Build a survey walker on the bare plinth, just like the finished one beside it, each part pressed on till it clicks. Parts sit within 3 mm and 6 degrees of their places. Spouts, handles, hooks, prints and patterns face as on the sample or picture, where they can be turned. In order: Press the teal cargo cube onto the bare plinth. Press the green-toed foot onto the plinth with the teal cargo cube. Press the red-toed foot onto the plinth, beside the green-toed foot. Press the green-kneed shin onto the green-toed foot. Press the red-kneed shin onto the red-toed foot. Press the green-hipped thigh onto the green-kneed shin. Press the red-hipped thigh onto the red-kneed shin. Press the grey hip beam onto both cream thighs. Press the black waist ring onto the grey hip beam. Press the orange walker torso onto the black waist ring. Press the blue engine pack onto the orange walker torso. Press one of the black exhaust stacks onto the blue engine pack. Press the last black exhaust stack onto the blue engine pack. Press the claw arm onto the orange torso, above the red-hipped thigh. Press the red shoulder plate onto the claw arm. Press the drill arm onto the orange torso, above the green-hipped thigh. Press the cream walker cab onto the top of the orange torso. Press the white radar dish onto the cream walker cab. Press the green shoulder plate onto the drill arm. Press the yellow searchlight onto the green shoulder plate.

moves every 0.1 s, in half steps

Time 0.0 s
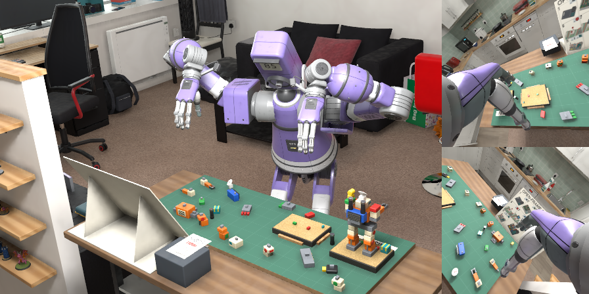C522 R464667730500600500464500407096t515488623i521606624m504606625r487607622e450634823 L554673676500600500537500593096t515512623i521394624m504394625r487393622e631658704

hold
R500496500 L500496500
R500486502e500488502 L500486502e492504491
R500472502e501474504 L500472502e487500486
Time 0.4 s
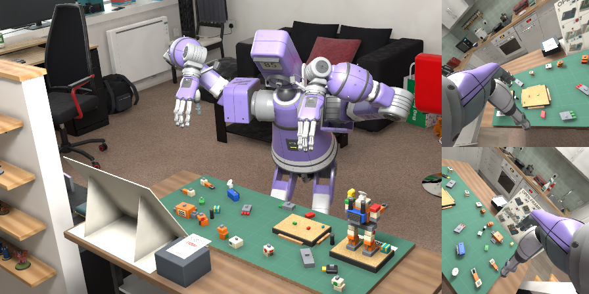C522 R464665730500600500464500407096t515488623i521606624m504606625r487607622e450633823 L554671676500600500537500593096t515512623i521394624m504394625r487393622e630658704

R500462500e503462504 L500462500e485488489
R500454500498500500500e505456503 L500452500498500500500e484480493
R500444502e507452503 L500444502e482474493
R500444502e509450502 L500444502e485468497
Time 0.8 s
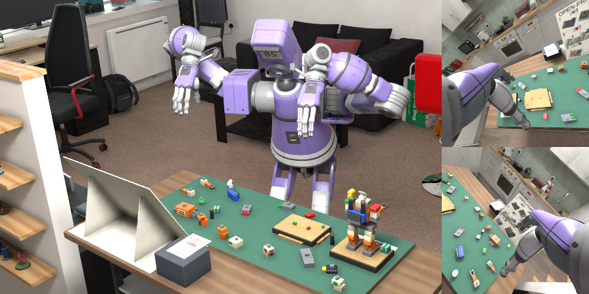C522 R464653730499600499464499407096t515488623i521606624m504606625r487607622e452624824 L554659677499600499537501593096t515512623i521394624m504394625r487393622e627654702

R500458500e506456501 L500458500e492468500
R500460500e504456501 L500460500e494468501
R500458502e505454503 L500458500e494468501
R500454502e505452505 L500454502e493464504
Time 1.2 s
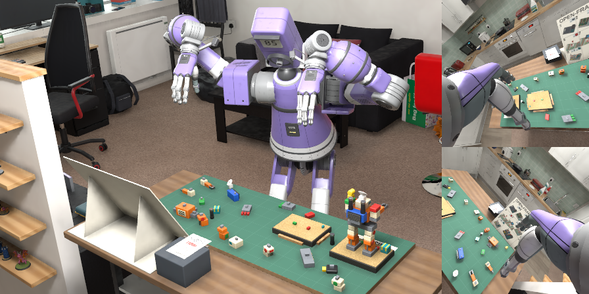C522 R464644730499600499464499407096t515488623i521606624m504606625r487607622e453614825 L554650676499600499537501593096t515512623i521394624m504394625r487393622e625647702

R500458500e505452503 L500458502e495466503
R502458500e507450505 L500458500498500500500e495464505
R500458500e507450505 L500458500e497464507
R500458502498500500500e507452507 L500458500e495466507
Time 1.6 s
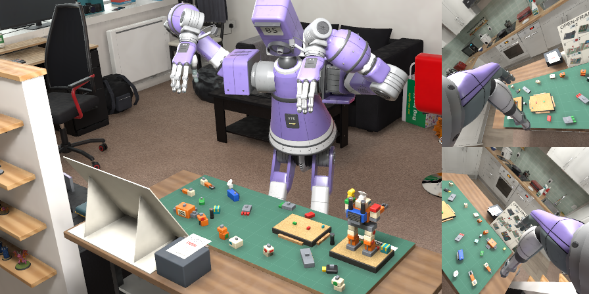C522 R464634731499600499464499407096t515488623i521606624m504606625r487607622e454603825 L555640677499600498537502593096t515512623i521394624m504394625r487393622e624639703

R500460502e507452507 L500460500e493466507
R500462500e507450503 L500462500e494468509
R500464498e509448502 L500464500e494470511
R499472496502500500500e508448500 L500474498502500500500e494474511
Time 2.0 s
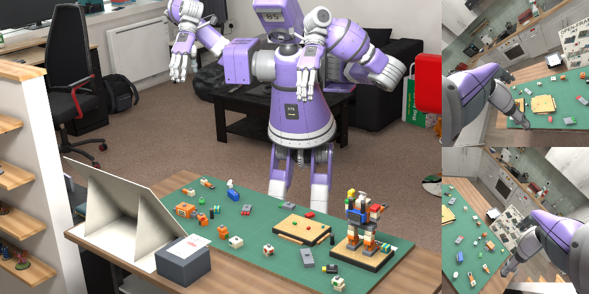C522 R464626731499600499464499407096t515488623i521606624m504606625r487607622e456592827 L554632677499600499537502593096t515512623i521394624m504394625r487393622e623631705

R497484496e506456499 L497488496e494484511
R497498495502500500500 L497500495502500500500e493500505
R497506496 L499506494e494508499
R500504498 L500504498
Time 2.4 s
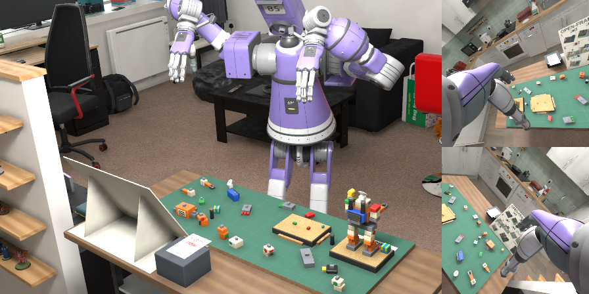C522 R464626729500600501464501407096t515488623i521606624m504606625r487607622e457586826 L554633675500600501537500593096t515512623i521394624m504394625r487393622e622631706

hold
hold
hold
B500501499
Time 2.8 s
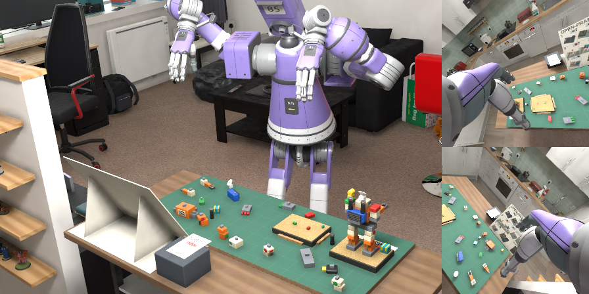C522 R464626730500600500464500407096t515488623i521606624m504606625r487607622e457586826 L554632676500600500537500593096t515512623i521394624m504394625r487393622e621631706

B502504498
B503507497
B504510495
B506513493
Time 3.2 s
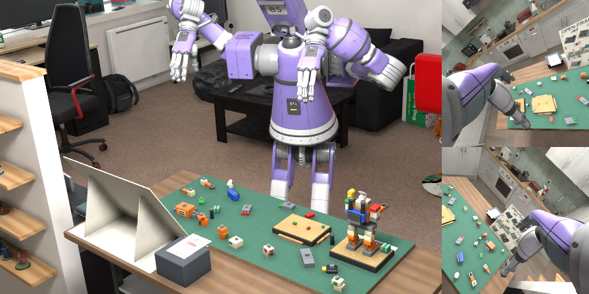C522 R466626728500600500463500407096t515488623i521606624m504606625r487607622e459586825 L555632673500600500538500593096t515512623i521394624m504394625r487393622e623631703

B508517492
B508519491
B509522489
B511525487
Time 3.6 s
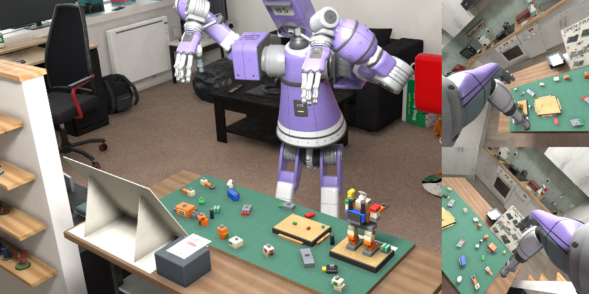C522 R470626725500600500460500408096t515488623i521606624m504606625r487607622e466586821 L558632667500600500541500591096t515512623i521394624m504394625r487393622e626631695

B512527486
B513529485
B514531485
B515533484
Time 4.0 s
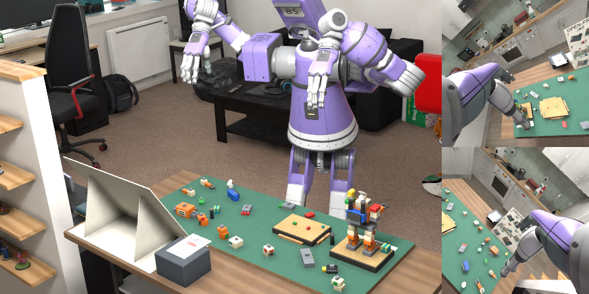C522 R476626718500600500456500410096t515488623i521606624m504606625r487607622e476586816 L561632657500600500545500589096t515512623i521394624m504394625r487393622e630631683

B515534483
B516536481
B516536481
B517538481
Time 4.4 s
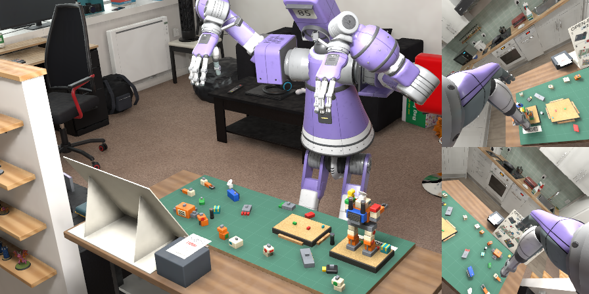C522 R483625711500600500451500413096t515488623i521606624m504606625r487607622e489586808 L565632645500600500550500587096t515512623i521394624m504394625r487393622e635631667

B517538481
B517539481
B517539480
B517538480
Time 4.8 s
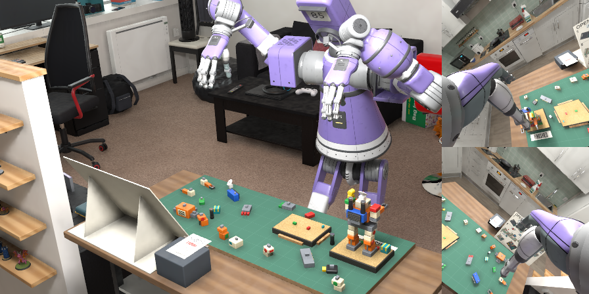C522 R491625702500600500446500416096t515488623i521606624m504606625r487607622e502586799 L568632631500600500555500584096t515512623i521394624m504394625r487393622e640631649

B518538480
B517538481
B516537482
B516537482
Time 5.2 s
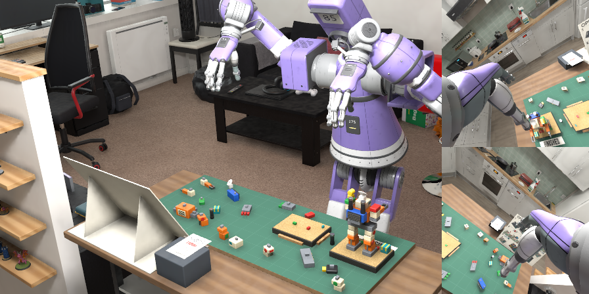C522 R497626693500600500441500419096t515488623i521606624m504606625r487607622e514586789 L570632618500600500560500580096t515512623i521394624m504394625r487393622e643631632

B515534483
B515533483
B514530484
B513529485
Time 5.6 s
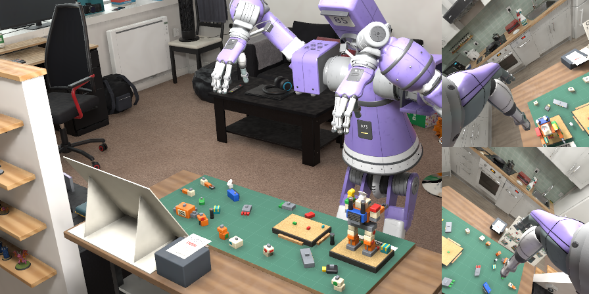C522 R502625685500600500437500423096t515488623i521606624m504606625r487607622e524586780 L571632607500600500564500577096t515512623i521394624m504394625r487393622e645631616

B512527487
B510524488
B509522489
B508519490
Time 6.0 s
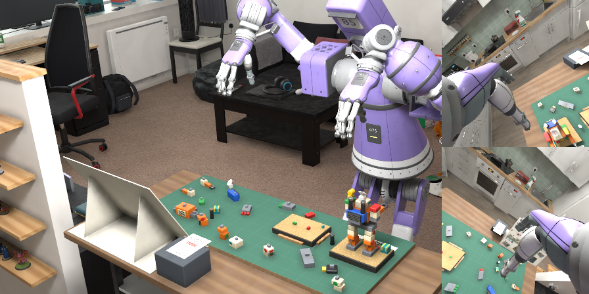C522 R506625680500600500434500425096t515488623i521606624m504606625r487607622e531586773 L572632599500600500566500575096t515512623i521394624m504394625r487393622e646631605

B508516492
B506513494
B504510495
B503507496
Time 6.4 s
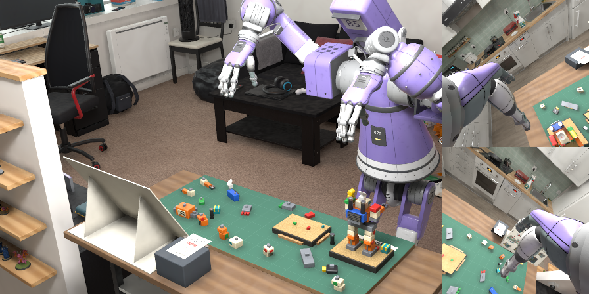C522 R508626676500600500433500426096t515488623i521606624m504606625r487607622e535586769 L572632594500600500568500574096t515512623i521394624m504394625r487393622e646631599

B502504498
hold
hold
hold
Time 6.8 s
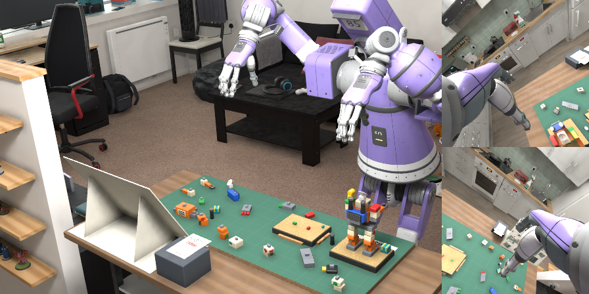C522 R508625676500600500433500426096t515488623i521606624m504606625r487607622e535586769 L572632594500600500568500574096t515512623i521394624m504394625r487393622e646631598

hold
hold
hold
hold
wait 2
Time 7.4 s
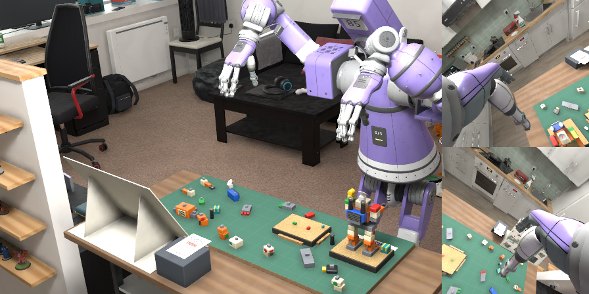C522 R508625676500600500433500426096t515488623i521606624m504606625r487607622e535586769 L572632594500600500568500574096t515512623i521394624m504394625r487393622e646631598

R504500497497500496500
R509502494492500491500
R516504489485500485500e500504510
R524502485480502480500e505504513
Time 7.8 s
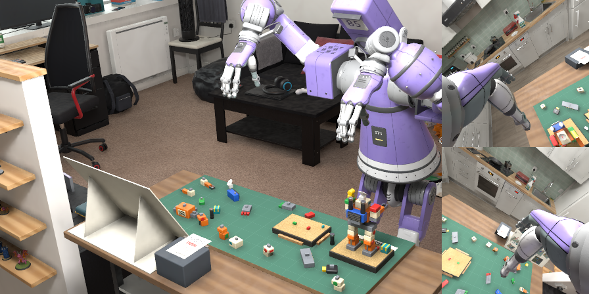C522 R510626675506600494433500426096t515488623i521606624m504606625r487607622e535587770 L572632594500600500568500574096t515512623i521394624m504394625r487393622e646631598

R531498480474504473500e502510518
R536496476466504464500e498516521
R539484472459506457500e499518527
R537474472456510452500e497522527
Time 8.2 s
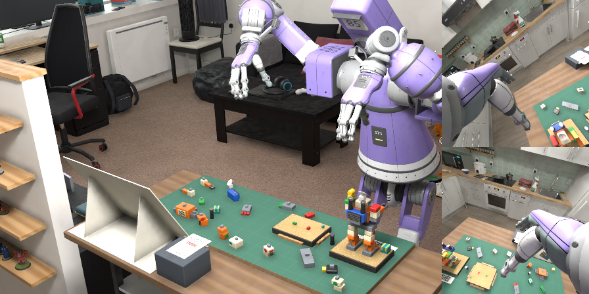C522 R518624669530591470430500429096t515488623i521606624m504606625r487607622e535590774 L572631594499600500568500574096t515512623i521394624m504394625r487393622e646631598

R535462471450514443500e496526529
R527450472444518436500e496528531
R512438479441522428500e496532533
R494428489440528424500e496536531
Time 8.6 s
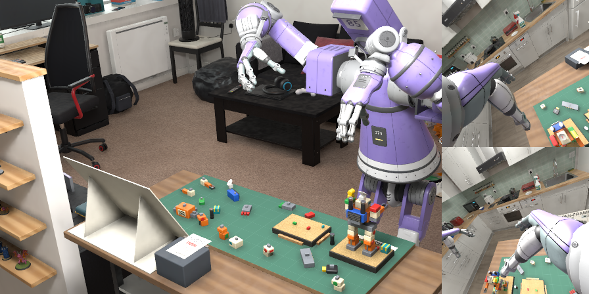C522 R525612661558550435423508437096t515488623i521606624m504606625r487607622e535595781 L572632594500600500568500573096t515512623i521394624m504394625r487393622e646631598

R471424498438534415500e494540532
R445432511439538408500e492544530
R416446527440544402500
R392470542443548399500
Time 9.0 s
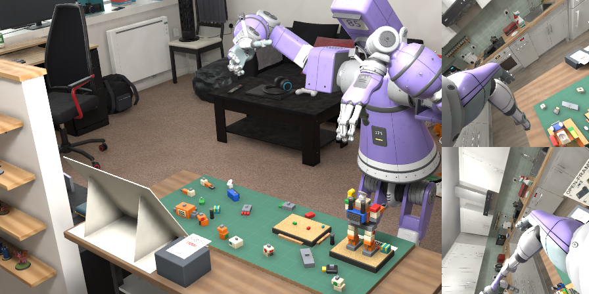C522 R513595663543476413422537450096t515488623i521606624m504606625r487607622e533605787 L572632594500600500568500574096t515512623i521394624m504394625r487393622e646631598

R375502556446554395500e490550522
R361540571451560389500e487558519
R356578584458562390500e487558515
R357612598459566386500e484566511
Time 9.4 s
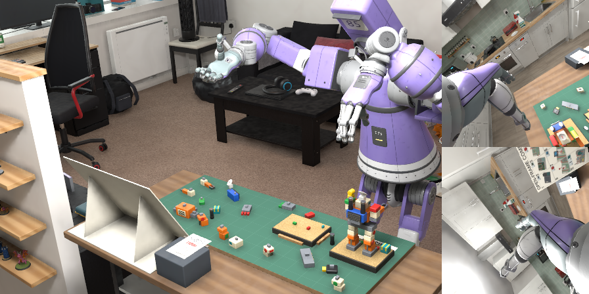C522 R481601678467439428450576458096t515488623i521606624m504606625r487607622e531617792 L572632594500600500568500574096t515512623i521394624m504394625r487393622e646631597

R371634601463566387500e481566506
R388658600467566384500e475574495
R411662587469562388500e471576486
R442664565472556389500e465574468
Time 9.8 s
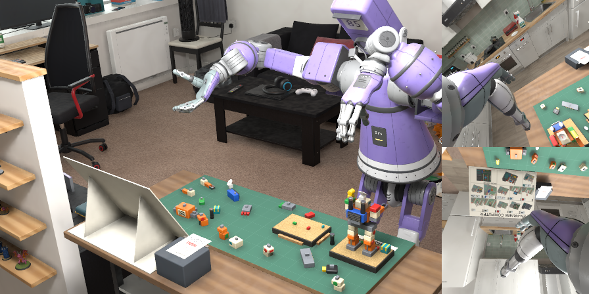C522 R454635700405484472501586449096t515488623i521606624m504606625r487607622e526632791 L572632594500600500568500574096t515512623i521394624m504394625r487393622e646631598

R473654536476548391500e459568457
R505636507481536396500e461556449
R533606481485526403500e462542440
R552582465492518408500e462532434
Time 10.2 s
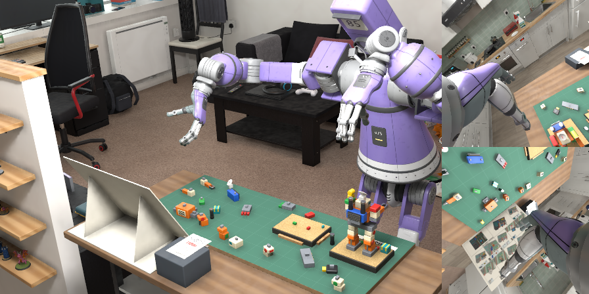C522 R454667704417556496543559432096t515488623i521606624m504606625r487607622e518644780 L572631594499600500568500574096t515512623i521394624m504394625r487393622e646631598

R563552457496508417500e463520430
R566526454500502427500e471508435
R569506456501498434500e476500440
R562490461503494444500e478494443
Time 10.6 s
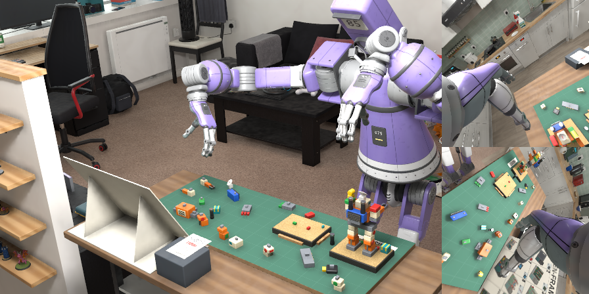C522 R470676695460592497566527430096t515488623i521606624m504606625r487607622e511646766 L572631594500600500568500574096t515512623i521394624m504394625r487393622e646630598

R554480467502492451500e481490447
R547474472504492460500e487488454
R538472478504492469500e491486463
R529476484503494475500e492488469
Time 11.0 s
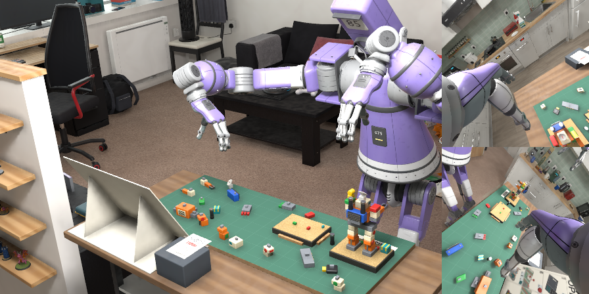C522 R482671689491600499575506435096t515488623i521606624m504606625r487607622e508644756 L572631594500600500568500574096t515512623i521394624m504394625r487393622e646631598

R520482490503496483500e496492478
R513486493502496489500
R506494499
R502500500
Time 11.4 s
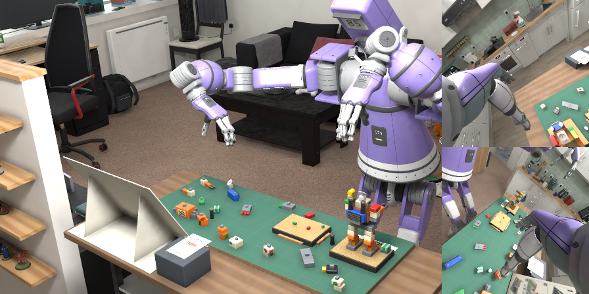C522 R486668687500600500577500437096t515488623i521606624m504606625r487607622e507642753 L572632594500600500568500574096t515512623i521394624m504394625r487393622e646631598

hold
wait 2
Rm500499500
Ri498500500m500488501r500494501
Ri496500500m500457488r500467498
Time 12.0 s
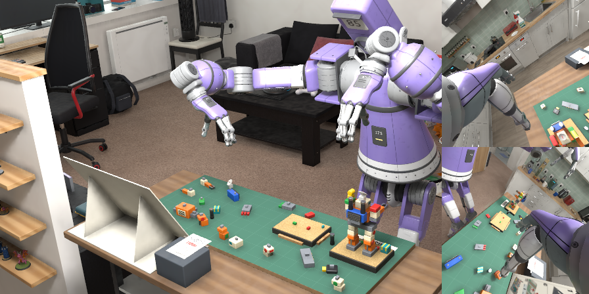C522 R486668687500600500577500437096t515488623i520606624m504598626r488602622e507643753 L572632594500600500568500574096t515512623i521394624m504394625r487393622e646630598

Ri495500500m501442464r502439474
Rm502458455r502446453
Ri498500500m502482466r505472451
Rm501496486r502493474
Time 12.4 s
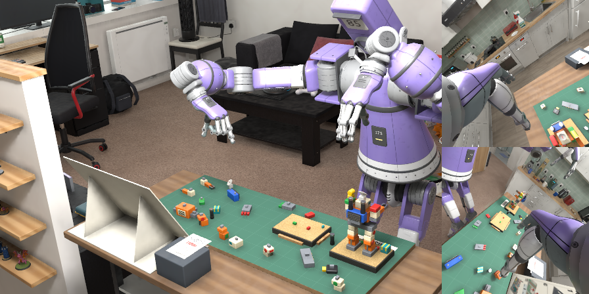C522 R486668687500600500577500437072t515488623i516605624m506545580r490541573e507643753 L572632594500600500568500574096t515512623i521394624m504394625r487393622e646630598

Rm500498493r500498492
Rr500500495
R498502500500498500500t500505501i500495501m500500497
R498508500500494498500t500510502i500490502
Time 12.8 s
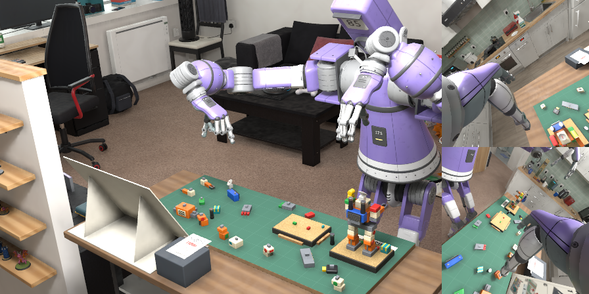C522 R485668687500600500578500438067t515491624i515602625m506544575r490540566e507643753 L572632594500600500568500574096t515512623i521394624m504394625r487393622e646630598

R496524503500490498500t500512501i500488501
R493548504500484500500t500513500i500487500
R489572506500478500500t500510500i500489500
R487594507500474500500t500511500i500488500
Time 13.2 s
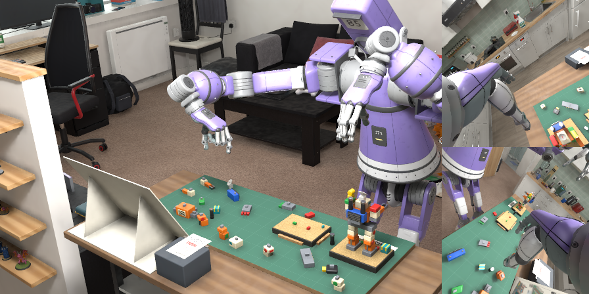C522 R484680688501600500586499449044t515506625i515586625m506544575r490540566e507646751 L572632594500600500568500574096t515512623i521394624m504394625r487393622e646630598

R485610507500470500500t500512500i500488500
R485618507500468500500t500511500i500490500e500534469
R487618507500468502500t500508500i500495500e501532465
R487618507500470502500t500502499i500495499
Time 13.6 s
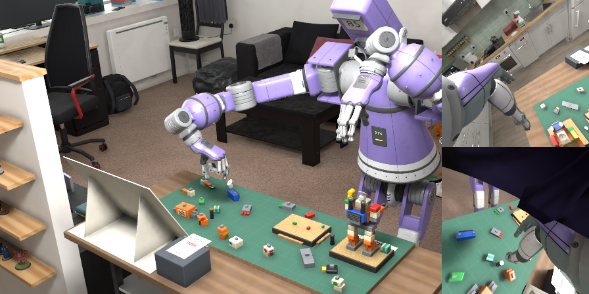C522 R481706690501600500595499470026t515518625i516575625m506544574r490540566e507654744 L572632594500600500568500574096t515512623i521394624m504394625r487393622e646631597

R489606506500474500500t501517496i502480495m500500498r500500498
R491598506500478500500t500501500i499500500m500499500r499500500
R493574504500484502500t501512498i501491498m500500499r500500499
R496550503500490502500t499493501i498510502m500500501r500500501
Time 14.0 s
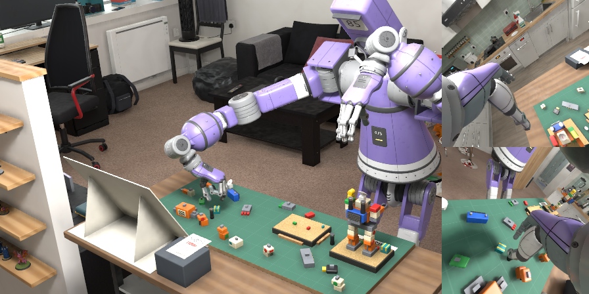C522 R479725691501600500599499484012t516528623i516565624m506543573r490540565e510662733 L572632594500600500568500574096t515512623i521394624m504394625r487393622e646631598

R498528500i499507501
hold
Rt500497501
R500500500
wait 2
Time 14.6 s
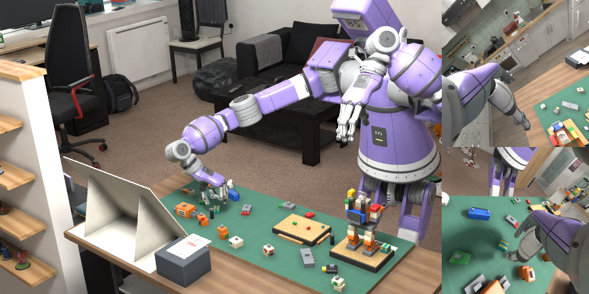C522 R479727691500600500599500485024t515520624i515574625m506543574r490540566e510663731 L572632594500600500568500574096t515512623i521394624m504394625r487393622e646631598

hold
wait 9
R500512512500498500500
R502526520500496500500
R502532518
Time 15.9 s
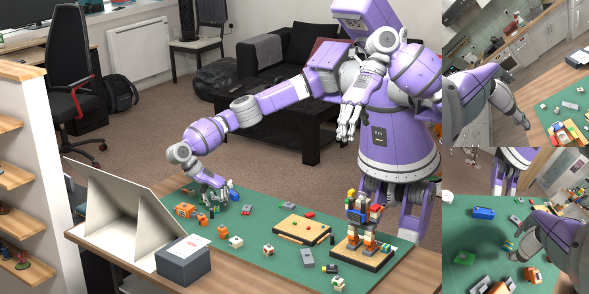C522 R479731694501600500599499487024t515520624i515574625m506543574r490540566e510664732 L572632594500600500568500574096t515512623i521394624m504394625r487393622e646631598

R500530510
R501520504
hold
hold
Rt500504500i500498500
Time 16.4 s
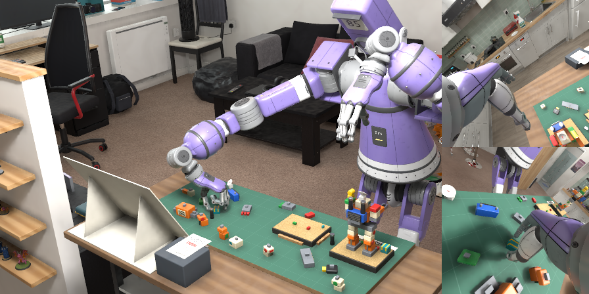C522 R479734695500600500599500487024t515520624i515574625m506543574r490540566e511666732 L572632594500600500568500574096t515512623i521394624m504394625r487393622e646631598

Rt500506500i500496500
Rt500506500i500496500
Rt500505500i500496500
Rt500504500i500496500
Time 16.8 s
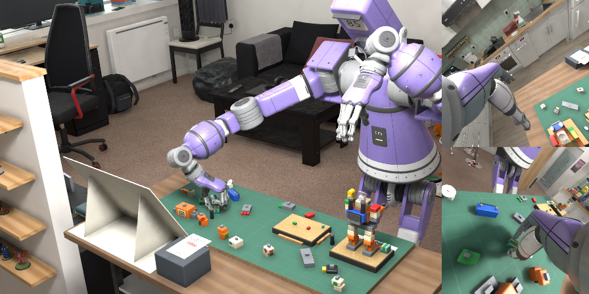C522 R479734695500600500599500487015t515527625i515569625m506543574r490540566e511666732 L572632594500600500568500574096t515512623i521394624m504394625r487393622e646631598

Rt500504500i500496500
Rt500504500i500496500
Rt500504500i500496500
Rt500504500i500496500
Rt500503499i500497499
Rt501510497i501490497m500500498r500500498
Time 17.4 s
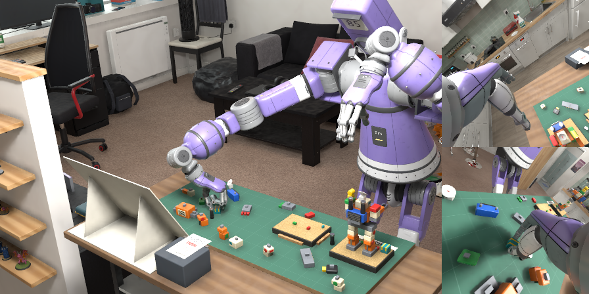C522 R479734695500600500599500487008t515531625i515565626m506543574r490540566e511666732 L572632594500600500568500574096t515512623i521394624m504394625r487393622e646631598

Rt501517494i502483494m500500497r500500497
Rt502519493i503482494m500500497r500500497
Rt501519493i503481494m500500497r500500497
Rm500500497r500500497
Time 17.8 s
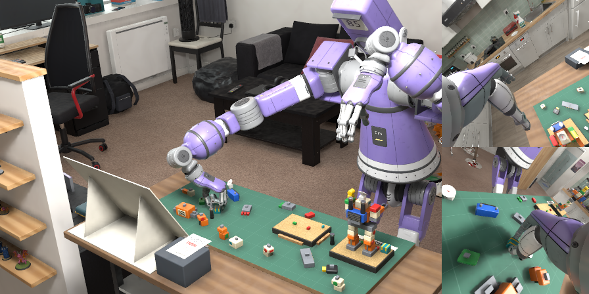C522 R479734695500600500599500487006t515533624i515564625m506544571r490540562e511666732 L572632594500600500568500574096t515512623i521394624m504394625r487393622e646631598

Rm500500497r500500497
Rt502518494m500500497r500500497
R502498498
R507490495m500500497r500501498
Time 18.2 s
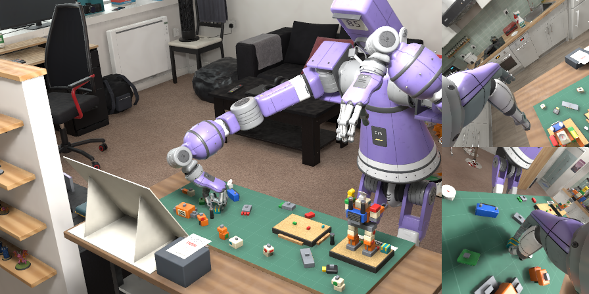C522 R479734694500600500599500487006t515533624i515564625m506544567r490540559e511666732 L572632594500600500568500574096t515512623i521394624m504394625r487393622e646631598

R516480491500504500500
R535474481500508500500m500500497r500501498e493490548
R553474471500512500500e497490554
R575476458500516500500e501496555
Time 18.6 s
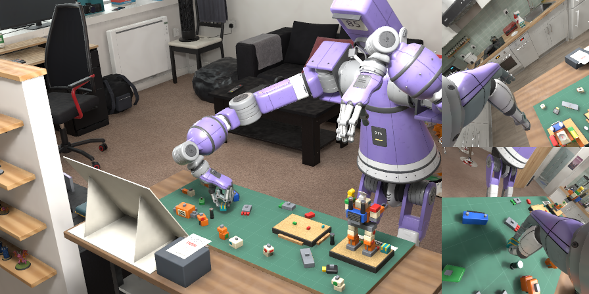C522 R486729690500600500598500482006t515533624i515564625m506544564r490541556e510664741 L572632594500600500568500574096t515512623i521394624m504394625r487393622e646631598

R592476449500520500500m500501499r500502499e504500548
R601480445500522500500e504502538
R599484445498522498500e503502524
R599488445498520498500
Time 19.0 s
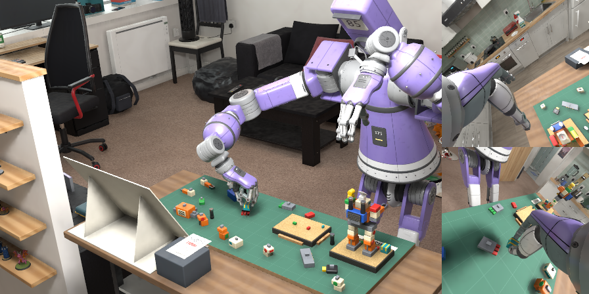C522 R507725679499600501595501467007t515533624i515564625m506545563r490543555e511664749 L572632594500600500568500574096t515512623i521394624m504394625r487393622e646631598

R601490443500522498500
R602492441500522498500
R599496443498522498500
R603496443498522498500
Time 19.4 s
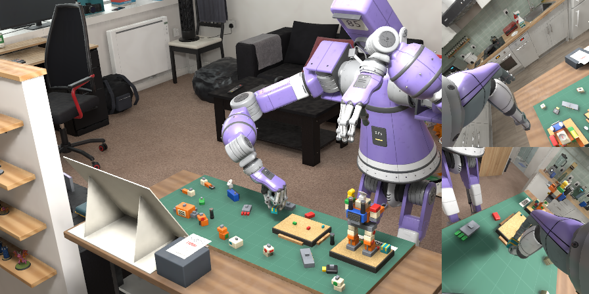C522 R529723667500600501588501452007t515533624i515564625m506545563r490543555e511667747 L572632594500600500568500574096t515512623i521394624m504394625r487393622e646631598

R599498445500522500500e502512467
R597502446500520500500e504514458
R595502446498520500500e509520451
R583506455498518498500e510522457
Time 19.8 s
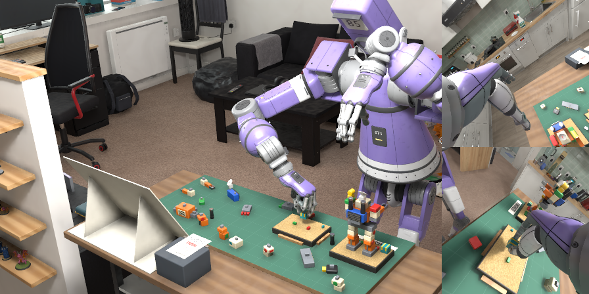C522 R550723655499600501580501440007t515533624i515564625m506545563r490543555e513671738 L572631594500600500568500574096t515512623i521394624m504394625r487393622e646630598

R566510464500514498500
R544512475500510500500
R525510485498506500500
R511508494
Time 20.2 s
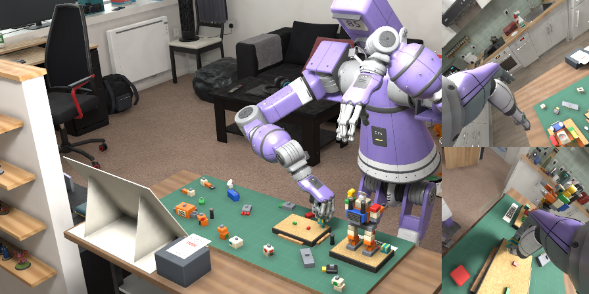C522 R561726649499600500575501433007t515533624i515564625m506545563r490543555e515675731 L572632594500600500568500574096t515512623i521394624m504394625r487393622e646631598

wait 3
R500500500
hold
hold
R498504500500502498500
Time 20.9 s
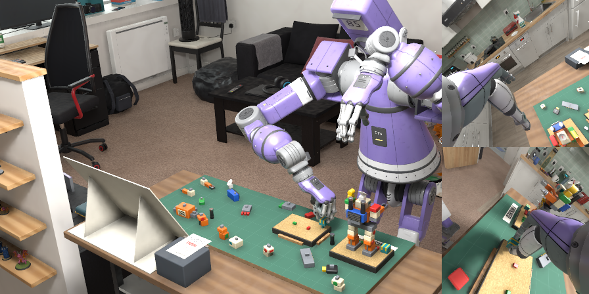C522 R562726649500600500574500433007t515533624i515564625m506545563r490543555e515675731 L572632594500600500568500574096t515512623i521394624m504394625r487393622e646631598

R496506501499504496500
R496508501
R500508500
R504506499500500498500
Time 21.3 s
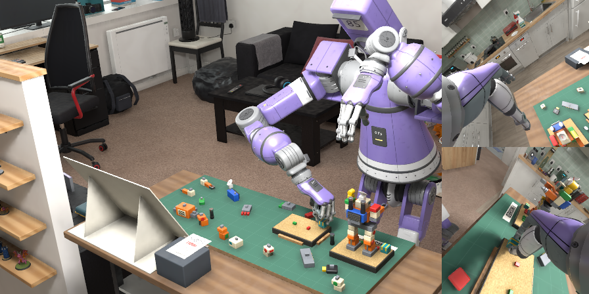C522 R561728649502600500573499432007t515533624i515564625m506545563r490543555e515676732 L572632594500600500568500574096t515512623i521394624m504394625r487393622e646631598

R505502497
R504502497
R499502496
R496502503
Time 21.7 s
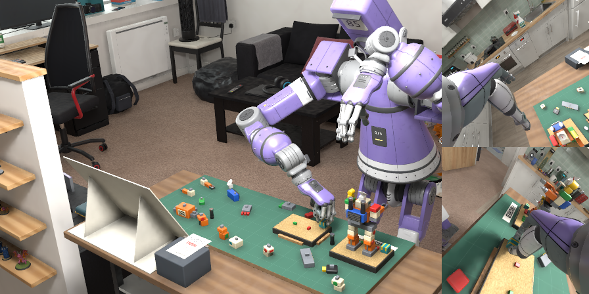C522 R561728649502600500573498432007t515533624i515564625m506545563r490543555e515676732 L572632594500600500568500574096t515512623i521394624m504394625r487393622e646631598

R494502509
R493502505
hold
R500502498
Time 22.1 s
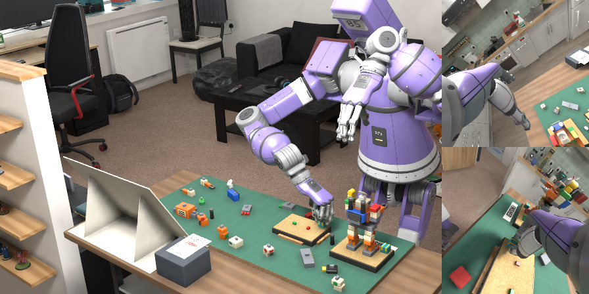C522 R561728650502600499573498432007t515533624i515564625m506545563r490543555e515676733 L572632594500600500568500574096t515512623i521394624m504394625r487393622e646631598

R504504497
R504504497
R502502498
R502502500
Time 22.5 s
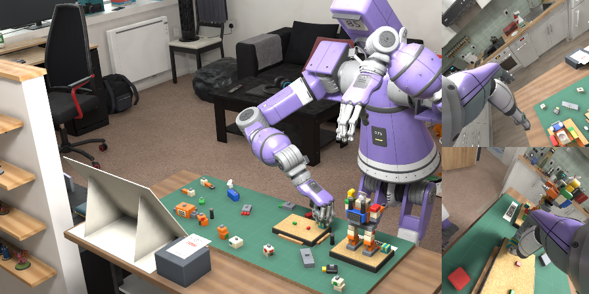C522 R561729649502600500573498432007t515533624i515564625m507545563r490543555e515677733 L572632594500600500568500574096t515512623i521394624m504394625r487393622e646631598

hold
hold
hold
hold
R500502500t501514496i503485495
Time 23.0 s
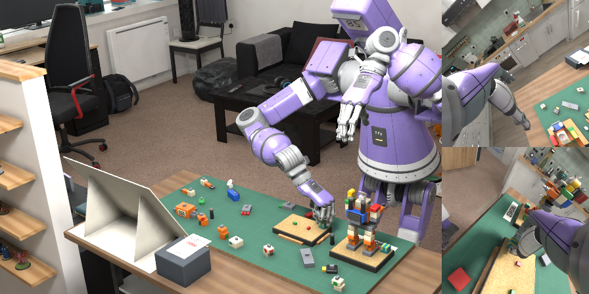C522 R561729649502600500573498432007t515533624i515564625m506545563r490543555e516677733 L572632594500600500568500574096t515512623i521394624m504394625r487393622e646631598

Rt500505499i501495499
Rt500499500i500501500
Rt500499500
Rt500499500i499502500
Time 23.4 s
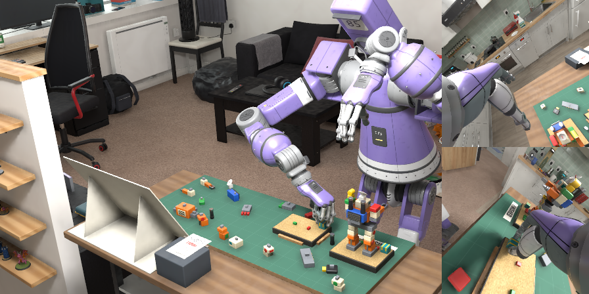C522 R561729649502600500573498432010t515531624i515566625m506545563r490543555e516677733 L572632594500600500568500574096t515512623i521394624m504394625r487393622e646631598

Rt500498500i500502500
Rt500493500i500506500m500500502r500499502
Rt500492500m500499506r500499505
Ri500503500m500500506r500499505
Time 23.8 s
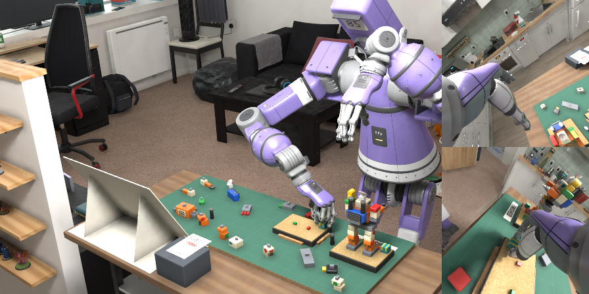C522 R561729649502600500573498432018t515525624i515571625m506544565r490542558e516677733 L572632594500600500568500574096t515512623i521394624m504394625r487393622e646631598

Rm500500506r500499505
Rm500500505r500499505
Rm500499504r500499504
Rm500499503r500499503
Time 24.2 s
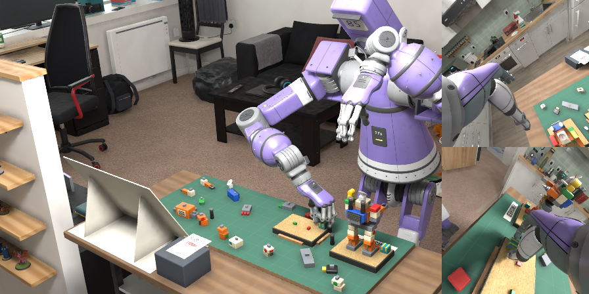C522 R561729649502600500573498432020t515522624i515572625m507544573r490541564e516677733 L572632594500600500568500574096t515512623i521394624m504394625r487393622e646631598

hold
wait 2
R502498498
R502486498
R502474498
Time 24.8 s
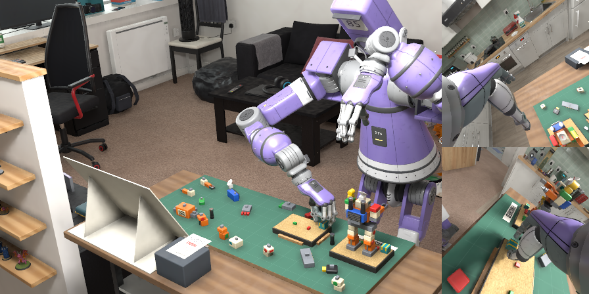C522 R561727649502600500573498432020t515522624i515572625m507543574r490540566e515676732 L572632594500600500568500574096t515512623i521394624m504394625r487393622e646631598

R508472490500500502500
R519478482
R524488479500500502500
R522496479500500502500
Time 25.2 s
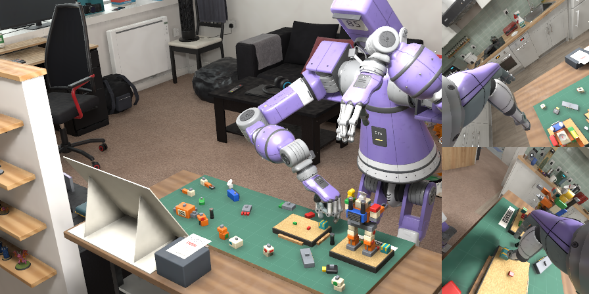C522 R565723645501600500573499432020t515522624i515572625m507543574r490540566e516676728 L572632594500600500568500574096t515512623i521394624m504394625r487393622e646631598

R514500487
hold
hold
hold
hold
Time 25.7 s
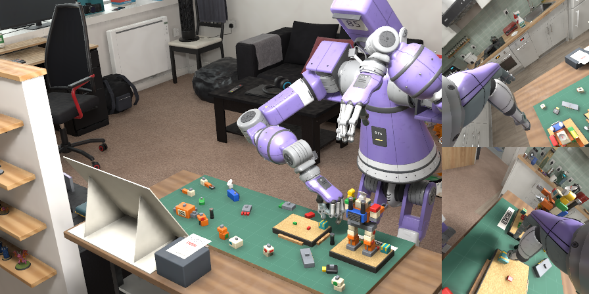C522 R566724644500600500573500432020t515522624i515572625m507543574r490540566e516676726 L572632594500600500568500574096t515512623i521394624m504394625r487393622e646631598

R500508500
R500514500
R500516500
R500512500
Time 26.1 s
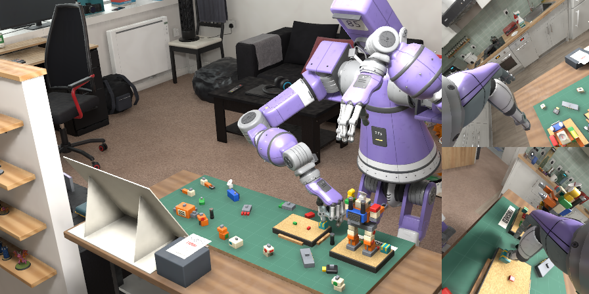C522 R566726644501600500573500432020t515522624i515572625m507543574r490540566e517677726 L572632594500600500568500574096t515512623i521394624m504394625r487393622e646631598

R500508500
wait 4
R500508500
R500510500
R500516502
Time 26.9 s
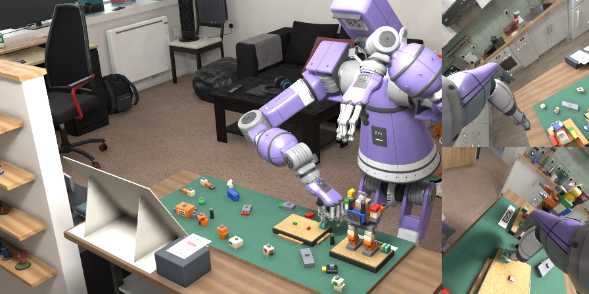C522 R566726644500600500573500432021t515522624i515572625m507543574r490540566e517677725 L572632594500600500568500574096t515512623i521394624m504394625r487393622e646631598

R500522502
R500524502
R500524502
hold
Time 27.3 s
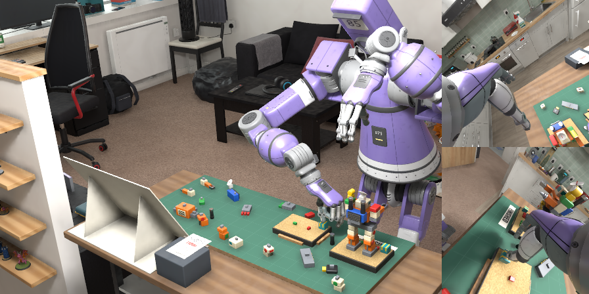C522 R567726644500600500573501432022t515521624i515572625m507543574r490540566e517677725 L572632594500600500568500574096t515512623i521394624m504394625r487393622e646631598

R498524502500500498500t500502501
R498516502
R498508502
R498500502
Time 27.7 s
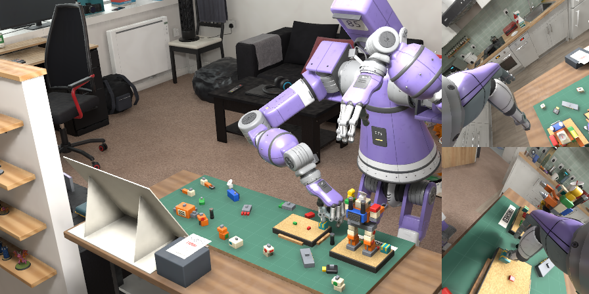C522 R566726644499600501573501432020t515522625i515572625m507543574r490540566e517677725 L572632594500600500568500574096t515512623i521394624m504394625r487393622e646631597

R500490502t500502500
R500484502
R500484500t500500499
Rt500499500
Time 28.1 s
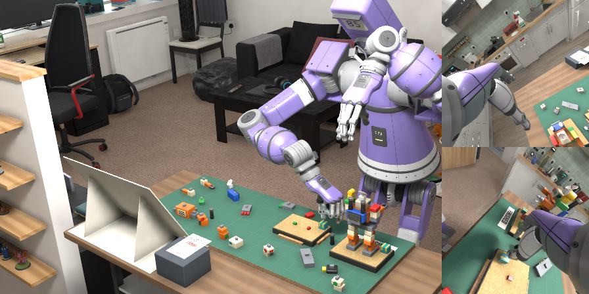C522 R566724644500600500573500432019t515523624i515572625m507543574r490540566e516676725 L572631594499600500568500574096t515512623i521394624m504394625r487393622e646631598

hold
R500500500t500499500
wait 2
R495494507500492500500
R491490516500484500500t500497500i500503500e491482506
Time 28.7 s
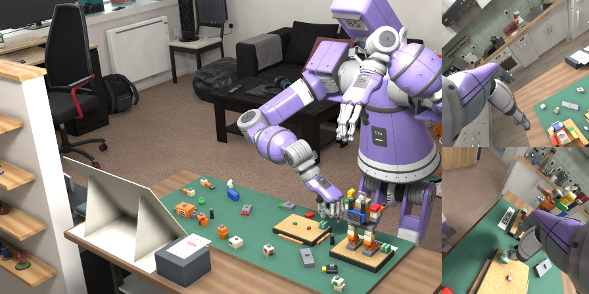C522 R566723645500600500575500434020t515522624i515572625m507543574r490540566e516676726 L572631594500600500568500574096t515512623i521394624m504394625r487393622e646631598

R485488527500470500500t500495500i500505500
R480492541500458500500
R474496552502448500500
R467498560502438500500
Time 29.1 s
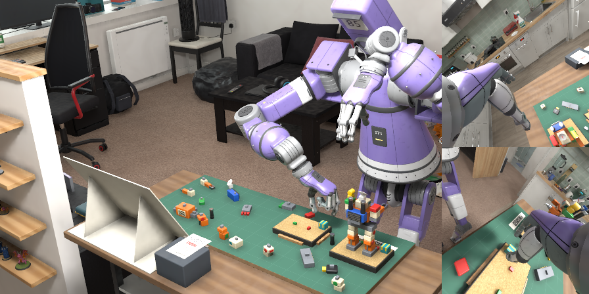C522 R562721653500600500591500458027t515518624i515576626m507543574r490540566e514672729 L572632594500600500568500574096t515512623i521394624m504394625r487393622e646631598

R466500562500434500500
R467502562500434500500
R467502562502434500500
R466504562502434500500
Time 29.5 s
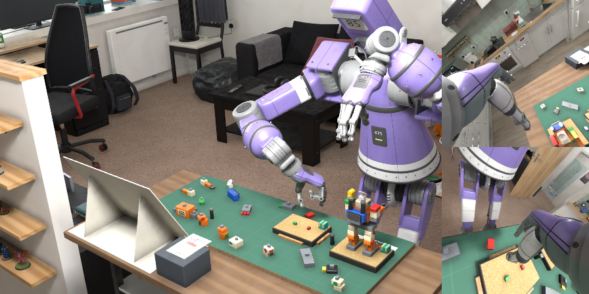C522 R555721667501600500600499506027t515517624i515576625m507543574r490540566e513670732 L572632594500600500568500574096t515512623i521394624m504394625r487393622e646631598

R467506562500436502500
R467508562500434502500
R467510562502434502500e495488503
R467514562502436502500e495488507
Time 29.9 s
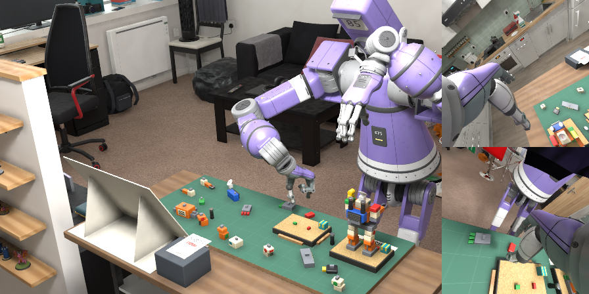C522 R548723680501600500585500552027t515517624i515576625m507543574r490540566e512668733 L572632594500600500568500574096t515512623i521394624m504394625r487393622e646631598

R470514553502444502500e496492509
R476516544502452500500
R486518529500468500500
R491516518500480502500
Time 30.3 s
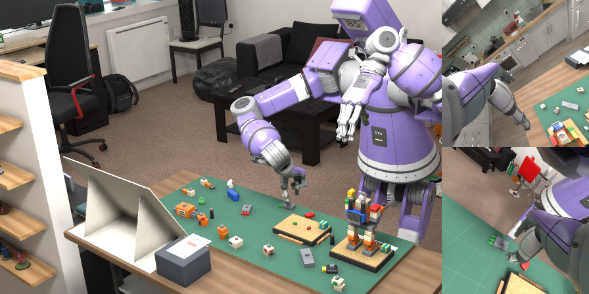C522 R542726689501600500562500578027t515517624i515576625m507543574r490540566e511667736 L572632594500600500568500574096t515512623i521394624m504394625r487393622e646631598

R496510509
hold
R498500500500500500500
R500500500
hold
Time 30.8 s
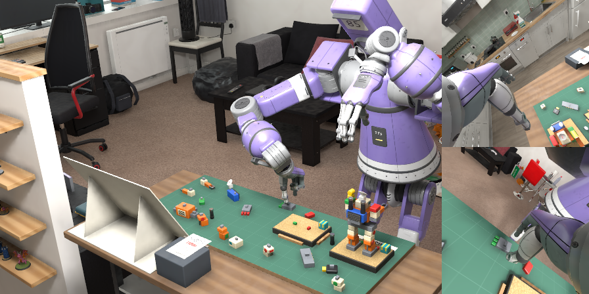C522 R542727691500600500559500581027t515517624i515576625m507543574r490540566e511667736 L572632594500600500568500574096t515512623i521394624m504394625r487393622e646631598

hold
hold
R493512507500498500500
R488524513
R490532512500498500500
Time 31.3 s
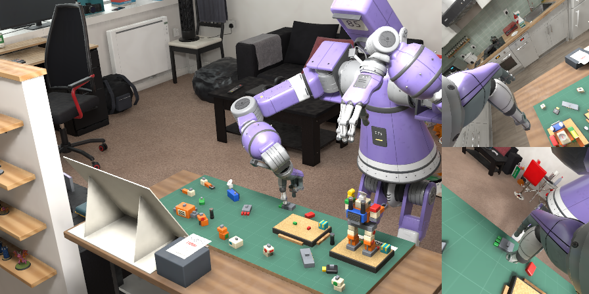C522 R541730692500600500558500581027t515517624i515576625m507543574r490540566e511668737 L572632594500600500568500574096t515512623i521394624m504394625r487393622e646631598

R493530507
R496530503
R500526500
R500514500
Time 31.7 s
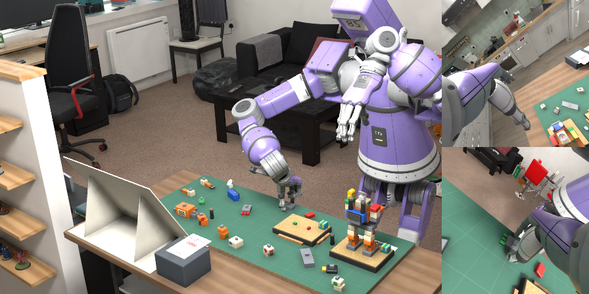C522 R540736693500600500558500582027t515517624i515576625m507543574r490540566e512671738 L572632594500600500568500574096t515512623i521394624m504394625r487393622e646631598

R500504502
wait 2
R500500500i500501500
R500498500t500504500i500498500
R500496500t500506500i500495500
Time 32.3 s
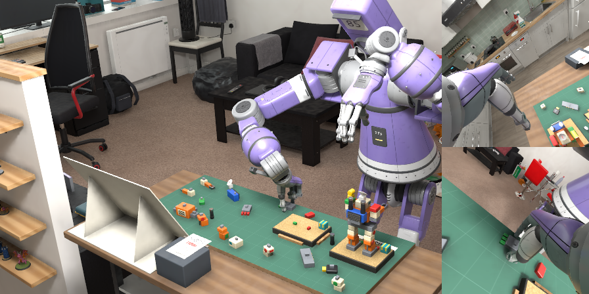C522 R540736693500600500558500582025t515519624i515575625m507543574r490540566e512671738 L572632594500600500568500574096t515512623i521394624m504394625r487393622e646631598

hold
Rt500504500i500495500
Rt500504500i500495500
Rt500504500i500495500
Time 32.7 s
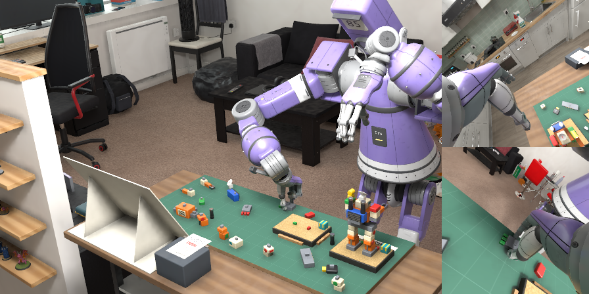C522 R540736693500600500558500582016t515525624i515569625m507543574r490540566e512670738 L572632594500600500568500574096t515512623i521394624m504394625r487393622e646631598

Rt500504500i500495500
Rt500504500i500495500
Rt500503499i500497499
Rt501510497i502490497m500500498r500500498
Rt502517495i503483495m500500497r500500497
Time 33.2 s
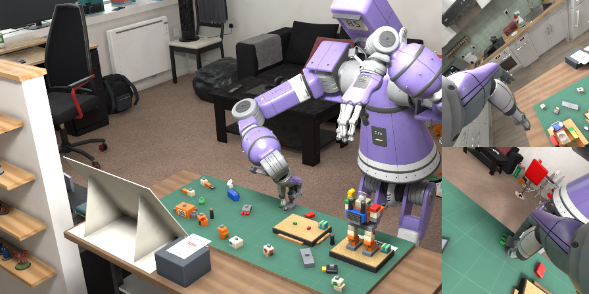C522 R540736693500600500558500582013t515527624i515566625m507543574r490540565e512670738 L572632594500600500568500574096t515512623i521394624m504394625r487393622e646631598

Rt502520494i503481494m500500497
Rm500500497r500500497
Rm500500497r500500497
Ri502481494m500500497
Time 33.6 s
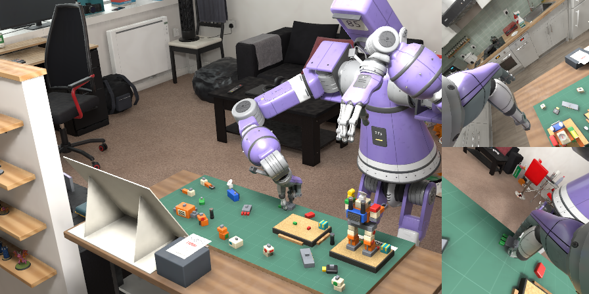C522 R540736693500600500558500582011t515528624i516565625m507543570r490541561e512670738 L572632594500600500568500574096t515512623i521394624m504394625r487393622e646631598

Rm500500497r500500497
hold
R500498500m500500497r500501497
R501488496502504500500
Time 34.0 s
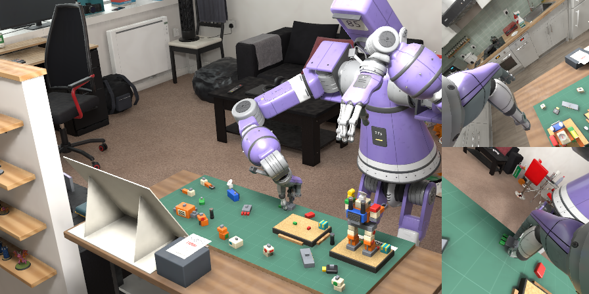C522 R540736693500600500558500582011t515528624i515565625m507543566r490541558e512670738 L572632594500600500568500574096t515512623i521394624m504394625r487393622e646631598

R500476490500512500500
R500472480500528502500m500501498r500501499
R500470469500542502500
R500474459500554500500
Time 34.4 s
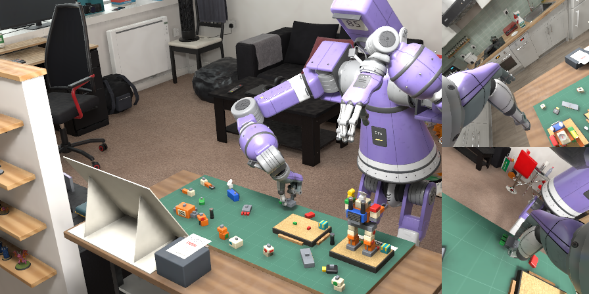C522 R540730689499600501572500569012t515528624i515565625m507544563r490542556e512669738 L572632594500600500568500574096t515512623i521394624m504394625r487393622e646631598

R501478455500562500500e496490503
R503484454500564500500
R501486453498564500500
R501490453498566500500
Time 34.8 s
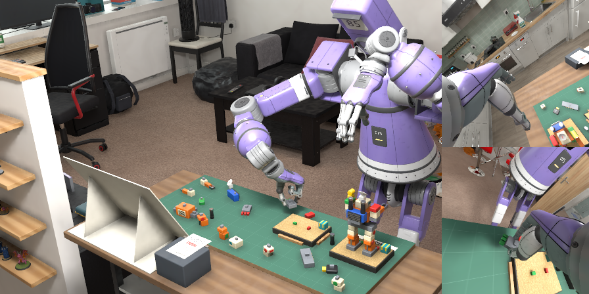C522 R540726679499600501596500528012t515528624i515565625m507544563r490542556e511668739 L572632594500600500568500574096t515512623i521394624m504394625r487393622e646631598

R501492453498566500500
R501494453500564500500
R503496453500564500500e500498512
R503500453498566500500e500498512
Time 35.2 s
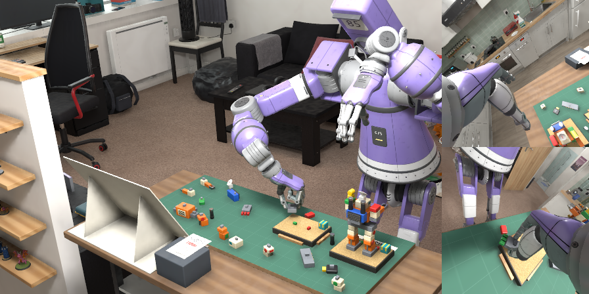C522 R541725668500600502598501480012t515528624i515565625m507544563r490542556e511668741 L572632594500600500568500574096t515512623i521394624m504394625r487393622e646631598

R501502453498564500500e500500512
R502506459498556500500
R501508465498548500500
R501512475498534500500
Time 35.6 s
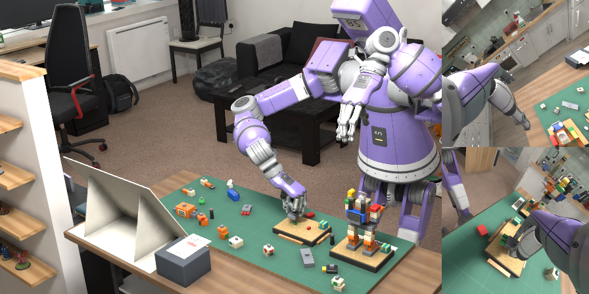C522 R541726659500600501581501441012t515528624i515565625m507544563r490542556e512669743 L572632594500600500568500574096t515512623i521394624m504394625r487393622e646631598

R501514485500522500500
R501510494
hold
R500500500498500500500
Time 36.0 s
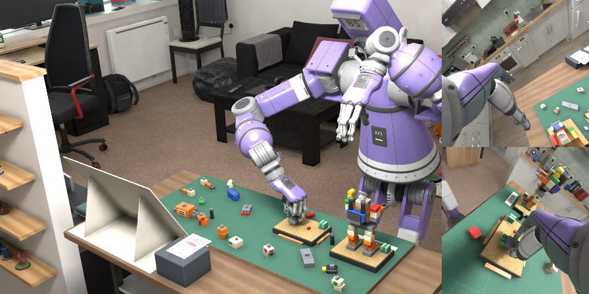C522 R541728657500600501574501433012t515528624i515565625m507544563r490542556e512670742 L572632594500600500568500574096t515512623i521394624m504394625r487393622e646631598

hold
hold
R500504502498500500500
R498506502496500499500
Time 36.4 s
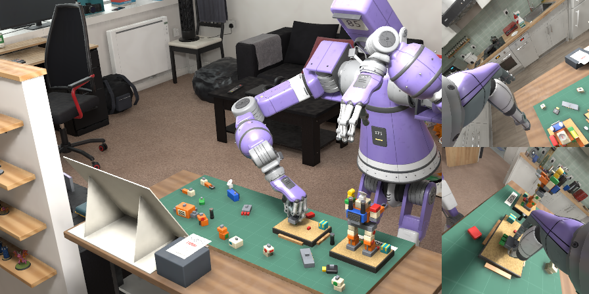C522 R541728657500600500574500433012t515528624i515565625m507544563r490542556e512670743 L572632594500600500568500574096t515512623i521394624m504394625r487393622e646631598

R498508500
R500508500498500500500
R506504499
R505502497
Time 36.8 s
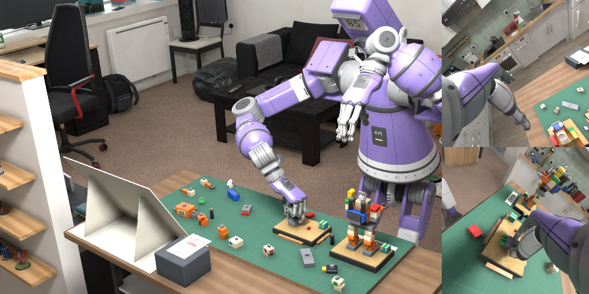C522 R541729657500600498574499433012t515527624i515565625m507544563r490542556e513671744 L572632594500600500568500574096t515512623i521394624m504394625r487393622e646631598

R503500495
R501500496
R498500502
R495500507
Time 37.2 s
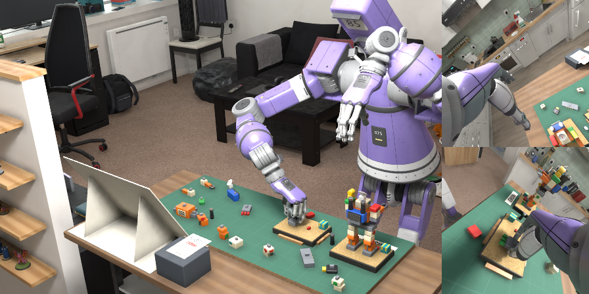C522 R541729657500600498574499433012t515527624i515564625m507544563r490542556e513671744 L572632594500600500568500574096t515512623i521394624m504394625r487393622e646631598

R495502505
R494502501
R500502498
R504502497
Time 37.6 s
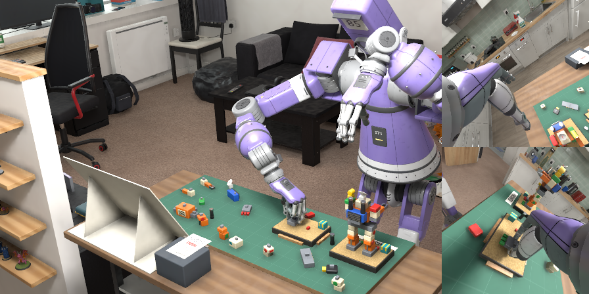C522 R540730657500600498574499433012t515527624i515564625m507544563r490542556e513671744 L572632594500600500568500574096t515512623i521394624m504394625r487393622e646631598

R504504497t500520494m500501499r500501499
hold
hold
hold
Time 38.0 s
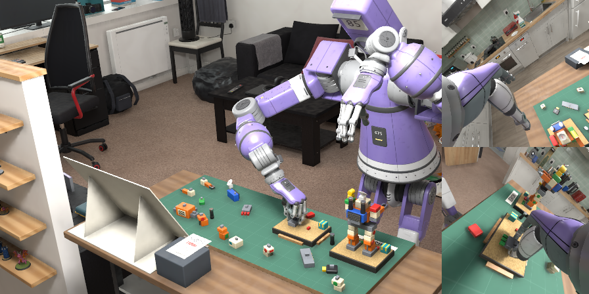C522 R541730657500600498574499433012t514527624i515565625m507545562r490543555e513671744 L572632594500600500568500574096t515512623i521394624m504394625r487393622e646631598

hold
R500502500
R500504500t502515496i503486495
Rt501505499i501495499
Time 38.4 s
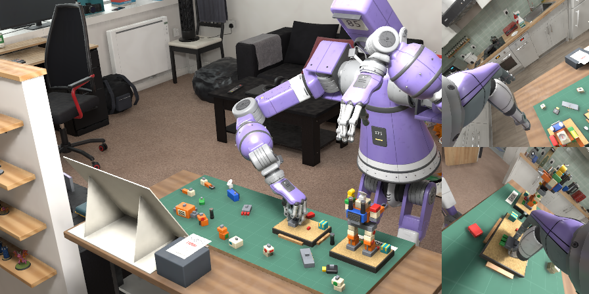C522 R541731657500600498574499433013t514527624i515565625m507545562r490543555e513672744 L572632594500600500568500574096t515512623i521394624m504394625r487393622e646631598

Rt500499500i500501500
Rt500499500i499501500
Rt500498500i500502500
Rt500498500i500502500
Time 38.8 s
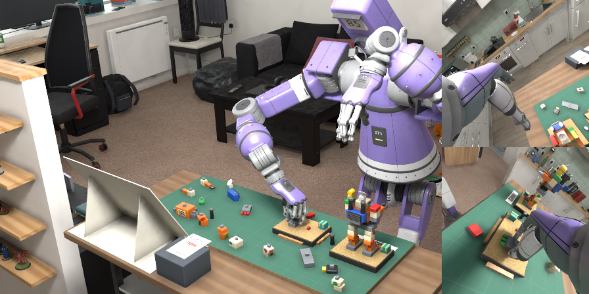C522 R541731657500600498574499433016t514525624i515567625m507545562r490543555e513672744 L572632594500600500568500574096t515512623i521394624m504394625r487393622e646631598

Rt500495500i500506500m500499502r500499502
Rt501494500i500507500m500499506r500499505
Rm499500507r500499505
Rm499500506r500499505
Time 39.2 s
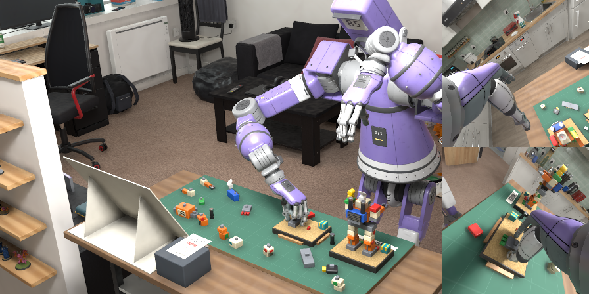C522 R541731657500600498574499433024t514520624i515574625m507544568r490542559e513672744 L572632594500600500568500574096t515512623i521394624m504394625r487393622e646631598

Rm500500505r500499505
Rm500499504r500499505
Rm500500502
Rm500500502r500499502
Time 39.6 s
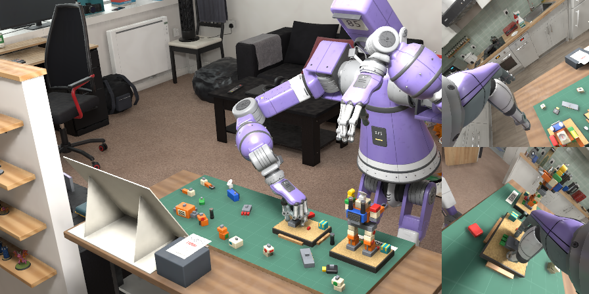C522 R541731657500600498574499433026t515519624i515575625m506544573r490541566e513672744 L572632594500600500568500574096t515512623i521394624m504394625r487393622e646631598

hold
R500496500
R500482500
R502468498
R508468490
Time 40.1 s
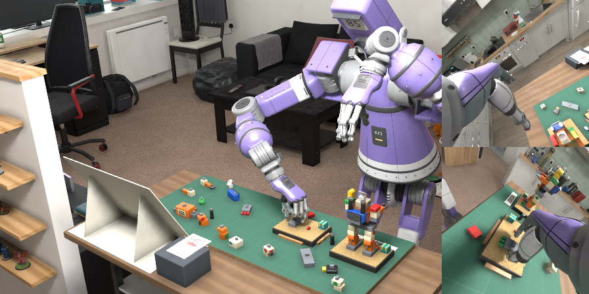C522 R541727657500600498574499433026t515519624i515575625m506544574r490540566e512670744 L572632594500600500568500574096t515512623i521394624m504394625r487393622e646631598

R519476482502500500500
R524488477504500499500
R524496475504500499500
R515500485
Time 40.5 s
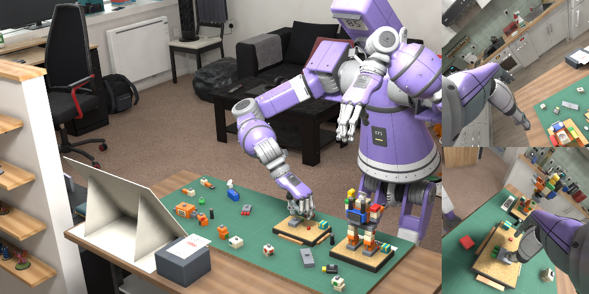C522 R546724653500600500574500433026t515519624i515575625m506544574r490540566e512670738 L572632594500600500568500574096t515512623i521394624m504394625r487393622e646631598

hold
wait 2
R500500500
hold
hold
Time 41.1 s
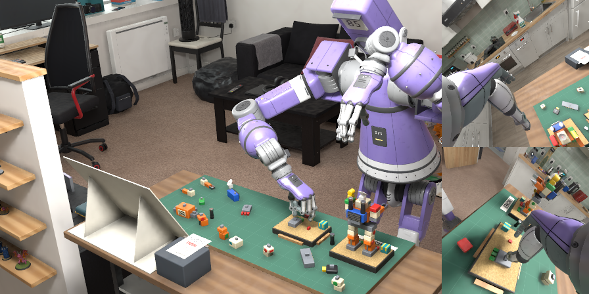C522 R546724652500600500574500433026t515519624i515575625m506544574r490540566e512671738 L572632594500600500568500574096t515512623i521394624m504394625r487393622e646631598

R500506500
R500512500
R500516500e500500498
R500518500
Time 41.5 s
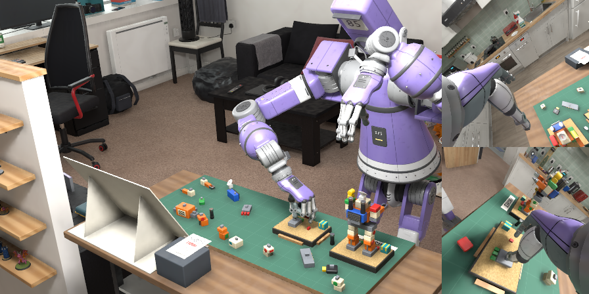C522 R546726652500600500574500433026t515518624i515575625m506544574r490540566e513671737 L572632594500600500568500574096t515512623i521394624m504394625r487393622e646631598

R500520500
R500526502
R498528502t500502501
R498530502
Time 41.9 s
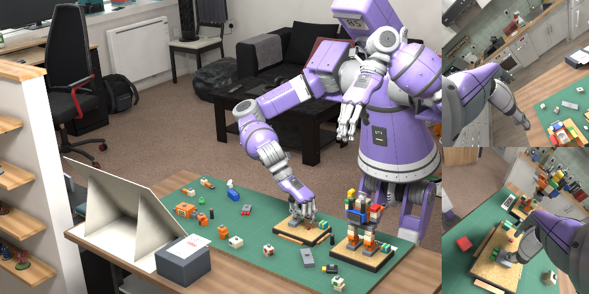C522 R546726652499600501574501433027t515518624i515575625m506544574r490540566e513671737 L573632594500600500568500574096t515512623i521394624m504394625r487393622e646631598

hold
Rt499503501
R501520504
R501512504
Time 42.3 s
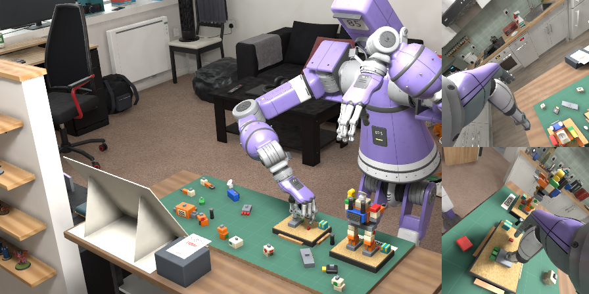C522 R546726652498600502574502433026t515518624i515575625m506544574r490540566e513671736 L573632594500600500568500574096t515512623i521394624m504394625r487393622e646631598

R498502502t499503501
R500494502
R500488502
R500486500t500500499
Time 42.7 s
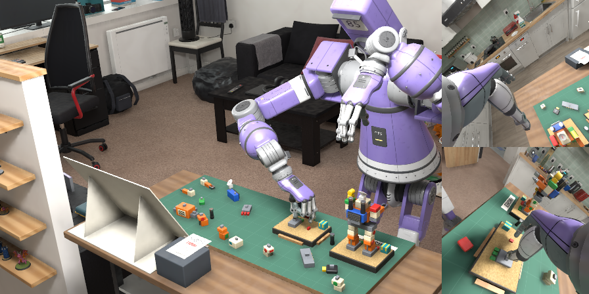C522 R546725652500600501574501433024t514521625i515575625m506544574r490540566e512670737 L572632594500600500568500574096t515512623i521394624m504394625r487393622e646631597

Rt501498499
hold
R500500500
hold
hold
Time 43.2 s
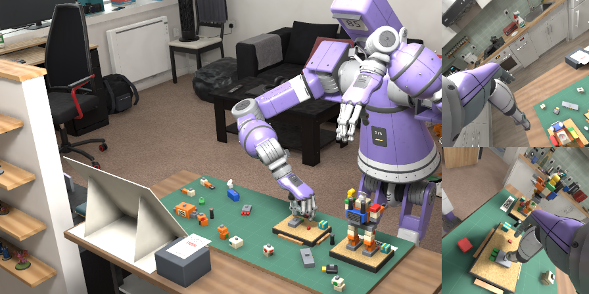C522 R546724652500600500574500433025t515519624i515575625m506544574r490540566e512670738 L572631594500600500568500574096t515512623i521394624m504394625r487393622e646631598

hold
R497496505500508500500
R490492510500518500500
R483492518500532500500
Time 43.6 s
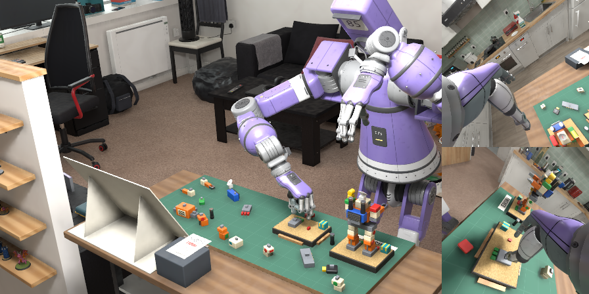C522 R545722654500600500567500426025t515519624i515575625m506544574r490540566e512669740 L572631594500600500568500574096t515512623i521394624m504394625r487393622e646631598

R476494525500544500500
R472496532500552500500
R468498535500560500500
R468498535500564500500
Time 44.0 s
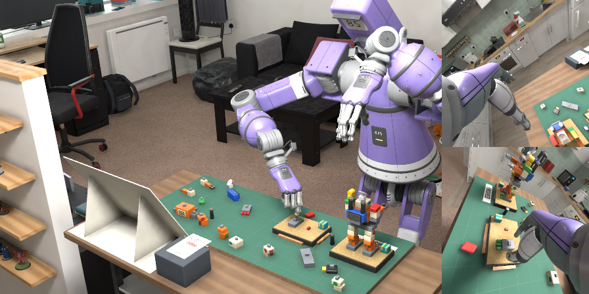C522 R538722661500600500532500405026t515519624i515575625m506544574r490540566e512667753 L572631594500600500568500574096t515512623i521394624m504394625r487393622e646631598

R468500535500564500500
R467500537500564500500
R467502537500564500500
R467504537500564500500
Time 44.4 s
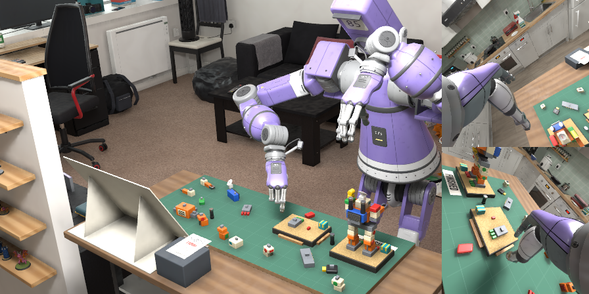C522 R531722669500600500484500401026t515519624i515575625m506544574r490540566e514666764 L572631594500600500568500574096t515512623i521394624m504394625r487393622e646631598

R468504535500564500500e507496525
R466504535500564500500
R466504535500564500500
R468506535500564500500
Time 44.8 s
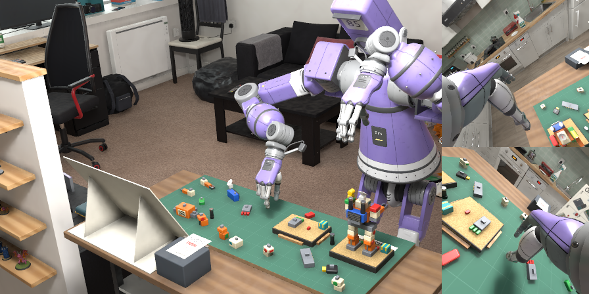C522 R524722677500600500440500420026t515519624i515575625m506544574r490540566e516666768 L572632594500600500568500574096t515512623i521394624m504394625r487393622e646631598

R466506535500566500500
R467506537500564500500
R469506537502564500500
R468508535502564500500
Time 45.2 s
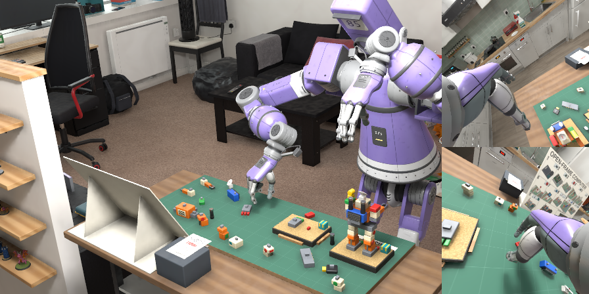C522 R516724685501600500409500458026t515519624i515575625m506544574r490540566e517669768 L572632594500600500568500574096t515512623i521394624m504394625r487393622e646631598

R468510535500564500500e501516484
R468512535500562500500
R468512535502562500500
R472514532502556500500
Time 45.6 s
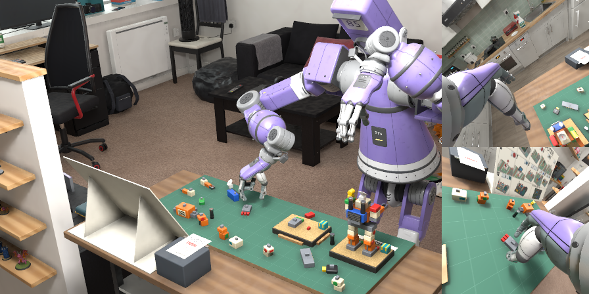C522 R509726692501600499400501504026t515519624i515575625m506544574r490540566e518672766 L572632594500600500568500574096t515512623i521394624m504394625r487393622e646631598

R477514527502548500500
R483514518502532502500
R490514510500520502500
R495508505
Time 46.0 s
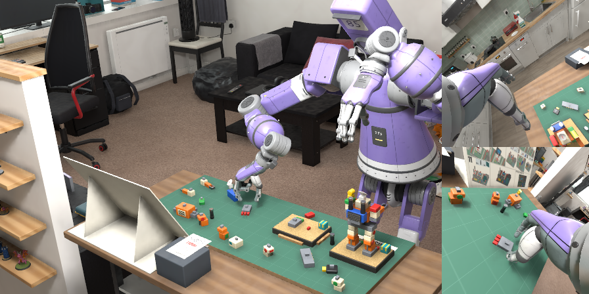C522 R506729696500600500403500526026t515519624i515575625m506544574r490540566e519676764 L572632594500600500568500574096t515512623i521394624m504394625r487393622e646631598

R498502502500502500500
hold
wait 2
R494514491
R491526484502498500500
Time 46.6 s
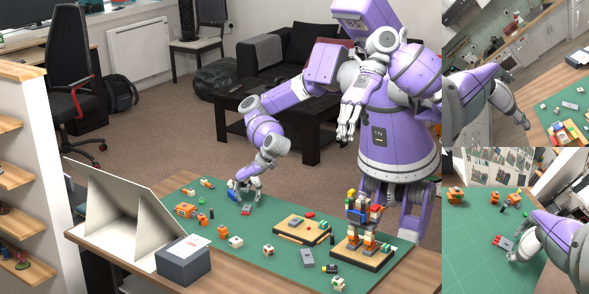C522 R506730695500600500403500526026t515519624i515575625m506544574r490540566e519676763 L572631594500600500568500574096t515512623i521394624m504394625r487393622e646631598

R491532485
R495530493
R500520498
hold
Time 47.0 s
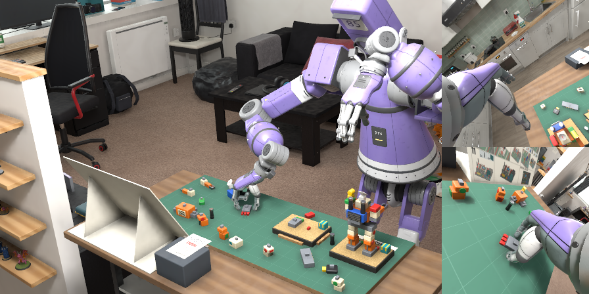C522 R504736693500600501403500525026t515519624i515575625m506544574r490540566e520679761 L572632594500600500568500574096t515512623i521394624m504394625r487393622e646631598

hold
Rt500503500i500497500
Rt500505500i500495500
Ri500495500
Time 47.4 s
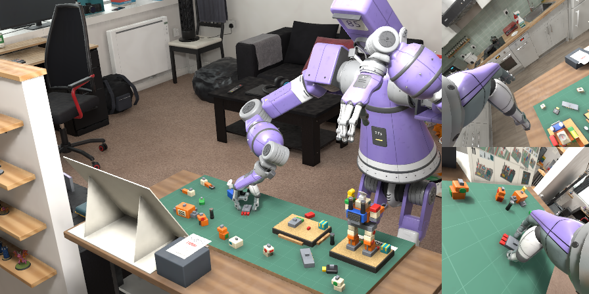C522 R504736693500600501403500525020t515522624i515571626m506544574r490540566e520679761 L572632594500600500568500574096t515512623i521394624m504394625r487393622e646631598

Rt500504500i500495500
Rt500504500i500495500
Ri500495500
Rt500504500i500494500
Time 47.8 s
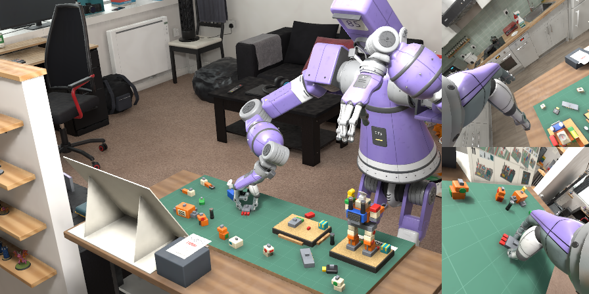C522 R504736693500600501403500525015t516526624i515567626m506544574r490540566e520679761 L572632594500600500568500574096t515512623i521394624m504394625r487393622e646631598

Rt499500500i500498500
Rt500508498i501492497m500500499r500500499
Rt501516496i502485495m500500497r500500497
Rt502521494i503481493
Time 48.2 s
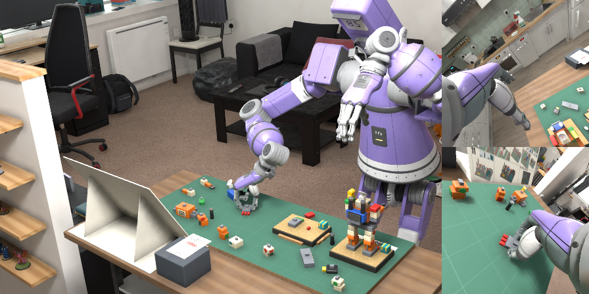C522 R504736693500600501403500525013t515527624i515564625m506544572r490540564e520679761 L572632594500600500568500574096t515512623i521394624m504394625r487393622e646631598

Rt502520494m500500497r500500497
Rt502520494i503481494m500500497r500500497
Rm500500497r500500497
Rm500500497r500500497
R500498500
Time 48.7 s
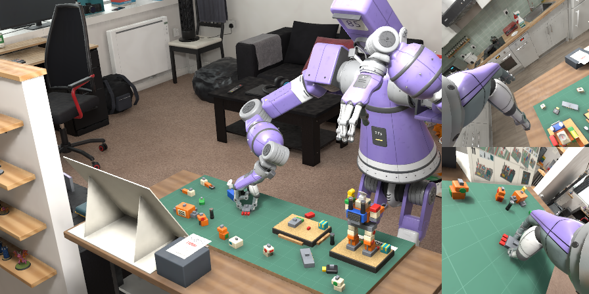C522 R504736693500600501403500525012t515527624i516565625m507544568r490540560e520679761 L572632594500600500568500574096t515512623i521394624m504394625r487393622e646631598

R504488497500496500500m500500497r500501497
R507476493500488500500e492484502
R515470485500472500500m500500497e491478506
R524468475500458500500r500501499e491478508
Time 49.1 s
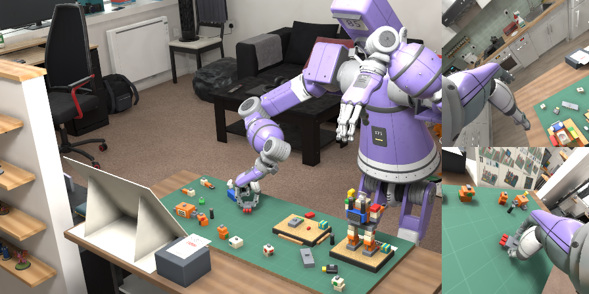C522 R506732692500600501401500515012t515527624i516565625m507544565r490541557e519676762 L572631594500600500568500573096t515512623i521394624m504394625r487393622e646630598

R532470467500446500500
R536474464500440500500m500501499r500501499
R539478462500436498500
R539480462498436498500
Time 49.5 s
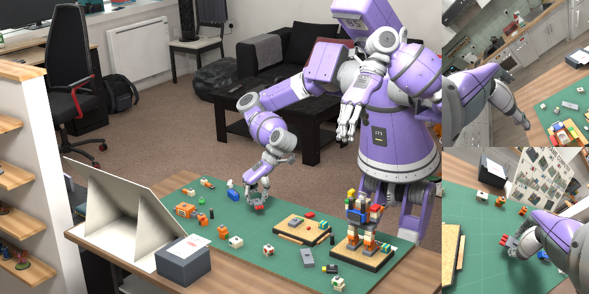C522 R514726684500600501404500471012t515527624i516565625m507545563r490542556e517673764 L572632594500600500568500574096t515512623i521394624m504394625r487393622e646631598

R539484462498436500500
R537486462500436500500
R539488462500434498500
R539490462500434498500e492480500
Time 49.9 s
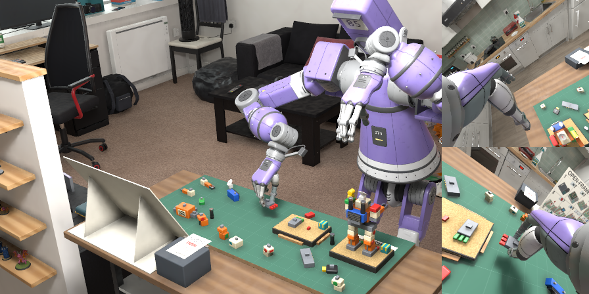C522 R522723675500600501429500429013t515527624i516565625m507545563r490542556e516669765 L572632594500600500568500574096t515512623i521394624m504394625r487393622e646631598

R537492462500436500500e489482494
R537492462500436500500
R539494462500436498500
R537494462498436498500
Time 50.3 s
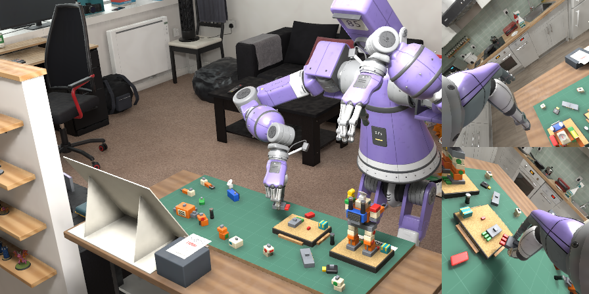C522 R531721667500600501471500404013t515527624i516565625m507545563r490542556e514667762 L572632594500600500568500574096t515512623i521394624m504394625r487393622e646631598

R537498462500436498500
R537500462500434500500
R539500462500434500500
R539502462500436500500
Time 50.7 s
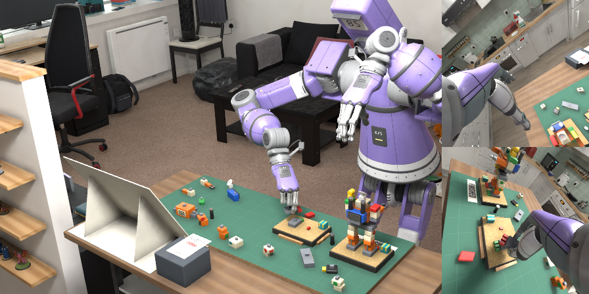C522 R540721659500600500520500402013t515527624i516565625m507545563r490542556e512667753 L572632594500600500568500574096t515512623i521394624m504394625r487393622e646631598

R539508462500436500500
R538512464500434500500
R533516469500444500500
R529520472498452498500
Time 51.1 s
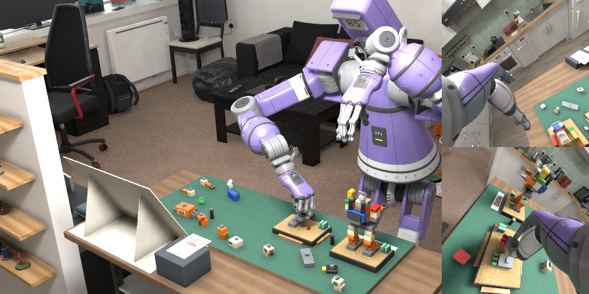C522 R548723651500600500561500421012t515527624i516565625m507545563r490542556e512669739 L572632594500600500568500574096t515512623i521394624m504394625r487393622e646631598

R519524482500468500500
R510524490500482500500
R504514497
hold
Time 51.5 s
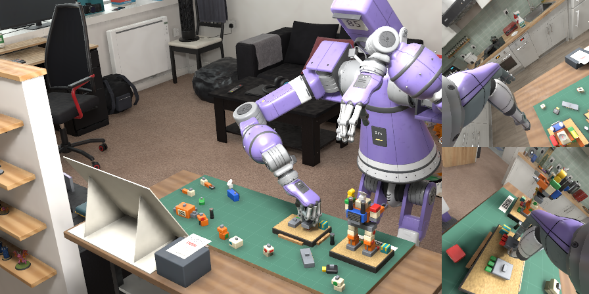C522 R550728648500600500573500432012t515527624i516565625m507545563r490542556e513672733 L572632594500600500568500574096t515512623i521394624m504394625r487393622e646631598

hold
hold
hold
R500504500498498498500
R498508500
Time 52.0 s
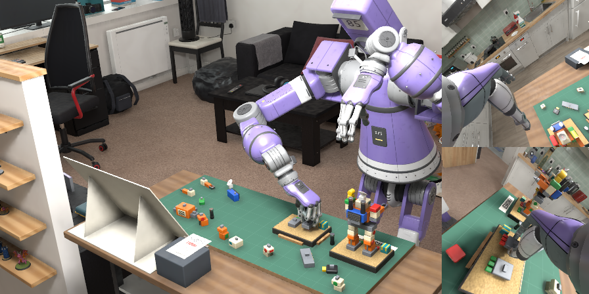C522 R550728648501600499574499433012t515527624i516565625m507545563r490542556e513672734 L572632594500600500568500574096t515512623i521394624m504394625r487393622e646631598

R498510500498498498500
R500508500
R504506499t503520494r499501499e500496498
R507502496
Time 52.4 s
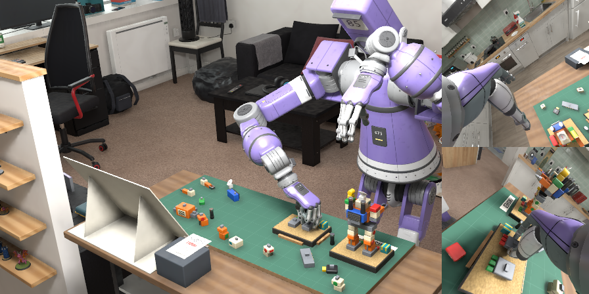C522 R551730648501600498574498433013t516527624i516564625m507545563r490543556e514673734 L572631594500600500568500574096t515512623i521394624m504394625r487393622e646631598

R503500495
R501500496
R498500500
R495500507
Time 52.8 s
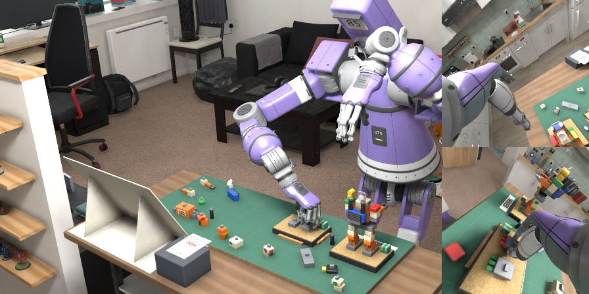C522 R550730648501600498574498433013t516527624i516564625m507545563r489543555e514672733 L572632594500600500568500574096t515512623i521394624m504394625r487393622e646631598

R495500505
R496500501
R500502498
R504504497
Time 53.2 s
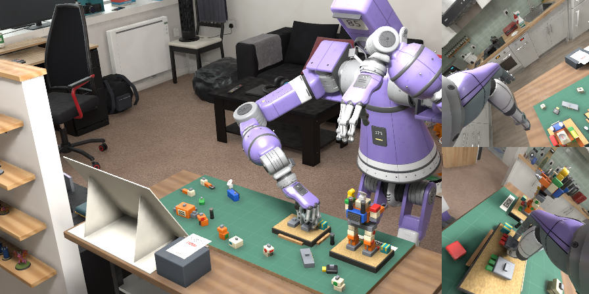C522 R550730648501600498574498433013t516527624i516564625m507545563r489543555e514672734 L572632594500600500568500574096t515512623i521394624m504394625r487393622e646630598

hold
R502504500
hold
hold
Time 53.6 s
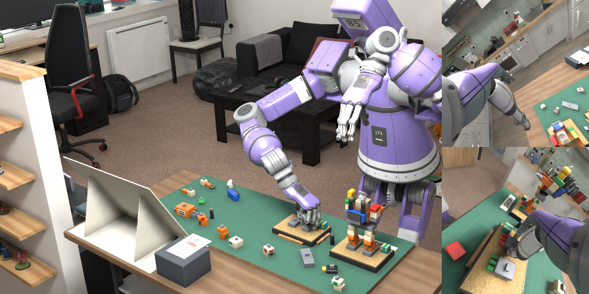C522 R550731648501600498574498433013t516527624i516564625m507545563r489543555e514673734 L572632594500600500568500574096t515512623i521394624m504394625r487393622e646631598

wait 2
R500502500t501516496i502486496
Rt500505499i500495499
Rt500499500i500501500
Rt500499500i500501500
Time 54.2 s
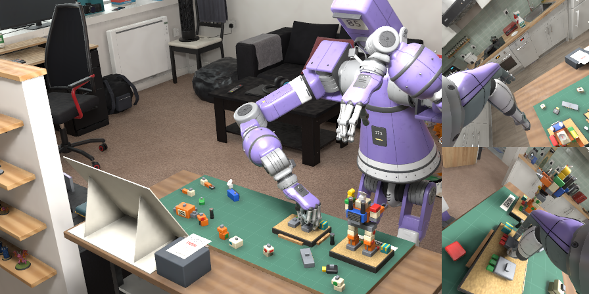C522 R550731648501600498574498433015t516525624i515566626m507545563r489543555e514673734 L572632594500600500568500574096t515512623i521394624m504394625r487393622e646630598

Rt500498500i500501500
Rt500498500i500502500
Rt500494500i500506500m500499502r500499502
Ri500507500m500499505r500499505
Rt499497500i500505500m500498507r500499506
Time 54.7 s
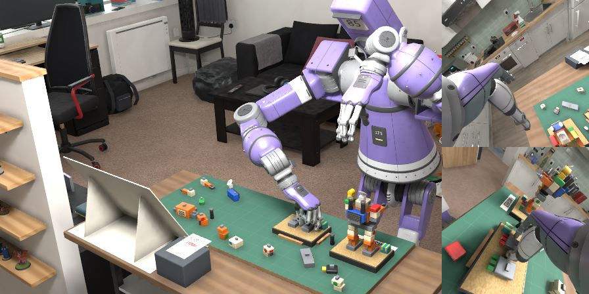C522 R550731648501600498574498433023t516520624i515573626m507544567r489542559e514673734 L572632594500600500568500574096t515512623i521394624m504394625r487393622e646631598

Rt499500500m500499507r501499505
Rm500500506r501499505
Rr500499504
Rr500499503
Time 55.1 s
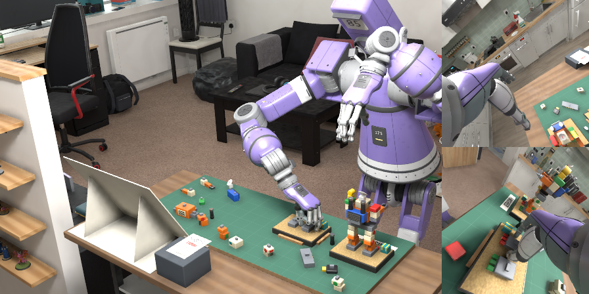C522 R550731648501600498574498433023t515520624i515574626m507543574r490541565e514673734 L572632594500600500568500574096t515512623i521394624m504394625r487393622e646630598

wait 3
R498498500
R498484500
R502468500
R511466492
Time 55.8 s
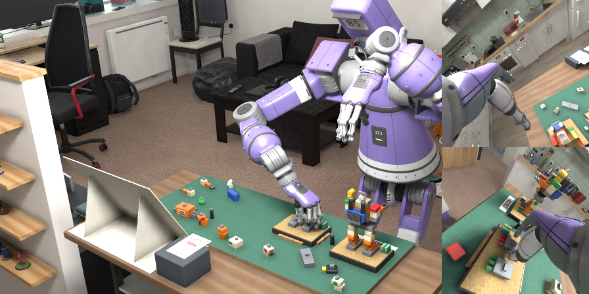C522 R550727648501600498574498433023t515520624i515574626m507543574r490540566e513672734 L572632594500600500568500574096t515512623i521394624m504394625r487393622e646630598

R517474482
R522486477502500502500
R524494477
R515500485
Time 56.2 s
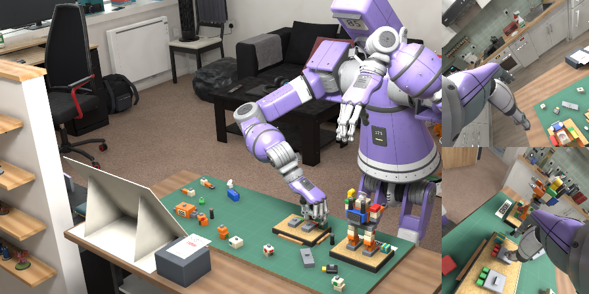C522 R555724644501600499574499433023t515520624i515574626m507543574r490540566e514671729 L572632594500600500568500574096t515512623i521394624m504394625r487393622e646630598

R505500495
hold
hold
hold
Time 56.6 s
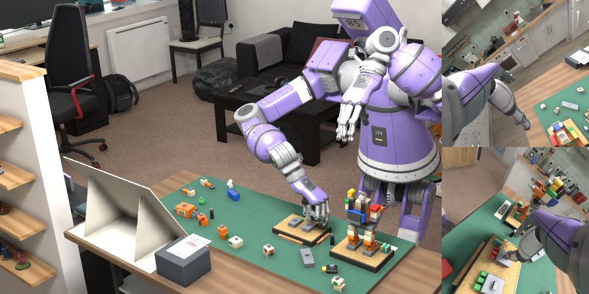C522 R555724643501600499574499433023t515520624i515574626m507543574r490540566e514671728 L572632594500600500568500574096t515512623i521394624m504394625r487393622e646630598

R500508500
R500514500
R500518500
R500518500
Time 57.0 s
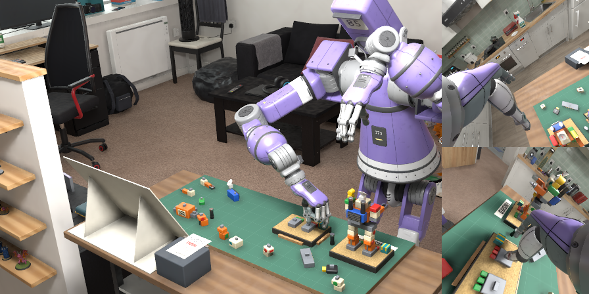C522 R555725643501600499574499433024t516520624i515574626m507543574r490540566e514672728 L572631594500600500568500573096t515512623i521394624m504394625r487393622e646630598

R500524502
R500528502
R500530502t499501500
R499532504
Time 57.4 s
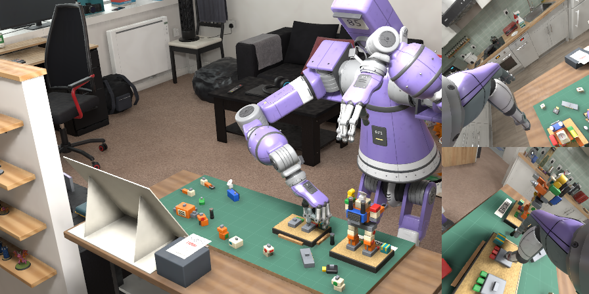C522 R555726643499600500574500433025t516519624i515574626m507543574r490540566e515672727 L573632594500600500568500574096t515512623i521394624m504394625r487393622e646631598

R499532504t498503501
R499530504
R499522504
R499514504
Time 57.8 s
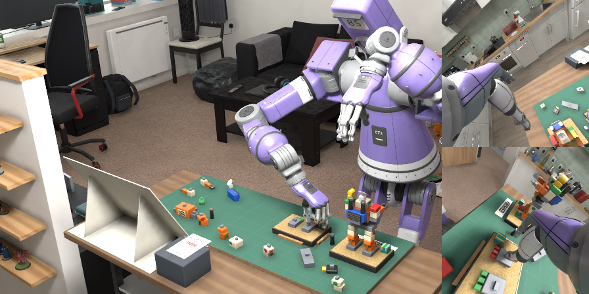C522 R555726643499600501574501433023t515520624i515574626m507543574r490540566e514672727 L572632594500600500568500574096t515512623i521394624m504394625r487393622e646631598

R500504502t498502501
R500496502
R500490500
R500488500
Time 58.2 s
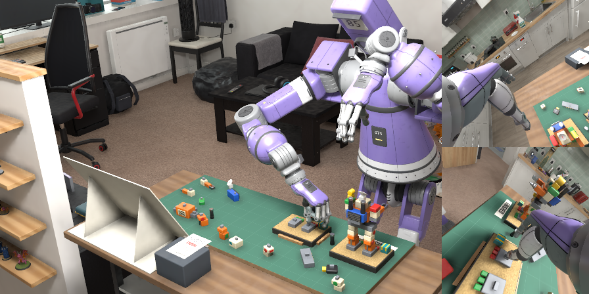C522 R555724643500600500574500433022t514522625i515574626m507543574r490540566e514672728 L572631594500600500568500574096t515512623i521394624m504394625r487393622e646631598

R500492500t501499499
hold
hold
hold
hold
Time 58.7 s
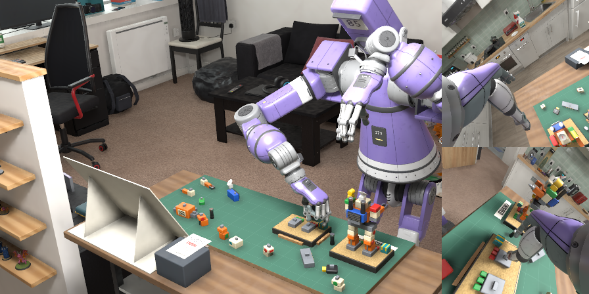C522 R555724643501600499574499433023t515521624i515574626m507543574r490540566e514672728 L572631594500600500568500574096t515512623i521394624m504394625r487393622e646630598

R490494502500506500500t501502500i500496499e493490504
R480490504502512500500t501509499i501490498m500500499r500500499e490486512
R467488507500520500500t500503500i500496500m499500500r500500501
R451488508500530500500t500499500i500502500r500500501
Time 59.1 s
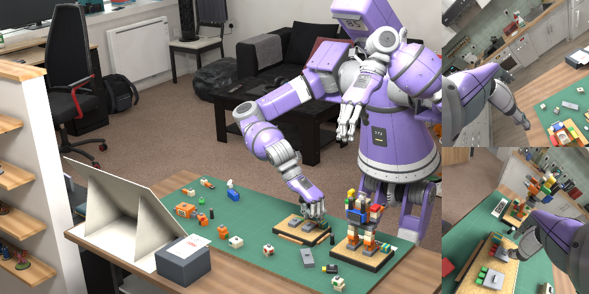C522 R551722644500600499568499427014t515526624i516567625m506543573r490540565e512669731 L572631594499600500568500574096t515512623i521394624m504394625r487393622e646631598

R437492513500542500500i499505501m500500501
R423494513500552500500
R413496515502556500500
R411496516502558500500
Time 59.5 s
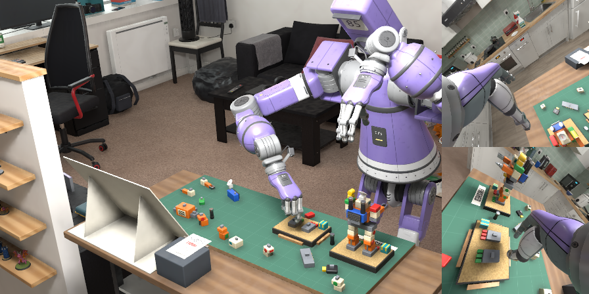C522 R535720647501600500537500407020t515523624i515572626m506543574r490540566e511667741 L572631594500600500568500574096t515512623i521394624m504394625r487393622e646631598

R409496516500560502500
R409498514500560502500
R411500514500558500500
R411502516500558500500
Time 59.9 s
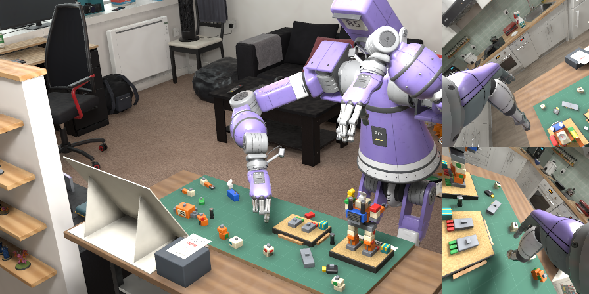C522 R515720650501600500493500400020t515523624i515572626m506543574r490540566e511666748 L572631594500600500568500574096t515512623i521394624m504394625r487393622e646631598

R409504516500558502500e500494512
R409504516500560502500e499496504
R415506515500556500500e500502498
R423510513500552500500
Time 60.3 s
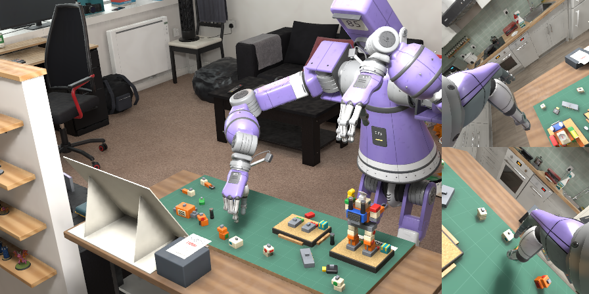C522 R496721654501600500451501413020t515523624i515572626m506543574r490540566e511665750 L572632594500600500568500574096t515512623i521394624m504394625r487393622e646631597

R435508511500544500500
R449512508500534500500
R464514505500524502500
R480514504500514502500
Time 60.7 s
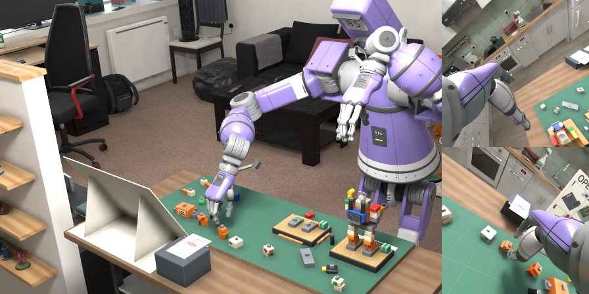C522 R484723655501600500430501429020t515523624i515572626m506543574r490540566e511667747 L572631594500600500568500574096t515512623i521394624m504394625r487393622e646631598

R492508502
hold
hold
R500502500
hold
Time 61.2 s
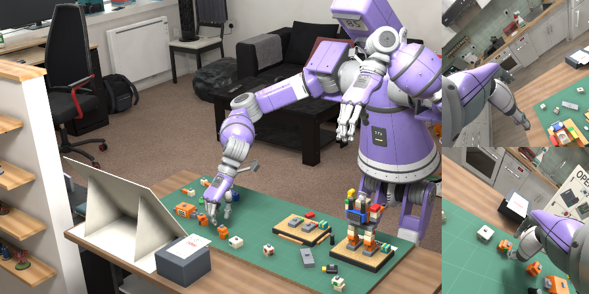C522 R483724656500600500428500431020t515523624i515572626m506543574r490540566e511667747 L572632594500600500568500574096t515512623i521394624m504394625r487393622e646631598

hold
hold
R503510493500502500500
R507522486
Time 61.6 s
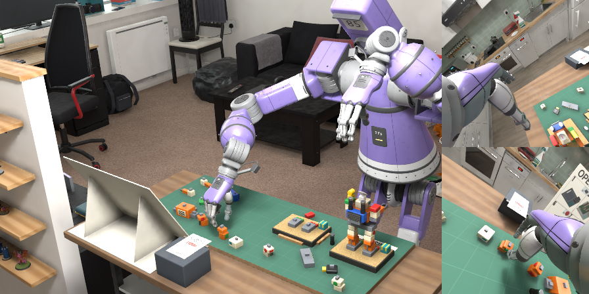C522 R483726655500600500427500431020t515523624i515572626m506543574r490540566e512668746 L572631594500600500568500574096t515512623i521394624m504394625r487393622e646631598

R508534488502502500500
R506540491500502500500
R503536495
R502526498
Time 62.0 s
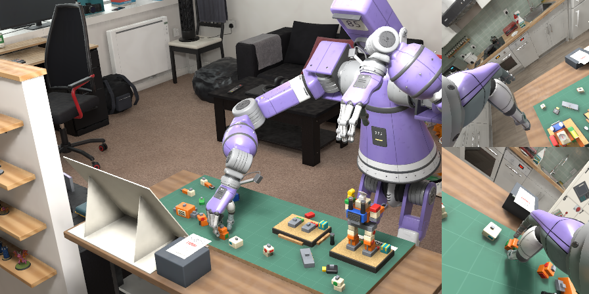C522 R484733653500600500427500432020t515523624i515572626m506543574r490540566e513672744 L572632594500600500568500574096t515512623i521394624m504394625r487393622e646631598

R500516500
hold
hold
Rt500502501i500496500
Rt500505501i500494500
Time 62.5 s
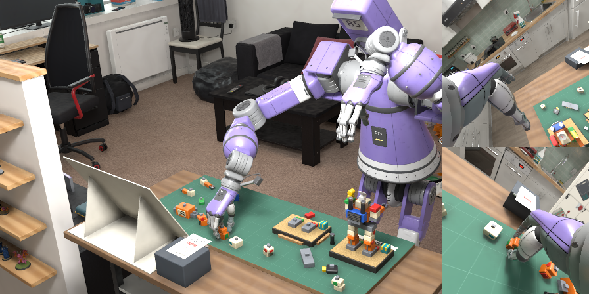C522 R484734653500600500427500432018t515523625i515570626m506543573r490540566e513673743 L572632594500600500568500574096t515512623i521394624m504394625r487393622e646631598

Rt500505500i500494500
Rt500506500i500494500
Rt500506500i500494500
Rt500505500i501494500
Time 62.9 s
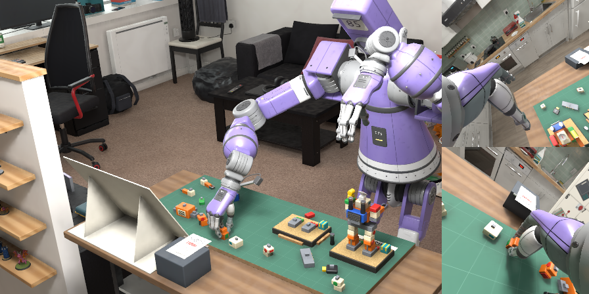C522 R484734653500600500427500432009t515529625i515563626m506543574r490540566e513673743 L572632594500600500568500574096t515512623i521394624m504394625r487393622e646631598

Rt500502499i500497499
Rt500509497i501491497m500500499r500500499
Rt501517494i502484494m500500497r500500497
Rt502522493i504480493m500500497
Rt502521493m500500497r500500497
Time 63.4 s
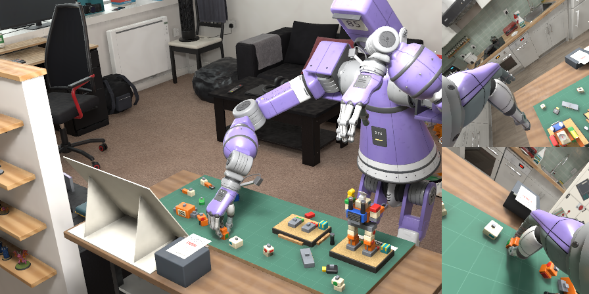C522 R484734653500600500427500432007t515531624i516562626m507544571r490540564e513673743 L572632594500600500568500574096t515512623i521394624m504394625r487393622e646631598

Rm500500497r500500497
Ri502480492m500500497r500500497
Rm500500497r500500497
hold
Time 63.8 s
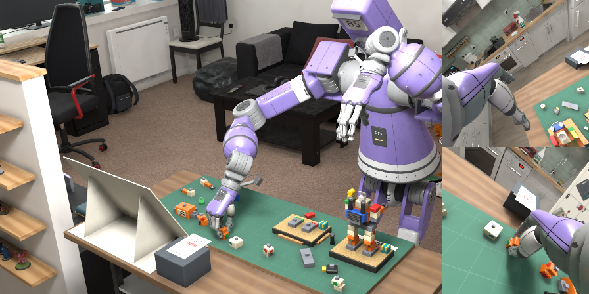C522 R484734653500600500427500432007t515531624i517562625m507544567r490540560e513673743 L572632594500600500568500574096t515512623i521394624m504394625r487393622e646631598

R502498500t503520493m500500497r500501497
R506488501500496500500
R513476502500488500500
R527470501500476500500m500501498r500501498
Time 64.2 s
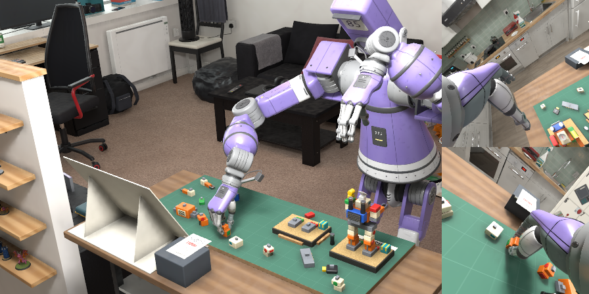C522 R486731653500600500431500427007t515531624i516562625m507544564r490541557e513672745 L572632594500600500568500574096t515512623i521394624m504394625r487393622e646631598

R545468501500462500500e492474522
R562470504500450500500e491470528
R573472506500440500500
R576478505502436500500
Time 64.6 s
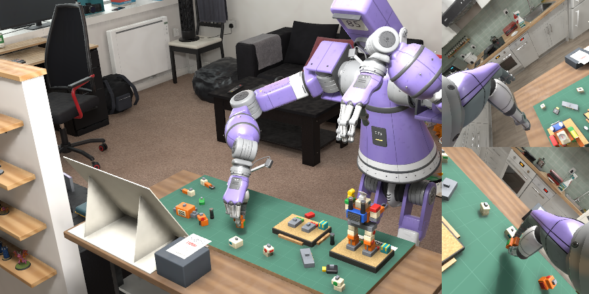C522 R500725654499600500464500407007t515531624i516562625m507545563r490542556e511666750 L572632594500600500568500574096t515512623i521394624m504394625r487393622e646631598

R578478505502434498500
R578484505502434498500
R578488505500434498500
R578490505500434498500
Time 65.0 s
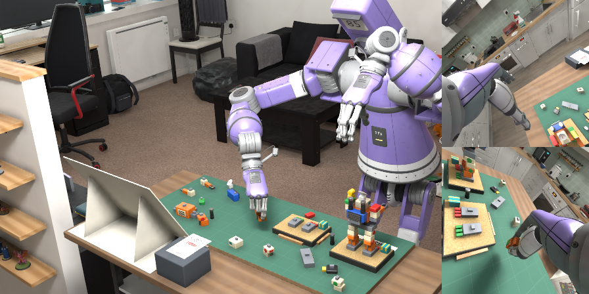C522 R517721655499600500512500401007t515531624i516562625m507545563r490542556e511663752 L572632594500600500568500574096t515512623i521394624m504394625r487393622e646631598

R578492505500434498500t504520494r500501500
R578494503500436500500
R576498503500438500500
R564502503502446498500
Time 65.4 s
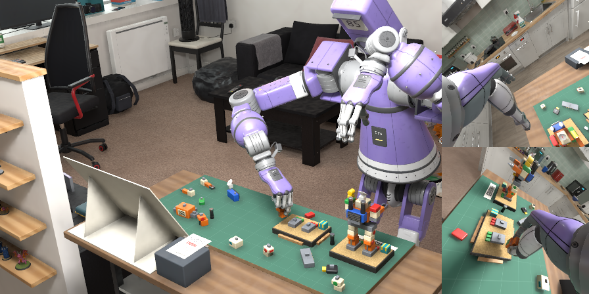C522 R533720656499600500556500417008t517531625i516562625m507545563r490543556e510664748 L572632594500600500568500574096t515512623i521394624m504394625r487393622e646631598

R554506503502454498500e500504469
R537510503500468500500
R521512502500482500500
R513510502502490498500
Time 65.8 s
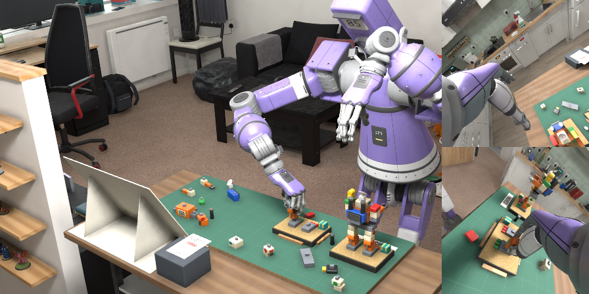C522 R540722657500600500572500431008t517531625i516562625m507545563r490543556e511665743 L572632594500600500568500574096t515512623i521394624m504394625r487393622e646631598

hold
R500500500500500500500
R498500500
hold
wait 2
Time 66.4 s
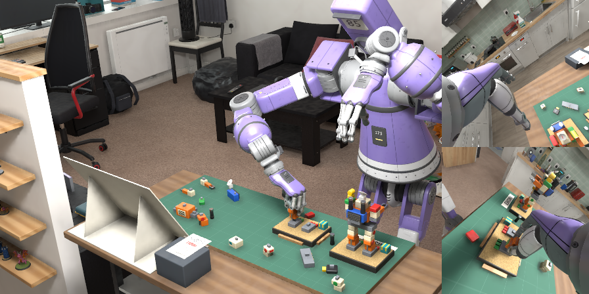C522 R540722657500600500572500431008t517531625i516562625m507545563r490543556e511666743 L572632594500600500568500574096t515512623i521394624m504394625r487393622e646631598

R498504498500496498500
R496508499499494496500
R498508500499496496500
R500508500
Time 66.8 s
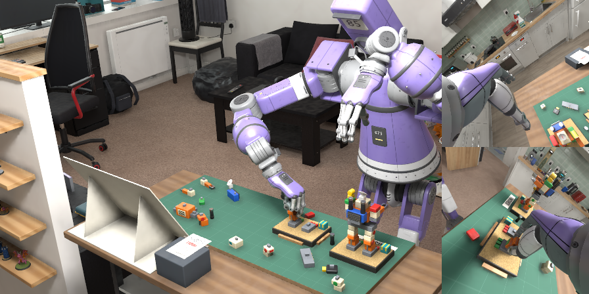C522 R540724657502600500574498433008t517531625i516562625m507545563r490543556e511667743 L572632594500600500568500574096t515512623i521394624m504394625r487393622e646631598

R504506499
R505504497
R503502495t501520493i502481493
R499500496
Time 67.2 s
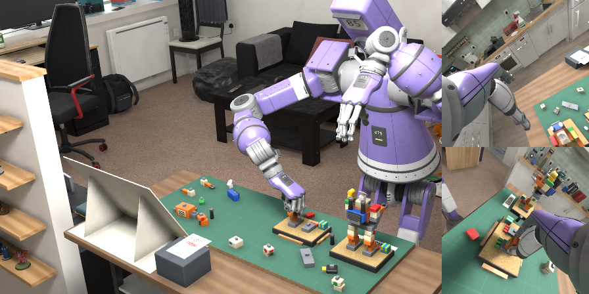C522 R540725656502600500574498433008t517530625i515561625m507545563r490543556e511667742 L572632594500600500568500574096t515512623i521394624m504394625r487393622e646631598

R498500502
R495500507
R493500505
R494500499
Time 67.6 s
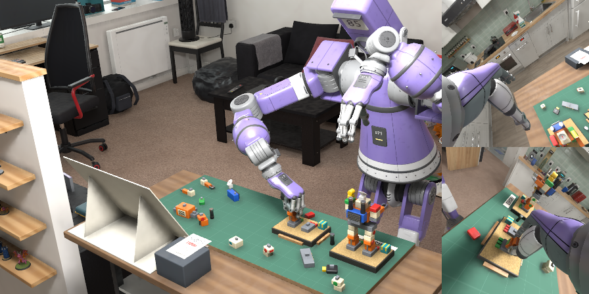C522 R540725657502600500574498433008t517531624i515562625m507545563r490543556e511667743 L572632594500600500568500574096t515512623i521394624m504394625r487393622e646631598

R499502496
R502502498
R502504498
R502506498
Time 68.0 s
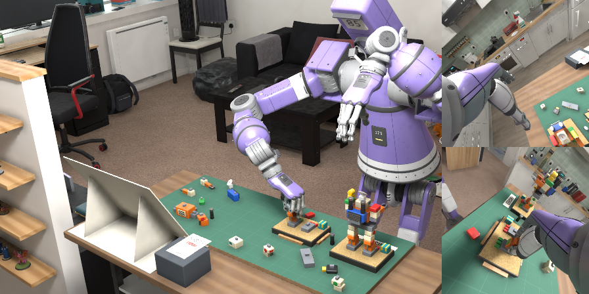C522 R540725657502600500574498433008t516531624i515562625m507545563r490543556e511667743 L572631594500600500568500574096t515512623i521394624m504394625r487393622e646630598

hold
hold
hold
hold
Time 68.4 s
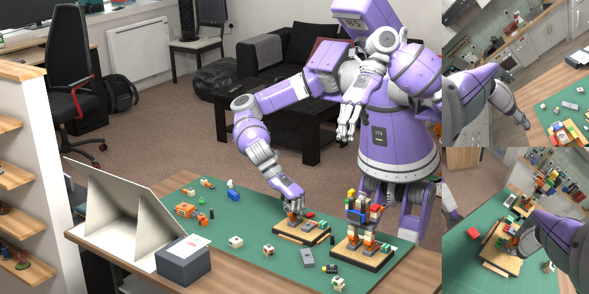C522 R540725657502600500574498433008t516531624i515562625m507545563r490543556e511667742 L572632594500600500568500574096t515512623i521394624m504394625r487393622e646631598

R500504498t500515495i502485495
Rt500505499i501495499
R502504498t500499500i500501500
Rt500499500
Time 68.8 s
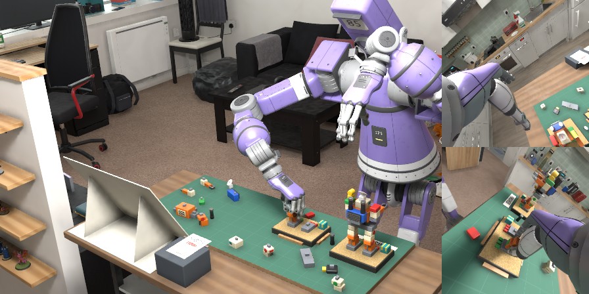C522 R540726657502600500574498433010t516528625i515563626m507545563r490543556e511667742 L572632594500600500568500574096t515512623i521394624m504394625r487393622e646631598

Rt500499500i499502500
R500502500t500499500i500503500
Rt500495500i500506500m500500502r500499502
Rt499492500i500507500m500500504r500499505
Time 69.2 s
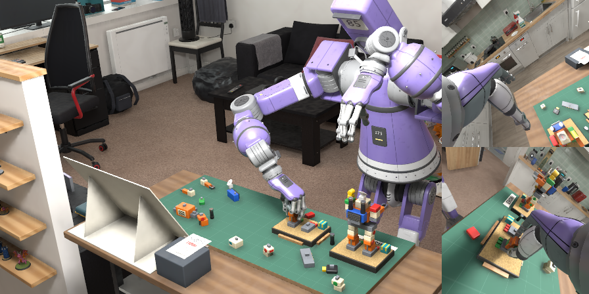C522 R540726657502600500574498433016t516525625i515567626m507545564r490542557e511668742 L572632594500600500568500574096t515512623i521394624m504394625r487393622e646631598

Rt499495500m500500506r500497506
Rm500500506r500498506
Ri500501500m500500506r500499505
Rm500499504
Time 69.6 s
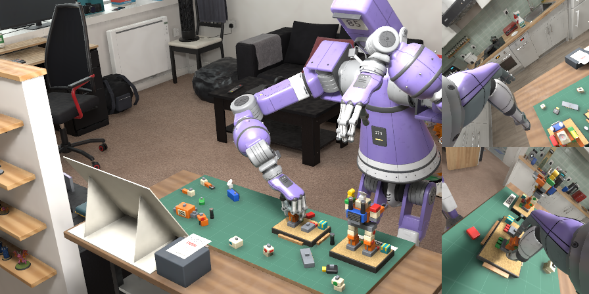C522 R540726657502600500574498433022t515521625i515572626m507544572r490540564e511668742 L572632594500600500568500574096t515512623i521394624m504394625r487393622e646631598

Rt500501500m499499503r500500502
hold
Rm500500502
Rm500500502
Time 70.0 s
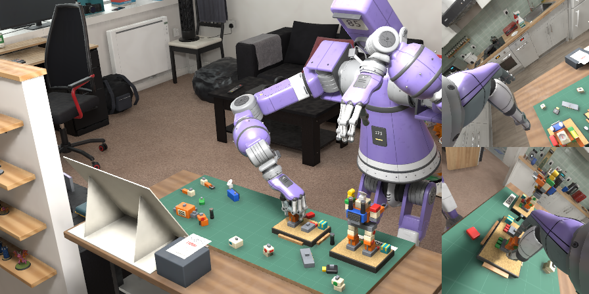C522 R540726657502600500574498433020t516522625i515572626m506543573r490540566e511668742 L572632594500600500568500574096t515512623i521394624m504394625r487393622e646631598

Rm500500502
hold
hold
Rm500501501
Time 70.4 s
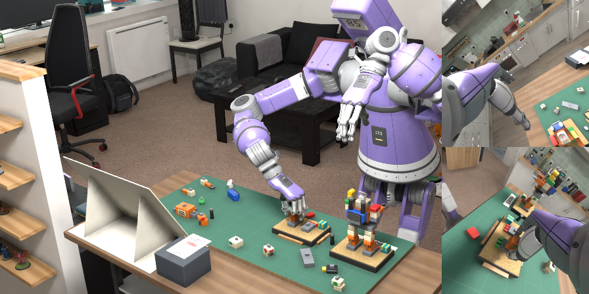C522 R540726657502600500574498433020t516522625i515572626m506543575r490540566e511668742 L572632594500600500568500574096t515512623i521394624m504394625r487393622e646631598

R500498500
R500484500
R500468500
R500454500m500500499
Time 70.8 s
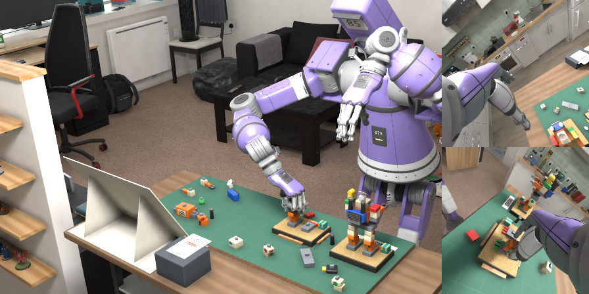C522 R540721657502600500574498433021t516522625i515572626m506544575r490540566e511666743 L572632594500600500568500574096t515512623i521394624m504394625r487393622e646631598

R501452496502500500500
R507464486507500496500
R515484474513498491500
R517496472514498489500
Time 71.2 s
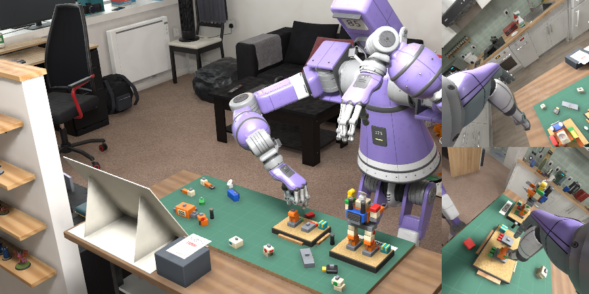C522 R542715653506600506575499434021t516522625i515572626m506544574r490540566e510664738 L572632594500600500568500574096t515512623i521394624m504394625r487393622e646631598

R516500476513500491500
R510500488
hold
R500500502500500500500
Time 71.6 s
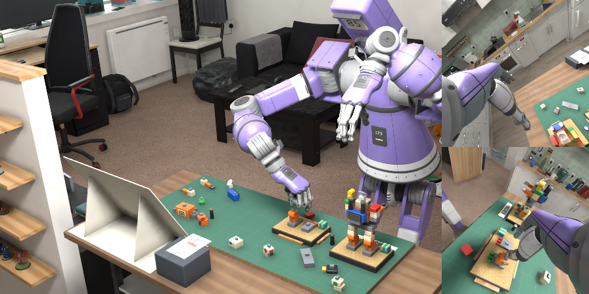C522 R544715651509599510575500434021t516522625i515572626m506544574r490540566e511665732 L572632594500600500568500574096t515512623i521394624m504394625r487393622e646631598

hold
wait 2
R500506500
R500512500
R500518500
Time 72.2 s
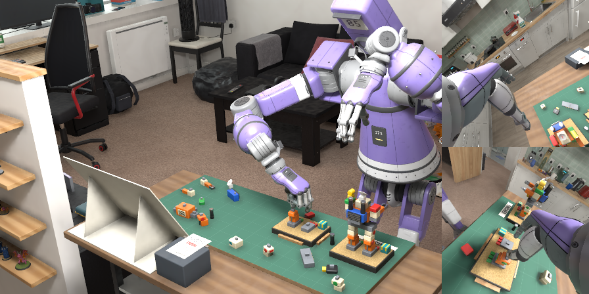C522 R544716651509599511575500434021t516522625i515572626m506544574r490540566e511666732 L572632594500600500568500574096t515512623i521394624m504394625r487393622e646631598

R500518500e500500500
R501522504
R503526504
R503528505502500498500t500499500
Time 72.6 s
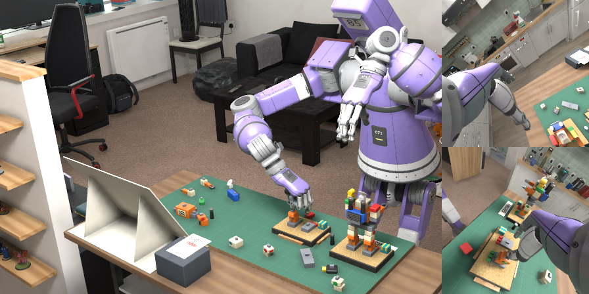C522 R544717651508599510575501433021t515522624i515572626m506544574r490540566e511665732 L572632594500600500568500574096t515512623i521394624m504394625r487393622e646631598

R503530505
hold
hold
R501520504t499501501
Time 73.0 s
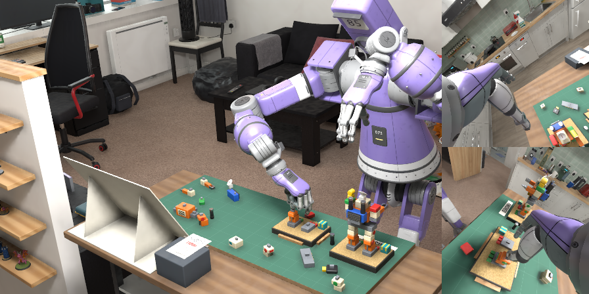C522 R544717651508599511574502433022t516521623i515572626m506544574r490540566e511665732 L573632594500600500568500574096t515512623i521394624m504394625r487393622e646631598

R500512502
R498502500t499501502
R498494500
R500490500
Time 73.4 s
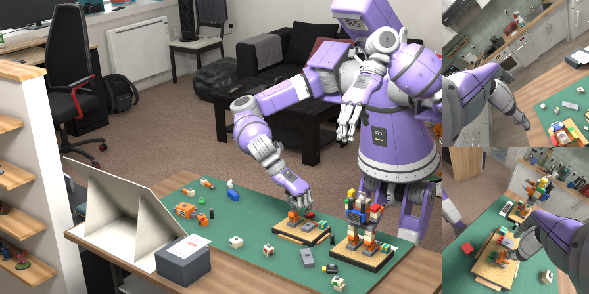C522 R544717651509599512575501434020t515522625i515572626m506544574r490540566e511665732 L572632594500600500568500574096t515512623i521394624m504394625r487393622e646631598

R500488500t499500500
R500492500t500500499
hold
hold
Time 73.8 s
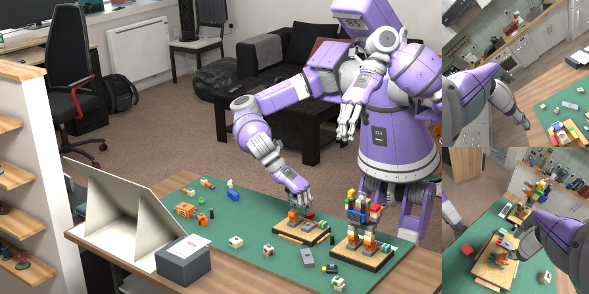C522 R544715651509599511575500434020t515522624i515572626m506544574r490540566e511664732 L572631594500600500568500574096t515512623i521394624m504394625r487393622e646630598

hold
hold
R489496504500502500500
R473492509498506500500
R452492516498510502500
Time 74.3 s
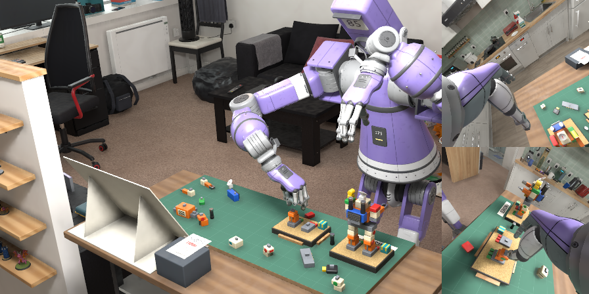C522 R540714652509599510573500431021t515522624i515572626m506544574r490540566e510664734 L572631594500600500568500574096t515512623i521394624m504394625r487393622e646630598

R435496521498512502500
R414500528498516502500
R402504532496520503500
R393508536497520505500e497484544
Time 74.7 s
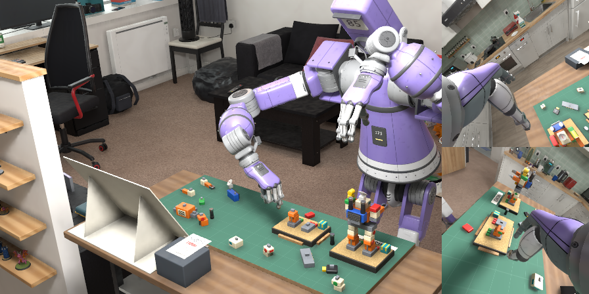C522 R521714658508599506563500422021t515522624i515572626m506544574r490540566e510662743 L572632594500600500568500574096t515512623i521394624m504394625r487393622e646630598

R393508536497520505500
R389510537497522505500
R393512534497522507500
R391516534497522507500
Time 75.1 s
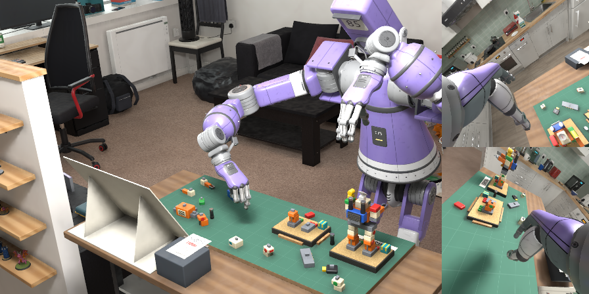C522 R497716666505600503550500413021t515522624i515572626m506544574r490540566e509660749 L572631594499600500568500574096t515512623i521394624m504394625r487393622e646631598

R393516534499520506500
R397518535499520504500
R400520532499520504500e499496486
R416522527499518506500
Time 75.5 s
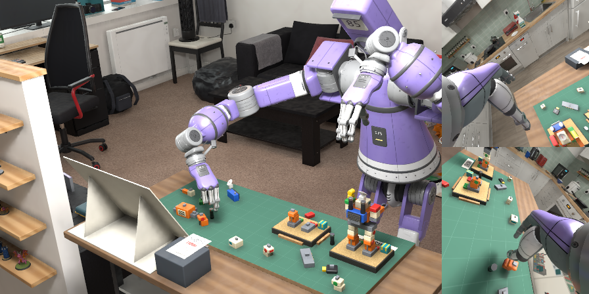C522 R474720673503600501536500407021t515522624i515572626m506544574r490540566e509660748 L572631594500600500568500574096t515512623i521394624m504394625r487393622e646631598

R433518522499514506500
R454520515499508504500
R473516507500504502500
R488512502500502502500
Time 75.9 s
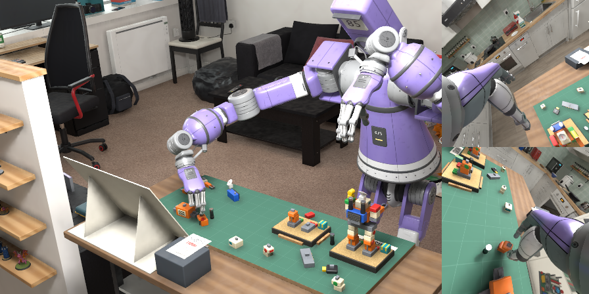C522 R465724676501600501531500405021t515522624i515572626m506544574r490540566e509662743 L572632594500600500568500574096t515512623i521394624m504394625r487393622e646631598

hold
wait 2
R500500500
hold
hold
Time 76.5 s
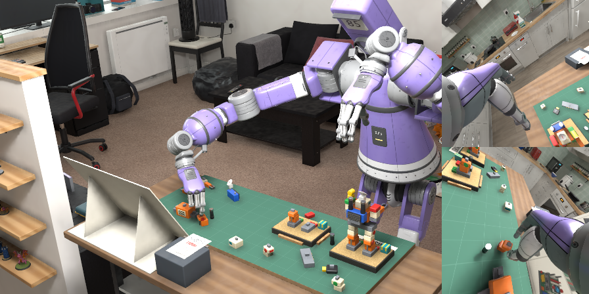C522 R465724676500600500531500405021t515522624i515572626m506544574r490540566e509662743 L572632594500600500568500574096t515512623i521394624m504394625r487393622e646631598

R506510501
R513524502
R513534502
R510538500
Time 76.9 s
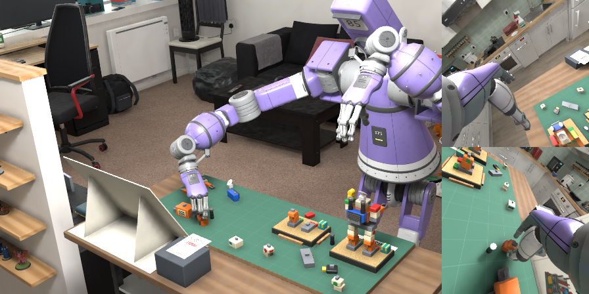C522 R467729676500600500531500405021t515522624i515572626m506544574r490540566e510664744 L572632594500600500568500574096t515512623i521394624m504394625r487393622e646631598

R508536498
R504530499
R500516500
hold
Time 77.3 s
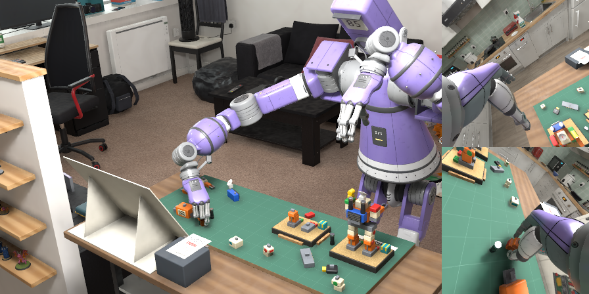C522 R468734676500600500531500405021t515522624i515572626m506544574r490540566e511667743 L572632594500600500568500574096t515512623i521394624m504394625r487393622e646631598

R500502502
Rt500505500i500494500
hold
Rt500505500i500494500
Rt500504500i500494500
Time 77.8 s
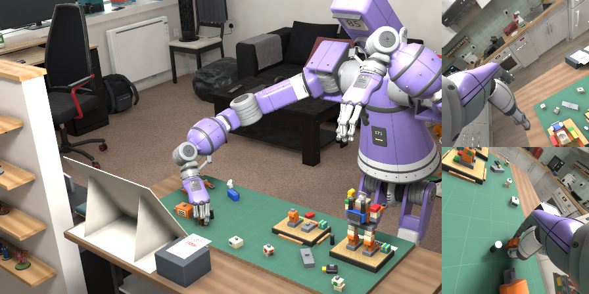C522 R468734676500600500531500405012t515527624i515565626m506544573r490540566e511667743 L572632594500600500568500574096t515512623i521394624m504394625r487393622e646631598

Rt500504500i500494500
Rt500499500i500494500
Rt500502499i500497499
Rt501509498i502491497m500500499r500500499
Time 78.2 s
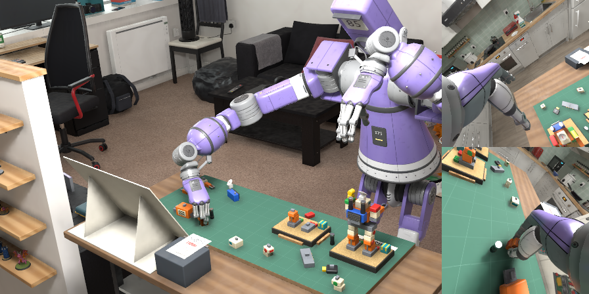C522 R468734676500600500531500405010t515527624i515561626m506544573r490540566e511667743 L572632594500600500568500574096t515512623i521394624m504394625r487393622e646631598

Rt502518495i503485494m500500497r500500497
Rt502522493i503481493
Rm500500497r500500497
Rm500500497r500500497
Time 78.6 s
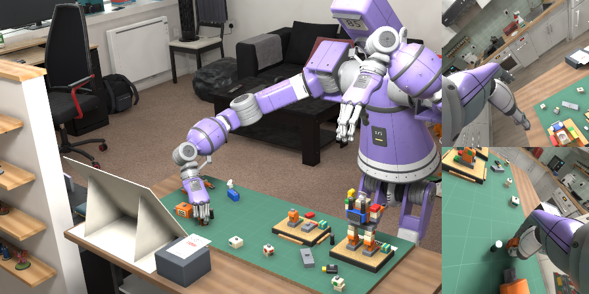C522 R468734676500600500531500405008t515529624i515561625m506544570r490540562e511667743 L572632594500600500568500574096t515512623i521394624m504394625r487393622e646631598

Rm500500497
Rm500500497r500500497
hold
R504494497m500500497r500501497
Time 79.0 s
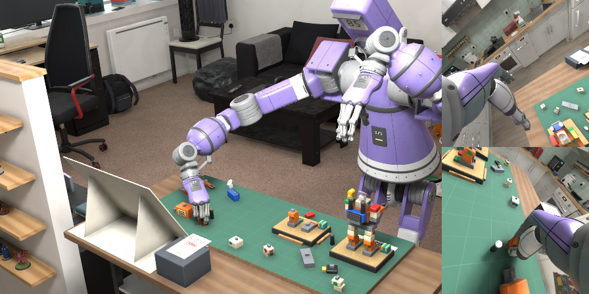C522 R468734676500600500531500405008t515530624i515561625m506544567r490540559e511667743 L572632594500600500568500574096t515512623i521394624m504394625r487393622e646631598

R509482496500498500500
R523468491500496500500i503480493m500500497
R544458485500492500500r500501499
R565452477500488500500
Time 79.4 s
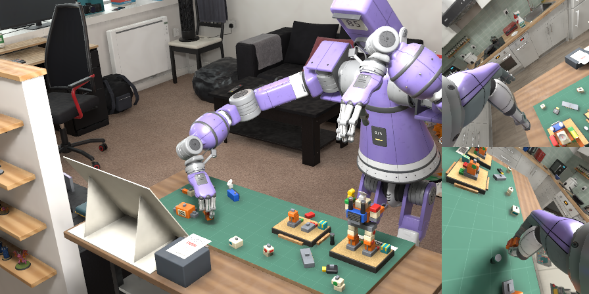C522 R475727673500600500535501406008t515530624i515561626m507544564r490542557e510664748 L572632594500600500568500574096t515512623i521394624m504394625r487393622e646631598

R584450471500484500500e496474531
R595452467500482500500i504480492m500501499r500501499
R603454465500482498500
R605460465500480498500
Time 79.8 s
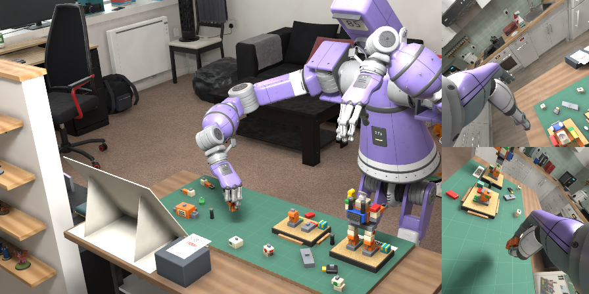C522 R496717666499600500547501412008t515530624i517561626m507545563r490543556e510660753 L572632594500600500568500574096t515512623i521394624m504394625r487393622e646631598

R605466463500480498500
R607470462500480498500
R608474460500480500500e494496473
R607480462500480500500e495498464
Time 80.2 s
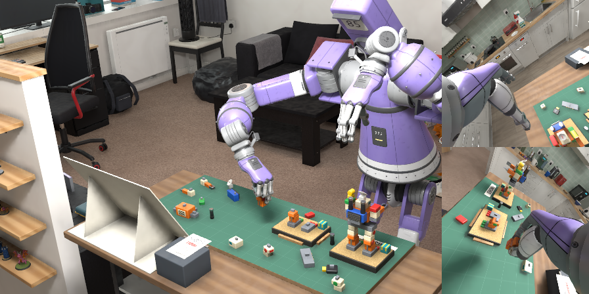C522 R520710658499600500560501420008t514530624i518561626m507545563r490543556e509659750 L572632594500600500568500574096t515512623i521394624m504394625r487393622e646631598

R613488461500480498500t504520494e499506455
R609502462500480498500e502514449
R605518463500480498500e505522442
R590536470500482500500e508528447
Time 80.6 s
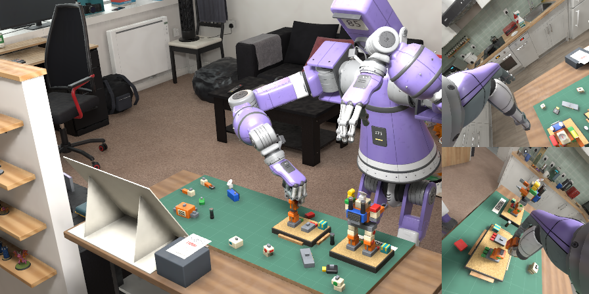C522 R543712650500600501571501430008t515529624i518560626m507545563r490543556e509662738 L572632594500600500568500574096t515512623i521394624m504394625r487393622e646631598

R563548477498488500500
R536552487
R515544495500498498500
R504526499500498500500
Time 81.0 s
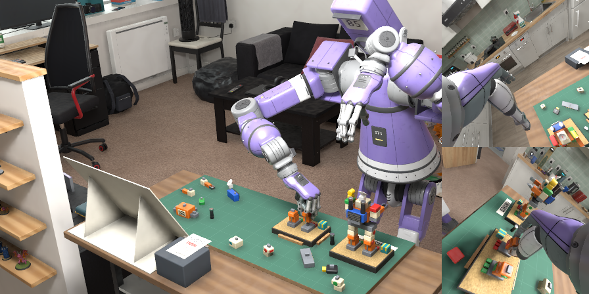C522 R550722648500600500574500433008t515529624i518560626m507545563r490543556e512668733 L572632594500600500568500574096t515512623i521394624m504394625r487393622e646631598

hold
R500502500
Rt504520493i501481492
R500500500
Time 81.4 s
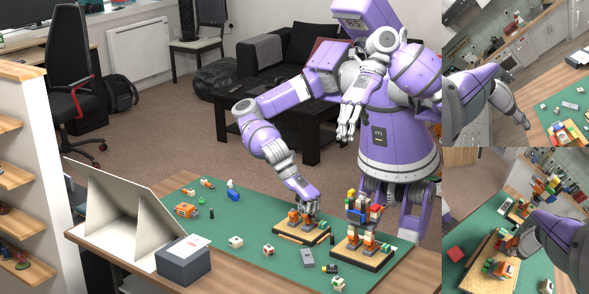C522 R550723648499600500574500433009t516529624i515560625m507545563r490543556e512668733 L572632594500600500568500574096t515512623i521394624m504394625r487393622e646631598

hold
hold
R498502502497502496500
R496506503497504495500
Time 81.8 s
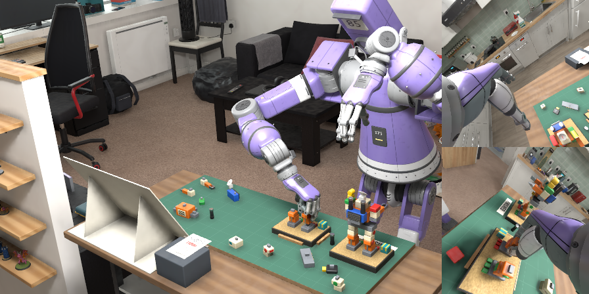C522 R550723648501600499573498432008t518530624i515561625m507545563r490543556e512669733 L572632594500600500568500574096t515512623i521394624m504394625r487393622e646631598

R498508502497504496500
R500508500
R504506499t501519494
R505502497
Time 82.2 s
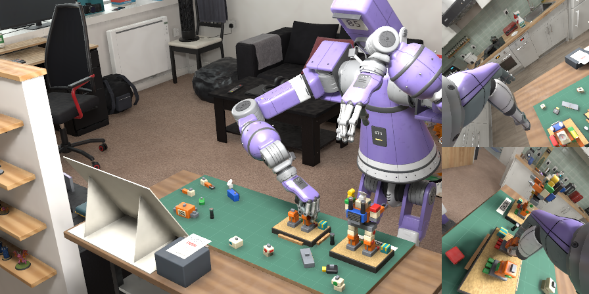C522 R550724648502600498572497431008t517530624i515560625m507545563r490543556e512669734 L572632594500600500568500574096t515512623i521394624m504394625r487393622e646631598

R504502497
R500502498
R496502503
R494502509t500520494
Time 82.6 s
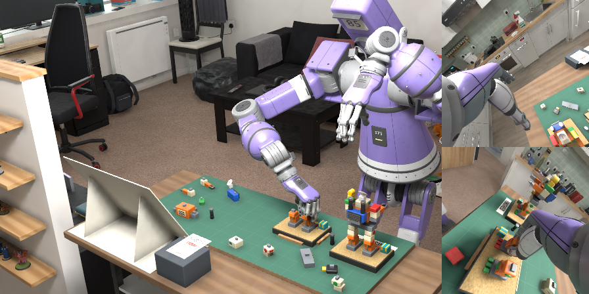C522 R550724648502600498573497431008t517530624i515561625m507545563r490543556e512670734 L572632594500600500568500574096t515512623i521394624m504394625r487393622e646631598

R493502507
R494502501
R497502496
R502504498
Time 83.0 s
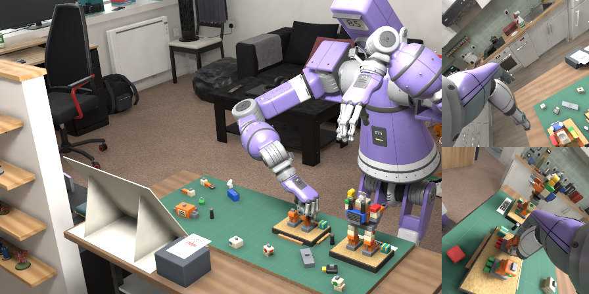C522 R550725648502600498573497431008t516530624i515561625m507545563r490543556e512670735 L572632594500600500568500574096t515512623i521394624m504394625r487393622e646631598

R502504498
R502504498
hold
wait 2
R500502500
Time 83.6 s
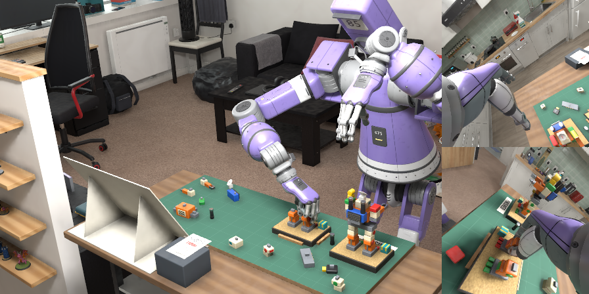C522 R550725648502600498573497431008t516530624i515561625m507545563r490543556e512670734 L572632594500600500568500574096t515512623i521394624m504394625r487393622e646631598

Rt501515496i503485495
Rt500505499i501495499
Rt500499500i500501500
Rt500499500i499501500
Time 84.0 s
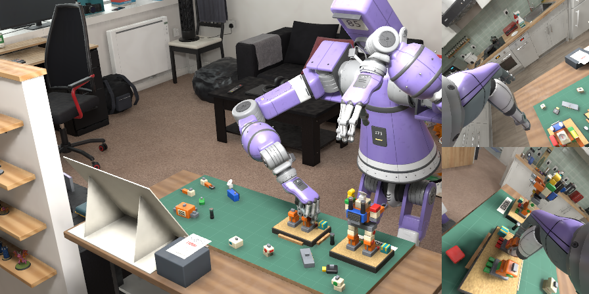C522 R550725648502600498573497431011t516528625i516563626m507545563r490543556e512670735 L572632594500600500568500574096t515512623i521394624m504394625r487393622e646631598

Rt500499500i499502500
Rt500498500i500502500
Rt500496500i500505500m500500502r500499502
Rm500501504r500499505
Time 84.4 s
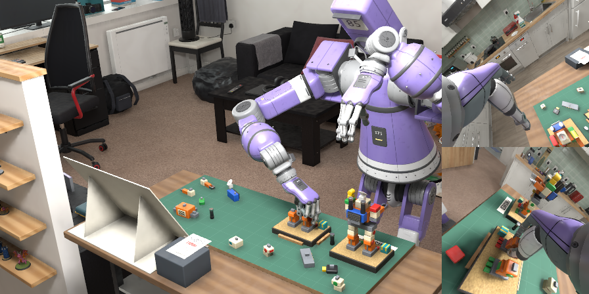C522 R550726648502600498573497431016t516525625i515566626m507545564r490542557e512670735 L572632594500600500568500574096t515512623i521394624m504394625r487393622e646631598

Rt500499500m500499505r500499505
Rm500498507r500499506
Rr500499505
Rm500501503r500499504
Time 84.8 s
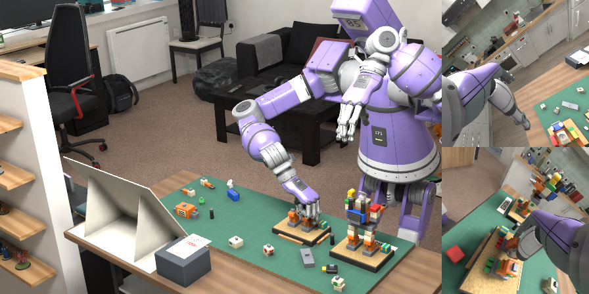C522 R550726648502600498573497431016t516525625i515569626m507543571r490541564e512670735 L572632594500600500568500574096t515512623i521394624m504394625r487393622e646631598

Rt499500500m500500502
Rm500500502r500500501
Rr500500501
Rm499500502
R498502500m499500502
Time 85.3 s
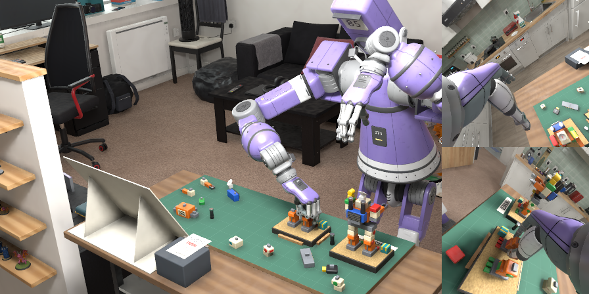C522 R550726648502600498573497431016t515525625i515569626m507543573r490540566e512670735 L572632594500600500568500574096t515512623i521394624m504394625r487393622e646631598

R498500502m499500503
R498486502
R498472500
R500458500
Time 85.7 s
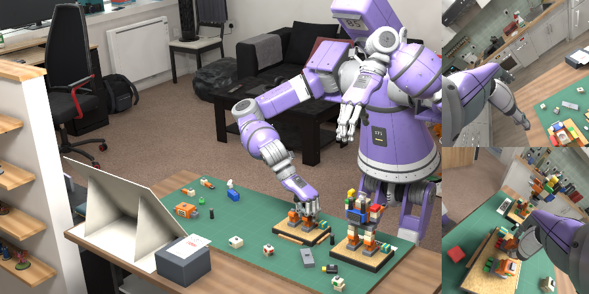C522 R549723649502600498573497431016t515525625i515569626m506543575r490540566e512669735 L572632594500600500568500574096t515512623i521394624m504394625r487393622e646631598

R502452498m500500499
R508462488505500497500
R514480479511500494500
R518492476511500494500e502494459
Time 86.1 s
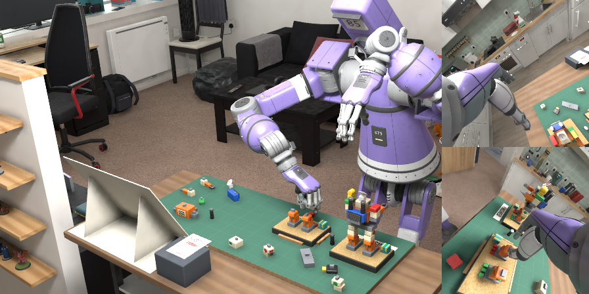C522 R551715646504600502573498431016t515525625i515569626m506543574r490540566e511666731 L572632594500600500568500574096t515512623i521394624m504394625r487393622e646631598

R516498478509500494500
hold
hold
R500500500
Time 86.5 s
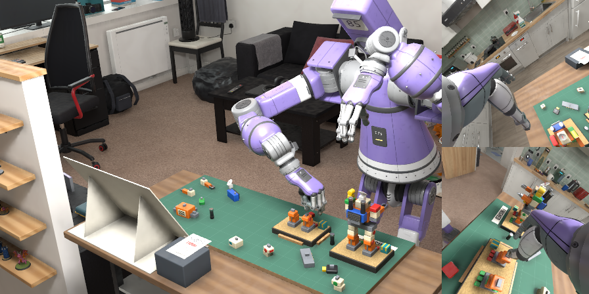C522 R553715644507600506572499431016t515525625i515569626m506543574r490540566e512666726 L572632594500600500568500574096t515512623i521394624m504394625r487393622e646631598

hold
hold
hold
R500506500
R500514500
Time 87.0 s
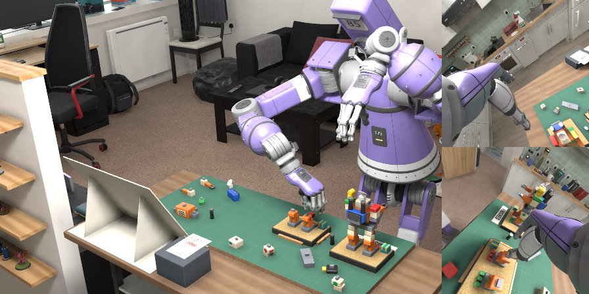C522 R553715644507600506572499431016t515525625i515569626m506543574r490540566e512666726 L572632594500600500568500574096t515512623i521394624m504394625r487393622e646631598

R500518500
R500518500
R500522502
R503526504
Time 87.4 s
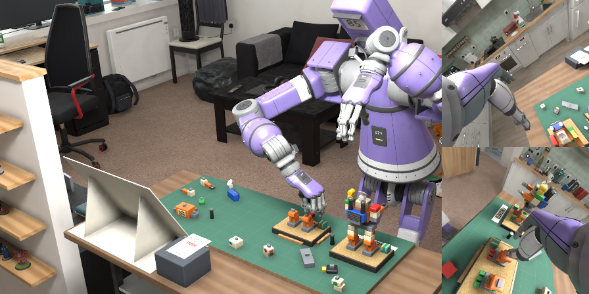C522 R553717643506600506572499431015t515526624i515569626m506543574r490540566e512667726 L572631594500600500568500573096t515512623i521394624m504394625r487393622e646631598

R503528504
R501530504
hold
hold
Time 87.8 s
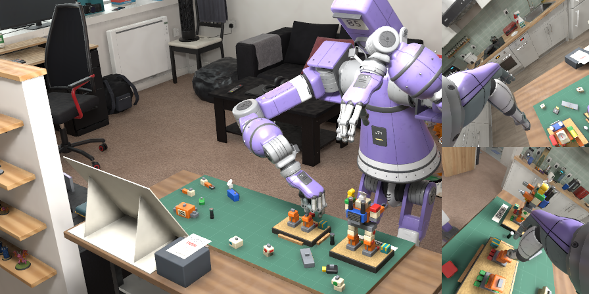C522 R553717644505600506572500431017t515524624i515569626m506543574r490540566e512667726 L573632594500600500568500574096t515512623i521394624m504394625r487393622e646631598

R501522504
R500512502
R498502502t500501501
R498494500
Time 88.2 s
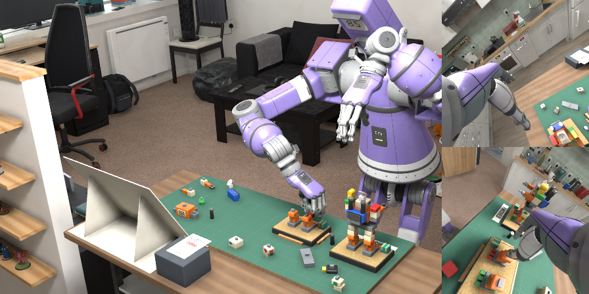C522 R553717644506600507572501431016t515525624i515569626m506543574r490540566e512667726 L572632594500600500568500574096t515512623i521394624m504394625r487393622e646631597

R500490500
R500486500
hold
hold
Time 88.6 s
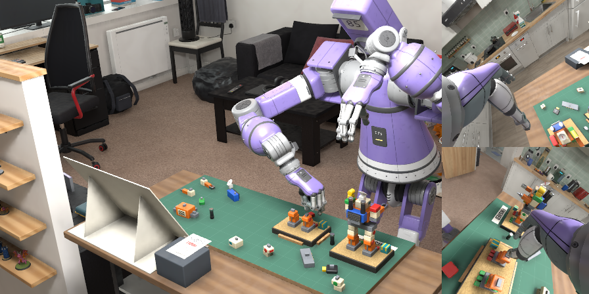C522 R553715644506600506572499431016t515525625i515569626m506543574r490540566e512666726 L572631594499600500568500574096t515512623i521394624m504394625r487393622e646631598

hold
R500500500
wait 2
R500496492502506498500
R502492479503514495500t500498500i500501500
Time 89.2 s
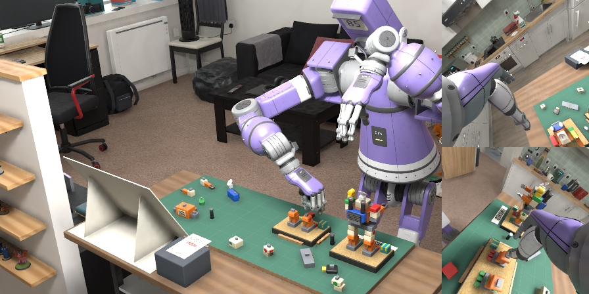C522 R553714643507600506571499430016t515525625i515569626m506543574r490540566e512666726 L572631594500600500568500574096t515512623i521394624m504394625r487393622e646631598

R503494463505524495500t500497500i500503500
R502498449507534493500
R503502432508546488500e510498459
R502506420507554486500
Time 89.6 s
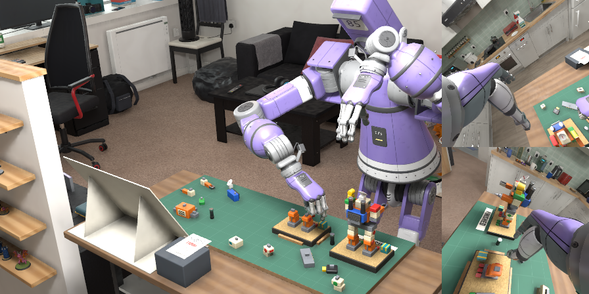C522 R554713632516598509551499414020t515522625i515571626m506543574r490540566e514666719 L572631594500600500568500574096t515512623i521394624m504394625r487393622e646631598

R503508416505558485500
R503512414505562485500
R503514414503562483500
R505516413501562484500
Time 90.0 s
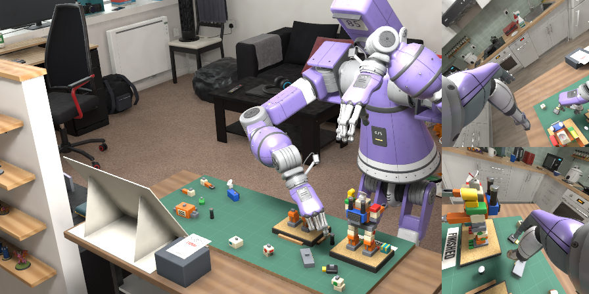C522 R555715614530595503509500400020t515522625i515572626m506543574r490540566e519668708 L572631594500600500568500574096t515512623i521394624m504394625r487393622e646631598

R505516415499562484500
R505518413496562482500
R504522420493560485500
R505524424493558487500
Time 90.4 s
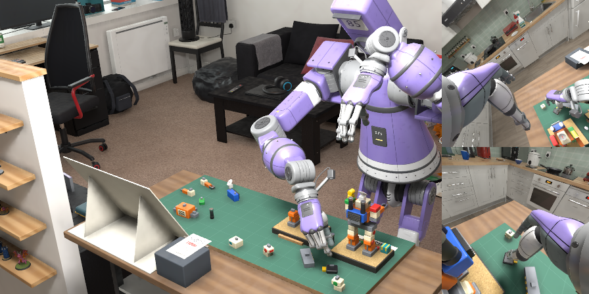C522 R557719595540591486465500406020t515522625i515572626m506543574r490540566e528674698 L572632594500600500568500574096t515512623i521394624m504394625r487393622e646631598

R505524434493550487500e551524459
R504522448494540491500
R503520465495526495500
R504520479496516499500
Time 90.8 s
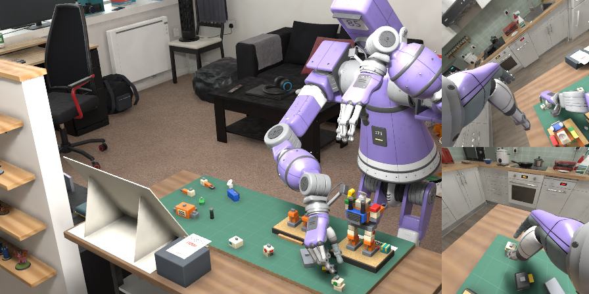C522 R558724582540587471439501421020t515522625i515572626m506543574r490540566e538678690 L572632594500600500568500574096t515512623i521394624m504394625r487393622e646631598

R500512492498508500500
hold
hold
hold
hold
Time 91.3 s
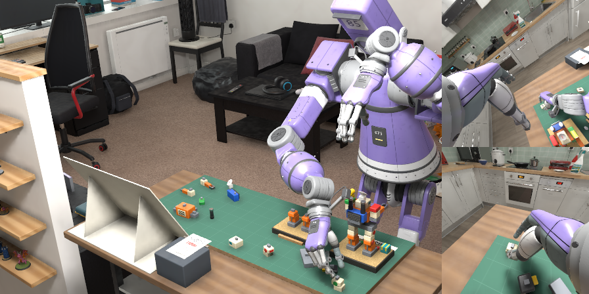C522 R558725581539586468437501423020t515522625i515572626m506543574r490540566e539679689 L572632594500600500568500574096t515512623i521394624m504394625r487393622e646631598

Re504508501
Re515524505
Re525534505
R500500498e532536506
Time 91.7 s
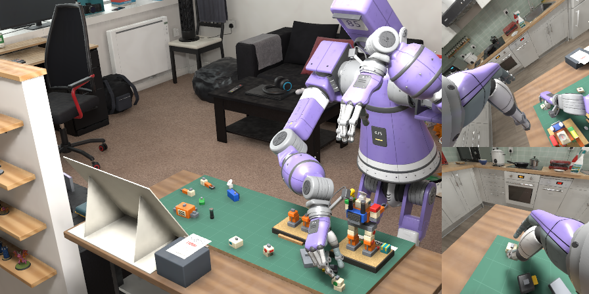C522 R558725581539586469437501423020t515522625i515572626m506543574r490540566e542683690 L572632594500600500568500574096t515512623i521394624m504394625r487393622e646631598

Re533534504
Re535532503
hold
hold
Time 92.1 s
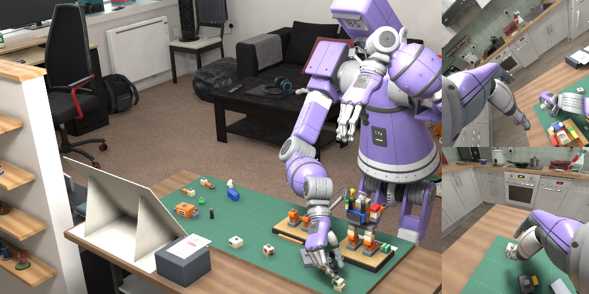C522 R558725581539586469437501423020t515522625i515572626m506543574r490540566e548689691 L572631594500600500568500574096t515512623i521394624m504394625r487393622e646631598

hold
R503512495500502500500
R506524489498504500500e507494493
R508536488498506500500e502490489
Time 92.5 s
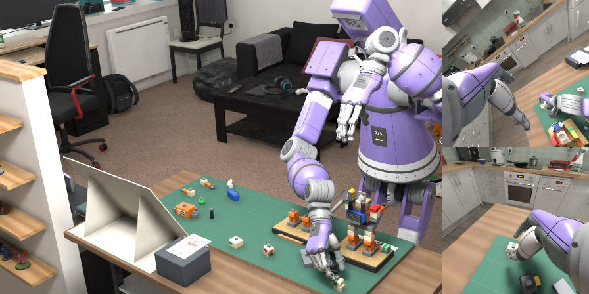C522 R559728580539586468436500424020t515522625i515572626m506543574r490540566e549689690 L572632594500600500568500574096t515512623i521394624m504394625r487393622e646631598

R506538491e502490489
R503538495500502500500e504496491
R502526498e501498496
R500514500
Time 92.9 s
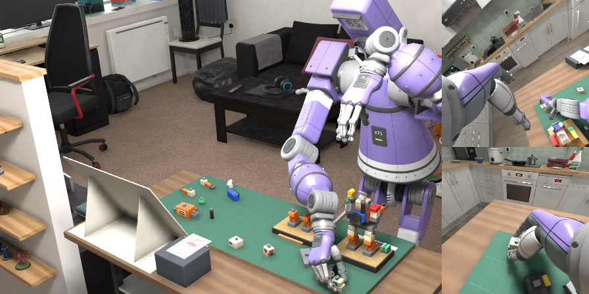C522 R559735579538586466434500425020t515522625i515572626m506543574r490540566e550687688 L572632594500600500568500574096t515512623i521394624m504394625r487393622e646631598

hold
hold
R500500500t500505500i499496500
Rt500508500i500494500
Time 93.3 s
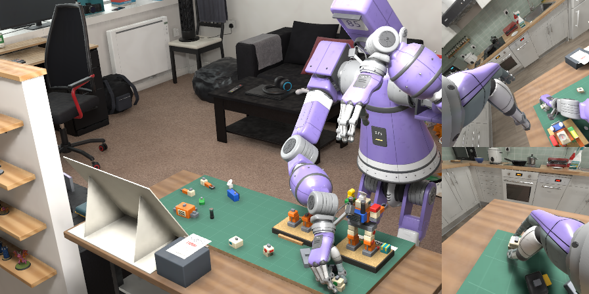C522 R559736579538586466434500425017t515525625i515570626m506543574r490540566e550687688 L572632594500600500568500574096t515512623i521394624m504394625r487393622e646631598

Ri500493499
Rt500506499i500493499
Rt500506500i500494500
Rt500502499i500499500
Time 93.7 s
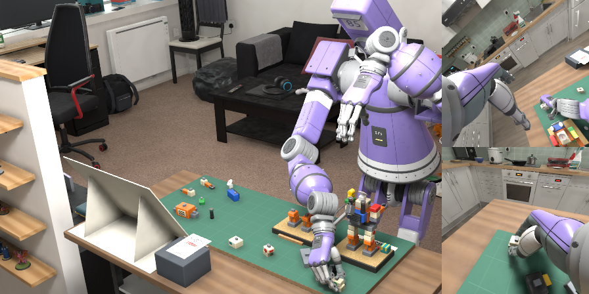C522 R559736579538586466434500425008t515530625i515564626m506543574r490540566e550688688 L572632594500600500568500574096t515512623i521394624m504394625r487393622e646631598

Rt501509497i501493497m500500499r500500499
Rt501516494i502485494m501500497r500500497
Rt502520493i503481493
Rm500500497r500500497
Rm500500497r500500497
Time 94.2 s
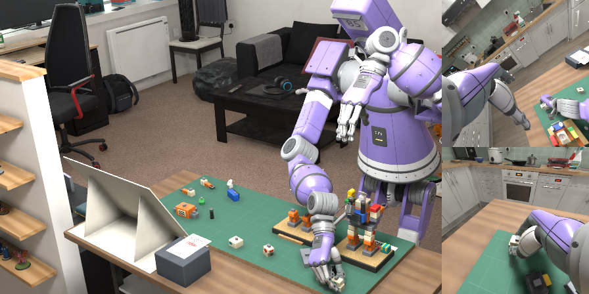C522 R559736579538586466434500425006t515532624i515564625m507543571r490540563e550688688 L572632594500600500568500574096t515512623i521394624m504394625r487393622e646631598

Rt502518494m500500497r500500497
Rm500500497r500500497
R500498500 L500498500
R497478496498500502500m500500497r500501497e527500503 L503480504498500502500e491498506
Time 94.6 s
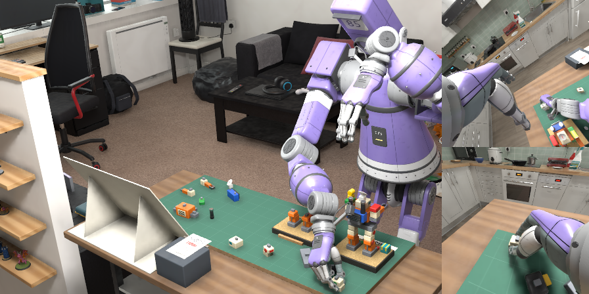C522 R559736579538586466434500425006t515532624i515563625m507543568r490540559e550688688 L572631594500600500568500574096t515512623i521394624m504394625r487393622e646631598

R495454495e556488503 L505458507496500503500e483490516
R498448498498500502500m500500497r500501498e569466500 L505448507e483480526
R501466504e569454498 L502464502e486482531
R505490505502500500500m500501498r500501499e562460494 L495486495502500498500e485496527
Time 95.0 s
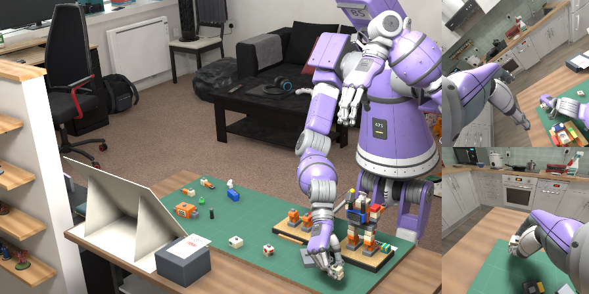C522 R558725578536586465434497425006t515532624i515563625m507543564r490542557e562682688 L573621595498600498568503573096t515512623i521394624m504394625r487393622e642627602

R507514505504500497500e545484493 L492510489504500497500e483512516
R505522505e524504495 L492518491e486516503
R500508500502502500500
L503492504498500500500
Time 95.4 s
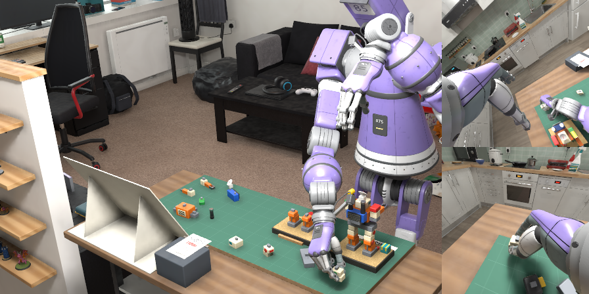C522 R560728579538587467434500425007t515532624i515563625m507544563r490542556e569680687 L572623593499600500568500573096t515512623i521394624m504394625r487393622e640629604

hold
R498496500 L500498500
R496484503500502500500e489506508
R496470509500506500500e479512516
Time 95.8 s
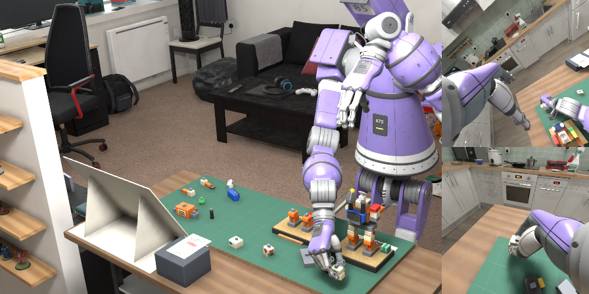C522 R559726579537587466433500426007t515532624i515563625m507544563r490542556e568680688 L572623593500600500568500574096t515512623i521394624m504394625r487393622e640629604

R495460525500514500500e472522532
R490454543500524500500e466530546
R485456566500536500500e461534559
R484464585500546500500e468538564
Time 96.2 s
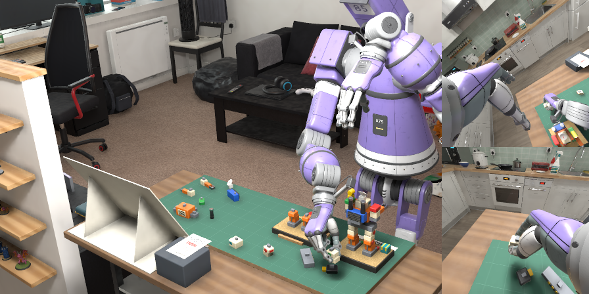C522 R557717588530587461421500438007t515532624i515563625m507544563r490542556e561686697 L572623594500600500568500574096t515512623i521394624m504394625r487393622e640629604

R480468596500554500500e492542561
R478476602500560498500e513544555
R478482604500562500500e524540548
R478488604502562500500e528534539
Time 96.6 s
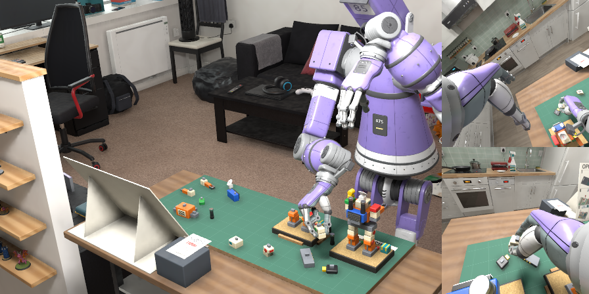C522 R552711609511586450403500477007t515532624i515563625m507544563r490542556e562695710 L572623594500600500568500574096t515512623i521394624m504394625r487393622e640629604

R476494605502562500500e529530535
R476498603502562500500e529524531
R478500602502562500500e532522528
R478504604502562500500e540522527
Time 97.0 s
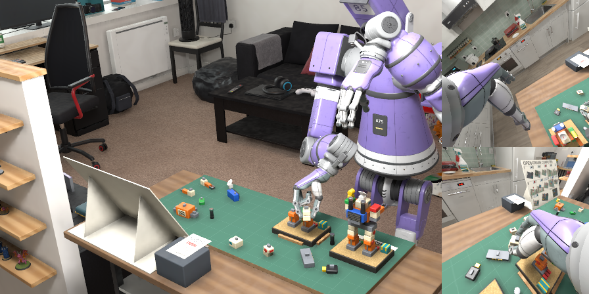C522 R546710632489586450403500522007t515532624i515563625m507544563r490542556e568701718 L572622594499600500568500574096t515512623i521394624m504394625r487393622e640629604

R480508596502558500500
R481510587502556500500
R484512573502546500500e546514515
R485516558502536502500e555512511
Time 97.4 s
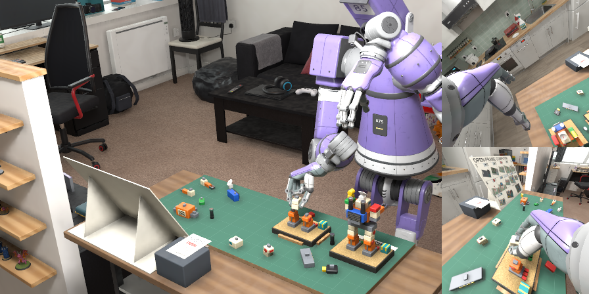C522 R541712651471586458418501558007t515532624i515563625m507544563r490542556e576705723 L572623594500600500568500574096t515512623i521394624m504394625r487393622e640629604

R491516538502524502500e538508509
R494514522502514500500e517504505
R496510511502508500500
R498504502
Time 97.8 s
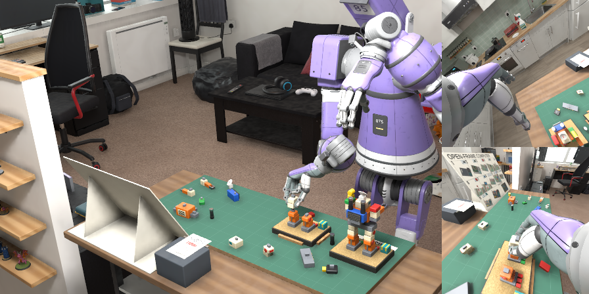C522 R540715657466586463426500568007t515532624i515563625m507544563r490542556e582706724 L572623594500600500568500574096t515512623i521394624m504394625r487393622e640629604

hold
hold
hold
R502506498500500502500
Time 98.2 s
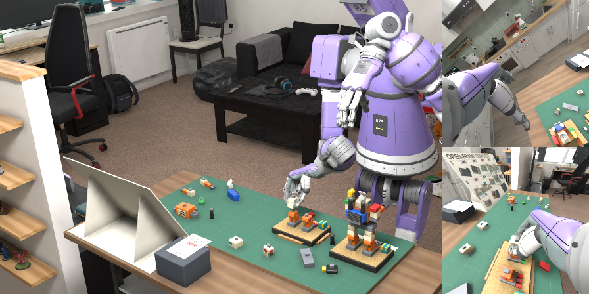C522 R540715657466586463427500568007t515532624i515563625m507544563r490542556e582706724 L572623594500600500568500574096t515512623i521394624m504394625r487393622e640629604

R501510496503500504500e494498501
R502510498e490498502
R500508498e492500502
R496506501
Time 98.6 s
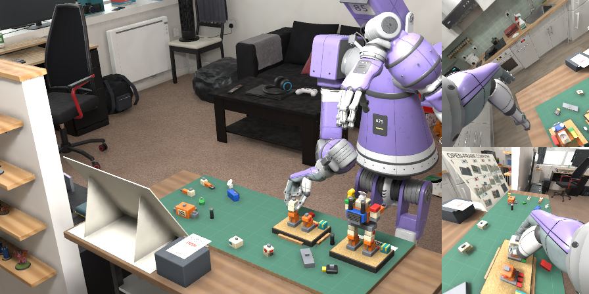C522 R540717656465586464427498568007t515532624i515563625m507544563r490542556e581706725 L572623594500600500568500574096t515512623i521394624m504394625r487393622e640629604

R495502503
hold
R499500504
R502500500
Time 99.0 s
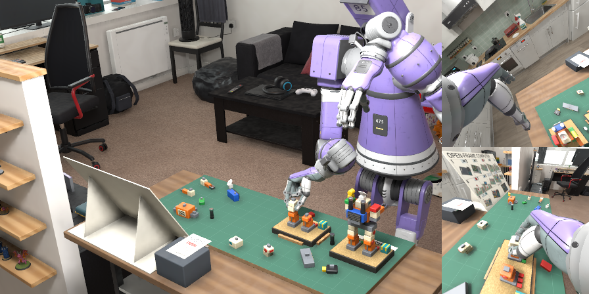C522 R540717656465586464426498568007t515531624i515563625m507544563r490542556e580706725 L572623594499600500568500574096t515512623i521394624m504394625r487393622e640629604

R505500493
R507500495
R506500499
R500502502
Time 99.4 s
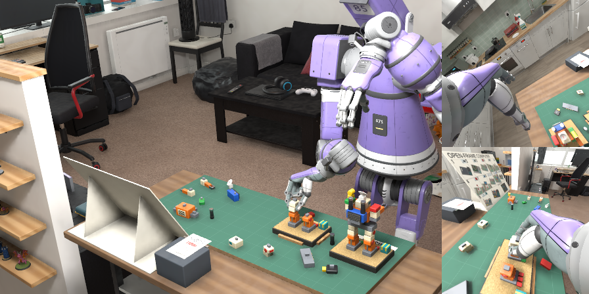C522 R540717656465586464427498568007t515532624i515563625m507544563r490542556e581706724 L572623594500600500568500574096t515512623i521394624m504394625r487393622e640629604

R496504503
R496504503
hold
R498502500
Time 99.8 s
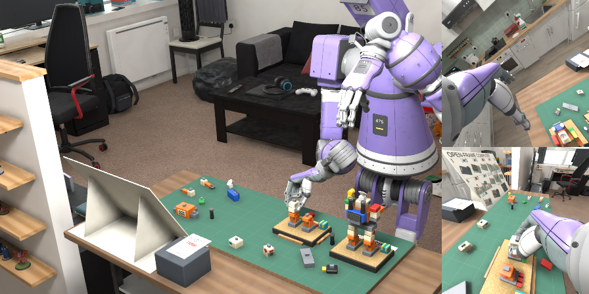C522 R540718656465586464426498568007t515532624i515563625m507544563r490542556e581706725 L572623594500600500568500574096t515512623i521394624m504394625r487393622e640629604

hold
hold
hold
hold
R500502500t501514496i502487496r500501500
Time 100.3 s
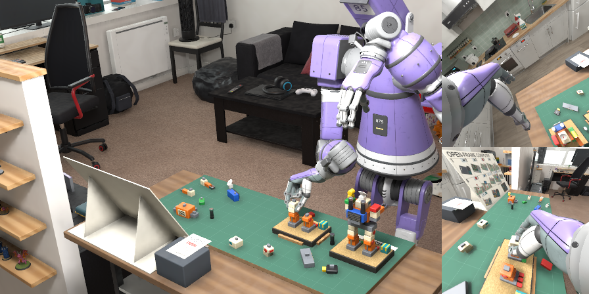C522 R540718656465586464427498568007t515532624i515563625m507544563r490542556e581706725 L572623594500600500568500574096t515512623i521394624m504394625r487393622e640629604

Rt500505499i500495499r500501500
Rt500499500i500501500r500499500
Rt500499500i500501500r500499500
Rt500498500i500502500
Rt500498500i500502500
Rt500493500i500506500m500500502r500500502
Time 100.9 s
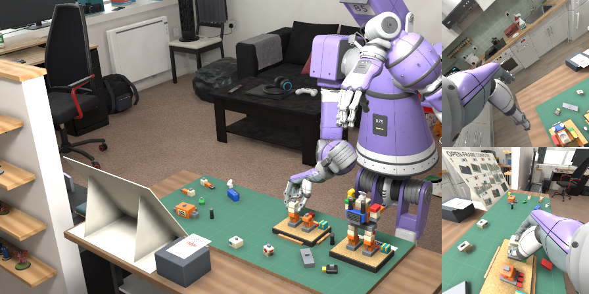C522 R540718656465586464427498568011t515529624i515566625m507544563r490542556e581706725 L572623594500600500568500574096t515512623i521394624m504394625r487393622e640629604

Rm500499506r500499505
Rm500498507r500499505
Rm500499507r500499506
Rm500500505r500499505
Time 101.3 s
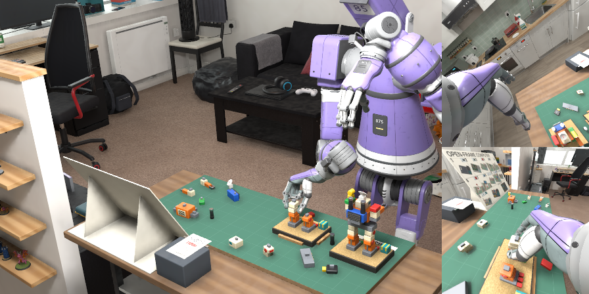C522 R540718656465586464427498568019t515523624i515571625m507543571r490541562e581706725 L572623594500600500568500574096t515512623i521394624m504394625r487393622e640629604

hold
hold
R498500502m499501501r500500501
R498498502
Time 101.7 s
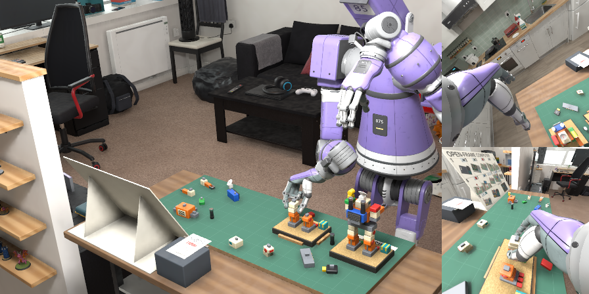C522 R540718656465586464427498568020t515522624i515571625m506543573r490540565e581706725 L572623594500600500568500574096t515512623i521394624m504394625r487393622e640629604

R498488500
R500478500
R500480500e509498492
R500490500
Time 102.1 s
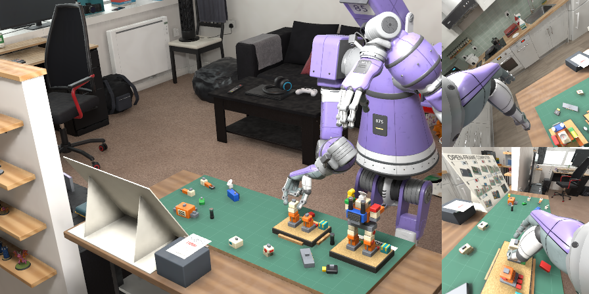C522 R540715656465586464427498568020t515522624i515571625m506544574r490540566e581706724 L572622594500600500568500574096t515512623i521394624m504394625r487393622e640629604

hold
hold
hold
R500496500498492500500e486502511
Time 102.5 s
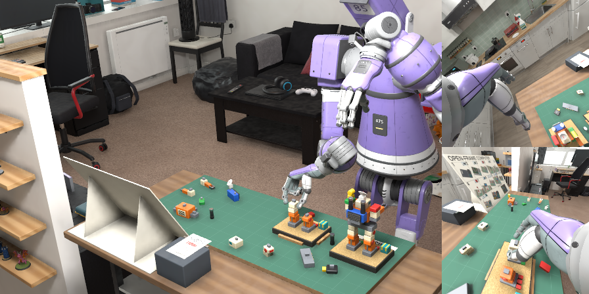C522 R540715656465586464426498567020t515522624i515571625m506544574r490540566e582706724 L572623594500600500568500574096t515512623i521394624m504394625r487393622e640629604

R500490502498482502500
R498482502500474502500
R498476502500472500500
R498472502500470500500
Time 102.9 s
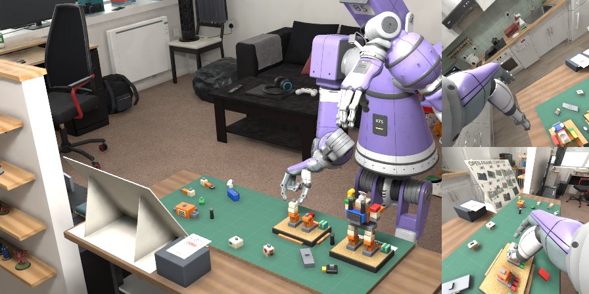C522 R540710657472586457415498552020t515522624i515571625m506544574r490540566e578707729 L572622594500600500568500574096t515512623i521394624m504394625r487393622e640629604

R496474503502468500500
R494482501506474499500
R494492499510482498500
R489496498518482496500e468492494
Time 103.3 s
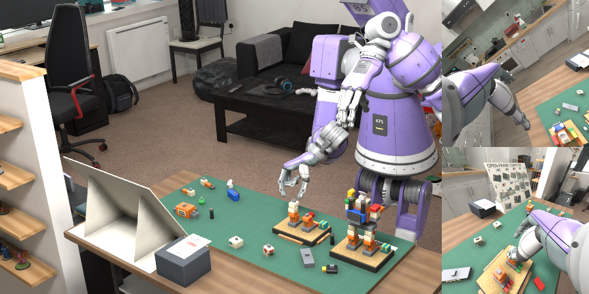C522 R539707657481589458407496535020t515522624i515571625m506544574r490540566e573706732 L572623594500600500568500574096t515512623i521394624m504394625r487393622e640629604

R485498497524476497500
R481496498532470498500
R481496498535468499500
R483496497531470502500e477488486
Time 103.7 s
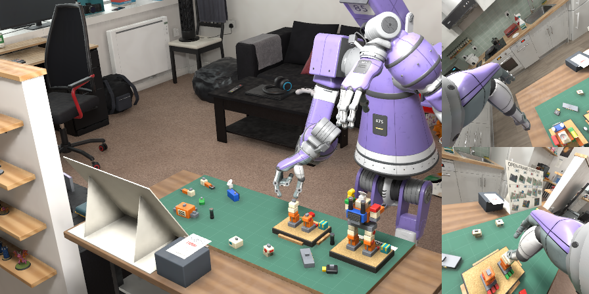C522 R535707657488597477401491512020t515522624i515571625m506544574r490540566e564703729 L572623594500600500568500574096t515512623i521394624m504394625r487393622e640629604

R487498498527474503500e491494487
R493498497519482502500e494496491
R496498499511488502500
R496498499
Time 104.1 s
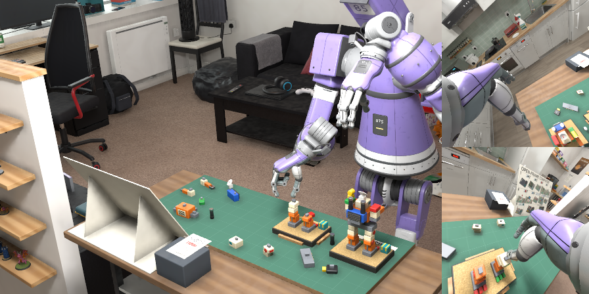C522 R534706657489599488401489498020t515522624i515571625m506544574r490540566e562702727 L572622594500600500568500574096t515512623i521394624m504394625r487393622e640629604

hold
R500500500500500500500
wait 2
R500508500
R500514500
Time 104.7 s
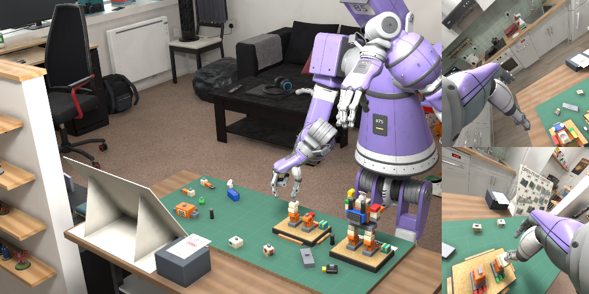C522 R534707657489599488401489498020t515522624i515571625m506544574r490540566e562702727 L572623594500600500568500574096t515512623i521394624m504394625r487393622e640629604

R500518500
R500518498
R498522498
R498528498
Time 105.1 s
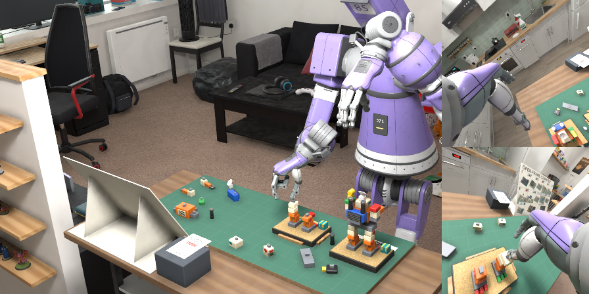C522 R534709657489599487401489498018t514524624i515571625m506544574r490540566e563702728 L573622594499600500568501574096t515512623i521394624m504394625r487393622e640629605

R496528499t502496501
R496530499
Rt502496502
R494528499t503496502
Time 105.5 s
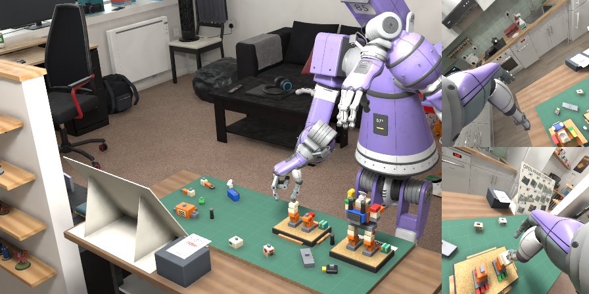C522 R534709656491599487400490498018t513524623i515571625m506544574r490540566e563703728 L573623594500600500568500574096t515512623i521394624m504394625r487393622e640629605

R496520501t503495502
R496512503
R498502502t503494502
R498492500
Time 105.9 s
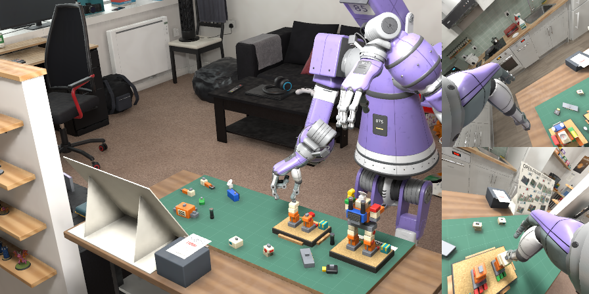C522 R534709657490599488400490498021t516522625i515571625m506544574r490540566e563703728 L572623594500600500568500574096t515512623i521394624m504394625r487393622e640629604

R500488500t502495502
R500486500t500499500
Rt499503499
R500498500t498504499
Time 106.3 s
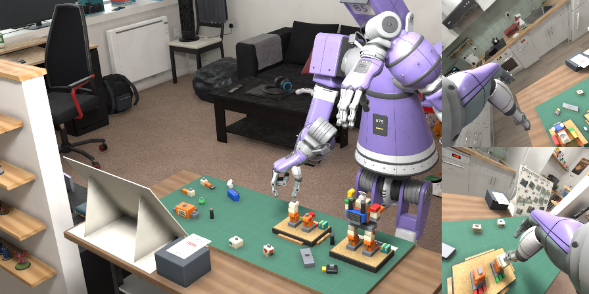C522 R534706657489599488401489498022t516520625i515571625m506544574r490540566e562702727 L572622594499600500568501574096t515512623i521394624m504394625r487393622e640629604

hold
hold
hold
R495498493502496500500
R488496482504492497500
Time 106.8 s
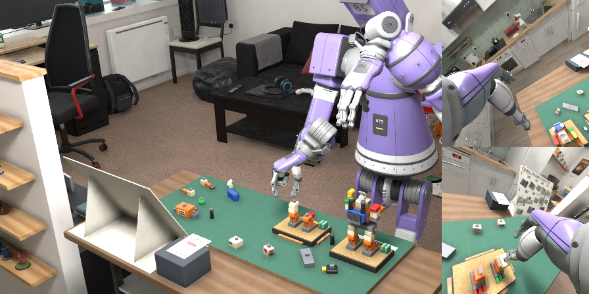C522 R533706656489599488401489497021t515522625i515571625m506544574r490540566e562702726 L572622594499600500568501574096t515512623i521394624m504394625r487393622e640629604

R479504467504486497500
R470516453505478497500
R460530441509470494500
R453540430509466494500
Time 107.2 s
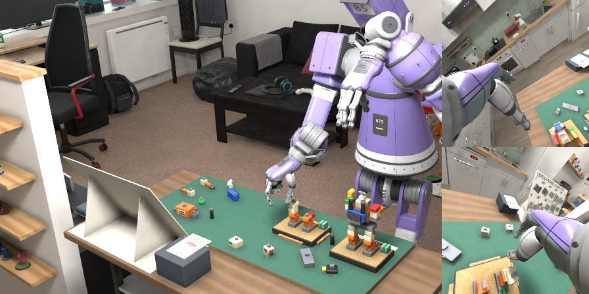C522 R527709647494600492402493481021t515522625i515571625m506544574r490540566e558699722 L572622594499600500568501574096t515512623i521394624m504394625r487393622e640629604

R453546428509466494500e457470478
R458548431509466494500e437458482
R462548444507472496500e444458485
R469544457504478497500e471472486
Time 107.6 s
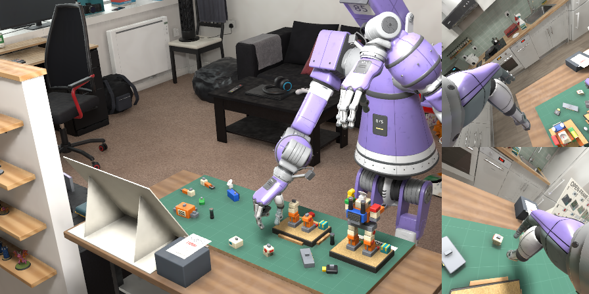C522 R518719633499600499409499459021t515522625i515571625m506544574r490540566e548691717 L572622594500600500568500574096t515512623i521394624m504394625r487393622e640629604

R482534473502486500500
R493526485502492500500
R497514495
hold
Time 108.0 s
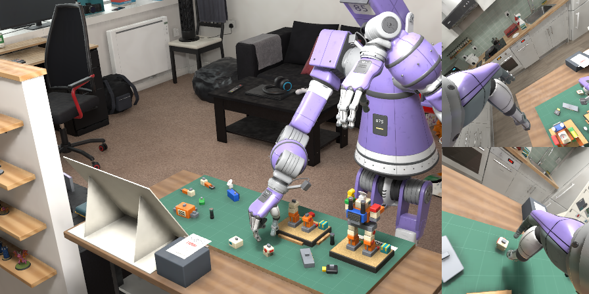C522 R516725629500600501412500452021t515522625i515571625m506544574r490540566e547689715 L572623594500600500568500574096t515512623i521394624m504394625r487393622e640629604

hold
R500502500
hold
hold
hold
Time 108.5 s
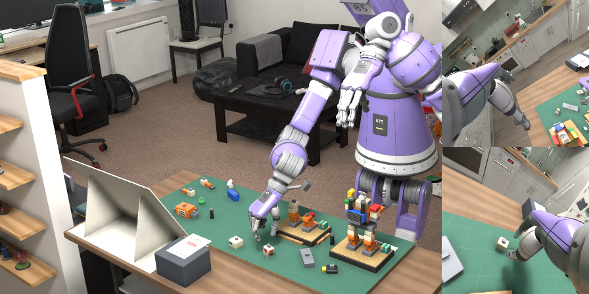C522 R516725629500600501412500452021t515522625i515571625m506544574r490540566e547689715 L572622594500600500568500574096t515512623i521394624m504394625r487393622e640629604

R502512491
R503524485498500500500
R505532483
R504538487
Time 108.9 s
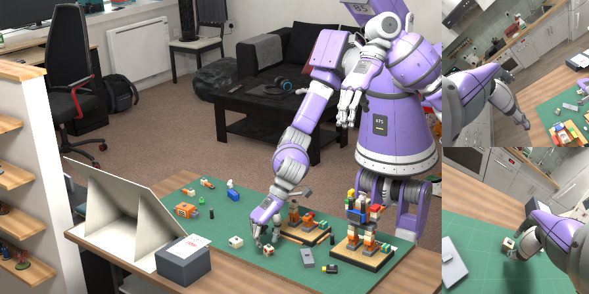C522 R516730626500600500412500452021t515522625i515571625m506544574r490540566e548689713 L572623594500600500568500574096t515512623i521394624m504394625r487393622e640629604

R503536493
R502530498
R500516500
hold
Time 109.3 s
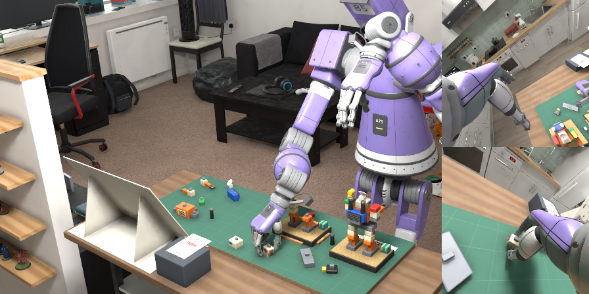C522 R516736625499600500412499452021t515522625i515571625m506544574r490540566e550690712 L572622594500600500568500574096t515512623i521394624m504394625r487393622e640629604

hold
Rt500503500i500499501
Rt500505500i500496501
Rt500505500i500495500
Rt500505500i500493500
Rt500505500i500493500
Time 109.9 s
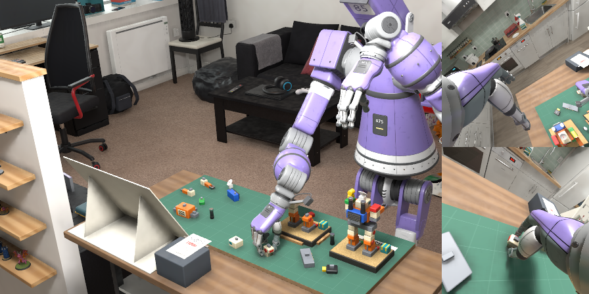C522 R516736625499600500412499452013t515527625i516567626m506544574r490540566e550690712 L572623594500600500568500574096t515512623i521394624m504394625r487393622e640629604

Rt500505500i500494500
Rt500505500i500495500
Rt500507498i501491497r500500499
Rt501514495i502484494m500500497r500500497
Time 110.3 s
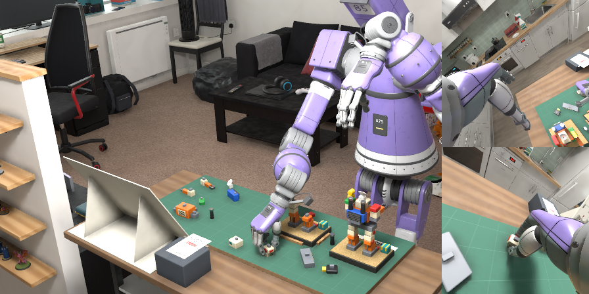C522 R516735625499600500412499452009t515530625i515563626m506544574r490540566e550690712 L572623594500600500568500574096t515512623i521394624m504394625r487393622e640629604

Rt502520492i504479491
Rt502521493i503481493m500500497r500500497
Rt502522493i503481493m500500497r500500497
Rt502521493m500500497
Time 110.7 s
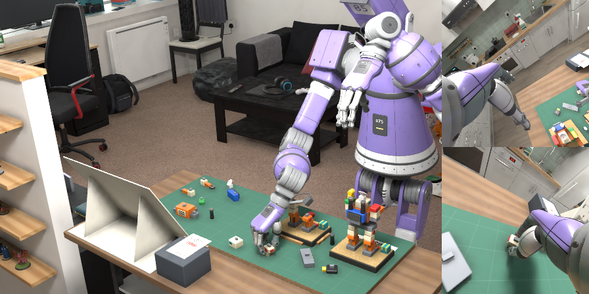C522 R516736625499600500412499452008t515530624i515561625m506544570r490540562e550690712 L572623594500600500568500574096t515512623i521394624m504394625r487393622e640629604

Rm500500497r500500497
hold
R500498500m500500497r500501497
R502488502500496500500
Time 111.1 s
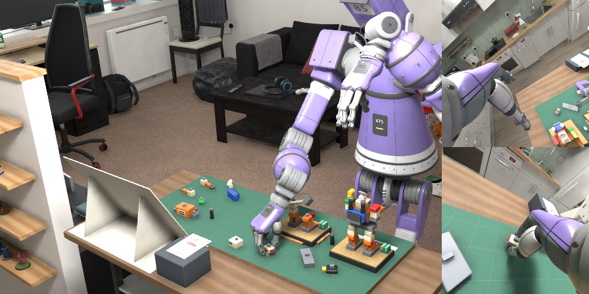C522 R516735625499600500412499452008t515530624i516561625m506544567r490541558e550690712 L572623594500600500568500574096t515512623i521394624m504394625r487393622e640629604

R507474505500490500500m500500497r500501498
R514466509500476500500
R524462516500462500500m500501498r500501499
R531460520500450500500e465496550
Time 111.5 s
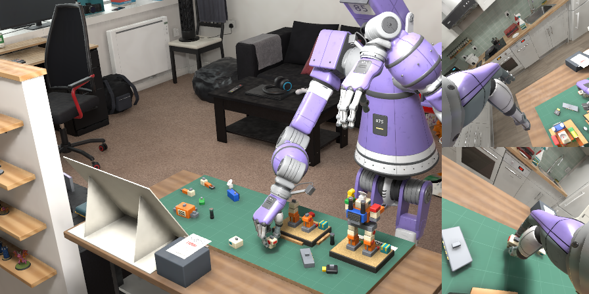C522 R519729627499600499422499438008t515530624i516561625m506545564r490542556e547691718 L572623594500600500568500574096t515512623i521394624m504394625r487393622e640629604

R535458524500440498500
R538462525500436498500
R540466527502436500500
R540470527502436500500
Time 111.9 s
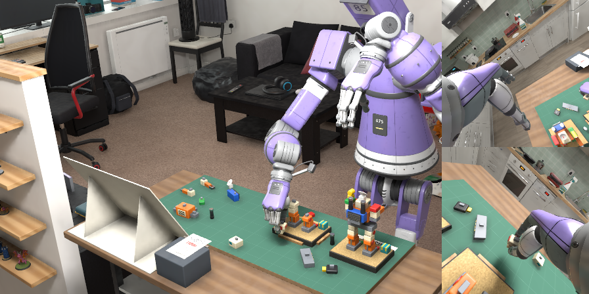C522 R528720633499600500457499410008t515530624i516561625m506545563r490542556e539688729 L572623594500600500568500574096t515512623i521394624m504394625r487393622e640629605

R538472525500436498500
R538474525500436498500
R537476523500436498500
R537480523502436498500
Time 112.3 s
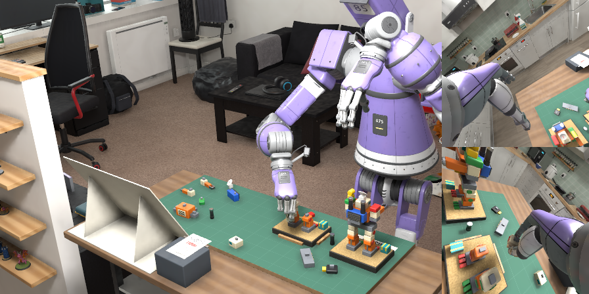C522 R536715638500600499504499400008t515530624i516561625m506545563r490542556e532684735 L572623594500600500568500574096t515512623i521394624m504394625r487393622e640629605

R538484525502436500500
R538486525500436500500
R538490525500438498500
R535498522502444498500
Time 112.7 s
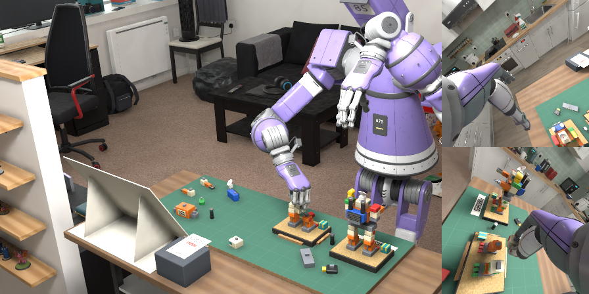C522 R544712644500600499549500413008t515530624i516561625m506545563r490542556e529680736 L572623594500600500568500574096t515512623i521394624m504394625r487393622e640629605

R528506517502452500500t504521493m500500499r499501499
R519514513500466500500
R512518508500482500500
R505512503
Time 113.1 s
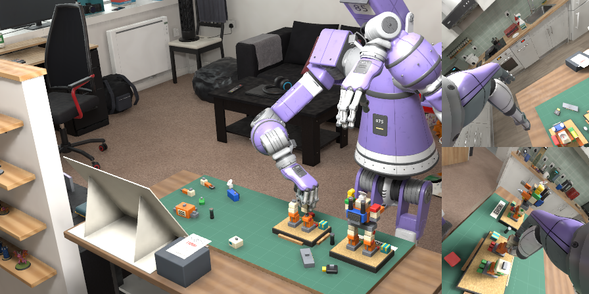C522 R549714647500600499570500429008t516530624i516561625m506545563r489543555e529679734 L572623594500600500568500574096t515512623i521394624m504394625r487393622e640629605

R502504500502498498500
hold
hold
hold
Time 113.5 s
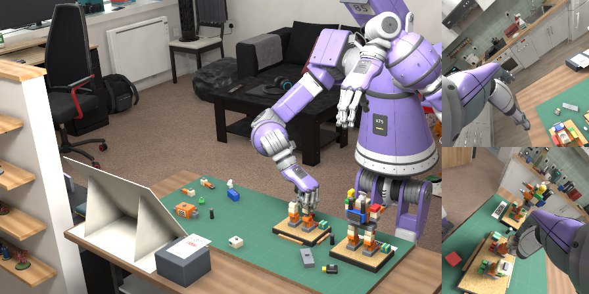C522 R549715647501600500571500430008t517530624i516561625m506545562r489543555e529679734 L572623594500600500568500574096t515512623i521394624m504394625r487393622e640629605

R500504500498496498500
R500508498498490498500t501521493
R500510498
R500508500
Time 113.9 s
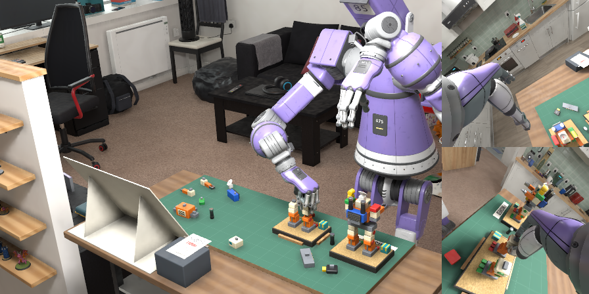C522 R549716647501600499574498433008t516530624i516561625m506545562r489543555e529680733 L572623594500600500568500574096t515512623i521394624m504394625r487393622e640629605

R502506500
R506502499
R504502497
R499502496
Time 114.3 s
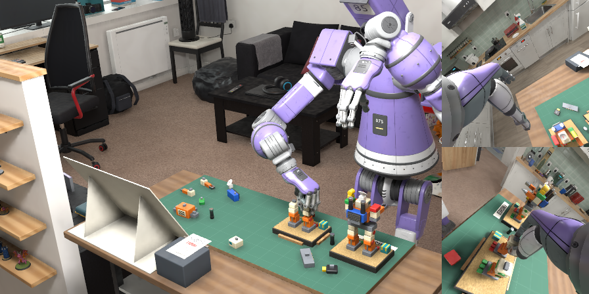C522 R550717647501600499574498433008t515530624i516561625m506545562r489543555e530680733 L572623594500600500568500574096t515512623i521394624m504394625r487393622e640629605

R496502501
R495502507
R493502507
R494502501
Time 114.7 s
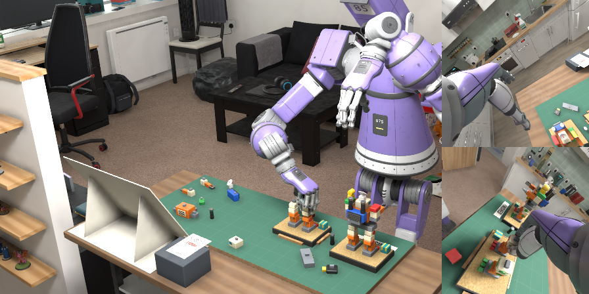C522 R549717647501600499574498433008t516531624i516562625m506545562r489543555e529680734 L572623594500600500568500574096t515512623i521394624m504394625r487393622e640629605

R500502498
R504502497
R504504497
hold
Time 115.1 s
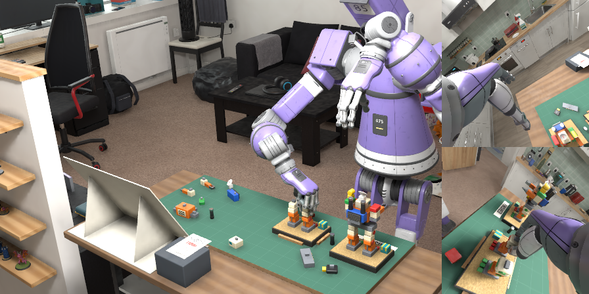C522 R549717647501600499574498433008t516530624i516561625m506545562r489543555e530680733 L572622594500600500568500574096t515512623i521394624m504394625r487393622e640629605

hold
hold
hold
R502502500
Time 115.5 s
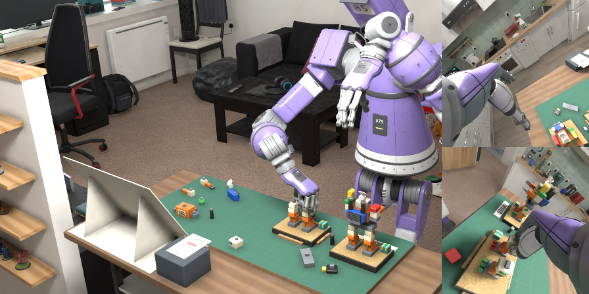C522 R549718647501600499574498433008t516530624i516561625m506545562r489543555e530680733 L572623594500600500568500574096t515512623i521394624m504394625r487393622e640629605

Rt501516495i502485495
R500502500t500505499i500495499
R500502498t500499500i500501500
Rt500499500i500501500
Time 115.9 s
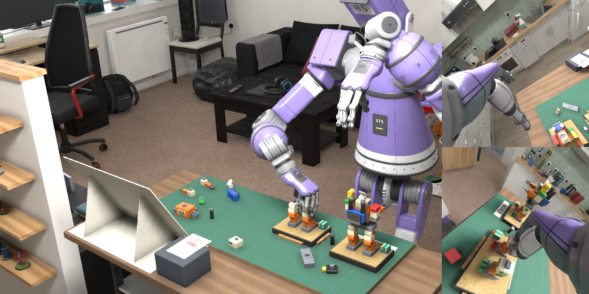C522 R549718647501600499574498433011t516528625i516563626m506545562r489543555e530680733 L572623594500600500568500574096t515512623i521394624m504394625r487393622e640629605

Rt500499500i500502500
Rt500498500i500502500
R500500500t500496500i500505500m500500502r500499502
Rr500499505
Rt500499500m500499507
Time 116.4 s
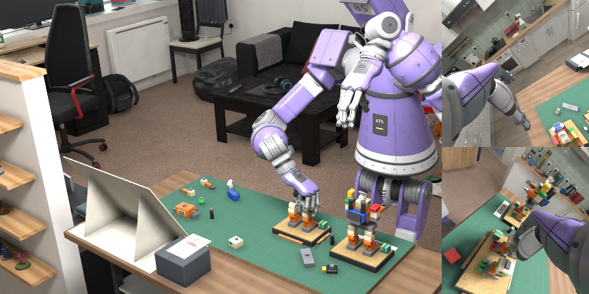C522 R549718647501600499574498433017t516524625i516568626m506545564r489542559e530680733 L572623594500600500568500574096t515512623i521394624m504394625r487393622e640629605

Rm500500506r501499505
Rt499501500m500499504r501499505
Rm500500502r500499505
Rm500500502r500499503
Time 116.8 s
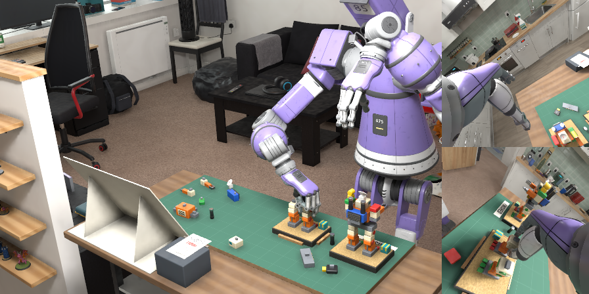C522 R549718647501600499574498433016t515525625i516569626m506544570r490541565e530680733 L572623594500600500568500574096t515512623i521394624m504394625r487393622e640629605

Rm500500502r500499502
Rm500500502
Rm500500502
Rm500500502
R498498502m500500502
R498486502
R498470500
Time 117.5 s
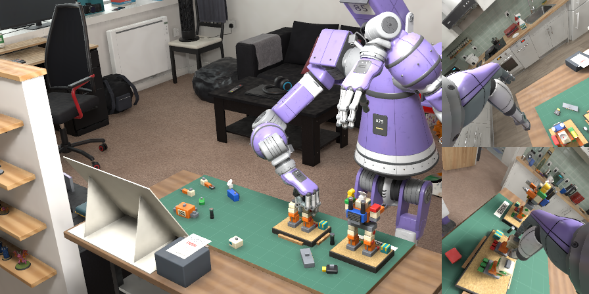C522 R549717647501600499574498433016t515525625i516569626m506544574r490540566e529680734 L572623594500600500568500574096t515512623i521394624m504394625r487393622e640629605

R500458498
R502454498
R513466493497500505500
R524482489492500510500
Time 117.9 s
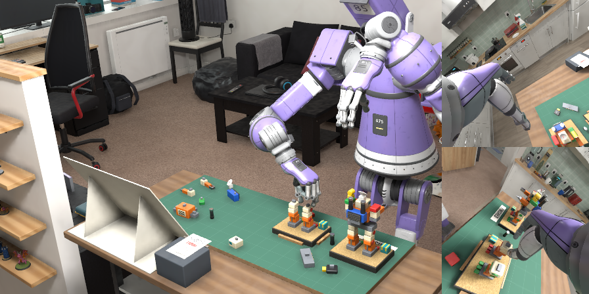C522 R550708646500600498574499433016t515525625i516569626m506544574r490540566e528677732 L572622594500600500568500574096t515512623i521394624m504394625r487393622e640629605

R526492487492500510500
R522498487494500509500
R513500491
hold
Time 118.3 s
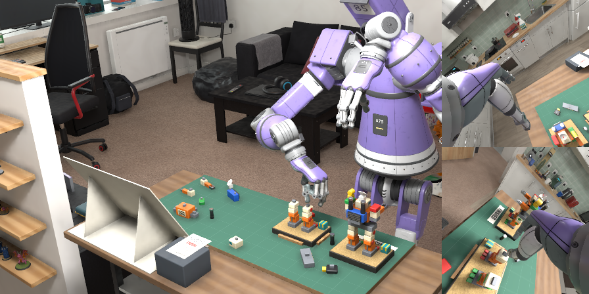C522 R554707644493600493574500433016t515525625i516569626m506544574r490540566e529678731 L572623594500600500568500574096t515512623i521394624m504394625r487393622e640629605

hold
hold
hold
R500508500
R500514500
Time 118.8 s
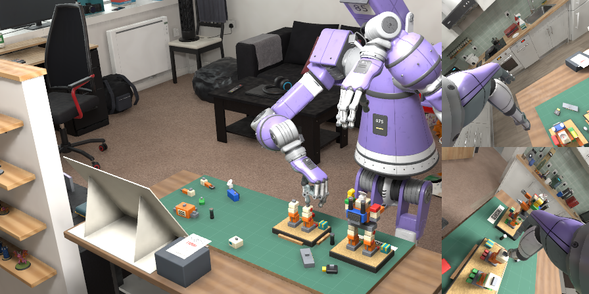C522 R554708644493600493574500433016t515525625i516569626m506544574r490540566e529678731 L572623594500600500568500574096t515512623i521394624m504394625r487393622e640629605

R500518500
R500518500
R500524500500500500500
R498530500t500499500
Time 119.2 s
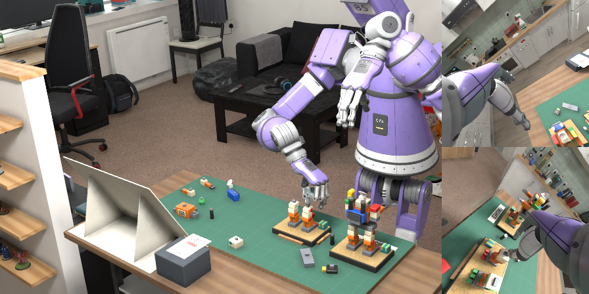C522 R554709644493599493574500433017t515525624i516569626m506544574r490540566e529679731 L573622594499600500568501574096t515512623i521394624m504394625r487393622e640629605

R498532498
R498534498
hold
R496532501
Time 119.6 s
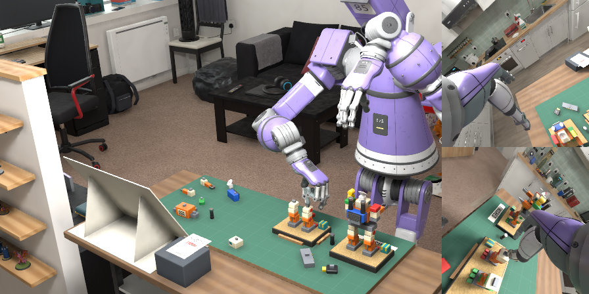C522 R554709643492599493574502433017t515524624i516569626m506544574r490540566e529679730 L573623594500600500568500574096t515512623i521394624m504394625r487393622e640629605

R498524500t500501501
R498514502
R498504502
R498496502t501501501
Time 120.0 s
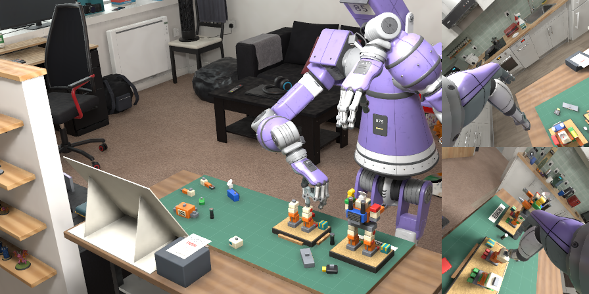C522 R554709644492600494574502433016t514525624i516569626m506544574r490540566e529679731 L572623593500600500568500574096t515512623i521394624m504394625r487393622e640629604

R500490500
R500486500
hold
R500498500
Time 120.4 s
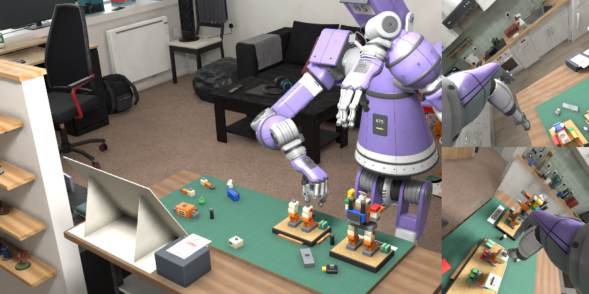C522 R554707644493600493574500433016t515525625i516569626m506544574r490540566e529678731 L572622594499600500568501574096t515512623i521394624m504394625r487393622e640629604

hold
hold
L500502500
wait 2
R496496493500506500500
R493492483502514498500t500498500i500501500
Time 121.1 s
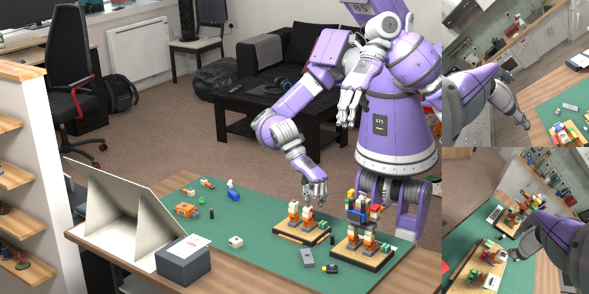C522 R554707643493600493572500431016t515525625i516569626m506544574r490540566e529678731 L572622594499600500568501574096t515512623i521394624m504394625r487393622e640629605

R485500468502526498500t500492500i500507500
R478516453504536497500t500487500i500512500
R472536440503548495500t500484500i499516500
R468548431503556493500t500483499i499517499
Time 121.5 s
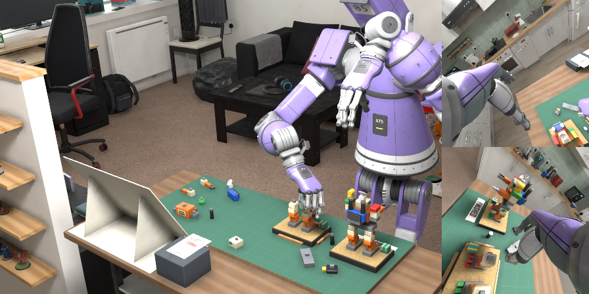C522 R549711632496600498548500412038t515511625i515584626m506544574r490540566e531679725 L572622594500600500568501574096t515512623i521394624m504394625r487393622e640629605

R467558429503558493500t500482499i500517499
R468560431503556495500t500485500i500514500
R474558444501548496500t500491500
R481552455499538496500
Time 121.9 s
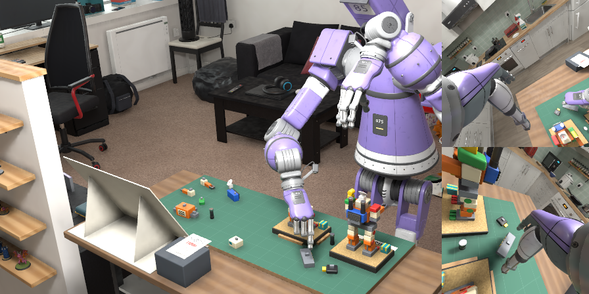C522 R543724618500600501511501401064t515493625i515600625m506544574r490540566e539683716 L572623594500600500568501574096t515512623i521394624m504394625r487393622e640629605

R486542472500524498500
R493532485498514500500
R497518495
hold
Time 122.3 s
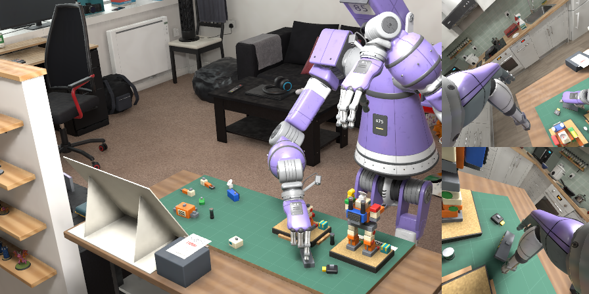C522 R541729615501600500502500400064t515493624i515600625m506544574r490540566e542685713 L572622594500600500568501574096t515512623i521394624m504394625r487393622e640629605

hold
R500502500
hold
hold
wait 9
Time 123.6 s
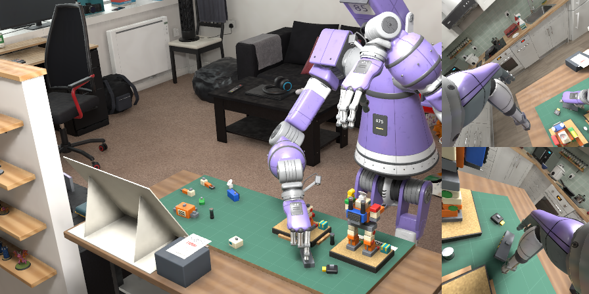C522 R541729615501600500502500400064t515493624i515600625m506544574r490540566e542685713 L572623594500600500568500574096t515512623i521394624m504394625r487393622e640629605

R510512498
R515526495
R513532495
R508528498500498500500
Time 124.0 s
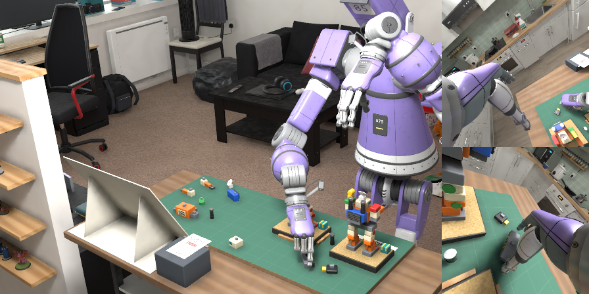C522 R544734614501600500503500400064t515493624i515600625m506544574r490540566e544686712 L572623594500600500568500574096t515512623i521394624m504394625r487393622e640629605

R504518501
R502506500
hold
Rt500503500i500498500
Rt500505500i500496500
Ri500496500
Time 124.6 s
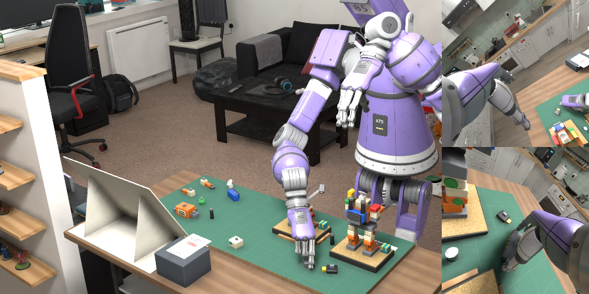C522 R544736614501600500503500400058t515497625i515597626m506544574r490540566e545686712 L572623594500600500568500574096t515512623i521394624m504394625r487393622e640629605

Rt500504500i500496500
Rt500504500i500496500
Rt500504500i500496500
Rt500504500i500496500
Rt500501500i500499500
Rt500508501i500493501m500500499r500500499
Rt501516501i501485501m500500497r500500497
Rt500521500i501479500
Rm500500497r500500497
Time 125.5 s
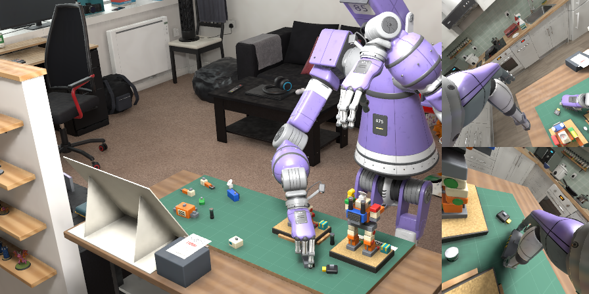C522 R544736614501600500503500400049t515503625i515591626m506544572r490540564e545686712 L572623594500600500568500574096t515512623i521394624m504394625r487393622e640629605

Rm500500497r500500497
Rt501520499m500500497
Rm500500497r500500497
R500498500
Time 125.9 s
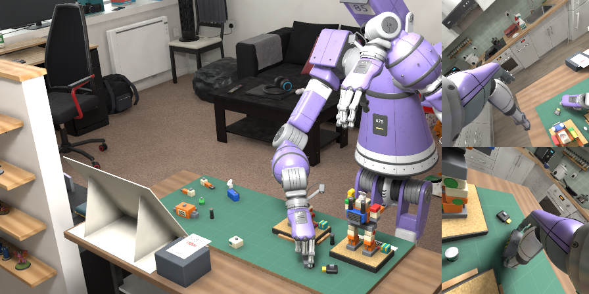C522 R544736614501600500503500400049t515504625i515591626m506544568r490540560e545686712 L572623594500600500568500574096t515512623i521394624m504394625r487393622e640629605

R500486502m500500497r500501497
R499470506500496500500
R500452518500490500500m500500497r500501498
R502438530500482500500
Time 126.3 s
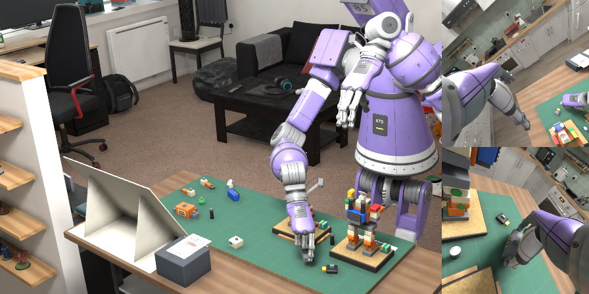C522 R544730616500600500507500400049t515504625i515591626m506544565r490541557e543685714 L572623594500600500568500574096t515512623i521394624m504394625r487393622e640629605

R502426549502470500500
R503420567502458500500m500501499r500501499
R504422581500450500500
R504428589500446500500
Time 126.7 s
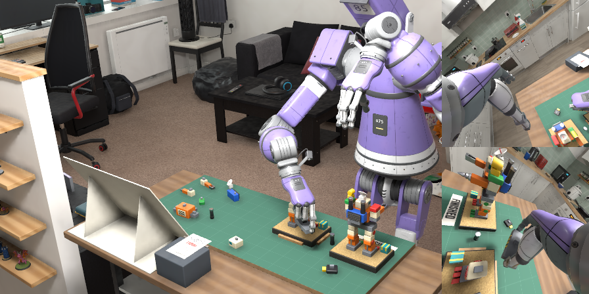C522 R545713630499600500534500406049t515504625i515591626m506545563r490542556e533681723 L572623594500600500568500574096t515512623i521394624m504394625r487393622e640629605

R504442589502446500500
R504458583502448498500
R504476573502454498500
R503496556502464498500
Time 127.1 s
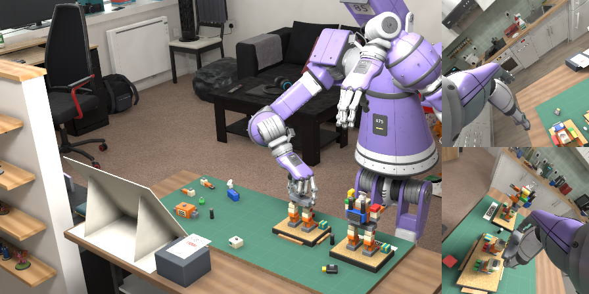C522 R545704647499600500566500425049t515504625i515591626m506545563r490542556e527676734 L572623594500600500568500574096t515512623i521394624m504394625r487393622e640629605

R501514536502478500500
R502522518502490500500
R501516506
hold
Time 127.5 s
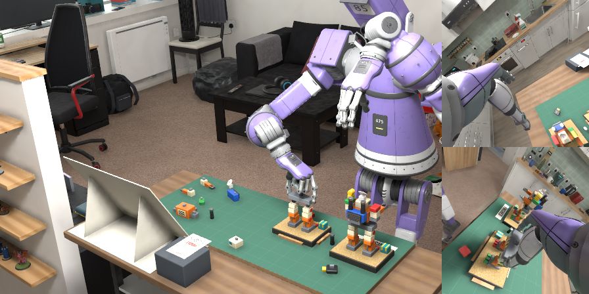C522 R546707653500600501574501433049t515504625i515591626m506545563r490542556e526677737 L572623594500600500568500574096t515512623i521394624m504394625r487393622e640629605

hold
hold
hold
R498504500498498498500
R496508503497498496500
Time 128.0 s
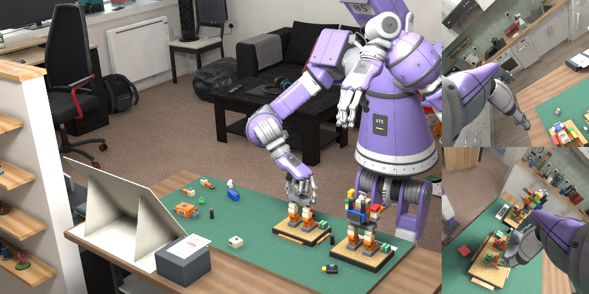C522 R545708653501600500574499433049t515504625i515591626m506545563r490542556e527677737 L572623594500600500568500574096t515512623i521394624m504394625r487393622e640629605

R496510503
R500510500
R506506499
R508502498
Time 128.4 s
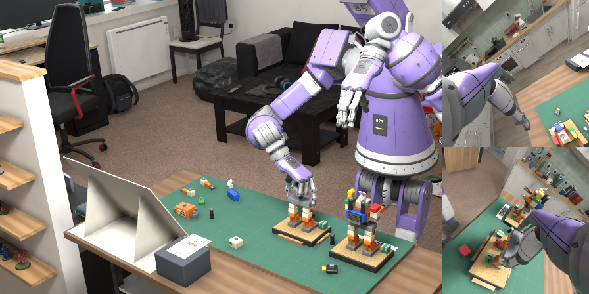C522 R546709653501600500574499433050t515503625i515590626m506545563r490542556e527678738 L572623594500600500568500574096t515512623i521394624m504394625r487393622e640629605

R503500495
R499500496
R496500503
R495500507
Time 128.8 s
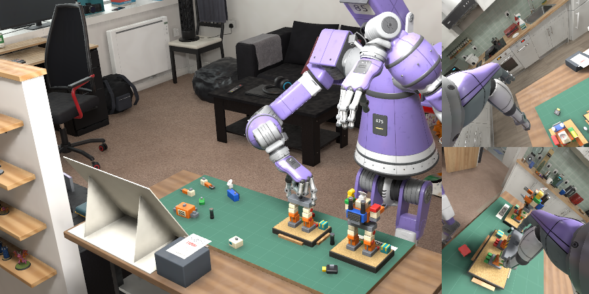C522 R545709653501600500574499433050t515503625i515590626m506545563r490542556e527678738 L572623594500600500568500574096t515512623i521394624m504394625r487393622e640629605

R493502505
R494502501
R500502498
R504502497
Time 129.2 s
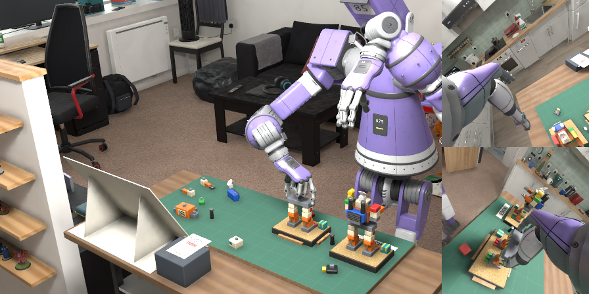C522 R545710653501600500574499433049t515503625i515591626m506545563r490542556e527678738 L572623594500600500568500574096t515512623i521394624m504394625r487393622e640629605

R504504497
R502504500
hold
hold
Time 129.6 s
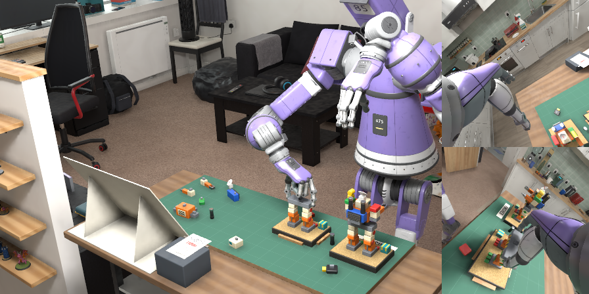C522 R545710653501600500574499433050t515503625i515591626m506545563r490542556e527678738 L572623594500600500568500574096t515512623i521394624m504394625r487393622e640629605

hold
R500502498
Rt501515500i501485500r500501500
R502502500t500505500i500495500r500501500
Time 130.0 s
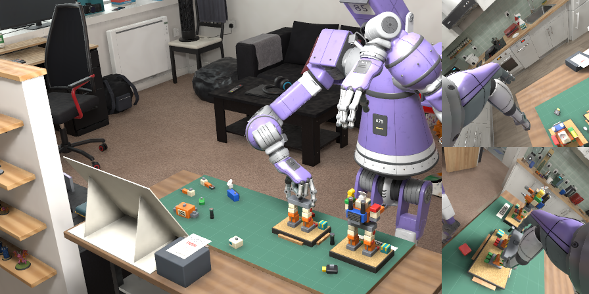C522 R545710653501600500574499433050t516503624i515590626m506545563r490543556e527678738 L572623594500600500568500574096t515512623i521394624m504394625r487393622e640629605

Rt500499500i500501500r500499500
Rt500499500i500502500r500499500
Rt500499500i500502500
Rt500499500i500502500
Rt500494500i500506500m500499502r500500502
Rt500492500i500506500m500499505r500499505
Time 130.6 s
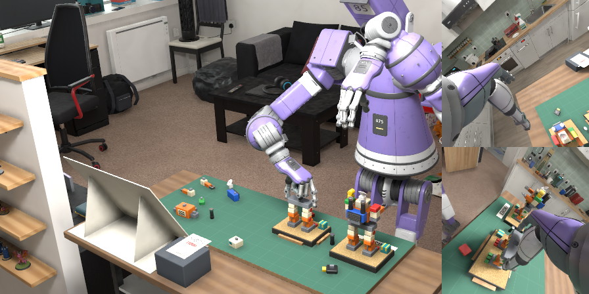C522 R545711653501600500574499433059t515496624i515597626m506544564r490542557e527678738 L572623594500600500568500574096t515512623i521394624m504394625r487393622e640629605

Rt500495500i500504500m500498507r500499505
Ri500502500m500499507r500499506
Rm500500506r500499505
hold
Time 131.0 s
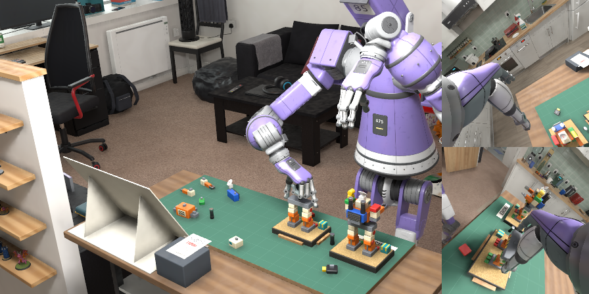C522 R545711653501600500574499433063t515493624i515600625m506543573r490540564e527678738 L572623594500600500568500574096t515512623i521394624m504394625r487393622e640629605

Rr500500502
Rm500500501
hold
R500498500
R500484500
R500468498
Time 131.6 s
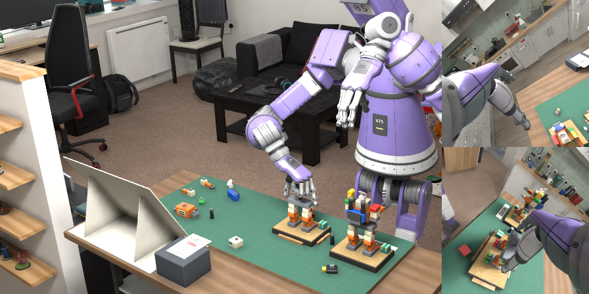C522 R545708653501600499574499433063t515493624i515600625m506543574r490540566e527678738 L572623594500600500568500574096t515512623i521394624m504394625r487393622e640629604

R507466493
R519472484
R533484469
R545496458500500502500
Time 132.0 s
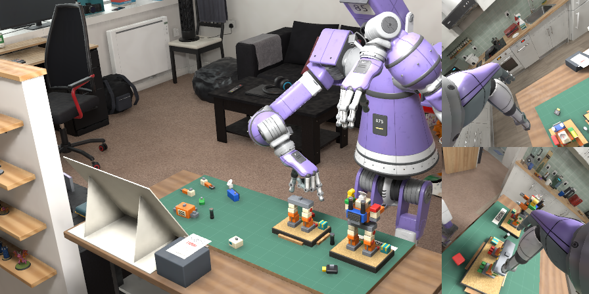C522 R550703648501600500574499433063t515493624i515600625m506543574r490540566e527676733 L572623594500600500568500574096t515512623i521394624m504394625r487393622e640629605

R540500463
R529500474
R516500487500500500500
R505500495
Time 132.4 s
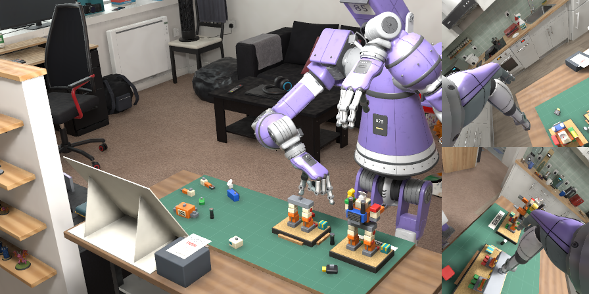C522 R556703643500600500574500433063t515493624i515600625m506543574r490540566e529677726 L572623594500600500568500574096t515512623i521394624m504394625r487393622e640629605

hold
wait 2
R500506500
R500514500
R500520500
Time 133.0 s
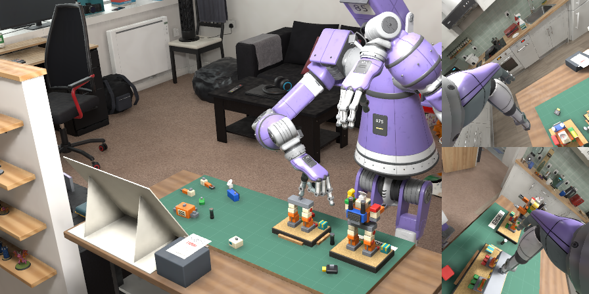C522 R556705643500600500574500433063t515493624i515600625m506543574r490540566e529678727 L572623594500600500568500574096t515512623i521394624m504394625r487393622e640629605

R500522500
R500524502
R498532502
R496534503t500504501
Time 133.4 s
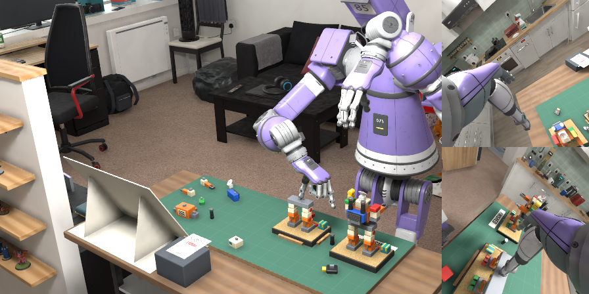C522 R556706643499600500574501433068t515489623i515600625m506543574r490540566e530678726 L573623594499600500568501574096t515512623i521394624m504394625r487393622e640629605

R495534505t500506502
Rt500508502
Rt501509503
R491518506t501510503
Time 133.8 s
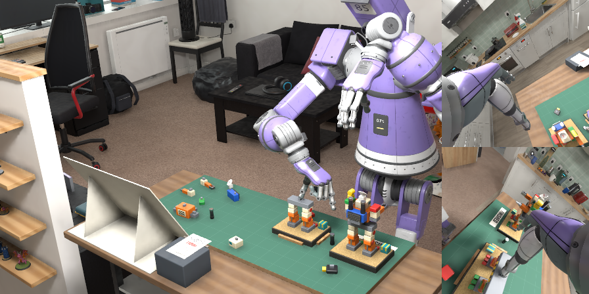C522 R557707642496600502574504433068t514489623i515600625m506543574r490540566e530678725 L573623594500600500568500574096t515512623i521394624m504394625r487393622e640629605

R491506506t501510502
R493494505t501510502
R496484503t501508501
R500482500
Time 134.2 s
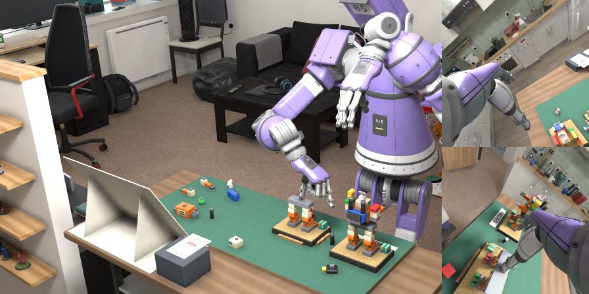C522 R556705643499600501574502433058t515499625i515600625m506543574r490540566e529678726 L572623594500600500568500574096t515512623i521394624m504394625r487393622e640629604

R500484500t500498500
Rt499494499
R500498500t499494499
hold
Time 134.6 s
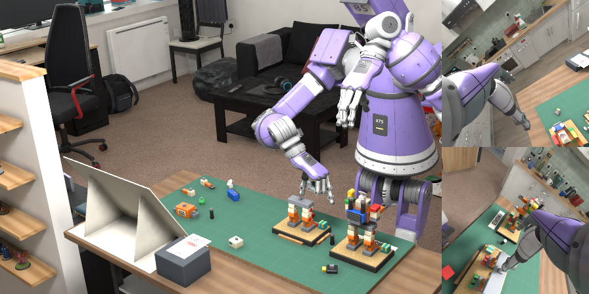C522 R556703643500600500574500433062t515495625i515600625m506543574r490540566e529677726 L572622594499600500568501574096t515512623i521394624m504394625r487393622e640629605

hold
hold
R493496495500498500500t500505500i500496500
R484494491498496502500t500511500i500491500
R471500477495492505500t500511500i500490500
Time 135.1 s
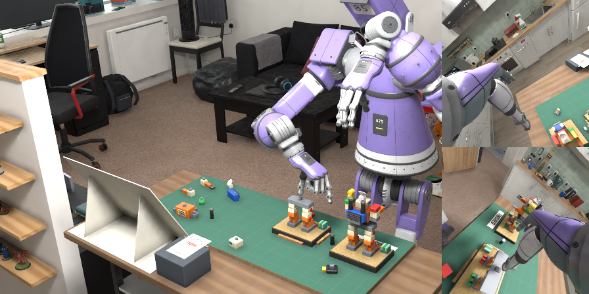C522 R554702642499600499575500434055t515499625i515595626m506543574r490540566e529676725 L572622594499600500568501574096t515512623i521394624m504394625r487393622e640629605

R458512466491488508500t500510500i500490500
R447524449486484511500t500499500i500501500
R442534436482480514500t500505500i500495500m500500499r500500499
R454542424478474515500t500500499i500500499m500501500r500500501
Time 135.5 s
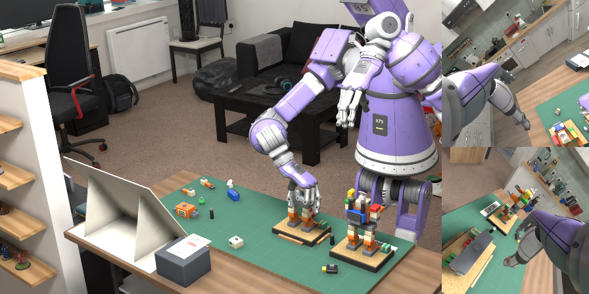C522 R543707631493599489583500444045t515506625i515589626m506543574r490540565e530674718 L572623594500600500568501574096t515512623i521394624m504394625r487393622e640629605

R472552412475470515500t500502499i500498499r500500501
R500556410471470516500t500503500i500496500m500500501
R527554413470472514500t500506500i500493500m500499500r500500499
R549552419472474512500t500514499i501485499m500500497r500500497
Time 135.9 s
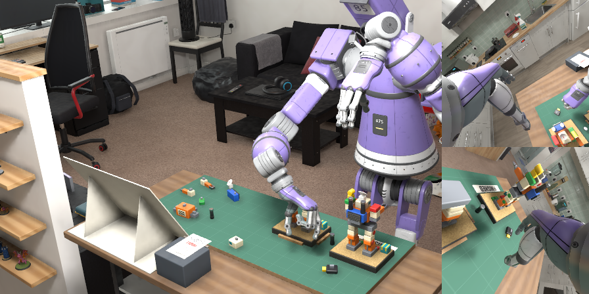C522 R542718612488594468593499463038t515510624i515583625m506544574r490540566e538673704 L572623594500600500568500574096t515512623i521394624m504394625r487393622e640629605

R562548431475476509500t500501500i500499500m499500500r500499500
R563542447481482508500i500504500m500500501r500500501
R553534461487488505500
R534528477492492502500
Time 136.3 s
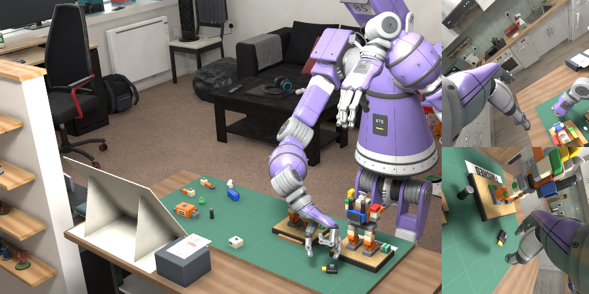C522 R554727599489588454597500476035t515512624i515581625m506543574r490540566e548675695 L572623594500600500568500574096t515512623i521394624m504394625r487393622e640629605

R520526488494496501500
hold
hold
R500500500
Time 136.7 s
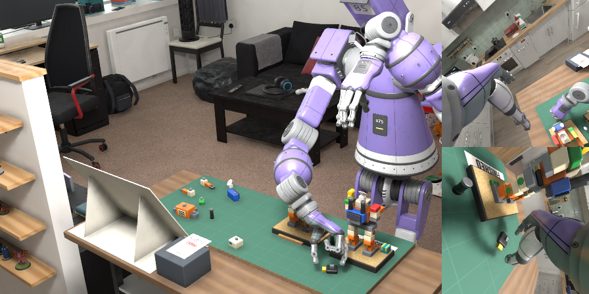C522 R556730597489587451598500478036t515512624i515582625m506543574r490540566e551675693 L572622594500600500568500574096t515512623i521394624m504394625r487393622e640629605

hold
hold
hold
R502512508
R505526515
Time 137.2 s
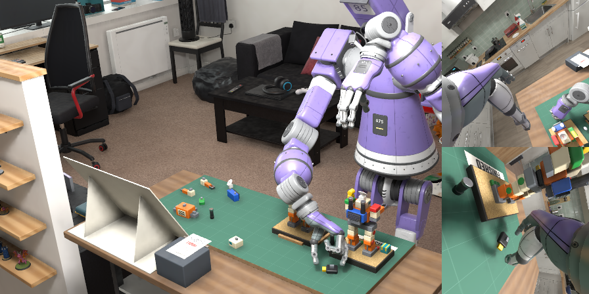C522 R557731598489587451598500478036t515512624i515582625m506543574r490540566e551676694 L572623594500600500568500574096t515512623i521394624m504394625r487393622e640629605

R505532515
R504528509
R501518504
hold
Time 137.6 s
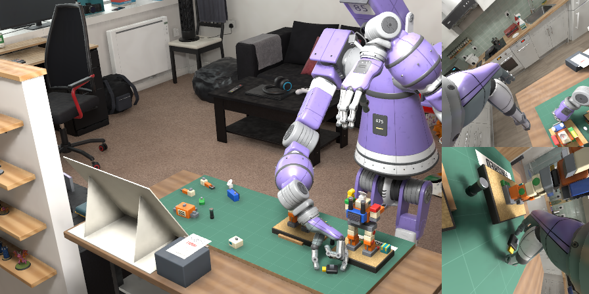C522 R557736600489587451598500478036t515511624i515582625m506543574r490540566e552679696 L572623594500600500568500574096t515512623i521394624m504394625r487393622e640629605

hold
Rt500504500i500497500
Rt500506500i500495500
Ri500495500
Rt501505500i500495500
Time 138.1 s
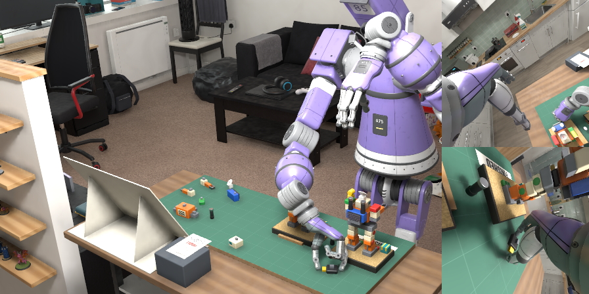C522 R557736600489587451598500478030t514516624i515578625m506543574r490540566e552679696 L572623594500600500568500574096t515512623i521394624m504394625r487393622e640629605

Rt501504500i500495500
Rt501504500
Rt501504500i500495500
Rt501504500
Rt501500500i501500500
Rt501508499i501493499m500500499r500500499
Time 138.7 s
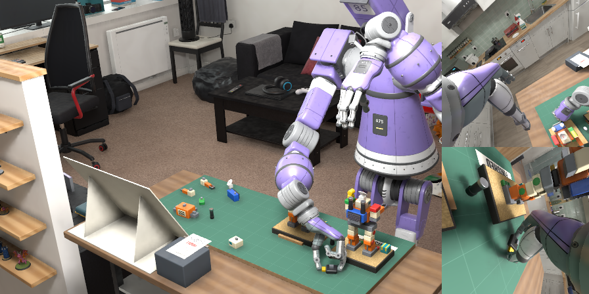C522 R557736600489587451598500478026t514518625i515574625m506543574r490540566e552679696 L572623594500600500568500574096t515512623i521394624m504394625r487393622e640629605

Rt502516497i502486497m500500497r500500497
Rt502521495i502480495
Rm500500497r500500497
Rt503520495i503480495m500500497r500500497
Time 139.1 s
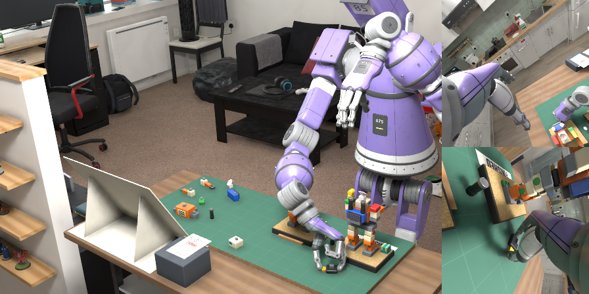C522 R557736600489587451598500478022t514521624i514573625m506543571r490540562e552679696 L572623594500600500568500574096t515512623i521394624m504394625r487393622e640629605

Rt502513498i502486498m500500497
Rt502511498i502488498m500500497r500500497
Rt502513497i502485497m500500497
R500500500500502500500t502517496i502482496m500500497r500501497
R494488499t502519496i502481496m500500497
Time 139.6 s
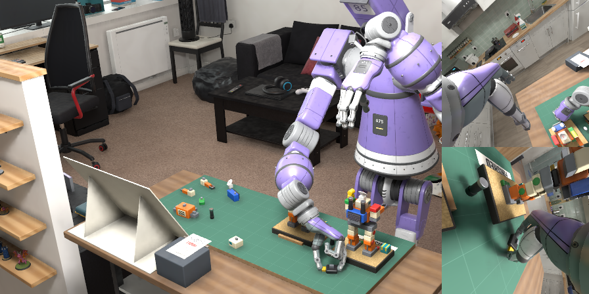C522 R557736600489587451597500478023t514520624i515573625m506544566r490541559e552679696 L572623594500600500568500574096t515512623i521394624m504394625r487393622e640629605

R484474501500506500500t502517496i502483496m500500497r500501498
R464466505500516500500t501511498i502489498m500501498r500501498e468496523
R441468512500526500500t501509499i502491499
R418466517500536500500t500509499m500501499r500501499
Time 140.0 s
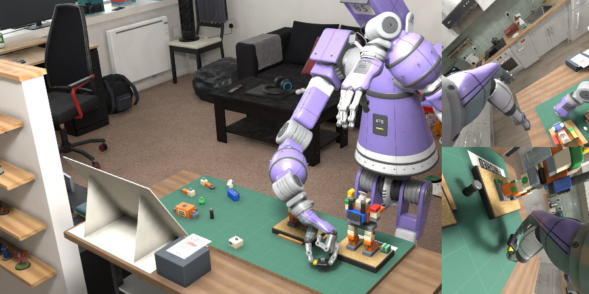C522 R550730602483587453594500467024t515520624i515573625m506544563r490542556e546678700 L572623594500600500568500574096t515512623i521394624m504394625r487393622e640629604

R402466522500546500500
R400466530500556500500
R407466535500560500500
R418466539500564500500
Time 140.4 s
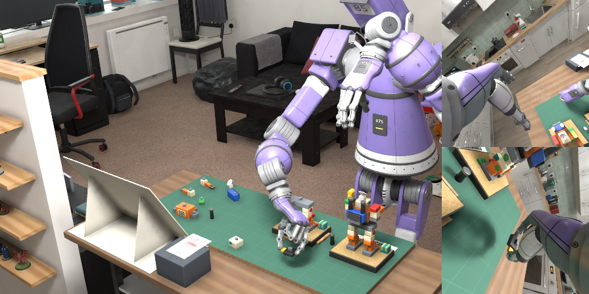C522 R528723608466587464574500433024t514520624i516573626m506545563r490543556e537679712 L572623594499600500568500574096t515512623i521394624m504394625r487393622e640629604

R435466540500564500500
R453468542500564500500t501511498
R467468547500566500500
R486470552500566500500t501513498i501488498
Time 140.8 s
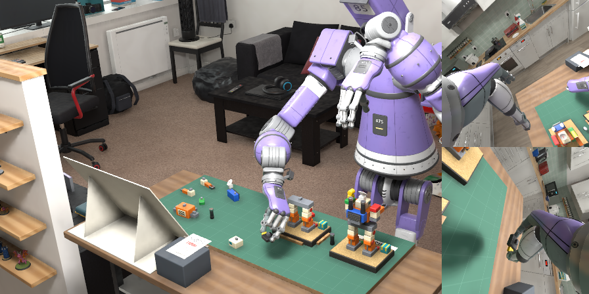C522 R516715618453587483535500406024t514520624i516573626m506545562r490543556e535682721 L572623594500600500568500574096t515512623i521394624m504394625r487393622e640629604

R503468555500564500500t501514497i501486496
R524470556502564500500t501516497i501483496
R538470560502566500500t502519496i502482495
R558472564502566502500t502521495i503481495
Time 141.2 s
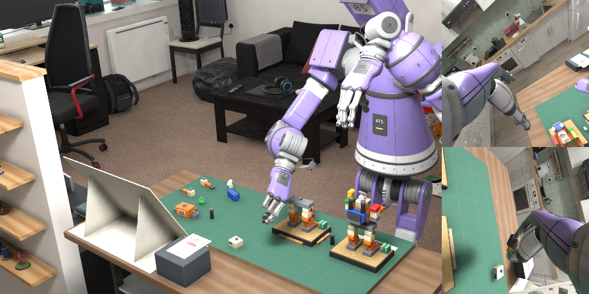C522 R520708631451587506488500401023t515520624i515572625m506545562r490543556e541688723 L572623594500600500568500574096t515512623i521394624m504394625r487393622e640629604

R573474567502564502500
R584478565502560500500t501513496i501489497
R588480560502554500500t500507499i500494499
R567488542504536499500t498488505i497511505m500499512r500497511
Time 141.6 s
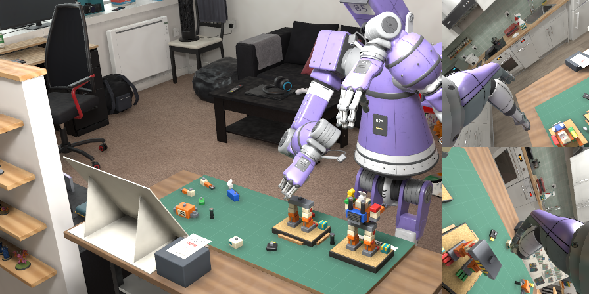C522 R536703646458587526446499416000t516541620i517553621m506545562r490543556e551694719 L572623594500600500568500574096t515512623i521394624m504394625r487393622e640629604

R532498518504516499500t499492505i498508505
Rt499496503i499505503r500499508
Rt500504501i500497501
Rt500506500i500495500
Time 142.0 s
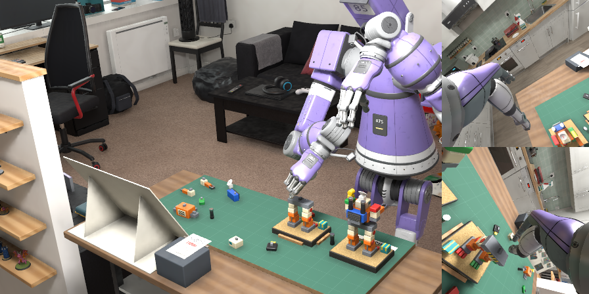C522 R540703649460587530440500420002t515535625i516560626m506544574r490540566e554695717 L572623594500600500568500574096t515512623i521394624m504394625r487393622e640629604

R500500500500500500500t500506500i501495500
Rt500506500i501494500
R498496498500494500500t500505500i501494500
R495492497500486498500t500504499i500496499
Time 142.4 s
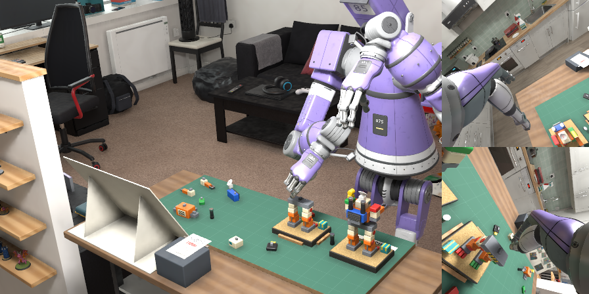C522 R540702649459587529442500419000t515541625i516554626m506544574r490540566e554695717 L572623594500600500568500574096t515512623i521394624m504394625r487393622e640629604

R491496494497472496500t501512496i502488496m500500498r500500498
R484504491497458495500t501511497i502490497m500500497r500500497
R479514488498448492500t501506498i501497499r500500498
R476520484498440490500t501491500i499512501m500499500r500500501
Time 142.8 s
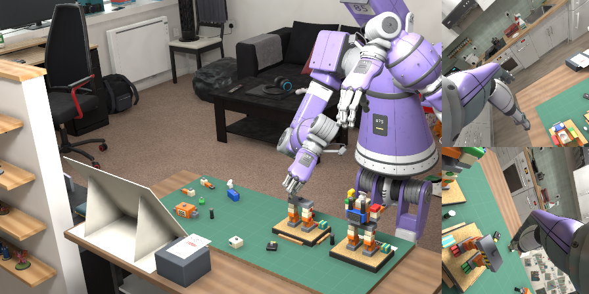C522 R537703646456589516467500406000t515541625i517551625m506544572r490540564e548694725 L572623594499600500568500574096t515512623i521394624m504394625r487393622e640629604

R474524483498436490500t500478499i497526501m500500502r500500502
R474526483498434490500t500476499i498525499m500500503r500500502
R474530483500434490500i499516499
R474530483500436490500t500493500
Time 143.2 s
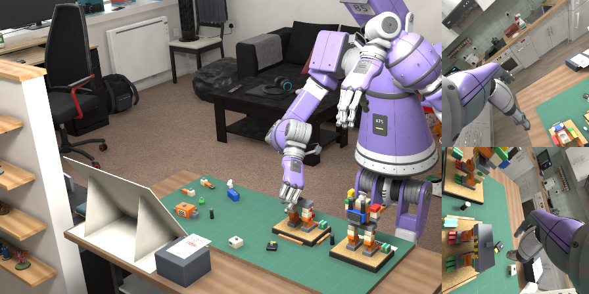C522 R532709641460592495515501401027t515518624i515576626m506544574r490540566e539690735 L572623594499600500568500574096t515512623i521394624m504394625r487393622e640629604

R472532483502436489500i500501500
R470534482502434491500
R472534481504436491500
R472536481504436491500
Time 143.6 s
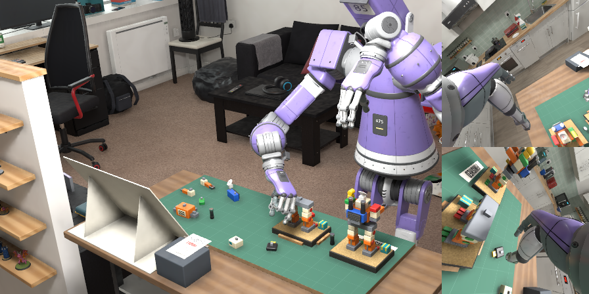C522 R526716637472594481559501419029t515516625i515577626m506544575r490540566e532683735 L572623594500600500568500574096t515512623i521394624m504394625r487393622e640629604

R473536479505436493500
R473538479505436495500
R476538480505442495500
R478538484505448497500
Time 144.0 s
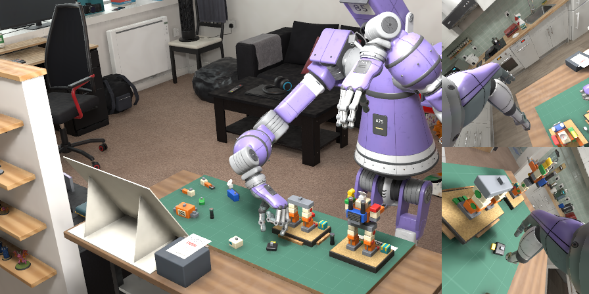C522 R521724632488596475589500454029t515516625i515577626m506544575r490540566e531676719 L572623594500600500568500574096t515512623i521394624m504394625r487393622e640629604

R485532489506464499500
R491526494504478499500
R496518499502488500500
hold
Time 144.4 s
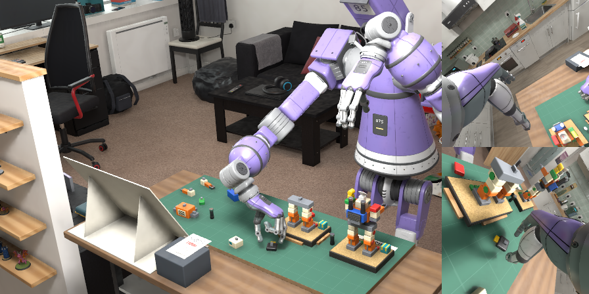C522 R519730630494597476596499473029t515516625i515577626m506544575r490540566e534670706 L572623594500600500568500574096t515512623i521394624m504394625r487393622e640629604

hold
hold
hold
R502512510498496502500
R506522517499492504500
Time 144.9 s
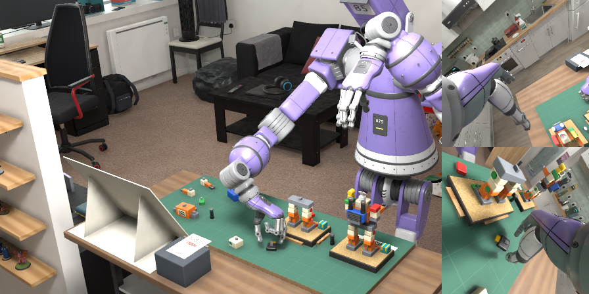C522 R519731631493597475597500474029t515516625i515577626m506544575r490540566e534671707 L572623594500600500568500574096t515512623i521394624m504394625r487393622e640629605

R505530515499494504500
R502528510498496502500
R501520504500498500500
hold
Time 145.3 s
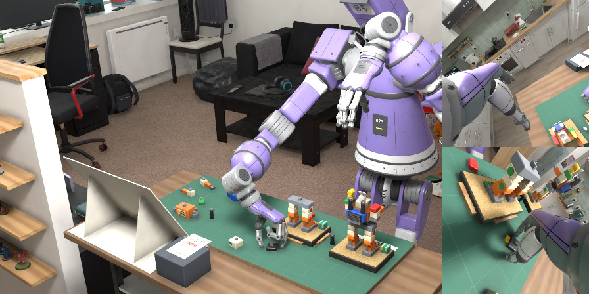C522 R520736634493596475597502478029t515516625i515577626m506544575r490540566e534673709 L572623594500600500568500574096t515512623i521394624m504394625r487393622e640629604

hold
Rt500504500i500497500
Rt500506500i500495500
Rt500506500
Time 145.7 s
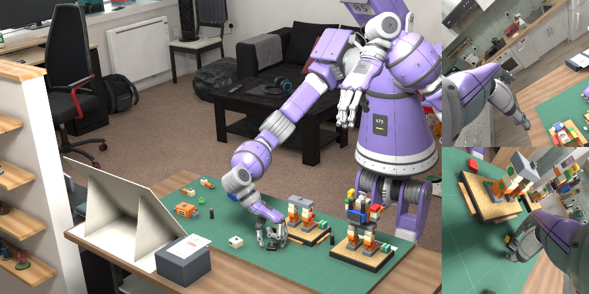C522 R520736634493596475597501478025t515519625i515576626m506544575r490540566e534673708 L572623594500600500568500574096t515512623i521394624m504394625r487393622e640629604

Rt500505500i500494500
Rt500505500i500494500
Rt500505500i500494500
Rt500505500i501493500
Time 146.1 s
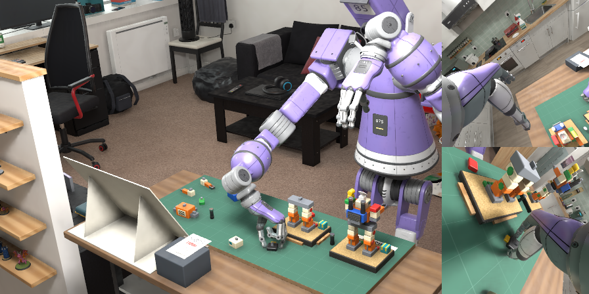C522 R520736634493596475597501478017t515526625i514572626m506544575r490540566e534673708 L572623594500600500568500574096t515512623i521394624m504394625r487393622e640629604

Rt500505500i501492500
Rt500503499i501494499
Rt501510497i502487497m500500498r500500498
Rt502518494i503480494m500500497r500500497
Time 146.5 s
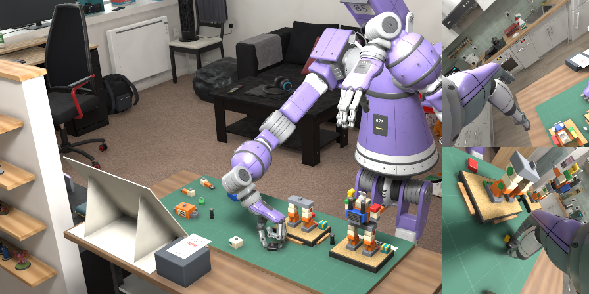C522 R520736633493596474597501478015t515527625i515570626m506544574r490540565e534673708 L572623594500600500568500574096t515512623i521394624m504394625r487393622e640629604

Rt502520493i503478493m500500497r500500497
Rt501520494i503478493m500500497r500500497
Rm500500497r500500497
Rm500500497r500500497
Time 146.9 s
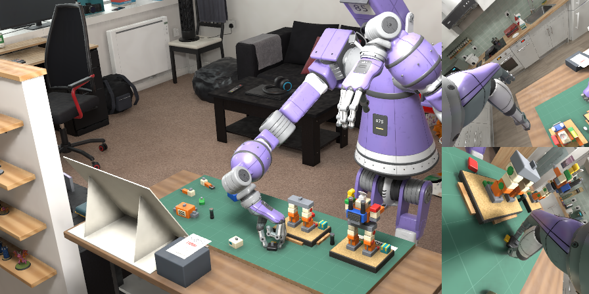C522 R520736634493596475597501478013t515528624i514569625m507544570r490541561e534673708 L572623594500600500568500574096t515512623i521394624m504394625r487393622e640629604

Rm500500497r500500497
hold
R498500502m500500497r500501497
R498488502
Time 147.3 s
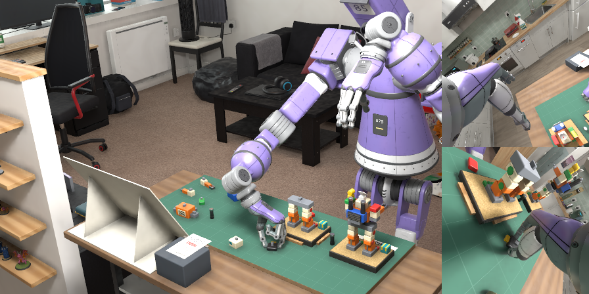C522 R520736634493596475597502478014t515528624i514569625m507544567r490541558e534673708 L572623594500600500568500574096t515512623i521394624m504394625r487393622e640629604

R500472502t502518495i503482495m500500497
R505448503500504500500t501512497i502488497m500500497r500501499
R512432508500508500500t501510498i502490498m500501498
R524418516500512500500t501511498i502489498r500502499
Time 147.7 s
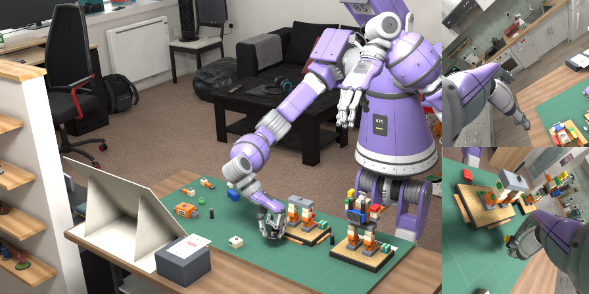C522 R521726635491596475597502475014t515527624i515569625m507544563r490542556e531673715 L572622594499600500568500574096t515512623i521394624m504394625r487393622e640629604

R536410525500520500500t501513497i502487497
R550412537500528498500t502516496i502485496
R562420547500534498500t502517495i502482495
R567440550500538498500t502519494i503481494
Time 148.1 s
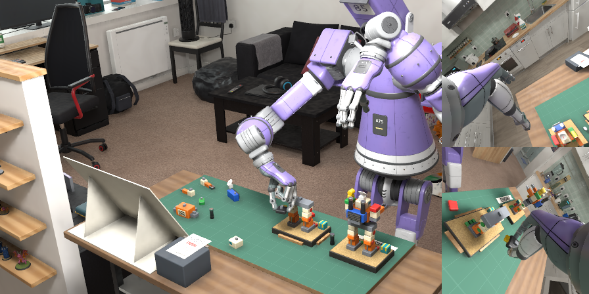C522 R531707642486596477590502456014t515527625i515569626m507545563r490544555e527676730 L572623594500600500568500574096t515512623i521394624m504394625r487393622e640629604

R567458550500538498500t502521493i503479494
R560478543500534498500
R547496533500528498500
R531510522500518498500
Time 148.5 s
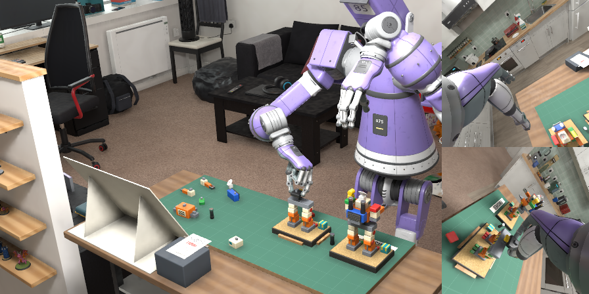C522 R543702652481596481576502435014t516528624i515569626m507545563r490544555e528679743 L572623594500600500568500574096t515512623i521394624m504394625r487393622e640629604

R516516511500508498500
R507512505t501517495i502482495
Rt501511497i502488497
Rt501509498i502490498
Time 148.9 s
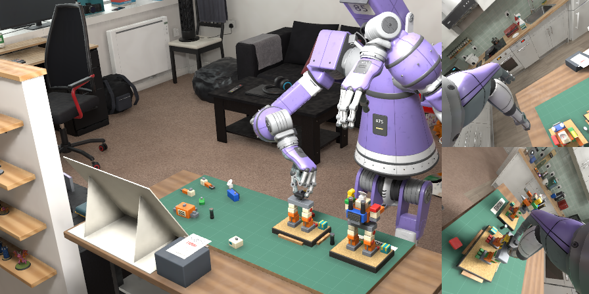C522 R546704654481596481573501432014t515528624i515569626m507545563r490544555e529680746 L572623594500600500568500574096t515512623i521394624m504394625r487393622e640629604

hold
Ri501490498
hold
hold
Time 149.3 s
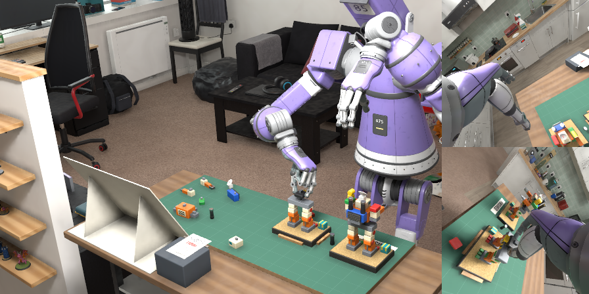C522 R546704654481596481573501432015t516527624i515569626m507545563r490544555e529680746 L572623594500600500568500574096t515512623i521394624m504394625r487393622e640629604

R496504499498500498500
R493506497497500496500
R496508499
R500508500
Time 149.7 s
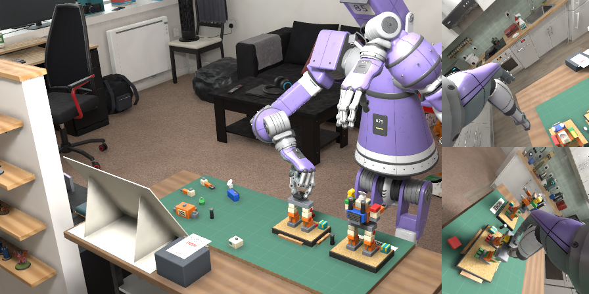C522 R545705653483596480573499432015t516527624i515569626m507545563r490544555e529681746 L572623594500600500568500574096t515512623i521394624m504394625r487393622e640629604

R506506499
R505502497
R503500495
R499500496
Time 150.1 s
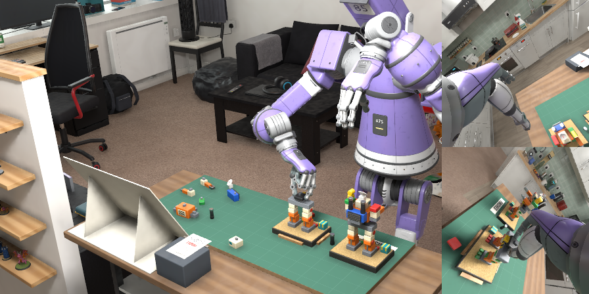C522 R545706653483597480573499432015t515527625i515569626m507545563r490544555e529681746 L572623594500600500568500574096t515512623i521394624m504394625r487393622e640629604

R496500503
R494500509
R493500505
hold
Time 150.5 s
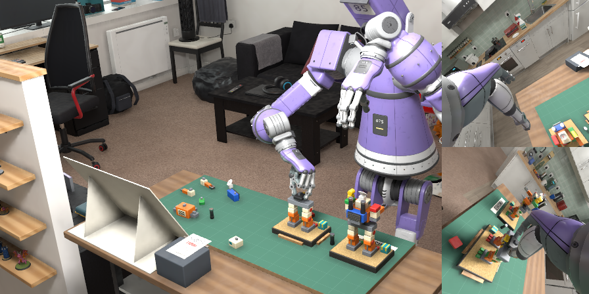C522 R545706654483596480573499432015t516528624i515570626m507545563r490544555e529681747 L572623594500600500568500574096t515512623i521394624m504394625r487393622e640629604

R500502498t501511497i501486497
R502504498t501513496i501484496
R502504498t501511497i501487497
R502504500t501510498i502490498
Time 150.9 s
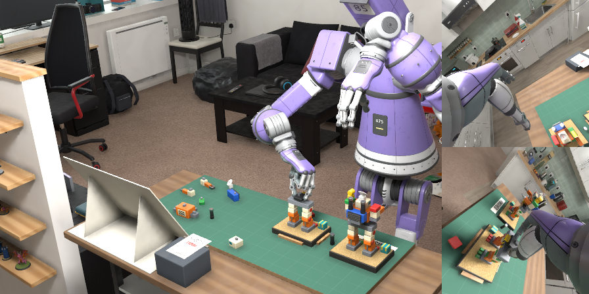C522 R545706653483596480573499432015t516527624i514569626m507545563r490544555e529681747 L572623594500600500568500574096t515512623i521394624m504394625r487393622e640629604

R500504500
hold
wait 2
R500502498t500508498i500492498
Rt500503500i500497500
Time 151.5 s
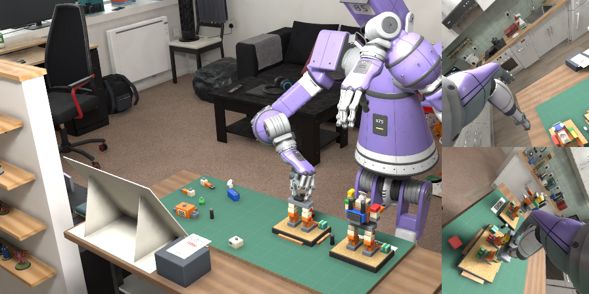C522 R545707653483597480573499432015t516527625i515569626m507545563r490544555e529681747 L572623594500600500568500574096t515512623i521394624m504394625r487393622e640629604

R500502500t500499500i500501500
Rt500499500i501502500
Rt500498500i500502500
Rt500498500i500502500
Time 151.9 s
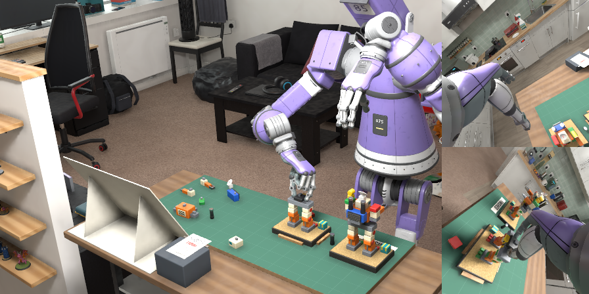C522 R545707653483596480573499432018t516525625i515572626m507545563r490544555e529681747 L572623594500600500568500574096t515512623i521394624m504394625r487393622e640629604

Rt500493500i500505500m500500502r500499502
Rt500489500i500506500m500499506r500498506
Rt499489499i500504499m500500506r500497506
Rt499492499m500500506r500498507
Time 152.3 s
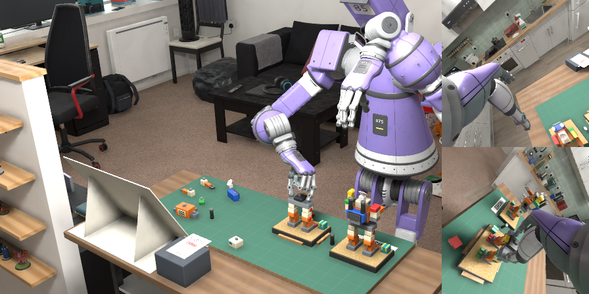C522 R545707653483596480573499432031t515515624i515577625m507544569r490541561e529681747 L572623594500600500568500574096t515512623i521394624m504394625r487393622e640629604

Rt500498500m499500505r500499505
Rt500502500m499499504
Rt500504500i500499500
Rt500503500m500500502r500500501
hold
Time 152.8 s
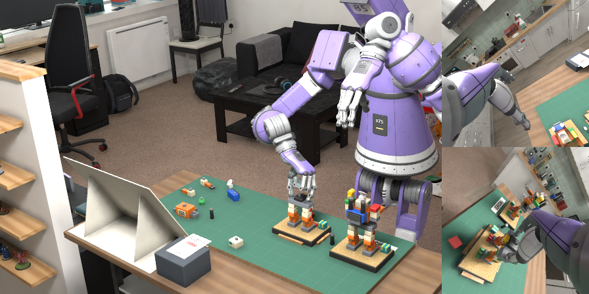C522 R545707653483596480573499432028t515517624i515577625m506544574r490540566e529681747 L572623594500600500568500574096t515512623i521394624m504394625r487393622e640629604

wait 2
R502500498
R502498498
R502484498
R502470498502500498500
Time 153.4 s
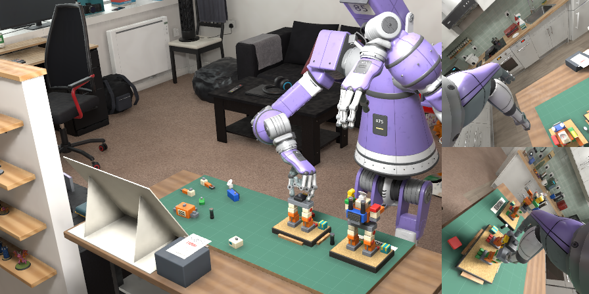C522 R545706653483596480573499432028t515517624i515577625m506544574r490540566e529681746 L572623594500600500568500574096t515512623i521394624m504394625r487393622e640629604

R505468495505500495500
R510476490511500492500
R516486478517500484500
R521494471524500479500
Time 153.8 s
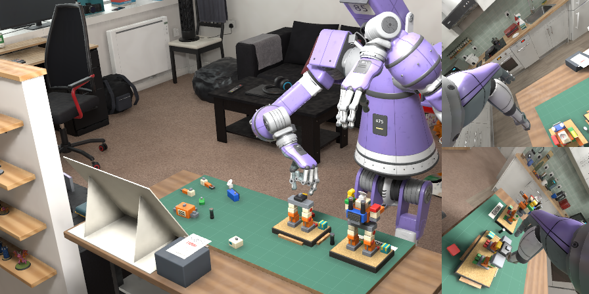C522 R547700651489599488573499432028t515517624i515577625m506544574r490540566e528679739 L572623594500600500568500574096t515512623i521394624m504394625r487393622e640629604

R520500476523500481500
R513500483514500487500
R507500493507500495500
hold
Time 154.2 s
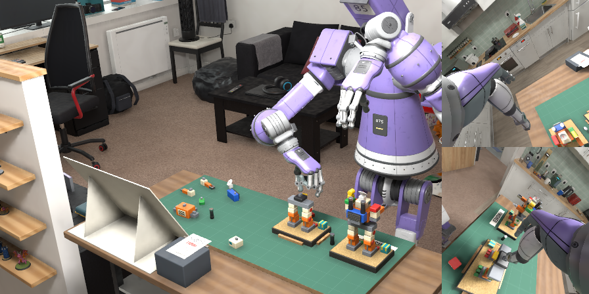C522 R551700647500600500573500432028t515517624i515577625m506544574r490540566e529678730 L572623594500600500568500574096t515512623i521394624m504394625r487393622e640629604

R500500500500500500500
hold
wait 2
R500506500
R500514500
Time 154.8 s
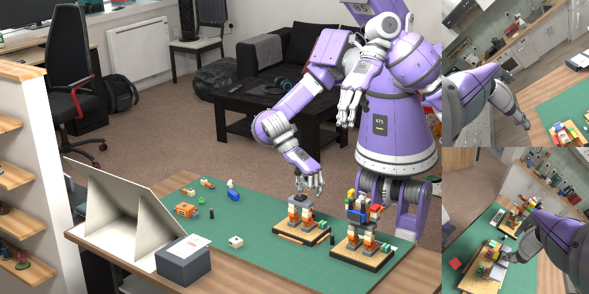C522 R551701647500600500573500432028t515517624i515577625m506544574r490540566e529678730 L572623594500600500568500574096t515512623i521394624m504394625r487393622e640629604

R500518500
R500520500
R500524500
R500530500
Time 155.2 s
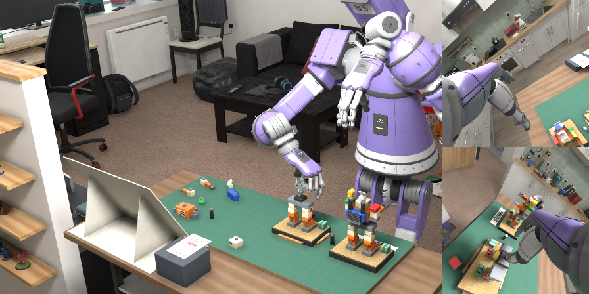C522 R551702647499600500573501432029t516516624i515577625m506544574r490540566e529678730 L573622594499600500568501574096t515512623i521394624m504394625r487393622e640629605

R498534500
R498534502
Rt498502501
Rt498502502
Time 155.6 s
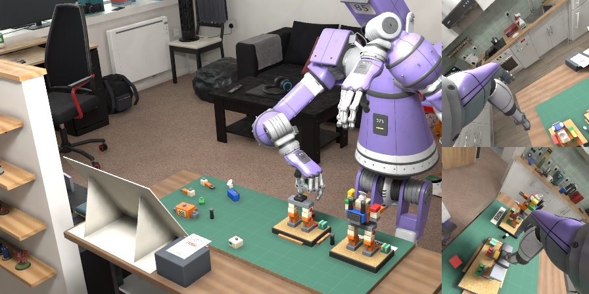C522 R551703647497600501573503432029t516516623i515577625m506544574r490540566e529678729 L573623594500600500568500574096t515512623i521394624m504394625r487393622e640629605

R498524502
R498514502
R498504500t498501501
R498496500
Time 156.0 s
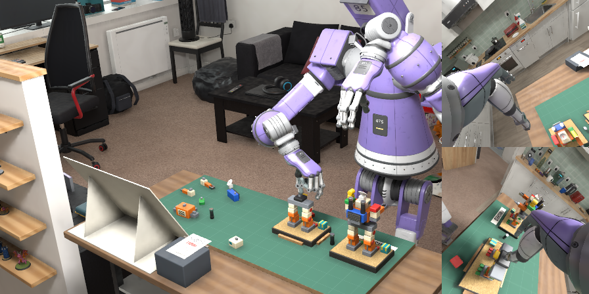C522 R551702647498600502573502432027t515518625i515577625m506544574r490540566e529678729 L572623594500600500568500574096t515512623i521394624m504394625r487393622e640629604

R500490500
R500486500t499500500
Rt501499499
hold
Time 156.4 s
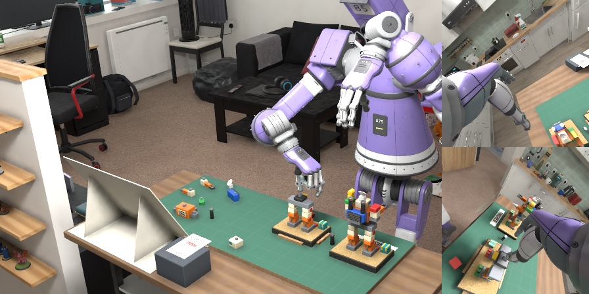C522 R551700647499600500573500432028t514517625i515577625m506544574r490540566e529678729 L572622594499600500568501574096t515512623i521394624m504394625r487393622e640629604

hold
hold
hold
R489498506500504500500
R476496513500510500500t500497500i500503500
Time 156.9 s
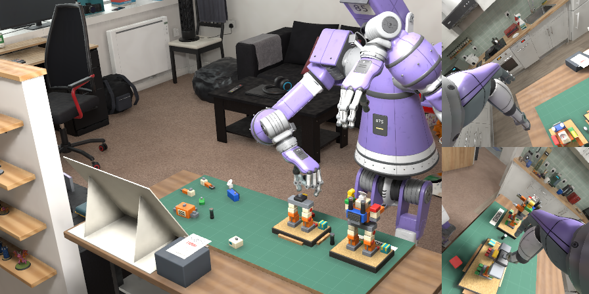C522 R549700648499600500572500430028t515517624i515577625m506544574r490540566e528678730 L572622594499600500568501574096t515512623i521394624m504394625r487393622e640629604

R458500523500520500500t500496500i500504500
R439506531500528500500
R418512541500534500500
R404516550500540500500
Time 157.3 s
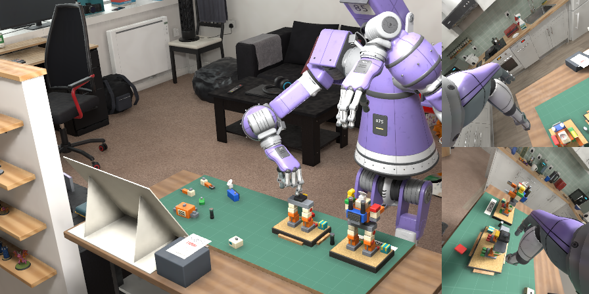C522 R534701655499600500555500416034t514513624i515580625m506544575r490540566e526677741 L572622594499600500568501574096t515512623i521394624m504394625r487393622e640629604

R393518556500546500500
R391520557500546500500
R393524554500546500500
R391526555500548500500
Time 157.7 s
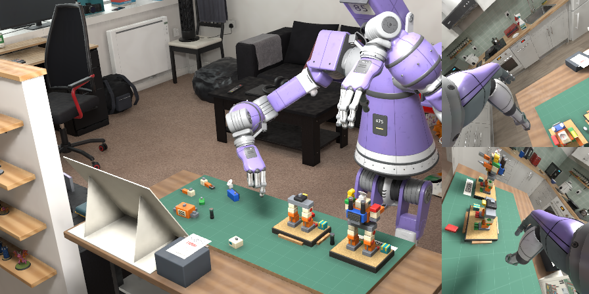C522 R511706667500600500522500402034t514513624i515580625m506544575r490540566e525674757 L572622594499600500568501574096t515512623i521394624m504394625r487393622e640629604

R393524554500546500500
R395524554502546500500
R395526554502546502500
R395528554500546502500
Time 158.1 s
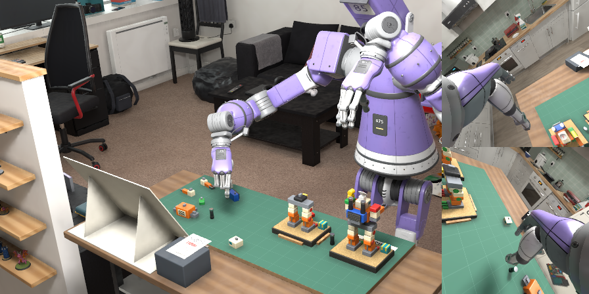C522 R487711679500600500487500401034t514513624i515580625m506544575r490540566e526672765 L572623594499600500568501574096t515512623i521394624m504394625r487393622e640629604

R395530554500546502500
R396530553500544502500
R398530551500544502500
R402532548500542502500
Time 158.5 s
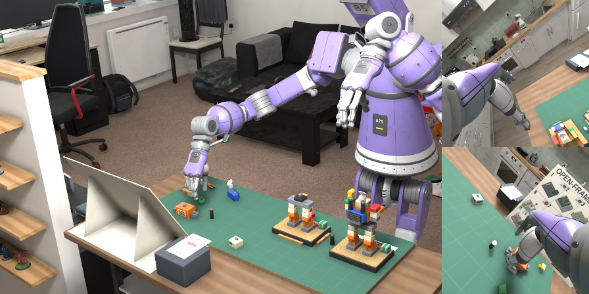C522 R464717691500600500455500411034t514513624i515580625m506544575r490540566e525671766 L572623594499600500568501574096t515512623i521394624m504394625r487393622e640629604

R420530540500536500500
R437528531500528502500
R457524519502518502500
R474520511502512502500
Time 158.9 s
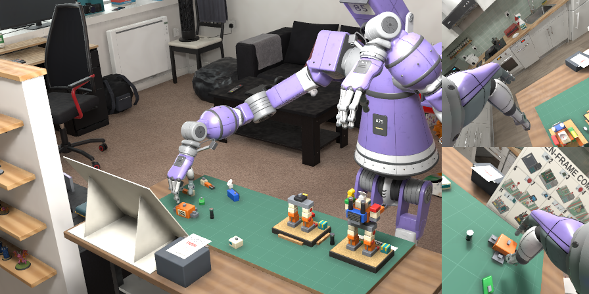C522 R452723697500600501439501421034t514513624i515580625m506544575r490540566e524672761 L572623594500600500568500574096t515512623i521394624m504394625r487393622e640629604

R489512504
hold
hold
hold
hold
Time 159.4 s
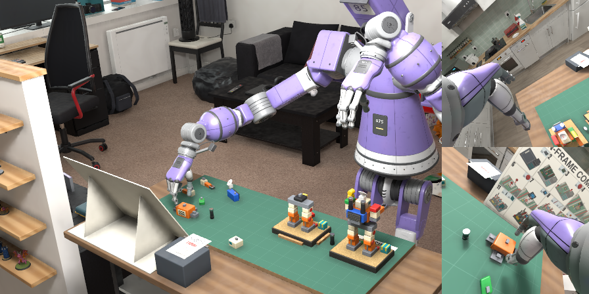C522 R451724698500600501438500422034t514513624i515580625m506544575r490540566e524672760 L572623594500600500568500574096t515512623i521394624m504394625r487393622e640629604

Re495488505
R500500498e488474513
Re485466515
Re485466515
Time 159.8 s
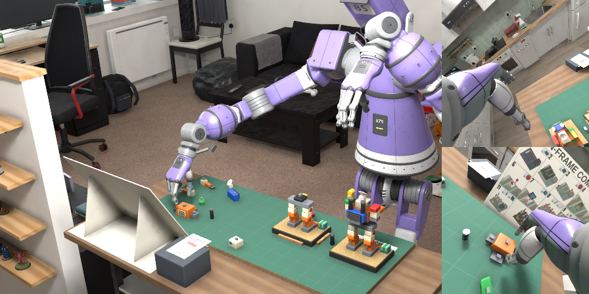C522 R451724697500600501438501422034t514513624i515580625m506544575r490540566e522667762 L572623594500600500568500574096t515512623i521394624m504394625r487393622e640629605

Re486466513
Re485466509
Re487466507
Re489468504
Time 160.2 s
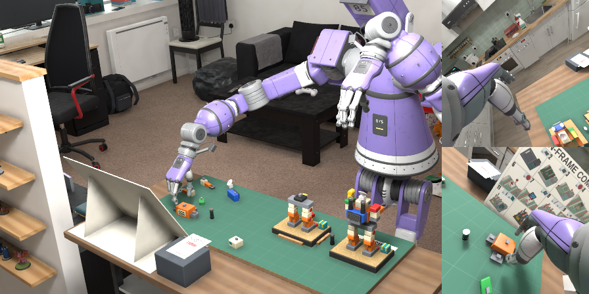C522 R451724697500600501438501422034t514513624i515580625m506544575r490540566e519660764 L572623594500600500568500574096t515512623i521394624m504394625r487393622e640629604

R500498500e490468502
Re490470500
Re489470498
Re491474498
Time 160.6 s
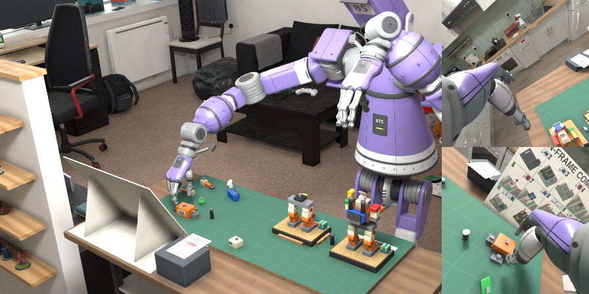C522 R451724698500600501438501422034t514513624i515580625m506544575r490540566e517653764 L572623594500600500568500574096t515512623i521394624m504394625r487393622e640629604

Re491474496
Re493474493
R500500500e493474493
Re493474493
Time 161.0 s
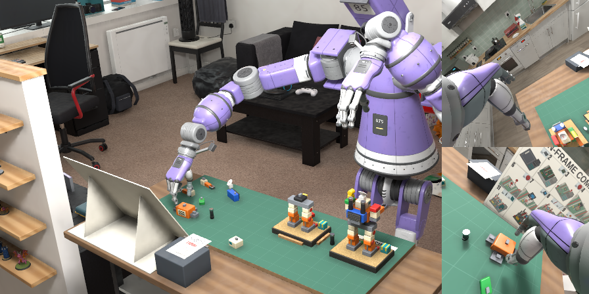C522 R451724697500600501438500422034t514513624i515580625m506544575r490540566e515648763 L572622594499600500568501574096t515512623i521394624m504394625r487393622e640629605

Re493478493
hold
hold
hold
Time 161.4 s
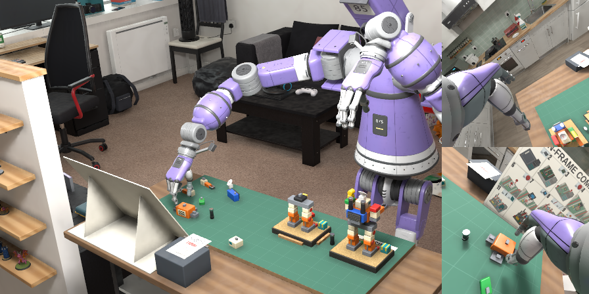C522 R451724697500600501438500422034t514513624i515580625m506544575r490540566e514645762 L572623594500600500568500574096t515512623i521394624m504394625r487393622e640629604

hold
R503508495
R506516491
R508526488
R506530489498500500500
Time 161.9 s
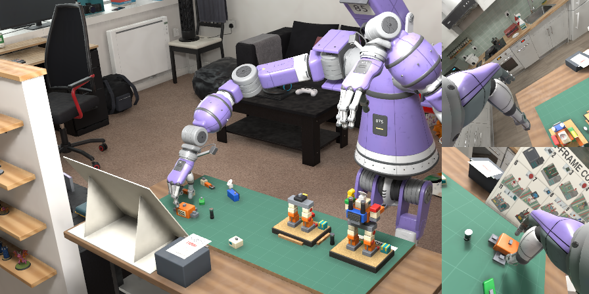C522 R452727696500600501438501422034t514513624i515580625m506544575r490540566e514646761 L572623594500600500568500574096t515512623i521394624m504394625r487393622e640629604

R505528493
R502520500
R500510500
hold
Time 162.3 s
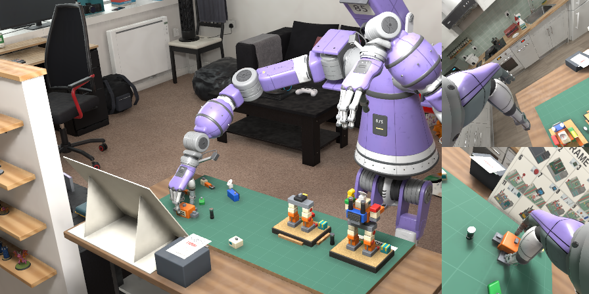C522 R452732695500600500438500422034t514513624i515580625m506544575r490540566e514649759 L572623594500600500568500574096t515512623i521394624m504394625r487393622e640629604

hold
Rt501504500i500497500
Rt501506500i500495500
R500500500
Rt500504500i500496500
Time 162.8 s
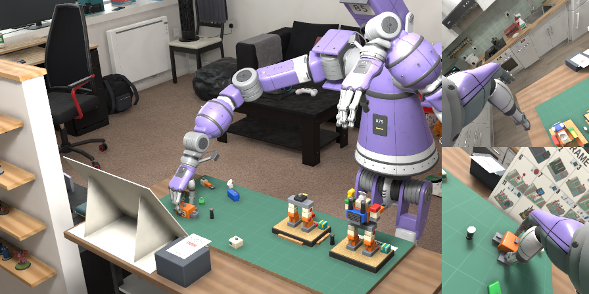C522 R452732695500600500438500422027t515518624i515576625m506544575r490540566e514649759 L572623594500600500568500574096t515512623i521394624m504394625r487393622e640629604

Rt500504500i500496500
Ri500496500
Rt500504500
Rt500504500i500502500
Ri500497500
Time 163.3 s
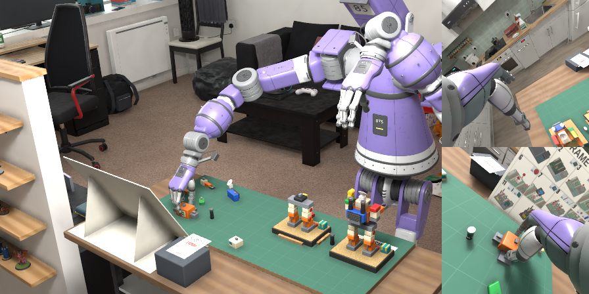C522 R452732695500600500438500422023t515522624i515575625m506544575r490540566e514649759 L572623594500600500568500574096t515512623i521394624m504394625r487393622e640629604

Rt500510498i501488498m500500497r500500498
Rt501516496i502480496r500500497
Rt501518495i502480495m500500497r500500497
Rt501520495i502479495m500500497r500500497
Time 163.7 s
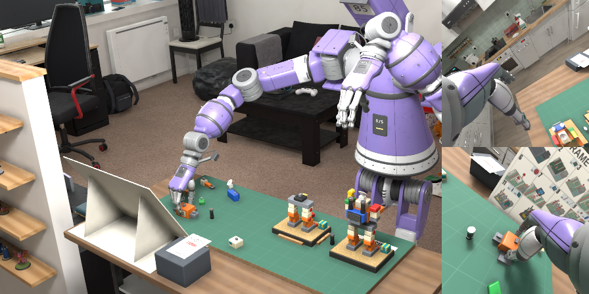C522 R452732695500600500438500422020t515523624i515572625m506544571r490540563e514649759 L572623594500600500568500574096t515512623i521394624m504394625r487393622e640629604

Rm500500497r500500497
Ri503480495m500500497r500500497
Rm500500497r500500497
hold
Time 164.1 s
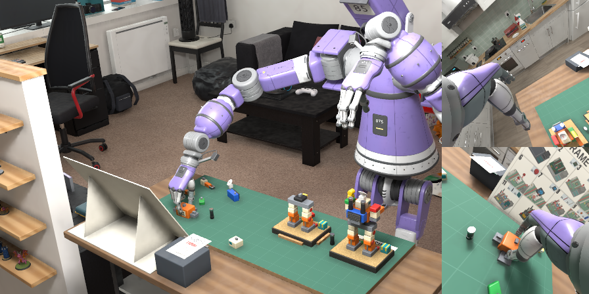C522 R452732695500600500438500422020t515523624i515572625m506544567r490540559e514649759 L572623594500600500568500574096t515512623i521394624m504394625r487393622e640629604

R502498500t502520495m500500497r500501497
R504486497500496500500
R509472494500490500500m500500497
R522460489500478500500m500501498r500501499
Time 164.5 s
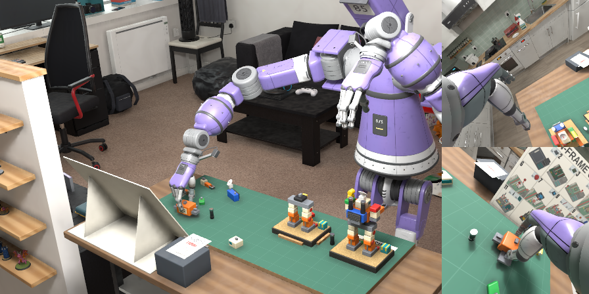C522 R454728694500600500442500418020t515523624i515572625m506544564r490541557e514648761 L572623594500600500568500574096t515512623i521394624m504394625r487393622e640629604

R536454485500466500500
R550450476500452498500e501482516
R562452471500442498500e500484508
R565458469500438498500
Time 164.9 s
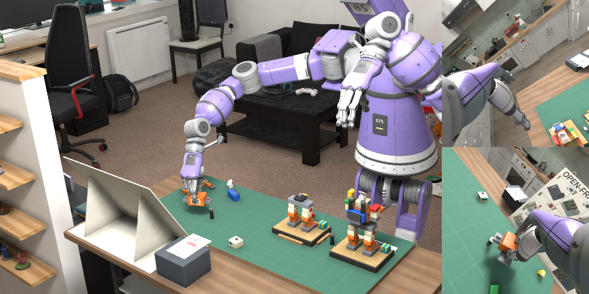C522 R466717689500600500476500403021t515523624i515572625m506545563r490542556e515644764 L572622594499600500568501574096t515512623i521394624m504394625r487393622e640629605

R567462468500436500500
R567464468500436500500
R569464466500434498500
R569468466502434498500
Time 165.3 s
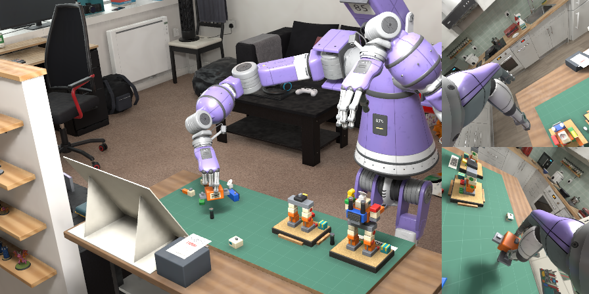C522 R480710682500600500525500403021t515523624i515572625m506545563r490542556e514644762 L572623594500600500568500574096t515512623i521394624m504394625r487393622e640629605

R567472468502436498500
R567474468500436498500e492494459
R569474468500434498500
R567474468502436500500
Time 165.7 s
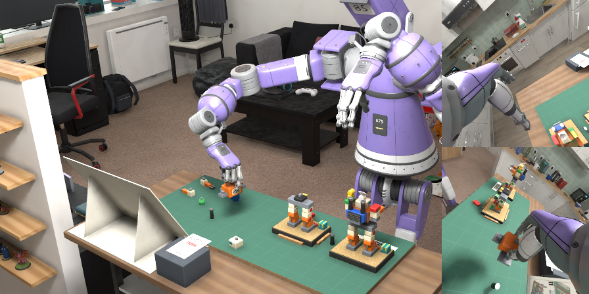C522 R495704675500600500568500426021t515523624i515572625m506545563r490542556e513643754 L572623594500600500568500574096t515512623i521394624m504394625r487393622e640629605

R567476468502436500500
R567478468500436498500
R567480468500436498500
R567478468502434498500e503492432
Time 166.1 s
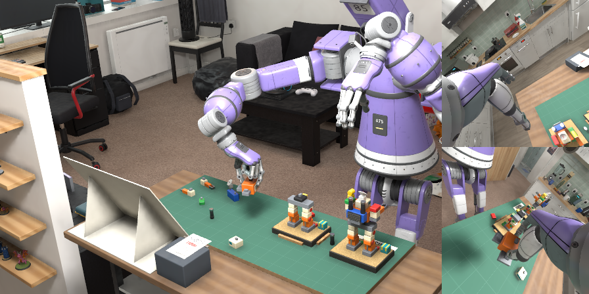C522 R510699669500600500594500466021t515523624i515572625m506545563r490542556e512643742 L572623594500600500568500574096t515512623i521394624m504394625r487393622e640629605

R569480468502434500500e504488428
R567482468500436500500e508492429
R567484468500436500500e514494428
R565486469500438500500e520494427
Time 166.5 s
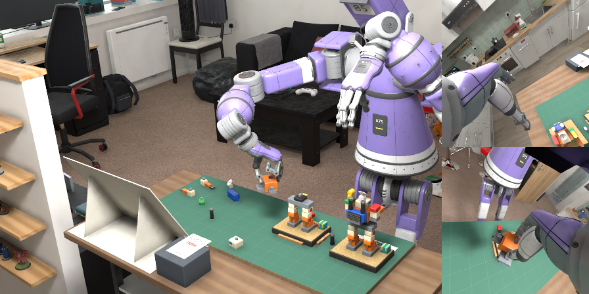C522 R525695662500600500599500515021t515523624i515572625m506545563r490542556e514641726 L572622594500600500568501574096t515512623i521394624m504394625r487393622e640629604

R567488468502438500500e524496426
R567490468502436498500e526496425
R565494469500438498500e531496429
R558498474500446500500e531498439
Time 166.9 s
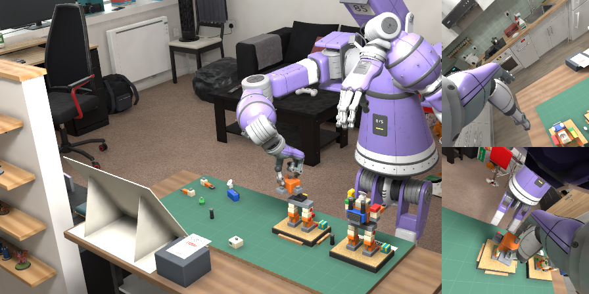C522 R539694655500600500581500559021t515523624i515572625m506545563r490542556e520640710 L572622594500600500568500574096t515512623i521394624m504394625r487393622e640629604

R547504480500456500500e527492450
R532514487500470500500e519492464
R516512491500484500500e512492479
R507508496500494500500e506496491
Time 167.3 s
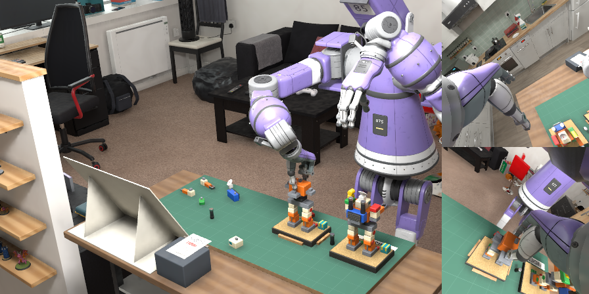C522 R545696652500600501568499573021t515523624i515572625m506545563r490542556e525639702 L572623594500600500568500574096t515512623i521394624m504394625r487393622e640629604

hold
hold
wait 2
R500502502
R501506506
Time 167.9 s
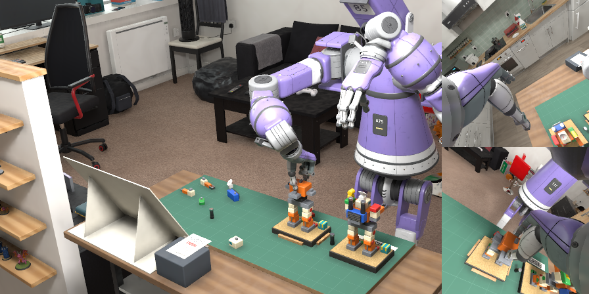C522 R545697653500600501568499573021t515523624i515572625m506545563r490542556e525639702 L572623594500600500568500574096t515512623i521394624m504394625r487393622e640629604

R501508504
R500508502
R501504504
R503504505
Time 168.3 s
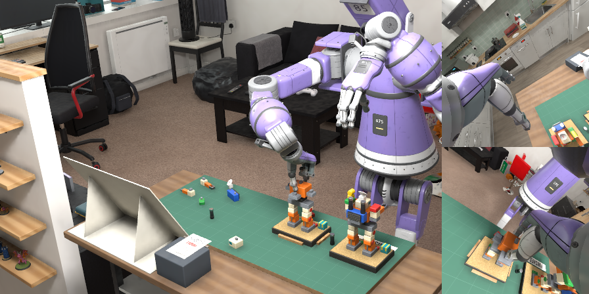C522 R545698653500600501568500573021t515523624i515572625m506545563r490542556e524639703 L572623594500600500568500574096t515512623i521394624m504394625r487393622e640629605

R505504503
R504504499
R497504495
R491504494
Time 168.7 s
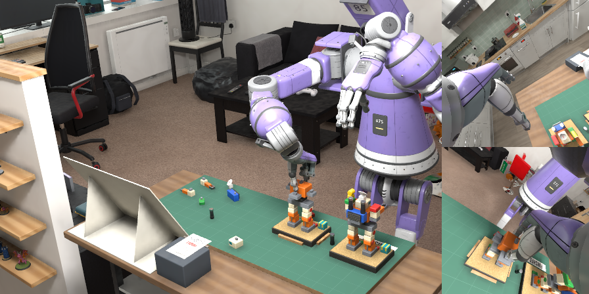C522 R545698653500600501568500573021t515523624i515572625m506545563r490542556e524639702 L572623594500600500568500574096t515512623i521394624m504394625r487393622e640629604

R495504493
R499504494
R502502500
R503502505
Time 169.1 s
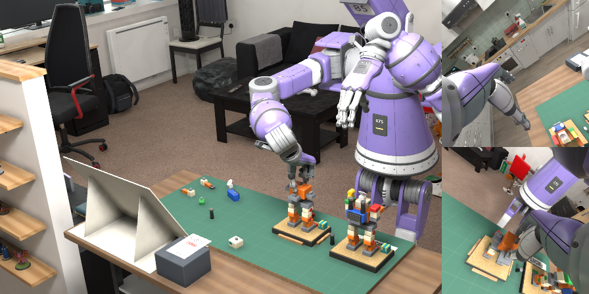C522 R545698653500600501568499573021t515523624i515572625m506545563r490542556e525640702 L572623594500600500568500574096t515512623i521394624m504394625r487393622e640629604

hold
R500504502
hold
hold
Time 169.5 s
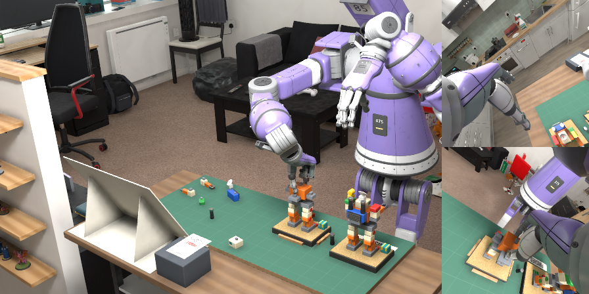C522 R545699653500600501568500573021t515523624i515572625m506545563r490542556e525640702 L572623594500600500568500574096t515512623i521394624m504394625r487393622e640629604

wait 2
R500502500t502515497i502485497r500501500
Rt501505499i501495499
Rt500499500i500501500r500499500
Rt500499500i500501500r500499500
Rt500498500i500502500
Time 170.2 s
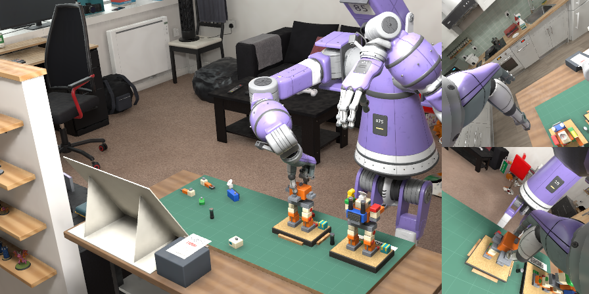C522 R545699653500600501568500573024t516520624i516574625m506545563r490542556e525640702 L572623594500600500568500574096t515512623i521394624m504394625r487393622e640629604

Rt500498500i500502500
Rt500494500i500505500m500500502r500500502
Rt500491500i500506500m500499506r500499505
Rt499491500m500500506r500498506
Rm500500506r500499506
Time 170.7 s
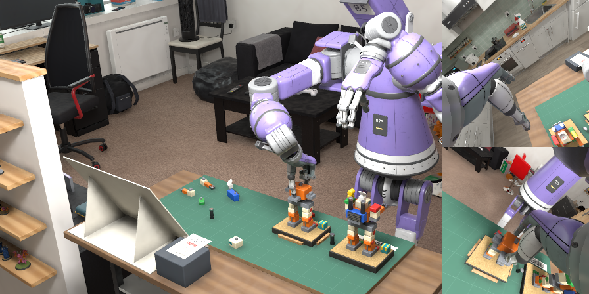C522 R545700653500600501568500573035t515512624i516580625m506544568r490541561e525640702 L572623594500600500568500574096t515512623i521394624m504394625r487393622e640629604

Rt500499500m500500505r500500505
Rt500502500m500499504r500500503
Rr500500502
Rm500500501
Rm500500501
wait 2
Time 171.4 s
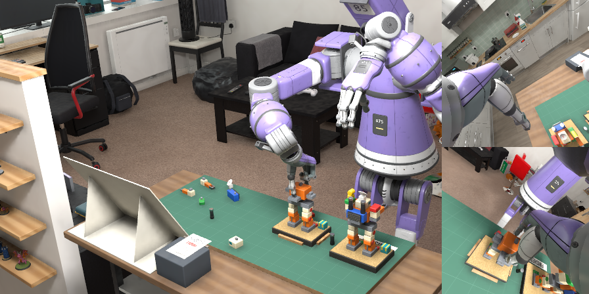C522 R545699653500600501568499573034t515512624i516580625m506543574r490540566e525640702 L572623594500600500568500574096t515512623i521394624m504394625r487393622e640629604

R502498502
R502488502
R500474502
R502466502
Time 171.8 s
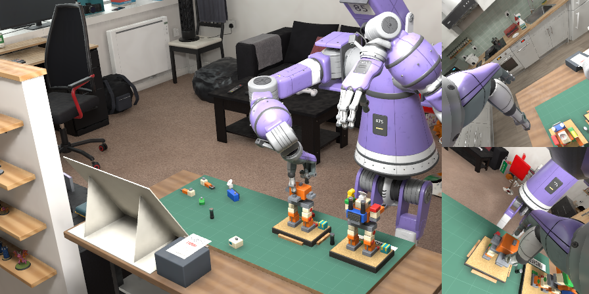C522 R545697653500600501568500573034t515512624i516580625m506543574r490540566e524639703 L572623594500600500568500574096t515512623i521394624m504394625r487393622e640629604

R505466507
R518478519498500500500e486484519
R528492529496500503500e481490528
R526500529e485498527
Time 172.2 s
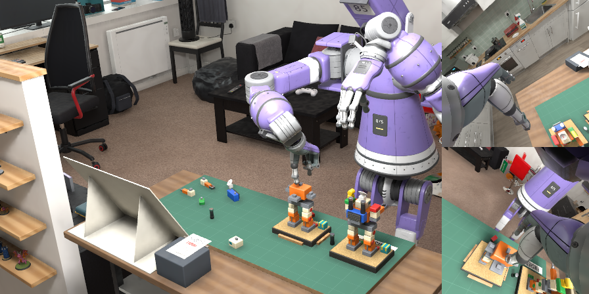C522 R549692657499600499568502573034t515512624i516580625m506543574r490540566e521636706 L572623594500600500568500574096t515512623i521394624m504394625r487393622e640629604

R519500523498500500500e490500520
R511502512
hold
hold
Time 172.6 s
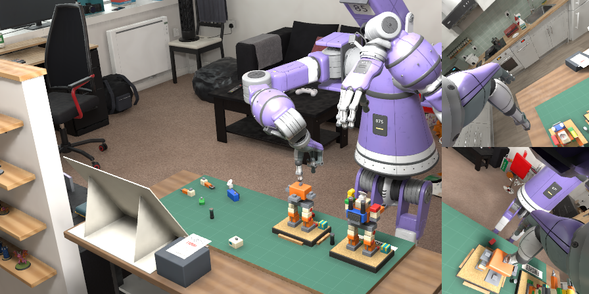C522 R552692660498600498568502573034t515512624i516580625m506543574r490540566e520636709 L572623594500600500568500574096t515512623i521394624m504394625r487393622e640629604

hold
hold
R500506500
R500512500
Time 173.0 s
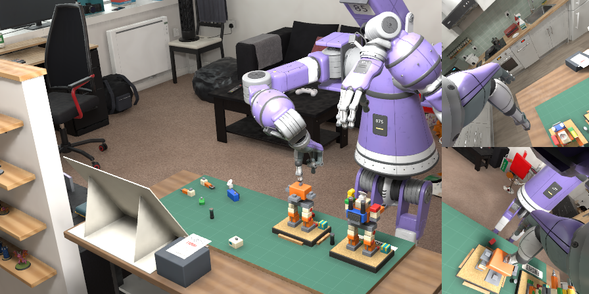C522 R552693660499600498568502573034t515512624i516580625m506543574r490540566e520637709 L572623594500600500568500574096t515512623i521394624m504394625r487393622e640629604

R500518500
R500518498
R500522500
R498528500
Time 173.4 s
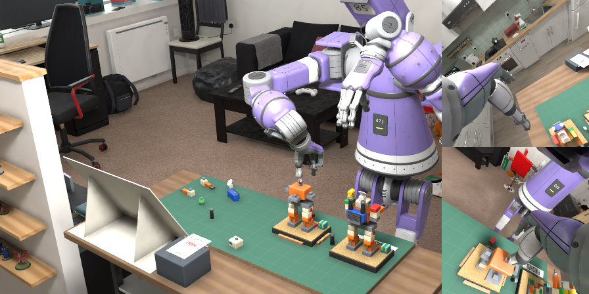C522 R552694660497600497568504573035t516512624i516580625m506543574r490540566e520637709 L573622594499600500568501574096t515512623i521394624m504394625r487393622e640629605

R498530500
R498532500t499501501
hold
R498528500t498501501
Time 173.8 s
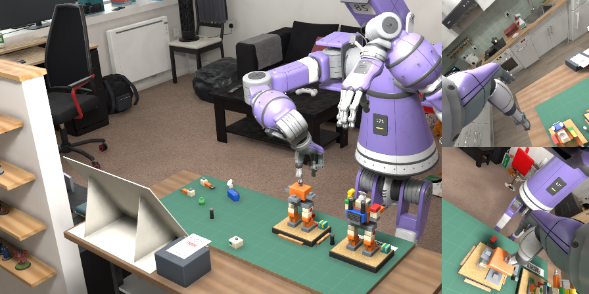C522 R552695660496600495568506573035t516512624i516580625m506543574r490540566e520638710 L573623594500600500568500574096t515512623i521394624m504394625r487393622e640629604

R496520501
R496512501507500495500
R498502500t498501501
R500492500
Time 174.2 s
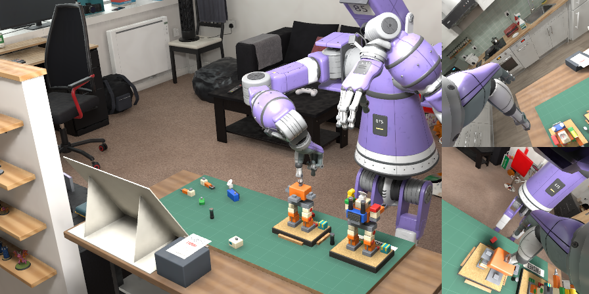C522 R551694660497600497568505573034t515513625i516580625m506543574r490540566e520638709 L572623594500600500568500574096t515512623i521394624m504394625r487393622e640629604

R500488500t499501501
R500486500
Rt501500500
R500498500t501499499
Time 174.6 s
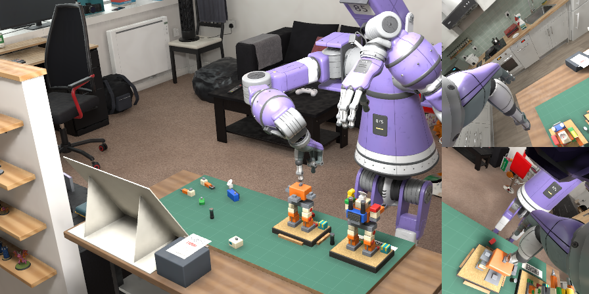C522 R552692660498600498568503573033t514514625i516580625m506543574r490540566e520637709 L572622594499600500568501574096t515512623i521394624m504394625r487393622e640629604

hold
hold
hold
R494494501500508500500
R488488502500516500500t500498500i499503500e493488514
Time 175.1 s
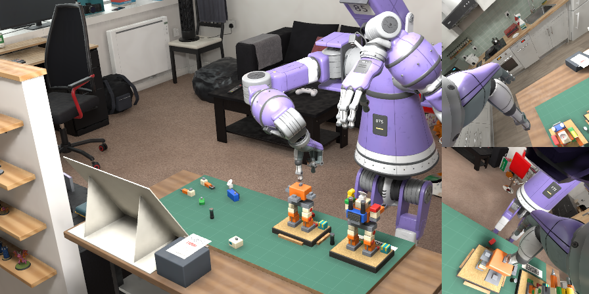C522 R551691660498600498570503572034t515513624i516580625m506543574r490540566e520637710 L572622594499600500568501574096t515512623i521394624m504394625r487393622e640629604

R478488502500530500500t500493500i499508500e487488527
R470494504500544498500i500507500e483496538
R463500507500554498500
R457502509500562500500
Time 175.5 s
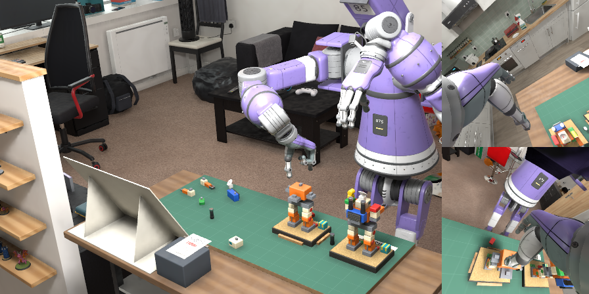C522 R545690661498600499588502547044t515506624i515588625m506543574r490540566e516635717 L572622594499600500568501574096t515512623i521394624m504394625r487393622e640629604

R457506509500564500500
R459508510500564498500
R462508512500564498500e487500566
R462508512498564500500e489496567
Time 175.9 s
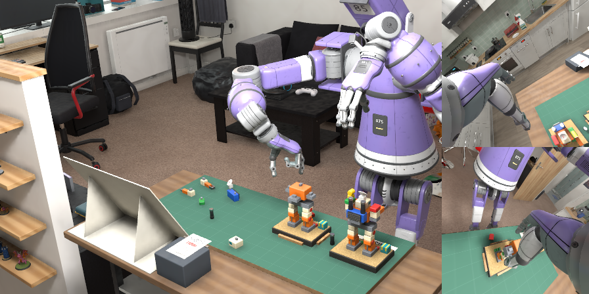C522 R536691663498600500600502500045t515506624i515588625m506543574r490540566e513637731 L572623594499600500568500574096t515512623i521394624m504394625r487393622e640629604

R462510512498562500500e491498567
R462514514500564498500e493502569
R464512515500564498500
R464512515500564500500
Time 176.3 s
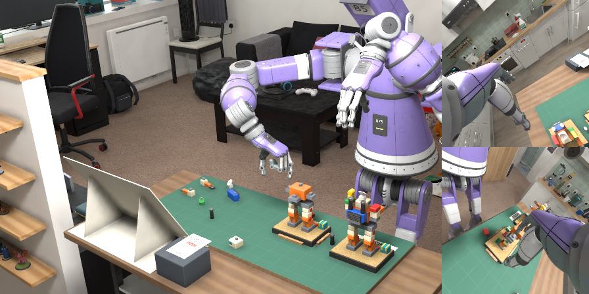C522 R528693666499600500589501454045t515506624i515588625m506543574r490540566e511636746 L572623594500600500568500574096t515512623i521394624m504394625r487393622e640629604

R467512517500562500500
R469514518498564500500
R469514518498566500500
R469514520500562500500e511490553
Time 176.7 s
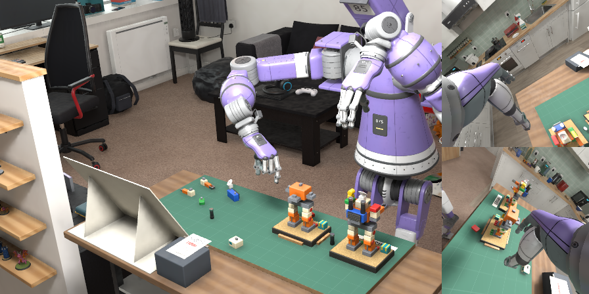C522 R521696670499600500557501418045t515506624i515588625m506543574r490540566e513636759 L572623594499600500568500574096t515512623i521394624m504394625r487393622e640629604

R469514520500564498500e512488549
R471514520498564498500
R474516524500564500500
R474514524500564500500
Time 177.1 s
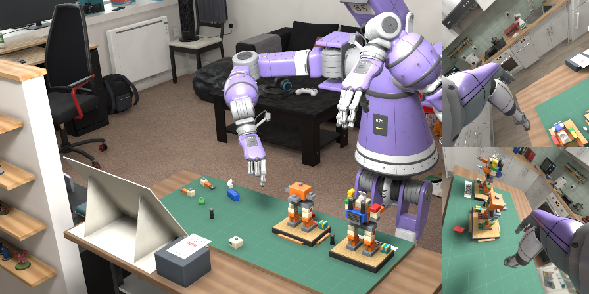C522 R514699674500600501513501401045t515506624i515588625m506543574r490540566e515635769 L572623594500600500568500574096t515512623i521394624m504394625r487393622e640629605

R474516524498566500500
R476518525500566500500
R477516527500564500500
R477514527498564500500
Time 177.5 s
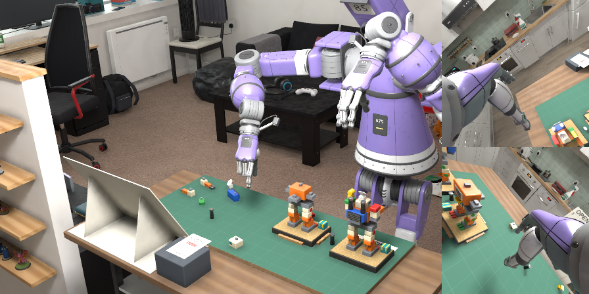C522 R509703680500600500465500406045t515506624i515588625m506543574r490540566e517636775 L572623594500600500568500574096t515512623i521394624m504394625r487393622e640629605

R479516529498564500500
R479518529500566500500
R481518528500564500500
R483516528500564500500e493504487
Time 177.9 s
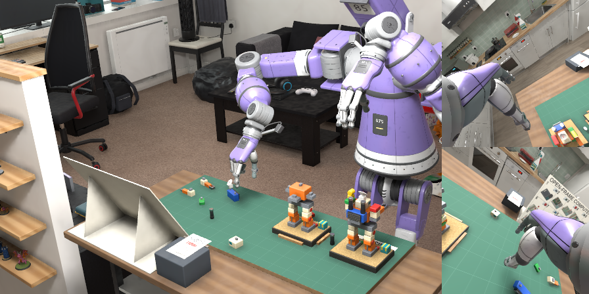C522 R505707686500600500425500434045t515506624i515588625m506543574r490540566e518638776 L572623594500600500568500574096t515512623i521394624m504394625r487393622e640629605

R484518532500564500500
R484518534500564500500
R486520533500564500500
R487520535500566500500
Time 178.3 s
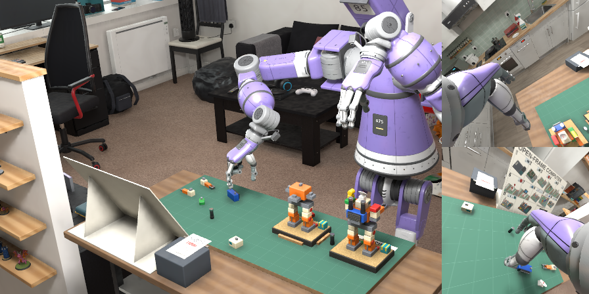C522 R501710694500600499403500476045t515506624i515588625m506543574r490540566e516640772 L572623594500600500568500574096t515512623i521394624m504394625r487393622e640629604

R487520535500566500500
R489520537500564500500e493510475
R489522539500564500500e493508475
R491522538500562500500
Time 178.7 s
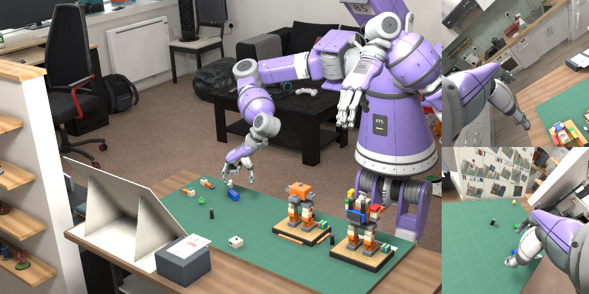C522 R499715702500600499403500525045t515506624i515588625m506543574r490540566e515643767 L572623594500600500568500574096t515512623i521394624m504394625r487393622e640629604

R494522540502562500500
R494522540502564500500
R494524540500564500500
R494526542500562500500
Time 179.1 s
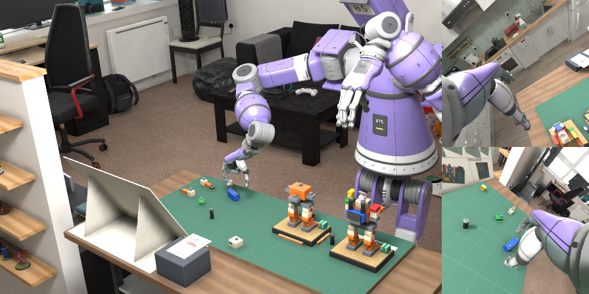C522 R497720711500600499425500567045t515506624i515588625m506543574r490540566e515647764 L572623594500600500568500574096t515512623i521394624m504394625r487393622e640629604

R496526540500556500500
R498524531500546500500
R498522523500532500500
R499518515500520500500e499502496
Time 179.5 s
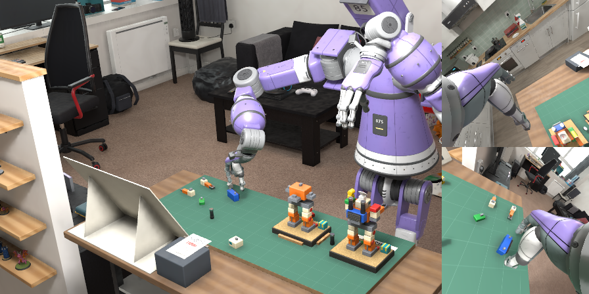C522 R497725718499600499453500588045t515506624i515588625m506543574r490540566e515650764 L572623594500600500568500574096t515512623i521394624m504394625r487393622e640629604

R499510506
R500504502500502500500
hold
R500500500
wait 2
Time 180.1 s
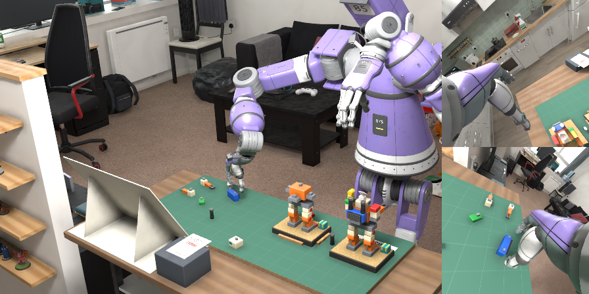C522 R497726719499600499456500590045t515506624i515588625m506543574r490540566e515649763 L572623594500600500568500574096t515512623i521394624m504394625r487393622e640629604

R494508499
R487518498502500498500
R487526496
R489532496
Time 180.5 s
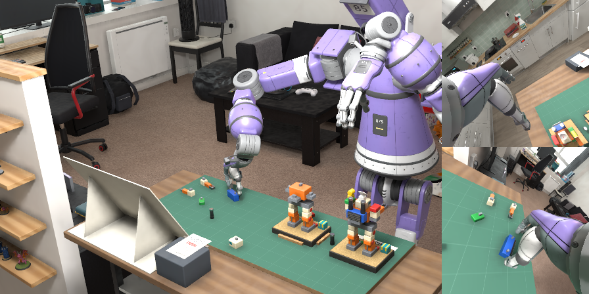C522 R495730718501600500457500590045t515506624i515588625m506543574r490540566e515651761 L572623594500600500568500574096t515512623i521394624m504394625r487393622e640629604

R494530499
R498522500
R500512500
hold
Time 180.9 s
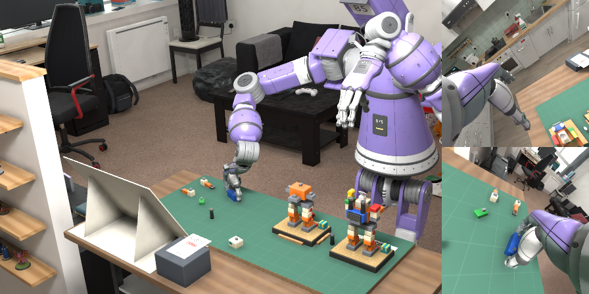C522 R494735718501600500456500590045t515506624i515588625m506543574r490540566e516653760 L572623594500600500568500574096t515512623i521394624m504394625r487393622e640629604

hold
Rt501504500i500497500
Rt501506500i500495500
Rt500506500i500495500
Rt500505500i500495500
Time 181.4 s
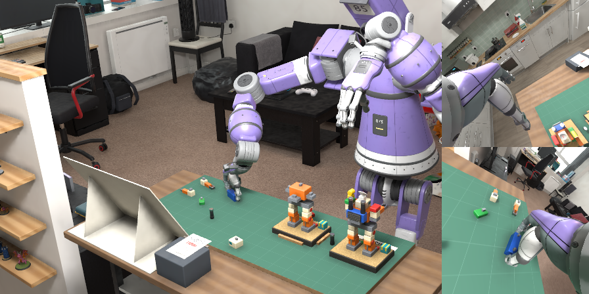C522 R494735718500600500456500590037t515512624i515583625m506543574r490540566e516653760 L572623594500600500568500574096t515512623i521394624m504394625r487393622e640629604

Ri500495500
Rt500503500i500495500
Rt500503500i499500500
Rt501513499i501487499m500500499r500500499
Rt502527495i503472494m500500497r500500497
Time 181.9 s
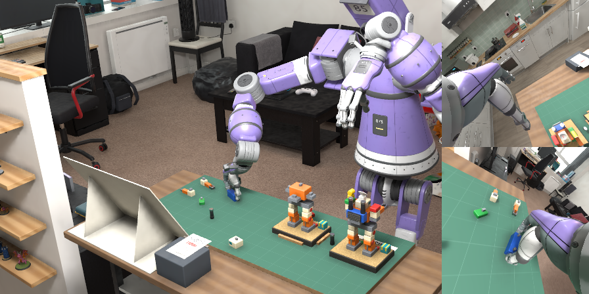C522 R494735718500600500456500590032t515515624i515580625m506543574r490540566e516653760 L572623594500600500568500574096t515512623i521394624m504394625r487393622e640629604

Rt503538489i505460488
Ri505462487m500500497r500500497
Rt503541487i505460486m500500497r500500497
Rm500500497
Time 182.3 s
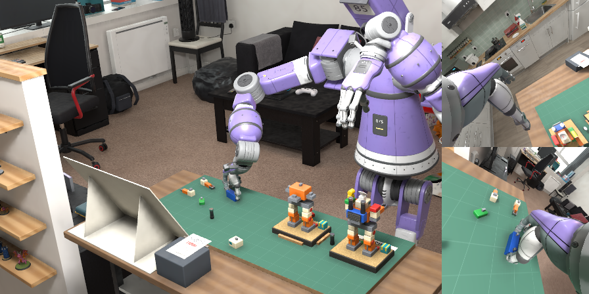C522 R494735718500600500456500590030t513516624i520578626m506543570r490540562e516653760 L572623594500600500568500574096t515512623i521394624m504394625r487393622e640629604

Rt507540487m500500497r500500497
hold
R500498498m500500497r500501497
R501488496500496500500
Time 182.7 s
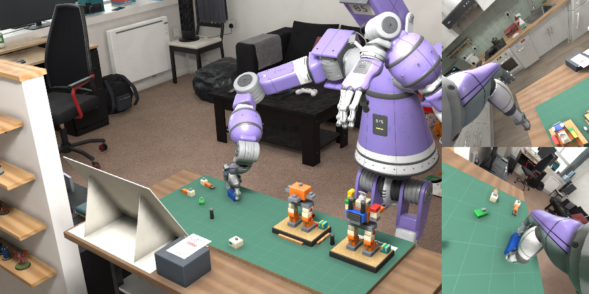C522 R494735718500600500456500590030t516516625i514578625m506544567r490541558e516653760 L572623594500600500568500574096t515512623i521394624m504394625r487393622e640629604

R506478491500488500500m500500497r500501498
R511468482500474500500
R517460472500462500500
R522456465500452500500t502541486m500501499r500501499
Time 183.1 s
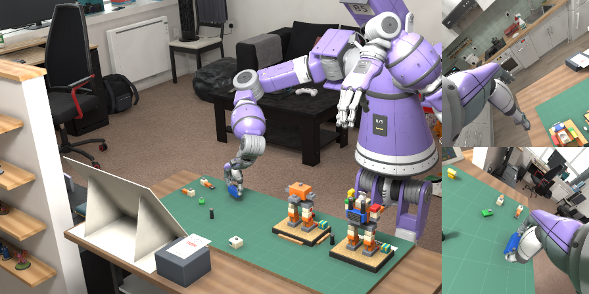C522 R496728714500600500441500581030t517516625i514578625m506544564r490542557e515651761 L572623594500600500568500574096t515512623i521394624m504394625r487393622e640629604

R526454458500442500500e497476507
R528458456500438500500e497476505
R529458453500436500500e497478507
R530462455500436500500
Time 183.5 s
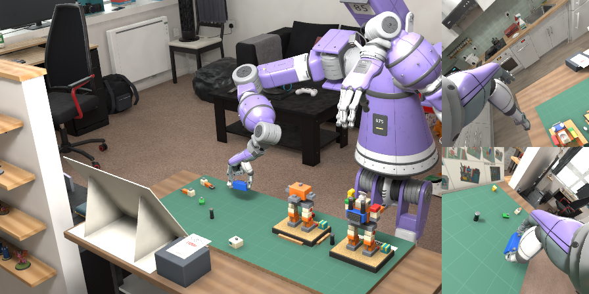C522 R502719705500600500411500546030t516516625i514578625m506544563r490543556e515646763 L572623594500600500568500574096t515512623i521394624m504394625r487393622e640629605

R528462456500438500500
R528464456500436500500t502540487
R528466456500436498500
R528466456500438498500
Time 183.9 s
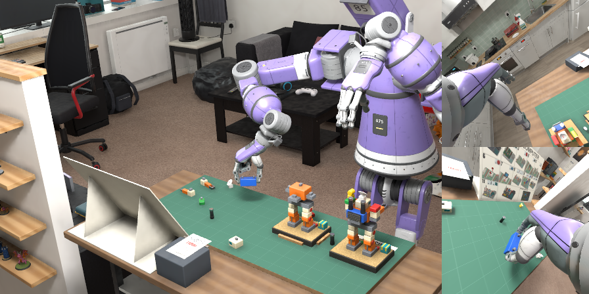C522 R508711695500600501400500500030t516516625i514578625m506544563r490543556e515643765 L572623594500600500568500574096t515512623i521394624m504394625r487393622e640629605

R530466455500438500500
R528470456500438500500e500480510
R528470456498436498500e500478512
R528470456498436498500e502482510
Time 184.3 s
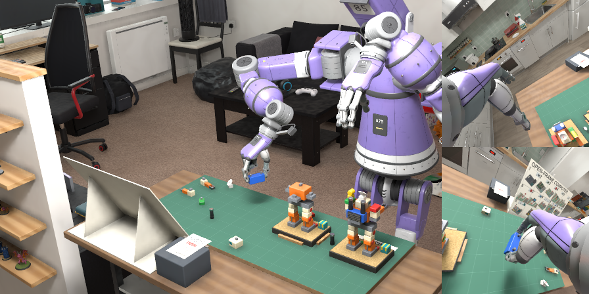C522 R514704685500600500411500454030t516516625i514578625m506544563r490543556e515639767 L572623594500600500568500574096t515512623i521394624m504394625r487393622e640629604

R528472456500438500500
R526470456500438500500t501540487
R528474456500436498500
R527474454498436498500
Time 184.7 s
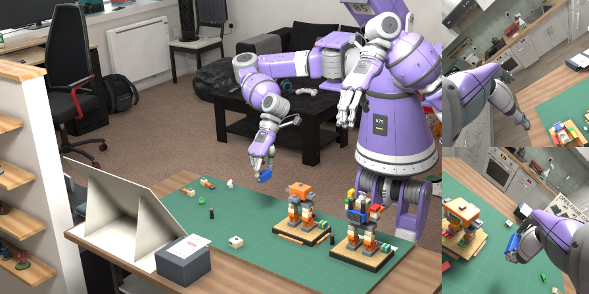C522 R521698675500600501442501418030t514516624i514578625m506544563r490543556e514636767 L572623594500600500568500574096t515512623i521394624m504394625r487393622e640629604

R530476455500436500500
R530478455500436500500
R528480456500438500500e491482467
R527482454500436500500e490482459
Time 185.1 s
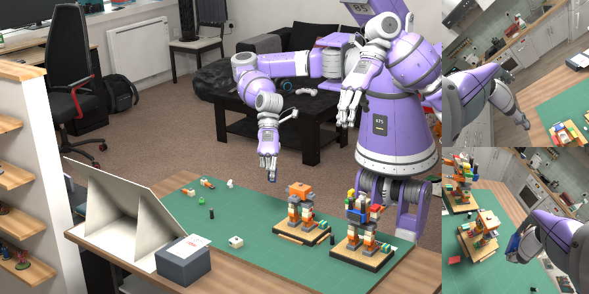C522 R527693665500600501487501401030t513516624i514578625m506544563r490543556e513633761 L572623594500600500568500574096t515512623i521394624m504394625r487393622e640629605

R528484456500438500500e491488455
R528488456500436498500e491494447
R528490456500434498500
R530496455500436500500
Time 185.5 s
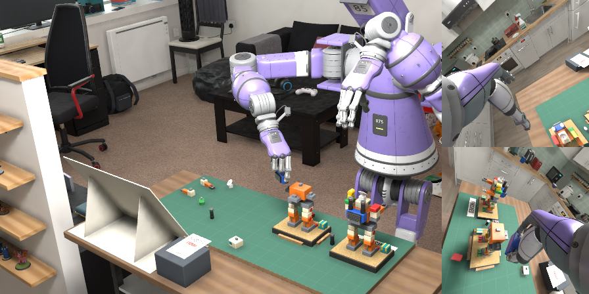C522 R533690656501600501533500406030t513516624i514578625m506544563r490543556e511632750 L572623594500600500568500574096t515512623i521394624m504394625r487393622e640629604

R530502455498438500500
R525516464498446500500
R519526472500456500500
R513530483500472500500
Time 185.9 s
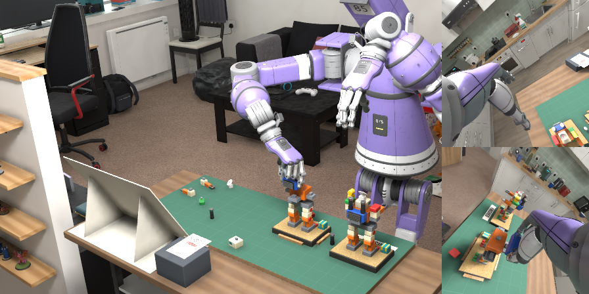C522 R538693648500600500568500426030t513516624i514578625m506544563r490543556e512636736 L572623594500600500568500574096t515512623i521394624m504394625r487393622e640629604

R506530491500486500500
R502518498
Rt505540487
hold
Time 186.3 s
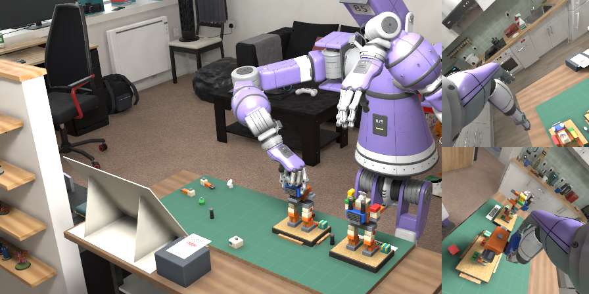C522 R539697646500600500572500431030t513516624i514578625m506544563r490543556e512639733 L572623594500600500568500574096t515512623i521394624m504394625r487393622e640629604

hold
hold
R503502504498498498500
R504502507
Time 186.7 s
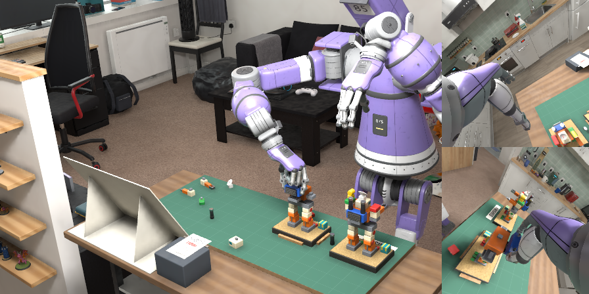C522 R540697647501600500572499431030t514516624i514578625m506544563r490543556e512639733 L572623594500600500568500574096t515512623i521394624m504394625r487393622e640629604

R504504507500498498500
R500506502
R500510500
R500508500
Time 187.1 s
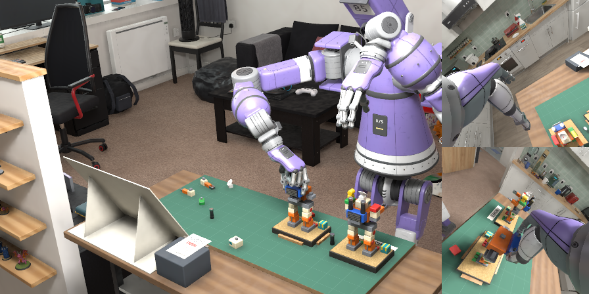C522 R540698647502600500573498432030t514516624i514578625m506544563r490543556e512640734 L572623594500600500568500574096t515512623i521394624m504394625r487393622e640629604

R504504499
R505504497
R503504495
R499504496
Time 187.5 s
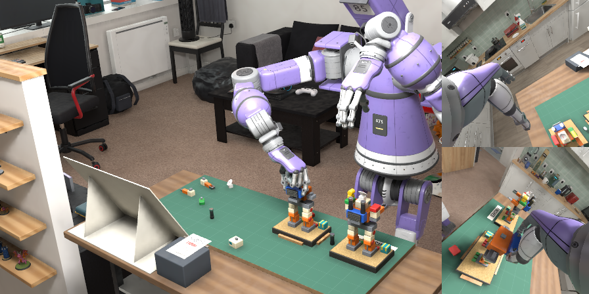C522 R540699647501600500573499432031t514515624i514577625m506544563r490543556e512640733 L572623594500600500568500574096t515512623i521394624m504394625r487393622e640629604

R498504502
R496504509e500496510
R495504507e500494508
R494504501
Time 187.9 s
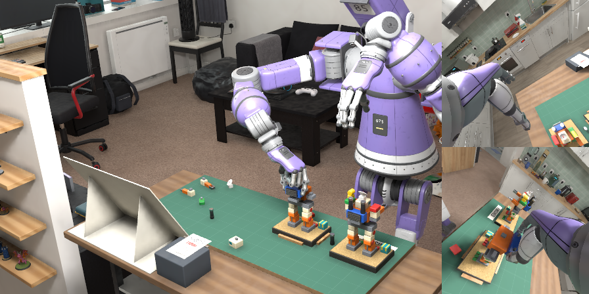C522 R540699648502600499573498432030t514516624i514578625m506544563r490543556e512640734 L572622594499600500568501574096t515512623i521394624m504394625r487393622e640629605

R500506498
R502506498
R502510500
R502514500
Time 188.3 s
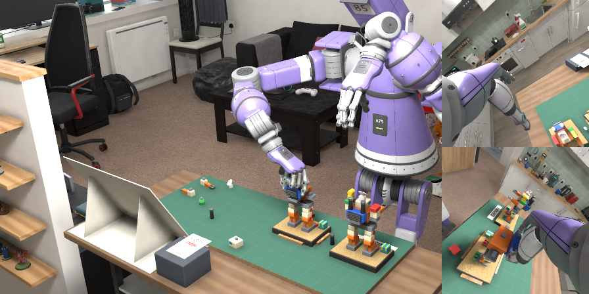C522 R540699647502600499573498432030t514516624i514577625m506544563r490543556e513640734 L572623594500600500568500574096t515512623i521394624m504394625r487393622e640629605

R502514500
hold
hold
R502516502t504546483i507456483
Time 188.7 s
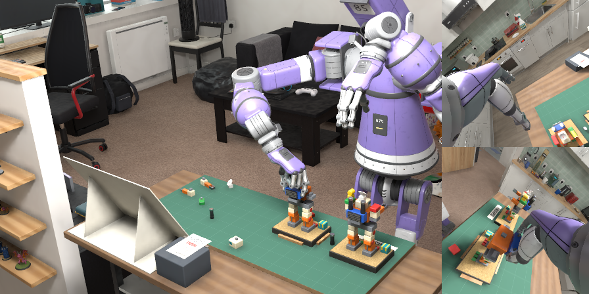C522 R540699647502600499573498431031t514515624i514577625m506544563r490543556e513640734 L572623594500600500568500574096t515512623i521394624m504394625r487393622e640629605

R502522502t505548481i507455481
R502528502i507454481
R502532502i507454481
R502528502
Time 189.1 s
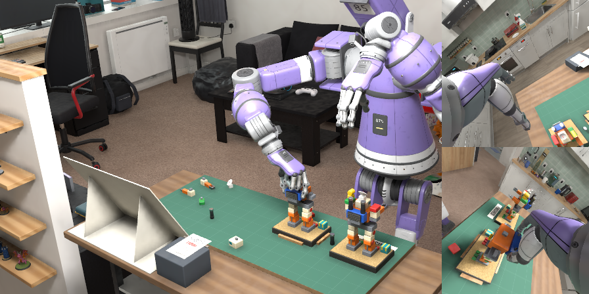C522 R540701647501600499573498431030t513517624i516578625m506544563r490543556e513641734 L572623594500600500568500574096t515512623i521394624m504394625r487393622e640629605

R504528501
R504528499
hold
R502518502
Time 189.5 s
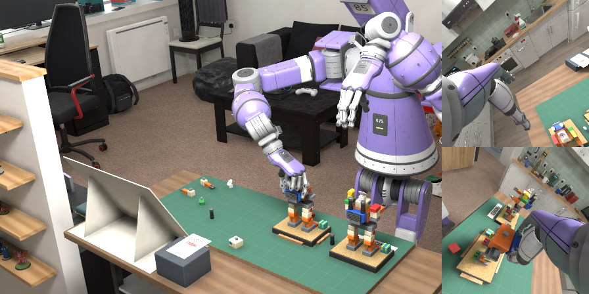C522 R540701647501600499573499431030t512517623i515578624m506544563r490543556e513641733 L572623594500600500568500574096t515512623i521394624m504394625r487393622e640629605

R502512502
R502510500
hold
hold
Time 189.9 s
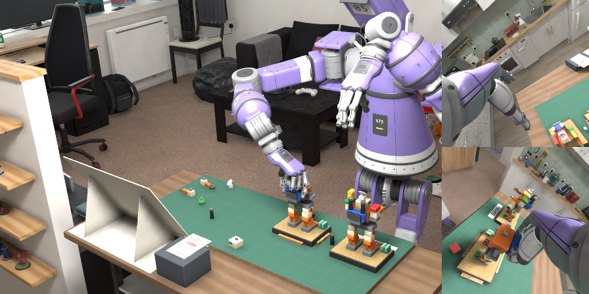C522 R540701647501600500573499432030t513517623i515579624m506544563r490543556e513641734 L572623594500600500568500574096t515512623i521394624m504394625r487393622e640629604

hold
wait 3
R502506500
R502500500t505536489i505463489
R502500500t501513498i501487498
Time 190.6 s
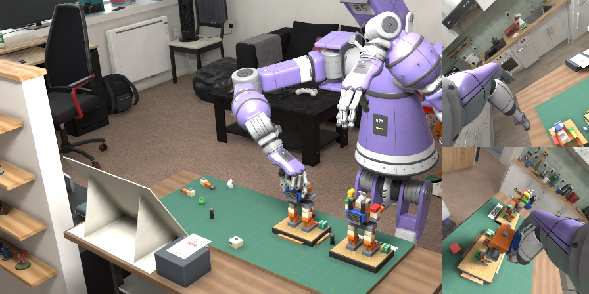C522 R540701648501600500573499432030t513517624i515579625m506544563r490543556e513641734 L572623594500600500568500574096t515512623i521394624m504394625r487393622e640629604

Rt500499500i500501500
hold
Rt500499500i500502500
Rt500499500i500502500
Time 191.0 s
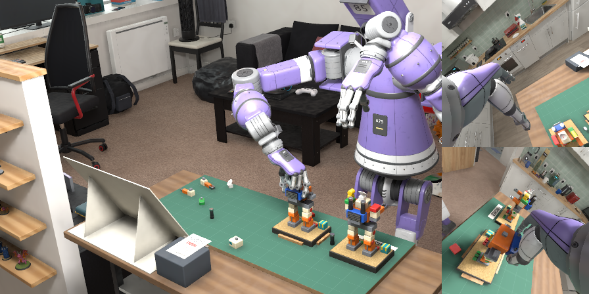C522 R540701648501600500573499432034t513513624i515581625m506544563r490543556e513641734 L572622594499600500568501574096t515512623i521394624m504394625r487393622e640629604

Rt501495500i500505500m500500502r500499502
Rt502488500i500510500m500499506r500499505
Rt502491500i500507500m500498507r500498506
Rt501496500i500502500m500499507r500498506
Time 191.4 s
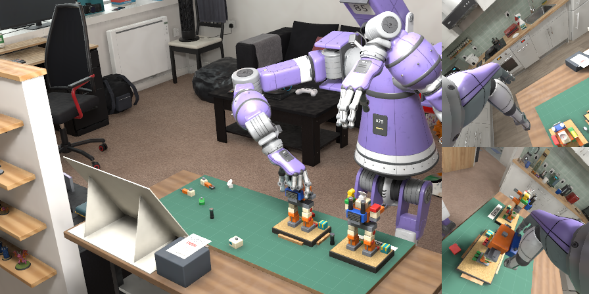C522 R540701647501600499573499432048t514504624i515590625m506543570r490541561e513641734 L572622594499600500568501574096t515512623i521394624m504394625r487393622e640629605

Rt501501501m500500505r500499505
Ri500498501
Rm500501502r500500502
Rt500501500
hold
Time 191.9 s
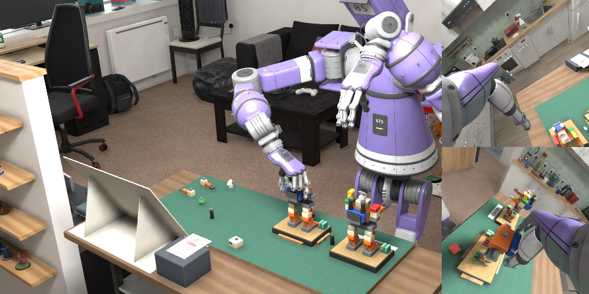C522 R540701648502600499573499432045t515505625i515588626m506544574r490540566e513641734 L572622594499600500568501574096t515512623i521394624m504394625r487393622e640629605

R500500500
R500490500
R496480503
R485472509500504500500
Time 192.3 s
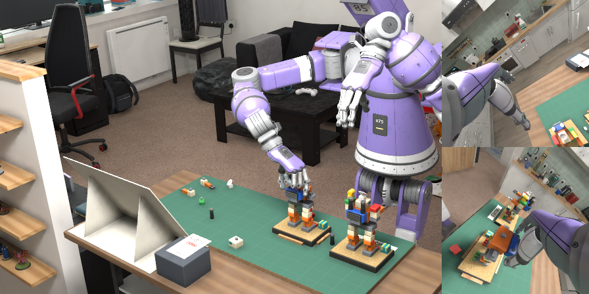C522 R539698648502600499573499431045t515506625i515588626m506544574r490540566e512640734 L572622594499600500568500574096t515512623i521394624m504394625r487393622e640629605

R473468516500510500500
R456476523500514500500e495480536
R441490532500518500500
R429504541500522500500
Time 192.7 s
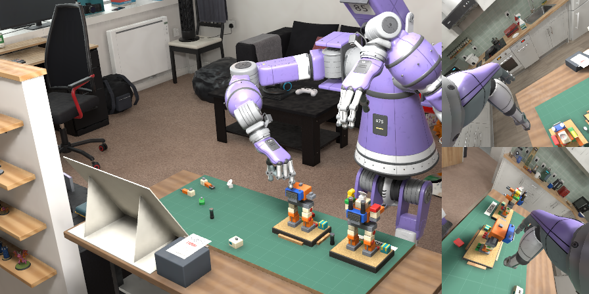C522 R529693654501600499564498423045t515506625i515588626m506544574r490540566e511637742 L572623594499600500568500574096t515512623i521394624m504394625r487393622e640629605

R427514543500524500500
R451512528500516500500
R484504509
hold
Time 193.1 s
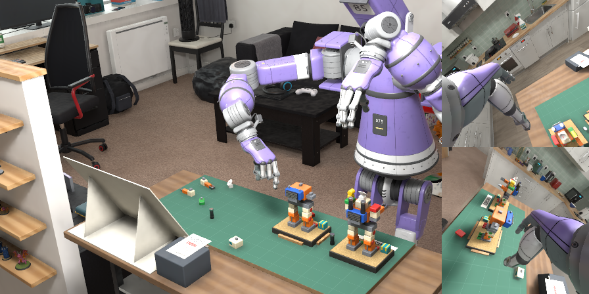C522 R520695659501600499557498418045t515506624i515588626m506544574r490540566e512638749 L572623594500600500568500574096t515512623i521394624m504394625r487393622e640629605

hold
hold
hold
Ri501501500m500500501
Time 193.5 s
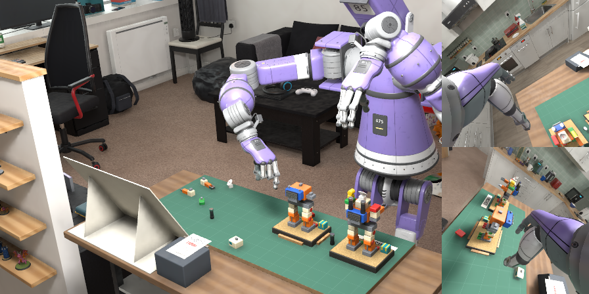C522 R520695659501600499557498418045t515506624i515588626m506544574r490540566e512638749 L572623594500600500568500574096t515512623i521394624m504394625r487393622e640629605

Rt500496500i502506500m499501511
Rt500489500i505512500m499513534
Rt500485499i506514499m499543547
Rt500487498i506511498m501557536
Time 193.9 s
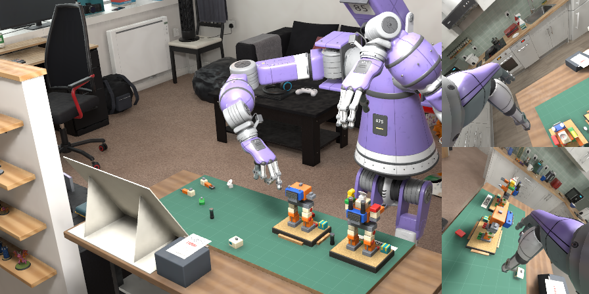C522 R520695659501600499557498418078t515493624i521601625m505570619r490540566e512638749 L572623594500600500568500574096t515512623i521394624m504394625r487393622e640629605

Ri504506499m501540515
Rm501525501
Ri501501500
hold
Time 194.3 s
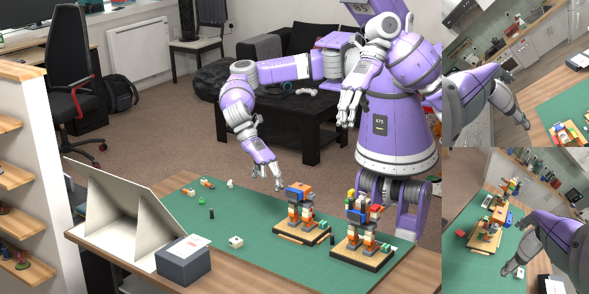C522 R520695659501600499557498418096t515488623i524606624m506606625r490540566e512638749 L572623594500600500568500574096t515512623i521394624m504394625r487393622e640629605

hold
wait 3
R493504504500502500500t500502501i500499500m500499500
R460518522500514500500t500512501i500494501m500493500
R423532544500524500500t500517501i500489501m500488500e504504540
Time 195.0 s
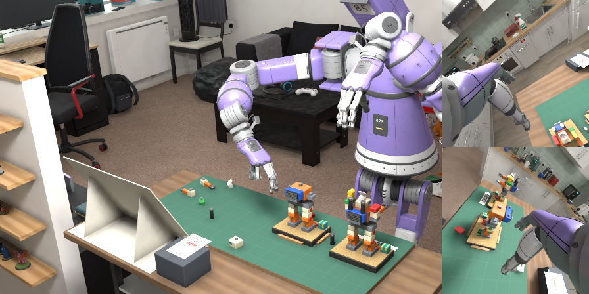C522 R514698662501600499551498414091t515496624i524601625m506602625r490540566e512638751 L572623593499600500568500574096t515512623i521394624m504394625r487393622e640629605

R405542556500530500500i500486500m500487500e504506542
R405548554500530502500t500512500i500488500m500487500e507510535
R407554553502530502500t500513500i500488500m500487500
R412550550500528502500t500513500i500487500m500488500
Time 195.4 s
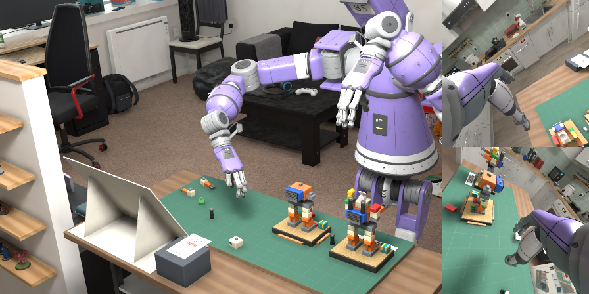C522 R494708673501600499531499405057t515513624i524584625m506585625r490540566e513640759 L572622594499600500568501574096t515512623i521394624m504394625r487393622e640628605

R418554549500526500500t500511500i500488500m500488500
R427550541500524500500t500509500i500488500m500488500
R438546535502520502500t500508500i500489500m500488500
R447542531502516502500t500502500i500498500m500498500
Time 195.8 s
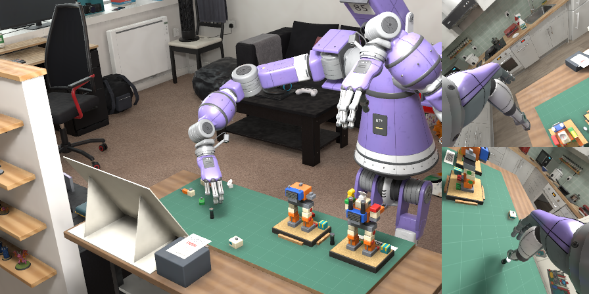C522 R479719682501600500515500401031t515524624i524569625m506570625r490540566e514645760 L572623594500600500568500574096t515512623i521394624m504394625r487393622e640629605

R456536525500514502500t502518496i499491498m500492498r500501498
R467532519500512502500t500502500i500498500m500497500r500500501
R480526512t501508498i500495499m500495499r499500500e498506490
R489518506500504500500t502520493i499488497m500489496r500500498
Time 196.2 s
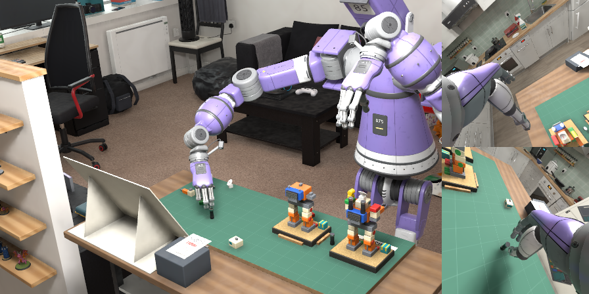C522 R472725686500600500507500400017t516533623i523564624m506565624r490540565e514649758 L572623594500600500568500574096t515512623i521394624m504394625r487393622e640629605

R494508501t499495501i500501501m500501501r500500501
Rt499489503r500500501
Ri501508502
hold
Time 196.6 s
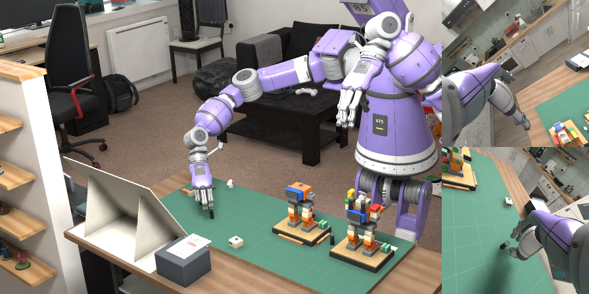C522 R472726686500600500507500400025t515527624i524567626m506567625r490540566e514649758 L572623594500600500568500574096t515512623i521394624m504394625r487393622e640629604

hold
hold
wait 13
R506510499
R512518500500498502500
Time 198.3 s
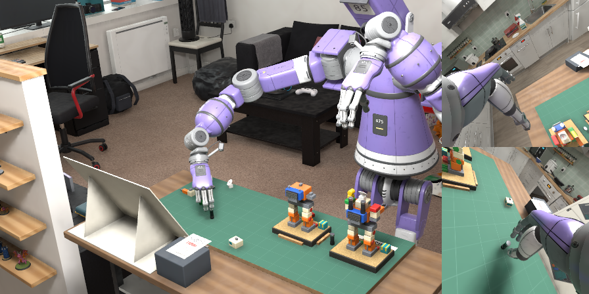C522 R473727686500600500507500400026t515526624i524567626m506567625r490540566e514649758 L572623594500600500568500574096t515512623i521394624m504394625r487393622e640629605

R512526500
R510530498
R505528497
R502522500
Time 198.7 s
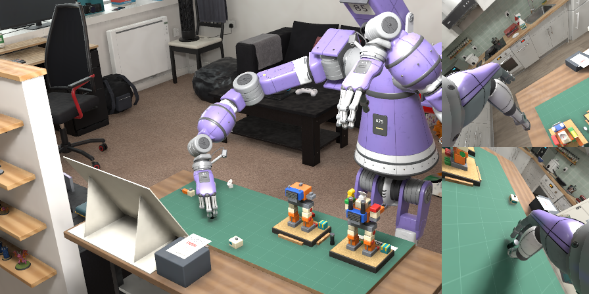C522 R474733686499600500508500400026t515526624i524567626m506567625r490540566e515652757 L572623594500600500568500574096t515512623i521394624m504394625r487393622e640629604

R500512500
hold
hold
Rt500503500i500497500m500497500
Rt500505500i500495500m500495500
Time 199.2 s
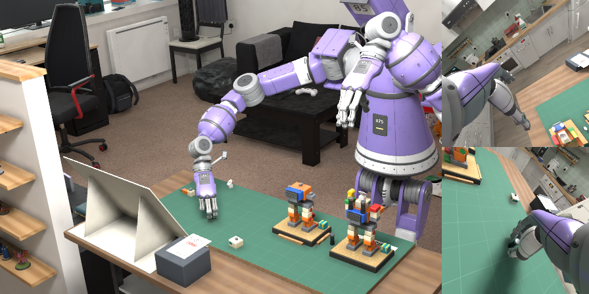C522 R475734686499600500508500400023t515528624i524565626m506565625r490540566e515653756 L572623594500600500568500574096t515512623i521394624m504394625r487393622e640629605

Rt500505500i500494500m500495500
Rt500504500i500494500m500495500
Rt500504500i500494500m500495500
Rt500504500i500494500m500495500
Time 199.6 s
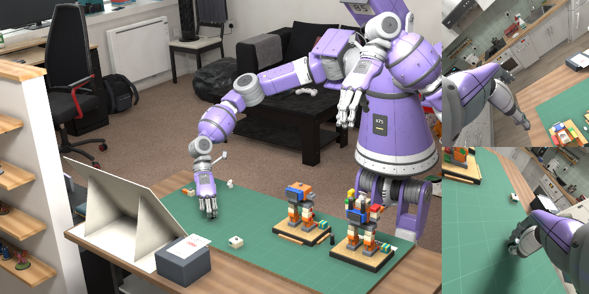C522 R475734686499600500508500400010t515533624i524558626m506559626r490540566e515653756 L572623594500600500568500574096t515512623i521394624m504394625r487393622e640629605

Rt500504500i500494500m500495500
Rt500504500i500494500m500495500
Rt500499500i500498500m500494500
Rt500504499i499496499m500498499
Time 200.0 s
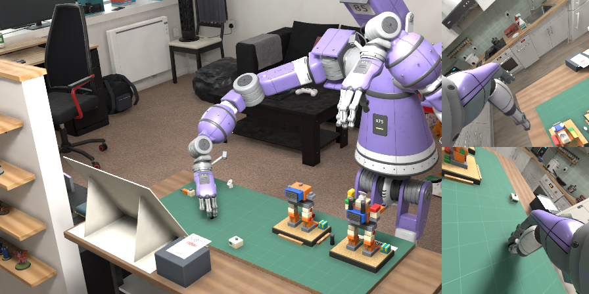C522 R475734686499600500507500400005t515534625i524554626m506554626r490540566e515653756 L572623594500600500568500574096t515512623i521394624m504394625r487393622e640629605

Rt501513496i498494497m500496497r500500498
Rt501518494i498493497m500496496r500500497
Rt502516495m500495497
Ri498492497m499492496r500500497
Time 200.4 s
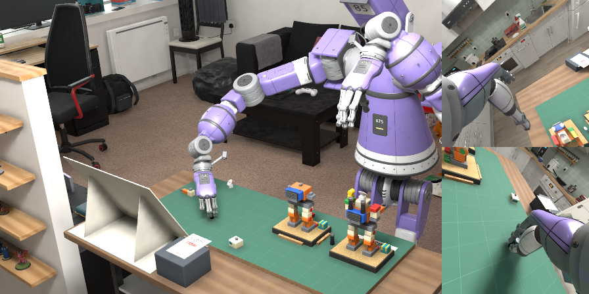C522 R474734686499600500507500400003t515537624i524554626m506555625r490540563e515653756 L572623594500600500568500574096t515512623i521394624m504394625r487393622e640629604

Ri498491497r500500497
hold
Rm500493497r500501497
R500498500
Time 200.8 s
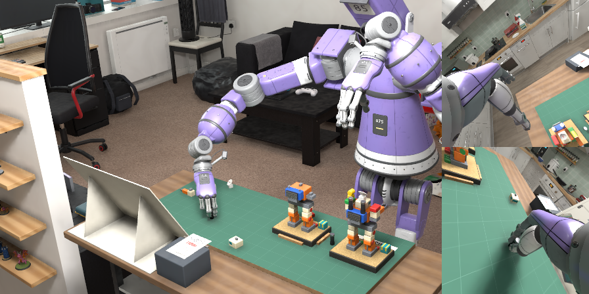C522 R475734686499600500508500400002t515537624i525553626m506554625r490541559e515653756 L572623594500600500568500574096t515512623i521394624m504394625r487393622e640629605

R504488497
R511474494r500501498
R526458487500502500500
R544446477500506500500
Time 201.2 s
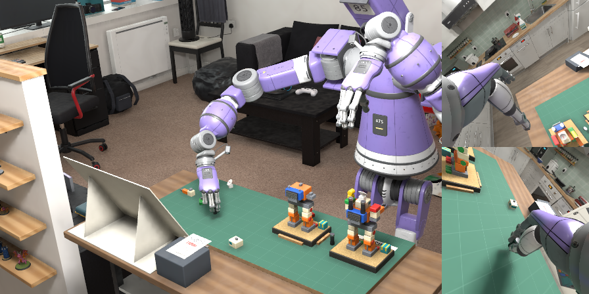C522 R479727683499600500506500400002t515537624i525553626m506554625r490542557e515649759 L572623594500600500568500574096t515512623i521394624m504394625r487393622e640629604

R561440467500508500500t502515495r500501499
R571436459500510500500t503517494i497490496m500492496r500501499e496452521
R581434455500510500500t503519493i496489495m500491495e496454511
R585434454500510498500
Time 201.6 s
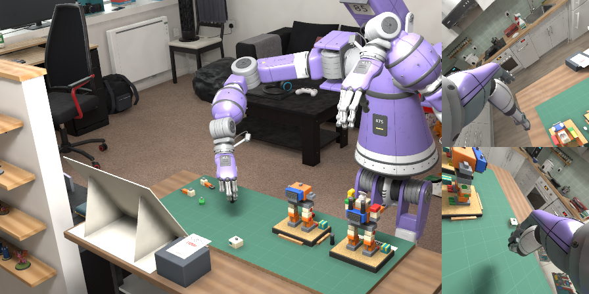C522 R495713674498600500499500400002t515537624i524553626m506554625r490543556e514640764 L572622594500600500568500574096t515512623i521394624m504394625r487393622e640629604

R584436452500512498500m499490495
R586444452500512498500i497488495
R586444452500510498500
R590444449500512498500
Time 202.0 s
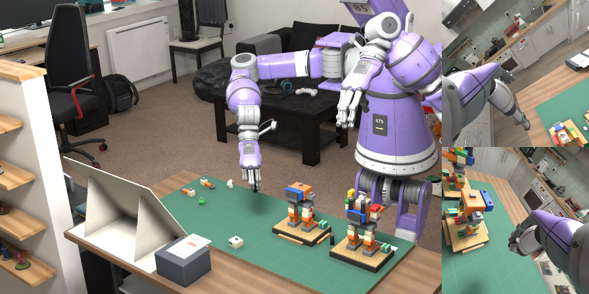C522 R514700664499600500491500400001t515538624i524553626m506554625r490543556e513635762 L572623594500600500568500574096t515512623i521394624m504394625r487393622e640629605

R588448450500512500500e491482453
R584452452500510500500
R577460458500510498500
R562472465500508498500
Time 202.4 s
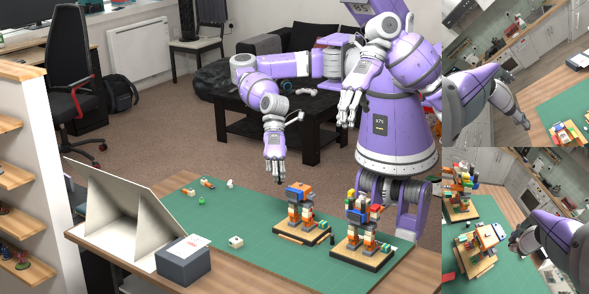C522 R532691655499600500483500401001t515538624i524553626m506554625r490543556e511632750 L572623594500600500568500574096t515512623i521394624m504394625r487393622e640629605

R544488475500506498500
R527498484t502516494i497490496m500492496
R513502493500502500500t502514495m500493496
Rt502513496i497491497m500493497
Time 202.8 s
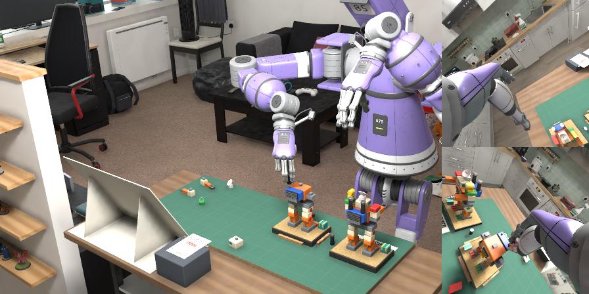C522 R537690651499600500481500402002t515537624i524553626m506554625r490543556e511632744 L572623594500600500568500574096t515512623i521394624m504394625r487393622e640629605

hold
hold
hold
R500504500494500501500
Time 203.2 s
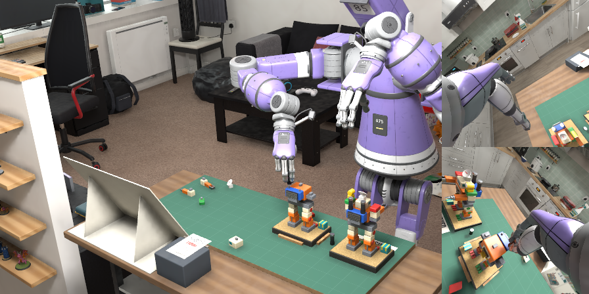C522 R537690651499600499481499402002t515537624i524554626m506554626r490543556e511632744 L572623594500600500568500574096t515512623i521394624m504394625r487393622e640629605

R500506498489500504500
R500506498491500504500
R498506500
R499504496
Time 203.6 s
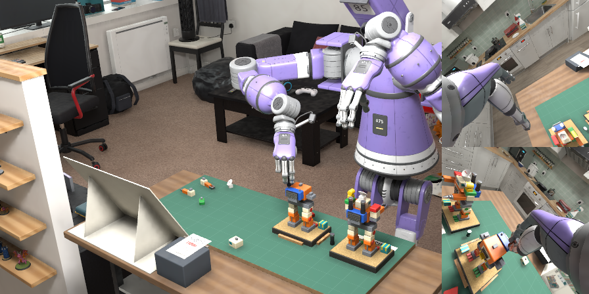C522 R537691651497600494481494402002t515537624i524554626m506554626r490543556e511634746 L572623594500600500568500574096t515512623i521394624m504394625r487393622e640629605

R501502494
R499502496
R496502501
R501502506
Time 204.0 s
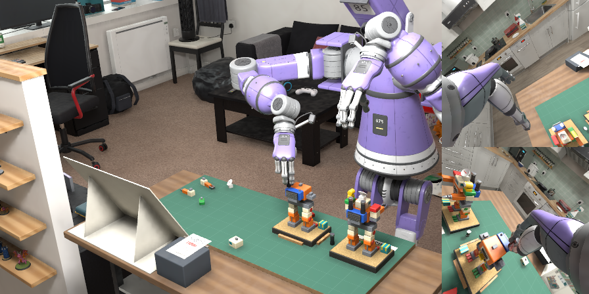C522 R536692651497600494481494402002t515537624i524554626m506554626r490543556e511635746 L572623594500600500568500574096t515512623i521394624m504394625r487393622e640629605

R504502509
R502500508
R499500504
R500502500t502516494i498489496m500492496
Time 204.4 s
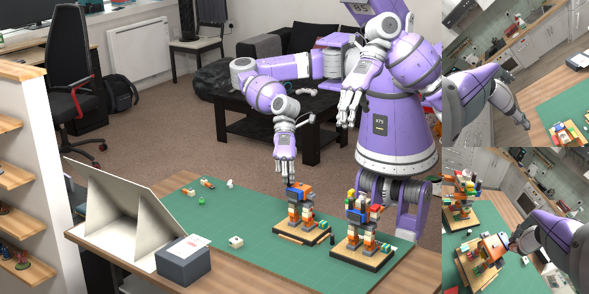C522 R537692652497600494481493402002t515537624i524554626m506554626r490543556e511635747 L572623594500600500568500574096t515512623i521394624m504394625r487393622e640629605

R499504496t502518493i497488495m500491495
R499506496t502519492
R502508498t502513495i497491496m499493496
Re500496498
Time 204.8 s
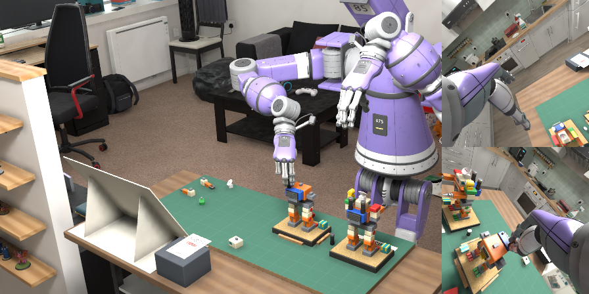C522 R537693651497600494481494402002t515537624i524553626m506554625r490543556e511635746 L572623594500600500568500574096t515512623i521394624m504394625r487393622e640629605

R500502500
Rm500494497
hold
hold
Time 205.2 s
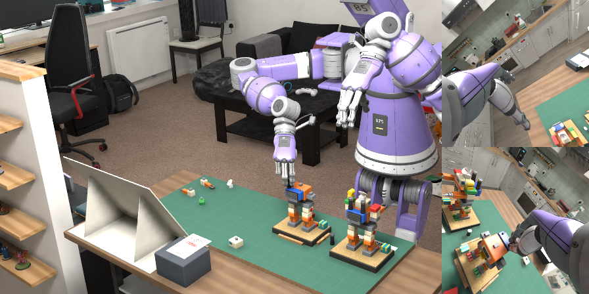C522 R537693651497600494481494402002t515537624i524553626m506554625r490543556e511635746 L572623594500600500568500574096t515512623i521394624m504394625r487393622e640629605

R500510500
R500518500
R500526502t502515495
R502534502t502517494i498490496m500493496
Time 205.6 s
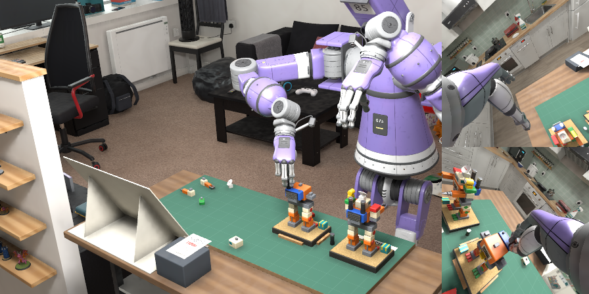C522 R536694651497600493481492402001t515537624i524553626m506554625r490543556e511636746 L572623594499600500568501574096t515512623i521394624m504394625r487393622e640629605

R503534504t502519493m500492496
R503534504t502520493i497490496m500491496
Rt502519493
hold
hold
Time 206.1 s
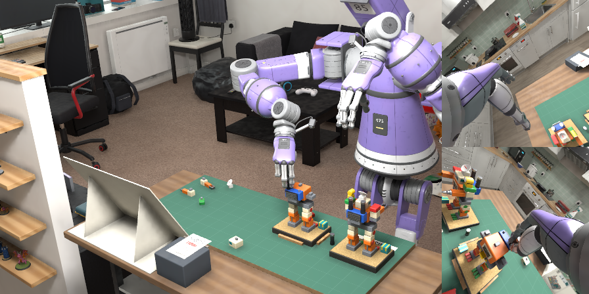C522 R536695651496600492481492402000t515538623i524552625m506554624r490543556e511636746 L572623594500600500568500574096t515512623i521394624m504394625r487393622e640629605

R504540501
R505546503
R505546503
R505542503
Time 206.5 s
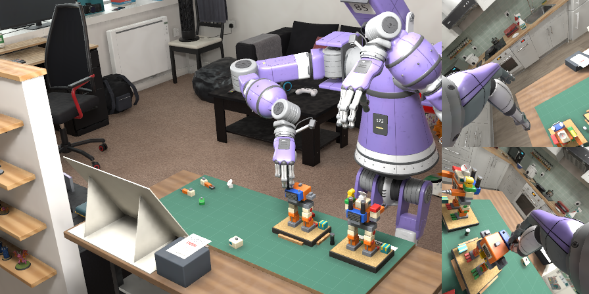C522 R536695651496600492481491402000t515538623i524552625m505555624r490543556e511637746 L573623594500600500568500574096t515512623i521394624m504394625r487393622e640629605

R505526503
R505508503
R504502501
R502500502
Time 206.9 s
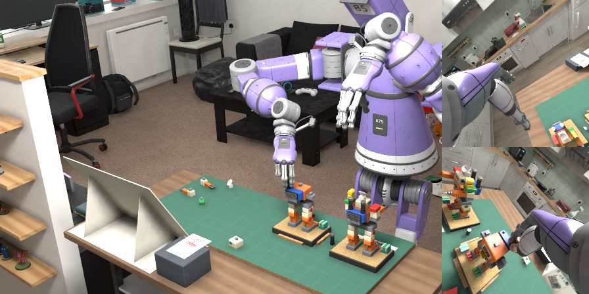C522 R536694651497600494481493402000t515538623i524553626m506555625r490543556e511636746 L572623594500600500568500574096t515512623i521394624m504394625r487393622e640629604

R502500502
hold
Rt502515495i497490496m500491496
Rt502512496i498491497m500492496
hold
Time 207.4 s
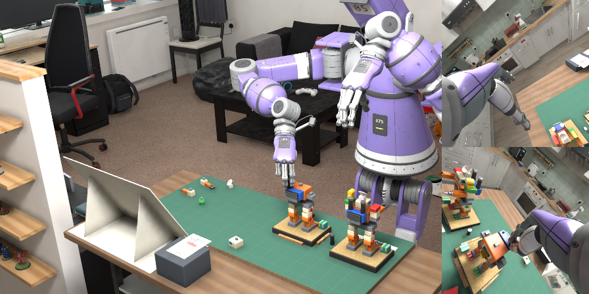C522 R537694651497600494481493402001t515538624i525553626m506555625r490543556e511636746 L572622594499600500568501574096t515512623i521394624m504394625r487393622e640629605

Rt501512496
hold
R500500498
Rt501510497i497494498m500494498
Rt500503499i499498499m500498499
Rt500499500i500501500m500501500
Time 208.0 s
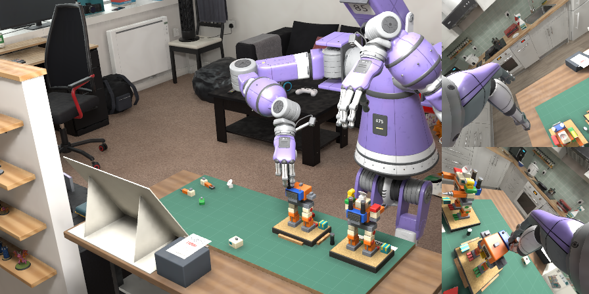C522 R537694651497600494481494402002t515537624i525553626m506555626r490543556e511636746 L572622594499600500568501574096t515512623i521394624m504394625r487393622e640629605

Rt500499500m500502500
Rt500499500i500502500m500502500
Rt500498500i500502500m500503500
Rt500494500i500507500m500506500r500499501
Rt500492500i499511499m500508500r500499505
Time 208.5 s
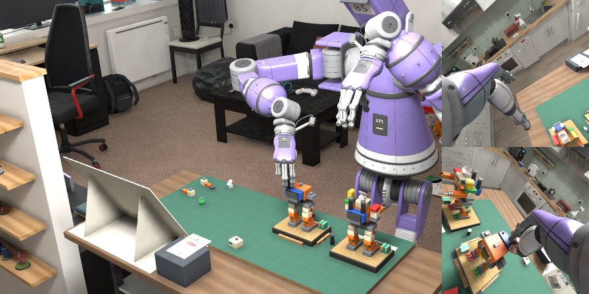C522 R537694651497600494481494402009t515534624i525557626m506559625r490543556e511636746 L572622594499600500568501574096t515512623i521394624m504394625r487393622e640629605

Rt500495500i499508499m500505500r500499505
Rt500499500r500499505
Ri499500500r500499505
Rr500499504
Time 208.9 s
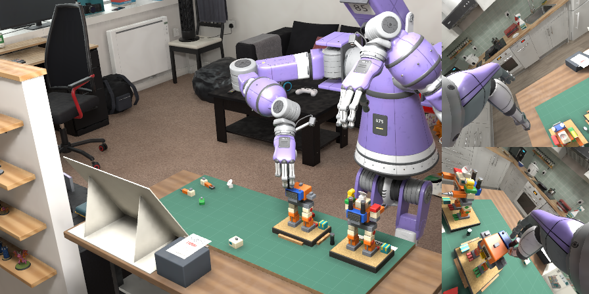C522 R537694651497600494481494402020t515529624i524565625m506564625r490541563e511636746 L572622594499600500568501574096t515512623i521394624m504394625r487393622e640629605

Rr500499503
hold
hold
R502484500
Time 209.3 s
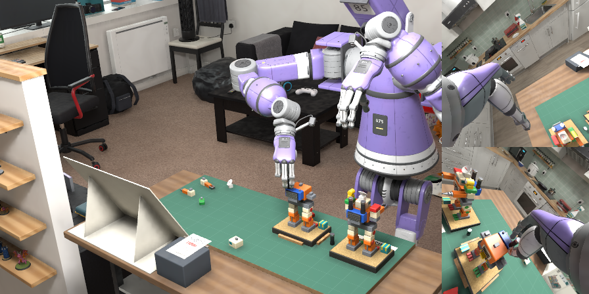C522 R537694651497600494481494402020t515530624i524564625m506564625r490540566e511636746 L572623594500600500568500574096t515512623i521394624m504394625r487393622e640629605

R507468496500502500500t500497500i500503500m500503500e499478494
R524460485502506500500
R544466473504508499500
R563494459504512497500
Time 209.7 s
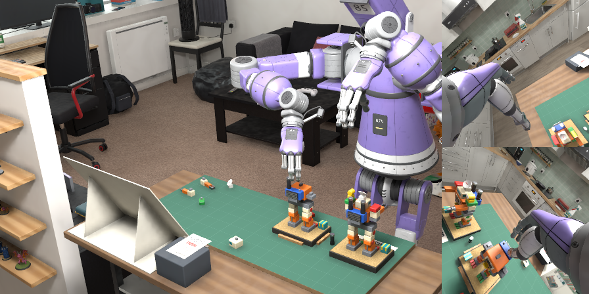C522 R543686647497600496476495403025t515527624i524567625m506567625r490540566e511632740 L572622594500600500568500574096t515512623i521394624m504394625r487393622e640629605

R578530450504518497500
R578566450505518497500e525538391
R571588457504514497500e532552404
R554602467502512498500e533564430
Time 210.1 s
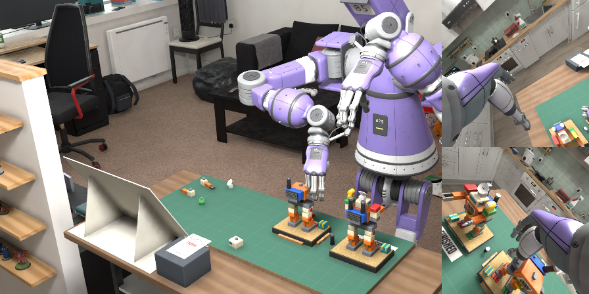C522 R559701637499600499465499406025t515527624i524567625m506567625r490540566e516639718 L572623593500600500568500574096t515512623i521394624m504394625r487393622e640629605

R540608476502510498500e533570451
R525600485e529564472
R517590493500502500500e524556485
R507564496e515538495
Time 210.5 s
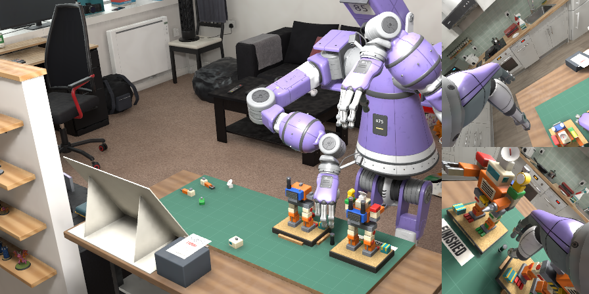C522 R564722634500600500461500408025t515527624i524567625m506567625r490540566e523653710 L572622594500600500568501574096t515512623i521394624m504394625r487393622e640629605

R502542500
R500520500
hold
hold
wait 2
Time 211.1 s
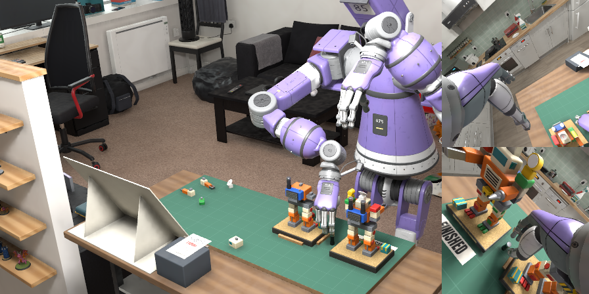C522 R564726634500600500461500408025t515527624i524567625m506567625r490540566e524656710 L572623594500600500568500574096t515512623i521394624m504394625r487393622e640629605

R502510498
R503520495
R505528497
R504530497500502498500
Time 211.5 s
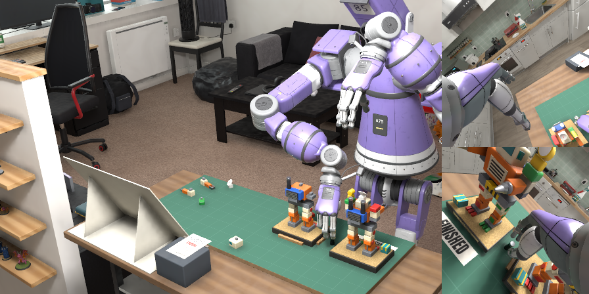C522 R565730633500600500461500408025t515527624i524567625m506567625r490540566e525658710 L572623594500600500568500574096t515512623i521394624m504394625r487393622e640629605

R502530500
R500522500500500500500
R502512500
hold
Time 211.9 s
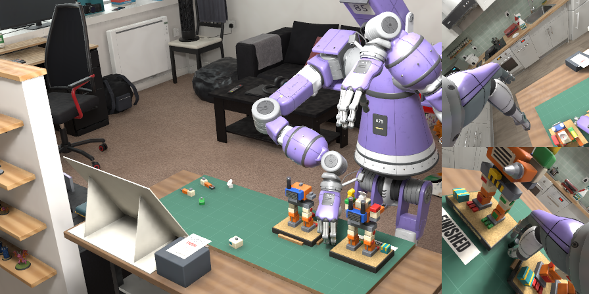C522 R565734633501600500461500408025t515527624i524567625m506567625r490540566e527662710 L572623594500600500568500574096t515512623i521394624m504394625r487393622e640629605

hold
Rt500504500i500497500m500497500
Rt500506500i500495500m500495500
Ri500495500m500495500
Rt500505500i500495500m500495500
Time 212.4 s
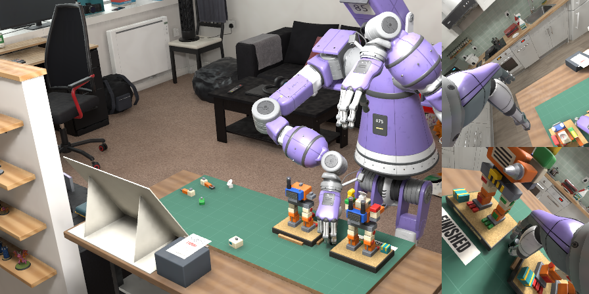C522 R565734633501600500461500408016t515532624i524563625m506563626r490540566e527662710 L572623594500600500568500574096t515512623i521394624m504394625r487393622e640629605

Rt500504500i500495500m500495500
Rt500504500i500495500m500495500
Rt500504500i500495500m500494500
Rt500504500i500495500m500494500
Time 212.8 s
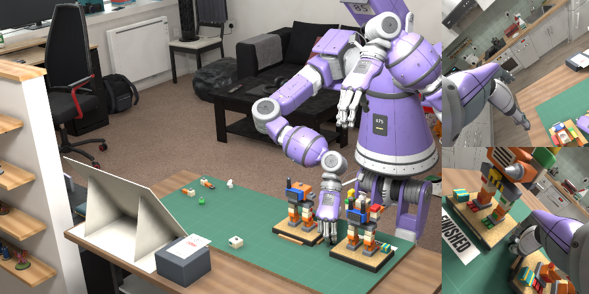C522 R565734633500600500461500408006t515536625i524557626m506557626r490540566e527662710 L572623594500600500568500574096t515512623i521394624m504394625r487393622e640629605

Rt500499500i500494500m500499500
Rt500505498i499498499m500498498
Rt501514495i499496497m500494496r500501498
Rt502520493i498494497m500492496r500500497
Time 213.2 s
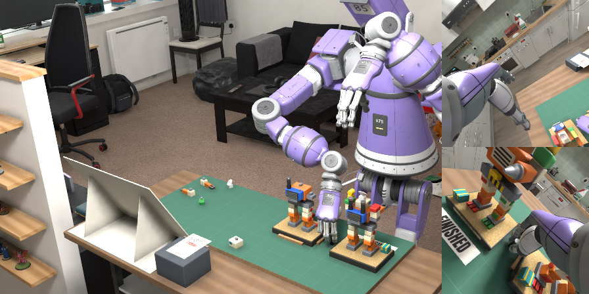C522 R565734633500600500461500408004t515536624i524555625m506555625r490540565e527662710 L572623594500600500568500574096t515512623i521394624m504394625r487393622e640629605

Rt502515495i499494498m500493497r500500497
Rr500500497
Ri498493497r500500497
Rr500500497
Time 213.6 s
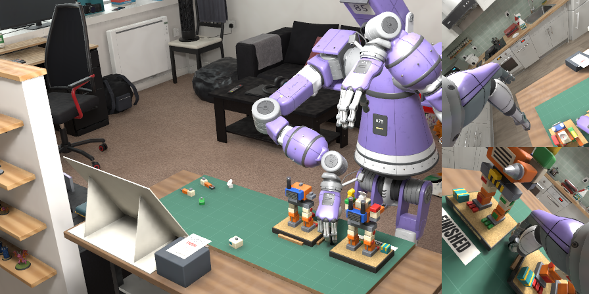C522 R565734633500600500461500408002t515538624i524555625m506556626r490540561e527662710 L572623594500600500568500574096t515512623i521394624m504394625r487393622e640629605

hold
R500498500r500501497
R500486500
R498472500e491478496
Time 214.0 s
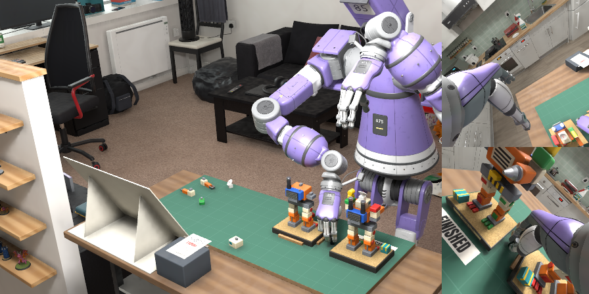C522 R565733633500600500461500408003t515538624i524555625m506556625r490541558e527661710 L572623594500600500568500574096t515512623i521394624m504394625r487393622e640629605

R496452501m499492496r500501498
R493432504
R485412507502496500500
R478402513502494500500e471434520
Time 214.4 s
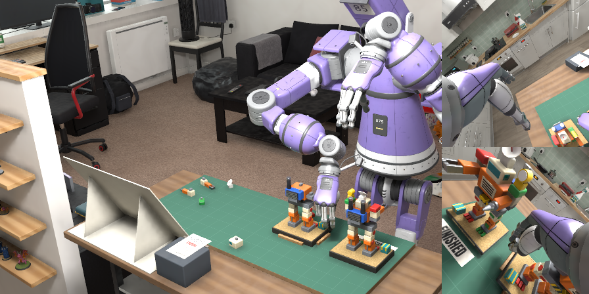C522 R564718634500600500462500408002t515538624i524555625m506555625r490542556e522652711 L572623594499600500568500574096t515512623i521394624m504394625r487393622e640629604

R469400518500492500500t502515494i498492497r500501500e467428531
R460402522500490500500t502517494i498491497m500491496e468432545
R451410528502488500500t502518493i498490496e469438559
R445420529502486500500e475444566
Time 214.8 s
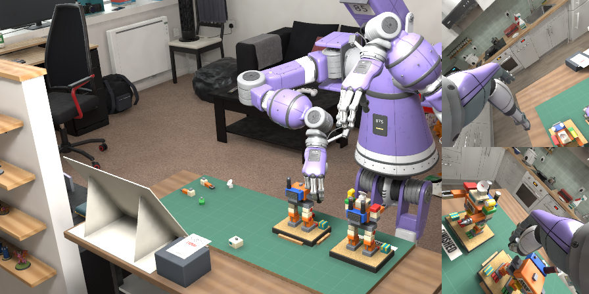C522 R555697639500600500469500405002t515538624i524555625m506555625r490543556e515638720 L572623594499600500568500574096t515512623i521394624m504394625r487393622e640629604

R443440532500486500500m499490495e481458567
R451462528500488500500
R463488520502492500500t501512496i498494498m500493497
R478506511502496500500
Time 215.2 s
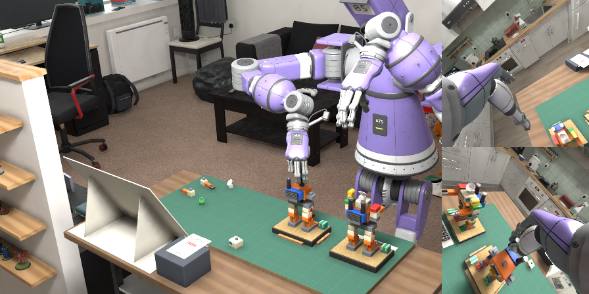C522 R545688644500600500477500403002t515538624i524555625m506555625r490543556e512632733 L572623594500600500568500574096t515512623i521394624m504394625r487393622e640629604

R491508504500498500500
Ri499493497
hold
hold
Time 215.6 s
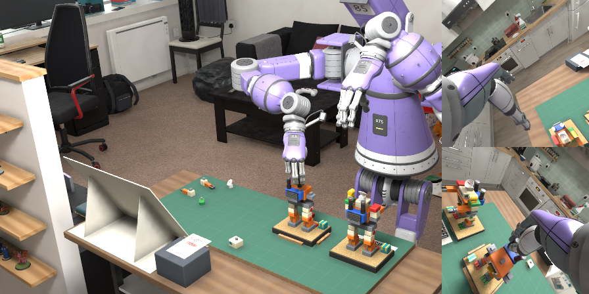C522 R544689645500600500478500402003t515538624i524555625m507555626r490543556e512632734 L572623594500600500568500574096t515512623i521394624m504394625r487393622e640629604

Rt501514495m499493496
Rm499492496
Rt501515495
hold
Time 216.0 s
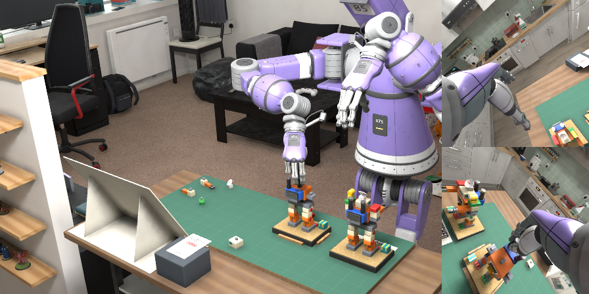C522 R544689645500600500478500402002t515538624i524555625m506555625r490543556e512632734 L572623594500600500568500574096t515512623i521394624m504394625r487393622e640629604

R500502502498500502500
R502504502493500507500
R504508501490500512500
R502508500492500510500
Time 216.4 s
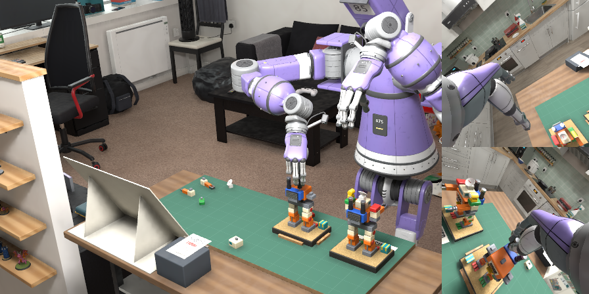C522 R544690645495600496478495403002t515538624i524555625m506555625r490543556e512634735 L572623594500600500568500574096t515512623i521394624m504394625r487393622e640629604

R502508498
R501506496
R501502494
R497502496t501516494i498492497
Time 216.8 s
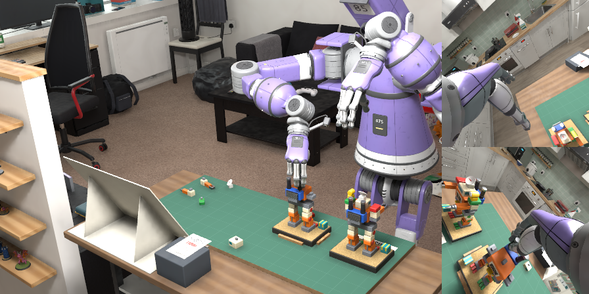C522 R544691644494600495478494403002t515538624i524555625m506555625r490543556e512635734 L572623594500600500568500574096t515512623i521394624m504394625r487393622e640629604

Rt501518493i498491497m499491495
R501502504
R504502509t502518493
R502502508
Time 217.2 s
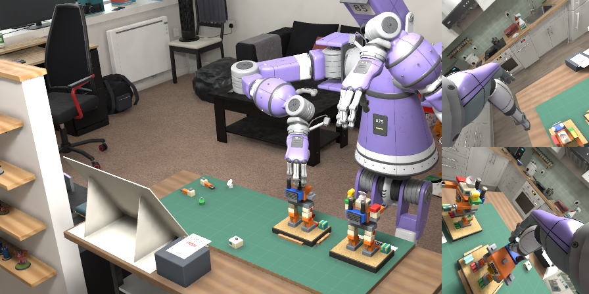C522 R544692645494600495478494403001t515539624i525554625m505555625r490543556e512635735 L572623594500600500568500574096t515512623i521394624m504394625r487393622e640629604

R499500504
R498502498
R499504496t501515494i497493497m500492496
R499506496t501512496i498495498m501493497
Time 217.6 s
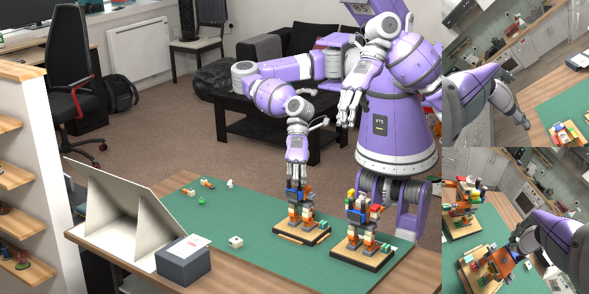C522 R544692645494600495478494403001t515539624i524554625m505555625r490543556e512635735 L572623594500600500568500574096t515512623i521394624m504394625r487393622e640629604

R500506498
Rm500493497
hold
Rt501514495i498493497
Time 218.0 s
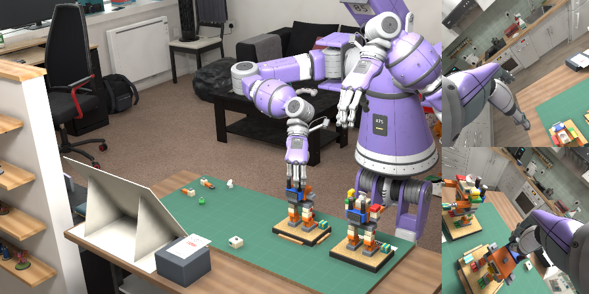C522 R544693645494600495478493403002t516539624i524555625m506556626r490543556e512636735 L572623594500600500568500574096t515512623i521394624m504394625r487393622e640629604

Rm500492496
R500502500
Rt501512496i498494498m500493497
R500504500
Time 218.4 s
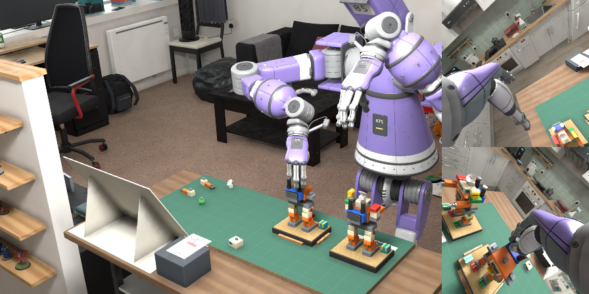C522 R544693645494600495478493403002t516539624i524555625m506556626r490543556e512636735 L572623594500600500568500574096t515512623i521394624m504394625r487393622e640629604

R500510500t501514494i498493497m500492496
R500520500t501516494i498492497m500491496
R500528500t502518493i498491497m499490495
R500536502
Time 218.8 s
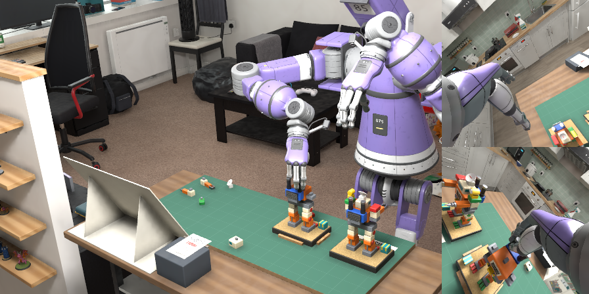C522 R544694644493600493478492403001t516539624i524554625m506555625r490543556e512636735 L572622594499600500568501574096t515512623i521394624m504394625r487393622e640629605

R501538504
R501538504t502518493
hold
hold
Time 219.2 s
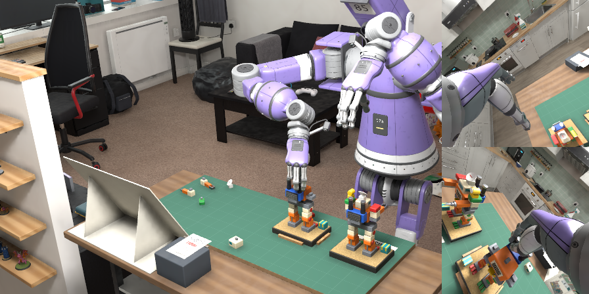C522 R544694644493599492478491403000t515539623i524553625m505556624r490543556e512637735 L573623594500600500568500574096t515512623i521394624m504394625r487393622e640629605

hold
hold
R499542506e502510498
R499546506
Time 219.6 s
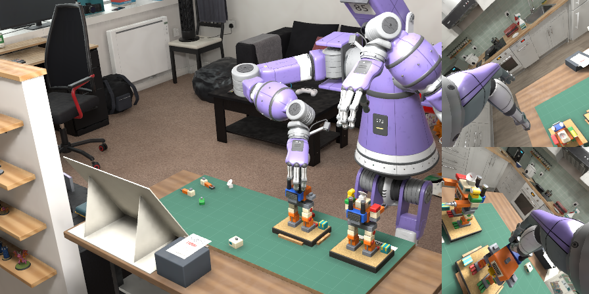C522 R544695644493599492479491403000t515540623i524553625m505556623r490543556e512637734 L573623594500600500568500574096t515512623i521394624m504394625r487393622e640629605

R499546506505500497500
R500542508
R500528508
R500512508
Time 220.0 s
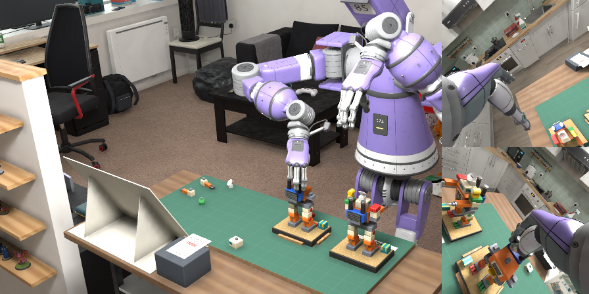C522 R544694644493599492479491403000t515540623i524553625m505556623r490543556e512637734 L573623594500600500568500574096t515512623i521394624m504394625r487393622e640629605

R499504506
R498502502
hold
hold
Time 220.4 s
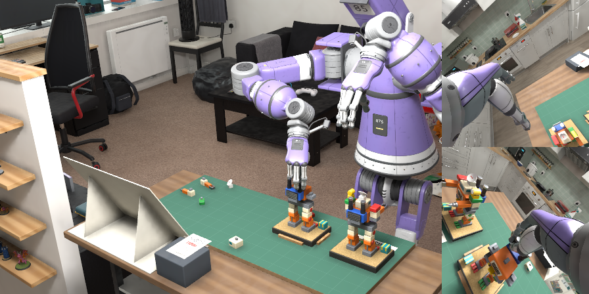C522 R544694645494600494479493403000t515540623i524554625m505556625r490543556e512636735 L572622594499600500568501574096t515512623i521394624m504394625r487393622e640629604

hold
hold
hold
R498502502
R498500502
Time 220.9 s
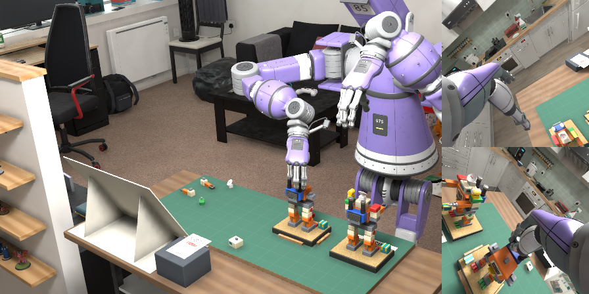C522 R544693645494600494479493403000t515540623i524554625m505556625r490543556e512636735 L572622594499600500568501574096t515512623i521394624m504394625r487393622e640629605

R498500500t501511496i498496498m501494498r500499502
Rt500499499i500504499m501502499r500499505
R500500500t500491501i501509500m501508500r500496507
Rt499490501i500509500m501508500r500498507
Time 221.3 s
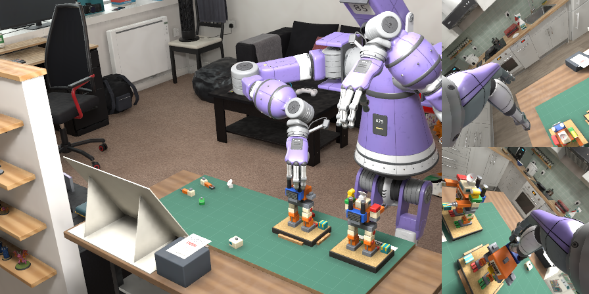C522 R544693645494600494478493403007t516537623i525559625m506559624r490541561e512636735 L572622594499600500568501574096t515512623i521394624m504394625r487393622e640629605

Rt499491501i499507500m501507501r500499505
Rt500496500i499502500m500502500
Rt500499500
Rm500499500r500500501
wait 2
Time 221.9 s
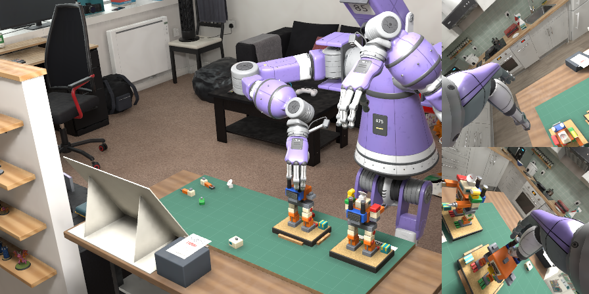C522 R544693645494600494478493403020t515529624i524564625m507564625r490540566e512635735 L572622594499600500568501574096t515512623i521394624m504394625r487393622e640629605

hold
R500490500
R498476498500502500500
R493460497502508498500
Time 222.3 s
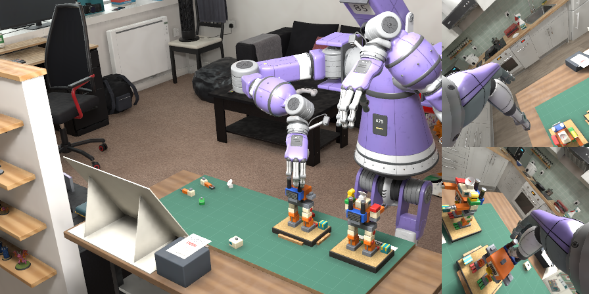C522 R544690645494600495477493403020t515529624i524564625m507564625r490540566e512634735 L572622594499600500568501574096t515512623i521394624m504394625r487393622e640629605

R491454498504514497500
R483468495505522495500e502476487
R476492493505528493500e501486485
R476520493505528493500
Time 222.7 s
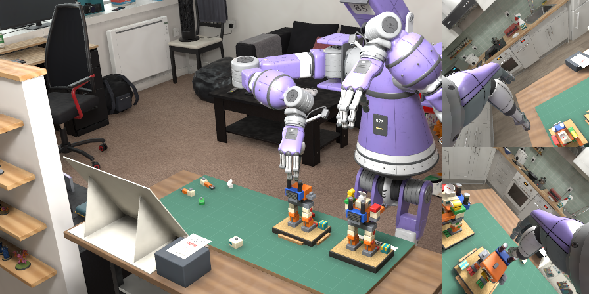C522 R540685644498600498461498408020t515529624i524564625m507564625r490540566e512630733 L572623594500600500568500574096t515512623i521394624m504394625r487393622e640629605

R481536496505522495500
R489536498504514497500
R496528499
hold
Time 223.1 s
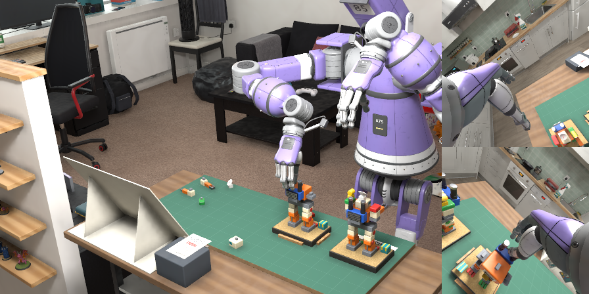C522 R538692643500600501453501412020t515529624i524564625m507564625r490540566e513633730 L572622594499600500568501574096t515512623i521394624m504394625r487393622e640629604

R500506500
hold
hold
hold
R500514500
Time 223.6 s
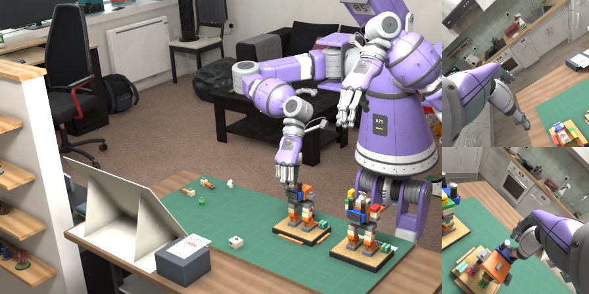C522 R538692643500600501453500412020t515529624i524564625m507564625r490540566e513634730 L572623594500600500568500574096t515512623i521394624m504394625r487393622e640629604

R500526500
R500528500500500498500
R500522500
R500524502
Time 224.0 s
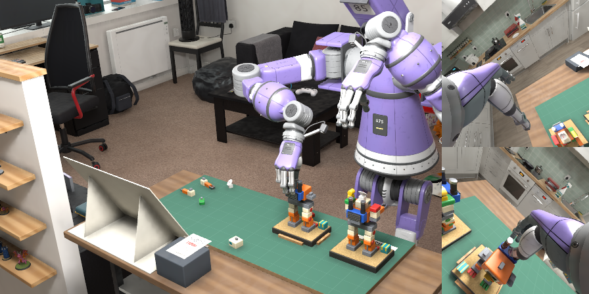C522 R538695643500600500453500412020t514529624i524564625m507564625r490540566e513636730 L572622594499600500568501574096t515512623i521394624m504394625r487393622e640629605

R498530502
R498532500t502500501
R498534502t503500501
hold
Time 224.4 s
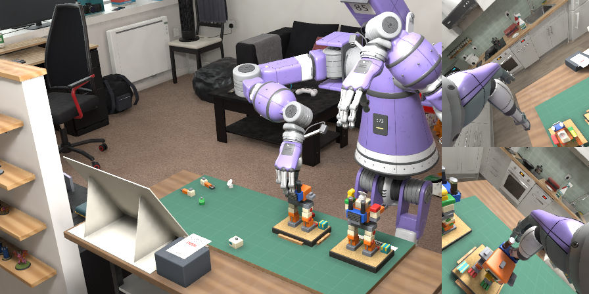C522 R538696643501600500453501412019t513531623i524564625m507564625r490540566e513637730 L573623594500600500568500574096t515512623i521394624m504394625r487393622e640629605

R498532502t504499502
R498524502
R498514502t505498502
R498504500
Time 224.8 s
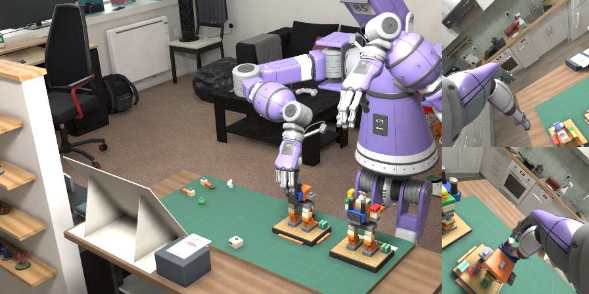C522 R538695643501600501453501412019t514530625i524564625m507564625r490540566e513636730 L572623594500600500568500574096t515512623i521394624m504394625r487393622e640629604

R500496500t505499501e500492500
R502484502
R502476500t502500500
R500482500t498500499
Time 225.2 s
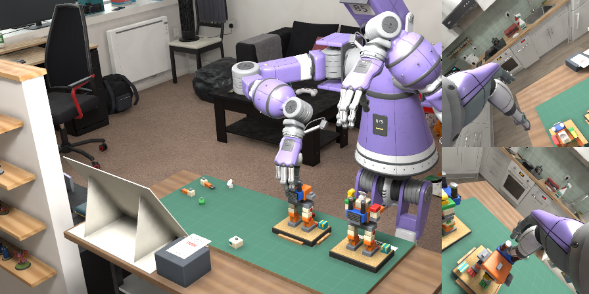C522 R538692643500600500453501412020t518529625i524564625m507564625r490540566e512634730 L572622594499600500568501574096t515512623i521394624m504394625r487393622e640629604

Rt497501499
hold
hold
hold
R498492502
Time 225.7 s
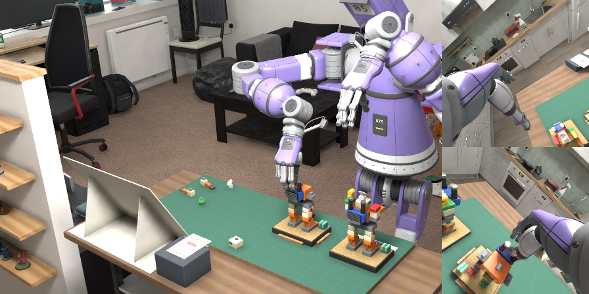C522 R538692643500600500453500412019t515530624i524564625m507564625r490540566e512634731 L572622594499600500568501574096t515512623i521394624m504394625r487393622e640629604

R499480504
R498468511
R497464517
R495472527500500502500
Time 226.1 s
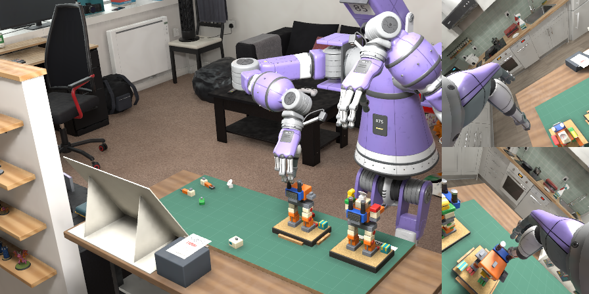C522 R538685645500600500453500412019t515530624i524564625m507564625r490540566e512631733 L572622594499600500568501574096t515512623i521394624m504394625r487393622e640629604

R495484534
R495498525
R497510515
hold
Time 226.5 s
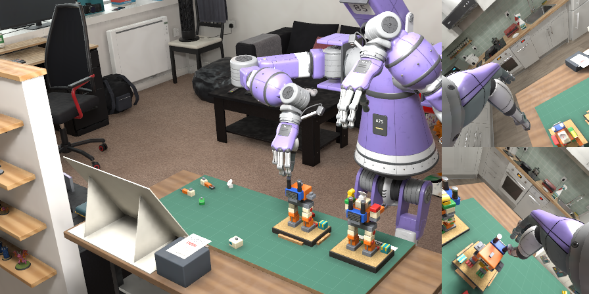C522 R537684651499600500453500412019t515530624i524564625m507564625r490540566e511630739 L572622594499600500568501574096t515512623i521394624m504394625r487393622e640629604

hold
hold
R500502500t500505500i500496500m500495500
hold
Ri500496500m500495500
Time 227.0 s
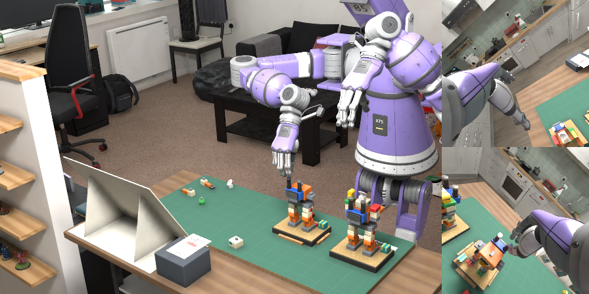C522 R537685651499600500453500412013t515533624i524561625m507560625r490540566e511631739 L572622594499600500568500574096t515512623i521394624m504394625r487393622e640629604

Rt500504500i500495500m500495500
Rt499504500m500495500
Rt499504500i500495500m500495500
Rt500504500i500495500m500495500
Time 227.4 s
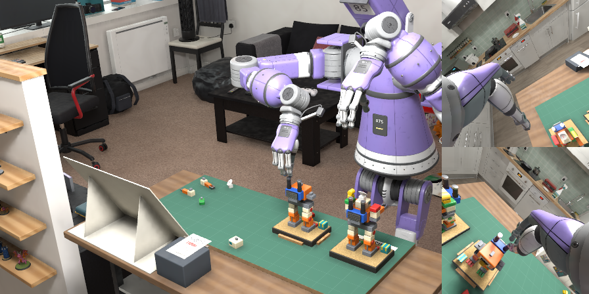C522 R537685651499600500453500412003t515538624i524556625m507554625r490540566e511631739 L572623594500600500568500574096t515512623i521394624m504394625r487393622e640629604

Rt500504500i500495500m500496500
Rm500499500
Rt500506498i499497499m499497499r500500499
Rt501513496i498494498m499493497r500500497
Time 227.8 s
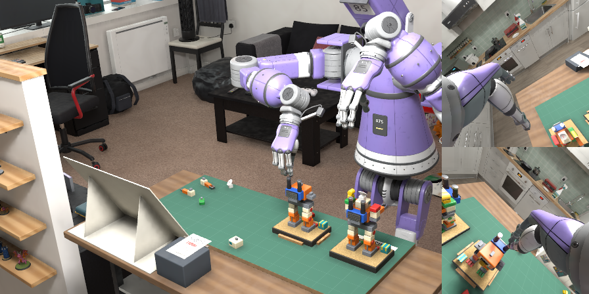C522 R537685651499600500453500412000t515542624i523551625m506551625r490540566e511631739 L572623594500600500568500574096t515512623i521394624m504394625r487393622e640629604

Rt502519492i498491496m499490495
Rt501511496i499495498m500494497r500500497
Rt500502499i500499499m500498499r500500497
Ri499499500r500500497
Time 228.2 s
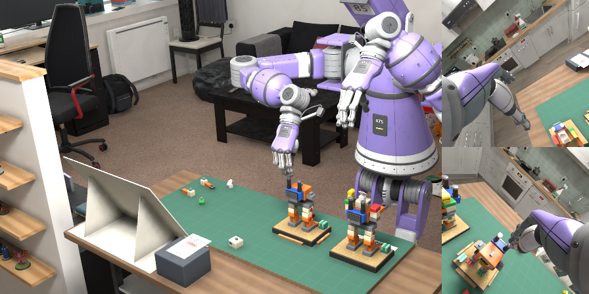C522 R537685651499600500453500412000t515542624i524551625m507550625r490540561e511631739 L572623594500600500568500574096t515512623i521394624m504394625r487393622e640629604

R500504500t500502499m499499499r500501497
R500510500r500501499
R500514500r500501500
R500518500
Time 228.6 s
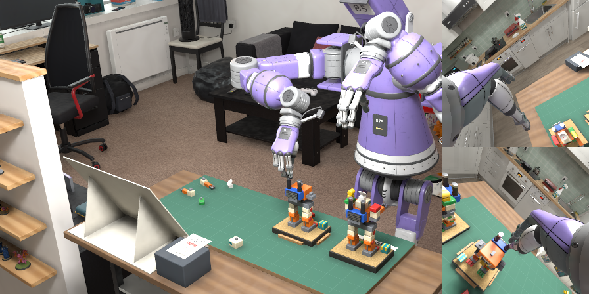C522 R536687651499600500453500412000t515542624i523551626m506550624r490541560e511632739 L572623594500600500568500574096t515512623i521394624m504394625r487393622e640629604

R500520500i500498499e500502500
R500524502t501507498i500497499m500497500r500500501
R502528502t502514495i499494497m500494498r500501500
R503532504t502520492i497491496m499492497r500501498
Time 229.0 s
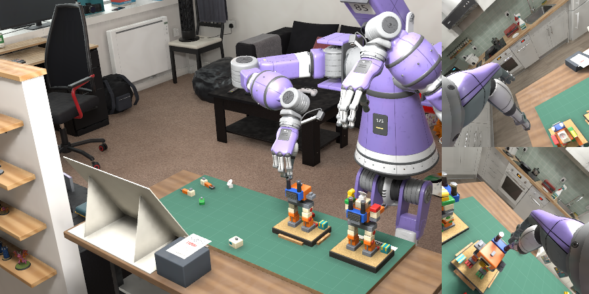C522 R536687650498600499453498412000t515542624i524549625m506548623r490542560e512631739 L572623594500600500568500574096t515512623i521394624m504394625r487393622e640629605

R503532504
Ri498493497r500501497
R503526504
R501516504
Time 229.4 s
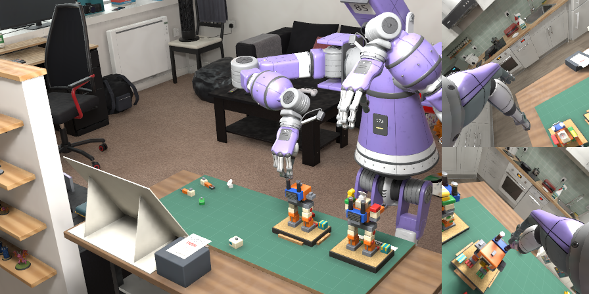C522 R536687651499600499453499412000t514544623i523549624m504548623r490543557e511632738 L572623594500600500568500574096t515512623i521394624m504394625r487393622e640629605

R501506504
R500494502r500500499
R500488502m501493497
R500486500
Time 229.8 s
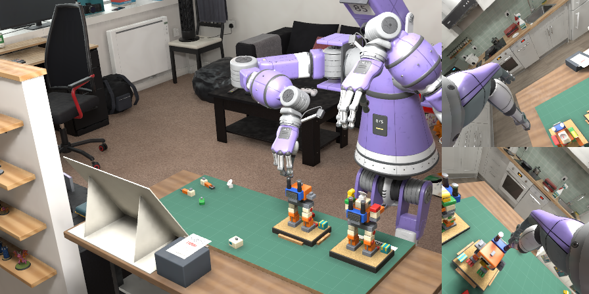C522 R537686651499600500453500412000t515545623i524550625m505548624r490543556e511631739 L572623594500600500568500574096t515512623i521394624m504394625r487393622e640629604

R500490500t502515494i498493497m501494497
Rt502517493i497492497m500493496
hold
Rt502517493
Rt501515494i498492497m499494497
Rt501514494
Rt500507497i499495498m499497498r500501498
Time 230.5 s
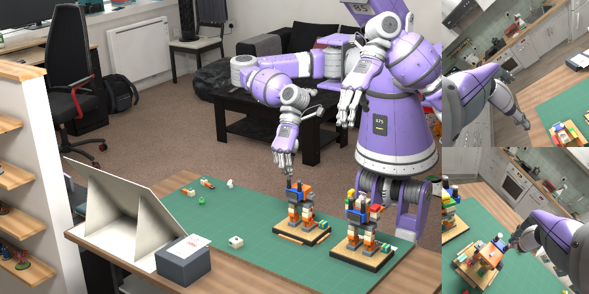C522 R537685651499600500453500412000t516544624i524551625m506549625r490543556e511630739 L572622594499600500568501574096t515512623i521394624m504394625r487393622e640629605

Rt500500499i500499499m499501500r500500499
Rr500499502
Rt501502499r500498504
Ri500499500r500499504e500514502
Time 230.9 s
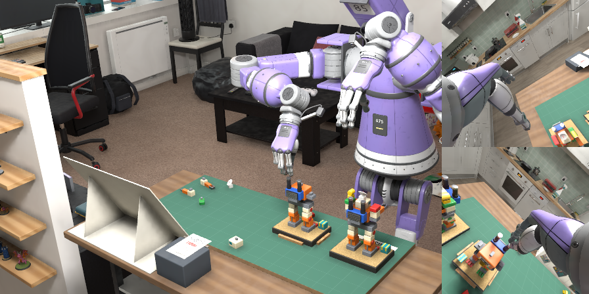C522 R537685651499600500453500412000t516543623i524551625m506550625r490542558e511630739 L572622594499600500568500574096t515512623i521394624m504394625r487393622e640629605

Rr500499503e500542502
Re503562504
Re506570501
Re510572500
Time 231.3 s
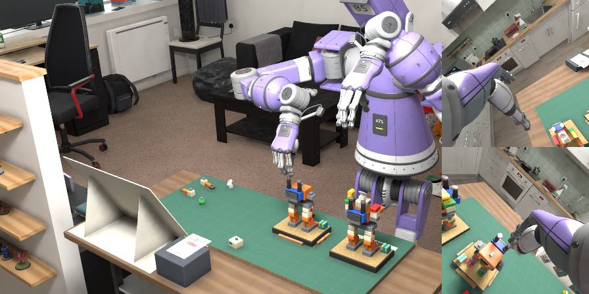C522 R536685651499600500453500412000t516543623i524551626m506550625r490541560e512642739 L572622594499600500568501574096t515512623i521394624m504394625r487393622e640629605

Re516574497
Re519572494
Re525574491
Re528574486
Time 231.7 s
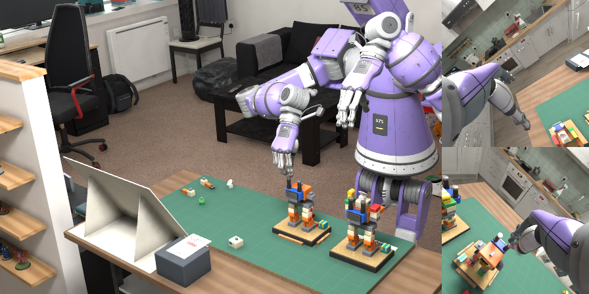C522 R536685651500600500453500412000t516543623i524551626m506550625r490541560e516658738 L572623594500600500568500574096t515512623i521394624m504394625r487393622e640629605

Re533574483
R500500500500500500500i499498499e541576480
R500500500e546572476
Rm500499500e551568471
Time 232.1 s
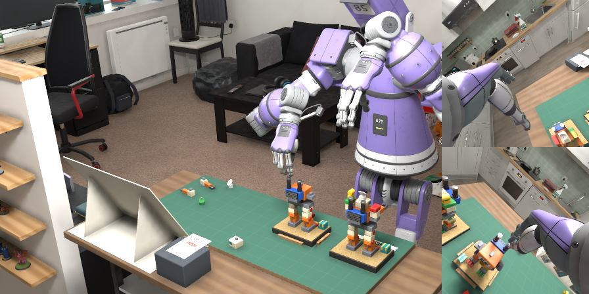C522 R536685651500600500453500412000t516543623i524551625m506550625r490541560e525673734 L572622594499600500568501574096t515512623i521394624m504394625r487393622e640629605

Re557566468
Re553554469
hold
hold
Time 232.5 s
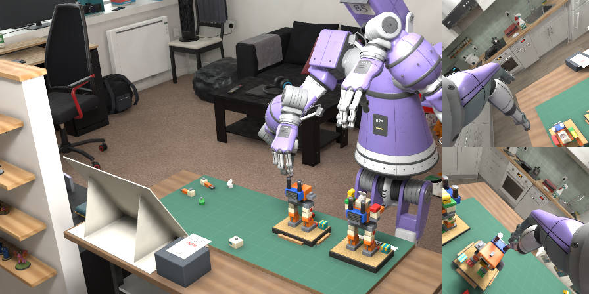C522 R537685651500600500453500412000t516543623i524551625m506549625r490541560e535684729 L572623594500600500568500574096t515512623i521394624m504394625r487393622e640629604

hold
hold
hold
R494492509500502500500
R489486518500504498500
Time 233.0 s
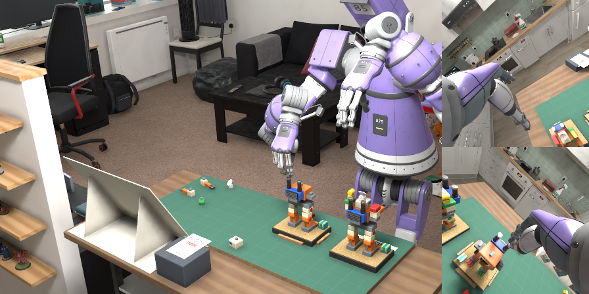C522 R536684652499600500453500412000t516543623i524551625m506549625r490541560e534684729 L572623594500600500568500574096t515512623i521394624m504394625r487393622e640629604

R493490514e490492510
hold
hold
hold
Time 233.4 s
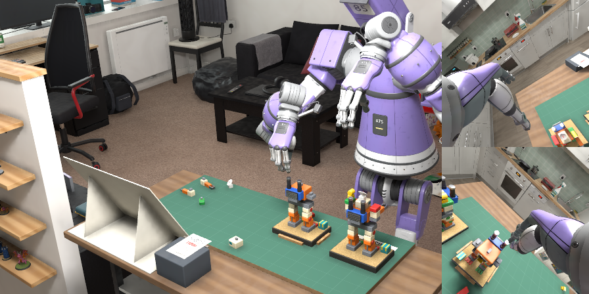C522 R535683653500600500452500412000t516543623i524551625m506549625r490541560e533683730 L572623594500600500568500574096t515512623i521394624m504394625r487393622e640629604

Rt500501500i500501501m500499499
Rt500489503i501514504m499494493r500500501
Rt500474504i499533504m499488475r500500502
Rt498460501i493546498m500492459r500499504
Rt500457497i494534497m501500463r500499505
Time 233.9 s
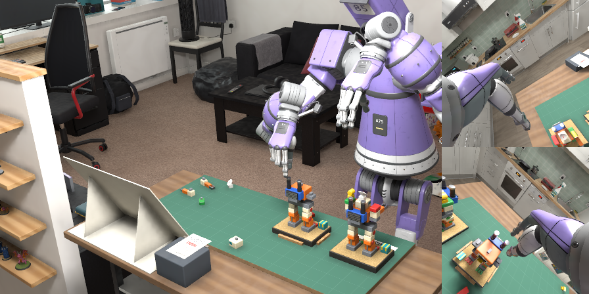C522 R535683653500600500452500412027t515519627i523583629m505537598r490541562e533683730 L572623594500600500568500574096t515512623i521394624m504394625r487393622e640629604

Rt500469496i495523495
Ri496509497
Rm500502497
Rm500502497
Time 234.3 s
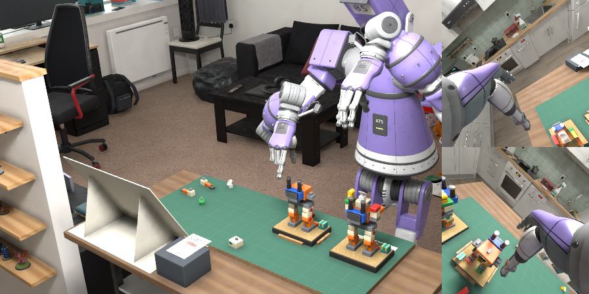C522 R535683653500600500452500412070t515488623i516605624m506542577r490540566e533683730 L572623594500600500568500574096t515512623i521394624m504394625r487393622e640629604

R489502515500502500500t500505501i499494501e488494523
R470504543498506498500t499511501i499489501e475486560
R453512571497510495500t500515501i500488501e480490594
R442522587496512493500t500513500i500488500
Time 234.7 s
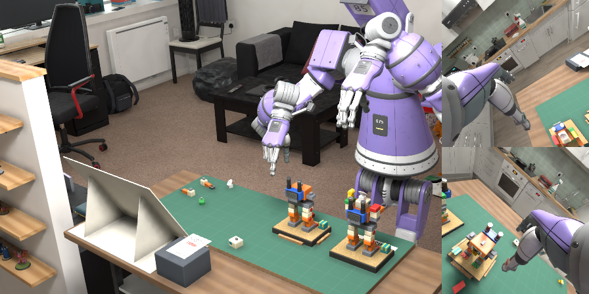C522 R529684661502600499448500415055t515499624i515594625m506544575r490540566e529681742 L572623594500600500568500574096t515512623i521394624m504394625r487393622e640629604

R437530592497514495500t500512500i500487500
R437536594497514495500t500513500i500488500
R437538594497514495500t500513500i500488500
R437538592497514495500t500511500i500488500
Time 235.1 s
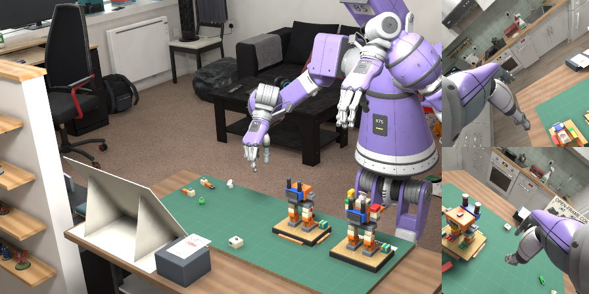C522 R516691681506600495440500420031t515515624i515579625m506544575r490540566e533680769 L572623594499600500568500574096t515512623i521394624m504394625r487393622e640629604

R437542594495514495500t500509500i500489500e547488601
R437544594495514495500t500508500i500495500e556496585
R439544594497514495500t500502500i500496500e556500566
R439544592497514495500t500503500e553504551
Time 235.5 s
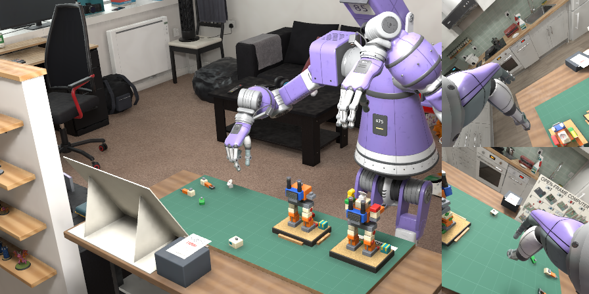C522 R502700701510599490432500427017t515524625i515569625m506544575r490540566e544678788 L572622594499600500568501574096t515512623i521394624m504394625r487393622e640629605

R439548592497514495500t500504499i500494499m500500499
R437550594497514495500t500502500i500499500m501500500
R441548591495512497500m501500500
R440550589495512497500m500500501
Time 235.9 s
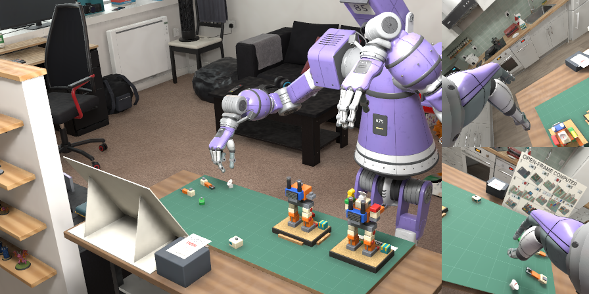C522 R489710721513598486425500434014t515526624i516567625m507543574r490540566e553679795 L572623594499600500568500574096t515512623i521394624m504394625r487393622e640629605

R442550589495514497500m499500500
R442552589495514497500
R448548578497512496500
R456544566497510496500
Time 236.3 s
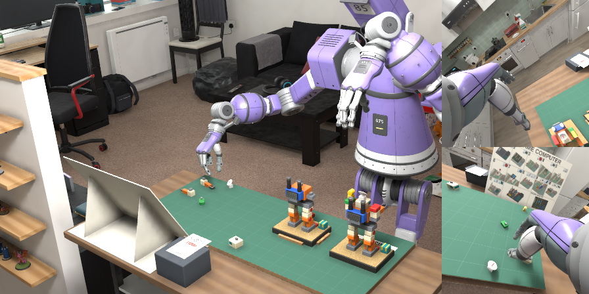C522 R476721740514597481419500441014t515526625i516567626m506543574r490540566e555680796 L572623594499600500568500574096t515512623i521394624m504394625r487393622e640629605

R469536547498506498500
R480528531500504500500
R489518515500502500500
R497508505500502500500
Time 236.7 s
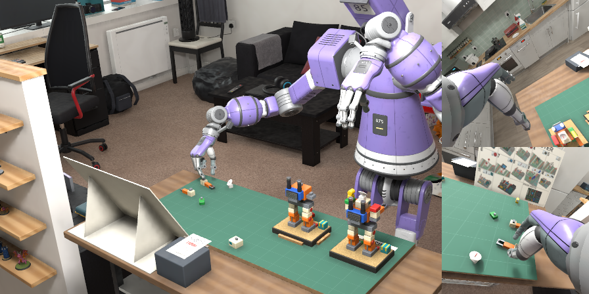C522 R471727747515597479417500444014t515526625i516567626m506543574r490540566e554680794 L572623594500600500568500574096t515512623i521394624m504394625r487393622e640629605

hold
hold
R500500500
hold
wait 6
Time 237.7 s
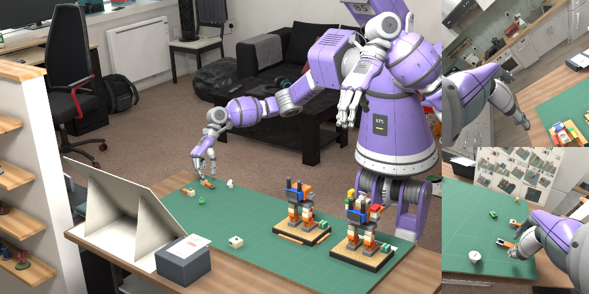C522 R471728747514597479417500444014t515526625i516567626m506543574r490540566e554681794 L572623594500600500568500574096t515512623i521394624m504394625r487393622e640629605

R500506492500498500500
R501516484500496500500
R500526482500494500500
R501532484
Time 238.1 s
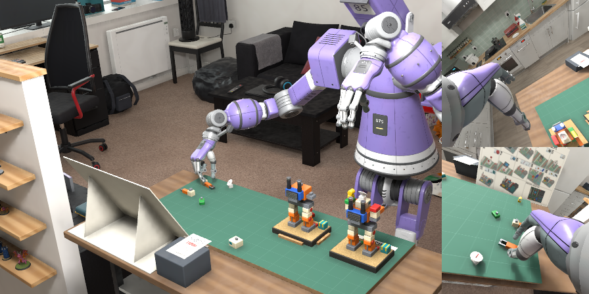C522 R471731744515597479418500442014t515526625i516567626m506543574r490540566e553682792 L572623594500600500568500574096t515512623i521394624m504394625r487393622e640629605

R500530490
R501524496500498500500
R502514498
hold
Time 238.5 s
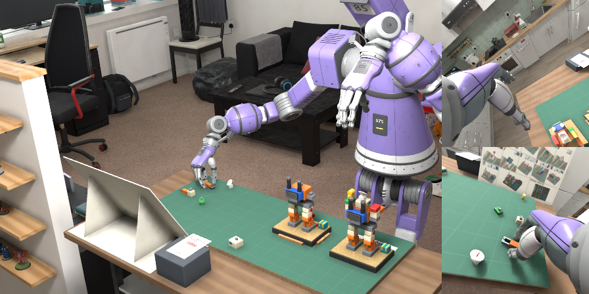C522 R471736743515597479419500441015t515526625i516567626m506543574r490540566e553683790 L572623594500600500568500574096t515512623i521394624m504394625r487393622e640629605

Ri499500500
Rt500503500i499497500
Rt500506500i500495500
Ri500494500
Rt500505500i501494500
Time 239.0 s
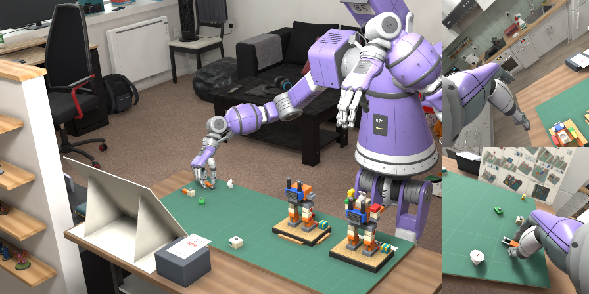C522 R471736743515597479419500441009t515530625i515564626m506543574r490540566e553683790 L572623594500600500568500574096t515512623i521394624m504394625r487393622e640629605

Rt500505500i501494500
Rt500505500i501494500
Rt499506500i500494500
Rt500507498i500494498
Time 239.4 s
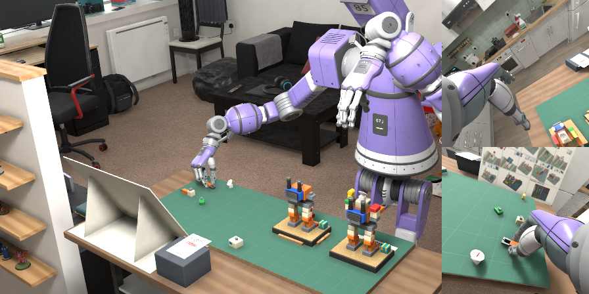C522 R472736743515597480419500441004t515532626i516558627m506543574r490540566e553683790 L572623594500600500568500574096t515512623i521394624m504394625r487393622e640629605

Rt501518493i502484493m500500498r500500498
Rt503527488i505475487m500500497r500500497
Rt503530487i505473486
Rm500500497r500500497
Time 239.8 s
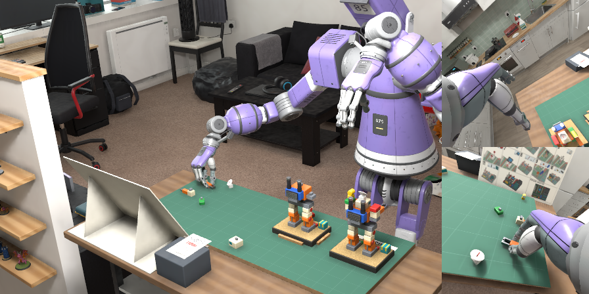C522 R472736743516597480419501441001t515534624i516557625m506544572r490540563e553683790 L572623594500600500568500574096t515512623i521394624m504394625r487393622e640629605

Rm500500497r500500497
Rm500500497
Rt503525490i504476489m500500497r500501497
R500498500t502517494i502484494m500500497
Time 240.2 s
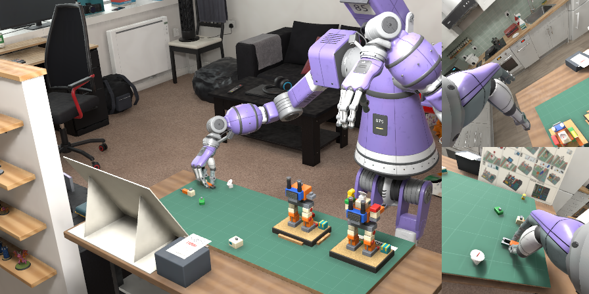C522 R472736743515597480419500441001t515534624i516557625m506544568r490540560e553683790 L572623594500600500568500574096t515512623i521394624m504394625r487393622e640629605

R505488495500498500500t502514496i502488496m500500497r500501497
R512474487500494500500t501514496i502487495m500500497r500501497
R524460475500486500500m500500497
R536450458500478500500
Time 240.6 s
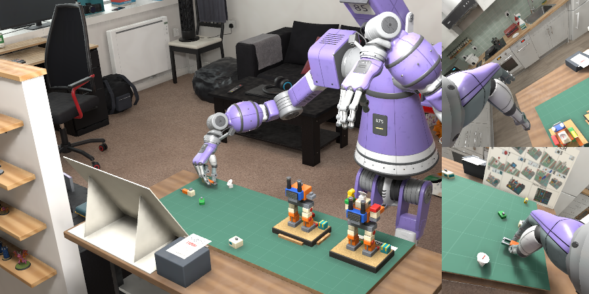C522 R474731740516597480422500437002t515534625i516557626m506544564r490542556e553682792 L572623594500600500568500574096t515512623i521394624m504394625r487393622e640629605

R551442441500468500500t502516495i503486495m500501498r500501499
R563438430500462500500t502519493i503483493
R570438423498460500500t503521492i504480492r500501500
R574438420498458498500t503524491i503477490
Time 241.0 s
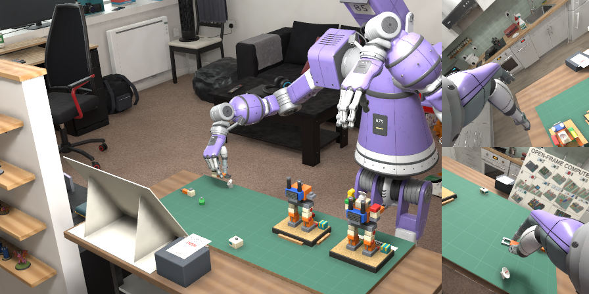C522 R488718726520597485442500419001t515535624i520557626m506545562r490543555e552679794 L572623594500600500568500574096t515512623i521394624m504394625r487393622e640629605

R573440418500456498500t504525490i501474488
R575442416500454500500t508526489i496473486
R576444413500456498500t512526489i501472485
R575446416498456498500i504472486
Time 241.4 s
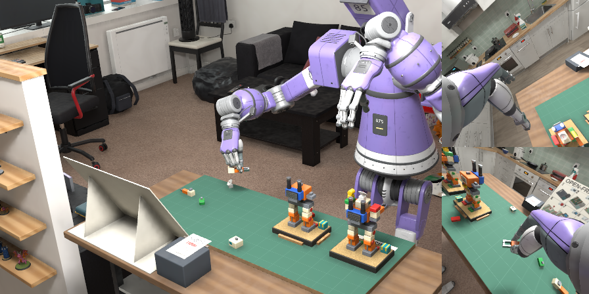C522 R504705708524597493471501404001t512535624i516557626m506545562r490543556e544675791 L572623594500600500568500574096t515512623i521394624m504394625r487393622e640629605

R576448413498454498500i505473486
R578450411500454498500e446496435
R580452411500454498500e449506416
R582456408498454500500t502528488e456514401
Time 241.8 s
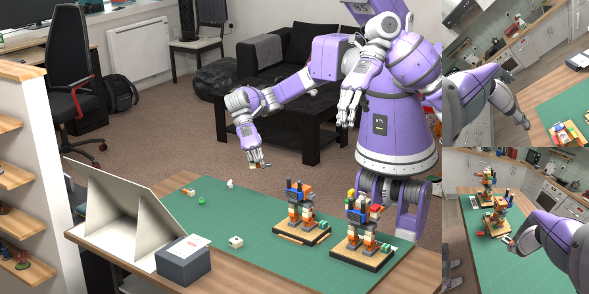C522 R522695690525597502505501400001t519534625i516557625m506545562r490543556e532674777 L572623594500600500568501574096t515512623i521394624m504394625r487393622e640629605

R580462411498454500500e463518389
R582462408498452498500t500525489i505477489e470516373
R583470408500452498500t499523491i504479491e481512367
R584478410500454500500t498514495i502487495e496506368
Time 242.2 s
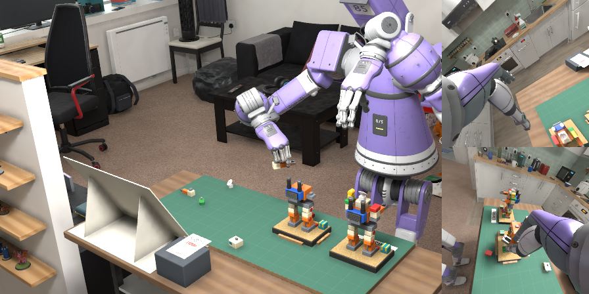C522 R539687671523597510539501408002t519534625i516557625m506545562r490543556e526677751 L572623594500600500568500574096t515512623i521394624m504394625r487393622e640629604

R584492410498454500500t498513496
R577508415498456498500t499516495i503484494
R560530435500466498500t501519493i504481492
R542544455500476500500t502522492i504478491
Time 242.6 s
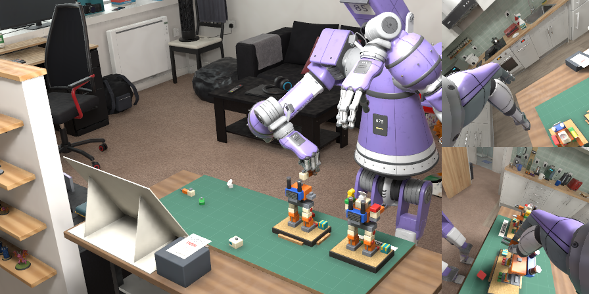C522 R555689654519597517566500425002t516534625i517558626m506545562r490543556e529677727 L572623593500600500568500574096t515512623i521394624m504394625r487393622e640629605

R522544477498488500500t502524490i503476489
R508536490498496500500t503527489i502473487
R502520498t504525490i503475488
R500506500t503516494i502483493
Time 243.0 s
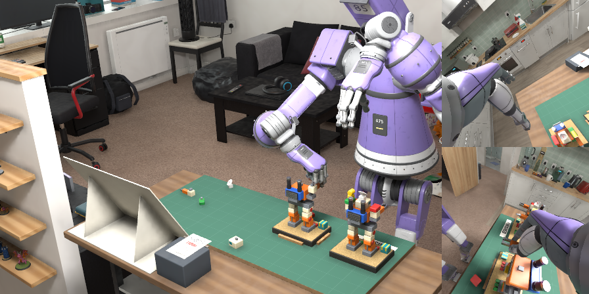C522 R558697651518597518570500429001t515535624i517557626m506545562r490543556e532680724 L572623594500600500568500574096t515512623i521394624m504394625r487393622e640629605

Rt503513496i501487495
hold
hold
R499506504500502500500
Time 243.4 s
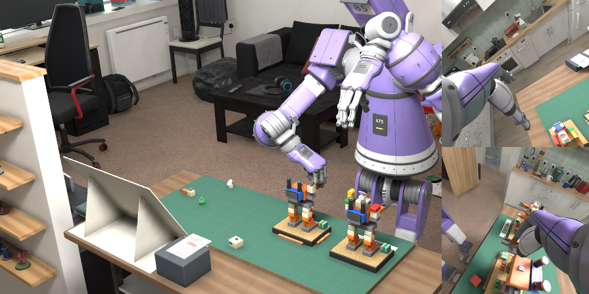C522 R558697651518597518570500429002t516534625i516557626m506545562r490543556e532680724 L572623594500600500568500574096t515512623i521394624m504394625r487393622e640629605

R500510508500504502500
R499510506
R498508502
R500506498
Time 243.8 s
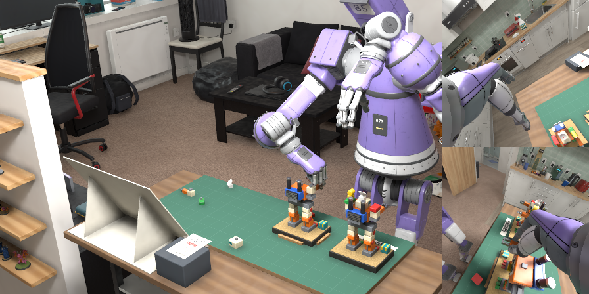C522 R558699652517597518569501427002t516534625i516557626m506545562r490543556e532681726 L572623594500600500568500574096t515512623i521394624m504394625r487393622e640629605

R501502496
R504500499
R505500503
R499500504
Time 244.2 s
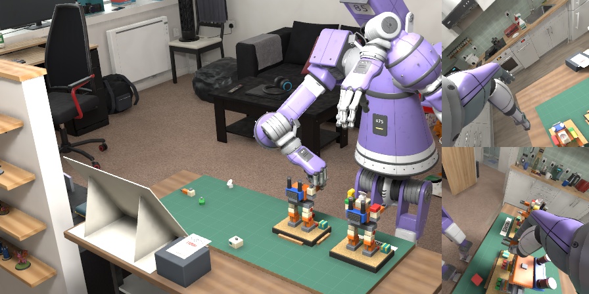C522 R559699652517597518569501427002t515534625i516557625m506545562r490543556e532681726 L572623594500600500568500574096t515512623i521394624m504394625r487393622e640629605

R493500504
R495502505
R501502506
R502502500
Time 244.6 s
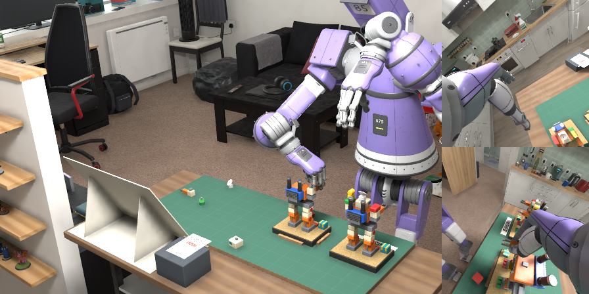C522 R558699653517597517569501428002t514534624i516558626m506545562r490543556e532681727 L572623594500600500568500574096t515512623i521394624m504394625r487393622e640629605

R501504496
R501504496
R500504498
hold
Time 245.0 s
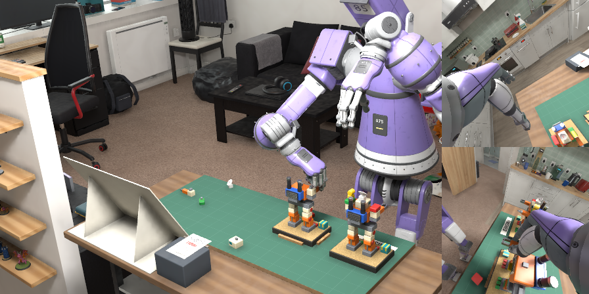C522 R558700652517597518569501428002t515534625i516558626m506545562r490543556e532681727 L572623594500600500568500574096t515512623i521394624m504394625r487393622e640629605

R500502500
R500502500
hold
hold
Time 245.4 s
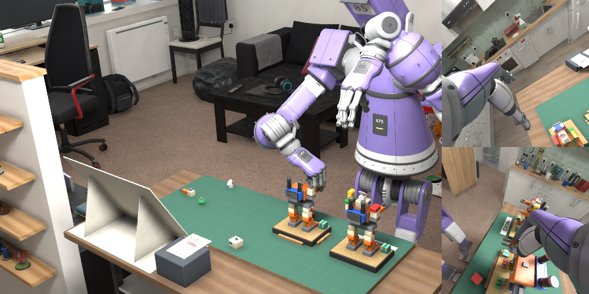C522 R558700652517597518569501428002t515534625i516557626m506545562r490543556e533681727 L572623594500600500568500574096t515512623i521394624m504394625r487393622e640629605

hold
R498498500t502510497i502490497
Rt501504499i501497499
Rt500499500i500501500
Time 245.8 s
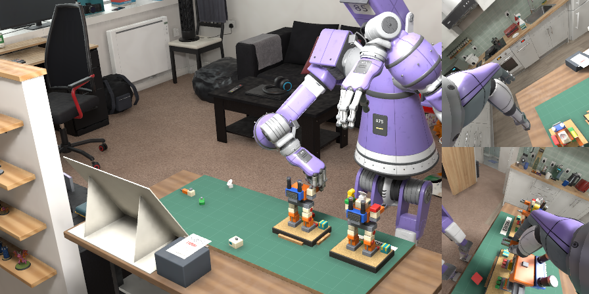C522 R558700652517597518569501428003t515533625i516559626m506545562r490543556e532681727 L572623594500600500568500574096t515512623i521394624m504394625r487393622e640629605

Ri499501500
Rt500498500i499501500
Rt500498500i499502500
Rt500494500i499506500m500500502r500499502
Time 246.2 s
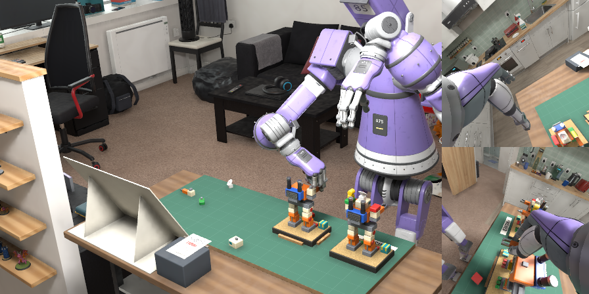C522 R558700652517597518569501428007t515531625i515561626m506545562r490543556e532681727 L572623594500600500568500574096t515512623i521394624m504394625r487393622e640629605

Rt500494500i499508500r500499505
Rt500496500m500499507r500497506
Rm500499504r500498506
Rm500499507r500499505
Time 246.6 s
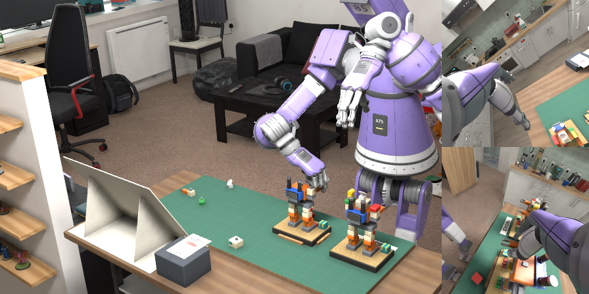C522 R558700652517597518569501427015t515526625i515568626m506544568r490540563e532681727 L572623594500600500568500574096t515512623i521394624m504394625r487393622e640629605

Rm500500505
Rm500500505r500500502
hold
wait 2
R498498502
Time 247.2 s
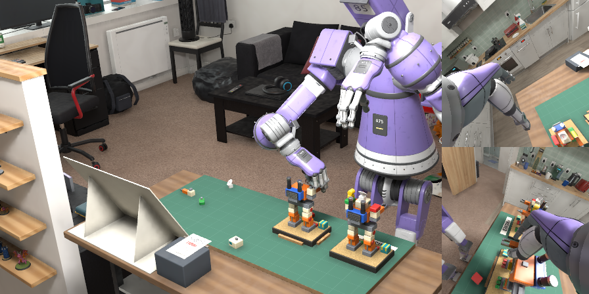C522 R558700652517597518569501428015t515526625i515569626m506543574r490540566e532681727 L572623594500600500568500574096t515512623i521394624m504394625r487393622e640629605

R498488502
R498474500
R500462498
R499458496498500502500
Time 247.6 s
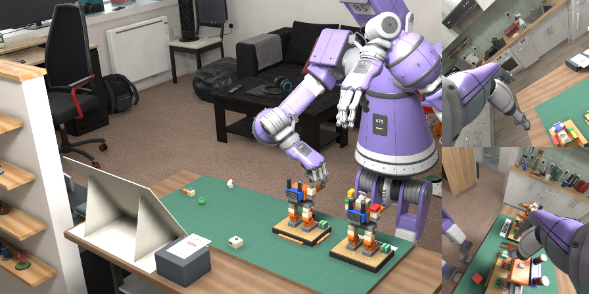C522 R558694652517597517569501427015t515526625i515569626m506543574r490540566e531679725 L572623594500600500568500574096t515512623i521394624m504394625r487393622e640629605

R500472488493500507500
R499488476486500513500
R498496468483500516500
R497498464481500518500
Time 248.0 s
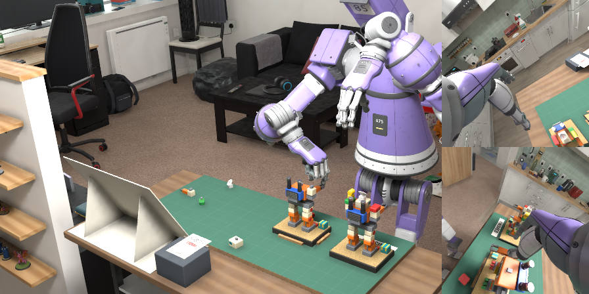C522 R557691646508599507569500427015t515526625i515569626m506543574r490540566e531678723 L572623594500600500568500574096t515512623i521394624m504394625r487393622e640629605

R498500472483500516500
R498500482488500513500
R498500490
hold
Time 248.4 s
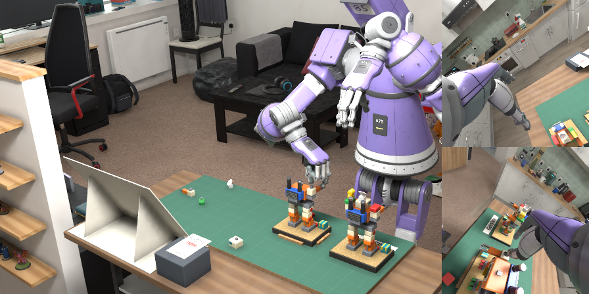C522 R556691642500600500569500427015t515526625i515569626m506543574r490540566e531677722 L572623594500600500568500574096t515512623i521394624m504394625r487393622e640629605

hold
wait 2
R500508502
R500514500
R500518500
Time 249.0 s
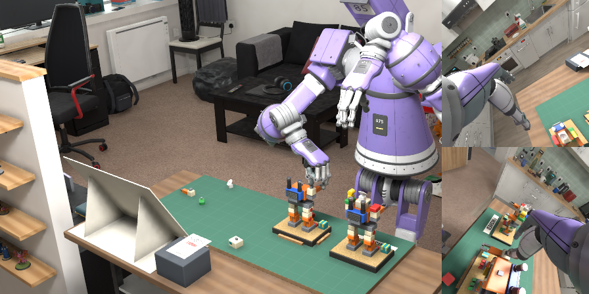C522 R556693642500600501569500427015t515526625i515569626m506543574r490540566e531678722 L572623594500600500568500574096t515512623i521394624m504394625r487393622e640629605

R500518500
R500522502
R500528500
R500530500
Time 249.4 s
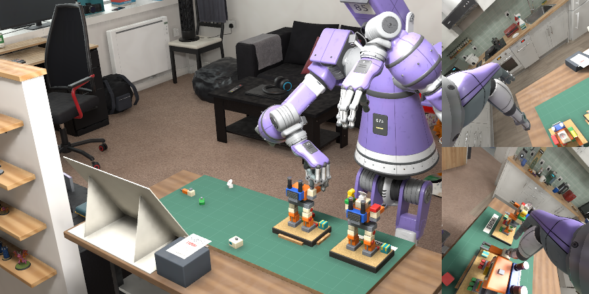C522 R556694642500600500569500427014t515527624i515569626m506543574r490540566e532678722 L572623594499600500568501574096t515512623i521394624m504394625r487393622e640629605

R500530502
R500530502
hold
R500522500t500498501
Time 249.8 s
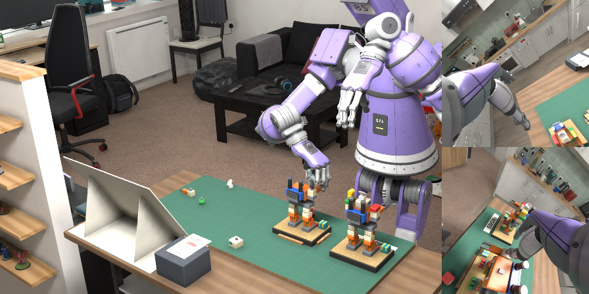C522 R556694642499600501569501427013t515527624i515569626m506543574r490540566e532678722 L572623594500600500568500574096t515512623i521394624m504394625r487393622e640629605

R500512502
R500502502t500497501
R500494500
R500488500t501498501
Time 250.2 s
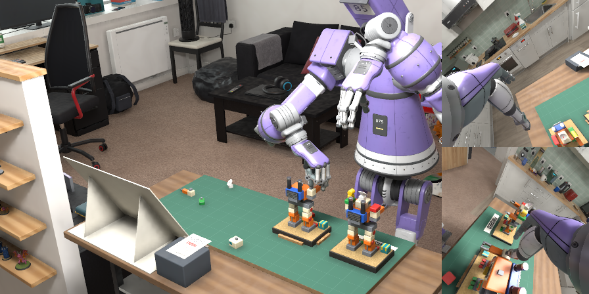C522 R556693642500600501569501427016t514525624i515569626m506543574r490540566e531678722 L572623593500600500568500574096t515512623i521394624m504394625r487393622e640629604

R500486500t501500500
R500492500
Rt500501500
Rt500501500
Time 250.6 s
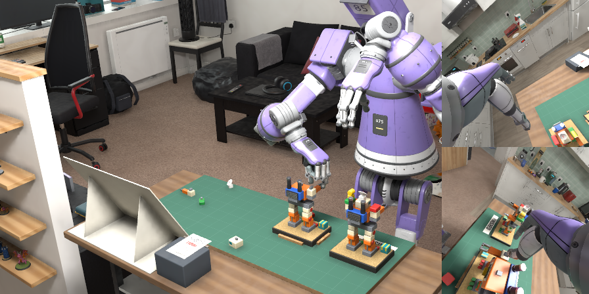C522 R556691642500600500569500427015t515525625i515569626m506543574r490540566e531677722 L572622594499600500568501574096t515512623i521394624m504394625r487393622e640629605

hold
hold
R500492500
R500480500
R500468500
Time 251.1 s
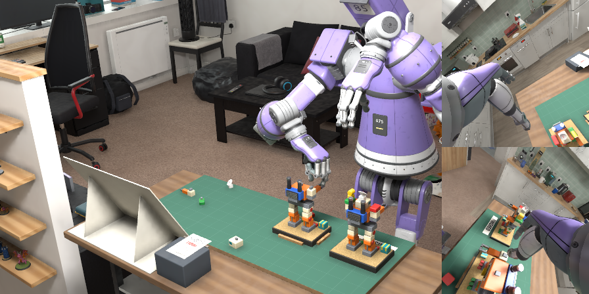C522 R556688642500600500569500427015t515526625i515569626m506543574r490540566e530676721 L572622594499600500568501574096t515512623i521394624m504394625r487393622e640629605

R500462500
R500468500
R500478500
R500490500
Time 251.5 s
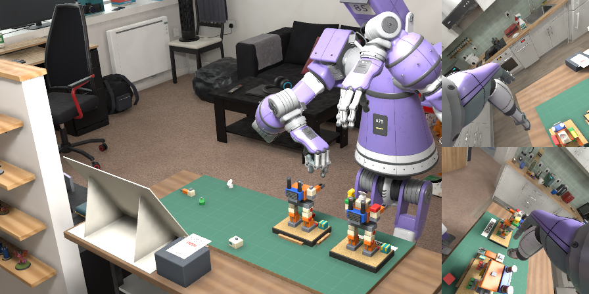C522 R556682642500600500569500427015t515526625i515569626m506543574r490540566e529673719 L572622594500600500568500574096t515512623i521394624m504394625r487393622e640629605

hold
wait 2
B500498502
B499494504
R500500502 B498489507
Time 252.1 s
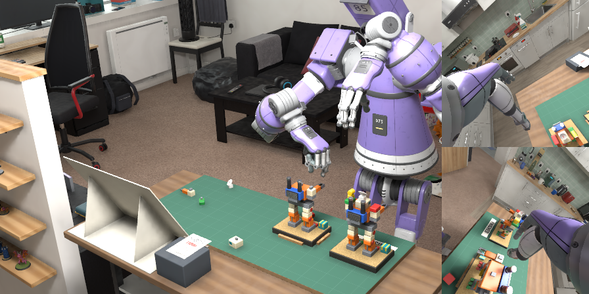C522 R556682642500600501569500428015t515526625i515569626m506543574r490540566e528673719 L573623594499600500567500574096t515512623i521394624m504394625r487393622e640629605

B497485511
B496481514
B495477516
B495473519
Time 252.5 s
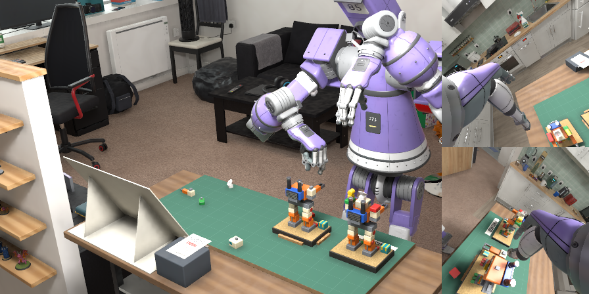C522 R554682647500600501572500431015t515526625i515569626m506543574r490540566e524673722 L572623598499600500564500576096t515512623i521394624m504394625r487393622e639629613

B495470521
B494468523
B494466525
B494465525
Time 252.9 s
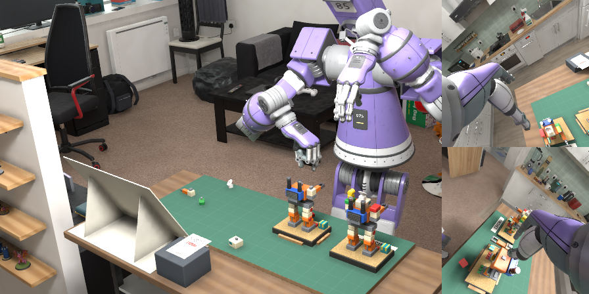C522 R550682653500600501577500436015t515526625i515569626m506543574r490540566e515673725 L572623606499600500559500581096t515512623i521394624m504394625r487393622e638629625

B493463526
B493462527
B493462527
B494463526
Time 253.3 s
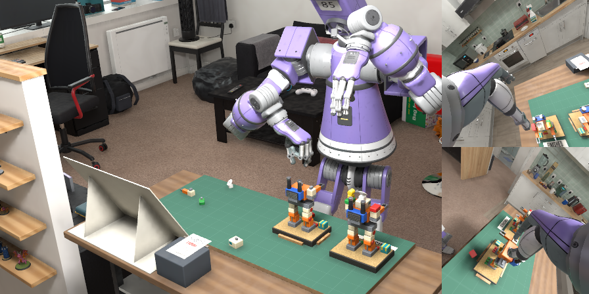C522 R545682661500600500582500442015t515526625i515569626m506543574r490540566e504673730 L570622616499600500552501585096t515512623i521394624m504394625r487393622e635629639

B494464526
B494465525
B494467523
B494468522
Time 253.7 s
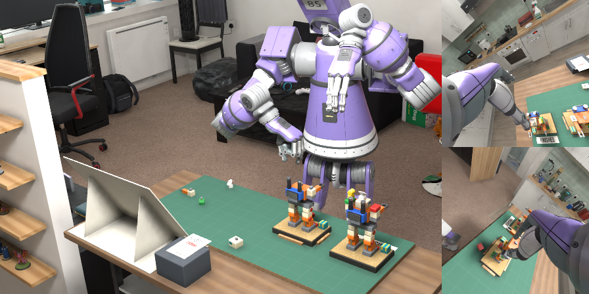C522 R540682666500600501586500448015t515526625i515569626m506543574r490540566e493673732 L568623624500600500546500589096t515512623i521394624m504394625r487393622e630629652

B495472520
B495476518
B496479515
B497483512
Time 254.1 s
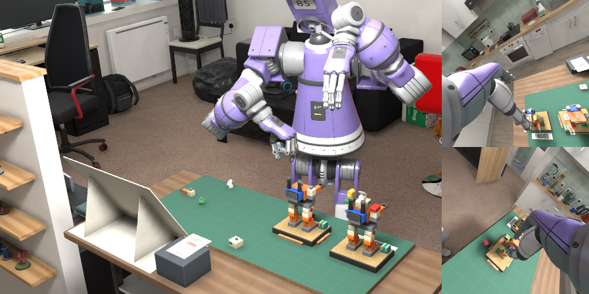C522 R536682671500600501588500453015t515526625i515569626m506543574r490540566e486673734 L566623630500600500541500591096t515512623i521394624m504394625r487393622e627629662

B498487509
B498492506
B499496503
hold
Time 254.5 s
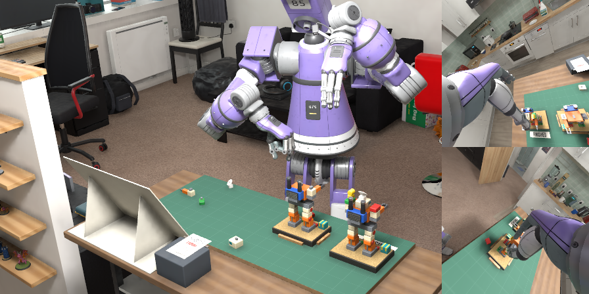C522 R534682672500600500589500455015t515526625i515569626m506543574r490540566e483673735 L565623632500600500539500592096t515512623i521394624m504394625r487393622e626629665

hold
hold
hold
hold
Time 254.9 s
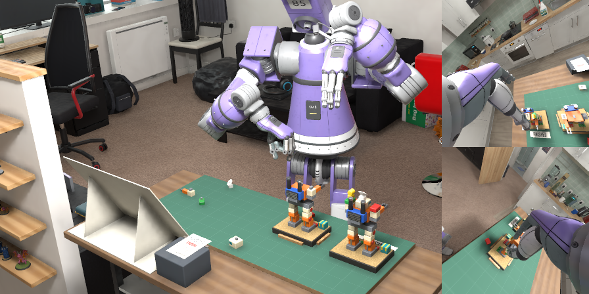C522 R534682672500600501589500455015t515526625i515569626m506543574r490540566e483673735 L566623632500600500539500592096t515512623i521394624m504394625r487393622e626629665

R506500501500506500500
R515502501500512500500
R525516503500522500500
R534534505500530500500t500498500i501501500
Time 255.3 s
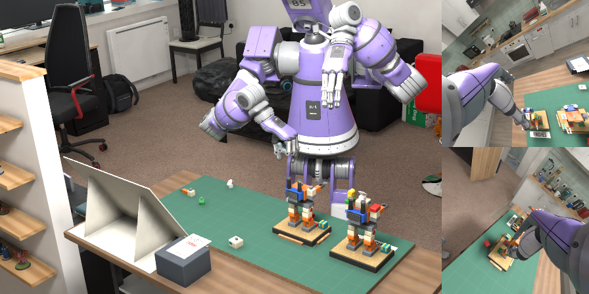C522 R538684673500600501583500444015t515526625i515569626m506543574r490540566e484675735 L566623632500600500539500592096t515512623i521394624m504394625r487393622e626629665

R540556506498538500500t500497500i501502500
R546576507500542500500
R548592507500542500500m500500501
R546604505498540500500
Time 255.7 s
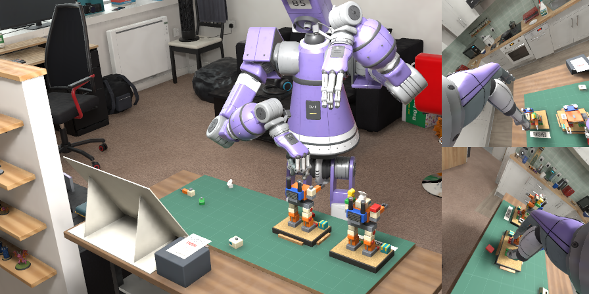C522 R548702674500600501562500422019t515523625i516570626m506543574r490540566e489685742 L566623632500600500539500592096t515512623i521394624m504394625r487393622e626629665

R536606505498532500500
R527606505500524500500
R517596503500516500500
R509578502498508500500
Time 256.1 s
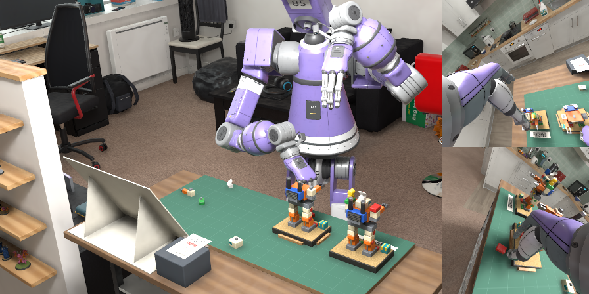C522 R553723675500600500549500413019t515523625i516571626m506543575r490540566e496695751 L566623632500600500539500592096t515512623i521394624m504394625r487393622e626629665

R504558501498504500500
R500538500
R500520500
hold
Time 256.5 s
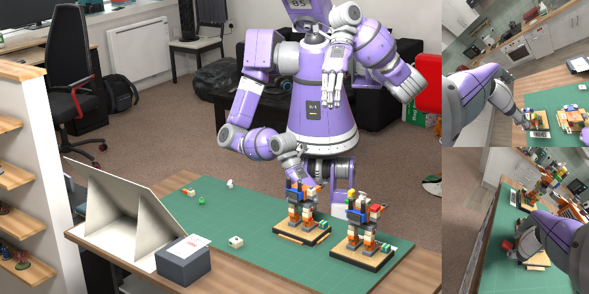C522 R553730675500600500548500412019t515523625i516571626m506543575r490540566e498697754 L566623632500600500539500592096t515512623i521394624m504394625r487393622e626629665

hold
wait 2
R504512501
R509522502500502502500
R509528502
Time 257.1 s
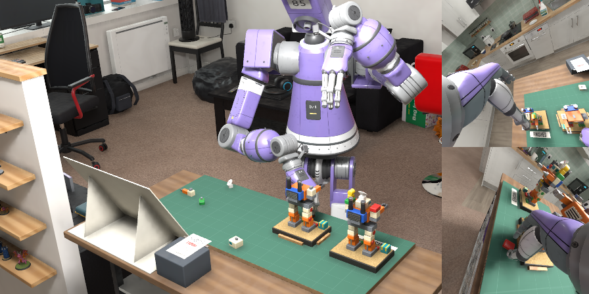C522 R554733675500600500547500412019t515523625i516571626m506543575r490540566e499698755 L566623632500600500539500592096t515512623i521394624m504394625r487393622e626629665

R504526501
R502516500
R500504500
hold
Rt500504500i499496500
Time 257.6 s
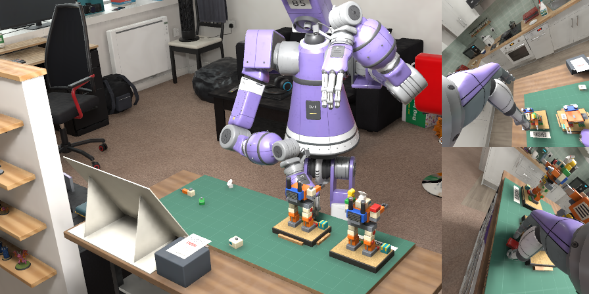C522 R555736675499600500547500412019t515523625i516570626m506543575r490540566e500699756 L566623632500600500539500592096t515512623i521394624m504394625r487393622e626629665

Rt500506500i499493500
Rt500506500i500493500
Rt500505500i501492500
Rt500505500i501492500
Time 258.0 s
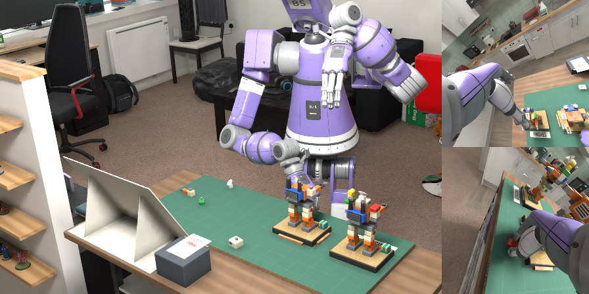C522 R555736675499600500547500412009t515529625i515563626m506543575r490540566e500699756 L566623632500600500539500592096t515512623i521394624m504394625r487393622e626629665

Rt500502500
Rt500507498i501491497m500500499
Rt501515495i502484494m500500497r500500497
Rt502522492i503480491
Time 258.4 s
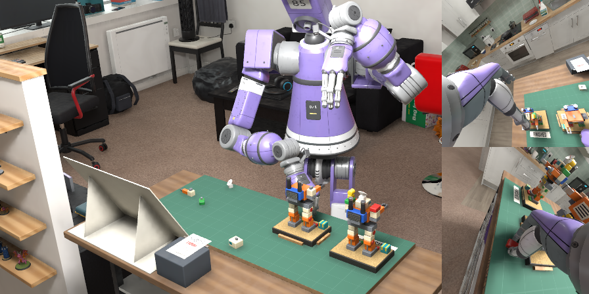C522 R555736675499600500547500412007t515529625i516560626m506543573r490540565e500699756 L566623632500600500539500592096t515512623i521394624m504394625r487393622e626629665

Rm500500497r500500497
Rt502522493i504479492m500500497r500500497
Rt502521493m500500497
Rm500500497r500500497
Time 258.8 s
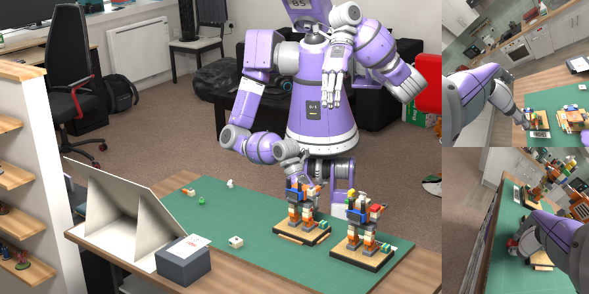C522 R555736675499600500547500412006t515531624i517560626m506544570r490540561e500699756 L566623632500600500539500592096t515512623i521394624m504394625r487393622e626629665

R500498500
R500484500t503521493m500500497r500501497
R500466498
R499442496t504521493m500500497r500501498
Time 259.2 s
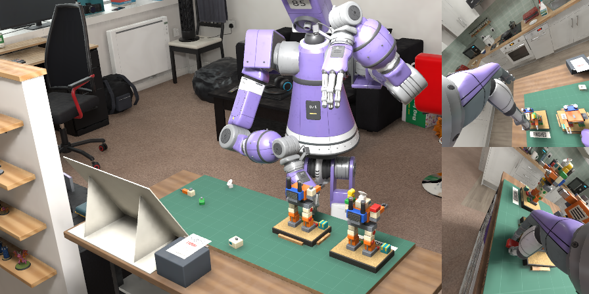C522 R555733675499600500547500412006t514531624i518560626m506544566r490541558e499698755 L566623632500600500539500592096t515512623i521394624m504394625r487393622e626629665

R500418492502498500500
R501400484502494500500t505521493m500501498r500501499
R499388476500492500500
R496386462500488500500
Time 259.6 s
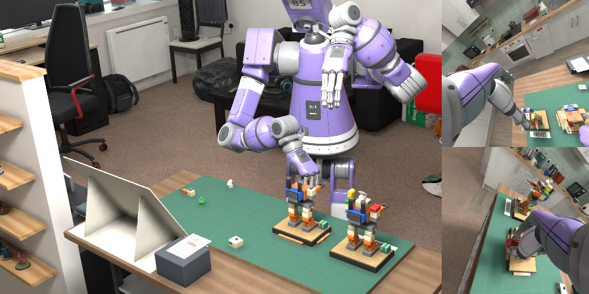C522 R555711672499600500550500413006t516531624i518560626m506544564r490542556e498693744 L566623632500600500539500592096t515512623i521394624m504394625r487393622e626629665

R496394448502484500500
R494406430502478500500e491424414
R494424418500474498500e490416420
R492458418500474498500
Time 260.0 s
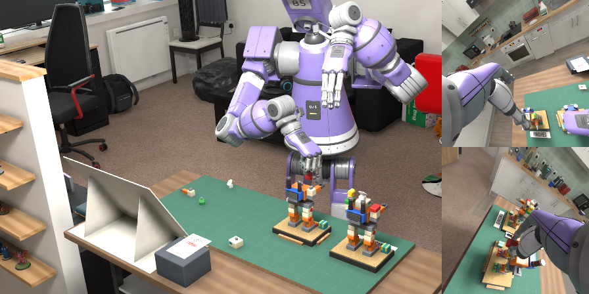C522 R554691658500600501563501422006t516531624i518560626m506545564r490542556e497677727 L566623632500600500539500592096t515512623i521394624m504394625r487393622e626629665

R494486428500478498500
R496506452498484500500
R499516474498492500500
R500514488
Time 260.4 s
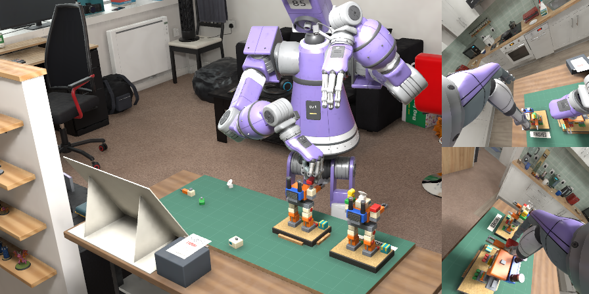C522 R553691646500600501572500431006t516531624i518560626m506545564r490542556e501671720 L566623632500600500539500592096t515512623i521394624m504394625r487393622e626629665

hold
Rt504522493m500500499r500501499
hold
hold
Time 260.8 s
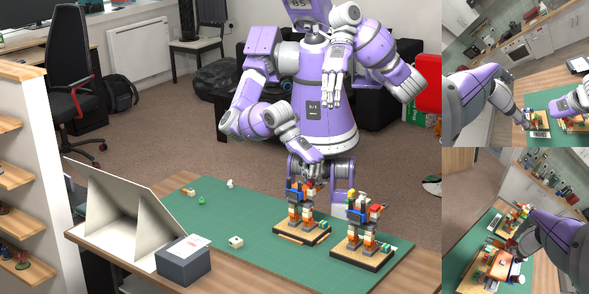C522 R553692646500600500572500431006t517531624i518560626m506545563r490543556e501671720 L566623632500600500539500592096t515512623i521394624m504394625r487393622e626629665

R498504500496504501500
R496506503494508501500
R498508502496506501500
R500508500
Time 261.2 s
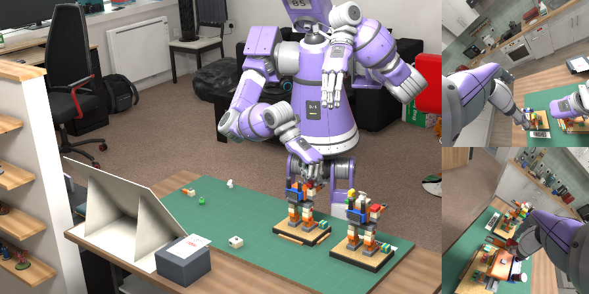C522 R552693646500600498570498428006t517531624i518560626m506545563r490543555e500673722 L566623632500600500539500592096t515512623i521394624m504394625r487393622e626629665

R504506499
R505502497
hold
R500500498t504521493
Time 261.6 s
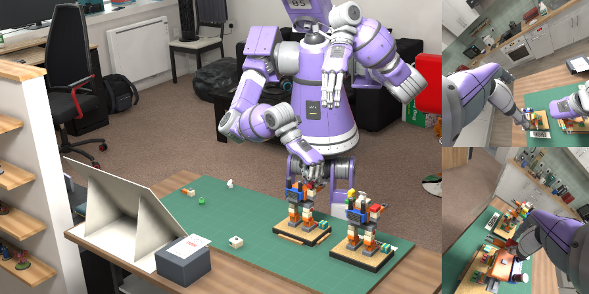C522 R553693646500600498570499428006t517531625i518560626m506545563r490543555e501673721 L566623632500600500539500592096t515512623i521394624m504394625r487393622e626629665

R496502503
R494502509
R493502507
R494502501
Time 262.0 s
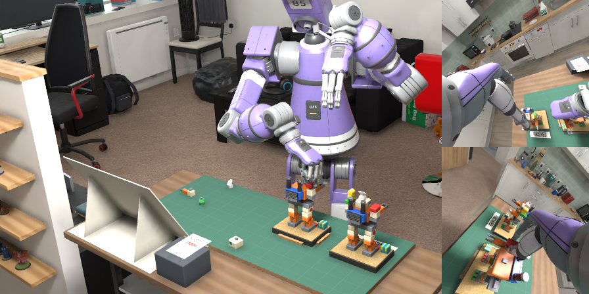C522 R552694646500600497570498428006t517531625i518560627m506545563r490543555e500674722 L566623632500600500539500592096t515512623i521394624m504394625r487393622e626629665

R498502498
R502502498
R502504498
R502504500
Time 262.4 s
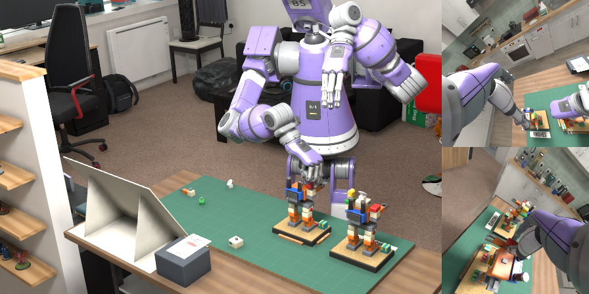C522 R552694646500600498570498428006t518531625i518560627m506545563r490543555e500674722 L566623632500600500539500592096t515512623i521394624m504394625r487393622e626629665

hold
hold
hold
R500502500
R500504500t502516495i501483494
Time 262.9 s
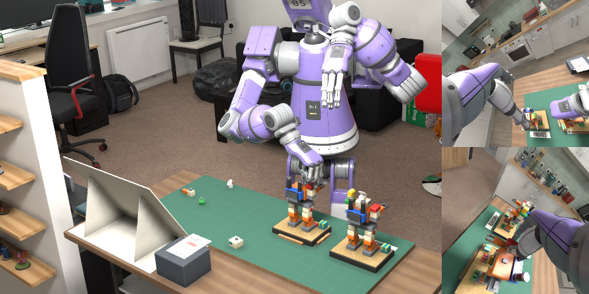C522 R552694646500600497570498428006t518531625i518560626m506545563r490543555e500674722 L566623632500600500539500592096t515512623i521394624m504394625r487393622e626629665

Rt501505498i500494498
Rt500499500i500501500
Rt500499500
Rt500499500i500502500
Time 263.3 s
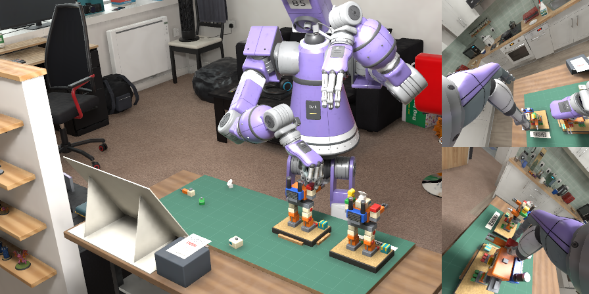C522 R552695646500600498570499428009t517529625i518562627m506545563r490543555e500674722 L566623632500600500539500592096t515512623i521394624m504394625r487393622e626629665

Rt500498500i500502500
Rt500495500i500507500m500500502r500499502
Rt499492500i499509499m500499506r500499505
Rt498495500i498507499r500499505
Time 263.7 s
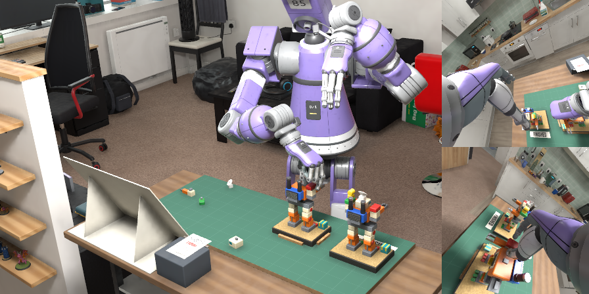C522 R552695646500600498570499428019t517523625i517570626m506544567r490542559e500674722 L566623632500600500539500592096t515512623i521394624m504394625r487393622e626629665

Rt498499500i498503499m500500506r500499505
Rm500500506r500499505
Rr500499505
Ri500499500r500499503
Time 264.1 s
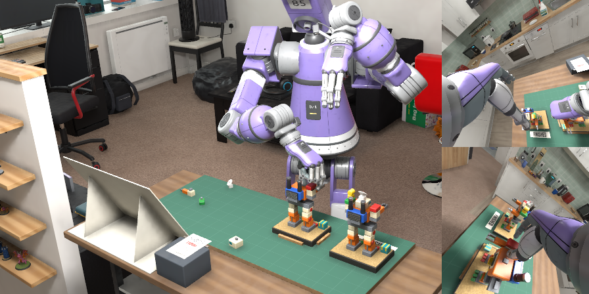C522 R552695646500600498570499428019t515523625i515571625m507543573r490541565e500674722 L566623632500600500539500592096t515512623i521394624m504394625r487393622e626629665

Rm500500501
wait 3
R498498502
R498486502
R500476498
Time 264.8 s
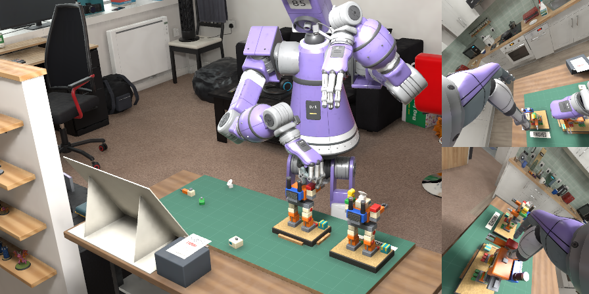C522 R552693646500600497570498428019t515523625i515571625m507543574r490540566e500674722 L566623632500600500539500592096t515512623i521394624m504394625r487393622e626629665

R510476490502500500500
R519486482
R524492479502500500500
R521498482502500500500
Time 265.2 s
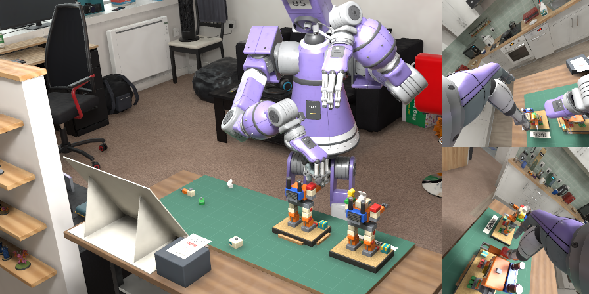C522 R556690643500600499570499428019t515523625i515571625m507543574r490540566e503670718 L566623632500600500539500592096t515512623i521394624m504394625r487393622e626629665

R512500489502500500500
hold
hold
hold
hold
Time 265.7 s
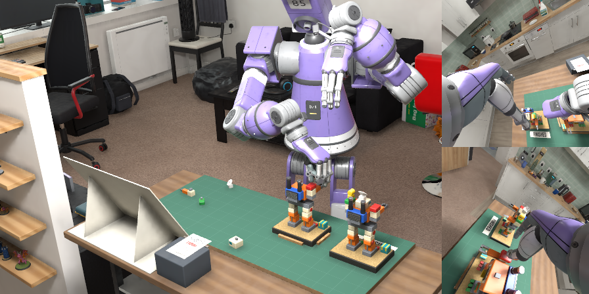C522 R557690642500600500570500428019t515523625i515571625m507543574r490540566e505669717 L566623632500600500539500592096t515512623i521394624m504394625r487393622e626629665

R500506500
R500514500
R500520500
R500522500
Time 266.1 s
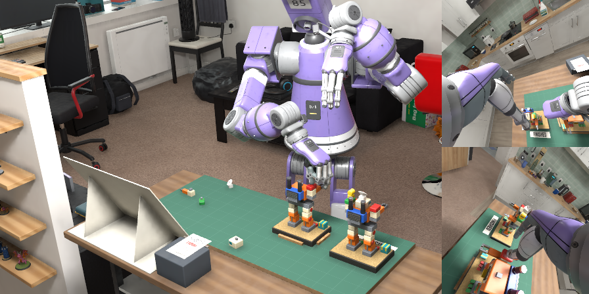C522 R557692642500600499570500428018t515524624i515571625m507543574r490540566e505670717 L566622632500600500539501592096t515512623i521394624m504394625r487393622e626629665

R498530500
R498538500
R498540498t499498500
R498542498
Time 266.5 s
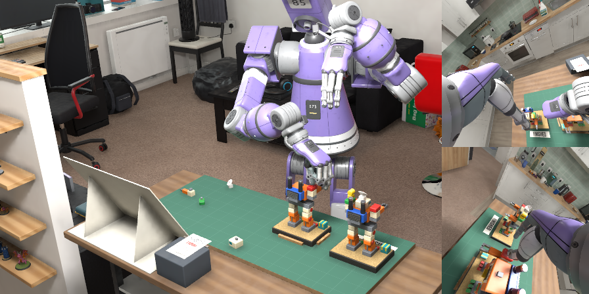C522 R557693642500600500570500428018t515524623i515571625m507543574r490540566e505670717 L566623632500600500539500592096t515512623i521394624m504394625r487393622e626629665

hold
R496538501t500497502
R496528499
R496516499
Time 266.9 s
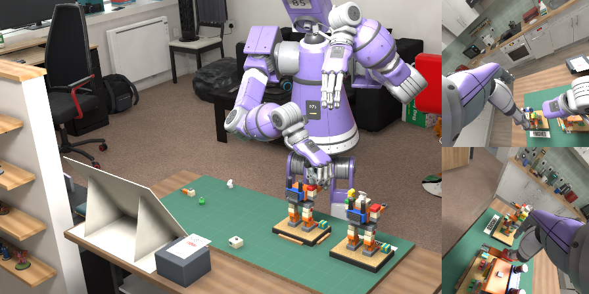C522 R557692642499600501570501428018t515524623i515571625m507543574r490540566e506670717 L566623632500600500539500592096t515512623i521394624m504394625r487393622e626629665

R496504499t500496502
R496494499t500497502
R498488500
R498486502
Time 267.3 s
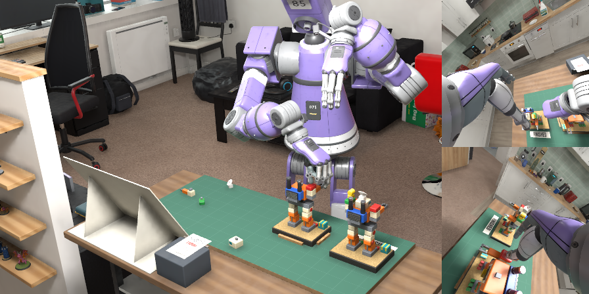C522 R557691642500600500570500428021t515521626i515571625m507543574r490540566e505670717 L566623632500600500539500592096t515512623i521394624m504394625r487393622e626629665

R500490502t500502499
R500498500
hold
hold
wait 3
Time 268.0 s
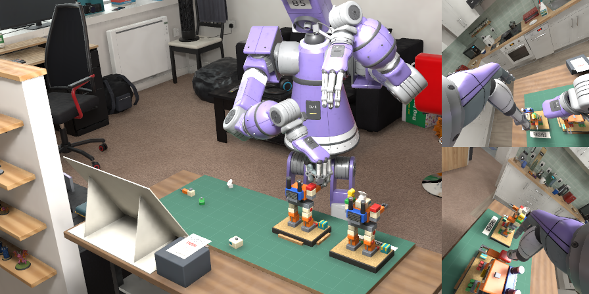C522 R557690642500600500570500428019t515523624i515571625m507543574r490540566e505669717 L566622632500600500539501592096t515512623i521394624m504394625r487393622e626629665

hold
R500504500
hold
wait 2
Re489490498
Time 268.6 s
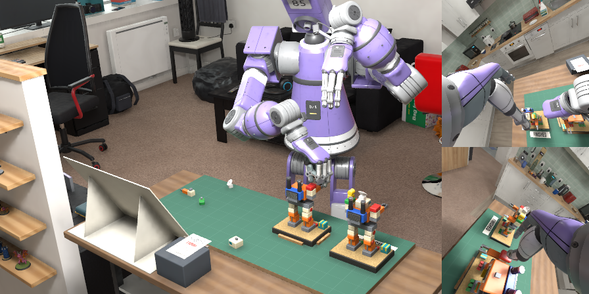C522 R557690642500600500570500428019t515523624i515571625m507543574r490540566e505669717 L566622632500600500539501592096t515512623i521394624m504394625r487393622e626629665

R502500500e471470496
Re462456493
Re462452495
Re464450495
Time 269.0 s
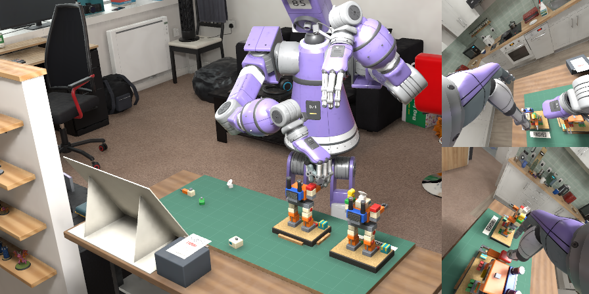C522 R557690642500600500570500428019t515523624i515571625m507543574r490540566e498661716 L566622632500600500539501592096t515512623i521394624m504394625r487393622e626629665

Re468446494
Re473444495
Re481452496
hold
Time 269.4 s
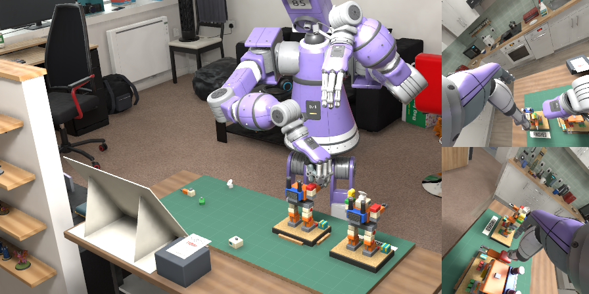C522 R557690642500600500569500428019t515523624i515571625m507543574r490540566e492650715 L566622632500600500539501592096t515512623i521394624m504394625r487393622e626629665

hold
hold
R495488505500496500500t500502500i499498500
R484474513500494500500t500503499i500497499
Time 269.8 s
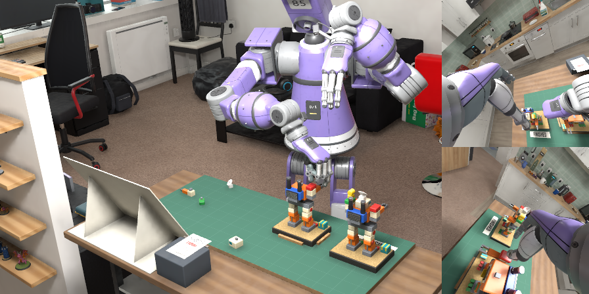C522 R557689642500600500570500429019t515523624i515570625m507543574r490540566e491649715 L566623632500600500539500592096t515512623i521394624m504394625r487393622e626629665

R465474527500486500500t501510498i501491498m500500499r500500499
R446482546500476500500t500502500i500498500m500500501r500500501
R425496564500468500500t501507499i501494499m500500499r500500499e433500552
R411508577502462500500t499497501i499503501m500500501r500500501
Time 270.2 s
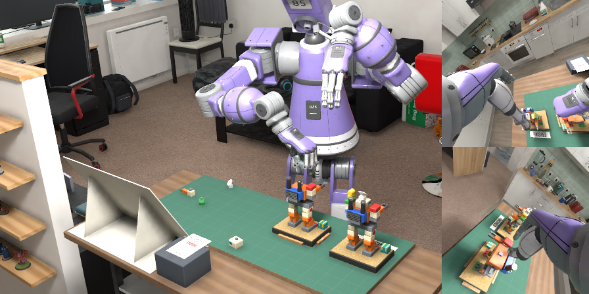C522 R545685651500600499581500441010t516529624i516565625m507543574r490540566e481648722 L566623632500600500539500592096t515512623i521394624m504394625r487393622e626629665

R406518582502458500500
R404524582502456500500
R406530582502458500500
R404534582502458502500t500499500
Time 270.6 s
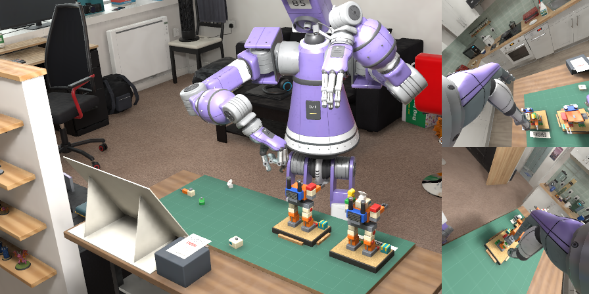C522 R525690669500600499595500468014t515527624i515567625m507543574r490540566e468652738 L566623632500600500539500592096t515512623i521394624m504394625r487393622e626629665

R406538582502458502500
R406540582502458500500e466502566
R406540580502458500500e472498563
R407540578502460500500e479500557
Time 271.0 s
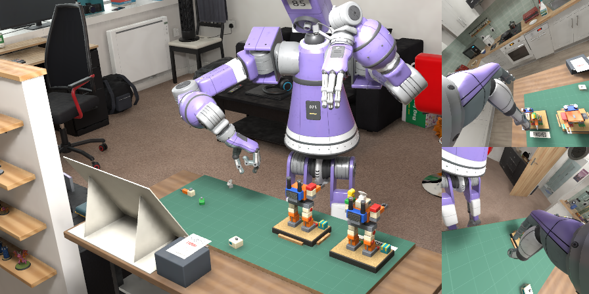C522 R505698686500600499600500499014t515526624i515567625m507543574r490540566e460653753 L566623632500600500539500592096t515512623i521394624m504394625r487393622e626629665

R407542578500460502500e482498555
R408546580502460502500
R410546579502460502500
R408546580502460500500
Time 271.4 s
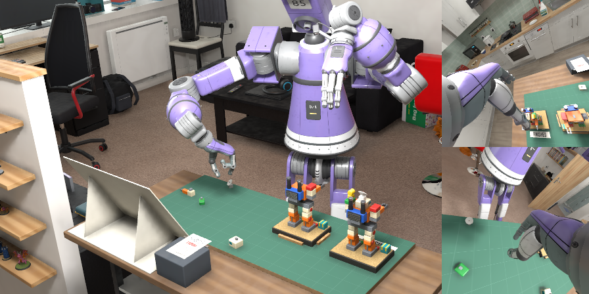C522 R485707703500600499596500528014t515526624i515567625m507543574r490540566e457652765 L566623632500600500539500592096t515512623i521394624m504394625r487393622e626629665

R407548578502460502500
R409550577500460502500
R411550577500460502500
R417550574502462502500e496496523
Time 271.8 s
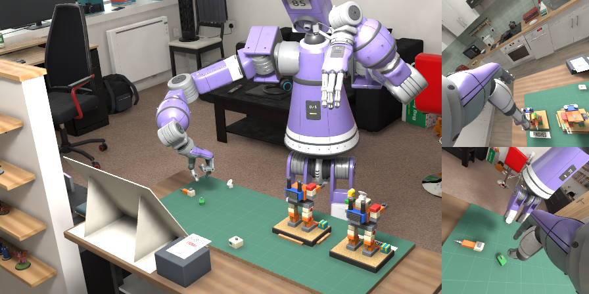C522 R466717720501600499583500555014t515526624i515567625m507543574r490540566e455653773 L566623632500600500539500592096t515512623i521394624m504394625r487393622e626629665

R429546563502468502500e497496517
R442540548500474502500
R460532535500482502500
R477522519500490502500
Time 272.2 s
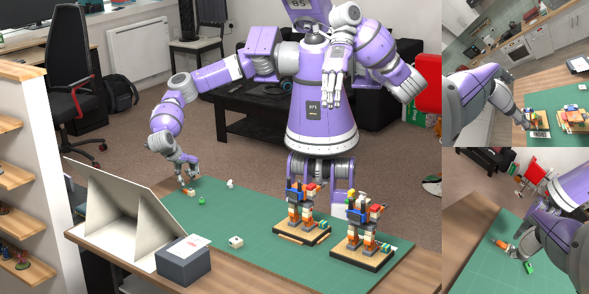C522 R453726731500600500571500570014t515526624i515567625m507543574r490540566e455653775 L566623632500600500539500592096t515512623i521394624m504394625r487393622e626629665

R489514508
R498506502500498500500
hold
hold
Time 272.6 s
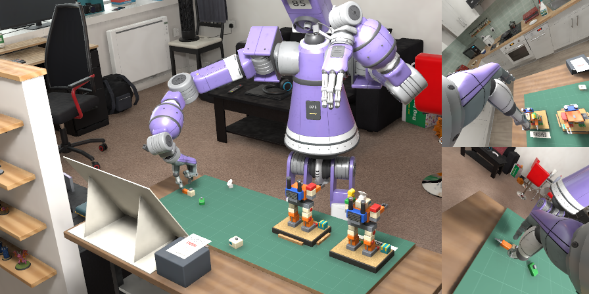C522 R451728732500600500569500572014t515526624i515567625m507543574r490540566e455653776 L566623632500600500539500592096t515512623i521394624m504394625r487393622e626629665

hold
hold
hold
R500498500
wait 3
R497508505
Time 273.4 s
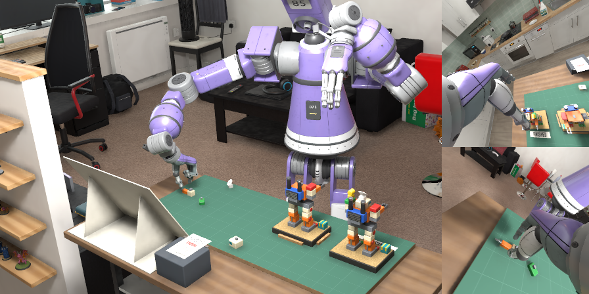C522 R451728732500600500569500572014t515526624i515567625m507543574r490540566e455653776 L566623632500600500539500592096t515512623i521394624m504394625r487393622e626629665

R494518511
R493528516502500500500
R495532513
R497528507
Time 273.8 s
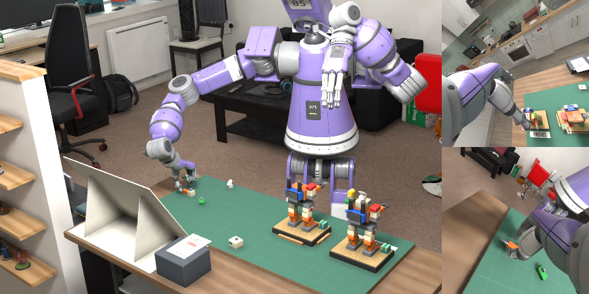C522 R450734735500600501569499572014t515526624i515567625m507543574r490540566e456655776 L566623632500600500539500592096t515512623i521394624m504394625r487393622e626629665

R498522502
R500512500
R500504500
hold
Rt500505500i500495500
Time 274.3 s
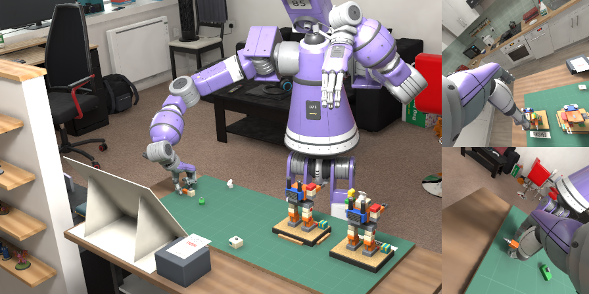C522 R450736735500600500569500572014t515526624i515567625m507543574r490540566e456656775 L566623632500600500539500592096t515512623i521394624m504394625r487393622e626629665

hold
Ri500495500
Rt500504500i500495500
Rt500504500i501495500
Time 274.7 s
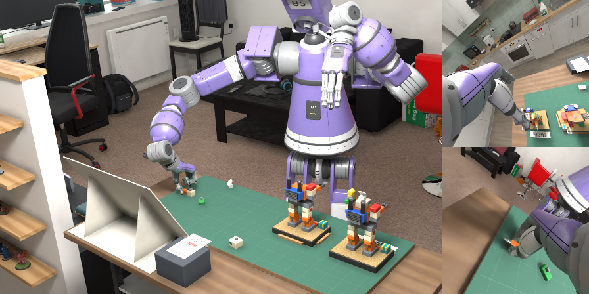C522 R450736735500600500569499572005t515532624i515561626m507543574r490540566e456656775 L566623632500600500539500592096t515512623i521394624m504394625r487393622e626629665

Rt500504500i501495500
Rt500500499i500499500
Rt501510497i502489496m500500499r500500499
Rt502520492i503479491m500500497r500500497
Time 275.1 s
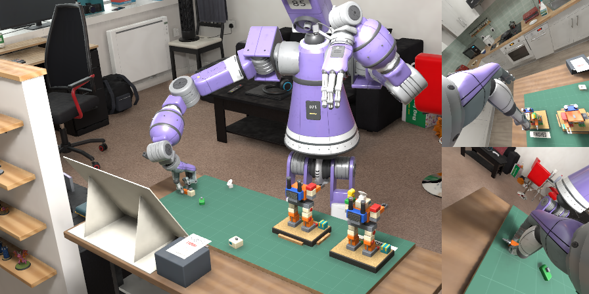C522 R450736735500600500569499572002t515533624i516558625m507543574r490540566e456656775 L566623632500600500539500592096t515512623i521394624m504394625r487393622e626629665

Rt503527489i505474487
Rt503527489i505475488m500500497r500500497
Rm500500497r500500497
Rm500500497
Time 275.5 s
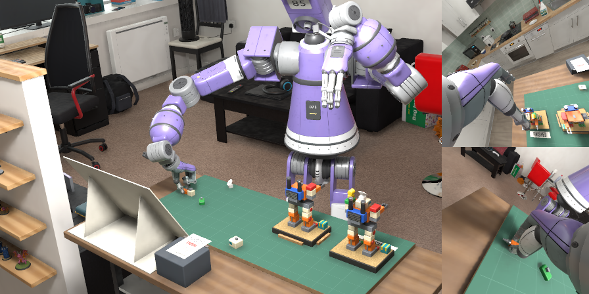C522 R450736735500600500569500572001t515535624i516557625m507544570r490540561e456656775 L566623632500600500539500592096t515512623i521394624m504394625r487393622e626629665

Rm500500497r500500497
hold
R504494497500502500500t504526489m500500497r500501497
R509484492500506500500
R521472484500510500500m500500497r500501498
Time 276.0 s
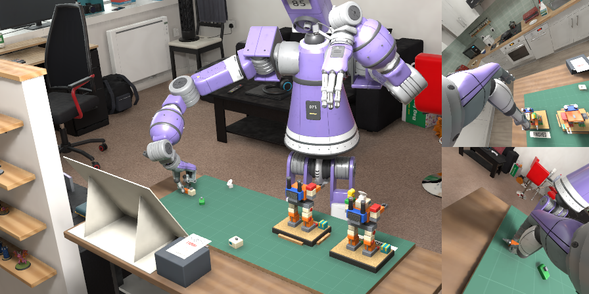C522 R451734734500600500571500571001t515535624i516557625m507544566r490541558e456656775 L566623632500600500539500592096t515512623i521394624m504394625r487393622e626629665

R537464472500518500500
R553458459500526500500m500501498r500501499
R567456448500534500500
R582454439500540500500e498490490
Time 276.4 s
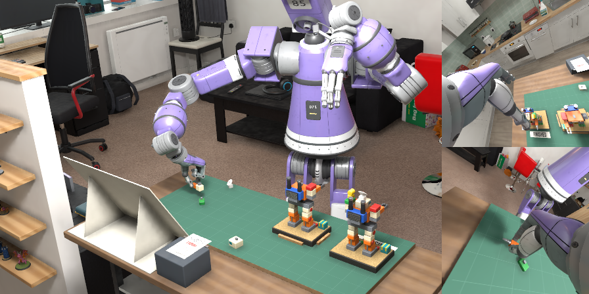C522 R462726726500600500583500556001t515535624i516557625m507545564r490542557e456654775 L566623632500600500539500592096t515512623i521394624m504394625r487393622e626629665

R587456434500542500500
R589458433500544498500
R591460433498544498500
R592458431498546500500
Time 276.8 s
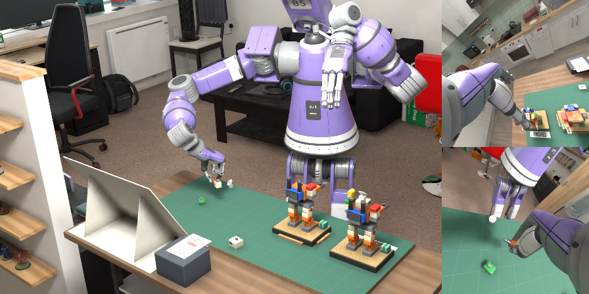C522 R481716712500600500596500527001t515535624i516557625m507545564r490542557e456654772 L566623632500600500539500592096t515512623i521394624m504394625r487393622e626629665

R592460429500546498500
R592464429500546498500e505502466
R590466431498546500500
R590464431498546500500
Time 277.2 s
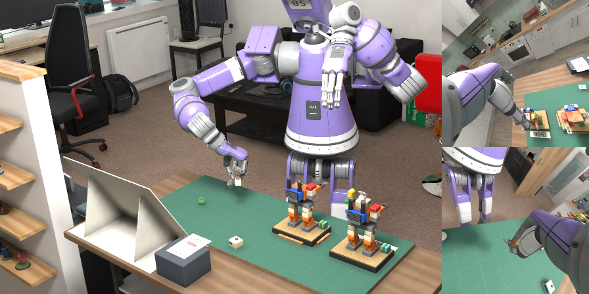C522 R501708697499600501600501493001t515535624i516557625m507545564r490542557e457654764 L566623632500600500539500592096t515512623i521394624m504394625r487393622e626629665

R592466429498546498500
R594468428498546498500
R594470428498546500500
R590472429498544500500e529498429
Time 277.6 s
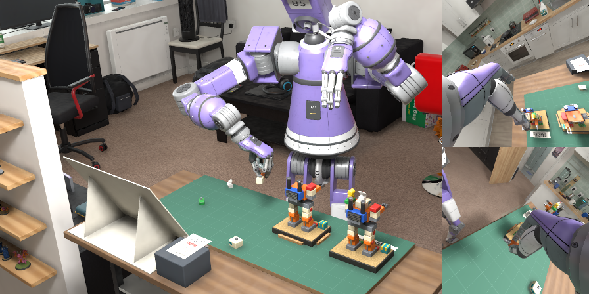C522 R521701682499600501592501460001t515535624i516557625m507545564r490542557e462656752 L566623632500600500539500592096t515512623i521394624m504394625r487393622e626629665

R586476432498542498500e534496428
R580480439498538498500
R565486450498532500500
R549494462498526500500
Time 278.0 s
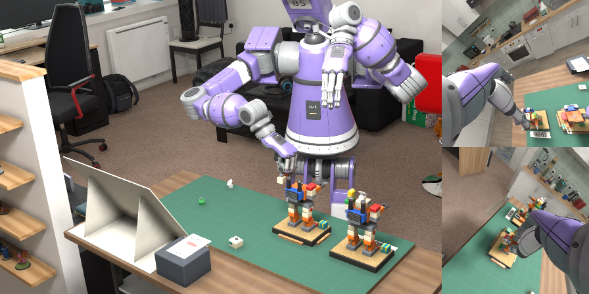C522 R538696669500600501577500436001t515535624i516557625m507545564r490542557e470656737 L566623632500600500539500592096t515512623i521394624m504394625r487393622e626629665

R532502475498516500500
R516504487500508500500
R505504495500504500500
hold
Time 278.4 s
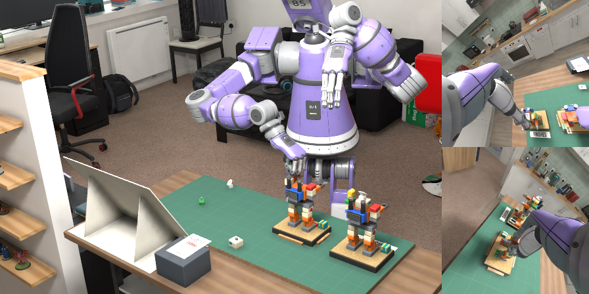C522 R543697665500600500571500430001t515535624i516557625m507545564r490542557e473657733 L566623632500600500539500592096t515512623i521394624m504394625r487393622e626629665

hold
R500500500
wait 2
R502504502498498498500
R502510502497498496500
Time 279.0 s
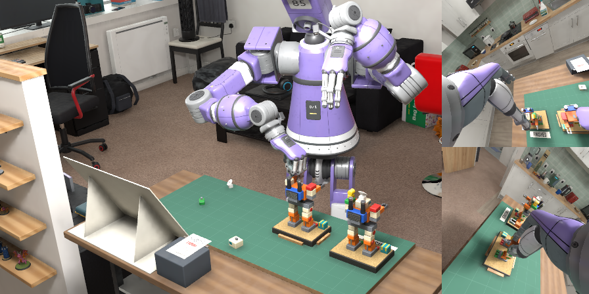C522 R543697666501600499572499430001t515535624i516557625m507545564r490542557e473657734 L566623632500600500539500592096t515512623i521394624m504394625r487393622e626629665

R502510502
R500508500
R498504500
R496502501
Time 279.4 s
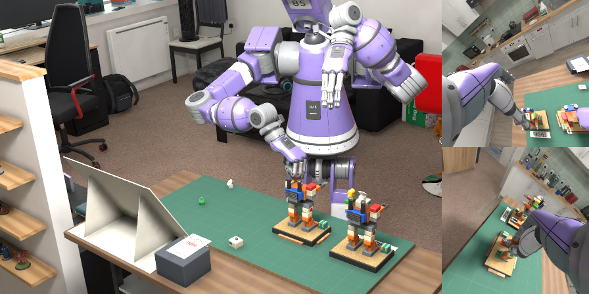C522 R543699666501600499572498430001t515535624i516557625m507545564r490542557e473658735 L566623632500600500539500592096t515512623i521394624m504394625r487393622e626629665

R498500502
R503500504
R504502497
R504502491
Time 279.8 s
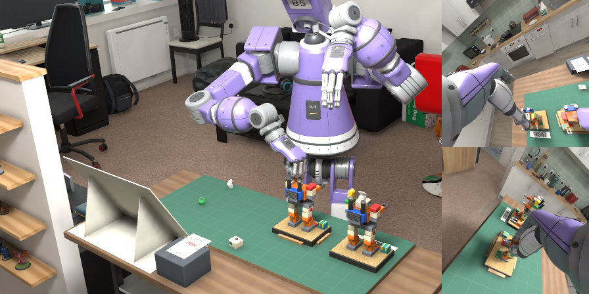C522 R544699665501600499572498430001t515535624i516557625m507545564r490542557e473658735 L566623632500600500539500592096t515512623i521394624m504394625r487393622e626629665

R505500495
R504500501
R501502504
R495504503
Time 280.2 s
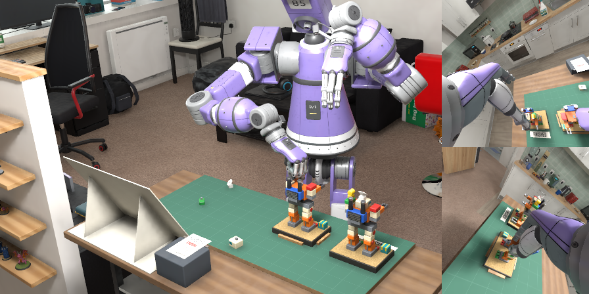C522 R544699665501600499572498430001t516535624i516557625m507545564r490542557e473659734 L566623632500600500539500592096t515512623i521394624m504394625r487393622e626629665

R496504501
R498506500
R500504500
hold
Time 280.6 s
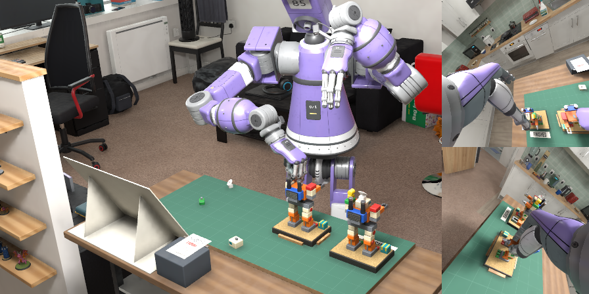C522 R544700665502600499572498430001t515535624i516557625m507545564r490542557e473659735 L566623632500600500539500592096t515512623i521394624m504394625r487393622e626629665

hold
R500500498
R500498498t503520492i503481492m500500499r500501499
Rt501507498i501493498m500500499r500500499
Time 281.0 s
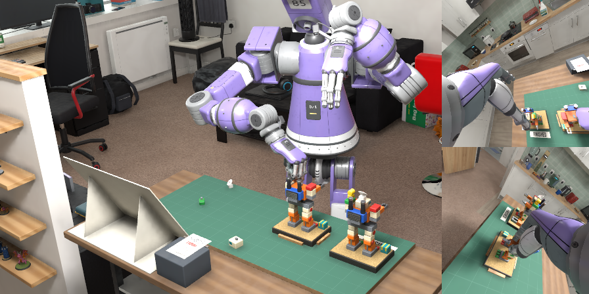C522 R543700665501600499572498430002t516534624i516557625m507545563r490543556e473659734 L566623632500600500539500592096t515512623i521394624m504394625r487393622e626629665

Rt500499500i500501500m500500501r500499500
Rt500499500i500501500m500500501r500499501
Rt500498500i500501500r500500501
Rt500498500i500502500
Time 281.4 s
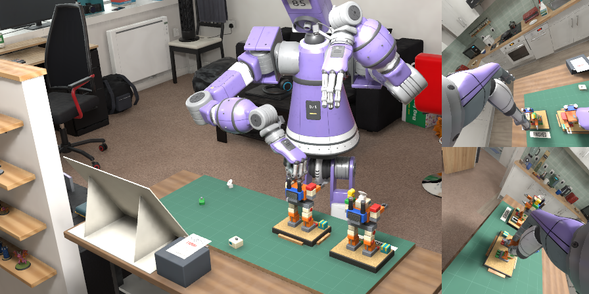C522 R543700665501600499572498430006t516532624i516560625m507545564r490542557e473659734 L566623632500600500539500592096t515512623i521394624m504394625r487393622e626629665

Rt500497500i500503500
hold
Ri500503500m500500502r500499503
Rm500497504r500499505
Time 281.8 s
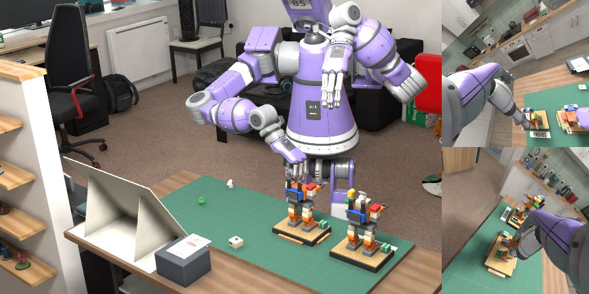C522 R543700665501600499572498430010t515529624i516563625m507545565r490542558e473659734 L566623632500600500539500592096t515512623i521394624m504394625r487393622e626629665

Ri499502500m500498505r500498506
Rm499500503r500499505
Rm499500502r500499504
Rm500500502
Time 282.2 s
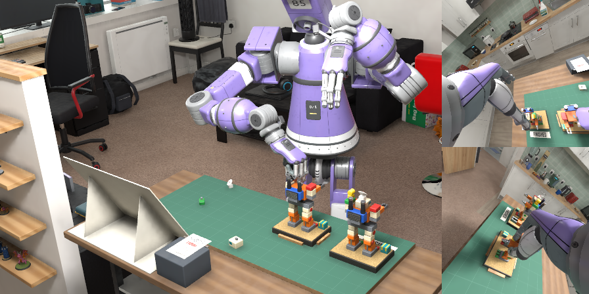C522 R543700665501600499572498430009t515529624i515565625m506543570r490540565e473659735 L566623632500600500539500592096t515512623i521394624m504394625r487393622e626629665

Rm500500502
Rm500500502
Rm500500502
R498498502m500500502
R498486502m500500502
R500472500r500500501
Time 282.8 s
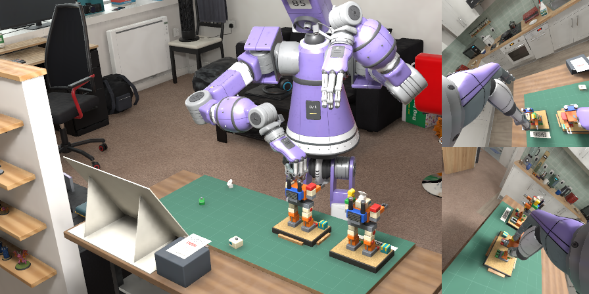C522 R543698666502600499572498430009t515529624i515565625m507542573r490540565e473658735 L566623632500600500539500592096t515512623i521394624m504394625r487393622e626629665

R500462498m500501502
R498462492
R495472475
R492488461502500502500
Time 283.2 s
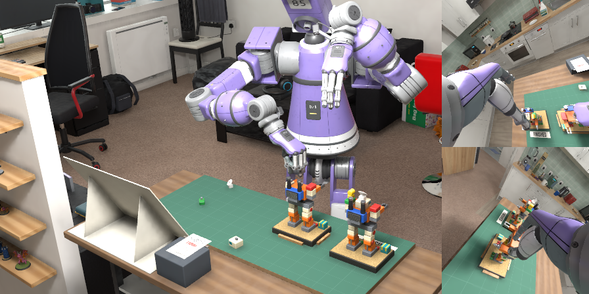C522 R542691662501600499572498430010t515529624i515565625m507543574r490540566e473655732 L566623632500600500539500592096t515512623i521394624m504394625r487393622e626629665

R494498460503500504500
R496500468
R496500482
hold
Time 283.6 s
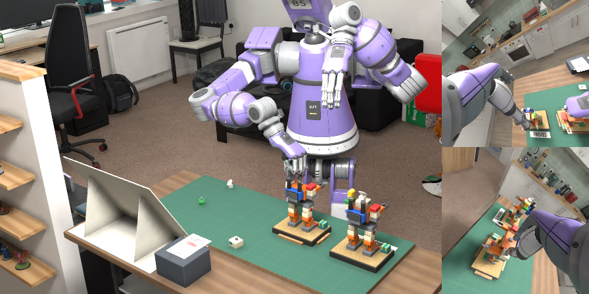C522 R541691656500600500572500430010t515529624i515565625m507543574r490540566e477654728 L566623632500600500539500592096t515512623i521394624m504394625r487393622e626629665

hold
hold
hold
R500506500
R500514500
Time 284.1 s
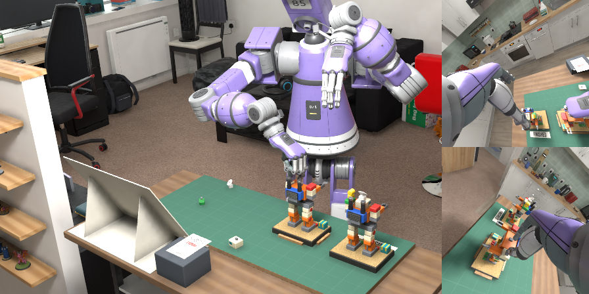C522 R541692656500600500572500430010t515529624i515565625m507543574r490540566e476654728 L566623632500600500539500592096t515512623i521394624m504394625r487393622e626629665

R500518500
R500520500
R500526500t500500501e498504502
R500532500
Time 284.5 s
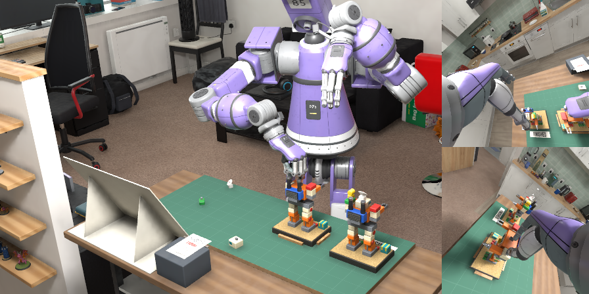C522 R541693656500600500572500430011t515528624i515565625m507543574r490540566e477654728 L566622632500600500539501592096t515512623i521394624m504394625r487393622e626629665

R500536500t499501501
R500538500
hold
R498536500
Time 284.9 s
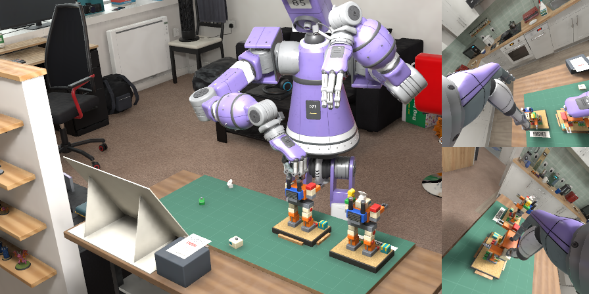C522 R542693656499600500572501430012t514527624i515565625m507543574r490540566e477654728 L566623632500600500539500592096t515512623i521394624m504394625r487393622e626629665

R499502496500500500500t500502500 L499502494
hold
hold
Rt500502500
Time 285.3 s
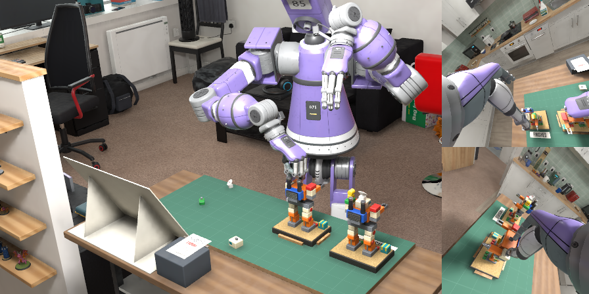C522 R542693656499600501572501430011t515528625i515565625m507543574r490540566e477654727 L565623631500600500539500592096t515512623i521394624m504394625r487393622e626629665

R500504500
Rt500502500
R500504500t500503500
R499500504500500498500
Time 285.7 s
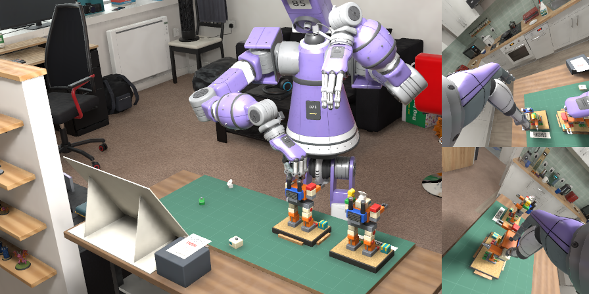C522 R542693656499600500572501430011t515529625i515565625m507543574r490540566e477654728 L565623632500600500539501592096t515512623i521394624m504394625r487393622e626629665

R499498506497500496500t500503499
R501492504
R500490500t500499500
Rt500498500
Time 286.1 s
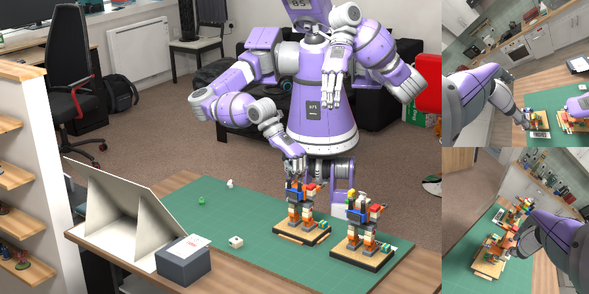C522 R542691656501600499572499430009t515531624i515565625m507543574r490540566e476654729 L565623632500600500539501592096t515512623i521394624m504394625r487393622e626629665

R500500500
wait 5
R498502500
hold
hold
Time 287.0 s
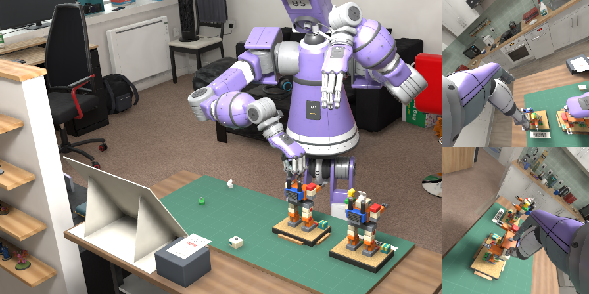C522 R541692657501600499572499430010t515529624i515565625m507543574r490540566e476654729 L565623632500600500539500592096t515512623i521394624m504394625r487393622e626629665

R500486500
R498472498t500497500i500503500
R487456495t500491500i500508500
R472450491500502500500t500487500i500512500
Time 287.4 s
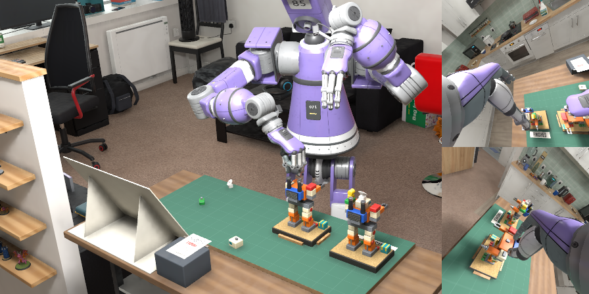C522 R540686656501600499572499430015t515526624i515568625m507544574r490540566e475651728 L566623632500600500539500592096t515512623i521394624m504394625r487393622e626629665

R450472484502504500500i500510500
R430502477502506500500
R417534472500506500500
R411556471500506502500
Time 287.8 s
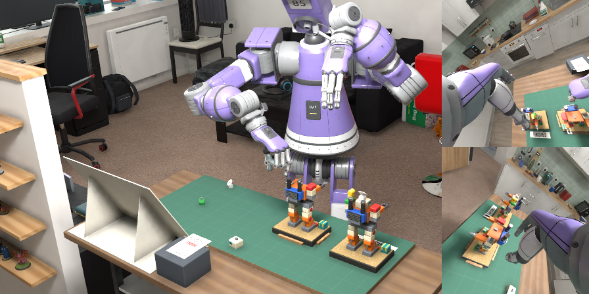C522 R526685651501600500569499427030t515516624i515578625m507544574r490540566e472650731 L565623632500600500539500592096t515512623i521394624m504394625r487393622e626629665

R415568472500506502500 L500500500
R417578472500508502500e500522512
R423582475500508500500e507522505
R424586477500506500500
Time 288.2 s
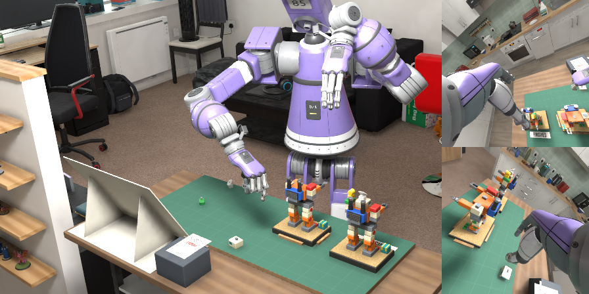C522 R508701645500600500565500424030t515516624i515578625m507544574r490540566e473655733 L566623632500600500539501592096t515512623i521394624m504394625r487393622e626629665

R430588477500504502500
R436588478500506502500
R445578482
R461566487498504500500
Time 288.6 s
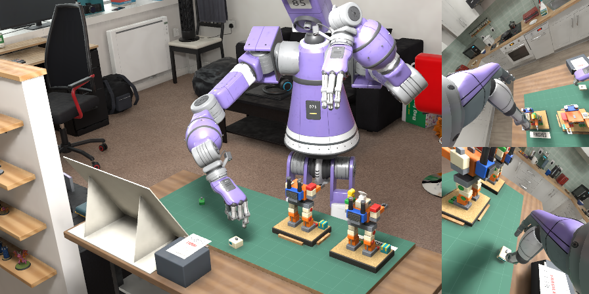C522 R494720641500600501562501422030t515516624i515578625m507544574r490540566e479661730 L565623631500600500539500592096t515512623i521394624m504394625r487393622e626629665

R476548493
R487534495
R493516497500500502500
hold
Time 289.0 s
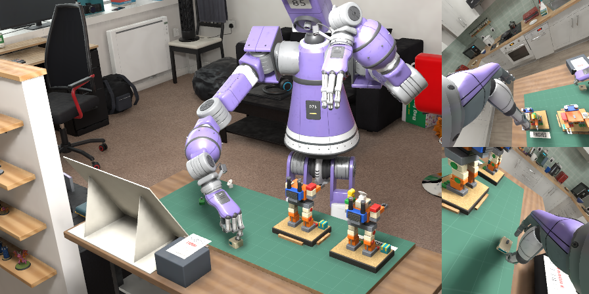C522 R490727640500600500562500421030t515516624i515578625m507544574r490540566e483664727 L566623632500600500539500592096t515512623i521394624m504394625r487393622e626629665

R500500500
hold
hold
R509514502
R518528507498502502500
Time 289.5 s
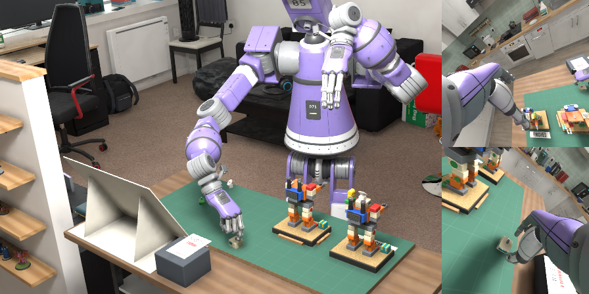C522 R491728640500600501561501421030t515516624i515578625m507544574r490540566e483664728 L565623632500600500539500592096t515512623i521394624m504394625r487393622e626629665

R515534505
R507530503
R502520502
hold
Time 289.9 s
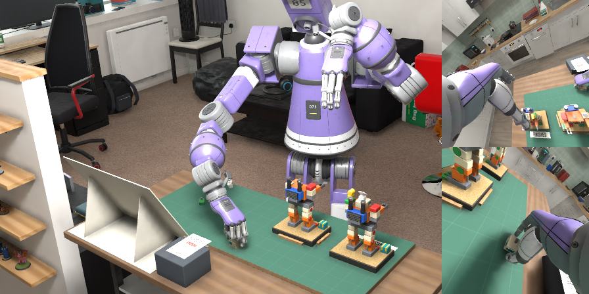C522 R493735641499600500561501421030t515516624i515578625m507544574r490540566e485667728 L565623632500600500539500592096t515512623i521394624m504394625r487393622e626629665

hold
Rt500503500i500497500
Rt500506500i500495500
Ri500495500
Rt500504500i500495500
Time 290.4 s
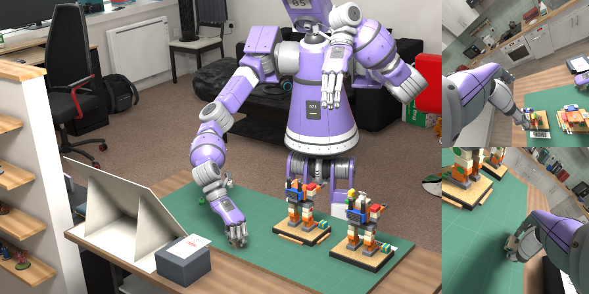C522 R493735641499600500561501421023t515520624i515574625m507544574r490540566e485667728 L565623632500600500539500592096t515512623i521394624m504394625r487393622e626629665

Rt500504500i500495500
Ri500495500
Rt500504500i500495500
Ri500496499
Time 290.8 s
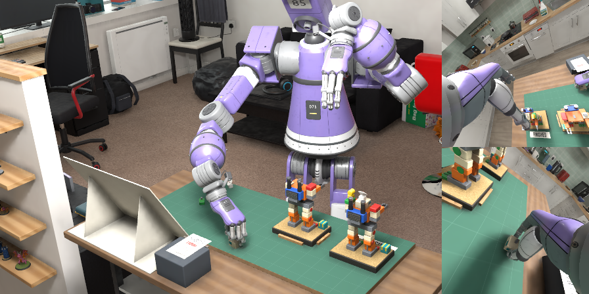C522 R493735641499600500561501421018t515523625i515569626m507544574r490540566e485667728 L566623632500600500539500592096t515512623i521394624m504394625r487393622e626629665

Rt501511498i501489497m500500497r500501498
Rt502518495i503482494r500500497
Rt502520494i503481494m500500497r500500497
Rt502521494i503480494m500500497r500500497
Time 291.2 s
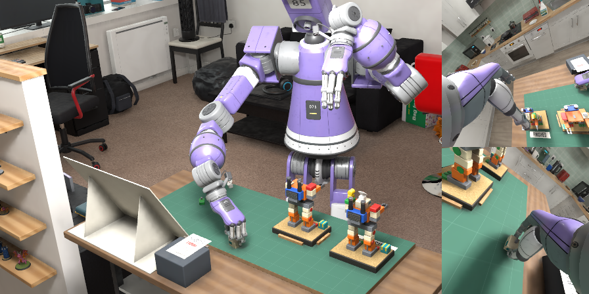C522 R493735641499600500561501421016t515524624i516568625m507544571r490540563e485667728 L565623632500600500539500592096t515512623i521394624m504394625r487393622e626629665

Rm500500497r500500497
Rm500500497r500500497
Rm500500497r500500497
R500498500
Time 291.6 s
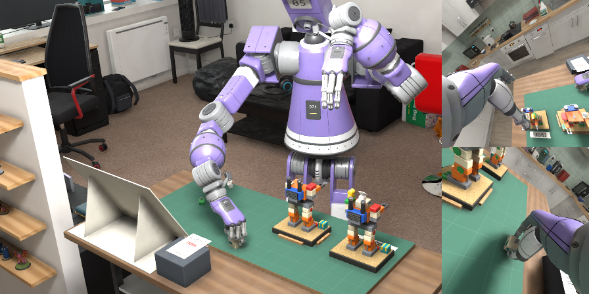C522 R493735641499600500561501421016t515524624i516568625m507544567r490540559e485667728 L565623632500600500539500592096t515512623i521394624m504394625r487393622e626629665

R502484500500502500500m500500497r500501497
R506466501500504500500
R517446503500512500500m500500497e462478522
R528432507500522500500m500501498r500501499
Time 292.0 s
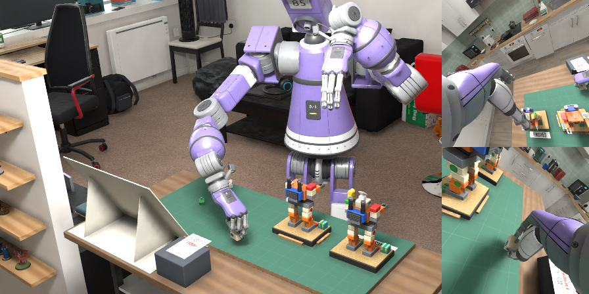C522 R496726641498600500555501417016t515524624i516568625m507544564r490541557e480665731 L565623631500600500539500592096t515512623i521394624m504394625r487393622e626629665

R541414512500532500500
R554404514500540500500
R564400514500546498500r500501499
R570400514500550498500
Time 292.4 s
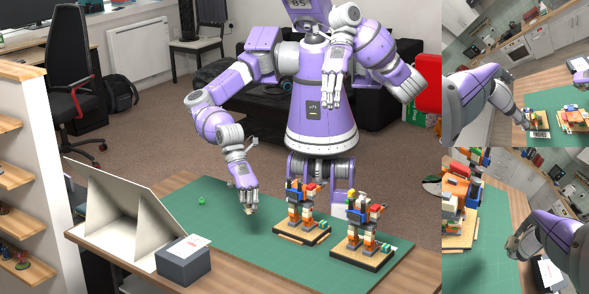C522 R508705644498600500528500404017t515524624i516568625m507545563r490543556e472657736 L565623632500600500539500592096t515512623i521394624m504394625r487393622e626629665

R573402516500554498500
R577404517500558498500
R583408518500562498500
R583420518500564500500
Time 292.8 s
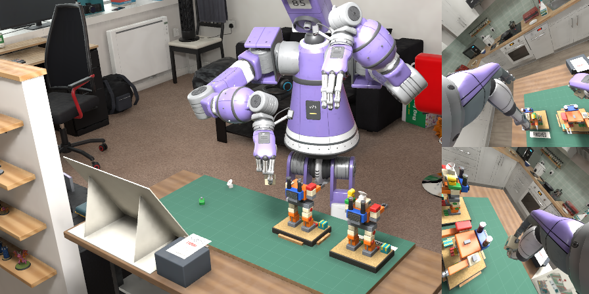C522 R524685648499600499484499401017t515524624i516568625m507545563r490543556e476652728 L565623632500600500539500592096t515512623i521394624m504394625r487393622e626629665

R583436518500564500500e569470427
R584452520500562500500e580470429
R577484517502556500500e580474439
R566516515502548500500e570476453
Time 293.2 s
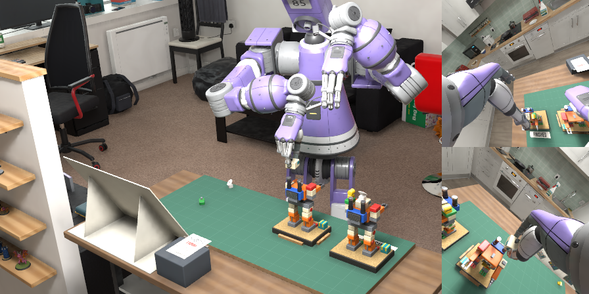C522 R541678652499600499443499418017t515524624i516568625m507545563r490543556e492646714 L566623632500600500539500592096t515512623i521394624m504394625r487393622e626629665

R545548511502534500500e545484473
R528564507500520500500e525492485
R511558502500510500500e511492494
R504540501e504490497
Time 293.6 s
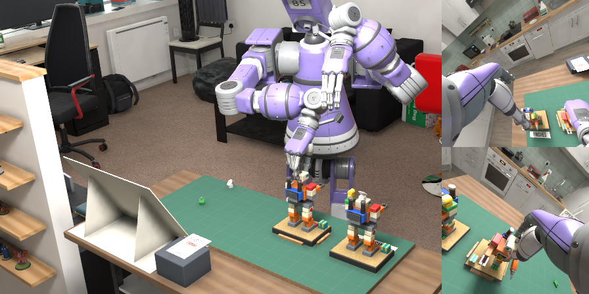C522 R546690653498600500432498427017t515524624i516568625m507545563r490543556e498643710 L565623632500600500539500592096t515512623i521394624m504394625r487393622e626629665

R502518500e500492500
Re498498500
R500500500
hold
hold
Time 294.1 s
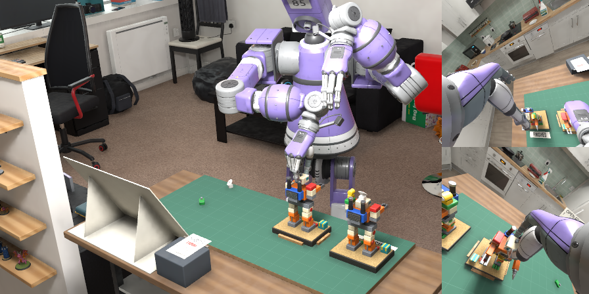C522 R546691654498600500432499427017t515524624i516568625m507545563r490543556e499642710 L565623632500600500539500592096t515512623i521394624m504394625r487393622e626629665

R496502501500500498500
R494504501499502496500
R496506501
R498506500
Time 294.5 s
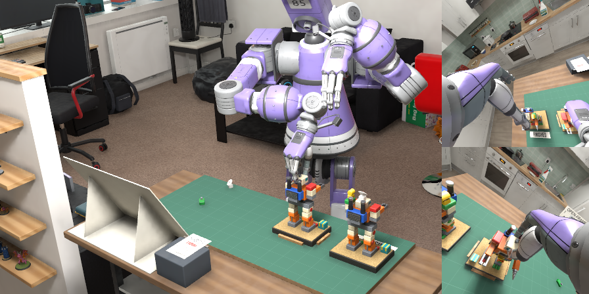C522 R545692654500600499431500427017t515524624i516568625m507545563r490543556e497643710 L565623632500600500539500592096t515512623i521394624m504394625r487393622e626629665

R497506496
R497502495
hold
R496502501
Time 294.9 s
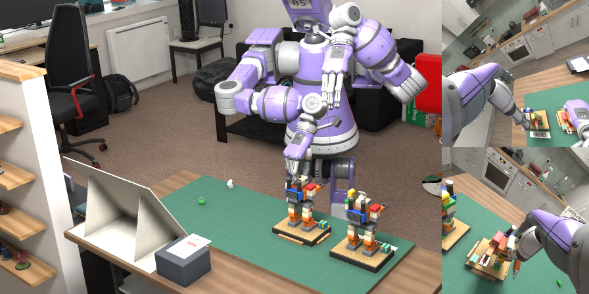C522 R545693653500600500432500427017t515524624i516567625m507545563r490543556e497643710 L566623632500600500539500592096t515512623i521394624m504394625r487393622e626629665

R501502504
R507502507
hold
R501500504
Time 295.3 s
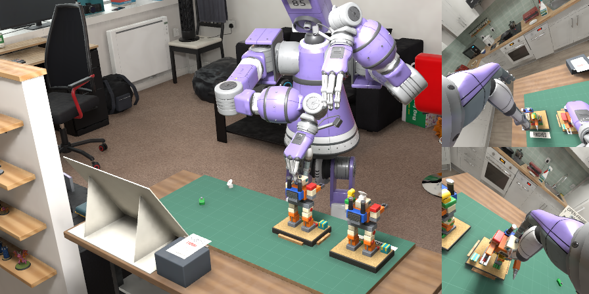C522 R546693654500600499431500427017t515525624i516568625m507545563r490543556e498644710 L565623631500600500539500592096t515512623i521394624m504394625r487393622e626629665

R498502500
R497504496
R499504496
R500502498
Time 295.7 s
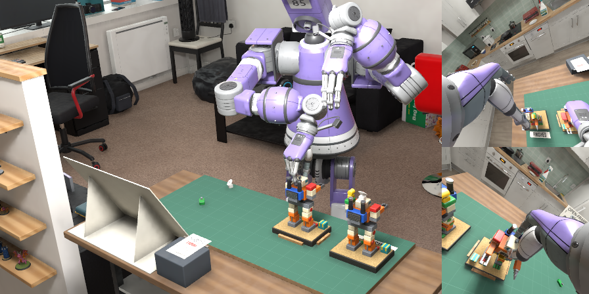C522 R545694654500600499431500427017t515525624i516568625m507545563r490543556e497644711 L566623632500600500539500592096t515512623i521394624m504394625r487393622e626629665

R500502500
hold
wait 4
R500498500
hold
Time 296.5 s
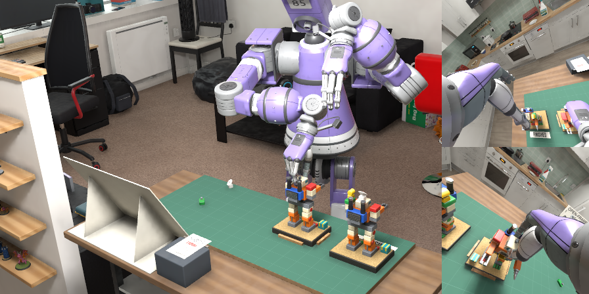C522 R545694654500600499431500427017t515525624i516568625m507545563r490543556e498644711 L565623632500600500539500592096t515512623i521394624m504394625r487393622e626629665

hold
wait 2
R500502500t501515496i501485496
Rt500505499i500495499
Rt500499500i500501500
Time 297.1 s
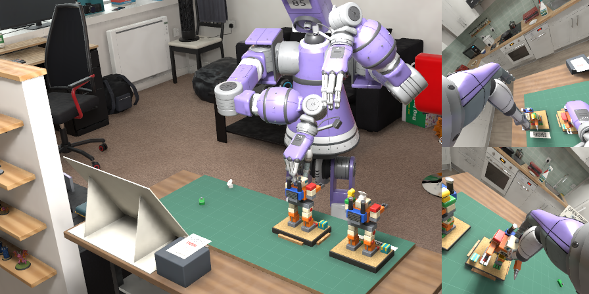C522 R545694654500600499431500427018t515524624i515568625m507545563r490543556e498644711 L566623632500600500539500592096t515512623i521394624m504394625r487393622e626629665

Rt500499500i501501500
Rt500498500i501502500
Rt500498500
Rt500495500i500505500m500500502r500499502
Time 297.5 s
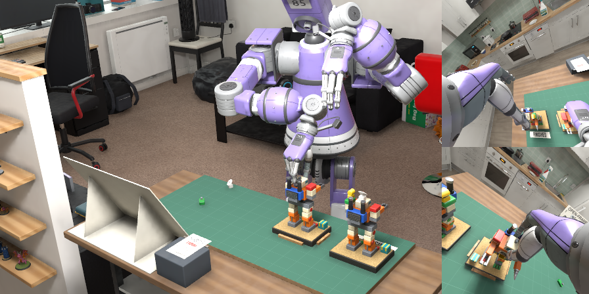C522 R545694654500600499431500427022t515521624i516571625m507545563r490543556e498644711 L565623632500600500539500592096t515512623i521394624m504394625r487393622e626629665

Rt500494500i500507500m500499506r500499505
Rm500500506r500497506
Rm500500506r500498506
Rm500500505r500499505
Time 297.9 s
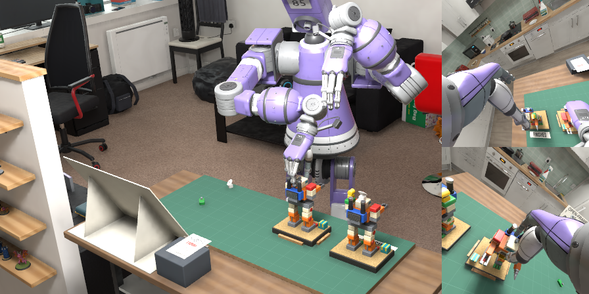C522 R545694654500600499431500427030t515516624i516577625m507544570r490540563e498644711 L565623632500600500539500592096t515512623i521394624m504394625r487393622e626629665

Ri499500500m499499504r500500504
hold
Rm500500501
Rm500500501
R500498500
R500486500
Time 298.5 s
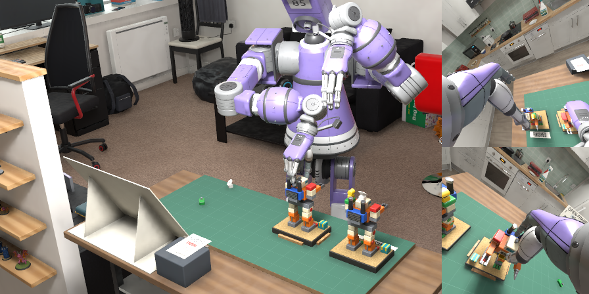C522 R545694654500600499431500427030t515516624i515578625m506543574r490540566e498644711 L565623632500600500539500592096t515512623i521394624m504394625r487393622e626629665

R500472498
R497464496
R493468493504500497500
R482480479507500493500
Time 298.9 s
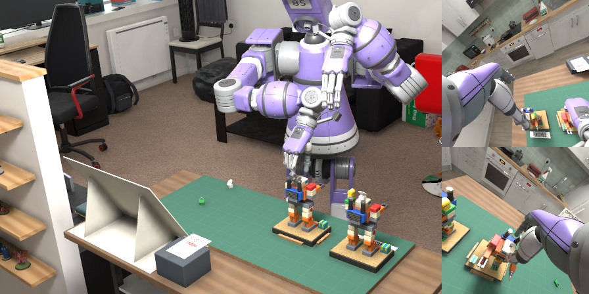C522 R545687653501600500431501427030t515516624i515578625m506543574r490540566e497641710 L566623632500600500539500592096t515512623i521394624m504394625r487393622e626629665

R471496469510500490500e489490504
R472504471511500492500
R480504480507500495500
R492502489503500495500
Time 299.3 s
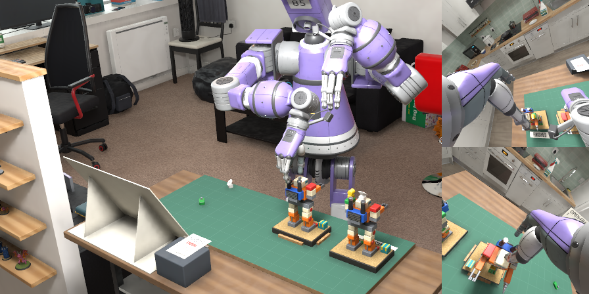C522 R540687647507599507432510428030t515516624i515578625m506543574r490540566e496640711 L565623631500600500539500592096t515512623i521394624m504394625r487393622e626629665

R497500496
hold
hold
hold
R500506500
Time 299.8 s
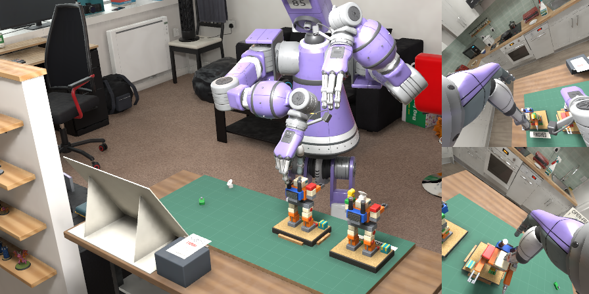C522 R539687647508599508432511428030t515516624i515578625m506543574r490540566e495640711 L565623632500600500539500592096t515512623i521394624m504394625r487393622e626629665

R500514500
R502520500
R502524502
R502528502
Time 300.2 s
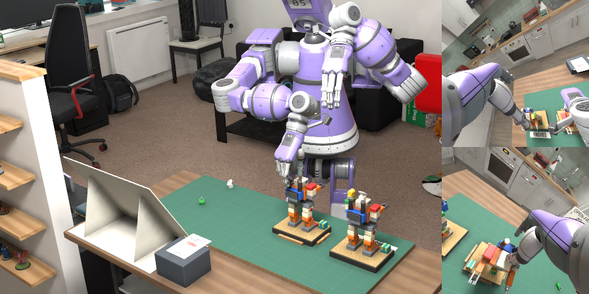C522 R540689647509599507432511428031t514514624i515578625m506543574r490540566e496641711 L566623632500600500539501592096t515512623i521394624m504394625r487393622e626629665

R501536504502500502500
R501538504t501502501
R501540504t502502501
Rt502503501
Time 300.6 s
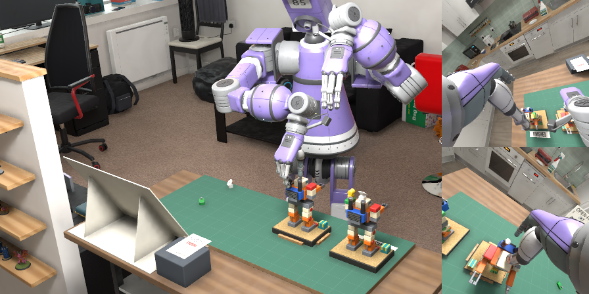C522 R540690647510599509432514428032t513514623i515578625m506543574r490540566e496642711 L565623632500600500539500592096t515512623i521394624m504394625r487393622e626629665

R501536506t503504502
R501526506
R499514504t504504502
R498502502
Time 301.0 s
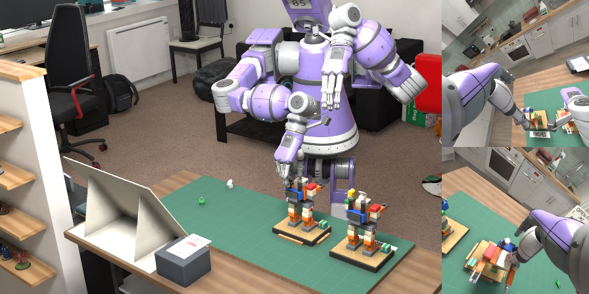C522 R539690647510599510432514428030t515516625i515578625m506543574r490540566e496642711 L565624632500600500539500592096t515512623i521394624m504394625r487393622e626629665

R498490500
R500486500
R500484500t500500499
R500490500t498498499
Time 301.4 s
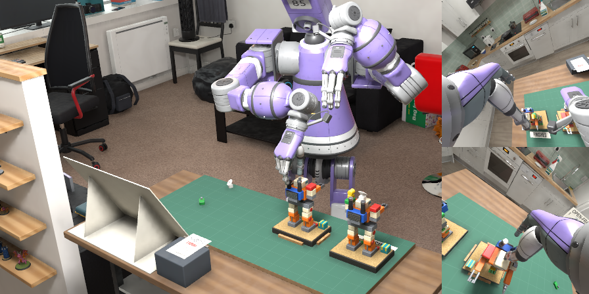C522 R539687647508599508432512428028t517518625i515578625m506543574r490540566e496641711 L566623632500600500539501592096t515512623i521394624m504394625r487393622e626629665

Re498490500
hold
hold
hold
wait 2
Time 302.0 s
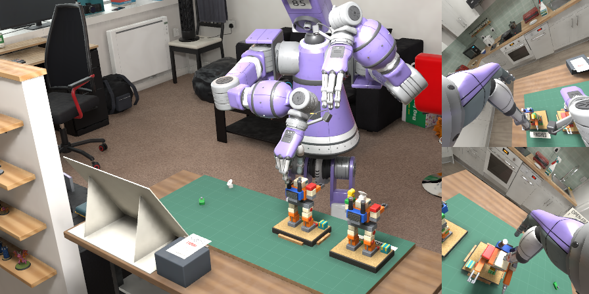C522 R539687647508599508432511428030t515516625i515578625m506543574r490540566e495640711 L566623632500600500539501592096t515512623i521394624m504394625r487393622e626629665

R500504500
hold
hold
hold
R503490505500496500500t500501500i500499500
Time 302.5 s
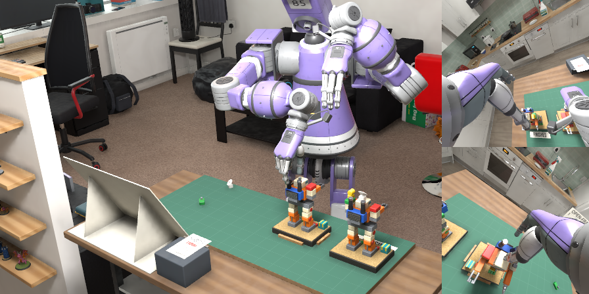C522 R539687647508599508432511428030t515516625i515578625m506543574r490540566e496640711 L566623632500600500539501592096t515512623i521394624m504394625r487393622e626629665

R509480515500490500500t501507499i501494499m500500499r500500499
R516476529498478498500t500503500i500498500m500501500r500500501
R523482544498466498500t500504500i500496500r500501500
R530488559498452498500t500510498i501490498m500500498r500501498
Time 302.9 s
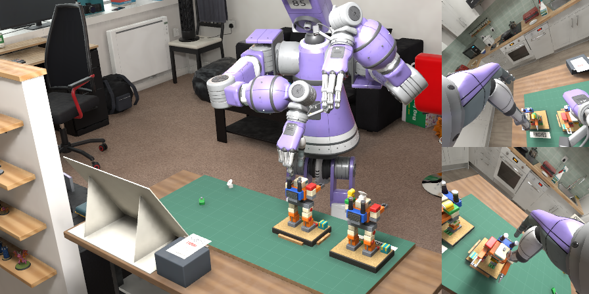C522 R543683653507599508444510417024t515520624i515574625m506544574r490540566e491638713 L566623632500600500539500592096t515512623i521394624m504394625r487393622e626629665

R534496569497444496500t500502500i500497500m500499500r500500499
R533504575497438496500t500497501i500503501m500500501r500499501e452504534
R529510574499438496500t499494501
R527514572499436496500r500500501
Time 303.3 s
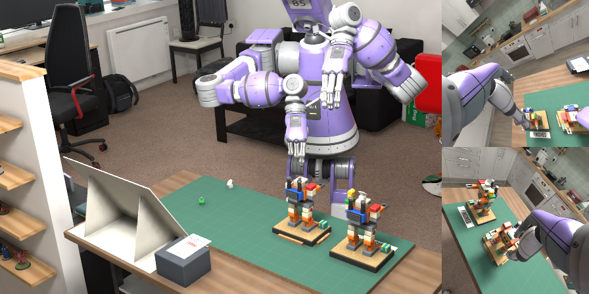C522 R550683669505600508486509401022t515521625i516573626m506544574r490540566e481640720 L566623632500600500539500592096t515512623i521394624m504394625r487393622e626629665

R524516569501438496500t500499500
R518516568501438496500
R515518566501438494500
R511520563501438494500e464508544
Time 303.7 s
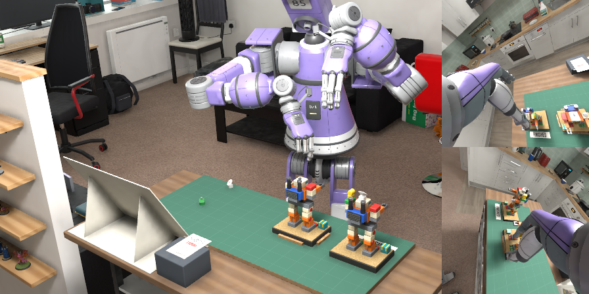C522 R554686684504599510533508406024t515520625i516574626m506544574r490540566e473643728 L566623632500600500539500592096t515512623i521394624m504394625r487393622e626629665

R506520562501436496500
R502520559501438496500
R497524558503438495500
R493524556503436495500
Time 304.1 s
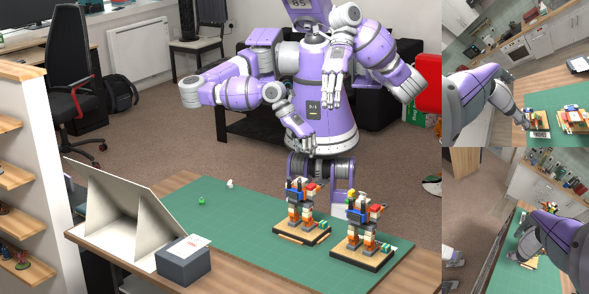C522 R554691697502599512572507431024t515520625i516574626m506544574r490540566e467645737 L566623632500600500539500592096t515512623i521394624m504394625r487393622e626629665

R490524553504436497500
R486526552504438497500
R482526551504438497500
R477526547504436497500
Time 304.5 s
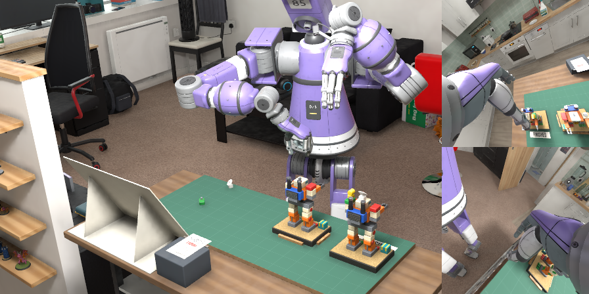C522 R551696709498599514596505472024t515520625i516574626m506544574r490540566e464646742 L566623632500600500539500592096t515512623i521394624m504394625r487393622e626629665

R475526546504436499500
R472526544504436499500
R468528543506436499500
R461528540506436499500e505506495
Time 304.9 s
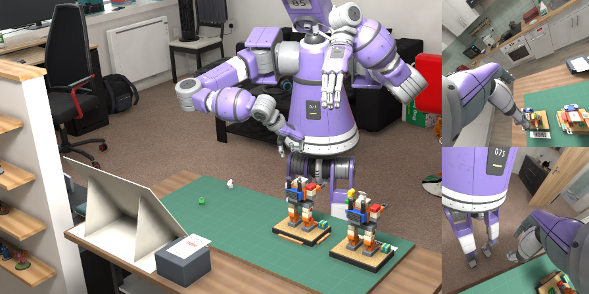C522 R545702719493599515598504519024t515520625i516574626m506544574r490540566e464650744 L566623632500600500539500592096t515512623i521394624m504394625r487393622e626629665

R457528539504436501500
R455530538504436501500
R452530536504436501500
R446530533504436501500
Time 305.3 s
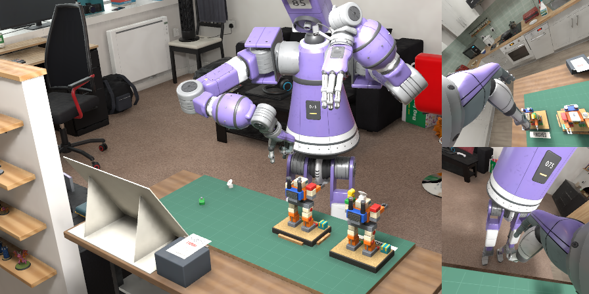C522 R535708727487598513578503562024t515520625i516574626m506544574r490540566e465651743 L566623632500600500539500592096t515512623i521394624m504394625r487393622e626629665

R441530532505436503500
R439530531503438504500e502498498
R436532527503438504500
R429532524503438504500
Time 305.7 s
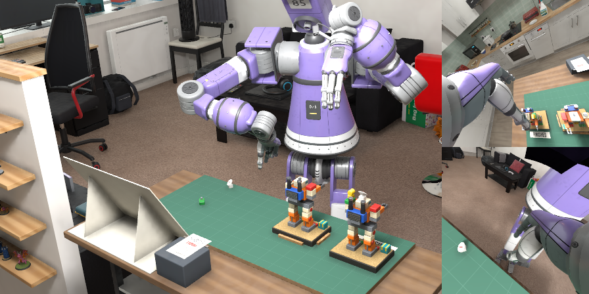C522 R521715733480598508542501591024t515520625i516574626m506544574r490540566e465652743 L566623632500600500539500592096t515512623i521394624m504394625r487393622e626629665

R425534525503436505500
R423534524501438506500
R425534521501442504500
R434532515499450504500
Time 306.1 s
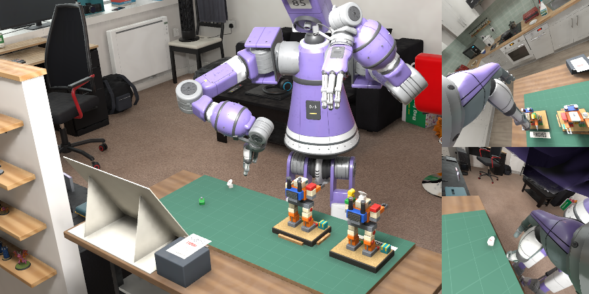C522 R505722738476597499497500600024t515520625i516574626m506544574r490540566e462652748 L566623632500600500539500592096t515512623i521394624m504394625r487393622e626629665

R443528511499460504500
R463520507500474502500
R476516505500482502500
R488510502
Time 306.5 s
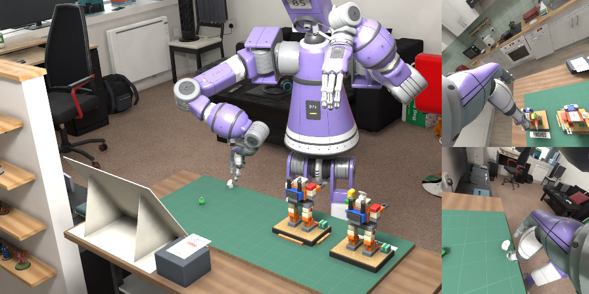C522 R496727740476597494475500597024t515520625i516574626m506544574r490540566e461652752 L565623632500600500539500592096t515512623i521394624m504394625r487393622e626629665

hold
hold
hold
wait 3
R502498498
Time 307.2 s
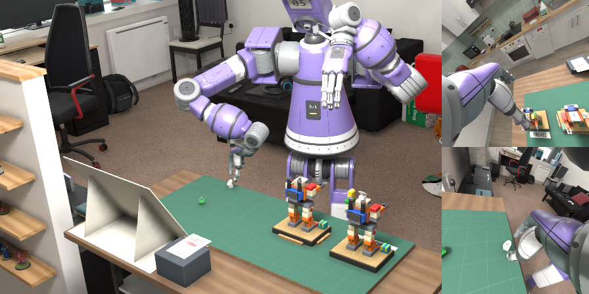C522 R495727740475597494474500597024t515520625i516574626m506544574r490540566e461652752 L565623632500600500539500592096t515512623i521394624m504394625r487393622e626629665

hold
hold
hold
R492510502
R486520503500498500500
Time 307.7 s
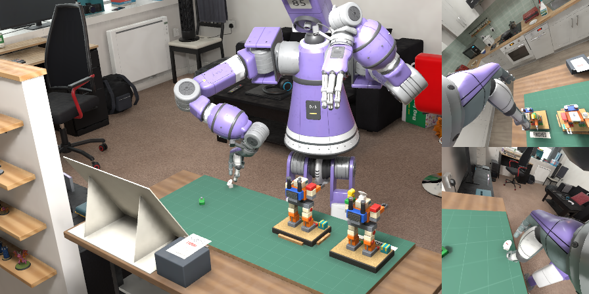C522 R495728740475597494474500597024t515520625i516574626m506544574r490540566e461652752 L566623632500600500539500592096t515512623i521394624m504394625r487393622e626629665

R484528503e500504502
R488534500
R494530499
R498524500
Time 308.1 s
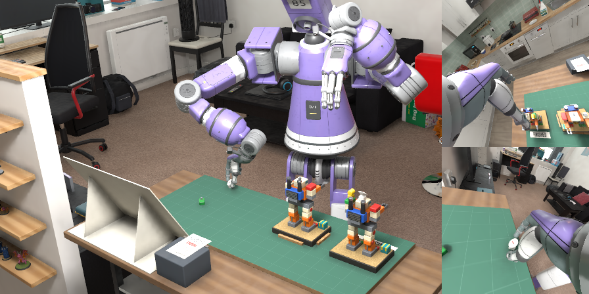C522 R492734740475597493473500596024t515520625i516574626m506544574r490540566e461654752 L565623632500600500539500592096t515512623i521394624m504394625r487393622e626629665

R500514500
hold
hold
Rt500505500i500494500
hold
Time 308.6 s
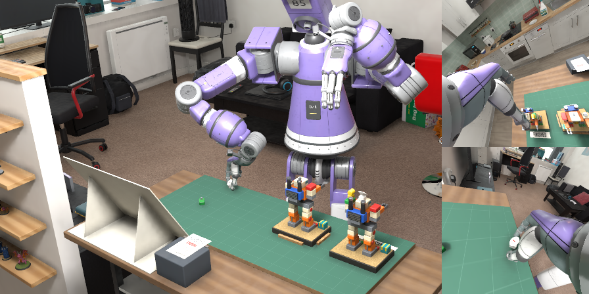C522 R492736740475597493473500596023t515521625i516573626m506544574r490540566e461655752 L566623632500600500539500592096t515512623i521394624m504394625r487393622e626629665

Rt500506500i500494500
Rt500505500i500494500
Rt500505500i500494500
Rt500505500i500493500
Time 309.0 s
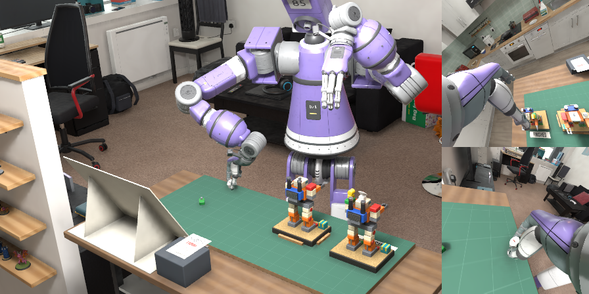C522 R492736740475597493473500596012t516527625i516565626m506544574r490540566e461655752 L566623632500600500539500592096t515512623i521394624m504394625r487393622e626629665

Rt499505500i500493500
Rt499505500i500493500
Rt499506500i500493500
Rt500505498i501494498
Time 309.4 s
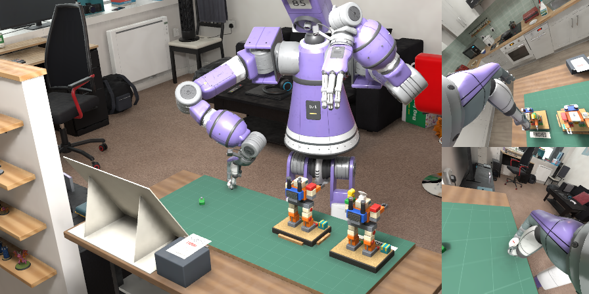C522 R492736740475597493473500596006t516530625i515559627m506544574r490540566e461654752 L566623632500600500539500592096t515512623i521394624m504394625r487393622e626629665

Rt500513496i502487495m500500498r500500498
Rt501520492i503481491m500500497r500500497
Rt501516495i503486494m500500497r500500497
Rt501510497i502491497m500500497r500500497
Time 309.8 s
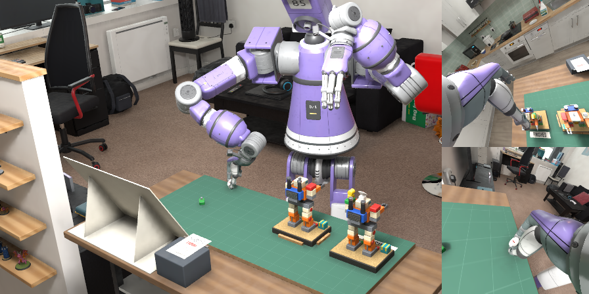C522 R492736740475597493473500596004t515532624i516557625m506544572r490540563e461655752 L565623632500600500539500592096t515512623i521394624m504394625r487393622e626629665

Rm500500497r500500497
Rm500500497r500500497
Rm500500497r500500497
R504494499500502500500
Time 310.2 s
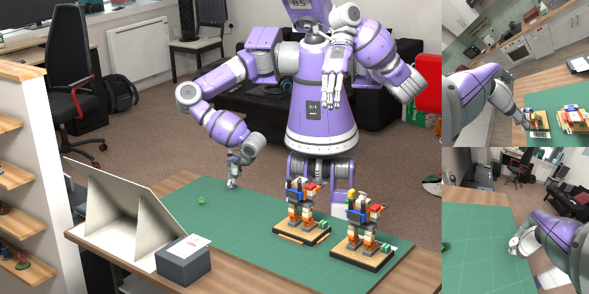C522 R492736740475597493473500596004t515532624i516558626m506544568r490540560e461655752 L566623632500600500539500592096t515512623i521394624m504394625r487393622e626629665

R509484496500506500500m500500497r500501497
R520472490500514500500
R535466481500524500500m500500497
R551460471500536500500m500500497r500501499
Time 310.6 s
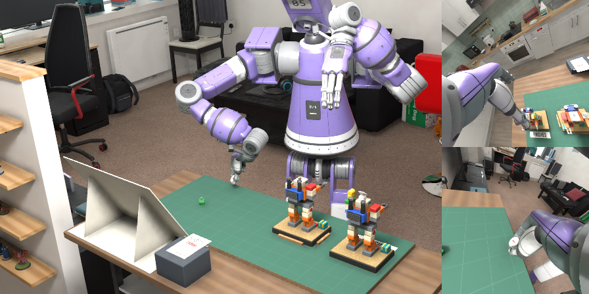C522 R497731738475597496484500599005t515532624i517558626m506544565r490541557e462654750 L565623632500600500539500592096t515512623i521394624m504394625r487393622e626629665

R562456463500546500500t501511497i501488496m500501498
R571452455500554500500t501510497i501489496r500502499
R573452449500558500500t502512496i502487495e522492457
R571452445500560500500t502514496i503485495
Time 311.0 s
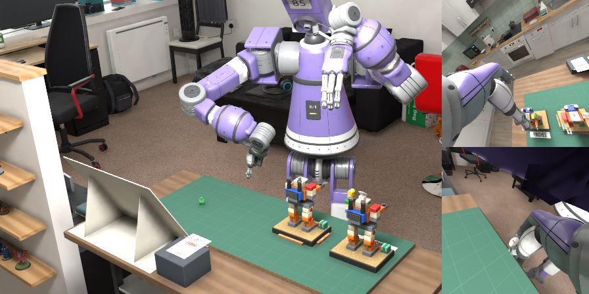C522 R512720729474597506522500597005t515531624i516557626m506545563r490543556e466653741 L565623632500600500539500592096t515512623i521394624m504394625r487393622e626629665

R566454442500560500500t502517495i503484494
R562458441500562498500t502519494i503482493
R557458438500562498500t503520493i503480491
R554458434500562500500
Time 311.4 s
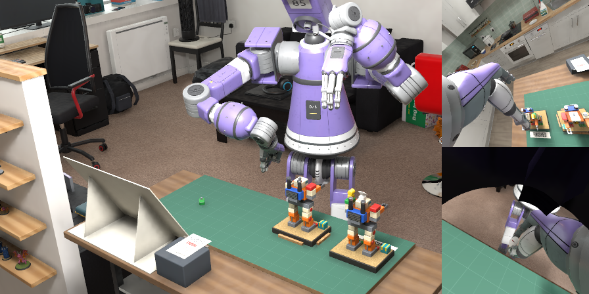C522 R526711716480597517564500577004t515532624i521557626m506545563r490543556e470652735 L565623632500600500539500592096t515512623i521394624m504394625r487393622e626629665

R549460431498562500500i498479491e510484480
R543462430498560500500t506519494i494480490e507482484
R540462425498562498500t508518494i491479489e507484486
R536464423498562498500t510517494i495478489e506486489
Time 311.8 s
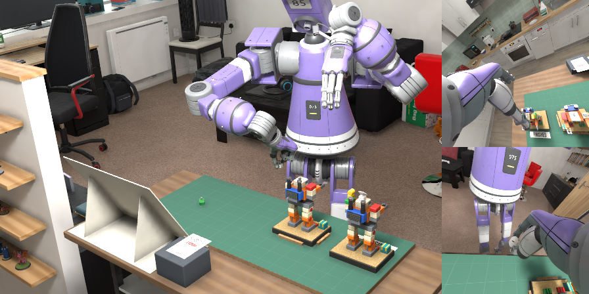C522 R536702701489597524592500540004t514532624i517557626m506545563r490543556e473648730 L566623632500600500539501592096t515512623i521394624m504394625r487393622e626629665

R530464425500560500500t508520493i502481492e504486489
R525466422500562500500e504484489
R520466416498562500500t500521493i503483493
R517466413498562500500
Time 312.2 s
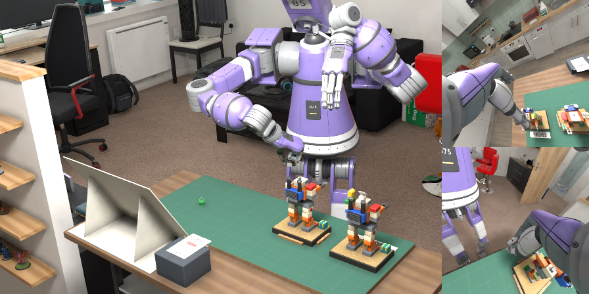C522 R543694684501596526600500495004t521532624i516556625m506545563r490543556e474645727 L566623632500600500539500592096t515512623i521394624m504394625r487393622e626629665

R513470414498562500500
R509474414498560500500
R505476413498558500500e509476486
R501482422498552500500t498520493i503481492e511476485
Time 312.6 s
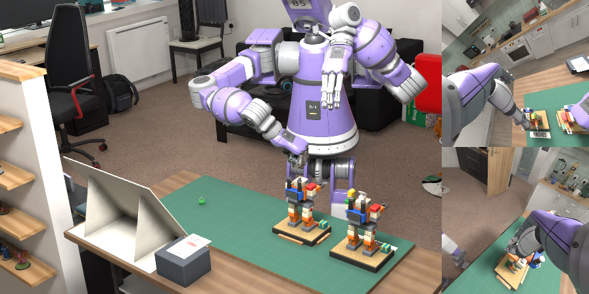C522 R546687665512596523587500452004t520532624i516557625m506545563r490543556e477641724 L565623632500600500539500592096t515512623i521394624m504394625r487393622e626629665

R497490435498542500500e510482488
R496498452498530500500
R496506470498520500500
R498506482498512500500t499514496i503487495
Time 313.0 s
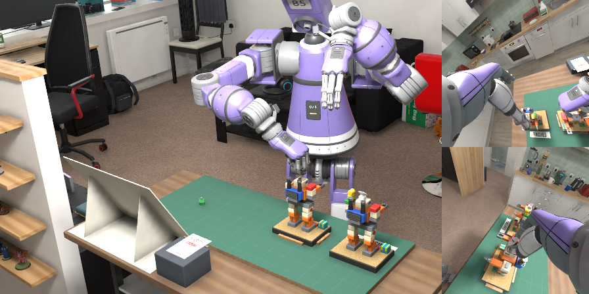C522 R546686654518596519573500432004t518532624i516557625m506545563r490543556e479638722 L566623631500600500539500592096t515512623i521394624m504394625r487393622e626629665

Rt498509497i501491497
hold
Ri501491497
hold
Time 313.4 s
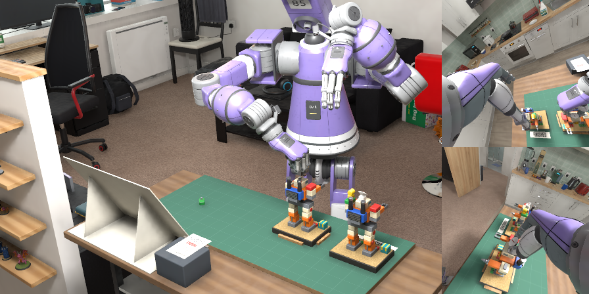C522 R546687653518597519572500430005t516531624i516557626m506545563r490543556e479639721 L566623632500600500539500592096t515512623i521394624m504394625r487393622e626629665

hold
R498502498500498498500
R495502497501494496500
R495502497501494496500
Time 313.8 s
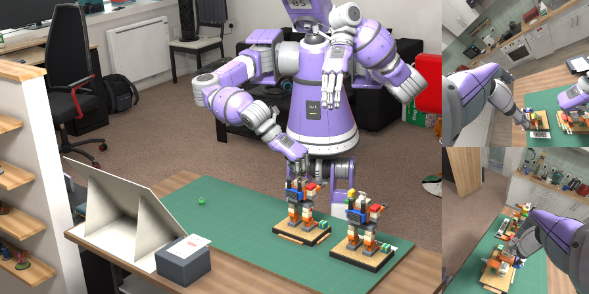C522 R545687652519596519573499432005t516531624i516557626m506545563r490543556e479640721 L566623632500600500539500592096t515512623i521394624m504394625r487393622e626629665

R497502496501494496500
R498504498
R500506500
R500508500
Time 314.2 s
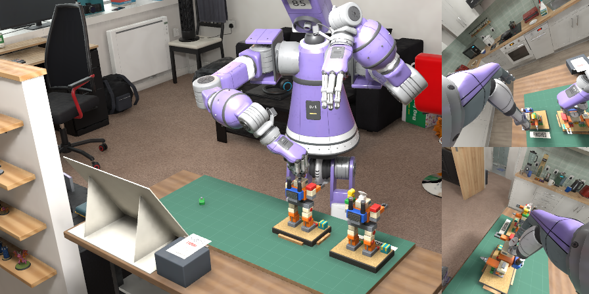C522 R545688652521596520575498434005t516531624i516557626m506545563r490543556e480641721 L566623632500600500539500592096t515512623i521394624m504394625r487393622e626629665

R500508500
R502506500
R505502497
R503502495
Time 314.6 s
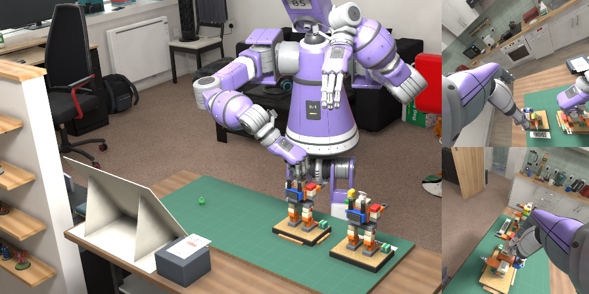C522 R545689652521596520575498434005t516531624i516557626m506545563r490543556e481642721 L565623632500600500539500592096t515512623i521394624m504394625r487393622e626629665

R497500496
R495500503t501512497i501490497
R494500509t501514497i502488496
R493500505t501510498i502491497
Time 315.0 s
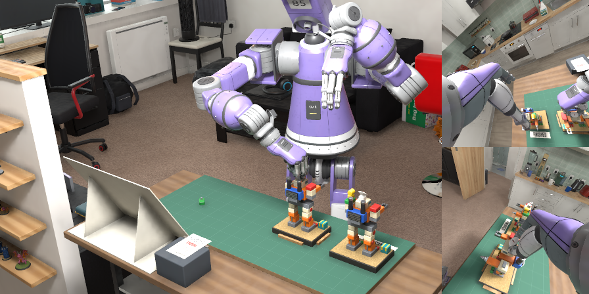C522 R545689652521596520575498434005t516532624i516558626m506545563r490543556e480642721 L566623632500600500539500592096t515512623i521394624m504394625r487393622e626629665

Ri502489496
R500502498t501510497i502486495
R504504497t501512496i502484494
Rt501514495i503483493
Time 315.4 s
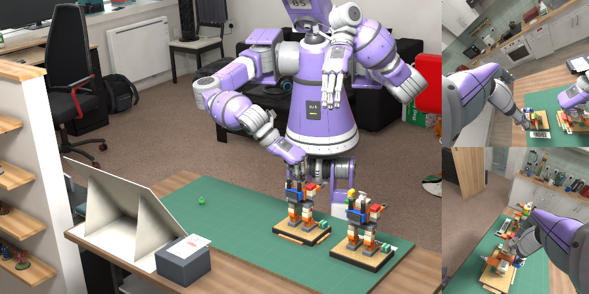C522 R545689652521596520575498434005t516532624i516558626m506545563r490543556e480642721 L566623632500600500539500592096t515512623i521394624m504394625r487393622e626629665

R500504500t501509498i502490497
R500504500
hold
hold
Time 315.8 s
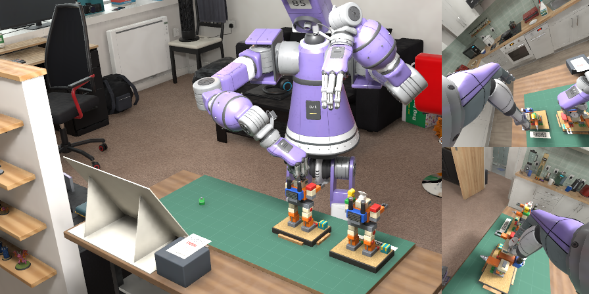C522 R545690652521596520575498434005t516531625i516558626m506545563r490543556e480642721 L565623632500600500539500592096t515512623i521394624m504394625r487393622e626629665

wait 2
R500502500t500507498i501492498
Rt500502499i500497499
Rt500499500i500501500
Rt500499500i500501500
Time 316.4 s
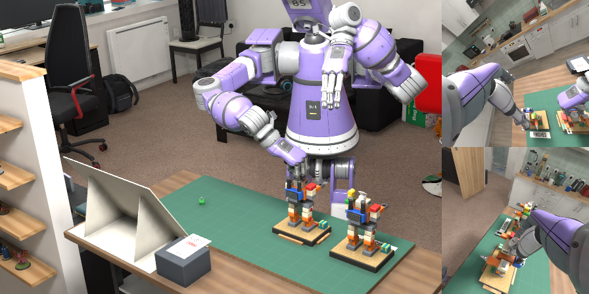C522 R545690652521596520575498434006t516531625i516559626m506545563r490543556e480642721 L566623632500600500539500592096t515512623i521394624m504394625r487393622e626629665

Rt500498500i500502500
Rt500497500i500502500
Rt500495500i499508500m500500502r500499502
Rt499491500i499514499m500501504r500499505
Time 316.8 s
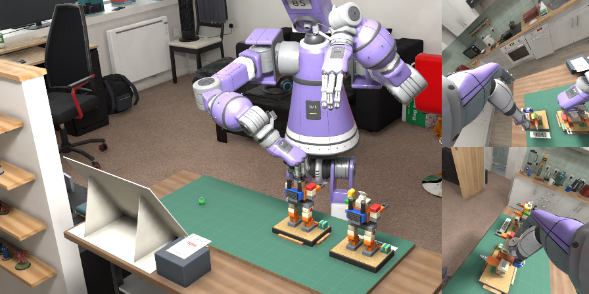C522 R545690652521596520575498434011t516527625i516562626m506545563r490543556e480643721 L565623632500600500539500592096t515512623i521394624m504394625r487393622e626629665

Rt499489500i499515499m500499505r500499505
Rt499494500i499509500m500498507r500499505
Ri500503500m500498507r500499505
Rr500499504
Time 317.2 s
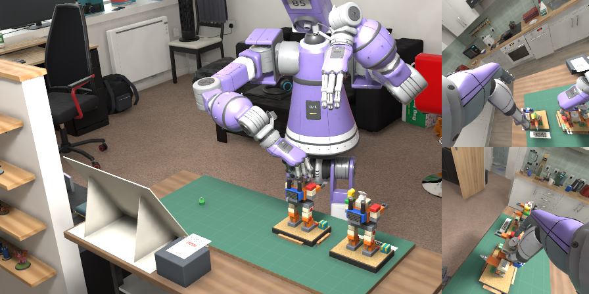C522 R545690652521596520575498434026t515518625i515576626m506543572r490541563e480643721 L566623632500600500539500592096t515512623i521394624m504394625r487393622e626629665

Rr500499503
Rm500500501
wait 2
R498500500
R496498503
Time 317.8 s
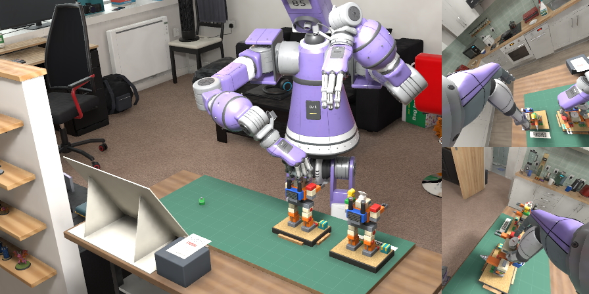C522 R544690652521596520575498434026t515518625i515575625m506543574r490540566e480642721 L566623632500600500539500592096t515512623i521394624m504394625r487393622e626629665

R496490503
R500478500
R502464500
R502456500
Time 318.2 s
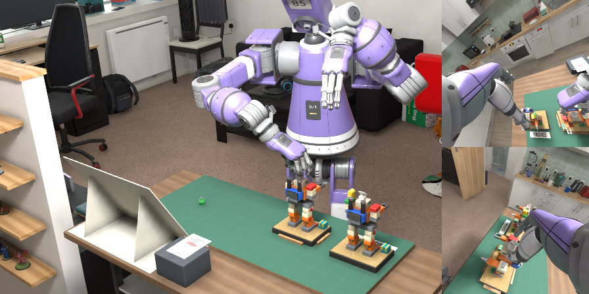C522 R544684652521596520575498434026t515518625i515575625m506543574r490540566e480640721 L566623632500600500539500592096t515512623i521394624m504394625r487393622e626629665

R500462500e498474498
R500474502
R500486500
R500496500
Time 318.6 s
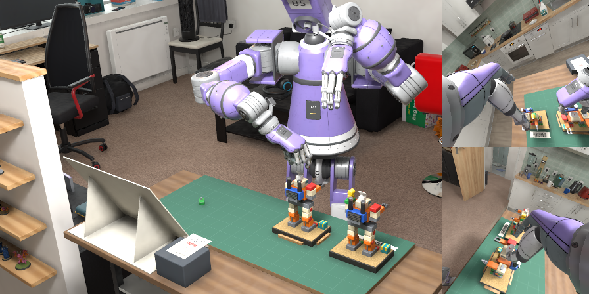C522 R544680652521596520575498434026t515518625i515575625m506543574r490540566e479637721 L565623632500600500539500592096t515512623i521394624m504394625r487393622e626629665

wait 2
Rt504502500i500504500m500500501
Rt529516498i501519499m499499515r500499507
Rt549537485i504541492m498528545r498508534
Rt547556468i509557476m497581544r495549553
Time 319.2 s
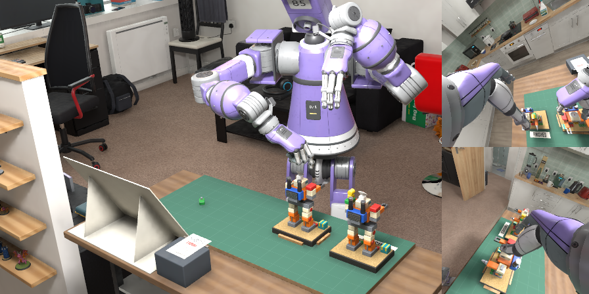C522 R544679652521596520575498434022t545533623i516597624m505545596r490539578e479637721 L565623632500600500539500592096t515512623i521394624m504394625r487393622e626629665

Rt519564456i509545475m499601513r492593530
Rt492551462i507522484m500575485r492593495
Rt484528480i503508492r498556477
Rt492509494i502504495m501511491
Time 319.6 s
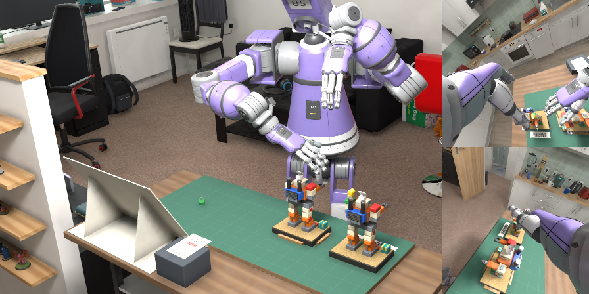C522 R544679652521596520575498434028t561600576i526640600m504646609r481640603e479637721 L566623632500600500539500592096t515512623i521394624m504394625r487393622e626629665

Rt494503499m500506495r502505495
R500502500498504500500t496502500m500505495
R502508498494510499500
R501516496487522498500t499501500
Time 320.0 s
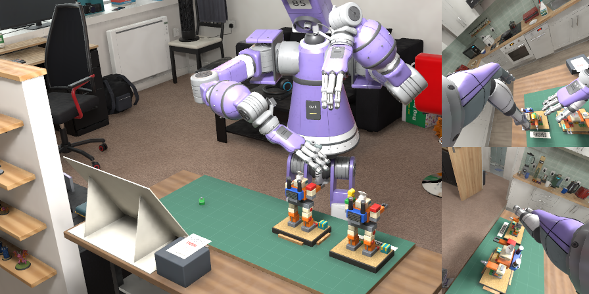C522 R545680652521596517572496431030t556603575i527643596m504653602r483645598e478637722 L566623632500600500539500592096t515512623i521394624m504394625r487393622e626629665

R501524494483536495500
R501528494479540496500
R503528493477540498500t497501500
R507526495477540498500
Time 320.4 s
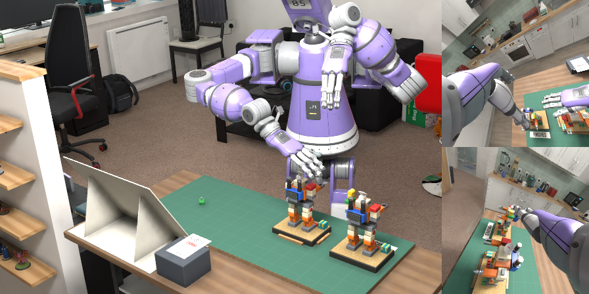C522 R545686650525597496550484415030t556604575i527643596m504653602r483645598e472637728 L565623632500600500539500592096t515512623i521394624m504394625r487393622e626629665

R507526495478540500500t498501500
R507528493478540502500t502499500
R506528491476542505500
R506530491477544507500t501500500
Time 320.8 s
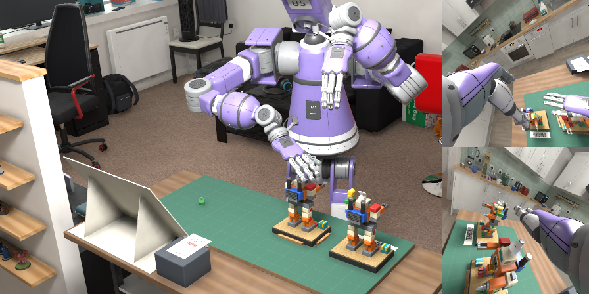C522 R546692648519595474524470408030t555604575i527643596m504653602r483645598e473648730 L565623632500600500539500592096t515512623i521394624m504394625r487393622e626629665

R506528489477542507500
R506528491483530506500
R503526495491516504500t501500500
R500516498496508503500t501500500
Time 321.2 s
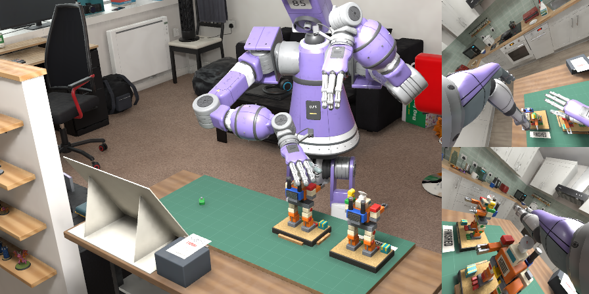C522 R547698646509591460504459409030t556604575i527643596m504653602r483645598e479661730 L566623632500600500539500592096t515512623i521394624m504394625r487393622e626629665

hold
Rt501500500
Rt499500500
Rt500500499
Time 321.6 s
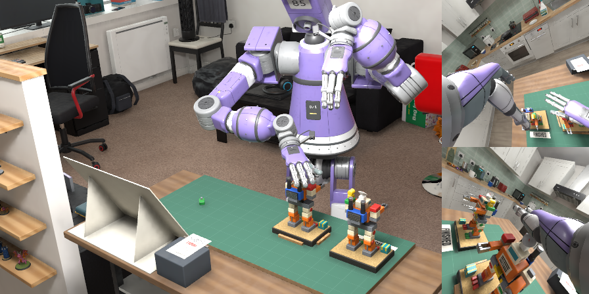C522 R547699646508591459503459409030t557603574i527643596m504653602r483645598e479662730 L566623632500600500539500592096t515512623i521394624m504394625r487393622e626629665

Rt499500500
Rt499501500
Rt498501500
R502502498
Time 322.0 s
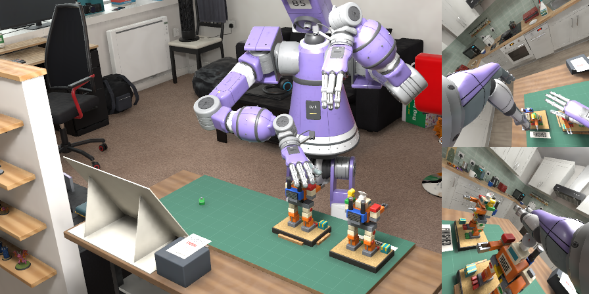C522 R547699646508591459503459409029t555604574i527643596m504653602r483645598e479662730 L565623632500600500539500592096t515512623i521394624m504394625r487393622e626629665

R509516492
R518530486e520512490
R516528489e516510491
R507518495
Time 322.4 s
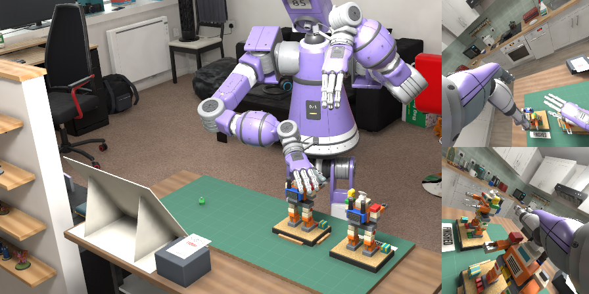C522 R550704643508591459503459409029t555604574i527643596m504653602r483645598e482664728 L566623631500600500539500592096t515512623i521394624m504394625r487393622e626629665

R502520502
R498522502
R500528502
R500536502500500500500
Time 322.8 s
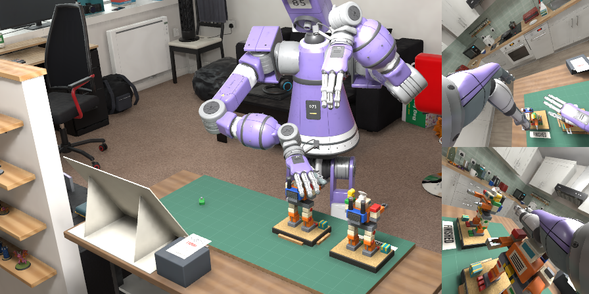C522 R550706643507591459504458409029t555604574i527643596m504653602r483645598e483665728 L566623632500600500539501592096t515512623i521394624m504394625r487393622e626629665

R500540502
R499542504
hold
R498540502
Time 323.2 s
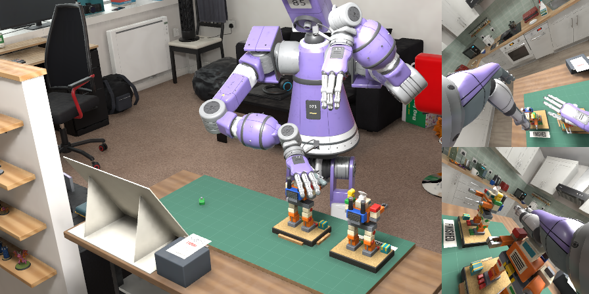C522 R550706644506591460505459409029t555604574i527643596m504653602r483645598e484665728 L565623632500600500539500592096t515512623i521394624m504394625r487393622e626629665

R498528500
R498514500
R498500498e497502505
R498486498
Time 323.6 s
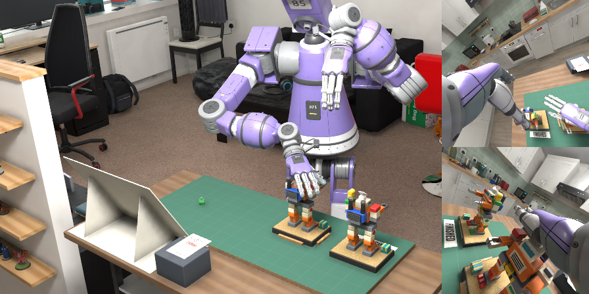C522 R550705644507592461504460408029t555604574i527643596m504653602r483645598e483665728 L566623631500600500539500592096t515512623i521394624m504394625r487393622e626629665

R489468506
R480456514
R484468511
hold
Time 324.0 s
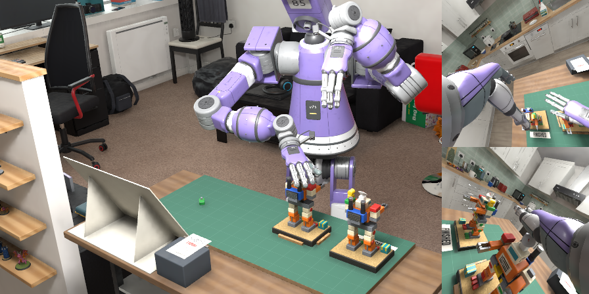C522 R547699646507591459503458409029t555604574i527643596m504653602r483645598e479662730 L565623632500600499539501592096t515512623i521394624m504394625r487393622e626629665

hold
hold
hold
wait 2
R500490498508500500500
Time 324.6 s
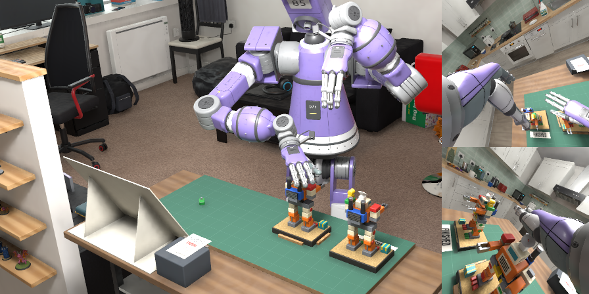C522 R547699646508591459503458409029t555604574i527643596m504653602r483645598e479662730 L565623632500600500539501592096t515512623i521394624m504394625r487393622e626629665

R502476498517500503500
R501456496528500507500e507436462
R501442494536500507500e513418454
R501436494538500509500
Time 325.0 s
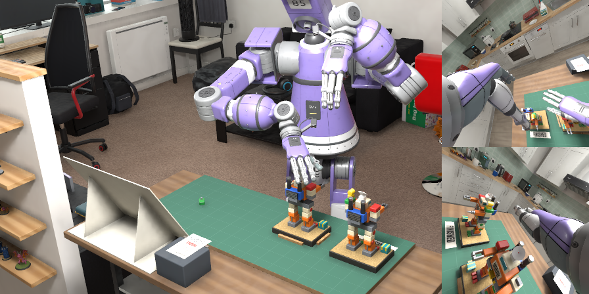C522 R547690645504597477504476403029t555604574i527643596m504653602r483645598e481650723 L566623632500600500539500592096t515512623i521394624m504394625r487393622e626629665

R503440495538500509500
R504454497532500506500
R502470498521500502500
R500486500
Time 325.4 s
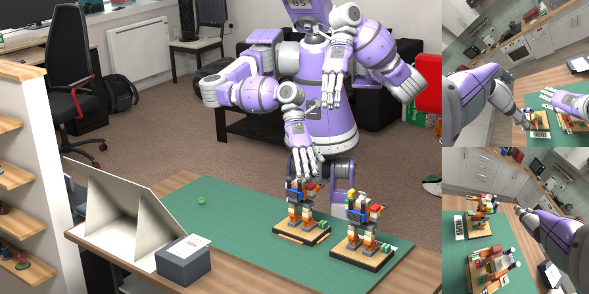C522 R547680645500600499505499400029t555604574i527643596m504653602r483645598e486638716 L566623632500600500539500592096t515512623i521394624m504394625r487393622e626629665

hold
hold
hold
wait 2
Rt503498501i499498502m500499502
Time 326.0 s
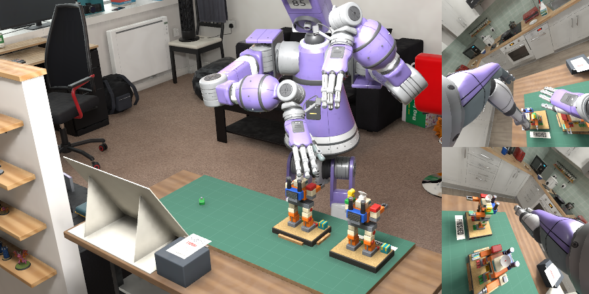C522 R547679645500600499505500400029t555604574i527643596m504653602r483645598e486638716 L566623632500600500539500592096t515512623i521394624m504394625r487393622e626629665

Rt519481512i496491511m499477518r500491508
Rt522452530i492478519m499430522r502453523
Rt499424544i490469522m501400489r505410505
Rt456411539i493472516m503422457r506412464
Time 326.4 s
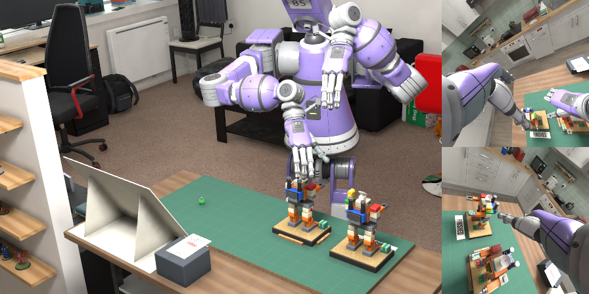C522 R547679645500600499505500400026t576559604i519620617m504580622r485592620e486638716 L566623632500600500539500592096t515512623i521394624m504394625r487393622e626629665

Rt442430520m502463453r505447449
Rt460459503m501492475
Rt484482497r501498490
Rt491494498r500500495
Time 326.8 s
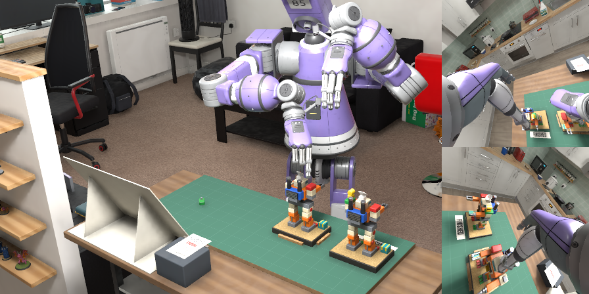C522 R547679645500600499505499400068t522490624i516602625m506544575r490540570e486638716 L566623632500600500539500592096t515512623i521394624m504394625r487393622e626629665

hold
hold
Re504512499
R502500500e512546500
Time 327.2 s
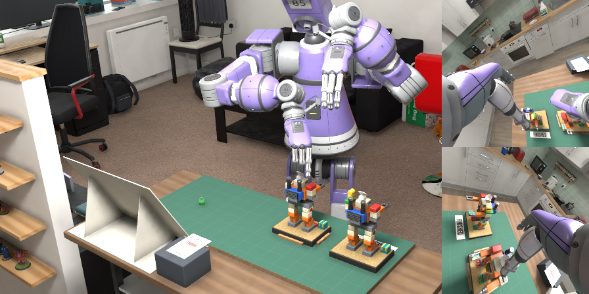C522 R547679645500600500505500400069t515488623i516602625m506544575r490540567e486639716 L566623632500600500539500592096t515512623i521394624m504394625r487393622e626629665

Re520572500
Re527578501
Re533576504
R500500500e540572504
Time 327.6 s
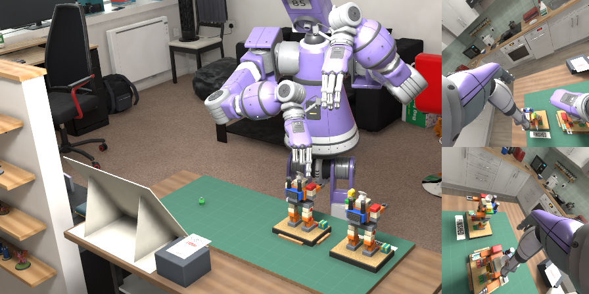C522 R548679645500600500505500400069t515488623i516602625m506544575r490540567e492655717 L565623632500600500539500592096t515512623i521394624m504394625r487393622e626629665

R500502500500500502500e548570505
R500502500e552564504
Re558560505
Re546544505
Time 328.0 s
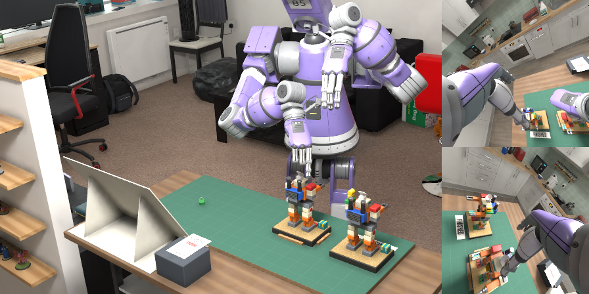C522 R547679645499600500505500400069t515488623i516602625m506544575r490540567e503669718 L566623632500600500539500592096t515512623i521394624m504394625r487393622e626629665

R500502500
hold
hold
hold
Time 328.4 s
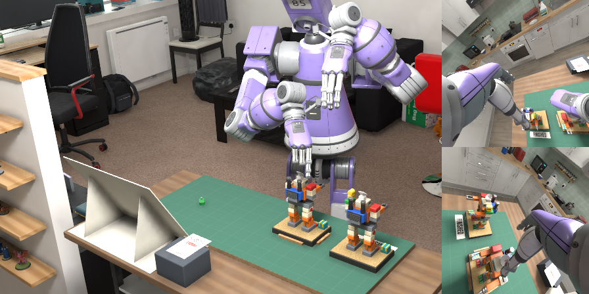C522 R547680645499600500505500400069t515488623i516602625m506544575r490540567e505671718 L565623632500600500539500592096t515512623i521394624m504394625r487393622e626629665

R489492508t500501500i499499500e482494504
R477486519500502498500t500506501i499493500e459486510
R456498535t500511501i499490500e432486526
R437514551t500515501i500491500e424502548
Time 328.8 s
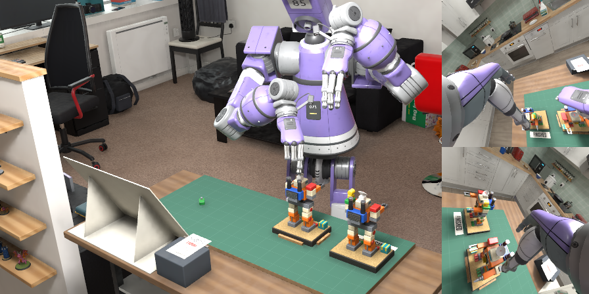C522 R540679651500600499504499400056t515497624i515592626m506544575r490540567e497669721 L566623631500600500539500592096t515512623i521394624m504394625r487393622e626629665

R423530562t500513500i500490499e426524570
R414538570t500511500i500489500
R411546573t500512500i500490500
R411548573t500511500i500495500
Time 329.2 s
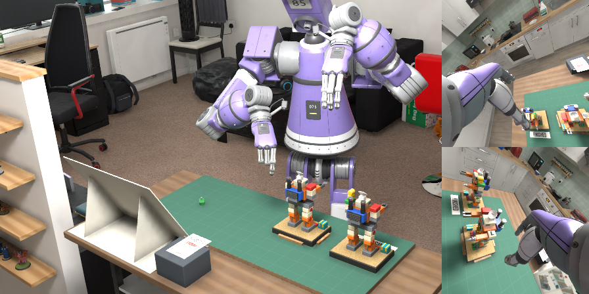C522 R522687666500600499504499400034t515513625i515580626m506544575r490540567e481675739 L565623632500600500539500592096t515512623i521394624m504394625r487393622e626629665

R414552570t500503500i500495500
R414554570t500502500e454516617
R413554573t500498500i500499500
R414554570t500506499i500494499m500500499r500500499
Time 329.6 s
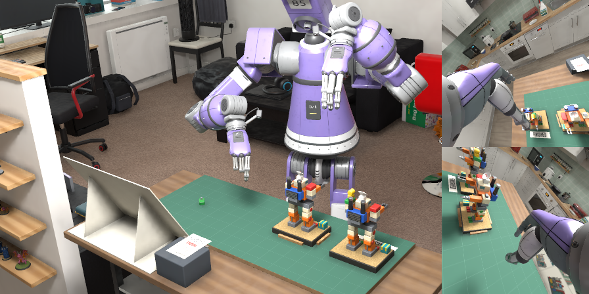C522 R503699682500600499504499400030t515515625i515577625m506543575r490540566e470678765 L565623632500600500539500592096t515512623i521394624m504394625r487393622e626629665

R414556568t500501500i500499500m500500499
R414560570t500505500i500495500
R414560570t500500501i500502500m500500501
R414560570m500500501
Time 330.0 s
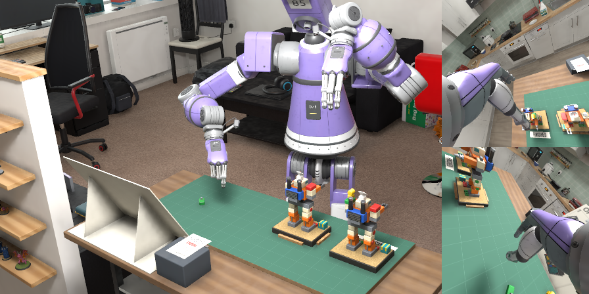C522 R484712697500600499505499400025t515519625i515574625m506543574r490540566e463669791 L565623632500600500539500592096t515512623i521394624m504394625r487393622e626629665

R418560568t500499500
R419562565
R430558557
R440550549
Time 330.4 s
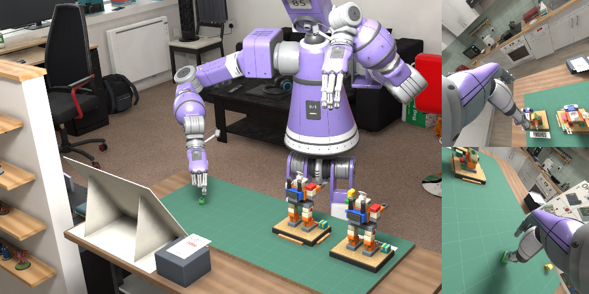C522 R468724710500600499504499400027t515518625i515576625m506543574r490540566e460655804 L565623632500600500539500592096t515512623i521394624m504394625r487393622e626629665

R462538532
R477528519
R489516508
R496506503502500500500
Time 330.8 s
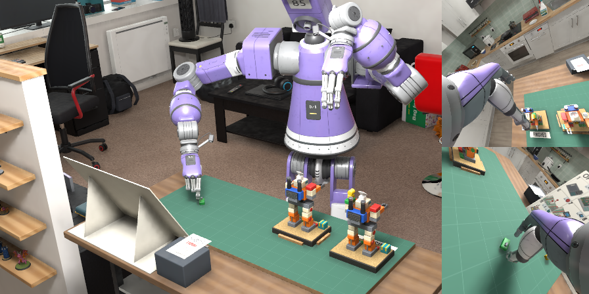C522 R463729714500600500504500400027t515518625i515576625m506543574r490540566e459651806 L566623632500600500539500592096t515512623i521394624m504394625r487393622e626629665

hold
hold
hold
R509512496
R519524494
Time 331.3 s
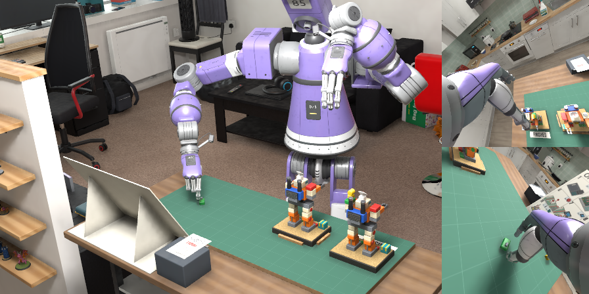C522 R464730713500600500505500400027t515518625i515576625m506543574r490540566e460653806 L565623632500600500539500592096t515512623i521394624m504394625r487393622e626629665

R518532496
R508530498
R502518498
hold
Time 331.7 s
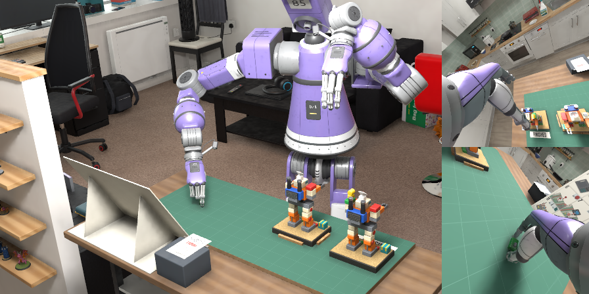C522 R466736713500600500504500400027t515518625i515576625m506543574r490540566e462659805 L565623632500600500539500592096t515512623i521394624m504394625r487393622e626629665

R500500500
Rt500504500i500498500
Rt500506500i500496500
Ri500496500
Rt500505500i500496500
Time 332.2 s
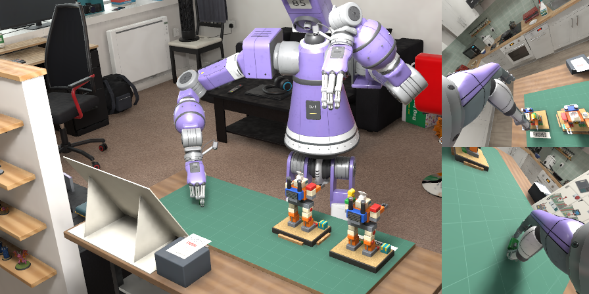C522 R466736713500600500504500400020t515523625i515573625m506543574r490540566e462659805 L565623632500600500539500592096t515512623i521394624m504394625r487393622e626629665

Rt500504500i500496500
Rt500505500i500496500
Rt500505500i500496500
Rt500501500i500501500
Rt500507498i500493499m500500499
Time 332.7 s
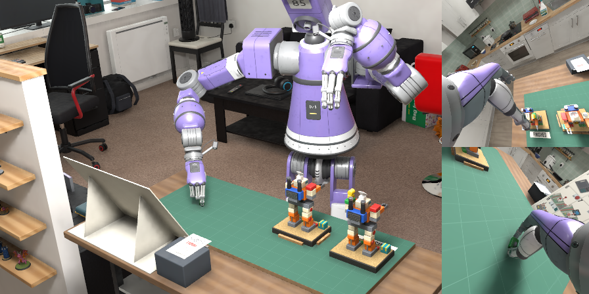C522 R466736713500600500504500400015t515527625i515570625m506543574r490540566e462659805 L566623632500600500539500592096t515512623i521394624m504394625r487393622e626629665

Rt501514495i502485496m500500497r500500497
Rt502519494i503480494
Rm500500497r500500497
Rt501519494i502481494m500500497r500500497
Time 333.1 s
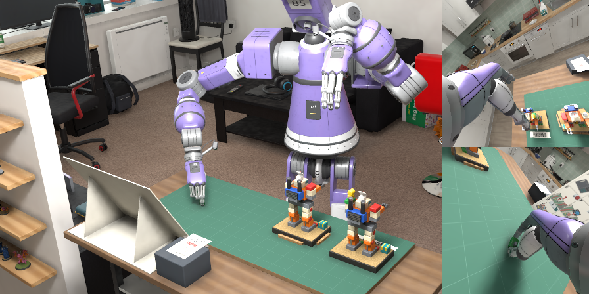C522 R466736713500600500504500400012t515529624i516568625m506543571r490540563e462659805 L565623632500600500539500592096t515512623i521394624m504394625r487393622e626629665

Rm500500497
Rt502519494m500500497r500501497
R502498500
R504486501m500500497r500501497
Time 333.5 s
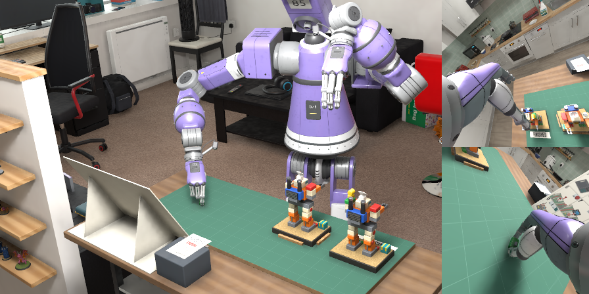C522 R466736713500600500504500400012t515529624i515568625m506543567r490541559e462659805 L565623632500600500539500592096t515512623i521394624m504394625r487393622e626629665

R510472500500502500500
R533462500500508500500m500500497r500501498
R557458499500512500500
R578454494500516500500
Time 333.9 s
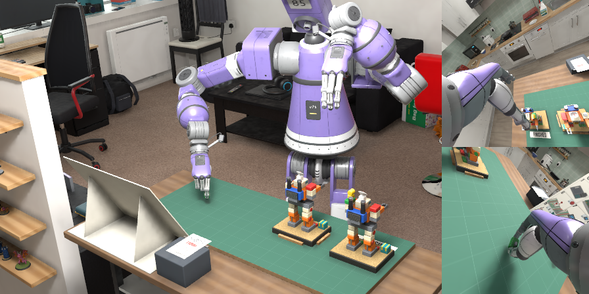C522 R473728713500600500499500400012t515529624i515568625m506543564r490542557e461657807 L565623632500600500539500592096t515512623i521394624m504394625r487393622e626629665

R596450489500520500500m500501499r500501499
R602448481500524500500
R601450474500526500500
R599450466500526500500
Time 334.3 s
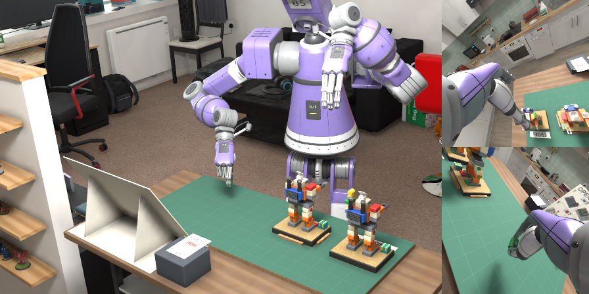C522 R495718709500600500482500402012t515529624i515568625m506544563r490543556e469674803 L565623632500600500539500592096t515512623i521394624m504394625r487393622e626629665

R596452458500526500500
R594452449502526500500
R590450439502526500500
R584450430502526502500
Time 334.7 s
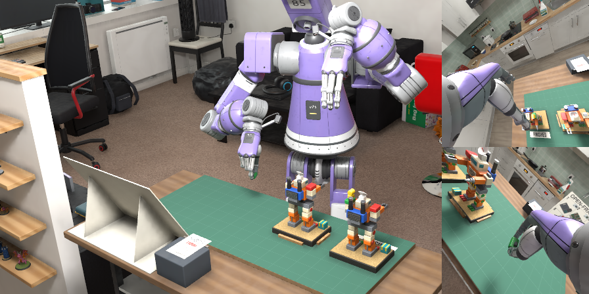C522 R515707698500600499463500407012t515529624i515568625m506544563r490543556e484694775 L565623632500600500539500592096t515512623i521394624m504394625r487393622e626629665

R575456428502524500500e559504345
R557464440500518500500e481438365
R532478457500512500500e441408398
R518484466500510500500e454412422
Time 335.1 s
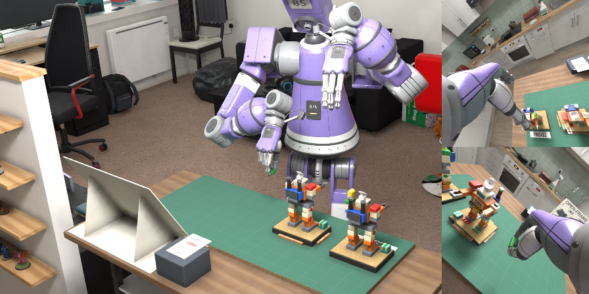C522 R527699685499600500450499413012t515529624i515568625m506544563r490543556e485685746 L566623631500600500539501592096t515512623i521394624m504394625r487393622e626629665

R518486468502510498500e479430435
R521482463502510498500e494438440
R530478445500514500500e514434426
R536470423500518500500e534432416
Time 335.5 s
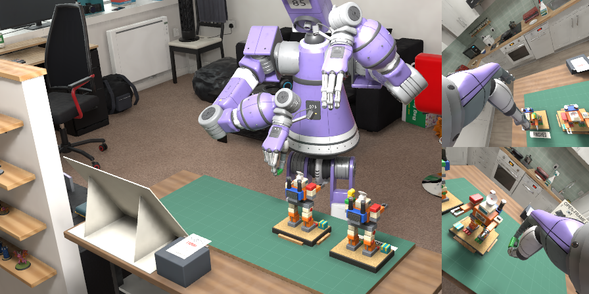C522 R532695676499600500442500418012t515529624i515568625m506544563r490543556e484670731 L566623632500600500539501592096t515512623i521394624m504394625r487393622e626629665

R535472420500518498500e540436425
R527480429500514498500e533440442
R515492452500510500500e521456463
R507504476498506500500e511478484
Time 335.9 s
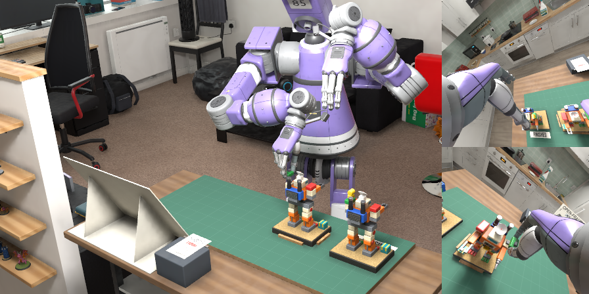C522 R538691661499600501433500426012t515529624i515568625m506544563r490543556e492658718 L566623631500600500539500592096t515512623i521394624m504394625r487393622e626629665

R504508489e505494495
hold
hold
hold
hold
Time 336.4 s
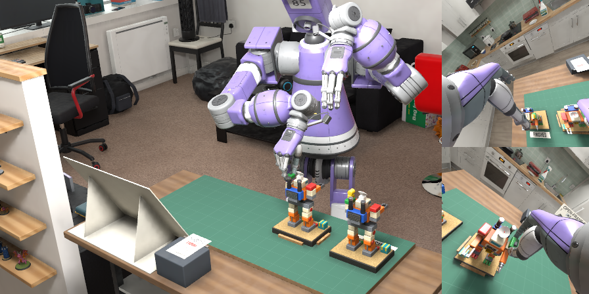C522 R539692660499600500433499426012t515529624i515568625m506544563r490543556e492657717 L565623632500600500539500592096t515512623i521394624m504394625r487393622e626629665

R498502500t501519494m500501499
R498506500498500498500e492492502
R500508500e490486500
R500506498e494486499
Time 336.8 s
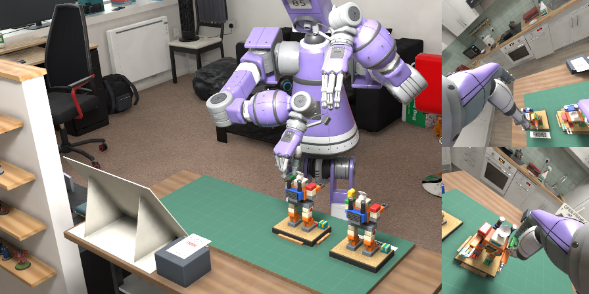C522 R539693660500600499432499426013t515529624i515568625m506545562r490543556e491655717 L565623632500600500539500592096t515512623i521394624m504394625r487393622e626629665

R499504496e498494498
R497502495
R496502499
hold
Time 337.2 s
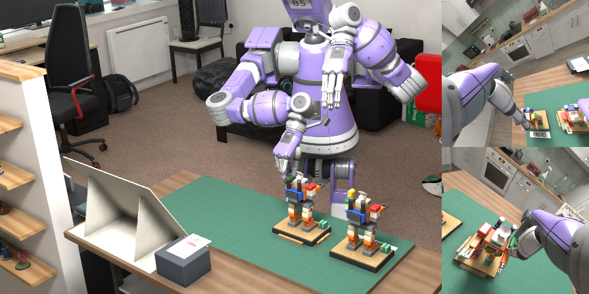C522 R538694659500600499433499426013t515529624i515568625m506545562r490543556e491655717 L566623632500600500539500592096t515512623i521394624m504394625r487393622e626629665

R503502504e500494498
R509502506e501488496
R507500507e499486496
R501500504e496488499
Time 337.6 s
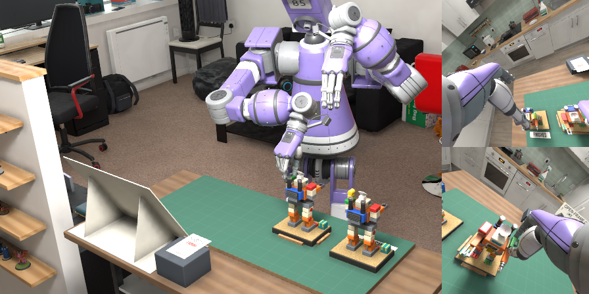C522 R539694660500600499432499426013t515529624i515568625m506545562r490543556e491653717 L565623631500600500539500592096t515512623i521394624m504394625r487393622e626629665

R498502500e496492501
R497502496
R499504496
hold
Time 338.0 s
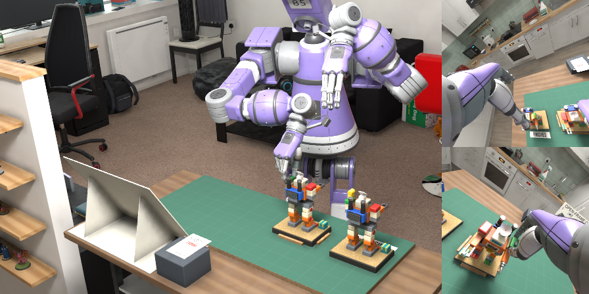C522 R539695660500600499433499426013t515529624i515568625m506545562r490543556e490652717 L566623632500600500539500592096t515512623i521394624m504394625r487393622e626629665

R500502500
hold
hold
hold
R500502500
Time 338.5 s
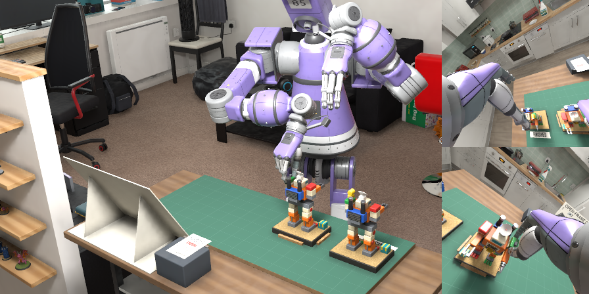C522 R539695660500600499432499426013t515529624i515568625m506545562r490543556e490652717 L566623632500600500539500592096t515512623i521394624m504394625r487393622e626629665

Rt501514496i502485496
Rt500505499i501495499
Rt500499500i500501500
Rt500499500i500501500
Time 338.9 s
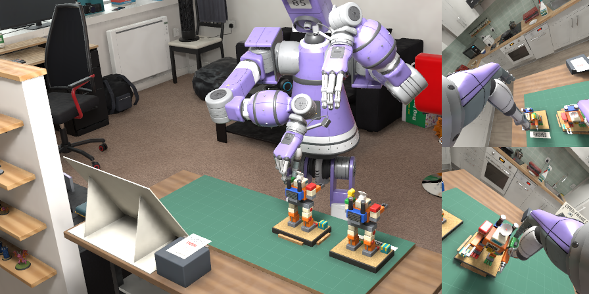C522 R538695660500600499432499426015t515527624i515570625m506545562r490543556e490652717 L566623632500600500539500592096t515512623i521394624m504394625r487393622e626629665

Rt500498500i500502500
Rt500498500i500502500
Rt500493500i500506500m500499502r500499502
Rt500492500m500499505r500499505
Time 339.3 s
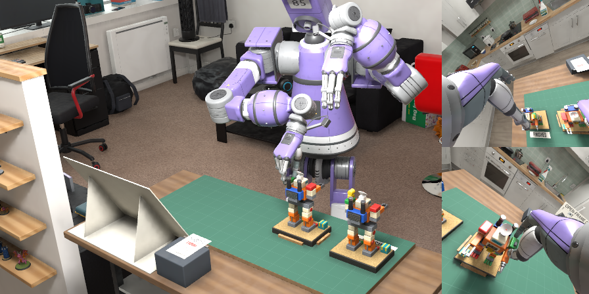C522 R538695660500600499432499426022t514523624i515574625m506545563r490542557e490652717 L565623632500600500539500592096t515512623i521394624m504394625r487393622e626629665

Ri500503500m500499506r500499505
Rm500500506r500499506
Rm500500506r500499505
Rm500499505r500499504
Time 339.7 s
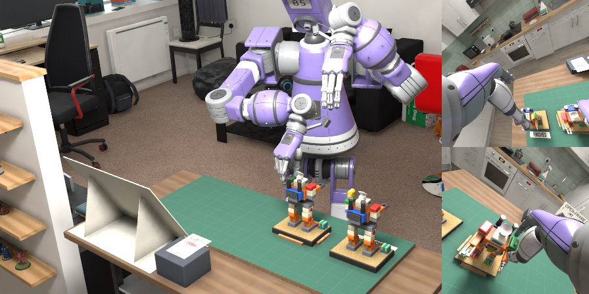C522 R538695660500600499432499426027t514518624i515576625m506544572r490541564e490652717 L565623632500600500539500592096t515512623i521394624m504394625r487393622e626629665

hold
Rm500500502
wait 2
R500500498r500500501
R498498498
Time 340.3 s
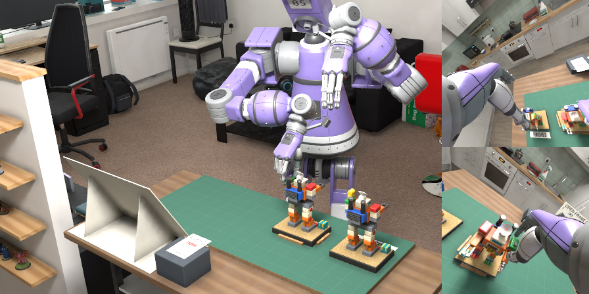C522 R538695660500600499433499426027t514518624i515576625m506544574r490540566e490652717 L565623632500600500539500592096t515512623i521394624m504394625r487393622e626629665

R498488498
R500474500498500500500e495474493
R500468498496500503500e494456491
R495468495495500505500e496450491
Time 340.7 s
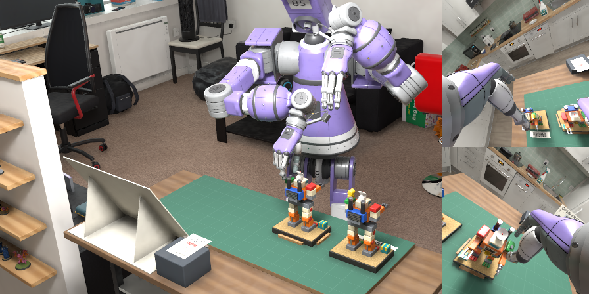C522 R538689659499600497432497426027t514518624i515576625m506544574r490540566e489647716 L566623632500600500539500592096t515512623i521394624m504394625r487393622e626629665

R487476486490500510500e498454492
R482490483487500515500e501472494
R484494483487500515500
R489496488490500512500
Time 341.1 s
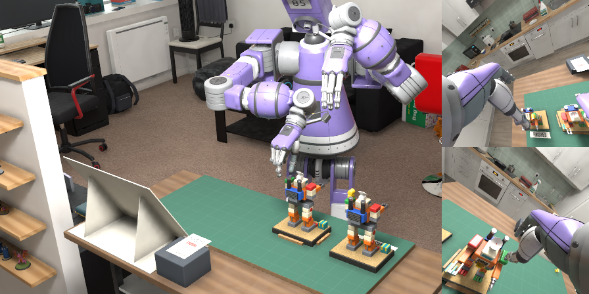C522 R534687656489599488433484427027t514518624i515576625m506544574r490540566e489640714 L565623632500600500539500592096t515512623i521394624m504394625r487393622e626629665

R495498495
hold
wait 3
R500506500
R500514500
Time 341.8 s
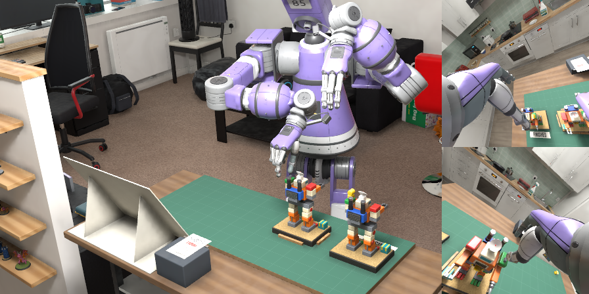C522 R534687655487598487434482427027t514518624i515576625m506544574r490540566e490640714 L566623632500600500539500592096t515512623i521394624m504394625r487393622e626629665

R498520498
R497522496
R497526496
R495534497t502499501
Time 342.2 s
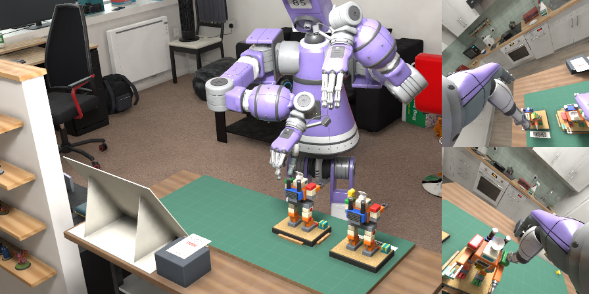C522 R534689655488598487434482427026t513519623i515576625m506544574r490540566e490642714 L566623632500600500539501592096t515512623i521394624m504394625r487393622e626629665

R493536495
R491538496t505497502
hold
R493536497t506496502
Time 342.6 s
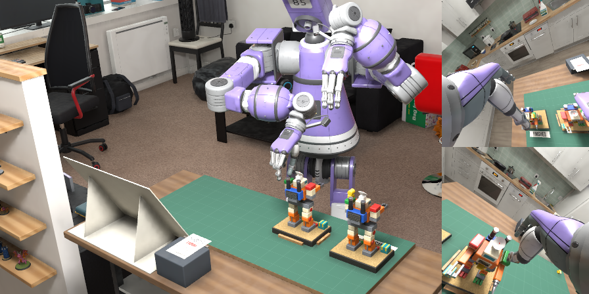C522 R534689655490599487434484427025t511520623i515576625m506544574r490540566e489642715 L566623632500600500539500592096t515512623i521394624m504394625r487393622e626629665

R497502495500500500500t507495502 L496502493
Rt508494502
hold
R502506500t506497501
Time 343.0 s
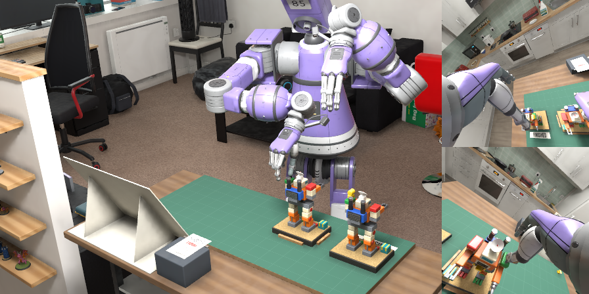C522 R534689654491599489434485427029t515516625i515576625m506544574r490540566e489642715 L565624631500600500539500592096t515512623i521394624m504394625r487393622e626629665

L502500502
R502506498
R500504498t505498500
R500502500
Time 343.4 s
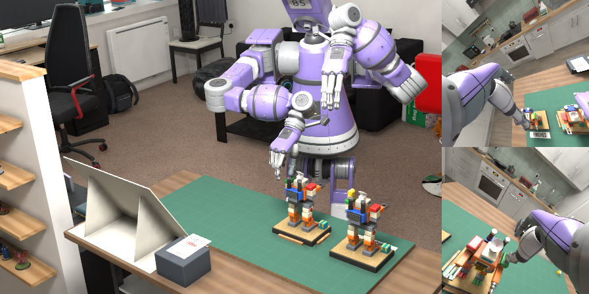C522 R534689654490599488434484427029t515516625i515576625m506544574r490540566e489642715 L565624632500600500539501592096t515512623i521394624m504394625r487393622e626629665

Rt505499500
Rt503500500
R500500502498500502500t499503499i501498500
R503496505497502505500t498510498i501492499m500500498r500500498
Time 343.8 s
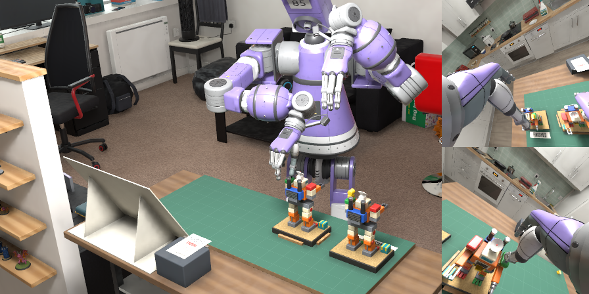C522 R534689655489599487434483427029t519516625i515576625m506544574r490540566e489642715 L565623631500600500539501592096t515512623i521394624m504394625r487393622e626629665

R503492505495502505500t498517497i502485498m500500497r500500497
R503490504t498499500i500502500m500500501r501500500
R500492502500500502500i499508501m500500502
R500496500r500500502
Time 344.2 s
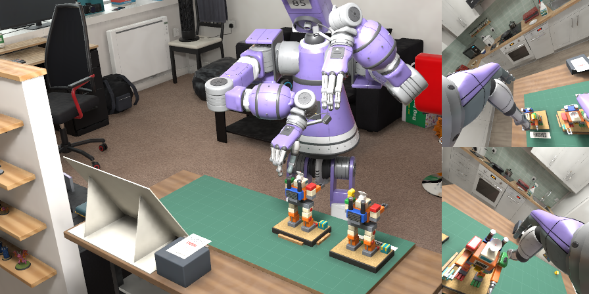C522 R534687655487598485434480428021t516522624i516572625m506544574r490540565e490641714 L565623631500600500539501592096t515512623i521394624m504394625r487393622e626629665

hold
hold
hold
hold
R487500505t500503500i500498500
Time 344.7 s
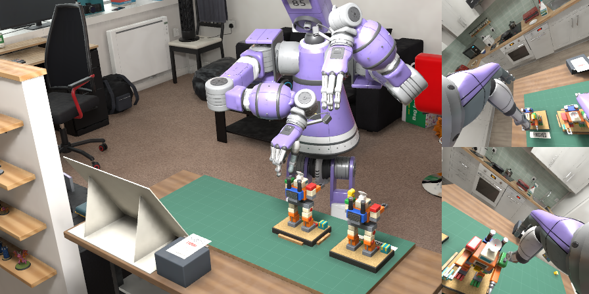C522 R534686655486598486434480428026t515518624i515576625m506544574r490540566e490641714 L565623631500600500539501592096t515512623i521394624m504394625r487393622e626629665

R470502512502500498500t500505500i500496500
R449508522i500496500e456496533
R431516532504502497500t500503500i500496500e442498546
R416524537504502497500i500498500e431504563
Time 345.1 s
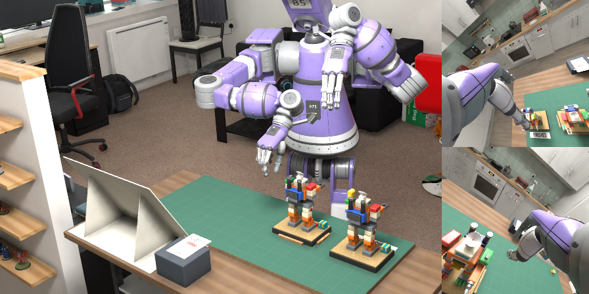C522 R522689661488598487433483428019t516523624i515571625m506544574r490540566e481641721 L565623631499600500539501592096t515512623i521394624m504394625r487393622e626629665

R401534544505502497500t500508499i501492499m500500498r500500498e422508579
R397532545504500497500t499500500i500499500m499500500r500500499e426504588
R397534547503500495500t500507499i500492499m500500499r500500499e433504593
R395536548505502495500t500497501i499502501m500500501r500500501e440502598
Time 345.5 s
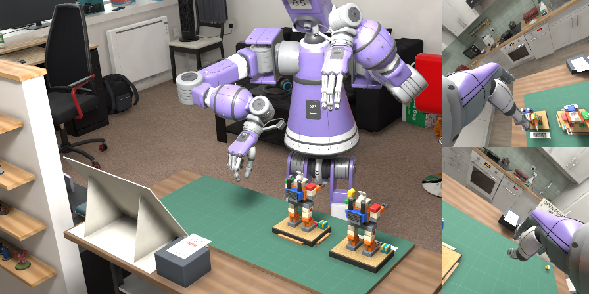C522 R500696671491599490432487428011t515528623i516566625m506543573r490540565e465642739 L565624631500600500539500592096t515512623i521394624m504394625r487393622e626629665

R397538547505502497500e452500595
R397536545504502497500e460498598
R397540547504502497500e468498596
R397540547504502497500e475496591
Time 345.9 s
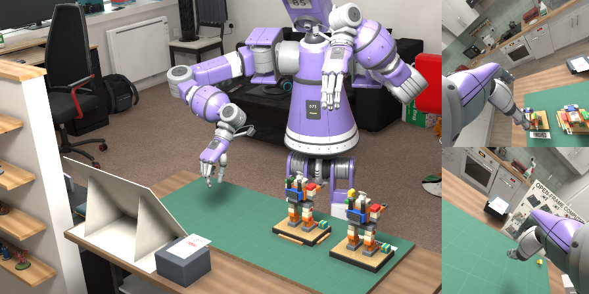C522 R477704681493600493431491428017t515524625i515569626m506544574r490540566e456642760 L565624631500600500539501592096t515512623i521394624m504394625r487393622e626629665

R399540545503502495500e482494583
R399540545505502495500
R399538545
R401540544504502497500
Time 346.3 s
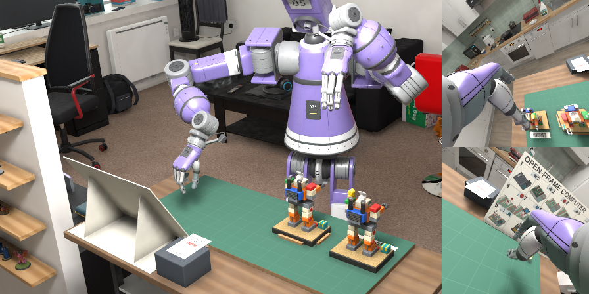C522 R455713691496600496430495429017t515524625i515569626m506544574r490540566e453641777 L565623631500600500539501592096t515512623i521394624m504394625r487393622e626629665

R401542546504502497500
R401544544504500497500
R403544544503500495500
R418540537504502497500
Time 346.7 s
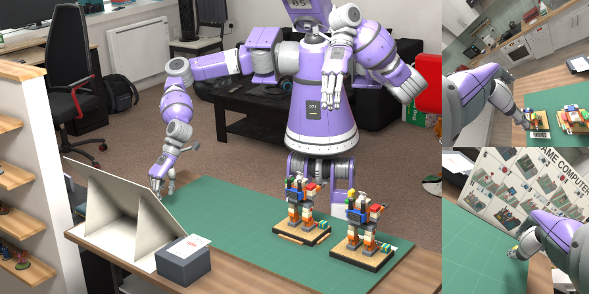C522 R434722701499600499429499429017t515524625i515569626m506544574r490540566e453641786 L565624631500600500539500592096t515512623i521394624m504394625r487393622e626629665

R433536530
R457530521502500500500e499500496
R474522513
R488510502
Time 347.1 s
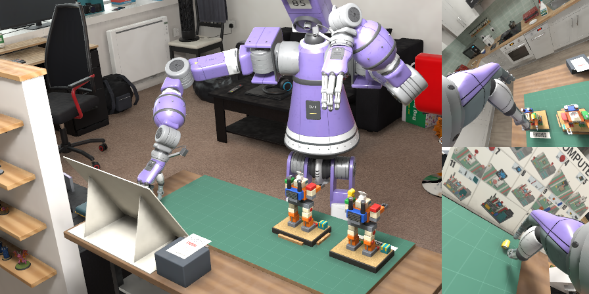C522 R425728705500600500429500429017t515524625i515569626m506544574r490540566e453641786 L565624631500600500539500592096t515512623i521394624m504394625r487393622e626629665

R496504501500502500500
R500500500
hold
hold
R505510493
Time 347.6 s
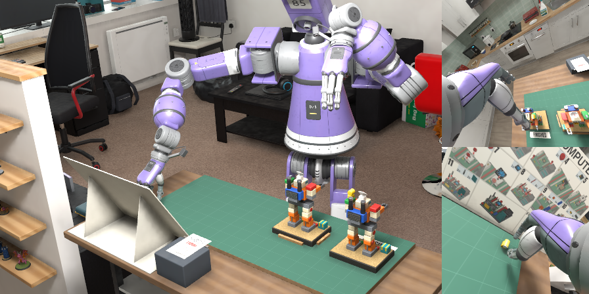C522 R425728705500600500429500430017t515524625i515569626m506544574r490540566e453641785 L565624631500600500539500592096t515512623i521394624m504394625r487393622e626629665

R509520486 L500500500
R509526486
R507526493
R502516498
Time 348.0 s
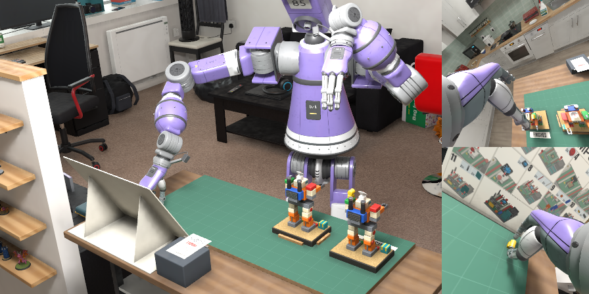C522 R427733702500600500429500430017t515524625i515569626m506544574r490540566e453644782 L565624631500600500539500592096t515512623i521394624m504394625r487393622e626629665

hold
R500502500
Rt500504500i500496500
R500500500t500506500i500494500
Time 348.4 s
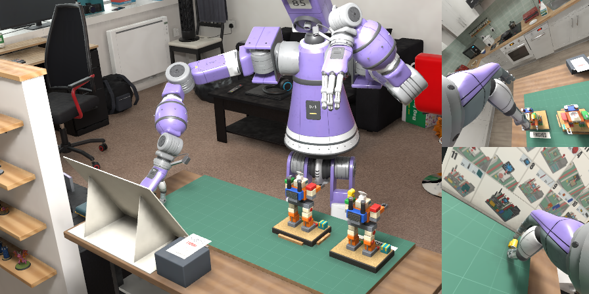C522 R427734702500600500429500430016t515525625i515568626m506544574r490540566e453644781 L565624631500600500539500592096t515512623i521394624m504394625r487393622e626629665

Rt500506500i500493500
Rt500505500i501493500
Rt500504500i501493500
Rt499500500i500496500
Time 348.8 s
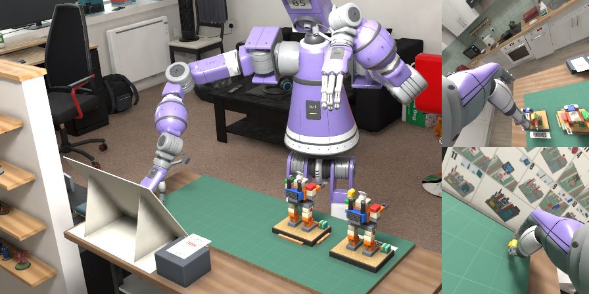C522 R427734702500600500429500430007t515531625i516561626m506544574r490540566e453644781 L565624631500600500539500592096t515512623i521394624m504394625r487393622e626629665

Rt501511497i502489496m500500499r500500499
Rt502522492i503479491m500500497r500500497
Rt503530488i505473487
Rm500500497r500500497
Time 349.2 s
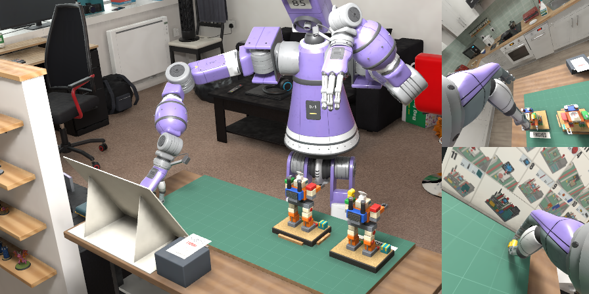C522 R427734702500600500429500430004t515532624i516559626m506544572r490540563e453644781 L565624631500600500539500592096t515512623i521394624m504394625r487393622e626629665

Ri505473487m500500497r500500497
Rm500500497
Rt504529488m500500497r500500497
R502498500
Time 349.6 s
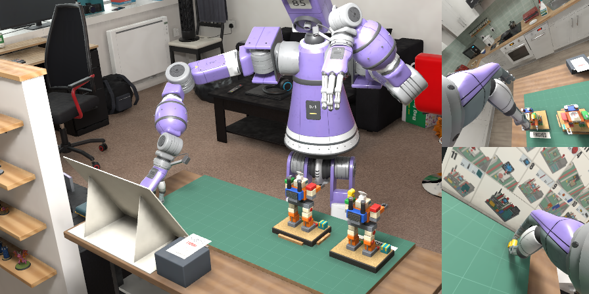C522 R427734702500600500429500430004t515532624i517559626m506544568r490540560e453644781 L565624631500600500539500592096t515512623i521394624m504394625r487393622e626629665

R507488496m500500497r500501497
R517474493
R538462486m500500497r500501498
R559454478
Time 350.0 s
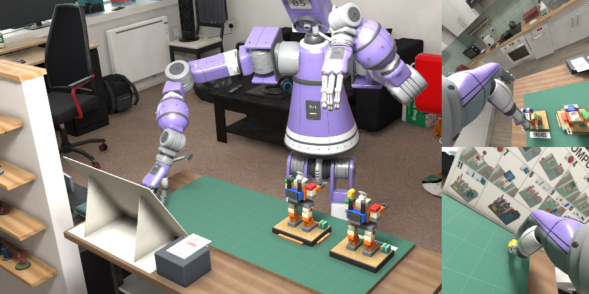C522 R431729701500600500429500430004t515533624i517559626m506544565r490541557e453643783 L565624631500600500539500592096t515512623i521394624m504394625r487393622e626629665

R579448468500498500500
R593448465t505528488m500501498r500501499
R600448461e500492467
R602450461500498498500e500492457
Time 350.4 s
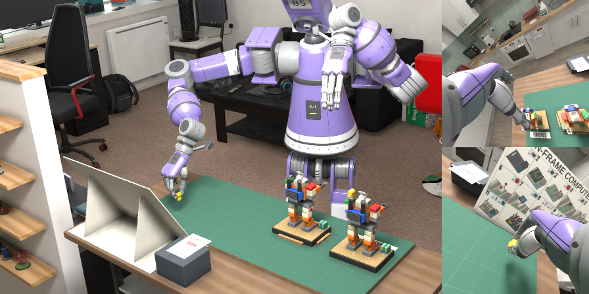C522 R450718693500600500429500429004t516533624i517559626m506545563r490542556e453641779 L565624631500600500539500592096t515512623i521394624m504394625r487393622e626629665

R604452461e502496449
R605456463e506500440
R602454461e511498431
R602456461502498500500e515498422
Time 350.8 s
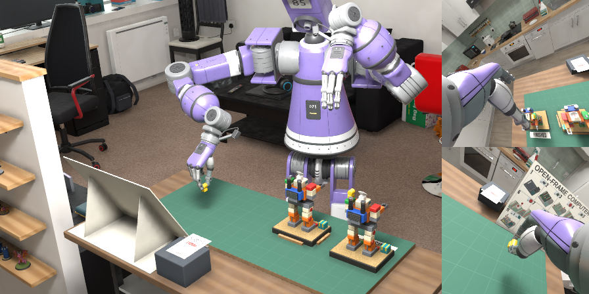C522 R473707685500600499430500429004t516533624i517559626m506545562r490543556e454640767 L565623631500600499539501592096t515512623i521394624m504394625r487393622e626629665

R604460461e520500414
R606458458500498500500e527498411
R606458460e536496407
R604460461e545492407
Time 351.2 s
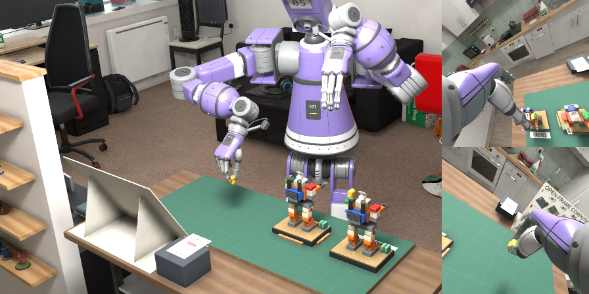C522 R496698676500600500430500428004t516533624i517559626m506545562r490543556e460640747 L565623631500600500539501592096t515512623i521394624m504394625r487393622e626629665

R606462460500498500500e552492406
R606462460e561490408
R606466460e568490413
R604466461500498498500e576490420
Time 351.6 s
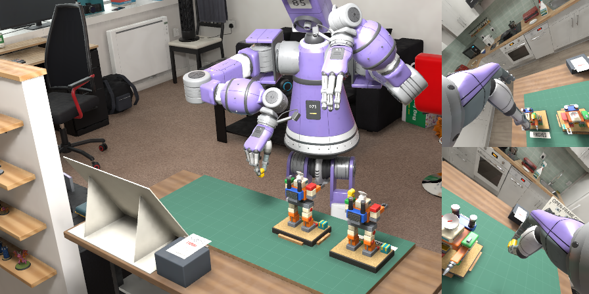C522 R520690668500600500431500428004t516533624i517559626m506545562r490543556e474638727 L565624631500600500539500592096t515512623i521394624m504394625r487393622e626629665

R593474465e570492433
R578482470e563494447
R555492479
R534498487
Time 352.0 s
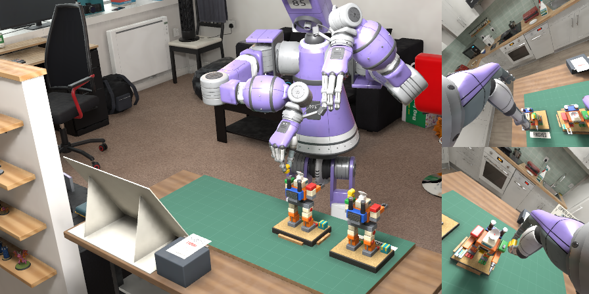C522 R537686661500600500432501427004t516533624i517559626m506545562r490543556e487637715 L566624631500600500539500592096t515512623i521394624m504394625r487393622e626629665

R515502495
hold
Rt505528488r500501500
hold
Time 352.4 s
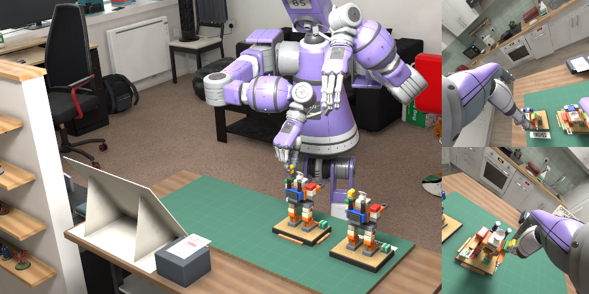C522 R539686661501600500432500427004t516533624i517559626m506545562r490543556e489637714 L565624631500600500539500592096t515512623i521394624m504394625r487393622e626629665

hold
R500506500498500502500
R500512500499502504500
R500512500
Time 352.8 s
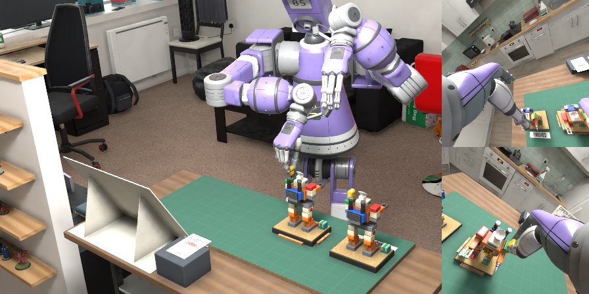C522 R539687661499600500431499427004t517533624i517559626m506545562r490543556e489638714 L565624631500600500539500592096t515512623i521394624m504394625r487393622e626629665

R500510500
R497506496
R497504495
R495502497
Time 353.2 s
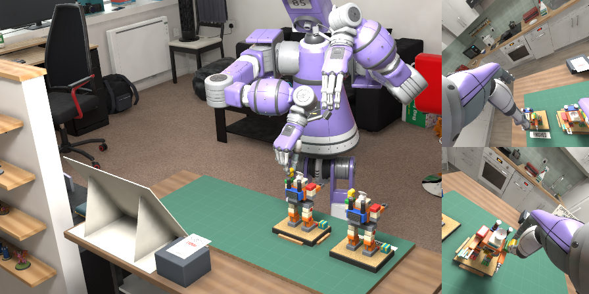C522 R538688660499600499431499428004t517533624i517559626m506545562r490543556e490638714 L565623632500600500539500592096t515512623i521394624m504394625r487393622e626629665

R496502501
R503504504
R507504507
hold
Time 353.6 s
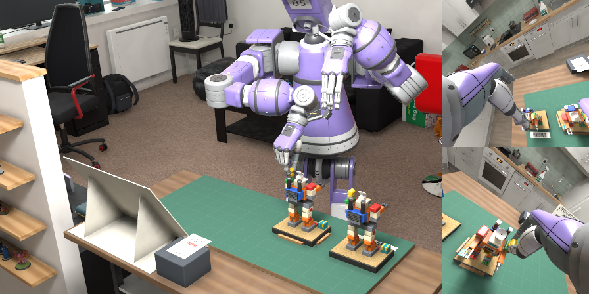C522 R539688661499600499431499428004t517533624i517559626m506545562r490543556e490638714 L565624631500600500539500592096t515512623i521394624m504394625r487393622e626629665

R501504504500500500500
R498504502
R498506498
R499510496
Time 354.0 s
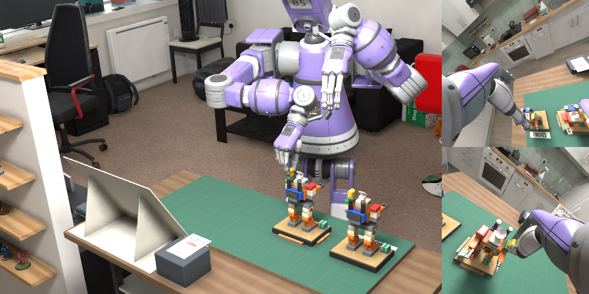C522 R539688661499600499431498428004t517533624i517559626m506545562r490543556e490639714 L565624631500600500539500592096t515512623i521394624m504394625r487393622e626629665

R500514498
R500514500
hold
hold
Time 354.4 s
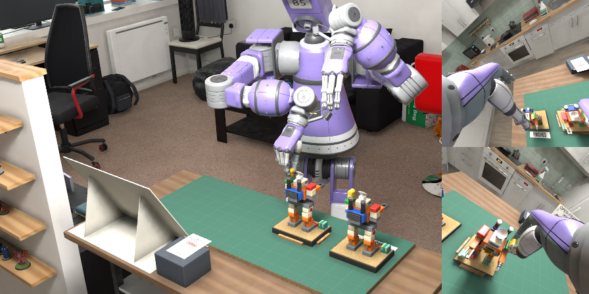C522 R539689661499600499431498428004t517533624i517559626m506545562r490543556e490639714 L565624632500600500539500592096t515512623i521394624m504394625r487393622e626629665

R498518500t505538480i507462477
R498524500t506542476i509458473
R498530502t506543476
R498534502t504543476i509457472
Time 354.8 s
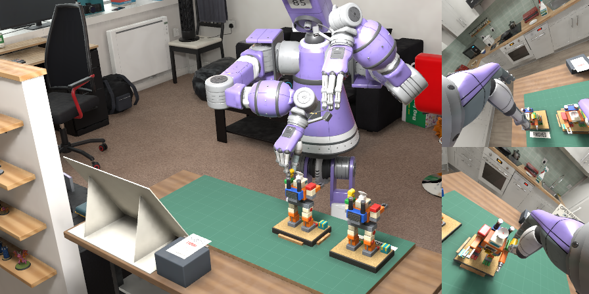C522 R539690661499600498431498428003t517535623i516560625m506545562r490543556e490640714 L566623632500600500539501592096t515512623i521394624m504394625r487393622e626629665

R496536501
R496536501i510456472
hold
hold
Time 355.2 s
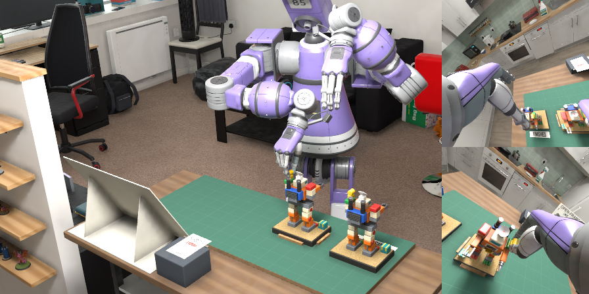C522 R539691661499600498431497428003t515535623i515561625m506545562r490543556e490640714 L565624632500600500539500592096t515512623i521394624m504394625r487393622e626629665

R498520498
R498510498
R498510498
R498510498
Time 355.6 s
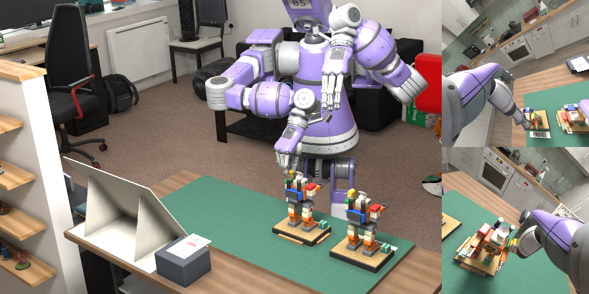C522 R539691661499600499431498428003t515535623i515561625m506545562r490543556e490640714 L566624631500600500539500592096t515512623i521394624m504394625r487393622e626629665

hold
hold
hold
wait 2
R498504500e498494500
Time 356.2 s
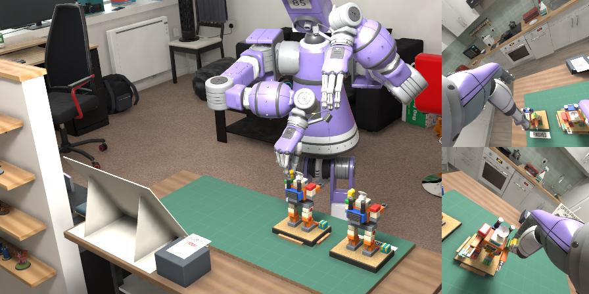C522 R539691661499600499431498428003t515535623i515561625m506545562r490543556e490640714 L566623632500600500539501592096t515512623i521394624m504394625r487393622e626629665

R496500501t504532484i507465482
R496500499t501512496i502487496
Rt499500500i500501500
Rt500499500i500502500
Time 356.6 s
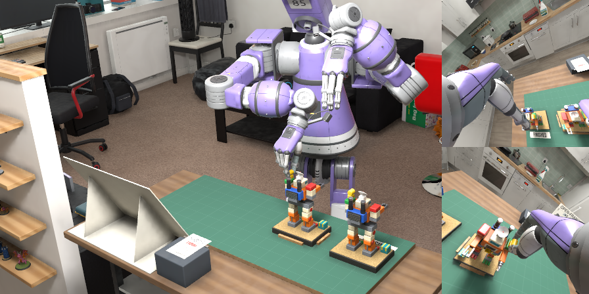C522 R539690661499600499431498428005t516533624i516561625m506545562r490543556e490639714 L566623631500600500539501592096t515512623i521394624m504394625r487393622e626629665

Rt500500499i500502500
Rt500499499i500502500
Rt499495500i499505500m500500502r500499502
Rt499492500i500506500r500499505
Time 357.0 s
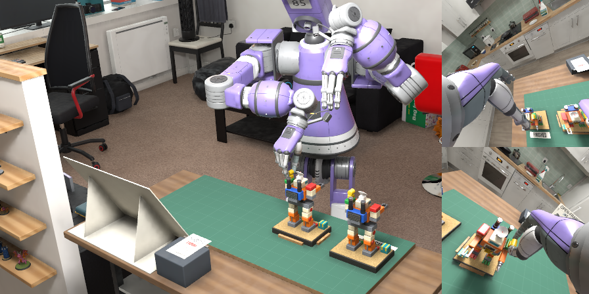C522 R538690661499600499431499428010t516530624i515565625m506545563r490543556e490639714 L565623631500600500539501592096t515512623i521394624m504394625r487393622e626629665

Rt499492501m500499507r500499505
Rt500496501i500502500m500500506r500499505
Rt500500501m500500506r500499505
Rt500501500m500499505r500498504
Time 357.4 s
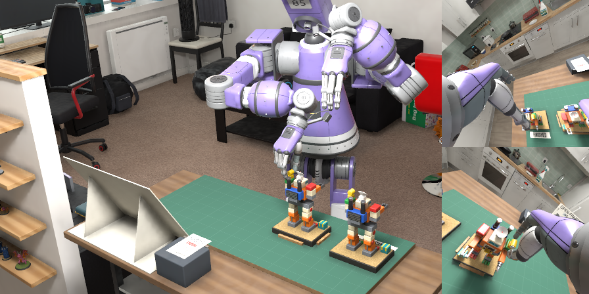C522 R538690661499600499431499428019t515523625i515569625m506544570r490541563e490639714 L565623631500600500539501592096t515512623i521394624m504394625r487393622e626629665

Rr500499503
Rm500500502
Rm500500501
R500498500
R498488502500498500500m500500501
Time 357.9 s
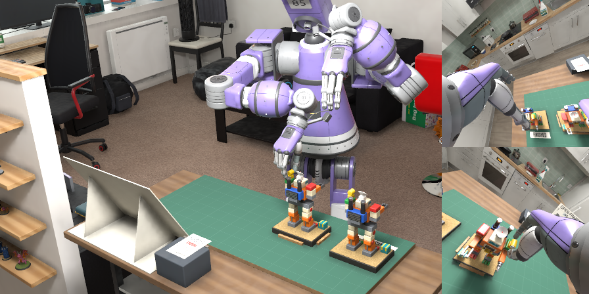C522 R538690661499600499431499428018t515524624i515569625m507543574r490540566e490639714 L565623631500600500539501592096t515512623i521394624m504394625r487393622e626629665

R495476505500496500500t500497500i500503500
R482468512500486500500t500492500i500509500
R465470521500474500500t500488500i500512500
R447484533502462500500
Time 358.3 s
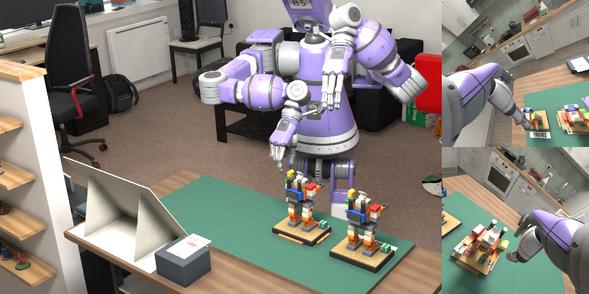C522 R535684663499600499439498420029t515517624i515577625m507543574r490540566e483636718 L566623631499600500539500592096t515512623i521394624m504394625r487393622e626629665

R435500544502452500500e409490588
R427514551502444498500e402496611
R427526551502442498500e411504624
R430534549502446500500e429510622
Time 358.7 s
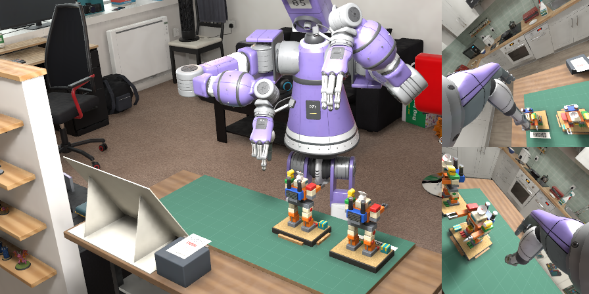C522 R520687674500600500475500403036t515511624i515582625m507543574r490540566e463635740 L565624631500600500539500592096t515512623i521394624m504394625r487393622e626629665

R433532544500450500500e448506617
R446530537502458500500
R457528529502466500500
R471520518500476500500
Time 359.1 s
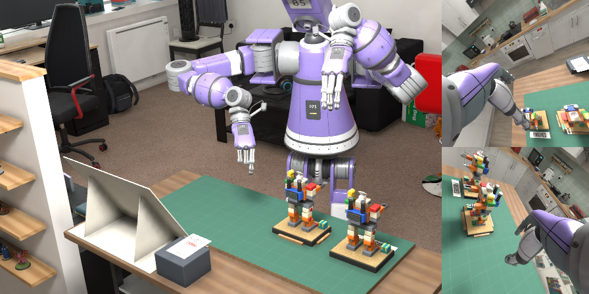C522 R508693682500600500507500400036t515511624i515582625m507543574r490540566e455636761 L565624632500600500539500592096t515512623i521394624m504394625r487393622e626629665

R482512512500486500500
R491506506500494500500
hold
hold
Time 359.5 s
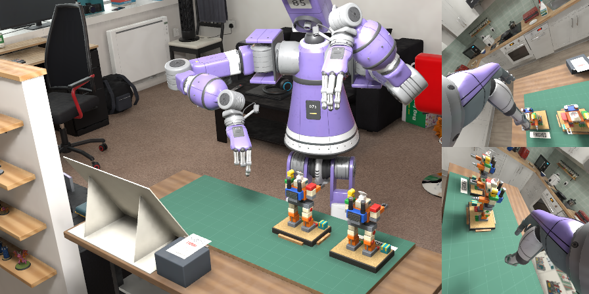C522 R505695683500600500514500401036t515511624i515582625m507543574r490540566e454636765 L565624631500600500539500592096t515512623i521394624m504394625r487393622e626629665

hold
hold
hold
hold
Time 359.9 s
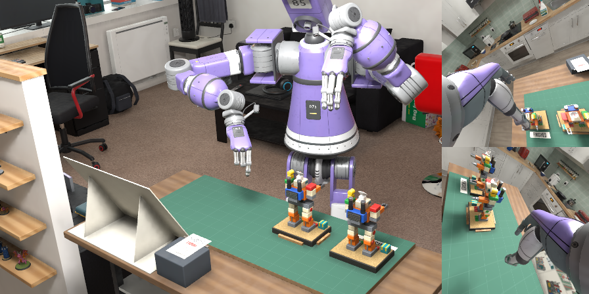C522 R505695683500600500513500401036t515511624i515582625m507543574r490540566e454636765 L565624631500600500539500592096t515512623i521394624m504394625r487393622e626629665

hold
hold
hold
hold
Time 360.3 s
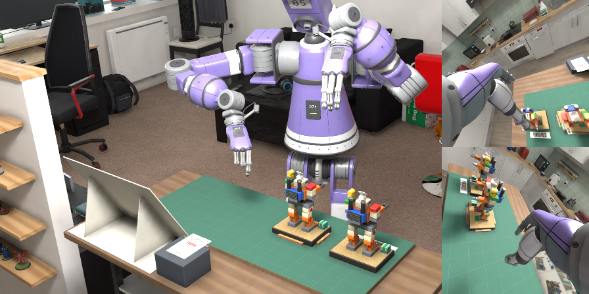C522 R505695683500600500513500401036t515511624i515582625m507543574r490540566e454636765 L565624631500600500539500592096t515512623i521394624m504394625r487393622e626629665

done
